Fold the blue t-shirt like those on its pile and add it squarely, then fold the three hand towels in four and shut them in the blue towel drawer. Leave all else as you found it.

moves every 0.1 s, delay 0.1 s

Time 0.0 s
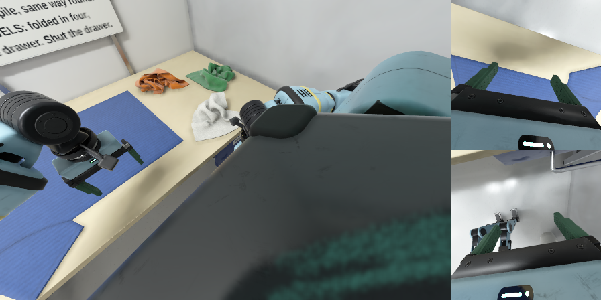C556 R519624321499600500566500576110e595569335 L427598295500600501434501425110e399553223 E450556

hold
E509494
E533480
E566459
E599439
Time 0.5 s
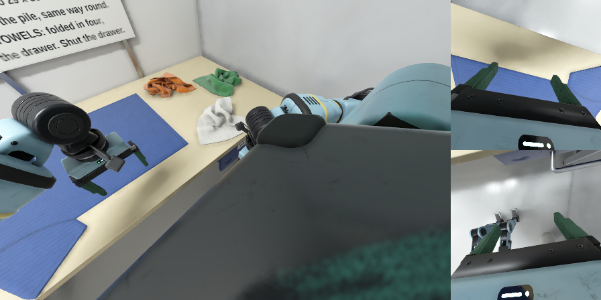C554 R525625319499600500571500571110e602570327 L432599299500600501429501430110e399554229 E455553

E622425
E629420
E621425
E598440
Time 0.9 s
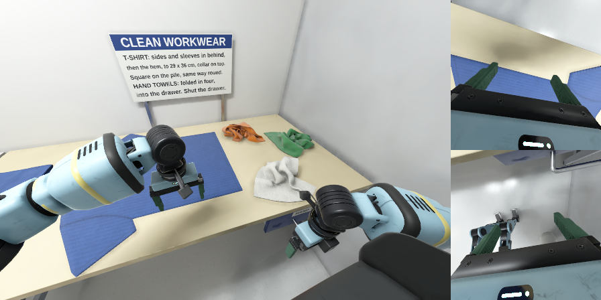C534 R569632287500600501598500521110e638577252 L479606322501600500402501480110e414561281 E487533

E563461
hold
hold
hold
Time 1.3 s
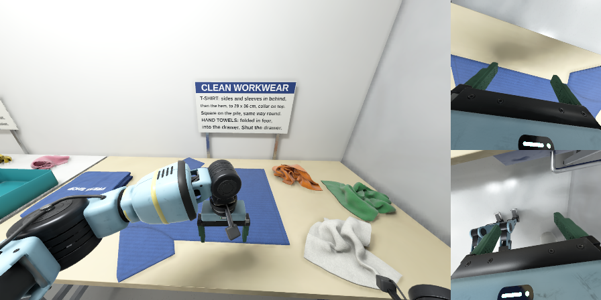C526 R580635270500600501600500499110e640580221 L500609323501600500400501501110e427564297 E500525

hold
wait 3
E514505
E541513
E575524
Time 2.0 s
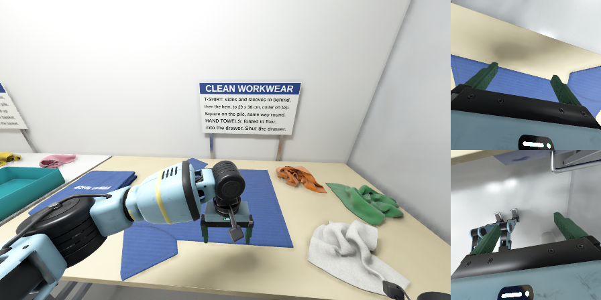C527 R582635265500600501600500493110e640580213 L506609323501600500400501507110e432564301 E503526

E604532
E618537
E616536
E595529
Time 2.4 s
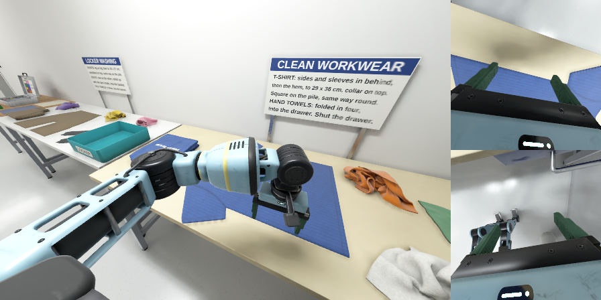C535 R590632224500600501586500449110e618576152 L548605310501600500414501551110e472561324 E530534

E561518
hold
hold
hold
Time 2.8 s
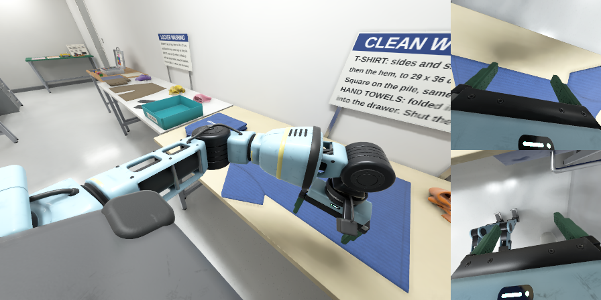C539 R588630206500600501574500432110e600575129 L564604299501600500427501568110e493559328 E542538

hold
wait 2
R505491510500501500489 L485500512501501499489
R511482521501502499478 L469500523503502498478
R512478526501503499500 L463501529503502498500
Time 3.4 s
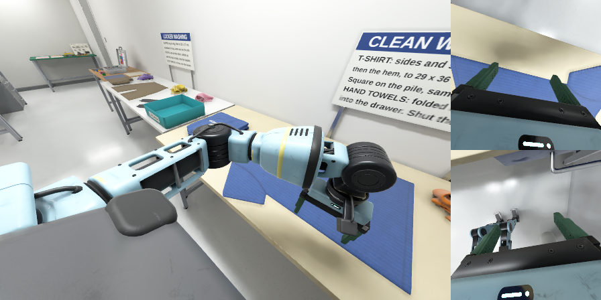C539 R589628209501600501573501431096e600579133 L560604302502600501428501569093e486560333 E542538

R512479526500503499490e510515530 L463501528503502498491
R512481527501502498500e514505532 L465501526503502498500
R513484531502502497493e516499533 L466502525503502497493
R513488535503502497500e515497533 L467504524503502497500
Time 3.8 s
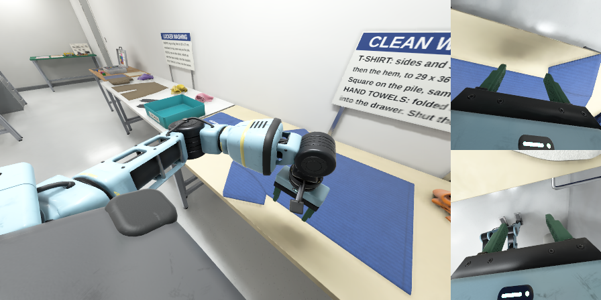C539 R594619220503600503570500429073e606583146 L544604314506600506430500571073e468560341 E542538

R514490540505501495493e513495533 L469504524504501496493
R514493543506500494500e512494533 L470506522505500496500
R514495544506500494493e508499535 L470507521505500496493
R514496544506500494500e504505536 L471507521504500495500
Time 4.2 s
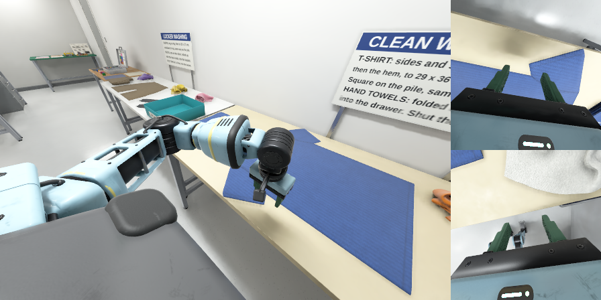C539 R601615237510599510569500428059e611581162 L531607324512598512431500572059e450561344 E542538

R514496545506500494494 L471506521504500495494
R514495545506499494500 L470506521504500496500
R514495545506499494493 L471505521505500496493e458496495
R514496545506500494500 L471506521505500495500e456493493
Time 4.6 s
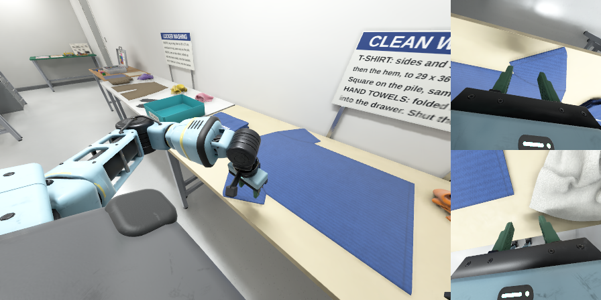C539 R607612257518597518570500428046e612583177 L518609334520596519431500572046e431560343 E542538

R513495542506500494500 L473506519504500495500e459495491
R507497526 L483503512
R503499509 L494500504
L500500500
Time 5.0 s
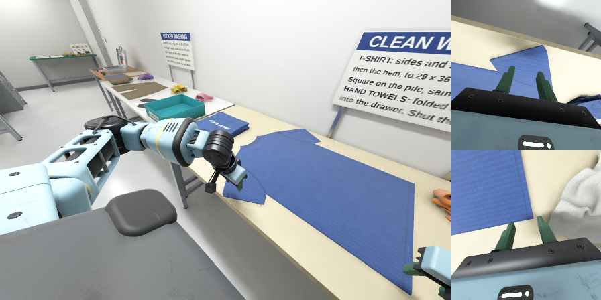C539 R612611271524594523570500428045e611584186 L509611340525594523431500572045e420559341 E542538

R501501499501500500500 L500500500501499500500
hold
L500501500500500500500
E498500
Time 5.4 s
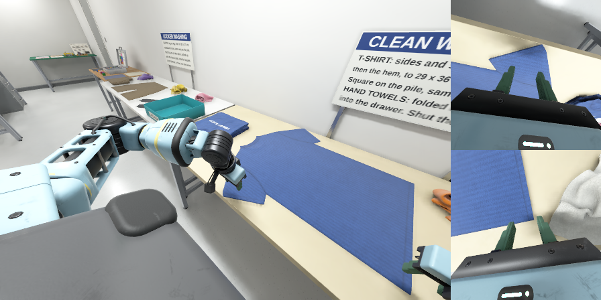C539 R612611271524594524570500428045e611584186 L509611340525594524430500572045e419559341 E542538

E481495
E452486
E422477
E407472
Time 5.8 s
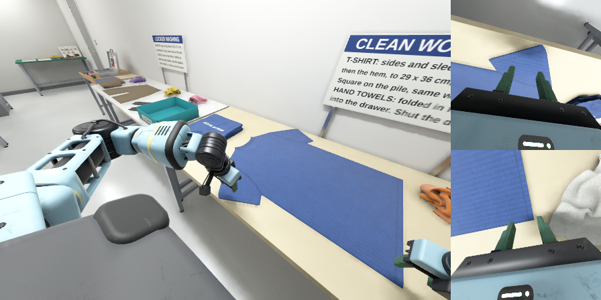C537 R606612283522594527577500436045e615585198 L496612341522594526423500564045e407560331 E536536

E414474
E441483
hold
hold
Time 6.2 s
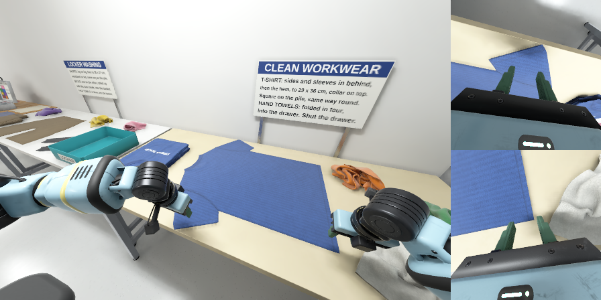C531 R582614315512594532594500466045e618587238 L459614333512594532406500535045e378562294 E516530

hold
hold
hold
hold
R499510505500500500496 L498510505500500500497
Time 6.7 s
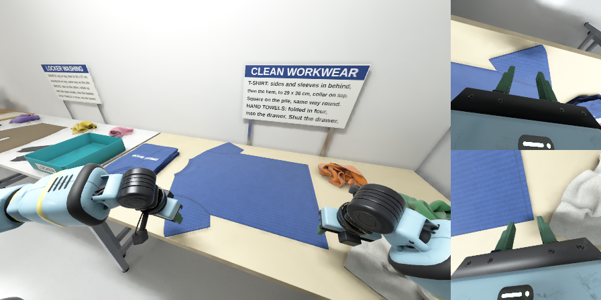C531 R580614317511594532595500468045e618587241 L457614332511594532405500532045e377562291 E515530

R498520509500500500493 L497520510500500500493
R497523510 L497523511
R498521509 L497521509
R499518506 L498518505
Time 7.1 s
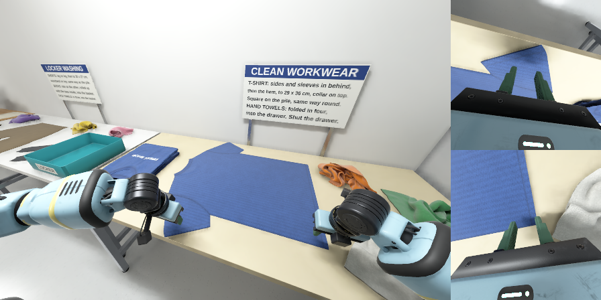C531 R579623321511594532595500468038e615590241 L456623336511594532405500532038e377566291 E515530

R499516503 L499516503
R500514501 L500514501
R500513500 L500513500
R500507500 L500507500
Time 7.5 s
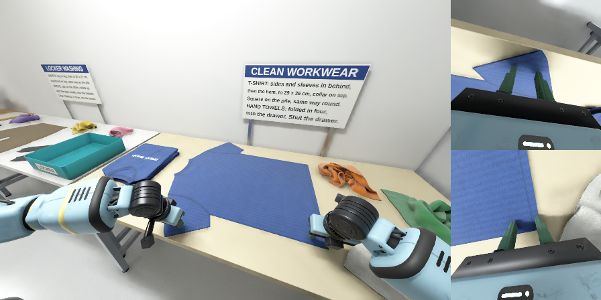C531 R579629322511594532595500468038e614593241 L455629337511594532405500532038e378568291 E515530

L500502500
R500500500
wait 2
R500502500 L500502500
R500504500 L500504500
R500506500 L500506500
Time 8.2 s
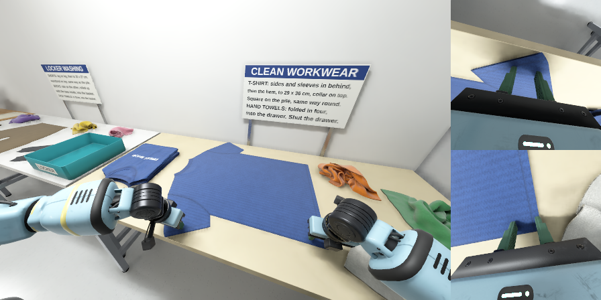C531 R579631322511594532595500468038e614593240 L455631337511594532405500532038e378569291 E515530

R500506500 L500505500
L500505500
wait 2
R499506500499500500494 L501504499499500500495
R498505501499500500490 L503504499499500500490
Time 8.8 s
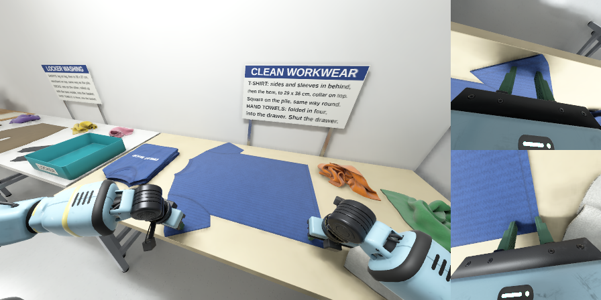C531 R579631322511594533595500468038e614594241 L455631338511594533405500532038e378569292 E515530

R497505501 L504504499
R497505501499500500493 L503504499499500500493
R496505501 L503504499
R496505501500500500495 L503504499500500500495
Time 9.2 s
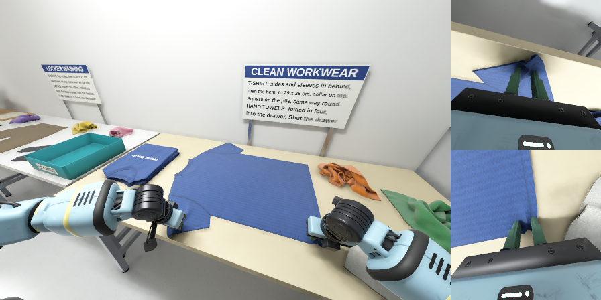C531 R578631323511594533595500467021e613594242 L457631337511594533405500532021e379569292 E515530

R496505501 L504504499
R496505501499500501494 L504504498499500500494
R496505501 L504504498
R496505501499500500495 L503504499499500500495
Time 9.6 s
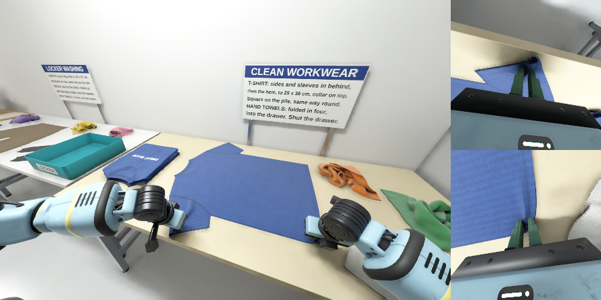C531 R577631323511594533594500467011e612594242 L458631337511594533405500532010e380570293 E515530

R496505501500500500495 L504504499499501500495
R496505501 L503504499
L503504499
R498505500
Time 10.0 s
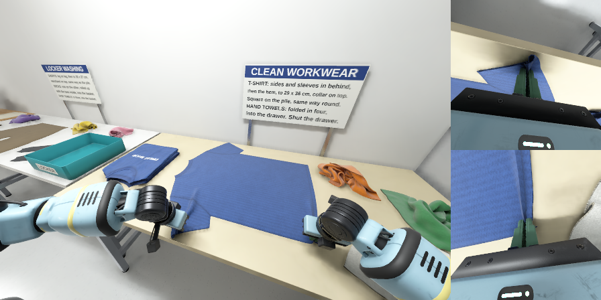C531 R576631324512594533594500467004e612594243 L459631336511594533405500533004e381570293 E515530

hold
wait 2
R499501501 L501499501
R499498502 L501494502
R500494502 L501490503500500500500
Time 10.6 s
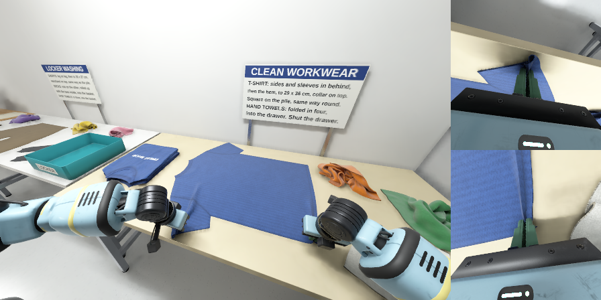C531 R575631324511594533594500467003e612594243 L459630336511594532406500533004e381570293 E515530

R500492502 L501488502e500492502
R500491502 L501488502
R500491503 L501489502
R501492502 L500490502
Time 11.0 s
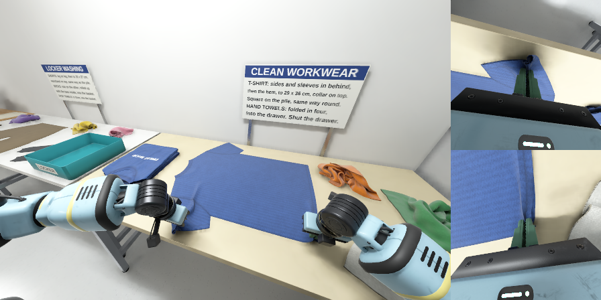C531 R576628324511594533594500467003e612593244 L460626337511594532406500533004e381568294 E515530

R501492502 L500489503
L500493501
hold
R500500500
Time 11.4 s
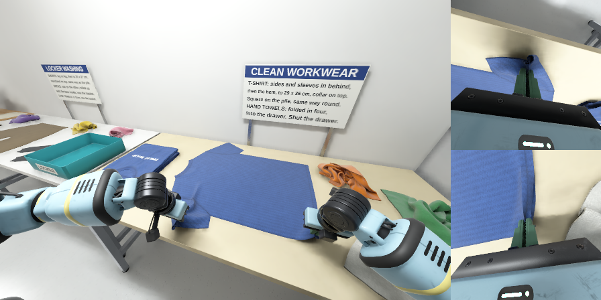C531 R576625325511594533594500467003e612592245 L460622338511594532406500533004e381566294 E515530

hold
hold
R500498501498500500500e501495504 L502490505498500501500
R501496501496500501500 L503480509497500501500
R501495502495500502500 L504476511496500501500
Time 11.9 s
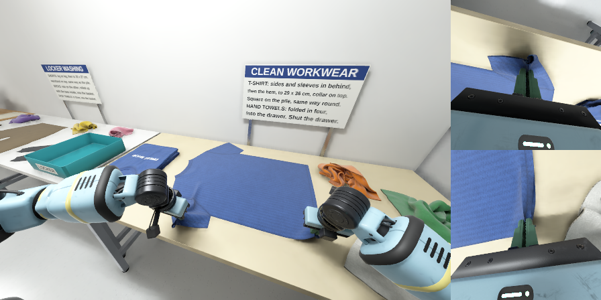C531 R576624325511594531594500467003e612591246 L460619339511595531406500533004e382566295 E515530

R501494503496500502500 L504478511496500502500
R502493504497500501500 L504479513496500502500
R502493505497500500500 L505480515497500501500
R502492507497500500500 L506480517498500501500
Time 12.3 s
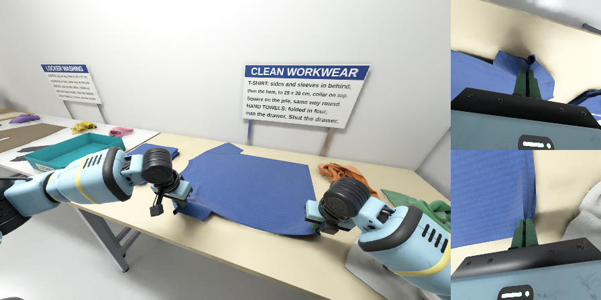C531 R577621327509596525595500467003e610588250 L462608345509597525406500533004e387562300 E515530

R502492507497500501500 L506482518498500501500e513489510
R503492508498500501500 L506483519498500501500
R503493509498500501500 L506485520498500501500
R503494509 L507487520498500501500
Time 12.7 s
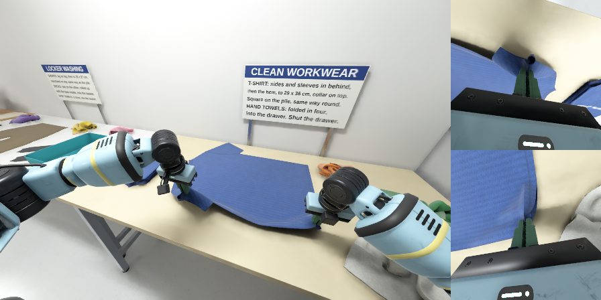C531 R578618331507597521595500468003e608585253 L465601353507597521406500533004e394558305 E515530

R504493510498500500500 L507487521498499501500
R504495510498500500500 L507488522498499500500
R503496510498500501500 L507490523498500500500
R503496510498500501500 L508491524499500501500
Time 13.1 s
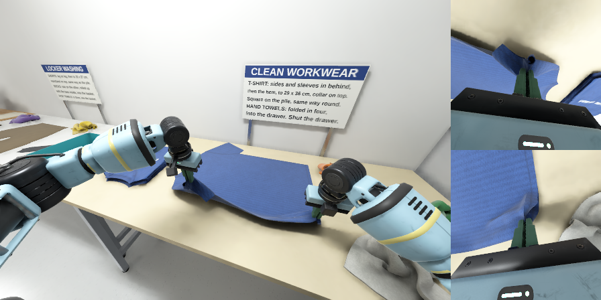C531 R579615335506598518595500468003e606582257 L468596363507598518405500532004e403556309 E515530

R503496510498500500500 L508493524499500501500
R504497510498500500500 L508494524498500501500
R504498511498500501500 L508495525498500501500
R503499511498500501500 L508496525499500501500
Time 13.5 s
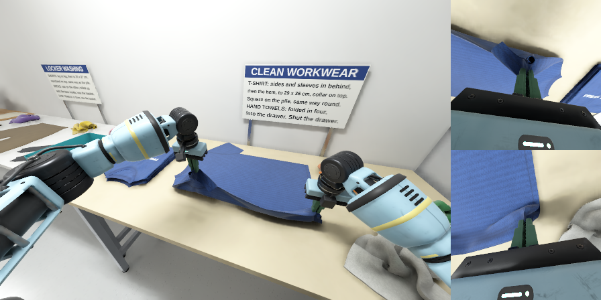C531 R581614339505599515595500468003e603580261 L472593373505599514405500532004e414553313 E515530

R504498510 L507497523499500501500
R502499506499500500500 L504498514
L502499505500500500500
hold
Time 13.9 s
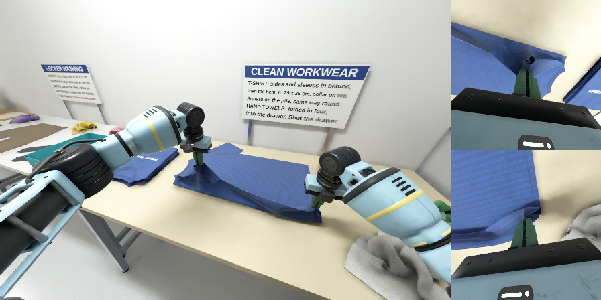C531 R582614342504599513595500468003e601578263 L474592379504599513405500532004e422552315 E515530

hold
hold
hold
hold
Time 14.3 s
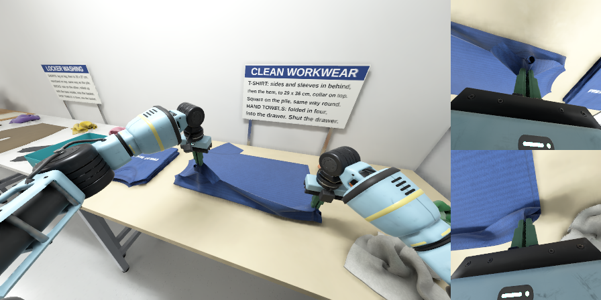C531 R582614342504599513595500468003e601578263 L474592379504599513405500532004e422552315 E515530

hold
hold
hold
hold
hold
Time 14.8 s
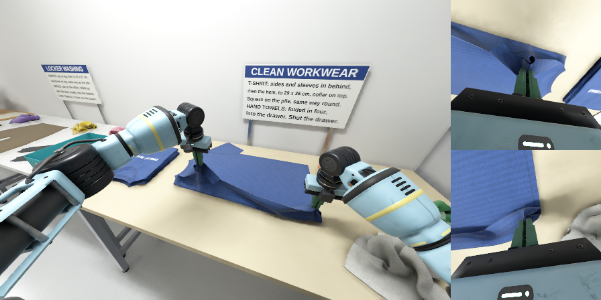C531 R582614342504599513595500468003e601578263 L474592379504599513405500532004e422552315 E515530

hold
hold
hold
hold
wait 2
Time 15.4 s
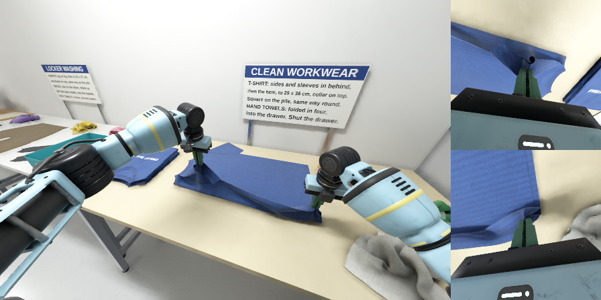C531 R582614342504599513595500468003e601578263 L474592379504599513405500532004e422552315 E515530

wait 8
L500500499
R500500499 B501500500
R500500498 L499500498 B502500500
R500500498 L499500497 B503500500
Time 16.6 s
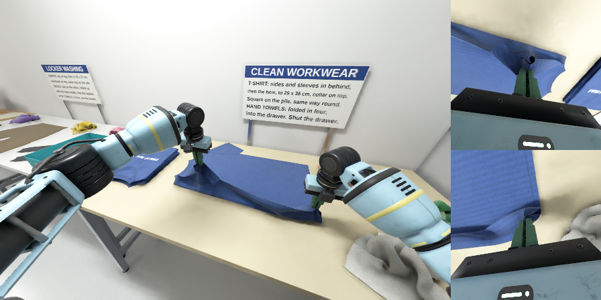C531 R582613342505599513595500468003e601578263 L474592379504599513405500533004e421552315 E515530

R499500497 L499501497 B504500500
R498500495 L498500496e494497499 B504500500
R498500494 L498500494 B505500500
R498500493 L498499493 B507500500
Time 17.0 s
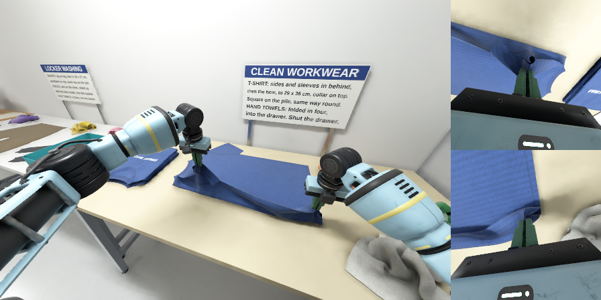C531 R581613340505599513595500467003e602579262 L473592377504599513405500532004e419551314 E515530

R498500493 L499500493 B508500500
R498502493 L498501493 B508500500
R498501491 L498501491 B509500500
R497499490 L497500490 B510500500
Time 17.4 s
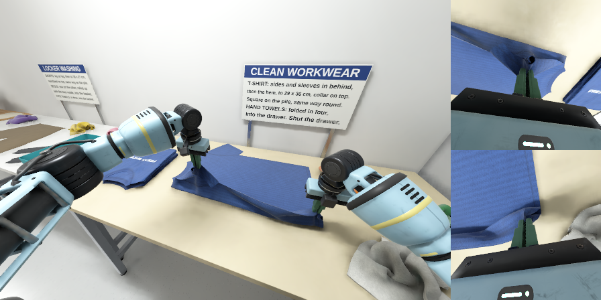C531 R580614337505599513595500468003e603580260 L473592374504599513405500533004e416552313 E515530

R497500490 L497500490 B511500500
R497501489 L497500489 B511500500
R497500488 L497500488 B512500500
R497499487 L497499487 B513500500
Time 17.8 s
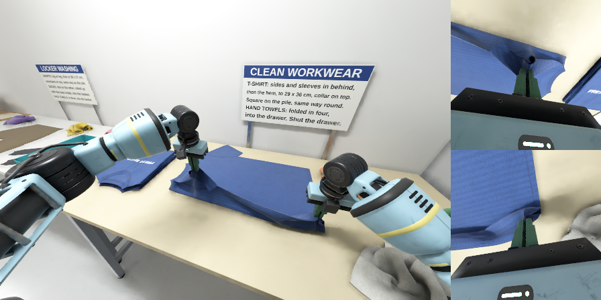C531 R579613331505599513595500467003e606582257 L471592369504599513405500532004e411553312 E515530

R496500487 L496500487 B514500500
R496501487 L496501487 B514500500
R496500486e508501493 L496500486 B514500500
R496500485 L496500485 B515500500
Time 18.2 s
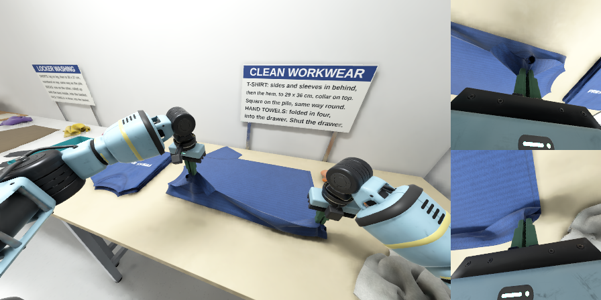C531 R577613325505599513595500468003e609584254 L469592363505599514405500532004e406554310 E515530

R496500484 L496500484 B516500500
R496500484 L496500484499500500500e490498496 B516500500
R496500485 L496500484e489497495 B516500500
R496500484 L496500484 B517500500
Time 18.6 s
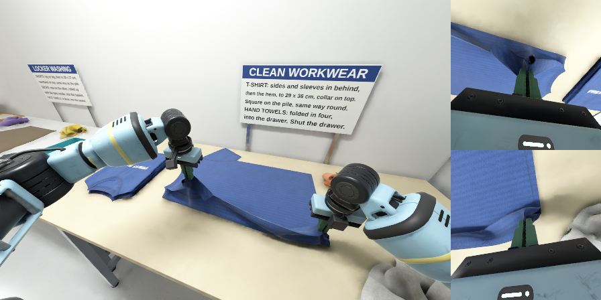C531 R575613319505599513595500468003e612585250 L468592356504599513405500532004e401554308 E515530

R495500483 L495500483 B517500500
R496501484 L496501484 B517500500
R496500484 L496500484 B517500500
R495500482 L496499483 B517500500
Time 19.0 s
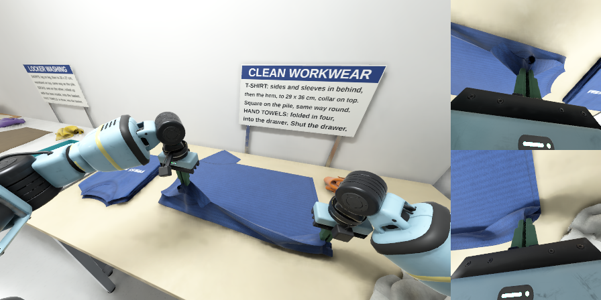C531 R573613312505599514595500468003e614587247 L466592349504599513405500532004e396554306 E515530

R495500483 L495500483 B517500500
R496500483 L495500483 B518500500
R496500483 L495500483 B518500500
R496500484 L496500484 B517500500
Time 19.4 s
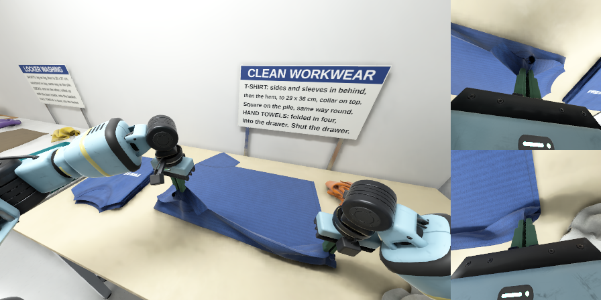C531 R571614304505599513595500468003e615589243 L464592341504599513405500532004e392555304 E515530

R496500484500500501500 L496500484 B516500500
R495500483 L495500483 B516500500
R495500484 L496500484 B516500500
R496500485 L496500485 B516500500
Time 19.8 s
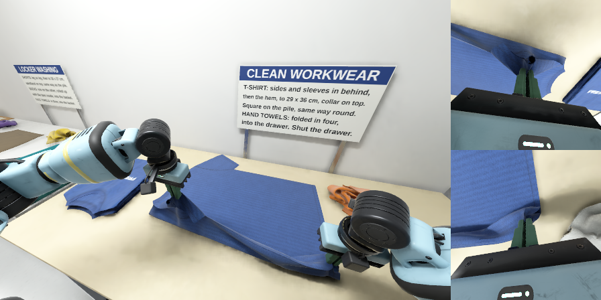C531 R569613297504599514595500468003e617590240 L462592334504599513405500532004e388555302 E515530

R496500485 L496500485 B516500500
R496500485 L496499485e493496495 B516500500
R496500486 L496499486 B515500500
R497500487 L496500487 B514500500
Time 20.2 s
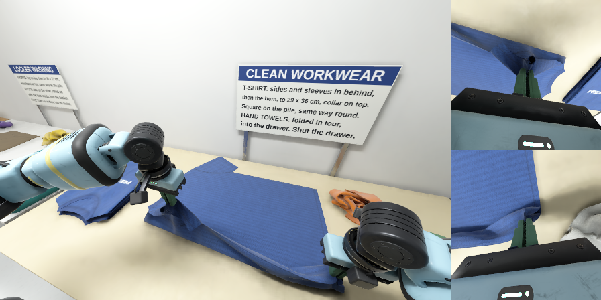C531 R567613291504599514595500468003e618591237 L460592328504599513405500532004e385554299 E515530

R497499487 L496500487 B513500500
R497499487 L497500487 B512500500
R497500488 L497500488 B512500500
R497501489 L497500489 B512500500
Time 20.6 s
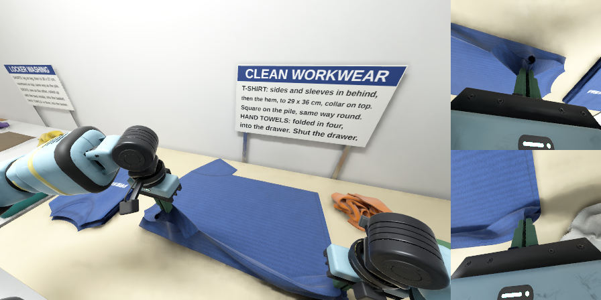C531 R566613285504599514595500468003e619592235 L458592322504599513405500532004e382554297 E515530

R497500490 L497500490 B511500500
R497500491 L498500491 B510500500
R497500491 L498500491 B509500500
R498500492e503498498 L498500491 B508500500
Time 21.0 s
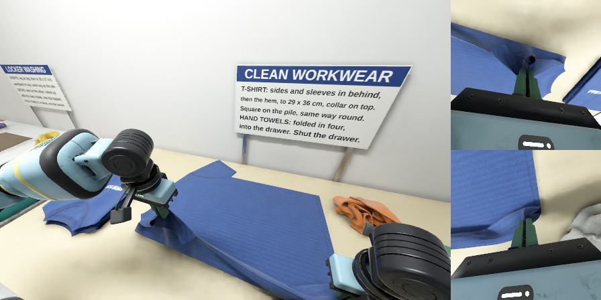C531 R565613281504599513595500468003e619593234 L457592318504599513405500533004e381554296 E515530

R498500493e503497498 L498500493 B507500500
R498499494e502498499 L498499494 B506500500
R499500494 L498499495 B505500500
R499500495 L499500495 B505500500
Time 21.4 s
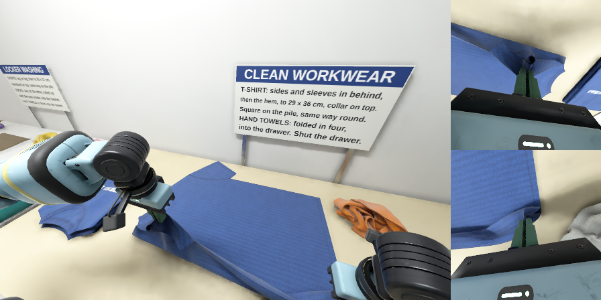C531 R564613278505599513595500468003e620592233 L456592315504599513405500532004e379554295 E515530

R499500497 L499500496 B504500500
R499500498 B503500500
L500500499
L500500499
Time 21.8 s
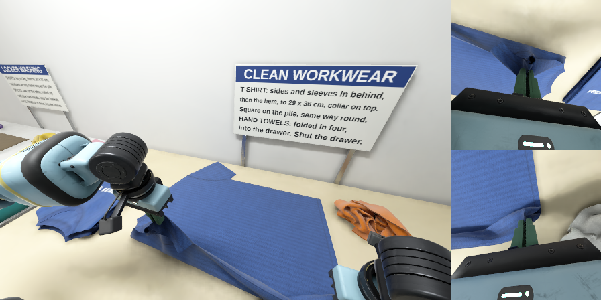C531 R563613277505599513595500468003e620592233 L456592314504599513405500532004e379554294 E515530

hold
hold
R500500500
hold
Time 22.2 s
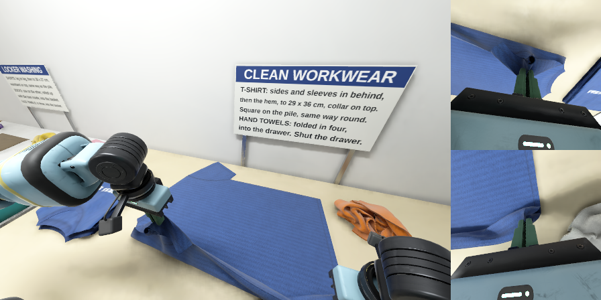C531 R563613277505599513595500468003e620592233 L456592314504599513405500532004e379554295 E515530

hold
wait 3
R503500504498500501500 L503501510499500500500
R506500508497500501500e505491501 L506502519497500501500
R508500510496500501500e506488502 L507503523496500501500
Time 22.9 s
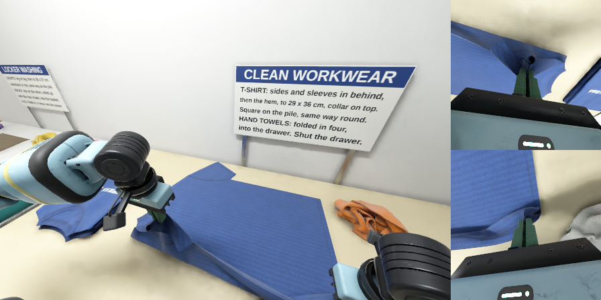C531 R565613279504599511595500468003e621590233 L457593319504599511405500532004e382554297 E515530

R508501509496500501500e505489502 L506503524497500501500
R507502509496501501500e504491502 L506504523497501501500
R507502509496501501500e504491502 L506505522496501501500
R506502509496500501500e503492503 L505507522496500502500
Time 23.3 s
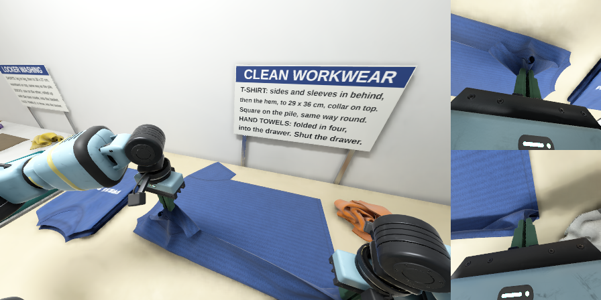C531 R568614283502600505594500467003e623586234 L460594329502600505406501533004e387555301 E515530

R506503508497500501500e502493503 L505509522497500502500
R506504508496500502500e502493502 L506510521497500501500
R506504508496500502500e502493503 L505510520496500501500
R505505508496500501500e501493504 L505512520496500501500
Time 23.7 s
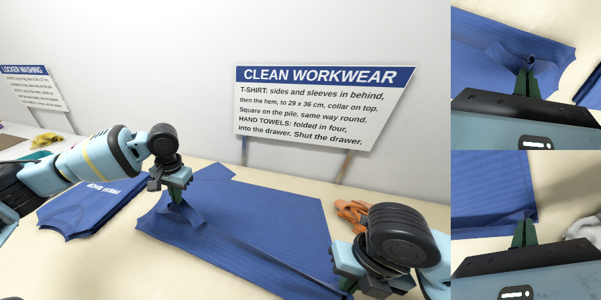C531 R570615286499600499594500467003e624583235 L462598338500600499406500533004e394557305 E515530

R504506508496500501500e501494504 L505514519496500502500
R504506508496500501500e500494505 L506514519497500502500
R504507506496500501500e499496505 L505515517496500501500
R503507507496500501500e499496505 L505516516496500501500
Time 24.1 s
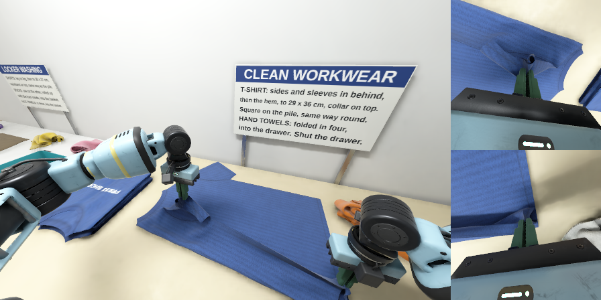C531 R572618289498600493594500467003e623580237 L465604346498600492406500533004e402559308 E515530

R502508506496500502500e498496505 L504518515496500502500
R502508506495500502500e498496505 L504520514496500502500
R502508505495500501500e498496506 L504520512496500501500
R501509505496500501500e498497506 L504521511496500501500
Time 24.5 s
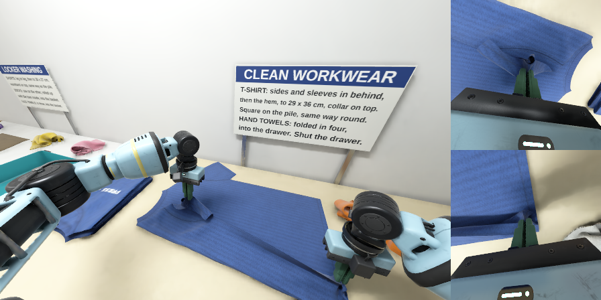C531 R573622292495599486594500467003e622579240 L467613352495599485406500533004e409562311 E515530

R502508504496500501500e498497505 L503520510496500502500
R501505502497500501500 L502512506
hold
hold
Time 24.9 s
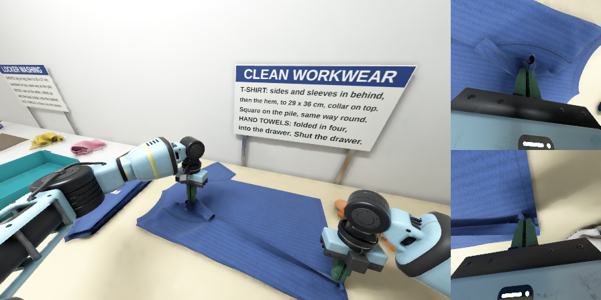C531 R573624293493598482594500467003e622578241 L468618354493598481406500533004e414564312 E515530

hold
R501500500
hold
E495506
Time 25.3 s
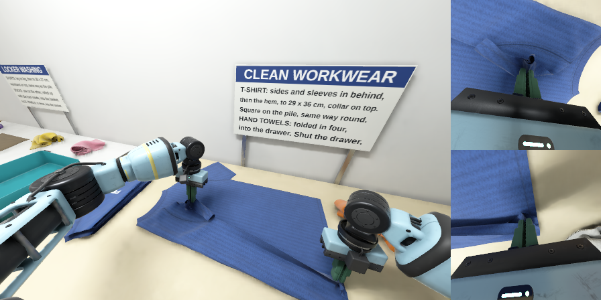C531 R574624293494598482594500467003e622578241 L468618354493598482406500533004e414564312 E515530

E481523
E465543
E459550
E469538
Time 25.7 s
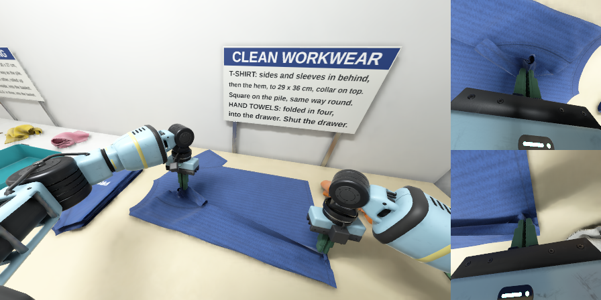C539 R566621302496598481598500478003e620575256 L454615351496598481402500522004e405561303 E508538

hold
hold
hold
hold
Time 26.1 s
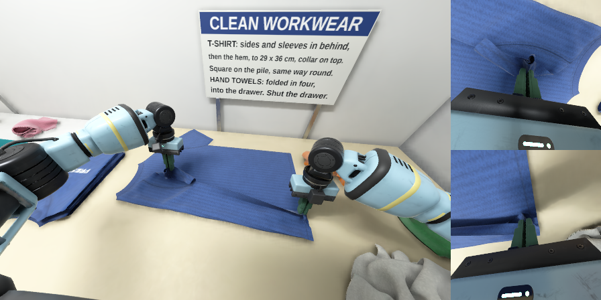C543 R561619307497598481599500484003e618573264 L446614348497598481401500516004e401560298 E505542

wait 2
L498493492502500500500
L496486483504500499500
L494483480504500499500
L494484480504500499500
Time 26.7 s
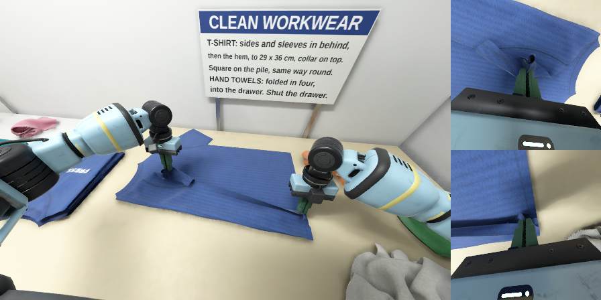C543 R561619307497598481599500484003e618573264 L445610344497599485401500516004e394558294 E505542

L495484481504500499500
L495484480503500499500
L495485479502500500500
L494486479502500500500
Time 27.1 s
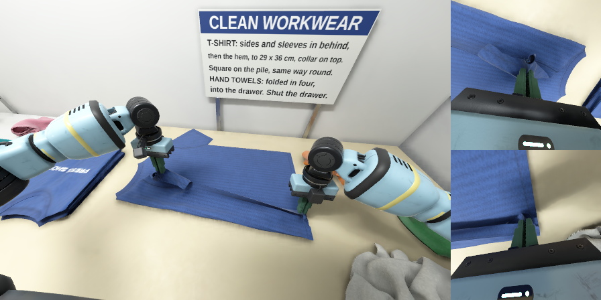C543 R561619307497598481599500484003e618573264 L443603335499600490401500516004e385556289 E505542

L494486479502500500500
L494487478e485493488
L495489477501500499500e485492487
L495489477
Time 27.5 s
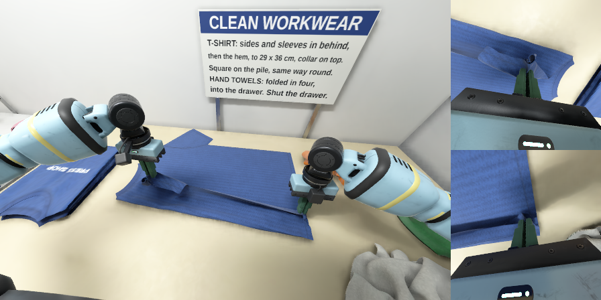C543 R561619307497598481599500484003e618573264 L440597326499600493401500516004e378553283 E505542

L495490476501500500500
L495492476501500500500
L495495475501500500500
L495497474501500500500
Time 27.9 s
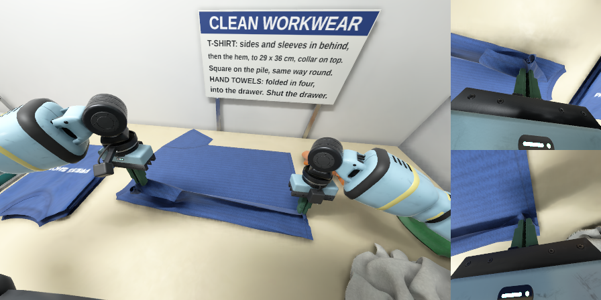C543 R561619307497598481599500484003e618574264 L438594315499600496401500516004e372552278 E505542

L495499474502500500500
L495500475502500499500
L495500474502500499500
L496499476
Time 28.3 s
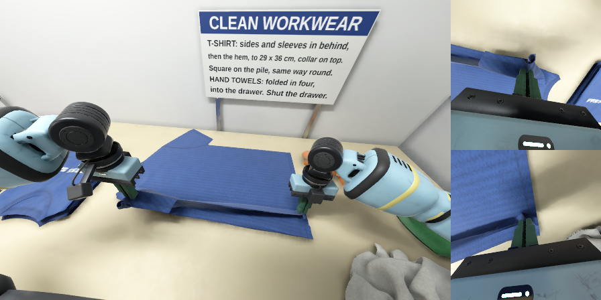C543 R561619307497598481599500484003e618574264 L436593304500600499401500516004e366552270 E505542

L497499485
L499500495
hold
hold
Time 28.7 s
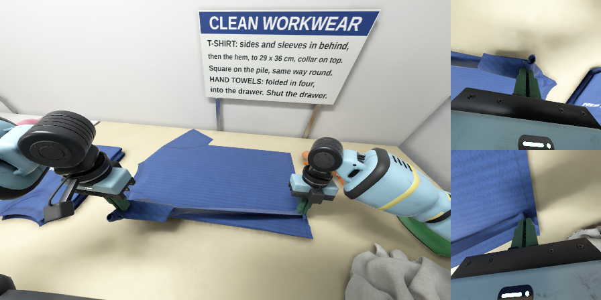C543 R561619307497598481599500484003e618574264 L435593299500600500401500516004e365551268 E505542

hold
hold
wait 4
R500499500499500500500 L501502509498500501500
R500498500498500500500 L503504518495500501500
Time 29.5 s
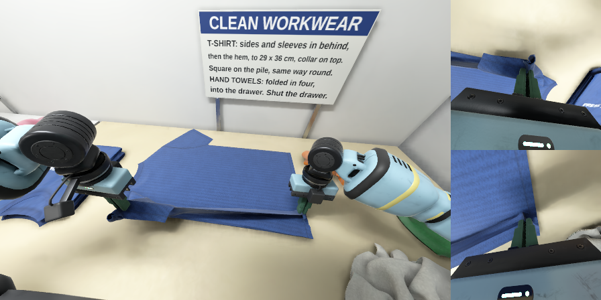C543 R561619307497598481599500484003e618574264 L435593299500600499401500517004e366552269 E505542

R500498501498500500500 L504506521494500501500
R500498501498500500500e500494504 L504506521494500501500e513501516
R500498500498500500500e500491504 L504505520494500501500
R500499501497500500500e500492504 L504505520494499501500
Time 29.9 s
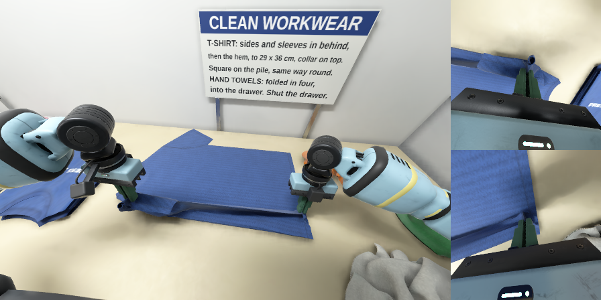C543 R561618307497597478599500484003e617571265 L436595308499599490401500516004e372553277 E505542

R500500501497500501500 L503507519493500501500
R500500501496500501500 L503509519492500502500
R500500501496500501500 L503509519492500502500
R501501501496500500500e498495504 L504510518491500501500e518499517
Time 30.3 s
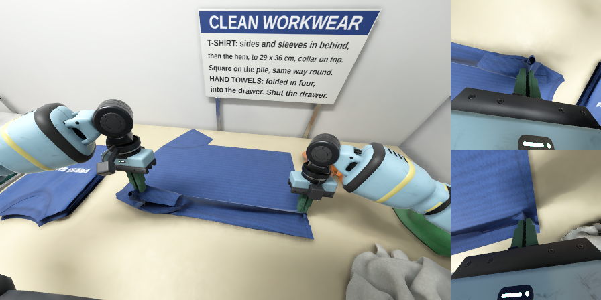C543 R561618307495596473599500484003e616570267 L438598316497598478401500516004e379555284 E505542

R501502500496500500500e498493504 L503511517491500501500e518494516
R500501501496500501500e497494504 L503510517492500502500e519493517
R500502501496500501500 L503511517492500502500e521495516
R500503501495500500500 L503513516491500501500e522495516
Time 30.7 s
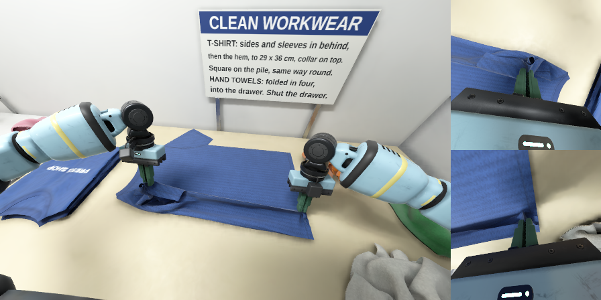C543 R561619308494594467599500484003e615568268 L440603324494594465401500516004e388553291 E505542

R500503501494500501500 L503513516491500501500e523496515
R501503502494500501500e495497506 L503514515492500502500e525501515
R501503502494500501500 L503514515492500502500e527502514
R500503501494500501500e493495507 L503515514491500502500e530503514
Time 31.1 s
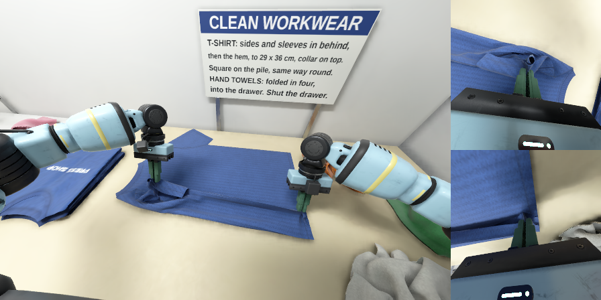C543 R561620308493591459599500484003e613568271 L441609331492588453401500516004e399552298 E505542

R500503501493500501500 L502515515492500502500e532506513
R501503502494500500500e493497507 L503514513492500501500
L502509508
R500500500499500500500
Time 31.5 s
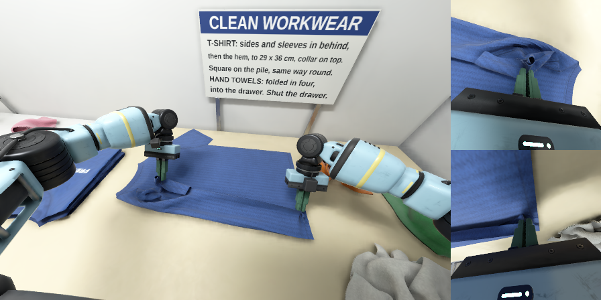C543 R561621309492587451599500484003e610567273 L442615336491581443401500516004e410555302 E505542

hold
hold
hold
hold
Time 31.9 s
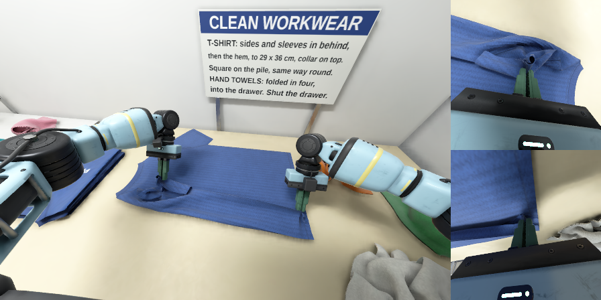C543 R561621309492586450599500484003e610566274 L442615337491581442401500516004e411555302 E505542

hold
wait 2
R499496495502500500500 L499491492503500500500e485486496
R497491489505500500500 L499483483506500499500e469477490
R496489486506500499500 L498479478507500499500e465477486
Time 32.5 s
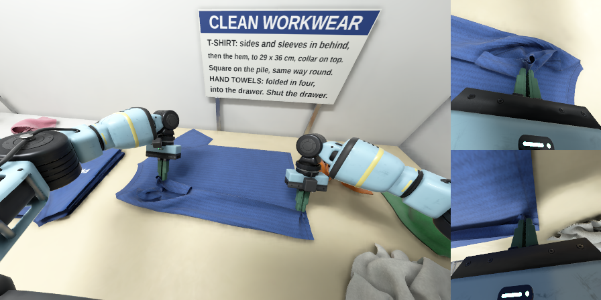C543 R561620307492588452599500484003e612566271 L442613334491583445401500516004e405550300 E505542

R496490485505500499500 L499480478507500499500e469483486
R496490487505500500500 L499479480507500499500
R496491487505500500500 L499480480507500498500
R496490487505500499500 L499480478507500498500
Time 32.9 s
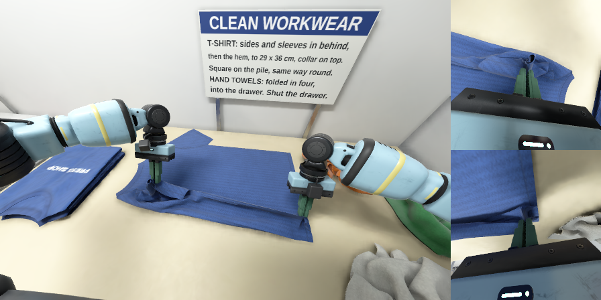C543 R559616301493591460599500484003e617564268 L442604325492589454401499516004e392544294 E505542

R496491487505500499500 L499482477506500499500
R496492487505500499500 L499483477504500499500
R497493487505500499500 L499484477504500499500
R497494486504500500500 L498485476505500499500
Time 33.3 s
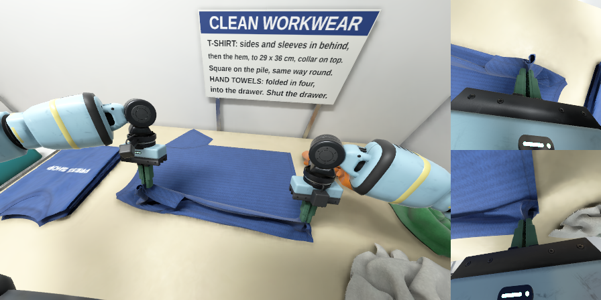C543 R557612295495594468599500484003e621562265 L441597315494593463401500516004e383540287 E505542

R496495486504500500500 L498487475504500499500
R496497486504500500500 L498491475503500499500
R496499487504500500500 L498496474503500500500e486495486
R497502486503500499500 L498502474
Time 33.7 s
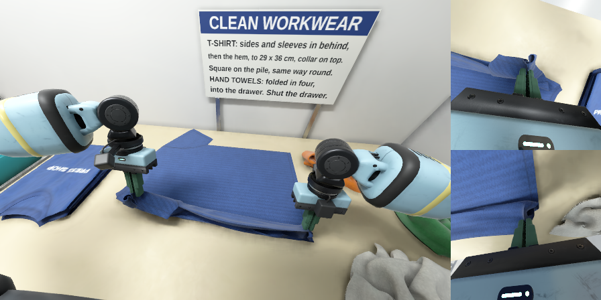C543 R556610289495596474599500484003e623562262 L440592304495595469401500516004e376538281 E505542

R497504486502500499500e504499496 L498507474
R496506486502500500500 L497511474500500499500
R496506486502500500500 L497514473
R497507486502500500500 L498515473
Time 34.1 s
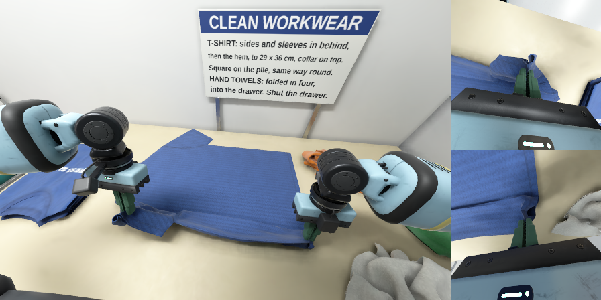C543 R554612283496597478599500484003e625562260 L439595293495595471401500516004e371540276 E505542

R497507488 L498516475
R497508489501500500500 L498518476
R497509489502500500500 L497519477499499500500
R498509490 L497520477498500500500
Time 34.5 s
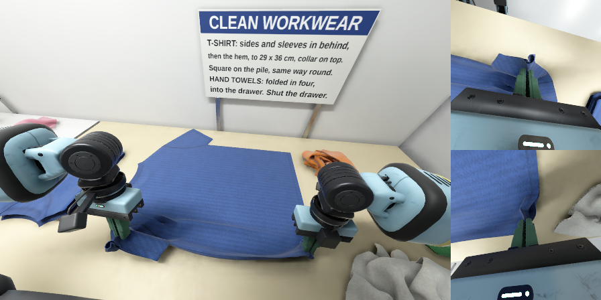C543 R552616278497598480599500484003e625564259 L438603282495595470401500516004e367544272 E505542

R498508490501500500500 L498521478497500500500
R498508490501500500500 L498521478
R498508491501500500500 L497519479498500500500
R499505495 L498511487
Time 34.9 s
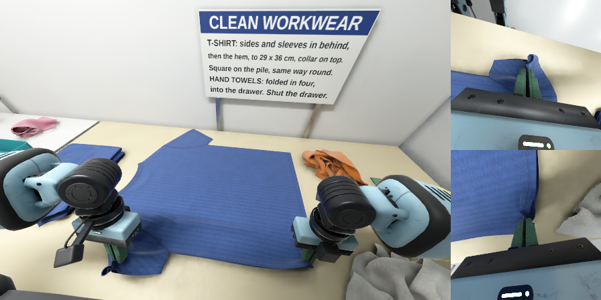C543 R552619274497598482599500484003e626566257 L436612272495594467401500516004e365549269 E505542

L500504496
R500501500
hold
hold
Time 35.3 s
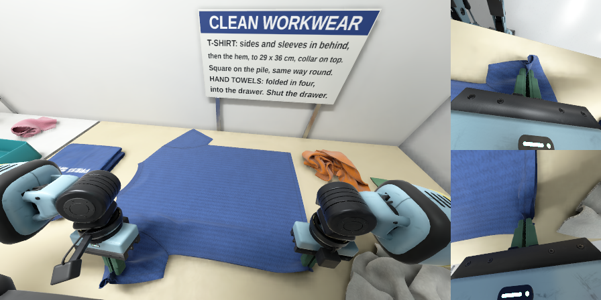C543 R551620273497598482599500483003e626566257 L436614270495594466401500516004e365549269 E505542

R501496504 L500494510501500500500
R502493509499500500500 L501488519502500500500
R503492511498500500500 L501486523503500500500
R503492511498500500500 L501486523503500500500
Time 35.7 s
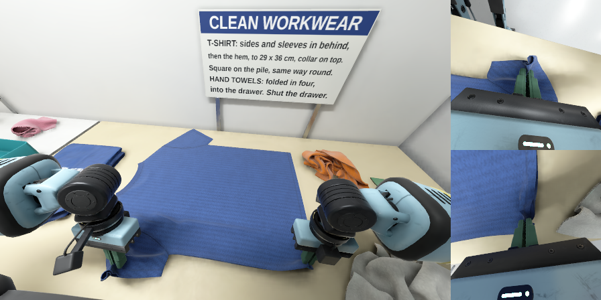C543 R552618275497598481599500483003e626565258 L436611275495595468401500516004e366547270 E505542

R503493511498500500500 L501487522503500500500
R502493511498500500500 L501488522503500499500
R502493510497500500500 L501488523
R503494511497500500500 L501489523500500500500
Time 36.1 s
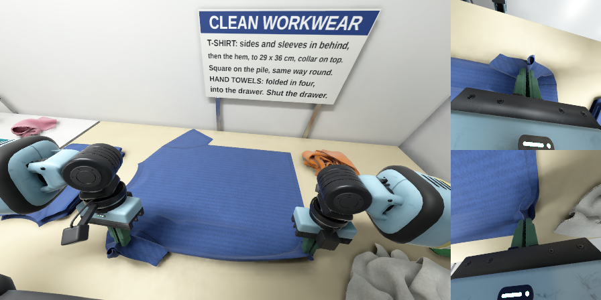C543 R553615280496598478599500483003e625564260 L437605285496596472401500516004e368545272 E505542

R503494512497500501500 L501491524499500501500
R503495511497500501500 L501492524499500501500e510493512
R503496511498500500500e497494505 L501493524499500500500
R503496512497500500500 L500495524499500500500
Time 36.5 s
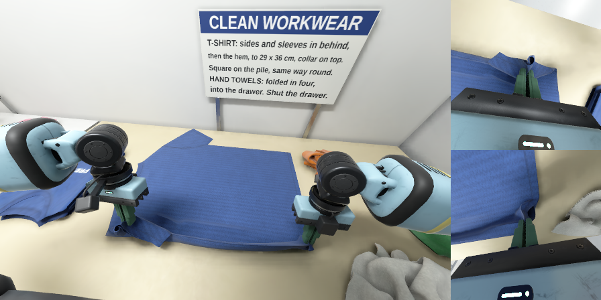C543 R554613285495596474599500484003e624562261 L438601295495596471401500516004e372542277 E505542

R503498512497500500500 L500499523497500501500
R503501512496500500500 L501503523496500501500
R503503513495500501500 L502505522495500501500
R503504513495500501500 L501507522495500501500
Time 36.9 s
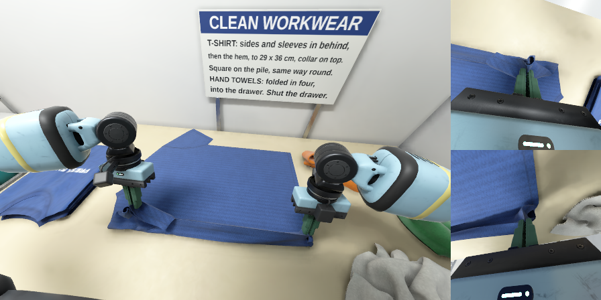C543 R556612290495595468599500484003e622562264 L438601305495594466401500516004e377543283 E505542

R503505513495500500500 L501509522495500501500
R503506513495500500500 L501510521494500501500
R503506513495500501500 L501512521494500501500
R503506512495500501500 L501512521495500501500
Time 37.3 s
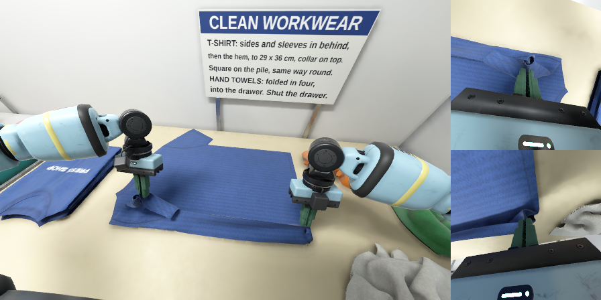C543 R557614296494592461599500484003e618564267 L439605315493590457401500516004e385546289 E505542

R503507512495500500500 L502512521495500501500
R502508512495500500500 L502513520494500501500
R502508512495500501500 L502514519494500501500
R502508511495500501500 L502514519494500501500e526507514
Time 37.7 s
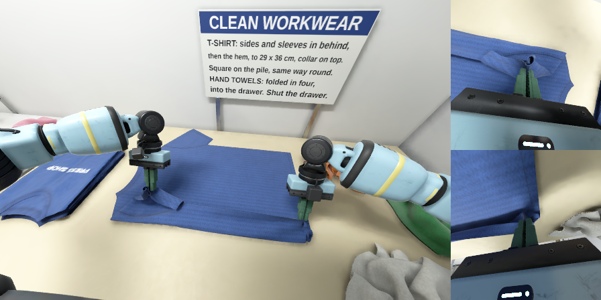C543 R558617301492588454599500484003e614566270 L439610324492586449401500516004e395550295 E505542

R503507511496500500500 L502514520494500501500
R502507511496500500500 L502513519495500501500
R501505507 L502508511497500501500
hold
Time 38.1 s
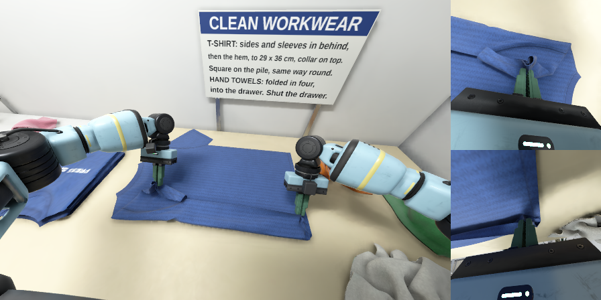C543 R559621306491585448599500484003e610567273 L440616332491581442401500516004e406554300 E505542

L500500500
hold
hold
L500500500
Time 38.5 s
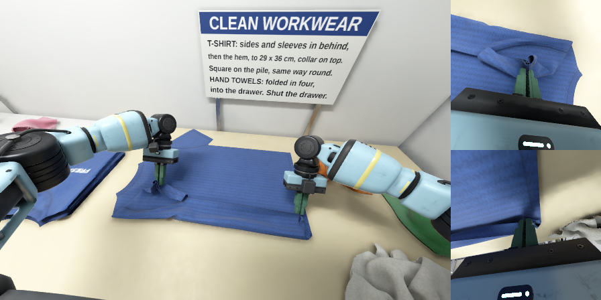C543 R559621306491585448599500484003e610567273 L441617332491581442401500516004e406554300 E505542

hold
hold
hold
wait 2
R501501501498500501500e498497503 L501502506501500500500
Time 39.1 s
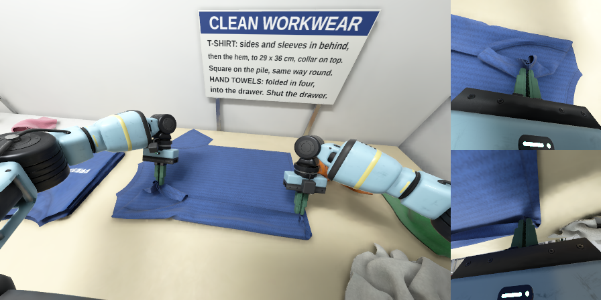C543 R559621306491585448599500484003e610567273 L441616332491581442401500516004e406554300 E505542

R502503503497500501500e496496505 L501503511
R502503504497500500500e495496505 L502504513502501500500
R502503503497500500500e495497505 L502505513
R502503503497500501500e495498504 L502506513502500500500
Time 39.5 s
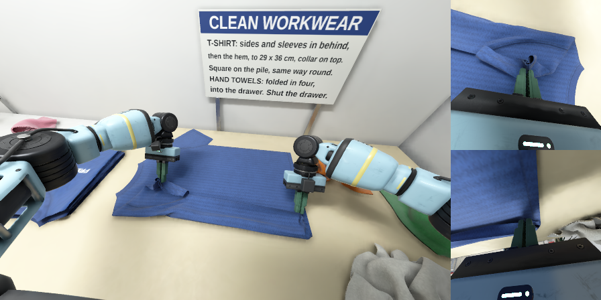C543 R560622307491583444599500484003e608565275 L441618337491582444401500516004e411555302 E505542

R502503503497500501500 L502507512502500500500
R502503503496499500500 L502507512502500500500
R502504502496500500500e493500505 L501508511502500500500
Re497499503 L500504507
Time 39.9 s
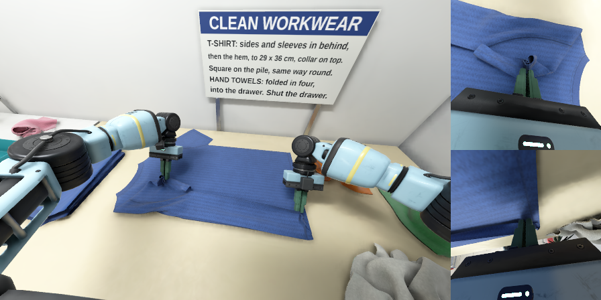C543 R561623308490580440599500484003e606566277 L442621342491583446401500516004e415557303 E505542

R501500501
L500500500
hold
hold
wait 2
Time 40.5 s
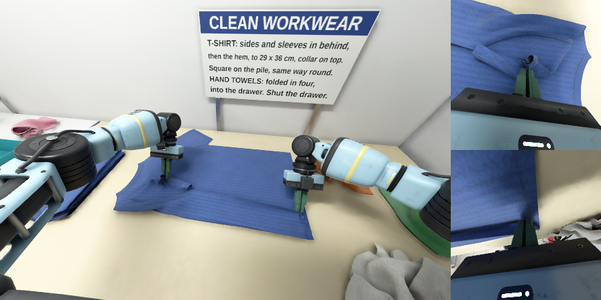C543 R561623309490579440599500483003e605565277 L442621343491584447401500516004e417557303 E505542

hold
R500500500499500500507 L500500500500500500506
R500500501 L500500501
hold
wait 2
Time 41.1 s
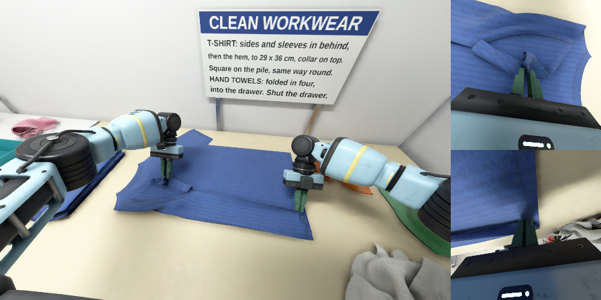C543 R561623309490579439599500483003e605565277 L442621343491584447401500516009e418557303 E505542

hold
hold
hold
hold
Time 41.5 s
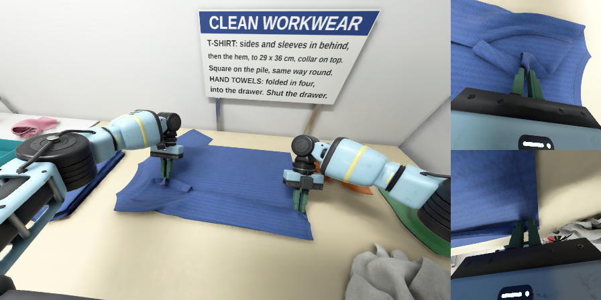C543 R561623309490579439599500483010e605565277 L442621343491584447401500516009e418557303 E505542

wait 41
R500500500500500500510 L500500500500500500511
hold
L500500501
R500500501
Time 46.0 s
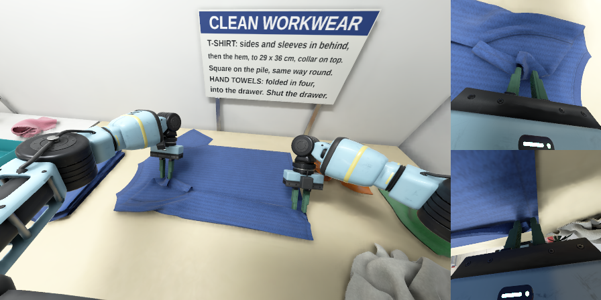C543 R561623309490579439599500483020e605565277 L442621343491584447401500516020e418557303 E505542

R500500501500500500510 L500500500500500500510
hold
hold
hold
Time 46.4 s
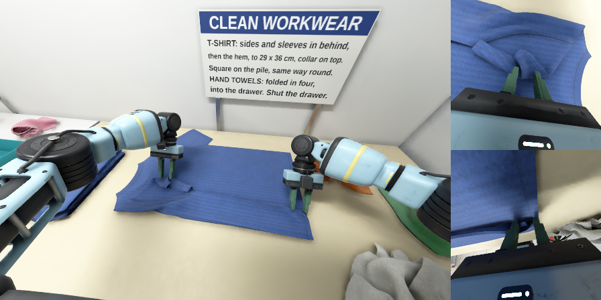C543 R561623309490579439599500483030e605565278 L442621343491584447401500516030e418557303 E505542

L501500501
hold
L500500500
hold
hold
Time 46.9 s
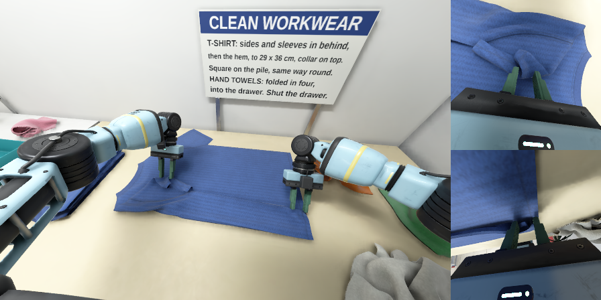C543 R561623309490579439599500483030e605565278 L442621343491584447401500516030e418557303 E505542

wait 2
R501491505504500499505 L501490503506500499505
R502483510508500499508 L501479506513500498507
R502479512509500499500 L501476509516500497500
R502483512509499499500 L502482511516500497500e476481493
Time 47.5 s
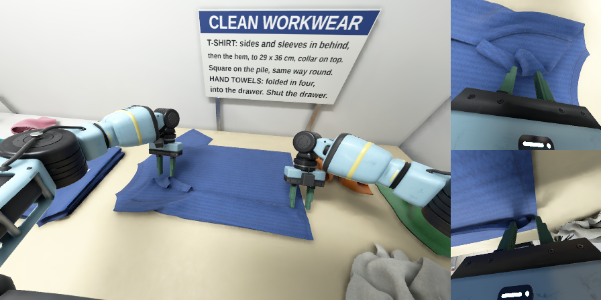C543 R562619312491583445599500483038e607562277 L443615345493590458401499516037e409551302 E505542

R502486515510499499500 L504486514516500497500
R502489516510500498500 L504489516516500497500
R503490517510500498500e502487500 L504491518516500497500
R503491517510500499500 L504492519516500497500
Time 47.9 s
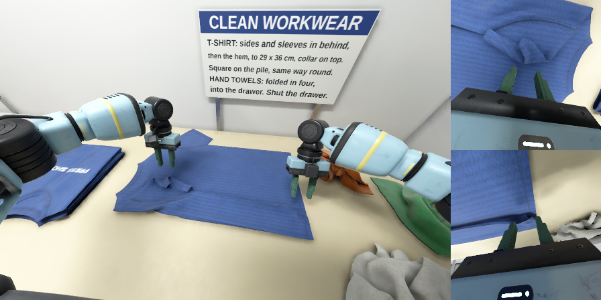C543 R563613318493590458599500484038e608557277 L444609351497598481401500516037e402546299 E505542

R503491518510500499500 L504493520516500498500
R503493518510500499500 L504495521516500498500
R503495521510500498500 L505496524516500497500
R504497523511500498500 L505498525516500497500
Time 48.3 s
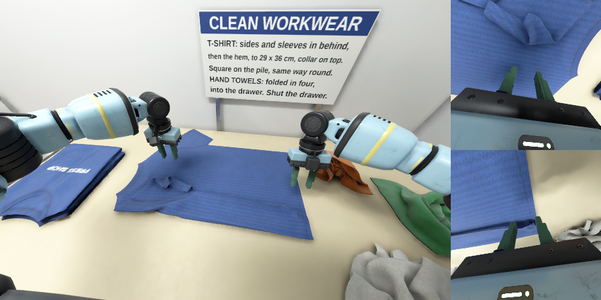C543 R564609326495596472599500484038e608554277 L446607361501600505401500516037e398545297 E505542

R503498525511500499500 L505501527516500497500
R504500526511500499500 L505502529516500498500e501501501
R504501527512500498500 L506503531516500498500e503500501
R504501528512500498500 L506503531516500497500
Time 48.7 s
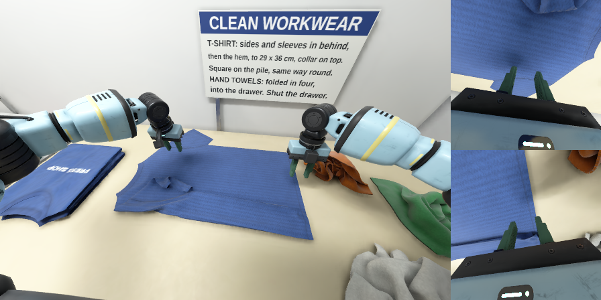C543 R566609337498599488599500484038e607553278 L449607373504596528401500516037e399545298 E505542

R504501529512500498500 L506503531516500497500
R504502527511499498500 L505504529515500498500
R502501517507499499500 L504501519510501499500
hold
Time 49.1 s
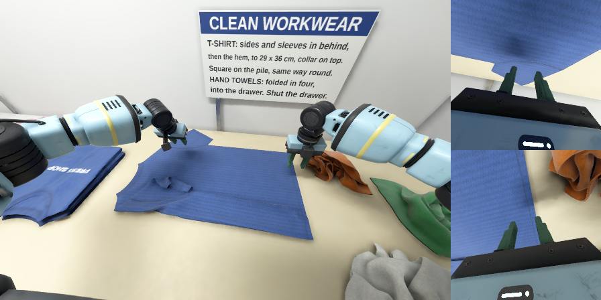C543 R568610349501600504599500484038e605553280 L451608385508587548401500516037e400549298 E505542

hold
hold
B501500500
B510500500
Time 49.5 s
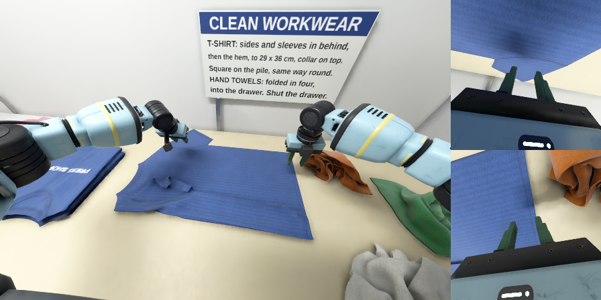C543 R568610349501600505599500484038e605553280 L451608386508587550401500517037e400549299 E505542

B525500500
B539500500
B547500500
B547500500
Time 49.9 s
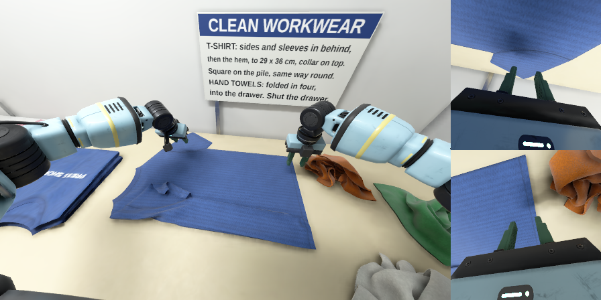C543 R568610349501600505599500484038e606553283 L451608386508586550401500516037e400549301 E505542

B537500500
B520500500
hold
hold
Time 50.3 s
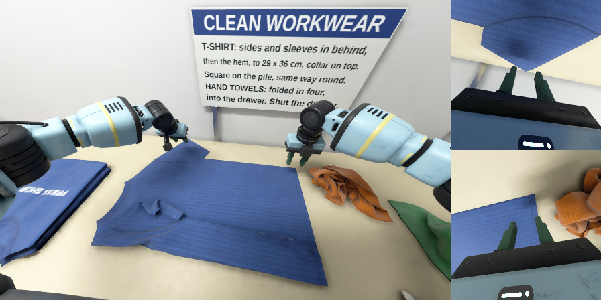C543 R568610349501600504599500484038e605553278 L451609386508587549401500516037e400549297 E505542

hold
hold
hold
hold
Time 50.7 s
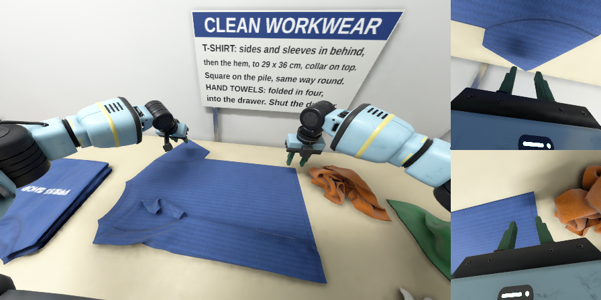C543 R568610349501600505599500484038e605553279 L451608386508587549401500516037e400549298 E505542

hold
R501505503 L501505509502500500500
R502511507500500500497 L503512520504500499500
R502515509 L505515524505500499500
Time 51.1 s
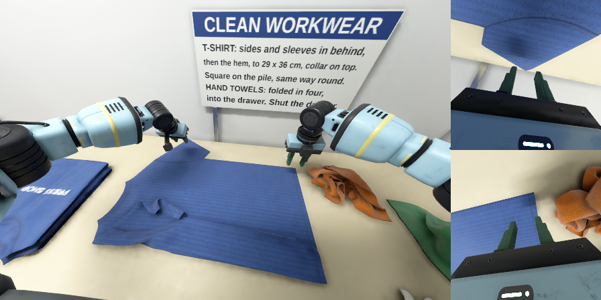C543 R568611350501600505599500484037e604555280 L451610389508586551401500516037e403551300 E505542

R502514509 L504513523506500499497
R501512508 L503512521506500499500
R502512507 L503512520505500499500
R502513507 L503512518504500499500
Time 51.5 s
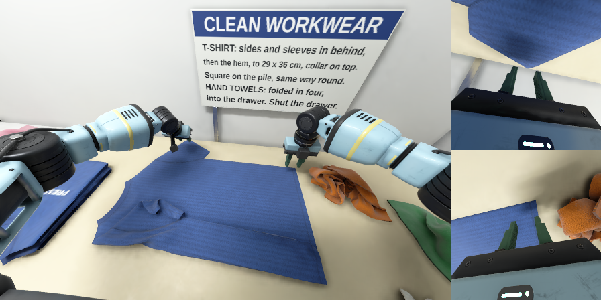C543 R569617354501600505599500484035e601557282 L453616399509581558401500516034e411557302 E505542

R501513506 L503512516504500500500
R501511504 L502512512
R500511502 L501511509
R500511502 L500511507
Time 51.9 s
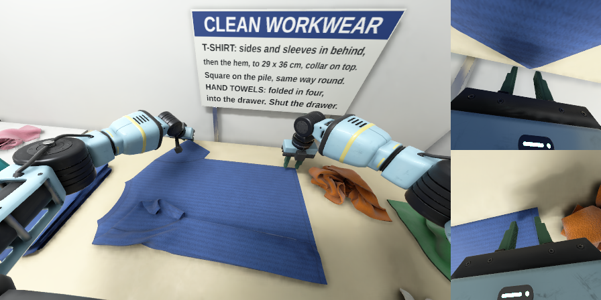C543 R570622356501600505599500484035e598560283 L454621405510579561401500516034e418561303 E505542

R500510501 L500511505
R500506501 L501506503
L500502501
R500500500
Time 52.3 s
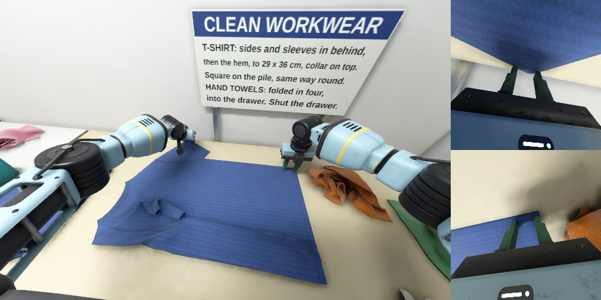C543 R569626357501600505599500484035e597561283 L454624406510579561401500516034e421563303 E505542

hold
hold
R500502500 L500502500
R500504500 L500503500
R500504500 L500504500
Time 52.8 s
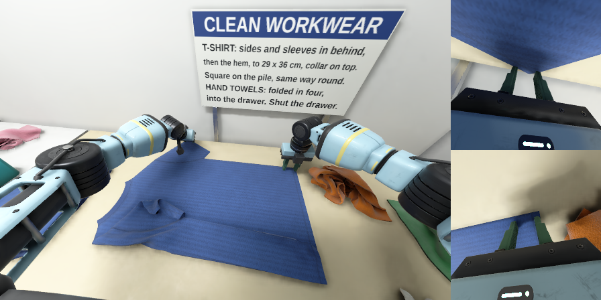C543 R569626357501600505599500484035e597562283 L454625406510579561401500516034e422564303 E505542

R500504500500500500497 L500504500
R500504500500500500509 L500504500
R501505500 L500505500
R500506500
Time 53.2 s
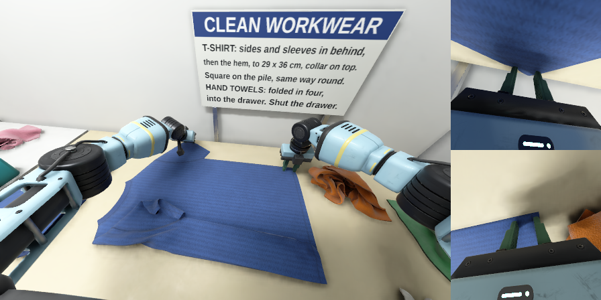C543 R570627357501600505599500484034e597562283 L454626407510578561401500516034e422564303 E505542

hold
L500505500499500500500
hold
hold
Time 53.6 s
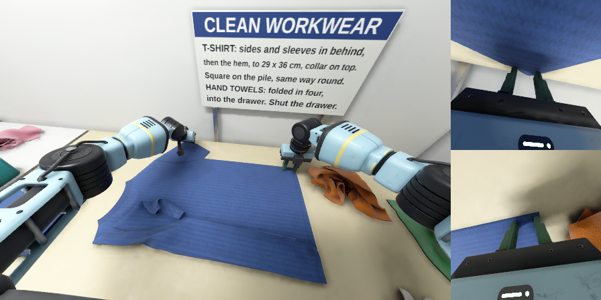C543 R569627357500600505599500484034e597562283 L454626407510578561401500516034e422565303 E505542

hold
R499505500500500499494 L502505500499500500493
R498505500500500499490 L503505500499500500490
R497505500500500500490 L503505499499500501494
R497505501499500500492 L503505499500500501492
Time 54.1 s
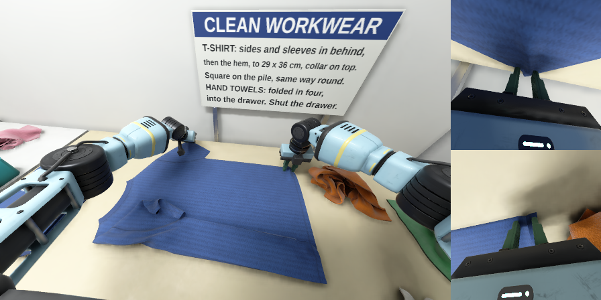C543 R569627357501600506599500484022e597562283 L455626407510578561401500516022e423565304 E505542

R497505501 L504505499
R496505501500500500494 L503505499499500500494
R496505501 L504505499
R496505500500500500495 L503505500499500500495
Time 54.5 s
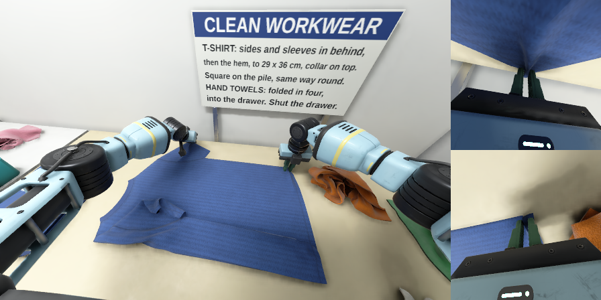C543 R567627357500600506599500484010e596563284 L456626407510578562401500516010e423564304 E505542

R496505500500500500495 L504505499499500500495
R496505501 L503505499
hold
R499505500499500500500
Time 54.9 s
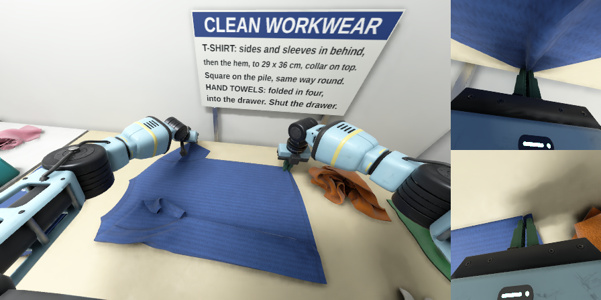C543 R566627358501600506599500484005e595563284 L458626406510578561401500516003e424564304 E505542

R500505500499500500490
hold
hold
hold
R499502498 L500500497e496494501
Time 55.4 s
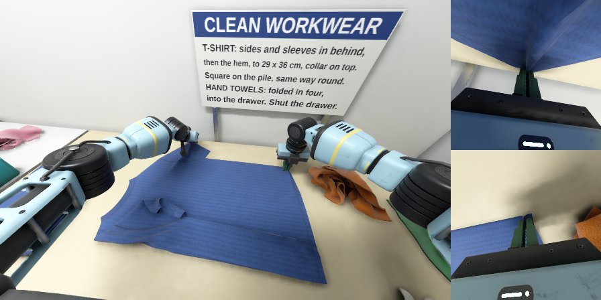C543 R566627358501600505599500484004e595563284 L458626406510578561401500516003e424564304 E505542

R499499497 L500496495
R500497497 L499492494
R500494496 L499490493
R499492496 L498489493
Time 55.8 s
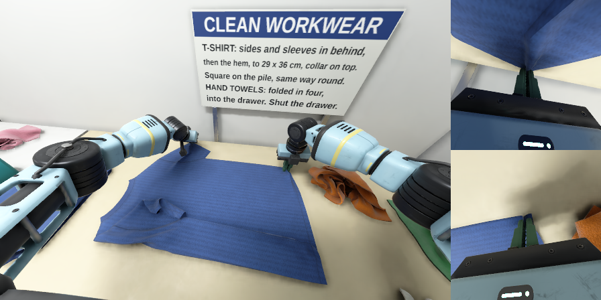C543 R566626356501600505599500484004e597562283 L458624404510579561401500516003e418561303 E505542

R500493497e505493499 L499490493
R500494497 L499491493
R500494497 L499491494
L499494497
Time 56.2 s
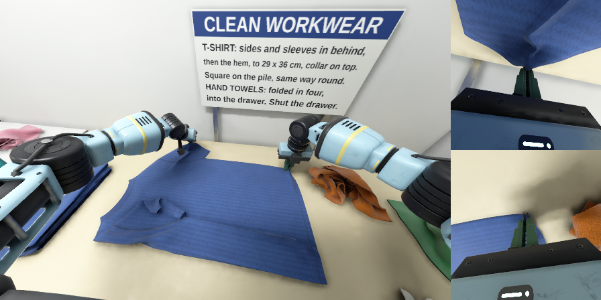C543 R566623355501600505599500484004e599559283 L457619401510579561401500516003e413557302 E505542

R500499499 L500499499
hold
hold
hold
R499498496502500499500 L498494491
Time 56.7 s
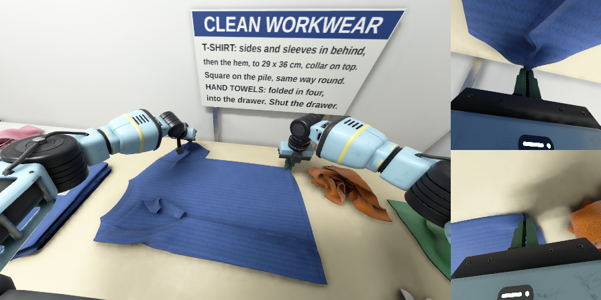C543 R566622354501600505599500484004e599559283 L457618400510579561401500516003e413557302 E505542

R499495492503500499500 L496489481
R499492490504500500500 L494485477
R499492490504500500500 L495486477e476487491
R499493491503500500500 L495487479e479487492
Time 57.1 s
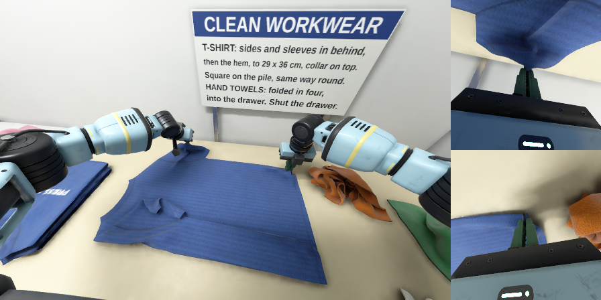C543 R565619351502599511599500484004e605558280 L455612392510578561401500516003e402553299 E505542

R499493491503500499500 L495487479
R499493490503500499500 L495488478
R499492490504500500500 L495486478
R499494490504500500500 L494488477
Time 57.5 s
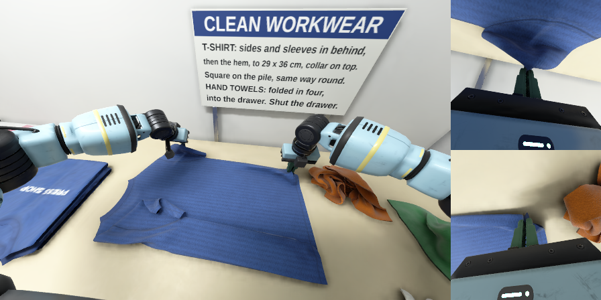C543 R565616346503599516599500484004e610557276 L452606382510578561401500516003e393549295 E505542

R500494490505500499500 L494489477
R500494490506499499500 L494490477
R500495489506499499500 L494491476e485492489
R500496489506500499500 L494492476
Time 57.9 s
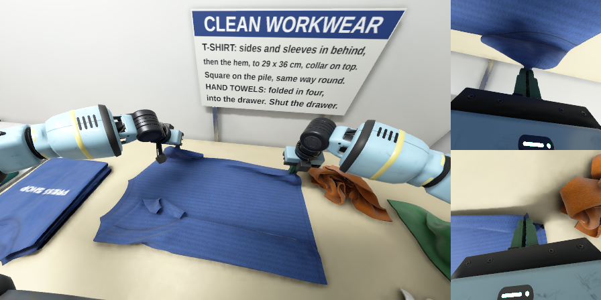C543 R565613342504597524599500484004e615556272 L450602372510578561401500516003e385546290 E505542

R499496489507500499500 L494494476
R499498488507500499500 L494497476
R499498488506500499500 L494498477
R498501488506500499500 L495502477501500500500
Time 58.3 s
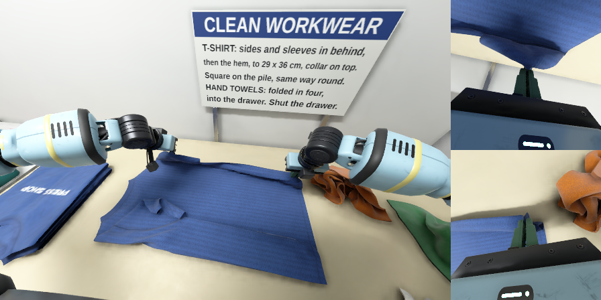C543 R564612337506594534599500484004e619556268 L447600362510578561401500516003e379546284 E505542

R498503487507500499500e509500491 L495506477502500500500
R498505487507500499500 L495509476502500499500
R499505487507500499500 L495510476e488503487
R499506486507499499500 L495511477502500500500e491503489
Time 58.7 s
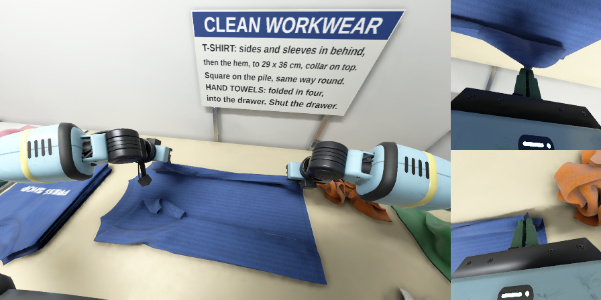C543 R563614331507590544599500484004e623557264 L445604351511577563401500516003e373548278 E505542

R499506487507499499500 L496511479502500500500
R498507488506500499500 L496513478502500499500
R498507488506500499500 L496514479502500499500
R499508487506500499500 L496515479502500500500
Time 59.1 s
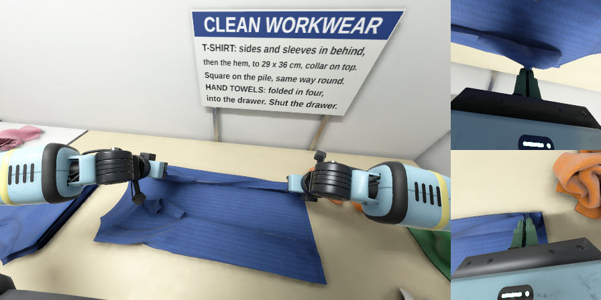C543 R563617326509585552599500484004e625560261 L443609342511574566401500516003e369551273 E505542

R499508487506500500500 L496515479502500500500
R498508488506500500500 L496515479502500500500
R498508489506500499500 L497514481502500499500
R499505493 L498508489
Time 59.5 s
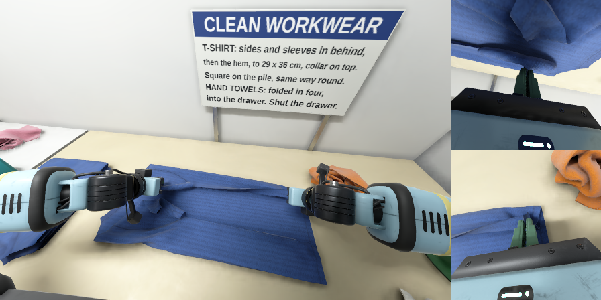C543 R562621320510579560599500484004e626564258 L441615333511572568401500516003e365555268 E505542

L499503496
hold
hold
hold
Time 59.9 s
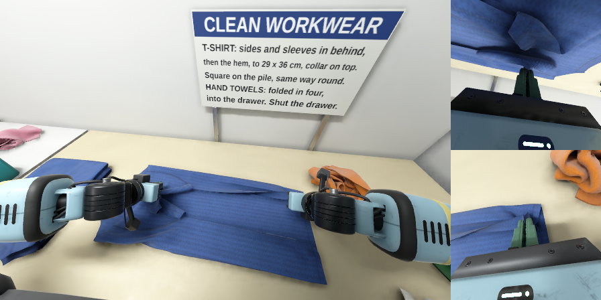C543 R562621320510579561599500484004e626564257 L440616332512572568401500516003e365555268 E505542

R500500500
E499505
E495521
E492538
E491542
hold
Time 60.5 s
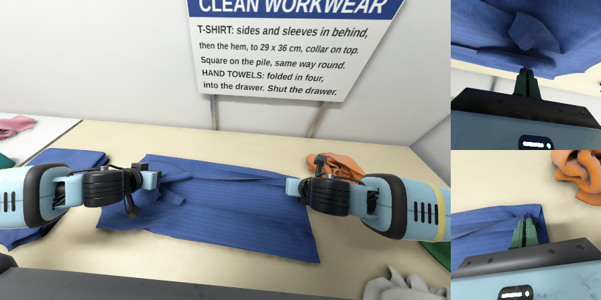C550 R559619323508579561599500487004e626562262 L438614332510572569401500514003e364552265 E504549

hold
hold
hold
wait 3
R500501500505500499500 L500502496501500500500
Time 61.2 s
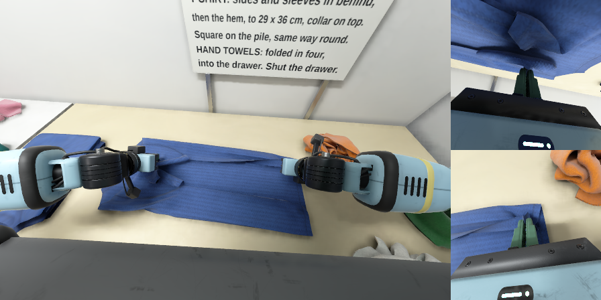C553 R558618324508579561599500488004e625561264 L437613331509572569401500513003e364551264 E503552

R500502500509500499500 L499505491503500500500
R501503499510500499500e501506497 L498506488503500500500
R501503499509500499500 L498506489503500500500e498502495
R501502501509500499500 L499507490503500500500
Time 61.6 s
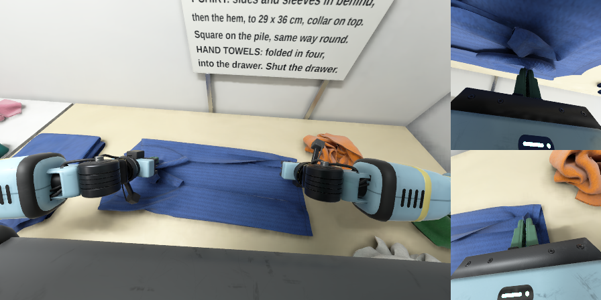C553 R559618324509571570599500487004e626563263 L436615328509570571401500513003e362553262 E503552

R501503501508500499500 L500506491503500499500
R500502500505500500500 L500504494502500499500
hold
hold
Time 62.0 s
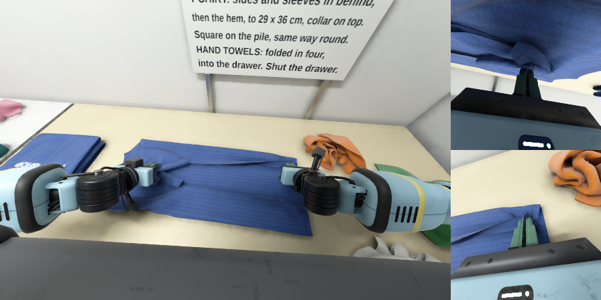C553 R559619324510564576599500487004e626566262 L436617325510567574401500513003e362554260 E503552

hold
hold
L500500497
L499501494501500500500
L499501493
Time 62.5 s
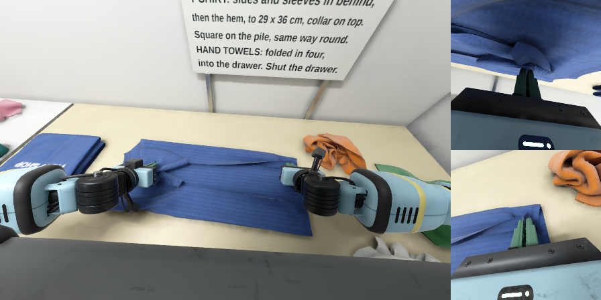C553 R559619324510564576599500487004e625566262 L436617323510566574401500513003e361554259 E503552

L499501493501500500500
hold
L500500499
hold
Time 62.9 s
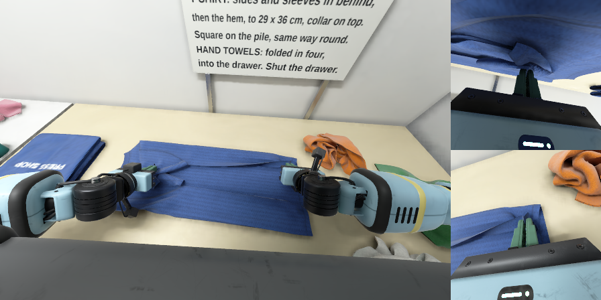C553 R559619324510564576599500487004e626566262 L435617322510566575401500513003e361555258 E503552

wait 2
R500501500500500500510 L500500500500500500506
R500501500500500500506
L500500499
hold
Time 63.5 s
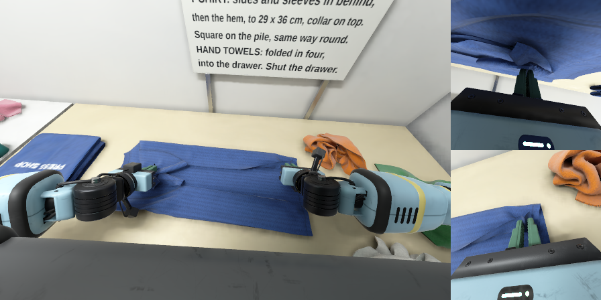C553 R559619324510564576599500487010e626566262 L436617321510566575401500513003e361555258 E503552

hold
hold
R500500500500500500510 L500500500500500500511
R500500499
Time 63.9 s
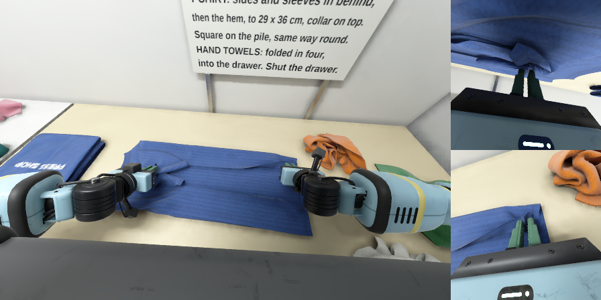C553 R559619324510564576599500487010e625566262 L436617321510566575401500513020e361555258 E503552

hold
hold
R500500500500500500510 L499500500500500500510
L499500499
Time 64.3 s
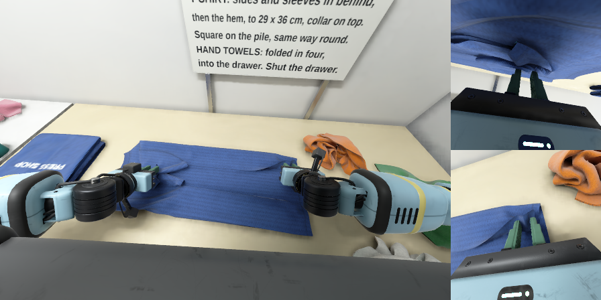C553 R559619324510564576599500487026e626566261 L435617321510566575401500513026e361555258 E503552

L500500499
R500500499
hold
hold
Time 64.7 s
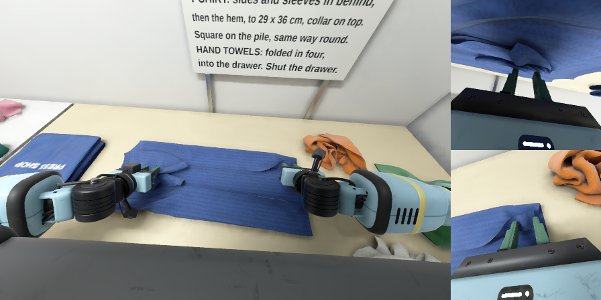C553 R559619324510564576599500487030e626566261 L435617321510566575401500513030e361555258 E503552

R500498499499500500506 L500499499499500500506
R500492495495500500500 L499492496495500501500
R500485490491500501504 L499483492490500502507
R502482489488500501500 L501479490488500501500
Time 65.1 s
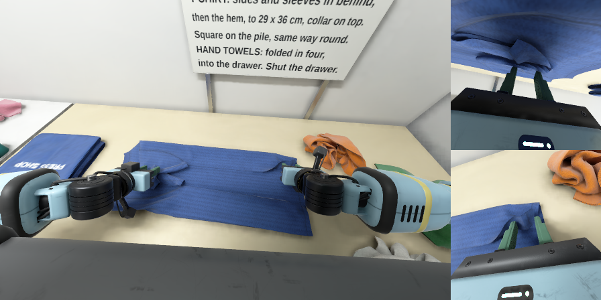C553 R559616321509569572599500487039e627563261 L435613319509571570401500513039e360552257 E503552

R503482490487500501500 L502480491488500501500
R505483493487500501500 L503481493488500502500
R507483495487500501504 L503482495489500502504
R508483496486500501500 L504482496490500501500e504486509
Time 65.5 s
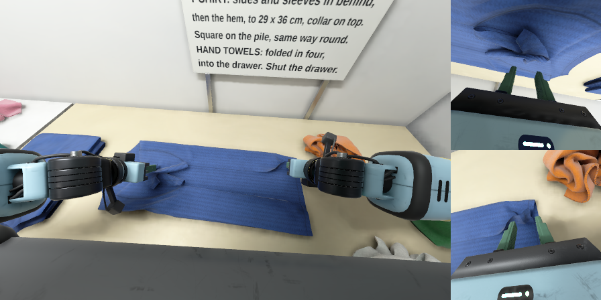C553 R561608318507582557599500488043e629556260 L436605316507582556401500513043e361547259 E503552

R508482496486501501500e505480499 L504482496490500501500
R509483497486501501500 L504482495490500502500
R508484497487500502500 L505483495490500502500
R504490498492500501500 L503490498
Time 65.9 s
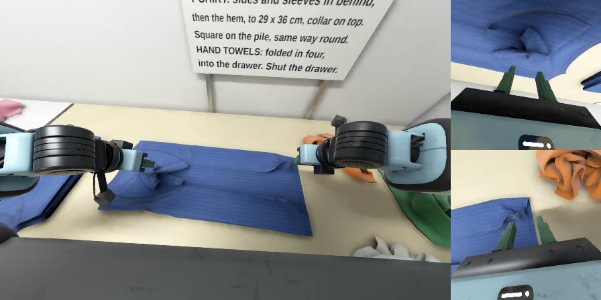C553 R564601316505592539599500488043e630549260 L438597314505590544401500513043e363541264 E503552

R501496499498500500503 L501497500498500500503
R500500500500500500500
R500500500
hold
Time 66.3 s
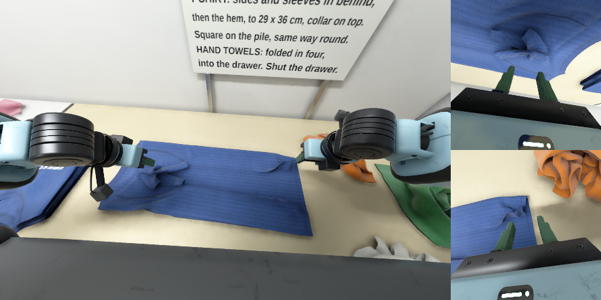C553 R565600316505593537599500488046e630548260 L438596314505591542401500513046e363541264 E503552

hold
B500498500
B500493500
B500485500
B500477500
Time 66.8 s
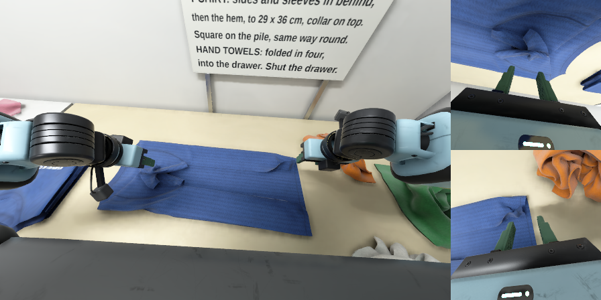C553 R565600316505593537599500488046e632548260 L439596314506591542401500513046e365541264 E503552

B500472500
B500469500
B500468500
B500470500
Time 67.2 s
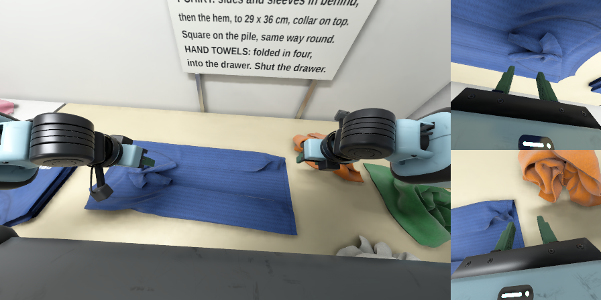C553 R564600316505593537599500488046e630548260 L438596314505591542401500513046e363541264 E503552

B500475501
B500482501
L498500500 B500489500
hold
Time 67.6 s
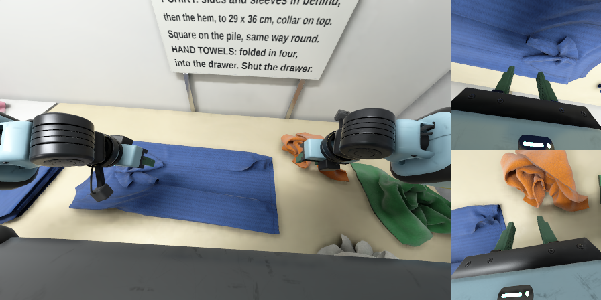C553 R564600316504593537599500488046e630548260 L438596314505591542401500513046e363541264 E503552

hold
hold
hold
hold
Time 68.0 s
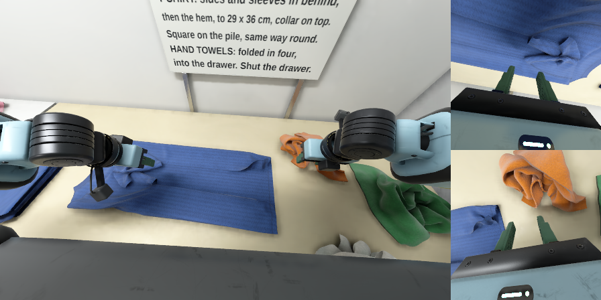C553 R565600316505593537599500488046e631548260 L439596314505591542401500513046e363541264 E503552

R497500502497506503500 L513500495497505502500
R492500503494511507500 L525500490494510503500
R490500504492513508500 L530499489493513504500
R490500504492513508500 L529499488492513504500
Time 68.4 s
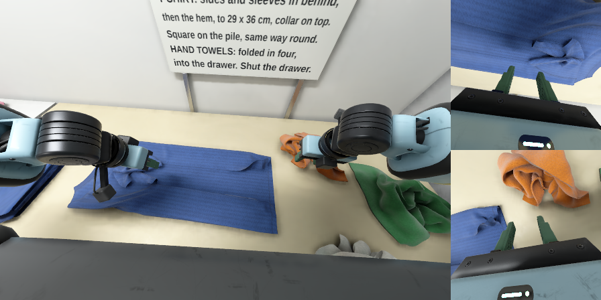C553 R562600316502595531597506477046e628548263 L445596311506593536403498522046e369539272 E503552

R490500504493513508500 L529499488492512503500
R490500504493514508500 L529499488493512503500e524492526
R490499504492514508500 L529499488493512504500e526490526
R490499504492513508500 L529499488492513504500
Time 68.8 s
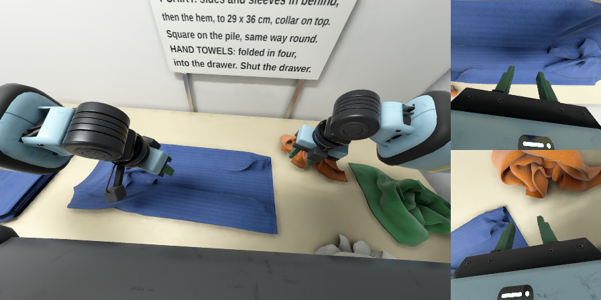C553 R558599318495598521589513457046e625549267 L458595305507597525409496541046e380536284 E503552

R490499505493513508500 L529499488492513503500
R490500504493513508500 L529500488493512503500
R490499504493513508500 L529499488493512503500
R490499505493513508500 L529499488493512504500
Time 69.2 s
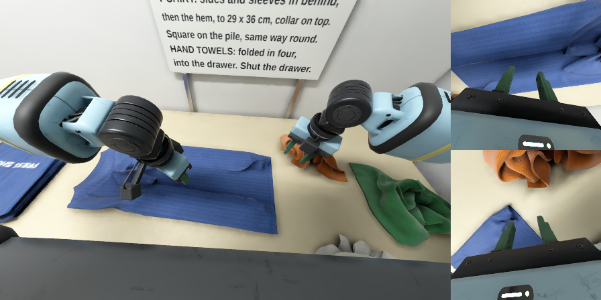C553 R553599320486598511577518439046e623551269 L471595300505599513418497558046e393535293 E503552

R490500505492513508500e496501504 L529500489493512504500
R491501504492513508500e497501503 L529501489493513503500
R493501504494514507500 L531502488494514503500
R495503504495514505497 L532505488496515504497e540500514
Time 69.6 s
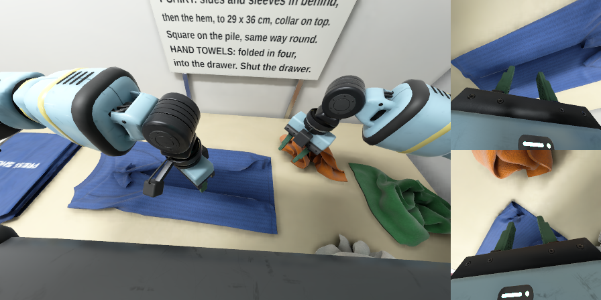C553 R549599322476597504560518422046e621552271 L484595295500600502431499573046e409535301 E503552

R497504504495514504500 L533506489498516503500e543498511
R498506504495514504500 L534508490499517503500
R498506504496515504500 L534508490499517503500
R499507504496515503500 L534509490499517503500
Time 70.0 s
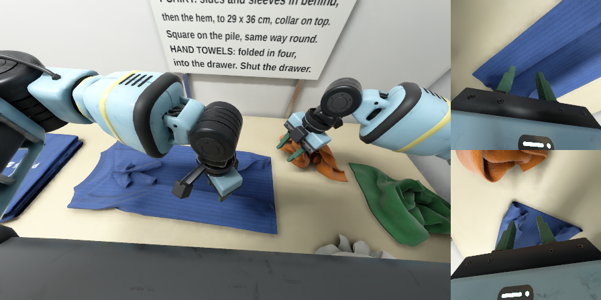C553 R548601324470595502541515410043e621554271 L499598289495600499451498587043e428536305 E503552

R499507504496514503500 L535509490499516503500
R499506504496514503500 L535509489499516503500
R499506504496514504500 L534509489499517503500
R499507505495514504500 L534509490499517502500
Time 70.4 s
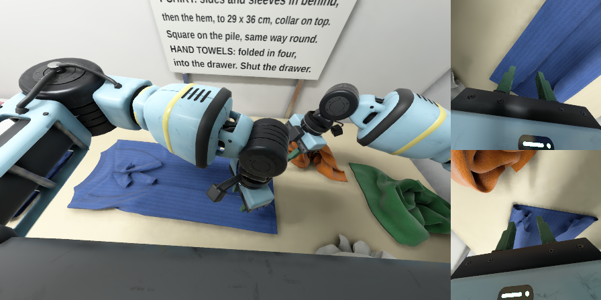C553 R548604326466594503520510403043e621556270 L514602285489599499475498597043e448539304 E503552

R499507505495515503500 L535509490499517502500e541504492
R498506504496514503500e501501499 L533508490499516503500e540504490
R499503502498508502500 L520505494500510502500e524513493
L507502498e506522498
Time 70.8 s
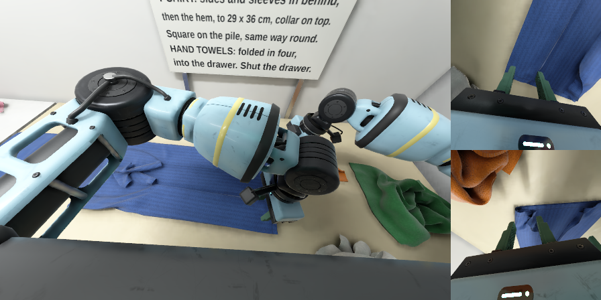C553 R547606328462592504499504400043e621557270 L528606280484599501499499600043e463542300 E503552

L500500500e497526500
Le498528499
R500501500500501500497 L503500499500501500497e500522498
R500503502498506501500 L515504495500507501500e516504494
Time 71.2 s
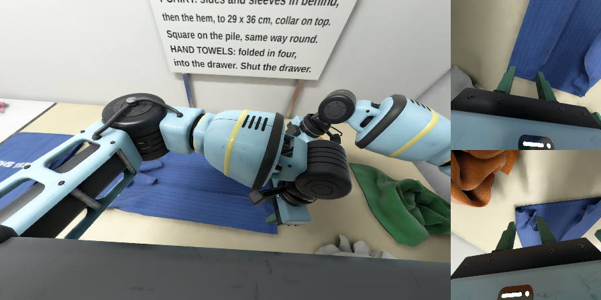C553 R547607328462592504498504400041e621557270 L528606280485599501500499600043e463553300 E503552

R500504503496511503500 L526506492499512502500e530492489
R500504502497508502500 L520505494499509502500
L507502498500504501500
hold
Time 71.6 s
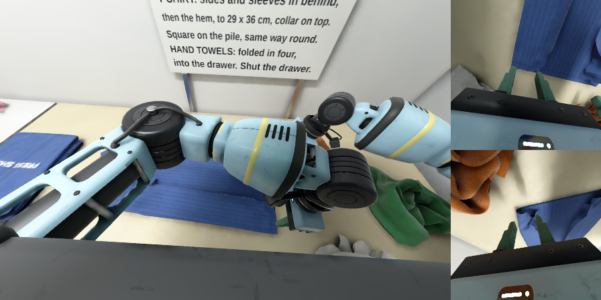C553 R547608329460591505488500401040e621558270 L536608278482598502512500599040e471551297 E503552

hold
hold
hold
R493507498 L497508499
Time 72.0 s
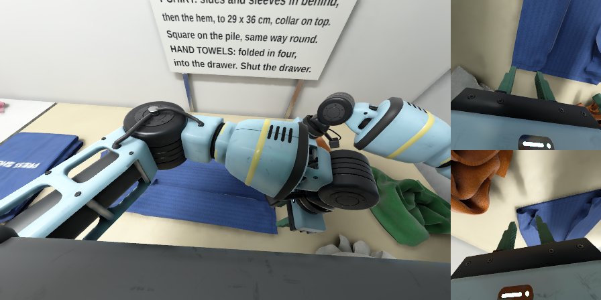C553 R547608329460591505488500401040e621558270 L536608278483598502513500599040e471551297 E503552

R487514495 L495517498
R485518494 L494520497
R487516495 L495517497
R490515496 L496515498
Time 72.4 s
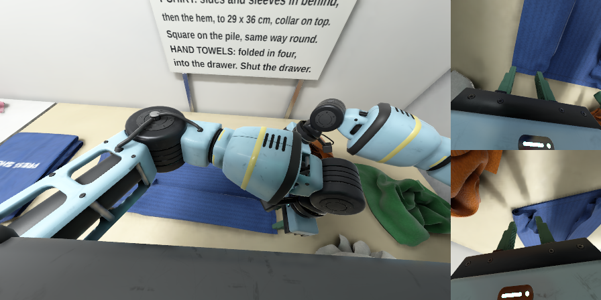C553 R542614327460591505488500401040e619562271 L534615277482598502513500599040e469556297 E503552

R492513498 L497514499
R494513499 L498513499
R495511500 L499511499
R498506500 L499506500
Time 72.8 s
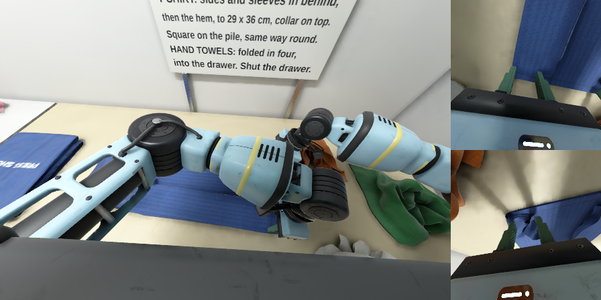C553 R539620327460592505488500401040e617565272 L533621276483598502513500599040e469559297 E503552

hold
hold
hold
hold
R500503500 L500503500
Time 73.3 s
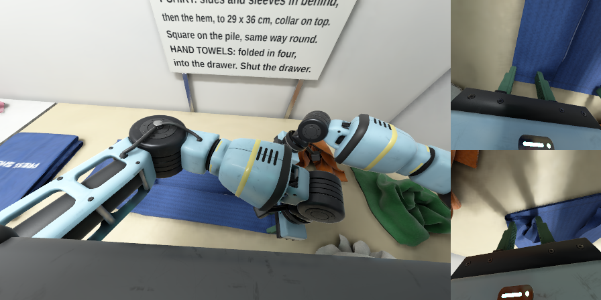C553 R538621327460592505488500401040e617565272 L533622276483598502513500599040e468559297 E503552

R500506500 L500506500
R499507500 L500507500
R500506500 L500506500
R500505499500500500503
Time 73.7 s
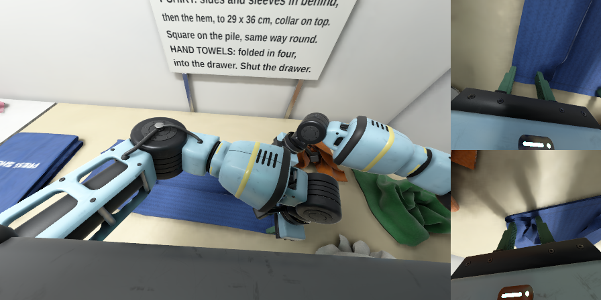C553 R538622327460591505488500401040e617566272 L533624276483598503513500599040e469560297 E503552

R500505499500500500503
hold
R500505500499500500497 L500503500
hold
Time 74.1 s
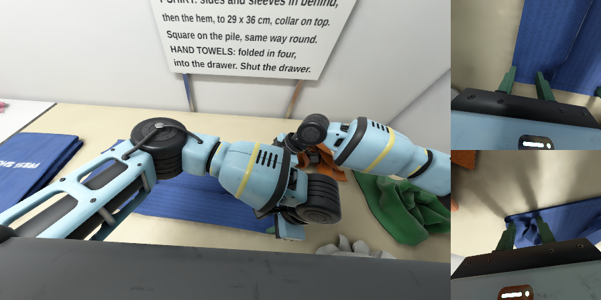C553 R538622327460591506488501401040e617566272 L533624276483598503513499599040e469560297 E503552

hold
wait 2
R500505498498500500495 L500503502499500500495
R500505496498500500490 L500503503499500500490
R500505495 L500503503
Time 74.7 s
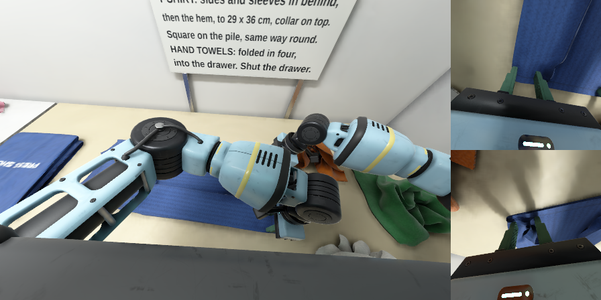C553 R538622327459591506488501401030e617566272 L533624277483598503513499599030e469560297 E503552

R500505494499500500492 L500503503499500500492
R500505495 L501503504
R500505495499500499494 L501503504499500500494
R500505495 L500503505
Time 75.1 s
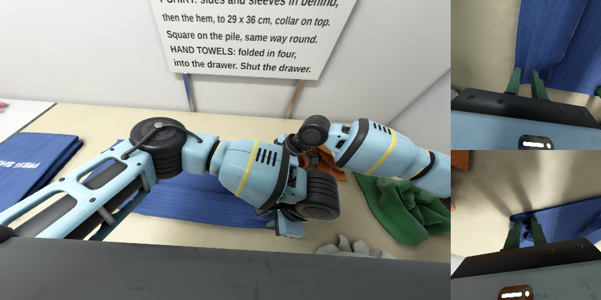C553 R538622325459591507487502401017e618566271 L533624278483599503513499599017e468560297 E503552

R500505495498500500493 L500503504499500500494
R500505495 L500503504
R500505494499500500494 L500503504500500501494
R500505494499500500494 L500503505500500501494
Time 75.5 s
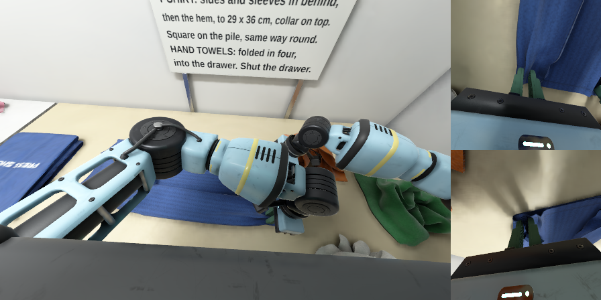C553 R538622324459591506487501401004e618566270 L533624280483598502513500599007e468560297 E503552

R500505495 L500503504
hold
hold
R500505498499500499490
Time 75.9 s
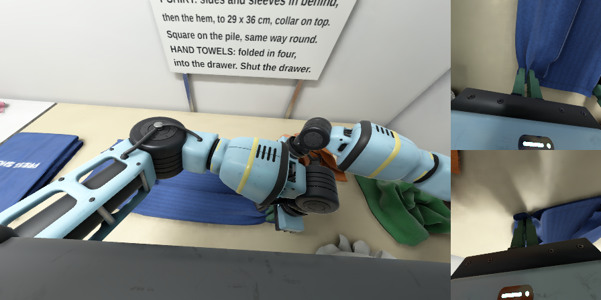C553 R538622323459591506487501401004e619566270 L533624280482598502513500599007e468560297 E503552

hold
hold
hold
R498500499 L497499502
R495495499 L494494502
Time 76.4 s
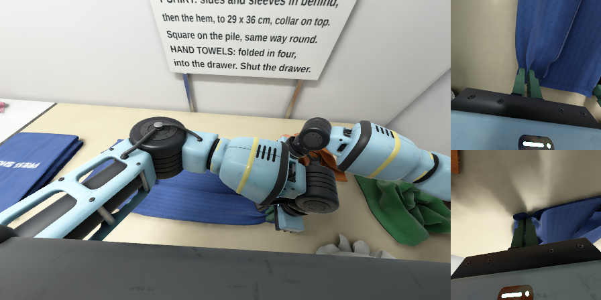C553 R538622323460591507487501401003e619566270 L533624281482598502513500599007e468560297 E503552

R493491501e497493506 L493490501
R493488501 L494488500e494490504
R494488501 L494488500
R494488502 L494488500
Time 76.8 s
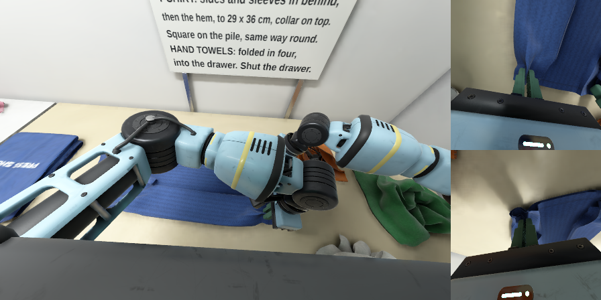C553 R534618323460591506487501401003e617563272 L530618281483598502513500599006e465556299 E503552

R494489502 L494489500
R494490501 L494490500
R496494500 L496494500
hold
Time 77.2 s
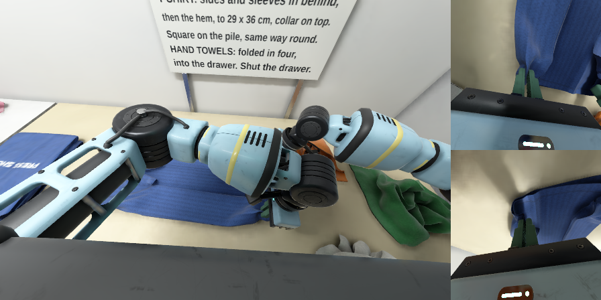C553 R532614323460591506487500401003e616562274 L528615281483598502513500599006e463555300 E503552

hold
hold
hold
R496491506499500498500 L494491497500500498500
R491482511499500497500 L487482494500500496500
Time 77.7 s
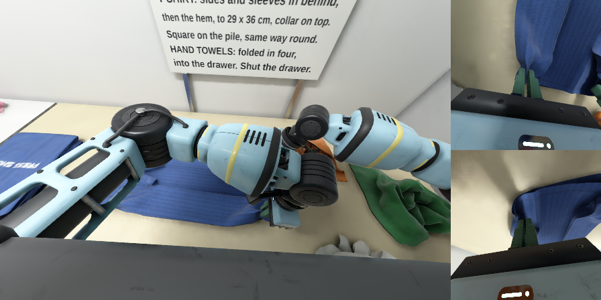C553 R531612324460592505487500401003e614561275 L527613280483599502513500599006e461554300 E503552

R488479514500500496500 L484478494500500496500
R488480513500500496500 L485478493499499497500
R488479512500500496500 L486478493499500497500
R488479512500500496500 L485479494499500496500
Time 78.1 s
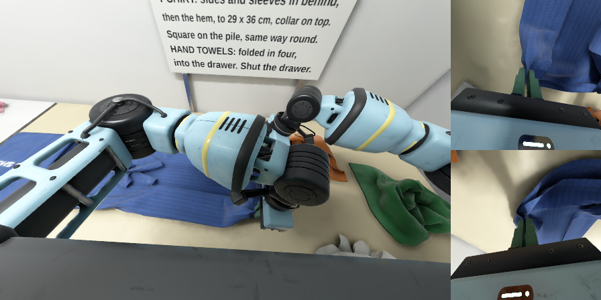C553 R526603330466594504487500401003e607556282 L520603277489599502513500599006e453550303 E503552

R487480512500500496500 L484479495499500496500
R486480510499500496500 L484479496499500496500
R485480508499500496500 L484480498499500496500
R484480507500500496500e478482512 L483480499499500495500e476489503
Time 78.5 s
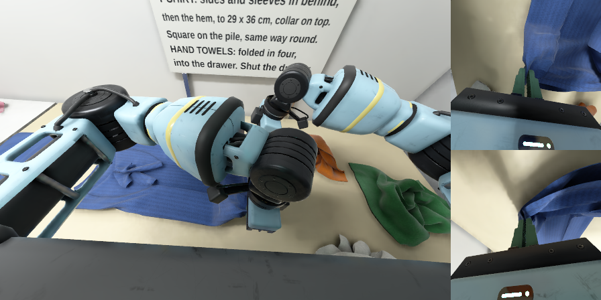C553 R520594334471596503488500401003e598551288 L513594276496600500512500599006e444547305 E503552

R483480507500500495500 L482480499499500495500
R483480506500500495500 L482480499500500495500
R482480506500500496500 L482481500500500496500
R483480506500500496500 L483480500499500496500
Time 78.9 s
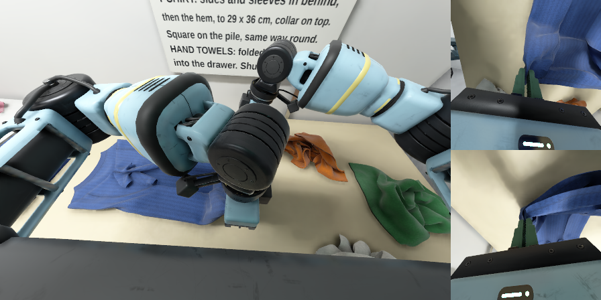C553 R513585337478597503488500401003e588544293 L505585276504600500512499599006e433543305 E503552

R483480506500500496500 L482480500499500495500
R483480506500501496500 L482481500499500495500
R482479506500501496500 L482481500499500495500
R484482505499500496500 L484482500499500496500
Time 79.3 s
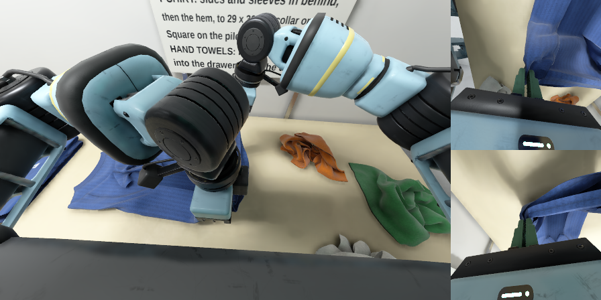C553 R506577339483599503487500401003e580539295 L498578276511599499512500599006e424541305 E503552

R490489503 L490488500
R497496501500500499500
L500500500500500500500
hold
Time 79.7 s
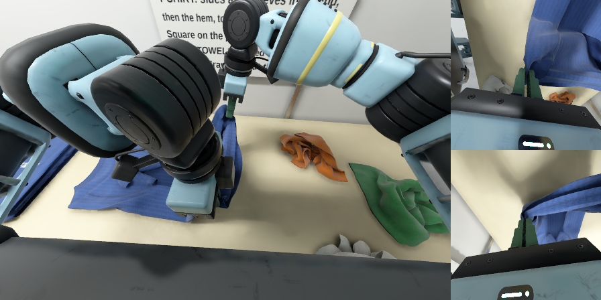C553 R503573340486599502487500401003e572535296 L495573276514599499512500599006e418540303 E503552

hold
hold
hold
hold
hold
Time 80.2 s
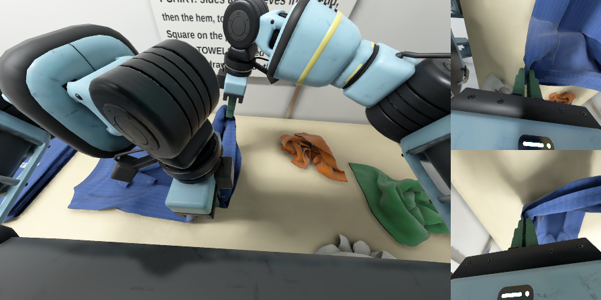C553 R503573340486599502487500401003e572535296 L495574276514599499512500599006e418540303 E503552

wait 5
B500503500
B500507500
B501511500
L499500500 B501515500
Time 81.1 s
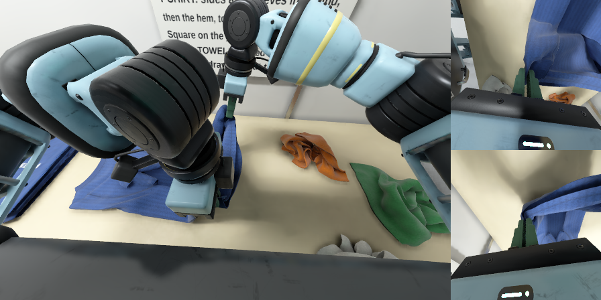C553 R503573340486599502487500401003e572535296 L495574276514599499512500599006e417540303 E503552

B501520500
B501523500
B502527499
B502530499
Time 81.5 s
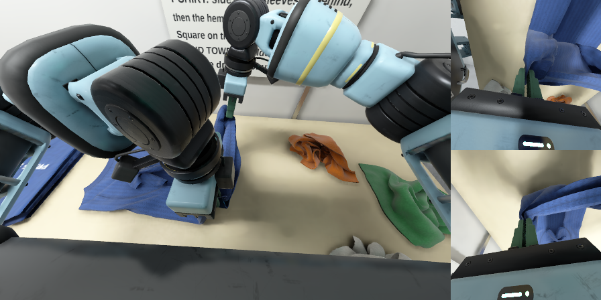C553 R503573340486599502487500401003e572535296 L495574276514599499512500599006e418540304 E503552

B502532500
B502534500
B502536500
B502537499
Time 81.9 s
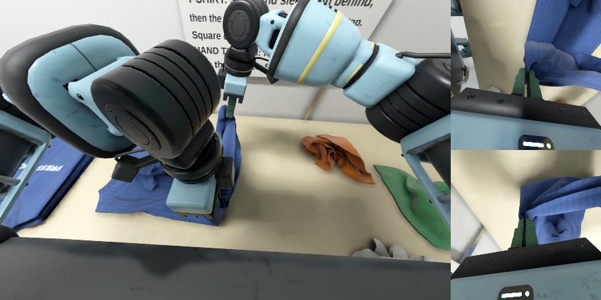C553 R503573340486599502487500401003e572535296 L495574276514599499512500599006e418540303 E503552

B502537500
B502537500
B502537500
B502536499
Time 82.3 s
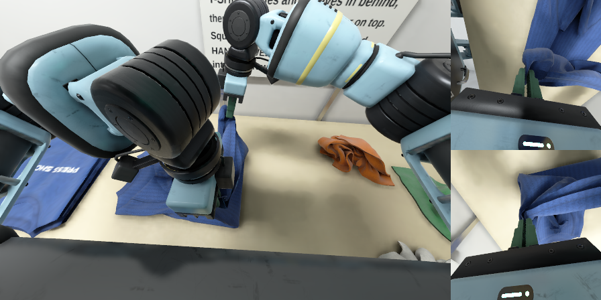C553 R503573340486599502487500401003e572535296 L495574276514599499512500599006e418540303 E503552

B502534499
B502532500
B501529500
B501526500
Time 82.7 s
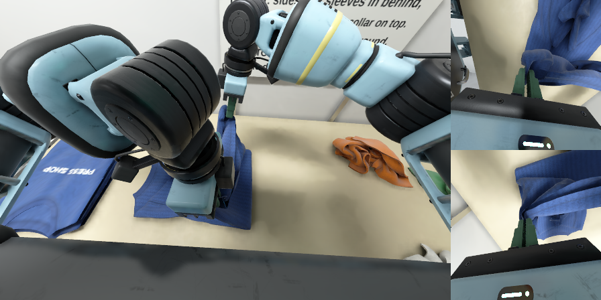C553 R503573340486599502487500401003e573535296 L495574276514599499512500599006e418540303 E503552

B501522500
B501518500
B501514499
B501510499
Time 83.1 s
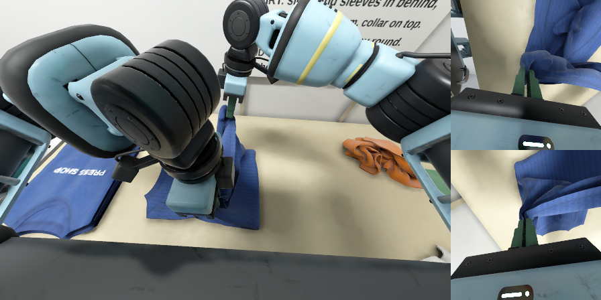C553 R503573340486599502487500401003e573535296 L495574276514599499512500599006e418540303 E503552

B500506500
hold
hold
hold
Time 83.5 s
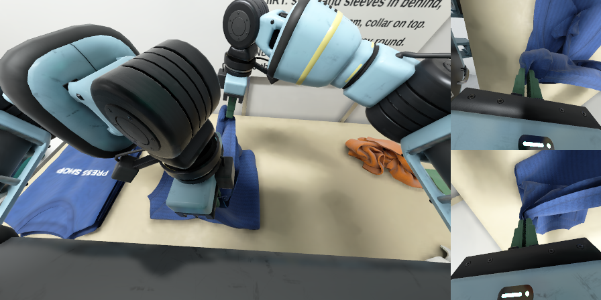C553 R503573340486599502487500401003e572535296 L495574276514599499512500599006e418540303 E503552

L500500500
hold
hold
hold
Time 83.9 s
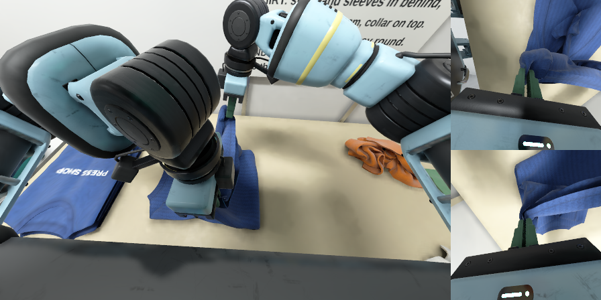C553 R503573340486599502487500401003e572535296 L495574276514599499512500599006e418540303 E503552

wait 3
R501500500 L501500500
R502500500 L502500500 B500502500
R504500500 L504500500 B500504500
R504500500 L504500500 B500505500
R505500499 L505500500 B500506500
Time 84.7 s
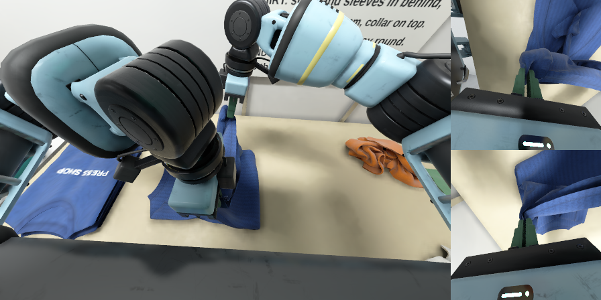C553 R504573340486599502487500401003e573535296 L496574276514599499512500599006e419540304 E503552

R507500499 L507500499 B500507500
R508500500 L508500499 B500508500
R509500500 L509500500 B500509500
R510500499 L510500500 B500510500
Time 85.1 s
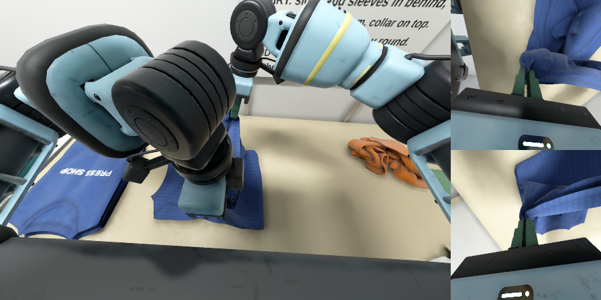C553 R507574340486599502487500401003e576536295 L499574275514599498512500599006e422539304 E503552

R511500499 L511500500 B500511500
R512500500 L512500499 B500512500
R513500500 L513500499 B500513500
R514500499 L514500499 B500514500
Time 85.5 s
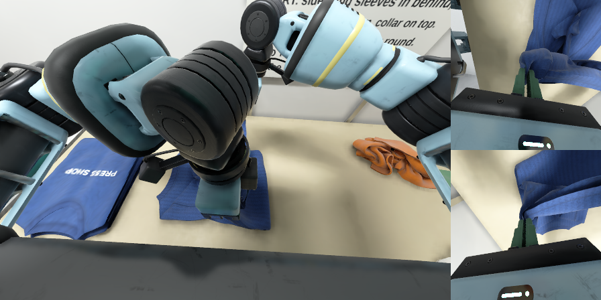C553 R511574339486599502487500401003e580536295 L504574275514599498512500599006e427539305 E503552

R515500499 L514500499 B500515500
R515500499 L515499499 B500515500
R515500499 L515500499 B500516500
R516500499 L516500500 B500516500
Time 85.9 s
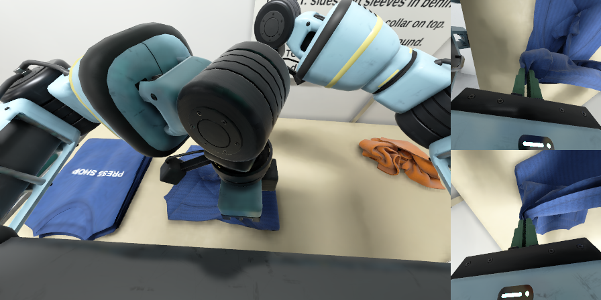C553 R519573339486599502487500401003e586537293 L511573275514599498512500599006e434538305 E503552

R516500499 L516500499 B500517500
R516500499 L516500499 B500517500
R516500499e513498495 L516500499 B500517500
R517500499 L517500499 B500516500
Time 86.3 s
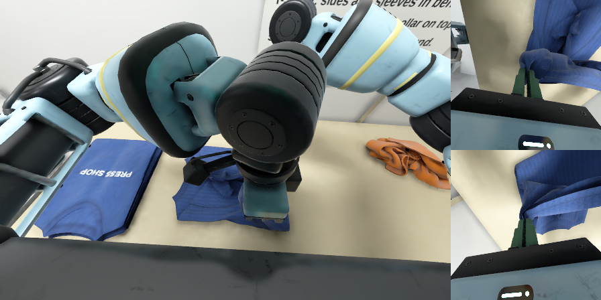C553 R526574338486599502487500401003e592537291 L518574274513599498512500599006e441538305 E503552

R517500499 L517500499 B500516499
R517500499499500500500 L517499499 B500517499
R516500499 L516499499 B500517500
R514500499 L515500500 B500516500
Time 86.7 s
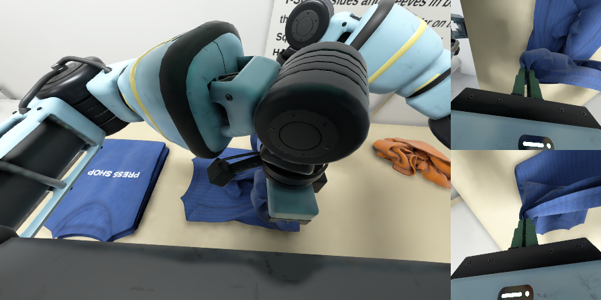C553 R533573338486599501487500401003e597537288 L525573274513599498512500599006e448537304 E503552

R515500499 L515500500 B500515500
R516500499 L515500499 B500515500
R515500500 L514500499 B500514500
R513500500 L513500499 B500514500
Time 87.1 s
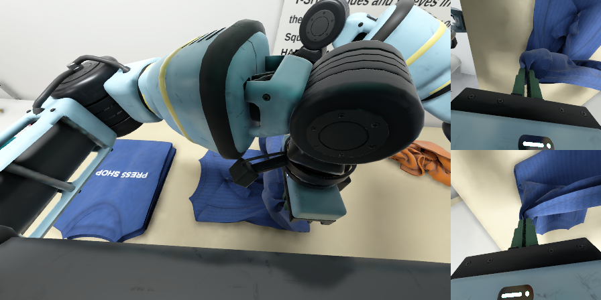C553 R540573338486599501487500401003e602538286 L532573273513599498512500599006e454536303 E503552

R512500499 L513500499 B500513500
R512500499 L512500499e509495497 B500512500
R511499499 L511500500 B500511500
R510499500 L510500500 B500510500
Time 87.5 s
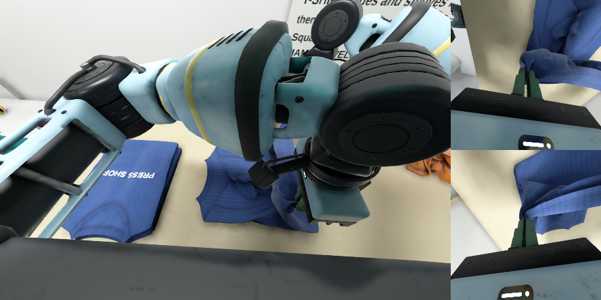C553 R545574337486599502487500401003e606538284 L537574273513599498512500599006e459535301 E503552

R508500500 L509500500 B500509500
R508500500 L508500499 B500508500
R507500499 L507500500 B500507500
R505500499 L505500500 B500505500
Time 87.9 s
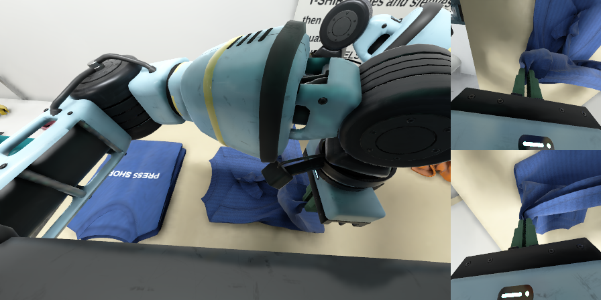C553 R549573337486599502487500401003e608539282 L541574273513599498512500599006e462535300 E503552

R504500500 L504500500 B500504500
L503500500 B500503500
R502500500
hold
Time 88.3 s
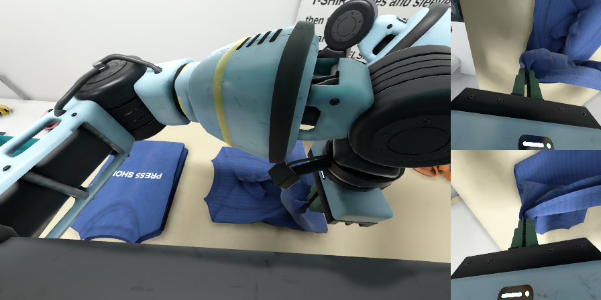C553 R550573337486599502487500401003e609539282 L542574273514599498512500599006e464535300 E503552

hold
hold
L500500500
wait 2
R494507501500500496500 L493507501500500496500
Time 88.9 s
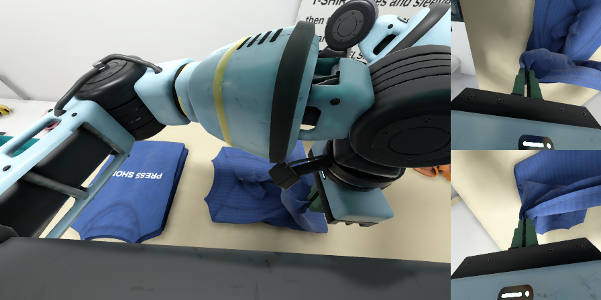C553 R550573337486599502487500401003e609539282 L542574273514599498512500599006e464535300 E503552

R487513502499500493500 L486514501499500493500
R482516503499500491500 L482516502498500492500
R483516503499500491500 L483515501499500492500
R485516502500499492500 L484516501499500491500
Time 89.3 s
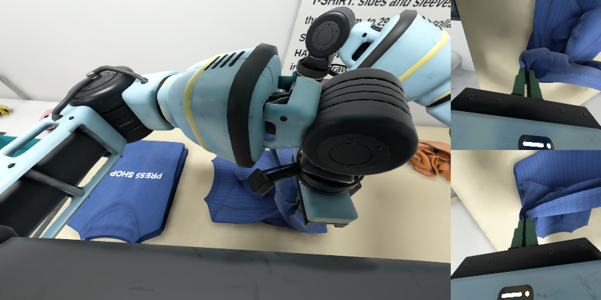C553 R545579338497600500487500401003e601539287 L537579274523597497512500599006e452542303 E503552

R486515502500499492500 L484516501499500491500
R485515503499500492500 L484515501499500492500
R484516503499500492500 L484515501499500492500
R484516502500500492500 L484515501499500492500
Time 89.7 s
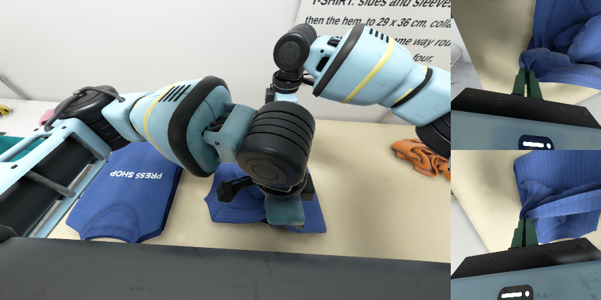C553 R538586339509600499488500401003e591541292 L530586274536593496512500599006e438552305 E503552

R485515502500500491500 L484515501499500492500
R485515502499500492500 L484516500499500492500
R484516502499500493500 L484516500499500493500
R484517502500500494500 L484517501499500494500
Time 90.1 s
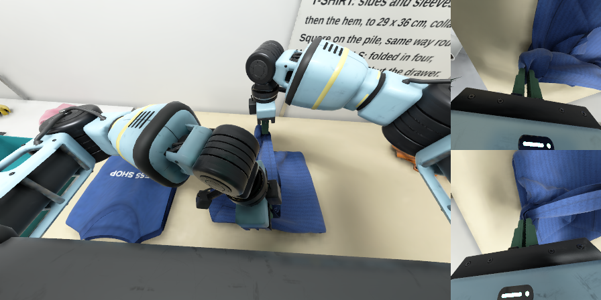C553 R532593340521598497488500401003e580543295 L523593275547588495512500599006e424561303 E503552

R484516502500500495500e475503505 L485517502499500494500
R485516502500500495500 L485516501499500494500
R484516503500499495500 L485516501499500494500
R484517502500499495500 L485517501499500494500
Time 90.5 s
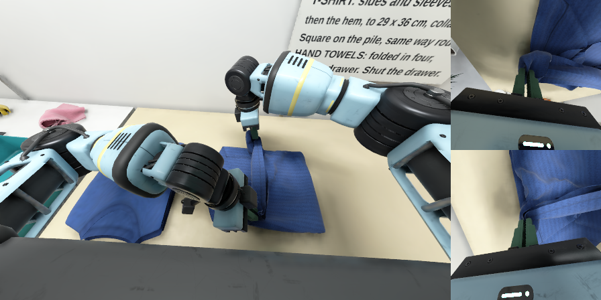C553 R525600341529596497488500401003e569545297 L516600276555583494512500599006e411569297 E503552

R484517502500500494500 L485517501499500494500
R485516503500500494500 L486517502499500495500
R484516502499500495500 L485517501499500495500
R484517502499500495500 L485517501499500494500
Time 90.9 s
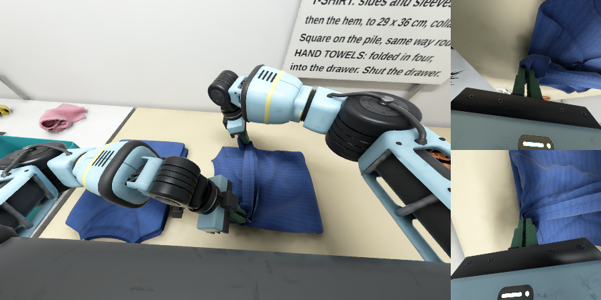C553 R518608342537593496488500401003e556549297 L510608277561579493512500599006e398574290 E503552

R485516502500500495500 L486515501500500494500
R491509501 L491509501
R497503501
hold
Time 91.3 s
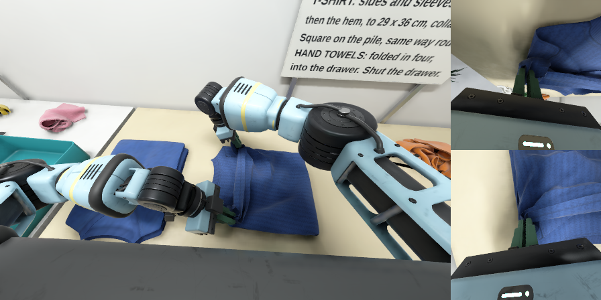C553 R513613343542591495488500401003e548552296 L505613277566574493512500599006e391577284 E503552

hold
hold
L499501500
R497504500 L497505501
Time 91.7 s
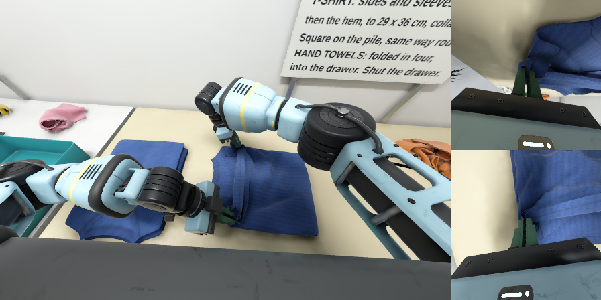C553 R513613343542591495488500401003e547552296 L505613277566574493512500599006e391577284 E503552

R494508500500500502500 L495508501
R492510501 L494510502e493498496
R492508501500500502500 L494509502
R495505500 L496505501
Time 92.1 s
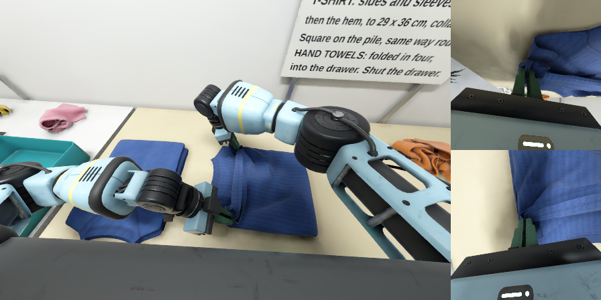C553 R510617343540592495488500401003e544554295 L503616278566574493512500599006e389577283 E503552

R498502500 L498502500499500500500
hold
hold
hold
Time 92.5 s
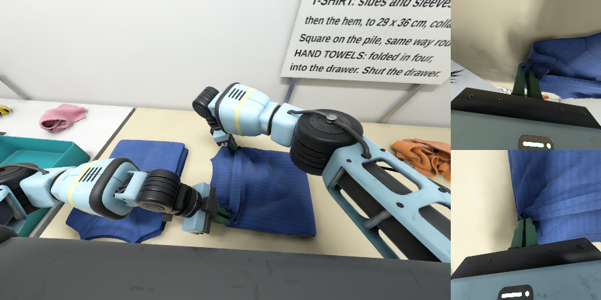C553 R509617343539592495488500401003e544555295 L502617278566574492512500599006e388577282 E503552

R500500500500500500510 L500500500500500500505
R500500500500500500508
hold
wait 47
R500500500500500501511 L500500500500500500511
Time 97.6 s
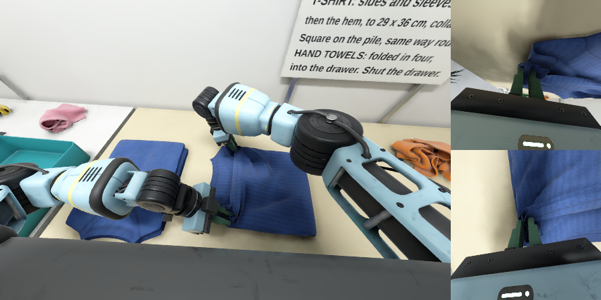C553 R509617343539592495488500401011e544555295 L502617278566574492512500599012e388577282 E503552

hold
R501500500500500500500
hold
R500500500500500500512 L500500500500500500511
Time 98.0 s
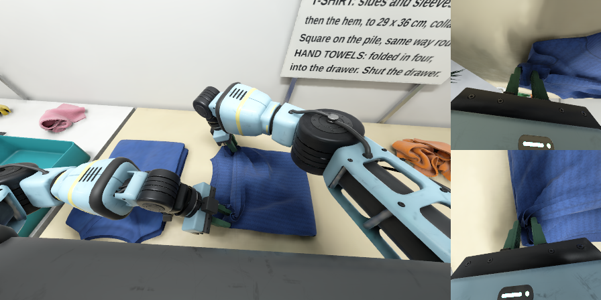C553 R509617343539592495488500401022e544555295 L502617278566574492512500599023e388577282 E503552

hold
hold
hold
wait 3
R494495501501500503504 L493494500500500502504
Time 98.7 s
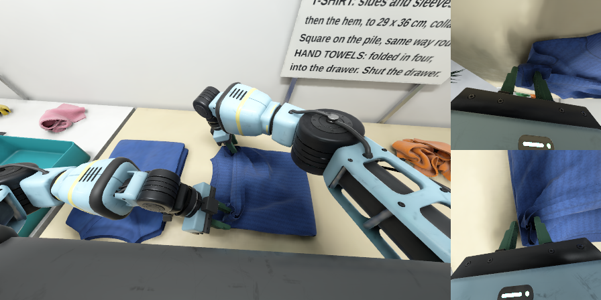C553 R509617343539592495488500401034e544555295 L502617278566574492512500599034e388577282 E503552

R488489502501500506506 L487488501501500505507
R488485501500498506500 L487485503500498507500
R492485500499495506500 L491486503498496508500
R498484500498491507500e517488504 L497485502497492509500
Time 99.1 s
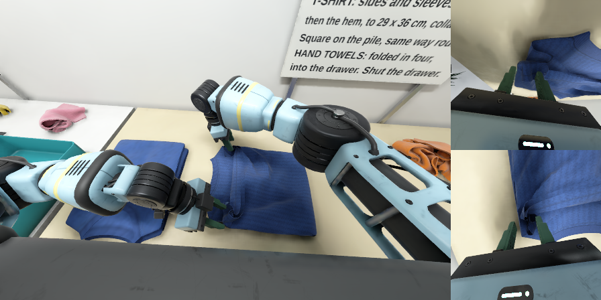C553 R505612344531595497492499400040e546552296 L497612279560580493508502600041e387571284 E503552

R503484499498487507500 L503484502495489510500
R506483498497486506500 L506483502494487510500
R507483498497486506503 L507483502494487511503
R507483498497485506500 L508483502494487511500
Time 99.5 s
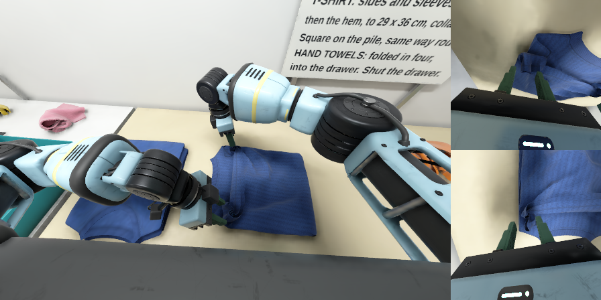C553 R507604343521598499512496401043e556547297 L499604279548588496489510599044e397566292 E503552

R508484497497485506500 L508483501495487511500
R508485497497486506500 L508484501495487511500
R509486498497486506500 L509486501494486510500
R509490498497485505500 L510490501495485508500
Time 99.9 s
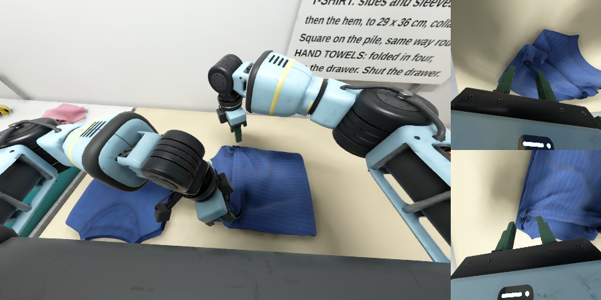C553 R510597342512599499534495406043e566545297 L503597280534594497467515593044e410560300 E503552

R510494497498484503503 L510493502497485507503
R511497497498483502500 L511497502497484506500
R511499497499483502500e516497498 L512500501498483506500e524492507
R512501497499483502500 L512502501498483505500e523492505
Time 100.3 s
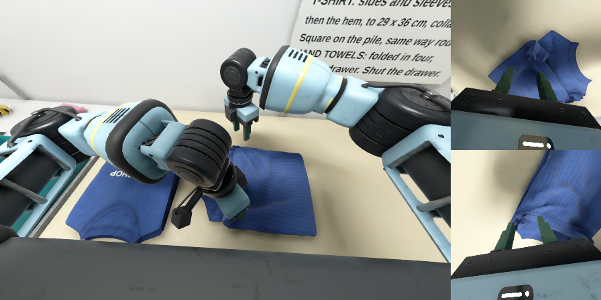C553 R515595341508600500557495418046e573544296 L508595280525597500444515582047e421556303 E503552

R512501497499483502500 L512501501498483505500
R511502497498483502500 L511501501498483505500
R511502497498483501500 L512502501498483505500
R512502497499483501500 L512502501498483505500
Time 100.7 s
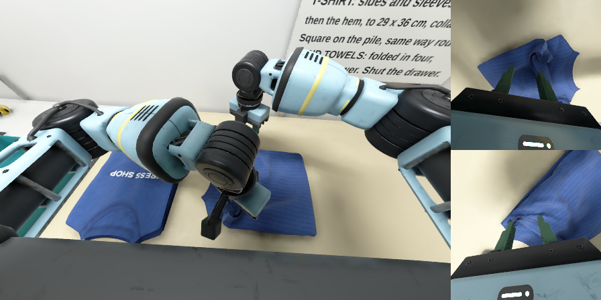C553 R520596339506600500577496436046e580545295 L513596280517598502424512564047e431554304 E503552

R512502496499483502503 L511501500498484505503
R512501497499484502500 L512501500498484505500
R512501497499483502500 L512501501499483505500
R512502497499483502500 L512501501499483505500
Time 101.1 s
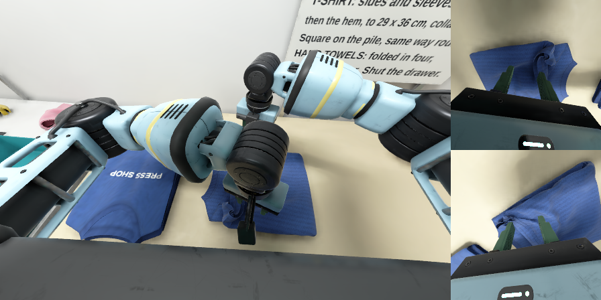C553 R525597338503600501591498458049e587546293 L518597280509600502410507542050e441554304 E503552

R512502496499483501500 L512501500498483505500
R511502496499483501500 L512502499498483505500
R511501497499485502500e512498496 L511502500498484505500
R507501498499491501500 L507501500499490503500
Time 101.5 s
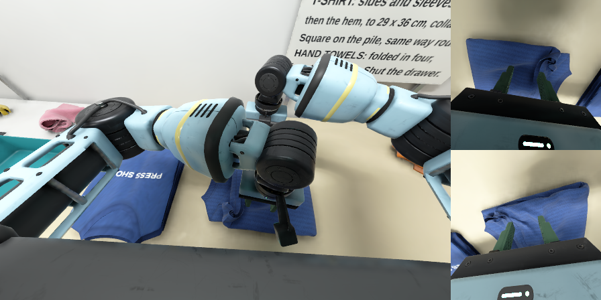C553 R530597337501600501598500479049e591547292 L522597280502600501402501521050e448553304 E503552

hold
hold
R500500501500500500500
hold
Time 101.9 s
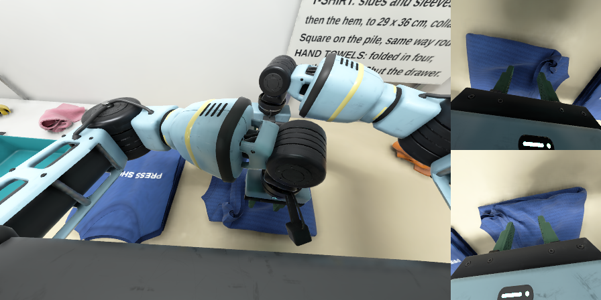C553 R531597336500600500599500484049e593546291 L524597280500600500401500515050e451553303 E503552

hold
hold
B500497500
B500492500
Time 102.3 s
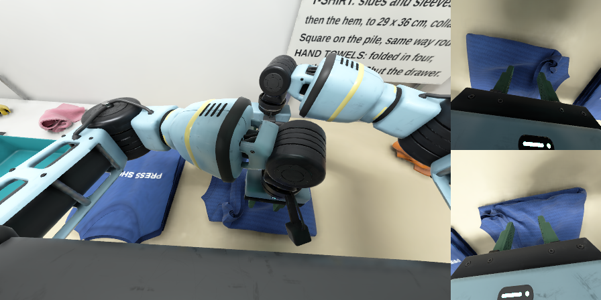C553 R531597336500600500599500484049e593546291 L524597280500600500401500515050e451553303 E503552

B499486500
B499480500
R501500499 B498475500
B498471501
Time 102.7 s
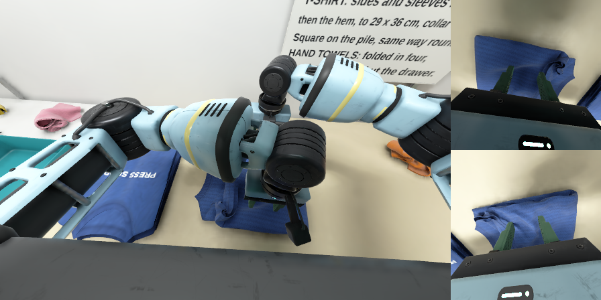C553 R531597336500600500599500484049e593546291 L524597280500600500401500515050e451553303 E503552

B498468501
B499466500
B498465500
B498465500
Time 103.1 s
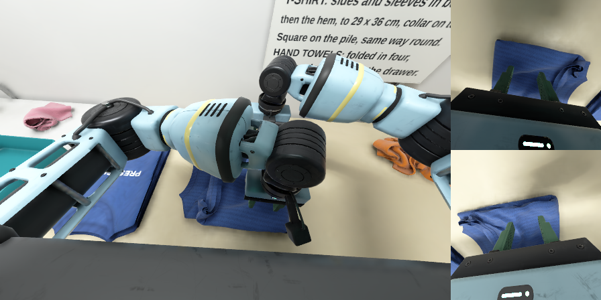C553 R531597336500600500599500484049e593546291 L524597280500600500401500515050e450553303 E503552

B498465501
B498467500
B499471500
B499474500
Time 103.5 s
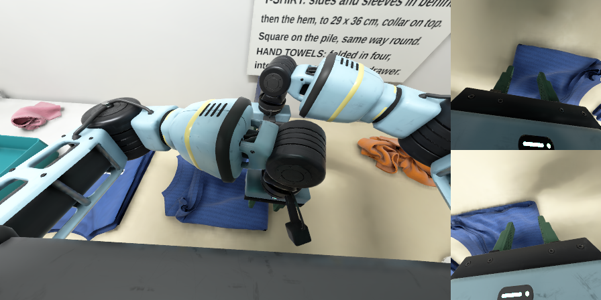C553 R531597336500600500599500484049e592546291 L523597280500600500401500515050e450553303 E503552

B499478501
B499484500
B499490500
B500495500
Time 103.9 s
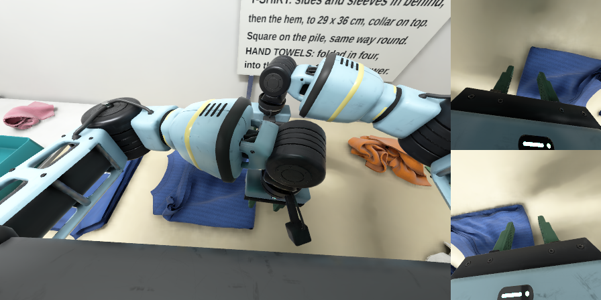C553 R531597336500600500599500484049e592546291 L523597280500600500401500515050e450553303 E503552

hold
hold
hold
hold
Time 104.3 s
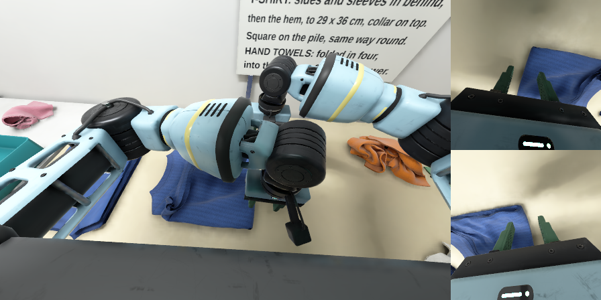C553 R531597336500600500599500484049e593546291 L524597280500600500401500515050e451553303 E503552

R496513497500499504497 L497513500500500504497
R491526494501498507500 L493525501501500507495
R490530493501498508500 L492530501501500508500
R490527494501498509500 L492528502501500508500
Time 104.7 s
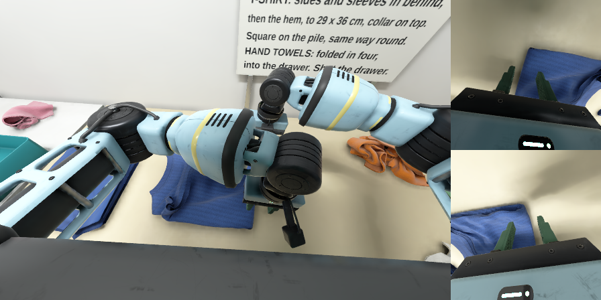C553 R528606334492600501599508486046e595552289 L521606281492600501402492515045e452556302 E503552

R493525495501498507500 L493525501501500507500
R495523496501499505500 L496522500501500504500
R496521497 L498520500500500502500
R498518498500500501497 L499517500
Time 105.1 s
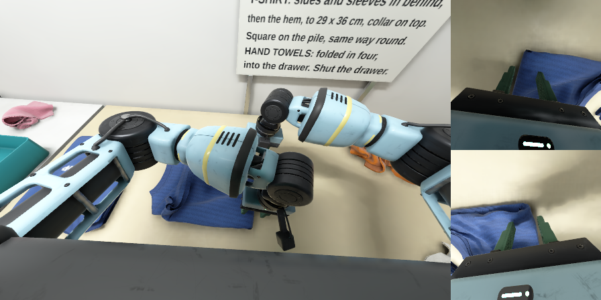C553 R525616333484599502598516488046e597559287 L519616281484599502402484515045e453561301 E503552

R499510500e499501500 L499510500
R500503500
L500500500
hold
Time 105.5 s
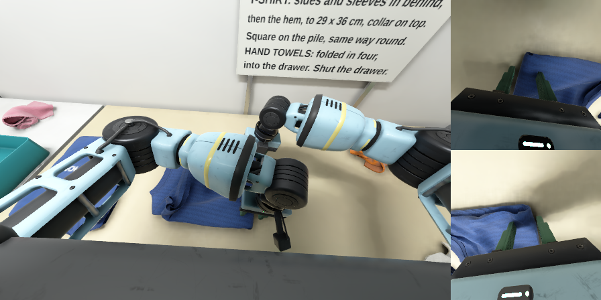C553 R525619333484599502598516488043e597560287 L519619281484599502402484515045e453562301 E503552

hold
L500500500
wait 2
R500503500 L500503500
R500505500 L500505500
R500507500 L500506500
R500507500 L500506500
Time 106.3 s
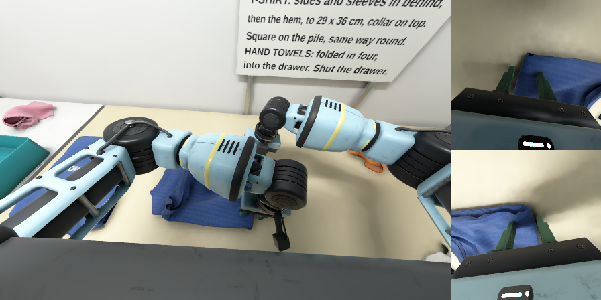C553 R525620333484599502598516488043e597561287 L519620281484599502402484515045e453563301 E503552

R500507500 L500507500
R500506500 L500506500
R500506500 L500506500
R500506500 L500506500
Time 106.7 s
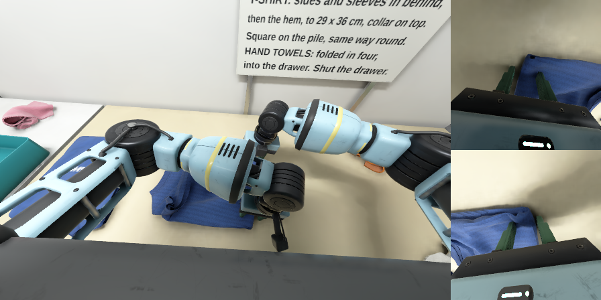C553 R525623333484599502598516488043e596562287 L519623281484599502402484515045e453565300 E503552

R500505499 L500504500
hold
hold
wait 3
R499504500499500499495 L499502500500500500493
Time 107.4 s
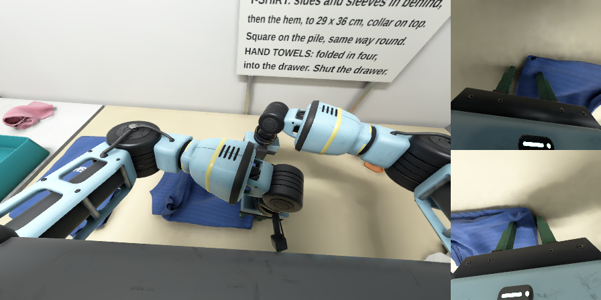C553 R525623333484599503598517488043e597562287 L519624281484599502402484515045e453565300 E503552

R497504500499500499489 L497502501500500500487
R496504500 L496502501
R498504500500500499492 L497502501500500499494
R497504500 L497502501
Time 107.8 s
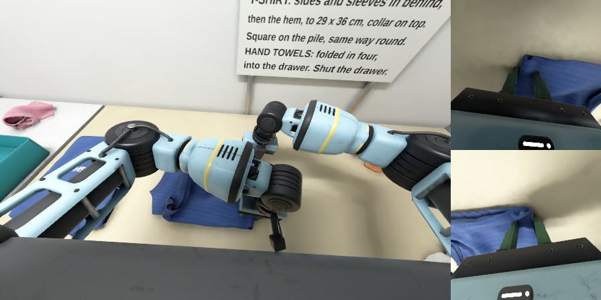C553 R524623333484599503598516488026e595562288 L518624281484599502402484515027e452565301 E503552

R498504500499500499493 L496502501500500500492
R497504500 L496503501
R497504500500500500492 L496503501499500500492
R497504500500500500500 L495503501
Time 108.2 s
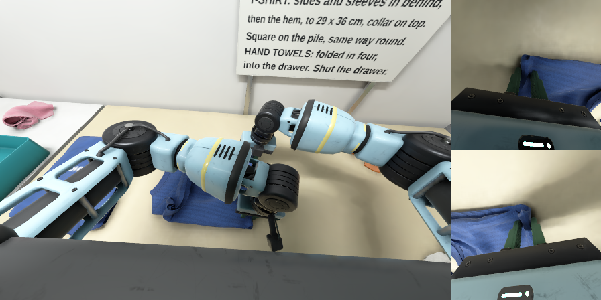C553 R522623333484599502598516488015e594562288 L517624282484599502402484515015e451565301 E503552

R497504500499500499492 L495504501500500500492
R497504500499500499492 L496504501500500500493e497498501
R498505501500500500495 L496504501500500500495
R498505501500500500495 L497504501500500500495
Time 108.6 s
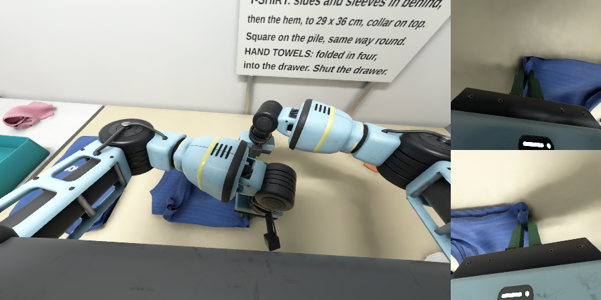C553 R521623333484599502598516488009e593562289 L516623282485599502402485515008e450564302 E503552

hold
hold
hold
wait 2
R498500501 L495499501
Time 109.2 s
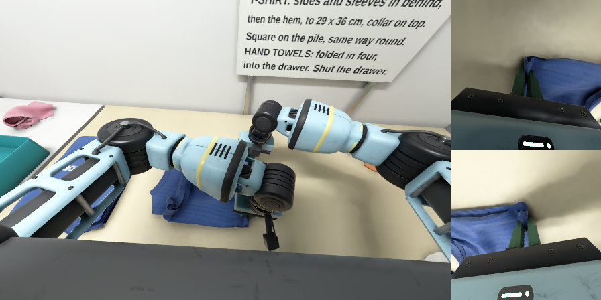C553 R521623334484599502598516488009e593562289 L515623282485599503402485515008e449564302 E503552

R496495501 L493494501
R494491502 L493490501
R493489502 L493488500
R494488501 L494488500
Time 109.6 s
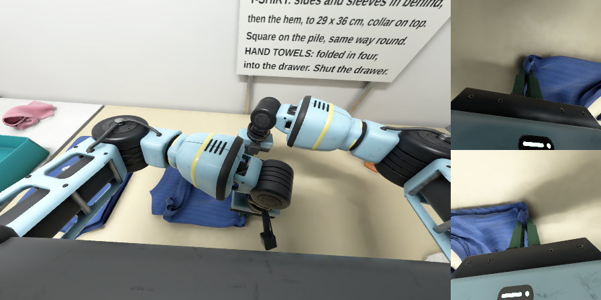C553 R519619334484599502598516488007e591561290 L513619282485599502402485515007e447562302 E503552

R494488501 L494488500
R494488501 L494487500
R494488501 L494487501
R495487502 L494488500e496488503
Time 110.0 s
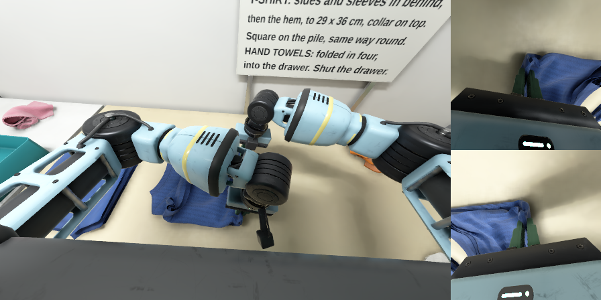C553 R516614334484599502598516488007e589558291 L510614282485599502402485515007e444559303 E503552

R495488501e496491503 L495489500e497485503
R497493500 L497493500e498490502
hold
hold
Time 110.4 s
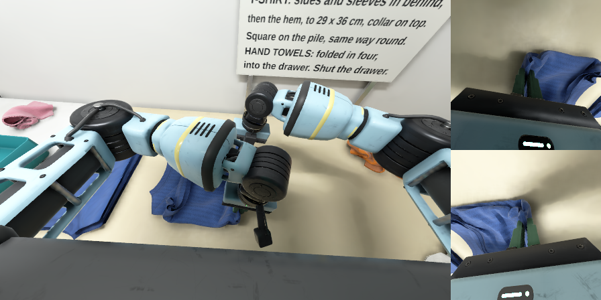C553 R515610334484599502598516488007e588556292 L509610282485599502402485515007e443555304 E503552

R500500501
L500500500
R498498500 L498498500
R492489502501501499500 L491488501500501499500
R485478504502502498500 L483477503501501498500
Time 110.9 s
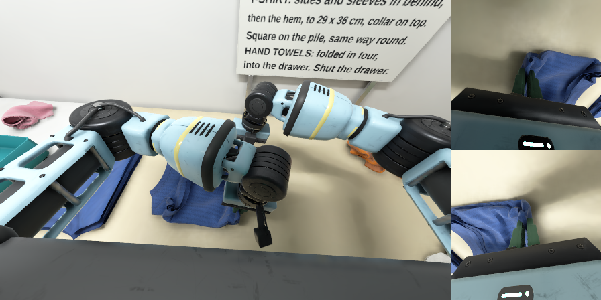C553 R514609334484599502598516488007e587555292 L508609282485599502402485515007e441554304 E503552

R481472505502501497500 L478472503501501498500e476471503
R480471504501501497500 L478472503501501498500e474466502
R482471504501502497500 L479472504501502498500e472474500
R484472505502502497500 L479472504501502498500
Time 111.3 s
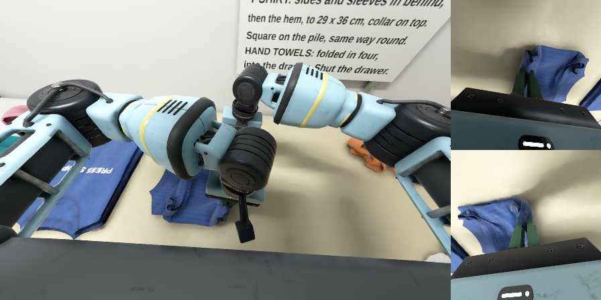C553 R506597336488599504598512486007e578548295 L499597284489599505402488517007e430542305 E503552

R486473505503504498500 L478472506501504498500
R488473505503507498500e485480502 L477473507502507498500
R492474505503509498500 L477474508502509499500
R495474505503511499500 L478474510502510499500
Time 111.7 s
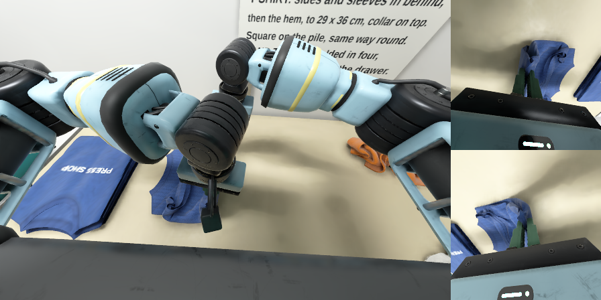C553 R501585338493599508597509479007e571539296 L489585286493599508403491525007e418536303 E503552

R496474504503512499500 L478475511502511499500e470475488
R497474505503512499500 L477475511503512499500e468473486
R497474505503511499500 L477474511503512499500
R497476504503511498500 L477475511502511499500
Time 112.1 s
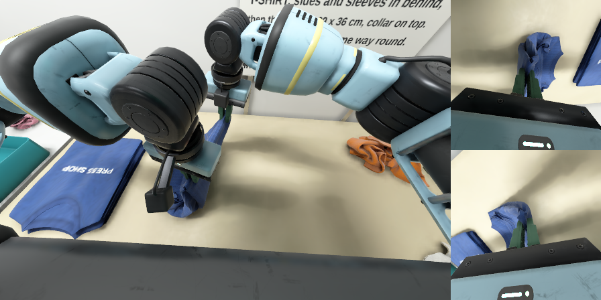C553 R499576340495599513593509465007e568534296 L481576291496599513408492538007e407528299 E503552

R498473504504512498500 L479474512503511499500
R499476503504512499500 L481476512503512499500
R502477501505512501500 L483478513504512501500
R504479500507513503500e507485497 L485479515506513504500e487485488
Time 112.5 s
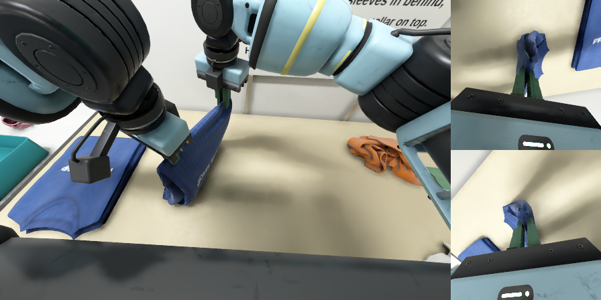C553 R498563341500598518585509448007e565527295 L470563296501598518417491555007e394525292 E503552

R505480499508513504500 L488480516507513505500e491480488
R506481498508513505500 L490481516508513505500e492485490
R506482497508513505500 L490481517508513504500
R507481497507513504500 L490481517508513504500
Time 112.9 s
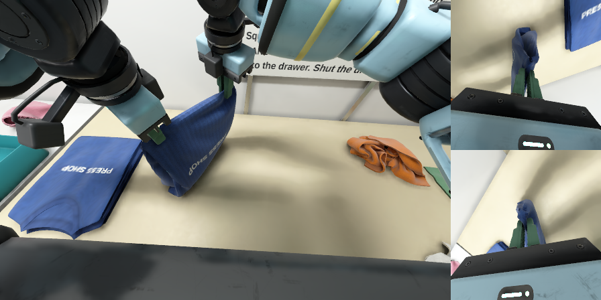C553 R501555340499596529572521434007e570522294 L465555304499596529431479569007e390519288 E503552

R507481497507513504500 L490481517508514505500e490491490
R507481497508514505500 L490481516508514505500e490487487
R507480497508514505500 L490481516507513505500e490490488
R507481497508513504500 L491481517507513504500
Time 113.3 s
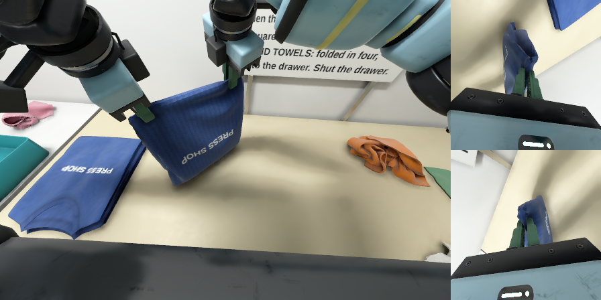C553 R503546339500592540555533424007e574517292 L461546311500592540448466578007e386515283 E503552

R507481497508513504500 L492481517508513504500
R507481497508513505500 L493481517508513505500
R507481496509512506500 L496481516509512506500
R507482496510511506500 L499482516510511507500
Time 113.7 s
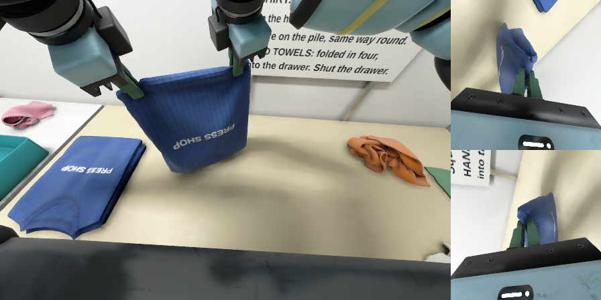C553 R506539337502587549539544420007e576514290 L458539317502587548464456582007e384515281 E503552

R507482495510510507500e510490494 L501482517511510507500
R507482495510509508500e512490493 L502482517511509507500
R507482494510509508500 L503482517511509508500
R506482494511509507500 L504482517510509508500
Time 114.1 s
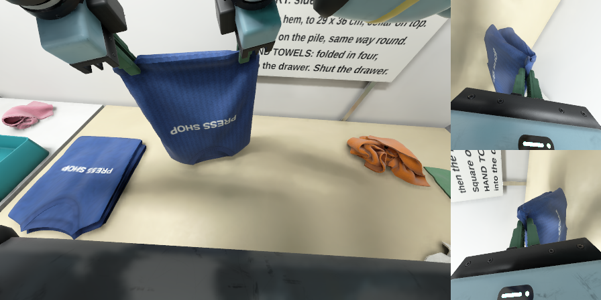C553 R509531335502579561522559423007e580510288 L458531325502579561481440578007e384513281 E503552

R506481494511509507500 L504481516510510508500
R507482495511509508500 L503482516511510508500
R507481494511509508500 L503482517511509507500
R505482494510509507500e496516509 L504483516510509507500e499496498
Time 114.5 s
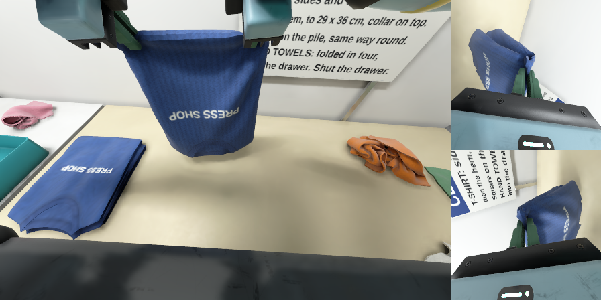C553 R513522332503567574501574433007e585507285 L460522333503567574502426567006e386511281 E503552

R503489497506506504500e492523513 L502489509507506504500
Re495513507
R501500500
hold
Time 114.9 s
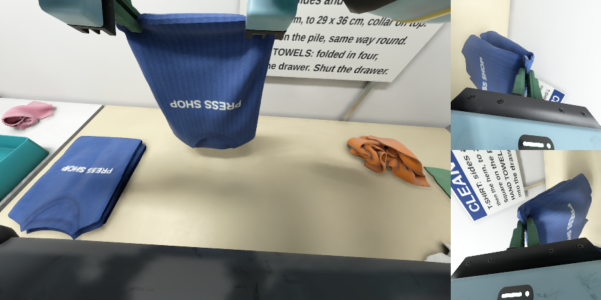C553 R514519331505562579493579439007e583513288 L461519336506562579510421561006e386511280 E503552

hold
hold
E501498
E504482
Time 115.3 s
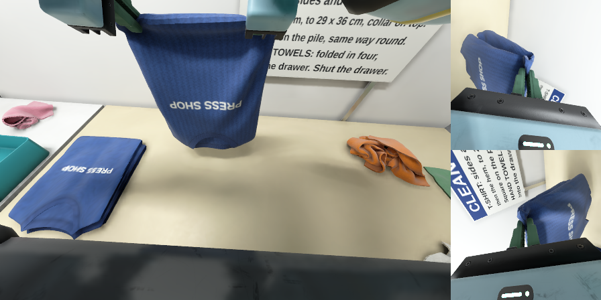C553 R514519331505562579494579439007e583513289 L461519336506561579510421561006e386511281 E503552

R500500500 E510453
E516420
E521398
E522395
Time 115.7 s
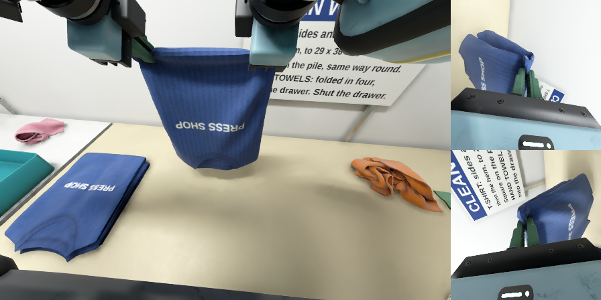C540 R518523328509562578491579439007e585518283 L465523336509562578513421560006e388515284 E506540

E518412
E512444
hold
hold
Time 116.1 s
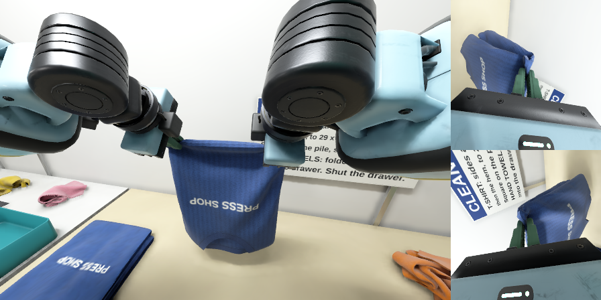C520 R526531325515562577486579440007e589526275 L474531336515561577517421559006e392523291 E510519

hold
hold
hold
hold
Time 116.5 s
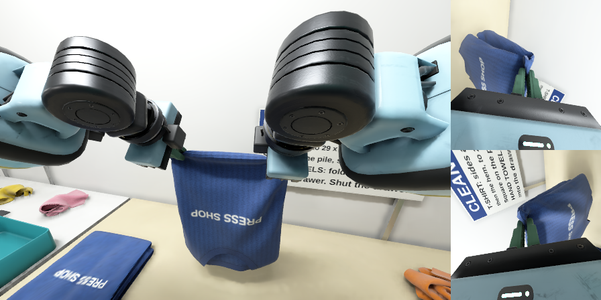C519 R526532325515562577486579440007e589526274 L474532337516562577518421559006e393524291 E510518

hold
hold
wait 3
R491498499500499498500 L491499499
R482497497500497495500 L481497498501500500500
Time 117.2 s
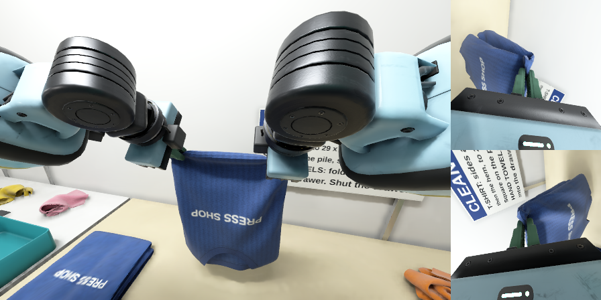C519 R525531325515562577487579440007e587526274 L473531336515562577518421559006e391524291 E510518

R477497496500495493500 L476497497
R477497497501495493500 L477497497501500500500
R478496498501496494500 L479497497
R479497497500496494500 L479497497501500500500
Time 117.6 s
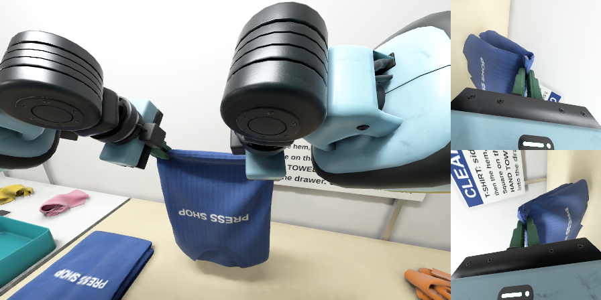C519 R515530324516560579499580440007e579523276 L463530335516560578518420558006e384527286 E510518

R478497497500495494500e482491500 L477497497502500500500
R478497497500495494500e482490499 L477497497
R478497497500495494500e481491499 L478497497501499500500
R479496497500496494500 L479497497
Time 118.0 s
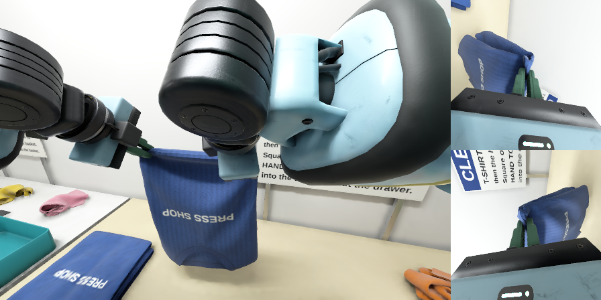C519 R505529323516559579511579440007e571519276 L453529334516559579517419556006e376530280 E510518

R479497497500496494500 L478497497502500500500
R480497497501496494500 L479496498
R487498498501497496500 L487498499
hold
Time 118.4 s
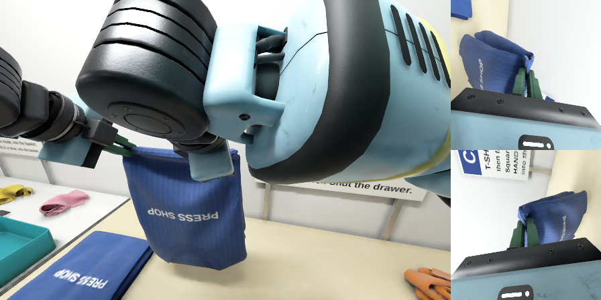C519 R498528322516557581520578441007e563517276 L446528333516557580517418555006e371534276 E510518

L501500500
hold
hold
hold
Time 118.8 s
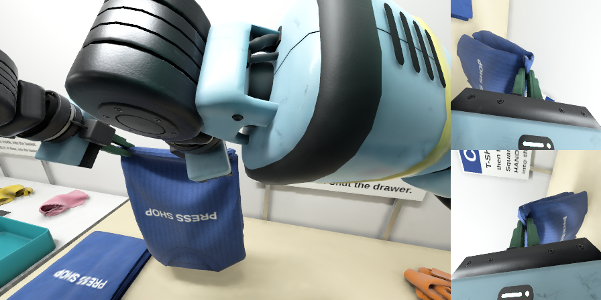C519 R497528322516557581520578441007e563517276 L445528333516558580517418555006e371534275 E510518

B500501500
B498503500
B495507500
B491511500
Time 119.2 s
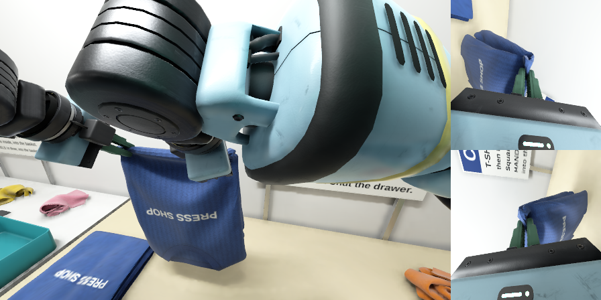C519 R497528322516557580520578441007e563517276 L445528333516558580517418555006e370534275 E510518

B488515500
B486518500
B483521500
B481524500
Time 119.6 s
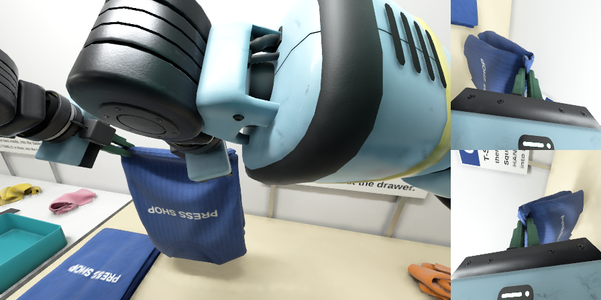C519 R498528322516557580520578441007e563517276 L445528333516558580517418555006e370534275 E510518

B479527500
B477530500
B475532499
B473534499
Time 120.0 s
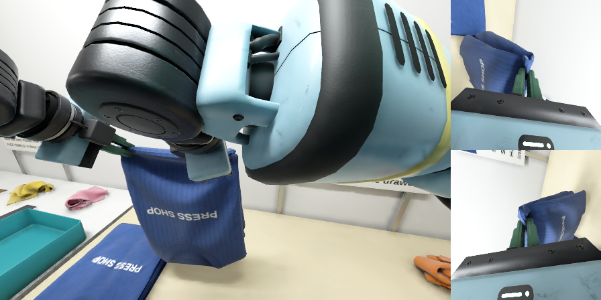C519 R498528322516557581520578441007e563517276 L445528333516558580517418555006e370534275 E510518

B472536500
B471537500
B470538500
B470539500
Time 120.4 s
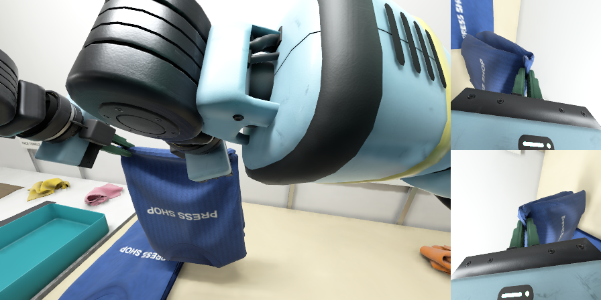C519 R498528322516557581520578441007e563517276 L445528333516558580517418555006e371534275 E510518

B470539500
B470538500
B470538499
B471537499
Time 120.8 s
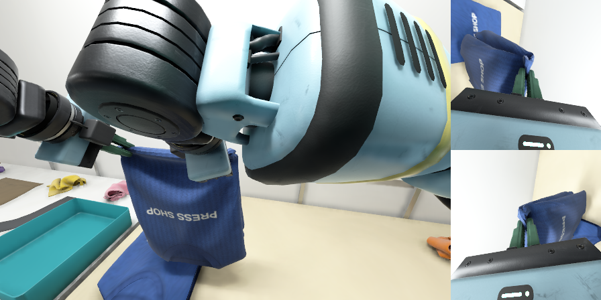C519 R498528322516557581520578441007e563517276 L445528333516558580517418555006e371534275 E510518

B473535500
B474533500
B476531500
B477529500
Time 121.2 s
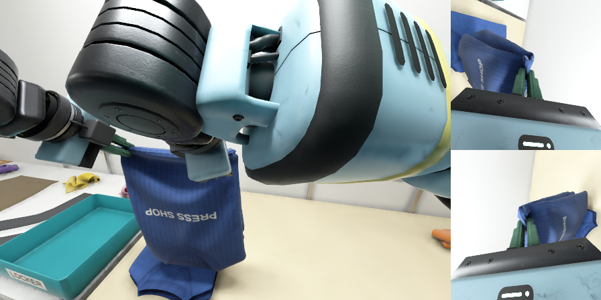C519 R498528322516557581520578441007e563517276 L445528333516558580517418555006e371534276 E510518

B479526500
B482523500
B485520500
B487517500
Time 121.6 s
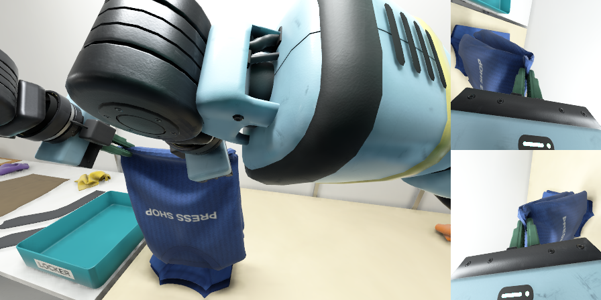C519 R498528322516557581520578441007e563517276 L445528333516557580517418555006e371534276 E510518

B489513500
B492510500
B496506500
hold
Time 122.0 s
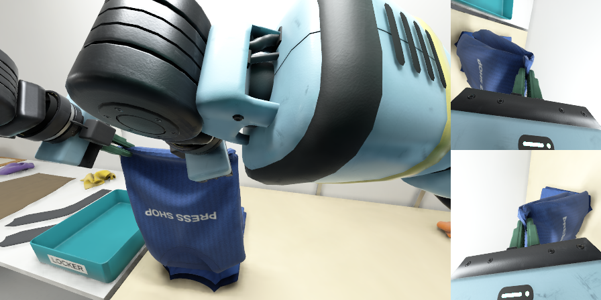C519 R498528322516557581520578441007e564517276 L445528333516557580517418555006e371534276 E510518

hold
hold
hold
hold
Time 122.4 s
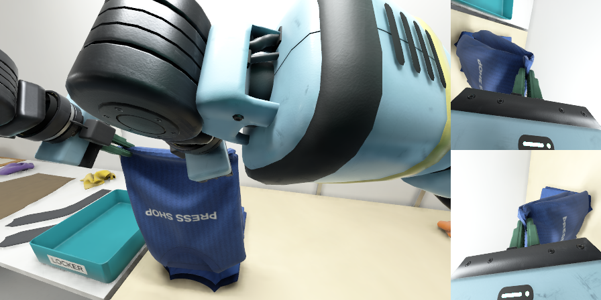C519 R498528322516557581520578441007e563517276 L445528333516558580517418555006e370534275 E510518

hold
hold
hold
hold
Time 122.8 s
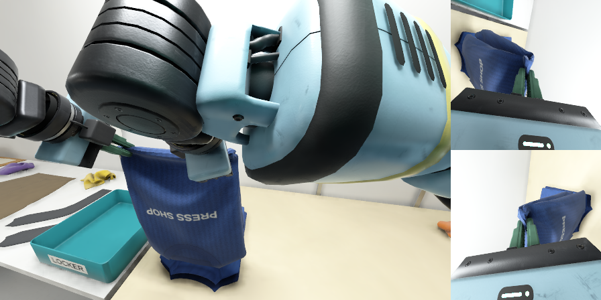C519 R498528322516557581520578441007e563517276 L445528333516558580517418555006e371534275 E510518

hold
R500500500 L500500500
E506508
E523528
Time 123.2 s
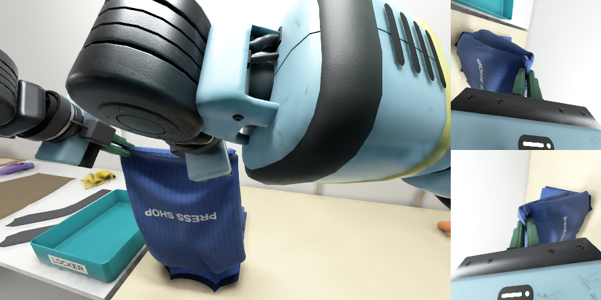C519 R498528322516557580520578441007e563517276 L446528334516558580517418555006e371533276 E510518

E542549
E549557
E538543
hold
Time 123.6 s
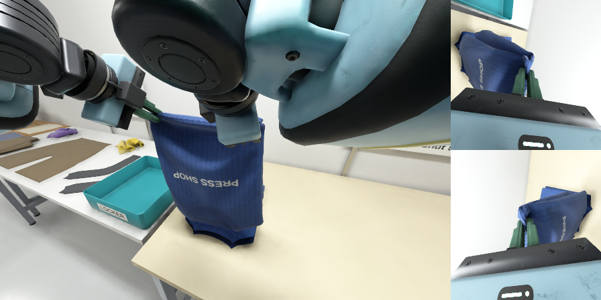C530 R513524321528557577510578438007e570512265 L463523341528558577526418552006e380529296 E519529

hold
hold
hold
hold
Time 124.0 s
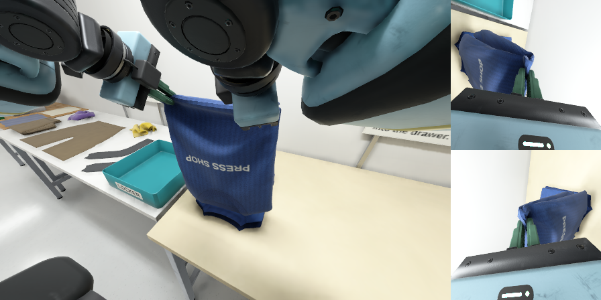C533 R517522320532557575507578438007e572511262 L469522343532558575528418550006e383528301 E522532

hold
hold
R501509499 L500509499
R501518499499500500500 L500518499499500500500
R501522500 L501522500
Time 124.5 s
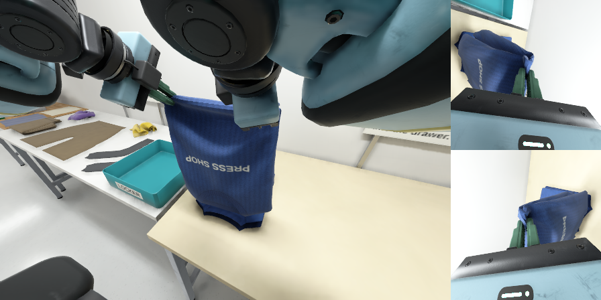C533 R517525320532557575507578438007e573513263 L469525342532558575528419551006e383530301 E522532

R501520500499500500500 L501521501
R502520500 L501520501499500501500
R502518502499499500500 L501518502
R503516504498499500500e504505501 L502516504
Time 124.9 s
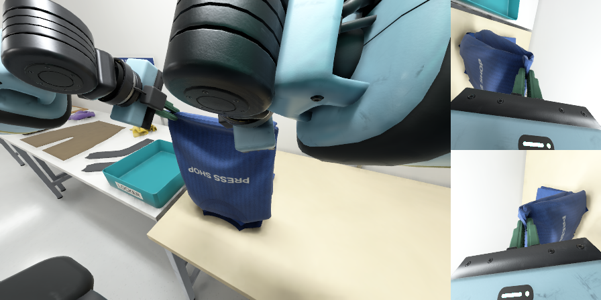C533 R518534321532558575507577437007e575518265 L469534343532559574529420552006e381533301 E522532

R503514506e504505501 L503514506499500501500
R503511508499500501500 L503511508
R505509510 L504509510499500501500
R506507512499500500500 L505508512
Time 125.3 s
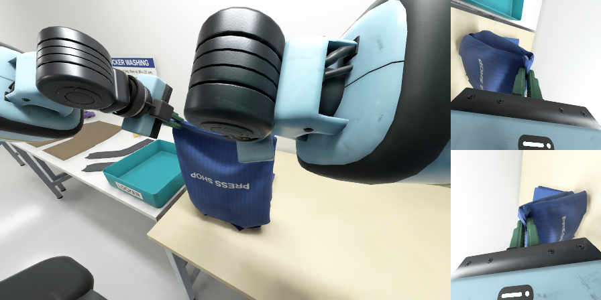C533 R519540324531560574507576435007e576521265 L471540346531560573529421553006e382535303 E522532

R506507512498500500500 L506506512499500500500
R506507512 L505506512498500500500
R505506512499500500500 L505506513
R505507512498500500500 L505507513499500501500
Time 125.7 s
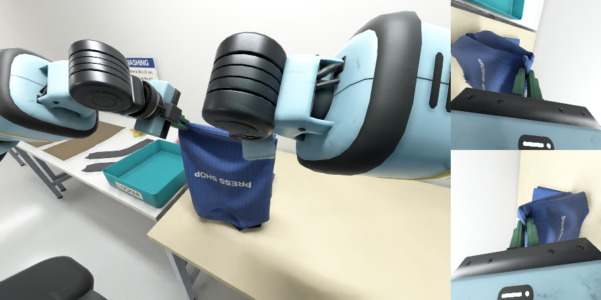C533 R522543329531562572506574433007e577524266 L473543351531562572530422555006e385536305 E522532

R506508512498500501500 L505509512499500501500
R506509513 L505509512498500501500e505500504
R506510513499500500500e502504500 L505509512498500501500e507498505
R505511512498500500500 L505510512499500501500e506499504
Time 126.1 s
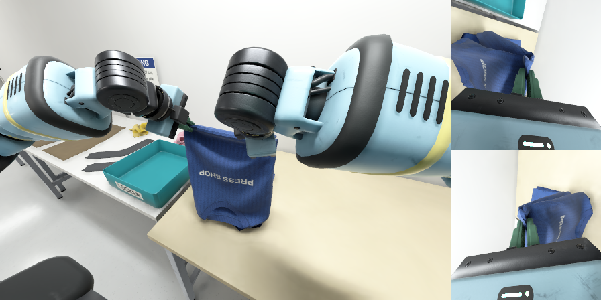C533 R524546335530564571505573432007e577526267 L476546357530565570531424557006e387536307 E522532

R505510511498500501500 L505511512499500501500e507501505
R506512512497500501500 L505512513498500501500
R506512512497500501500 L506512513498500501500
R505513512498499501500 L506513512498500501500
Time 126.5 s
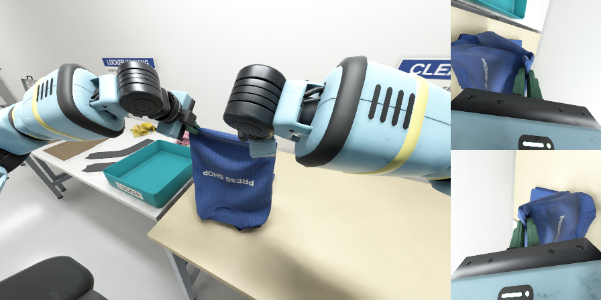C533 R527552340529567568504570429007e578529268 L478552362529567568532426559006e390537309 E522532

R506513512498500501500 L505513512498500501500
R506513513498500501500 L505514512497500501500
R505513512498500501500 L504513512
R503508507498500500500 L503508508499500501500
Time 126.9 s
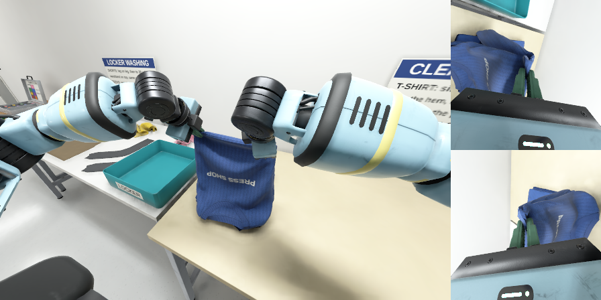C533 R529558346528570566503568427007e578533269 L481558368528570566533429562006e394539312 E522532

L501502502
hold
hold
R501500500
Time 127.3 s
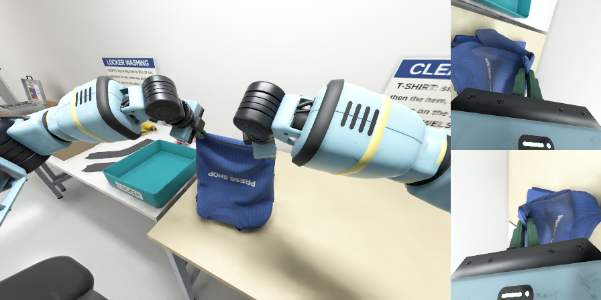C533 R530559347528571565503567426007e577534269 L481559369527571565533429562006e394539312 E522532

hold
hold
R501500500
hold
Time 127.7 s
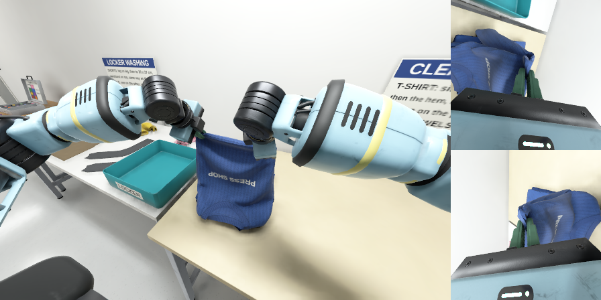C533 R530559347528571565503567426007e578534269 L481559369528571565533429562006e394539312 E522532

hold
hold
hold
hold
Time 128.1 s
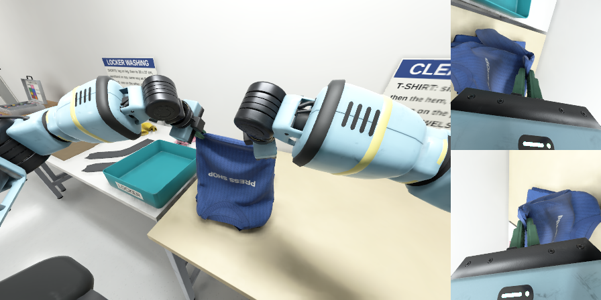C533 R530559347528571565503567426007e578534269 L481559369528571565533429562006e394539312 E522532

hold
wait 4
R502500505 L501500505499500500500
R503499510499500500500 L503499510
R504500512 L504499512499500501500
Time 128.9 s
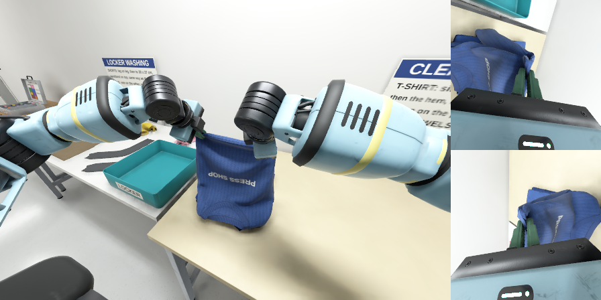C533 R531559349528571565503567426007e577534269 L482559370528571565533430563006e396539313 E522532

R503500511499500501500 L503500512499500501500
R503499511498500501500 L503500512499500501500
R503499511 L503499512
R504499511499499500500 L503499512499500501500
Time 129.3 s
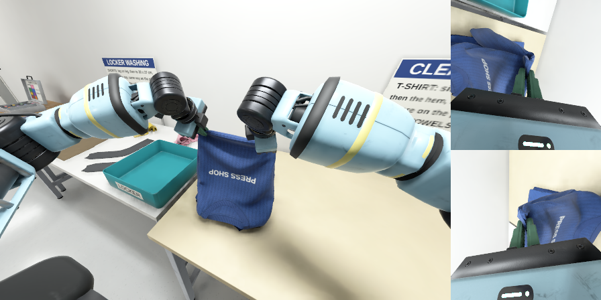C533 R532559354527573563502565424007e574534270 L483559376527572563534431564006e399539315 E522532

R504499511499499500500 L503500512498500501500
R503499512499500500500e493496501 L503500511
R503500511499500500500 L503499511
R502499506 L501499507
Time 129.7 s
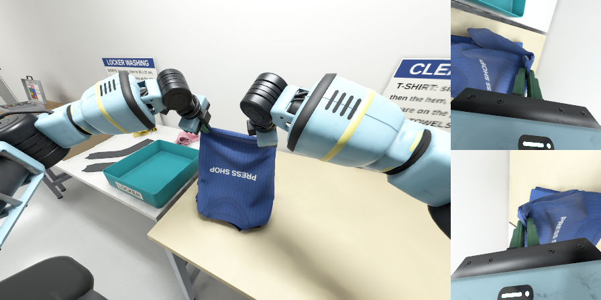C533 R534558359526574562502564423007e571534271 L485559380526574562535433566006e403539316 E522532

L500500502500500500500
R500499500500500500500
hold
hold
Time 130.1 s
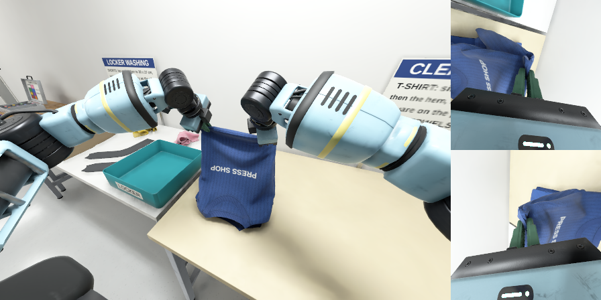C533 R534558360526574562502564423007e571534271 L485558382526574562535433566006e403539316 E522532

hold
hold
L500499500
hold
hold
L500500500
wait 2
R497497493501500500500 L496497493501500501500
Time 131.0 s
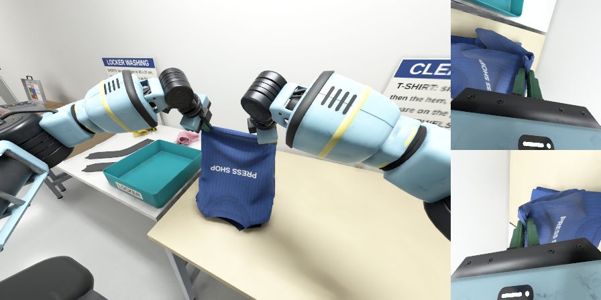C533 R534558360526574562502564423007e571533271 L485558382526574562535433566006e403539316 E522532

R493494486502500499500 L493493487502500501500e490495494
R491492483502500499500 L491491484503500501500e488494493
R491492483502500499500 L490491484504500501500e488496493
R492492484502500499500 L491492485504500501500
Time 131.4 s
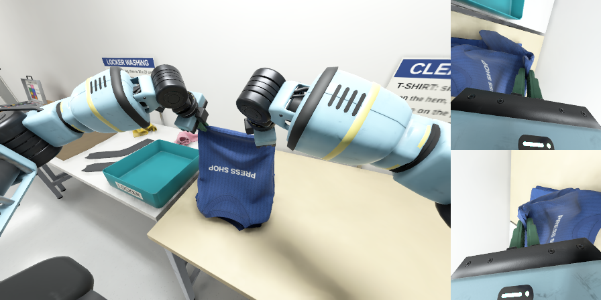C533 R530555353527572564503566425007e573532270 L482555375525572565536431563006e398536314 E522532

R492492485503500499500 L491491485503500501500
R492493484503500498500 L491492485503500502500
R491492484e501491497 L492492484503500502500
R492492484502501499500 L492492484503500501500
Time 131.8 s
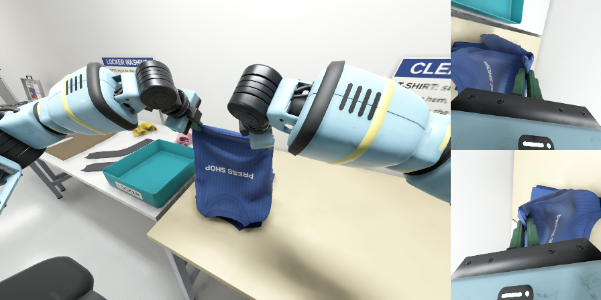C533 R526551346528569567504569428007e574529269 L478551368524569569537428559006e393536311 E522532

R492493484 L492492484503500502500
R493493483501500499500 L492492485503500502500
R493492483502500499500 L493492485503500502500
R493493483502500499500 L493492484503500503500
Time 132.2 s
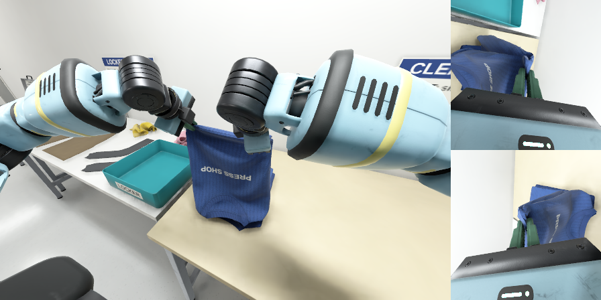C533 R523548339529566569504571430007e575527268 L474548362523566572538426556006e390535308 E522532

R493493483 L492492483503500503500
R493492483501500499500e499493498 L492492484502500502500
R493493485502500499500e498492498 L493492486502500502500
R495496491e499493498 L496495491502500502500
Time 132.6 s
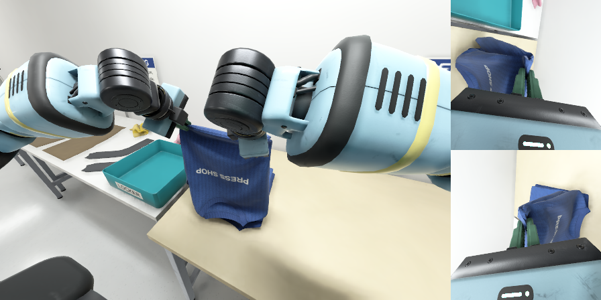C533 R520545332530564571505573432007e574524267 L471544355521564574541426553006e387534306 E522532

R499499497e500497499 L499499497
hold
hold
hold
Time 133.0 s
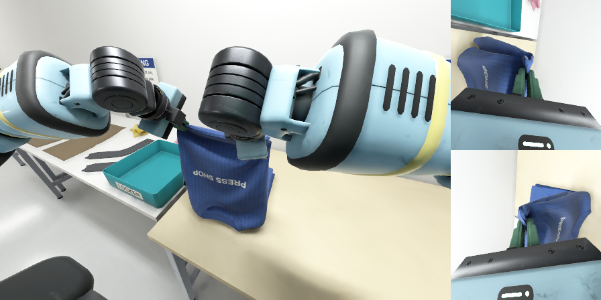C533 R519545331530564571505573432007e574524267 L471544354520564575542426552006e387534306 E522532

hold
hold
hold
hold
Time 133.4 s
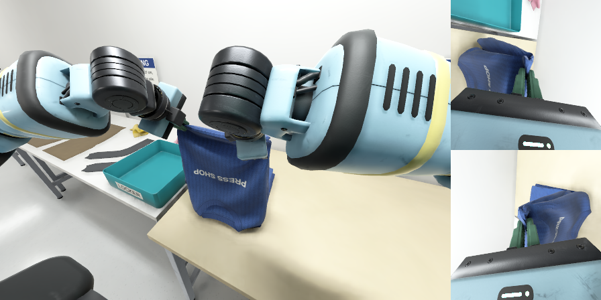C533 R519545331530564571505573432007e574524267 L471544354520564575542426552006e387534306 E522532

hold
hold
hold
hold
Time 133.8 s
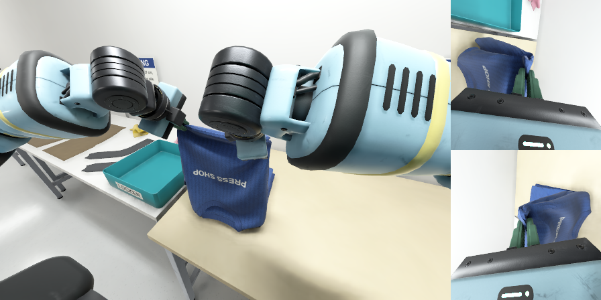C533 R519545331530564571505573432007e574524267 L471544354520564575542426552006e387534306 E522532

hold
hold
hold
hold
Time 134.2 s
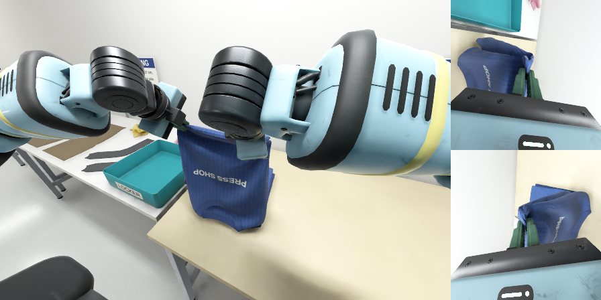C533 R519545331530564571505573432007e574524267 L471544354520564575542426552006e387534306 E522532

hold
hold
hold
hold
R505505502 L504505502499500499500
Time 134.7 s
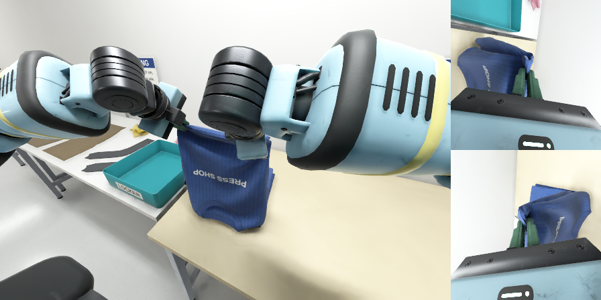C533 R519545331530564571505573432007e574524267 L471544354520564575542426552006e387534306 E522532

R509511504499500500500 L508511504
R511513505 L510514505499500499500
R510512506499500500500 L510514505499500499500
R510513506499500500500 L510514505498500499500
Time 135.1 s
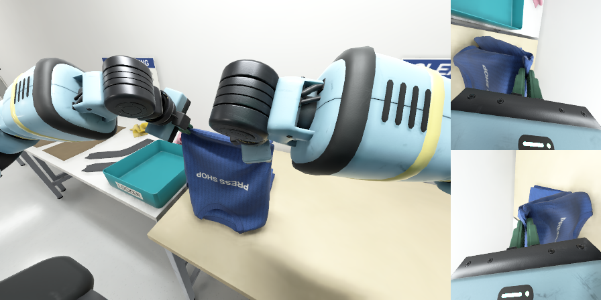C533 R523550333530565570505572431007e578527267 L474549356521565573540426554006e389536308 E522532

R510513506499500500500 L509513505
R510513506498500500500 L509513506498500500500
R510513506498500501500 L509514506498500500500
R510512507498500501500 L509513507498500500500e506499504
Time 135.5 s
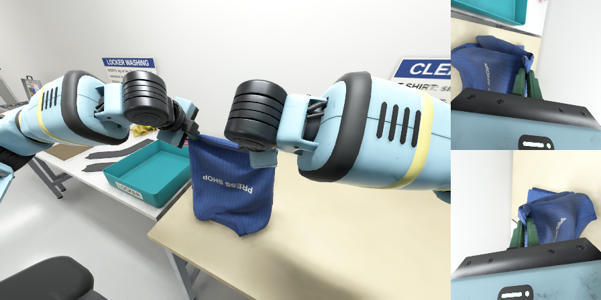C533 R527555336529567568504570429007e581531267 L479555358522567571540427556006e393537311 E522532

R509512508 L508513508498500500500e506500504
R507512510498500500500 L507512509498500500500
R507512511498500501500 L506513510498500500500
R506511511498500501500 L505511512498499500500
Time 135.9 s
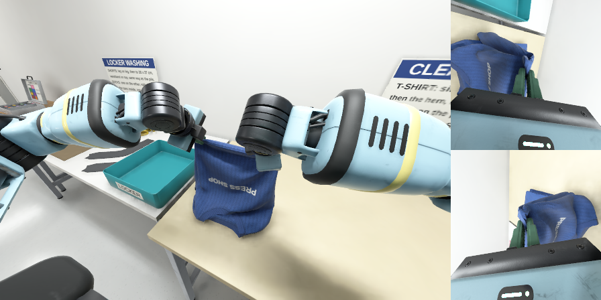C533 R531561340529569566503569427007e582535267 L482561362522569569539429558006e396538313 E522532

R506511511498500501500 L505511512498499500500
R505511512498500501500 L505511512498500501500
R505511512498500500500 L504511512498500501500
R504511512498500500500e498503501 L504511512498500500500
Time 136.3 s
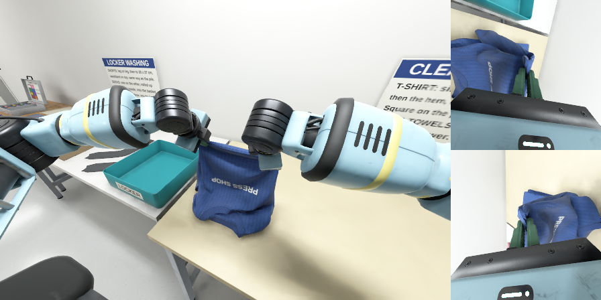C533 R533566345528571564502566425007e582538268 L485566367521571567539431561006e399540315 E522532

R503510513498499501500 L503511512498500500500
R504510513 L503511513498500500500
R504511512498500500500 L503510513
R504511512498500500500 L504511513499500500500
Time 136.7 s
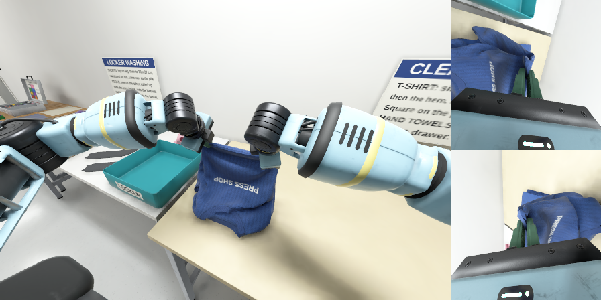C533 R535570351526573563502565424007e580540269 L486570373521574564539433563006e401542316 E522532

R504511513498500501500 L504511513498500500500
R504511513 L503511513498500501500
R503510512499500500500 L503511513498500501500e507500503
R504510512498500500500 L503510512498500500500
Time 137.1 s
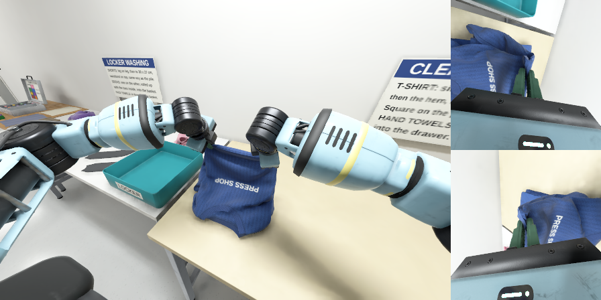C533 R537575356526575561501563422007e578543270 L488575378521575562540435565006e405543318 E522532

R504511513498500501500 L503510513498499500500
R504511513498500501500 L503511513498499500500
R504510513498500501500 L504510513498500500500
R503510512498500501500 L503510513
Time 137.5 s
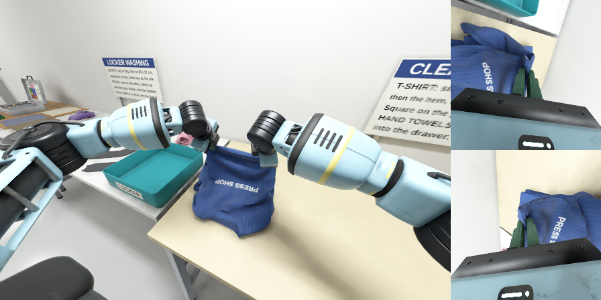C533 R539580362525577558500560420007e574546272 L489580384520577560539437568006e409545319 E522532

R503510511 L503510512498500500500
R503506507499500500500 L501506508
hold
R500499500
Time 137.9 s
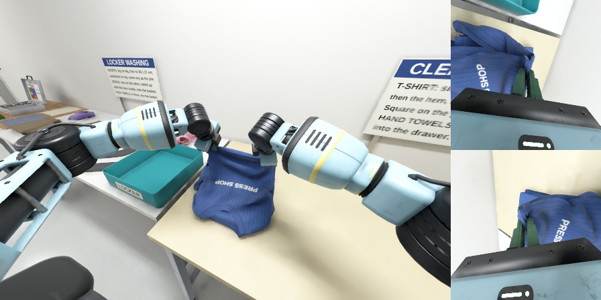C533 R540583366524579557500558419007e571547272 L491583388521579558539439569006e411546320 E522532

hold
hold
hold
hold
hold
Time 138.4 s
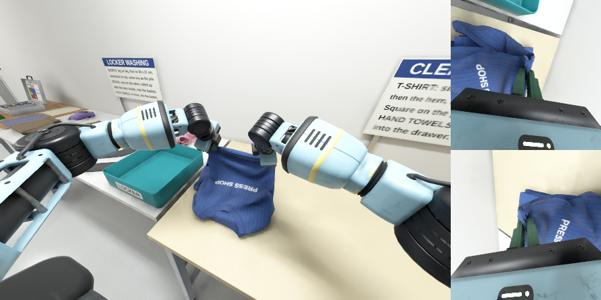C533 R540583366524579557500559419007e571547272 L491583388521579558539439569006e411546320 E522532

hold
L500500500
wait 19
R499500499 L499500499
R499500498 L499500498 B502500500
R499500497e503496499 L499500497 B503500500
R499501496 L499500497 B505500500
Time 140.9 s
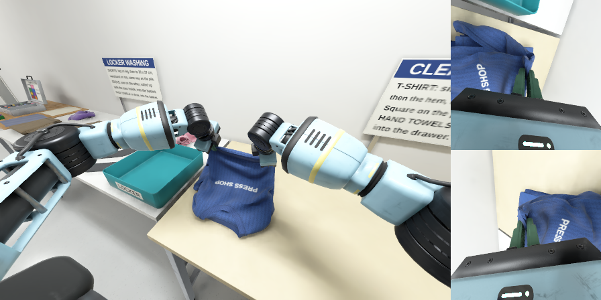C533 R539583365524579557500559419007e572546272 L490583387521579558539439569006e411546320 E522532

R498500495 L497500495 B506500500
R497499494 L497499494 B507500500
R497500492 L497501493 B508500500
R497501491 L496500492 B509500500
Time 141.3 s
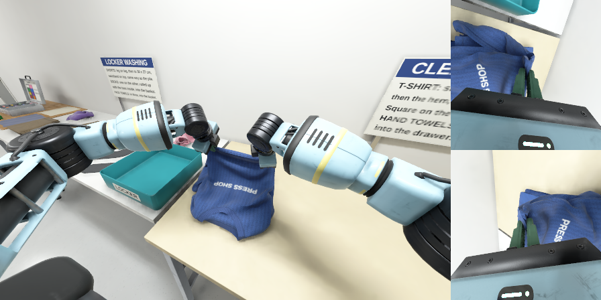C533 R538582362524579557500559419007e573546272 L489583384521579558539439569006e408546319 E522532

R497501491 L496500491500500501500e493496497 B510500500
R496501490 L495500490 B511500500
R496500489 L495500489 B512500500
R496500488 L495501488 B513500500
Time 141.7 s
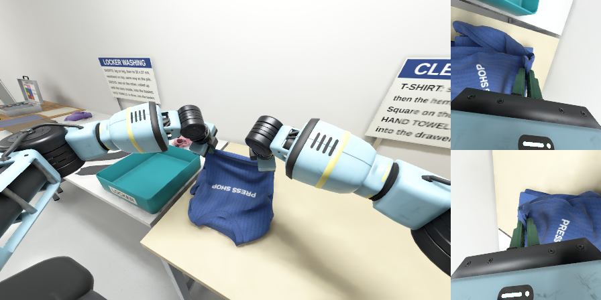C533 R536583358524579557500559419007e576546271 L487583380520579558539439569006e405545318 E522532

R496500488 L495500488 B514500500
R495500487 L494500487 B514500500
R494500486 L494500486 B515500500
R494500485 L494500485 B516500500
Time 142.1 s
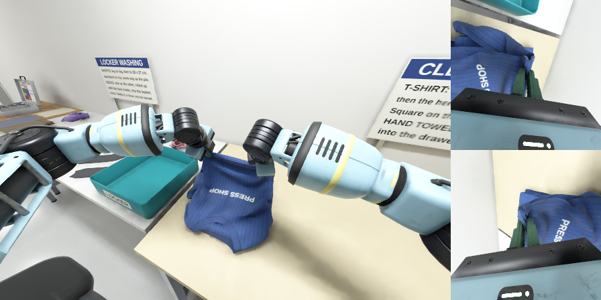C533 R534583352524579557500559419007e578546270 L485583374520579558539439569006e401546316 E522532

R494500485e506497497 L494500485 B516500500
R494501485e506496497 L494501486 B516500500
R494500484 L493500485 B517500500
R494500484 L493500484 B517500500
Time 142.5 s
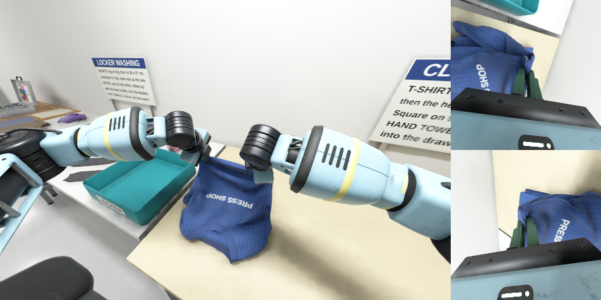C533 R531583346524579557500559419007e580545270 L482583368520579558539439569006e397546314 E522532

R494500485 L494499485 B517500500
R494500484 L494500484 B517500500
R494500485 L493500485 B516500500
R494500485 L494500485 B516500500
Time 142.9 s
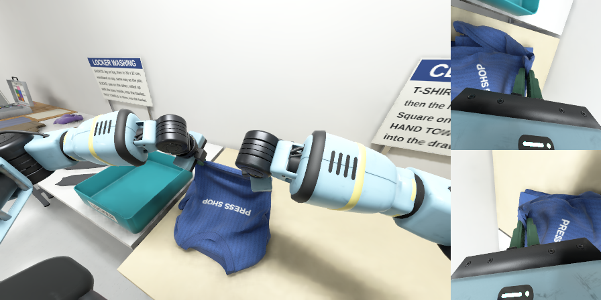C533 R528583339524579557500559419007e581546269 L479583361520579558539439569006e393546312 E522532

R494500485500500500500 L494500485 B516500500
R494500485e502497499 L494500486 B516500500
R495500486e502497499 L494500486 B516500500
R495500486e500498500 L494500486 B515500500
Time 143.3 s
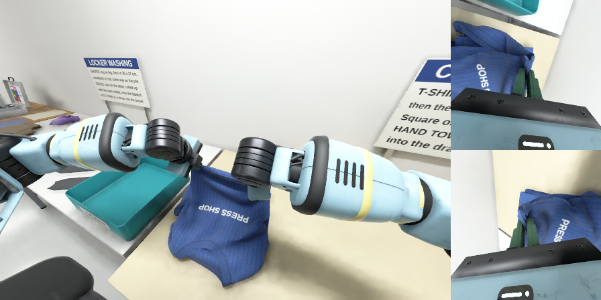C533 R525583332524578557500559419007e582545269 L477583354520579558539439569006e390546310 E522532

R495501487e500499500 L494500487e493497495 B514500500
R495500487 L494500488 B513500500
R495499488 L495499489 B512500500
R495500489 L496500489 B511500500
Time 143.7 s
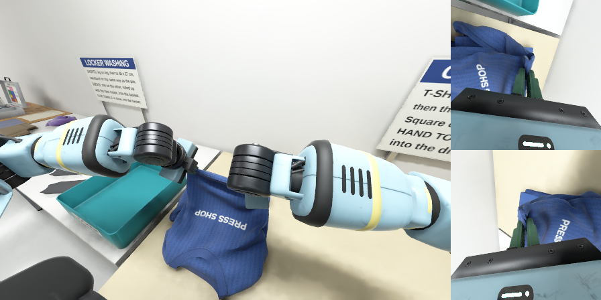C533 R523583327524578557500559419007e582545269 L474583349520579558539439569006e387545308 E522532

R496500490 L496500490 B511500500
R497500491 L496500491 B510500500
R497500493 L497500493 B509500500
R497500493 L497500494 B507500500
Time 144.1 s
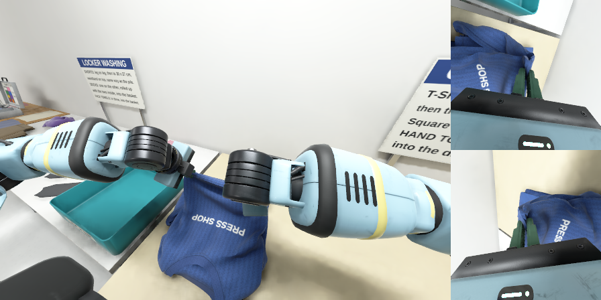C533 R522583324524579557500559419007e581545268 L473583345520579558539439569006e385546306 E522532

R498500494 L497500494 B506500500
R498500495 L498500495 B505500500
R499500496 L498500497 B504500500
L499500498
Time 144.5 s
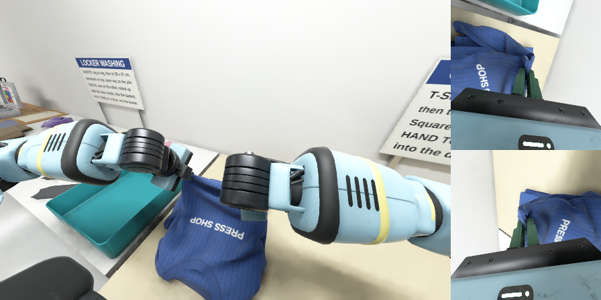C533 R521583321524579557500559419007e581545269 L472583343520579558540439569006e384546306 E522532

R500500499
hold
hold
hold
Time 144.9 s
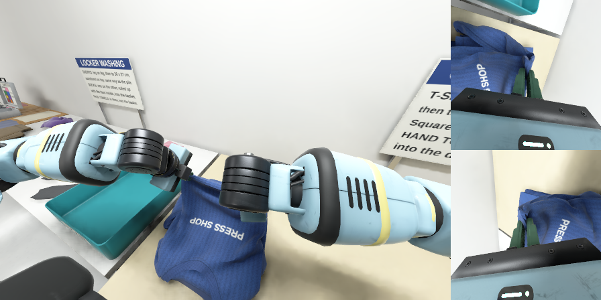C533 R521583321524579557500559419007e581545269 L472583343520579558540439569006e384546306 E522532

hold
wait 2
R500500501 L500500501
R503501505499500500500 L502501506499500500500
R505501510497500501500 L505501511497500501500
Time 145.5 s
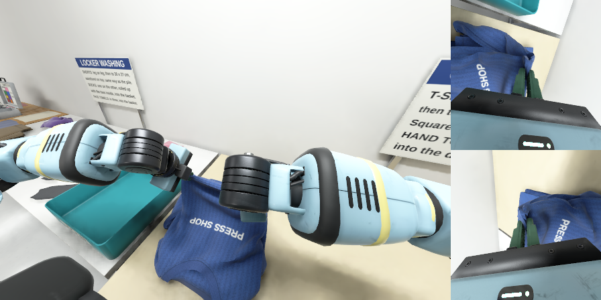C533 R521583321524579557500559419007e581546269 L472583343520579558540439569006e384546306 E522532

R506502513496500501500 L506501513496500501500
R506502513497500501500 L506501514497500501500
R506501513497500502500 L505501513497499501500
R506501512497500502500 L506501513497499501500
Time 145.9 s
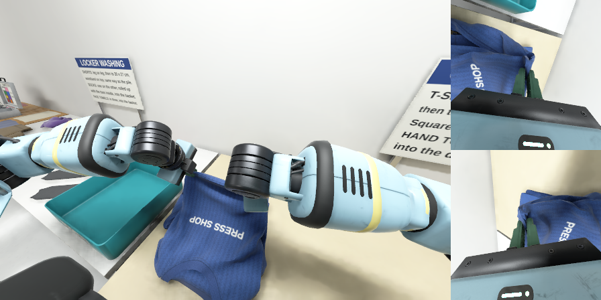C533 R523584327523582553499555416007e582547269 L475584349519582554540443572006e388546309 E522532

R506502512497500501500 L506502513497500501500
R505503512497500501500 L506503513497500500500
R505505512497500501500 L505504513497500500500
R505507511497500501500 L505506512497500500500
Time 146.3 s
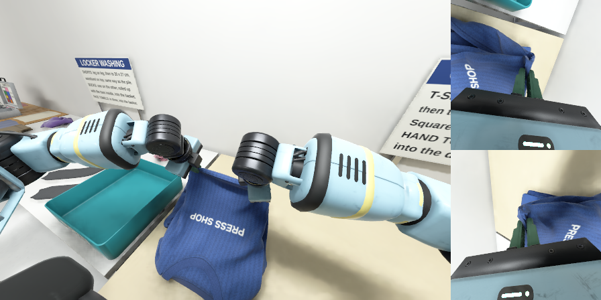C533 R526585332521585549498551414007e582548269 L477584354518585550540447575006e392546312 E522532

R505508511497500501500e498501501 L505507511497500501500
R505508511497500501500 L504508512497500501500
R505508511498500501500 L504509512497500500500
R504509510498500501500 L504509511497499500500e507500504
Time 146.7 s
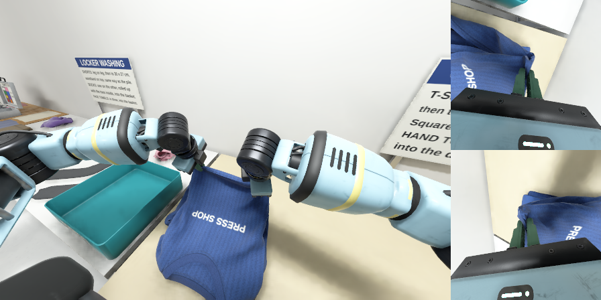C533 R528588337519587545497547412007e581549270 L479588360517587546541451577006e396547314 E522532

R505509510497500501500 L504509511497500500500e508499504
R505510511 L505508511498500500500
R505510511498500501500 L504509511498500500500
R504509509497500501500 L504509510497500501500
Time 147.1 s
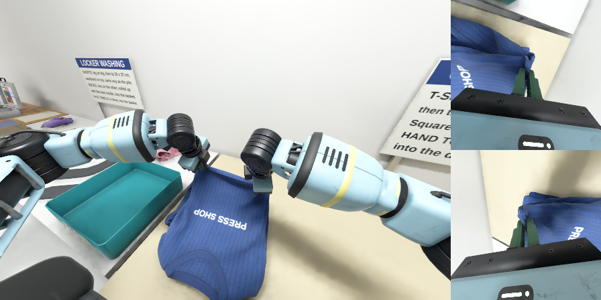C533 R530593342518589542496544410007e579552270 L482592364517589542540454579006e400548316 E522532

R502504506 L502504507
R501502502
hold
hold
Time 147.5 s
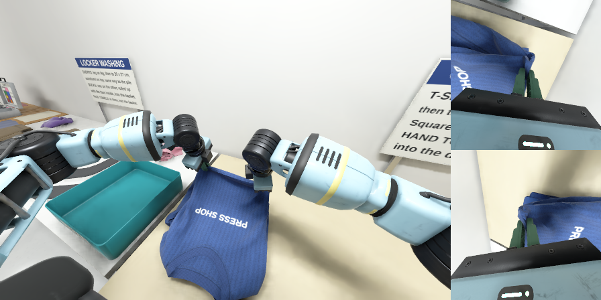C533 R531595344517590540495542409007e578552270 L482594367517590540541457580006e401548316 E522532

L500500500
hold
hold
R499499499
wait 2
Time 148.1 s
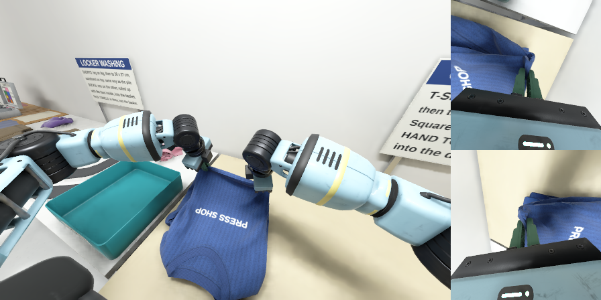C533 R530594344517590541495542409007e578552270 L483594367517590540541456580006e401548316 E522532

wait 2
E501508
E506527
E511547
E512553
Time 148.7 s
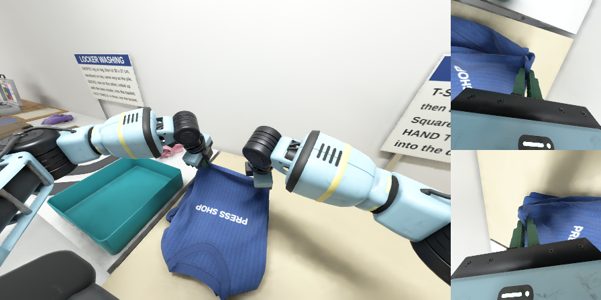C536 R532593344518590540494542409007e579551270 L484592367517590540542456580006e402547318 E523535

E509539
hold
hold
hold
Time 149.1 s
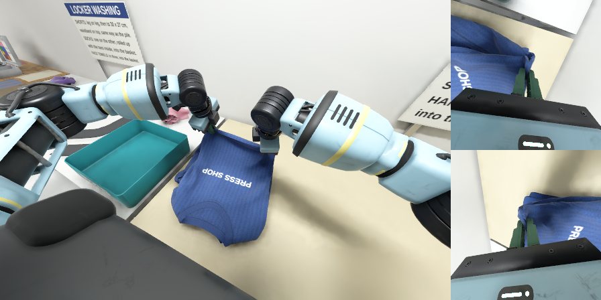C545 R536590344519590540491542410007e580547268 L489589369519590540545456578006e406543323 E525545

hold
hold
hold
R503505504499500500500 L502504504499500500500
R505509509497500501500 L504509509498500501500
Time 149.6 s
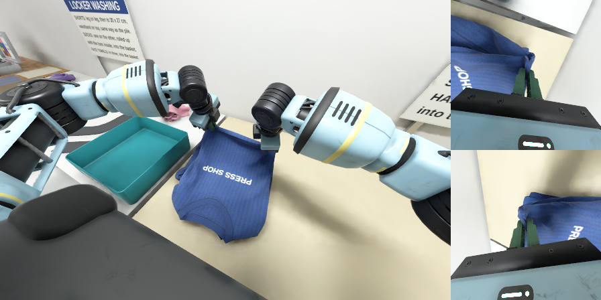C546 R537590344519590539491541409007e580548268 L490589370519590539545457578006e407544323 E525545

R505511511496500501500 L505512511497500502500
R504511510497499501500 L504511511497500502500
R504511509497499501500 L504510510497500501500
R505510509497500501500 L504510509497500501500
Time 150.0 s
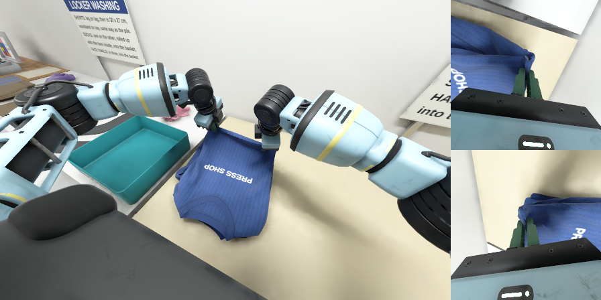C546 R539595349517592535491536407007e577550269 L492594374517592535546462580006e412545325 E525545

R504511509497500502500 L504511509497500501500
R504512509497500502500 L504513509497500502500
R504512508497500501500 L504513508497500502500
R504512507497500501500 L503513507497500501500
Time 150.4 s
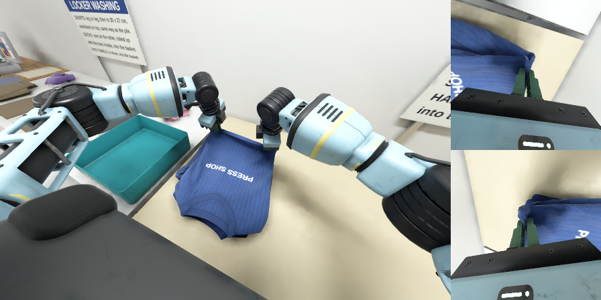C546 R540600353515594530490532406007e573552270 L494600378514594530547467582006e417547326 E525545

R503513506497500501500 L502513506497500501500
R503514506497500501500 L502514506497500502500
R503514506497500501500 L503513506497500502500
R503513506497500502500 L503513507497500502500
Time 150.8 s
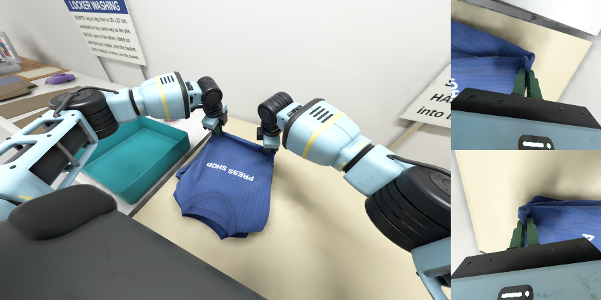C546 R542606355513596526489527404007e568555271 L495605381512596526547472583006e422550327 E525545

R503513506497500502500 L503514507497500502500
R503513506497500501500 L502513506497500501500e511502502
R502508504 L501508504
hold
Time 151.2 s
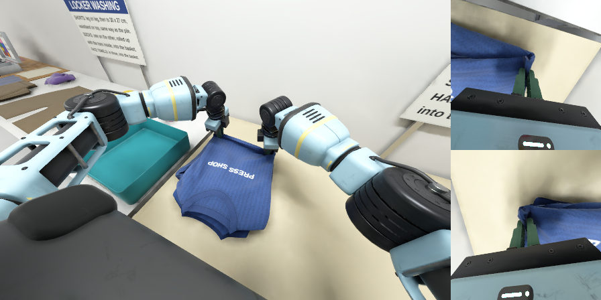C546 R543611357510597522489523403007e562556272 L496610383511597522548476584006e426551328 E525545

R501500500
hold
hold
hold
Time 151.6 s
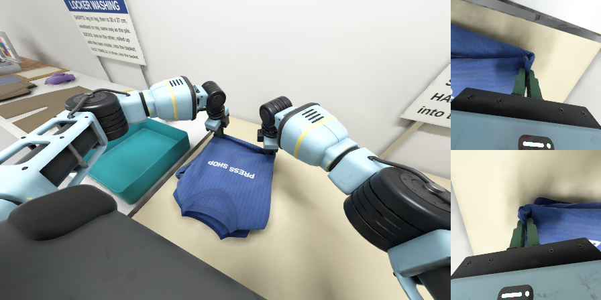C546 R543611357511597522489523403007e562556272 L496610383511597522548476584006e426551328 E525545

L500500500
R500501499 L500501499
R499504498 L499505497
R499507497 L498508496
R499509497 L497509496
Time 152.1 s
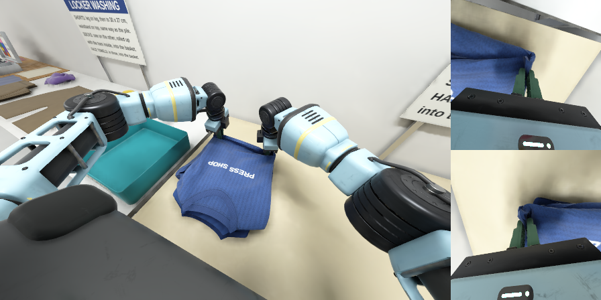C546 R542612357511597522489524403007e563557272 L496612382511597522548475584006e425552328 E525545

R499508497 L497508496
hold
hold
hold
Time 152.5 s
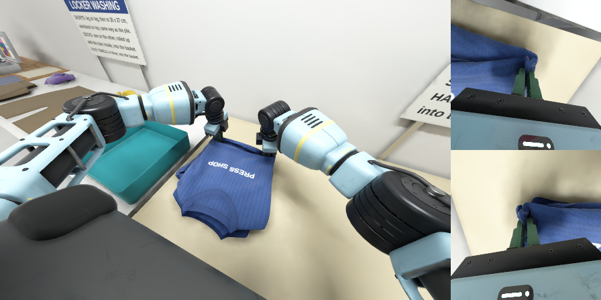C546 R542613356511597523489524404007e564558272 L495613381511597522548475584006e424552327 E525545

hold
R501503500499500500507 L500502501499500501508
R502503501499500500517 L501502503499500501518
R502503503 L501502504
R502502504499500500511 L501501504500500500513
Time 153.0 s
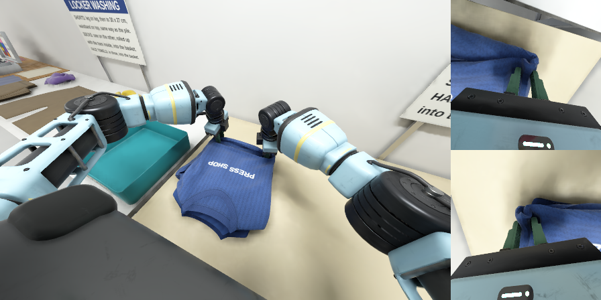C546 R542614357510597522489523403024e562558272 L496613382511597522548476584024e425552328 E525545

R502502505 L502502504
R502503504499500500504 L502503504500500501504
R503502504 L502502504
R503503504 L501503504
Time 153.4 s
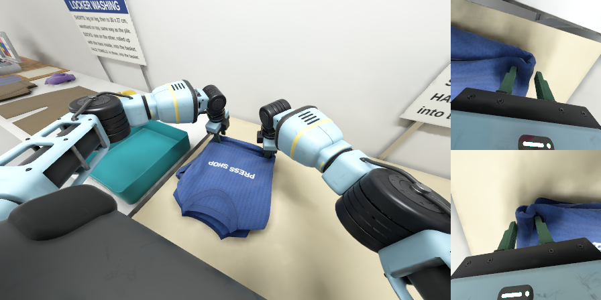C546 R543614359510597521488522403038e558557273 L496613383510597522548476584038e427553328 E525545

L501503503
hold
hold
hold
R501494501 L500495501
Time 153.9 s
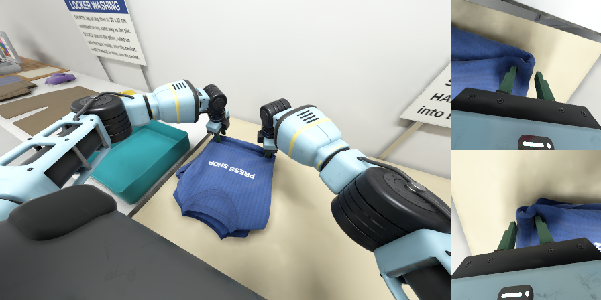C546 R543614359510597521488522403038e557557273 L497613384510597522548476585038e428553328 E525545

R501486499 L500486501
R501482498e513489499 L499481500
R500481495 L498479498
R503480491500498499500 L495480497500499499500
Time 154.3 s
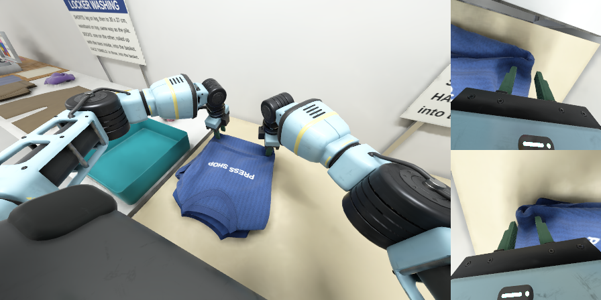C546 R544607358510597522488523403038e562553273 L496606383510597522548476584038e426549328 E525545

R506482487500495499503 L492481496500497499503
R512484481499491498500 L488481495501495498500
R516484476499488497500 L485482494502494497504
R518484472499487497500 L481482493502494497500e475490494
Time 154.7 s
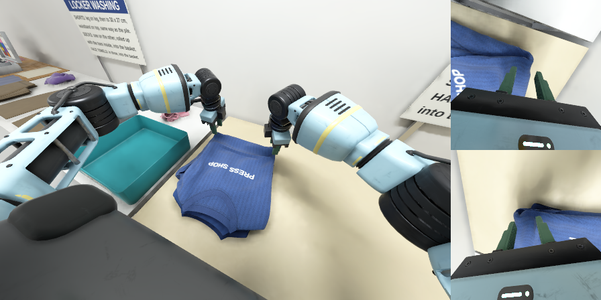C546 R548599350511597523501523403041e577551269 L491598381512596524541473587038e419547327 E525545

R519484470498487497500 L480481493502493497505
R520485470498486497500 L480482493502493497500
R520486470498486497504e535491482 L480483492501494497500
R520484470498487497500 L479481493501493497500
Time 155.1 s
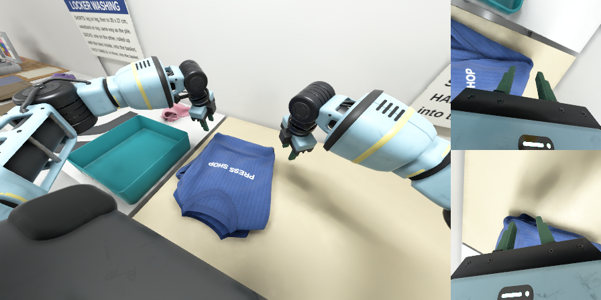C546 R557592337511596524522521405045e594548261 L482590378514595528531469590043e408543323 E525545

R518485472498488497500 L481483493502493497500
R511491482498492498500 L488489496
R504497494
hold
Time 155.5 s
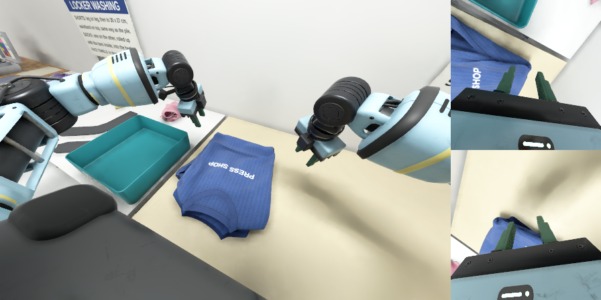C546 R562588329511596524534519408045e602546256 L476585376515594531525466591043e402542321 E525545

hold
hold
L500500499
R496502497499498500500 L498502496499496499500
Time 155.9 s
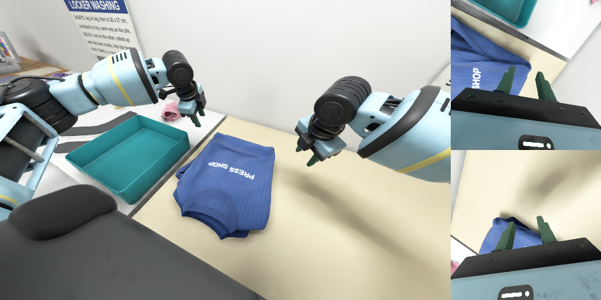C546 R562588329511597523534518408045e602546256 L477585376515594531525466591043e402542321 E525545

R489505491498493500500 L496505491497488499500
R484506485497490500500 L494507487495483499500
R484506483496490500500 L494508485495482499500
R484506484496490501500 L494508485496482499500e496499498
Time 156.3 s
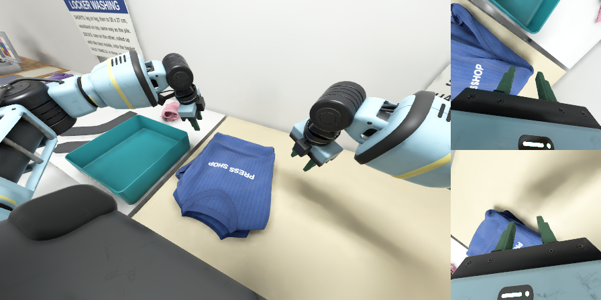C546 R556590323509597521545515412045e602547255 L474588371510596528504472596043e401543320 E525545

R483507484496490501500 L494508485495482499500
R483507484496490500500 L494507485495482499500
R483507484496490500500e497501502 L493508485495482499500
R483506484496490501500e497500502 L493507486495482499500
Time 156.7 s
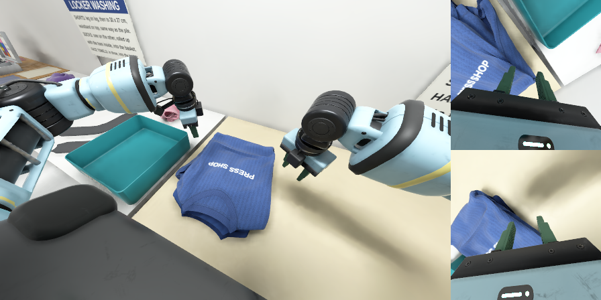C546 R549593317506598517557511418045e602549256 L472591365505597524480478595043e399543320 E525545

R484506484496490501500 L494507485495482499500
R484507484496489500497 L495508484495482499500
R484507484497490500500 L494508485495482499500
R484507484497490500500 L494508485495482499500
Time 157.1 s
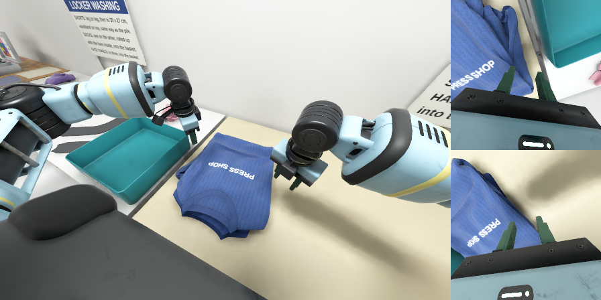C546 R541596310503599512570507429042e600551257 L469595358501599516451486586043e397545319 E525545

R484507484496490500500 L494507485495482499500
R484506484496490500500 L495507485495482499497
R484506484496490501500 L495508485495482499497
R484506484496490501500 L494508485496482499500
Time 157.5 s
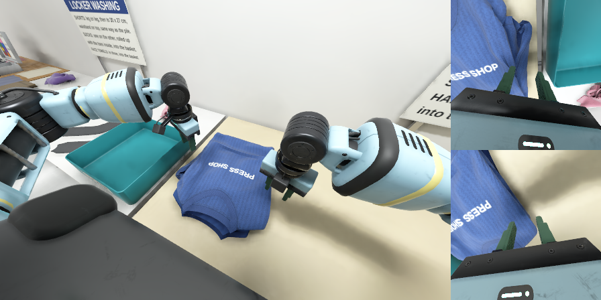C546 R535598303501600507579503439042e599552258 L467598353499600510432492573040e396546318 E525545

R484506484496490500500 L494507485496482499500e493500496
R483506484496489500500 L495507485495482498500e493499496
R484506483496489500500e492502505 L495507484495482498500
R488505487497492500500e495499503 L496505488496486499500
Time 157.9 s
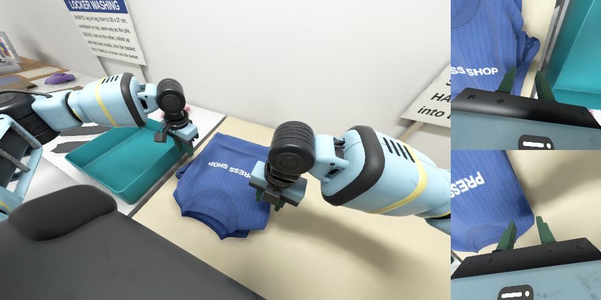C546 R527601295500600501589500454042e595554260 L464601345500600502413499549040e392546316 E525545

hold
R499501499
hold
L500500500
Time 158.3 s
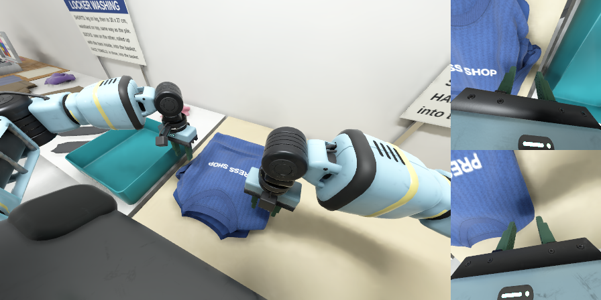C546 R525602294500600500590500457042e594554261 L463602344500600500410500544040e391546315 E525545

R496500502501496501497 L500498502500496500500
R490499504502489502500 L499494507500490500500
R485499506503484503500 L499491512500486500500
R483499506503483503500 L499491513500484500500
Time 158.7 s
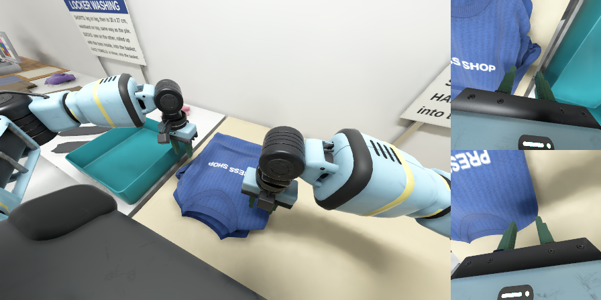C546 R522602296497600502595503470039e592554262 L463600347500600500405500532040e392546316 E525545

R483500506503482503500 L499491512500484500500
R484500506504482503500 L499490512500484500500
R483499506504483503500 L499490513500484501500
R483499506503483503500 L499491512501485501500
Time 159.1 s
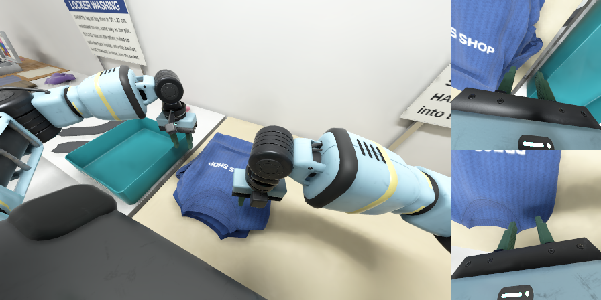C546 R514601298492599507600508496039e589555264 L463595352500600499400500508040e394545317 E525545

R483499506503482502497 L499491512501484500500
R484499506503482503500 L499490513500484500500
R483499506503483503500 L499490512500484500500
R482500506503483503500 L500491512500484500500
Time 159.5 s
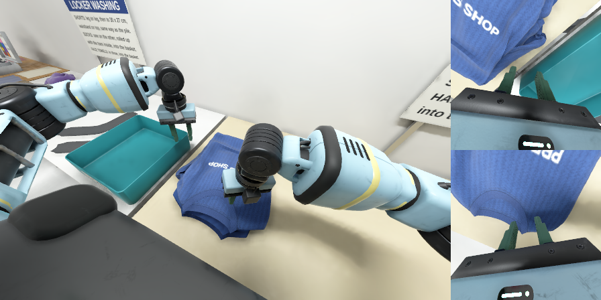C546 R507601301486599508597512523036e585556266 L462591357500600500401500484040e396544318 E525545

R480501507504483503500 L500492512500484500500
R479502508505483503500 L501492511501484500500
R476503510505483503500e485500506 L502493510501484501500
R474504512506484502500 L503493510500483501500e507494503
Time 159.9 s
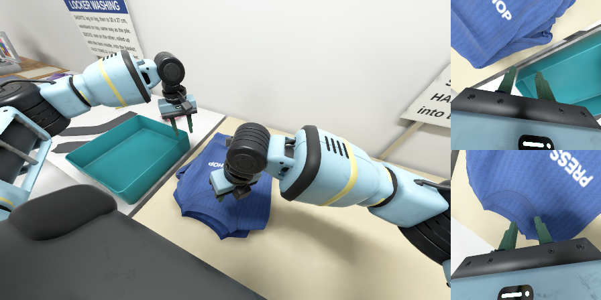C546 R498602305479597510587513548036e579557268 L463588362500600500408500460040e399543320 E525545

R472505514507484502500 L504494510500482500500
R471506514507484503500 L504495510501482500500
R470507514507484503500 L504496510500482500500
R470506514508485503500 L504495510500482500500
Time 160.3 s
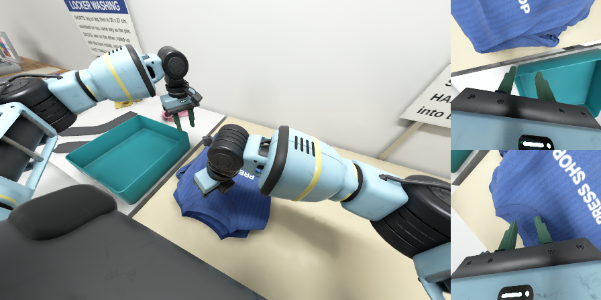C546 R485604311473595515572510569036e569559270 L465585366500600500423500437040e403541321 E525545

R469506513507485503500 L504495509501482500500
R470506514507484503500 L505494509501482500500
R470506514508484502500 L504494510500482500500
R470506514507484502500 L505495510500483500500
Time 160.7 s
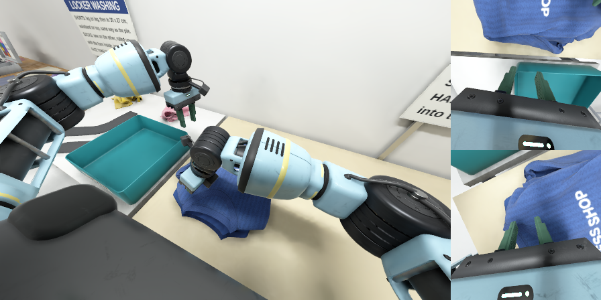C546 R472607317466592518553503585036e559561272 L467583370500600500443500418040e407541323 E525545

R476505510505488502500 L504496507500487500500
R489502505503494502500 L502498503500493500500
hold
L500500500
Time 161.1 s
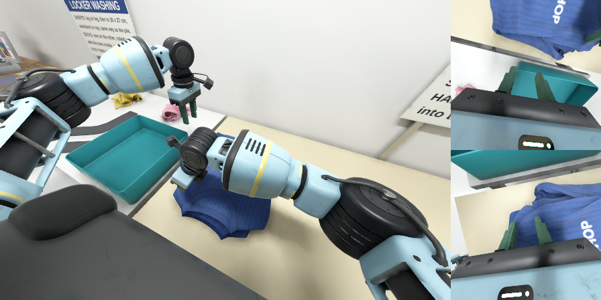C546 R466608320462591518543500590036e554562272 L468582372500600499454500411040e409540324 E525545

hold
hold
hold
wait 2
R499503502502501504500
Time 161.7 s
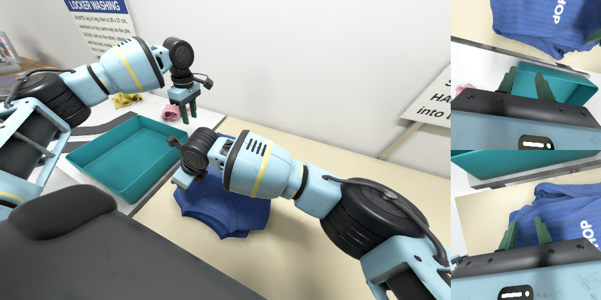C546 R466608320462591518543500590036e554562272 L468582372500600499454500411040e409540324 E525545

R498505505504501508500e512508498
R498507506504500507500 Le500497500
R498508505503500505497
R497509503501500503500
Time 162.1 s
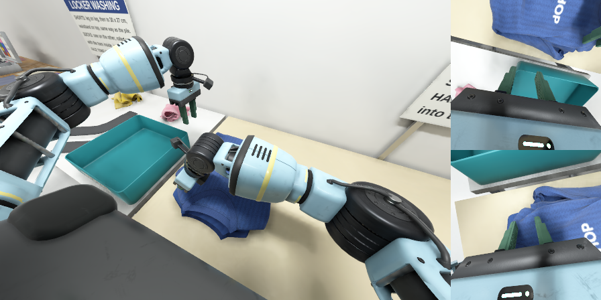C546 R465610322454586523544499590036e557566271 L468582372500600499454500411040e409539324 E525545

R496509502
R497506501
hold
hold
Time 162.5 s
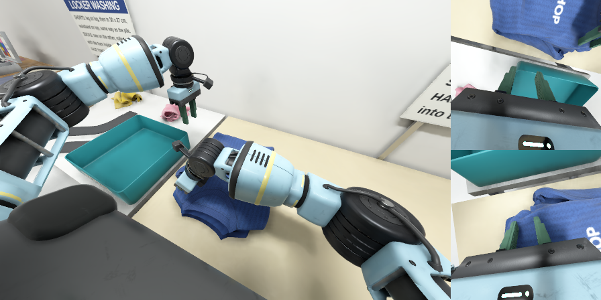C546 R464613323453585523544500590033e556568271 L468582372500600499454500411040e409539324 E525545

hold
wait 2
R500504500
R500508500
R500511500
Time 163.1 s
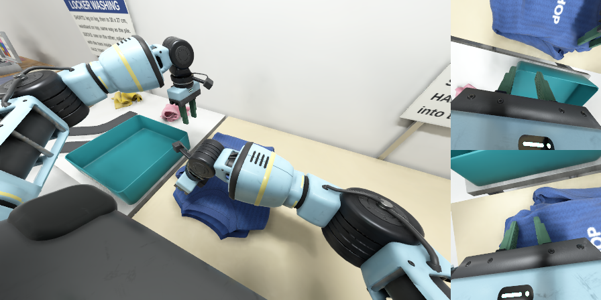C546 R464614323452585524544499590033e556568271 L468582372500600499454500411040e409539324 E525545

R500513499
R500517500
R500520500
R500521499
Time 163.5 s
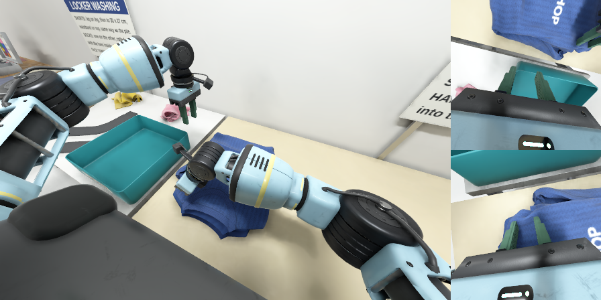C546 R464615324452584526544497590033e556569271 L467582372500600500454500411040e409539324 E525545

hold
hold
hold
R500516500
R500512500
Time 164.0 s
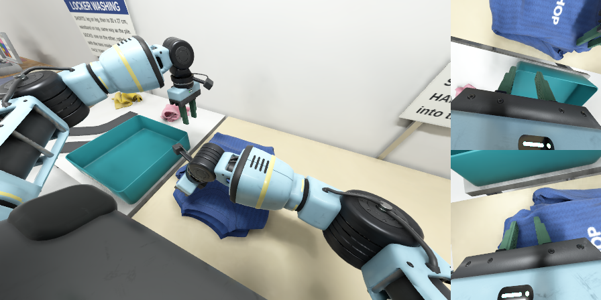C546 R464615324452583527544496590033e557569271 L467582372500600500454500411040e409539324 E525545

R500507500
R500504500
R500504500
hold
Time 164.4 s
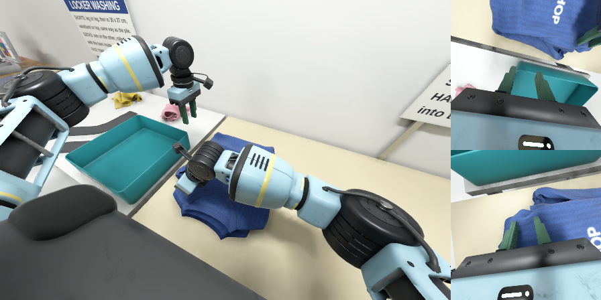C546 R464614323453585525544498590033e556568270 L468582372500600499454500411040e409539324 E525545

hold
R500504500
R500504500499500500495
R500504501
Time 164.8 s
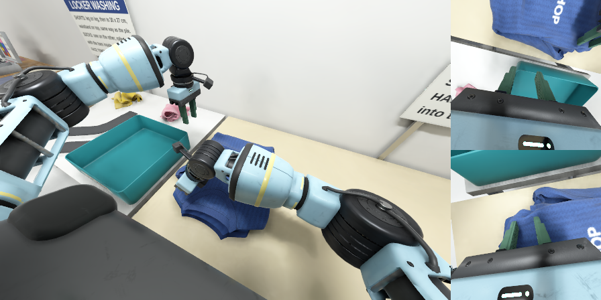C546 R464614323452585524544499590032e556569270 L468582372500600500454500411040e409539324 E525545

R501503502499500500490
R501503502
R501503502499500500494
R501503503
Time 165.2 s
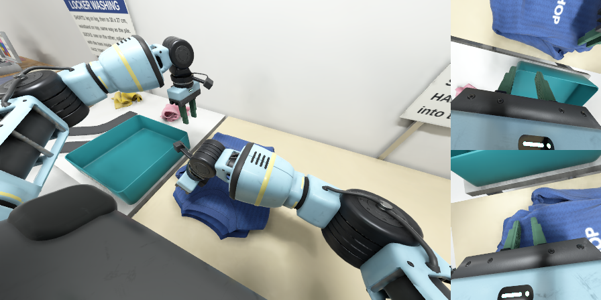C546 R465614324452584524544499590017e556569270 L468582372500600499454500411040e409539324 E525545

R501503503499500500493
R502503503
R501503503499500499495
R502503504499500499495
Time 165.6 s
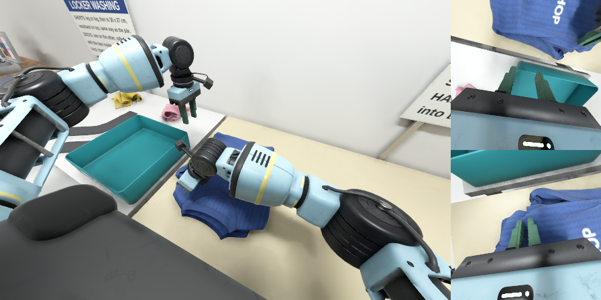C546 R465614325452585524544499590004e556569270 L468582372500600499454500411040e409539324 E525545

R501503502
hold
R501503502500500500500
hold
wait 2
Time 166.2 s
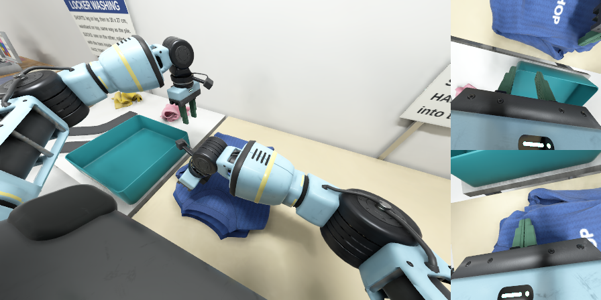C546 R466614326452585523544500590000e556569271 L468582372500600499454500411040e409539324 E525545

hold
R504495500499500499500
R508486499499500498500
R509481498e508485503
R509480497499500498500
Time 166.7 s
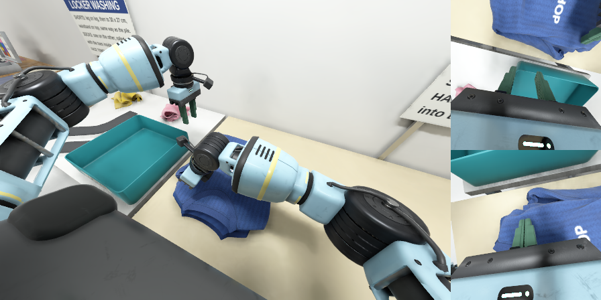C546 R468610325454586523544500590000e557567271 L468582372500600499454500411040e409539323 E525545

R511480497
R511482497499500498500
R513482498499500497500
R514482497499500497500
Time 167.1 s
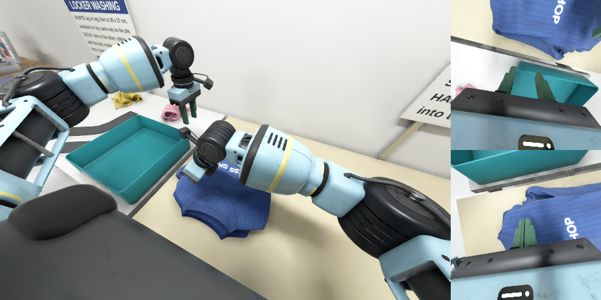C546 R473601324457588522544499590000e562560272 L468582372500600499454500411040e409539324 E525545

R514484497498500498500
R515484497498500498500
R515484497499500497500
R515484497499500497500
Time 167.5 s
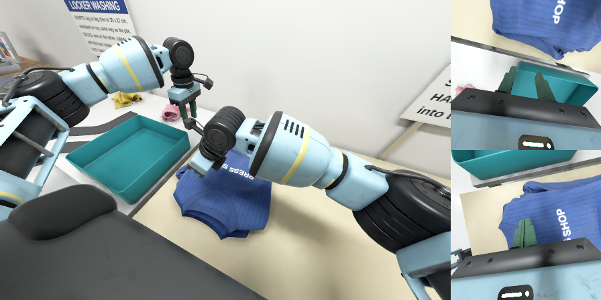C546 R480594322460589520544500590000e567556272 L468582372500600499454500411040e409539324 E525545

R515484497498500497500
R516485497498500497500
R517486497499500497500
R518487496499500497500
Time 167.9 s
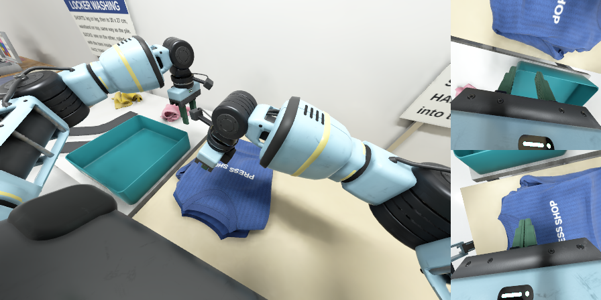C546 R486587321464591518544500590000e571551271 L468582372500600499454500411040e409539324 E525545

R519488497498500497500
R520489497498500497500e511488498
R520490497498501496500
R520489496498500496500
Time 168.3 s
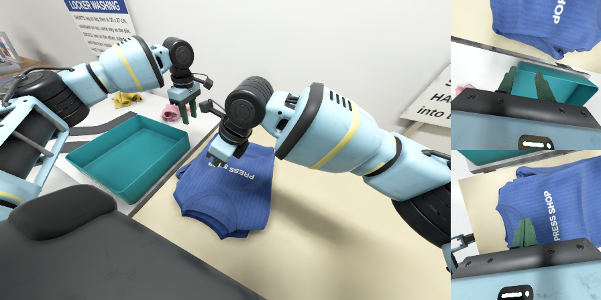C546 R494582319468593516544500590000e575548270 L468582372500600499454500411040e409539324 E525545

R520489496498500497500
R519490496498500497500
R512494498
hold
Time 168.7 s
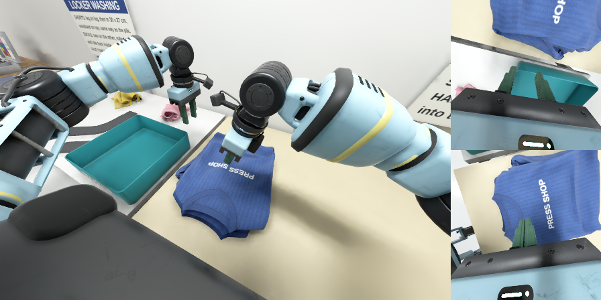C546 R502578318472595514544500590000e580544268 L467582372500600499454500411040e409539324 E525545

hold
hold
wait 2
B500500504
B500500514
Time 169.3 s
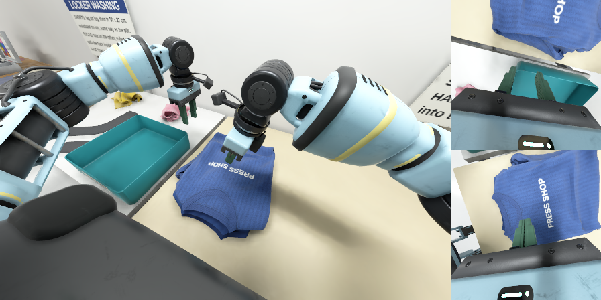C546 R502578318472595514544500590000e579544269 L468582372500600499454500411040e408539323 E525545

B500499529
B500499543
B500499555
B500498564
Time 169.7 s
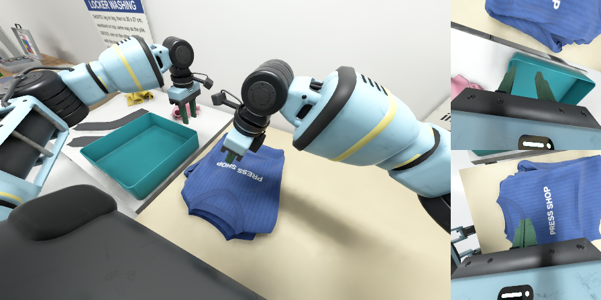C546 R502578318472595513544500590000e578544270 L467582372500600499454500411040e406539322 E525545

B500498570
B500498571
B500498570
B500498565
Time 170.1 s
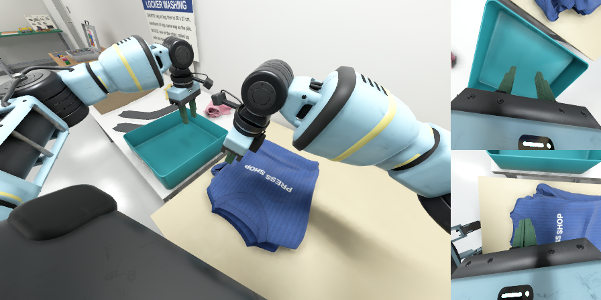C546 R502578318472595513544500590000e580544268 L467582372500600500454500411040e409539324 E525545

B500499555
B500499544
B500499530
B500500516
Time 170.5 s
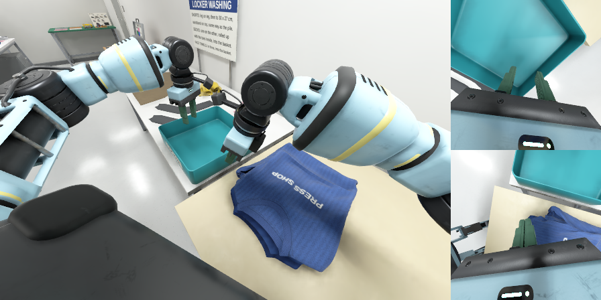C546 R502578318472595513544500590000e579544269 L468582372501600499453500411040e408539323 E525545

hold
hold
hold
hold
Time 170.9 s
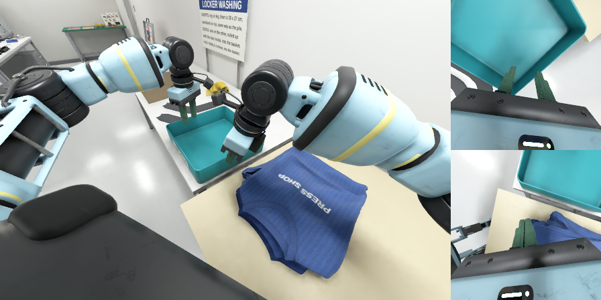C546 R502578318472595514544500590000e580544268 L468582372500600499453500411040e409539323 E525545

hold
R500500500500501500508
R503502501498507499500
R505505503496514497508
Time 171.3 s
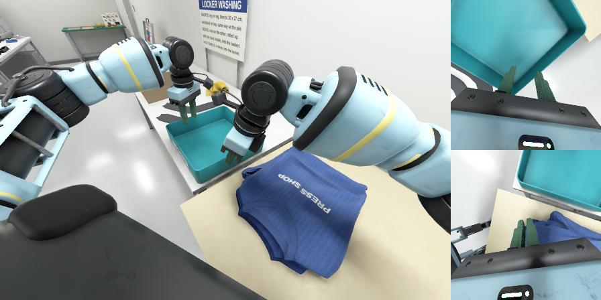C546 R503578318473595514548501588006e580543268 L468582372500600499454500411040e409539324 E525545

R506506503496517496500
R506505503496518496507
R506505503496518496500
R506505503495518497507
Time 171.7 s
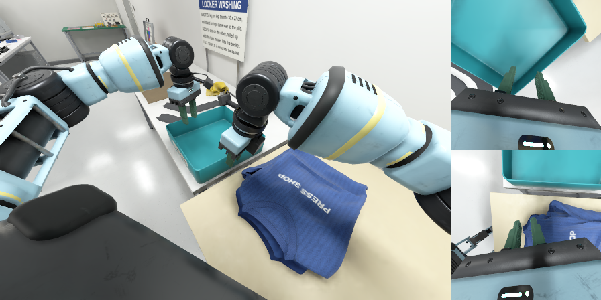C546 R505581319482598513569503572020e577542269 L468582372500600499454500411040e409539324 E525545

R506506502495518497500
R506506502496517496506
R506505503496517496500e493494502
R506505502496518496507
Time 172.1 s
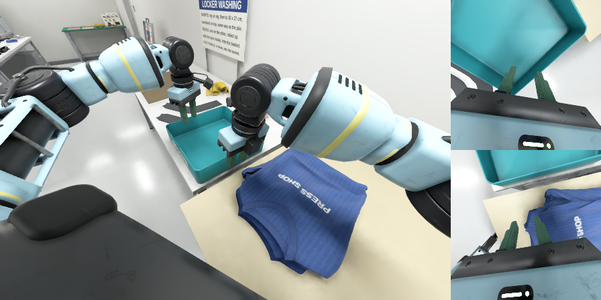C546 R508583320490599509586504551033e574541270 L467582372500600499454500411040e409539324 E525545

R506505502496518496500
R505505502496517497507
R506505502495517497500
R506506502495517497503
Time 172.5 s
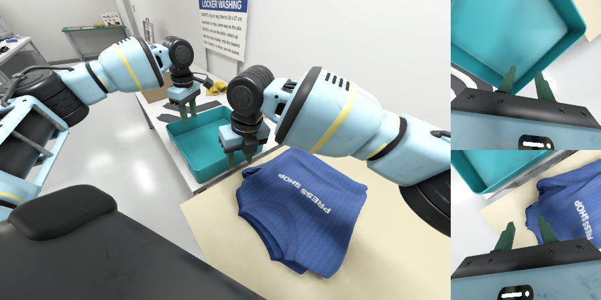C546 R510585321497600504596502526047e571541271 L467581372500600499454500411040e409539324 E525545

R505507502496518496500
R505507502498518496500
R506507502499518496500
R506508502499518497500e495499502
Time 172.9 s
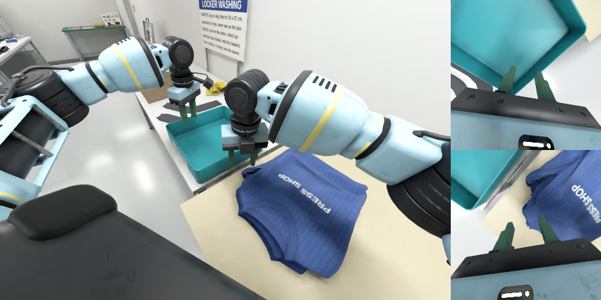C546 R513588322503600499600497499050e569541271 L467581372500600499454500411040e409539324 E525545

R506509502499518497500
R506509503499517497500
R506509503499517496500
R506509502499518496500
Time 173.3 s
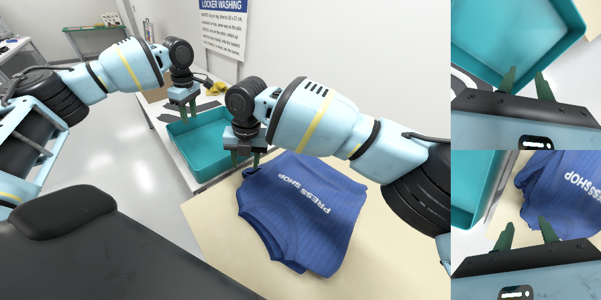C546 R515592323507600495596492473050e567542272 L467582372500600499454500411040e409539324 E525545

R505509502499518497500
R505509502499518497500
R506509502499518496500
R506509502499518496500
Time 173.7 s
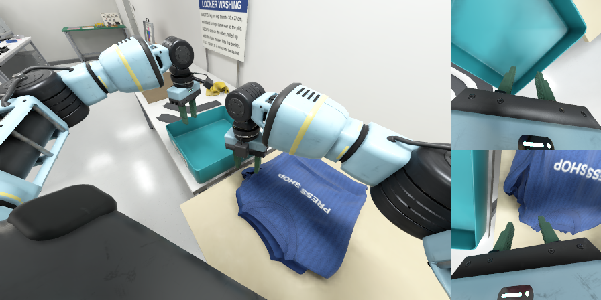C546 R518596324510599491584486448050e565545272 L467582372500600499454500411040e409539324 E525545

R505508502499518497500e495501501
R505508502499518497500
R505508502499518496500
R505509502499517496500
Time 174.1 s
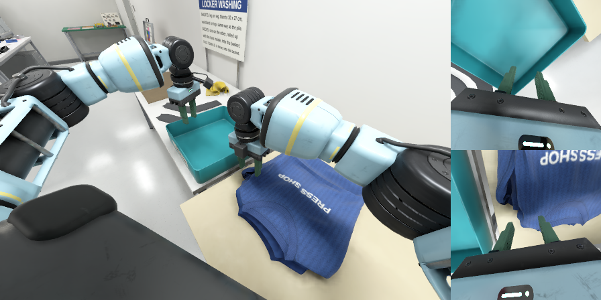C546 R520600324512598485566481427050e562546273 L467581372500600499454500411040e409539324 E525545

R503505501499510498500
R501502500
hold
hold
R504505503503500502500
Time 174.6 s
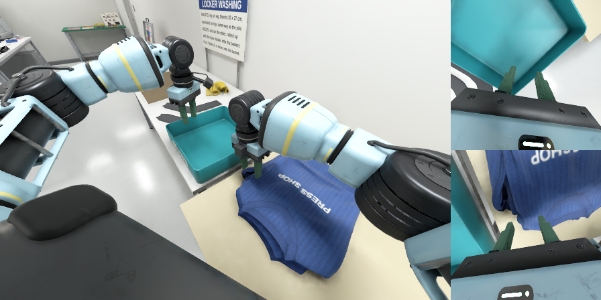C546 R521601325512598483559479422050e561547273 L467581372500600499454500411040e409539324 E525545

R509510506505500504497
R512513507505500504500
R511513506505500504500
R509514505
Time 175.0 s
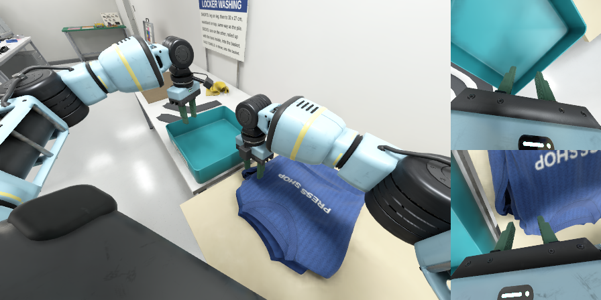C546 R525606327508599490559487421047e568550272 L467581372500600499454500411040e409539324 E525545

R508513504
R505509502
hold
R500500500
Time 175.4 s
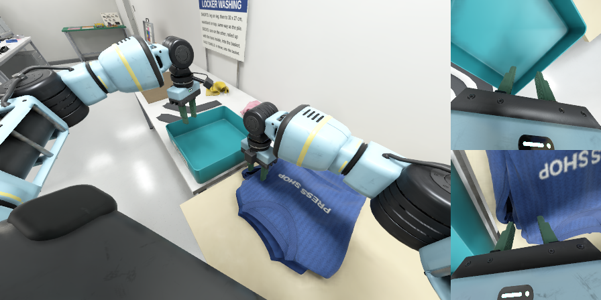C546 R528610328506599491559489420047e570552271 L467581372500600499454500411040e409539323 E525545

hold
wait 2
R500503500
R500506500
R500507500
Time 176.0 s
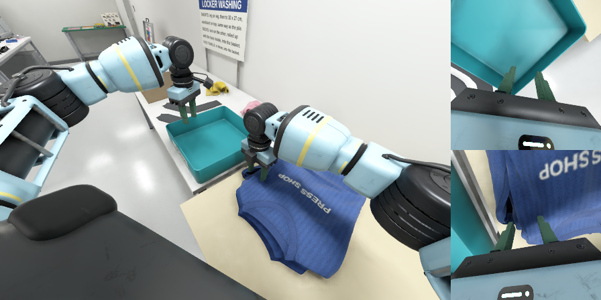C546 R527611328507599491559489420047e569553271 L467581372500600499454500411040e409539324 E525545

R500506500
R500506500
R500506500
hold
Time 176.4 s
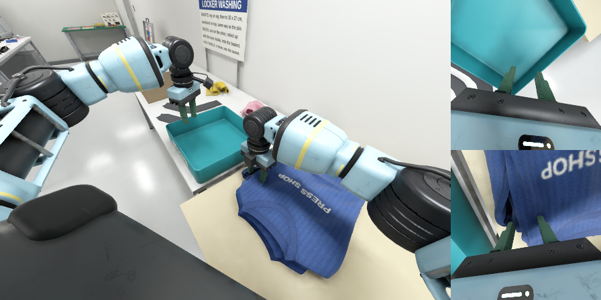C546 R527614328507599491559489420047e569554271 L467581372500600499454500411040e409539324 E525545

hold
hold
hold
R500500500500500500493
hold
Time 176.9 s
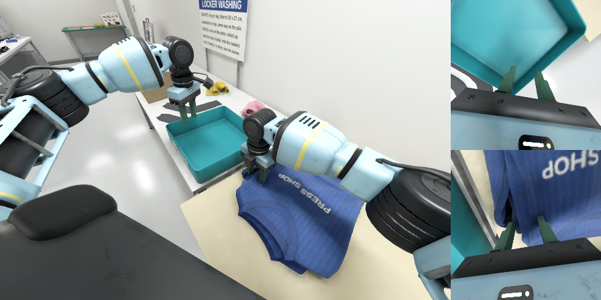C546 R527614328507599491559489420041e569554271 L467581372500600499454500411040e409539324 E525545

hold
hold
R500500500500500500493
hold
hold
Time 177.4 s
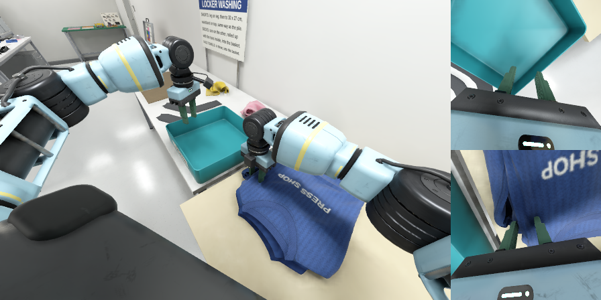C546 R527614328507599491559489420033e569554271 L467581372500600499454500411040e409539324 E525545

hold
R500501500500500500493
hold
R500500500500500500497
hold
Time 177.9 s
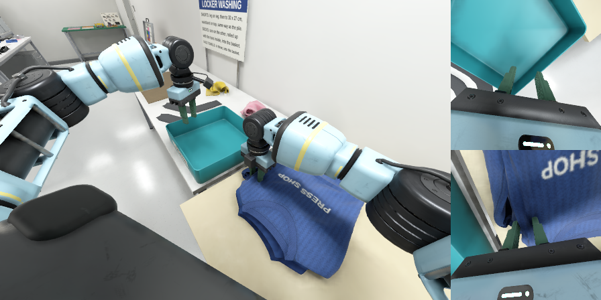C546 R528614328507599491559489420023e569554271 L467581372500600499454500411040e409539324 E525545

R499500500500500500495
hold
hold
hold
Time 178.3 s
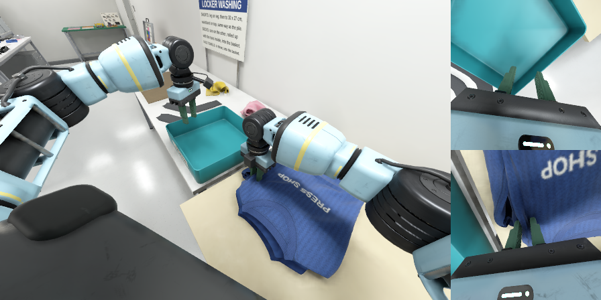C546 R527614328507599491559489420019e569554271 L467581372500600499454500411040e409539324 E525545

R500500500500500500492
hold
hold
hold
R500500500501500500495
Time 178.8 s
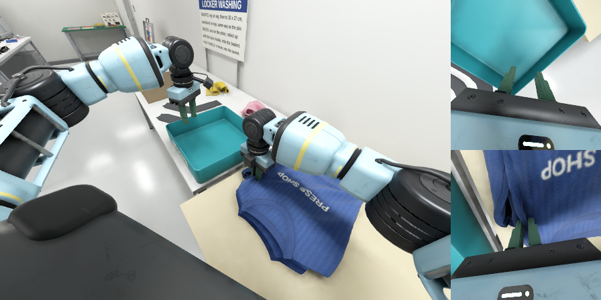C546 R527614328507599491559489420011e569554271 L467581372500600499454500411040e409539324 E525545

R500500500501500500495
hold
hold
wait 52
R503493499501500502500e508493499
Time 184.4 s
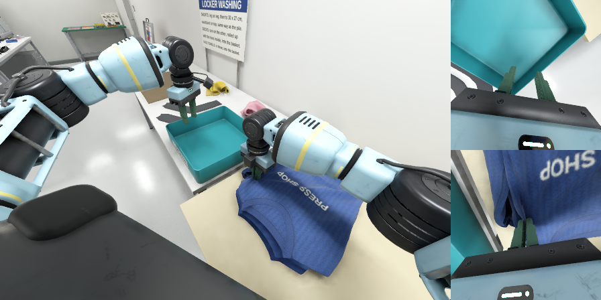C546 R527614328507599492559489420004e569554271 L467581372500600499454500411040e409539324 E525545

R506486497502500503500
R508482497503500503500
R507483497503500502500
R507483497503500502500
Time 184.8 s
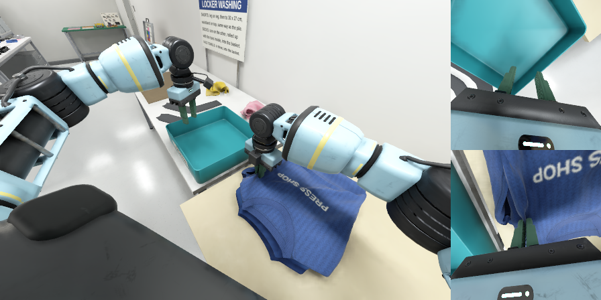C546 R530608327503600496560495420004e576550269 L467582372500600499454500411040e409539324 E525545

R507484496503500503500
R509485496503501503500
R510487495504501503500
R511488494504502504500
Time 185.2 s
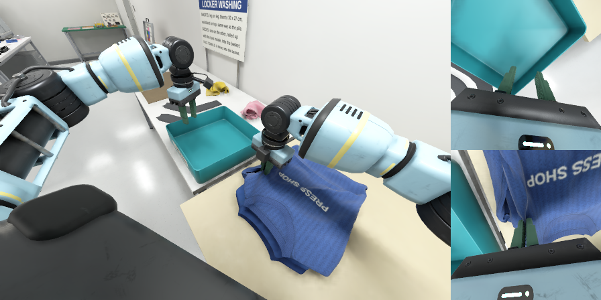C546 R534601325499600502559502419004e585548266 L467582372500600499454500411040e409539324 E525545

R512489494504503504500
R513489494504503504500
R513489494505503504500
R513490493505504504500
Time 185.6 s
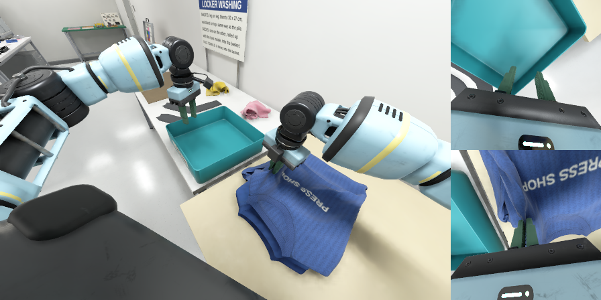C546 R539596322493599509555511417004e595547261 L467582372500600499454500411040e409539324 E525545

R513490493504504505500e521496486
R513490493504503505500
R513490494504503504500
R514491494504503504500
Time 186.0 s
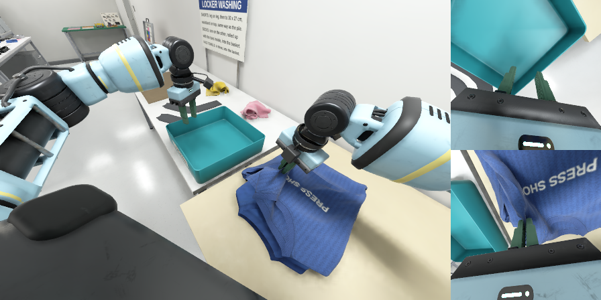C546 R545592319488598516550520416004e604546254 L468582372500600499454500411040e409539324 E525545

R514492494505503505500
R515494494505504505500
R516495494505504506500
R516496495505503507500
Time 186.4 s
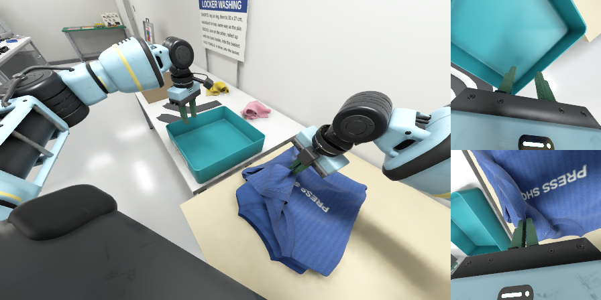C546 R552588317481595525543530415004e612548246 L468582372500600499454500411040e409539324 E525545

R516497495506503507500
R516497495506504506500
R516498494506504506500
R516497495506504507500
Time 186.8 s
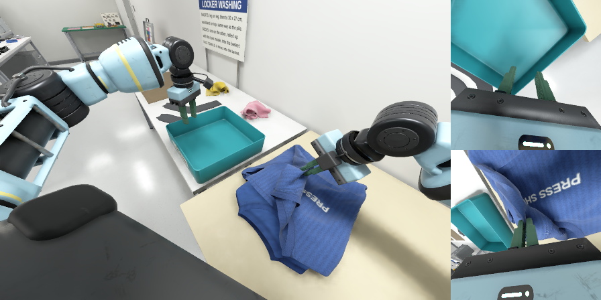C546 R559587314474590534535542416004e620551236 L468582372500600499454500411040e409539324 E525545

R515498495505503506500
R510499497503502504500
hold
hold
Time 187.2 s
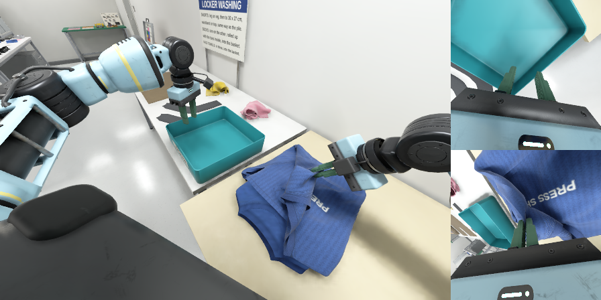C546 R563587313470587540529548418004e623553229 L467582372500600499454500411040e409539324 E525545

hold
hold
hold
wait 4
L505500497500508500500
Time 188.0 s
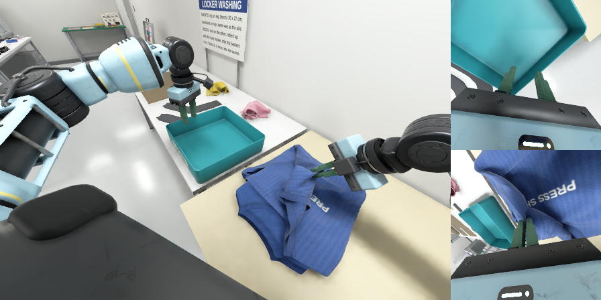C546 R563587313470587540529548417004e623553229 L468582372500600499454500411040e409539324 E525545

L509501494500516500500
L511501492500520500500
L511501492500520500503
L511501492500520500500
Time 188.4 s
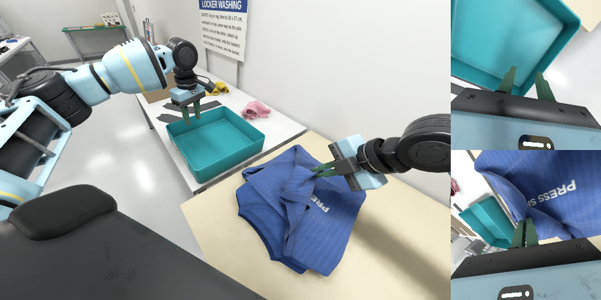C546 R563587313470587540529548417004e623553229 L472582369500600500432500427042e410540324 E525545

L510502492499519500500
L511501492499519500500
L511501493500519500500
L511501493500519500500e504498501
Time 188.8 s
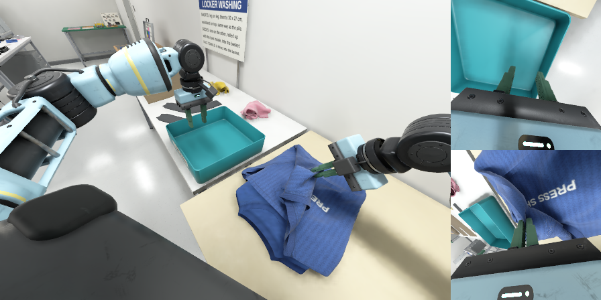C546 R563587313470587540529548417004e623553229 L477583366500600500413500450043e412540325 E525545

Re501496500 L511501493500520499500e505497500
R500499500 L511500492500520499503
L510501492500519500500
L510502493500519500500
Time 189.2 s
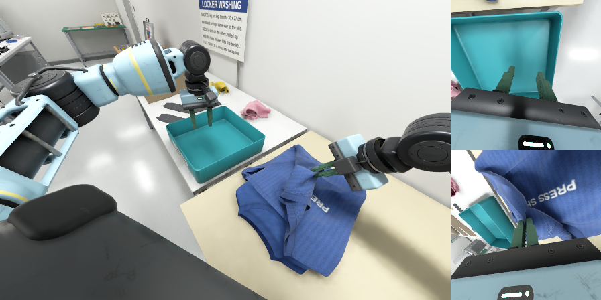C546 R563586313470587540529548417004e623552229 L481583362500600500402500478046e414540325 E525545

L511501493500519500500
L511501492500519500500
L511501492499520500500
L511501493499520500500
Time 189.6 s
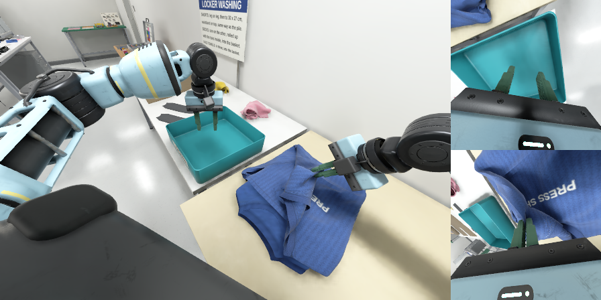C546 R563586313470587540529548417004e623552229 L486583359500600500400500508046e417540326 E525545

L511501493500519500503
L511501492500519500500e506496501
L511501492500519500504e506497501
L510501493500519500500
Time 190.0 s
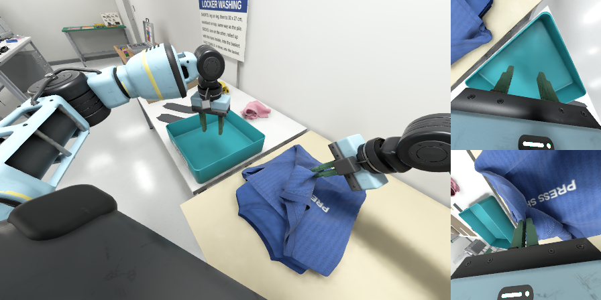C546 R563586313470587540529548417004e623552229 L491584356500600500407500536050e420540327 E525545

L510502493500519500500
L510503493500519500500
L510505493500520500500
L509506493500520500500
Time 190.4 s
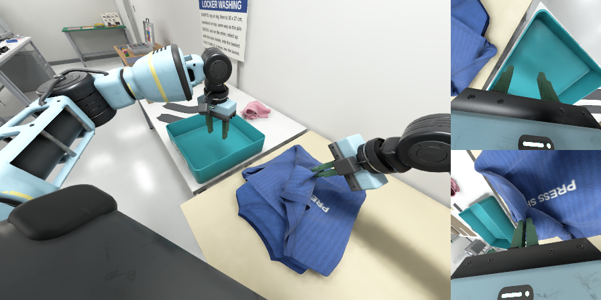C546 R563587313470587540529548417004e623552229 L495585353500600500421500562050e423541327 E525545

L509507493499519500500
L509507494499519500500
L509507494500519499500e505501501
L509507494500519499500e505500501
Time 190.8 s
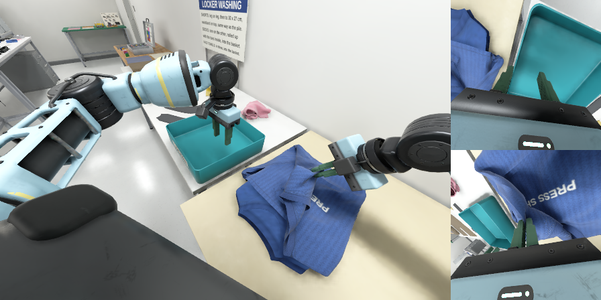C546 R563586313470587540529548417004e623552229 L499588350500600500443500582050e425542328 E525545

L508507493500519500503
L509507493500520500500
L509507493500520500500
L509507494500519500500
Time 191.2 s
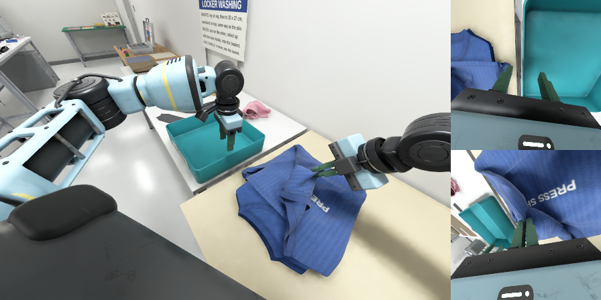C546 R563586313470587540529548417004e623552229 L503591347500600500470500595053e428544328 E525545

L509507494500519500500
L509507494499519500500
L508508494499519500500
L508508494500519500500
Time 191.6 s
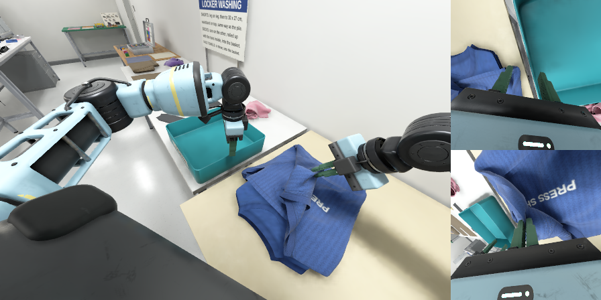C546 R563586313470587540529548417004e623552229 L506594344500600500499500600053e431546328 E525545

L509507493500519500500e506500500
L509507493500519500500
L509507494500520500503
L509508494500520500500
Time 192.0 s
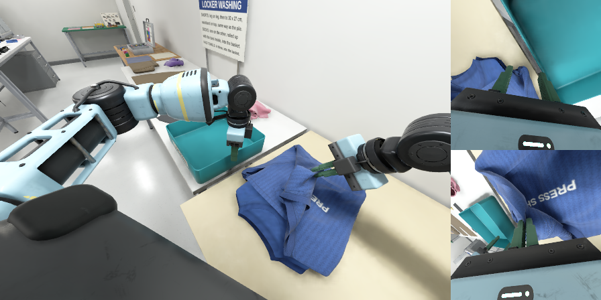C546 R563587313470587540529548417004e623552229 L510598341500600500528500596056e434547329 E525545

L509507494500519499500
L508507493500519500500
L508507493500519500500
L509507494500519500500
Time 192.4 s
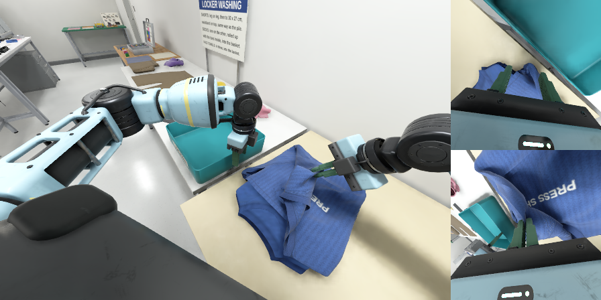C546 R563587313470587540529548417004e623552229 L514601338500600500555500584056e438549328 E525545

L509507494499518500500
L505504497500511500500
hold
L500500500
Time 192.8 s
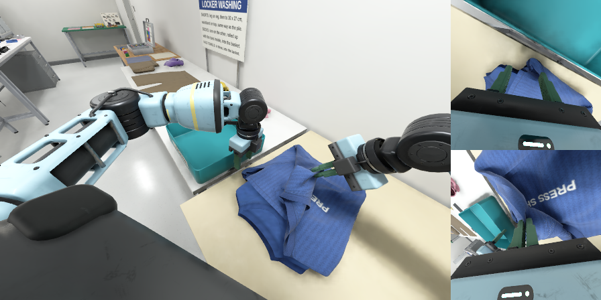C546 R563587313470587540529548417004e623552229 L516603337500600500568500573056e440550328 E525545

hold
L501501500e500497500
L502508502e502500500
L504514504
L505518505
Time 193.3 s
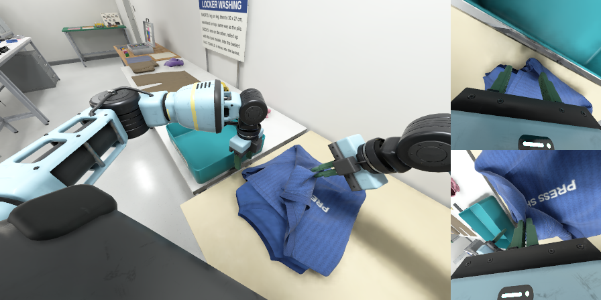C546 R563587313470587540529548417004e623552229 L517605337500600500568500573056e441551328 E525545

L506517505500500500497
L505517504
L504517504
L503516503
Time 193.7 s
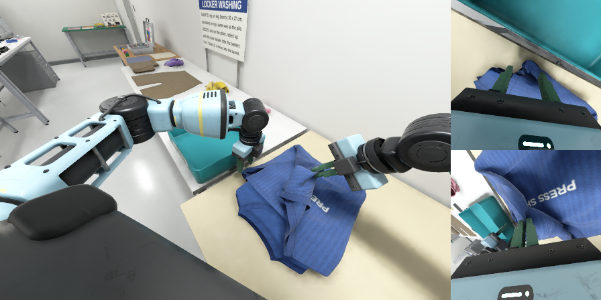C546 R563586313470587540529548417004e623552229 L520613339500600500568500573053e444555328 E525545

L502514502
L501513501
L501512501
L501511500
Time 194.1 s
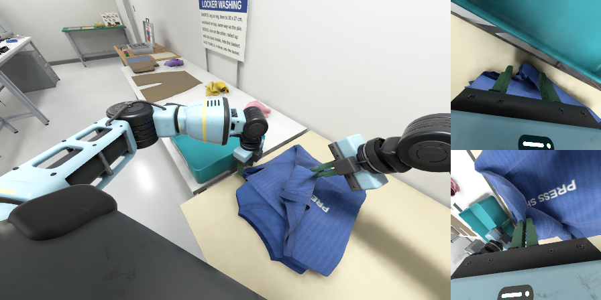C546 R563586313470587540529548417004e623552229 L520619340500600500568500573053e445558327 E525545

L500511500
L500507500
L500502500
hold
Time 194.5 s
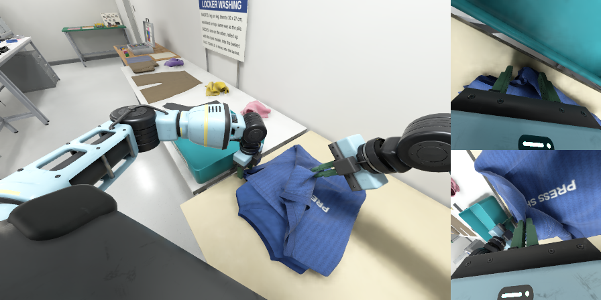C546 R563586313470587540529548417004e623552229 L520623340500600500568500573053e445559327 E525545

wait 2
L500503500
L500507500
L500508500
L500507500
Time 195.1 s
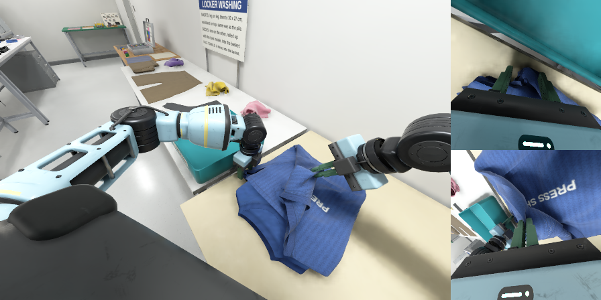C546 R563586313470587540529548417004e623552229 L520624340500600500568500573053e445560327 E525545

L500505500
hold
hold
L499501500
L499502500
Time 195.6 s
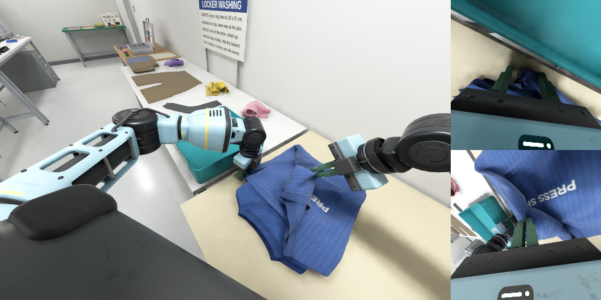C546 R563586313470587540529548417004e623552229 L521626340500600500568500573053e445561327 E525545

L500502500
hold
hold
L500501500499500500492
hold
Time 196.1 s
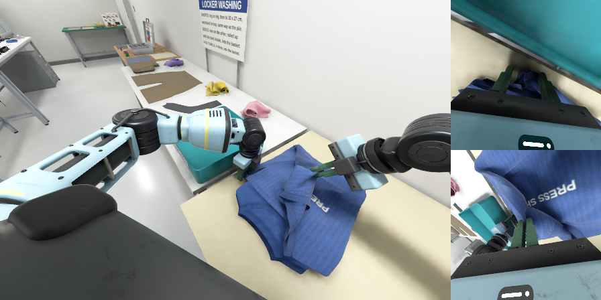C546 R563586313470587540529548417004e623552229 L520626340500600500568500573053e445561327 E525545

hold
hold
L499501500500500500492
hold
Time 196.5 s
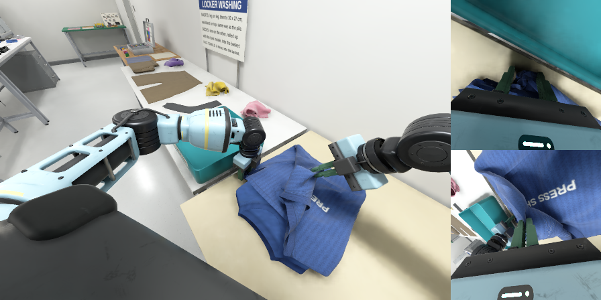C546 R563586313470587540529548417004e623552229 L521626340500600500568500573039e445561327 E525545

L500501500500500500497
L500501500500500500490
hold
hold
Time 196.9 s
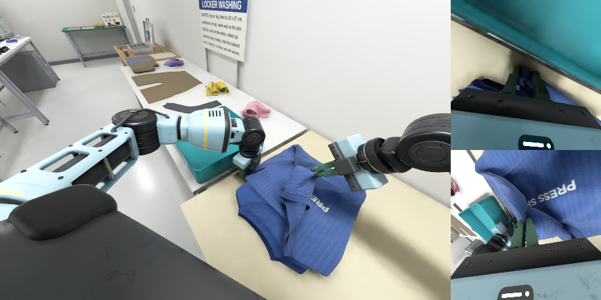C546 R563586313470587540529548417004e623552229 L520626340501600500568499573027e445561327 E525545

hold
L500501499500500501490
L500501499500500501490e503495501
L500501500e502495501
hold
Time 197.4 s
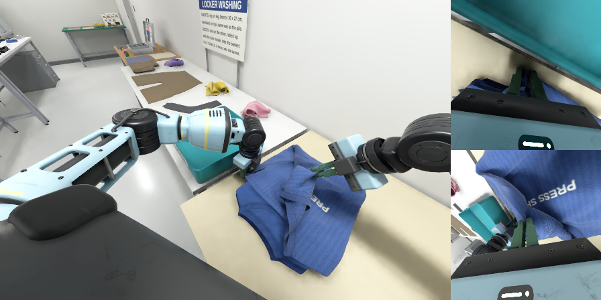C546 R563586313470587540529548417004e623552229 L520626340500600500568500573018e445560327 E525545

hold
L500501500500500500493
hold
hold
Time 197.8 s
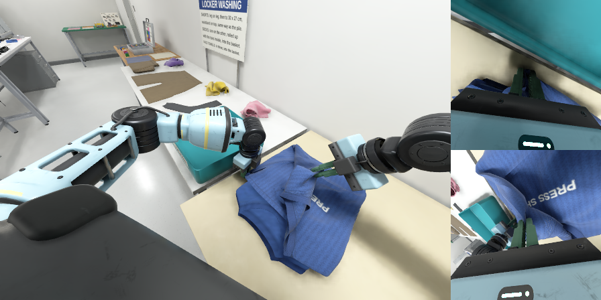C546 R563586313470587540529548417004e623552229 L521626340500600500568500573011e445560327 E525545

hold
L499501500500500500494
L499501500500500500494
hold
hold
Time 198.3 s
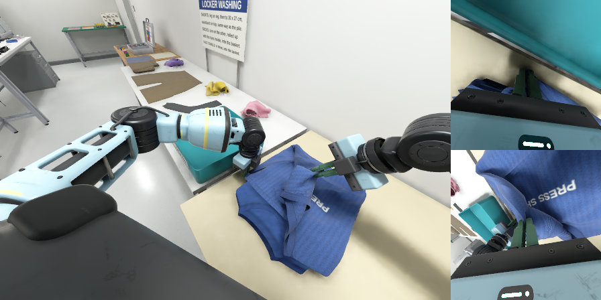C546 R563586313470587540529548417004e623552229 L520626340501600501568499573006e445560327 E525545

hold
L500501500499501501490
hold
L500501500500500500500
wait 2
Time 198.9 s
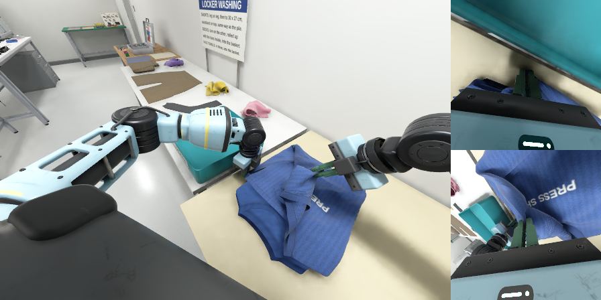C546 R563586313470587540529548417004e623552229 L521626340500600500569500573005e445560327 E525545

hold
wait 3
L499494500
L499486499500501500500
L500482499
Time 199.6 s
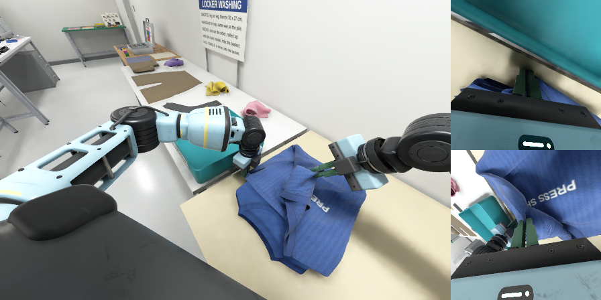C546 R563586313470587540529548417004e623552229 L520624340500600500569500573005e445560327 E525545

L501482499500501500500
L500482499500502501500
L500482499
L500483497499501500500
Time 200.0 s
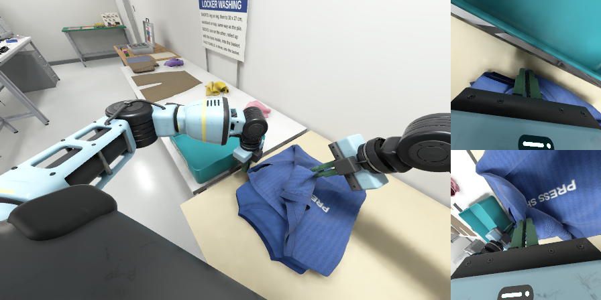C546 R563586313470587540529548417004e623552229 L520616339500600500570500571005e444555328 E525545

L501484495499501500500
L503486493499502499500
L504488491498503499500
L504488489498503499500
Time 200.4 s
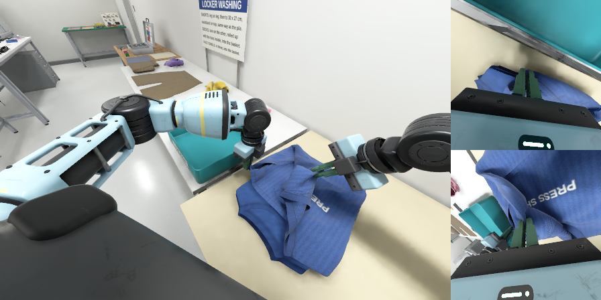C546 R563586313470587540529548417004e623552229 L521609337501600499572500569005e444553328 E525545

L505488487498503498500
L506490486498502498500
L505492487498502498500
L506495487498503499500
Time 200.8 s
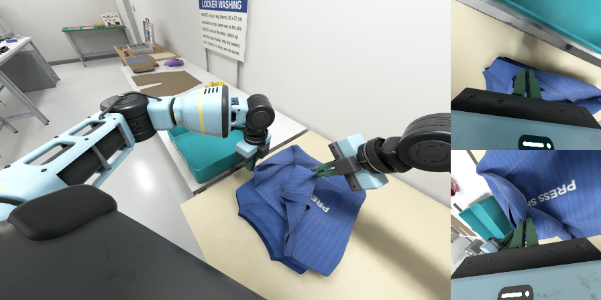C546 R563586313470587540529548417004e623552229 L523605331504600496575500566005e444552328 E525545

L506498487497503499500
L507502486498502499500
L507506486499502498500e503502499
L507508486498502498500e504503499
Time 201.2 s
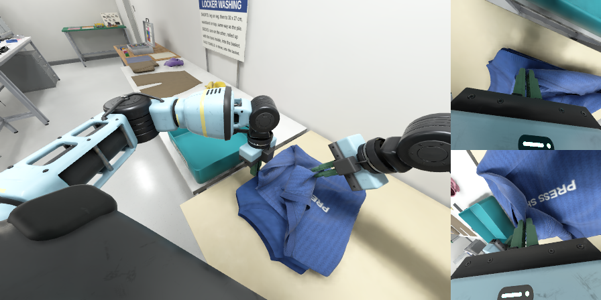C546 R563586313470587540529548417004e623552229 L526606325505600493577500564005e446553328 E525545

L507508486498502498500
L507509486498502499500
L508508486499502499500
L508508486499502498500
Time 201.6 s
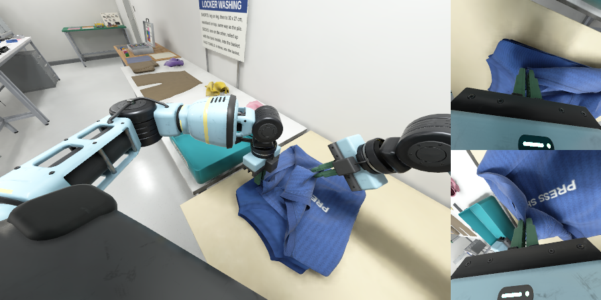C546 R563587313470587540529548417004e623552229 L529609319507599490579500562005e448555327 E525545

L507508487498502498500
L504505492
L501501497500501500500
L500500500
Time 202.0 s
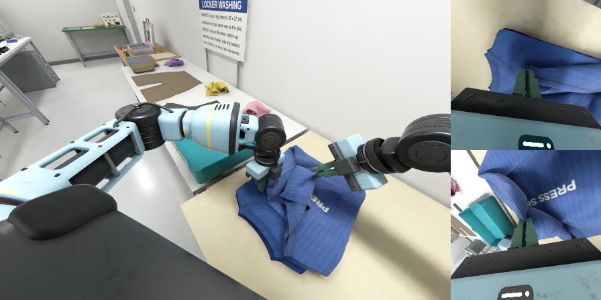C546 R563587313470587540529548417004e623552229 L531612315508599489580500560005e449557327 E525545

hold
L500500500
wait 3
L496499503501500501500
L491498506
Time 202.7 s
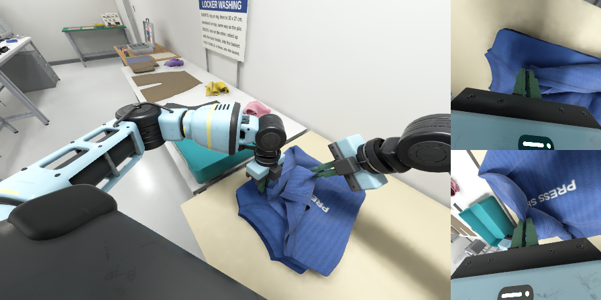C546 R563587313470587540529548417004e623552229 L531611316508599490580500560005e449557327 E525545

L489498508502500501500
L490500508
L491502507501500501500
L491505507
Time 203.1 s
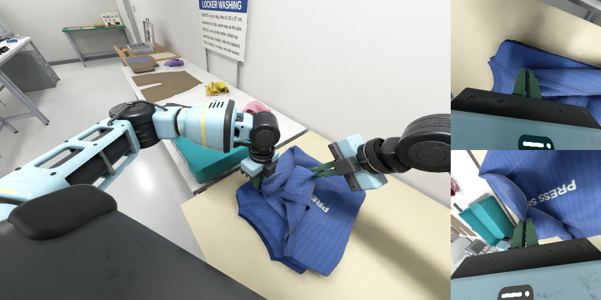C546 R563587313470587540529548417004e623552229 L527611319507599492580500560005e446556327 E525545

L491506507
L492506507
L495504504
hold
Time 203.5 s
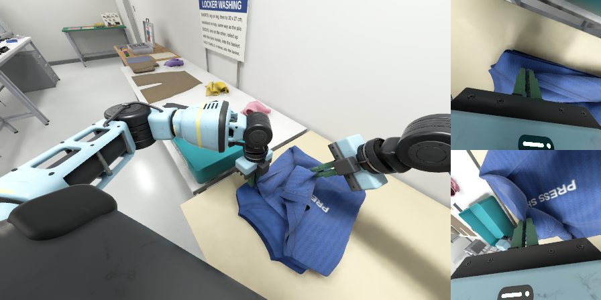C546 R563587313470587540529548417004e623552229 L523614322507599492580500560005e443558327 E525545

hold
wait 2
L500500500500500500510
L500501500500500500515
hold
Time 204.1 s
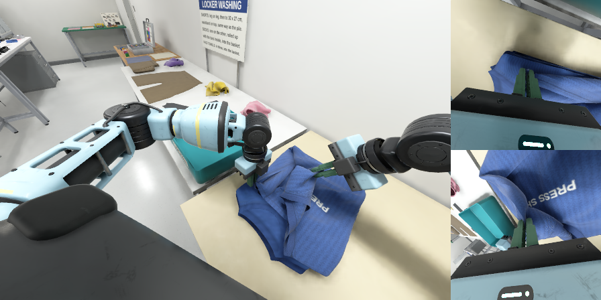C546 R563587313470587540529548417004e623552229 L523614322507599492580500560015e442558327 E525545

L500501500500500500510
L500501500
L500502500
L500501500
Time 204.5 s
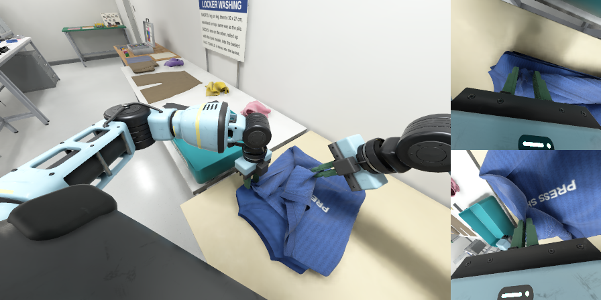C546 R563587313470587540529548417004e623552229 L523614322507599492580500560030e442558327 E525545

hold
hold
hold
L500491500500500500503
L499483500500500500504e499488502
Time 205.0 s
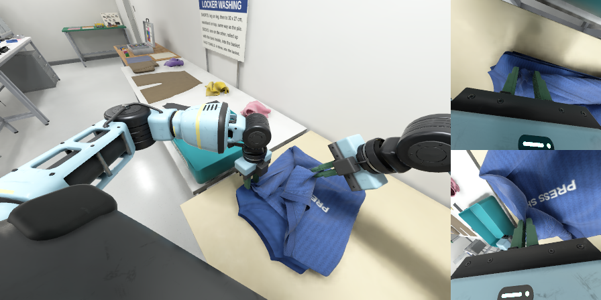C546 R563587313470587540529548417004e623552229 L523614322506599492580500560031e442558327 E525545

L498480501
L497480502
L495479504
L492479507499498500503
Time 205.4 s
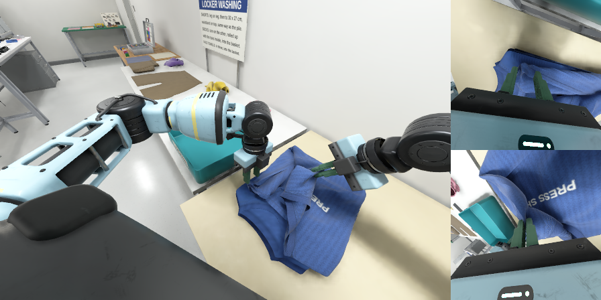C546 R563586313470587540529548417004e623552229 L522605322507599492580500560034e441553328 E525545

L486479511498494500500
L481479516498491500500
L477478519497489500500
L475478521497489500500
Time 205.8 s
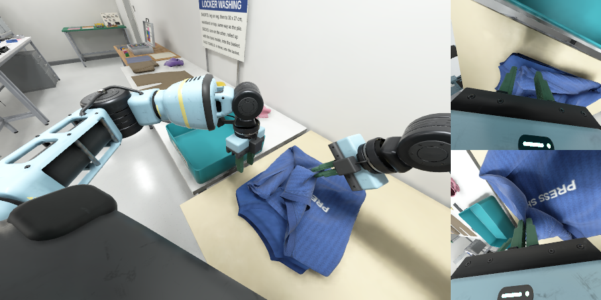C546 R563586313470587540529548417004e623552229 L514594329508599489572502569037e433548328 E525545

L475478522498489500500e477488498
L475479522497489501503e481488498
L475479522497489501500e481490497
L477480520498490500500
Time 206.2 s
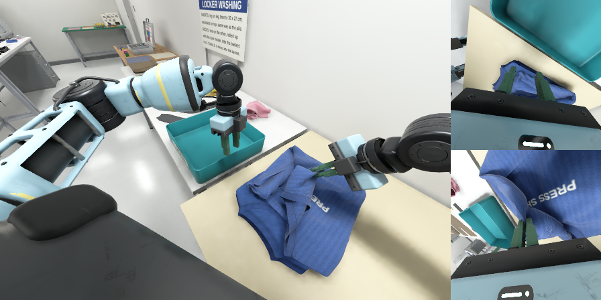C546 R563586313470587540529548417004e623552229 L503585339510599487559505580040e424544328 E525545

L485487512499494500500
L495497504
hold
L501500500
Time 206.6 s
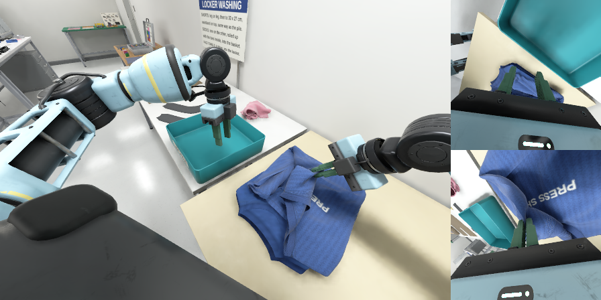C546 R563587313470587540529548417004e623552229 L499582342510598486555506583040e421543327 E525545

hold
hold
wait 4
R494499502498499497500 L495499503501498501500
R488499505496497495500 L491498506501495502500
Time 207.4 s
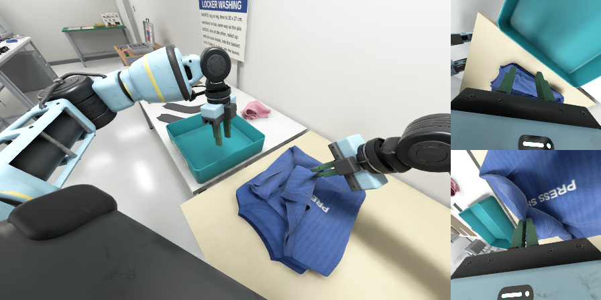C546 R563587313470587539530548417004e623552229 L499582342510599486555506583040e421543327 E525545

R484498506494496493500 L489498508501494502500
R485498506494496493500 L489499508502495502500
R486498506495497494500 L489498507502495502500
R486498505495497494500 L489498507502494502500
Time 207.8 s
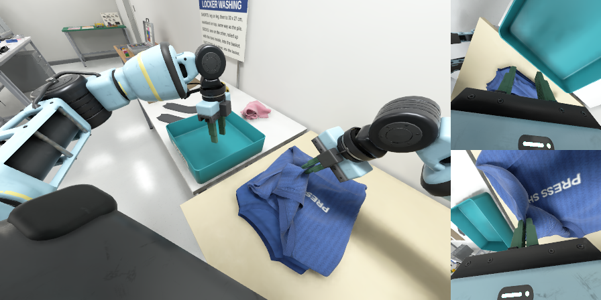C546 R556586316477593530539536416004e616548241 L494581346508599490547505588040e418542326 E525545

R486499505494497494500 L489498507502494502500
R485499506494496494500 L489498507502495503500
R486502506495496494500 L490498507502494503500
R486503506496496495500 L491498507502493502500
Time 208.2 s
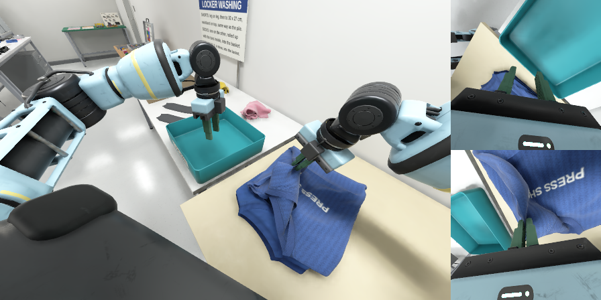C546 R549586319484597520547525415004e608545250 L490580349505600493539504592040e416541326 E525545

R486506505495496495500 L490498507502493502500
R486507505495497495500 L490498506502493502500
R486507505496497495500 L490498506502493502500e494496498
R487507504496496496500 L490498507501493501500e494496498
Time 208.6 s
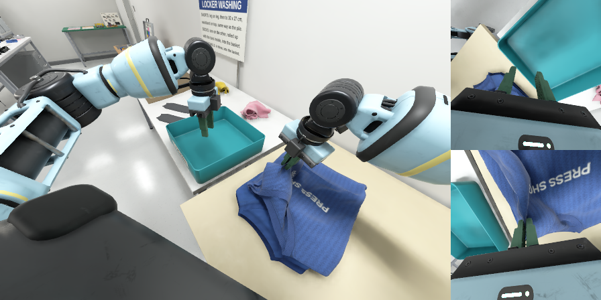C546 R543588321491599512553516416004e600544257 L485579352503600497528502596040e413540325 E525545

R487508504495496496500 L491498507501493501500e495495498
R487507505495496496500 L491499506502493502500e495496498
R487508505496496496500 L491499506502493502500e497498499
R488510504496497495500 L492499505502493502500e497500499
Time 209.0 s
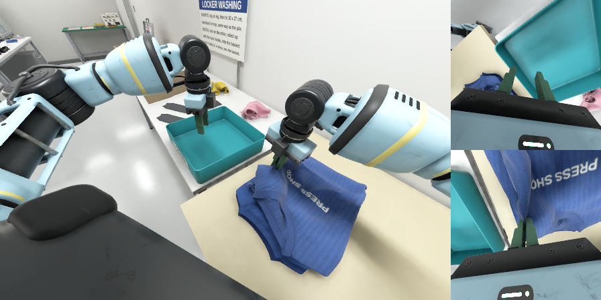C546 R537592323496600505559506419004e591544263 L481578354501600499518501598040e411538324 E525545

R489510504496498496500 L494498504501495501500
R489512504497499497500 L496499502500496500500
R491514504497500497500 L497499502500497500500
R492514504497500497500 L497500502500498500500
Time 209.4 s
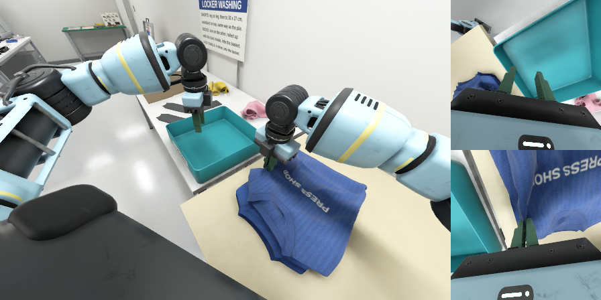C546 R533597325501600499560499420004e583546267 L479578356500600500511500599040e410538324 E525545

R491514503496500497500e481502507 L497500502500497500500
R491514503496500497500 L497500501500497500500
R491514504497500498500 L497500501500497500500
R492514503497500498500 L498501501
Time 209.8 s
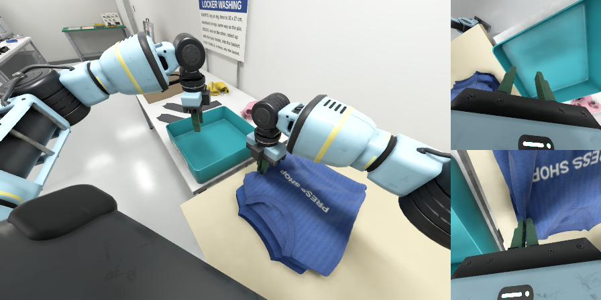C546 R529604326505600493560491420004e575548270 L478578356500600500507500600040e409539324 E525545

R495508502 L499500501500499500500
hold
hold
hold
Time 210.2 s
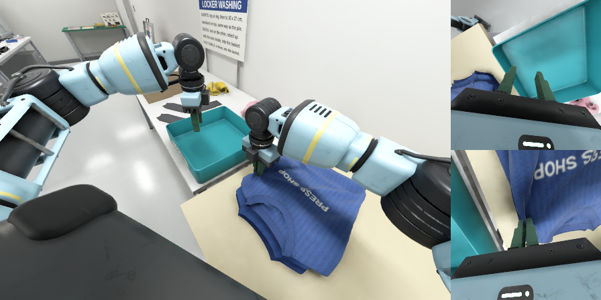C546 R528606327506599492560490420004e572549271 L477578357500600500506500600040e409539324 E525545

hold
R500503500
R499506499
R499508499
R499507499
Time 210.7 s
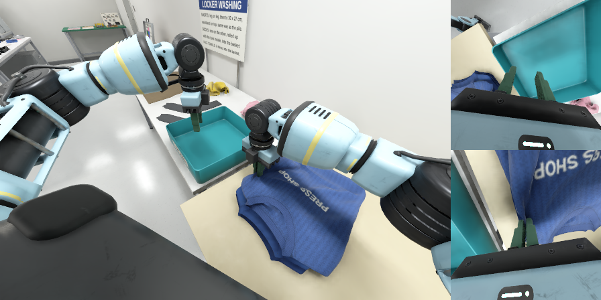C546 R528608327506599492560490420004e572550271 L477578357500600500506500600040e409539324 E525545

R498507499
R498507499
R499505499
hold
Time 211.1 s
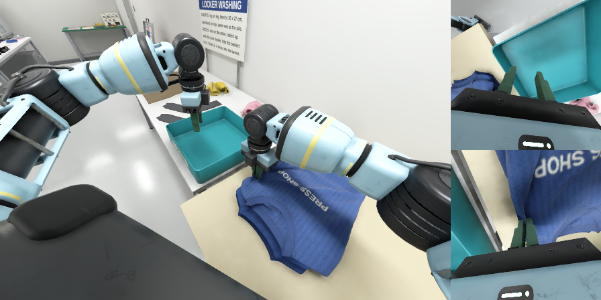C546 R527611326506599492560490420004e572552271 L477578357500600500506500600040e409539324 E525545

hold
hold
hold
R500500500500500500507
hold
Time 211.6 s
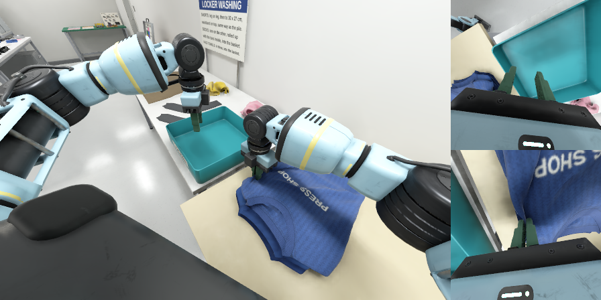C546 R527611326506599492560490420011e572552271 L477578357500600500506500600040e409539324 E525545

R500500500500500500510
hold
R500500500500500500511
hold
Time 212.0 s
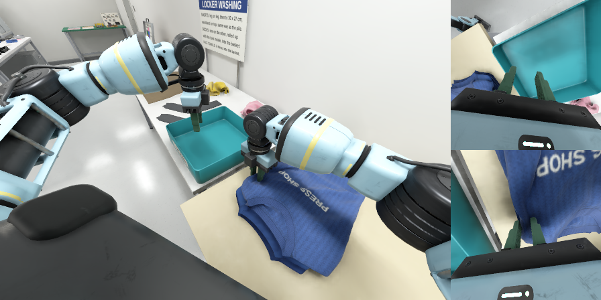C546 R527611326506599492560490420032e572552271 L477578357500600500506500600040e409539324 E525545

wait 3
R500499500
R500491500500500500503
R501483499501500501500
R502480498
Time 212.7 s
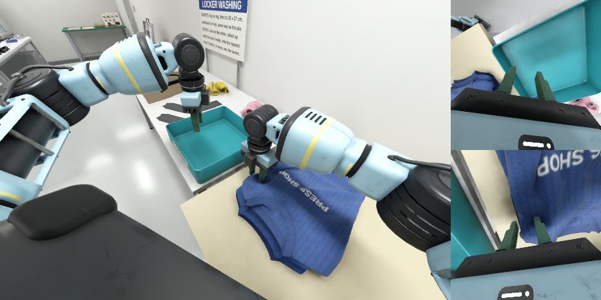C546 R527609326506599492560490420035e572551271 L477578357500600500506500600040e409539324 E525545

R504480495502500501500
R507482489502500501500e520488494
R511485482501500501504
R516487475501500502500
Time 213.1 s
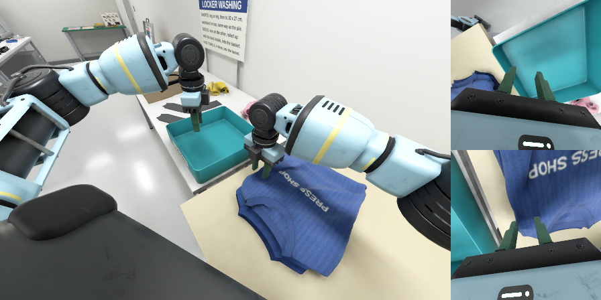C546 R529600322505600495560493420039e581545268 L477578357500600500506500600040e409539324 E525545

R519488469501500502500
R522490464501500502500
R524491461501500502504
R524492460502500502500e539496473
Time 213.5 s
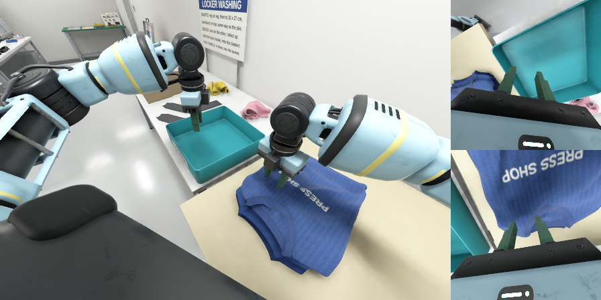C546 R536595310502600497560496420039e593545262 L477578357500600500506500600040e409538324 E525545

R524494461501501501503e537495471
R525498460500501501500
R525501460500500501500
R525504460
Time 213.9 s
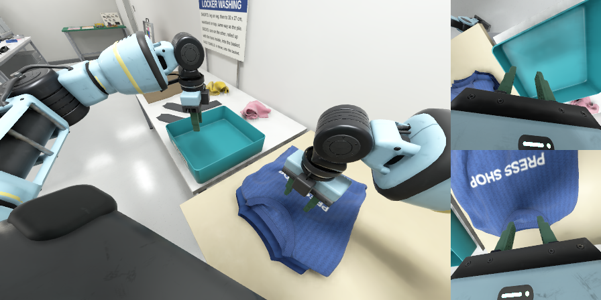C546 R548593291500600500560500420046e613544245 L477578356500600500506500600040e409538324 E525545

R524507460499500500503
R524509460
R525509460
R525509460e523502456
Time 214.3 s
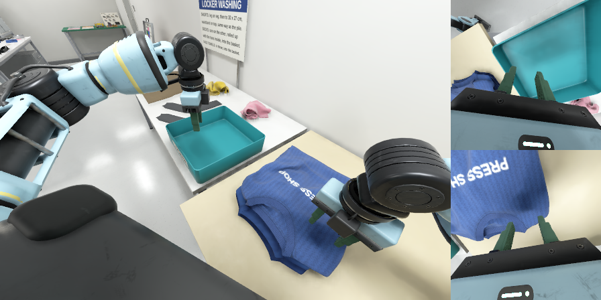C546 R559596273500600500560500420049e624547228 L477578356500600500506500600040e409538324 E525545

R523508463
R514505477
R504502492
hold
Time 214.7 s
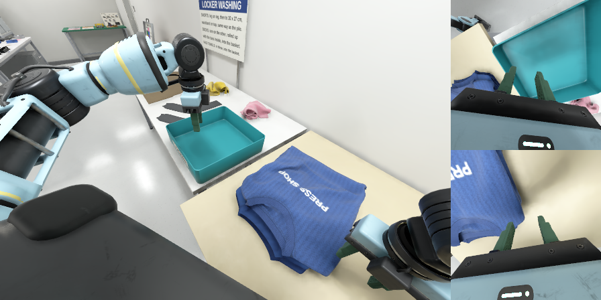C546 R566599261500600500560500420049e629547217 L477578357500600500506500600040e409539324 E525545

hold
E498501
E481502
E452505
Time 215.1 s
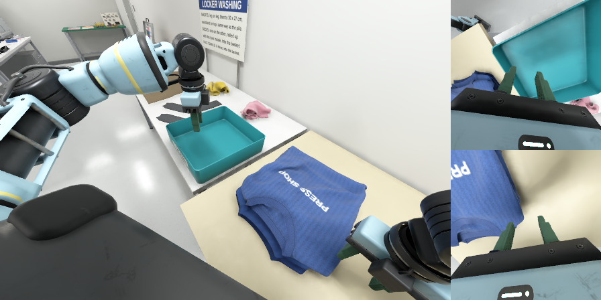C546 R566599261500600500560500420049e629547218 L477578357500600500505500600040e409538323 E525545

R500501500 E421508
E403510
E405510
E428507
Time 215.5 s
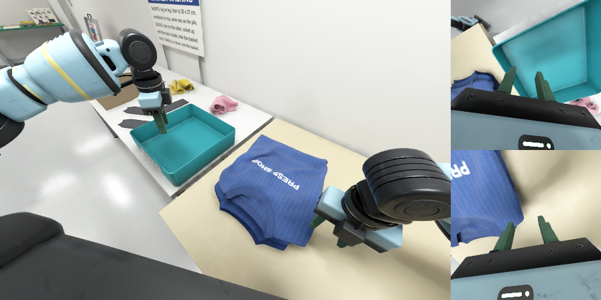C548 R553598281501600500583500444049e626547260 L437577343500600500473500596040e384538290 E506547

hold
hold
hold
hold
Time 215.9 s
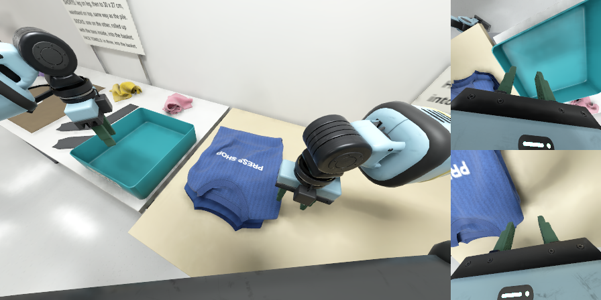C549 R542598291501600500592500460049e618546284 L417577330500600500455500590040e374537267 E495548

hold
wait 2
R495505503501500504513
R490510505503500508526
R489512506504500509500
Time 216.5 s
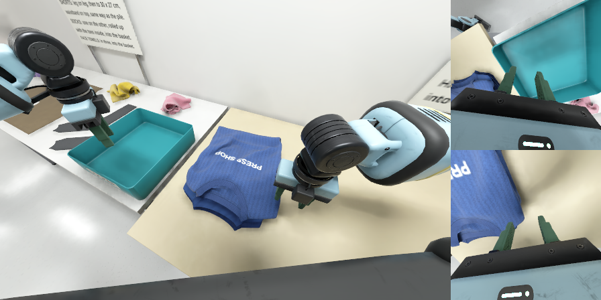C549 R540600292497600501592504461064e619548283 L417577329500600500455500589040e374537267 E495548

R490513506504500509510
R491513506504500509500
R492513504503500509500
R494514503503500509500
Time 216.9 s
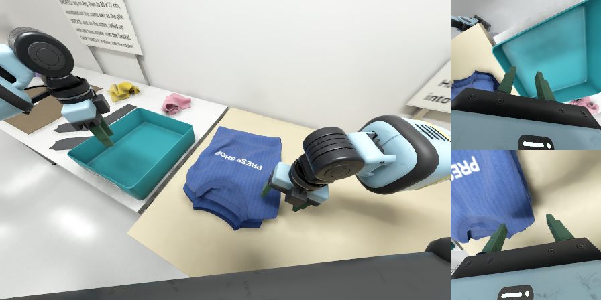C549 R536605294483598507590518461081e622553280 L417577329500600500455500589040e374537267 E495548

R495515502504500508500
R497515502504500508500
R498514502503500508500
R499509501502500505500
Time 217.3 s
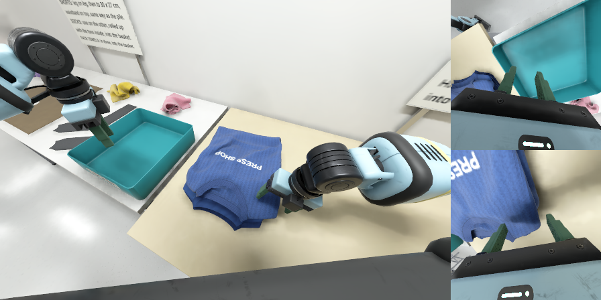C549 R534612296472595512587531462081e626557275 L417577329500600500455500589040e374537267 E495548

hold
hold
R500503500
R500506500
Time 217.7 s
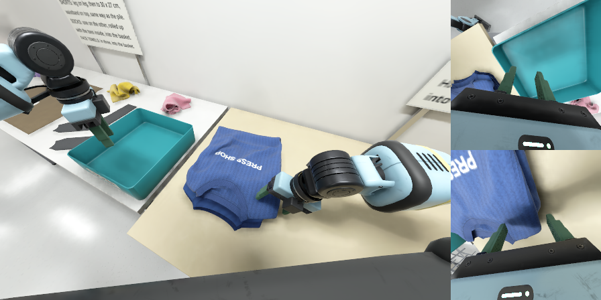C549 R534613296469594514587534463081e626558274 L417577329500600500455500589040e374537267 E495548

R500507500 L500500500
R500507500
R500506500
R500505500
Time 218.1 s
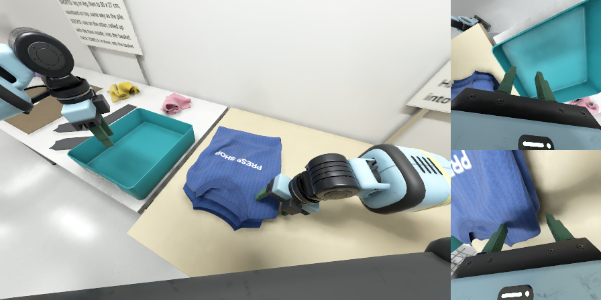C549 R534616296469594514587534463081e626560274 L417577329500600500455500589040e374537267 E495548

R500504500
hold
hold
hold
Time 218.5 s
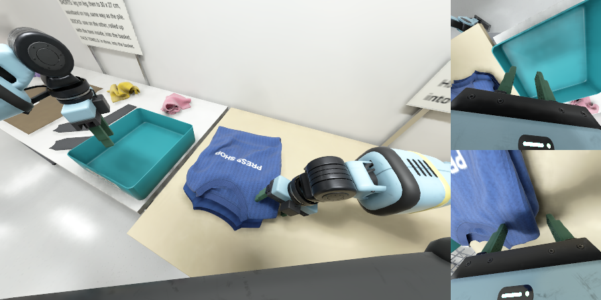C549 R534617296469594514586534463081e626560273 L417577329500600500455500589040e374537267 E495548

hold
R500501500499500499500
R500502500499500498500
R500502500
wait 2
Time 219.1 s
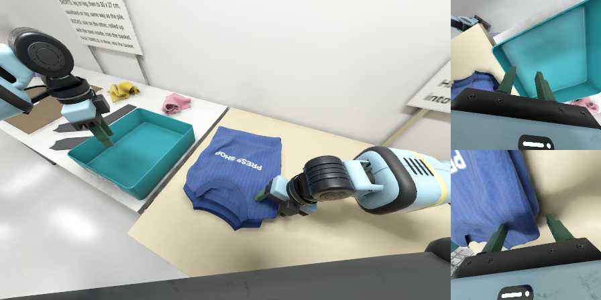C549 R534618296470595513587532463081e625560274 L417577329500600500455500589040e374537267 E495548

hold
R498500500499500500493
R497500501499500499485
R496499502e495497507
R497500501500500499491
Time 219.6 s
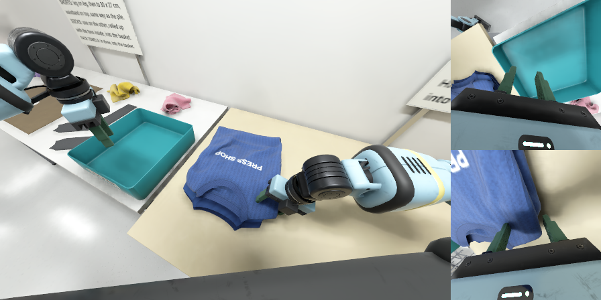C549 R533617296471595512587532462066e624560276 L417577329500600500455500589040e374537267 E495548

R496499502499500497500
R497499501497500494490
R496499502497500494490
R497499502497500493494
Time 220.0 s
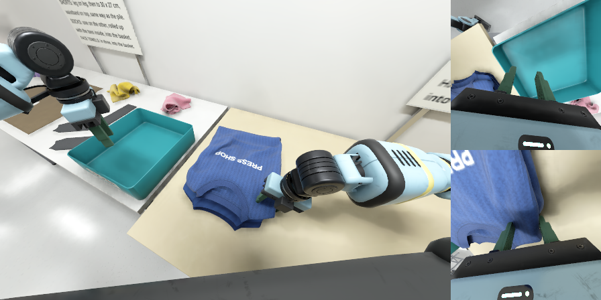C549 R531616297475596511588527462048e621559279 L417577329500600500455500589040e374537267 E495548

R497498502496500490500
R497498502495500487492
R496497502495500486500
R497497502495500486493
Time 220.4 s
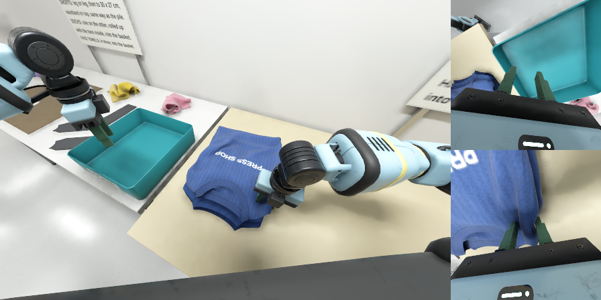C549 R530615298492600503592508461035e610557289 L417577329500600500455500589040e374537267 E495548

R497498502496500491500
R496500502498500497493
R496500502
R497500502500500500495
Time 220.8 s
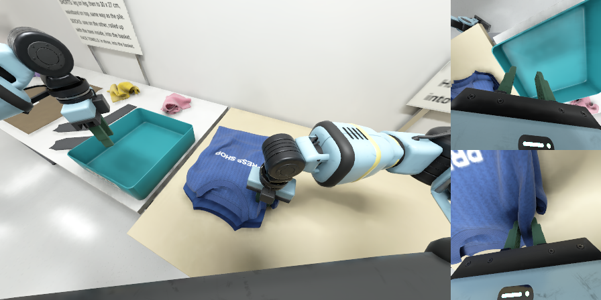C549 R528614298500600500592500461021e605557293 L417577329500600500455500589040e374537267 E495548

R497500502
R497501501500500500495
R497501501
R497501501500500500494
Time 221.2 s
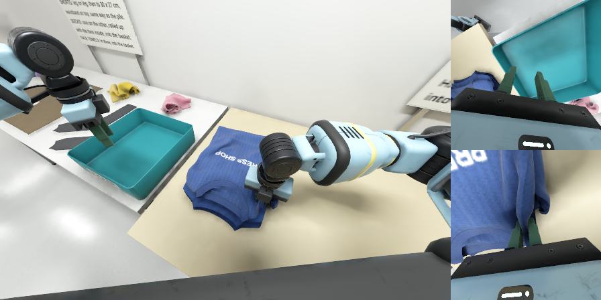C549 R527614299500600500592500460011e603557293 L417577329500600500455500589040e374537267 E495548

R497500501500500500494
hold
R499500501
R498501501
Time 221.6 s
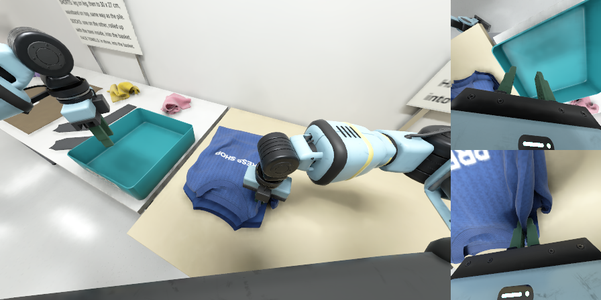C549 R526614299500600500592500460006e603557294 L417577329500600500455500589040e374537267 E495548

hold
hold
hold
hold
R500500500502500505500e509498495
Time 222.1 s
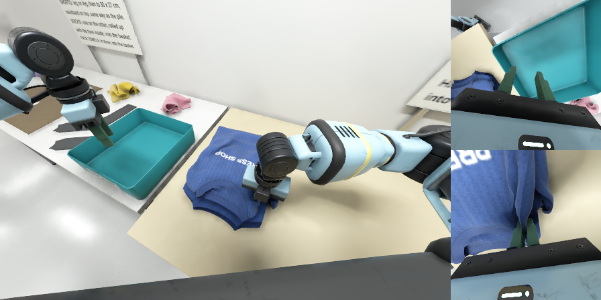C549 R526614299500600500592500460006e602557294 L417577329500600500455500589040e374537267 E495548

R499499500504500510500
R500498500505500512500
R500498500505500512500
R499498500505500512500
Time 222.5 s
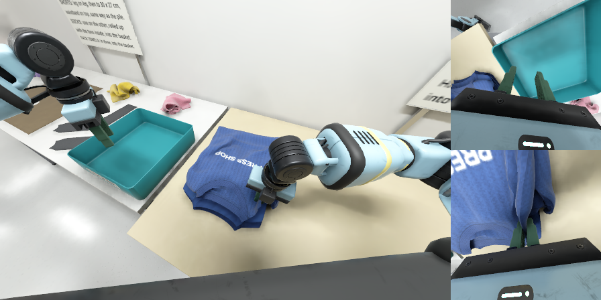C549 R525614299484599507590517461006e611558289 L417577329500600500455500589040e374537267 E495548

R499498500505499512500
R499498500505499512500
R499498500505500512500
R499498500504500513500
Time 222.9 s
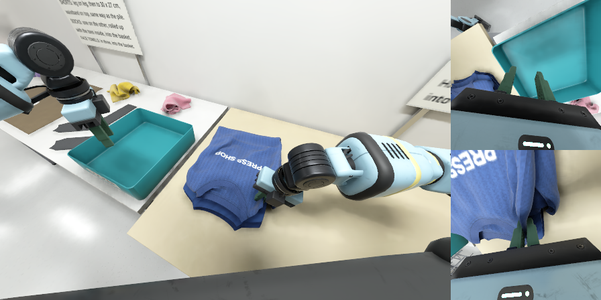C549 R525613300467593514586536464006e619560281 L417577329500600500455500589040e374537267 E495548

R500498500504500513500
R500499500505500512500
R499499499505500512500
R499499499505500512500
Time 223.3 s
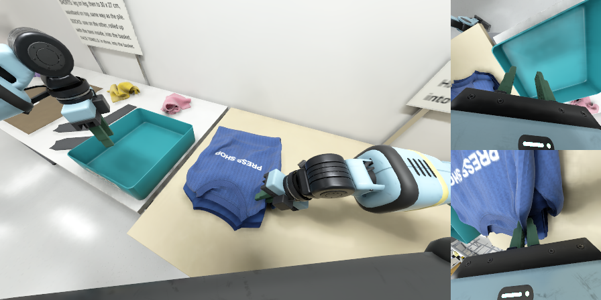C549 R525612300451585521578553467006e627562272 L417577329500600500455500589040e374537267 E495548

R500499500505500512500
R500500500505500512500
R500500500505500512500
R500499499504500513500
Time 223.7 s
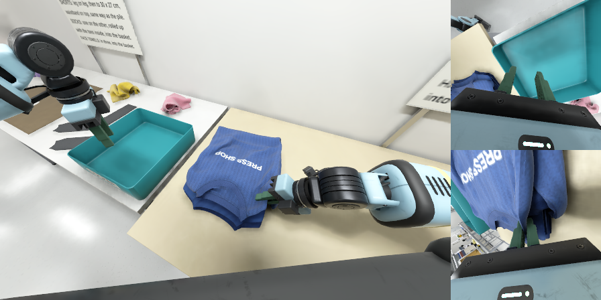C549 R525612300437573527567568472006e633563263 L417577329500600500455500589040e374537267 E495548

R500498499504500512500
R500499500503500507500
R500500500
hold
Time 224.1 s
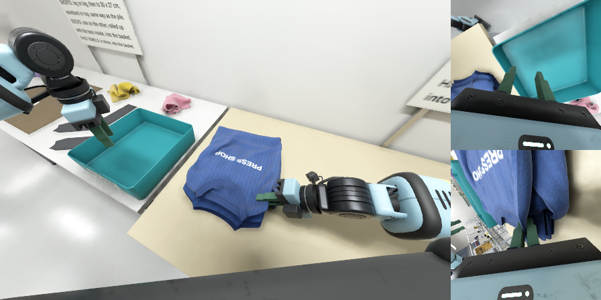C549 R525612300430564530559577475006e635563258 L417577329500600500455500589040e374537267 E495548

hold
R499499500500500500507
R498498501500500500513
R498497501
R498497501
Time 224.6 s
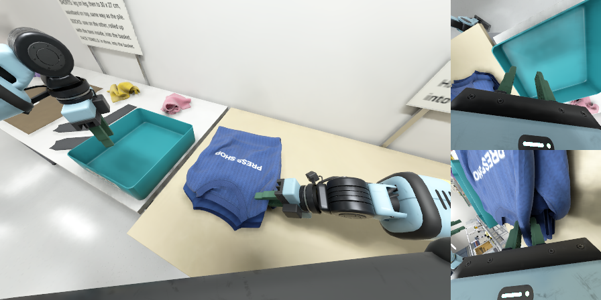C549 R525611300430564530559576475019e635563259 L417577329500600500455500589040e374537267 E495548

hold
hold
hold
hold
R504497499
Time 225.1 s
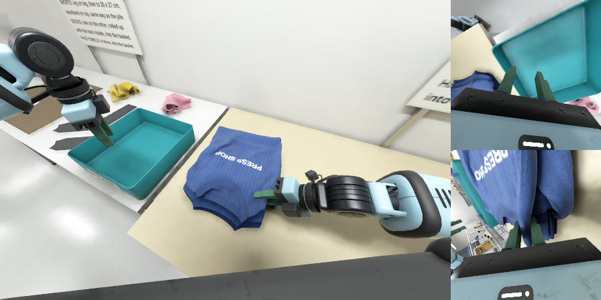C549 R524610300430564530559576475019e635563259 L417577329500600500455500589040e374537267 E495548

R507494497
R509492496
R509492496
R509492497
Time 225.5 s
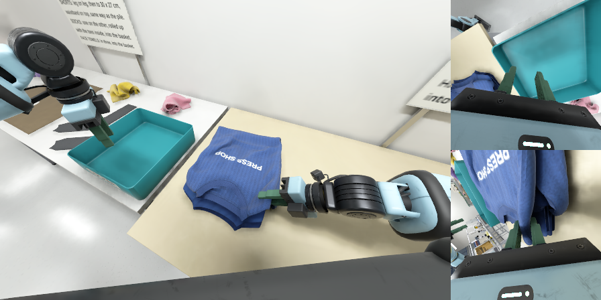C549 R528607298430564530559576475019e638560255 L417577329500600500455500589040e374537267 E495548

R509492497
R510492497
R512493499499500499506
R517493500498500496500
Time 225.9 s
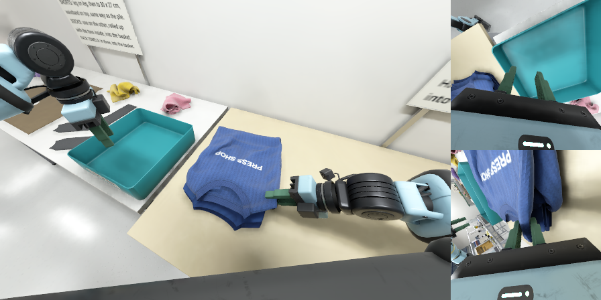C549 R532604297430565530560576475020e640556250 L417577329500600500455500589040e374537267 E495548

R521494501496500492511
R523494500495500489500
R525494500495500488507
R526493501496500487500
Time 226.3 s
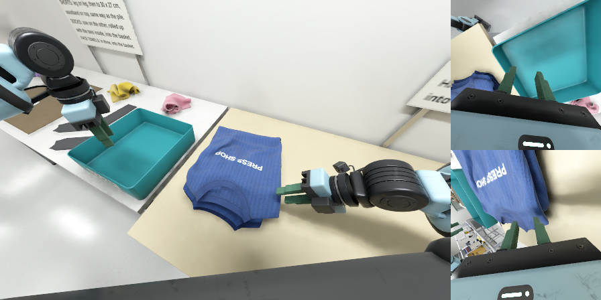C549 R542601297440576525570565470038e642551246 L417577329500600500455500589040e374537267 E495548

R527493502496500487506
R528494502495500488500
R526495501495500489500
R515496501497500493500
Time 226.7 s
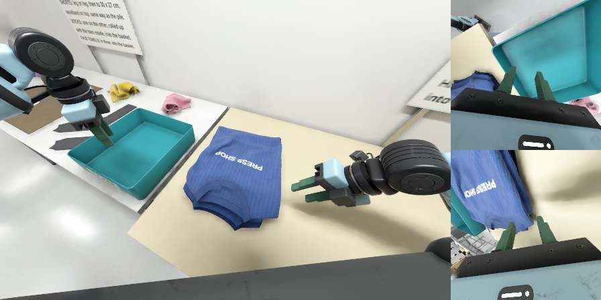C549 R554598297455587519580549466044e643548244 L417577329500600500455500589040e374537267 E495548

R505499501
hold
hold
R503499501501497498500 L521501493501502500500
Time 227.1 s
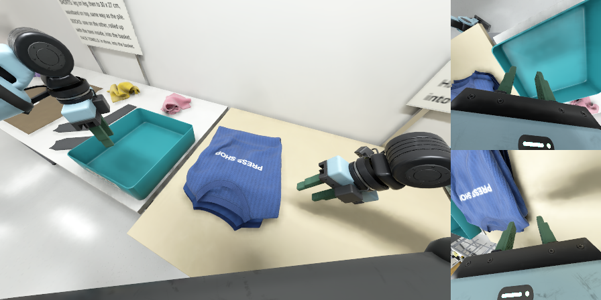C549 R555598297457588519581547465044e643548244 L417577329500600500455500589040e374537267 E495548

R507498502501493496500 L541503486502505500500
R509498502502491495500 L549503483502507501500
R509498503502491495500 L549503483501507501500
R508498503502492495500 L549504484501507500500e516498516
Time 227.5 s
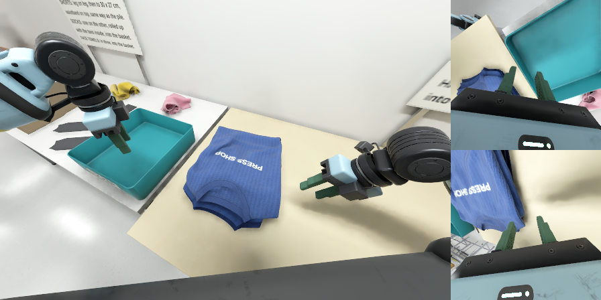C549 R558597298461591516588542477044e643548245 L436578323499600503463497593040e379538272 E495548

R508498503502492495500 L549504484502507500503e520496518
R508498502502492496500 L548503483502507500500e523496519
R508498503502492496500 L549503483501507500500e524497519
R508498503502492495500 L548504484501506500500
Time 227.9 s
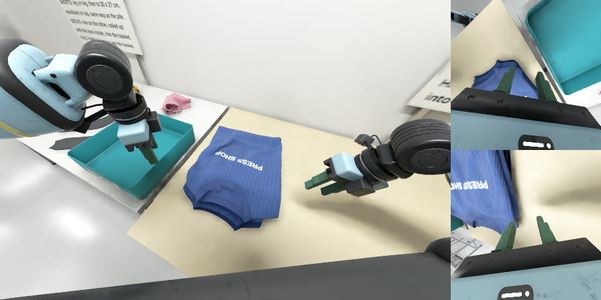C549 R562596299465593514592537489044e643547245 L457580315499600505473495596043e388536280 E495548

R508498503502492495500 L546506484502506500500
R507498502502491496500 L543508483502505500500
R506498502502491497500 L541510483502504500500
R505499502502491497500 L538513484502503500500
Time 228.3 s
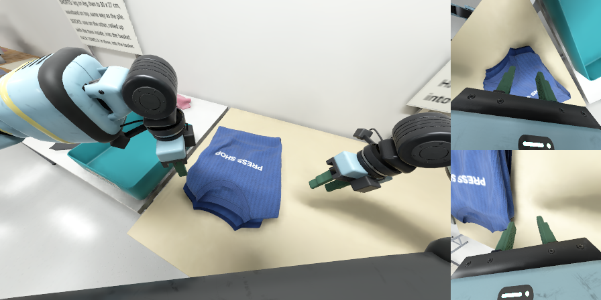C549 R565595300469594513595531502044e642547246 L476583308499600508480492598043e402537288 E495548

R504500502502491497503 L537514483502503500500e530502513
R504500502502490497500e500496501 L536514483502502500500e531501512
R505499501502490498500 L536514484502502500500
R505498502502491498500 L536515483502503500500
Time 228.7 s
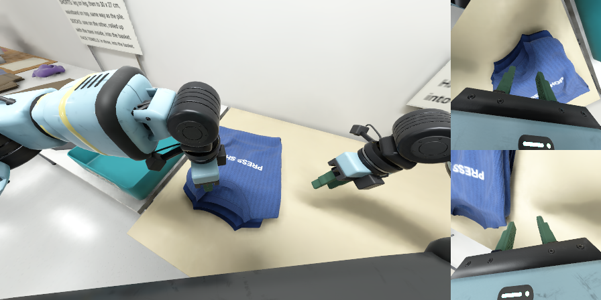C549 R567595301471595512595527517044e642546246 L492589300499599511484489598043e416538293 E495548

R505500502502491497504 L536515483502503500503
R504500502502490497500 L536515483502502500500
R504499502502490497500 L537515483502502500500
R504499502502491497500 L537514484502502500500
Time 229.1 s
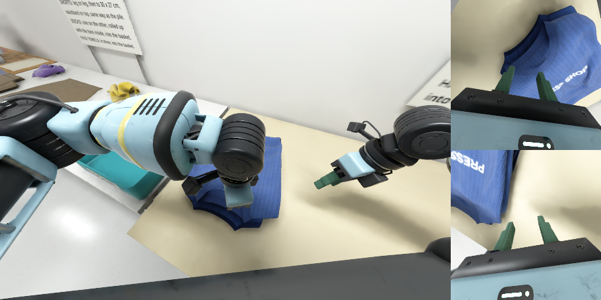C549 R569595302474596510592522532048e642546247 L508596292499599514488486598046e433542296 E495548

R505499502502491498500 L536514483502502500500e541504500
R504499502502491498500 L536515483502503500500e540503498
R504499501502491498503 L534513485502503500500
R503500501 L521508490
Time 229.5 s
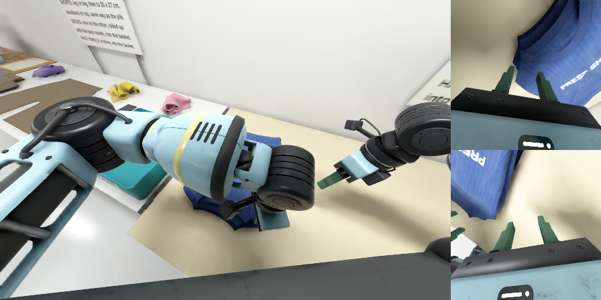C549 R571594303476596510588518545051e642546247 L524602285498599517491483598046e450544295 E495548

R501500501501498499500
hold
L499500501
hold
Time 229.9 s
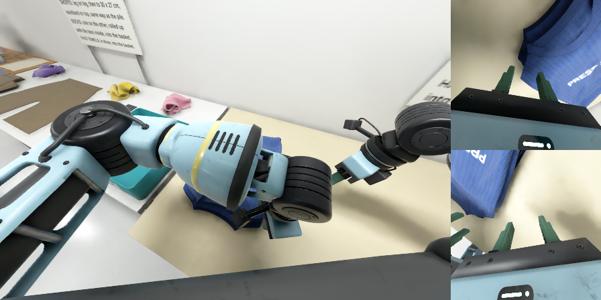C549 R571594303476597510587516546051e642546247 L526603284499598517492483598046e452544294 E495548

hold
L502505503
L503510506500500500497
L504512507
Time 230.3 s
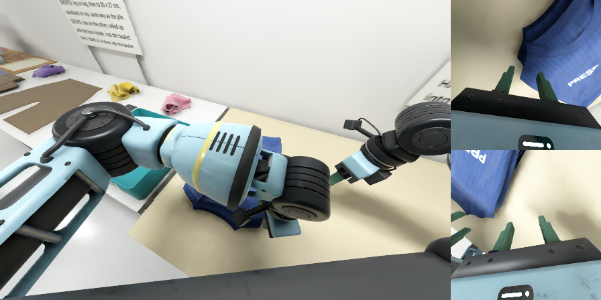C549 R571594303476597510587516546051e642546247 L526605285499598517492483598046e452545294 E495548

L504511507
L503512506
L502512505
L502513504
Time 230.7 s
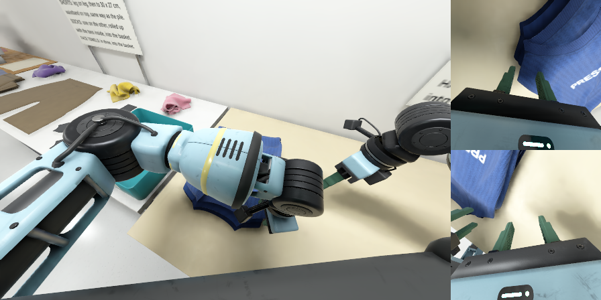C549 R571594303476597510587516546051e642546247 L528611288499598517492483598043e453549294 E495548

L501512503
L500508502
hold
hold
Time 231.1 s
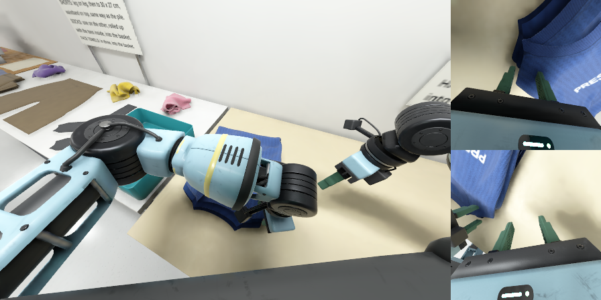C549 R571594303476597510587516546051e642546247 L528614289499598517492483598043e453551294 E495548

hold
L500502500
L500504500
L500505500
L501505500
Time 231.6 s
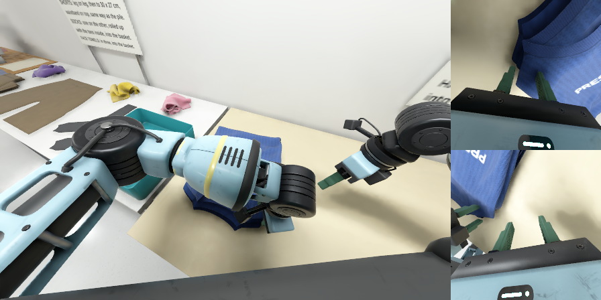C549 R571594303476597510587516546051e642546247 L528615289499598517492483598043e453551294 E495548

L500506500
L500505500
L500505500
hold
hold
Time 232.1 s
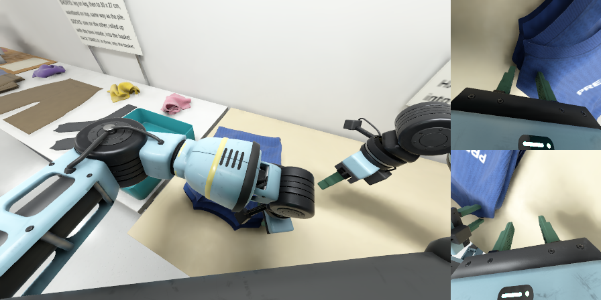C549 R571594303476597510587516546051e642546247 L528616289499598517491483598043e454552294 E495548

hold
hold
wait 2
L500503501500500500494
L499502503499500500487
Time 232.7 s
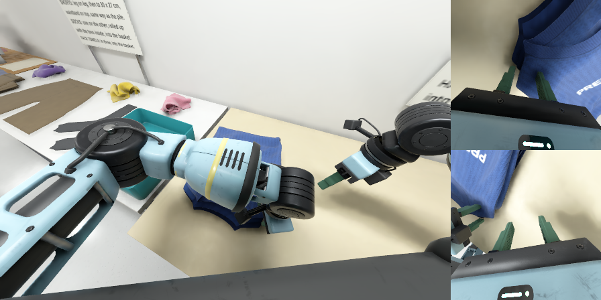C549 R571594303476597510587516546051e642546247 L528616289499598518491482598043e454552294 E495548

L499502505
L499503506500500500493
L499503506
L499504505500500501492
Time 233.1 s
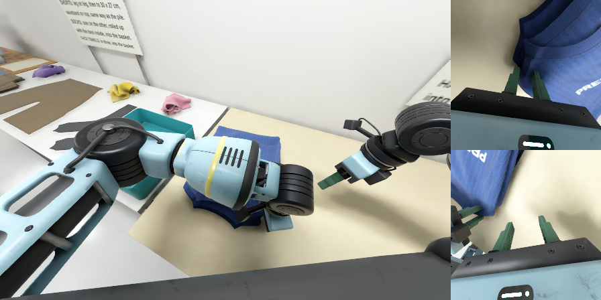C549 R571594303476597510587516546051e642546247 L528616290499599517491483598025e453552294 E495548

L499503506
L499504505500500500492
L498503506
L498504505500501500495
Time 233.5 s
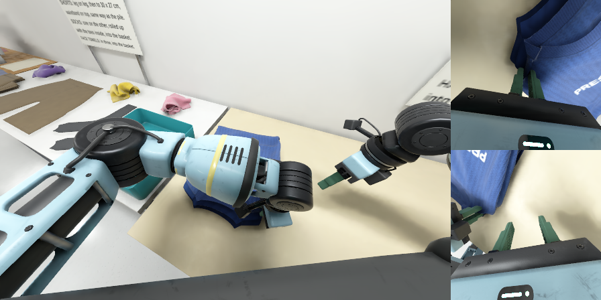C549 R571594303476597510587516546051e642546247 L528616292499599517491483598011e453552294 E495548

L498504506500500500495
L499504504
L499504504500500501500
L499504503
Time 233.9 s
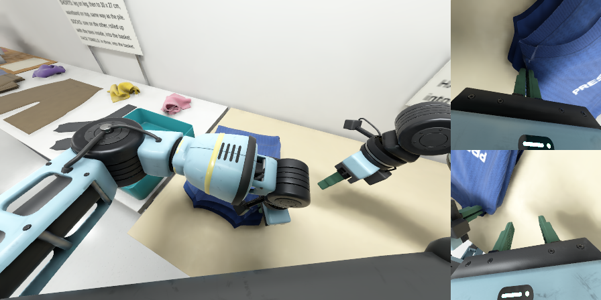C549 R571594303476597510587516546051e642546247 L528616294499599517492483598004e452552294 E495548

hold
hold
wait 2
L498496504
L497488506498500500500
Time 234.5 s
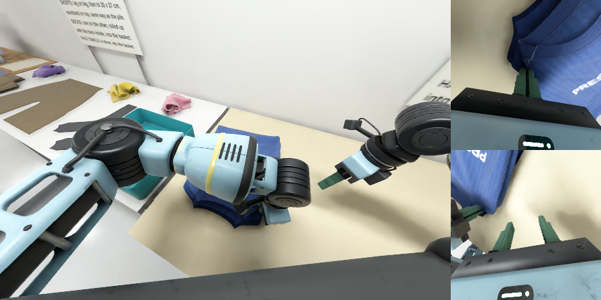C549 R571594303476597510587516546051e642546247 L527615294498599517492483598003e452552294 E495548

R500500500 L497483507e494489502
L497481506498499500500e494488502
L497481505497500500500e495490501
L497482505497500500500
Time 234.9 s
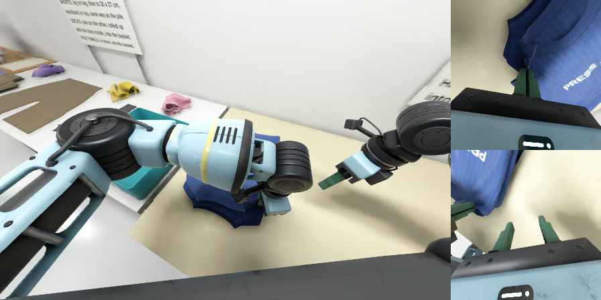C549 R571594303476597510587516546051e642546247 L526607296499599513492487599003e450547295 E495548

L496483506497500499500
L496483507497500498500
L496484508497501497500
L495486509496502497500
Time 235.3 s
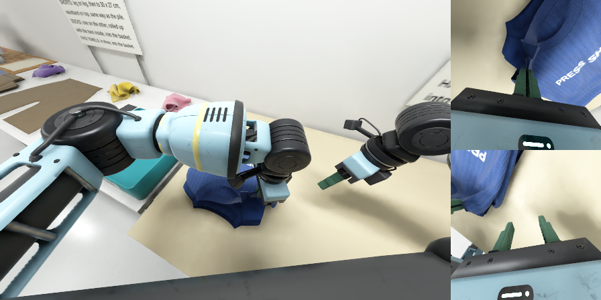C549 R571594303476597510587516546051e642546247 L525600299502600509492492599003e446545295 E495548

L494486511496502496500
L494486511496502496500
L494486510496502496500
L494487510496502496500
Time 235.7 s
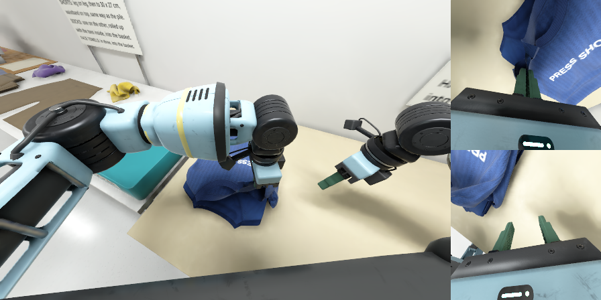C549 R571594303476597510587516546051e642546247 L522595303507600503495497600003e442544296 E495548

L494487511496502496500
L494487511496502496500
L494487511496501496500
L493488511496501496500
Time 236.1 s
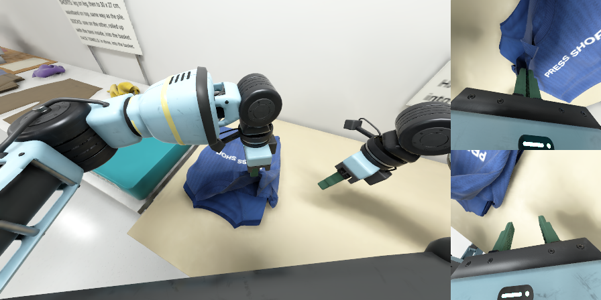C549 R571594303476597510587516546051e642546247 L519588309514599496498505600003e437544296 E495548

L492490512496502495500
L491492513497502493500
L491494514498502493500
L490494514498502494500e486501499
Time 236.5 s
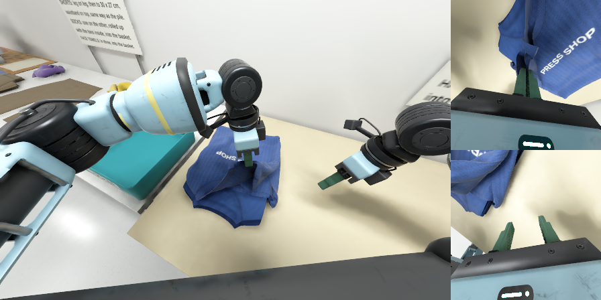C549 R571594303476597510587516546051e642546247 L516584315523597491501509600003e431545296 E495548

L490494514498502494500
L490494514498501493500
L490494514498501493500
L490495514498502494500
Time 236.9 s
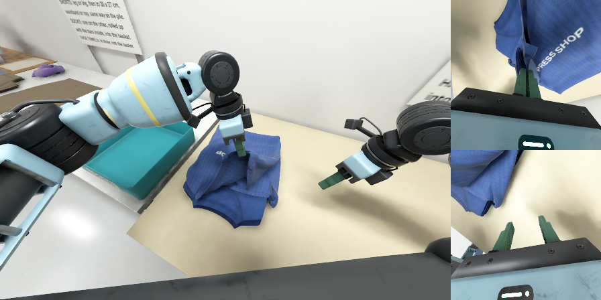C549 R571594303476597510587516546051e642546247 L511581321532594487505512599003e426546295 E495548

L490495514498502494500
L491495513498502494500
L494497508498501496500
hold
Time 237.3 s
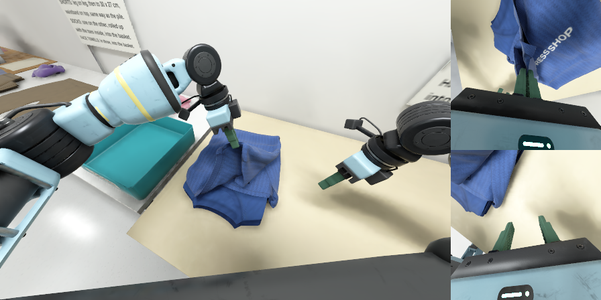C549 R571594303476597510587516546051e642546247 L507579326539591483509515599003e423548294 E495548

L500500500
hold
hold
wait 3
R488506499501494499500
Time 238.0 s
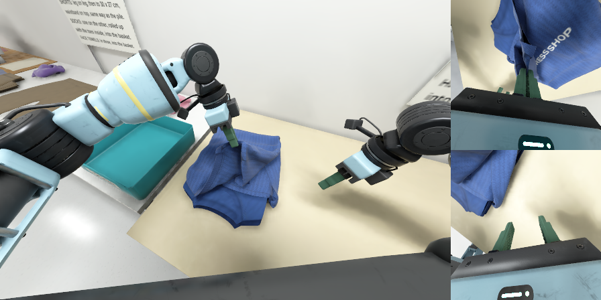C549 R571594303476597510587516546051e642546247 L507579326539591483508515599003e423548294 E495548

R477512497503487499500
R471514496504484499500
R471514496504484499500
R472514496504484499500
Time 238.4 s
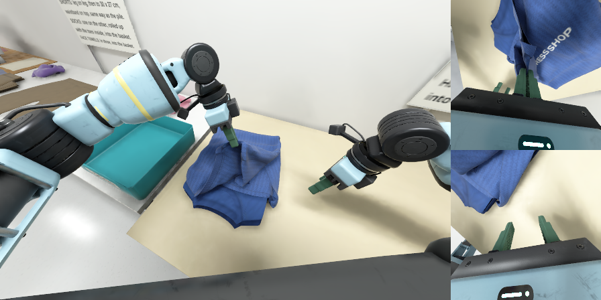C549 R561599302476597510577512562051e639549256 L507579326539591483508515599003e423548294 E495548

R472514496504485498503e488506524
R472514497504485498500
R472514497504484499500
R472514496503484499500
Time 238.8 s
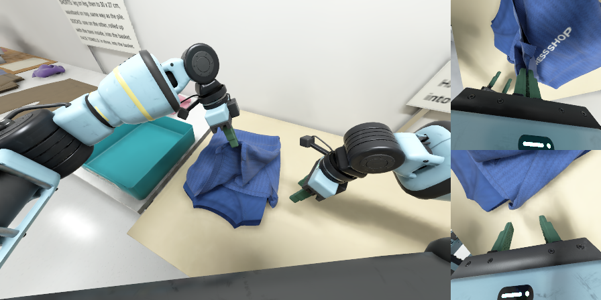C549 R549605301477597510561506579054e632553267 L507579326539591483508515599003e423548295 E495548

R474513497503486499500
R484508498502491499500
R495502499501497500500
R500500500
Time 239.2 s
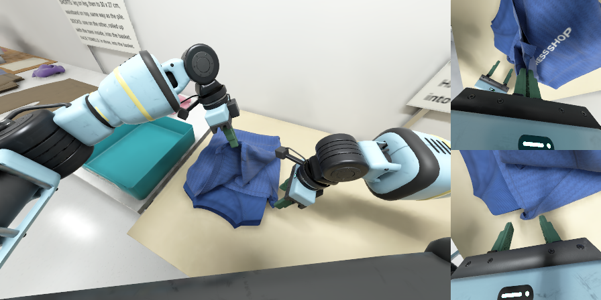C549 R540610299476597510547502588054e627556273 L507579326539591483508515599003e423548294 E495548

hold
R500502500
R499510500
R498518500
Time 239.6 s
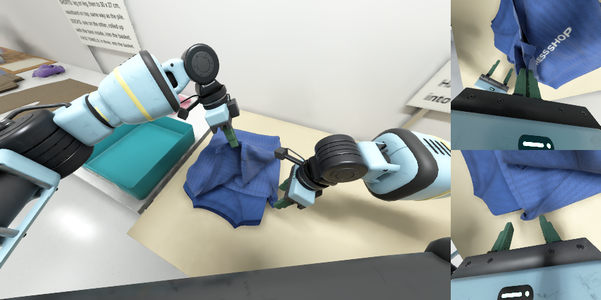C549 R540610300476597510547502588054e627557273 L507579326539591483508515599003e423548294 E495548

R498522500
R498523500
R497523500e497507502
R497521501
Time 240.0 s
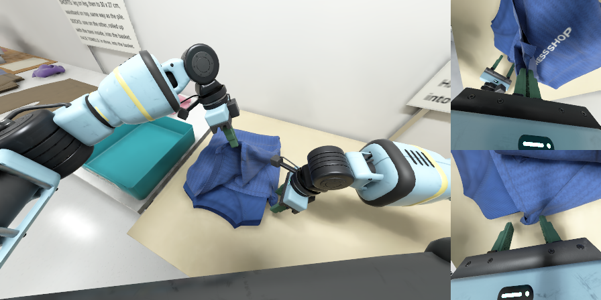C549 R539620300476597510547503588054e626561273 L507579326539591483508515599003e423548294 E495548

R498513501
hold
hold
hold
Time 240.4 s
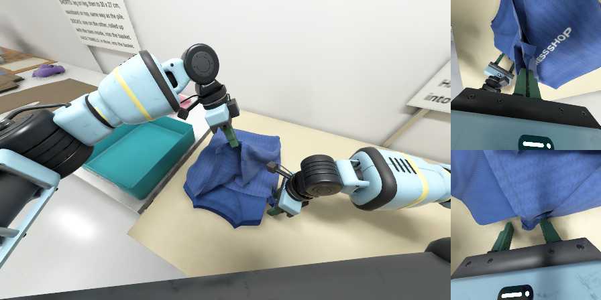C549 R539625300476597510547502588054e625562274 L507579326539591483508515599003e423548295 E495548

hold
R500500500500500500491
hold
hold
hold
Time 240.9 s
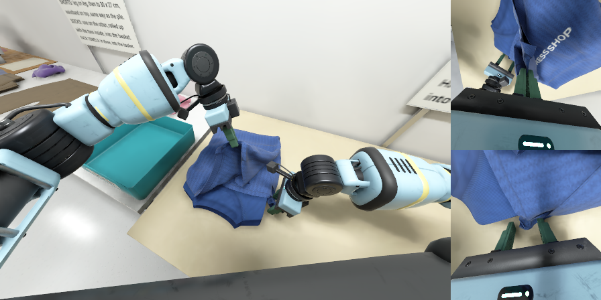C549 R539625300476597510547502588045e625562274 L507579326539591483508515599003e423548294 E495548

R500500500500500500491
hold
hold
hold
R500500499500500500490
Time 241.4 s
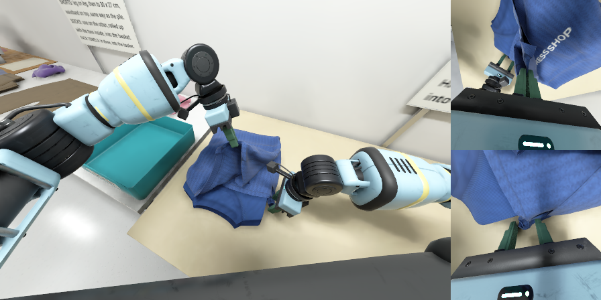C549 R539625300476597510547502588036e625562274 L507579326539591483508515599003e423548294 E495548

R500500499500500500490
hold
hold
R500501500500500500492
hold
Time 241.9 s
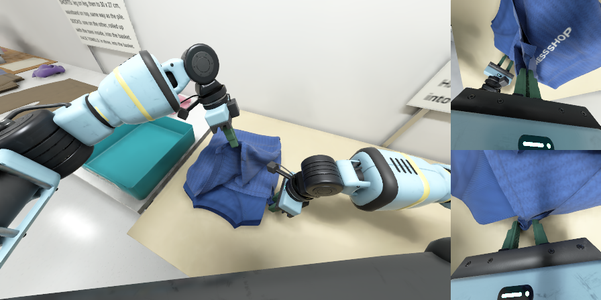C549 R539625300476597511547502588024e625562274 L507579326539591483508515599003e423548294 E495548

R500500500
hold
R500500500500500500491
hold
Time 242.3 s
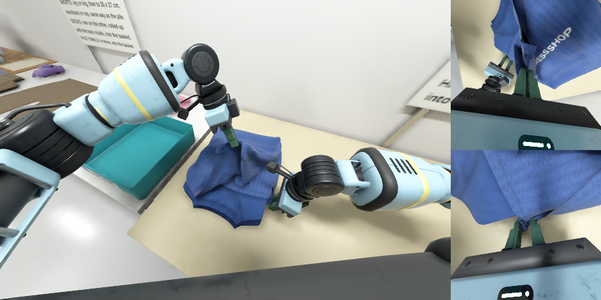C549 R539625300476597511547502588010e625562274 L507579326539591483508515599003e423548294 E495548

hold
hold
R499500500499500500495
R499500500499500500495
hold
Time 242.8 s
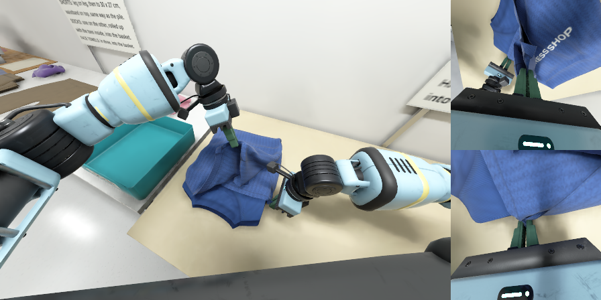C549 R539625300476597510547503588005e625562274 L507579326539591483508515599003e423548294 E495548

R500500500
hold
R500500500500500500490
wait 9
R500492499
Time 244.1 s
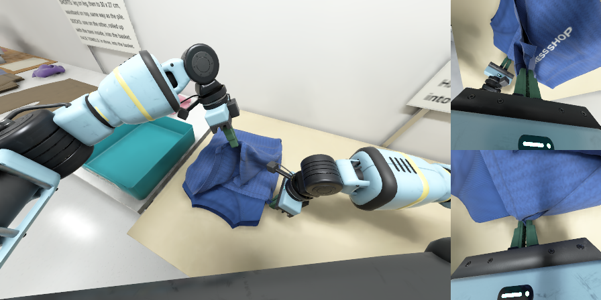C549 R539625300476597510547503588004e625562274 L507579326539591483508515599003e423548294 E495548

R500484497
R500481496
R500481497
R498482498
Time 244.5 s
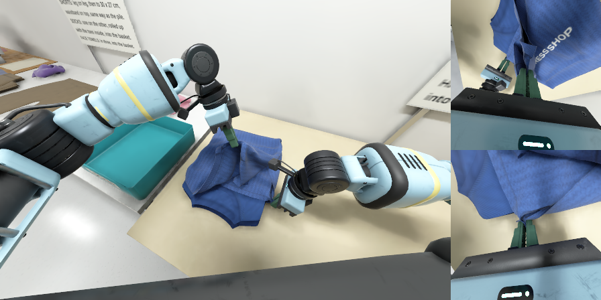C549 R539618299476597510547502588004e626559274 L507579326539591483508515599003e423548295 E495548

R495483498
R492483500
R490485501
R488488501
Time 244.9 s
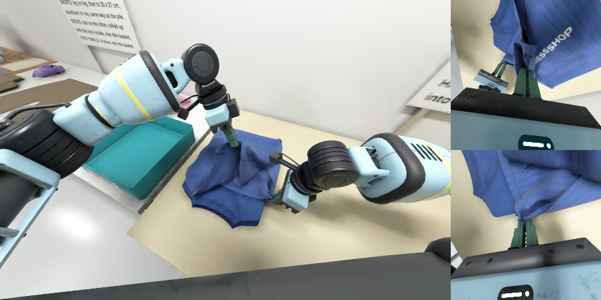C549 R536611298476597510547503588004e624557277 L507579326539591483508515599003e423548294 E495548

R487492502
R485497503
R485502505
R484506505e487503512
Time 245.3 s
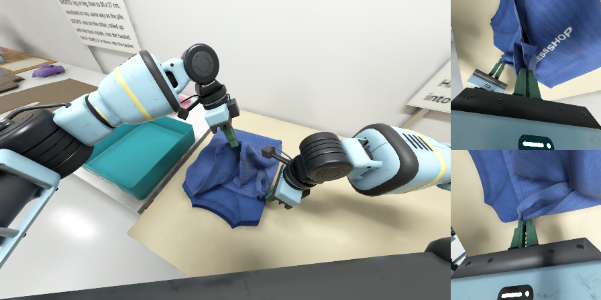C549 R530608299476597510547503588004e618558282 L507579326539591483508515599003e423548295 E495548

R485507505e485501512
R490504503501500500500
hold
hold
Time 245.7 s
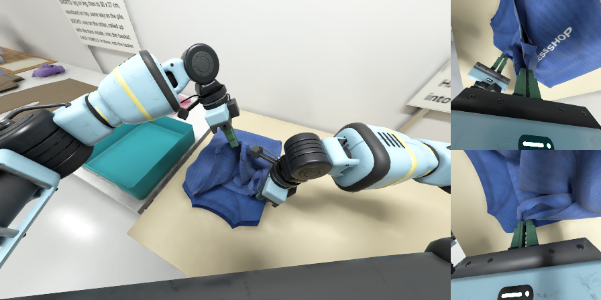C549 R525610301476597510547502588004e614558286 L507579326539591483508515599003e423548294 E495548

hold
hold
R503503499
R507506498
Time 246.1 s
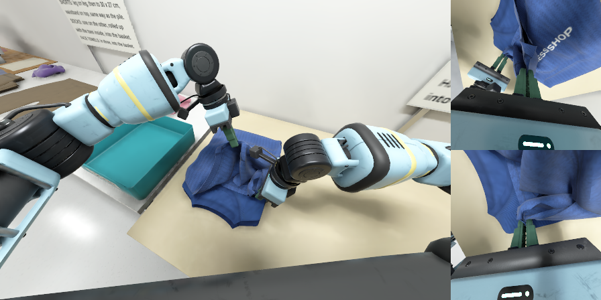C549 R525610301476597510547502588004e615558285 L507579326539591483508515599003e423548294 E495548

R509507497
R508506497
R505504498
hold
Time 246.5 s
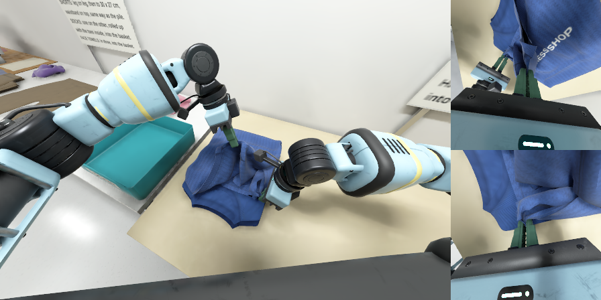C549 R528613300476597510547502588004e617559283 L507579326539591483508515599003e423548294 E495548

hold
hold
hold
R500500500500500500520
hold
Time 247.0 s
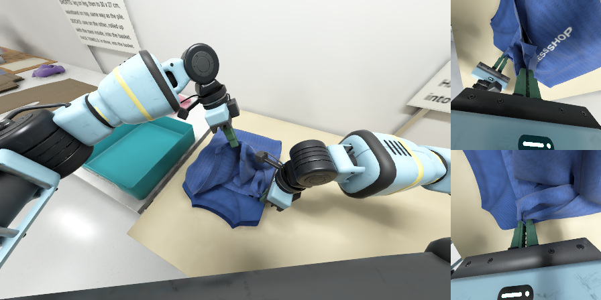C549 R529613300476597510547502588011e618559282 L507579326539591483508515599003e423548294 E495548

hold
hold
hold
hold
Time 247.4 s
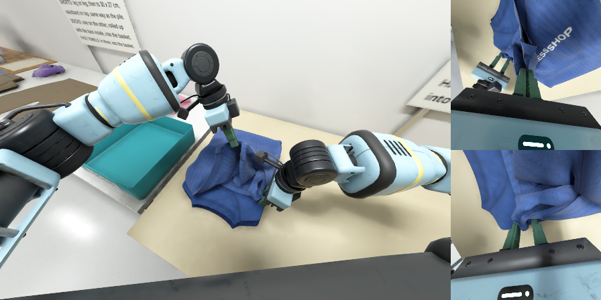C549 R529613300476597510547502588024e618559282 L507579326539591483508515599003e423548294 E495548

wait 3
R502492500
R505484499500500500503
R508481498
R512481497
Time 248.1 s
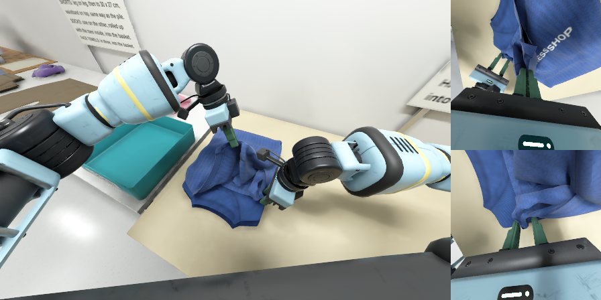C549 R530609299476597510547502588027e620556281 L507579326539591483508515599003e423548294 E495548

R518482496499503501500
R524483496499506503500
R530483495499508504500
R533483494498508504503
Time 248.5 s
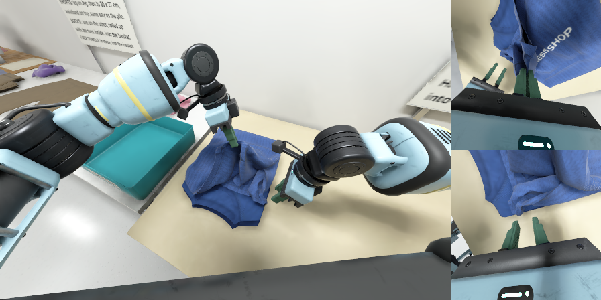C549 R539601297474596511552504585027e630552271 L507579326539591483508515599003e423548294 E495548

R534484494498508504500
R535484494498509503500
R536484494498509503500
R533486494499508503500
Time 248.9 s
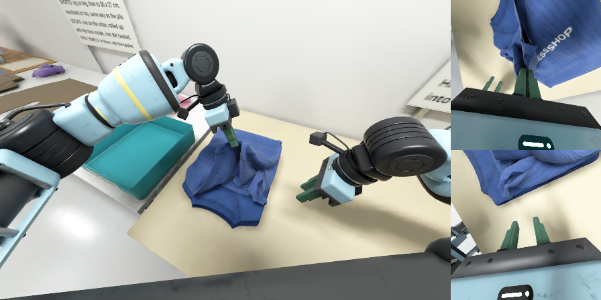C549 R554593294470595512562509578030e641547251 L507579326539591483508515599003e423548294 E495548

R520491496499505502500
R507497499
hold
hold
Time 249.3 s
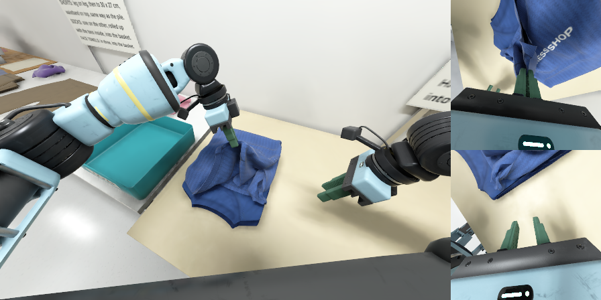C549 R562590293469594513567512574030e643545244 L507579326539591483508515599003e423548295 E495548

hold
hold
hold
L504504494501499502500
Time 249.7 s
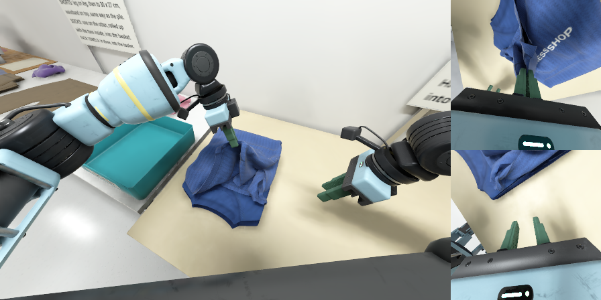C549 R562590293469594513567512574030e643546244 L507579326539591483508515599003e423548294 E495548

L509508487502499504500
L512509483502499506500
L511509484502499506500
L510509484502499506500
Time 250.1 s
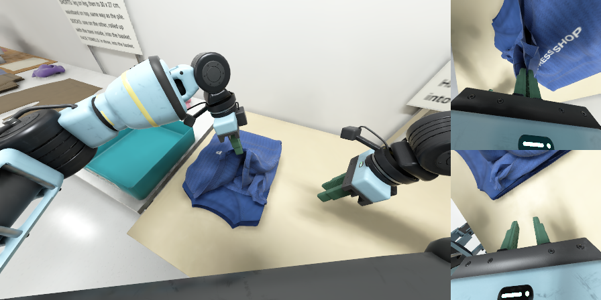C549 R562590293469594513567512574030e643546244 L512583320532594487506512599003e426548295 E495548

L510509484501498505500
L510509484501498505500e509495501
L510510484502499506500
L510510485502499506500
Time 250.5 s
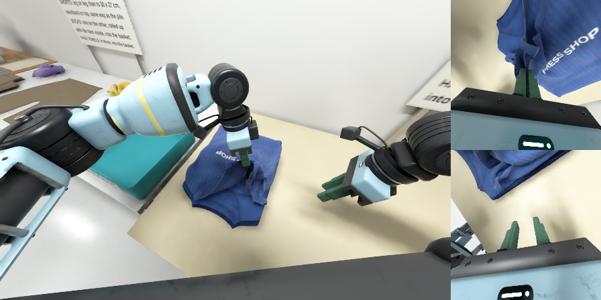C549 R562591293469594513567512574030e643546244 L516587313524597490502510599003e430547295 E495548

L510511485502499506500
L509512486503498507500
L508512486503498507500
L508513485502499507500
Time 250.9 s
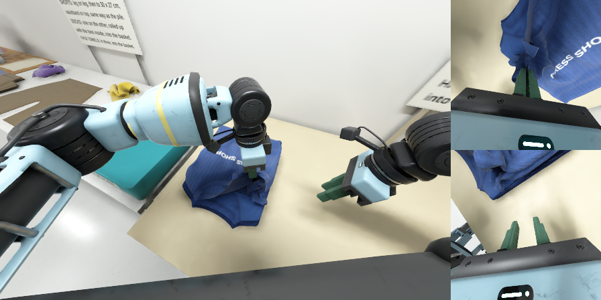C549 R562591293469594513567512574030e643546244 L520593306514599494499506600003e436546296 E495548

L508513486503499506500
L508513486503498507500
L507513487503498507500
L507514487503499506500
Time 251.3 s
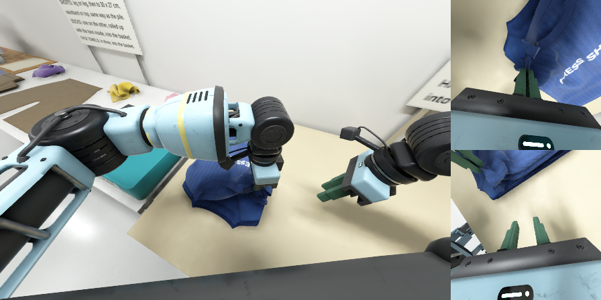C549 R562591293469594513567512574030e643546244 L523598300504600499496502600003e444546295 E495548

L507515488505499505500
L506516490507498503500
L504517491509498501500e508500499
L504518492510498500500e507500499
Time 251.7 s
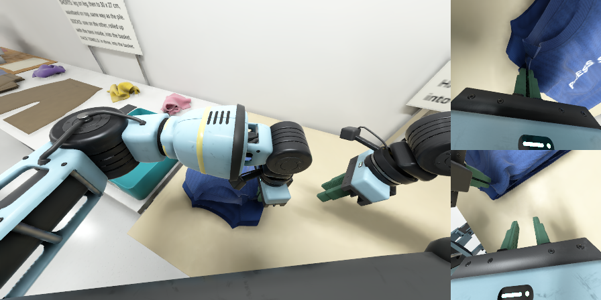C549 R562591293469594513567512574030e643546244 L526605296499600507494493600003e448547295 E495548

L503517493509498500500e508501499
L502511496505499500500
L501503499502500500500
L500500500
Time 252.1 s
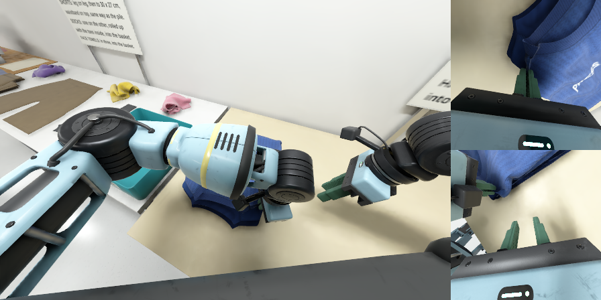C549 R562590293469594513567512574030e643546244 L527610293499598517492483598003e451547294 E495548

hold
hold
L499502497
L498504493
L497505492
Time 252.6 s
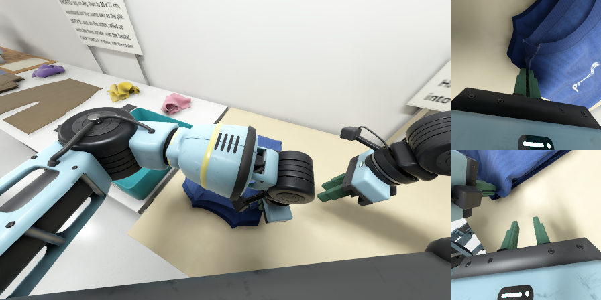C549 R562590293469594513567512574030e643546244 L526611292499598517492482598003e451548294 E495548

L497505492
L498505492
L498504492
L499502495
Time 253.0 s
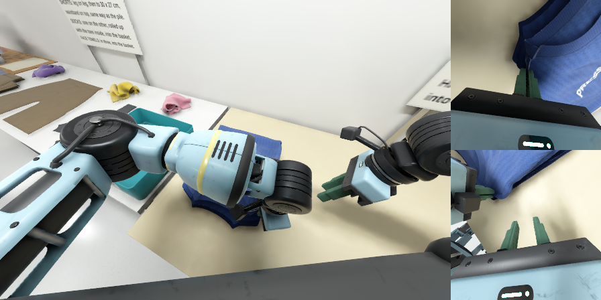C549 R562590293469594513567512574030e643546244 L525613289499598517492483598003e451549294 E495548

hold
hold
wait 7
L497502500
L496503499
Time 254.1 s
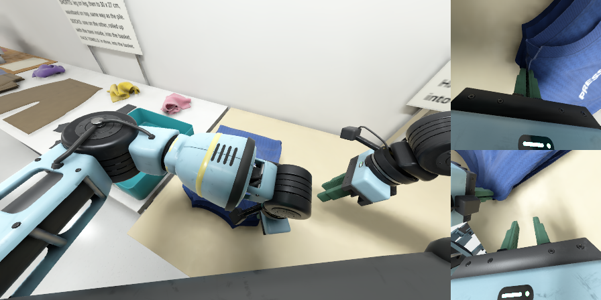C549 R562590293469594513567512574030e643546244 L525613288499598517492482598003e450549295 E495548

L497502499
hold
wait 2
L500500500500500500523
hold
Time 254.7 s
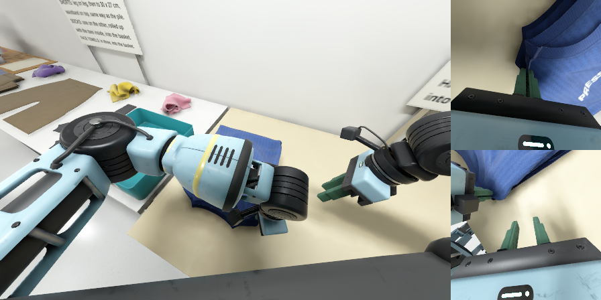C549 R562590293469594513567512574030e643546244 L524614288499598517492483598003e450550295 E495548

hold
hold
hold
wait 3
L499490499
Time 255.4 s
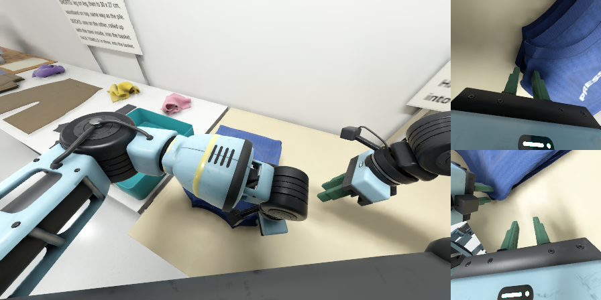C549 R562590293469594513567512574030e643546244 L524614288499598517492482598026e450550295 E495548

L499481498500500501503
L498477498
L495478497500499500503
L489478500500495499500
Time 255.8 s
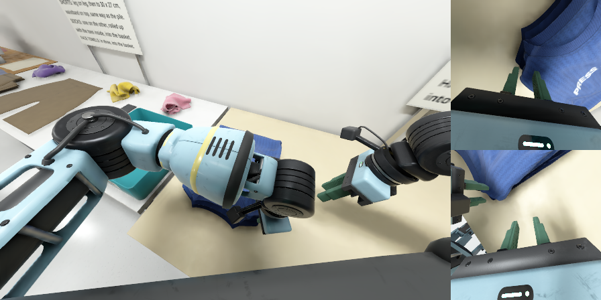C549 R562590293469594513567512574030e643546244 L523606287498598518492482598031e448545295 E495548

L484479502500491498500
L479480504500487498500
L474481504500484498504e473489501
L471482505500483497500e469489500
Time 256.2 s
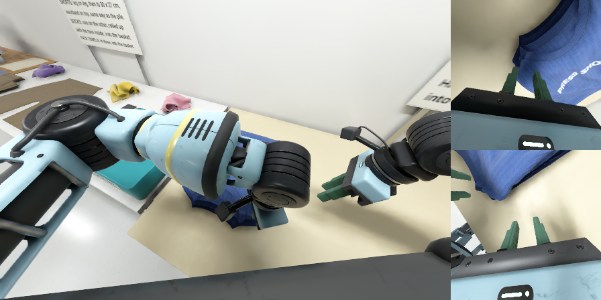C549 R562590293469594513567512574030e643546244 L517598288499598517479483596031e442542296 E495548

L469481506500483497500e468488498
L468482506500483498500e467492497
L469481507501483498503e468493496
L469483506500483497500e467493494
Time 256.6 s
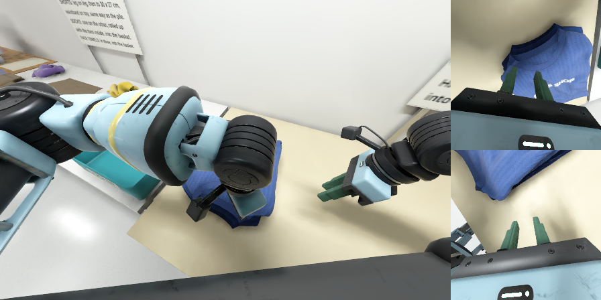C549 R562590293469594513567512574030e643546244 L502589291499598517452484586038e425537294 E495548

L469482507500483497500
L468483507500483497500
L466486508500483498503
L463488510501483498500
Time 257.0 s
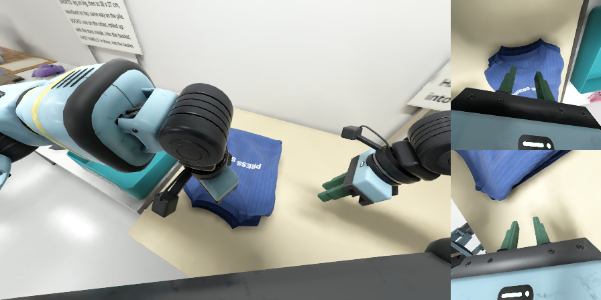C549 R562590293469594513567512574030e643545244 L488581294499598517431487571041e410533290 E495548

L461490511503484497500
L459492512503484497500
L458494513503483497500
L457495513503483497500e460500474
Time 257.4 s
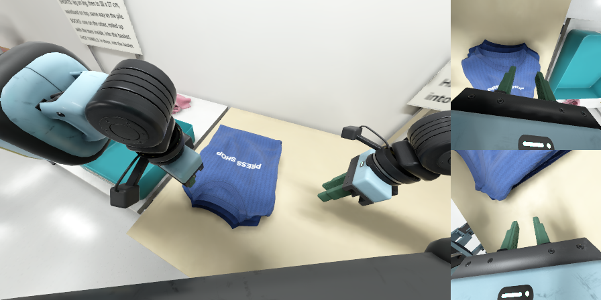C549 R562590293469594513567512574030e643545244 L471577299499598521415488551041e393534282 E495548

L457495513503484497503e462500472
L457494513503483497500e467501472
L459495512503484497500
L475497508502490499500
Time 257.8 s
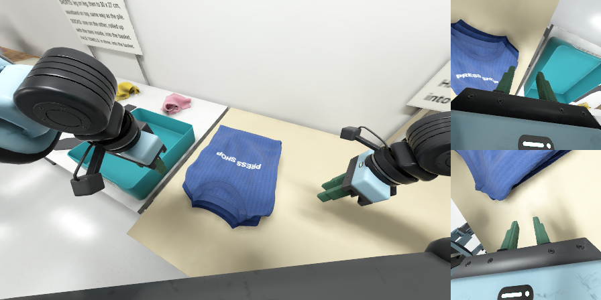C549 R562590293469594513567512574030e643546244 L452575305499597525404492527044e378535270 E495548

L492500503501497500500
L500500501
R500500500
hold
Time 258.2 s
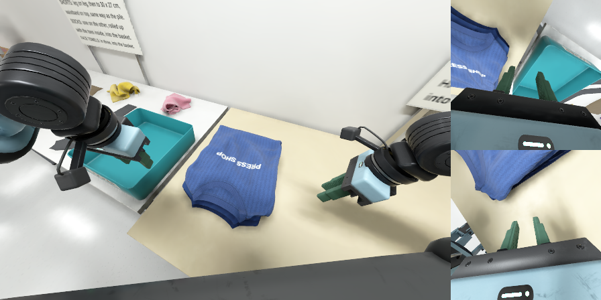C549 R562591293469594513567512574030e643546244 L447574307498597526403492522044e376535269 E495548

B500499498
B499497496
B499494493
B498491490
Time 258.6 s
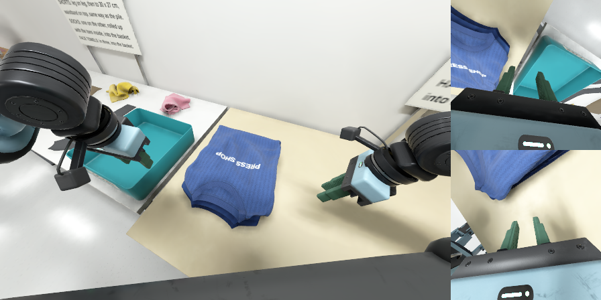C549 R562590293469594513567512574030e644546244 L448574307498597526403492522044e377535269 E495548

B498489486
B498487483
B497485481
B496483479
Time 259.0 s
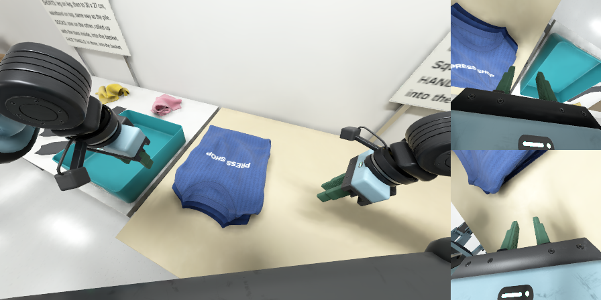C549 R562590293469594513567512574030e644546243 L448574307498597526403492522044e378535270 E495548

B496481476
B495478473
B495476470
B495475468
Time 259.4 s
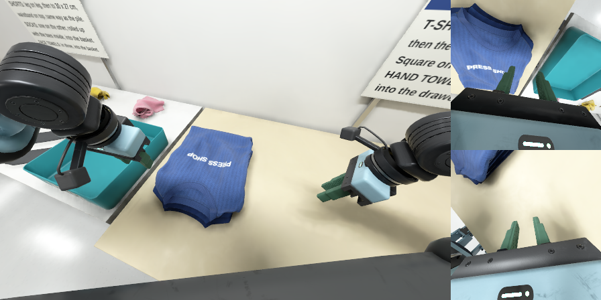C549 R562590293469594513567512574030e645546242 L448574307498597526403492522044e379535270 E495548

B494473466
B493471464
B493470462
B493468460
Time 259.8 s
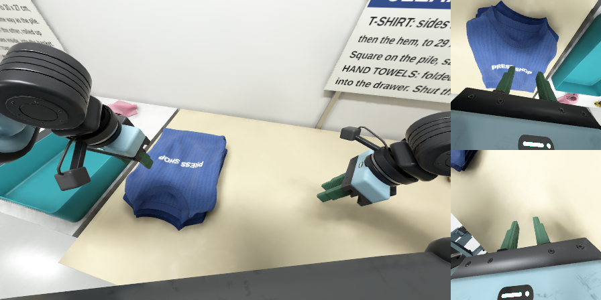C549 R561590293469594513567512574030e645546242 L448574307498597526403492522044e379535271 E495548

B493466458
B492465456
B492465455
B491463454
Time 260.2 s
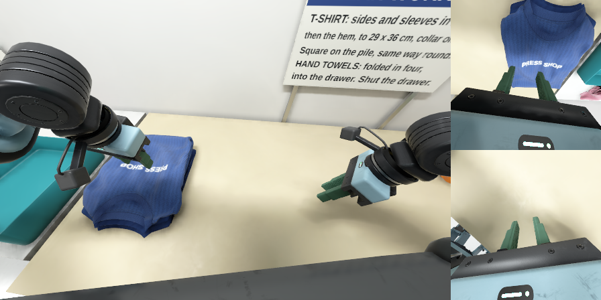C549 R561591293469594513567512574030e646546241 L448574307498597526403492522044e380535271 E495548

B491462453
B491462451
B491462451
B491461451
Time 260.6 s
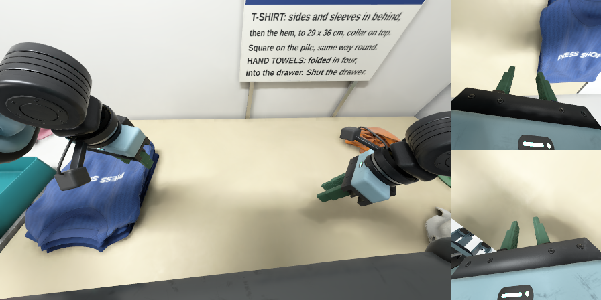C549 R561591293469594513567512574030e646546241 L447574307498597526403492522044e379535271 E495548

B491460450
B491460449
B491460449
B491460450
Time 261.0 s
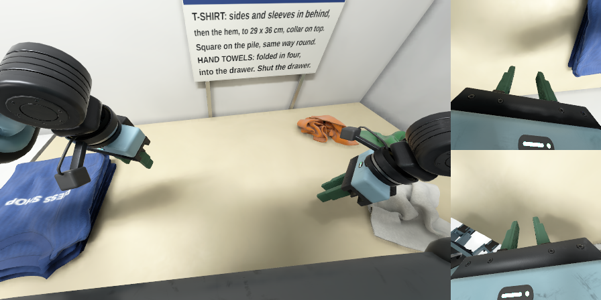C549 R561591293469594513567512574030e646546241 L447574307498597526403492522044e380535271 E495548

B491460451
B490461451
B491462452
B491462452
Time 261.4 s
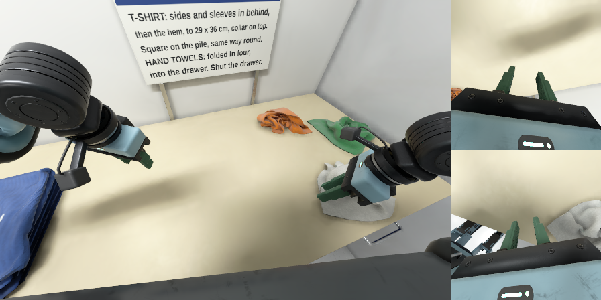C549 R561591293469594513567512574030e646546241 L447574307498597526403492522044e380535271 E495548

B492463454
B492464455
B492465456
B492467458
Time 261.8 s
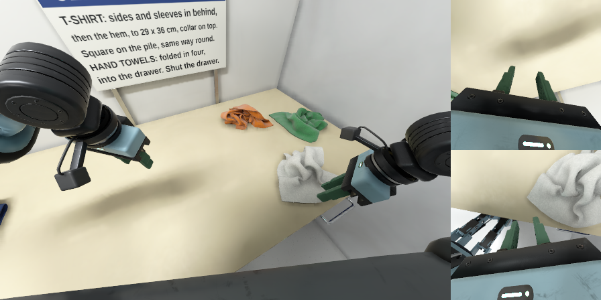C549 R561591293469594513567512574030e643546244 L447574307498597526403492522044e376535269 E495548

B493468460
B493469461
B493471463
B494472465
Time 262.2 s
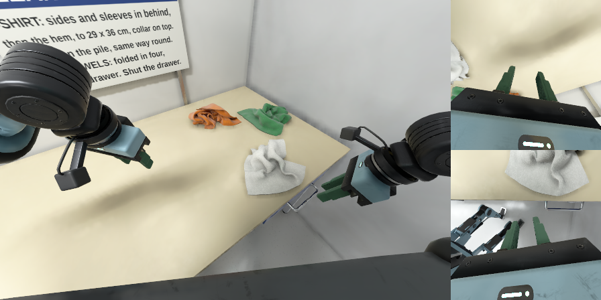C549 R561591293469594513567512574030e645546242 L447574307498597526403492522044e379535270 E495548

B495474468
B495476470
B495478472
B496480475
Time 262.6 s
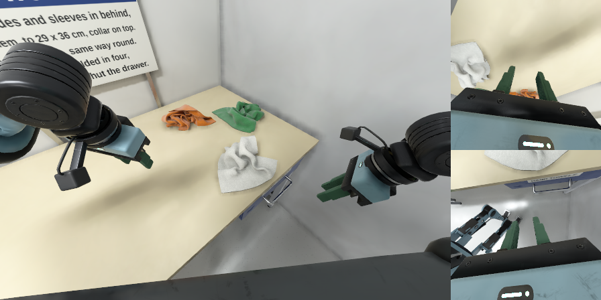C549 R561591293469594513567512574030e645546242 L447574307498597526403492522044e378535270 E495548

B496483478
B497485481
B497486483
B498488486
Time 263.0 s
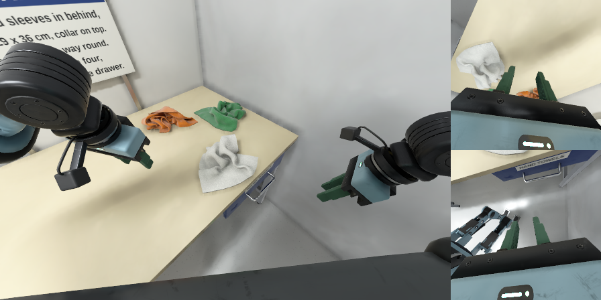C549 R561591293469594513567512574030e644546243 L447574307498597526403492522044e377535270 E495548

B498491489
B499494492
B499497495
hold
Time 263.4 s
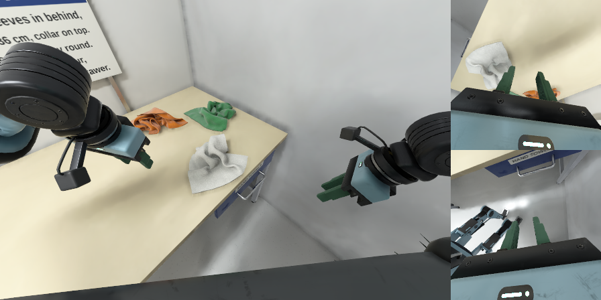C549 R561591293469594513567512574030e643546244 L447574307498597526403492522044e376535269 E495548

hold
hold
hold
hold
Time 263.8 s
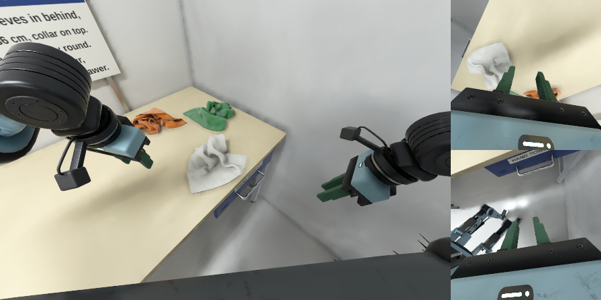C549 R561591293469594513567512574030e643546244 L448574307498597526403492522044e376535269 E495548

E508500
E527500
E547500
E553500
E540500
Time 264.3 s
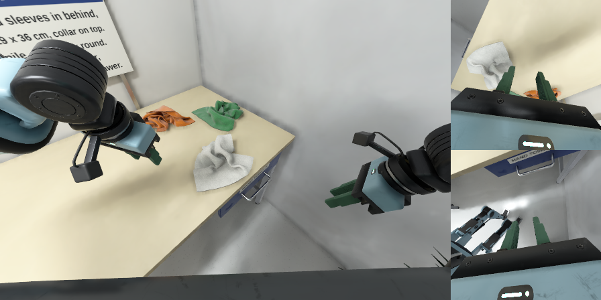C549 R569591285471594517575512565030e644546227 L457574312501597526406492533044e382535284 E502548

hold
hold
hold
hold
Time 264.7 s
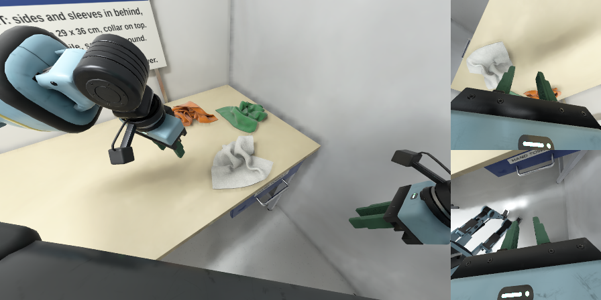C549 R574591277473594520582512557030e642546211 L466574316504597526410492543044e388535296 E508548

hold
hold
R496503508501493499500 L503505500500504501500
R492505516502485497503 L507509500499508502500
R491507520502482497500 L509512501498510502500
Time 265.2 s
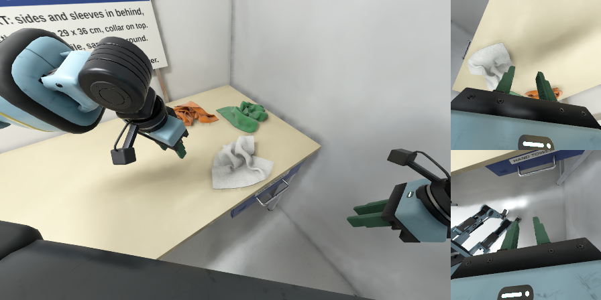C549 R573591280472594519577510562030e642546213 L467576316504597526412491547044e389536296 E508548

R491507521503482497500 L508512502499510502500
R491506519503483497500 L508511501499509502500
R491506519503483496500 L508510500499509502500
R491506519502483496500 L508511500499510502500
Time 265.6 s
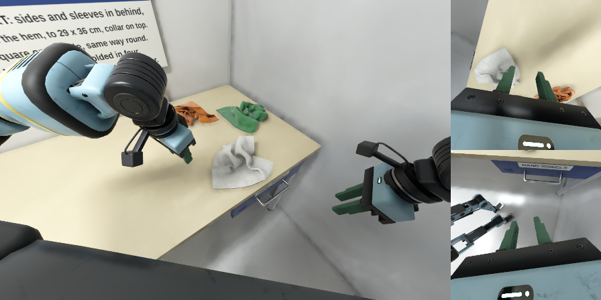C549 R569594289473595515556503583033e640550229 L471581317504597523421489561044e393539299 E508548

R491506519502483497500 L508511501499510502500
R491506519503482497500 L508511501499510502500
R492507520503482497503 L508511500499509502500
R492507519502483497500e490501523 L508511500499509501500
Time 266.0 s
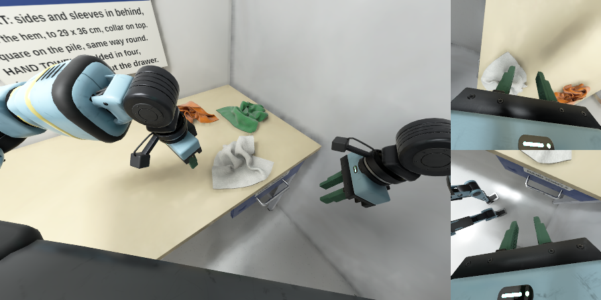C549 R565597298474596511532498595036e636553240 L475586317504598521431488572044e396541301 E508548

R491506519502483497500 L508511500499510501500
R491505520503483497500 L508511500499510502500
R492506520503483496500 L508511501499509502500
R492507520503483496500 L508511501499509502500
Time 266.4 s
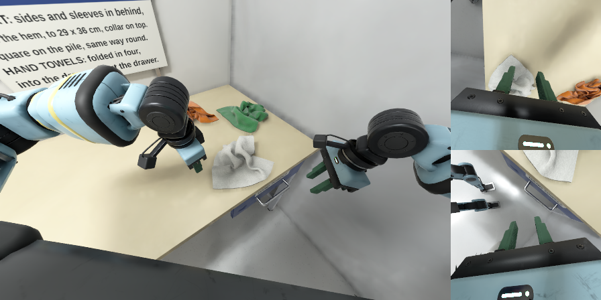C549 R561599306477597508506493600036e630553250 L478591317504598518443487581044e399543302 E508548

R491506519503483497500 L507511500499509502500e507501503
R491506519503482497500 L508511500499510502500
R492506520503483497503 L508511501499510502500
R492507520502483497500 L508511501499509502500
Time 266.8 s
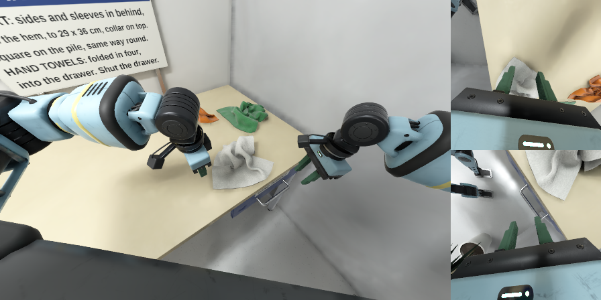C549 R558603315479598506479490597038e624555259 L482596317504599516456487589044e403545304 E508548

R492506520502483497500 L508510501499509502497
R492506520503483497500 L508511500499510502497
R492506519503483496500 L508511500499510502500
R491506519503482496500 L508511500499509502500
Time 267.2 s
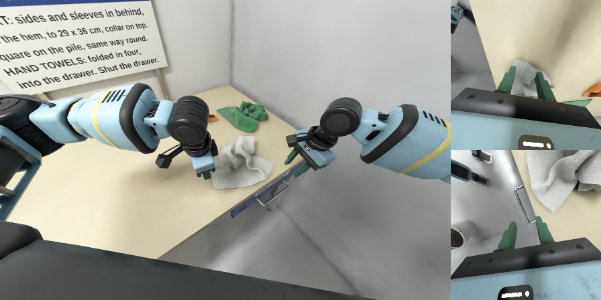C549 R554605324483598504454488588039e617556266 L485601317503599514470487594041e407547306 E508548

R491506520503482497500 L507511501499509502500
R492506520503483497500 L507511501499510502500
R492506520503483497503 L508511500499510502500
R492505520502483497500 L508511500499509502500
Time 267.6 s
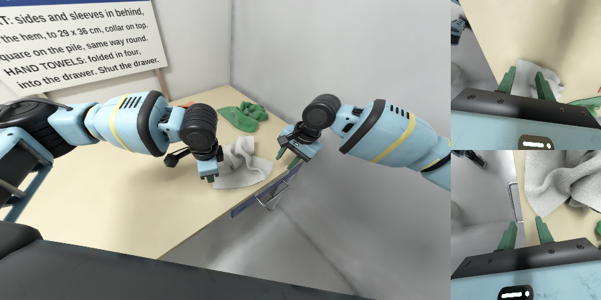C549 R551608333487599504432488572042e609556273 L489606318501599513484488598041e411550307 E508548

R491506520502483497500 L508511501498509502500
R491506520503483497500e481497513 L507511501498510502500
R492506519503484497500 L507510500499509501500
R496503512502490498500 L505506500500505501500
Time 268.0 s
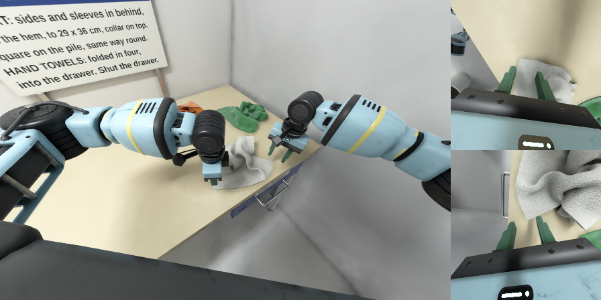C549 R547611341490599505415489552042e601556279 L492610318500599510498490599041e415552308 E508548

R499501504
hold
hold
hold
hold
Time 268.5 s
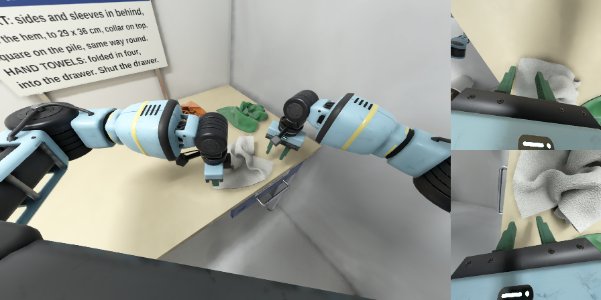C549 R547611342491599505414489550042e600556279 L492611318499599510499490599041e416552308 E508548

R500509499500499500500 L501508500
R500517498500498500500 L502517499
R500521497500498500500 L502521498e502508500
R499520497500498500500 L502520499
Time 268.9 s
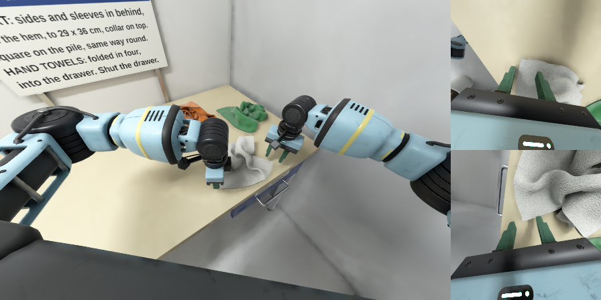C549 R547616342491599505413489548042e600558279 L493616318499599510499490599041e416554308 E508548

R500520498 L501520499
R500519499500499500500 L500519499
R500512499 L500512500
hold
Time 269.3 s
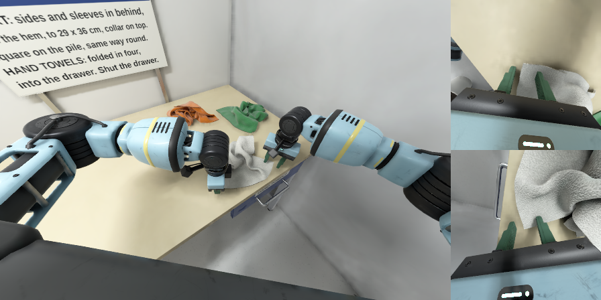C549 R547624341491599505412490546042e599562278 L493624317499599510499490599041e417558307 E508548

R500500500
hold
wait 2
R500503500 L500503500
R500506500 L500506500
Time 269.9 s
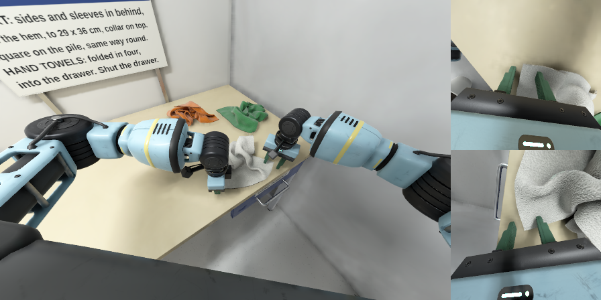C549 R547624341491599505412489546042e599562278 L493624317499599510499490599041e417558307 E508548

R500506500 L500506500
hold
hold
R499505501500500500494 L500503502500500500495
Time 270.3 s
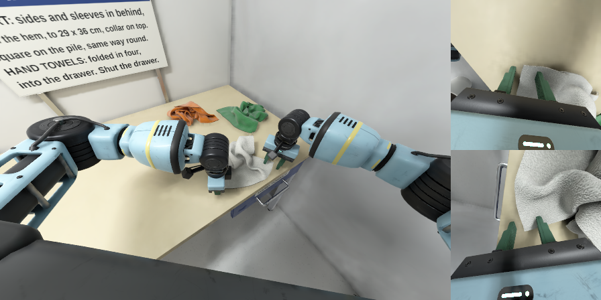C549 R547625341491599505412490547042e599563279 L493625318500599510499490599041e417559307 E508548

R497505502500500500488 L500503503500500500489
R496505502 L500503506
R495504503500500501493 L500503506500500500492
R495504503 L500503507
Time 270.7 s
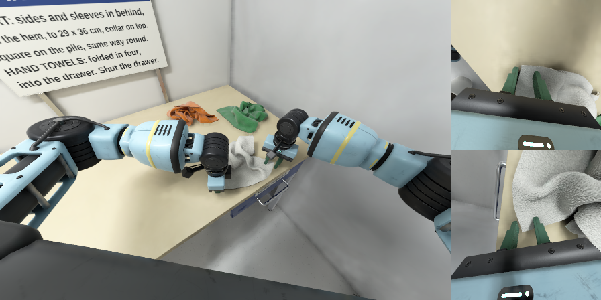C549 R546625342491599505412490547024e598563279 L493626319500599510500490599022e417559307 E508548

R496504502500500500493 L500502504500500500494
R496504502 L500503504
R497504501500500500493 L499503504500500500493
R496504501 L499503504
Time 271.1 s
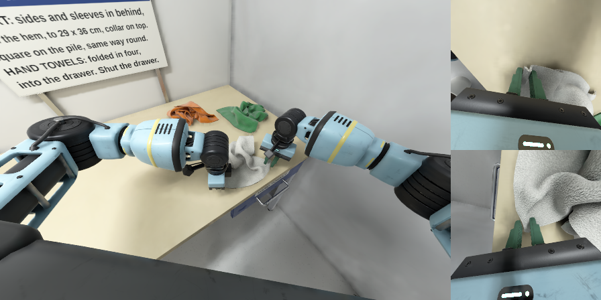C549 R544625343491599505412489546011e597563280 L494625321500599511500489599011e418559307 E508548

R497505501500500500495 L499503504499500500495
R496505502499500500495 L499503504499500500495
R497505501 L499503504
hold
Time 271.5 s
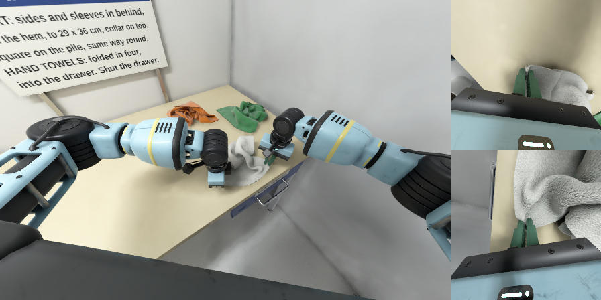C549 R543625344490599505412489547005e595563281 L493625322500599510500490599005e417559308 E508548

hold
R499505500500500500490 L500503501500500501490
hold
R500505500
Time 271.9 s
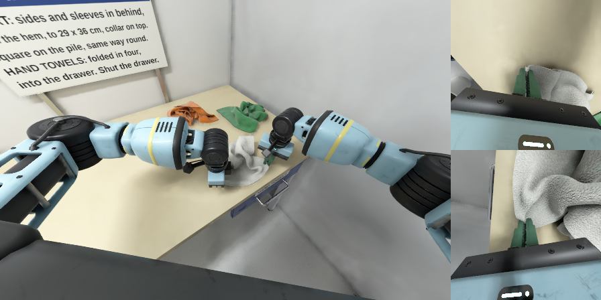C549 R543625344490599505412489546004e595563281 L494625322500599510500490599004e418559308 E508548

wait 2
R501496500 L499494501
R501486501e502489502 L498484501
R501480501 L498479500
R501478499500501500500 L498479499500499500500
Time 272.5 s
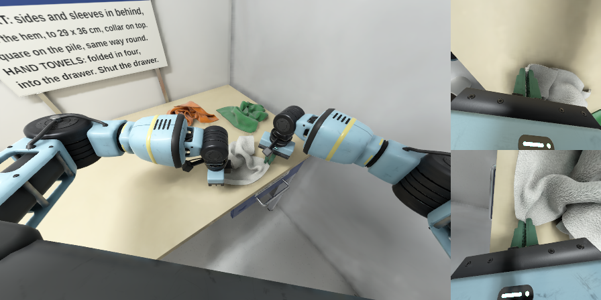C549 R543621343491599505412489546004e596560281 L493621322500599510500490599004e417556307 E508548

R501480498501506501500 L497480500502498500500e497485501
R501481498502511501500 L496481500503497500500
R501482496503514502500 L495482501503497500500
R501482496503516502500 L495482501503497501500
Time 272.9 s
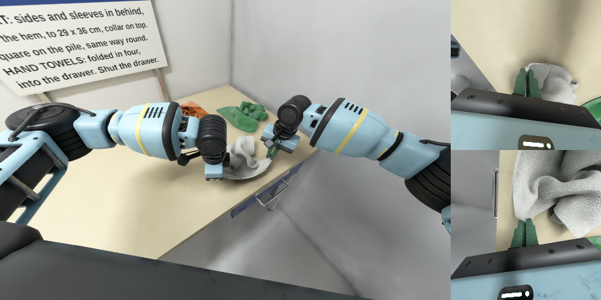C549 R543612342490599508418487555004e600556279 L491612322500599513497487599004e415551308 E508548

R501483495503516503500 L495483501503496501500
R501483495503515503500 L495483501504496501500
R501483495503515502500 L494483501504497500500
R501483496503515502500 L494483501504497500500
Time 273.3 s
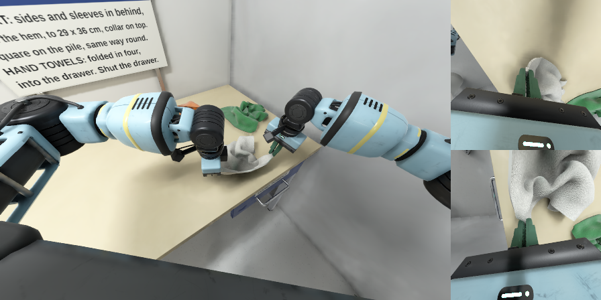C549 R544604340489598515433481572004e604554277 L489604322498598519492481598004e413547307 E508548

R501483495503516502500e508491496 L495483501504496501500
R501483495503516502500e507490496 L495483501503496501500
R501483495503515503500 L495483501503497501500
R501484495503515503500 L494483502504497500500
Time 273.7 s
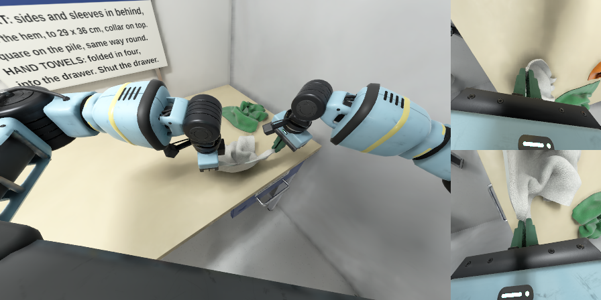C549 R544597338490597522453476585004e607551275 L487597323496597523487476596004e411542307 E508548

R502483495502515502500 L494483501504496500500
R501481494503515502500 L495481500504497501500
R501479492504515502500 L495479500504498501500
R501476490505514502500 L495477500505500500500
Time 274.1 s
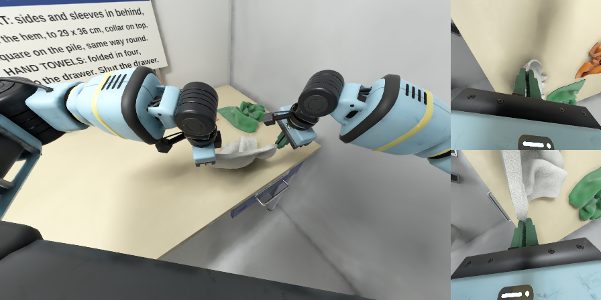C549 R545589335493596529474470592004e610548274 L485589323494596529483471594004e410538306 E508548

R500471487507511502500 L496472501507503500500
R500468484508509501500e508483494 L496468500509506501500e494479494
R501466482509509500500 L497465500510508501500
R500464481510509500500 L497464499510509501500
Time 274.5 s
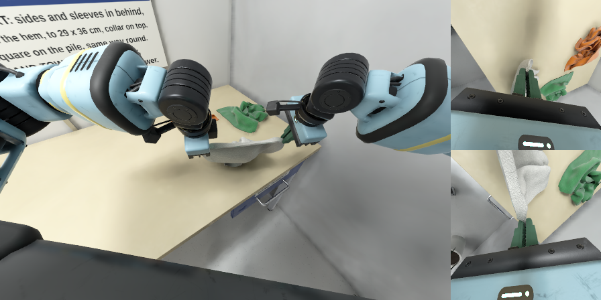C549 R545576329497592540490460591004e613541271 L483576323496592540489460591004e407530304 E508548

R499463481510509500500 L497464499510509500500
R500463481509509500500 L497464500510509500500
R500463480509509501500 L497463500510509501500
R500463480510508501500e500476496 L498463499509508501500
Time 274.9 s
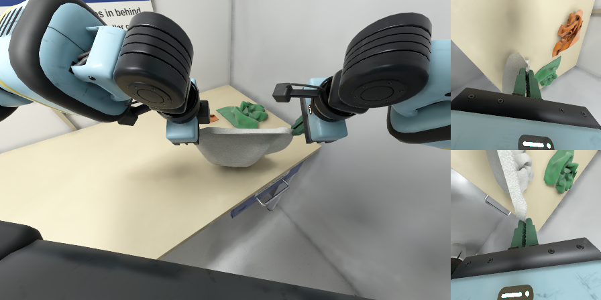C549 R545560320503585553501447585003e614533269 L481560322503585553501447585004e403523301 E508548

R501463480510508500500e500465491 L498463499509508501500
R501465481509508500500e499460489 L497466499509508500500e490485489
R501479488505506500500e498474492 L498479499506505500500
R500493496 L499492500
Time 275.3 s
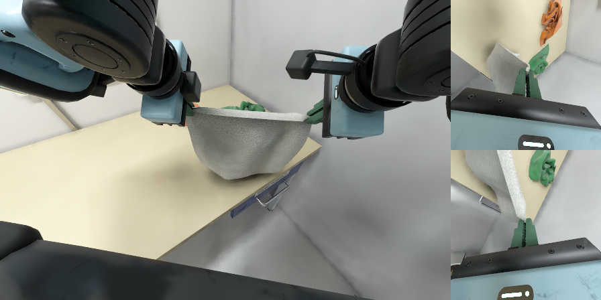C549 R545545312509577564511436576003e614520266 L480545322509577563511436576004e400517297 E508548

R501501501
hold
hold
hold
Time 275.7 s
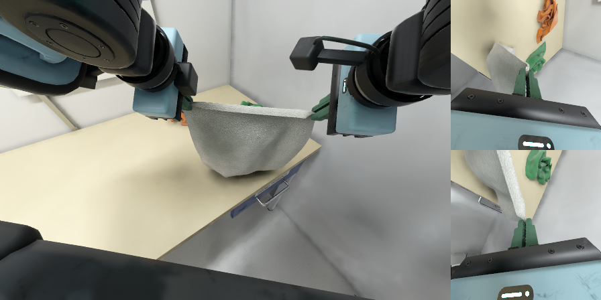C549 R545544311510577563512436576003e613519265 L480544322510577563511436576004e400517297 E508548

hold
hold
hold
hold
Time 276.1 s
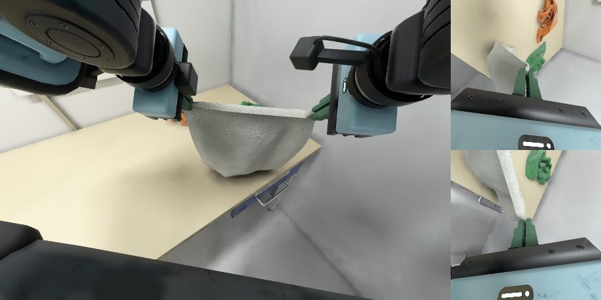C549 R545544311510577563512436576003e613519265 L480544322510577563511436576004e400517297 E508548

hold
hold
hold
hold
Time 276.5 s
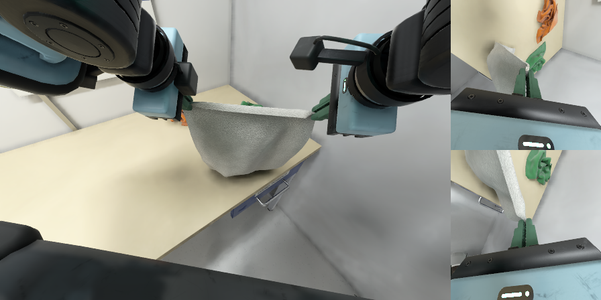C549 R545544311510577563512436576003e614519265 L480544322510577563511436576004e400517297 E508548

hold
hold
hold
hold
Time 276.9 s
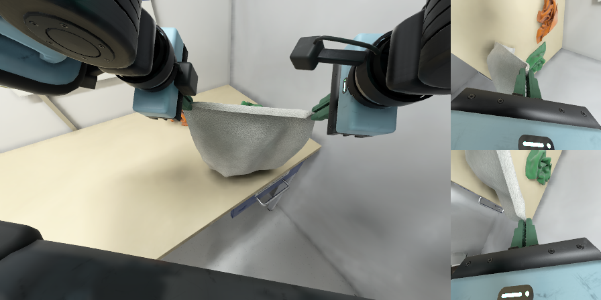C549 R545544311510577563512436576003e614519265 L480544322510577563511436576004e400517297 E508548

hold
hold
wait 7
B499501502
B495504507
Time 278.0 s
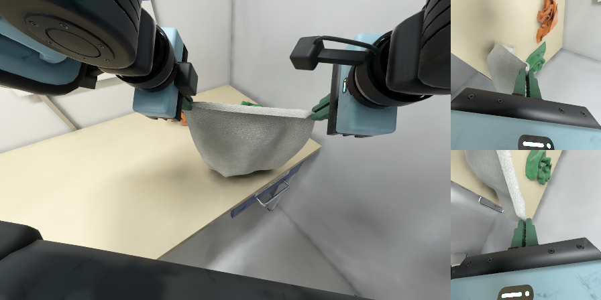C549 R545544311510577563512436576003e613519265 L480544322509577563511436576004e400516297 E508548

B489509514
B483514522
B478518529
B473521535
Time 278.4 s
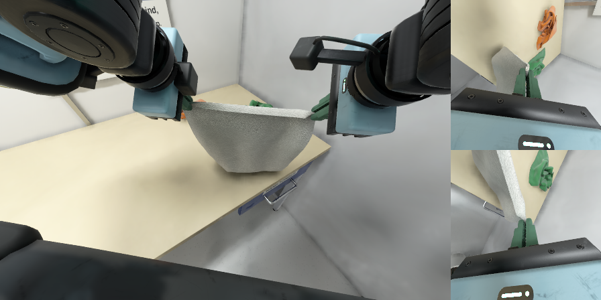C549 R545544312509577563512436576003e613519265 L480544322509577563511436576004e400516297 E508548

B468525541
B464528546
B460530551
B457532555
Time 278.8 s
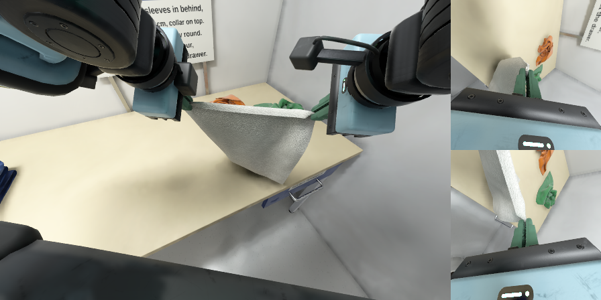C549 R545544312510577563512436576003e614519265 L480544322510577563512436576004e400516297 E508548

B455533557
B454534559
B454535560
B454535560
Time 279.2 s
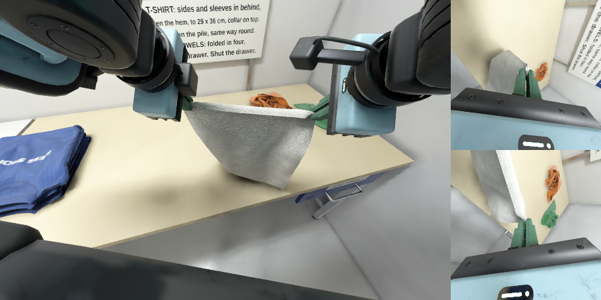C549 R545544312510577563512436576003e617519265 L480544322510577563512436576004e405517301 E508548

B454534558
B455533556
B458531553
B462529550
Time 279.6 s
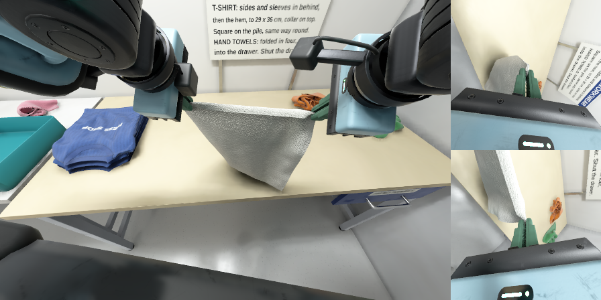C549 R545544312510577563512436576003e614519266 L480544322510577564511436576004e400517298 E508548

B466526546
B470523539
B474520533
B480516526
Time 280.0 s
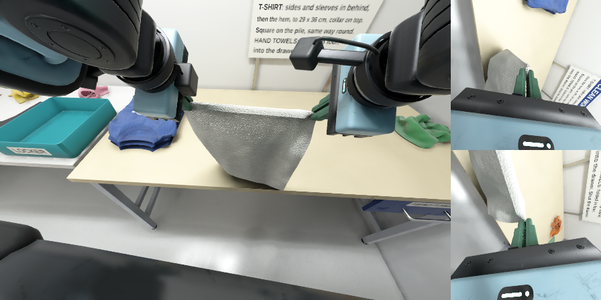C549 R545544312510577563512436576003e614519266 L480544322510577564511436576004e400517298 E508548

B485512520
L501501502500500500500 B491507512
B497503505
L501500501
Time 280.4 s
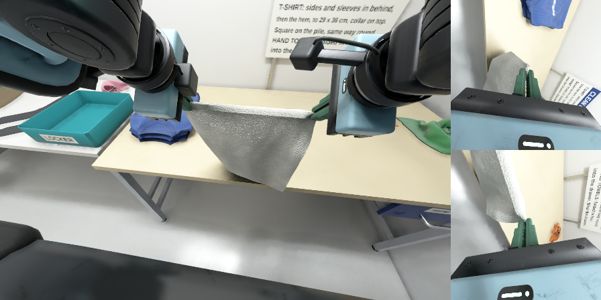C549 R545544312510577564512436576003e614519266 L481544322510576564512436576004e400517298 E508548

L501500501
hold
hold
R500500499500500500500
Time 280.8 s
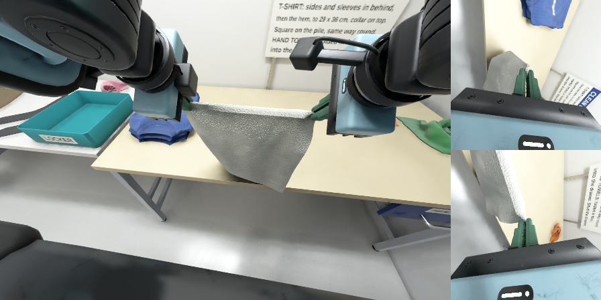C549 R545544312510577563512436576003e614519266 L480544322510577564512436576004e400517297 E508548

R500500500 L500500500
E493506
E479518
E466529
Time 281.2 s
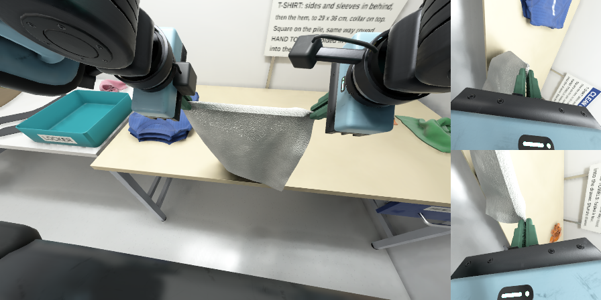C550 R542544313508577564510436576003e612519269 L478544321508577564509436576004e398516295 E506549

E468528
hold
hold
hold
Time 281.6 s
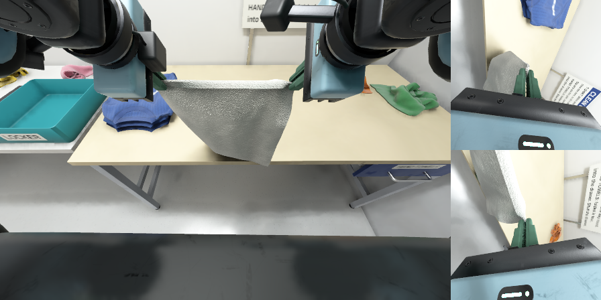C556 R533542319501577564502436577003e607517282 L468542320501577564501436577004e392514284 E500555

hold
hold
hold
hold
hold
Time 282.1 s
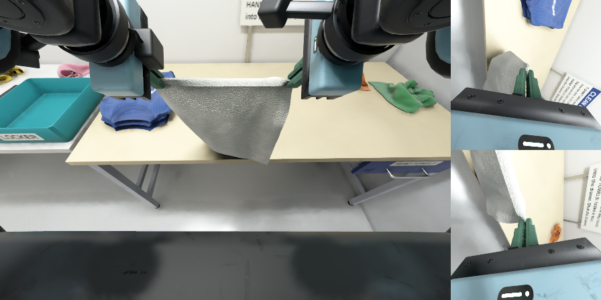C556 R533542319500577564502436577003e607517283 L468542320501577564501436577004e391514284 E500555

hold
hold
hold
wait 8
R500497500 L500497500
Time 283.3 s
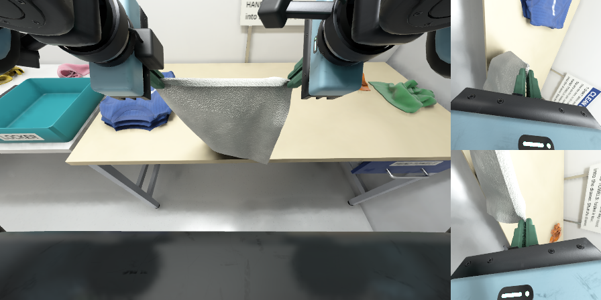C556 R533542319500577564502436577003e607517283 L468542320501577564501436577004e391514284 E500555

R500490499e498501503 L500490499501500500500e502502504
R500482499501500500500e496498504 L500482499e503500505
R500475499e496492502 L500475500501500500500e504493503
R501472499501500500500e496488500 L499473499e504489501
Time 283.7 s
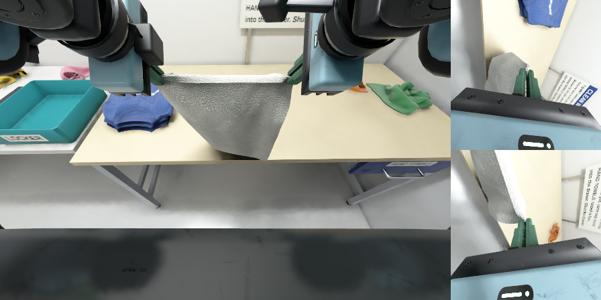C556 R533540321500576565502435576003e606521286 L468541322501576565501435576004e393519288 E500555

R500472499e497484497 L500473499501499500500e503485499
R500475499501500499500e497482496 L500475499e503483496
R500477499e498482494 L500476499501500500500e502483494
R500477499e499481492 L499476499e501482492
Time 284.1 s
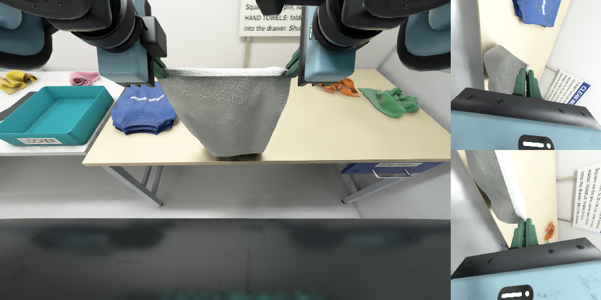C556 R533540326501575566501434575003e605526291 L468541327501575566501434575004e394524293 E500555

R500477499e499482490 L500478499e501483491
R500479499e499483489 L500480500e502484490
R500481500e499485488 L500481500e502485489
R500487502e499490488 L500486501499500500500e503490488
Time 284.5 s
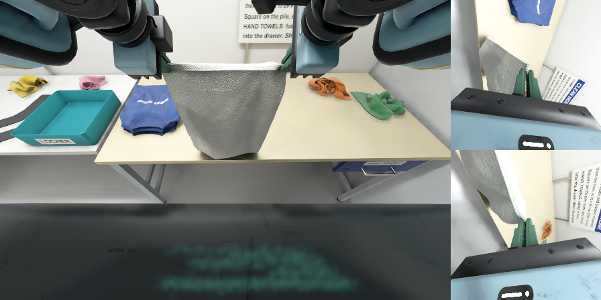C556 R533542336501575566501434575003e604529296 L468542337501575566501434575004e395528298 E500555

R500495503499500500500e499495487 L500495503498500500500e503496488
R500503503498500500500e498503493 L500503504e503504494
Re499507499 L500506502499499500500
R500504502 L499504501
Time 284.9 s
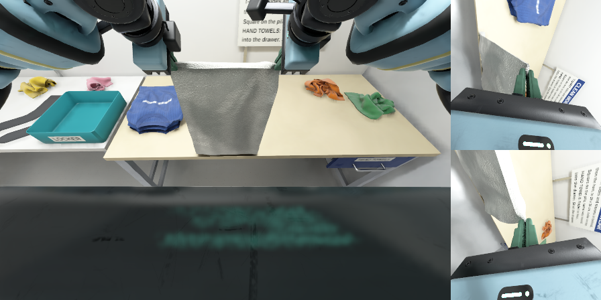C556 R533548345501577564502436577003e603534301 L468548346501576564501436576004e396533303 E500555

R500495500
hold
hold
hold
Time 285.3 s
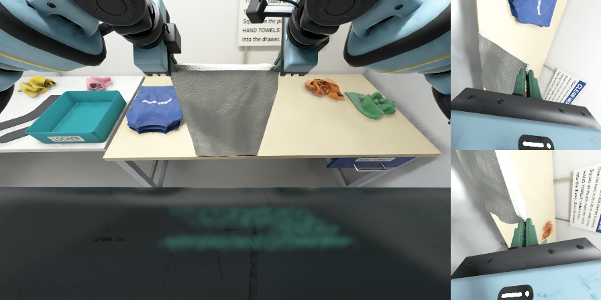C556 R533548345501577564502436577003e603535301 L468548346501576564501436576004e396534303 E500555

hold
hold
hold
hold
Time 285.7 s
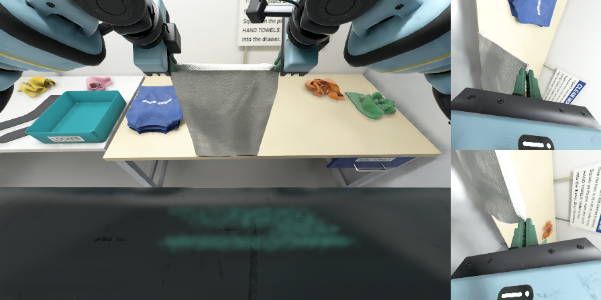C556 R533547345501577564502436577003e603535301 L468547346501576564501436576004e396534303 E500555

hold
L500499500500500500500
hold
hold
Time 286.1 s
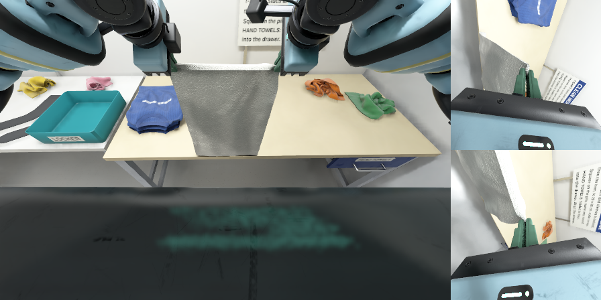C556 R533547345501577564502436577003e603535301 L468547346501577564501436577004e396533303 E500555

hold
hold
L500500500
hold
hold
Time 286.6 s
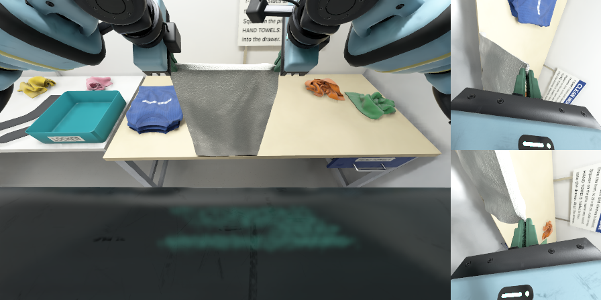C556 R533547345501577564502436577003e603535301 L468547346501577564501436577004e396534303 E500555

hold
hold
hold
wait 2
R501490492505500500500e506486495 L499490492505500500500e494487495
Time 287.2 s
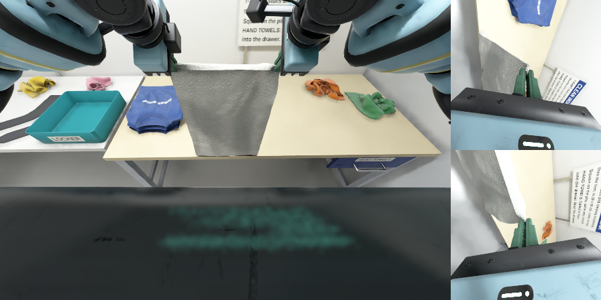C556 R533547345501577564502436577003e603535301 L468547346501577564501436577004e396534303 E500555

R501480484510500500500e511471489 L499480484510500500500e490473489
R501475479512499500500e511465485 L499475479512500500500e490470486
R501477479511499499500e509467484 L498477479511500499500e491472486
R501478481511500500500e507472486 L498478482511500499500e493474486
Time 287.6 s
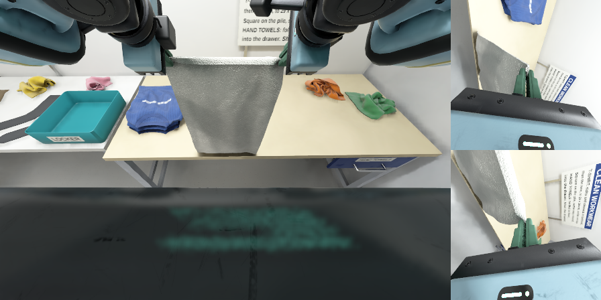C556 R533539338501567574501426567003e607522295 L468539339501567575501425567004e392522298 E500555

R502480484511500500500e505474486 L498480484510500500500e496481490
R501486490e503482490 L499486490507500500500e499490495
hold
R501499501500501500500
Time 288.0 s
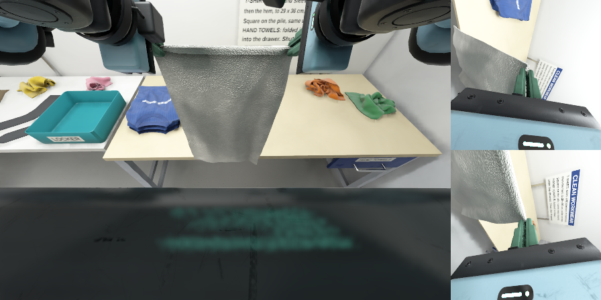C556 R533532332500558582500418558003e608514291 L468532333502557582501418557004e391516295 E500555

hold
hold
hold
hold
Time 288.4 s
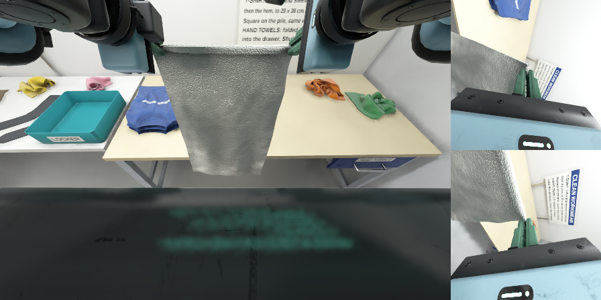C556 R533532332501558582501418558003e608514290 L468532333502557582501418557004e391516294 E500555

hold
hold
hold
hold
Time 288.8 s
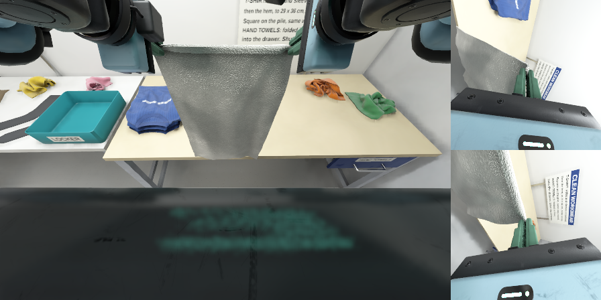C556 R533532332501558582501418558003e608514290 L468532333502557582501418557004e391516294 E500555

hold
hold
hold
hold
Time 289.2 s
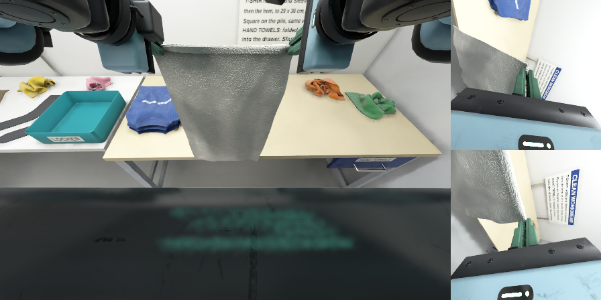C556 R533532332501558582501418558003e608514291 L468532333502557582501418557004e391516294 E500555

hold
hold
hold
hold
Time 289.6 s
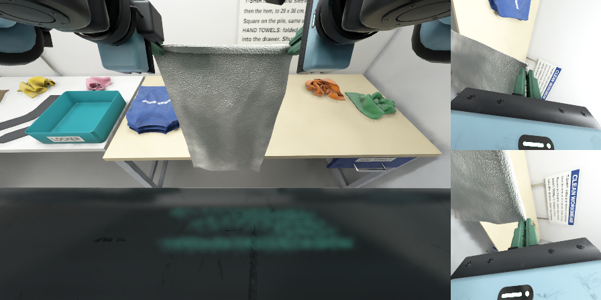C556 R533532332501558582501418558003e608514291 L468532333502557582501418557004e391516294 E500555

hold
hold
hold
hold
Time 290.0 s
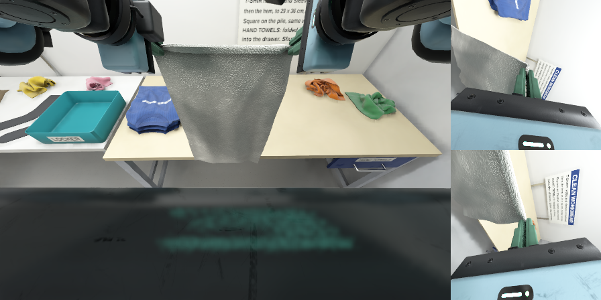C556 R533532332501558582501418558003e608514290 L468532333502557582501418557004e391516294 E500555

hold
hold
hold
hold
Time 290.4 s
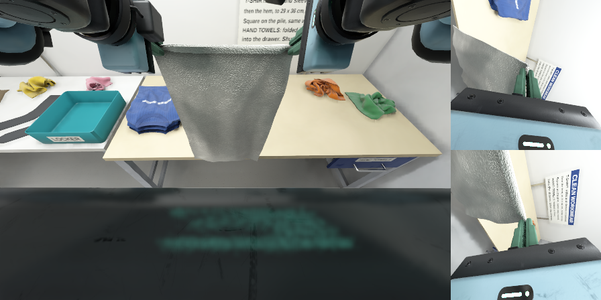C556 R533532332501558582501418558003e608514290 L468532333502557582501418557004e391516294 E500555

hold
hold
hold
hold
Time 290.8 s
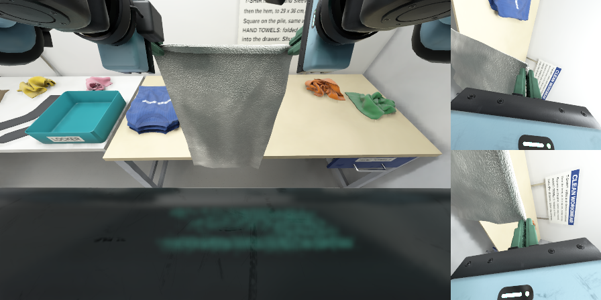C556 R533532332501558582501418558003e608514291 L468532333502557582501418557004e391516294 E500555

hold
hold
hold
hold
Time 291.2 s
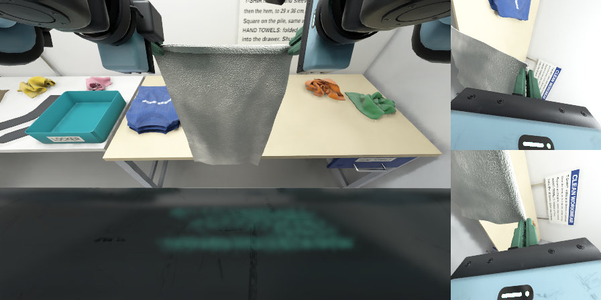C556 R533532332501558582501418558003e608514290 L468532333502557582501418557004e391516294 E500555

hold
hold
hold
hold
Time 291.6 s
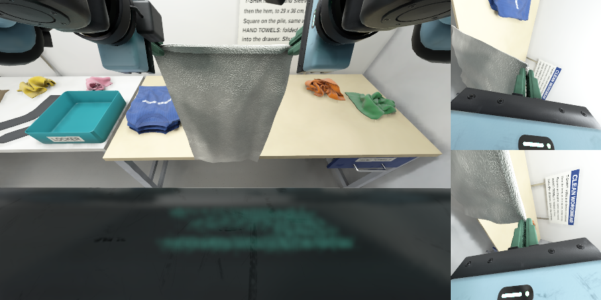C556 R533532332501558582501418558003e608514290 L468532333502557582501418557004e391516294 E500555

R501515504496500500500 L499514504495499501500
R501530508491500500500 L499529508490499501500
R501537511488500500500 L500536511489500500500
R501536511488500499500 L499536511488500500500
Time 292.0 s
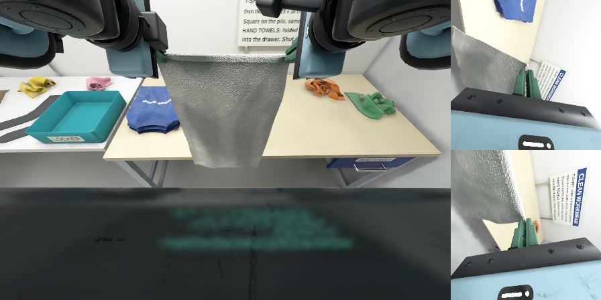C556 R533540334500564577501423564003e609519293 L468540335501564576501424564004e391521297 E500555

R501535510488501499500 L499535510488500500500
R501533508489501500500 L499533508489500500500
R501521505493500500500 L499521505493500500500
hold
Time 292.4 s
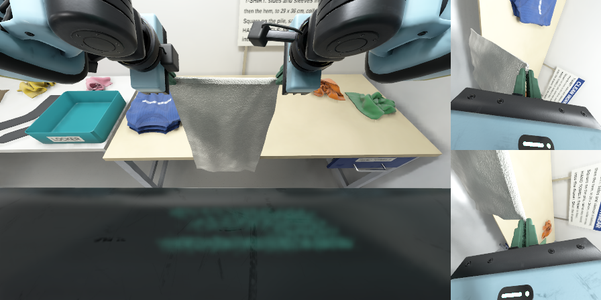C556 R533553337501575566501434575003e608525295 L468553339502575567501433575004e391527298 E500555

hold
R501501500
hold
hold
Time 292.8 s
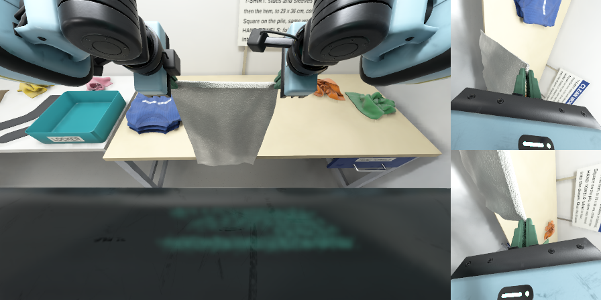C556 R533555338501576565501435576003e608526295 L468554339502576565501435576004e391528298 E500555

R501504502499500500500 L499505502499499501500
R501512503498500500500e499518510 L499513502498499501500e502518510
R501522503497501500500e498535520 L500522503497500501500e503534519
R501530503e496546525 L500530503e503545524
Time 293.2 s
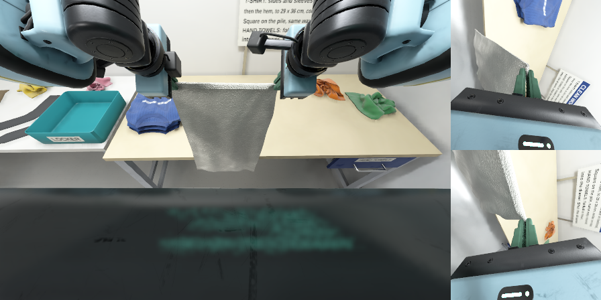C556 R533557336500577564501436577003e608532297 L468557337501577564501436577004e392534300 E500555

R500527502e496544522 L499527502e504543521
R500522499e496537518 L499522499e504537517
R500518498e496531515 L499518498e504531515
R500516499e496528513 L500516499e504528513
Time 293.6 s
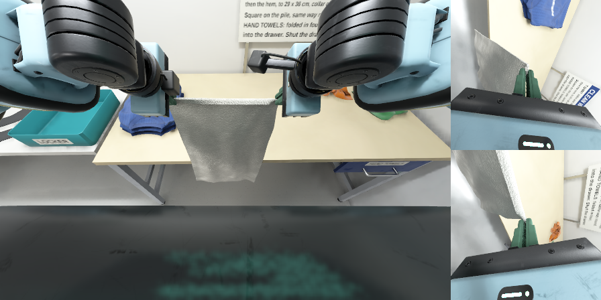C556 R533559326501578563501437578003e607538294 L467559327501578563501437578004e393540297 E500555

R501517500e496527512 L500517500e504526512
R501515500e496526511 L499515500e504525511
R500515499e495525511 L499515499500500500500e504525510
R500515499501500500500e495526510 L499516499501500500500e504525510
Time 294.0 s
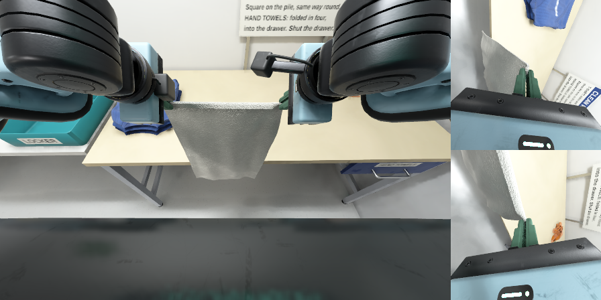C556 R533556319501578563501437578003e605540292 L467556320501578563502437578004e395541295 E500555

R501517499e496527509 L500517499e504523509
R501515499501500500500e497521508 L500515499501499500500e503518507
R500509499e497512506 L499508499e502511505
R500502499501500499500 L499502499501500500500e501504502
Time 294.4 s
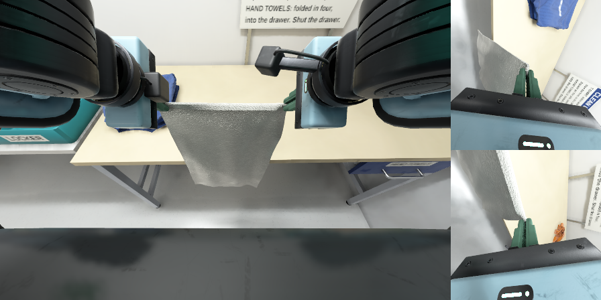C556 R533551313500577564501436577003e603538290 L467551314501577564501436577004e396538293 E500555

Le500500500
hold
hold
hold
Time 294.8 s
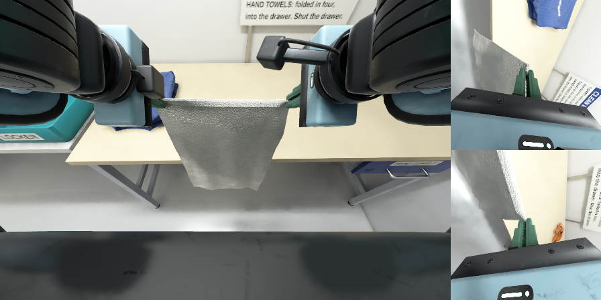C556 R533549312501576565500435576003e603536290 L467549313502576565501435576004e396537293 E500555

hold
hold
hold
hold
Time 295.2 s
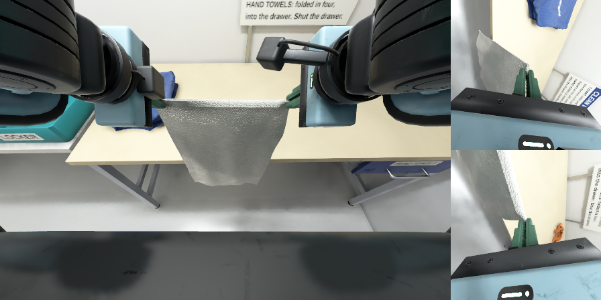C556 R533549312501576565500435576003e603536290 L467549313502576565501435576004e396537293 E500555

hold
hold
hold
B501500500
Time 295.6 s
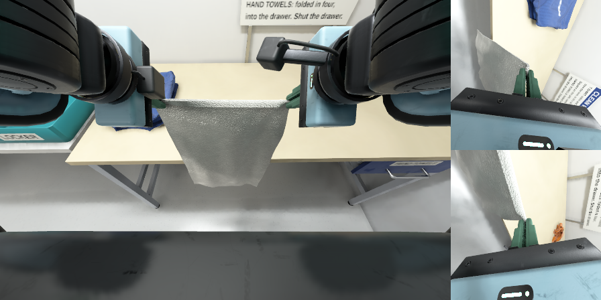C556 R533549312501576565500435576003e603536290 L467549313502576565501435576004e396537293 E500555

B507500500
B520500501
B536500502
B548500503
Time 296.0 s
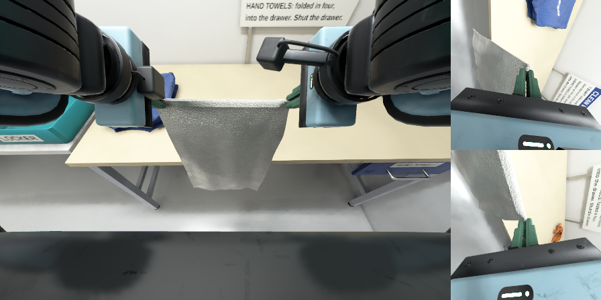C555 R533549313501576565500435576003e603536294 L467549314502576565501435576004e396537297 E500555

B553500503
B551500503
B542500502
B528500502
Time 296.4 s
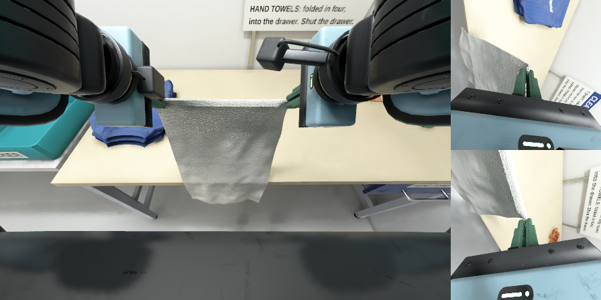C556 R533549312501576565500435576003e603536289 L467549313502576565501435576004e396537292 E500555

hold
hold
hold
hold
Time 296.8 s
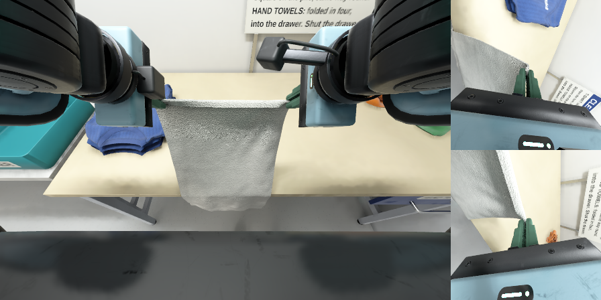C556 R533549312501576565500435576003e603536290 L467549314502576565501435576004e396537293 E500555

hold
hold
hold
hold
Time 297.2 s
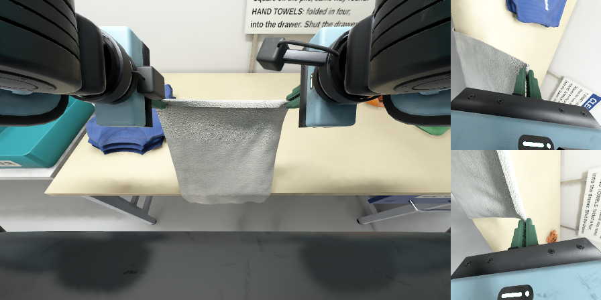C556 R533549312501576565500435576003e603536290 L467549313502576565501435576004e396537292 E500555

hold
hold
R500500500500500500500 L500500500500500500500
hold
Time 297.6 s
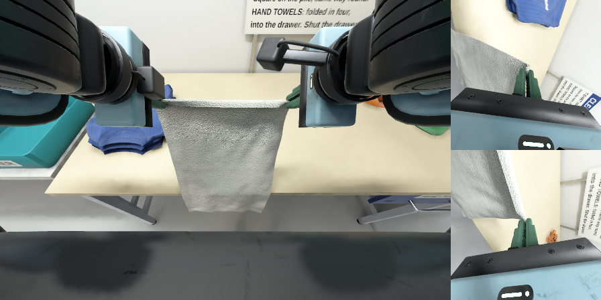C556 R533549312501576565500435576003e603536290 L467549313502576565501435576004e396537293 E500555

hold
R500508514500500500500e507497496 L500508514501500500500e493496495
R500515528501500500500e513493492 L500515527e487494492
R501518533e513491491 L499518533501500500500e487491491
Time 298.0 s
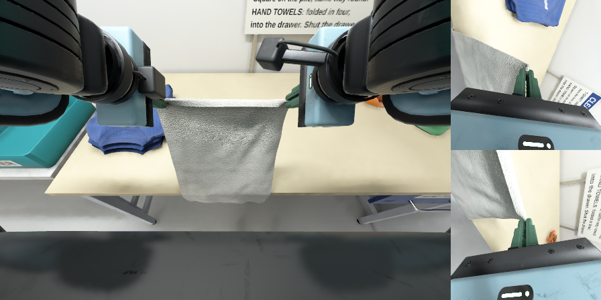C556 R533551316501576565501435576003e605535289 L467551317501575566501434575004e394535291 E500555

R501518533502500500500e509492493 L499517532e491492493
R501517532e506499496 L499517532502500500500e493499496
R501517532502500500500 L499517532
R501518533 L499518533502499500500
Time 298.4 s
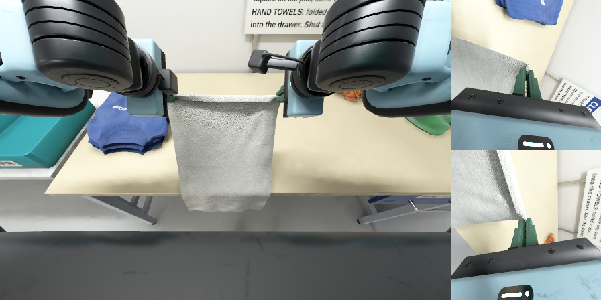C556 R533558330501574567501433574003e607534287 L468558331501574568502432574004e391535290 E500555

R500518533502500500500 L499518533
R500518533 L499518532502500500500
R500518532502500500500 L499517532502500500500
R501517533 L499517532502500500500
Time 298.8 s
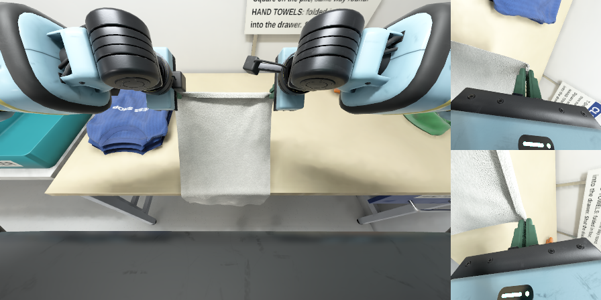C556 R533565344501573569501431573003e606540288 L468565345501572569501431572004e393540291 E500555

R501517533502500500500 L499517533502500500500
R501516534502499500500 L499516534502500500500
R501515534502499500500 L499514534502500500500
R501513534502500500500 L499513534
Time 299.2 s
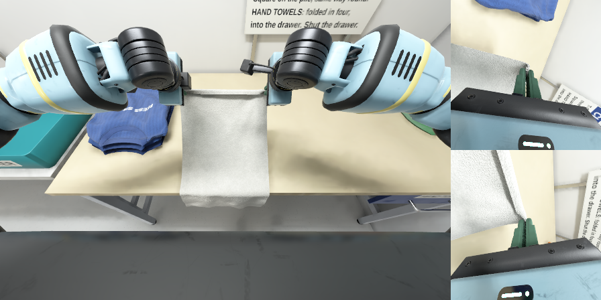C556 R533571356501571570501430571003e604543290 L468571357501571570501430571004e395543292 E500555

R500512535 L499512535502500500500
R500511536502500500500 L499511535
R501510536 L499511536502499500500
R501510535502500499500 L499510536
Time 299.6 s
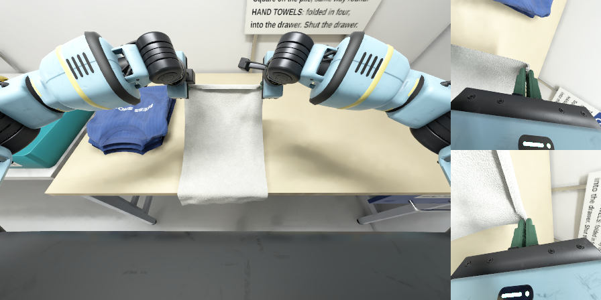C556 R533576373500570572501428570003e597547293 L468576374501570572501428570004e402547295 E500555

R501511535 L500510535502500500500
R501511535502500500500 L499510535
R501510536 L499510536502500500500
R501510536502500500500 L500510536502500500500
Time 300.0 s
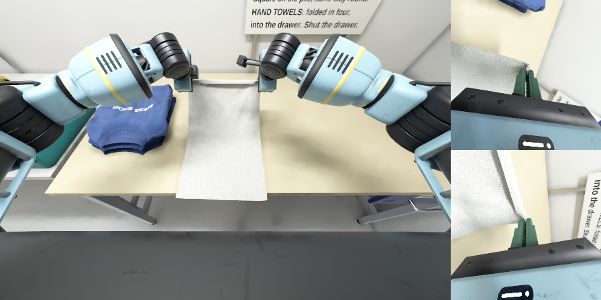C556 R534580388501569573501427569003e588549296 L468580389501568573500427568004e411549299 E500555

R501510533502500499500 L499510533502500501500
R500507520 L499506521
R500502507 L499502507
R501500501 L499500500501500500500
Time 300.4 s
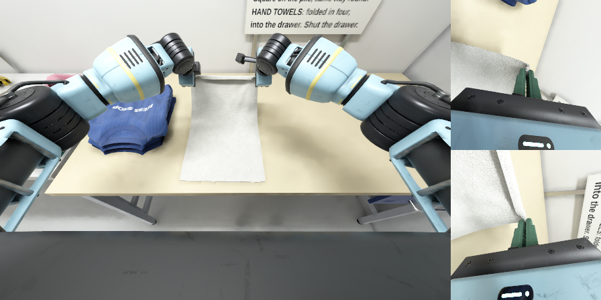C556 R534583399501568574501426568003e581550298 L468583400500567574501426567004e418550300 E500555

hold
hold
hold
hold
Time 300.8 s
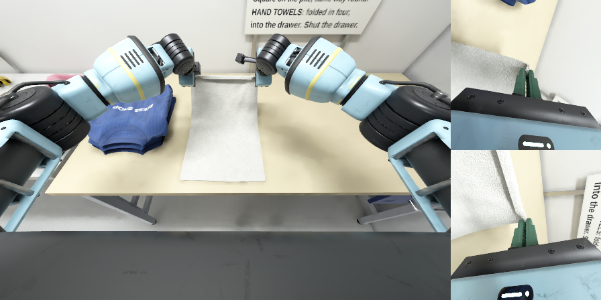C556 R534583399501567574501426567003e581550298 L468583400501567574501426567004e417550300 E500555

hold
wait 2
R500495489e512495498 L500495490e490495497
R500489477 L500489478e480493495
R501486472 L499486473e479495494
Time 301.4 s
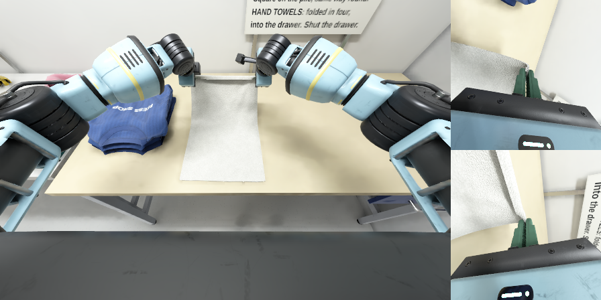C556 R534583397501567574501426567003e583549298 L468583398501567574501426567004e416549300 E500555

R501486472500501500500 L499487473500501500500e480495494
R501488473 L499489474e481494494
R500489473 L499489473
R501489472 L499489472
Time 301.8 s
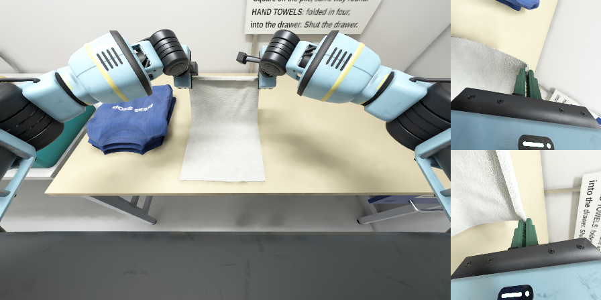C556 R534576384502567574501426567003e593546295 L468576385502567575502425567004e405546297 E500555

R501491471500501500500 L499491472
R501494471 L499494472
R500495471 L499496471
R500497470 L499497470
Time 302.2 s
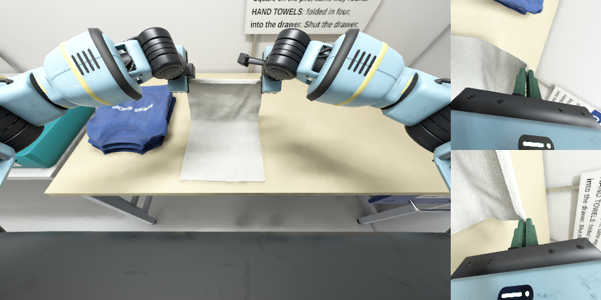C556 R533573371502567574501426567003e599545292 L467573373502567575502425567004e399546294 E500555

R500498470e512497494 L498498470
R501501470e511498494 L499501470
R501504471e511501494 L499504471
R501509473e509504495 L499509472
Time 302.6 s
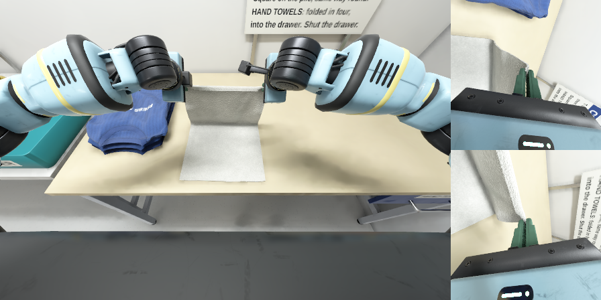C556 R533573359502567574501426567003e604545290 L467572360502566575502425566004e394546292 E500555

R500512474500500500500 L499513474
R500516475 L499516475500500500500
R500519475 L499518475e491508494
R500519476 L499519476e494507495
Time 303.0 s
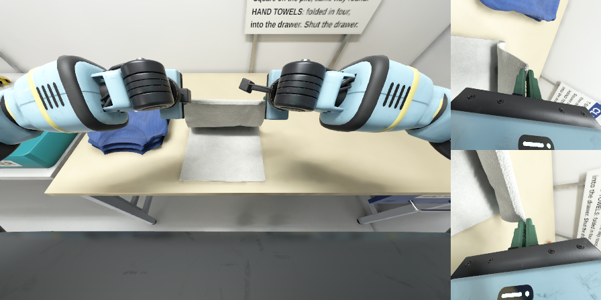C556 R533578347502567574501426567003e606549288 L467578349502567575502425567004e391549289 E500555

R500518476 L499519476
R501519476 L499520476
R500519477 L499519477
R500520477500500500500 L499520477
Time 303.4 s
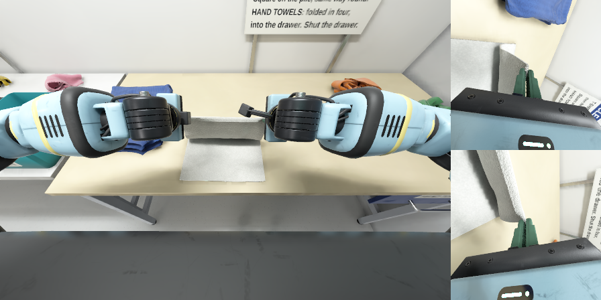C556 R533587337502567574501426567003e608554286 L467587339502567575502425567004e389554287 E500555

R500521478 L499521477
R501521479 L499521478
R501521479 L499521480
R500522479e500512497 L499522480e499511497
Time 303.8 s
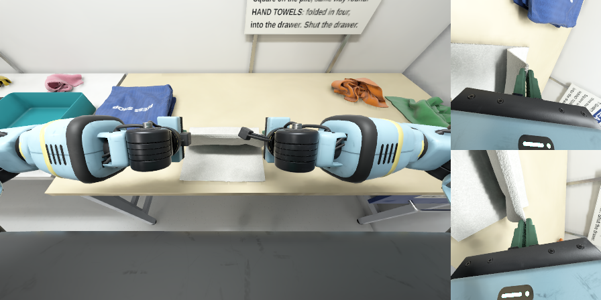C556 R532596328502567574501426567003e608560284 L466596329502567575502425567004e388560285 E500555

R500522479e499512498 L499523479
R500522479e499514497 L499522479
R500521481500500500500e499514496 L499521481
R500513488 L500512488500500500500
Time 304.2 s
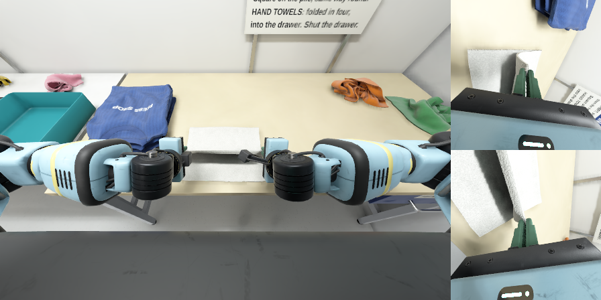C556 R532605319502567574501426567003e608566283 L466605320502567575502425567004e388566284 E500555

L500505496
hold
L499500501
hold
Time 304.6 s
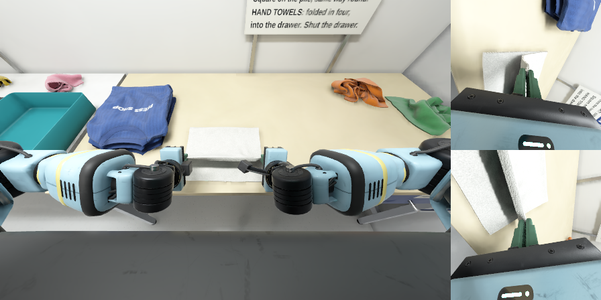C556 R532608317502567574501426567003e608567283 L466608318502567574502426567004e388567283 E500555

R500500499 L499500500
R499503494500501500500 L499503495
R497507488 L498507489500500500500
R497509485 L497509487
R497509484 L496509486
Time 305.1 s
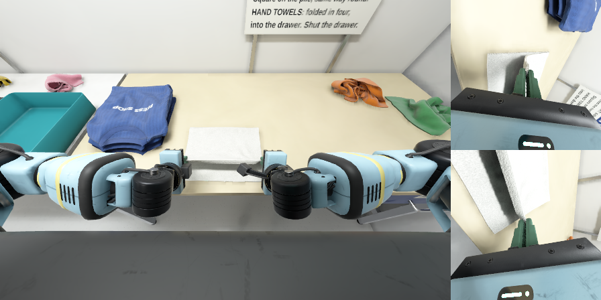C556 R531610313502567574502426567003e606570283 L465610315502567574502426567004e387569282 E500555

R497511485500501500500 L497510487500501500500
R498512487 L499512488
R498513488 L499513489
R499513489 L499513489
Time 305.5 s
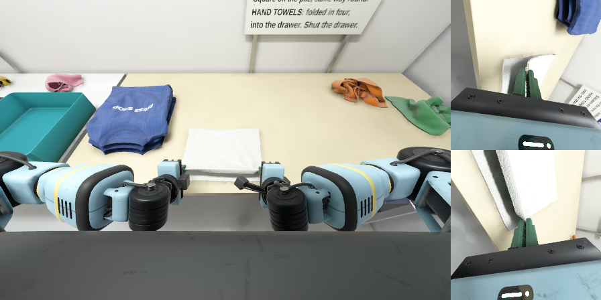C556 R530615307503567574503426567003e603575282 L464615310503567574502426567004e387573280 E500555

R500508493 L500509493
R500503498 L500503498
hold
R500500500
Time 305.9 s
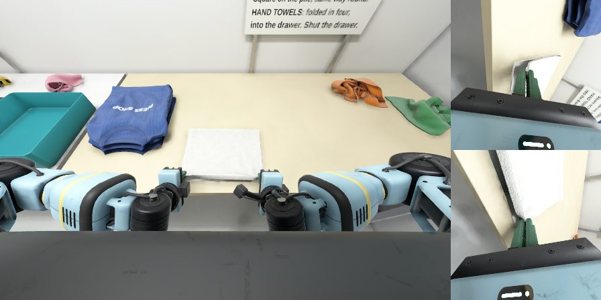C556 R530618305503567574503426567003e603577282 L464618307503567574503426567004e387574279 E500555

hold
R500500500
R500503502e500498502 L500503502
R500505504500500500510 L500505504500500500509
R501504507500500500503 L500504506
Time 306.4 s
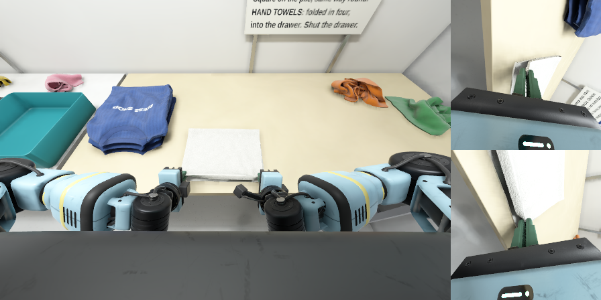C556 R530619305503567574503426567011e603576282 L464619308503567574503426567005e387574279 E500555

R501501507500500500513 L500501507500500500519
R500499505 L500499505
R500497502 L500497502
L500498501
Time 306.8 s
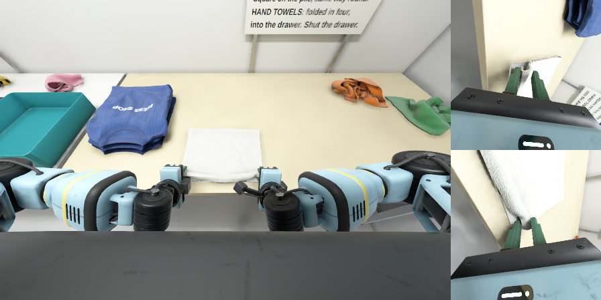C556 R530618307503567574503426567024e604575282 L464618310503567574503426567024e387574279 E500555

Le501497503
hold
hold
hold
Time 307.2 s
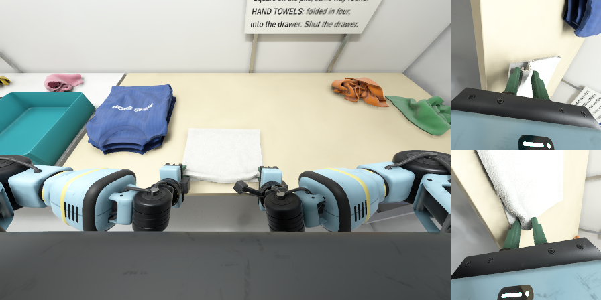C556 R530618307503567574503426567024e604575282 L464618310503567574503426567024e387573280 E500555

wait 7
R508499498500500500503 L492499498499500500500
R516498496499500500500 L484498496498500500503
R519496496498500500500 L482495497
R517494498497500500504 L484494499498500500506
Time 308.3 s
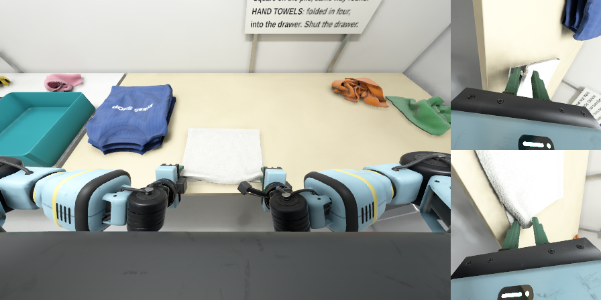C556 R533617306503568574503426568027e607574280 L461617309503568573503427568024e383571277 E500555

R514491502493500500500 L487491502493500500500
R510488504489500500503e513477499 L490488504489500501503
R507484507486500500500 L493484506486500501500
R505482508485500500503 L495482508485500501504
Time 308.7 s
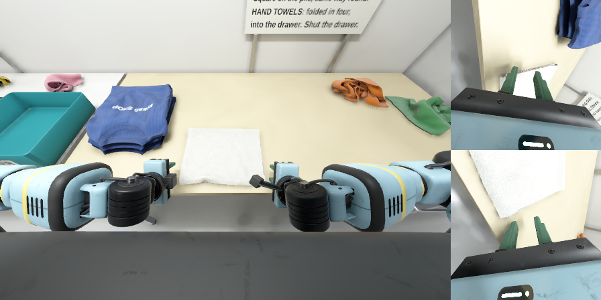C556 R540613307502576564503436576034e615564277 L455613310502576564503436576033e376562274 E500555

R504480509484500500500 L496480509484499501500
R503479509484500500503 L497479509484499500503e501475507
R503479509484501500500 L498479509484500500500
R503481508485501500500 L498480508485500501500
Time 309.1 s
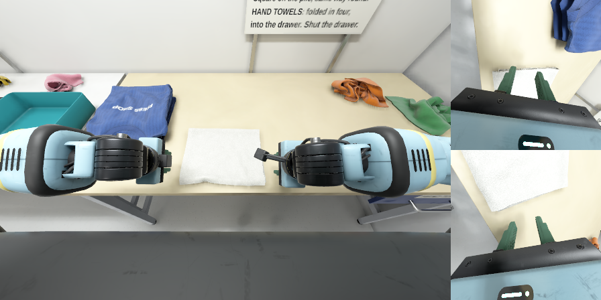C556 R541604311501589545503455589040e617555279 L453604314501589545503455589040e376552277 E500555

R501488505490500500500 L499487505490500500500
hold
R500499500
hold
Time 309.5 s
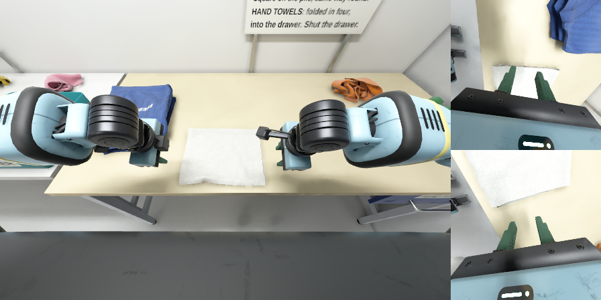C556 R542599312501594534503466594040e616552280 L453599316501594534503466594040e377549278 E500555

hold
hold
B500501499
B502504495
L500500500 B504509489
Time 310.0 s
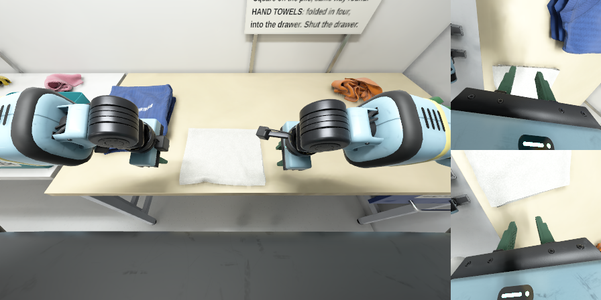C556 R542599312501594534503466594040e616552280 L453599316501594534503466594040e377549278 E500555

B507514483
B509519477
B511523472
B513526468
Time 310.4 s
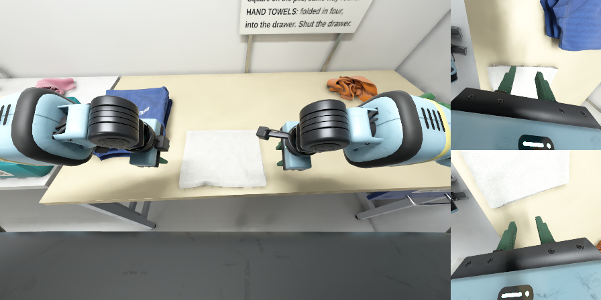C556 R542599312501594534503466594040e616552279 L453599316501594534503466594040e377549281 E500555

B515529464
B516532461
B517534459
B518535457
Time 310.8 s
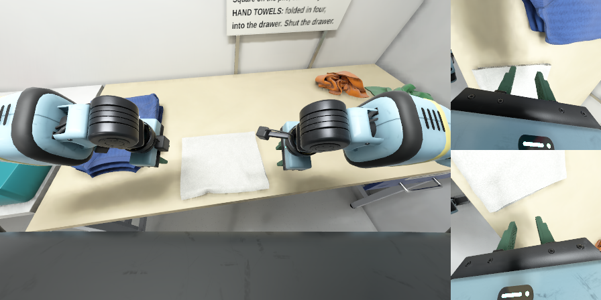C556 R542599312501594534503466594040e616552279 L453599316501594534503466594040e377549281 E500555

B518536455
B518536455
B519536455
B518535456
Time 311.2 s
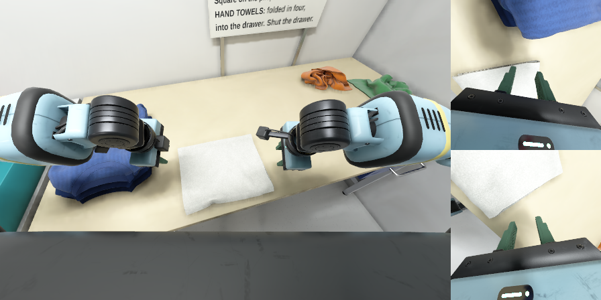C556 R542599312501594534503466594040e616552279 L453599316501594534503466594040e377549282 E500555

B517533458
B516530462
B514528465
B512525470
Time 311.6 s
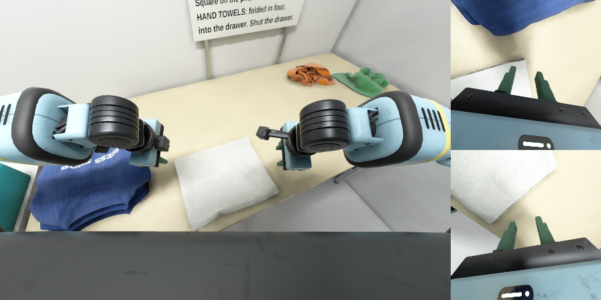C556 R542599312501594534503466594040e616552279 L453599316501594534503466594040e377549281 E500555

B510521474
B508517479
B506513485
B504508491
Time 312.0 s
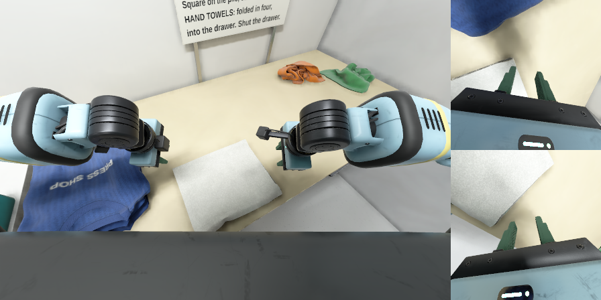C556 R542599312501594534503466594040e617552279 L453599316501594534503466594040e378549278 E500555

hold
hold
hold
R501502496497507502500 L516502506497507502500
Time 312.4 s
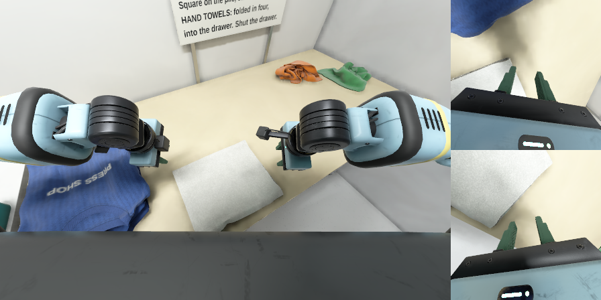C556 R542599312501594534504466594040e616552280 L453599316501594534503466594040e377549278 E500555

R501505492495514503500 L532505513494514503500
R502507491494517504500 L539506515493517504500
R501506490493518504500 L539506514494518504500
R501505489493518504500 L538505514494518504500
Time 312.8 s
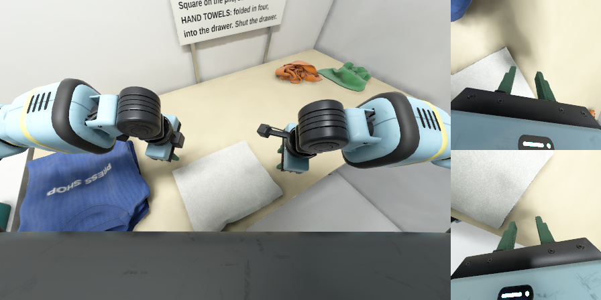C556 R542601309503596526524474593040e616555280 L466601320503597526524474594040e392550289 E500555

R501505490494517504503 L538505515494517504500
R502506491494517504500 L538505515494517504500e542496520
R501506490493517504500 L538506515494517504503
R501505490493517504500 L537505514494517504500
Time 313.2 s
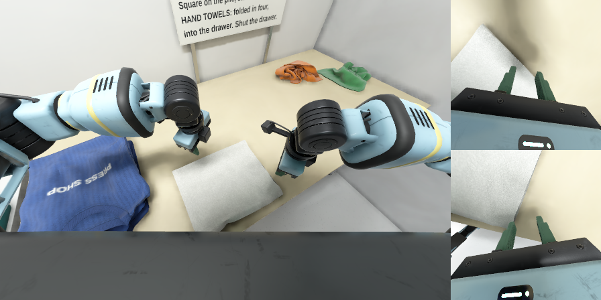C556 R543604305502599516549485586043e616557279 L483603327502599516549485586040e410550298 E500555

R500506490493517504500 L537505514493517504500
R500506491494517504500e505501496 L537505515493517504500
R501505491494517505500e506502494 L537505515494517504500
R501505490493517505500e506505493 L537505515494517504500
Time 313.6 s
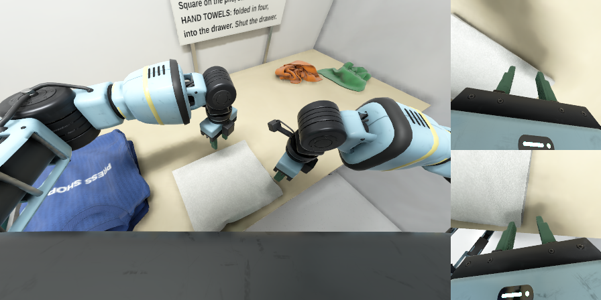C556 R543606301499600506570497571043e618559277 L499606333498600505570498571043e432550302 E500555

R500506490493516504500 L537505515494517504500
R500504492494515503500 L534504514495515503500
R500504492495514503500 L531504513496514503500
R500503494496511503500 L522503509497511502500
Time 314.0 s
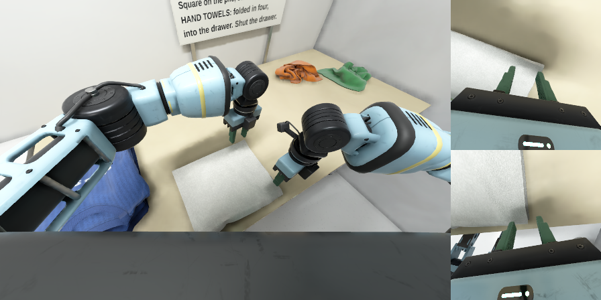C556 R543608297493600497585507552043e620561274 L515608339493600497585508552043e456550300 E500555

L510502504499505501500
hold
R499500500 L499500501
L500500500500500500500
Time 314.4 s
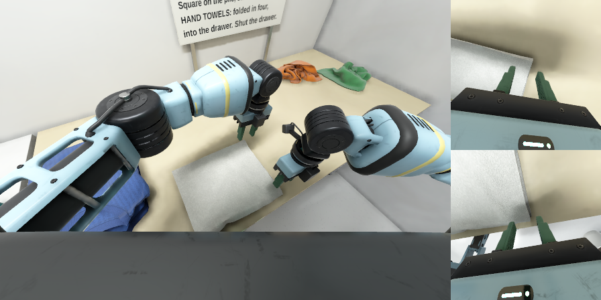C556 R543608295491599495588511546043e621562273 L519608340491599495588510545043e461550298 E500555

hold
hold
R500510500499500502500 L500510500
R499521501498500503500 L501519501501500499500
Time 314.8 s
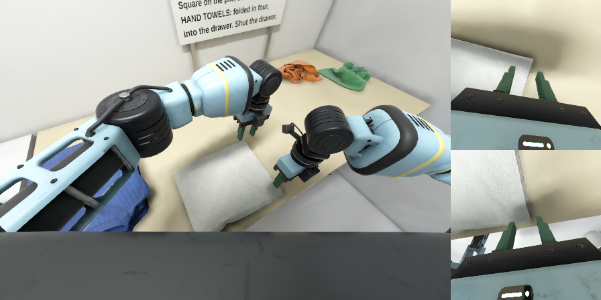C556 R543609295491599495588511546043e620562273 L519608340491599495589511545043e461550298 E500555

R499525501498500504500 L502523501
R499522500498500504500 L502521501501500499500
R500514500 L501513500
R500505500500500501500 L500504500
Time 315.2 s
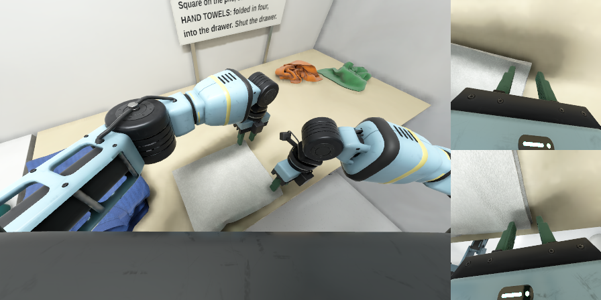C556 R543619296485599492588517545043e622567270 L520618340492600496589509545043e462556297 E500555

hold
hold
R500499500
hold
R499499500
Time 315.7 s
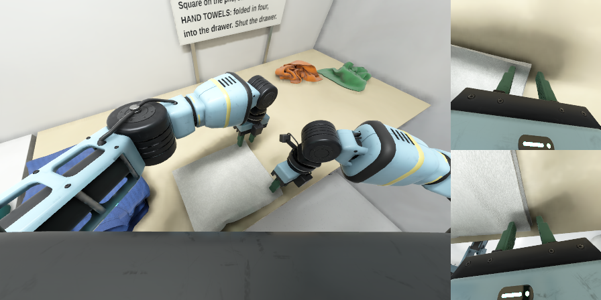C556 R542619296484598492587517545043e622567270 L520618340492600496589509545043e462556297 E500555

hold
hold
hold
R500503500 L500504500
R500506500 L500507500
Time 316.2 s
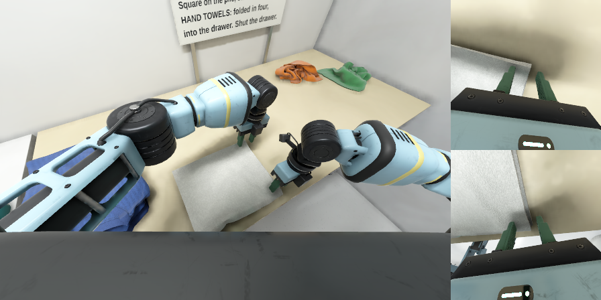C556 R542619296484598492587517545043e622567270 L520619340492600497589509546043e462556297 E500555

R500508500 L500508500
R500507500 L500507500
L500506500
L500504500
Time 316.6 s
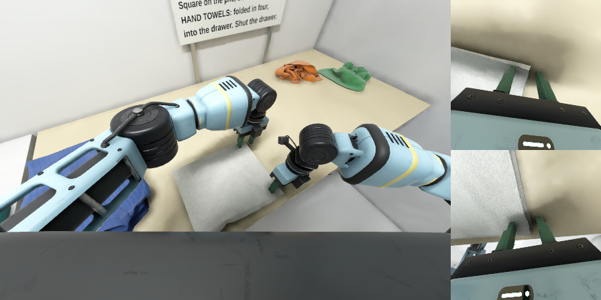C556 R542622296485599492587517545043e621568270 L520621340492600496589509545044e463557297 E500555

R500502500
hold
hold
R500503500 L500502501
R500504500 L500504501
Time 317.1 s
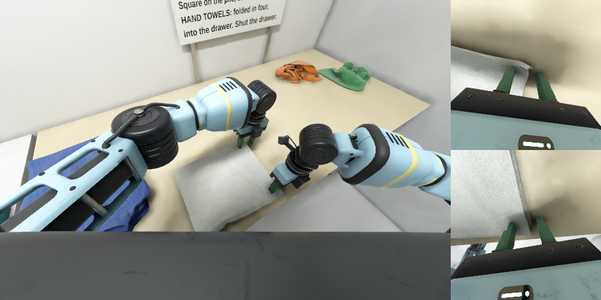C556 R542622296485599493588517545043e621568270 L520622340492600496589509546044e463558297 E500555

hold
hold
L500503501
hold
L500503501
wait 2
R498505499499500500495 L499504500500500499494
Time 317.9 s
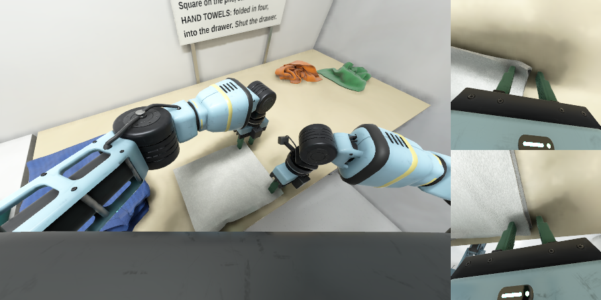C556 R542622296485599493588517545043e621568270 L520622341492600496589509546044e464558297 E500555

R497505498499500500488 L497505499500500499487e494499503
R495505497499500501500 L496505499
R496504497499500501493 L497505499500500500493
R495504497 L496505498500500500500
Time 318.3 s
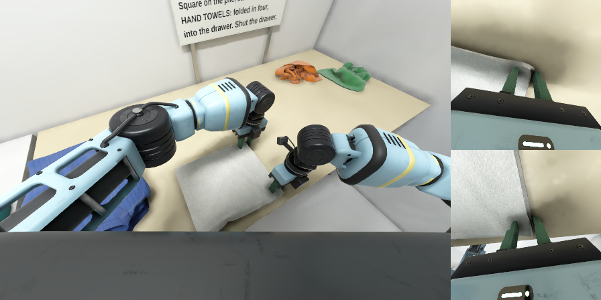C556 R541622296485599493588516545026e621569271 L519623340492600496588509546026e461557297 E500555

R495504498499500501492 L496505499500500499492
R495504497 L495505498
R497504497499500500492 L496506499500500500492
R497504497 L496506499
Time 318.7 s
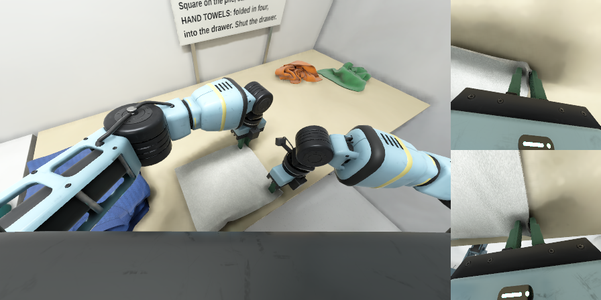C556 R540622295484598493588518545013e620569271 L517622339492600496588509546013e459557298 E500555

R497505498500500500494 L496506499500500500494
R496505497500499500494 L495506498500500500494
R497505497499499499495 L496507499
R498505498499500499495
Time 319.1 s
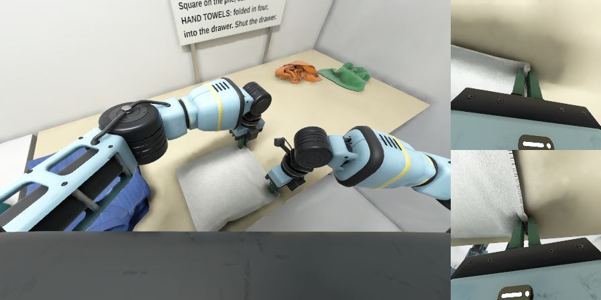C556 R538622294484598493587517545008e619570272 L516622339492600497588508546007e456557299 E500555

L497507500
hold
hold
hold
R498499498500500498500 L495500499
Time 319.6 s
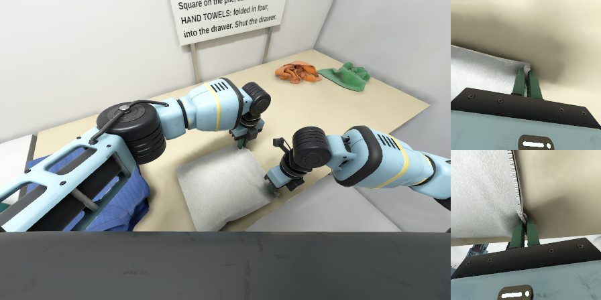C556 R538622294484598493588517545007e619570272 L516622339493600497589508546007e456557299 E500555

R496492497501500496500e494494509 L493493498
R494488497502500495500 L493488498
R494485496502500495500 L493484497
R493483495502500496500 L492482496500500499500
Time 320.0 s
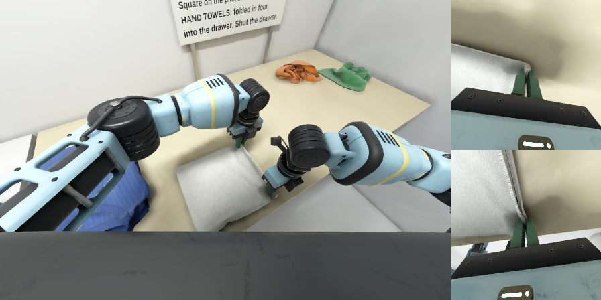C556 R536617293490599495589511545005e616567276 L514617337492600496589509546006e452555300 E500555

R491482495502499496500 L490481495501500498500
R489482494502499496500 L488482494502500497500
R487482493502500496500 L487482494502500497500
R486482492502500496500 L486482493501500496500
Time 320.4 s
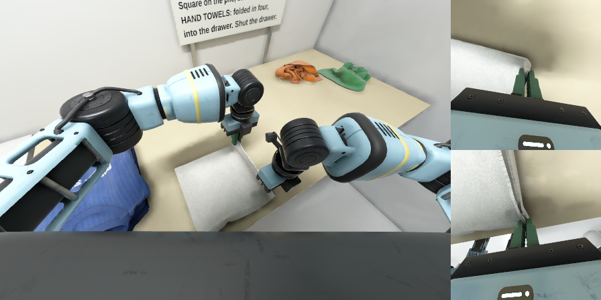C556 R531609290496600498589504546005e609565282 L509609335496600499589504546006e441552302 E500555

R485482492502500496500 L485481492501500496500e471490501
R484482492502500496500e476482519 L483482492502500496500
R483483491502500496500e475474520 L482483491502500497500
R482484490502500496500e473472519 L481484490502500497500
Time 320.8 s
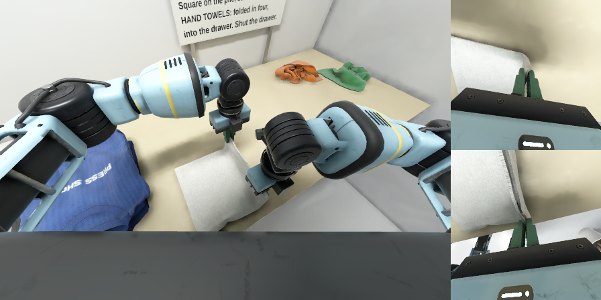C556 R524601286502600502589497546005e599558291 L502601331502600502589498546006e428548302 E500555

R481485490501500496500e472471517 L481484490502500496500
R481484490501500496500e470469515 L481484490501500496500
R481485490502500497500e471471512 L481485490501500496500
R481488490502500497500e469479509 L481488490502500496500
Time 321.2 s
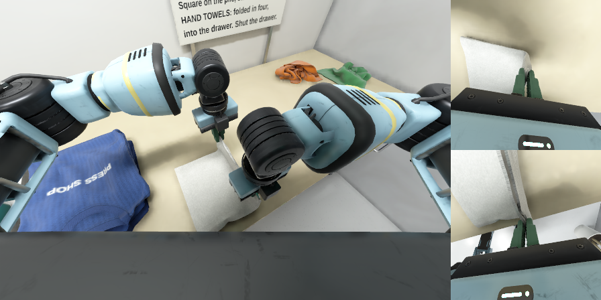C556 R515594282508600504589491546005e586544297 L493594326508600504589491546006e416546300 E500555

R481492490502500496500e468486508 L481492490502500497500
R481499490502500496500e467486506 L481499490501500497500
R481506490502500497500e468485504 L480506489501500496500
R481510490502500497500e468491503 L481510490502500496500
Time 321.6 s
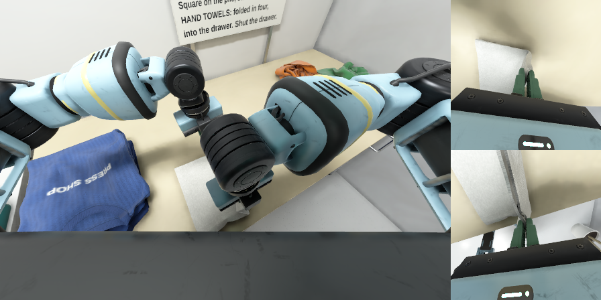C556 R507594278513599507588485545005e572538300 L485593322513599507588485545006e404547296 E500555

R481514490502500497500 L481515489502500497490
R481515490502500496500 L481516490502500496500
R481515491502500496500 L481515490502500496500
R482516491502500497500 L482516490501500496500
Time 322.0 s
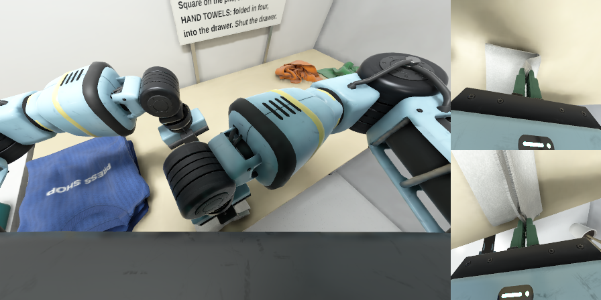C556 R499600273519598510587478544005e557539301 L476600318518598510587479545005e392551290 E500555

R484516491501500497500 L484516491501500497500
R486517492501499497500 L486517492502500497500
R486517493502499498500 L486517493502500497500
R486517493502500498500 L486517493502500496500
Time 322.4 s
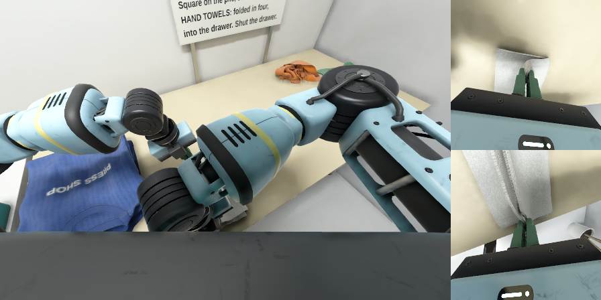C556 R492607270523596512586474544005e546543299 L470607314523597512586474544005e384555283 E500555

R487515493502500497500 L488516493502500496500
R492510495 L493510495
hold
hold
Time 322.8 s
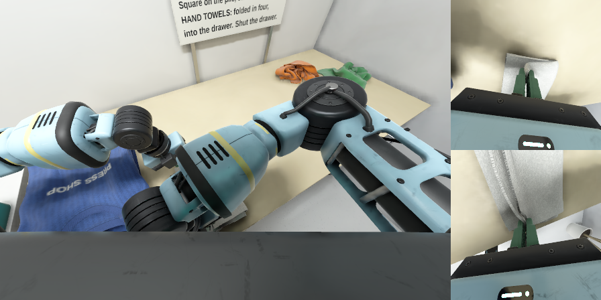C556 R488611268526596514585471544005e540546298 L466611313526596514585471544005e379558279 E500555

hold
hold
hold
L500500501
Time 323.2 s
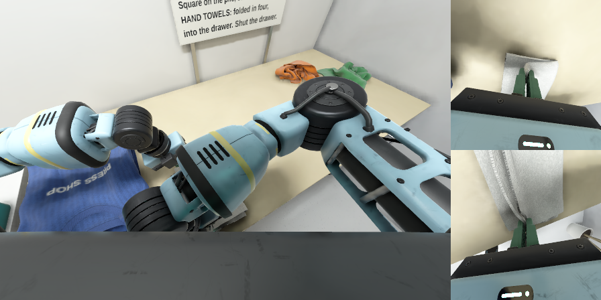C556 R488611268526596514585471544005e540546298 L466611313526596514585471544005e379558279 E500555

hold
R500501500 L499500501
hold
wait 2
R497503499500500499500 L498504499
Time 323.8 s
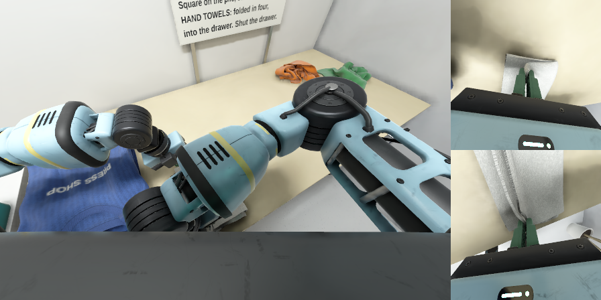C556 R488612268526596514585471544005e540546298 L466611313526596514585471544005e379558279 E500555

R495507497 L496508498501500499500
R493509496501500498500 L494509498501500498500
R493510496 L494509498501500498500
R494510497501500499500 L495509498501500498500
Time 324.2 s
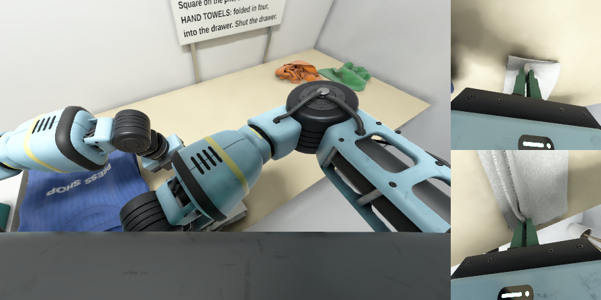C556 R486615267528595514584469544005e536548297 L464614312527595514585469543005e377559276 E500555

R495508497501500499500 L495509498
R497505498 Le496499496
R499502499
L500500500
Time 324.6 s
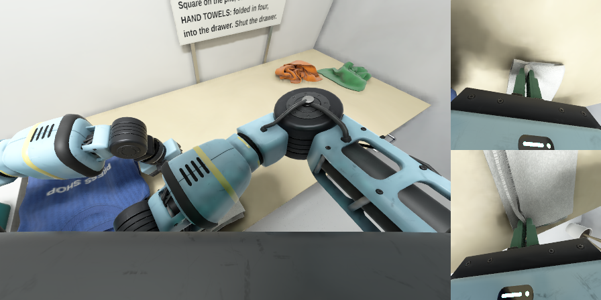C556 R484618266529594515584467543005e533550296 L463617312529595515584468543005e375560274 E500555

hold
R500500499500500500510 L500500500500500500510
R499499499
R499499500500500500518 L499499500500500500516
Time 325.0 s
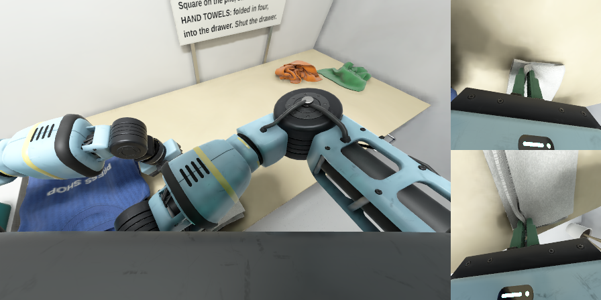C556 R484618266529595515584467543015e533550296 L462617312528595515584468543015e375560274 E500555

R499499500
R499499500 L499499500
hold
hold
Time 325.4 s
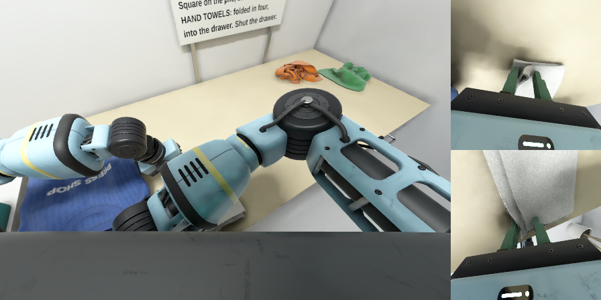C556 R484617266529595515584467543030e533550296 L462617312528595515584468543030e375559274 E500555

hold
R499495497499500501500 L497495500499500501500
R498489495498500502504 L494489500499500502504
R500486494498500503500 L494486502499500503500
R502485495498500503505 L495485503498500503500
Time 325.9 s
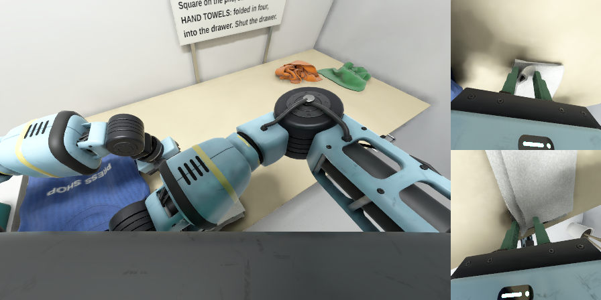C556 R483614264527595514585470544034e534548296 L460614312527595514585470544034e375557274 E500555

R505483497497500505500e515490506 L497483505497500506500
R507480498496500508500 L499480507496500508504
R510477498495500510500 L501477509495500510500
R512476499495500510505 L502476509495500510500
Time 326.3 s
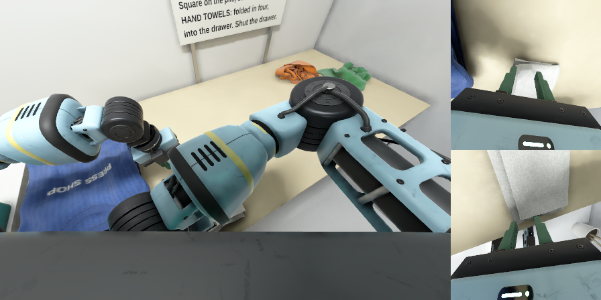C556 R486606263517598509587481545035e543545299 L459606314518598509587480545038e380552280 E500555

R513475500495500509500 L502475509495500510500
R513477500495500508500 L502476508495500509500e520481518
R508486500496500505500 L501485505497500506500
L500495502499500503503
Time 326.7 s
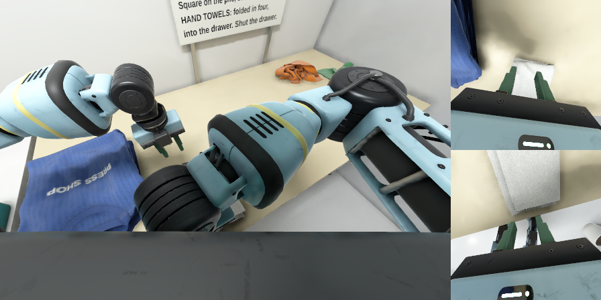C556 R491596263504600503589496546040e556543301 L460595317504600503589495546038e387545287 E500555

R499500499
hold
hold
hold
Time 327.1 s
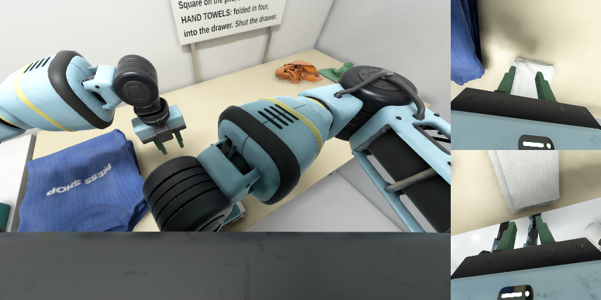C556 R491595262503600502589496546040e556543301 L460595318503600502589497546041e388545287 E500555

hold
hold
B501499499
B504497498
B506494497
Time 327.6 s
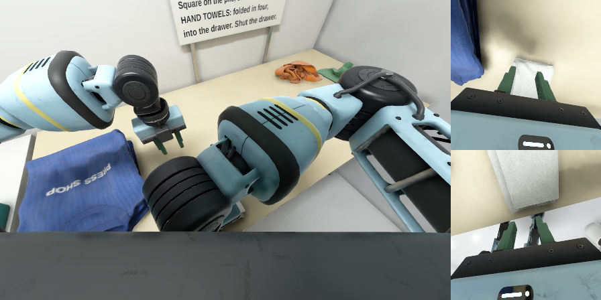C556 R491595263504600502589496546040e556543301 L460595318503600502589497546041e388545288 E500555

B508490497
B510487496
B513485495
B515483494
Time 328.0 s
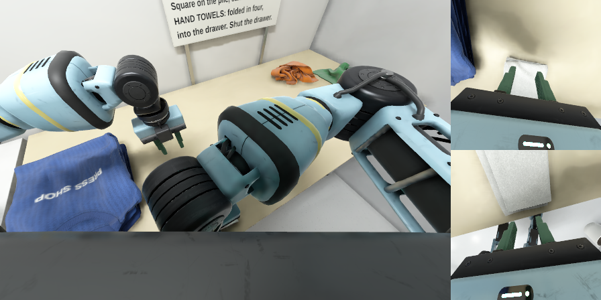C556 R491595263503600502589496546040e556543301 L460595318503600502589497546041e387545288 E500555

R500500501 B517480493
B519478492
B520476491
B522473491
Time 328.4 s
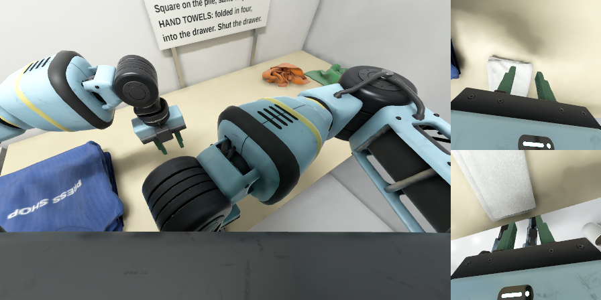C556 R491595262503600502589496546040e556543301 L460595318503600502589497546041e388545287 E500555

B524471490
L501500500 B526469489
B528468488
B529466488
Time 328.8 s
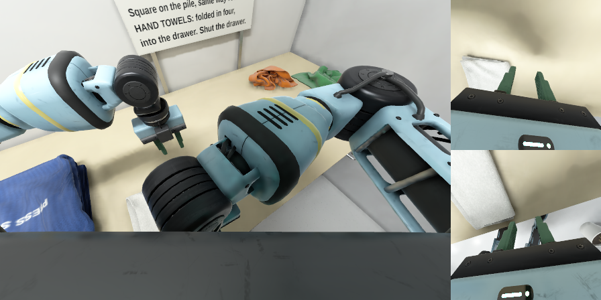C556 R491595262503600502589496546040e556543301 L460595318503600502589497546041e388545287 E500555

B530464488
B530463488
B531462487
B532462486
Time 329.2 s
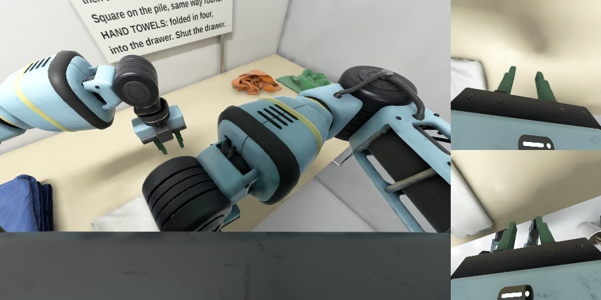C556 R491595262503600502589496546040e556543301 L460595318503600502589497546041e388545287 E500555

B533461486
B533460486
B534460486
B534460486
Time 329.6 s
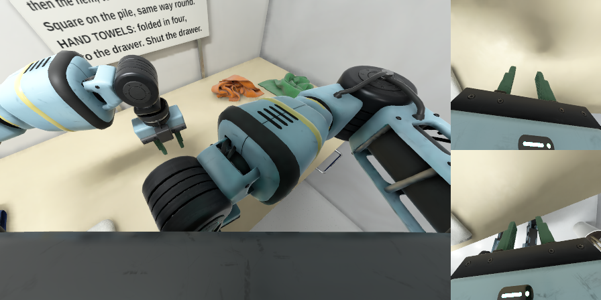C556 R491595262503600502589496546040e556543301 L460595318503600502589497546041e388545287 E500555

B533460486
B533460486
B533461486
B533461486
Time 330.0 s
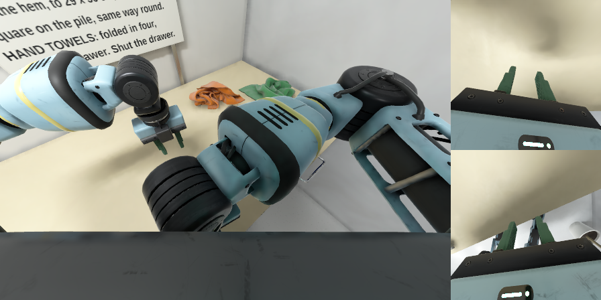C556 R491595262503600502589496546040e555543301 L460595318502600502589497546041e387545287 E500555

B532462487
B530463487
B529465488
B529466488
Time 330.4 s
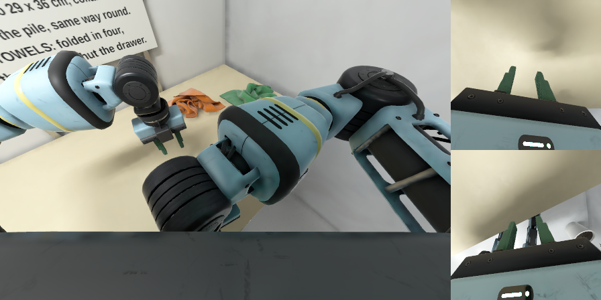C556 R491595262503600502589496546040e555543301 L460595318502600502589497546041e387545287 E500555

B528468489
B526469489
B524471490
B522473490
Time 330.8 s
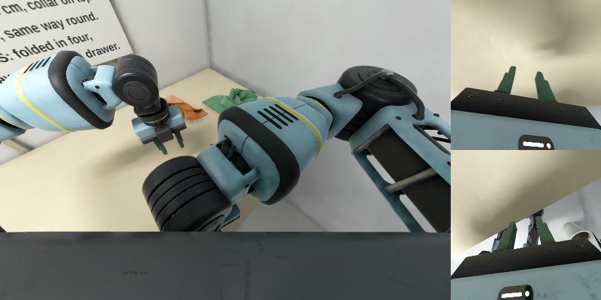C556 R491595262503600501589496546040e555543301 L460595317502600502589497546041e387545287 E500555

B521475491
B519478492
B517480493
B515483494
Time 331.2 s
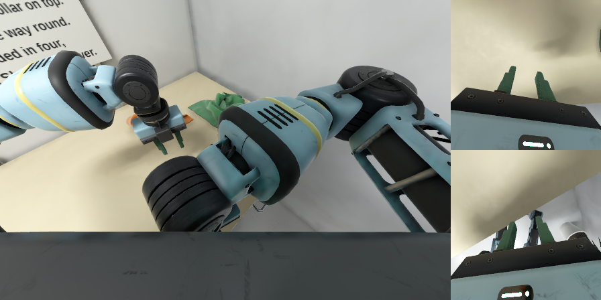C556 R491595262503600501589496546040e555543300 L460595317502600502589497546041e387545287 E500555

B513485495
B510488496
B508490497
B506493497
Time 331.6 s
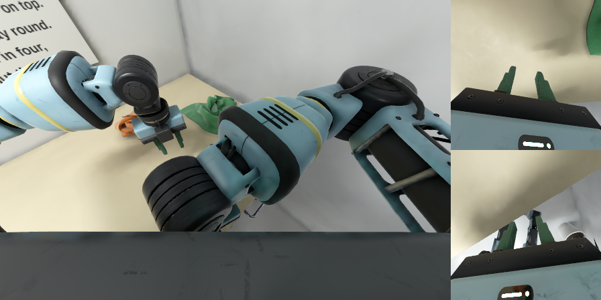C556 R491595262503600501589496546040e555543301 L460595317502600502589497546041e387545287 E500555

B503496498
hold
hold
hold
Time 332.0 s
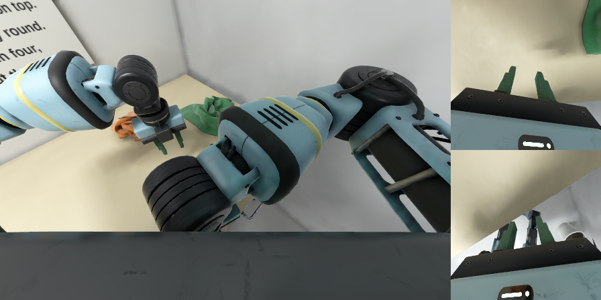C556 R491595262503600502589496546040e556543301 L460595318503600502589497546041e388545287 E500555

hold
hold
E507494
E522481
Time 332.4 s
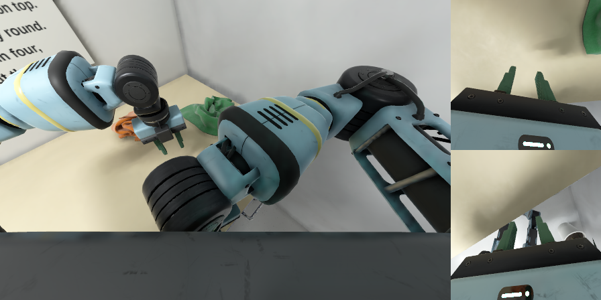C556 R491595262503600502589496546040e556543300 L461595318503600502589497545041e388545288 E500555

E534470
E531472
hold
hold
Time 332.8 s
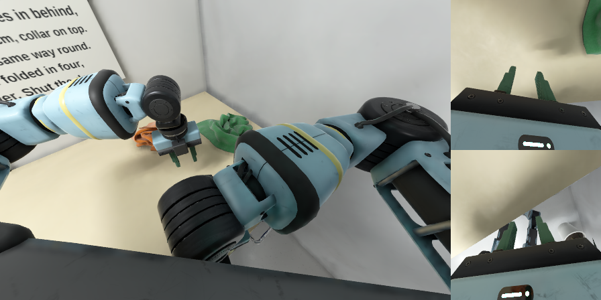C550 R495597262504600501594496535040e564545292 L471597320503600502594497535041e395547299 E507549

hold
hold
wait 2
R504502518501497500500 L499500516502498501500
R507504537503494500500 L498500532505496502500
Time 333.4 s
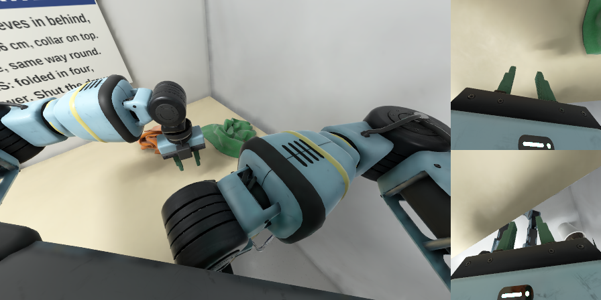C549 R496598263504600501594496534040e566545291 L473597321503600502594497533041e397548301 E508548

R509504544503494501500 L498500538506495503500
R509504544503494501500 L498500537506496503500
R508504543503494501500 L497500537506496502500
R508504543504493500500 L497500537507495502500
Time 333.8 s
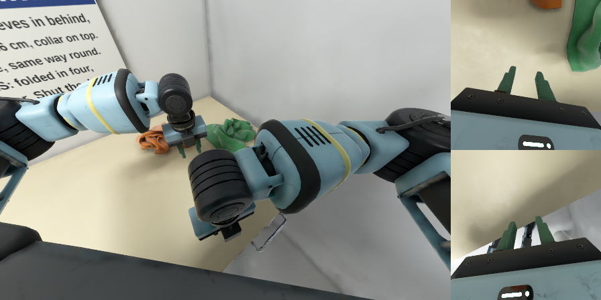C549 R500599281502600506590496543040e575546289 L472597337498599510592497539041e401547303 E508548

R508504544504493500500 L497500537507495503500e512495505
R508504544504494501500 L498500537506496503500e515494506
R509504543504494501500 L498499538506496502500
R509504543503493501500 L497499537507495502500
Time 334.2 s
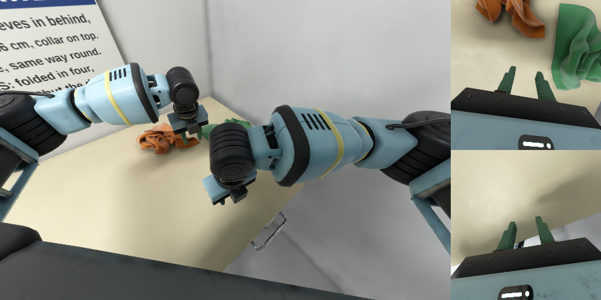C549 R503601301500599511586494551040e580547288 L471597354494598519589497545041e408546306 E508548

R508504543503493500500 L497499537507495502500
R508504543504494500500e501498500 L497500537507496503500
R507504543504494501500e501498500 L497499537506496503500
R508503543504493501500 L498499537506495502500
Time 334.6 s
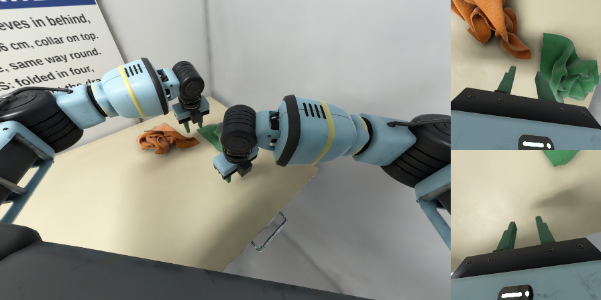C549 R507603319498599516580492559040e582546288 L469597370489596527586496551041e416545308 E508548

R508503543504493501500 L498499537507495502500
R508504543504494501500 L498500537507496503500
R508504544504494501500 L497499538507496503500
R507504540503494500500 L498499535506496502500
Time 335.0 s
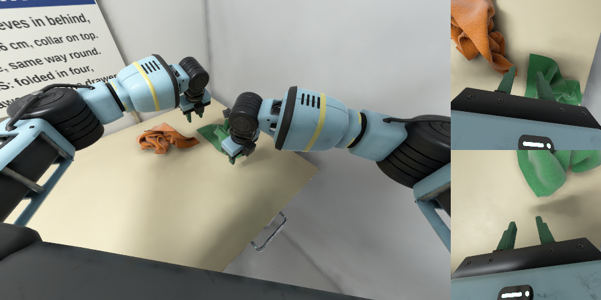C549 R511604338495598521574489566040e580548288 L469596386483592535582494557041e428546310 E508548

R504502524502496500500 L499499521504497501500
L500500507
R499499500
hold
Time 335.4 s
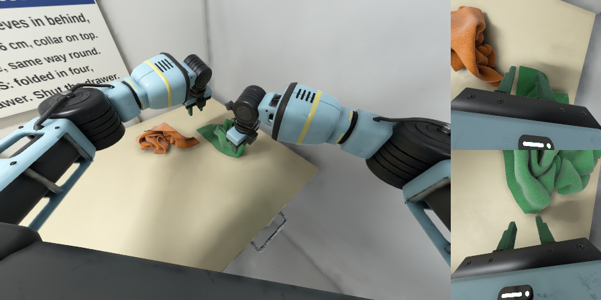C549 R513605347494597523571488570040e578549289 L468596394481590538580492559041e433546310 E508548

hold
hold
hold
L501500499
hold
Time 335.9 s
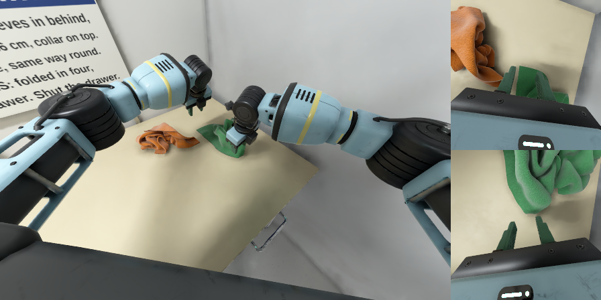C549 R513605347494597523571488569040e578549289 L468596393481590538580492559041e433546310 E508548

hold
hold
R499505503498494498500 L500509501
R499510505496488495500 L500519502e503506499
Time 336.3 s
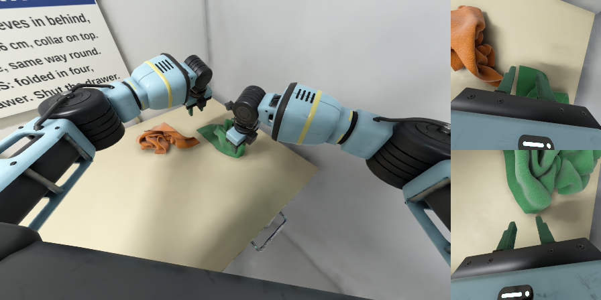C549 R513606348494597522569488572040e577549289 L468598394481590538580492559041e434547310 E508548

R498513506495487494500 L500524502501500499500
R498512507496487494500 L500522502
R498512506496486494500 L500522502
R498512505496486494500 L501522502
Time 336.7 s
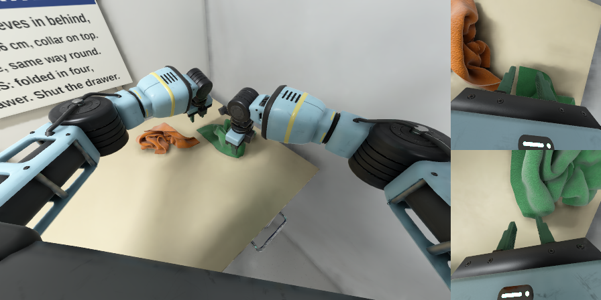C549 R512611350499599515551488585040e569551290 L468608394481590539580491559041e435551310 E508548

R499514505496487495500 L501522502
R499516505496489495500 L501522502501499499500
R499519503498494497500e485506500 L501523501
R499521501 L500521500
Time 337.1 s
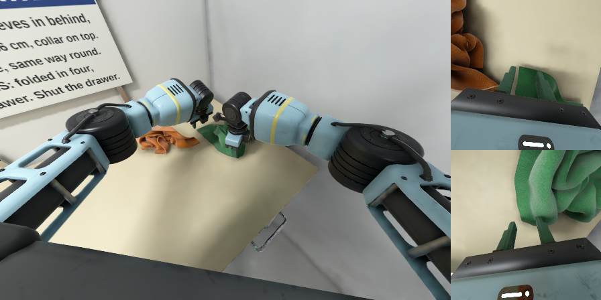C549 R511619352504599509537490593040e561554290 L469618395482590540579490560041e438557309 E508548

R500513501 L500513500
R500505501500500500500
hold
hold
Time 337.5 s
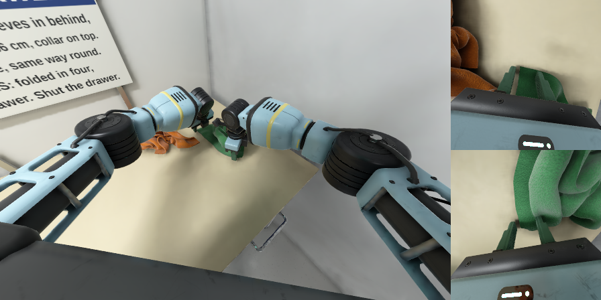C549 R511622353504599510536490593040e560556290 L469621395482590540579490560041e439559309 E508548

R500500499
hold
R500502500 L500502500
R500505500 L500505499
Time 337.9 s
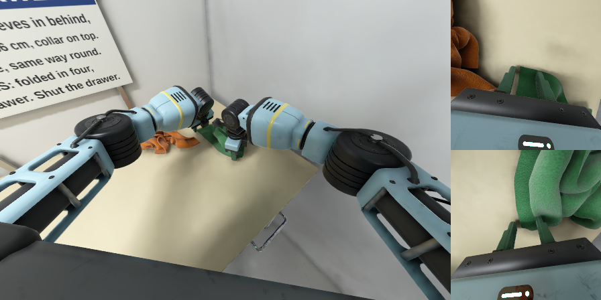C549 R511622352504599510537490593040e560556290 L469621395482590540579490560041e439559309 E508548

R500507500 L501507499
R500508500 L501507500
R500507500 L501506500
hold
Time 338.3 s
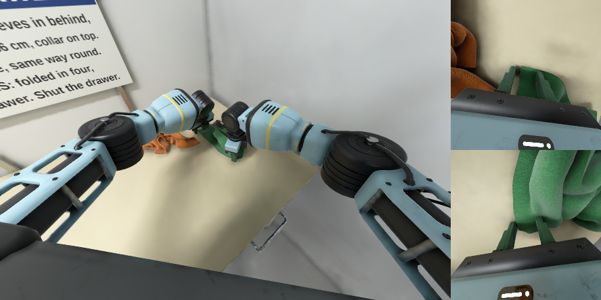C549 R511624353504599510537489592040e559557290 L469624395482590540579490560041e440560308 E508548

hold
R500504500
R500505499
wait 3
L500503500
L500504500
hold
hold
R501505501499499500495 L501505501499500500495
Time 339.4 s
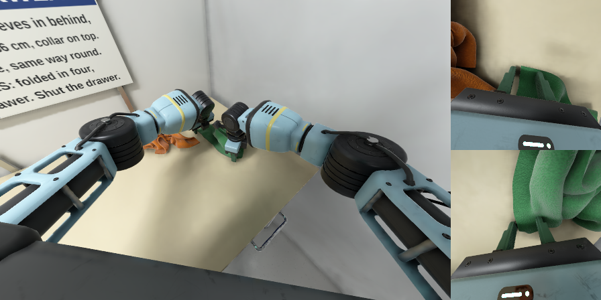C549 R511624353504599511537489592041e560558290 L469624395481590540580490560041e440560309 E508548

R501505502499499500489 L503505502499500500489
R502505504 L505505503
R501506503498500500493 L505505504500501499492
R501506504 L505504504
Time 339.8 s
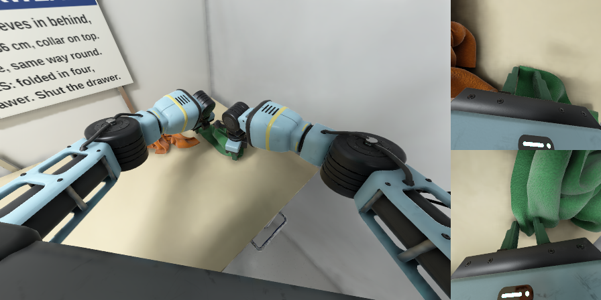C549 R512624354503599511536488593029e559558291 L469624396481590539579491560031e443561309 E508548

R501506503499500500494 L503504503500500499494
R502506503 L503504503
R502506503498500500493 L503504503500500500493
R502506504 L503504503
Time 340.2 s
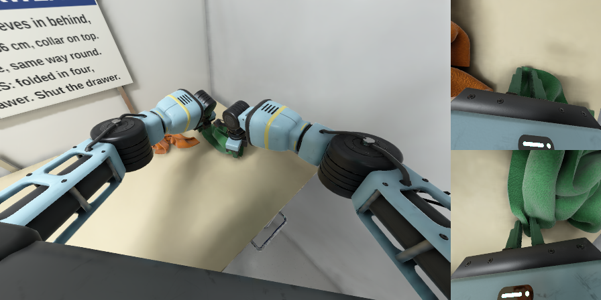C549 R512624355503599511536488592012e558558291 L471624397482590540580489560011e447561308 E508548

R502506503499500499494 L502505503500500500495
R502507504499500499494 L503505503499500500495
R502507503 L503505503
hold
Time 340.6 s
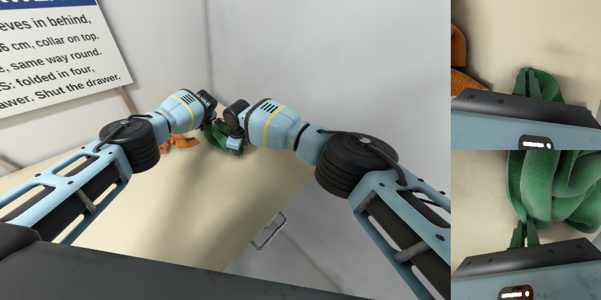C549 R512624357504599510536489593007e556558291 L472624398482590540580490560004e454561307 E508548

R502507502 L501505501500500500500
L500505500500500500490
hold
hold
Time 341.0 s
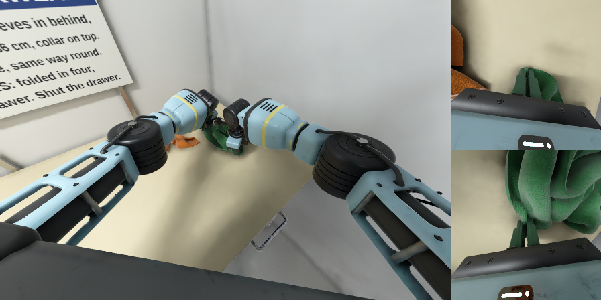C549 R513624357504599510536489593007e556558290 L473624398482590540580489560004e454561307 E508548

R501498500 L498496499
R500489498 L497487498
R499482497 L496479497
R500477494 L498476493
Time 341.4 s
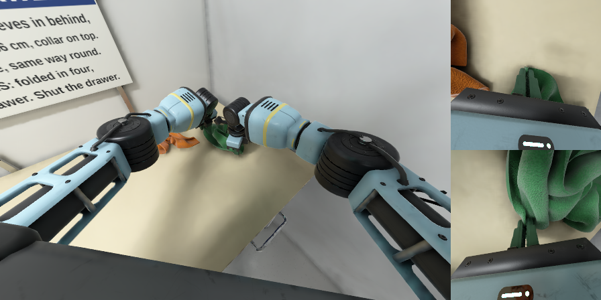C549 R512621356504599510536490593005e557555290 L472620397482590540580490560004e445558308 E508548

R504474492502502500500e519482502 L500475489499498497500
R507473491504503499490 L501475486498497493500e469483503
R510471488505504497500 L503473482498495490500
R513469486505505497500 L504470478498494487500
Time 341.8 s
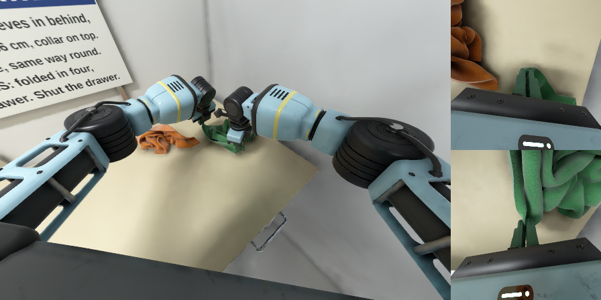C549 R514609352505599514538485591004e567547291 L472609392487591538577485562004e431551309 E508548

R515469484506505497500 L506469475497493486500
R515468484506505497500 L506468474497493486500
R515468484506506496500 L507469474497493486500
R515468484507506496500e519477494 L506469475497493486500
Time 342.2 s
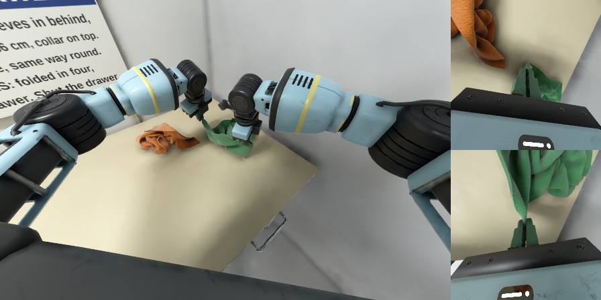C549 R520595345512597522544475586004e578539289 L474595382502594535566473570004e417547308 E508548

R515468484507505497500e518475493 L507469475497493486500
R516468484506505497500 L507469474498493487500
R515469485506502497500 L507470473500493489500e477491492
R514470486507498496500 L506470473503493491500
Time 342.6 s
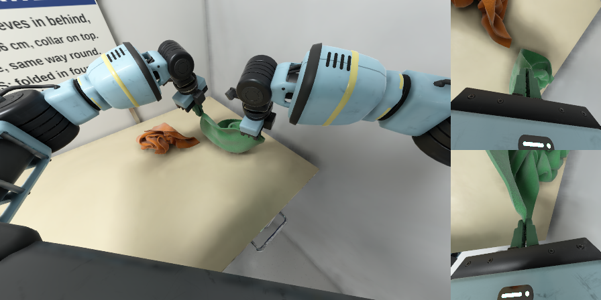C549 R527581338518593531549464580004e586529285 L477581370516593533553463577004e407544305 E508548

R513472486508495496500 L506471473506492494500
R513473486508493496500 L505473472507492495500
R513473486508492496500 L505473471508492496500
R512473486508492497500 L505474472508492496500
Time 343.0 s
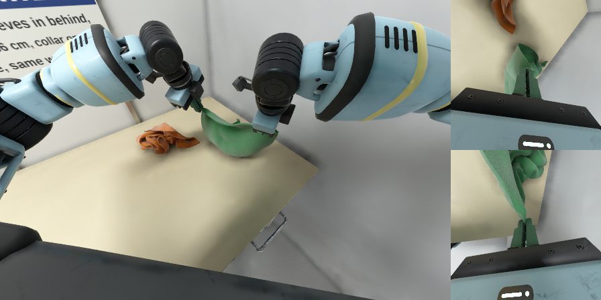C549 R533569332520588543540452578004e594522280 L479569358520588544540452578004e400540302 E508548

R512473487508492497500 L505473472508492496500
R512473487508492496500 L504473472508492497500
R511473487509492496500e517484483 L504473471508492497500e499484498
R510473487508492496500 L504472472509492497500e500482498
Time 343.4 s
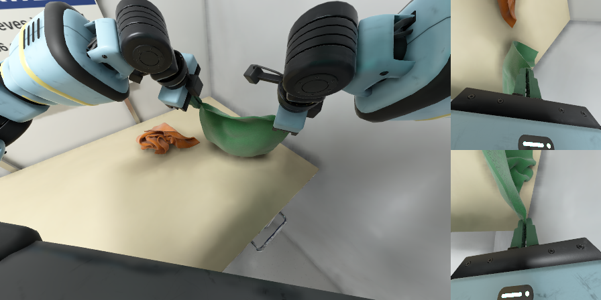C549 R538557326519580557527440575004e602516273 L481557345519580557527440575004e398535301 E508548

R509472487508493496500 L504472473509493497500
R508471488509494497500 L504471475509493497500
R506472489510494498500 L502472477510494497500
R505470489511494498500 L501470478511494498500e507478498
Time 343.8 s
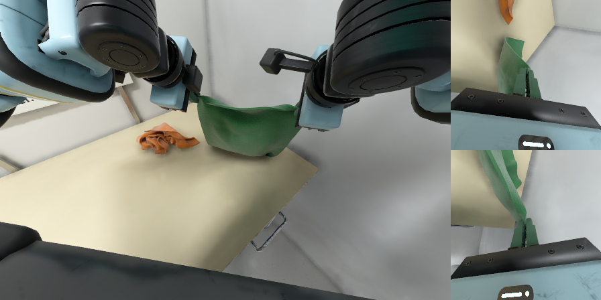C549 R542545320516571569517430569004e609511266 L482545334516571569516429569004e400527300 E508548

R504470489511494498500 L501470479510494498500e506469494
R504471490510495498500 L501472480509495498500e505464490
R502482495506497498500 L501483488506497499500e502477493
L500494497e501491497
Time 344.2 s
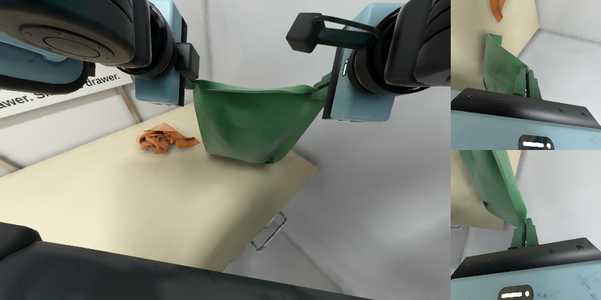C549 R543532315512559580509419559004e612508260 L483532325512559580509420559004e402515298 E508548

hold
hold
R500500499 L500500499
hold
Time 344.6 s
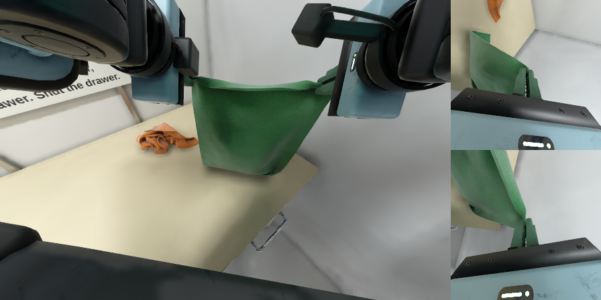C549 R543532316512559580509419558004e612508260 L483532325512559580509419558004e402515297 E508548

R500498499 L500498500501500500500
R499492500501500500500e500504506 L500492500e503502503
R499483499e499504509 L500483499e505500505
R500476499501500500500e498498508 L500476499501500500500e505494503
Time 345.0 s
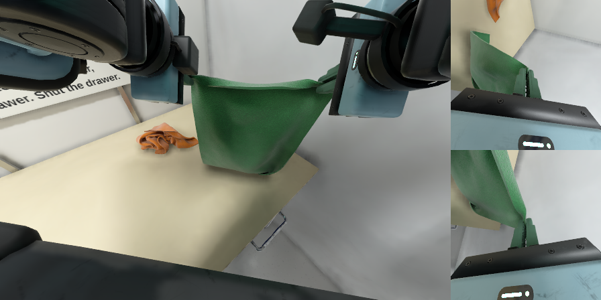C549 R543531316512559580509419558004e612510263 L483531325512559580509419558004e403516299 E508548

R500471499e497492505 L500471498502500499500e504488501
R500470498501500500500e497487501 L500470498e503484498
R500476499e498486499 L500476499e502484496
R500477499501500499500e498485497 L500477499e501482494
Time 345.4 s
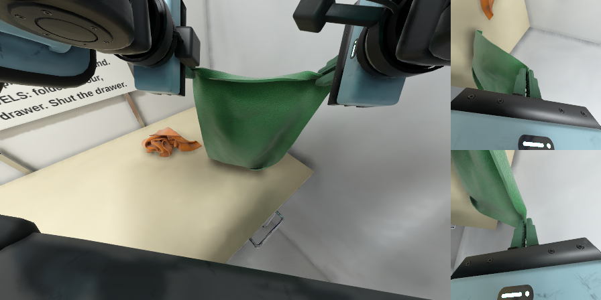C549 R544530319512558581509419557004e612516268 L483530328513557581508418557004e405521303 E508548

R499477499e497484495 L500477499501500500500e501482493
R499478499501500500500e498484493 L500477499e500482491
R500478500e498485492 L500478500e500483490
R500481500e497488492 L500481500e500486490
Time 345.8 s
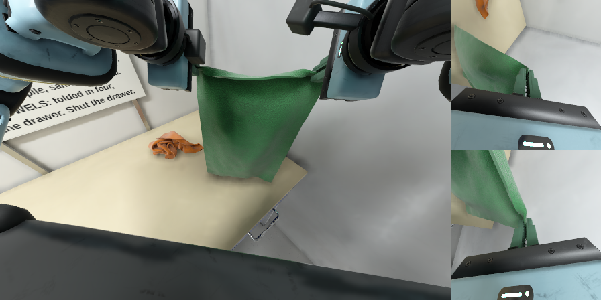C549 R545532328512557581509418556004e612521274 L485532337512557581509418556004e407525307 E508548

R500487501499500500500e497494493 L500487502e500492490
R500493503e497498491 L501493503499500500500e500495489
R500501505499500500500e497504494 L501501504498500500500e501503492
R501506504e498507499 L500505503e501507498
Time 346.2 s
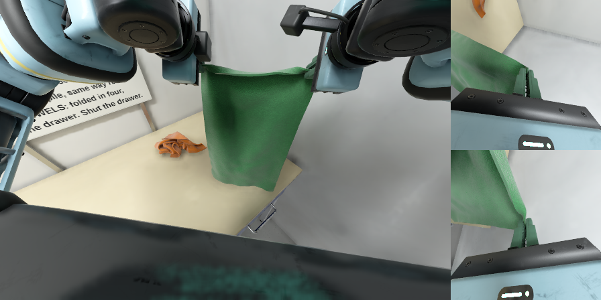C549 R547535339512558581509418557004e612529281 L486535348512558581509418557004e408532313 E508548

R501505502499500500500e500506502 L500505502
hold
L500494498501500500500
hold
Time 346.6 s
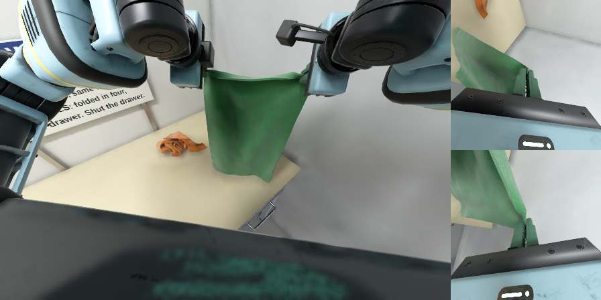C549 R547538340512559580509419558004e612531282 L486538349512559580509419558004e408534314 E508548

hold
hold
hold
hold
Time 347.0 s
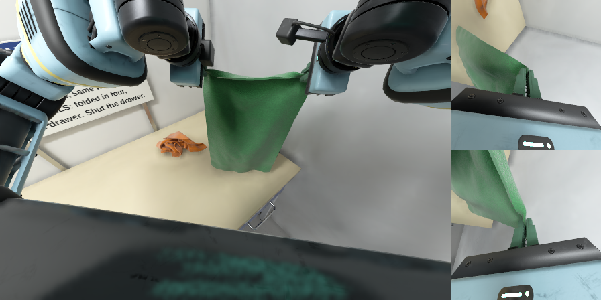C549 R547538340512559580509419558004e612531282 L486538349512559580509419558004e408534315 E508548

hold
hold
hold
hold
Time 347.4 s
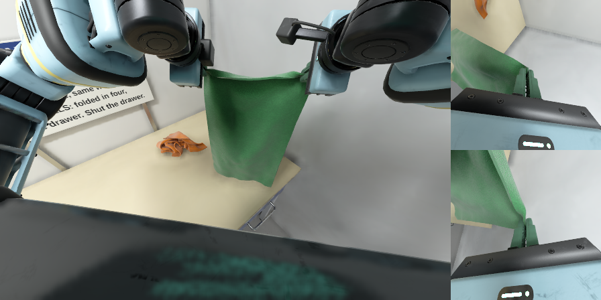C549 R547537340512559580509419558004e612531282 L486537349512559580509419558004e408534315 E508548

hold
hold
hold
hold
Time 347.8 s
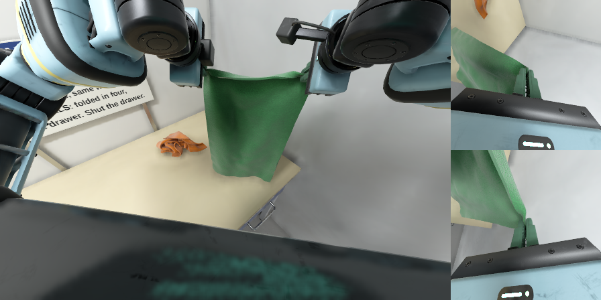C549 R547537340512559580509419558004e612531282 L486537349512559580509419558004e409534315 E508548

B495501504
B488503512
B479505520
B471506528
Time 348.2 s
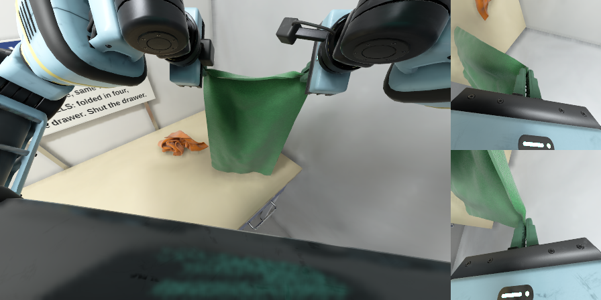C549 R547538340512559580510419559004e610531281 L486538349512559580509419558004e407534311 E508548

R498498496 B463507536
B456509543
B449510549
B444511554
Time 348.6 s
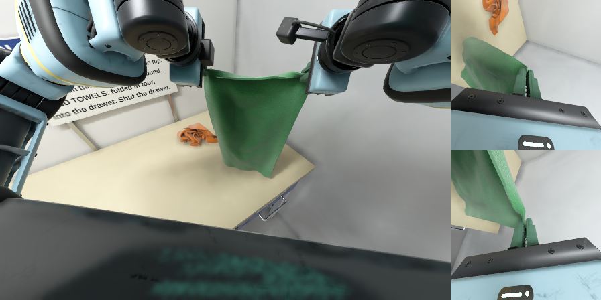C549 R547538340512559580510419558004e609531281 L486538349512559580509419558004e405534309 E508548

B439511558
B436511562
B433511565
B432512566
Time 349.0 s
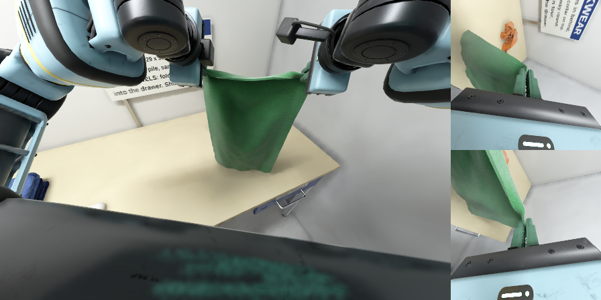C549 R547537340512559580510419558004e609531281 L486537349512559580509419558004e405534309 E508548

B431512566
B432512565
B434511564
B438511560
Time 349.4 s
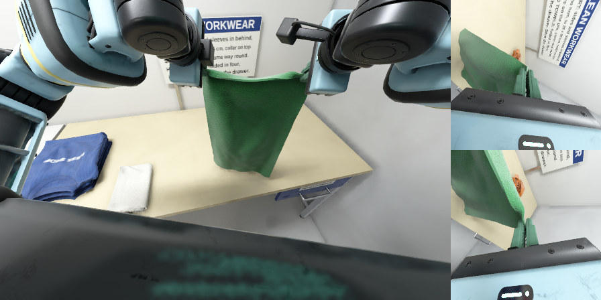C549 R547537340512559580509419558004e609531282 L486537349512558580509419558004e406534309 E508548

B441511557
B446510552
B452509547
B459508540
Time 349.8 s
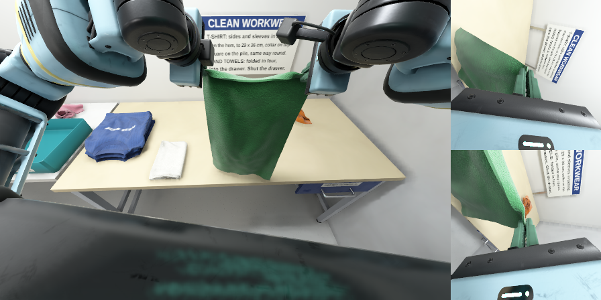C549 R547537340512559580509419558004e610531282 L486537349512558580509419558004e406534311 E508548

B467507532
B474505525
B483504517
B492502509
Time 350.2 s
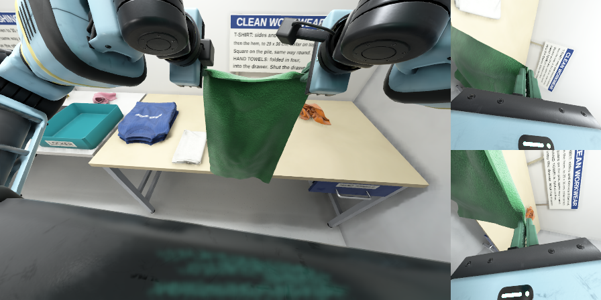C549 R547537340512559580509419558004e611531283 L486537349512558580509419558004e408534314 E508548

hold
hold
hold
hold
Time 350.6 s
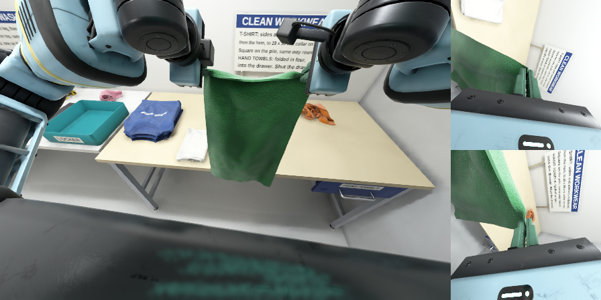C549 R547537340512559580510419558004e611531282 L486538349512559580509419558004e408534314 E508548

hold
hold
hold
hold
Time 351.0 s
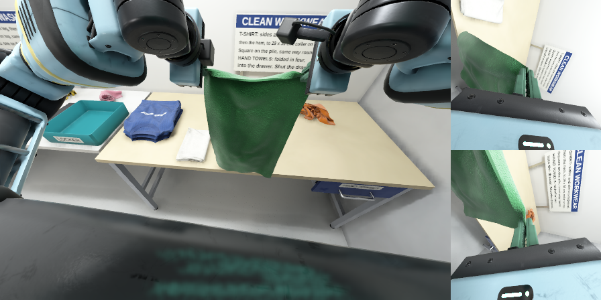C549 R547537340512559580510419558004e612531282 L486537349512558580509419558004e409534315 E508548

hold
R500501500 L500501500
R500507502499500500500e499511506 L500507502499500500500e502510505
R500517503498500500500e498525515 L501517503498500500500e506524513
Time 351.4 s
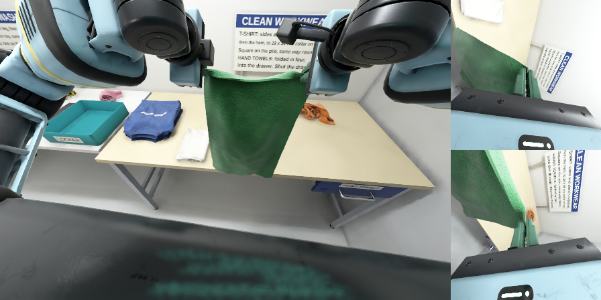C549 R547537340512559580510419558004e612531282 L486537349512558580509419558004e408534315 E508548

R500526504498500500500e498536521 L501526504e508535519
R501528503e498538521 L500527503e508537519
R500524500e498535519 L500523500e508533517
R499519497e497530517 L500519498e507527515
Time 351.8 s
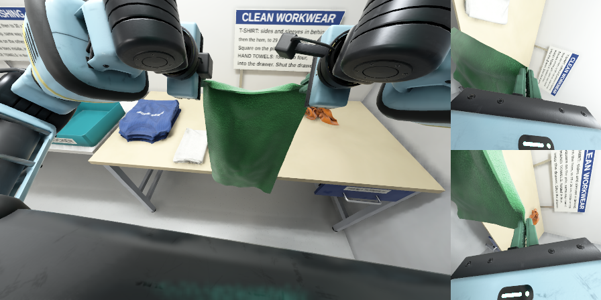C549 R546542332512561578510421560004e609541282 L485542341512560579509420560004e410543313 E508548

R499517497e496528516 L500518498e505521512
R500517499e497524513 L499517498e502515509
R500517500e500518509 L500518499e500512507
R500516499501500500500e502513506 L500516499e500511506
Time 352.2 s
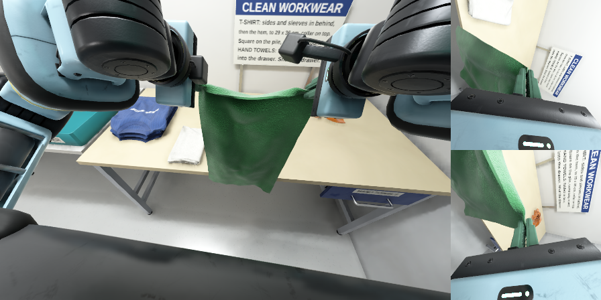C549 R545539324512561579510420560004e607540279 L484539332512560579509420559004e410540309 E508548

R500516498e502513505 L499516499e500512505
R500516498e502513504 L499516498501500500500e499513505
R500514499501500500500e501512504 L500514498e500512504
R500510499e500510503 L500509498e501510504
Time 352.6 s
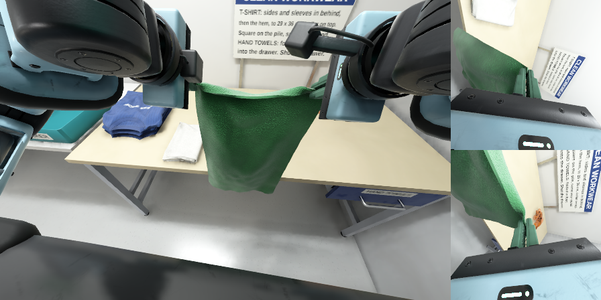C549 R544535318512560579510420559004e607535276 L483535327512559580510419558004e409534306 E508548

R500503498 L500502499501499499500e501505502
R500498499 Le500499500
L500500500500500500500
hold
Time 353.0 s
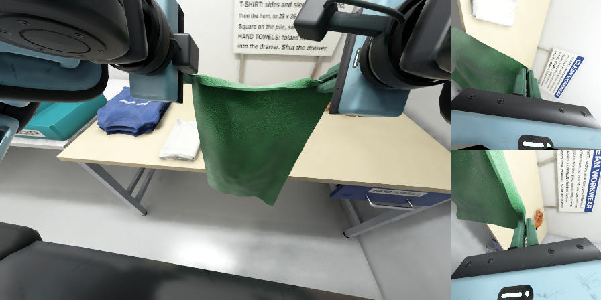C549 R543531315512559580510419558004e607531275 L483531324512558580509419558004e409530305 E508548

hold
hold
hold
E495505
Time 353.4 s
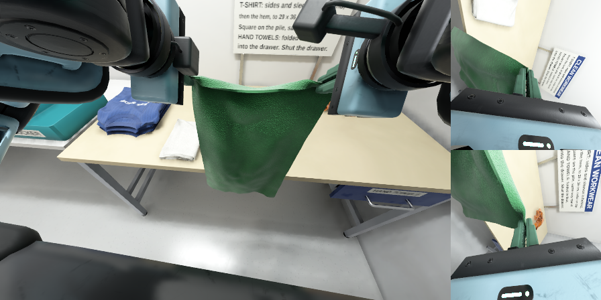C549 R543532315512559580510419558004e607531275 L483532324512559580509419558004e409530305 E508548

L500500500 E481517
E468529
E467529
hold
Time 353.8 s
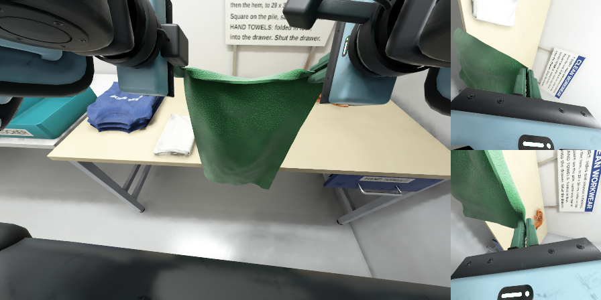C553 R536530320505559580505419559004e603530284 L475530324505559581504419559004e403529298 E503552

hold
hold
hold
hold
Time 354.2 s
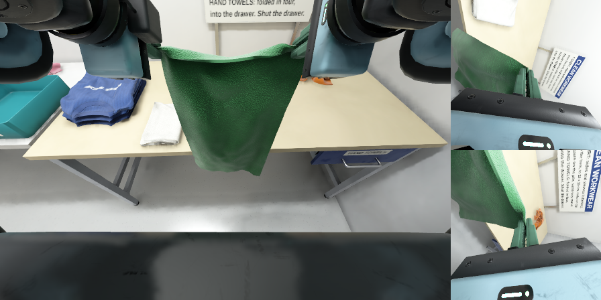C556 R531529322501559581502419559004e600529291 L470529323501559581501419559004e400528293 E500555

hold
hold
hold
hold
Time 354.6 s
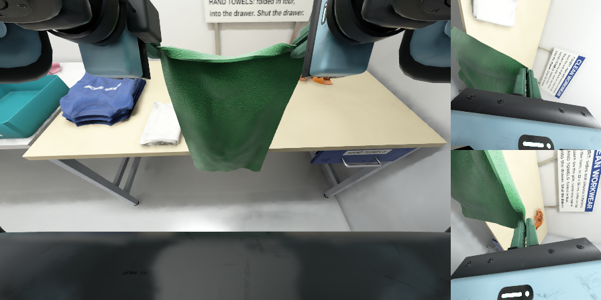C556 R531529322501559581502419559004e600529291 L470529323501559581501419559004e400528293 E500555

hold
hold
hold
hold
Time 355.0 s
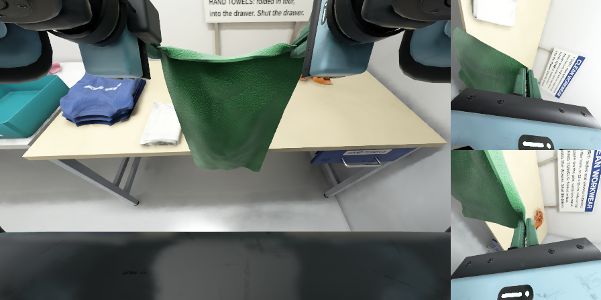C556 R531529322501559581502419559004e600529291 L470529323501559581501419559004e400528293 E500555

hold
hold
hold
hold
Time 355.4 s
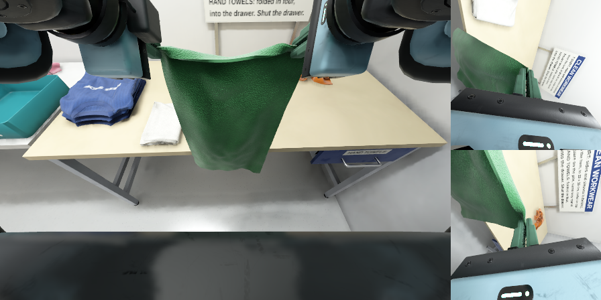C556 R531529322501559581502419559004e600529291 L470529323501559581501419559004e400528293 E500555

hold
hold
B502500500
B511500501
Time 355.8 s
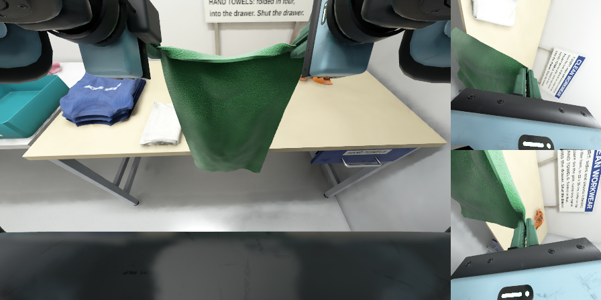C556 R531529322501559581502419559004e600529291 L470529323501559581501419559004e400528293 E500555

B526500502
B540501504
B551501505
B557501506
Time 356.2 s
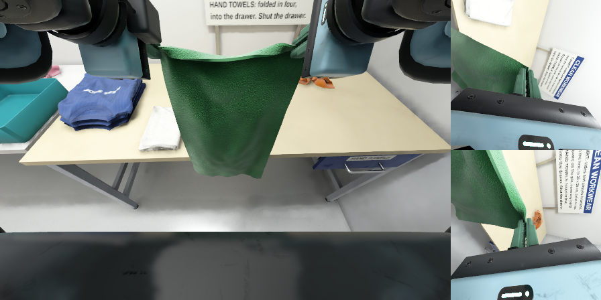C556 R531529322501559581502419559004e599529295 L470529323501559581501419559004e399528296 E500555

B556501505
R500500499 B549501505
B538501504
B524501502
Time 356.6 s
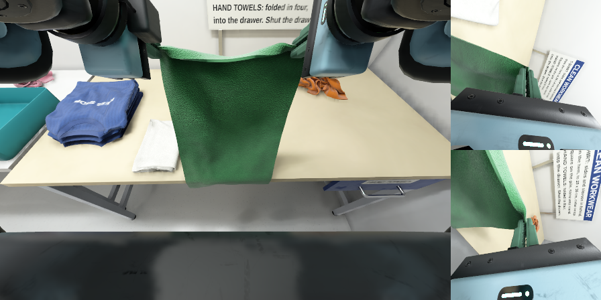C556 R531530322501559580502420559004e600529290 L470530323501559581501419559004e400528292 E500555

hold
hold
hold
hold
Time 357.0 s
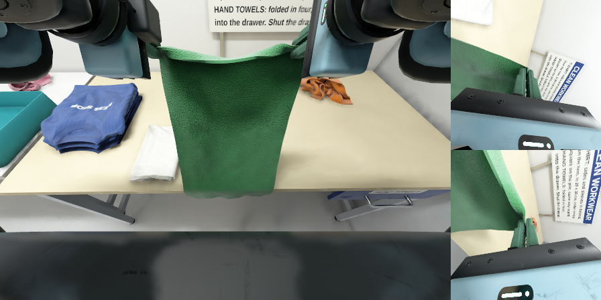C556 R531529322501559581502419559004e600529291 L470529323501559581501419559004e400528293 E500555

hold
hold
hold
hold
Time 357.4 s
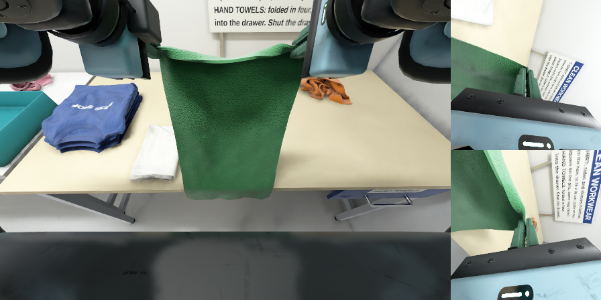C556 R531530322501559581502419559004e600529291 L470530323501559581501419559004e400528293 E500555

hold
hold
hold
hold
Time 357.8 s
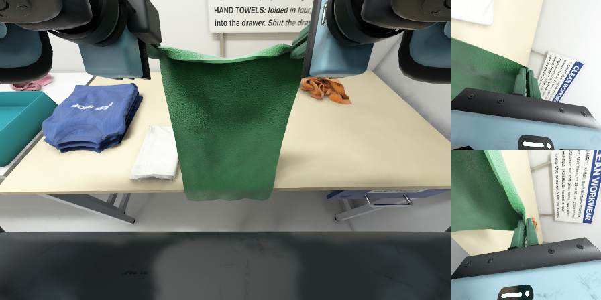C556 R531530322501559581502419559004e600529291 L470529323501559581501419559004e400528293 E500555

hold
R500510511499500500500e507498496 L500510511499500500500e493497497
R501521523498500500500e513498493 L500521523498500500500e487496493
R501525528e514496492 L499525528498500499500e486497493
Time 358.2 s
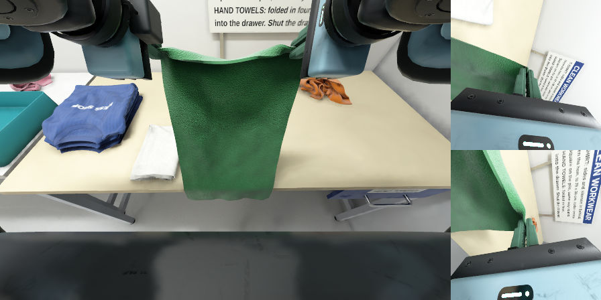C556 R531532326501560580502420560004e602528289 L470532326500559580502420559004e397527292 E500555

R501525528498499500500e512495493 L499524528498500499500e489497494
R501524527498499499500e506502497 L499524527498500499500e494503498
R501524527498499499500e503511500 L499525527497500500500e498510502
R501525527498499500500 L499525527
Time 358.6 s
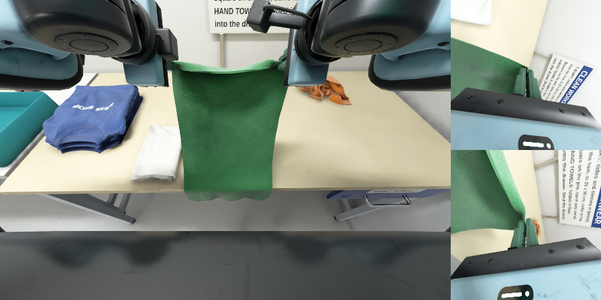C556 R532543338501562578501422562004e605529288 L470543338501562578501422562004e395529291 E500555

R501524527498500500500 L500524527498500499500
R501525527498500500500 L500525527498500499500
R500524526498500500500 L499523527498500500500
R501523527498499499500e495517504 L499523527498500500500e506518505
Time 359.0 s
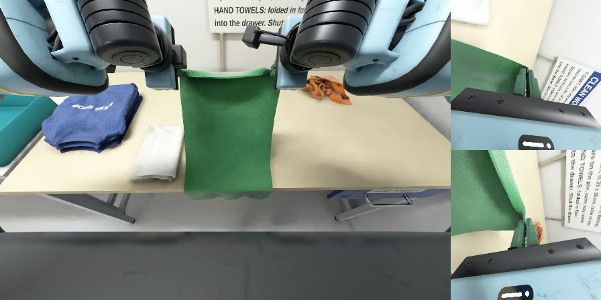C556 R532554350501565576502424565004e604536289 L470554350501565576501424565004e396535292 E500555

R501522527498499499500 L500523527498500500500e507517505
R501522528 L500522529e506513504
R500520529499500500500 L500520529499500499500
R500519530 L500519530
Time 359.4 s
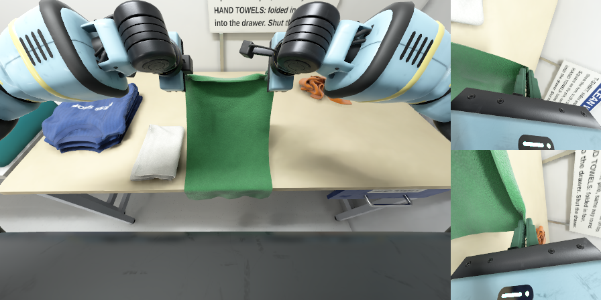C556 R533563362501567575501425567004e601542291 L470563363500567575501425567004e399541294 E500555

R500517531 L500517532
R500516532 L500516532
R500515532 L500515532
R500516532 L500516532
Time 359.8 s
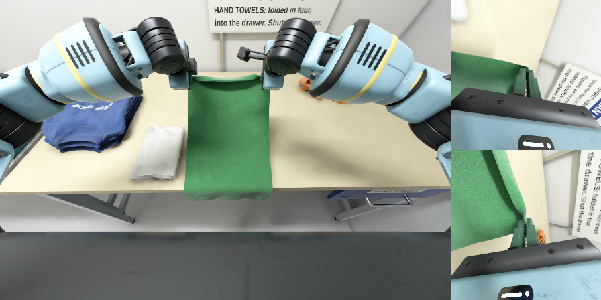C556 R533571376501567574501426567004e595546294 L470571376501567574500426567004e405545296 E500555

R500515533 L500515533
R500515532 L500515533e518503506
R500515532 L500515533
R500515532e476502507 L501514532
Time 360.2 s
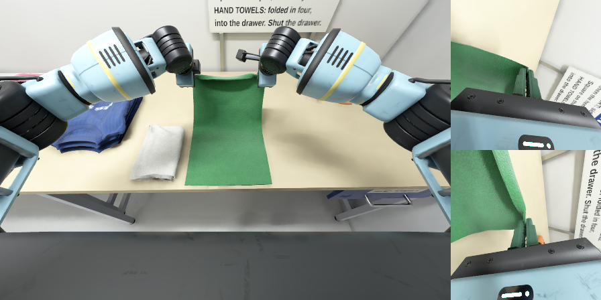C556 R533578390501567574501426567004e587549297 L470578391501567574500426567004e413547299 E500555

R500514530 L501514530
R500508519 L500508519
hold
hold
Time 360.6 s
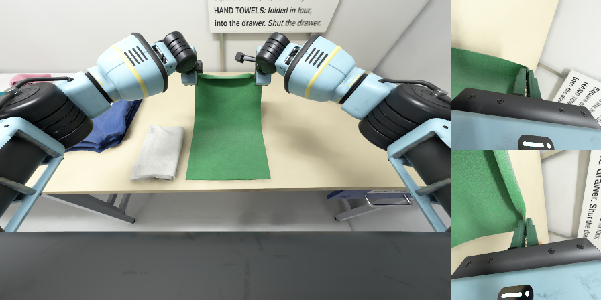C556 R533583400501567574501426567004e580550298 L470583401501567574500426567004e420549300 E500555

hold
hold
hold
hold
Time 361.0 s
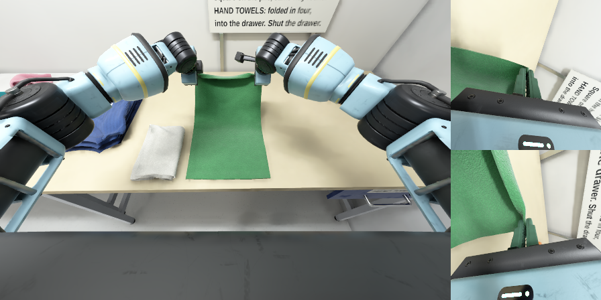C556 R533583400501567574501426567004e580550299 L470583401501567574500426567004e420549301 E500555

R501500500
hold
hold
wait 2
R499495489 L500495489
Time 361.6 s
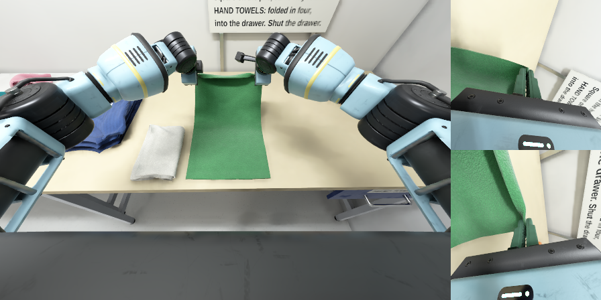C556 R533583400501567574501426567004e580550299 L470583401501567574500426567004e420549301 E500555

R499489477 L500490477
R500486472 L499486472
R500487472 L500487472
R499488473 L500488473
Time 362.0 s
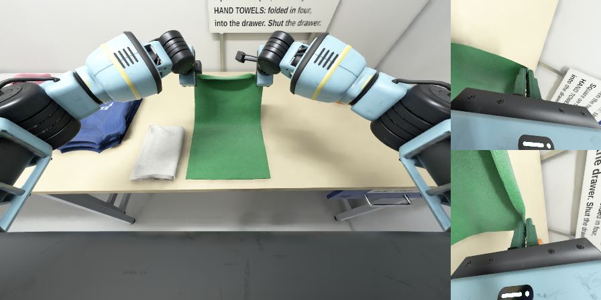C556 R533578391501566575501425566004e589548297 L470578392501567575500425567004e411548299 E500555

R499489474 L499489473499500500500
R500490472e515494495 L499489472
R500492472e515493495 L500491472e485493494
R500494471 L500494471
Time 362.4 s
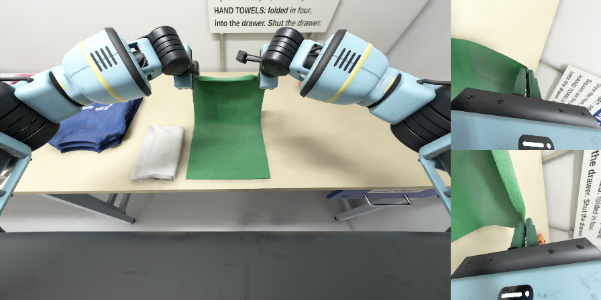C556 R533573379501566575501425566004e596546294 L470573380501567574500426567004e404545296 E500555

R500496471 L500496471
R500497471 L500497471
R500499471 L499499471
R500502471 L500501471
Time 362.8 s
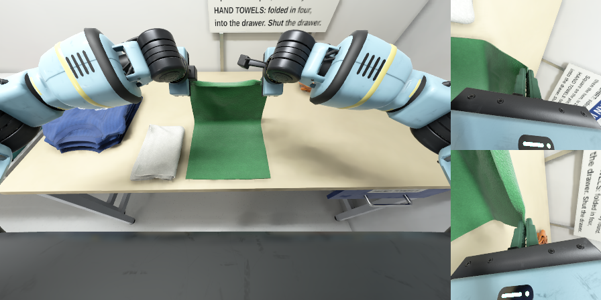C556 R533572366501566575501425566004e601546291 L470572367501567574501426567004e399545294 E500555

R499504472 L500504472
R500508474e509502495 L500509474
R500513475e509503495 L499513475
R500516475 L500516476
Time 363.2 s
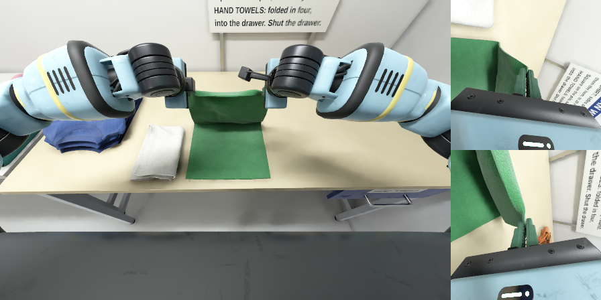C556 R532574354501566575501425566004e605547289 L469574355501567574501426567004e395547292 E500555

R500517476 L500517476e494507496
R499518477 L500518477e494507496
R500519477 L500519476e497507497
R500518477 L500519477e497509497
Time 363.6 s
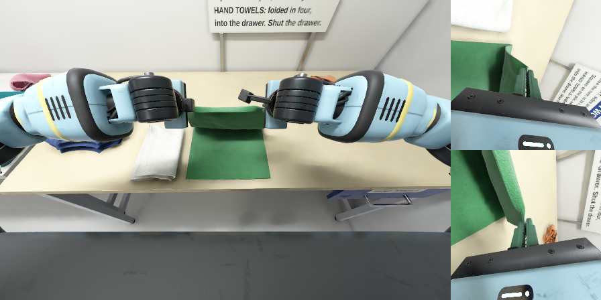C556 R532582344501567575501425567004e607552287 L469582345501567574501426567004e392551290 E500555

R500519476 L500519477
R499519477 L500519478
R500521478 L500520478
R500522479 L500521479
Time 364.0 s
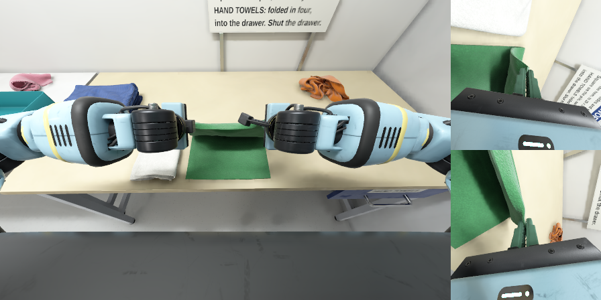C556 R532590334502567575501425567004e608557286 L469590335501567574501426567004e391556288 E500555

R500522480500500501500 L500522479
R500522480 L500522480
R500522480 L500522480
R500522480e500511497 L500522480
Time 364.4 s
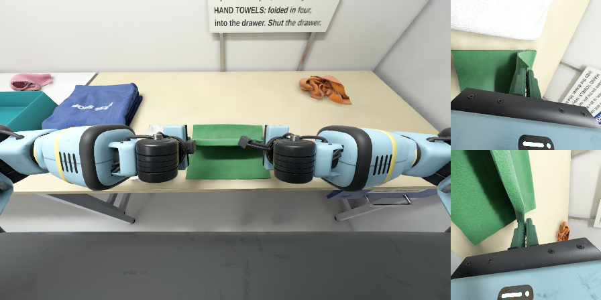C556 R532600325501566575501425566004e608564283 L469600326501567574501426567004e391562287 E500555

R500520481499499500500 L500521482
R500512488 L500513489
R500505496 L500504496
hold
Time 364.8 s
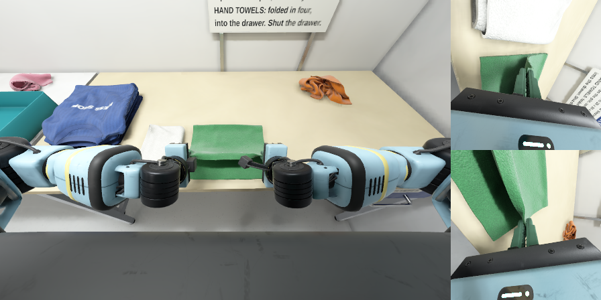C556 R532607319501567574501426567004e608567282 L469607320501567574501426567004e392567286 E500555

hold
hold
R500504495 L500504495
R500508490 L500509489
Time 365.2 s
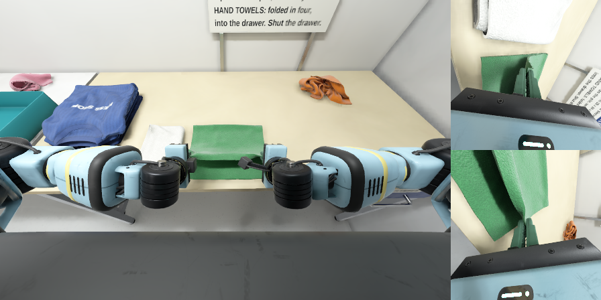C556 R532608318501567574501426567004e608567282 L469607319501567574501426567004e392567285 E500555

R501510487 L500511487e501505499
R501510488 L500510488
R501512489 L500511489
R500513489 L499512490
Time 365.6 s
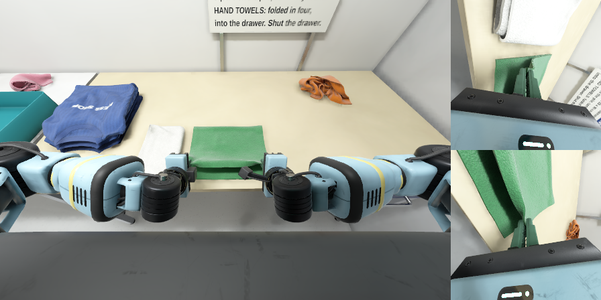C556 R532612314501567574501426567004e608570281 L469612314501567574501426567004e392569285 E500555

R500513490 L499513491
R500512492 L500513492
R500508495 L501508495
hold
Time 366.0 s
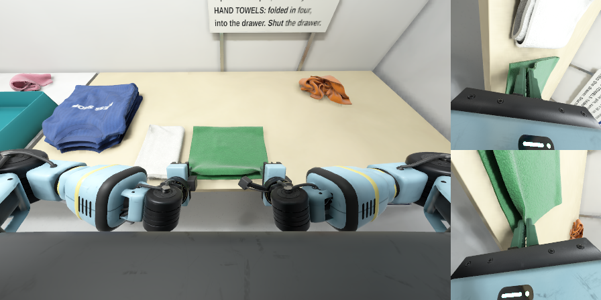C556 R532617310501567574501426567004e608574280 L469617310501567574501426567004e393573284 E500555

hold
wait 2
R500500500500500500510 L500500500500500500510
R500500500500500500505 L499500500500500500505
hold
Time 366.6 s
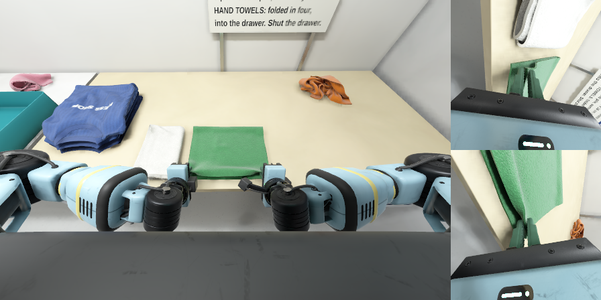C556 R532617310501567574501426567012e608574279 L469617310501567574501426567008e393574283 E500555

L500500500
R500500501500500500497
hold
R500500500500500500511 L500501500500500500508
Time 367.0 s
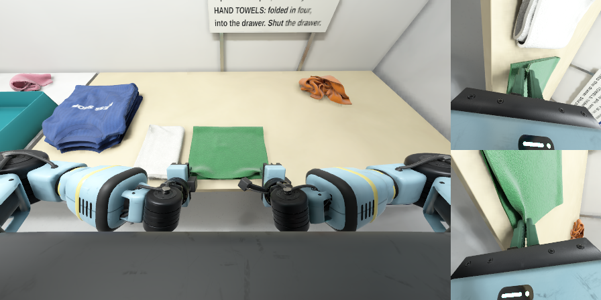C556 R532617310501567574501426567005e608574279 L469617310501567574501426567008e393574283 E500555

hold
hold
hold
R500500500500500500508 L500500500500500500508
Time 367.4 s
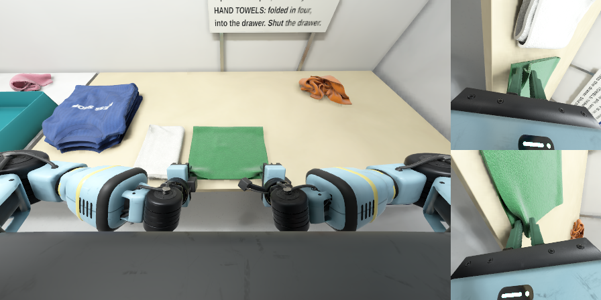C556 R532617310501567574501426567016e608574279 L469617310501567574501426567016e393574283 E500555

hold
hold
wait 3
R507497497499500500500 L493497497499500500500
R513494494498500500504 L487494493498500500504
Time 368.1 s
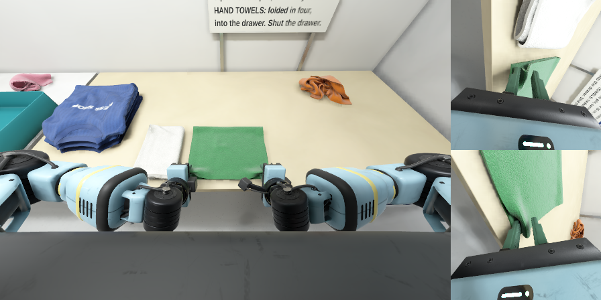C556 R533617309501567574501426567024e609574279 L467617310501567574501426567024e391573283 E500555

R515492494498500500500 L485491494498500500500
R514491496497500500503 L486490497497500500503
R512489500492500499500e512481498 L489488501492500500500
R509486504487500499504 L491487503487500500504
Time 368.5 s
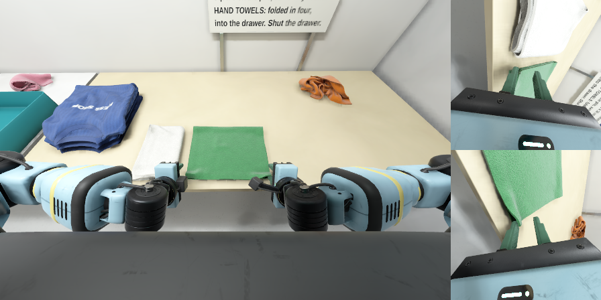C556 R539613307501572569501431572031e615568276 L462613308501572569501431572031e385568280 E500555

R507484507485501500500 L492484507485500500500
R506483509485501500503 L493483508485500501503
R507481510485500500500 L495481509485500500500e494475503
R507481509485500500503 L494481509485500500504
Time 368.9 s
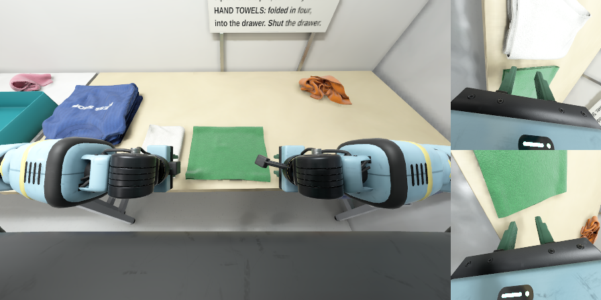C556 R542605311501586552501448586038e618559277 L459605312501586551501449586038e381558280 E500555

R506481509485500500500 L494481509485500500500
R505482508486500500500 L495482508486500500500
R503489505491500500500 L497488505491500500500
hold
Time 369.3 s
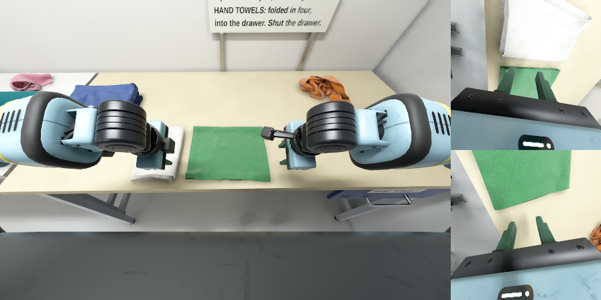C556 R544598314500594535501465594041e619552277 L457598315501594535501465594042e381551281 E500555

R500500500
hold
hold
R500500500
B501501498
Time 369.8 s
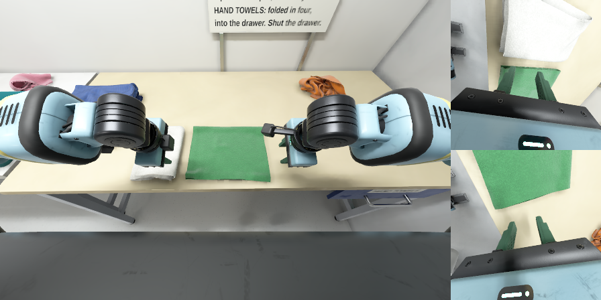C556 R544598314500594535501466594041e619552278 L457598315501594534501466594042e381551281 E500555

B503505494
B506510487
B510515480
B513520474
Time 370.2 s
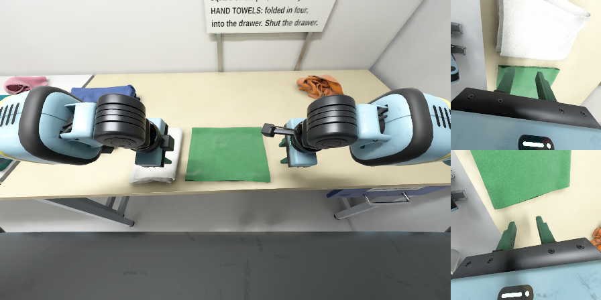C556 R544598314500594535501465594041e619552278 L457597315501594534501466594042e380551282 E500555

B516524468
B519527463
B521530459
B522533456
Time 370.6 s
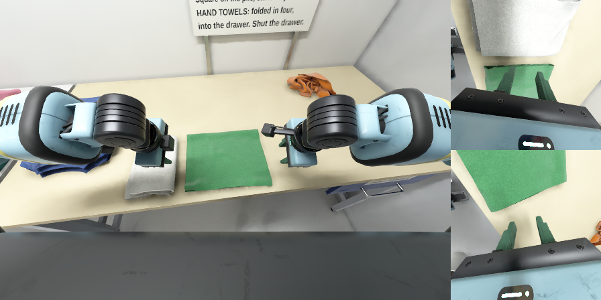C556 R544598314500594535501465594041e619552278 L457598315501594534501466594042e381551281 E500555

B524535453
B525535451
B525535451
B524535452
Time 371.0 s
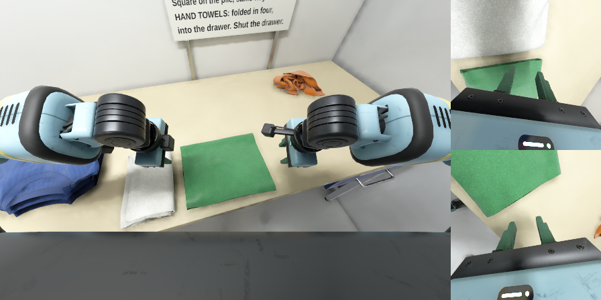C556 R544598314500594535501465594041e619552278 L457598315501594534501466594042e381551281 E500555

B523533455
B522531457
B520529461
B517526465
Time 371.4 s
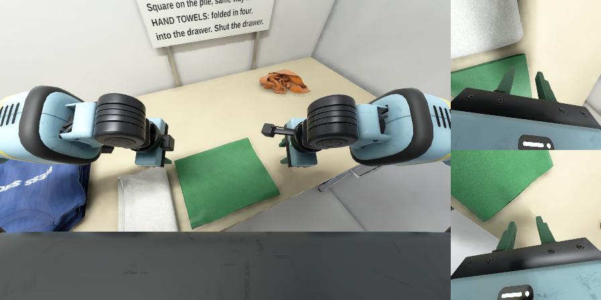C556 R544598314500594535501465594041e619552277 L457598315501594534501466594042e381551281 E500555

B515522470
B512518476
B508513483
B505508490
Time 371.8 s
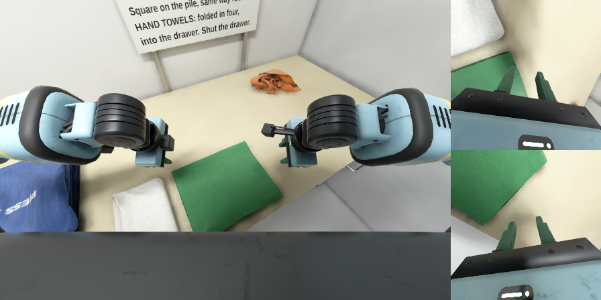C556 R544598314500594534501466594041e619552277 L457598315501594534501466594042e381551281 E500555

hold
hold
R501500499500501500500 L503500501500501500500
R500503495497507502500 L515503506497507502500
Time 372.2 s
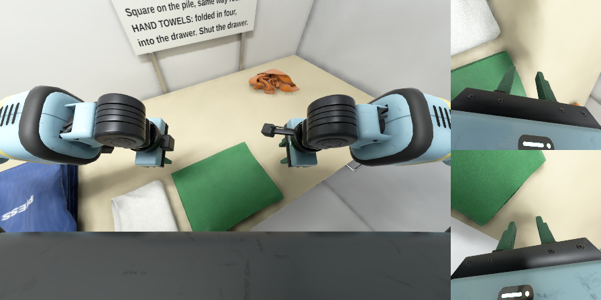C556 R544598314500594535502465594041e619552278 L457598315501594534502466594042e381551281 E500555

R499505491494514503500 L529506512494514503500
R500507489493517504500 L536507515493517504500
R501507489494518504500 L536506515494517504500
R500506488494518504500 L536506514494518504500
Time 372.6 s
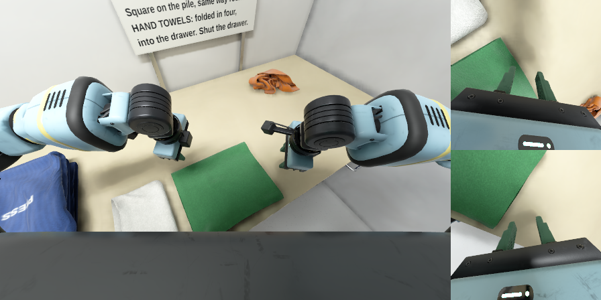C556 R544600310502596527522474594041e618554278 L469600319502597526522474594042e390552288 E500555

R499506488493517504500 L535506514493518504500
R499506488493517504500 L535506514493517504500
R500506489493517504500 L535506514494517504500e540497515
R500506488493517504500 L535506514494517504500e541496513
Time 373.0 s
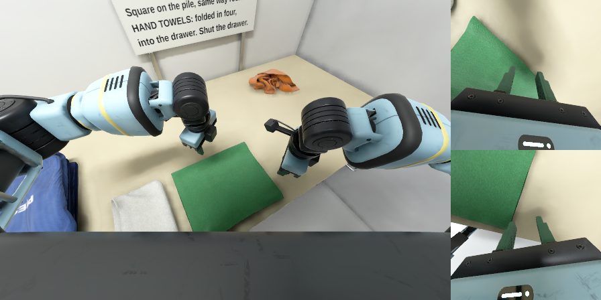C556 R544603304501599515550487585041e617558278 L487603326501599514551488585042e412552298 E500555

R500506488493518504503 L536506515494517504500
R499506488493518504500 L535506515494517503500
R499506489493517504500e503502496 L535505515494518503500
R499506489494517504500 L535505515494518504500
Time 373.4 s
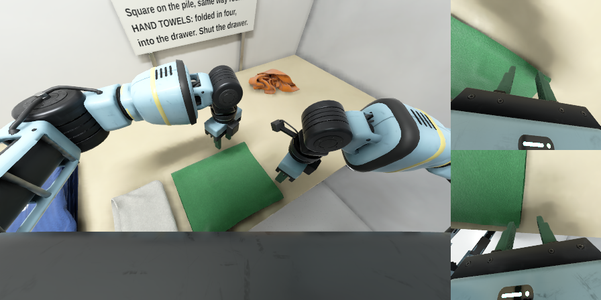C556 R543606299498600504572499570044e618560276 L502606332498600504572499570042e432552302 E500555

R499506489494517504500 L535505515494517504500
R499506489493516504500 L533506514494516504500
R499505490494515504500 L531505514495515503500
R499503493496511503500 L521503509497511502500
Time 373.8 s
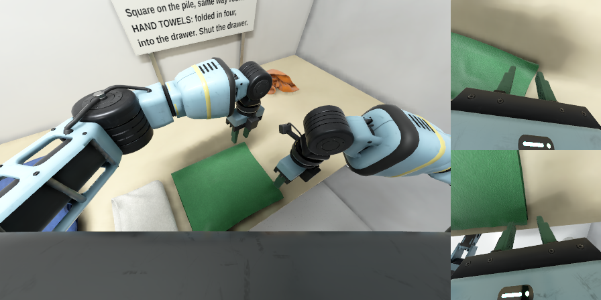C556 R543608295492600496586509550044e620562273 L517608338492600496586509549042e456551299 E500555

L508501503
R499500499
R499500500
hold
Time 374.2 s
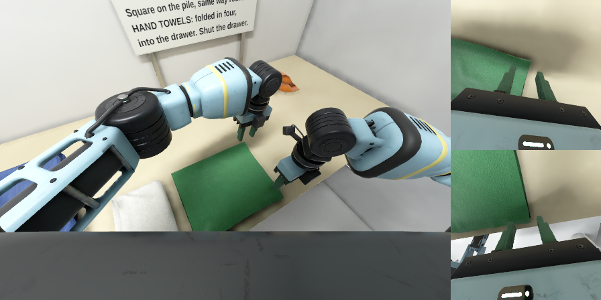C556 R543608294490599495588511546044e621562273 L519609339491599495588510546042e460551298 E500555

hold
R499510499499500501500 L500510499
R497520499498501503500 L499519497500500499500
R497525498498501504500 L499524497
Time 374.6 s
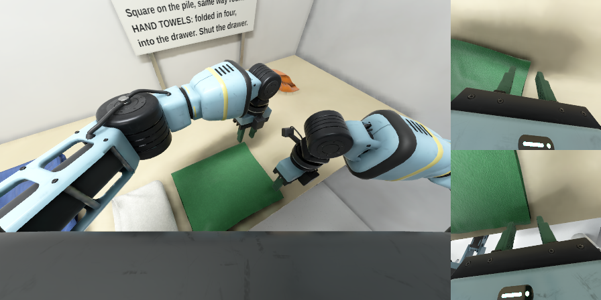C556 R542613293488599494588513545044e621565272 L519613338491599495588510546042e460554298 E500555

R498522498498500504500 L500521497501501499500
R499514499 L501513497
R500505500500500501500
hold
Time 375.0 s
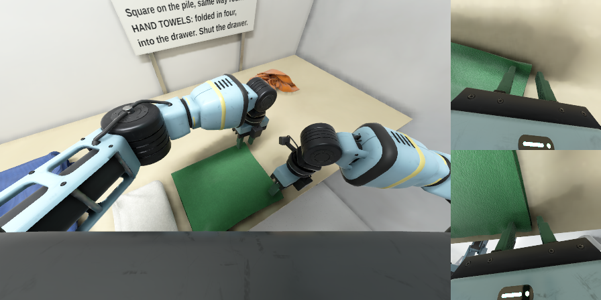C556 R542619293485598492588517545044e622568270 L519618338492600496589509545042e459557298 E500555

hold
L500501500
hold
R500502500 L500502500
R500505500 L500506500
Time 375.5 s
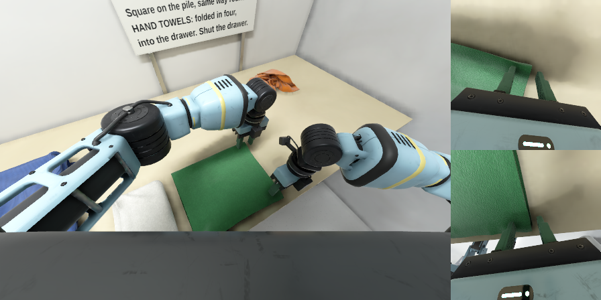C556 R542619293484598492588517545044e622568269 L519619338492600496589509545042e459557298 E500555

R499508500 L500510500
R499508500 L500511500
R500506500 L501508500
hold
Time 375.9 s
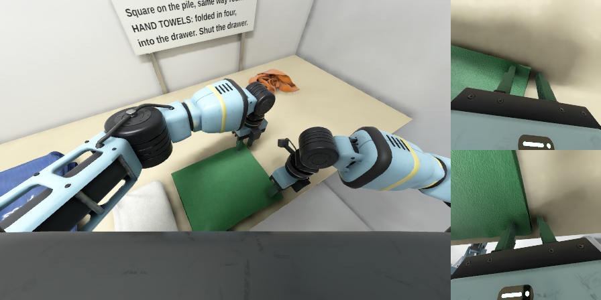C556 R541622293485599492588517545044e622569269 L519622338492600496589509545042e460559297 E500555

L500503500
hold
hold
R499505499499500500493 L499503499500500499495
R498505498499500501486 L498504499500500499488
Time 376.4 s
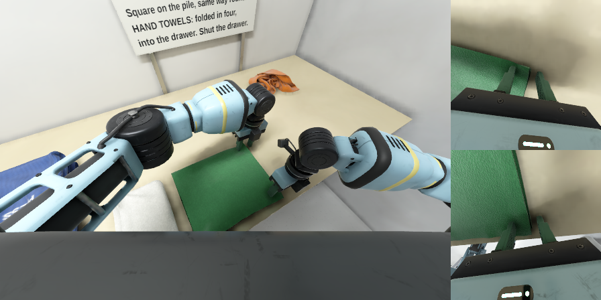C556 R541622293485599493588517545044e621569270 L519622338492600496589509545042e459559298 E500555

R494505497 L497504498e494498503
R494504497499500501493 L496504498500500500493e494499502
R493504496 L495504498e494502502
R495504497499500501492 L496505499499500499493
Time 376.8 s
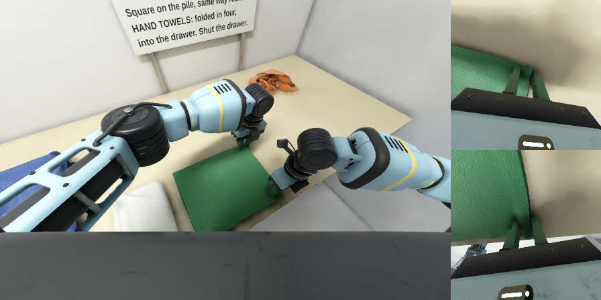C556 R540622293485599493588517545024e621570270 L517622337492600497589509545024e457558298 E500555

R495504497 L496504498
R497504498500500500493 L496505499500499500493
R497504498 L495505498
R497504498499500499493 L495505498500500500494
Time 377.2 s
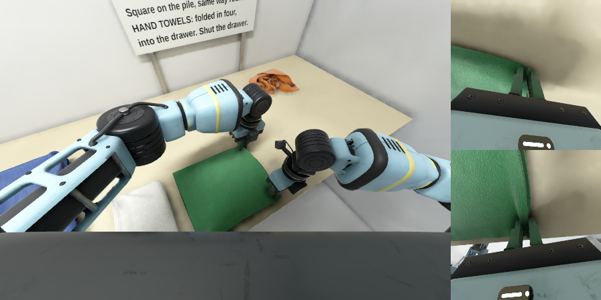C556 R539622292484598493588518545013e620570271 L516622336492600496589509545011e455558299 E500555

R496504498499500499493e497499504 L495505498500500500495
R497504498500500500494 L495505499
R498504498500500500494
R499504499500500500495
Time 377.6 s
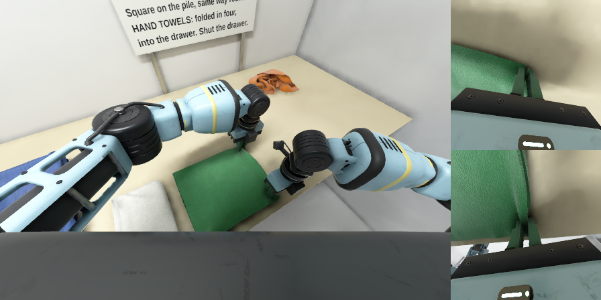C556 R537622291484598493588518545011e619570272 L515622336492600496589508545008e453559299 E500555

hold
hold
R500504499499500499500
hold
hold
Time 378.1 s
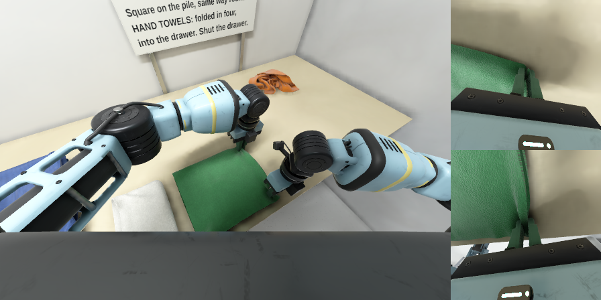C556 R537622291484598492588518545011e619570272 L515622336492600496589508545008e453559299 E500555

hold
hold
R498497498501500498500 L496498499
R495490497502500496500 L493491498
R493485498503500495500 L492485497
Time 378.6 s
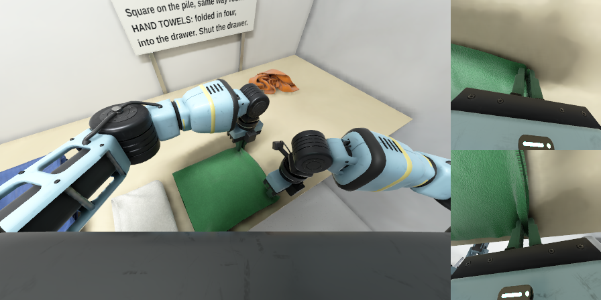C556 R536620290487599494588515545011e617569273 L513620335492600496589509546008e451558300 E500555

R493482497503500495500 L492482496
R492482495502500495500 L491481495501500499500
R489481494502500495500 L489481494501500497500
R487481494502500495500 L487481493501500496500
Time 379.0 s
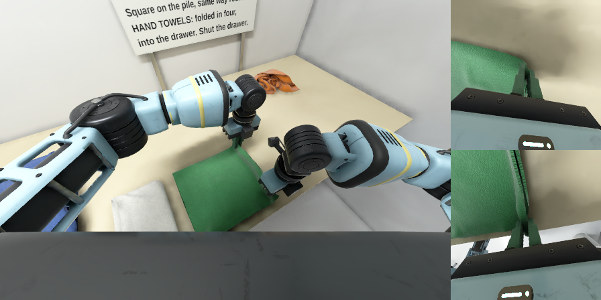C556 R532612288494600497589507545011e611567280 L510612333494600497589506546008e443555301 E500555

R485480493502500496500 L485480493502500496500
R484480492502500496500e476489520 L484481492502500496500e471489501
R483481491502500496500e474481521 L483481491502500496500
R482482491502500496500e473472521 L482482490501500496500
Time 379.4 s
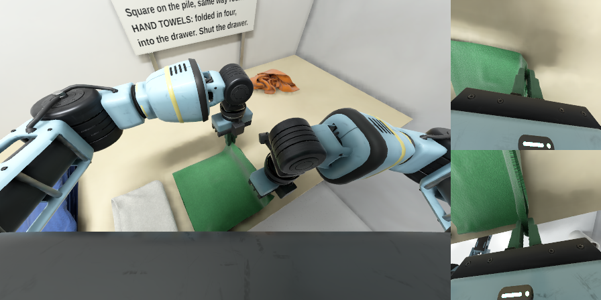C556 R525603285500600501589500545011e601562289 L503603330500600501589499546008e430550302 E500555

R481483491502500496500e472467520 L481483490501500496500
R480483490502500496500e469468518 L480484489501500497500
R480484489502500496500e469468516 L480484489502500497500
R480485489502500496500e468472513 L480485489502500496500
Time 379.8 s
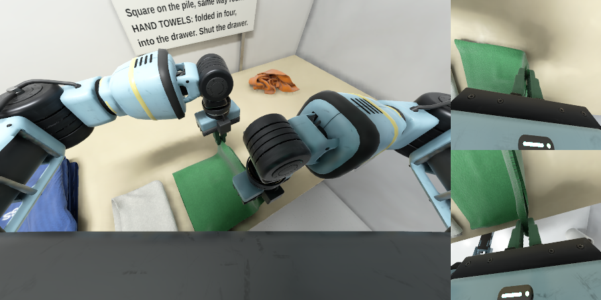C556 R517596280506600504589493545011e588547297 L494596325506600504589493546008e417548300 E500555

R480488490502500496500e467475510 L479488489501500496500
R479494490502500496500e465475507 L479493490501501496500
R479500490502500497500e466485505 L479501489502500496500
R479506489502500497500e466496504 L480507489502500496500
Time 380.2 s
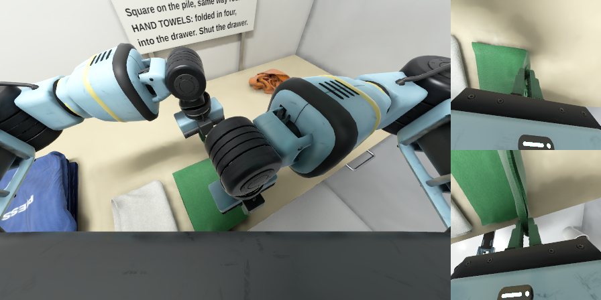C556 R508593276512599507588486545011e573538300 L485593321512599507588486545008e404548296 E500555

R480512489502500496500 L480512489501500497500
R480514490502500496500 L480514489501500496500
R480516490502500497500 L480516489502500496500
R481517490502500497500 L481517490502500496500
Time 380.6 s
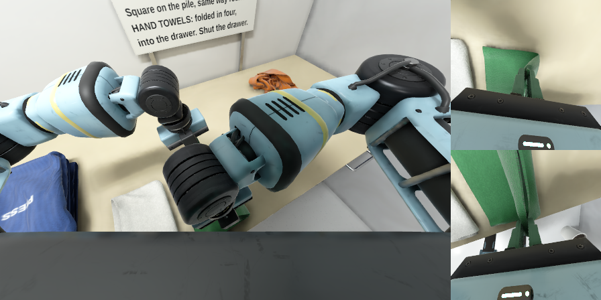C556 R499599271518598509588480544011e558540301 L476599316518598509587480545008e392552290 E500555

R482517491502499496500 L483517490502500497500
R484517492502499497500 L484518491501500497500
R485518492502500497500 L485518492501500496500
R486518492502500497500 L486518493502500496500
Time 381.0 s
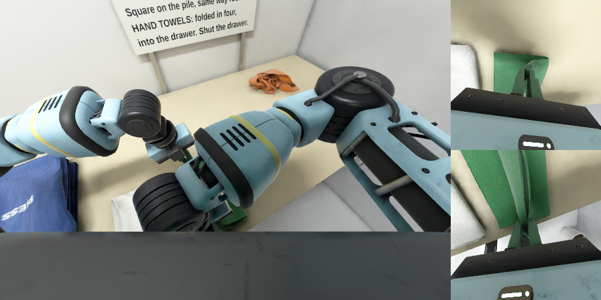C556 R491606268523597512586474544011e545544299 L469606312523597512586474544008e383557282 E500555

R487517493501500497500 L487517493502500497500
R493510496 L492511495
R498504499
hold
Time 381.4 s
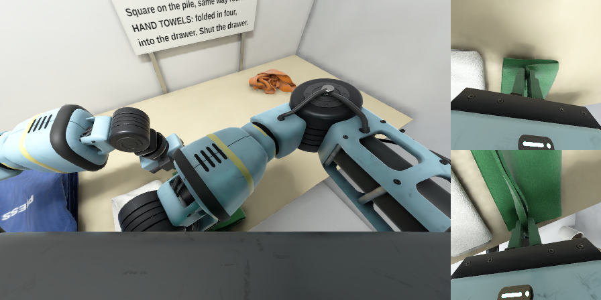C556 R488611266526596513585471543011e539547298 L465611310526596513585471544008e378559277 E500555

hold
hold
hold
R500499500501500500500 L500500501
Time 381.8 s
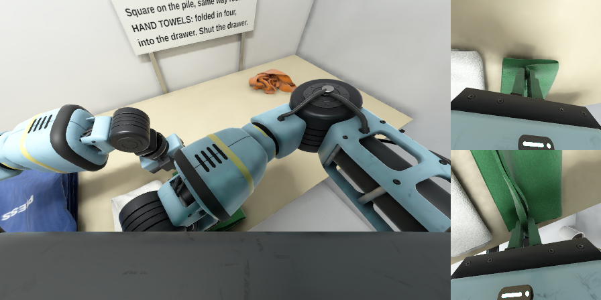C556 R488611266526596513585471543011e539547298 L465611310526596513585471544008e378559277 E500555

hold
R500500500
hold
hold
R497504498500500499500 L497504499500500499500
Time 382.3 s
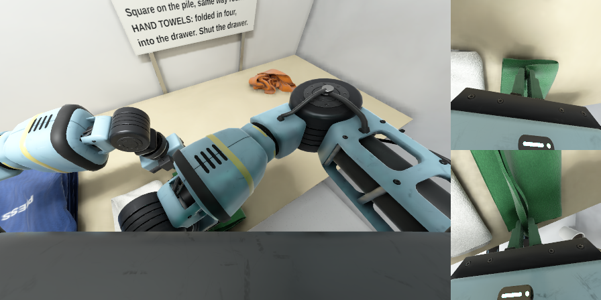C556 R488611266526596514585471543011e539547298 L465611311525596513585471544008e378559277 E500555

R494508497 L494507498501500498500
R492509496501500498500 L492509497
R492509496 L492509496501501499500
R493509496501500499500 L493509496501501499500
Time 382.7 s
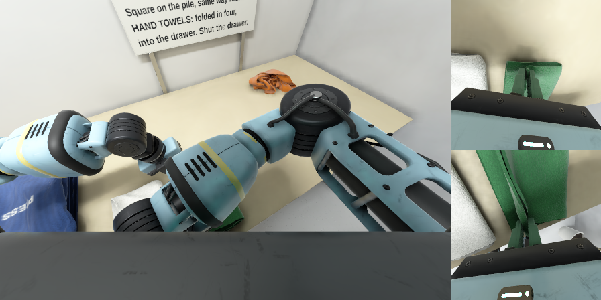C556 R485615264528595514585469543011e534549296 L462615310527595514585469543008e375561274 E500555

R494508497e492509496 L493509497501500498500
R496505498500499499500e495508497
hold
hold
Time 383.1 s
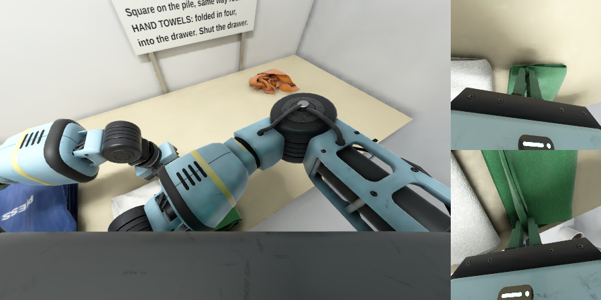C556 R483617264529595515584467543011e532552295 L461617309529594515584467543006e373561271 E500555

L500501500
L500501500500500500490
hold
R500500500500500500510 L500500500500500500511
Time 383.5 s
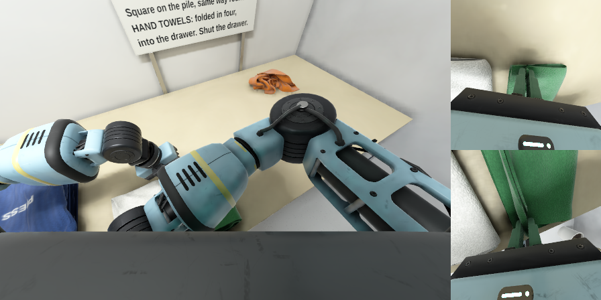C556 R483617264529595515584468543011e532552295 L461617309529594515584467543005e373561271 E500555

R499499499500500500505e501507500 L499499500
R499499499500500500516e501509499 L499498500500500500517
R499499499 L499498500
L499499500
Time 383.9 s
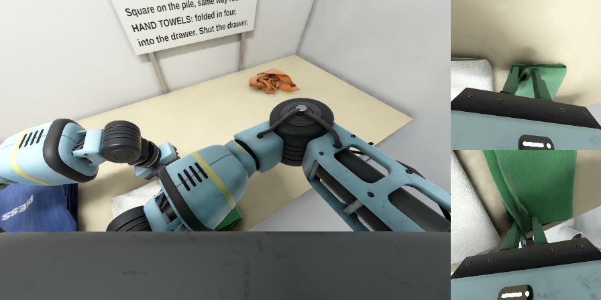C556 R483617263529595515584468543032e532554295 L460617309529594515584467543032e373561271 E500555

hold
hold
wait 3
R499494498499500502500 L497494500499500502500
R498489496498500504503 L494489500498500504503
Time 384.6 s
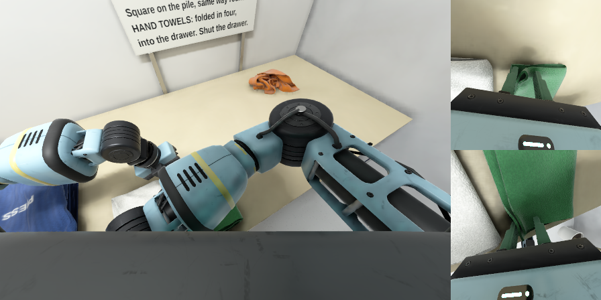C556 R483617263529595515584468543032e532554295 L460617309529595515584468543032e373561271 E500555

R499486496498501504500 L494485500498500504500
R502485498498501504500 L496484501497500505500
R506482501497500506500e517485508 L499482503496500507500
R510480503496500508503e525477510 L502480504496500508503
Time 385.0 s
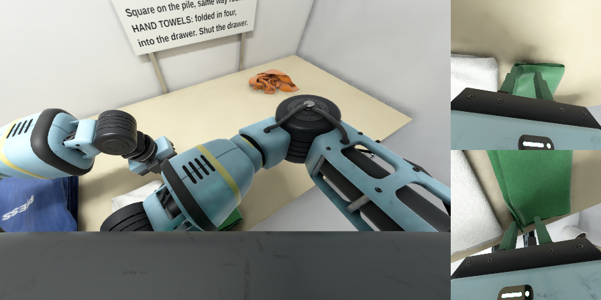C556 R483610262522597511586475544035e537550297 L458610309522597511586475544035e375557275 E500555

R513477505495500508500e532481510 L504478505496500509500
R515476506495500508500e535488508 L505476506496500509500
R516477506495500509500 L506476505495500509500
R515478506495500508500 L505477504495500508500
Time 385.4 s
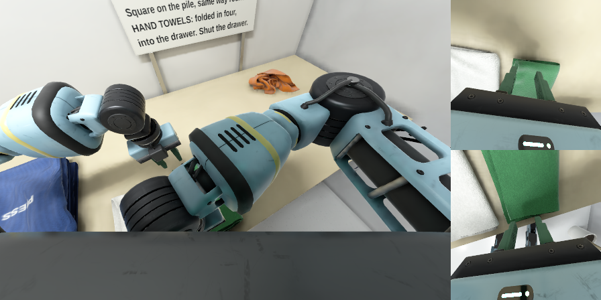C556 R489600264509599505589490545038e552544301 L459600311509599505589489545038e383551283 E500555

R509486504497500505500 L504486503497500505500
R502495501499500501503 L501495501499500502503
hold
hold
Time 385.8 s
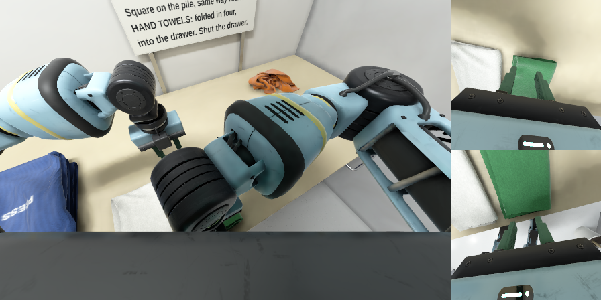C556 R492595265503600501589497545041e558543301 L461595312503600501589497545041e386549286 E500555

hold
hold
hold
hold
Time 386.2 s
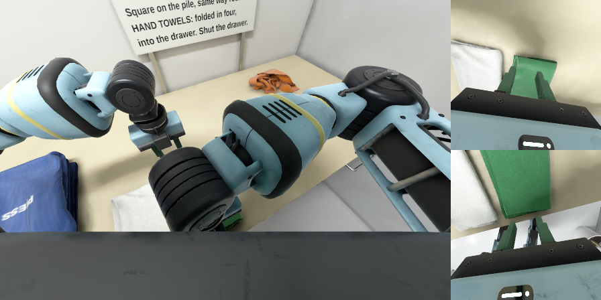C556 R492595265503600501589496545041e558543301 L461595312503600501589497545041e386549286 E500555

B501499500
B503496502
B505492504
B506488505
B508484506
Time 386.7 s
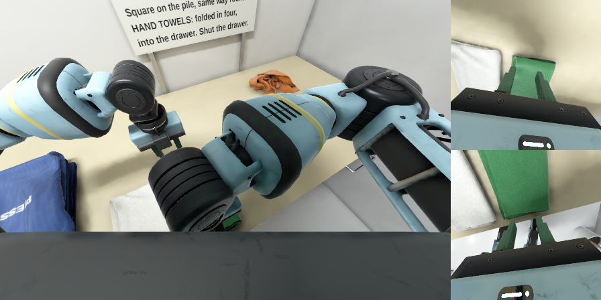C556 R492595265503600501589496545041e558543301 L461595312503600501589497545041e387549286 E500555

R501500500 B509481508
B511479510
B513476511
B514474512
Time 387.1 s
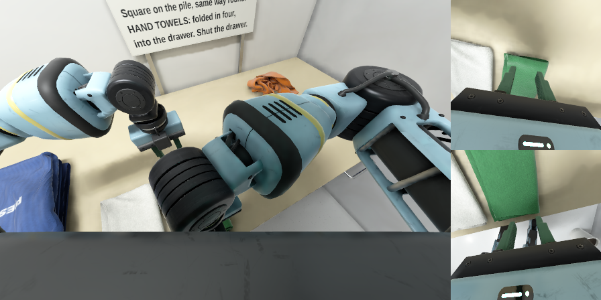C556 R492595265503600502589496545041e557543300 L461595312503600501589497545041e385549286 E500555

B515471513
B516469514
B517467515
B518465516
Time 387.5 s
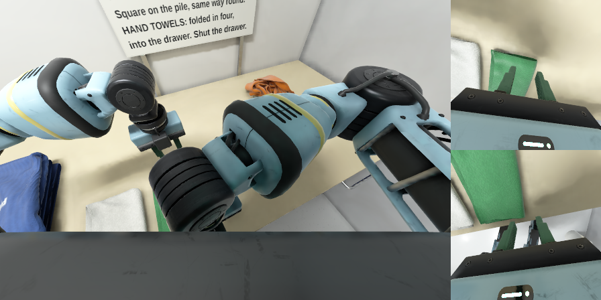C556 R492595265503600502589496545041e558543301 L461595312503600501589497545041e386549286 E500555

B519464516
B520463517
B520462517
B521461518
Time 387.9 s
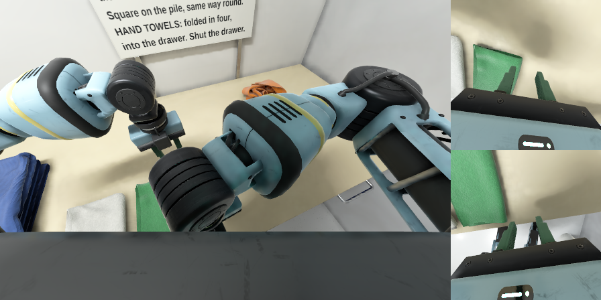C556 R492595265503600501589496545041e558543301 L461595312503600501589497545041e386549286 E500555

B521462518
B520462518
B520462517
B520462516
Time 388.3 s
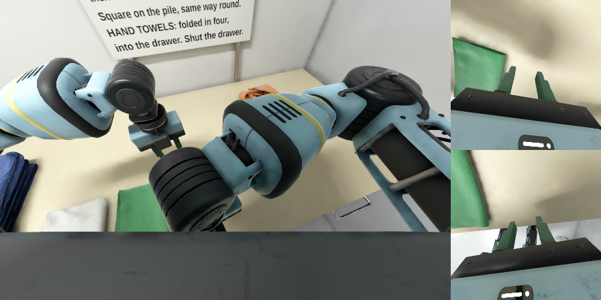C556 R492595265503600501589496545041e558543301 L461595312503600501589497545041e386549286 E500555

B519463516
B518465516
B517467515
B517469514
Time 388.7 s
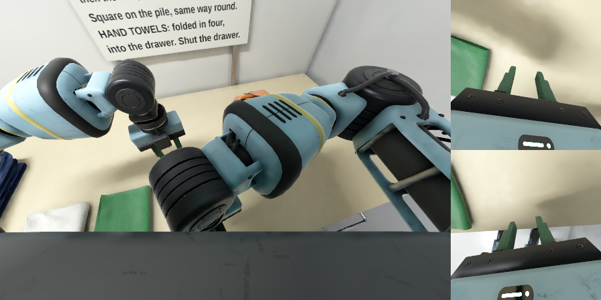C556 R492595265503600501589497545041e556543300 L461595312503600501589497545041e385549286 E500555

B516471513
B514473512
B512476511
B511479510
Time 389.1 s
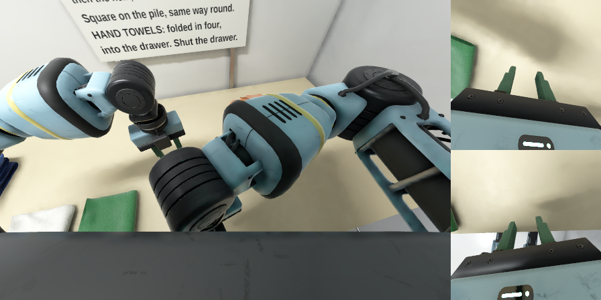C556 R492595265503600501589497545041e557543301 L461595312503600501589497545041e386549286 E500555

B510482509
B508485507
B506488505
B504491504
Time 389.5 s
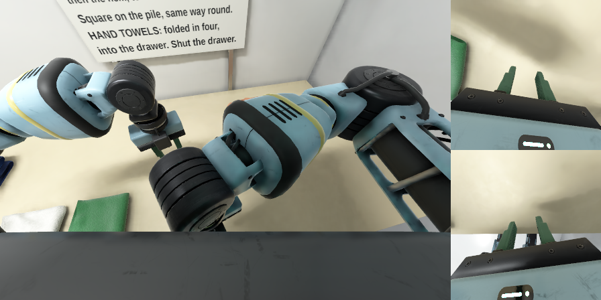C556 R492595265503600501589497545041e558543301 L461595312503600501589497545041e386549286 E500555

B503495503
hold
hold
hold
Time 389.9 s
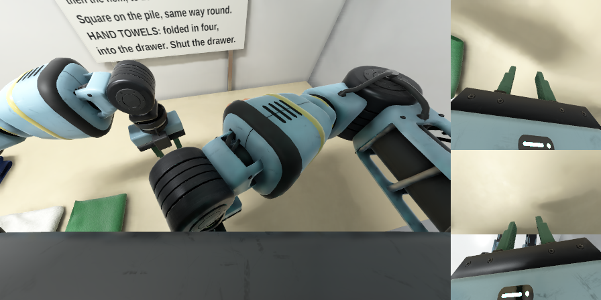C556 R492595265503600501589497545041e558543301 L461595312503600501589497545041e386549286 E500555

hold
hold
hold
hold
R512501517 L509500511503497497500
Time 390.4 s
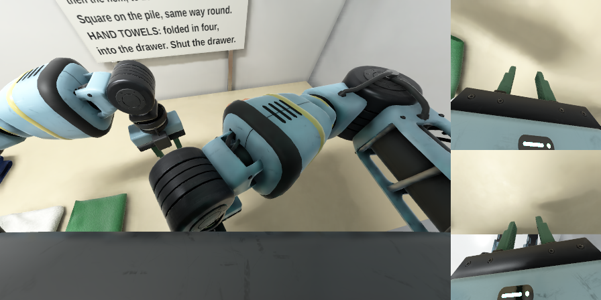C556 R492595265503600501589496545041e558543301 L461595312503600501589497545041e386549286 E500555

R524502534499500501500 L518499522506493494497
R530503541499500502500 L523499526508492493500
R529503541499499502500 L522499526508492493500
R527503539 L521498525508492493500
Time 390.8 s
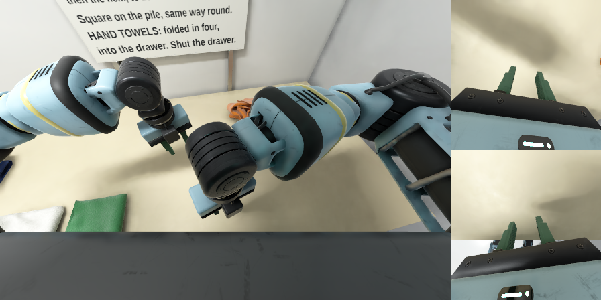C556 R502596279501600500589499546041e577545299 L468594320511599511584485553041e390550289 E500555

R528503539499500501500 L520498526508492493500
R529503540499500501500 L521499527508492493500
R529503541 L521499526508492493500
R528503540500499501500 L520498526508492493500
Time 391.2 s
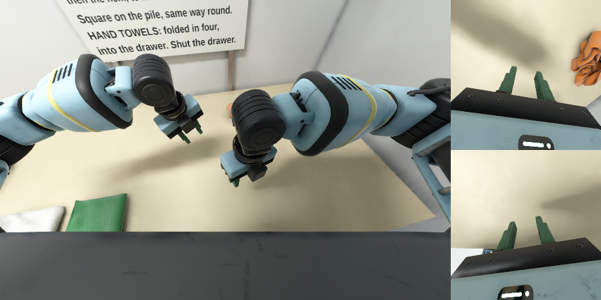C556 R514597296499600499589501546041e593546295 L477594332519595523574471560038e396552292 E500555

R527503540499500502500 L520498526508493493500e512503506
R528503540 L521498526508493493500e513502506
R528503540500500501500 L521498526508492493500
R528503540500499501500 L520498525508492493500
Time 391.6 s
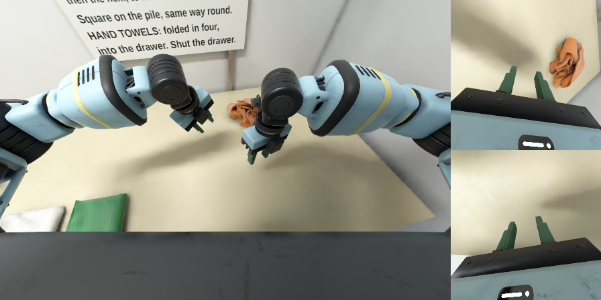C556 R527598314497600498588504546041e602547290 L486593343525590536563456564038e402554295 E500555

R528503540499499501500e511498494 L519498525508492493500
R528502540 L520497526508492493500
R528502540500500501500 L520497526508492493500
R528503540 L520497526508492493500
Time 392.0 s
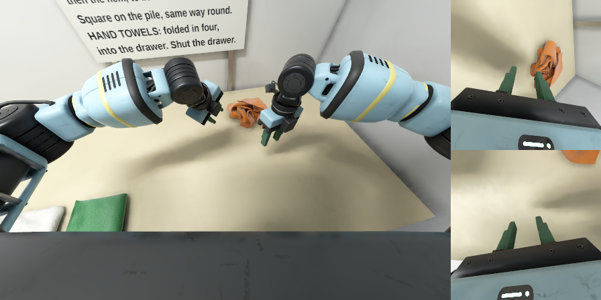C556 R540599331495600497588506547041e605547289 L495592354529582549550443565038e410557297 E500555

R528503540499500501500 L520497526508492493500
R528503540499499501500 L520497525509492493500
R528503540500499502500 L519497525508492493497
R528502540 L519497525508492493500
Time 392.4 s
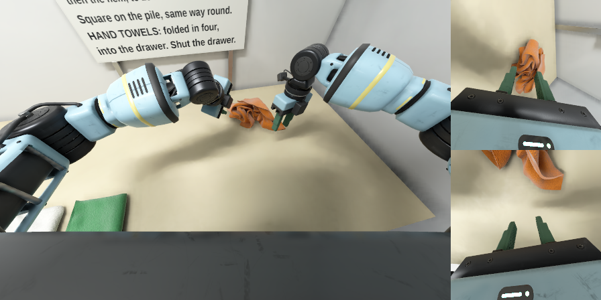C556 R552601349492600495587509548041e602548290 L504591365530572562536431563038e419560299 E500555

R525502537500500501500 L518497524508493494500
R515501523 L512498515505496496500
R504500508
hold
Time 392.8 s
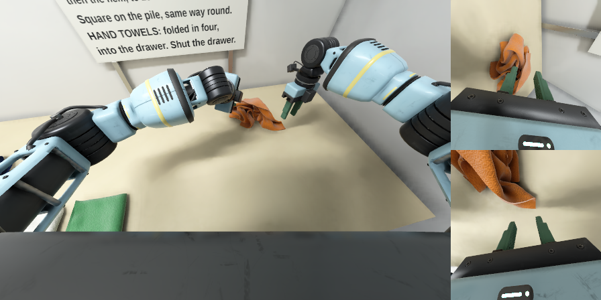C556 R561602361490599494587511548041e596548293 L510590373530565570525424560035e425562299 E500555

R499499500
hold
hold
hold
hold
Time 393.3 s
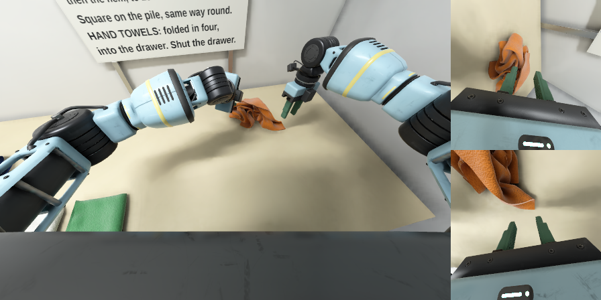C556 R561601361491599495587510548041e597548293 L510590373530564570525424559035e425562299 E500555

hold
hold
L500500499
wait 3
R499508501500502500500e498500502 L503506507
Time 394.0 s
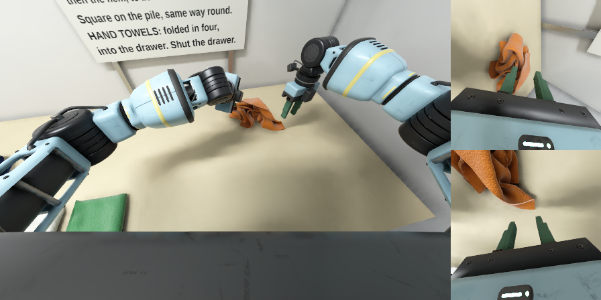C556 R561601361491599495587510548041e597548293 L510590373530564570525424559035e425562299 E500555

R498515502500504500500 L506513514
R498518503500505500500 L507516516e515502501
R499517503500506500500 L507514516e515500501
R498517502500506500500 L507513516
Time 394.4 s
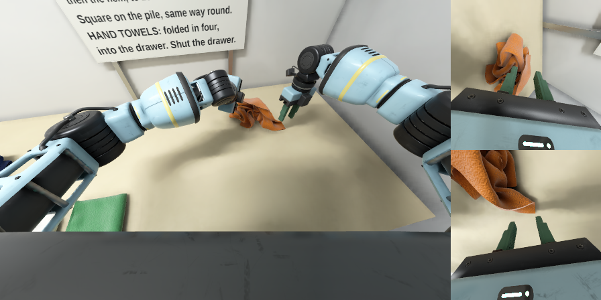C556 R560608362490599496590511542041e595550294 L513596380530565570525424559035e431563300 E500555

R498516501500505500500 L506514515
R499510501 L503508510
hold
hold
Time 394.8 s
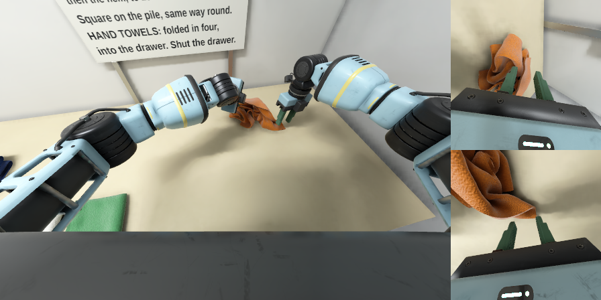C556 R560613363490599496592511537041e594553294 L515599384530565570526424559035e435564300 E500555

hold
hold
hold
R503503502500502500500 L502501504
R506507503500504500500 L504502508
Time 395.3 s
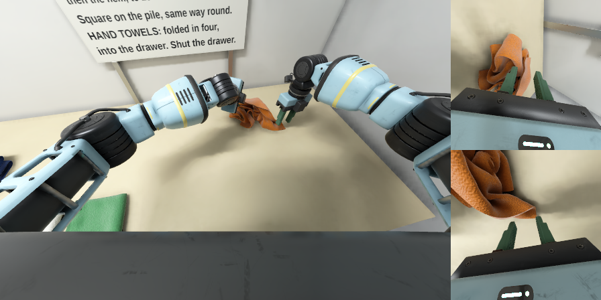C556 R560613363490599496593511536041e594553294 L515600384530564570525424559035e436564300 E500555

R507509503500504500500 L505503510
R506508503500503500500 L504504510
R503507502 L504505510
R501508501 L503507510
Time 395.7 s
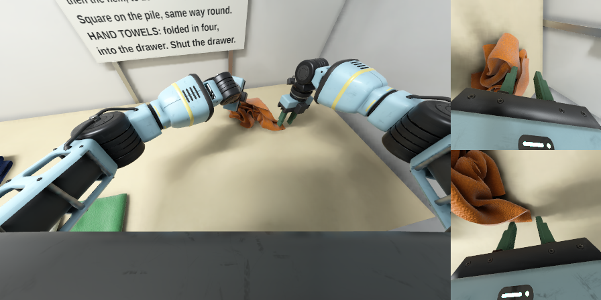C556 R563617364490599496594511532041e593555294 L517601389530565570525424559035e442564299 E500555

R501508501 L504508509
R500507500 L504507508
R500503500 L503504505
hold
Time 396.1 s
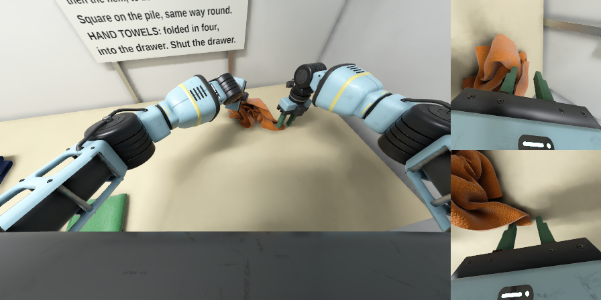C556 R563619364490599496594511532041e593556294 L518604392530565570525424559035e447564299 E500555

hold
R500500500
R500501500 L500501501
R500503500 L501502504
R500505500 L502503507
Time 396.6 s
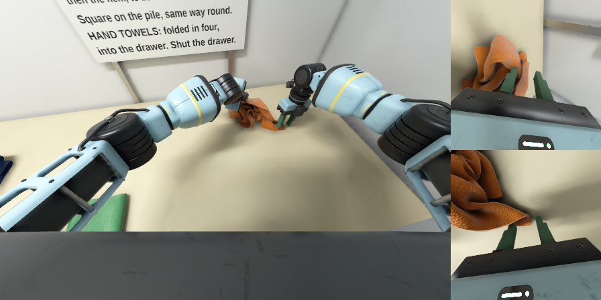C556 R563620364490599496594511532041e593556294 L518605393530565570525424559035e448564299 E500555

R500506500 L502503509
R500505500 L502504509
R500505500 L502506508
R500504500 L502506507
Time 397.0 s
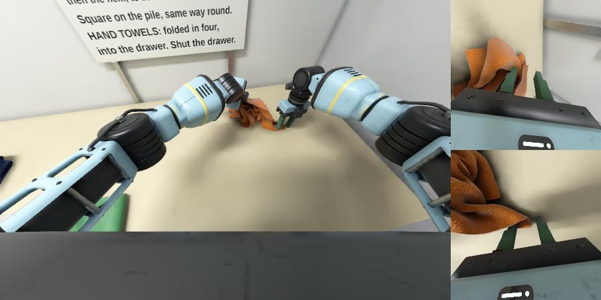C556 R563622364490599496594511532041e592557294 L519607396530565570525424559035e455563298 E500555

L502504504
hold
hold
hold
hold
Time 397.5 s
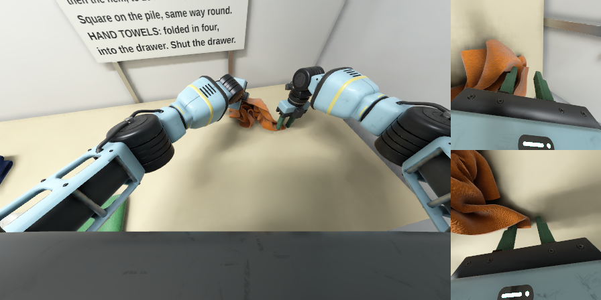C556 R563622365490599497594510532041e592557294 L520608397530565570525424559035e458563297 E500555

L500502503
L501503506
L503503506
L502503505
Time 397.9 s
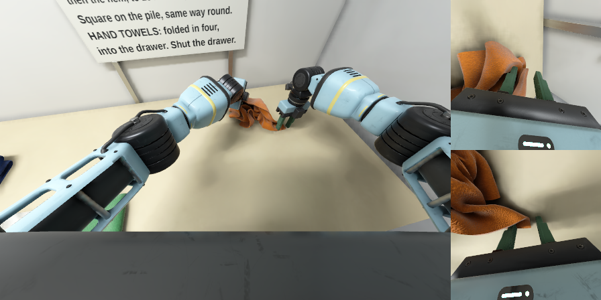C556 R563622365490599497594510532041e592557294 L520609399530565570525424559035e464561295 E500555

L501502503
hold
hold
hold
hold
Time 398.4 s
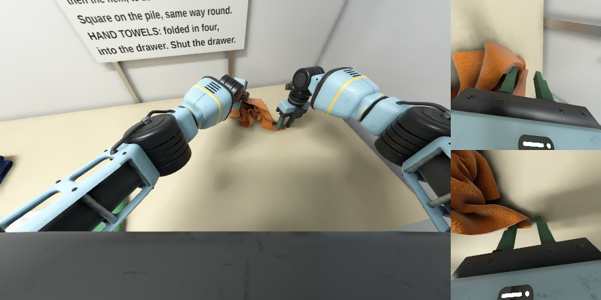C556 R563622365490599497594510532041e592557294 L520609400530565570525424559035e468560294 E500555

R499504499500500500495 L500502500500500500495
R497504499500500500489 L500502500500500500489
R495504498 L499502499
R495504498499500500493 L499502499500500500494
R495504498
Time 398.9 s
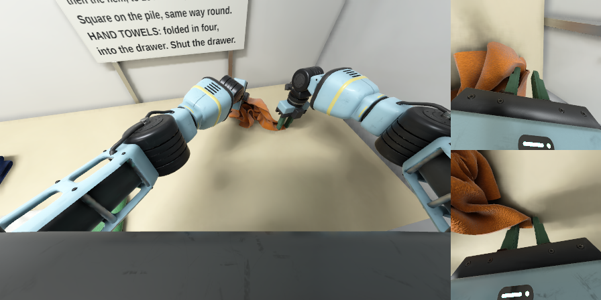C556 R562622364490599497594510532024e592558294 L520610399530565570525424559018e465562295 E500555

R497504498500499500494 L500502499500500500493
R497504498
R498504498500500500493 L499502499500500500494
R497504498 L500502499500500500494
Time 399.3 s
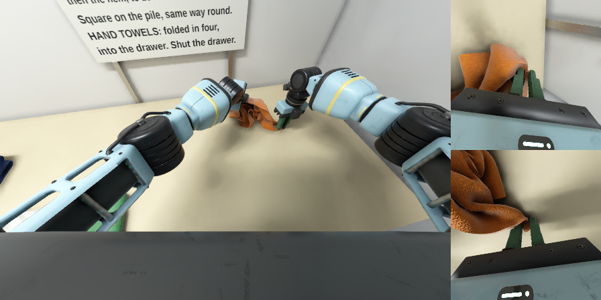C556 R560622364490599497594511533012e592558294 L520610399530564570525424559005e463563295 E500555

R497504498499500499495 L499503499
R496504498499500499495
R497504498
hold
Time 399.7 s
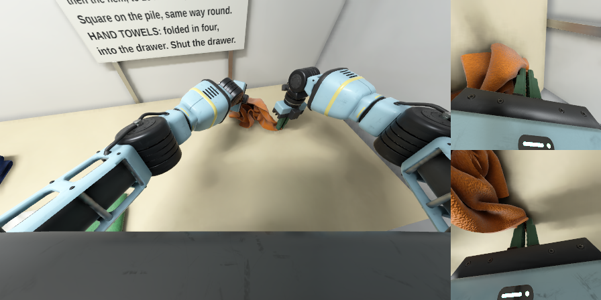C556 R559622363490599497594510532005e592558294 L520611398530565570525424559003e462563296 E500555

hold
R500504499499500500490
hold
hold
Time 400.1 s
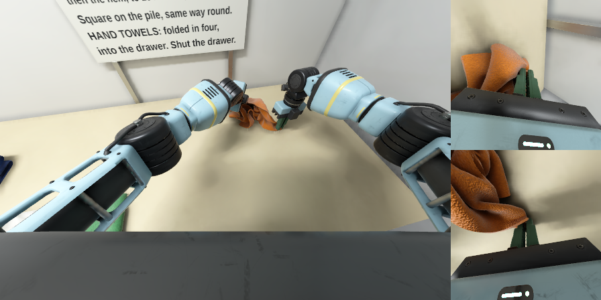C556 R558622363490599497594511532005e592558294 L520611398530565570525424559003e462563296 E500555

R501495499501497498500 L500495498
R502485498503494495500 L500490496
R502478499504494494500e508484500 L499487496
R501477499503494494500e506483499 L499487495
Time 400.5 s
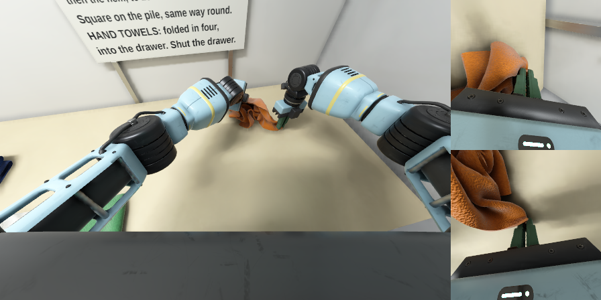C556 R559618363495600499593505538005e594554293 L520608397530565570525424559003e457563297 E500555

R502477498503493495500e506485500 L498486494
R502477498503493494500 L497486494
R501476497504492494500 L496485493499500500500
R500476494505491494500 L494483491497501501500
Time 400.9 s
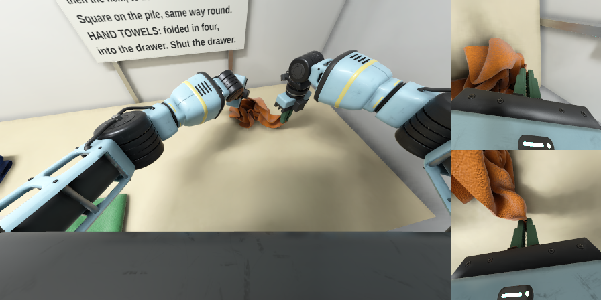C556 R559608362503600504588495546005e597548293 L519602395530565570525424559003e449562299 E500555

R500476492506490493500 L492481489496501502500e481488505
R499476491507488492500 L490481487494502502500e482486505
R498476490507488492500 L488480487493502503500
R497475490507488493500 L488478487494502503500
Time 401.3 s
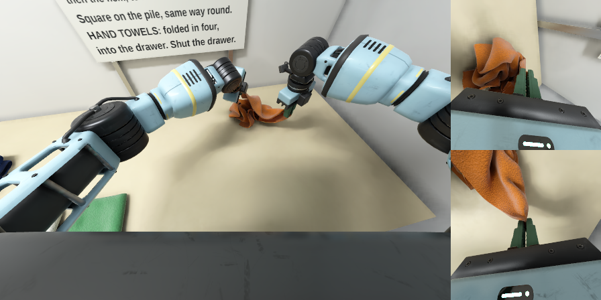C556 R559597358512598515579481559005e602542290 L515594390529570565529429564003e442556301 E500555

R498476489507488492500 L488479486494502503500
R498475489507488492500 L488478486494501503500
R498475490507488492500 L488478486493501503500
R497475490507488492500e507483494 L487479486493502503500
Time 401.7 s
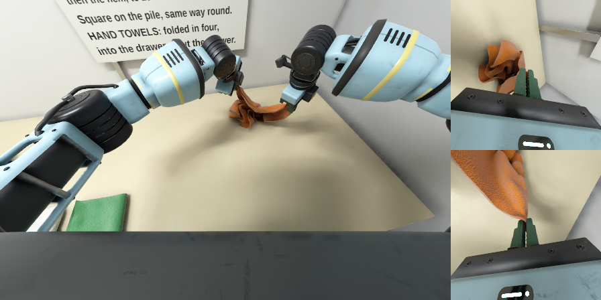C556 R558586353520594529564466569005e607536288 L510584384527577558533436569003e436551302 E500555

R497474489507488492500 L487479485494502503500
R496474489507488493500 L486478484494501502500
R495475489506488493500 L486478482495500502500
R494476488506489494500 L484478480496499502500
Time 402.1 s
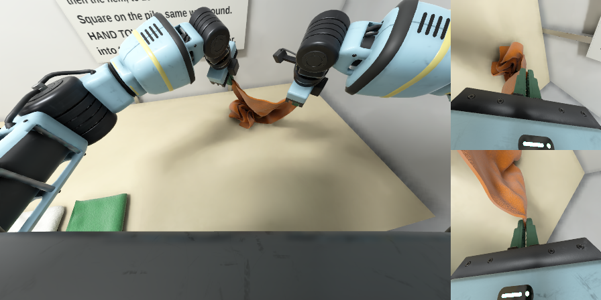C556 R557575349524587543546451574005e609530285 L504575377525582551537443574003e429546302 E500555

R490477487506490496500 L482478477500496500500
R488477487505491498500 L481479474503494499500e470491496
R487478486504492498500e501487496 L480479472504493499500
R487478485505493498500 L479479470504492499500
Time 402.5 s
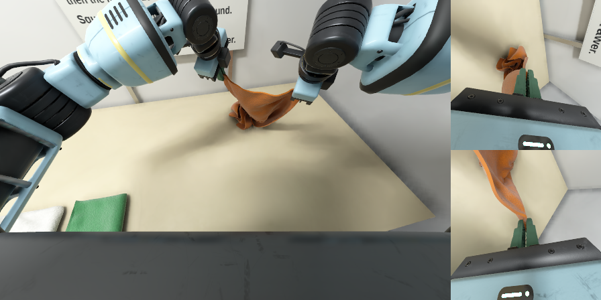C556 R552564343521582553532443576005e611525283 L496564366522582553532442575003e417542300 E500555

R486478485505492499500 L478478470504492498500
R486478486504492499500 L478478470504492498500
R486478486504492498500 L479479470504492499500
R486479485505492498500 L479478470505492499500
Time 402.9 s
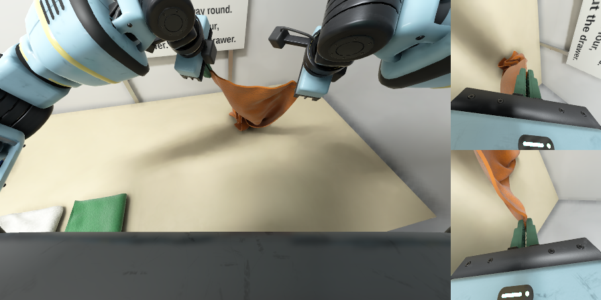C556 R546555336517578561522437574005e610520281 L486555353517577561522437574003e406538297 E500555

R487478485505492498500 L479478470505491498500
R487477486505492499500 L480478470505491498500
R487477487506492499500 L482477472505492499500
R488476488507493499500e498485495 L483475473506493499500e488483491
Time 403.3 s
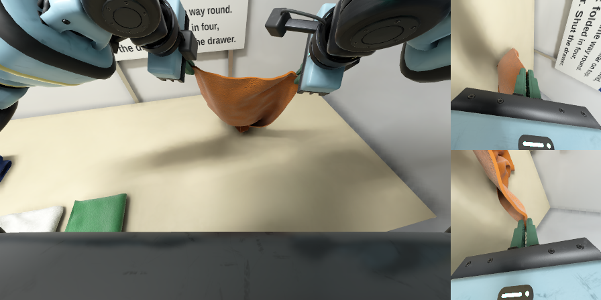C556 R540545330511572568512431571005e610515280 L477545340511572569511430571003e399534294 E500555

R489475489508493499500 L485474474508493499500e487472489
R488475489508493499500 L485474474508493500500e487463485
R489475489508493499500 L485475474508493500500e487463483
R490475490508494500500 L487476476507494499500e490465482
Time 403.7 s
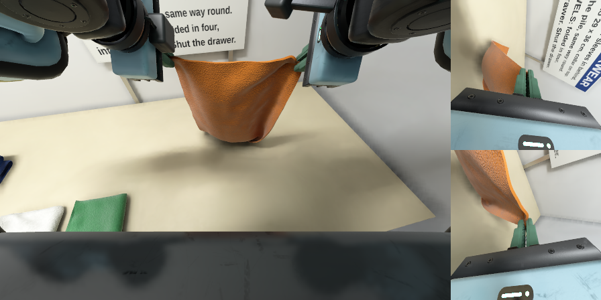C556 R535535325504564577503423563005e609510278 L470534328504563578504422563003e393521288 E500555

R494485494505496500500 L492485486504496500500e494477488
R498495498
L500501501
hold
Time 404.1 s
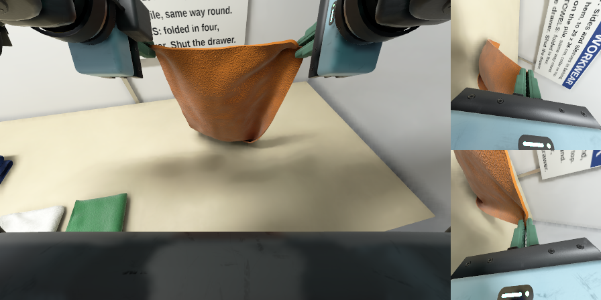C556 R533529323501559581500419559005e609508277 L467529323500559581501419559003e392515285 E500555

hold
hold
hold
hold
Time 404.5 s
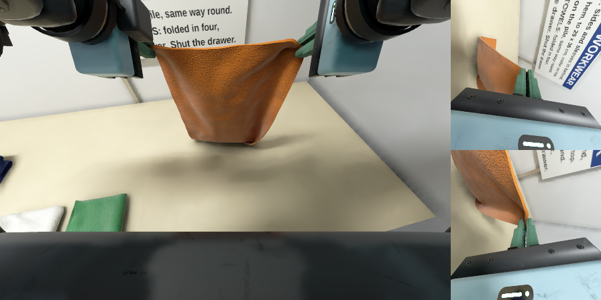C556 R533529323501559581500419559005e609508277 L467529323500559581501419559003e392515285 E500555

R500499500 L500499500
R500494499501500500500e498503505 L500493499e501501502
R500486499e497503508 L500485498501500500500e503499504
R500479499501500500500e496497506 L501478499e504493503
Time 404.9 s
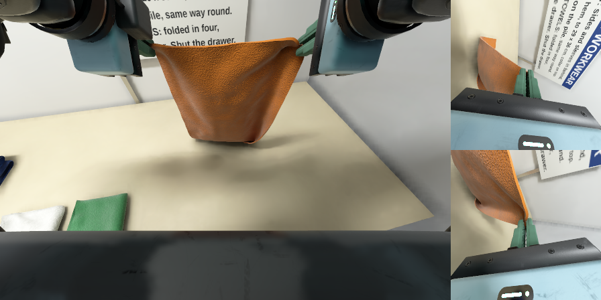C556 R533529323501558581500419558005e608511280 L467529324501558581501419558003e393517287 E500555

R500473499501500500500e495493504 L501474499501500500500e505490502
R500473498e495490503 L500473498e504488500
R499474498501500500500e496486500 L500474498501500500500e502484497
R499476499e497483497 L500476499501500500500e501482495
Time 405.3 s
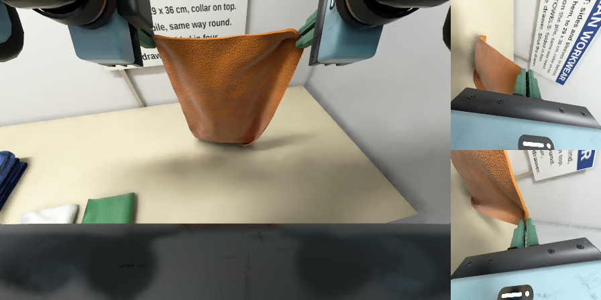C556 R533527327501558582501418558005e607517286 L467527328501558582501418558003e394522291 E500555

R500481500501500500500e499486496 L500481500e500485494
R500480499e499486495 L500479499e501484493
R500479499501500500500e499484493 L501478499501500500500e501483491
R500479499e498485492 L500480499e501484490
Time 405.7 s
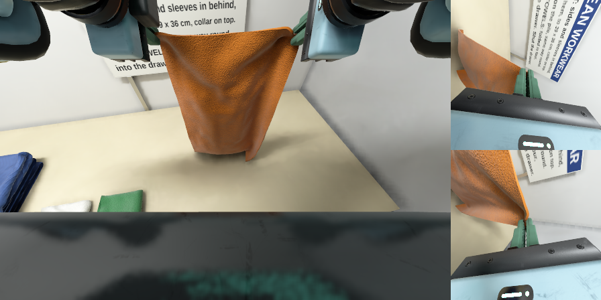C556 R533529334501557582501418557005e606521290 L467528335501557582501418557003e395525295 E500555

R500482500e498488491 L500483500e501487489
R500487502e498492490 L500487502499500500500e501490488
R500495504499500500500e498497489 L500494504498500500500e501495487
R500503504498500500500e497505496 L500503504498500500500e502504494
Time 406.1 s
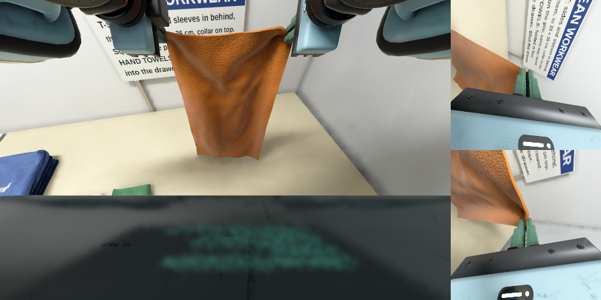C556 R533532346501558582501418557005e605527297 L467532346501558582501418558003e396530301 E500555

R500505503e498507501 L500505503
Re499506504
hold
L500496498
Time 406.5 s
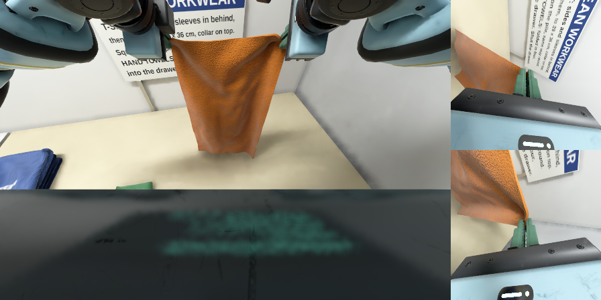C556 R533535347501559581501419559005e605530298 L467535348501559581501419559003e396533302 E500555

hold
hold
L500499500
hold
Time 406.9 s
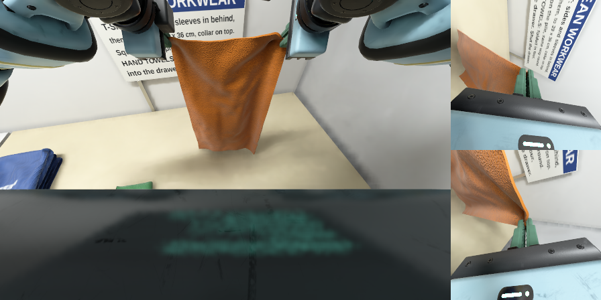C556 R533535347501559581501419559005e605530298 L467535348500559581501419559003e396533302 E500555

hold
hold
hold
hold
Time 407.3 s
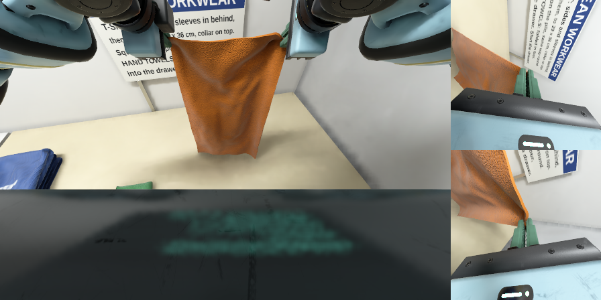C556 R533534347501559581501419559005e605530298 L467534348500559581501419559003e396533302 E500555

hold
hold
hold
hold
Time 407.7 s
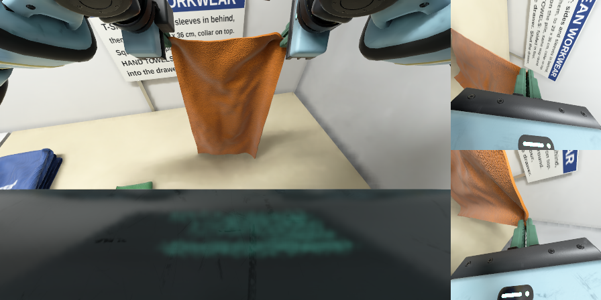C556 R533534347501559581501419558005e605530298 L467534348500559581501419559003e396533302 E500555

hold
B497500500
B489501502
B479502503
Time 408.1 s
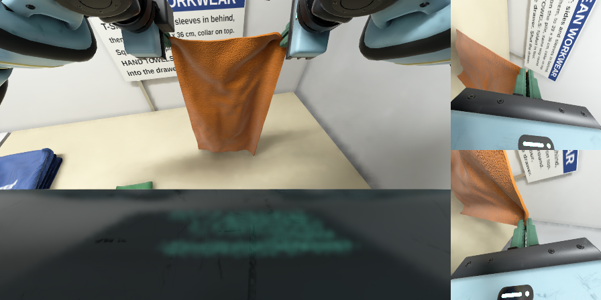C556 R533535347501559581501419559005e605530297 L467535348500559581501419559003e396532301 E500555

B469503505
B460503506
B452503507
B446504508
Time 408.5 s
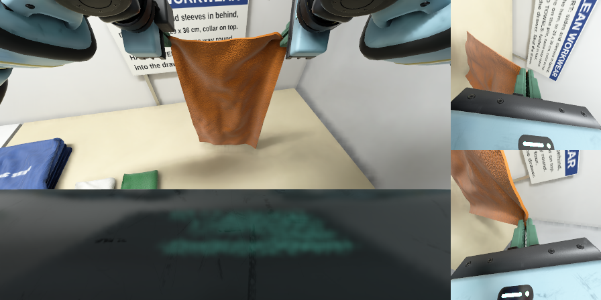C556 R534534347501559581501419559005e605530300 L468534348501559581501419559003e397532304 E500555

B440505509
B436505510
B434505510
B432505510
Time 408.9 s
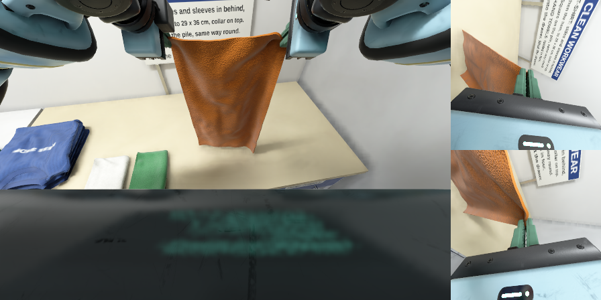C556 R534534347501558581501419558005e605530298 L468534348501558581501419558003e396533302 E500555

B432505510
B434505510
B437504510
B442504509
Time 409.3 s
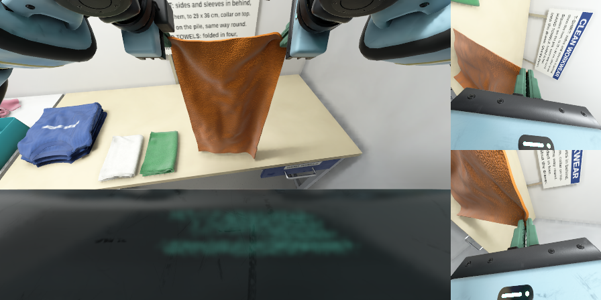C556 R533534347501558581501419558005e605530298 L467534348501558581501419558003e396533302 E500555

B448504508
B455504507
B463503506
B472502504
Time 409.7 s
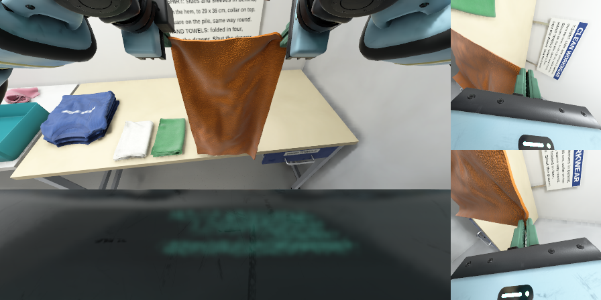C556 R534534347501558581501419558005e605530299 L467534348501558581501419558003e396533303 E500555

L500501503499500500500 B481501503
B491501502
hold
R499501503499499499500
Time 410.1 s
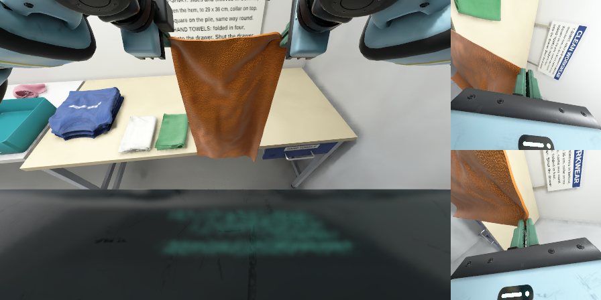C556 R533534347501558581501419558005e605530299 L467534348501559581501419559003e396533302 E500555

hold
R500499499500500500500 L501499499
hold
hold
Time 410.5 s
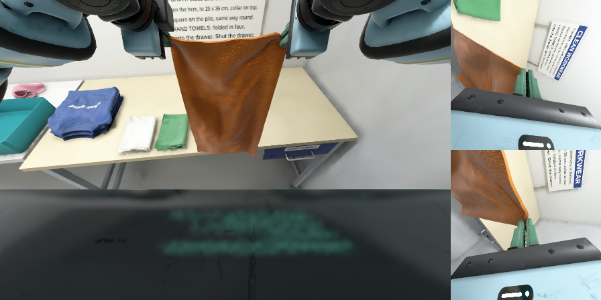C556 R533534347501559581501419559005e604530298 L467534348501559581501419559003e396532302 E500555

hold
hold
hold
hold
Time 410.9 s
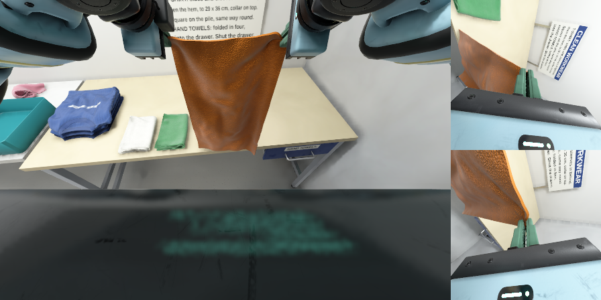C556 R533534347501559581501419559005e605530298 L467534348501559581501419559003e396532302 E500555

R500503501e499505503 L500503501
R500512503499500500500e497517510 L500512503499500500500e503516509
R500523504498500500500e496531518 L500522504498500500500e505530517
R500527503e495537521 L500527503498500500500e506536521
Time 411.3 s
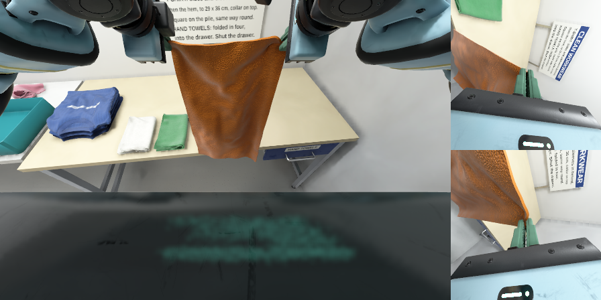C556 R533537344501561579501421561005e604534298 L467537345501561580501420561003e397536301 E500555

R500527501500500500500e494538521 L500528501e506537520
R499523498e494535518 L501523499e505532517
R500519498e494530515 L500519498e503524513
R500516498e495523512 L500516498501500500500e500516509
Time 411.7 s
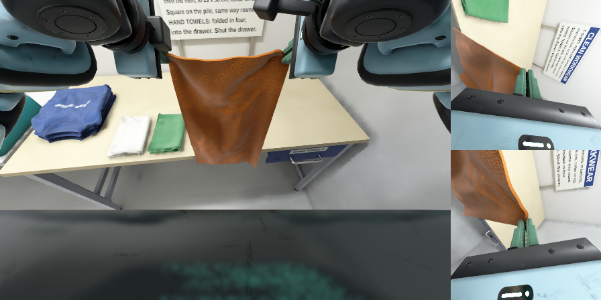C556 R533537334501561579501421561005e601539295 L467537334501561579501421561003e399539298 E500555

R500516499e498517509 L500516499501500500500e498512507
R500517499501500499500e500514507 L500517499e498511506
R500517499e501513506 L499517499e498512505
R500516498e502513504 L499516498501500500500e498512505
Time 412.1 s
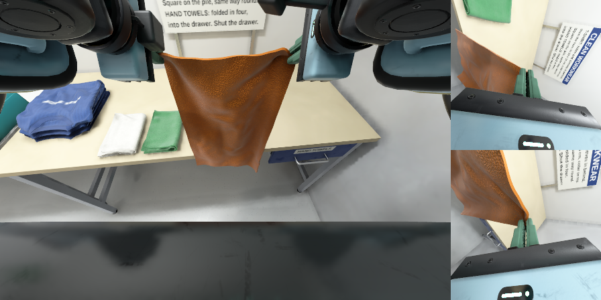C556 R533534327501560580501420560005e601535292 L467534328501560580501420560003e398534295 E500555

R500515498501500500500e502513504 L500515498e499513504
R500511498e501511503 L500511498501500500500e500511504
R500505499501500500500e501506502
R500499499 L501500499
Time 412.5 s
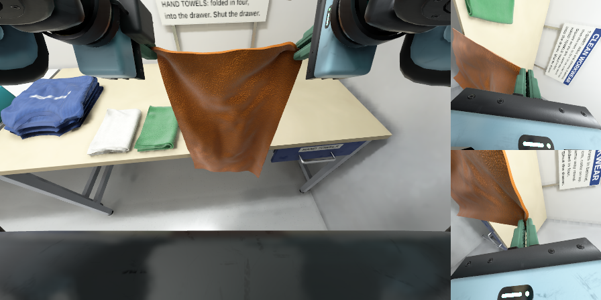C556 R533529322501559581501419559005e601529290 L467529323501559580501420559003e398529292 E500555

hold
L500501500
hold
hold
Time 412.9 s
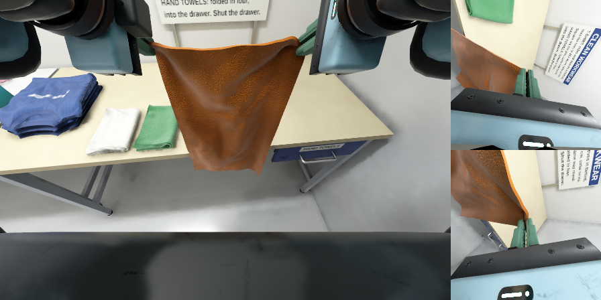C556 R533528322501559581501419559005e601529290 L467528323501559581501419559003e398529292 E500555

hold
hold
hold
hold
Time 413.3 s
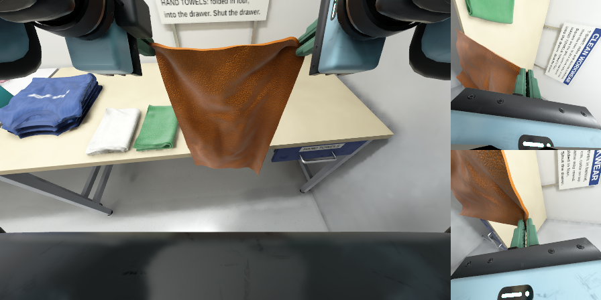C556 R533528322501559581501419559005e601529290 L467529323501559580501420559003e398529292 E500555

hold
hold
hold
hold
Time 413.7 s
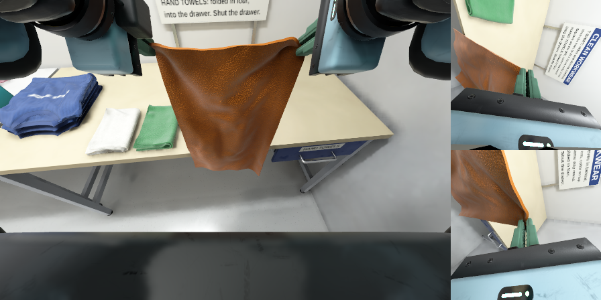C556 R533528322501559581501419559005e601529290 L467529323501559580501420559003e398529292 E500555

hold
hold
hold
hold
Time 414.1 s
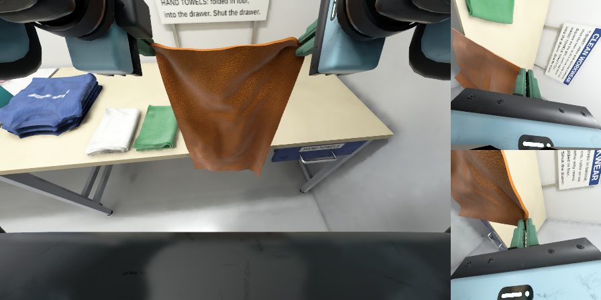C556 R533529322501559581501419559005e601529290 L467529323501559580501420559003e398529292 E500555

hold
hold
hold
hold
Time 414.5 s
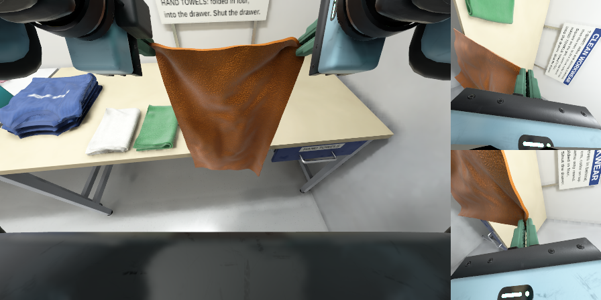C556 R533529322501559581501419559005e601529290 L467529323501559580501420559003e398529292 E500555

hold
hold
hold
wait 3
B506499502
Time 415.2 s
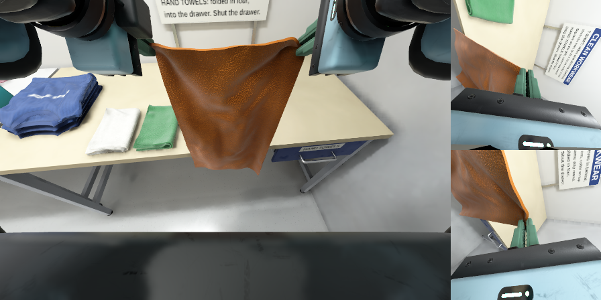C556 R533529322501559581501419559005e601529290 L467529323501559580501420559003e398529292 E500555

B519496507
B534493512
L501502506500500500500 B546490516
B553489518
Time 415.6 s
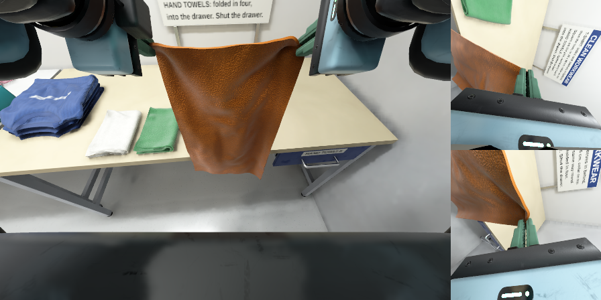C556 R533528322501559581501419559005e601529294 L467528323501559581501419559003e398529295 E500555

R500501502500499500500 B555488519
B552489518
B543491515
B531494511
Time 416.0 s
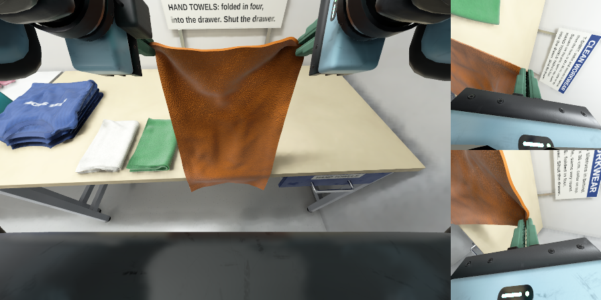C556 R533529322501559580501420559005e601529292 L467529323501559581501419559003e398529293 E500555

B516497506
hold
hold
hold
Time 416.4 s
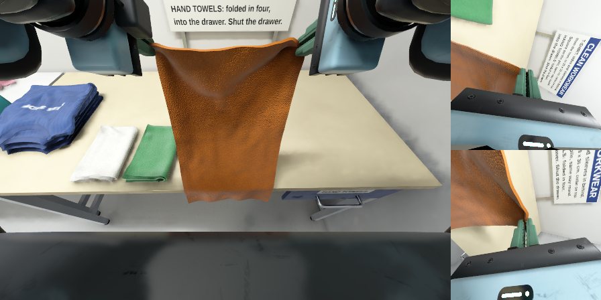C556 R533529322501559581501419559005e601529289 L467529323501559581501419559003e398529292 E500555

hold
hold
hold
hold
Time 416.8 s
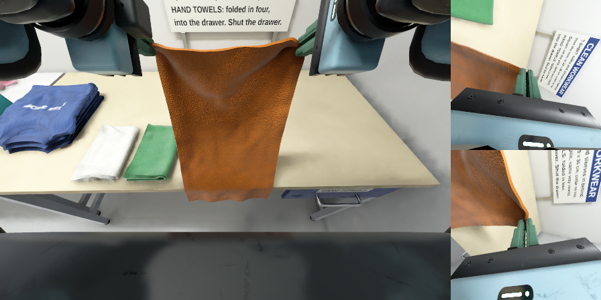C556 R533529322501559581501419559005e601529289 L467529323501559581501419559003e398529292 E500555

hold
hold
hold
hold
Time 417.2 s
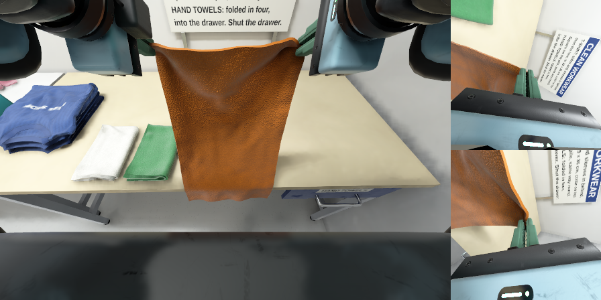C556 R533529322501559581501419559005e601529290 L467529323501559581501419559003e398529292 E500555

hold
R500502502 L500502502
R501510510499500500500e507498496 L500510511499500500500e493498495
R502519520e513495492 L500519520498500500500e489495491
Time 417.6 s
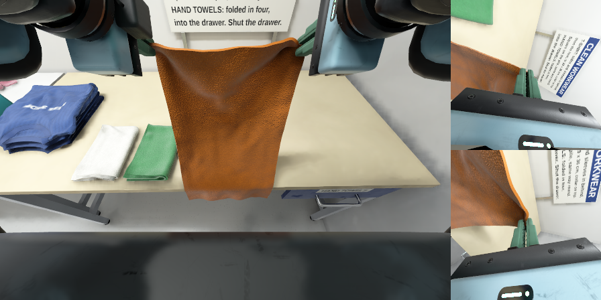C556 R533530323501559581501419559005e603529289 L467529324501559581501419559003e397529292 E500555

R502522524498500500500e514494491 L500522524498500500500e488495493
R502523525e511495492 L500524525498500500500e490495492
R502523525498499500500e507502496 L500523525498500499500e494501497
R502523524498499500500e503511500 L500523524498501499500e498504500
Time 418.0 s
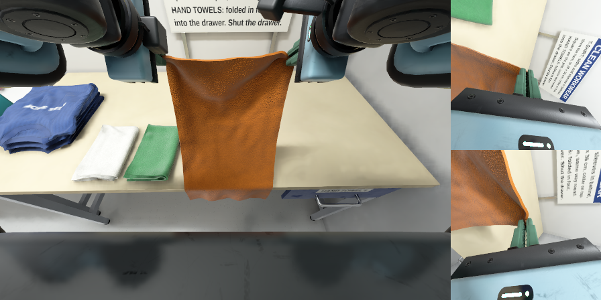C556 R534539334501561579501421561005e607528286 L467539334500561579501421561003e393527289 E500555

R501523524498500500500e501514502 L501523525498501500500e501514503
R501523524498500500500e498514503 L500523525498500500500
R501524525e500513502 L501524525
R502524524498500499500e498514503 L501523525499500500500
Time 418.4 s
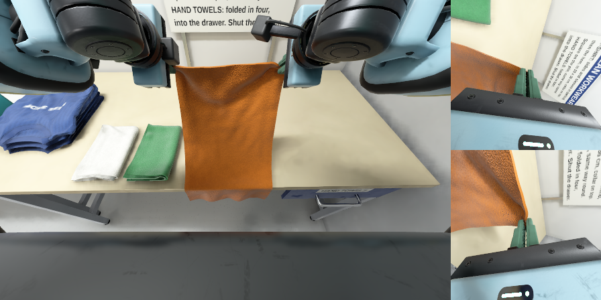C556 R535549345501564577501423564005e607534287 L468549345501564577501423564003e394534291 E500555

R502523524e496518504 L501523524498501500500e506518505
R501521524498500500500 L500522525498501499500
R501522525 L500522526498500499500
R501520526499499500500 L500520526
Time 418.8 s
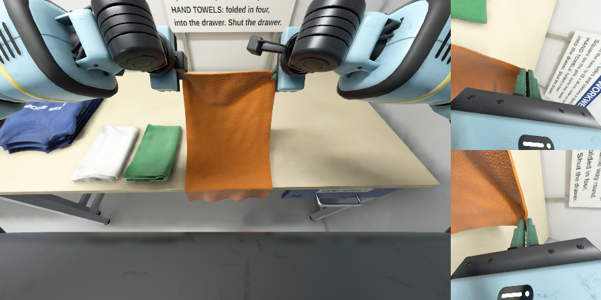C556 R535559355502566575501425566005e605541289 L468559357501566575501425566003e396540292 E500555

R501518527499499500500 L501518527
R501516528 L500516529500500500500
R500515530 L500515530
R500515531 L500514530
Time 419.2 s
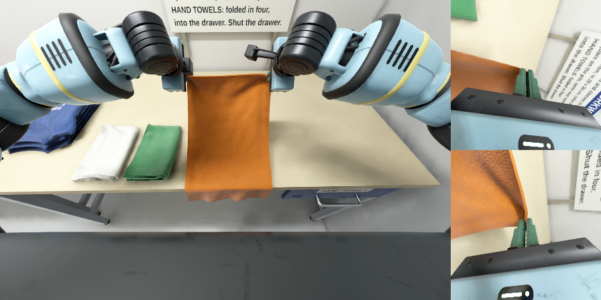C556 R536567368501567574501426567005e601545291 L468567369501567574501426567003e400544294 E500555

R500514530 L500514531
R500513530 L500513531
R500514530 L501514530e515502506
R500514531 L500514530
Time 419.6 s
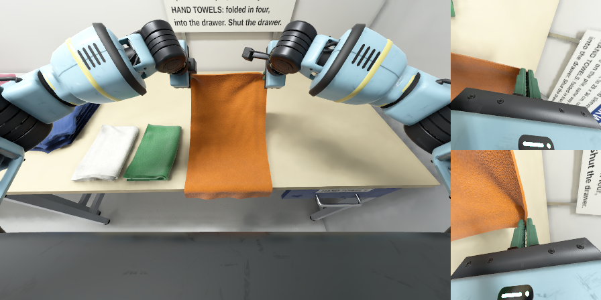C556 R536573381501567574501426567005e595548294 L468573382501567574501426567003e407547297 E500555

R500513531e481502507 L500513531
R500513530e480501507 L501513531
R500513531 L501513531
R500513528500500499500 L500512528
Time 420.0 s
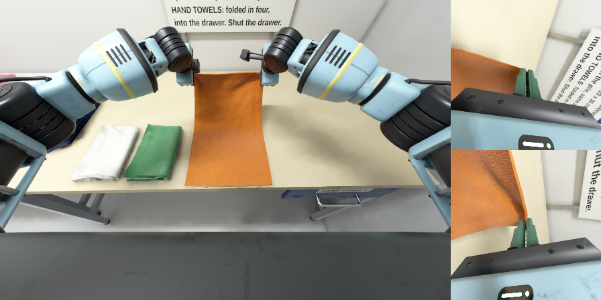C556 R536579395501567574501426567005e585549297 L469579396501567574501426567003e416549300 E500555

R500507517 L500507518
hold
R500499500
hold
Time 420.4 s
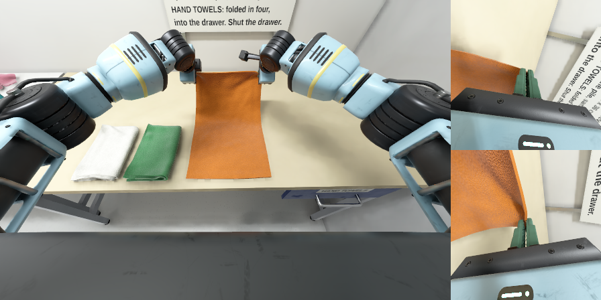C556 R537582401501567574501426567005e581550298 L469582402501567574501426567003e420549301 E500555

hold
hold
hold
hold
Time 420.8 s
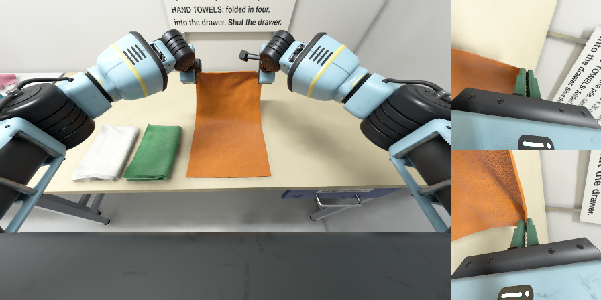C556 R536582401501567574501426567005e581550298 L469582402501567574501426567003e420549301 E500555

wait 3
R500495489 L501494489
R501489478 L501489477
R502485473 L501486472
R502486473 L501486472
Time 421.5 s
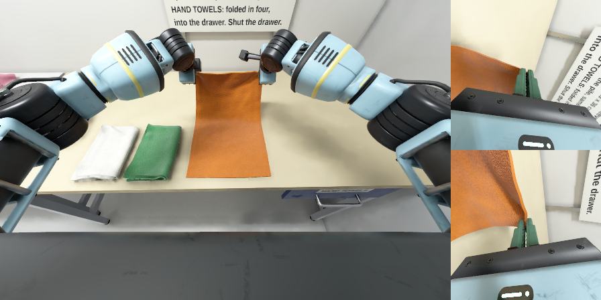C556 R537579395501567574501426567005e588549296 L469579396501567575501425567003e414548299 E500555

R502487474 L501487473
R501488474 L500488473
R501489473e518493493 L500489472e485493495
R501491473e517493493 L500491472e486493495
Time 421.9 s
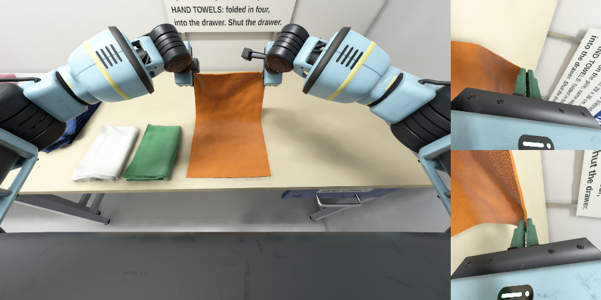C556 R537573383501567574501426567005e596547293 L469573384501566575501425566003e406546297 E500555

R501493472 L500494471
R500496471 L500496471
R500497471 L500497471
R500499471499500501500 L500499470
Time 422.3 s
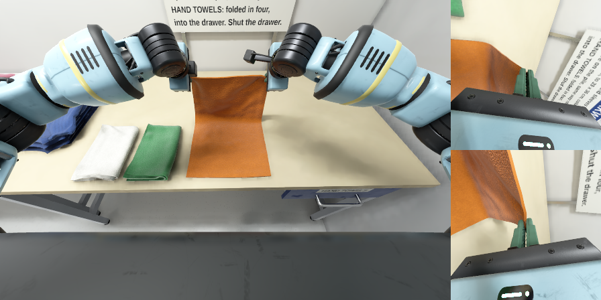C556 R537571372501567574500425567005e601546291 L469571373501566575501425566003e401545295 E500555

R501501471 L500502471
R500505472 L500505472
R500510473 L500509474
R500513475e509503494 L500513475e493503496
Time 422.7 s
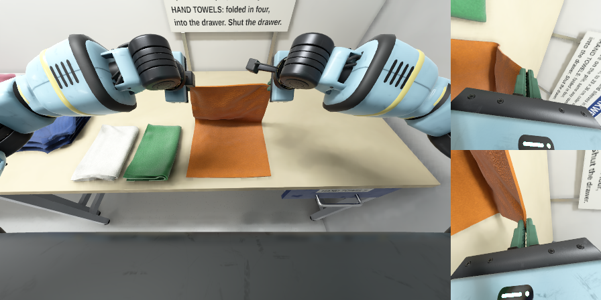C556 R537572358501567574501426567005e607548288 L469572359501566575501425566003e396547292 E500555

R500516476 L500516476
R500517476500499500500 L500517476
R500519476 L500519476
R500518477 L500519476
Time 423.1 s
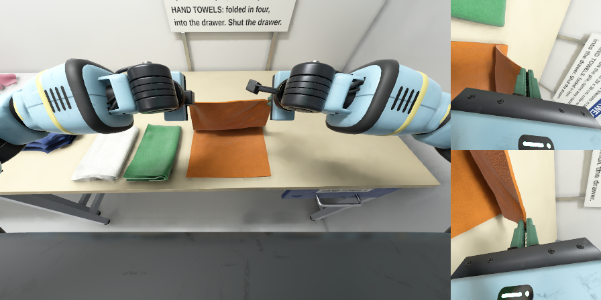C556 R537579348501567574501426567005e610551285 L469579348501566575501425566003e393551290 E500555

R500519477 L500519477
R500520477 L500519477
R500520477 L500520478
R500520478 L500521479
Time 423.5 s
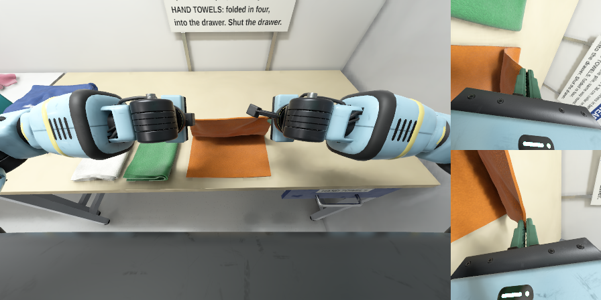C556 R537586339501567574500426567005e612555283 L469586339501566575501425566003e392554289 E500555

R500521479e502510496 L500521479499500500500
R500522480e502510496 L500522479
R500522479e501511496 L500522479
R500523479 L500522480
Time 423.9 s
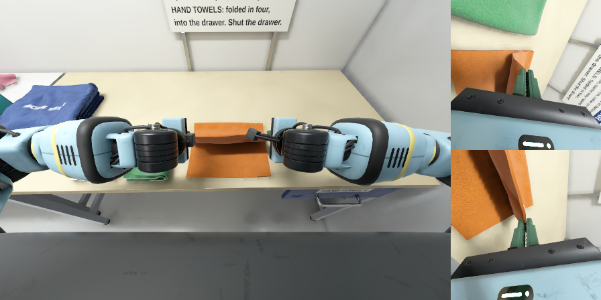C556 R536597328501567574500426567005e613561281 L469597329501567574501426567003e391562287 E500555

R500522480 L500522480e501512497
R500520481 L501521481e502510498
R500513488 L500513488e501508498
L500504496e500503499
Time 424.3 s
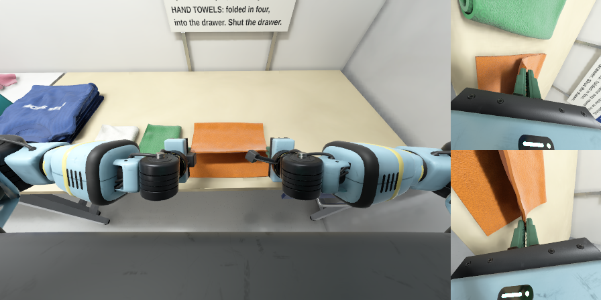C556 R536606320501567574500426567005e613566279 L469606320501567574501426567003e391566285 E500555

R500501500
hold
hold
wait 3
R500504495 L499504494
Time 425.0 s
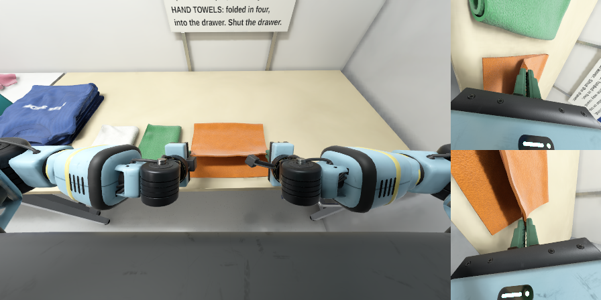C556 R536606320501567574500426567005e613566279 L469606320501567574501426567003e391567285 E500555

R500508489 L499508487
R500510487 L499510484
R500510488 L500510484
R500512488 L500511486
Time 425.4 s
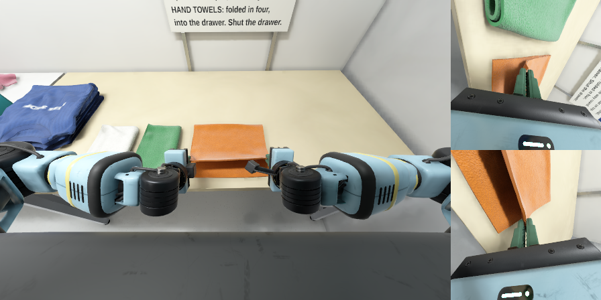C556 R536610316501567574500426567005e613570278 L468610315501567574501426567003e392570284 E500555

R500513489 L500512486
R500513489 L499513488
R500513490 L500514490
R500509494 L500509494
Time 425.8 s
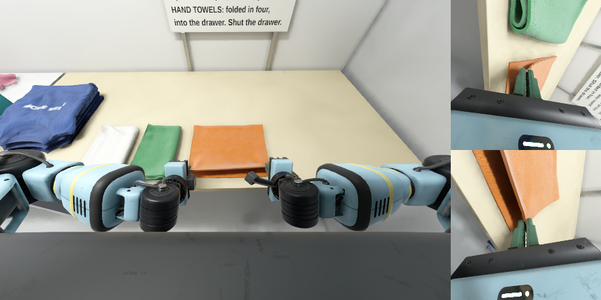C556 R536615311501567574500426567005e612574276 L468615309501567574501426567003e392575282 E500555

hold
hold
hold
R500500500500500501500
R500500500500500501510 L500500500500500500506
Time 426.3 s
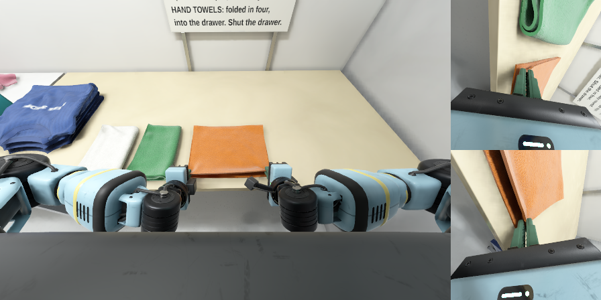C556 R536617310501567574500426567005e612574275 L468617308501567574501426567003e392575282 E500555

R500500499500500500504
R500500498500500500511 L500501500500500500508
R500500498
R500501498500500500512 L500500499500500500508
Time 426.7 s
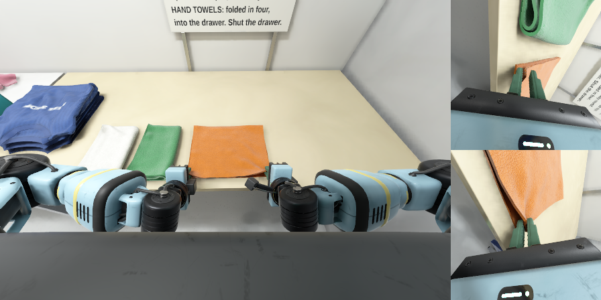C556 R536617309501567574501426567016e612575275 L468617308501567574501426567016e392575282 E500555

R500501498 L500500499
R500500498
hold
hold
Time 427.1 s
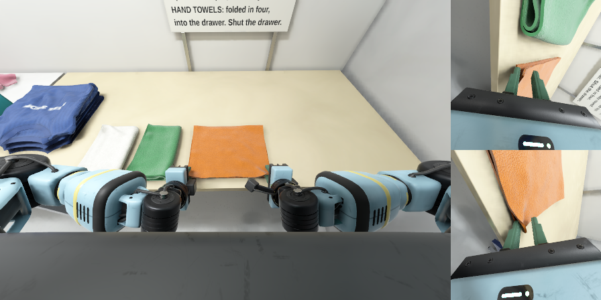C556 R536617309501567574501426567024e612575275 L468617308501567574501426567024e392576282 E500555

hold
R507497500499500500503 L493497499499500500503
R514493500498500500505 L486493498498500500504e485489495
R515490501497500500500 L485490499497500500500e483485495
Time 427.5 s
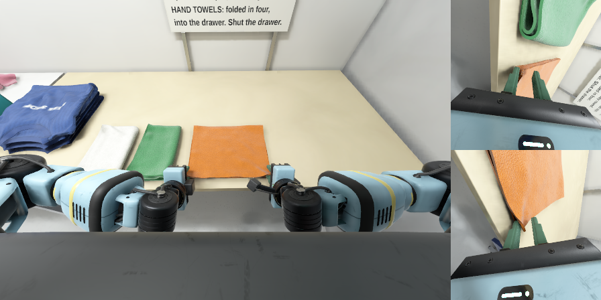C556 R538616309501568574501426568029e614574274 L466616308501568574501426568028e391575281 E500555

R514489502496500500503 L487489500496500500503
R511488505492500499500e511478499 L489488503492500500500
R509487507487500499503 L491486506488499500504
R507484509485500500500 L493484508486499500500
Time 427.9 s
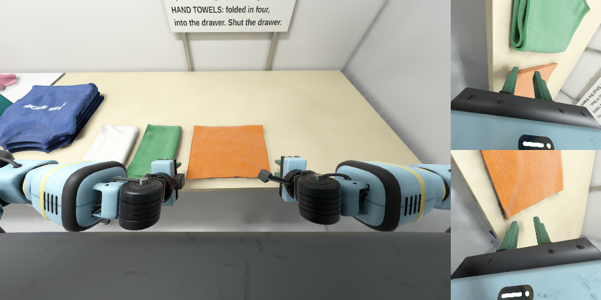C556 R544610311501576565500435576035e621564272 L461610309501576565501435576035e383566279 E500555

R506483509485500500504 L494483508485500500503
R505481509485500499500 L495481509485500500500
R505481509485501499503 L495481509485500500503
R505482509485501500500 L495482509485500500500
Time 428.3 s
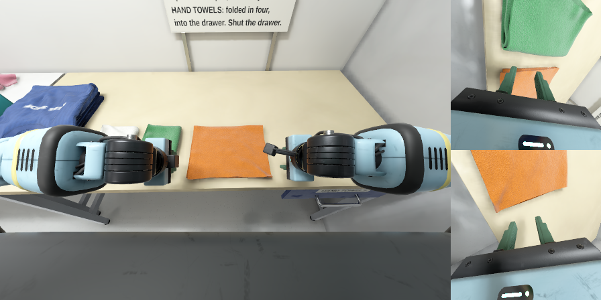C556 R547602314501589546501454589042e622556274 L458602313500589546501454589041e381557280 E500555

R504483508486500500500 L496483508486500500500
R502489504491500500500 L498488504491500500500
R501496501497500500500 L499496501
hold
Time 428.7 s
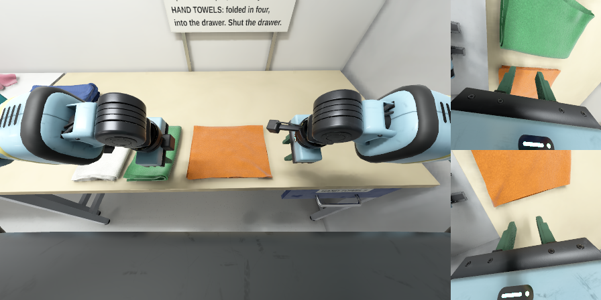C556 R548597316500594534501466594042e621552276 L457597315501594534501466594041e381553281 E500555

hold
hold
B501503497
B504507491
B508512484
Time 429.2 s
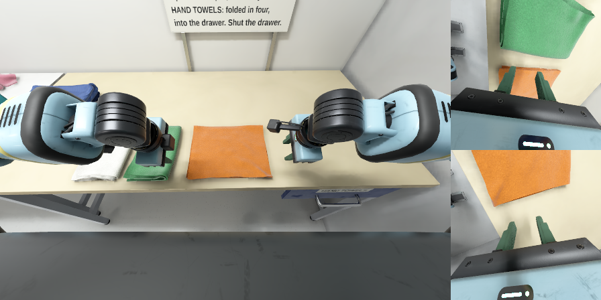C556 R548597316500594534501466594042e620552275 L457597315500594534501466594041e381553282 E500555

B512517478
B514522473
B517526468
B519528463
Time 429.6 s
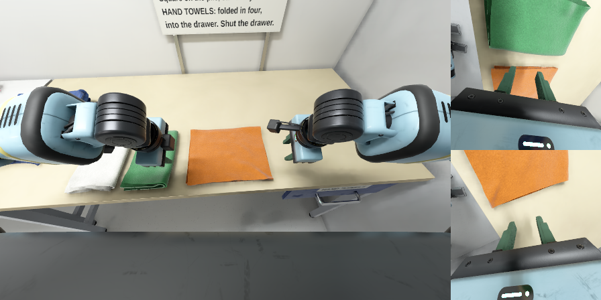C556 R548597316500594534501466594042e620552275 L457597315500594534501466594041e381553284 E500555

B521531459
B523533457
B524535455
B524535454
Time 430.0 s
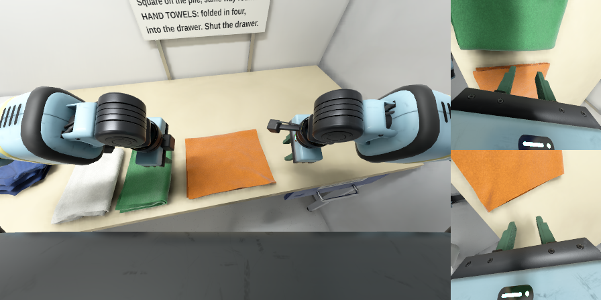C556 R548597316500594534501466594042e620552275 L457597315500594534501466594041e381553285 E500555

B524536454
B524535454
B524534456
B522532459
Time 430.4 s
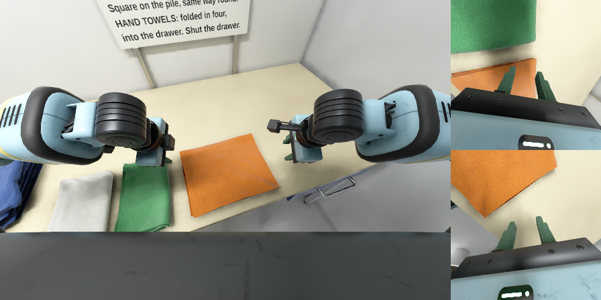C556 R548597316500594534501466594042e620552275 L457597315501594534501466594041e381553285 E500555

B519529463
B517525467
B515521471
B512517477
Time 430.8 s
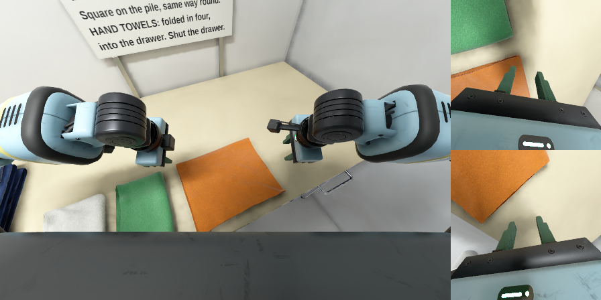C556 R548597316501594534501466594042e621552275 L457597315501594534501466594041e381553283 E500555

B508513483
B505509490
L501499499 B502504496
hold
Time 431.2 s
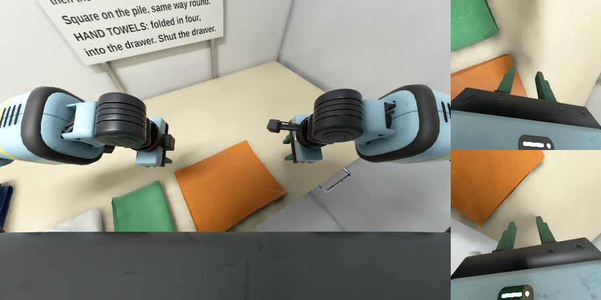C556 R548597316501594534501466594042e621552275 L457597315501594534501466594041e382553281 E500555

hold
hold
hold
hold
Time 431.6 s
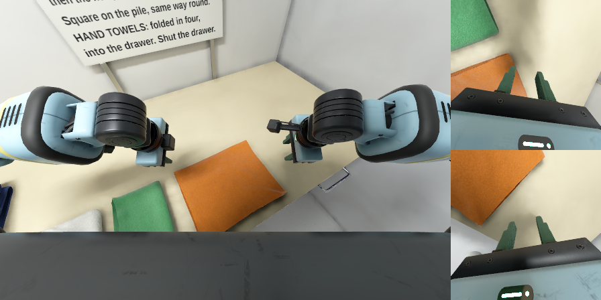C556 R548597316500594534501466594042e621552276 L457597315500594534501466594041e381553281 E500555

R500502495498507501500 L514502506497507502500
R500505491495513503500 L528505512495513503500
R500506490494515504500 L534506514494516503500
R499506489494516504500 L533506514494516503500
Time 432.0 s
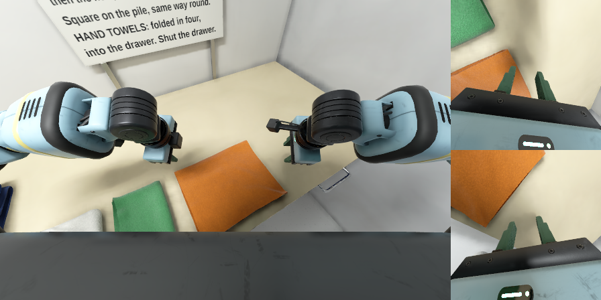C556 R548599314502596530514471595042e620553276 L465599318502596529513471595041e390554288 E500555

R498506488494516503500 L532505514495516504500
R498506489494516503500 L532505514495515504500
R499505489494516504500 L532505514494515503500
R499506489494515504500 L533506514494516503500
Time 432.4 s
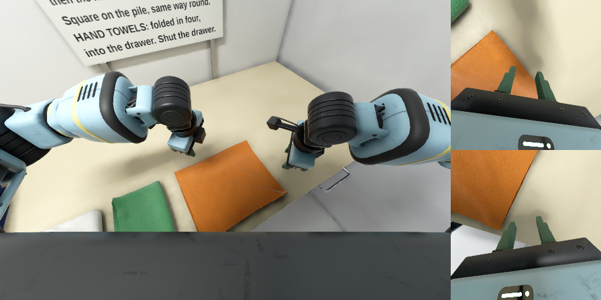C556 R547601309503598520538480590042e619556277 L479601324502598520537481591041e405554296 E500555

R499506489494515503500 L532506513494516503500
R499505489494516503500 L532505514495516503500e537497511
R499505489494516504500 L531505514495515503500e539495510
R499505489494515504500e503502497 L532505514495515504503
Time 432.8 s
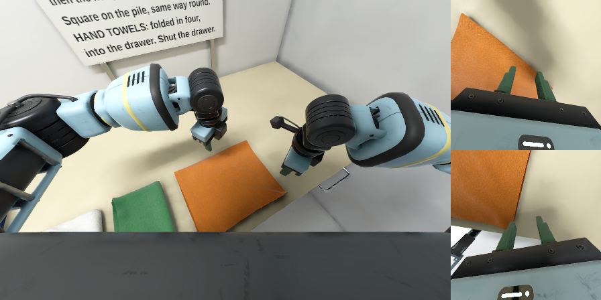C556 R546603305501599512556489582042e619557276 L492603329501599512556490582041e417554300 E500555

R498506488494515504500e502502497 L532505514495516504500
R498505489495516503500 L532504514494516503500
R498505489494516503500 L531505514494515503500
R498505489494515504500 L531505515495515503500
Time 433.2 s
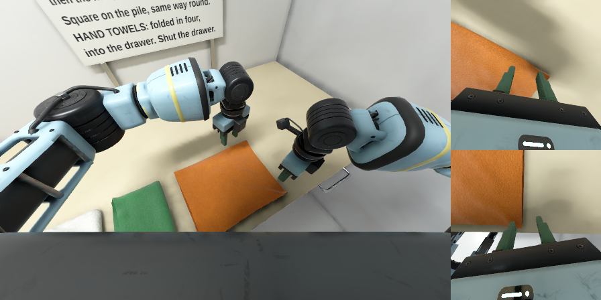C556 R546605300497600504575499567042e620559275 L506605335497600503574500567044e437552302 E500555

R498505490495514504500 L529505514496514503500
R499505491495513503500 L527504512496513503500
R499503493496510502500 L520503509497510502500
L509501505499505501500
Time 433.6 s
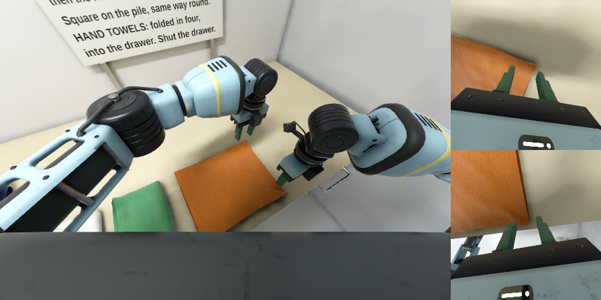C556 R545608295492600496588509547042e622561272 L520608341491600495588510547044e464551297 E500555

L501500502
hold
hold
R499510499499500502500 L500510499
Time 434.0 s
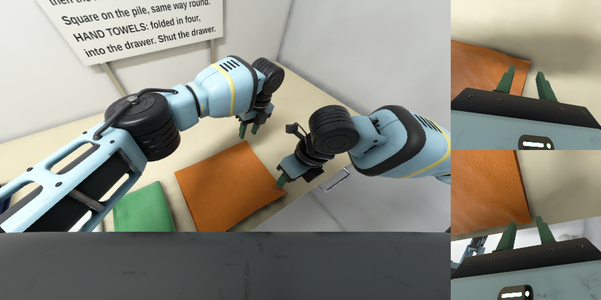C556 R545608295491599495589510545042e622561272 L521608341491599495589511545044e465551297 E500555

R498521498498500504500 L500519497501500499500
R499525498498501504500 L500524496
R499522499498501504500 L501521497500501499500
R499514499 L501513498500501499500
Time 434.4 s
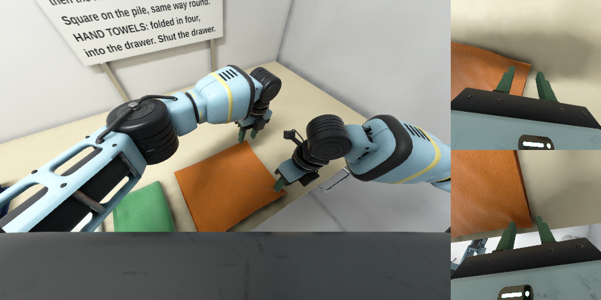C556 R544616294486599493589515544042e623566269 L521616340492600496589509545044e464556296 E500555

L500505500
hold
hold
R500503500 L500504500
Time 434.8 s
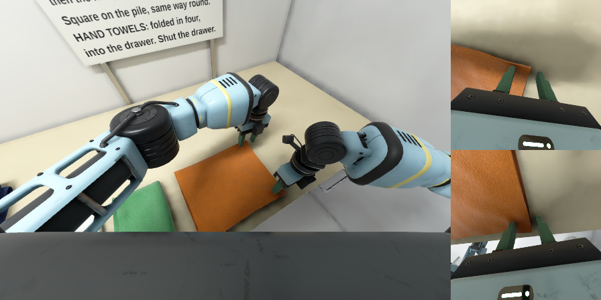C556 R544618294485599492588517544042e623567268 L521618340492600496589508544044e463557296 E500555

R500507500 L500508500
R500509500 L500511499
R500508500 L500510500
R500505500 L501506500
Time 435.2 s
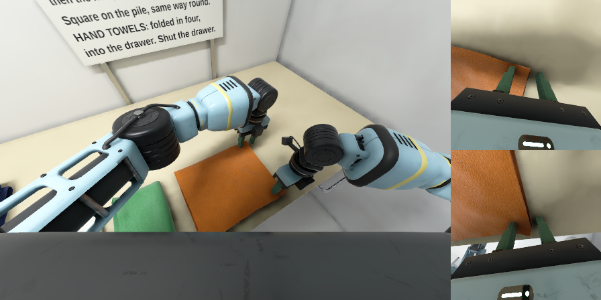C556 R544621294485599492588517544042e623568268 L521622340492600496589509544044e464559296 E500555

hold
hold
R499505499499500501496 L499503500500500500493
R497505499499500501489 L498503499500500500486
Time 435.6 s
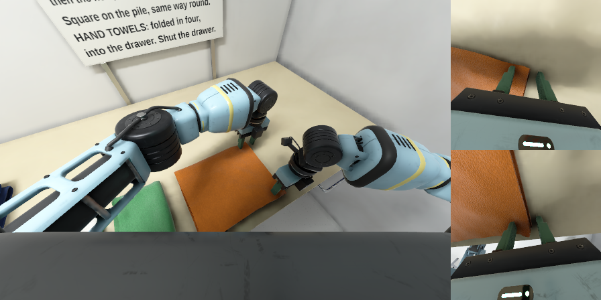C556 R544621294485599493588516544041e623568268 L521622340492600496589509544044e464559296 E500555

R495505497 L497503498
R494504497499499501492 L497504498500500499493
R493504496499499501500 L496504498
R495504497499500500493 L496504499500500499493
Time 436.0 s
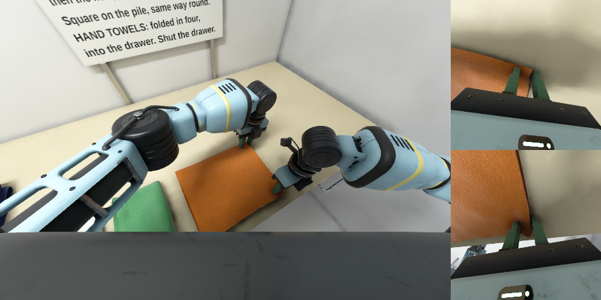C556 R543621294485599493588517544024e622569269 L519622339492600496589509544024e461559297 E500555

R496504498e498499502 L496504499e492499503
R497504499500500500493 L496505499500500500493
R496504498 L495505498
R497505498500500500494 L496505498500499500494
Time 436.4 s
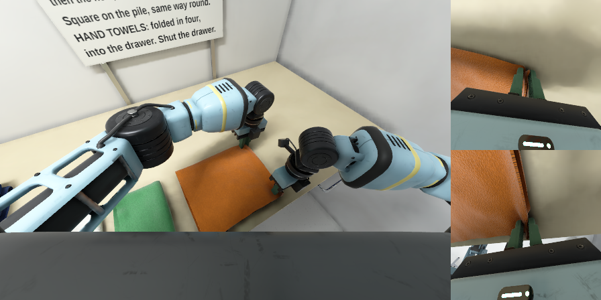C556 R541621293485599493588517544012e622568270 L518622339492600496589509544012e459558298 E500555

R496505498499500500494 L495505499500499500494
R497505498 L496505499
hold
hold
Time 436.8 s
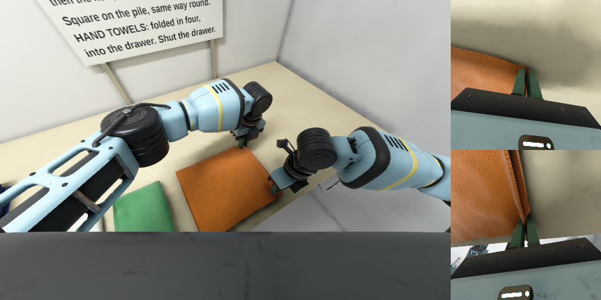C556 R540621293484598493588517543007e621569271 L517622338493600497589508545007e457559298 E500555

hold
hold
hold
R494492497502499496500 L493493498
R489480494504500493500 L488480495500500500500
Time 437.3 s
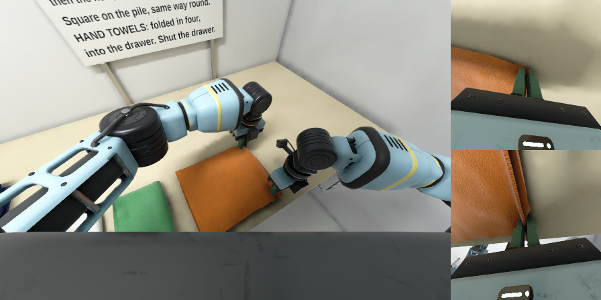C556 R539620292487599493589515544007e619568272 L516620337492600496589509545007e455558299 E500555

R485473493504500492500 L485472494501500498500
R485472492503500493500 L484471492501500497500
R483473492503500495500 L483473491502500496500
R482475491502500495500e473486524 L481476490502500495500
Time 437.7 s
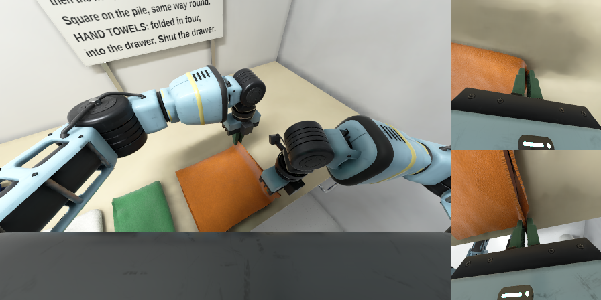C556 R532608288497600499590504544007e610565282 L509608334497600499590503544007e441554301 E500555

R480477490502500495500e471476526 L479478490502500495500e463490501
R478478490502500495500e469467526 L478478489502500495500
R478480489502500495500e466466523 L478480488502500496500
R477481488502500495500e465466521 L477481488501500496500
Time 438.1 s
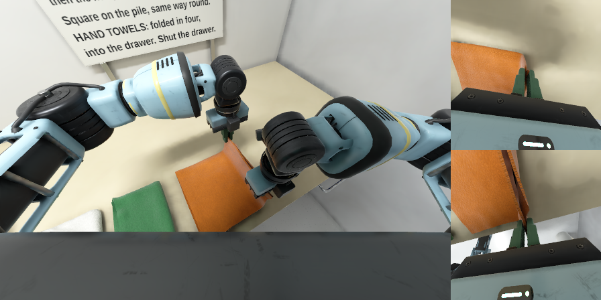C556 R523599284504600502590495544007e597553293 L500599330504600503590495544007e425550301 E500555

R477483488502500496500e464468517 L477483488501500495500
R477486488502500496500e462475513 L476487488502500495500
R476492489503500496500e461479510 L477492488502500496500
R476500489503499495500e459480508 L477500487502500496500
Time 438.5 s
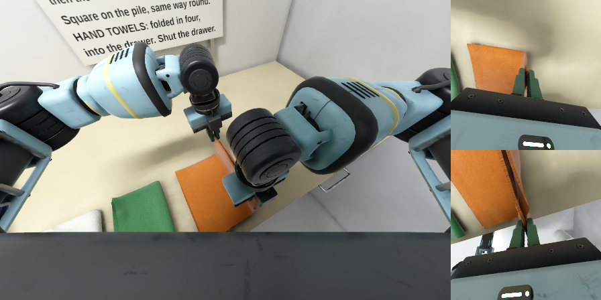C556 R513593279510599505589488544007e580541299 L489593325511599506589488544007e411549298 E500555

R477507488502499495500e460487506 L477508487502500495500
R476512488502500496500e460500504 L476513488502500495500
R476516488502500496500e460507502 L477516488501500496500
R478519488502500496500 L478519488502500496500
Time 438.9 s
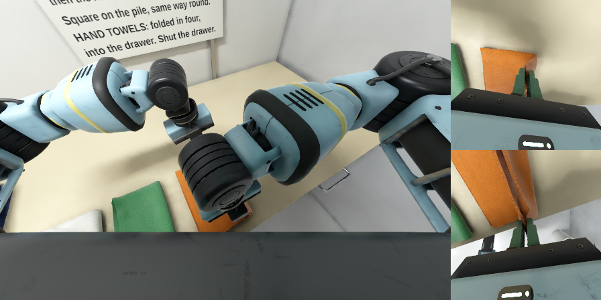C556 R502597273518598508588480544007e562539301 L479597319517598509588481544007e396553292 E500555

R479521489503500496500 L479521489502500495500
R479523490503500496500 L479523489502500495500
R480524490502500496500 L480524489502500495500
R483522491502500496500 L482523490502500496500
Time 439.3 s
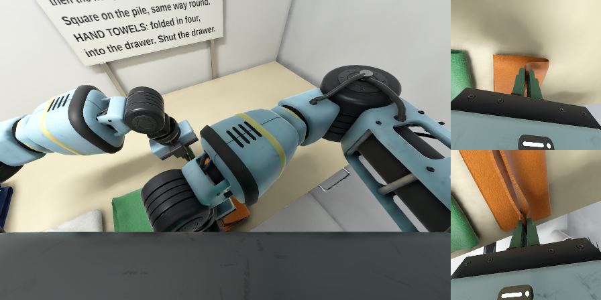C556 R493607269524596512586473543007e546544300 L470607315524596512586473543007e384559282 E500555

R489514494 L489514494501500497500
hold
L501500500500500500500
hold
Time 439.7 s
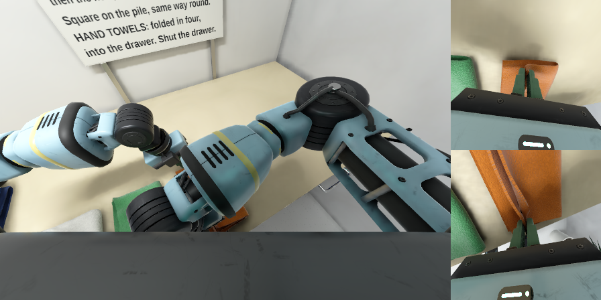C556 R490611267526596513586471542007e541546298 L467611313526596513586471542007e380561279 E500555

hold
hold
hold
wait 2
R497504497501500499500 L497504498
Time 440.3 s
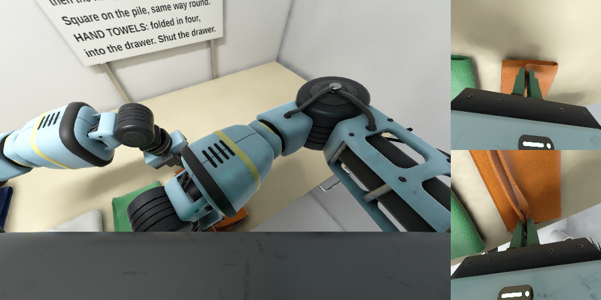C556 R490611267526596513586471542007e542546298 L467611313526596513586471543007e380561279 E500555

R495508494501500498500 L495508496501500499500
R494509493 L494510495501500498500
R494509493501500499500 L493509495501500498500
R494509494501500499500 L494509495501500498500
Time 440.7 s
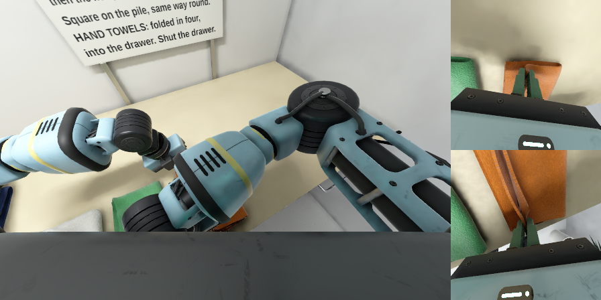C556 R488614265528595514585469542007e537549297 L465614312528595514585469542007e378563275 E500555

R494508494 L494508495
R496505496500500499500 L496505496
L499502499
hold
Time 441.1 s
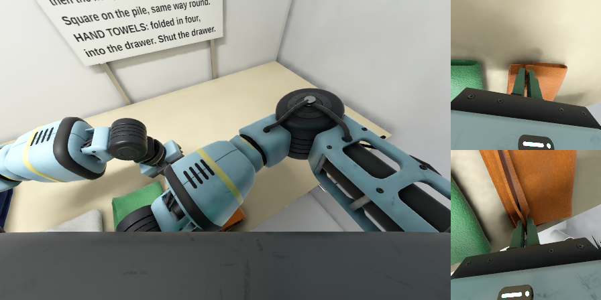C556 R486617263529595514585468542007e534550296 L463617310529595514585468542007e376563273 E500555

hold
hold
hold
R500500500500500500504 L500500500500500499504
L500499500
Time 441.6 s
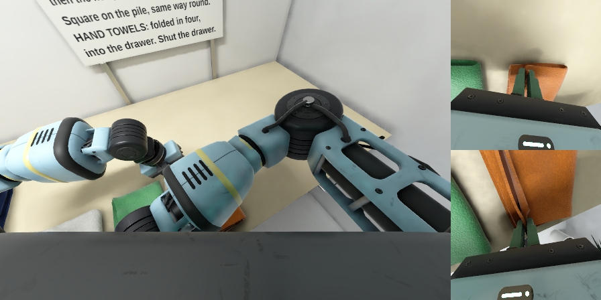C556 R486617263529595514585468542011e534550296 L463617310529595514585467542009e375563273 E500555

L499499500
R500500500500500500497
hold
hold
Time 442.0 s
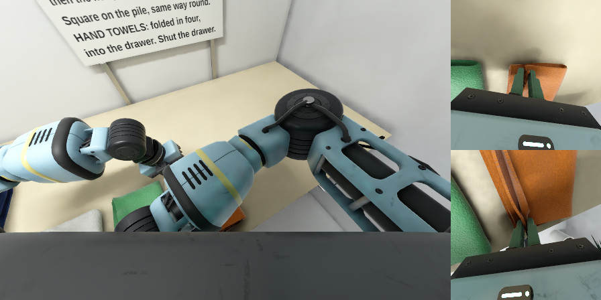C556 R486617263529595514585468542009e534550296 L463617310530594514585467542011e375563272 E500555

R500500500500500500512 L500500500500500500510
R499500500
hold
hold
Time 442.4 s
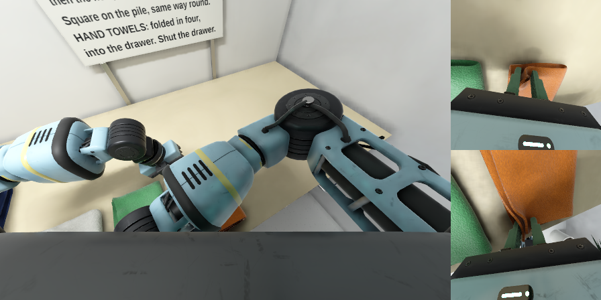C556 R486617263529595514585468542021e533550296 L463617310530594514585467542021e375563272 E500555

R500499500500500500511 L499500500500500500511
hold
hold
L500499500
hold
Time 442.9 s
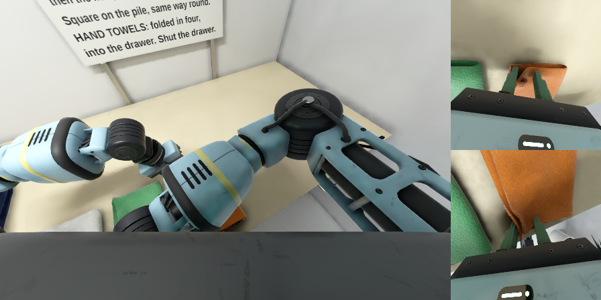C556 R486617263529595514585468542032e533550296 L463617310530594514585467542032e375563272 E500555

hold
hold
R499491497499500503503 L496491500499500503500
R499482495497500506500 L492483500497500506503
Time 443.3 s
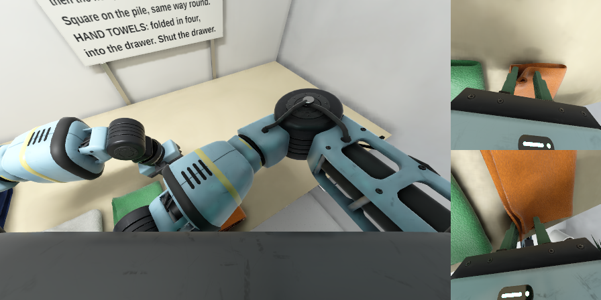C556 R486615263528595514585469542035e534549296 L462615310528595514585469542032e375562273 E500555

R502479496496500507500 L494479502496500508500
R505480499496500507500 L498480503496500508500
R508481502496500507500e524490507 L501480504497500507500
R511481504496500506504 L503481504497500507503
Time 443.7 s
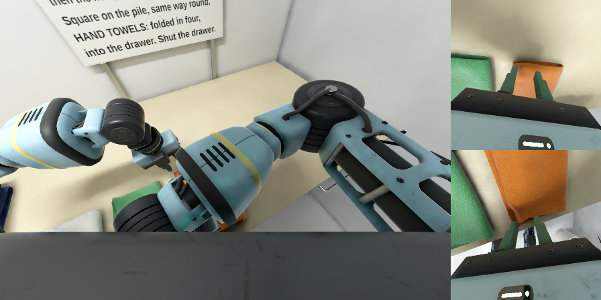C556 R487607262518598509588480543035e540547298 L460607311519598509588479543035e378558277 E500555

R512481505496500506500 L504481504496500507500
R512481505496500507500 L505481504496500507500
R512481505497500507500 L505481504497500507500e518483517
R512482505497500506500 L504482503497500507500e517485515
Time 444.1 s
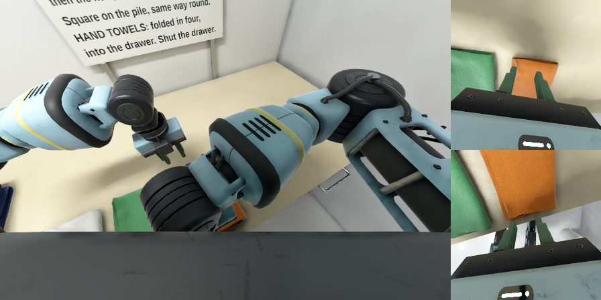C556 R493598264507600503589493544039e556543301 L463598312507600504589492544038e386552285 E500555

R507489502498500504500 L502488502e509492508
R502497500 L501496501499500501503
hold
hold
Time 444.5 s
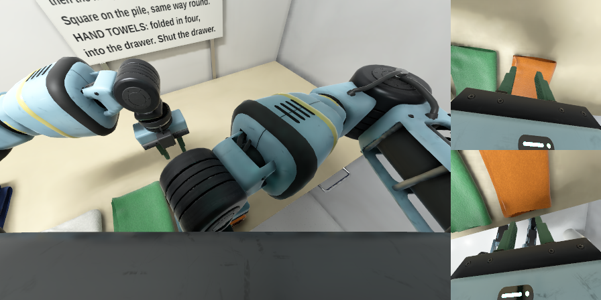C556 R495595265503600502589497544039e561543301 L463595313503600501590496544041e389549287 E500555

hold
hold
R500500500
E498499
E486494
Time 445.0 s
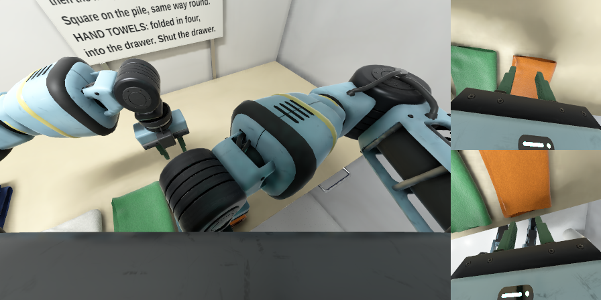C556 R495595265503600502589497545039e560543301 L463595313504600502589496544041e388549287 E500555

E461484
E429471
E398458
E372447
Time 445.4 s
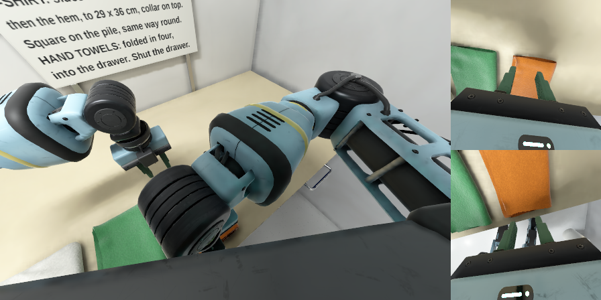C550 R487597261502600502576497565039e541545313 L444597300503600502576496565041e378551257 E486549

E354439
E345436
E346437
E358441
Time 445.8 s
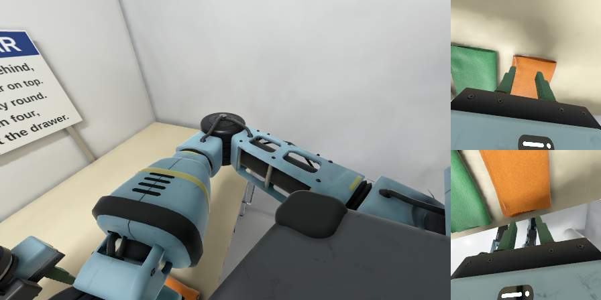C535 R470602246500600503521497598039e483550319 L413602251501600504521496598041e386557177 E448534

E379450
E407462
E441476
hold
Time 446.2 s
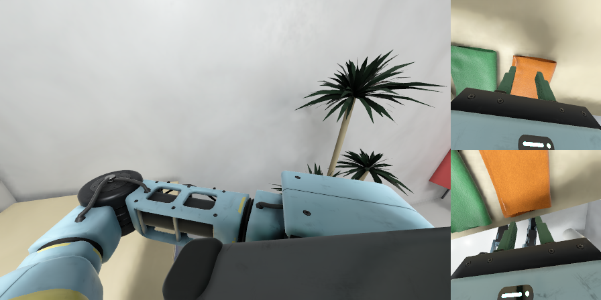C524 R465607231499600503476497597039e444555303 L411607210499600504476496597041e420561132 E422523

hold
hold
hold
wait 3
E511512
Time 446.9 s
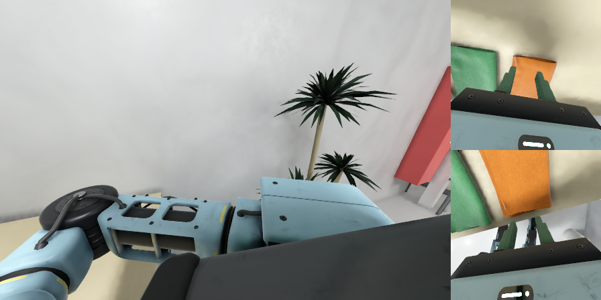C523 R465607229499600503472497596039e441555300 L412607207499600504472496596041e424562129 E420522

E535538
E567572
E593601
E605614
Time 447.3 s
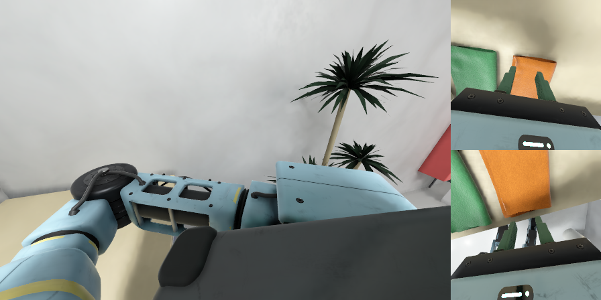C534 R466603235499600503489497599039e454551310 L410603222500600504489496599041e408557143 E430533

E598607
E575582
hold
hold
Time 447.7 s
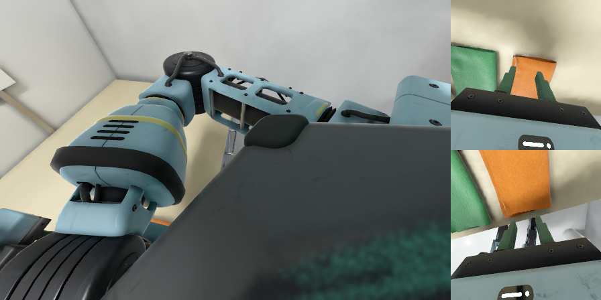C557 R471594250501600503525497597039e487542324 L414594258501600504525496597041e384549185 E451556

hold
hold
hold
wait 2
R501501521500498500500
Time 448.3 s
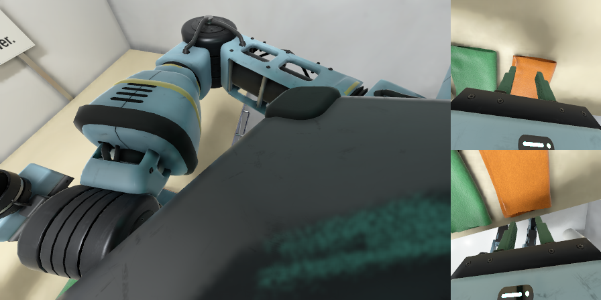C561 R472593253501600503532497595039e493541325 L416593265501600504532496595041e381548194 E455560

R502503541499496500500
R504504550498496499500
R504504549499496499500
R503503548500496500500
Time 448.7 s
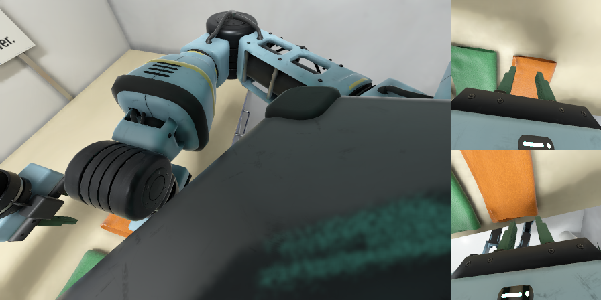C561 R473594270501600502527498596039e510543339 L416593265501600504532496595041e381548194 E455560

R503504548500495500500
R504504548499495500500
R505504548499496500500
R508504547500496500500
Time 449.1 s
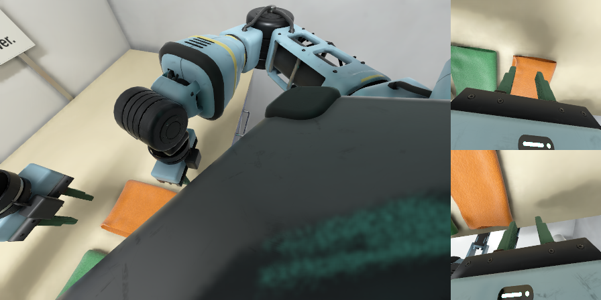C561 R475596291500600500520500598039e530544348 L416593265501600504532496595041e381548194 E455560

R512504545501495501500e544498510
R518505543503493501500e543497507
R523505541505492502500e547499505
R527505539506492502500e548498502
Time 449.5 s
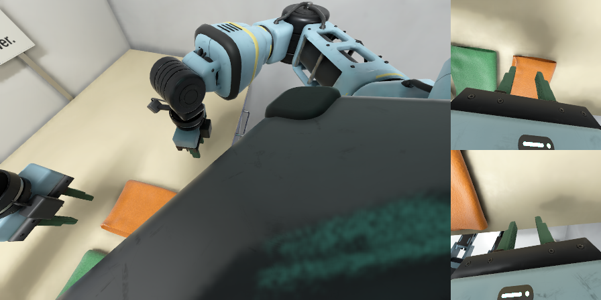C561 R482598311499600503511497599039e550544351 L416593265501600504532496595041e381548194 E455560

R529505539506491502500
R530506538505491503500
R530506538505492503500
R530506538506492502500
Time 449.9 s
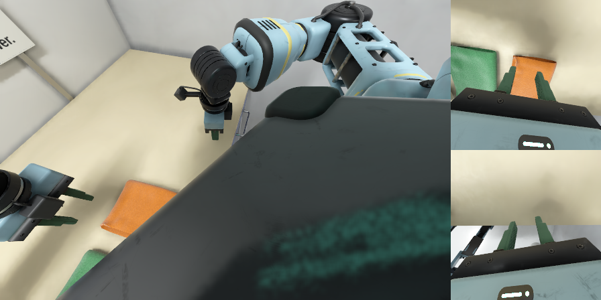C561 R495600328493599511499489599039e573544348 L416593265501600504532496595041e381548194 E455560

R530506538506491502500
R530506538505491502500
R529506537505492502500
R528508532506492503500
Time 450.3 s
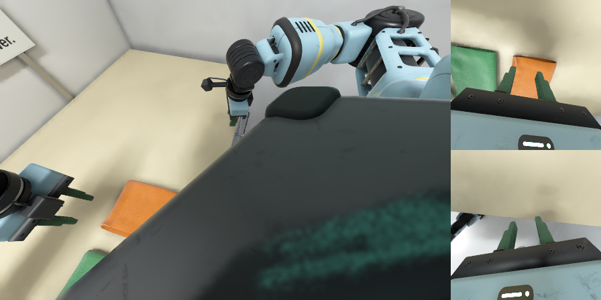C561 R508603344489598518486481597039e593544341 L416593265501600504532496595041e381548194 E455560

R526510527507491503500
R523514519510491502500
R519517512513491501500
R517519505515491501500
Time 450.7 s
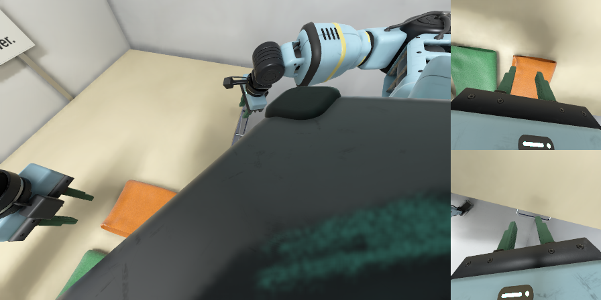C561 R519608355482594528475468591039e605543333 L416593265501600504532496595041e381548194 E455560

R515520500515491502500
R515521498515491502500
R515521498515491502500
R514520498515491502500
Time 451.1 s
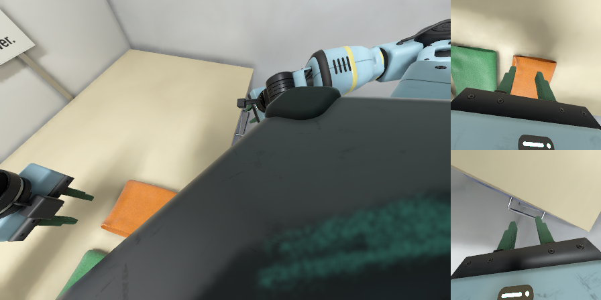C561 R526618355476585546464448577039e611543327 L416593265501600504532496595041e381548194 E455560

R513520498515491502500
R513520499515491502500
R512520500515491502500
R508521502515491502500
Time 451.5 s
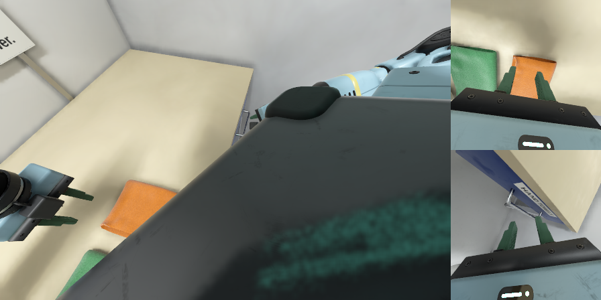C561 R532627355467573560456432558039e613543325 L416593265501600504532496595041e381548194 E455560

R505521504515490501500
R502522506515490501500
R500522508515491502500
R499522508515491502500
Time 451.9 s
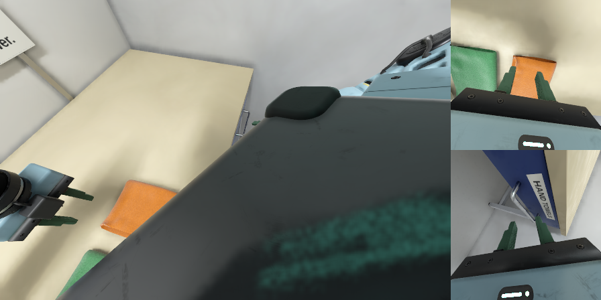C561 R534636357457557570450420535039e608549330 L416593265501600504532496595041e381548194 E455560

R499520506514491502500
R499512503509494501500
hold
hold
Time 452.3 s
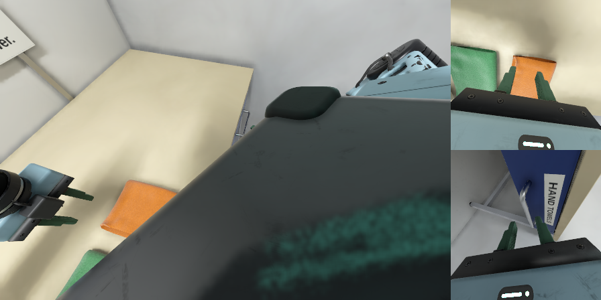C561 R533643359448545573449415516039e603555332 L416593265501600504532496595041e381548194 E455560

hold
hold
hold
R500500501
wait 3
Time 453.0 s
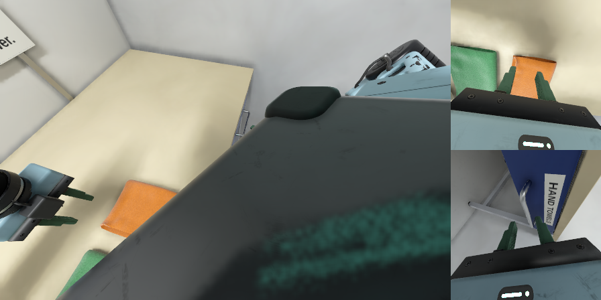C561 R534643359449545573449415516039e603555332 L416593265501600504532496595041e381548194 E455560

R496504506
R491507513
R489508515
R490509514500500500497e487507507
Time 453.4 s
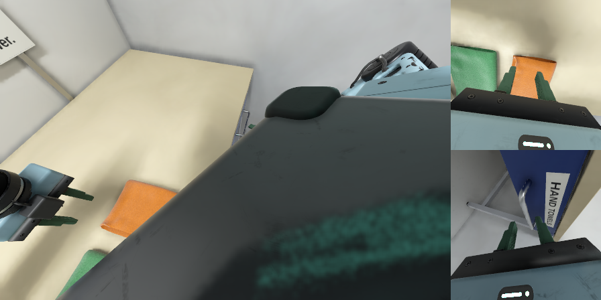C561 R531645364449545573449415516039e601557334 L416593265501600504532496595041e381548194 E455560

R490508514
R490508514
R490509514
R491508513
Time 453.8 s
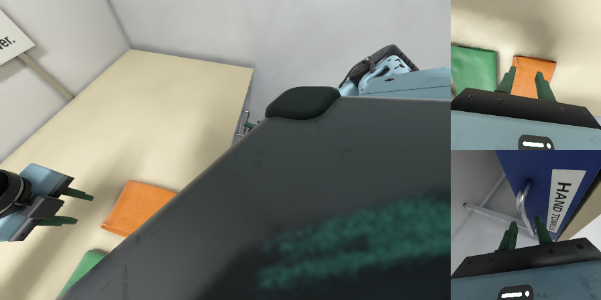C561 R526649370449544573450415516036e596560336 L416593265501600504532496595041e381548194 E455560

R494504508
R498501503
hold
hold
R500500500500500500490
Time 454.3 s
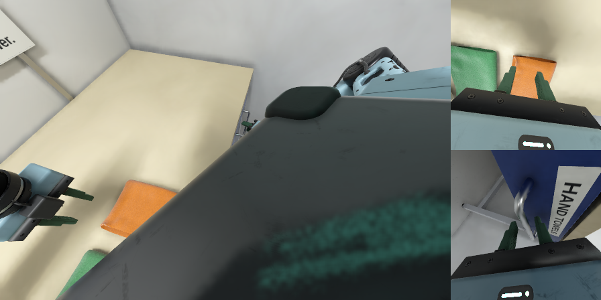C561 R525650372449544573450415516036e594561337 L416593265501600504532496595041e381548194 E455560

hold
hold
hold
R500500500500500500491
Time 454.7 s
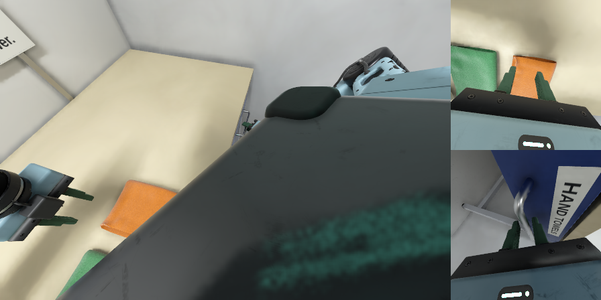C561 R525650372449544573450415516026e594561337 L416593265501600504532496595041e381548194 E455560

hold
hold
hold
R500500500500500500493
hold
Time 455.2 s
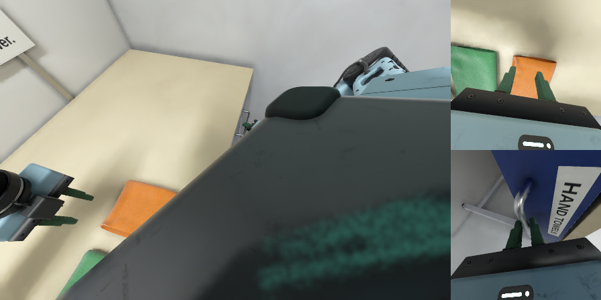C561 R524650372449544574450415516012e594561337 L416593265501600504532496595041e381548194 E455560

hold
hold
R502502499499500500494
R502502499499500500494
R502502499499501500494
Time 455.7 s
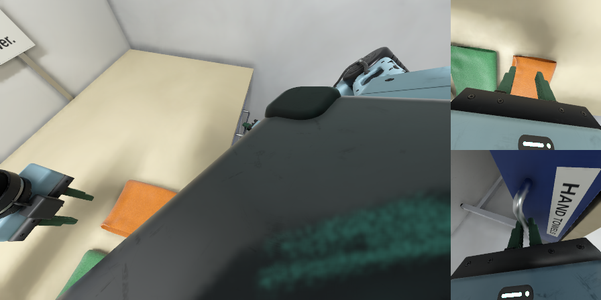C561 R525650372448543574450415515012e594561337 L416593265501600504532496595041e381548194 E455560

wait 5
R505502498
R509501497
R513501496
R515500495
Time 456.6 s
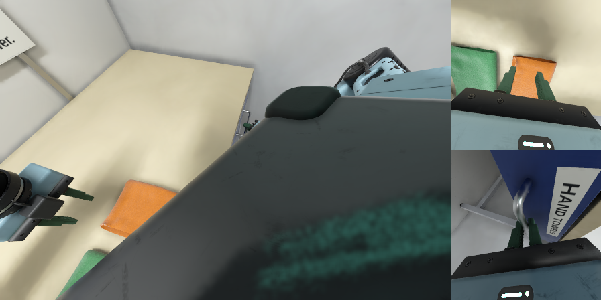C561 R526650372448543574450415514012e596561336 L416593265501600504532496595041e381548194 E455560

R518500494
R520500493
R523500492
R524500491
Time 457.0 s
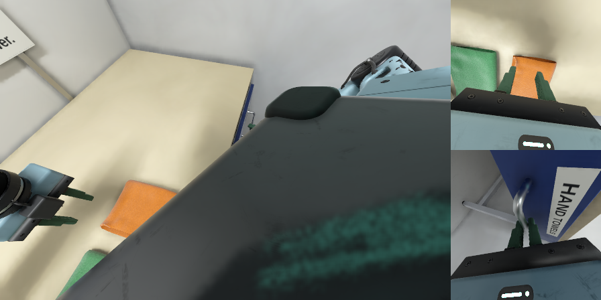C561 R533650370448543574449415514012e600558334 L416593265501600504532496595041e381548194 E455560

R525500491
R525500490498501500500
R525500490
R524500490
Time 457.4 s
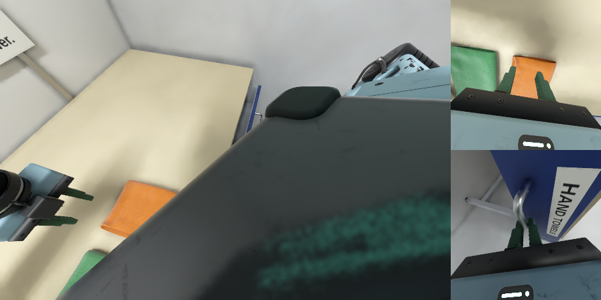C561 R543650367448543574449415514012e604556331 L416593265501600504532496595041e381548194 E455560

R524499489
R525499489
R524499489
R524499488
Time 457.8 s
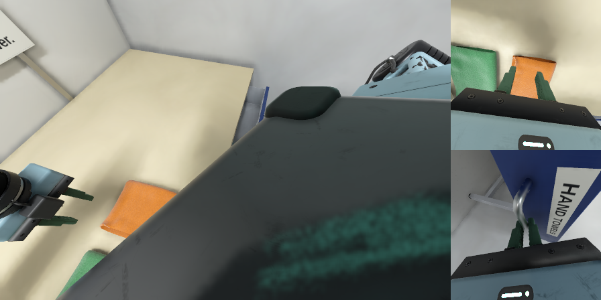C561 R553650364448543574449415514012e607553329 L416593265501600504532496595041e381548194 E455560

R524499488
R524499488
R524499487
R522499487
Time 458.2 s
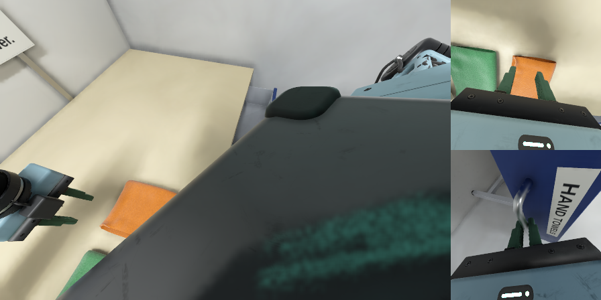C561 R562650361448543574449415514012e610551327 L416593265501600504532496595041e381548194 E455560

R515499489
hold
hold
hold
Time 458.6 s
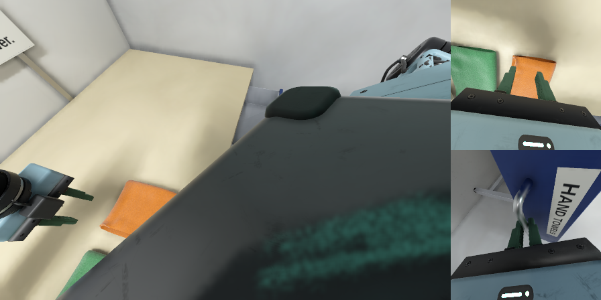C561 R567650360449543574449415514012e610551327 L416593265501600504532496595041e381548194 E455560

R511499492
R521499490
R528499489
R527499491
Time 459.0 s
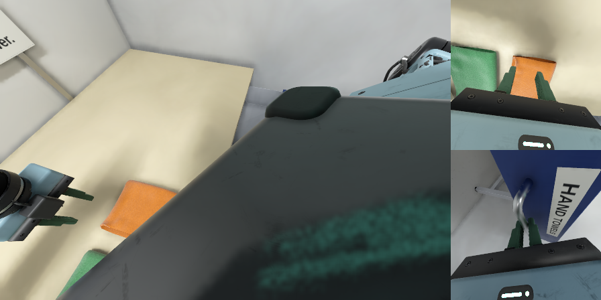C561 R574650358448543574449415514012e611550326 L416593265501600504532496595041e381548194 E455560

R527500492
R526500493
R518500496
hold
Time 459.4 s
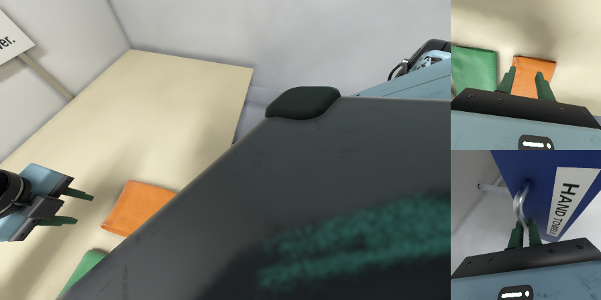C561 R583650356448543574449415514012e612550326 L416593265501600504532496595041e381548194 E455560

hold
hold
R508500499
R514500497
R518500496
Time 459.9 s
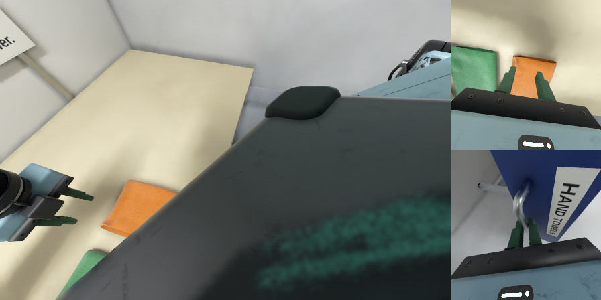C561 R585650355448543574449415514012e612550326 L416593265501600504532496595041e381548194 E455560

R516500497
R511500498
hold
hold
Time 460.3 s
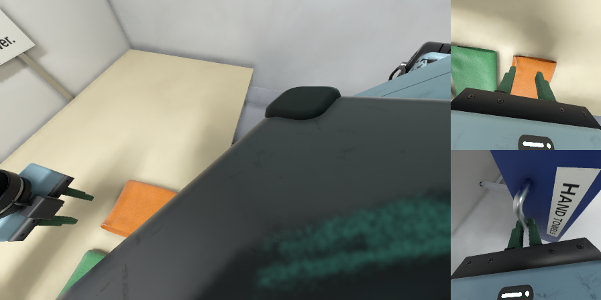C561 R589650354448543574449415514012e612551326 L416593265501600504532496595041e381548194 E455560

hold
R508500499
R514500498
R517500497
R516500497
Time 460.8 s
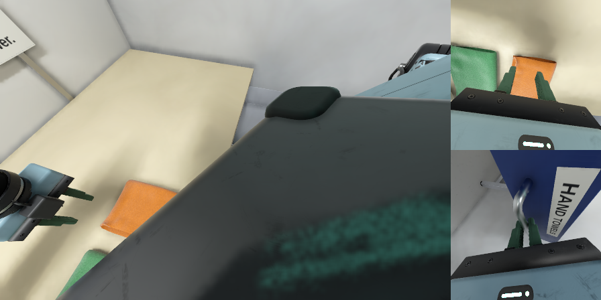C561 R593650353448543574449415514012e612551326 L416593265501600504532496595041e381548194 E455560

R512500498
hold
hold
hold
R508500500
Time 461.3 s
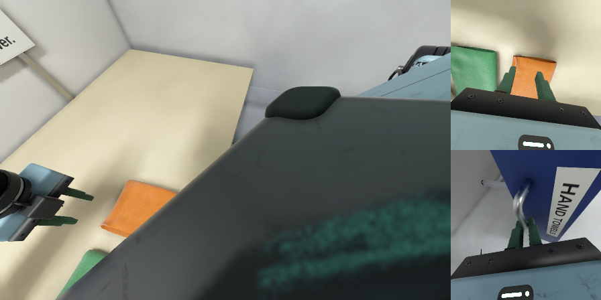C561 R595650352448543574449415514012e612552325 L416593265501600504532496595041e381548194 E455560

R513499498
R517499497
R516499497
R501500508503504502500
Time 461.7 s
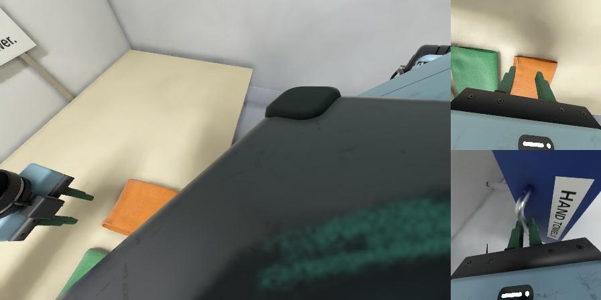C560 R598650351447546571447416514012e613552327 L416593265501600504532496595041e382548196 E455560

hold
hold
hold
hold
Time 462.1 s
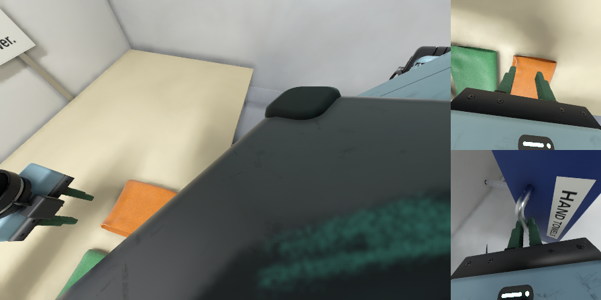C561 R597650350448545573447416514012e612552326 L416593265501600504532496595041e381548195 E455560

R499500509501501502510
R499500509501501502516
R498501505
hold
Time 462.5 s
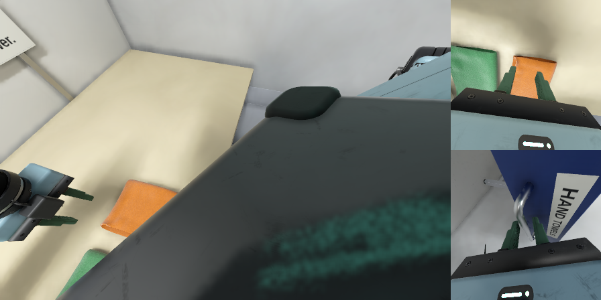C561 R597650351448545573448416514028e612552326 L416593265501600504532496595041e381548195 E455560

hold
R498501505
hold
hold
R498498498500501498503
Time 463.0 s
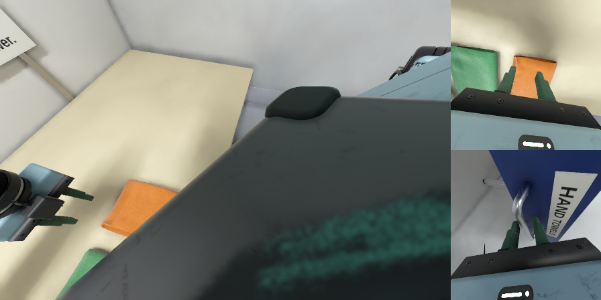C561 R597650352448544574448416514028e612552326 L416593265501600504532496595041e381548195 E455560

R499495491499503495505
R503492485498504493500
R502491483499503494503
R503492484499502494500
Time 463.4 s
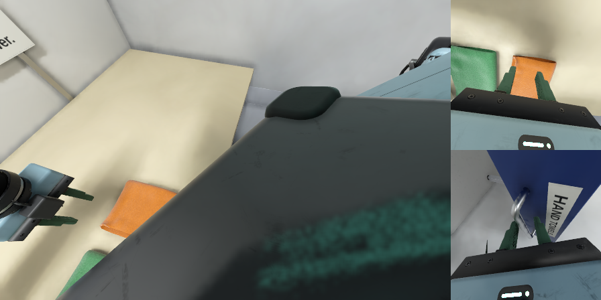C561 R597648346454548575443420517036e614547324 L416593265501600504532496595041e381548194 E455560

R506492483498503492500
R502496491
R500499498499501498500
hold
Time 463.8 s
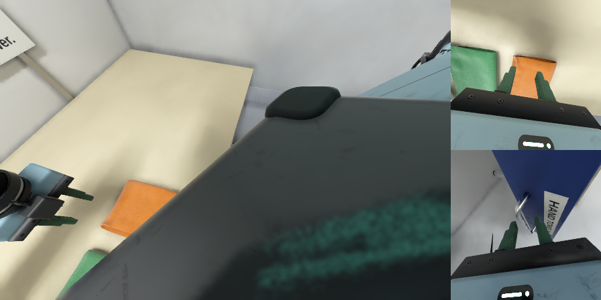C561 R598645342461553575438424521036e616543323 L416593265501600504532496595041e381548194 E455560

R500500500500500500500
hold
hold
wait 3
R500501499
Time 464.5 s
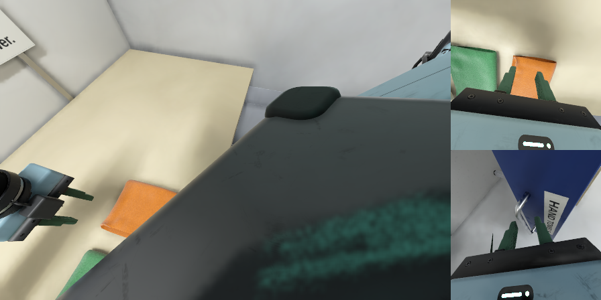C561 R598645342461553575438424521036e616543323 L416593265501600504532496595041e381548194 E455560

hold
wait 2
B500501499
B499502499
hold
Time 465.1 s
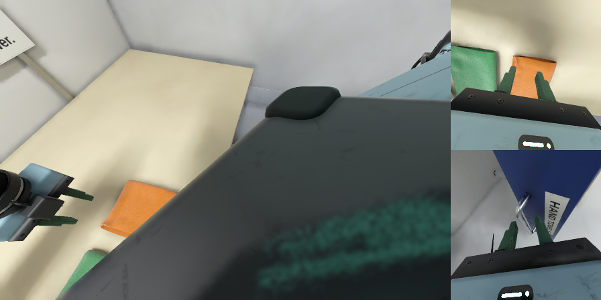C561 R598646342460553575438424521036e615543322 L416593265501600504532496595041e381548194 E455560

hold
B499501500
B498502500
B498503499
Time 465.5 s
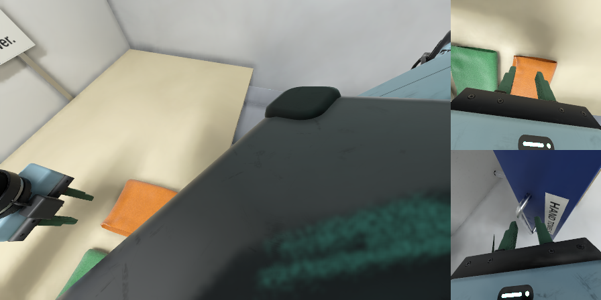C561 R598646341460553575438424521036e615543322 L416593265501600504532496595041e381548193 E455560

B498503499
B498503499
B497504499
B497504499
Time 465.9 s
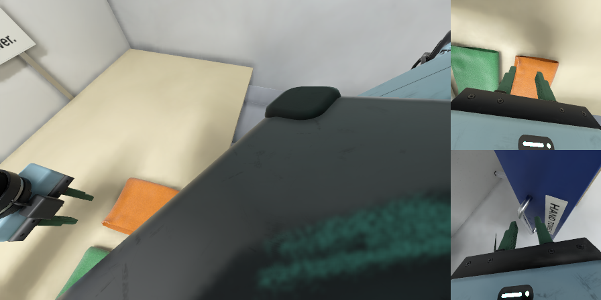C561 R598646342461553575438424521036e615543322 L416593265501600504532496595041e381548194 E455560

B497504499
B498504500
B498503500
B498502499
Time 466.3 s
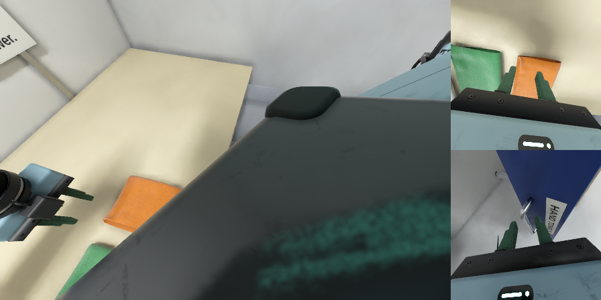C561 R598646342460553575438424521036e615543323 L416593265501600504532496595041e381548194 E455560

R500500500 B498502499
hold
hold
hold
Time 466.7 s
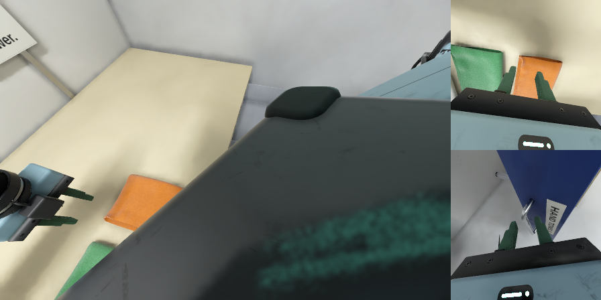C561 R598646342460553575438424521036e615543323 L416593265501600504532496595041e381548194 E455560

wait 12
R500500500
hold
hold
hold
hold
R499490499500500500503
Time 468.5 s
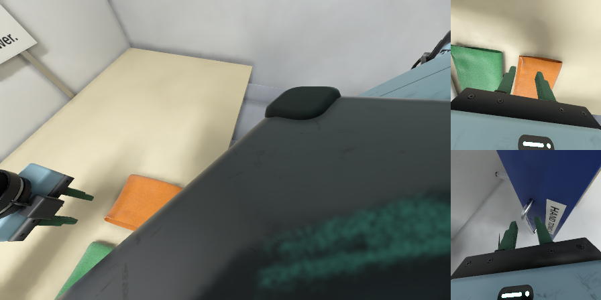C561 R598646342461553575438424521036e615543323 L416593265501600504532496595041e381548194 E455560

R498479499500500500504
R500474499e505471493
R501473498
R495477499499500496500
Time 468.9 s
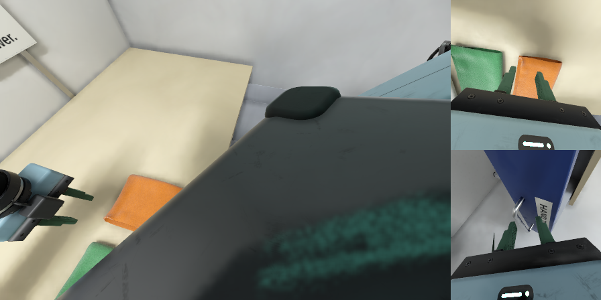C561 R597639341460553575438424521040e617536321 L416593265501600504532496595041e381548194 E455560

R493479500498500493504
R491480500497500491500
R490481499498500491500
R493488499499499495500
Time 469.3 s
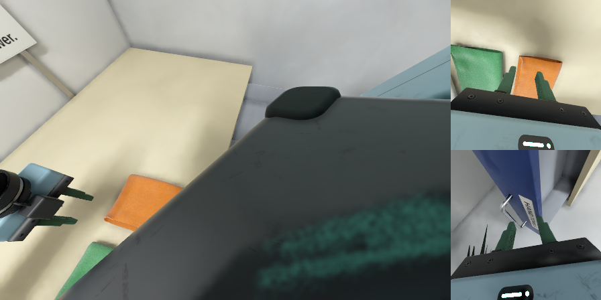C561 R595629341466559574431431523044e618522316 L416593265501600504532496595041e381548194 E455560

hold
hold
hold
hold
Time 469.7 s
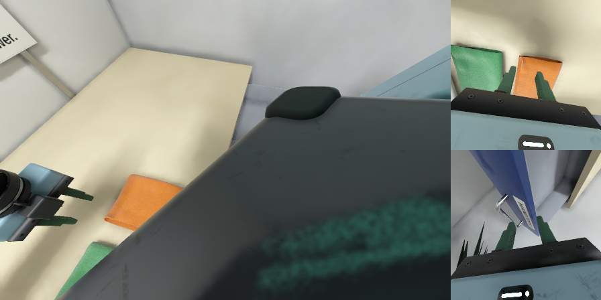C561 R593626341468561573428434523044e618517314 L416593265501600504532496595041e381548194 E455560

B498503500
B496508500
B493514500
B490520500
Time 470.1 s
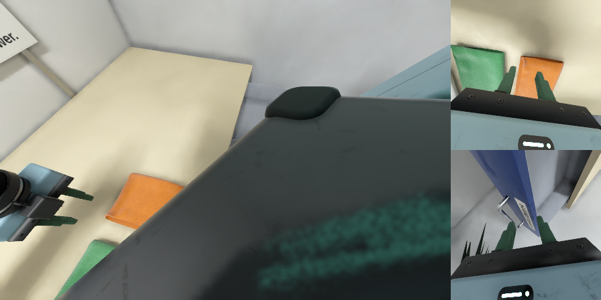C561 R593626341468561573428434523044e618517314 L416593265501600503532496595041e381548193 E455560

B487525500
B485529499
B484532499
B483534500
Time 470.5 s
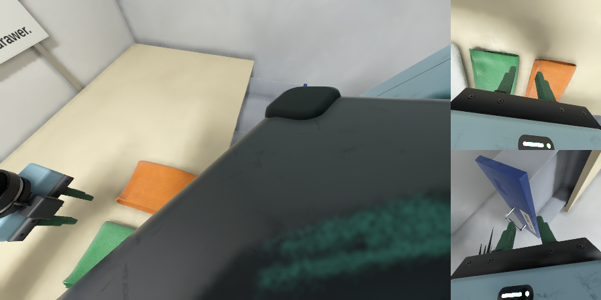C561 R593626341468561573428434523044e618517314 L416593265501600504532496595041e381548194 E455560

B482535500
B482535499
B482535499
B483533500
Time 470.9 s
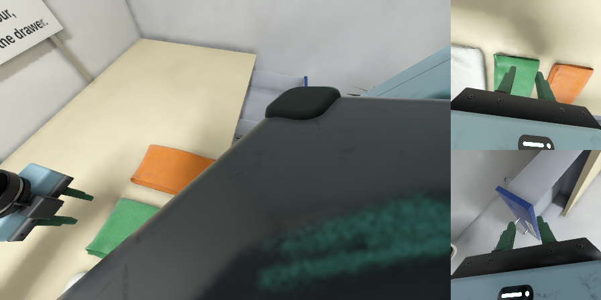C561 R593626341468561573428434523044e618517315 L416593265501600504532496595041e381548194 E455560

B485530500
B487526500
B488522500
B491518500
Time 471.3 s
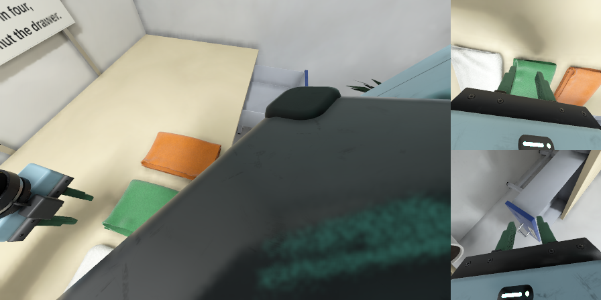C561 R593626341468561573428434523044e618517316 L416593265501600504532496595041e382548195 E455560

B494512499
B497506499
B498503499
B496505498
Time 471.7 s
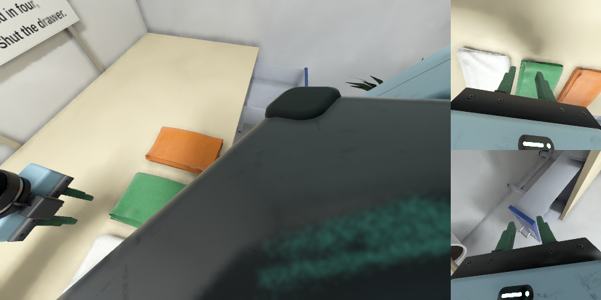C561 R593626341468561573428434523044e618517314 L416593265501600504532496595041e381548194 E455560

B491511495
B486518492
B482524490
B479528488
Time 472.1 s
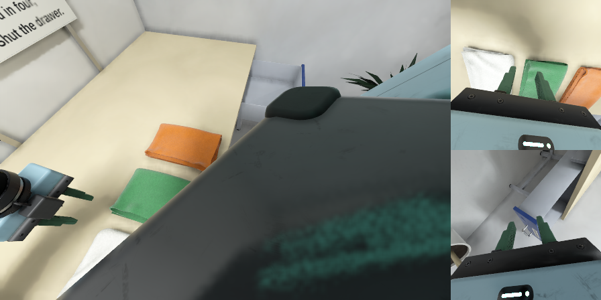C561 R593626341468561573428434523044e618517314 L416593265501600504532496595041e381548194 E455560

B477531486
B475533485
B473535484
B473536484
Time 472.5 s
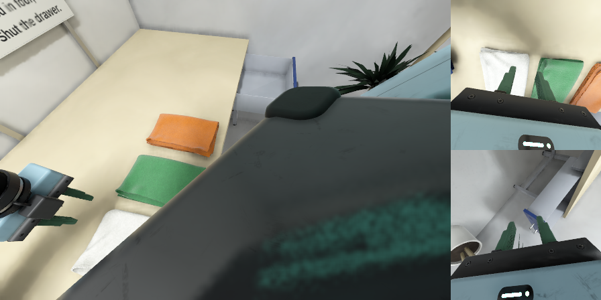C561 R593626341468561573428434523044e618517314 L416593265501600504532496595041e381548194 E455560

B474536484
B474535484
B476532485
B478528487
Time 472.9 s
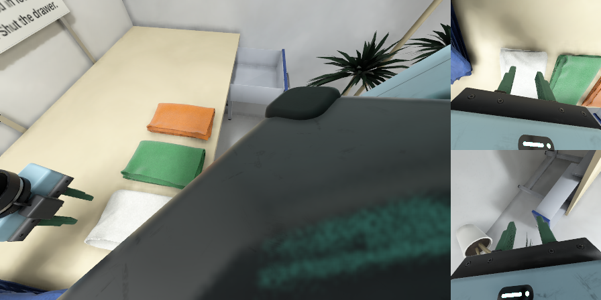C561 R593626341468561573428434523044e618517315 L416593265501600504532496595041e381548194 E455560

B481524489
B485520491
B489515494
B493509496
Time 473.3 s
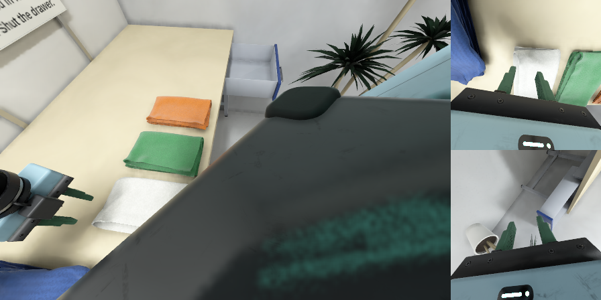C561 R593626341468561573428434523044e618517316 L416593265501600504532496595041e381548195 E455560

hold
hold
hold
hold
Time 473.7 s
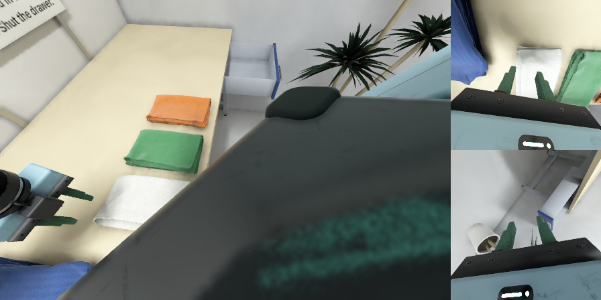C561 R593626341468561573428434523044e618517314 L416593265501600504532496595041e381548194 E455560

hold
hold
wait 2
E496490
E484465
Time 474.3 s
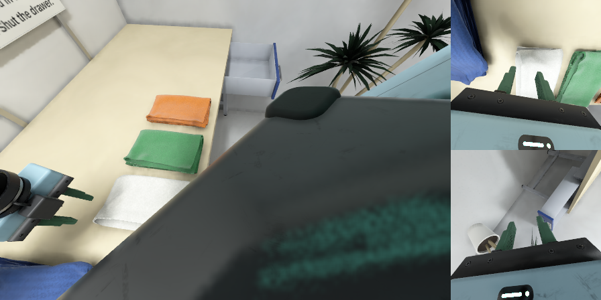C561 R593626341468561573428434523044e618517315 L416593265501600504532496595041e381548194 E455560

E468432
E454403
E448390
E451397
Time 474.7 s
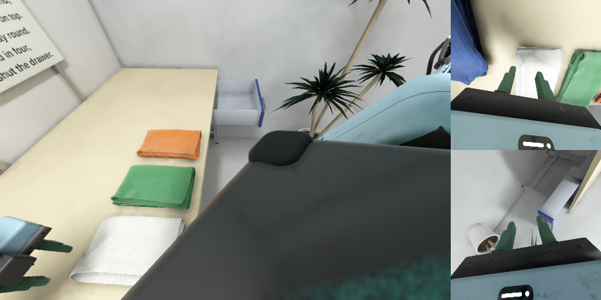C548 R581630347460561569426434515044e608522324 L413597253501600504522496598041e386552179 E449547

E464423
hold
hold
hold
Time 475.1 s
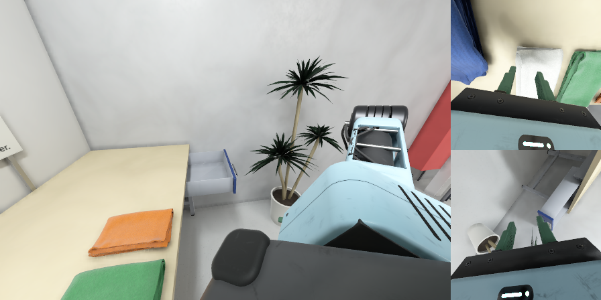C526 R559639358449561561425434502044e590530339 L410606235500600504504496600041e397560157 E438525

hold
hold
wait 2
E506504
E527521
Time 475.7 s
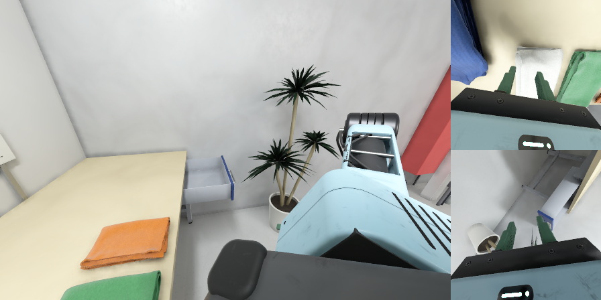C525 R558639358449561561425434502044e590530339 L410606235500600504504496600041e397561157 E438524

E560546
E593571
E617590
E626597
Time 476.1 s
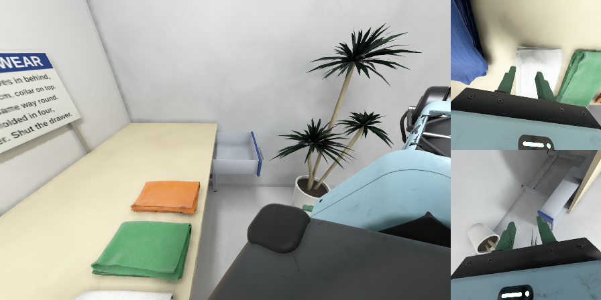C540 R598633332471561574429434526044e621524305 L417600264502600504536496593041e379555195 E457539

E619591
E595572
E560545
hold
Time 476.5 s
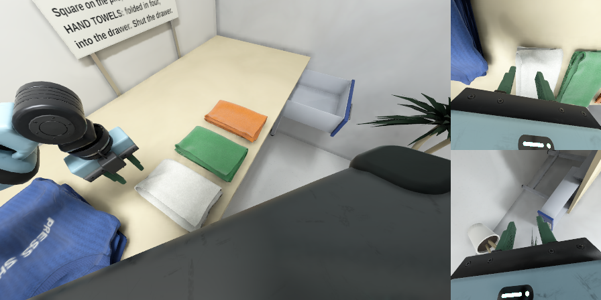C559 R633627284506561579448434554044e642518249 L441593299503600503572496569041e377548253 E483558

hold
hold
hold
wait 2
R485502515499502501500
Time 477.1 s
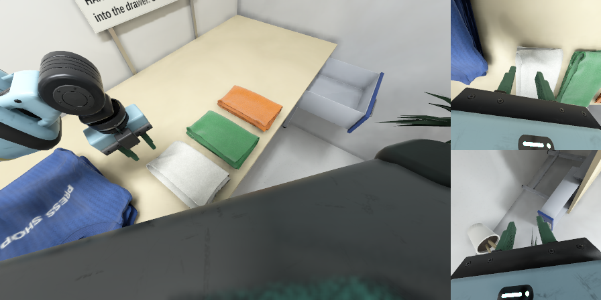C561 R635626279509561579450434556044e643517244 L443593302503600502575496566041e378548258 E485560

R471503530498503502503
R464504536498504502500
R464504536498504502500
R464504535498504502500
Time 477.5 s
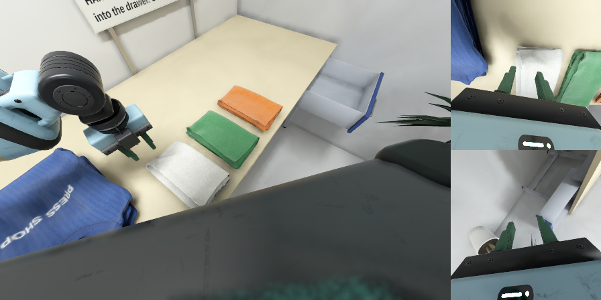C561 R623627291511563577454434560047e644522246 L443593302503600502575496566041e378548258 E485560

R465503535499503502500
R465504535499503502500
R466504535498504502503
R465502534498504502500
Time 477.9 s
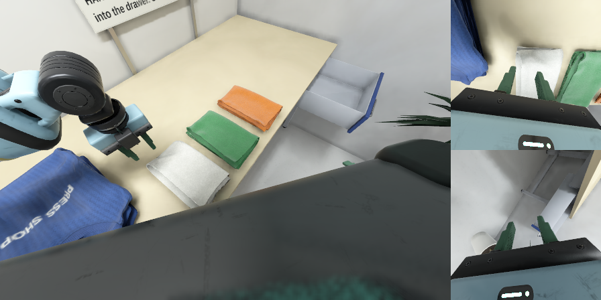C561 R607629307513565575460434564047e645534252 L443593302503600502575496566041e378548258 E485560

R465500532498504502500
R466496529497506503500
R466491525496508504500
R466485520495511506500
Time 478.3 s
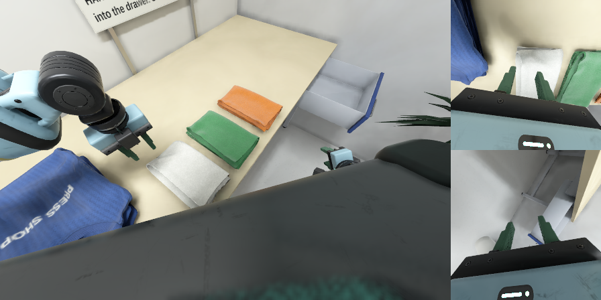C561 R592628320516569571468436569050e642547261 L443593302503600502575496566041e378548258 E485560

R467480516494514507500
R467476513493515507503
R467475511493515507500e482519532
R467474511493515508500
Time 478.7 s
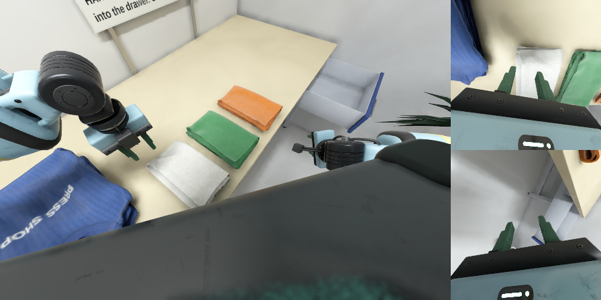C561 R578619327521577560490440580053e636557273 L443593302503600502575496566041e378548258 E485560

R467474511493514508500
R466477508493514507500
R464479504493514507500 L500501500
R459484497491513508503e463512535 L500502499
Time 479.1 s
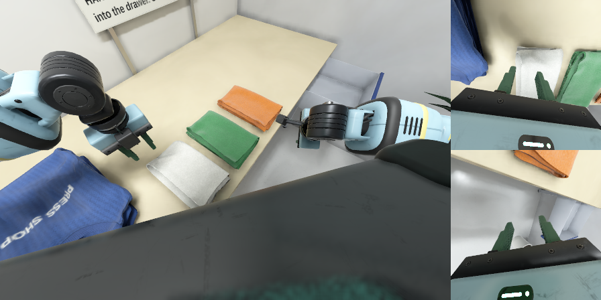C561 R563608331523585547514450585053e623564289 L443593302503600502575496566041e378548258 E485560

R457488490490511508500e464502533 L500503499501499499503
R455491485490509508500e464493532 L499503499
R453493482490509508500e464488530 L499503499501499499500
R452495480489509508500e464483528 L500504499501499499500
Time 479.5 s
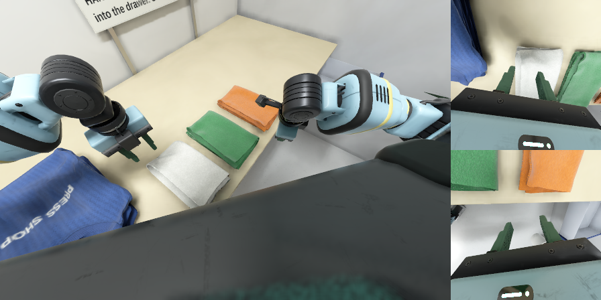C561 R543603326518594530534465588056e607562303 L443594302504600504574495567044e377549257 E485560

R452495481489509508500e465479525 L500504499501499499504
R452495481489509508500e466477522 L499504499501499499500
R452494480489509509503e467480517 L499504499501499499500
R454495478490509509500e468489513 L500504499501499499500
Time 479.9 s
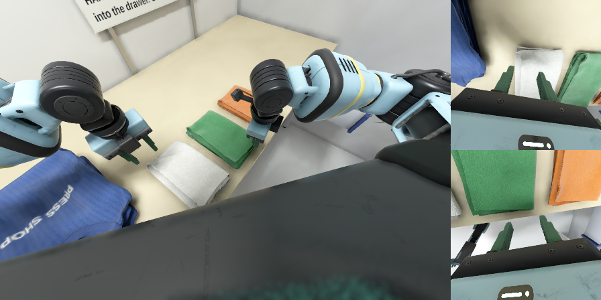C561 R522600317509599512549485586056e592553313 L443596301505600505573493568048e376550256 E485560

R456497475490509508500 L500505498501499499503
R461501472495506504500 L500507498501498498500
R465503469501504500500 L499507499502497498500
R469506464504503498500e454502505 L499508498503498498500
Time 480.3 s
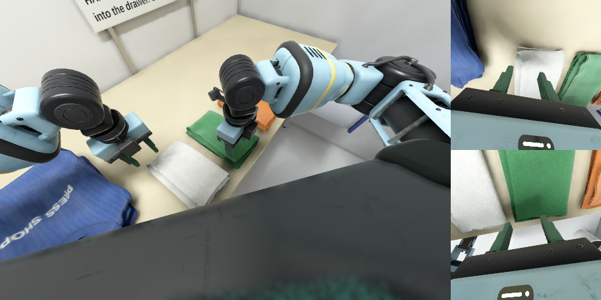C561 R504599306502600502559497581059e576554317 L443598301507599507571490570051e375551254 E485560

R471507461505502497500e453490505 L499508497503498498504
R473508461505502497500e450490502 L499509497502497498500
R473508461504502497500e448492498 L499510497502497497500
R472508461504502497500e445494493 L499509498502498498500
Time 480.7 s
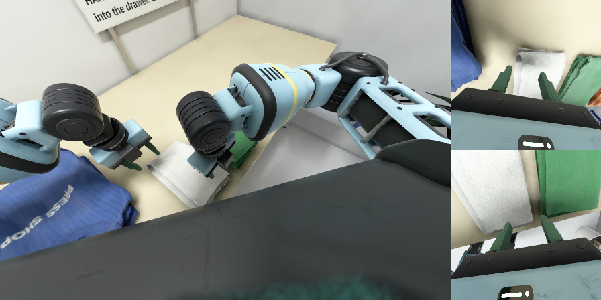C561 R491603290507599509562489578059e554551318 L442602300510599511568485572055e373554250 E485560

R472508461504503497500e443487489 L499509498502498498503
R473509460504503497500e443489484 L500509498503498498500
R475508464504502498500 L500508498503498498500
R484504477503501499500 L499505498501498498500
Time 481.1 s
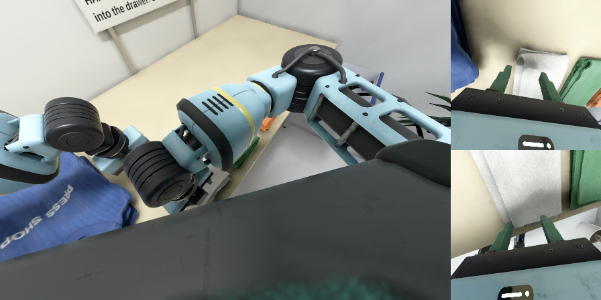C561 R479606272513598514564481574059e529548311 L442606299513598515565480573058e371556247 E485560

L500502499500499499500
R500500500
hold
hold
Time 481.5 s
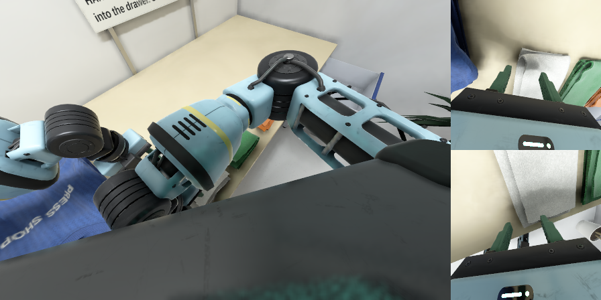C561 R476607269514598516564479574059e526548310 L442607298514598516564479574058e371556246 E485560

R500500500
R501504501500499500497 L499503501
R502510502500498500497 L499510502500499500500
R502515502500498500500 L498515501500498500497
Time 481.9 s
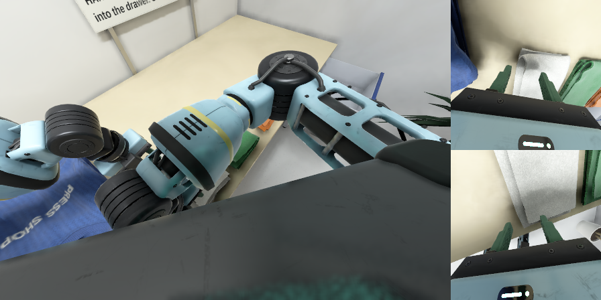C561 R476608269513598516564479574056e527549310 L442608299514598516564479574058e371557246 E485560

R502516502499498500500 L498516501500497500500
R502512502 L499512501
R501506501500499500500 L500506500
R500501500
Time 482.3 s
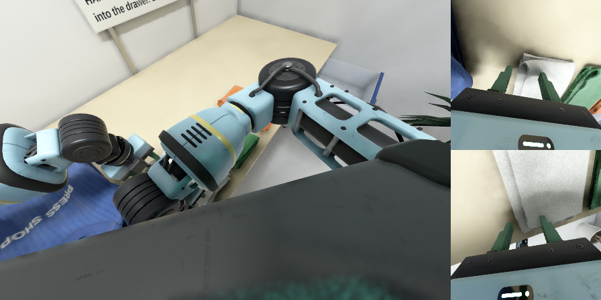C561 R477614270513598516562480576056e528552310 L441614299513598516562479576055e371560245 E485560

hold
hold
L500500500
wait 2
R500503500 L500503500
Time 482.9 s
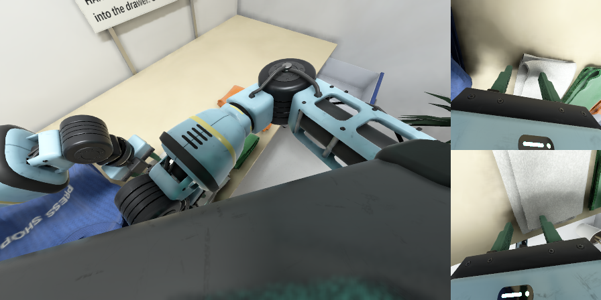C561 R477614270513598516561479576056e528552310 L441614299513598516562479576055e371560245 E485560

R500506500 L500507500
R500508500 L500508500
R500508500 L500508500
R500508499 L500508500
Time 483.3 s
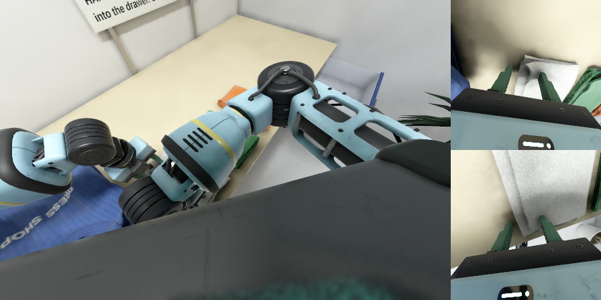C561 R477617270513598516561479576056e528554310 L441617299513598516562479576055e371561245 E485560

R500508499 L500508500
R500505500
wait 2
L500504500
L500505499
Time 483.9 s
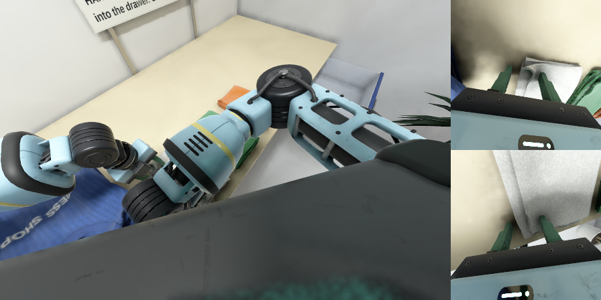C561 R477619270513598516561479576056e528555310 L441619299513598517562479576055e371562245 E485560

L500505499
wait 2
R501503502501500499495 L501504501500500499496
R502503503502500498489 L502503502501500498490
R502503504502500498500 L502503502502500498500
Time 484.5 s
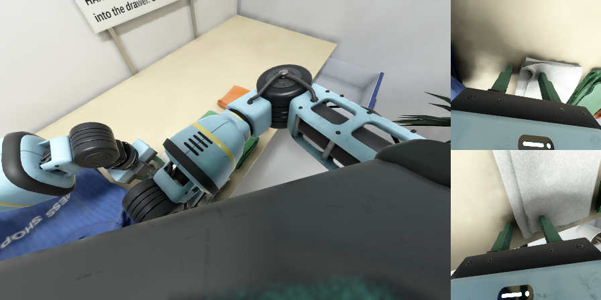C561 R477619270514598517561478576045e528554310 L441619300514598517562478576046e371562245 E485560

R503503504502500498494 L502503502502500498495
R503503505503500498500 L503503503503500498500
R503503504504500497494 L502502503503500498494
R504503505504501497500 L503503504503500497500
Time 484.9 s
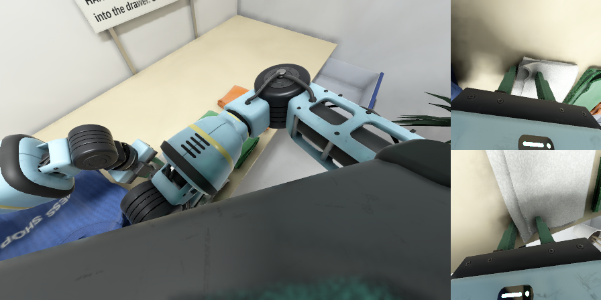C561 R478619271516597520560474575034e526554309 L442619301516596521561473575035e371563244 E485560

R504502505504500497493 L502502503503500497494
R504503506505500496500 L503503504504500496500
R503502504505500496494 L502502503504500496494
R503502505504500497500 L503502503504500497500
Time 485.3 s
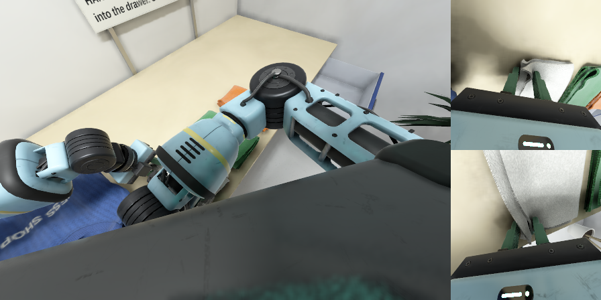C561 R479619272521594526559466573024e523553308 L443619302521594526560466573024e369564241 E485560

R503501504502500498494 L502502503503500498493
R503501504 L502502503
R502501503501500499490 L501502503500499500493
R502501503 L501502503
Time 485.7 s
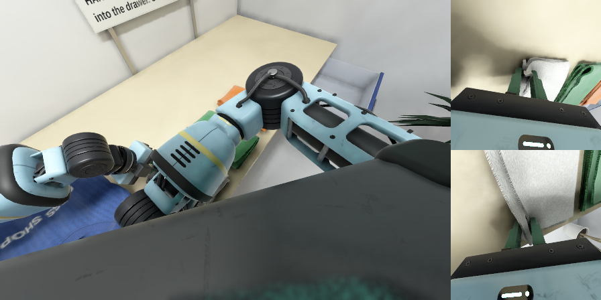C561 R480618273523593529558463572016e523552308 L444619303524592530559462571015e369564240 E485560

R502502503500500500496 L500502502
hold
hold
R501503501499500500490 L499502501499500500493
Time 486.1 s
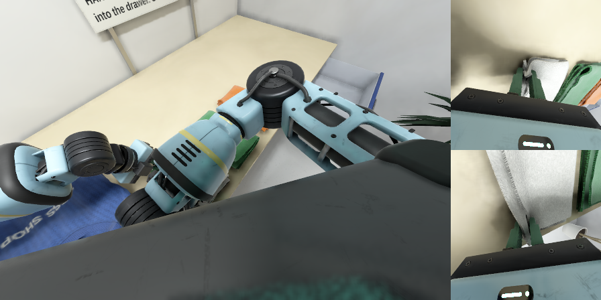C561 R480618274523593530558462572016e523552308 L444618303524593530558462572014e370564241 E485560

L499502501499500500493
L499503501500500500494
L499503501500500500494
L499503501500500501495
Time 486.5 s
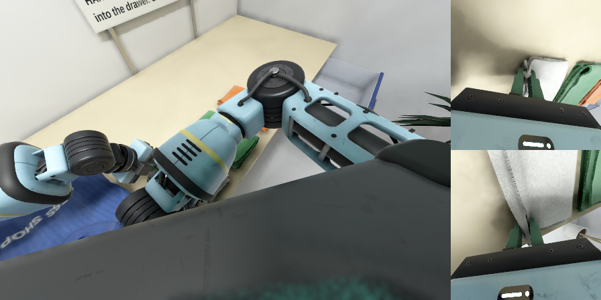C561 R480618274523593529558463572016e523552308 L444618303524593529558462572010e370564241 E485560

L499503501500500501495
R501503500500500500493 L499503501499500500495
R500504500500500500493
R500504500499500500493
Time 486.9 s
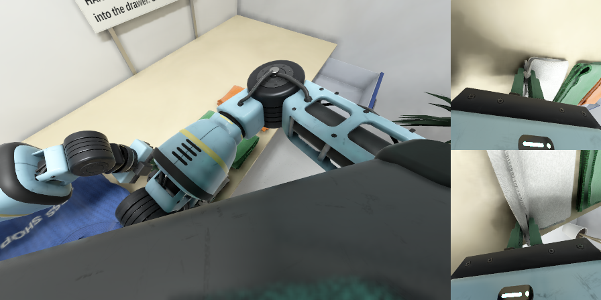C561 R480618274523593530558462572013e523552308 L444618303524593529558462572010e370564241 E485560

hold
hold
hold
R502495503e503491503 L500494503499499502500
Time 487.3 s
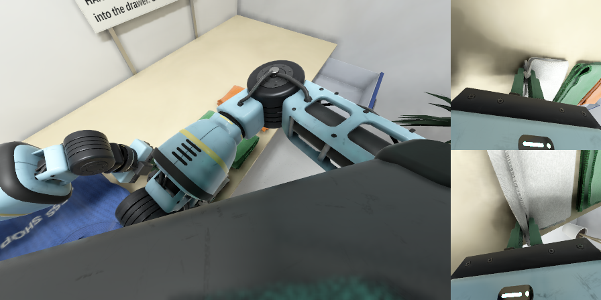C561 R480618274523593529558462572013e523552308 L444618303524593529558462572010e369564241 E485560

R504486505498500501500e507481506 L502485505498499502500
R505482506497501502500e511475508 L504480507497500502500
R506480506497501502500e513478508 L505480507497500503500
R506480507497500502500e517484509 L506480507498500503500
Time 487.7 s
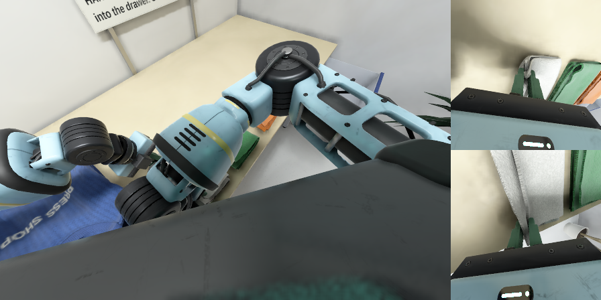C561 R482611276521594526560467573013e527543311 L446611305521594526559467573010e372561246 E485560

R507481508497500502500 L506481508498500502500
R507481509497500502500 L506481510497500502500
R506483508497500502500 L506482509497500502500
R504490505 L504489505498500502500
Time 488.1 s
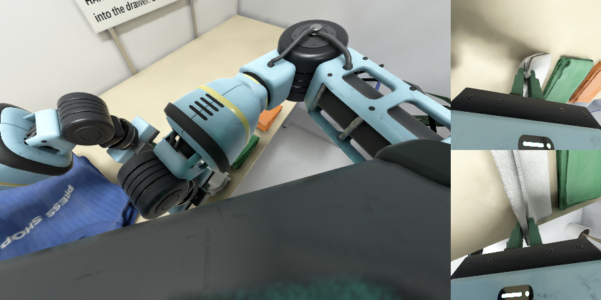C561 R485603280517596522560472575013e535538314 L449602309518596522560471575009e375557253 E485560

hold
R500499500 L499500500
Le499496500
hold
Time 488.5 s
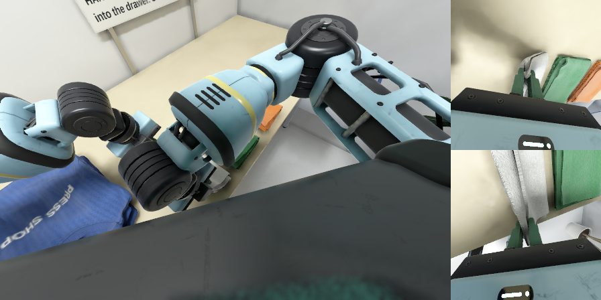C561 R485602280517596522560472575013e536538314 L449601309517596521560473575009e376556254 E485560

hold
hold
hold
R504491504498500501500 L504491505499500501500
R508482509 L507482510
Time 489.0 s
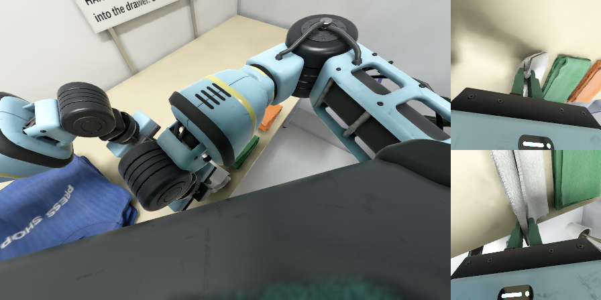C561 R486600281517596521561473575013e538537315 L450600310517596521560473575009e377555256 E485560

R510478512498500501500 L509477512498500502500
R509478511498500502500 L509478511498500502500
R507477510498500501500 L508477511498500502500
R506477508498500501500 L506477510
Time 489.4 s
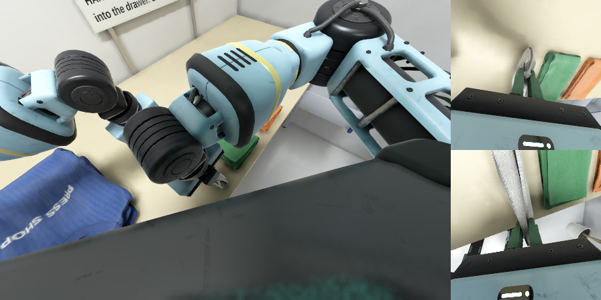C561 R490590286515597519561476576012e546532317 L454590315515597518561477576009e382550263 E485560

R504478507e511479499 L506478508
R503481506499502500500e507472497 L506481508500501500500
R499485505500506499500e502478496 L506485510500506500500
R496489504501510499500 L507490511501510499500
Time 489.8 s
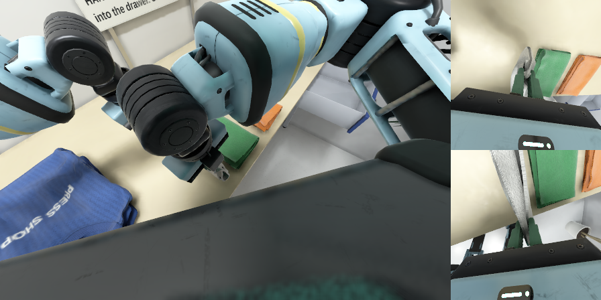C561 R491583288515597517563477575012e550525316 L456582318515597517562477575009e385546266 E485560

R493493503501512499500 L508493512501512499500
R492496502501513499500 L509496513501513499500
R492497502501513499500 L509497513501513498500
R492498502501513499500 L509497513501513498500
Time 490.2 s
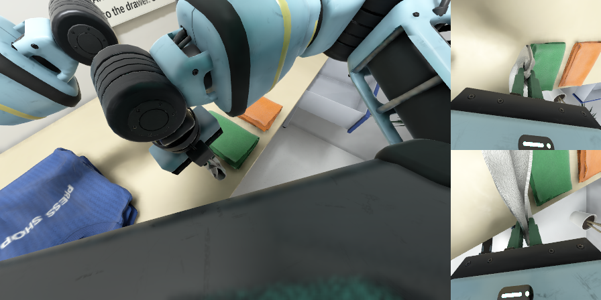C561 R488580289519597515574475562012e547521315 L460580323519597515575476562009e389545269 E485560

R492498502501513498500 L509498513502513498500
R492498502502514498500 L508499512502513499500
R492499502502514499500e489490494 L508499512501513499500
R493500502501513499500e491483493 L509499512501512498500e511497508
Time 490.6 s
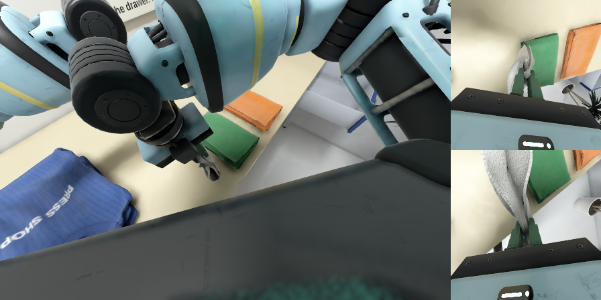C561 R484579290525596512585472544012e541519313 L464579329525596512585472544009e394545273 E485560

R492499503501513499500e492488494 L509500513501512498500
R492499503501513499500e491497496 L508500513501513499500
R492501502501513499500e492499497 L508500513501513499500
R493500502502512499500 L508499512502512498500
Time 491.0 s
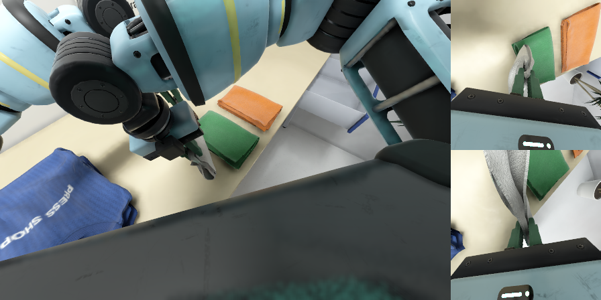C561 R481579291529595508592470527012e537516311 L468579335529595508592470527009e400545277 E485560

R495500501501507499500 L505500507
hold
R500500499500501500500 L500499500500501500500
hold
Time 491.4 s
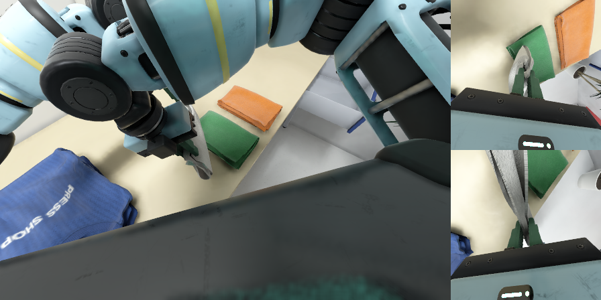C561 R479579291530595507593469521012e536516310 L469579337530595507593469521009e402545278 E485560

hold
hold
hold
hold
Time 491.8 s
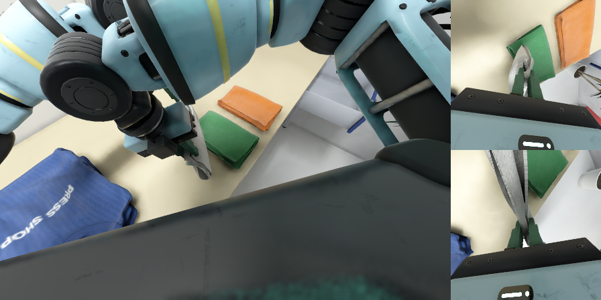C561 R479579291530595507593469521012e536516310 L469579337530595507593469521009e402545278 E485560

hold
B501499500
B504497497
B509492491
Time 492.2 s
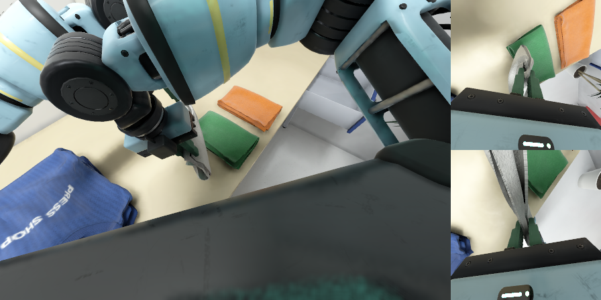C561 R479579291530595507593469521012e536516311 L469579337530595507593469521009e402545278 E485560

B515486485
B520481480
B525476475
B530472470
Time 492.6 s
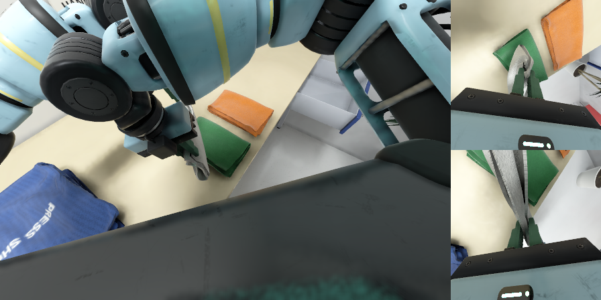C561 R479579291530595507593469521012e536516311 L469579337530595507593469521009e402545278 E485560

B534468467
B536465464
R501500501 B538463462
L501500500 B539463461
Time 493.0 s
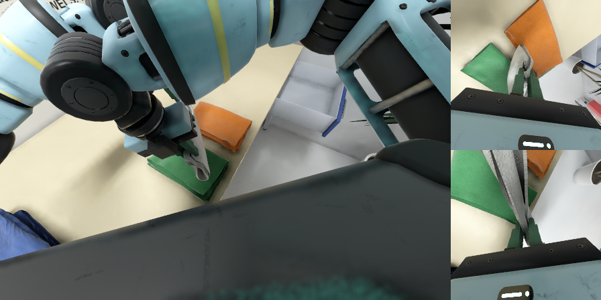C561 R479579291530595507593469521012e536516310 L469579337530595507593469521009e402545278 E485560

B539463461
B538463462
B537464463
B534467466
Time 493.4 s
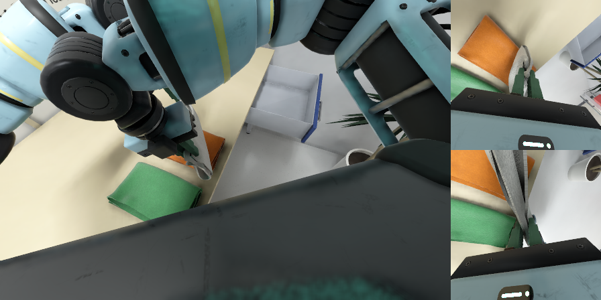C561 R479579291530595507593469521012e536516310 L469579337530595507593469521008e402545277 E485560

B531471469
B527474472
B523478477
B517484483
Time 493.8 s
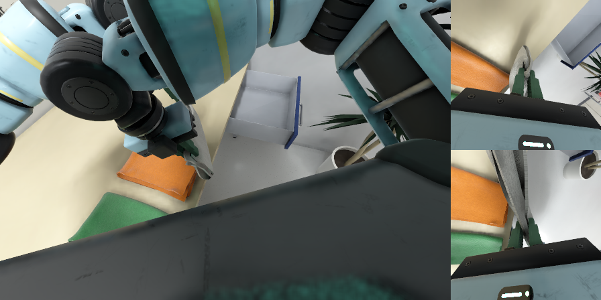C561 R479579291530595506593470521012e536516310 L469579337530595507593469521008e402545277 E485560

B512490488
B506495494
B507498494
B517497486
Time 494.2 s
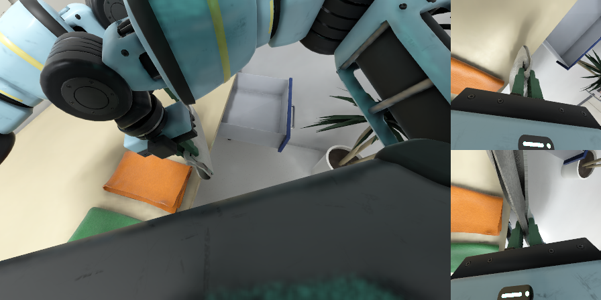C561 R479579291530595507593469521012e536516310 L469579337530595507593469521008e402545277 E485560

B529494475
B534493472
B527494479
hold
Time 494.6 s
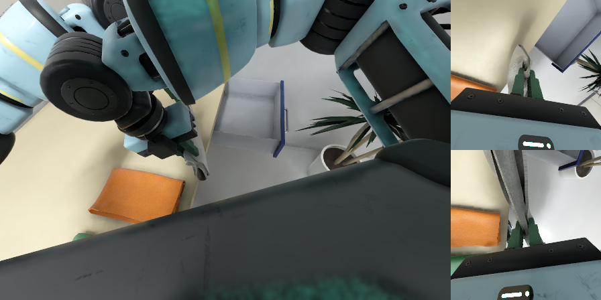C561 R479579291530595506593470521012e536516309 L469579336530595506593469521008e402545276 E485560

B501500499
B498500500
B501500498
B503499497
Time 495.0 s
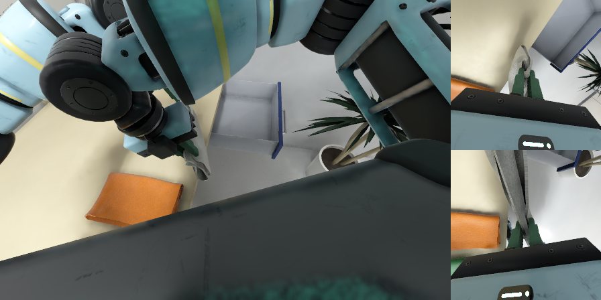C561 R479579292530595507593469521012e536517312 L469578337530595507593469521008e402545279 E485560

B505499496
B506499496
B506499495
B507499495
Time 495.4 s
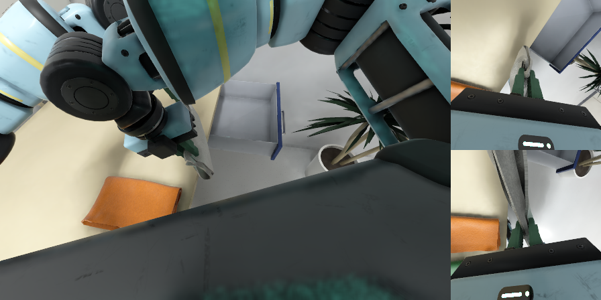C561 R479579291530595507593469521012e536516311 L469579337530595507593469521008e402545278 E485560

B507499494
B508499493
B509498493
B509498493
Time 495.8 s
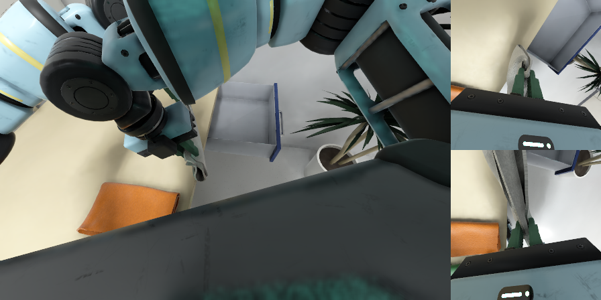C561 R479579291530595507593469521012e536516311 L469579337530595507593469521008e402545278 E485560

B509498492
B510498491
B510498491
B510498492
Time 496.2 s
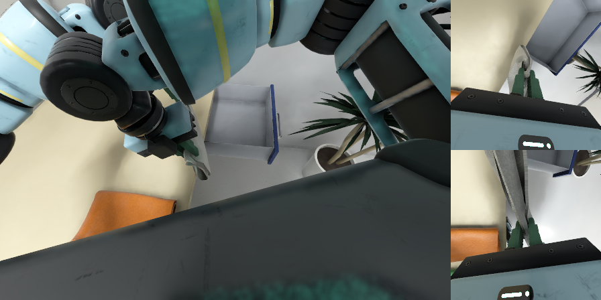C561 R479579291530595507593469521012e536516311 L469579337530595507593469521008e402545278 E485560

B511498492
B511498491
B510498491
B510498491
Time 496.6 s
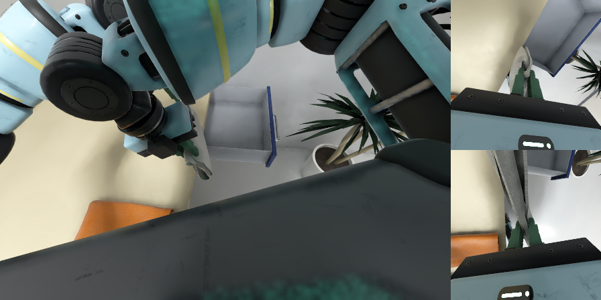C561 R479579291530595507593469521012e536516310 L469579337530595507593469521008e402545278 E485560

B510498491
B510498492
B510499492
B509499492
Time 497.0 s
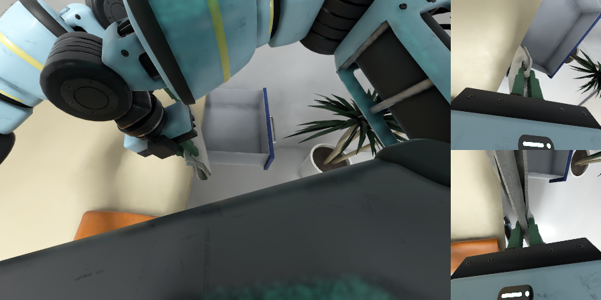C561 R479579291530595507593469521012e536516310 L469579337530595507593469521008e402545278 E485560

B509498493
B508498494
B508499494
B507499494
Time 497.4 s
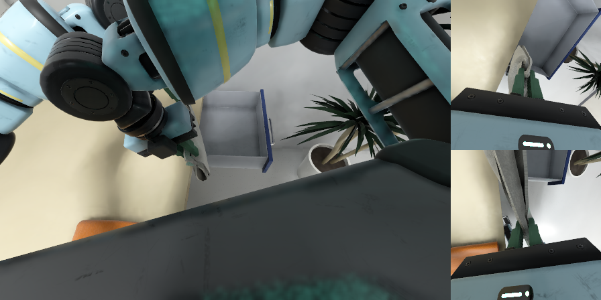C561 R479579291530595507593469521012e535516310 L469579337530595507593469521008e401545278 E485560

B506499495
B505499495
B505499496
B504499497
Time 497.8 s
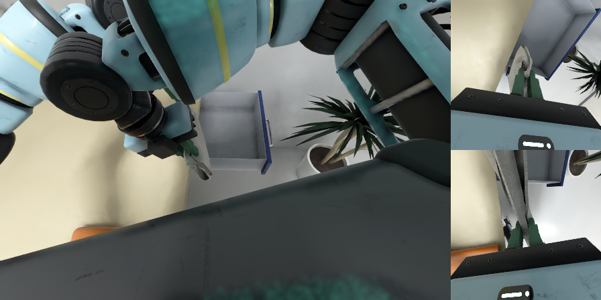C561 R479579291530595507593469521012e536516311 L469579337530595507593469521008e402545278 E485560

B503499498
hold
hold
hold
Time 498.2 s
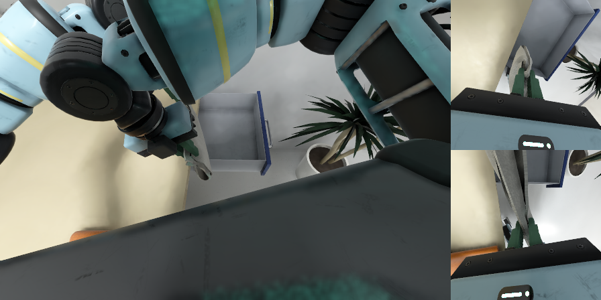C561 R479579291530595507593469521012e536516310 L469579337530595507593469521008e402545278 E485560

hold
hold
hold
hold
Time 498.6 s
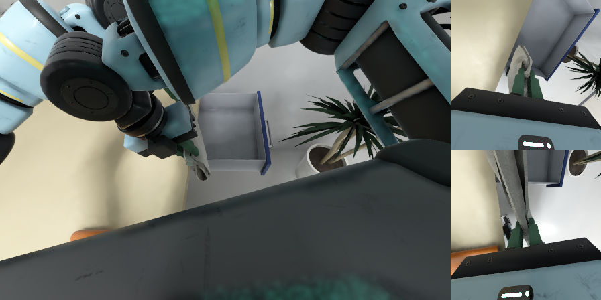C561 R479579291530595507593469521012e536516310 L469579337530595507593469521008e402545278 E485560

hold
hold
hold
hold
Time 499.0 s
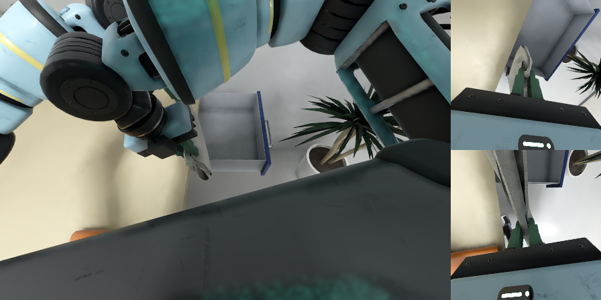C561 R479579291530595507593469521012e536516310 L469579337530595507593469521008e402545278 E485560

hold
hold
hold
hold
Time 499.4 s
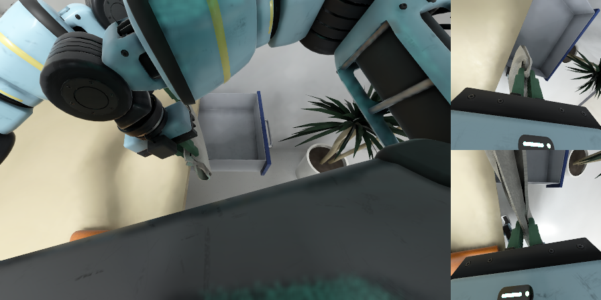C561 R479579291530595507593469521012e536516310 L469579337530595507593469521008e402545278 E485560

hold
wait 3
E503501
E519503
E543506
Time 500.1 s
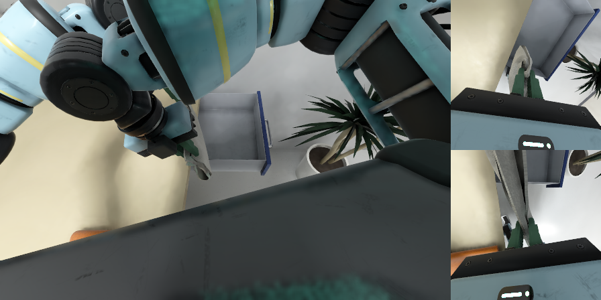C561 R480579292530595506593469521012e536516310 L470579337530595507593469520008e402545278 E485560

E559508
E555507
hold
hold
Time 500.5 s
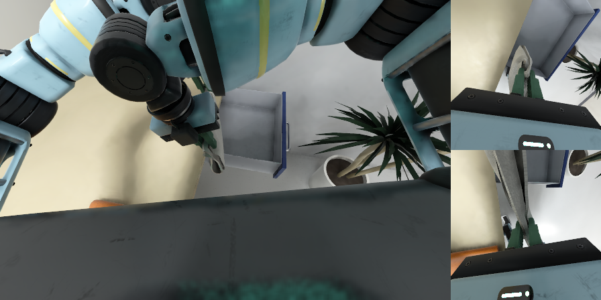C563 R493578295531595500595469500012e552516301 L493578341531595500595469500008e414545299 E498562

hold
hold
hold
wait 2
B503499497
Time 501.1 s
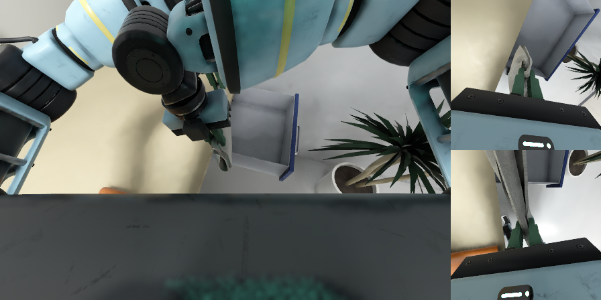C563 R495578295531595499595469497012e554516299 L497578341531595499595469497008e417545302 E500562

B512496489
B526492477
B540487465
B550483457
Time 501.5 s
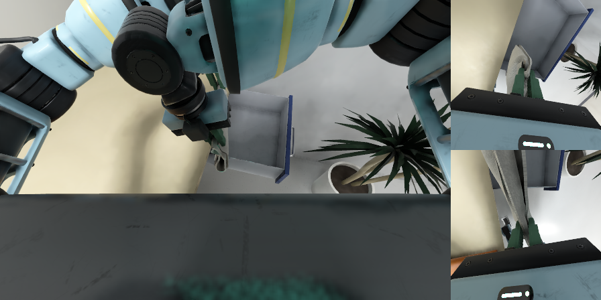C563 R495578295531595499595469497012e554516299 L497578341531595499595469497008e416545302 E500562

B498501501
hold
hold
hold
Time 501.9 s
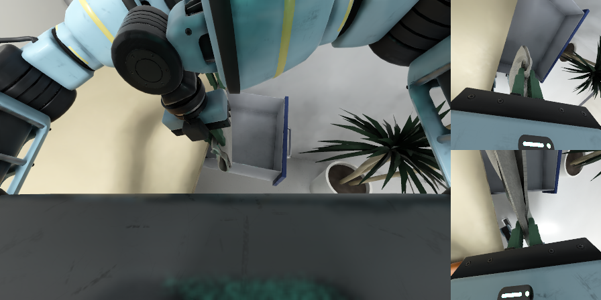C562 R495578295531595499595469497012e555516301 L497578342531595499595469497008e417545303 E500562

hold
hold
hold
hold
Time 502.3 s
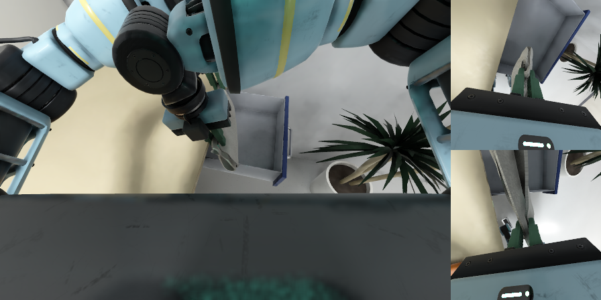C563 R495578295531595499595469497012e555516299 L497578341531595499595469497008e417545302 E500562

hold
hold
hold
hold
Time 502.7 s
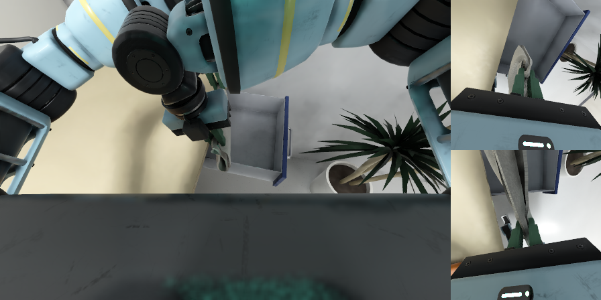C563 R495578295531595499595469497012e554516299 L497578341531595499595469497008e417545302 E500562

hold
hold
hold
hold
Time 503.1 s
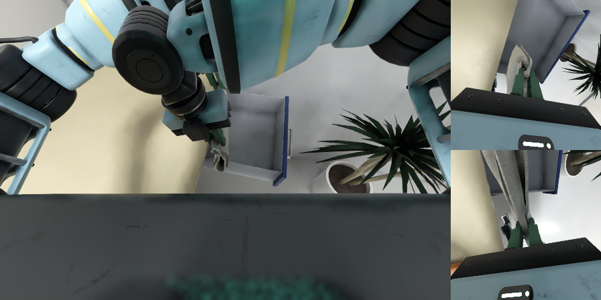C563 R495578295531595499595469497012e554516299 L497578341531595499595469497008e417545302 E500562

hold
hold
hold
hold
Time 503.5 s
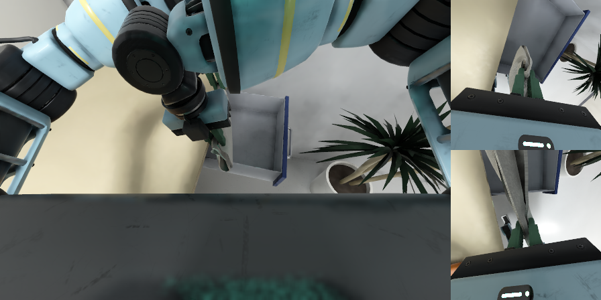C563 R495578295531595499595469497012e554516299 L497578341531595499595469497008e416545302 E500562

hold
hold
hold
hold
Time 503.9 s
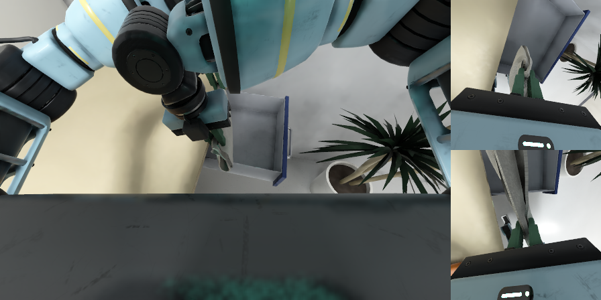C563 R495578295531595499595469497012e554516299 L497578341531595499595469497008e416545302 E500562

hold
hold
hold
hold
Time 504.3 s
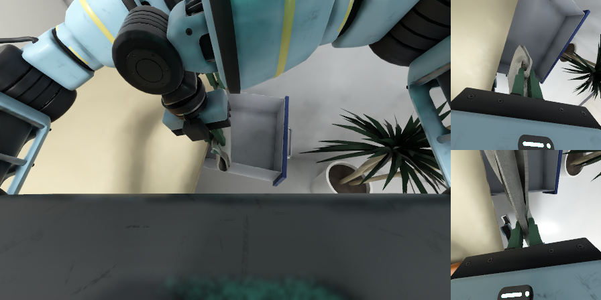C563 R495578295531595499595469497012e554516299 L497578341531595499595469497008e416545302 E500562

hold
hold
hold
hold
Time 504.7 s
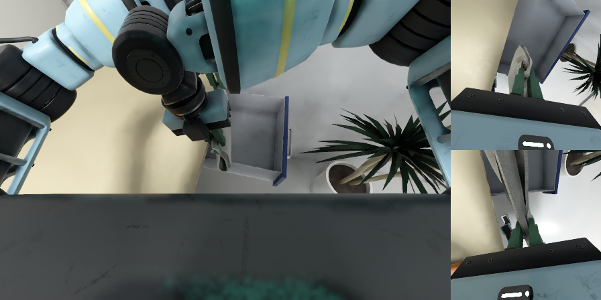C563 R495578295531595499595469497012e554516299 L497578341531595499595469497008e417545302 E500562

hold
B506497495
B518490486
B531482476
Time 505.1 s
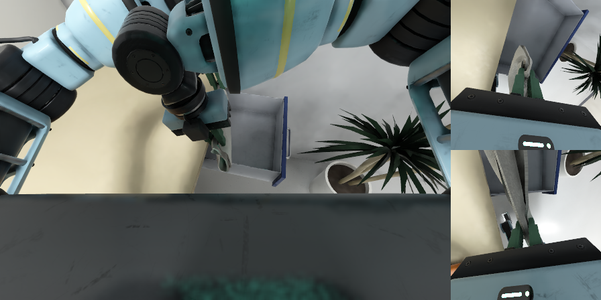C562 R495578295531595499595469497012e555516300 L497578342531595499595469497008e418545303 E500562

B541477469
B545474465
B543475466
B536479471
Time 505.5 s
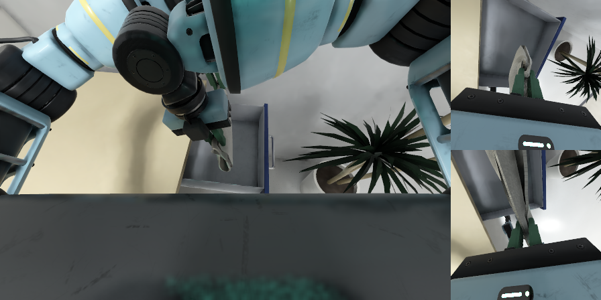C563 R495578295530595499595470497012e554516298 L497578341531595498595469497008e416544301 E500562

B525486480
B511494491
hold
hold
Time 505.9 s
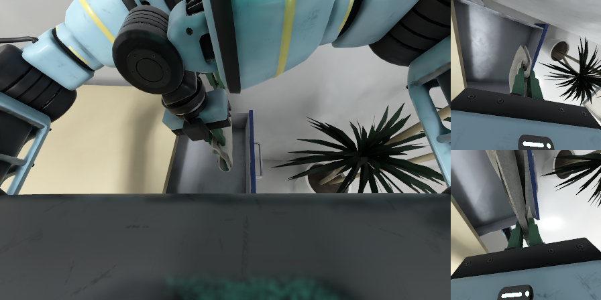C563 R495578295530595499595470497012e554516299 L497578341531595498595469497008e416544301 E500562

hold
hold
hold
hold
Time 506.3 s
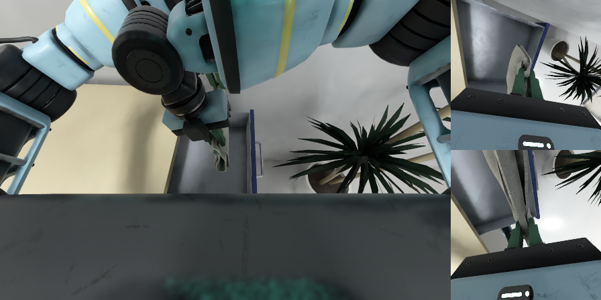C563 R495578295531595499595469497012e554516299 L497578341531595499595469497008e416545301 E500562

hold
hold
hold
hold
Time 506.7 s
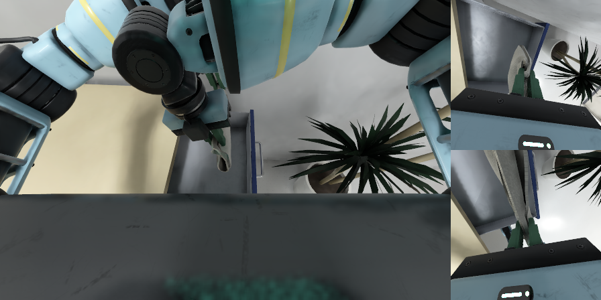C563 R495578295531595499595469497012e554516299 L497578341531595499595469497008e416545302 E500562

hold
hold
hold
hold
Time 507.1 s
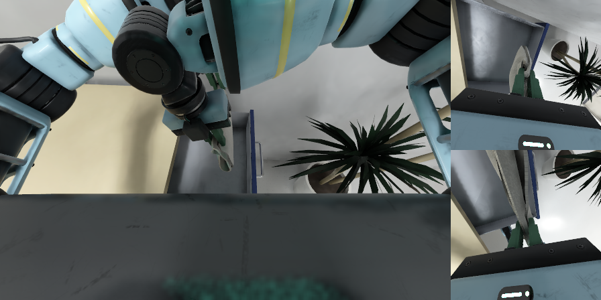C563 R495578295531595499595469497012e554516299 L497578341531595499595469497008e416545302 E500562

hold
hold
hold
hold
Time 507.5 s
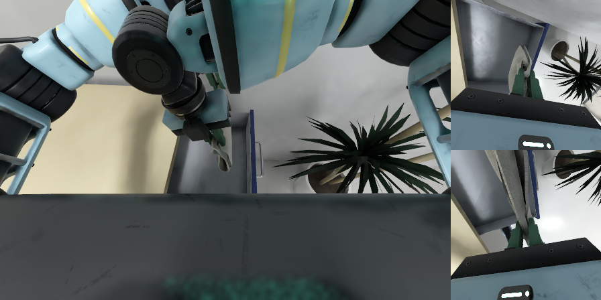C563 R495578295531595499595469497012e554516299 L497578341531595499595469497008e416545302 E500562

hold
R505515500500501498500 L506515500500501498500
R511530501500502496500 L512531501500501496500
R513537502500502495500 L514539501500501495500
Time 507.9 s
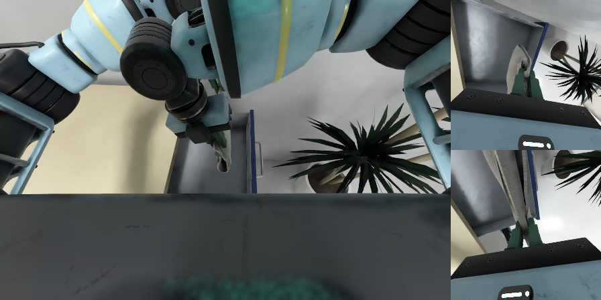C563 R497583295533595499594467496012e555517300 L499583341533594498594467496008e417546302 E500562

R512536502500501494500 L514536501500502495500
R512535500500501494500 L513535500500502495500
R512534501501501495500e495515502 L512534500501501494500
R510533501500501496500 L511533501501501495500
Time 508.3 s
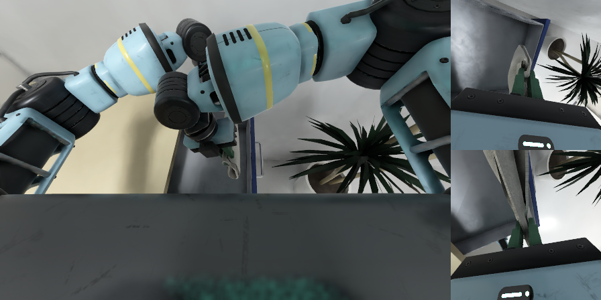C563 R503601296541591498591459495012e553527301 L505601342541591498591459495008e419559300 E500562

R508531500500501496500 L510532500500501496500
R508531499 L508531500500500497500e504515497
R507530500500500497500 L507529500500500497500
R507528500500500497500 L506528499500500497500
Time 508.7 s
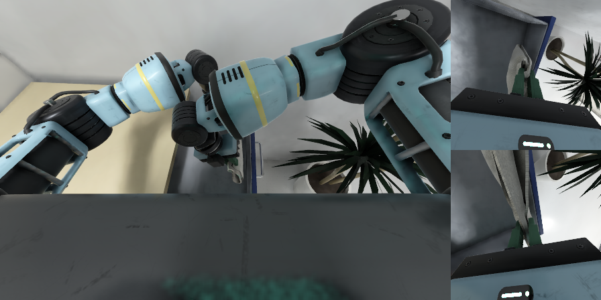C563 R506613296544590497590456494012e552533302 L508613342544590497590456494008e421565299 E500562

R505527500500500497500 L505528499500500497500
R504527499500500497500e492514499 L504527500500500497500
R503525499 L503526500
R501522500 L501523500501500498500
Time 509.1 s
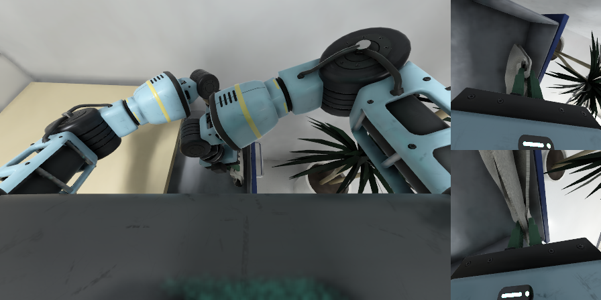C563 R508626296548588497588452494012e549542302 L511626342548588497588452494008e424573296 E500562

R499521500500500499500 L499521500
R497519500 L496518500500500500500
R494517500500500501500 L494517500500500501500
R491515500501500503500 L492515500500500502500
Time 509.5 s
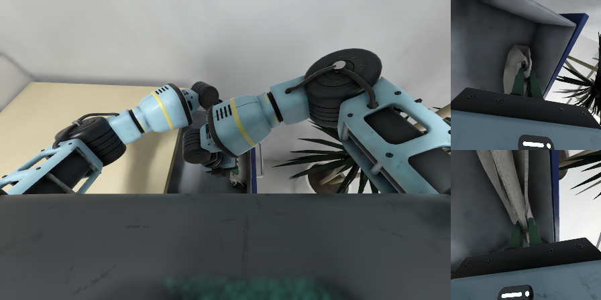C563 R506635296548588497588452495012e547548301 L509634342548588497588452494008e424577294 E500562

R490514500501500504500 L489515500500500504500
R489513501500500504500 L488513501501500504500
R487513501500500504500 L487513501500500504500
R486512500501500504500 L487512501500500504500e498498501
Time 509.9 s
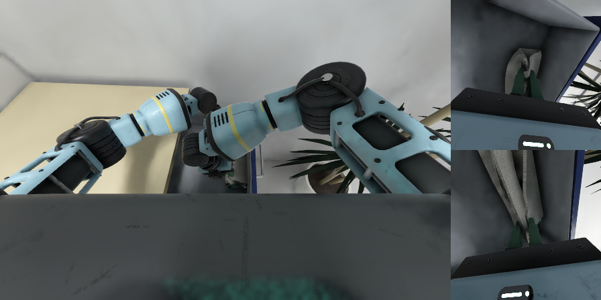C563 R502641296542591497590458494012e545553300 L504641342542591497590457494008e423578294 E500562

R487512500500500505500 L487512501500500505500
R487511501500500505500 L487511501501500505500
R487511501500500505500 L487510500501500505500
R486510500501500506500e495504498 L486510501500500506500
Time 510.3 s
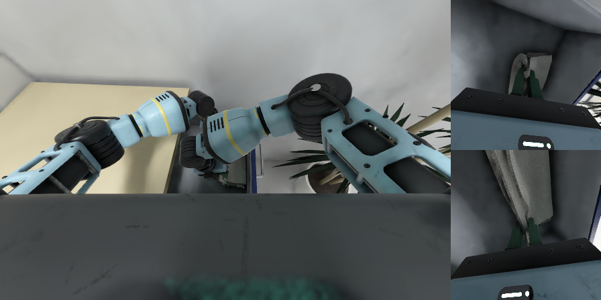C563 R496646297536593498593464494012e543557299 L499646342536593498593464494008e422578293 E500562

R486509500501500506500 L486510501500500506500
R486509501500500506500 L487509501500500505500
R487509500500500505500 L487508501500500505500
R492506500500500503500 L492505501
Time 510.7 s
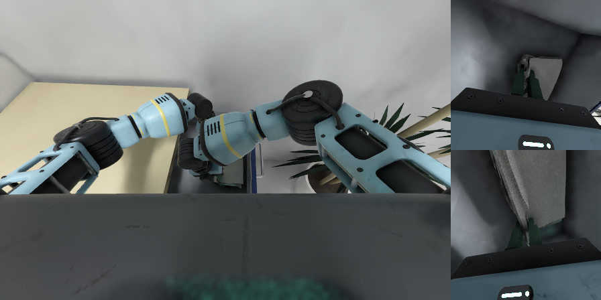C563 R490650297529596498595471494012e541559298 L493650343529596498596471494008e422578293 E500562

R497502500500500502500 L497502500
R500500500 L499501500500500501500
L500500500
hold
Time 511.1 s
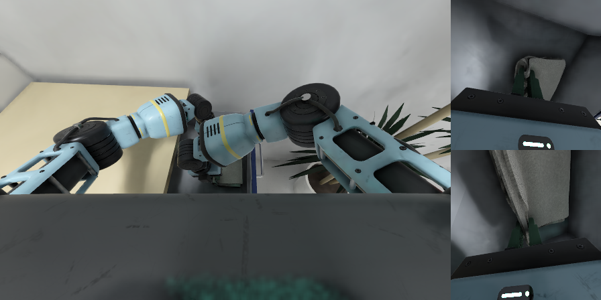C563 R489650297528596498596472494012e541560298 L492650343527596498596473494008e422578293 E500562

hold
R497501500 L497501500
R493502500500500500500e495508497 L494503500500500499500
R492503500e494511496 L492504500
R492503500500500499500e494510495 L492503500500500499500
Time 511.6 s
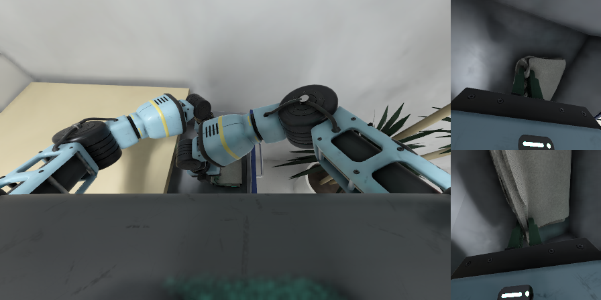C563 R488651297528596498596472494012e539562297 L490651343528596498596472494008e420579293 E500562

Re496506497
hold
hold
hold
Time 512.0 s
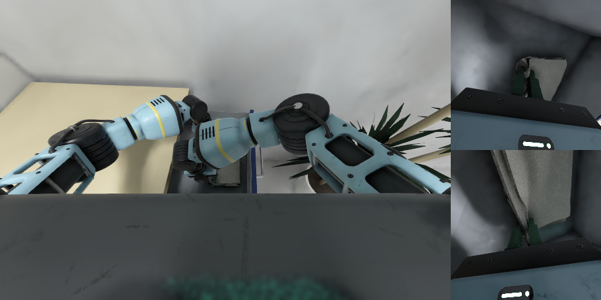C563 R486651297529596498595470494012e538564296 L489651343529596498595471494008e419579293 E500562

R499500500500500501509 L499501501500500500503
R498500501500500500511 L498501501500500500515
L498500500
R498500500500500500511 L499499500500500500511
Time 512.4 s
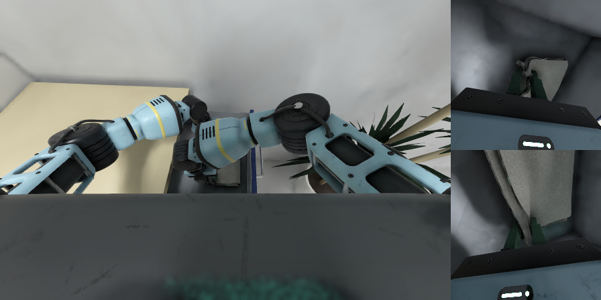C563 R486651297529596498595471494023e538564296 L488651343529596498595471494023e418579292 E500562

L499499500
R499500500
R499500500 L499500500
hold
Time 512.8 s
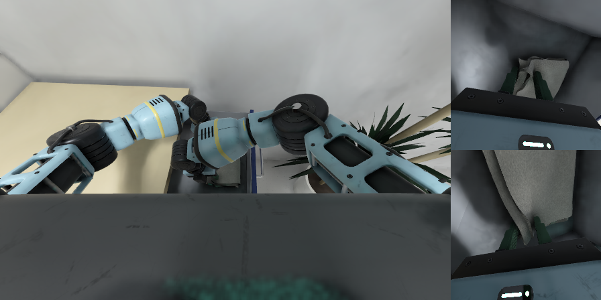C563 R485651297529596498595471494034e537564296 L488651343529596498595471494034e418579292 E500562

hold
hold
R497493499500500502503 L497494501500500502503
R494487498500500504504 L495487503501500504500
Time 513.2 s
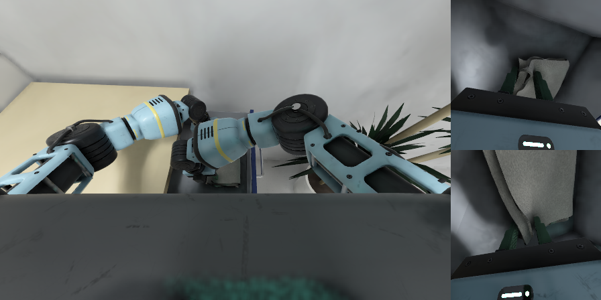C563 R485650297528596498596472494037e538563296 L487650343528596498596472494034e418578292 E500562

R495483498501500505500 L495482504501500505500
R497481498501500504500 L496481502500500505503
R499477498500500504500 L499478502500500505500
R502475498500500504504 L502474502500500504500
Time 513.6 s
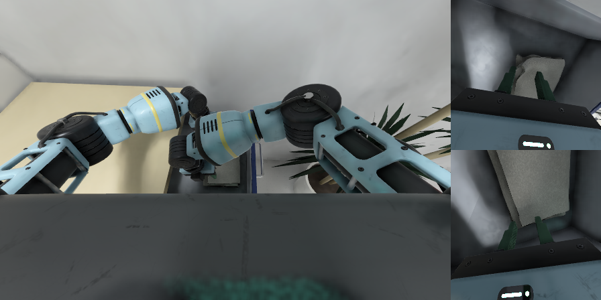C563 R483642296522598499597478494038e542558298 L486642345521598499598479494040e417573295 E500562

R505473499500500504500 L505471501500500503500
R506470499500500503500e516479507 L506470501500500504504e504481508
R506468499499500503500e515478506 L506469501500500504500
R506467499499500503506e516479505 L506467500500500503504
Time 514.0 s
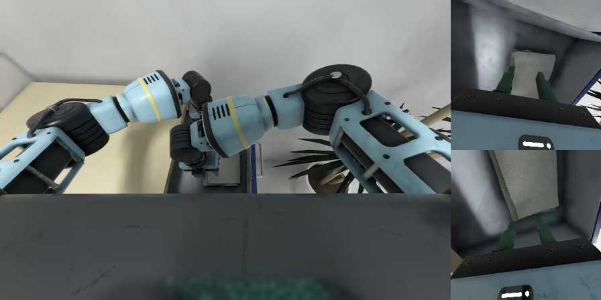C563 R485629295516599499599484494042e549550301 L488629345516599499599484494044e419566298 E500562

R506466499500500502500e515480504 L506465500500500502500
R506464499500500501504e512479503 L507463500500500501503
R507461500e511477502 L507461500
R507460500500500500504e510476501 L507459500500500501505
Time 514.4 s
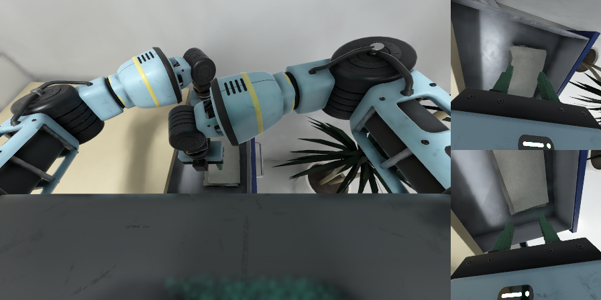C563 R488613295514599499599486494052e555540303 L491613345514599500599486494051e420558300 E500562

R507459500 L507459500
R506462500 L506462500
R503476500 L504476500
R501492500
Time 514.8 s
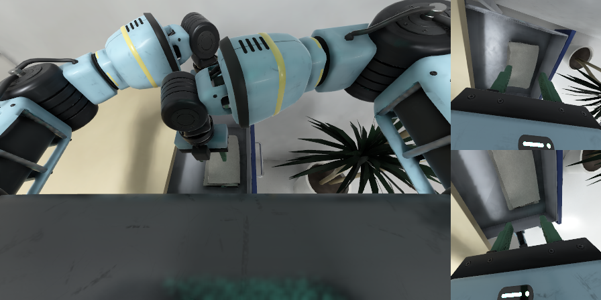C563 R490597295513599500599487494056e559532303 L493597345513599500599487494056e422550302 E500562

hold
hold
L500500500 B499500501
B492501507
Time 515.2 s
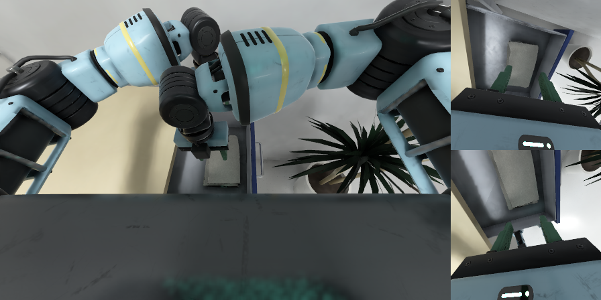C563 R490597295514599500599486494056e559532302 L494597344513599500599487494056e422550302 E500562

B481504519
B467506533
B455507545
B446508554
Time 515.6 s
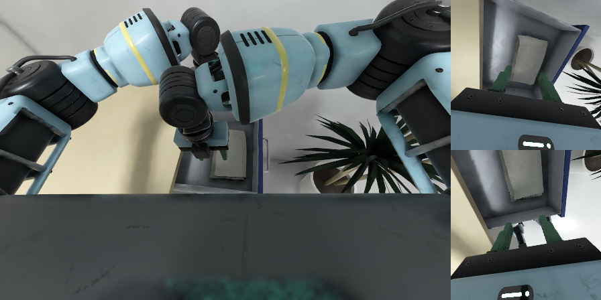C563 R491597295514599499599486495056e559532302 L493597344513599499599487494056e422550302 E500562

B441508559
B439508560
B441508558
B447507553
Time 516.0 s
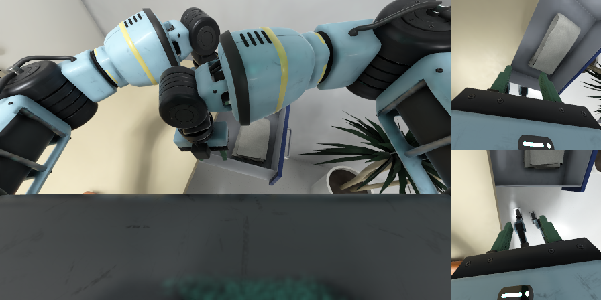C563 R491597295514599500599486494056e559532303 L494597345514599500599486494056e422550302 E500562

B457506544
L501501503499500500500 B467505534
B481503520
B493502508
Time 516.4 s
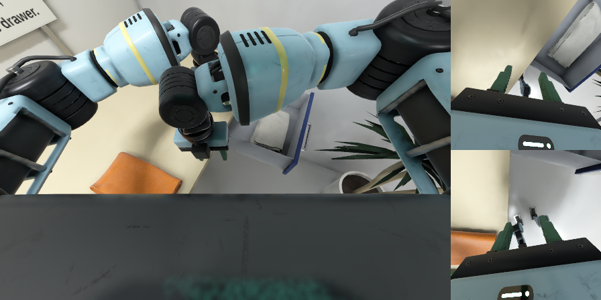C563 R491597295514599500599486494056e559532303 L494597345514599500599486494056e422551303 E500562

L501502502 B496504506
B492509512
B485515521
B479521528
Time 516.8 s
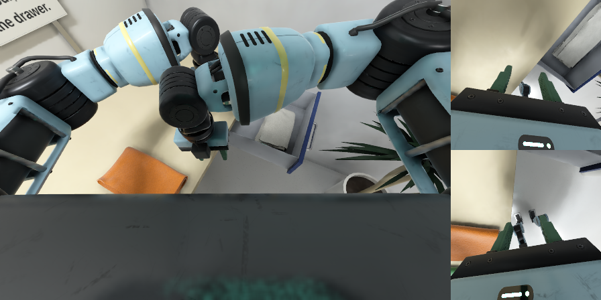C563 R490597295513599499599486495056e558532302 L493597344514599499599486494056e421550301 E500562

B473526535
B470530540
B467532544
B466533546
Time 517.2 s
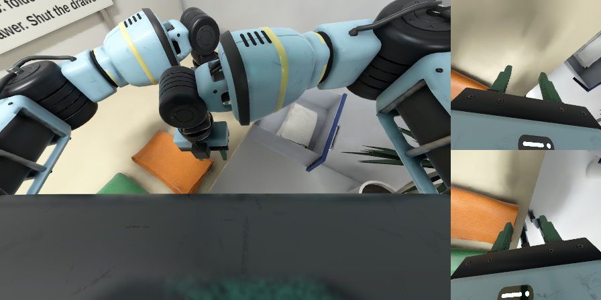C563 R490597295514599499599486494056e559532302 L493597344514599499599486494056e422550302 E500562

B465534547
B465533546
B467531544
B470529541
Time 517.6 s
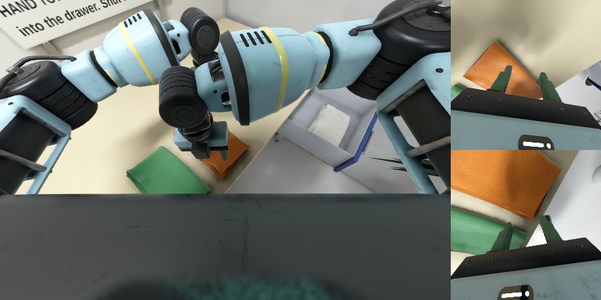C563 R491597295514599500599486494056e559532302 L494597345514599499599486494056e422550302 E500562

B474526537
B477522531
B482518524
B488512516
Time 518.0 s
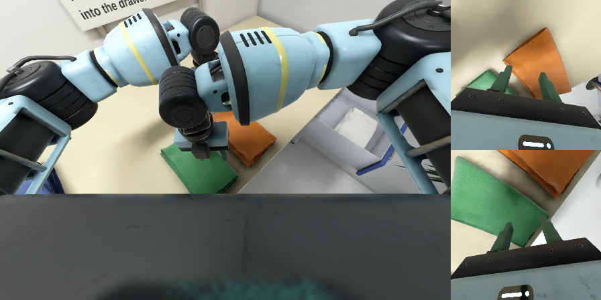C563 R491597295514599500599486494056e559532303 L494597345514599499599486494056e422550303 E500562

B495506508
hold
hold
hold
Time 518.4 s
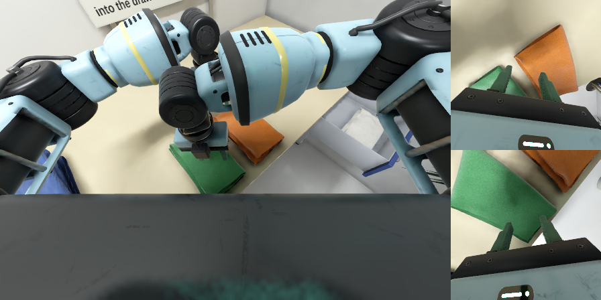C563 R490597295514599500599486494056e558532302 L493597344514599499599486494056e422550302 E500562

hold
hold
hold
hold
R498503493500493499500 L488503489500493499500
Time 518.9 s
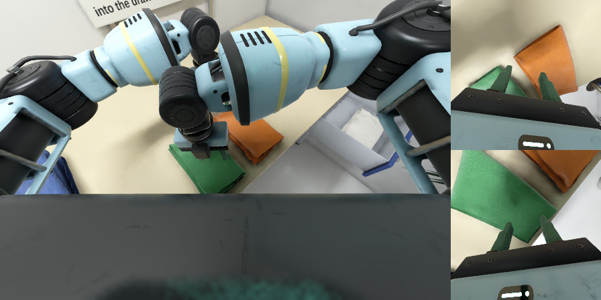C563 R490597295514599500599486494056e559532302 L493597344514599499599486494056e422550302 E500562

R497505486500487499500 L476506477500487499500
R495506483500485498500 L471507473501485499500
R495507484501484498500 L472506473501484498500
R497507485501484499500 L472507473500484498500
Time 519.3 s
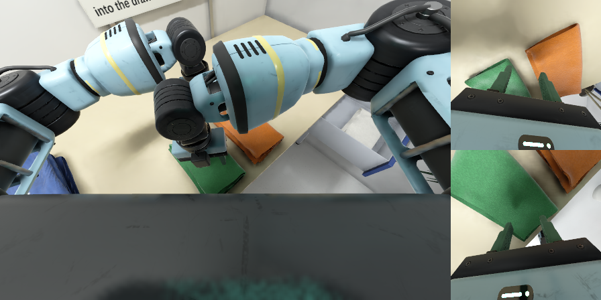C563 R489599289516599503598484513056e554533302 L484599336515599503598484512056e405554297 E500562

R497506484500484499500 L472507474500484499500
R496506484500485498500 L473507474500485499500
R495507484500485498500 L472507473500485499500
R495507484500484498500 L472506473500484498500e468501477
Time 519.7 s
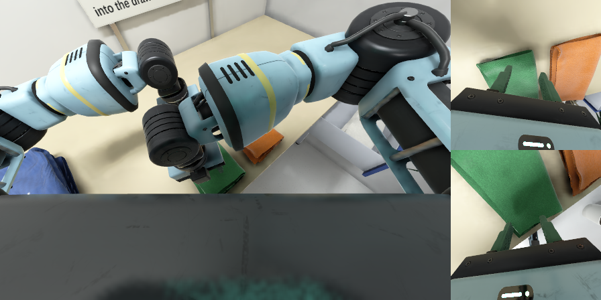C563 R487602282517598507592482535056e549534302 L471603324516598508592482535056e390557288 E500562

R496507484500484499500 L472506474500484498500
R496506484500485499500 L472507474500485499500
R496506485500486498500e486499497 L475507475500486499500
R498504491501491499500 L485503485499491499500
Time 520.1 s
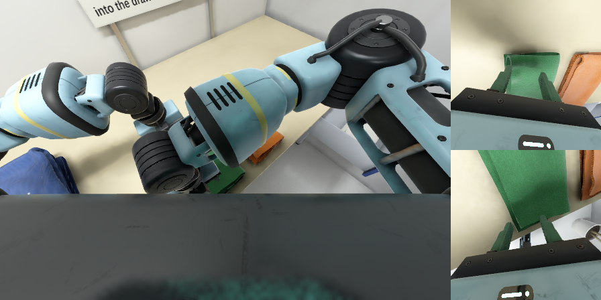C563 R485605275516598511581480556056e543535301 L459605313517598512581479556056e377557277 E500562

L494501495
hold
hold
hold
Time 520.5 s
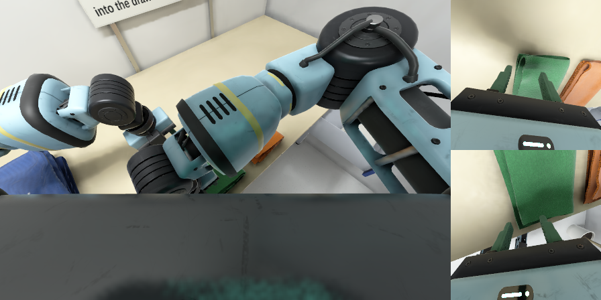C563 R485606274516598513577479560056e543534300 L456606310517598512577479560056e375557275 E500562

hold
R499507500 L501507501
R499514501500501500500 L502515502500501500500
R500518502499502500500 L502518502500502500500
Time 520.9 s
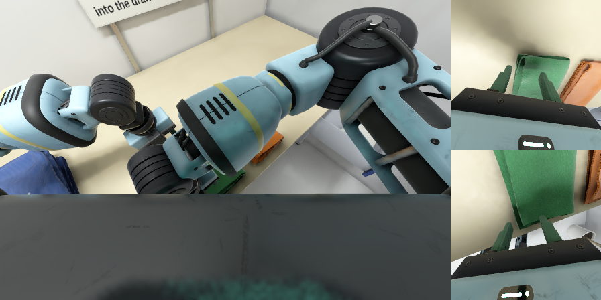C563 R485608274516598513578479560056e542536301 L457608311516598512577480560056e376559276 E500562

R500516502 L502516502
R500510501 L501509501500501500500
hold
L500500500
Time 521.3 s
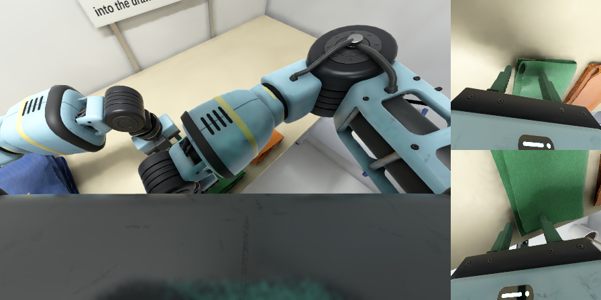C563 R485614275516598512579480558056e542539300 L457613311517598512579480558056e377561275 E500562

hold
R500500500 L500501500
R500503500 L500504500
R500506500 L500507500
R500508500 L500508500
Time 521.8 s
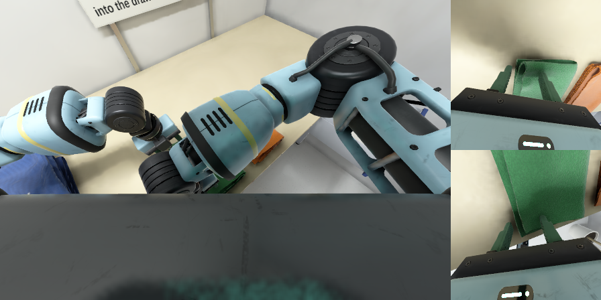C563 R485614275516598512579480558056e542539301 L457614311517598512579479558056e377561275 E500562

R500509500 L500508500
R500509500 L500508500
R500507500 L500508500
R500505500 L500506499
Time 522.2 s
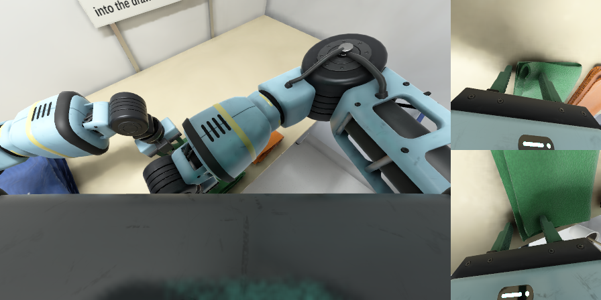C563 R485618275517598512579480558056e542542300 L457618312517598512579479558056e377563275 E500562

hold
L500503499500500500500
hold
R500503500501500499495 L500503500500500500494
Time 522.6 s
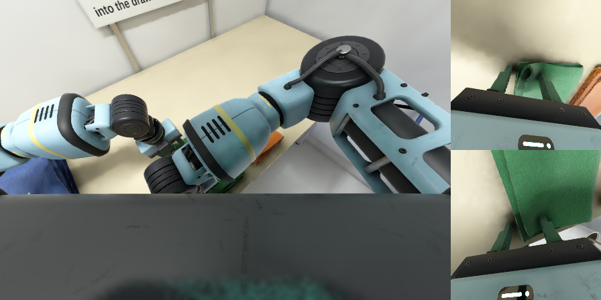C563 R485618275516598512579480558056e542542301 L457618312517598513579479558056e377563275 E500562

R501503501 L501503500500500499500
R503503502501500498492 L503504501501500498489
R504503503502500498500 L503503502501500498500
R504503503502500497495 L503503502501500497494
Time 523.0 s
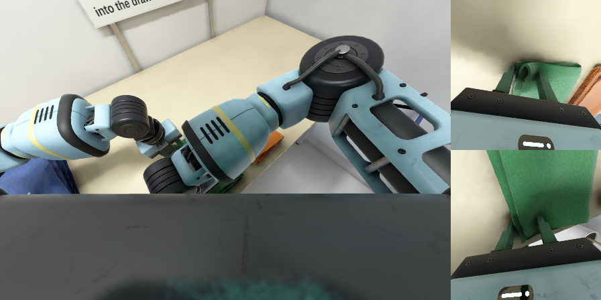C563 R485618275518597513578478558045e541542300 L458618312518597514578477558045e376564275 E500562

R505503504502500497500 L504503503502500497500
R504503504503500497493 L503503503502500497494
R505503505503500496500 L504503503502500496500
R504502504503500495493 L503503503503500496494
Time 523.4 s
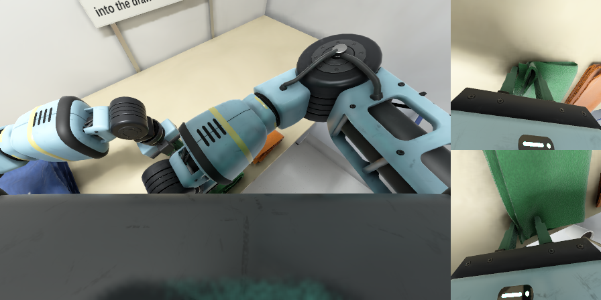C563 R486618276521596516578474557035e539541300 L459619313522596516578473557034e376564274 E500562

R505503504504500495500 L504503503503500495500
R504502503504500495494 L504503503503500495493
R505502504503500496500 L504503503503500496500
R504501503502500497494 L503502503502500497494
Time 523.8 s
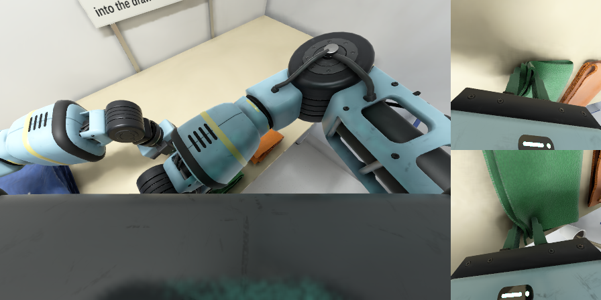C563 R487618277528594521575465556023e535540299 L460618314528594521575465555023e374565271 E500562

R504501503e497496499 L503502503
R503501503500500499493 L502502502500500500491
R503501502500500500500 L502501502
hold
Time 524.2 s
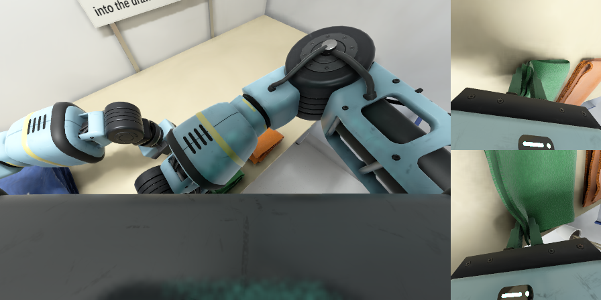C563 R488617277530593523574462555014e535538299 L461618314530593522575462555016e374565271 E500562

R502502501
R501502501500500500493 L500503501500500500492
R501502501500500500493
R501502501499500500495 L499504500499499500493
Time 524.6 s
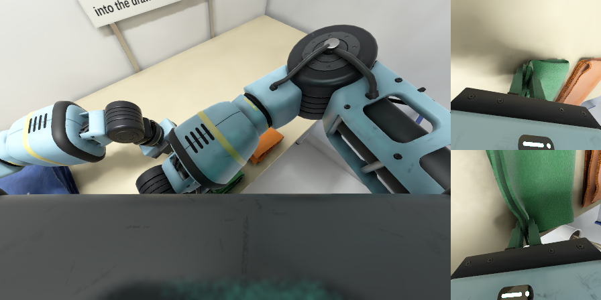C563 R488617278530593523575462555011e535538299 L462617315531592523575462554014e374565271 E500562

R501502501499500500495 L499504500499499501493
R501503500500500500495 L499504500499500501493
hold
hold
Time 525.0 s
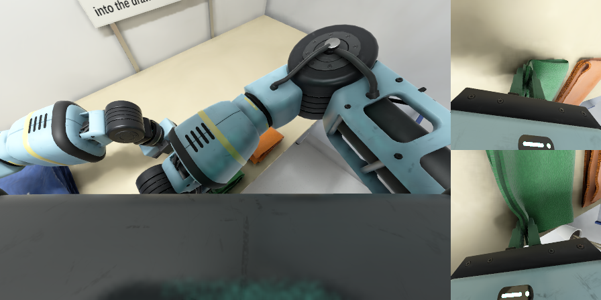C563 R488617278530593523575462555010e535538299 L462617315531593522575462555013e374565271 E500562

hold
R503494502498500501500 L500495502499500502500e502494505
R505485504497500502500 L502486503498500503500e506490511
R507481505498500502500 L505481505498500503500
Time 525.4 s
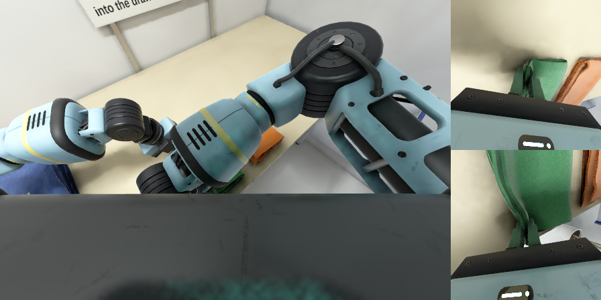C563 R490614278528594521575465555009e538537299 L462615315529593521575464555012e375563273 E500562

R508481505498500502500 L507480506498500503500
R507480505498500503500 L507479506498499503500
R508480506498500503500 L508480507498500503500
R509481507498500502500 L509481507498500503500
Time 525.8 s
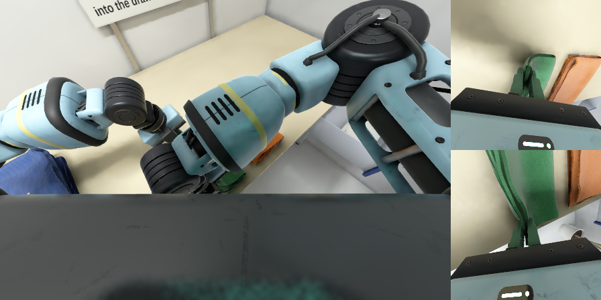C563 R493606280524595519577470556009e547532301 L466606317525595518577469556012e380559279 E500562

R509483507497500502500 L508483507498500503500
R505489504 L505489504498500502500
L502496501499500501500
hold
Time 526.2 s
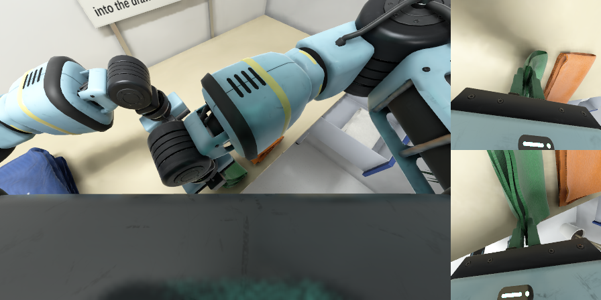C563 R495601282522596516577472557008e552529302 L468601319522596516577473557012e383557283 E500562

hold
hold
hold
hold
R505491503499500501500 L504491504499500501500
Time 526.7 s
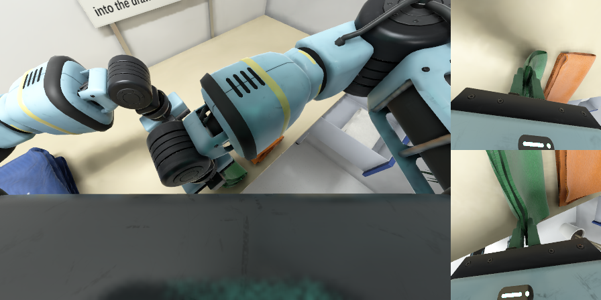C563 R495601282522596516577472557008e552529302 L468601319522596516577472557012e384557283 E500562

R511481507498500502500 L510481508499500502500
R513476509498500503500 L513476510498500503500
R512477509498500502500 L512477509498499503500
R510477508498500501500 L509477508499499502500
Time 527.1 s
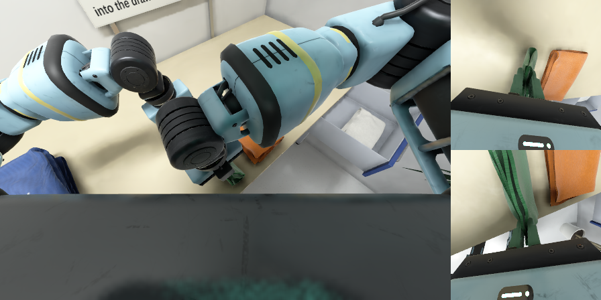C563 R500592286519597514578476558008e561525301 L472592322519597514578476558012e390553289 E500562

R508477507499500501500 L508476508499500501500
R505479505500501501500e510484496 L509478508499501501500
R503481505500502500500e505485496 L509481508500502501500
R500485505500506499500e500491498 L509486509501506499500e509491506
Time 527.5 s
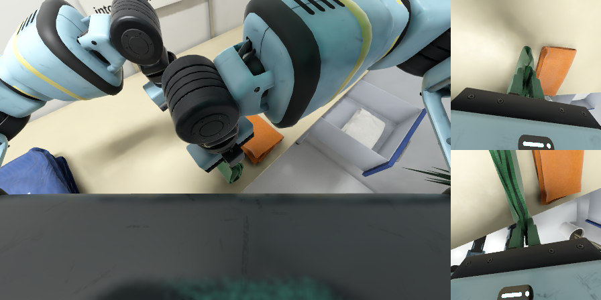C563 R502582288518597514579477557008e566519300 L476582326518597513579478557012e396548293 E500562

R498490504500511499500 L510491511500511498500e508494505
R496494504500513499500 L512493513500513498500
R495497505501513498500 L513497513501513499500
R494497505501513498500 L513497513501513499500
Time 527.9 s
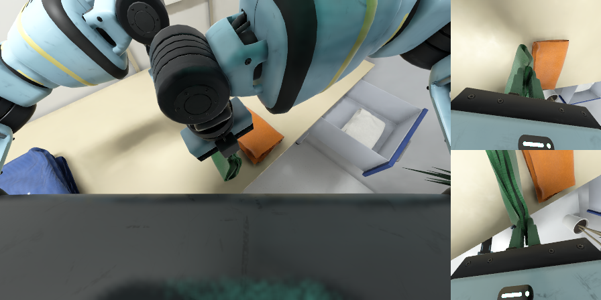C563 R501579290523597510587475542008e564517300 L482579331522597510587476542012e401546296 E500562

R494497504501513499500 L512497512501513498500
R494498504501513499500 L512497512501514498500
R494499506501514499500 L513499512501514498500
R493499507501514498500 L513499511501513498500
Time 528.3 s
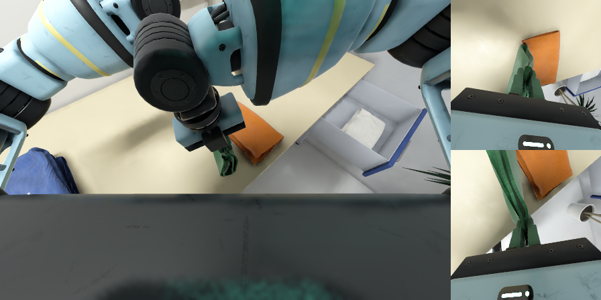C563 R498578292526596506593473524008e560517300 L487578336527596506593473524012e407546299 E500562

R493500506501513498500 L513500510501513498500
R493500507501513499500 L513500510501513498500
R493500507501513499500 L513500510500513499500
R493500507501513498500 L514500510500513499500
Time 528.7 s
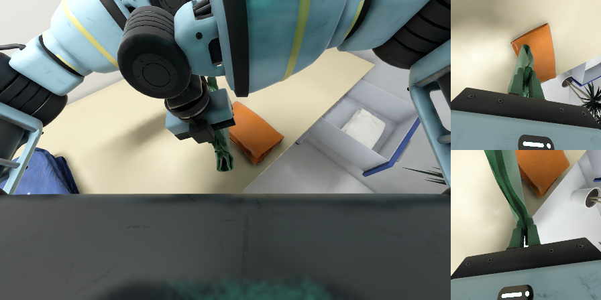C563 R495578295529596501595471505008e556517299 L493578341529596501595471506012e413546301 E500562

R494500507501512498500 L513500509501512498500
R496500504501508499500 L507500505501508499500
R499500501500503500500
hold
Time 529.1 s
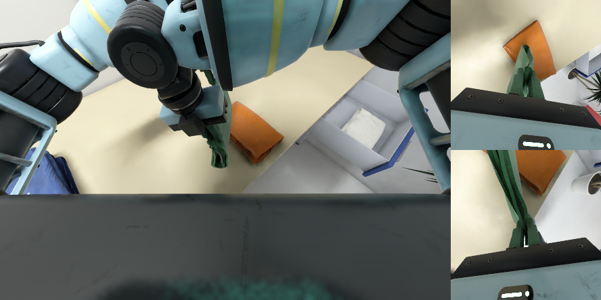C563 R494578297531595498595469494008e553518299 L496578343531595498595469494012e418546302 E500562

L500500500
hold
hold
hold
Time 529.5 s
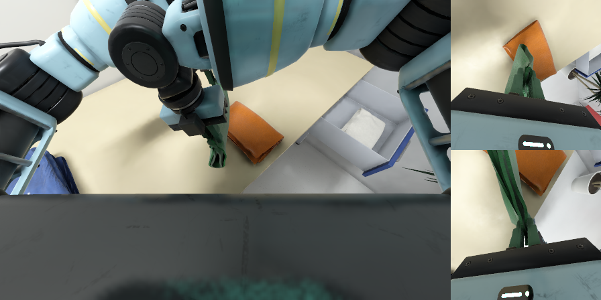C563 R494578297531595498595469494008e553518299 L496578343531595498595469494012e418546302 E500562

hold
hold
hold
hold
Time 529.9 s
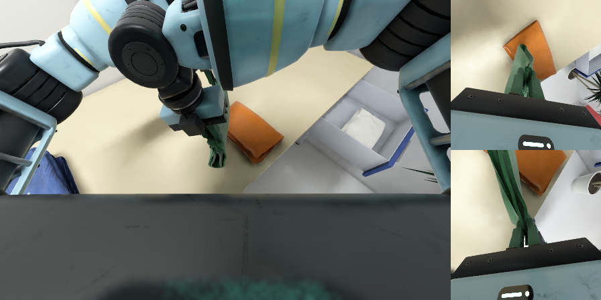C563 R494578297531595498595469494008e553518299 L496578343531595498595469495012e418546302 E500562

hold
hold
hold
B502498498
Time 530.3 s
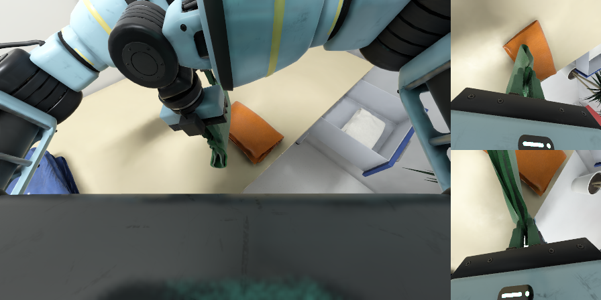C563 R494578297531595498595469494008e553518299 L496578343531595498595469495012e418546302 E500562

B505494493
L501500501500501500500 B510488486
B515482479
B520476472
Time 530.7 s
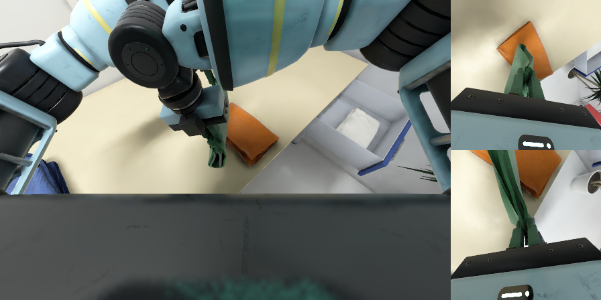C563 R494578297531595498595469494008e554518300 L497578343531595498595469494012e419546302 E500562

R501500501 B523472467
B526468463
B528465460
B529464458
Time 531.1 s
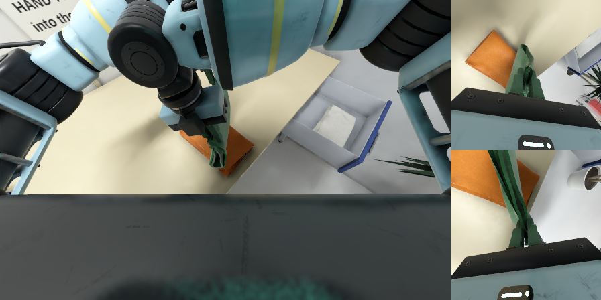C563 R494578297531595498595469494008e553518299 L497578343531595498595469494012e419546302 E500562

B529464457
B529464458
B527466461
B525469464
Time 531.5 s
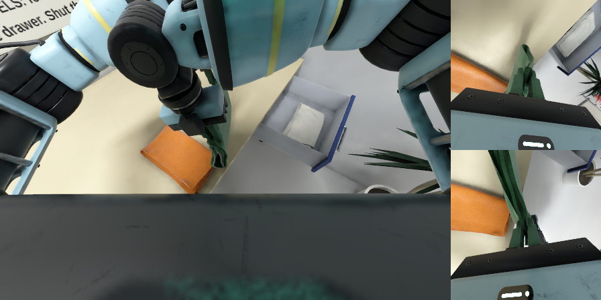C563 R494578297531595498595469494008e553518299 L496578343531595498595469494012e418546302 E500562

B522473468
B519477473
B515483479
B510489486
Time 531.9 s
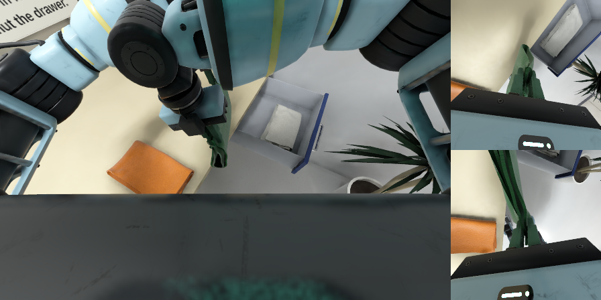C563 R493578297531595498595469494008e553518299 L496578343530595498595469494012e418546301 E500562

B505495493
B505498494
B514497485
B528493470
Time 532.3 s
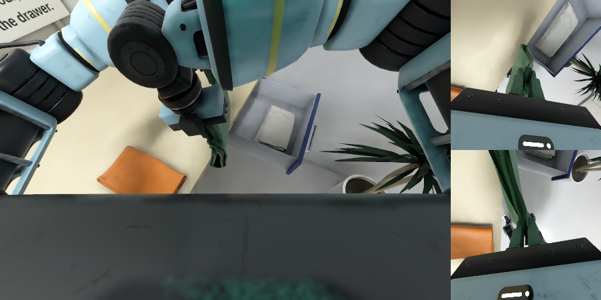C562 R494578297531595499595469494008e554518301 L497578343531595498595469494012e419546303 E500562

B541490457
B551487447
B557485440
B560484437
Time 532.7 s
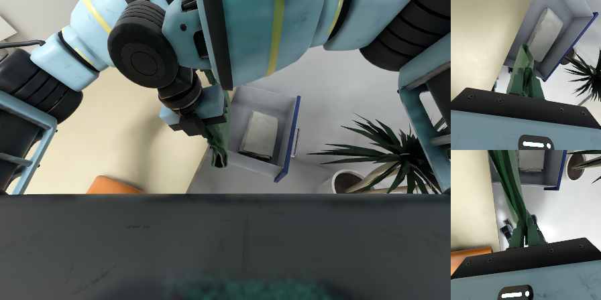C563 R494578297531595498595469494008e554518299 L497578343531595498595469494012e419546302 E500562

B559484438
B555485441
B548488448
B539491458
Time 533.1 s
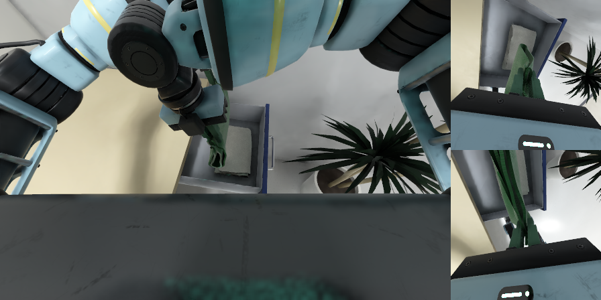C563 R494578297531595498595469494008e553518299 L496578343531595497595469494012e418546301 E500562

B527493471
B513496485
hold
hold
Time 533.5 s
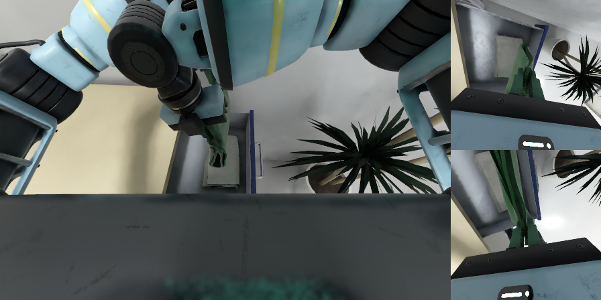C563 R493578297531595498595469494008e553518299 L496578343530595497595469494012e418546301 E500562

hold
hold
hold
hold
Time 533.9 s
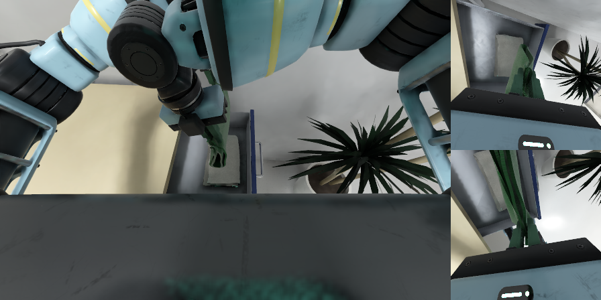C563 R494578297531595498595469494008e553518299 L496578343531595498595469494012e418546302 E500562

hold
hold
hold
hold
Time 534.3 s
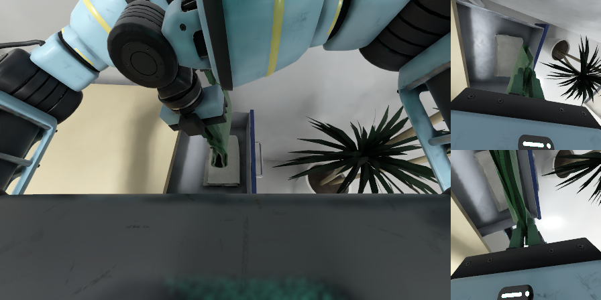C563 R494578297531595498595469494008e553518299 L496578343531595498595469494012e418546302 E500562

hold
hold
hold
hold
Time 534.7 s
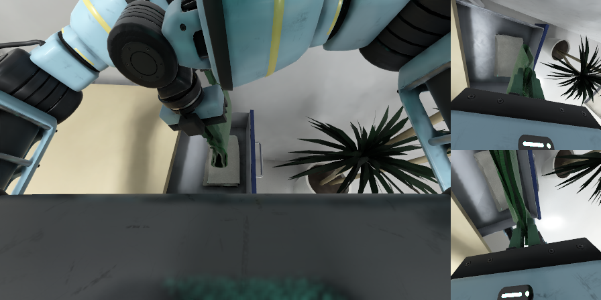C563 R494578297531595498595469494008e553518299 L496578343531595498595469494012e418546302 E500562

R507516499500500497500 L507516499500501497500
R513532498500500495500 L513532498500501495500
R515539498500500494500 L516539498500500494500
R515536499500500494500 L515536499500500493500
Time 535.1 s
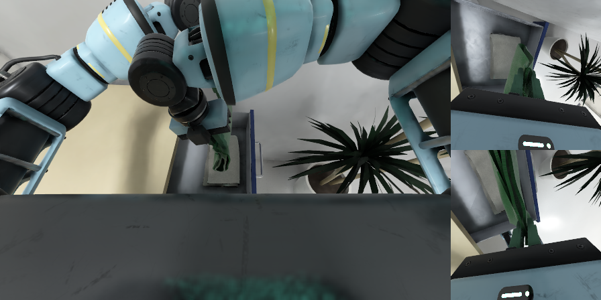C563 R498589297537593498593463494008e553523301 L501589342536593497593464494012e419554301 E500562

R514536498500500494500 L513536498500500494500
R512535498500500495500e496516502 L512535498500500494500
R510533498500500496500 L511534499500500495500
R508531499500500496500 L509532499500500496500e502517495
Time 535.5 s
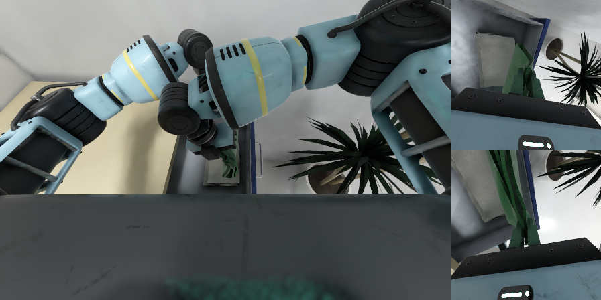C563 R503604296543590498590457494008e552531302 L506604342543590497590457495012e420564299 E500562

R507531499500500496500 L507531499501500496500e501515495
R506530499500500497500 L506529500501500496500
R504527499500500498500 L504528499500500497500
R503526500500500498500 L503526499500500498500
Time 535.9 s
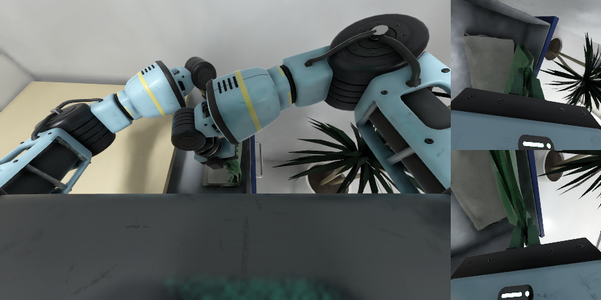C563 R506618296547588497588452494008e550539302 L509618342547588497588453494012e421571297 E500562

R500524500 L500523500500500498500
R497521500 L497521500
R495519500500500501500 L495519501500500500500
R493517500500500502500 L493517501500500502500
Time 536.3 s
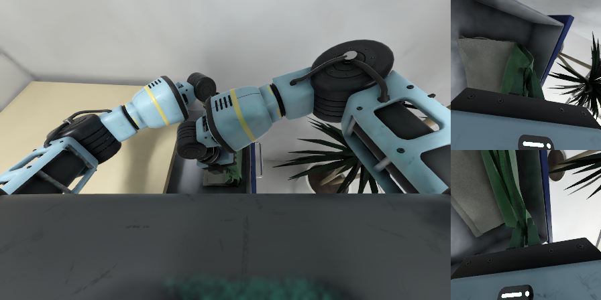C563 R505627296548588497588452494008e548546301 L508627342548588497588452495012e422576295 E500562

R491516500500500503500 L491516500500500503500
R489515500500500504500e493507498 L488515500501500504500
R487514501500500504500 L486515501501500504500
R486513501500500505500 L487513501500500504500
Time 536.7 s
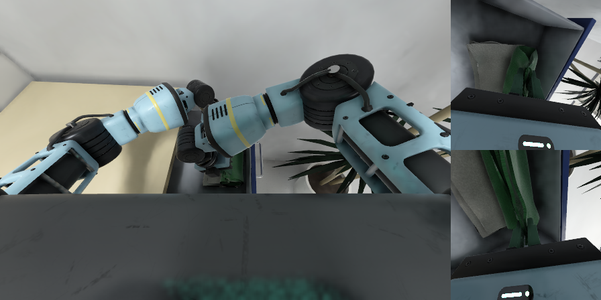C563 R500634296543590497590457494008e545549301 L503634342543590498590457494012e421577294 E500562

R487513500500500505500 L487513501500500504500
R488513501501500504500 L487512501500500505500
R487512501501500504500 L487512500500500505500
R486511500500500505500 L487512500500500505500
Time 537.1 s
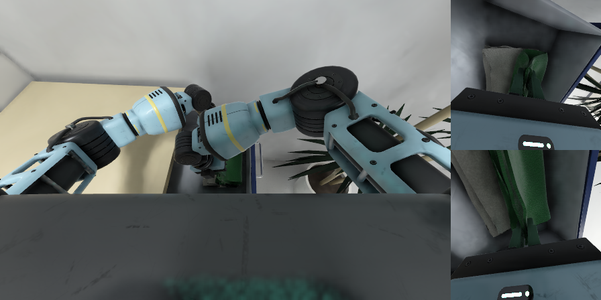C563 R495640297538593498592462494008e542554299 L497639343537593498593463495012e420578293 E500562

R486511500500500505500 L487512501500500505500
R487512501500500505500 L487511501501500505500
R487511501501500505500 L487511501501500504500
R488510500501500504500 L487510501500500504500
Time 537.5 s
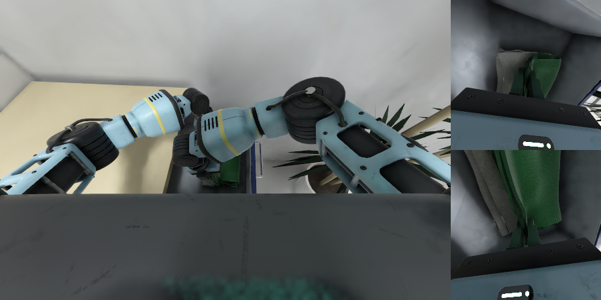C563 R489645297532595498595468494008e540558298 L492644343531595499595468494012e418579292 E500562

R492506500500500503500 L492507501e499497501
R497503500 L497503500500500502500
hold
L500500500
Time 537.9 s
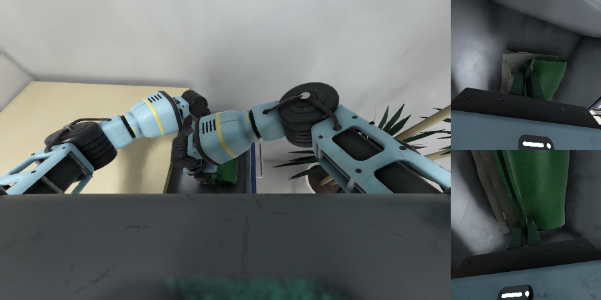C563 R487646297529596498595471494008e539559298 L490646343529596498595471494012e418578293 E500562

R500500500
R499501500500500500500 L500501501
R497504500500500499500 L497504501500500500500
R495506500 L494506500500500499500
R496505500 L495505500
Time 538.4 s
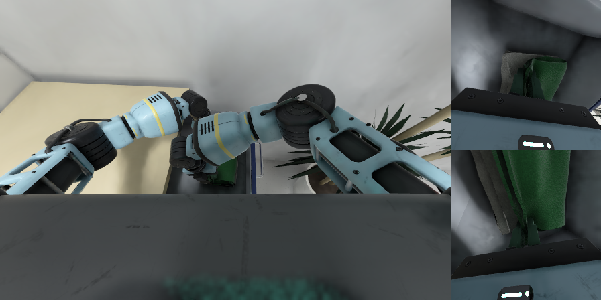C563 R486647297531595498595469494008e537560297 L489647343530595498595470495012e417579292 E500562

R498502500500500500500
hold
hold
hold
R499501500500500501510 L499500501
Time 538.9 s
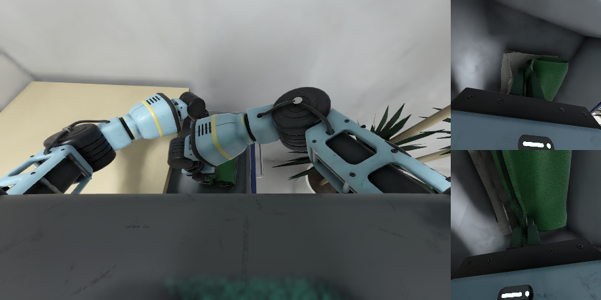C563 R486648297532595498595468494008e537560296 L488648343531595498595469494012e417579292 E500562

R498501500500500501514 L498500501500500500511
hold
R499500501500500500512 L498500500500500500522
R499499501
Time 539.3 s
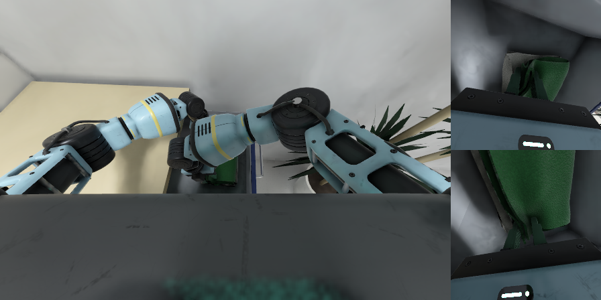C563 R485648297531595498595469494029e536561296 L488648343531595498595469494029e416579292 E500562

R498499500 L499499500
hold
hold
hold
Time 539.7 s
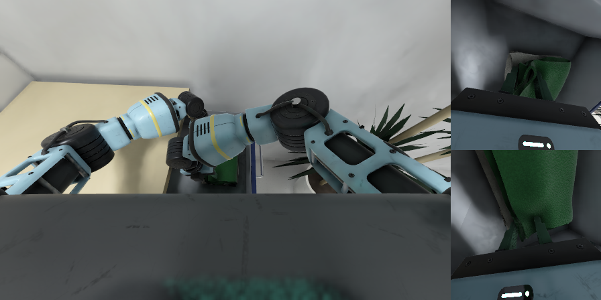C563 R484647297531595498595469494034e536560296 L487647343531595498595469494034e416579292 E500562

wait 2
R497493499500500503500 L497493502500500503503
R495486498500500506504 L494486503500500505505
R495481497500500507500 L495480504501500506500
R497479497500500506500 L497479503501500506500
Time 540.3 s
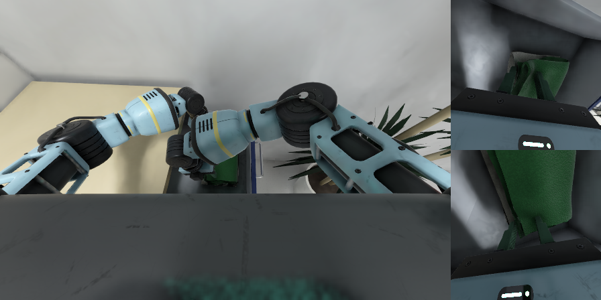C563 R483642296524597499597476494038e539557298 L486642344525597499597475494039e416575293 E500562

R501475498500500505500 L501475502500500506500
R503472498500500504504 L504471501500500505504
R506469499500500504500 L506468502500500504500
R507467499500500504504 L507467501500500504504
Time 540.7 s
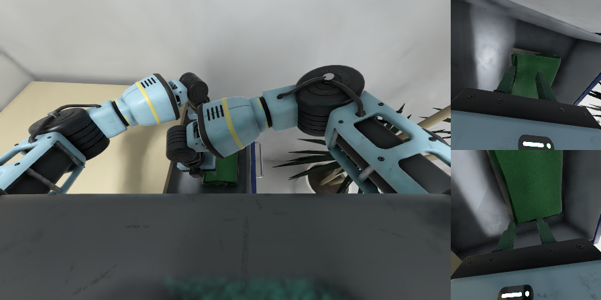C563 R483632296518598499598482494042e544552300 L486632345519598499598481494043e417571296 E500562

R507465499500500503500 L508465500500500504500
R507463499499501502505 L508462500500500503505e506478509
R508460499e513474503 L507460500e505477508
R508458500500500500505 L507459500500500500504e505478507
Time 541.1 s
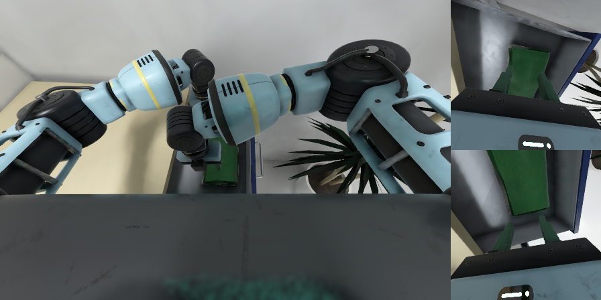C563 R487613295514599499599486494051e554541302 L490613345514599500599486494052e420560300 E500562

R508457500 L508457500
R507460500 L508459500
R505475500 L505474500
hold
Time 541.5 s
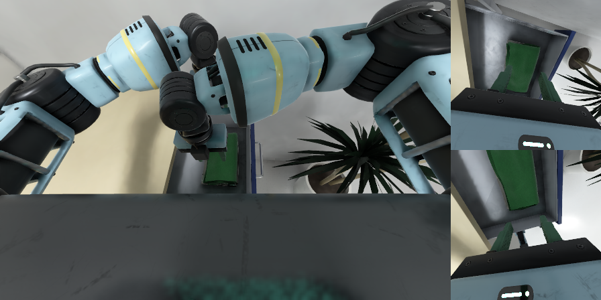C563 R490597295514599500599486494056e558532302 L493597345514599500599486494056e422552302 E500562

R499500500
hold
R500500500 L500500500
hold
B498501503
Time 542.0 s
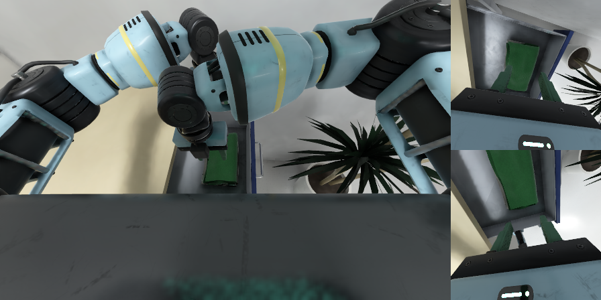C563 R490597295514599499599486494056e558531302 L493597345514599500599486494056e422552302 E500562

B495503510
B489506521
B483510533
L499499498500500500500 B477513544
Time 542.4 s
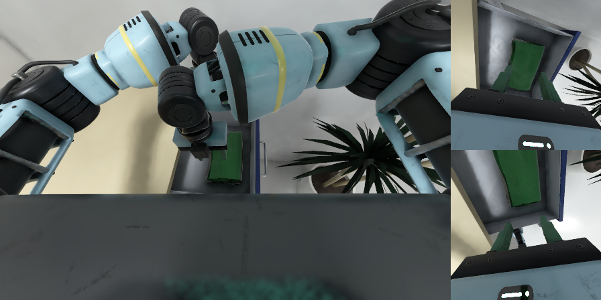C563 R490597295514599499599486494056e558531302 L493597345514599499599486494056e421552301 E500562

B472516553
B467518561
B464519568
B462520573
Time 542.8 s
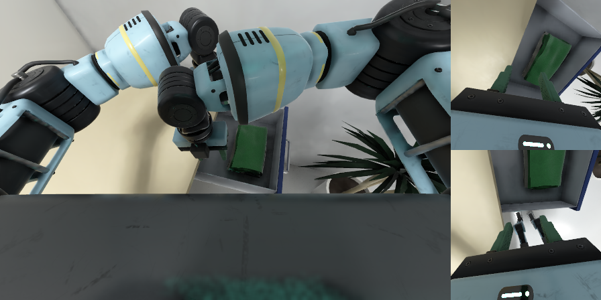C563 R490597295514599499599486494056e558532302 L493597345514599499599486494056e422552302 E500562

B460521576
B458522578
B458522578
B459521577
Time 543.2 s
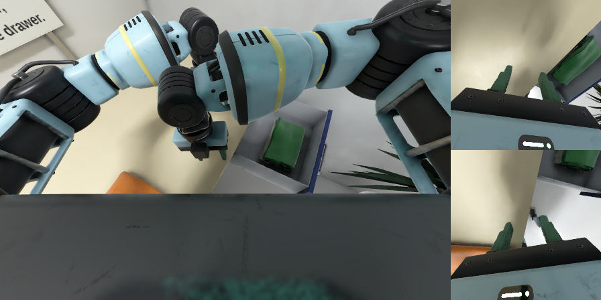C563 R490597295514599499599486494056e558532302 L493597345514599499599486494056e422552302 E500562

B462520572
B465518567
B469517560
B473515552
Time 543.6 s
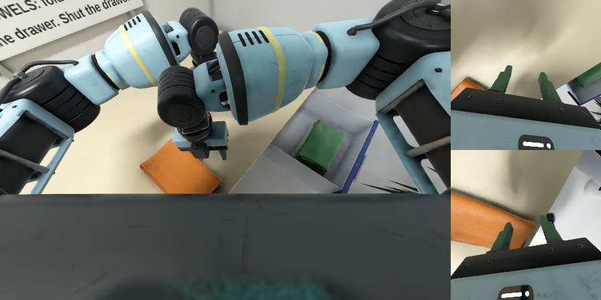C563 R490597295514599499599486494056e558532302 L493597345514599499599486494056e422552302 E500562

B478513543
B483510533
B488506522
B494503510
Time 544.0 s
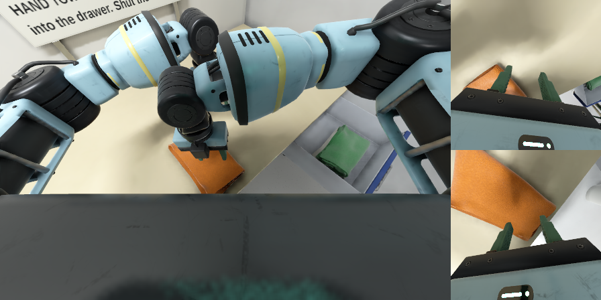C563 R490597295514599499599486494056e559532303 L493597345514599500599486494056e422552302 E500562

hold
hold
hold
hold
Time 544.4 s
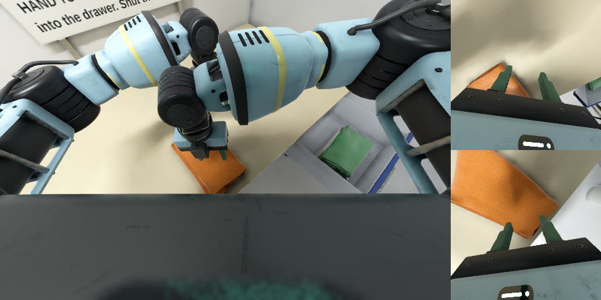C563 R490597295514599499599486494056e558531302 L493597345514599499599486494056e422552302 E500562

hold
hold
hold
R500503494500493499500 L489503490500494499500
R499505488500487499500 L479506480500487499500
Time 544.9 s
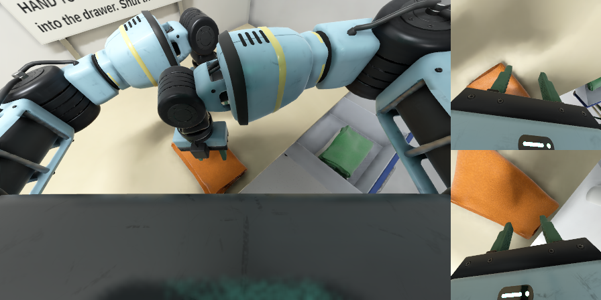C563 R490597295514599499599486495056e558532302 L493597344514599500599486495056e419553301 E500562

R498506485500485499500 L473507476501484499500
R498507486501485498500 L474506476501484498500
R499507487501484498500 L475506477500485498500
R499506486500484498500 L475507477500485499500
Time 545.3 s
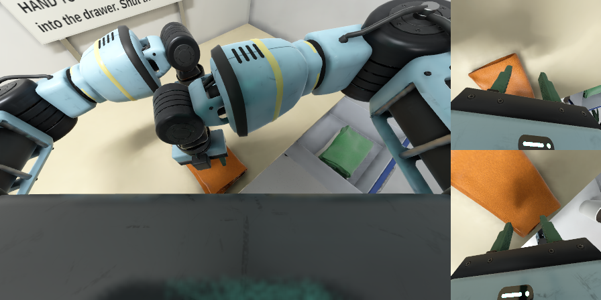C563 R489600289516599504597483518056e554533302 L481600334516599504597483518056e403557295 E500562

R499506486500485499500 L475507477500485499500
R499507486500485499500 L475507477500485498500
R499507486500485498500 L475506477500484498500
R499506486500485498500 L474507476500484499503
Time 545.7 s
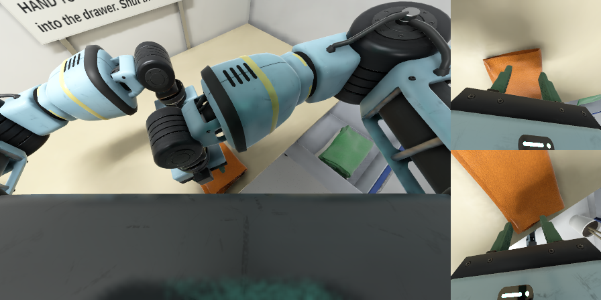C563 R489603282517598508590482540056e550534302 L470603324517598509590481540056e389560287 E500562

R499506486500485499500e490498498 L474507476500485499500
R498506487501485499500 L477506479500486499500
R499504492501491499500 L486503487499492499500
L495501496
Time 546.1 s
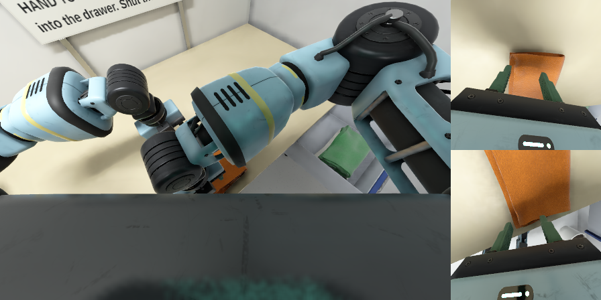C563 R488606277517598513579479558056e547534301 L460606315517598513578479558059e379561278 E500562

hold
hold
hold
hold
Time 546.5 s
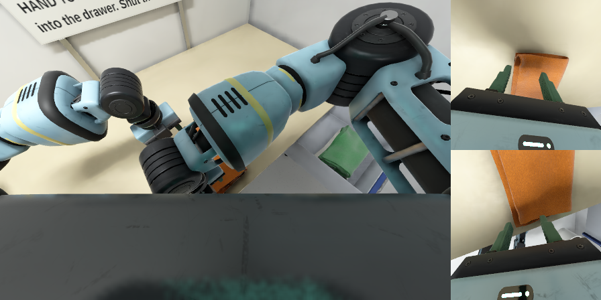C563 R488606277517598513578479559056e547534301 L459606315517598512578479559059e379561278 E500562

R498507501499500500503 L500507499e500499500
R497514501499500501504 L500515499500500501503
R497517501 L499518499
R498516501 L500516499
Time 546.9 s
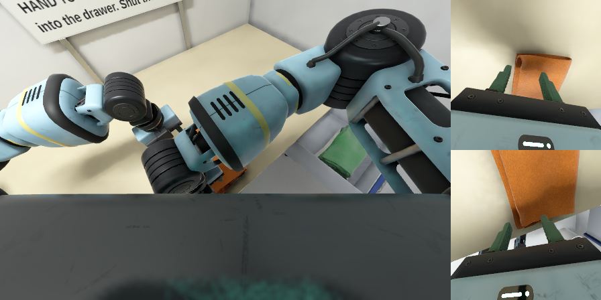C563 R488610277516598512578480559060e546537301 L459610315516598512578480559062e379562278 E500562

R498510501 L500509500
hold
hold
hold
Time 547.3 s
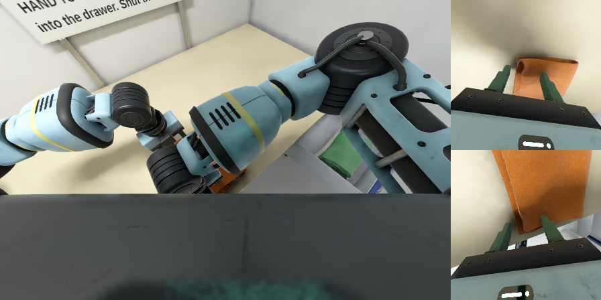C563 R487614277516598512578480559060e545538301 L459613314516598512579480559062e379563278 E500562

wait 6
R501503500 L500504500
R501507500 L500508500
R500509500 L500509500
R499508500 L500508500
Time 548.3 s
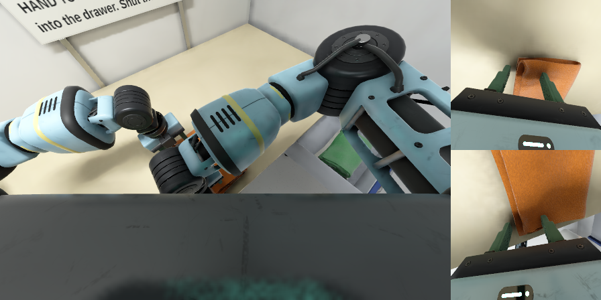C563 R487616277516598512579480559060e545540301 L459616314516598512579480559062e380565277 E500562

R500508500 L500508499
R500507500 L500508500
R500505500 L500506500
hold
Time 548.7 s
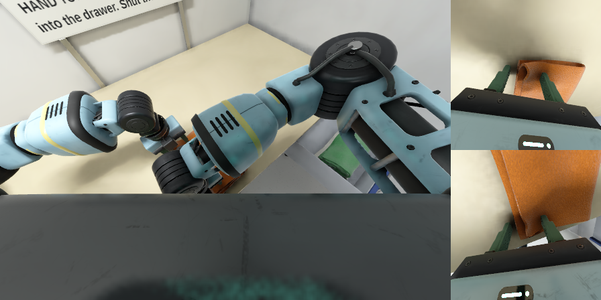C563 R487618278516598512579480559060e545541301 L459618315516598512579480559062e380566277 E500562

L500504500499500500500
hold
hold
R501504501500500499496 L501504501501500499494
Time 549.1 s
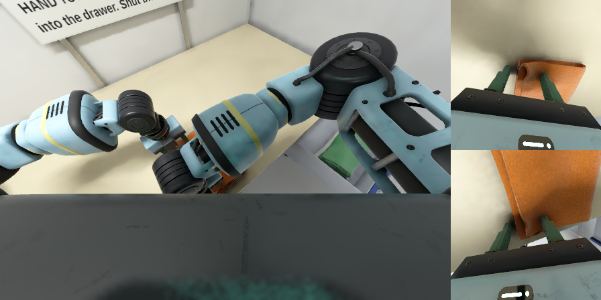C563 R487618278516598512579480559060e545541301 L459618315516598512579481559062e380566277 E500562

R502504502501500499490 L502504502501500499488
R503504503502500498500 L502504502501500498500
R504503503502500497493 L503504503501500498494
R505503504502500497500 L504504503502500497500
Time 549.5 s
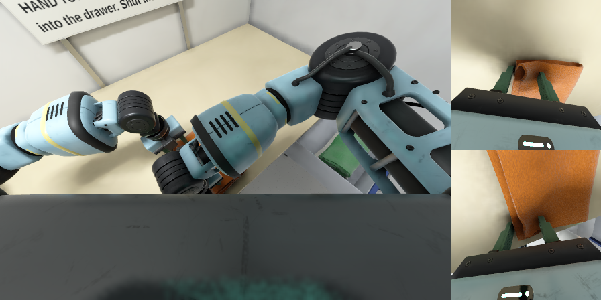C563 R488618278518597514578478558044e544541301 L460619315518598514578478558045e380566277 E500562

R504503504502500497494 L504503503502500497494
R505503505502500497500 L504504503502500497500
R504503504503500497494 L504504503502500497493
R505503505503501496500 L504504503502500496500
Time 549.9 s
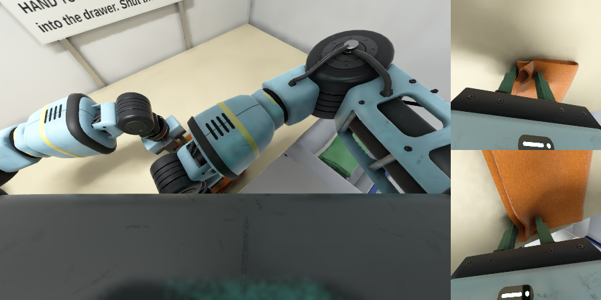C563 R489618279521596516577473558033e543540301 L461619316522596517577473558033e379567276 E500562

R504502504503500496494 L504503503503500496494
R505503505504500495500 L504504503503500495500
R504502503504500495494 L504503503503500495493
R505502504504500495500 L503503503503500495500
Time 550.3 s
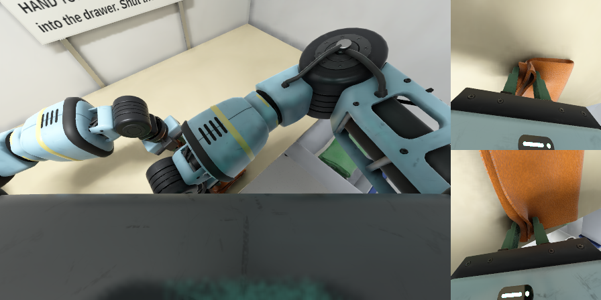C563 R490618280528594521575465556023e539540300 L463618317528594521575465556024e377567273 E500562

R504502504503500496490 L503503503503500496490
R504501504 L504503503502500498490
R504501503500500499500 L503503503
R504502502500500499492 L502503502500500500491
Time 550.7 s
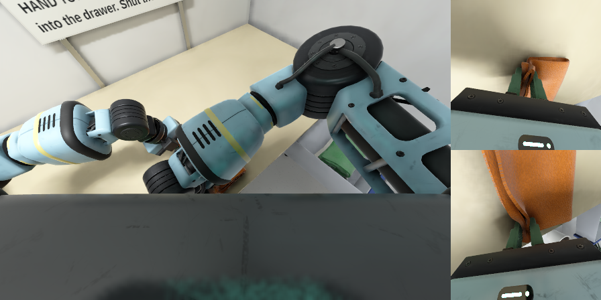C563 R491618281531592524574461555016e538539300 L464618318532592524574461555017e376568272 E500562

R502502501500500499492 L501503502500500500491
R501502500500500500493 L499504501499500501492
R501503501499500500493 L499504500499500501493
R501503501499500500494 L499504500500500501493
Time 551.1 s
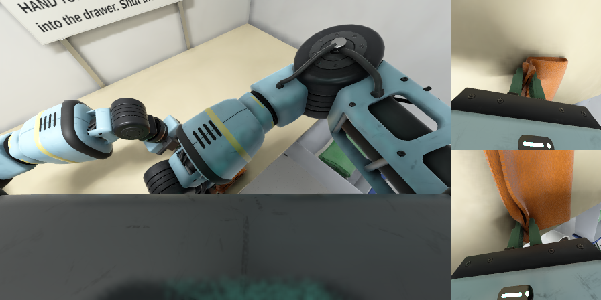C563 R491618281531592524574461555012e538539300 L464618318532592524574461555014e376568273 E500562

hold
hold
R501503500
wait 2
R503494502498500502500e508493502 L501496502498500502500
R505485503497500503500 L503487504497500504500
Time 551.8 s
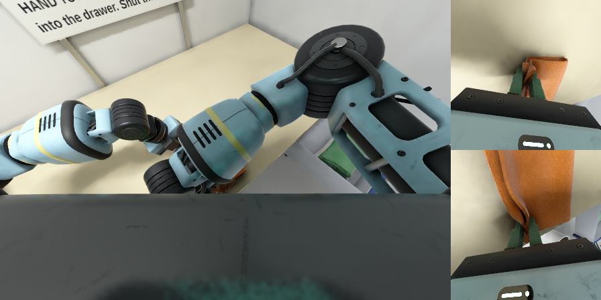C563 R492617281531592524574461555012e539537300 L464617318531592524574461555014e377567273 E500562

R507481505497501503494 L505481506497500504500
R507481505497500503495 L507480506497500504500
R507480505497500503495 L508479506498500503500
R508480506498500503500 L508480507498500503500
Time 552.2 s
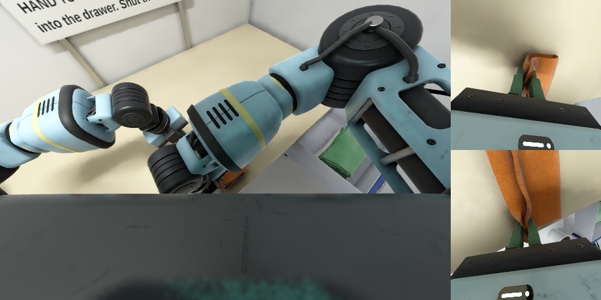C563 R494609283526594520576467557010e548533301 L467609320526594519576467557013e382564280 E500562

R509481507498500503500 L508481507498501503500
R509483506498500502500 L508482506498501503500
R506489504498500501500 L505489504
L502496502499500501500
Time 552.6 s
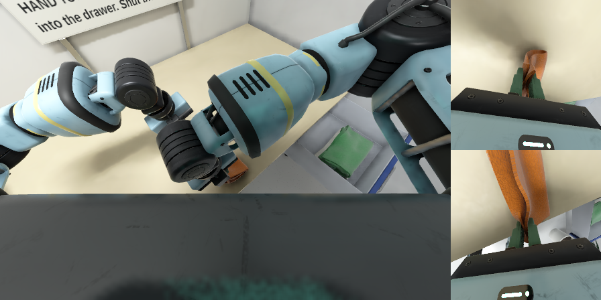C563 R498601285522596517577472557010e556529302 L470601322523596517577472557013e387561285 E500562

hold
L499500500
hold
hold
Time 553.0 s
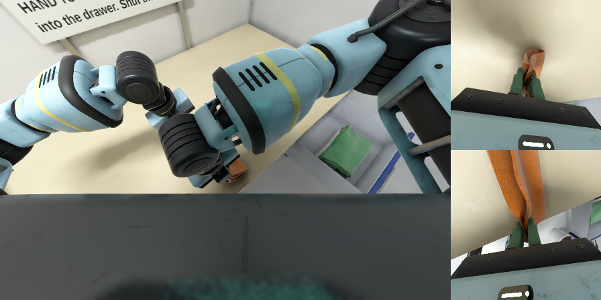C563 R498601286522596516577472557010e556529302 L470601323523596516577472557013e387561285 E500562

R503495502500500501500 L503495502500500501500
R506489504499500501500 L506489505499500502500
R507486505499500501500 L507486506
R507487505499500501500 L507487506499500502500e510489510
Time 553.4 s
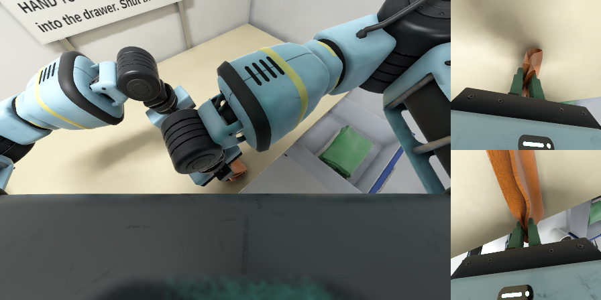C563 R500598287521596516577473558010e560527302 L472598324521596516578473557013e390559288 E500562

R507487505499500501500 L506487505
R507488505499500501500 L506488505499500501500
R504492503 L504492504
hold
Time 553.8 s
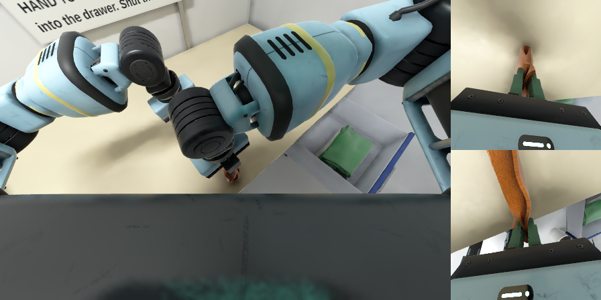C563 R503592289520597515578475558010e565524301 L475592326520597515578475558013e393555291 E500562

L500500500500500501500
hold
hold
hold
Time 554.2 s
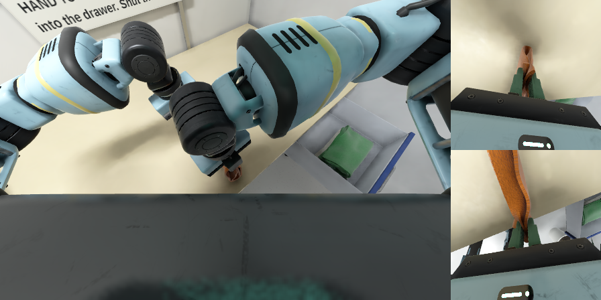C563 R503592289520597515578475558010e564524301 L475592326519597515578476558013e394555291 E500562

hold
hold
hold
hold
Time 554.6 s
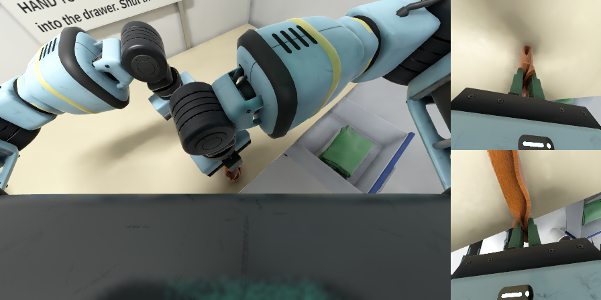C563 R503592289520597515578475558010e564524301 L475592326520597515578476558013e394555291 E500562

hold
hold
hold
hold
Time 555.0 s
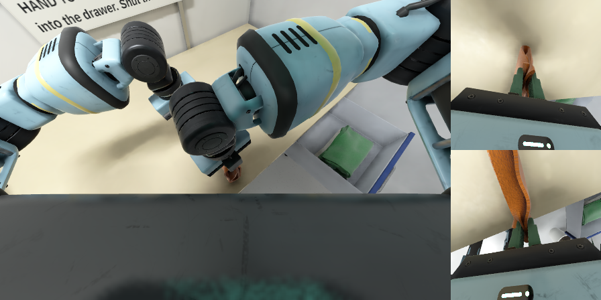C563 R503592289520597515578475558010e564524301 L475592326520597515578476558013e394555291 E500562

hold
hold
hold
hold
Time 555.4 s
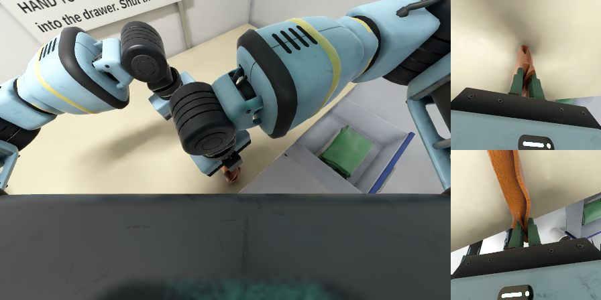C563 R503592289520597515578475558010e564524301 L475592326520597515578476558013e394555291 E500562

hold
hold
hold
hold
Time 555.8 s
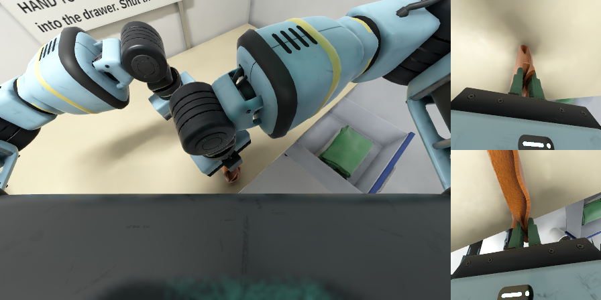C563 R503592289520597515578475558010e564524301 L475592326520597515578476558013e394555291 E500562

hold
hold
hold
hold
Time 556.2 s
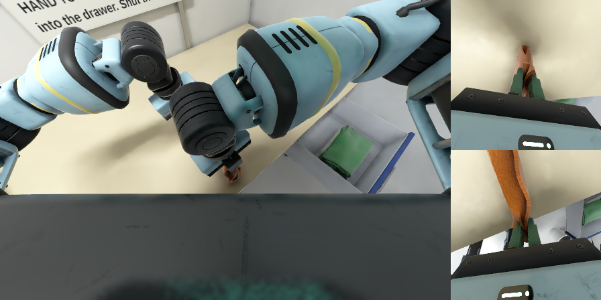C563 R503592289520597515578475558010e564524301 L475592326520597515578476558013e394555291 E500562

hold
hold
hold
R503491502499500501500 L503491503
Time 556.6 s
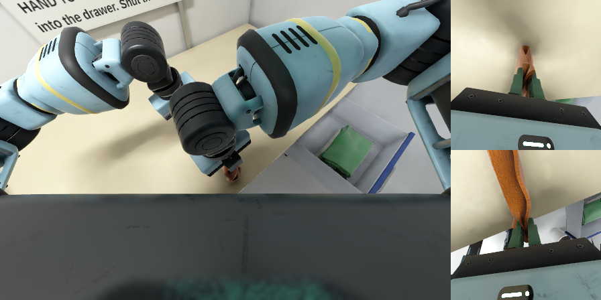C563 R503592289520597515578475558010e564524301 L475592326520597515578476558013e394555291 E500562

R506483505499501501500e512488497 L507483506499500501500e505495505
R505482506499503501500 L509482508499502502500e512489509
R502486505499504500500 L509487508499505501500
R499490504500507499500 L509490510500508500500
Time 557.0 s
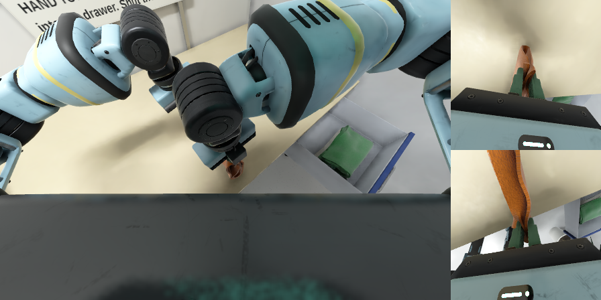C563 R504586291519597513580477556010e568520300 L478586328519597513579477556013e398552294 E500562

R497493503500510499500 L509494510500510499500
R496496503500511499500 L510496510501511499500
R495497503501511499500 L510497510501511499500
R494498503501511499500 L510497511501511499500
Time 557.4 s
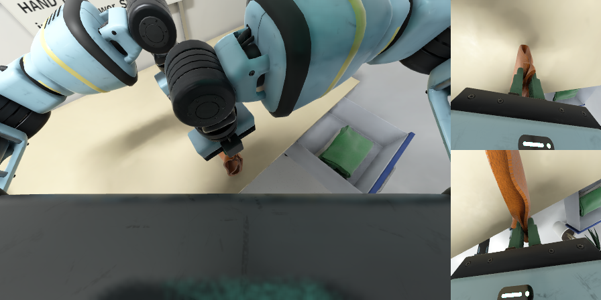C563 R503583292522597510586476545010e565519300 L482584333522597511586476544013e403551296 E500562

R494498503501512499500 L510497511501511498500
R494498503501512499500 L510498510501511498500
R494498503501511499500 L510499509500512498500
R494499504501511498500 L510499508500512499500
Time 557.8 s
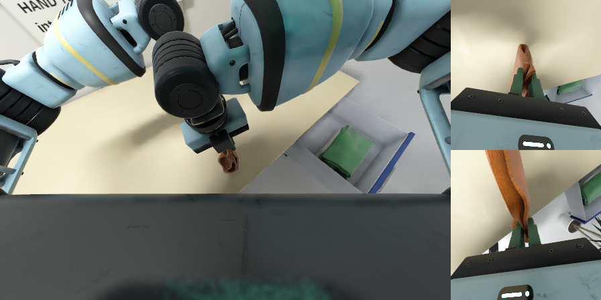C563 R500582293525596507592474529010e562519300 L487583337526596507592473529013e407550298 E500562

R493500504501511498500 L510499507501511499500
R493500504501511499500 L509500507501511499500
R492500505501511499500 L509500507501511498500
R493500505501511499500e491498499 L509500507501511498500
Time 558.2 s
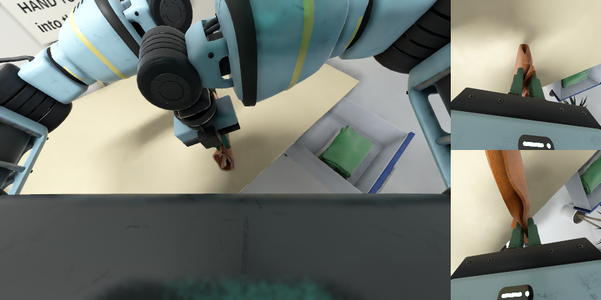C563 R498582295528596504595471514010e557519300 L491582340528596503595472514013e412550300 E500562

R493500504501511499500e489496498 L510500507501511498500
R492500505501511499500 L510500507501511499500
R493500504501511499500 L509500506500511499500
R496499502 L505499504500507499500
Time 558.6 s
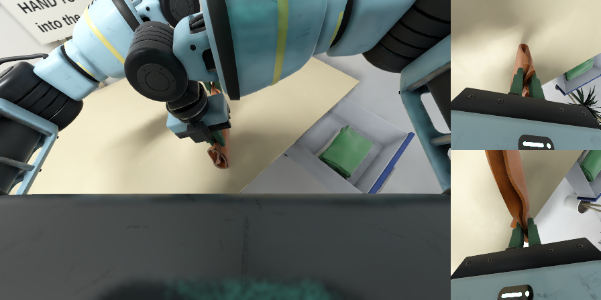C563 R494582297530595499595470498010e553518300 L495582343530595499595470498013e417550301 E500562

R498500501 L502500501
R499500500500501500500
R500500500
hold
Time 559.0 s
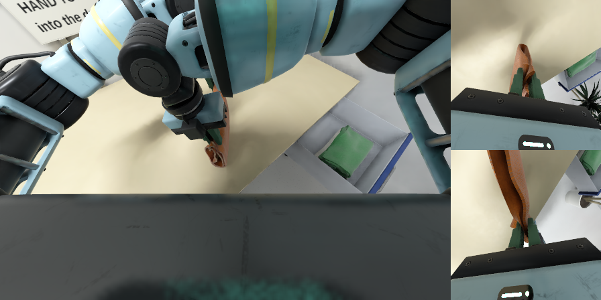C563 R493582298531595498595469494010e553519300 L496582344531595498595469495013e418550301 E500562

hold
hold
hold
B501500499
B503498493
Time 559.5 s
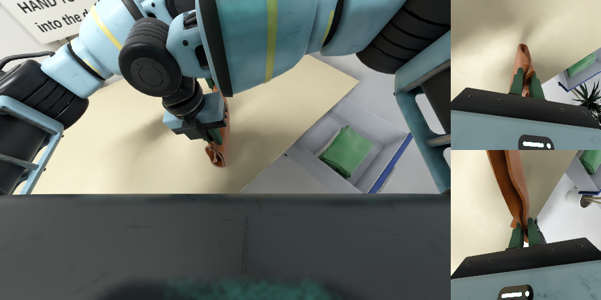C563 R493582298531595498595469494009e553519300 L496582344531595498595469495013e418550302 E500562

B508495484
B513491472
B518487462
B523484452
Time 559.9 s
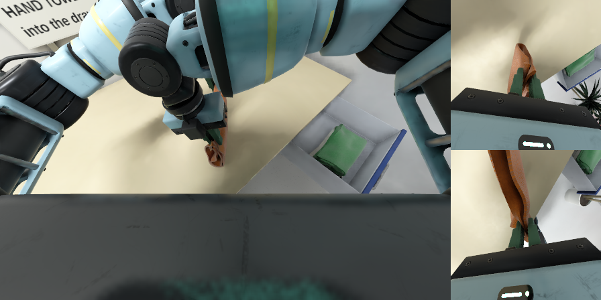C563 R494582298531595498595469494009e555519300 L496582344531595498595469495013e421550304 E500562

B527481443
B529479436
B532477430
B534475425
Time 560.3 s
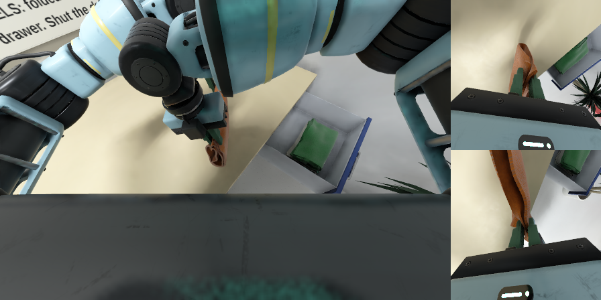C563 R494582298531595498595469494009e557519300 L496582344531595498595469495013e422550305 E500562

B535473422
B536473422
B535474423
B534475424
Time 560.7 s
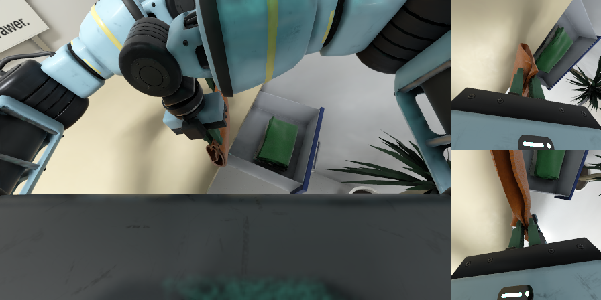C563 R493582298531595498595469494009e557519300 L496582344531595498595469495012e422550306 E500562

B533476428
B531477433
B528480440
B524483447
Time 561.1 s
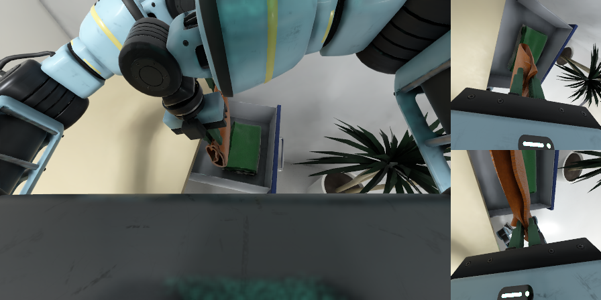C563 R493582298531595498595469494009e553519299 L496582344531595498595469495012e418550301 E500562

B520486456
B515489467
B510493478
B505497489
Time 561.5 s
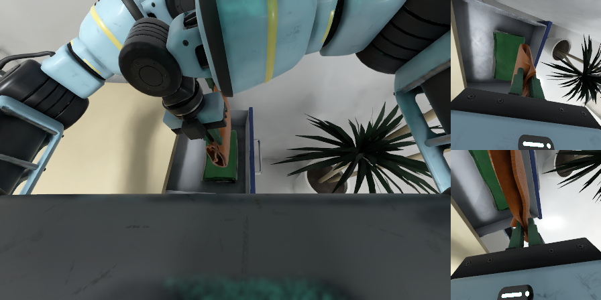C563 R493582298530595498595469494009e553519299 L496582344531595498595469495012e419550302 E500562

hold
hold
hold
hold
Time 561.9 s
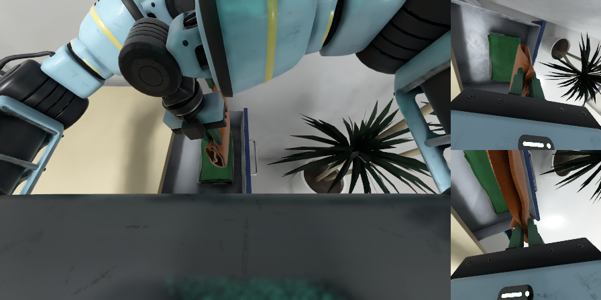C563 R493582298531595498595469494009e553519300 L496582344531595498595469495012e418550302 E500562

hold
hold
hold
hold
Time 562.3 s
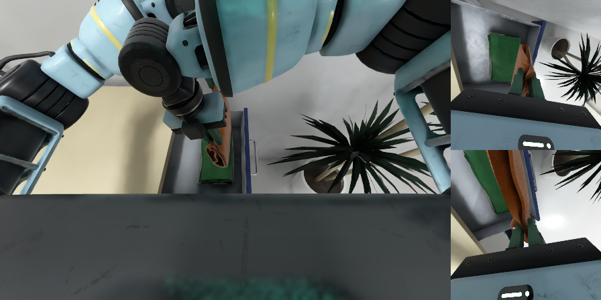C563 R493582298531595498595469494009e553519300 L496582344531595498595469495012e418550301 E500562

hold
R501502500 L501502500
R505514500500499497500 L504514500500500497500
R510526499500498494500 L507526500500499495500
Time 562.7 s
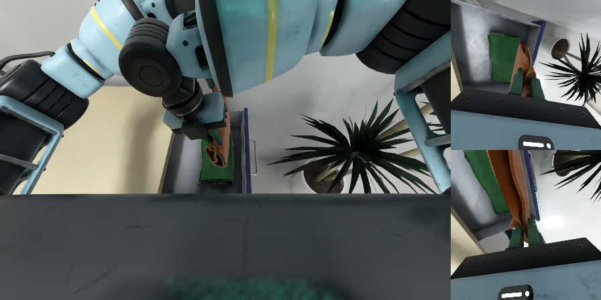C563 R494583298531595498595469495009e552520300 L496583344532595498595468495012e418552301 E500562

R511531499500498493500 L508532500500498493500
R511531500500499494500 L508531500500498493500
R510530500500499495500 L507531499500499494500
R508529499500499495500 L507529499500500495500
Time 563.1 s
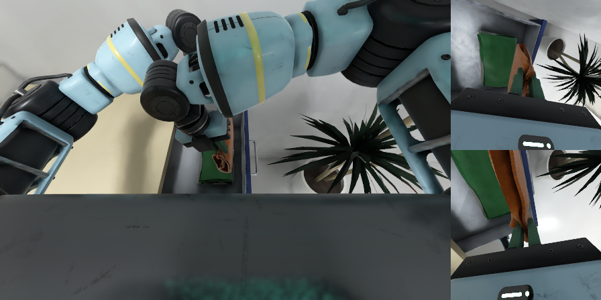C563 R499597298540592499592460497009e551527301 L500597344540592499592460498012e417562299 E500562

R506528499500500496500e494514501 L507528499501500496500
R506527499500500496500e492511500 L506527500501500496500
R505526500500500497500 L505526500500500496500
R504525500500500497500 L503525500500500497500
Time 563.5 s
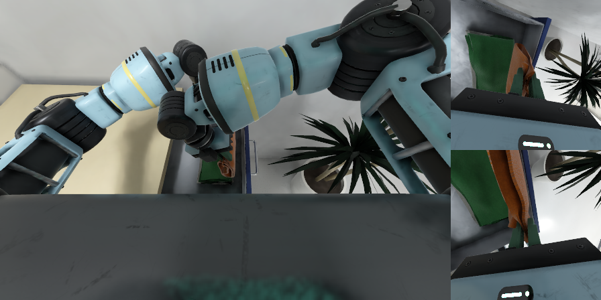C563 R501609297545589499589455498009e548533301 L502609344545589499589455498012e417569296 E500562

R502523500 L502524499500500498500
R499521500 L500521499e500507497
R497519499 L497519500
R495517500 L494517501
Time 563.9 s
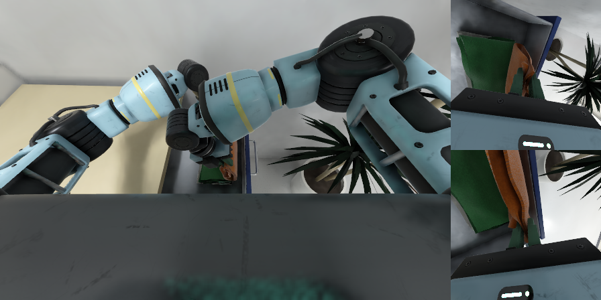C563 R502618298547588499588453498009e546538301 L503618344547589499588453498012e417572295 E500562

R493516500500500502500 L492516500500500501500
R490515500500500503500 L491515500500500503500
R489514500501500503500 L489514500500500503500
R488513500501500503500 L488514501500500503500
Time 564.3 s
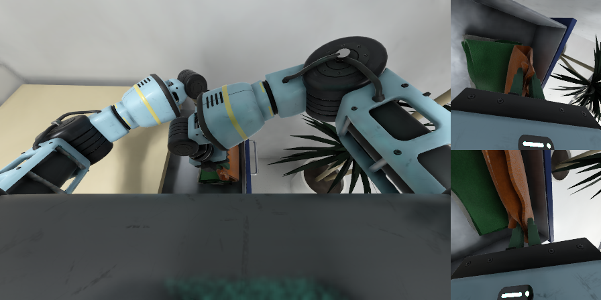C563 R498626298544590499590456498009e543544301 L499626344544590499590456498012e416575294 E500562

R488513500500500504500 L487513501500500503500
R488513501500500504500 L488513500500500504500
R488513500500500503500 L488513500500500504500
R487512500500500503500 L488512500500500504500
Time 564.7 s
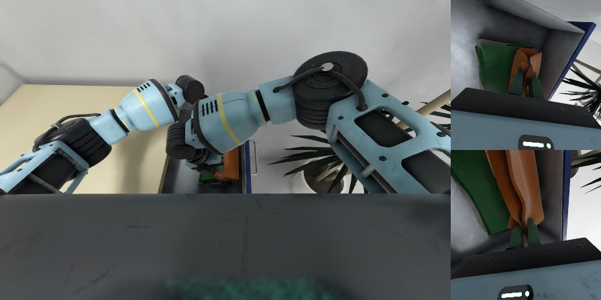C563 R493632298539592499592461498009e540549299 L494632344539592499592461498012e415576293 E500562

R487511501500500504500 L487511501500500504500
R488511500500500505500 L487511501500500504500
R488511500500500504500e493505497 L488511500500500504500
R488511500500500504500 L488510500501500504500
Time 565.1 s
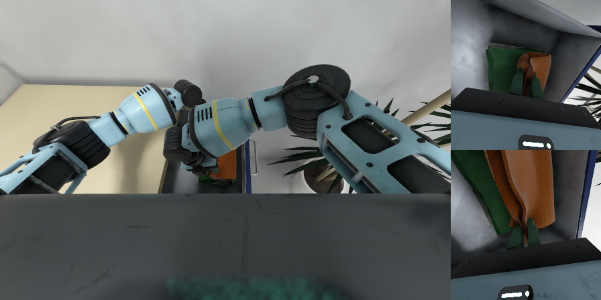C563 R488637298535594499594465498009e537552298 L488637344535594499594465498012e414577292 E500562

R487511500500500504500 L487511501501500505500
R489510500500500504500 L488511501500500504500
R493507500500500503500 L493507500
hold
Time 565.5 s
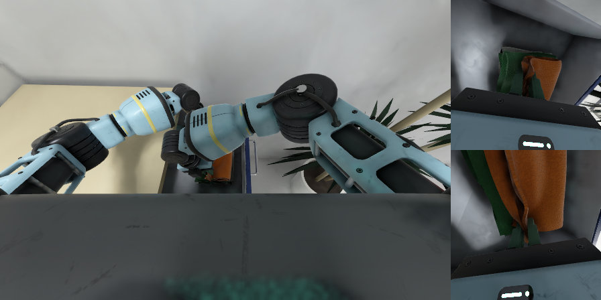C563 R483641298531595499595469498009e535555297 L484641345530595499595470498012e413578291 E500562

L500500500500500501500
hold
hold
R497503500500500500500 L497504501500500500500
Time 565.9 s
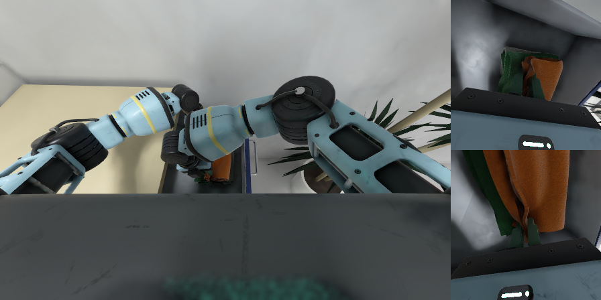C563 R482641298530595499595470498009e535555297 L483641345529596499596471498012e413578291 E500562

R494504500500500499500e495509496 L495505501500500499500
R495504500 L495504500
hold
hold
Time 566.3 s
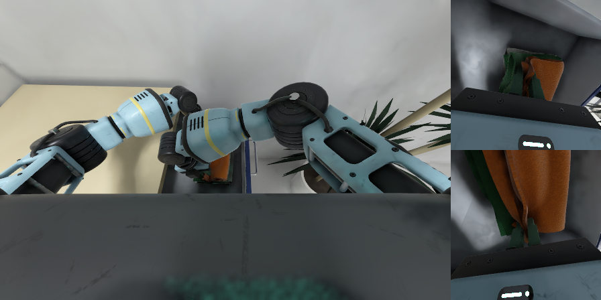C563 R481642299532595499595468498009e533558296 L482643345531595499595469498012e412578291 E500562

L500501501
hold
R499501500500500501510 L500501501500500500508
L500500500
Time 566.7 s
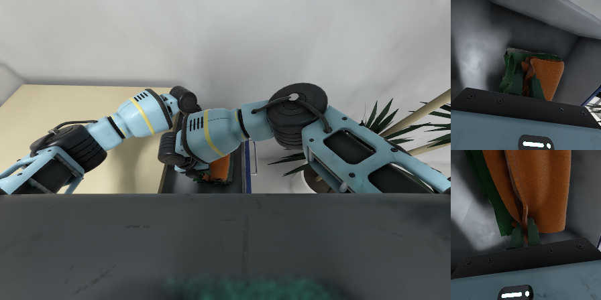C563 R481643299532595499595468498011e533558296 L482643345531595499595469498012e412579291 E500562

R499500500 L499500500500500501510
R499500501500500500503 L498500500500500500509
R499500501500500500514 L499500500500500500510
R499500500 L499500500
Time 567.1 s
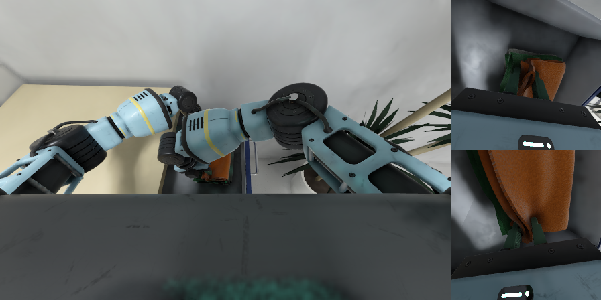C563 R480642299531595499595469498029e533558296 L481643345531595499595469498023e411578290 E500562

R499499500e502504500 L499499501
R499499500e502505500
hold
hold
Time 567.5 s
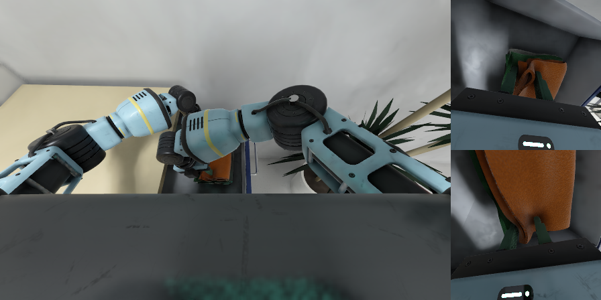C563 R480642299531595499595469498034e533559296 L481642345530595499595469498034e411578290 E500562

R500501500
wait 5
R499500499
hold
hold
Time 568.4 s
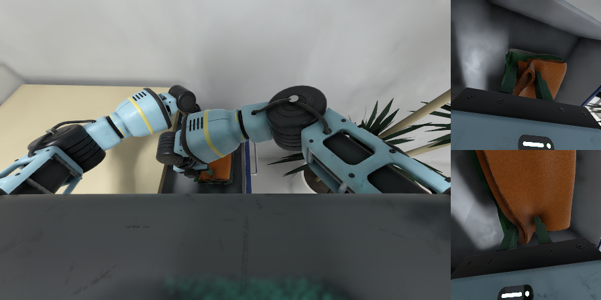C563 R480642298531595499595469498034e533559295 L481642345530595499595469498034e411578290 E500562

R499500500500500501503 L499499500
R497495499500500503500 L497494501500500502500
R495489498500500505500 L495488503501500505504
R496484498500500505500 L495485503501500506500
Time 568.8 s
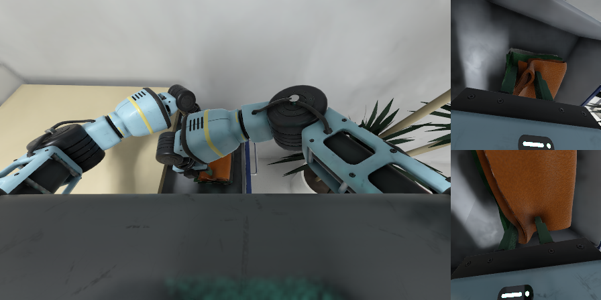C563 R479640298528596500596472498037e535558296 L480640345528596499596472498035e411576291 E500562

R498482498500500505503 L497483502500500506500
R501480498500500505500 L500480502500500505500e503485508
R504478498500500504500 L504477502500500504503
R506475499499500504500 L507474501500500504500
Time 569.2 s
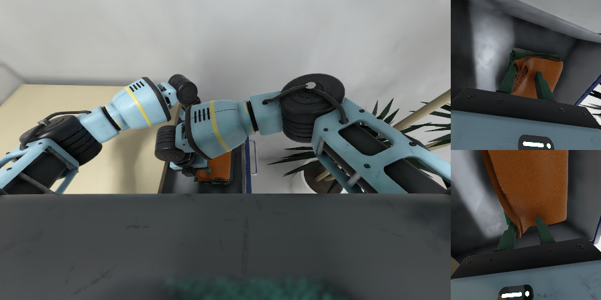C563 R478632297521598500598479498040e540552299 L479632346521598500598479498041e412571294 E500562

R508473499499500504504e518482507 L509473500500500504503
R509471499500500504500 L509471501500500504500
R508470499500501503500 L509470501499500503500
R508468499 L509468501
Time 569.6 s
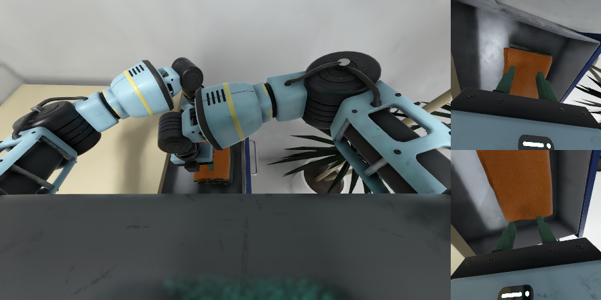C563 R482620296515599500599485498044e548545302 L483620346515599500599485498044e415564298 E500562

R509467499 L509466500500500501500
R509465500 L508464500
R509465500500500500500e512478501 L508465500
R505478500e507484500 L505478500
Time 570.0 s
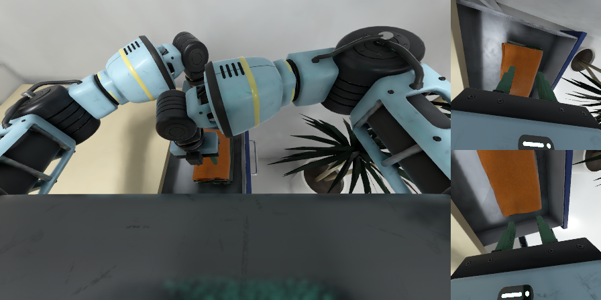C563 R486605296514599500599486498044e554536302 L487605346514599500599486498044e418557300 E500562

L502493500
hold
R500501500
hold
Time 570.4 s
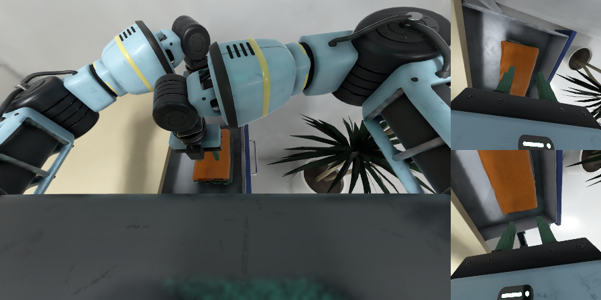C563 R486601296514599500599486498044e554535302 L488601346514599499599486498044e419557300 E500562

hold
R505499485500500502505 L509502499500500498495
R511499469500500503510 L518504498500500495491
R514498463500500504500 L523504497500500494500
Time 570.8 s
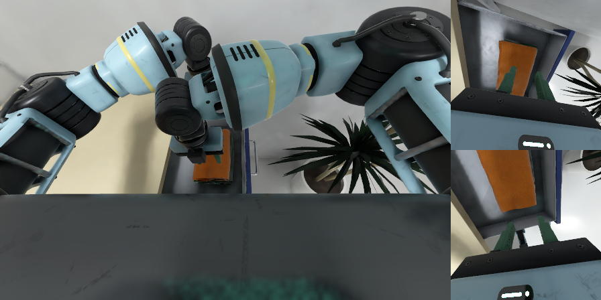C563 R489601290512599500599488498054e557535302 L491602346517599499598483498035e420558300 E500562

R513498464500500504504 L522504497500500494496e508503501
R511498466499500503500 L522505497500500495500
R510499469499500503500e505497500 L523506498500500495495
R509499476 L527508497500500493500
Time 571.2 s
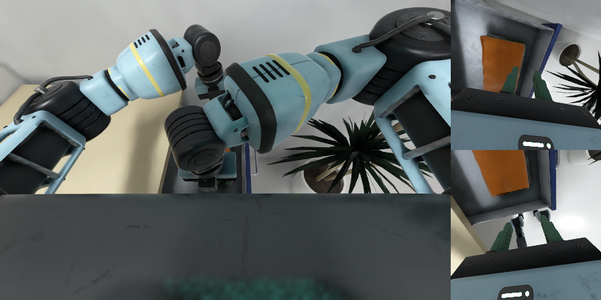C563 R494600275506600500600494498058e561534303 L501604345525597499597475498026e425560301 E500562

R507499484500500501500 L529511495500500492493
R503499491 L532513494500500491500
R501500495499500500503 L534515494500500491494
L535516494500500491500
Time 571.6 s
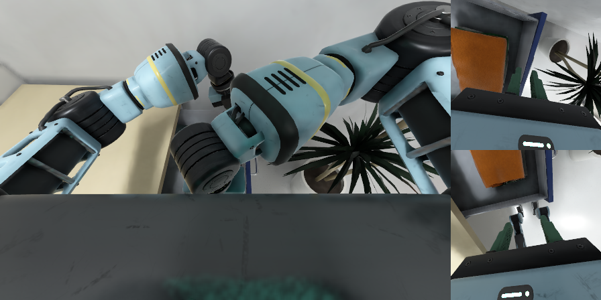C563 R496600270506600500600494498061e561534303 L515610342537593499593463498013e431566300 E500562

L533517494501500491496
L530519494501500493500
L526520495500500494500
L522521496500500495500
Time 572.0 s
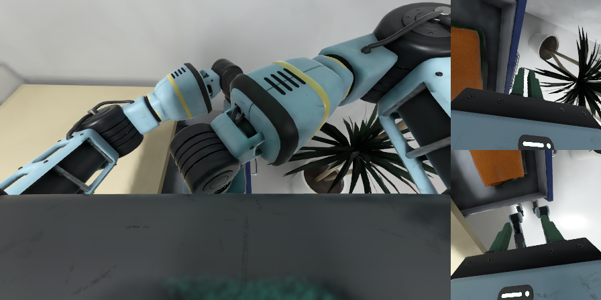C563 R496600270506600500600494498061e561534303 L528618340547588499588453498009e438572297 E500562

L518522497500500496491e513509495
L515522498500500497500
L512522498500500498500
L507521499
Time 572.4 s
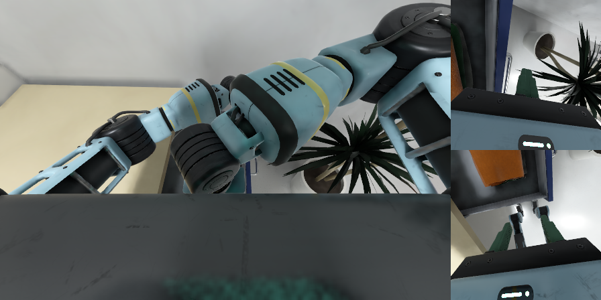C563 R496600270506600500600494498061e561534303 L535628339551586498586449498000e444577295 E500562

L505519499
L502519500
L501518500
L500512500
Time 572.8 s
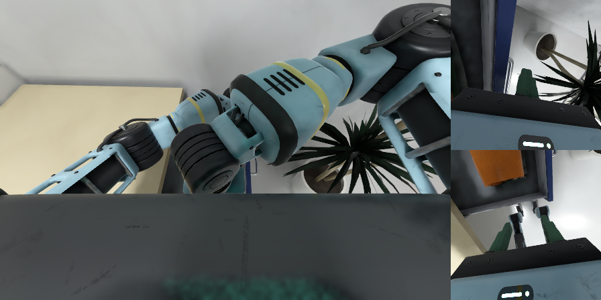C563 R496600270506600500600494498061e561534303 L536636338551586498586449498000e447580293 E500562

hold
hold
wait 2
L494500500
L489500500500500501500
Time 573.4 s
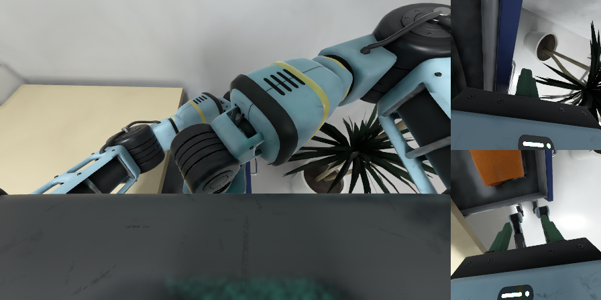C563 R496600270506600500600494498061e561534303 L536637338551586499586449498000e446581293 E500562

R500500500 L486500500
L485500500500500502500
L481501501500500505500
L479501501500500506500
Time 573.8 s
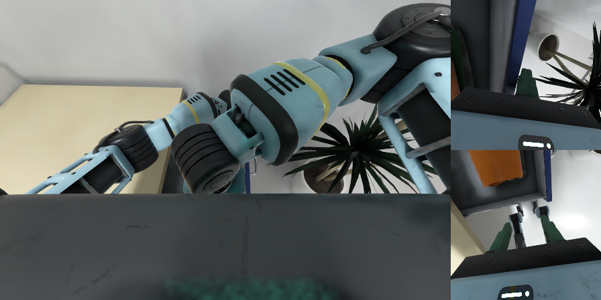C563 R496600270506600500600494498061e561534303 L530637339549587499587451498000e441581293 E500562

L477501502500499507500
L476501502500499507500
L476500502500500507500
L478500502500500506500
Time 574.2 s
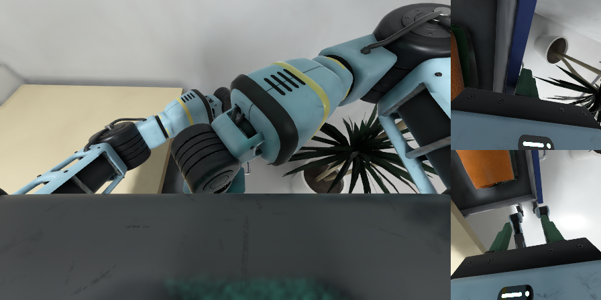C563 R496600270506600500600494498061e561534303 L521637339540592499592460498000e436579294 E500562

L486500501e492494503
Le496496502
hold
L499500501500500501500
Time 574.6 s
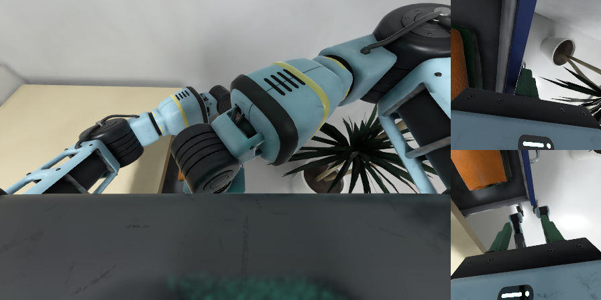C563 R496600270506600500600494498061e561534303 L517637339536593499593464498000e434578295 E500562

hold
hold
L499501500
L497501500
L486501501500500505500
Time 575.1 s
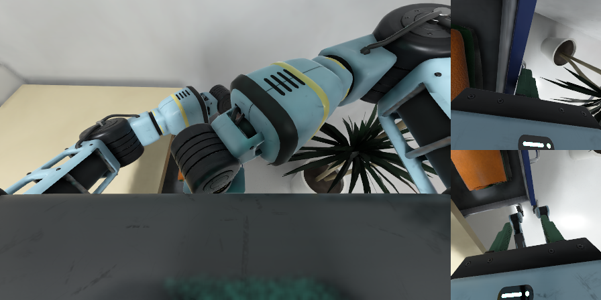C563 R496600270506600500600494498061e561534303 L517637339535594499593465498000e434578295 E500562

L474502501500500510500
L468502501500500513500
L467501502500499513500
L468501502500500513500
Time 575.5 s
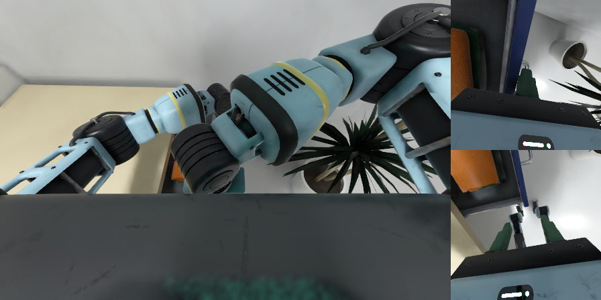C563 R496600270506600500600494498061e561534303 L507638340521598500598479498000e431575296 E500562

L468501502500500513500
L468500502500500513500
L468500502500500513500
L468500502500500513500
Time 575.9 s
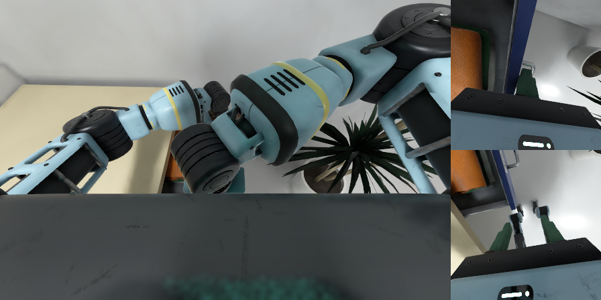C563 R496600270506600500600494498061e561534303 L493638340502600500600498497000e429572297 E500562

L468501502500500513500
L468501502500500513500e495492503
L468501502500499513500
L469501502500499513500
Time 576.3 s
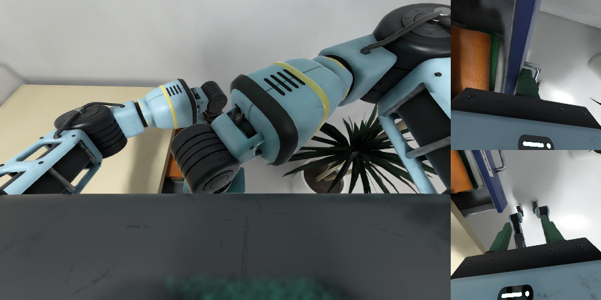C563 R496600270506600500600494498061e561534303 L480639341483599500599517497000e427569298 E500562

L469501502501500513500
L471501502501500512500
L473501502500500511500
L475501502500500510500
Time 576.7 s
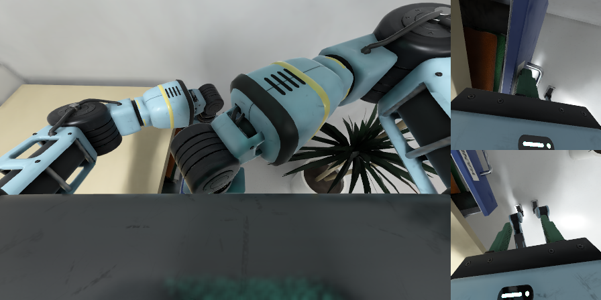C563 R496600270506600500600494498061e561534303 L468639342466594501594534498000e426568298 E500562

L476501502500500510500
L479501502500500509500
L481501502501500507500
L483501502501500505500
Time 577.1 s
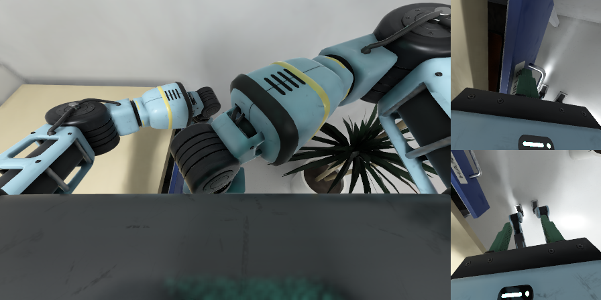C563 R496600270506600500600494498061e561534303 L459639342454589501589546498000e425568298 E500562

L485501502500500504500
L490501502
hold
hold
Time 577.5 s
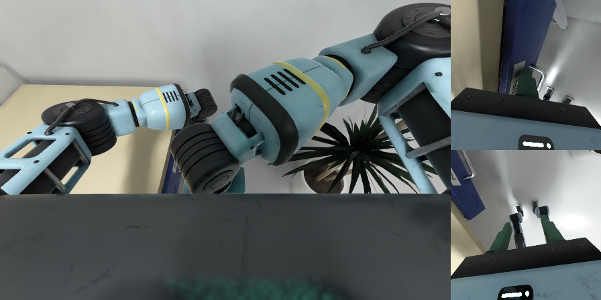C563 R496600270506600500600494498061e561534303 L455640342450587501587550498000e423568298 E500562

hold
L496501501
L493501501
hold
L497501501
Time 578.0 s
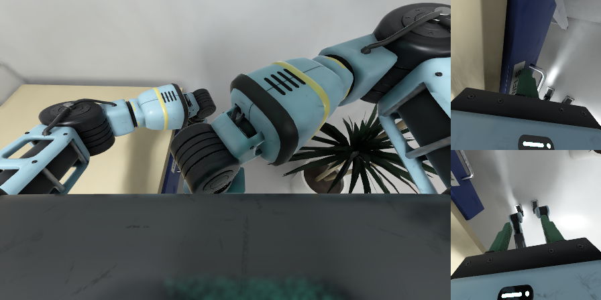C563 R496600270506600500600494498061e561534303 L453640342450587501587550498000e422568298 E500562

hold
hold
L496501501
L493501501
hold
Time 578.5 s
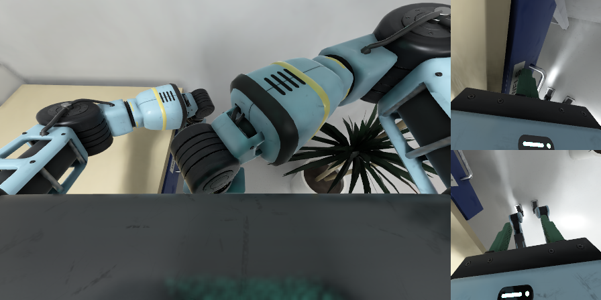C563 R496600270506600500600494498061e561534303 L452640342450587501587550498000e421568298 E500562

hold
hold
L497501501
L495501501
L495501501
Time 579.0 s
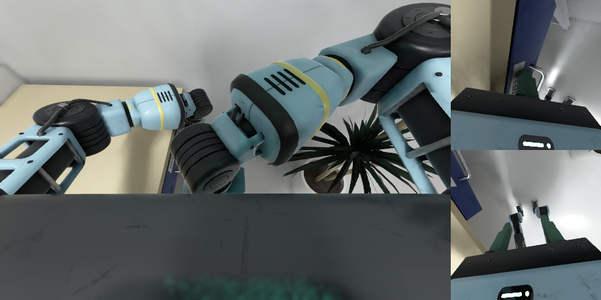C563 R496600270506600500600494498061e561534303 L451640342450587501587550498000e420567298 E500562

hold
hold
hold
L496501501
L494501501
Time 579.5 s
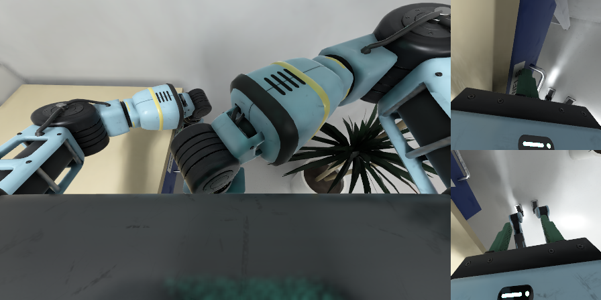C563 R496600270506600500600494498061e561534303 L450640342450587501587550498000e419567298 E500562

hold
hold
hold
L504498501500500500510e503496502
L512494500500499499509e507495503
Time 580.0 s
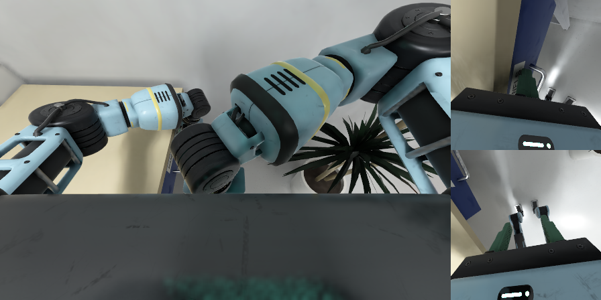C563 R496600270506600500600494498061e561534303 L450640342451587501587549498000e419567298 E500562

L517490500501499498500e509495503
L520490499500500497505
L521488499500500497500
L521486499500500496511
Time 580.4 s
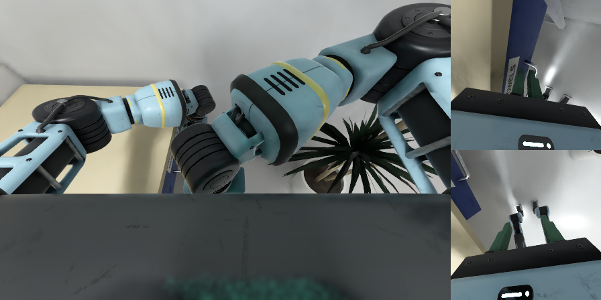C563 R496600270506600500600494498061e561534303 L457636342454589501589546498013e423565299 E500562

L522482499500500492500
L522479499500500490512
L522476500500500489500
L523474500500500488511
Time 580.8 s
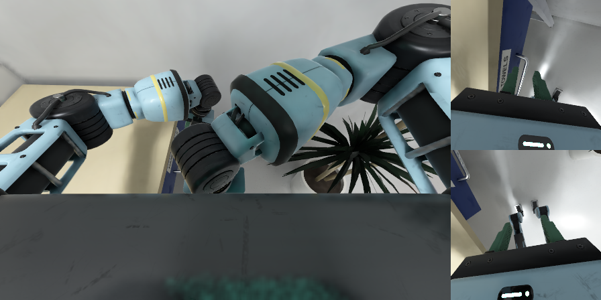C563 R496600270506600500600494498061e561534303 L467628342464593501593536498036e423562300 E500562

L522472501499500488500
L520472502499500488511
L519470504500500488500
L517469505500500488511
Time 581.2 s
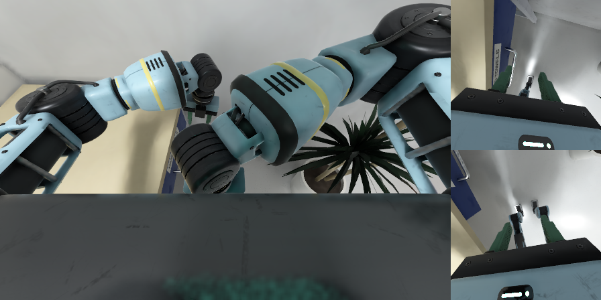C563 R496600270506600500600494498061e561534303 L476615342482598500598518498058e421558301 E500562

L516468506499500488500
L515470506499500488500e497488502
L509481504500500493500
L503493502
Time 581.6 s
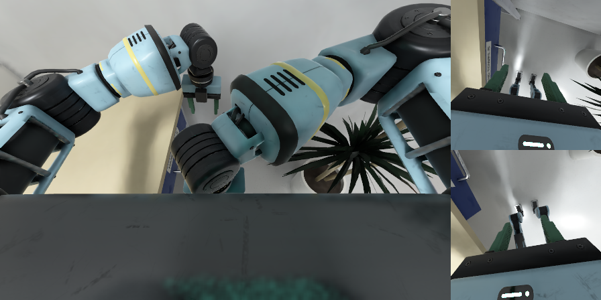C563 R496600270506600499600494498061e561534303 L483602345499600500600501498070e420553301 E500562

hold
hold
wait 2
L500501500
L499501499
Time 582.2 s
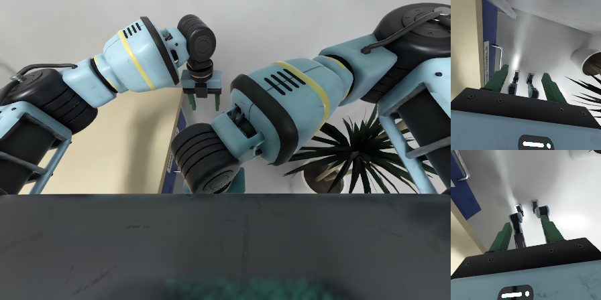C563 R496600270506600500600494498061e561534303 L483601345499600500600501498070e420553301 E500562

hold
hold
hold
hold
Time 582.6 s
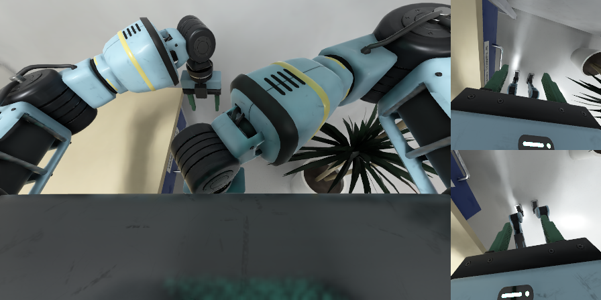C563 R496600270506600500600494498061e561534303 L483601345499600500600501498070e420553301 E500562

hold
hold
hold
hold
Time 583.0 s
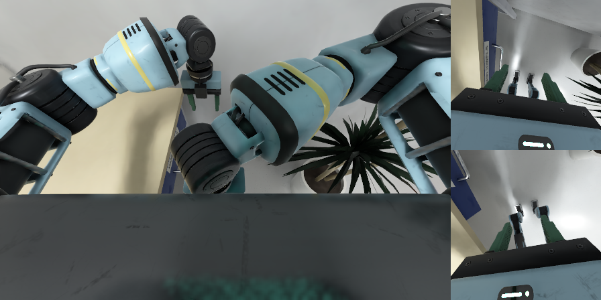C563 R496600270506600500600494498061e561534303 L483601345499600500600501498070e420553301 E500562

hold
hold
hold
hold
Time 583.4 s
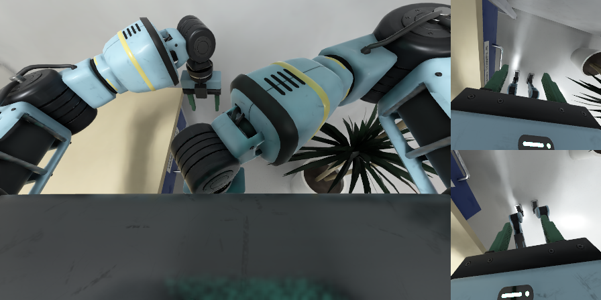C563 R496600270506600500600494498061e561534303 L483601345499600500600501498070e420553301 E500562

done
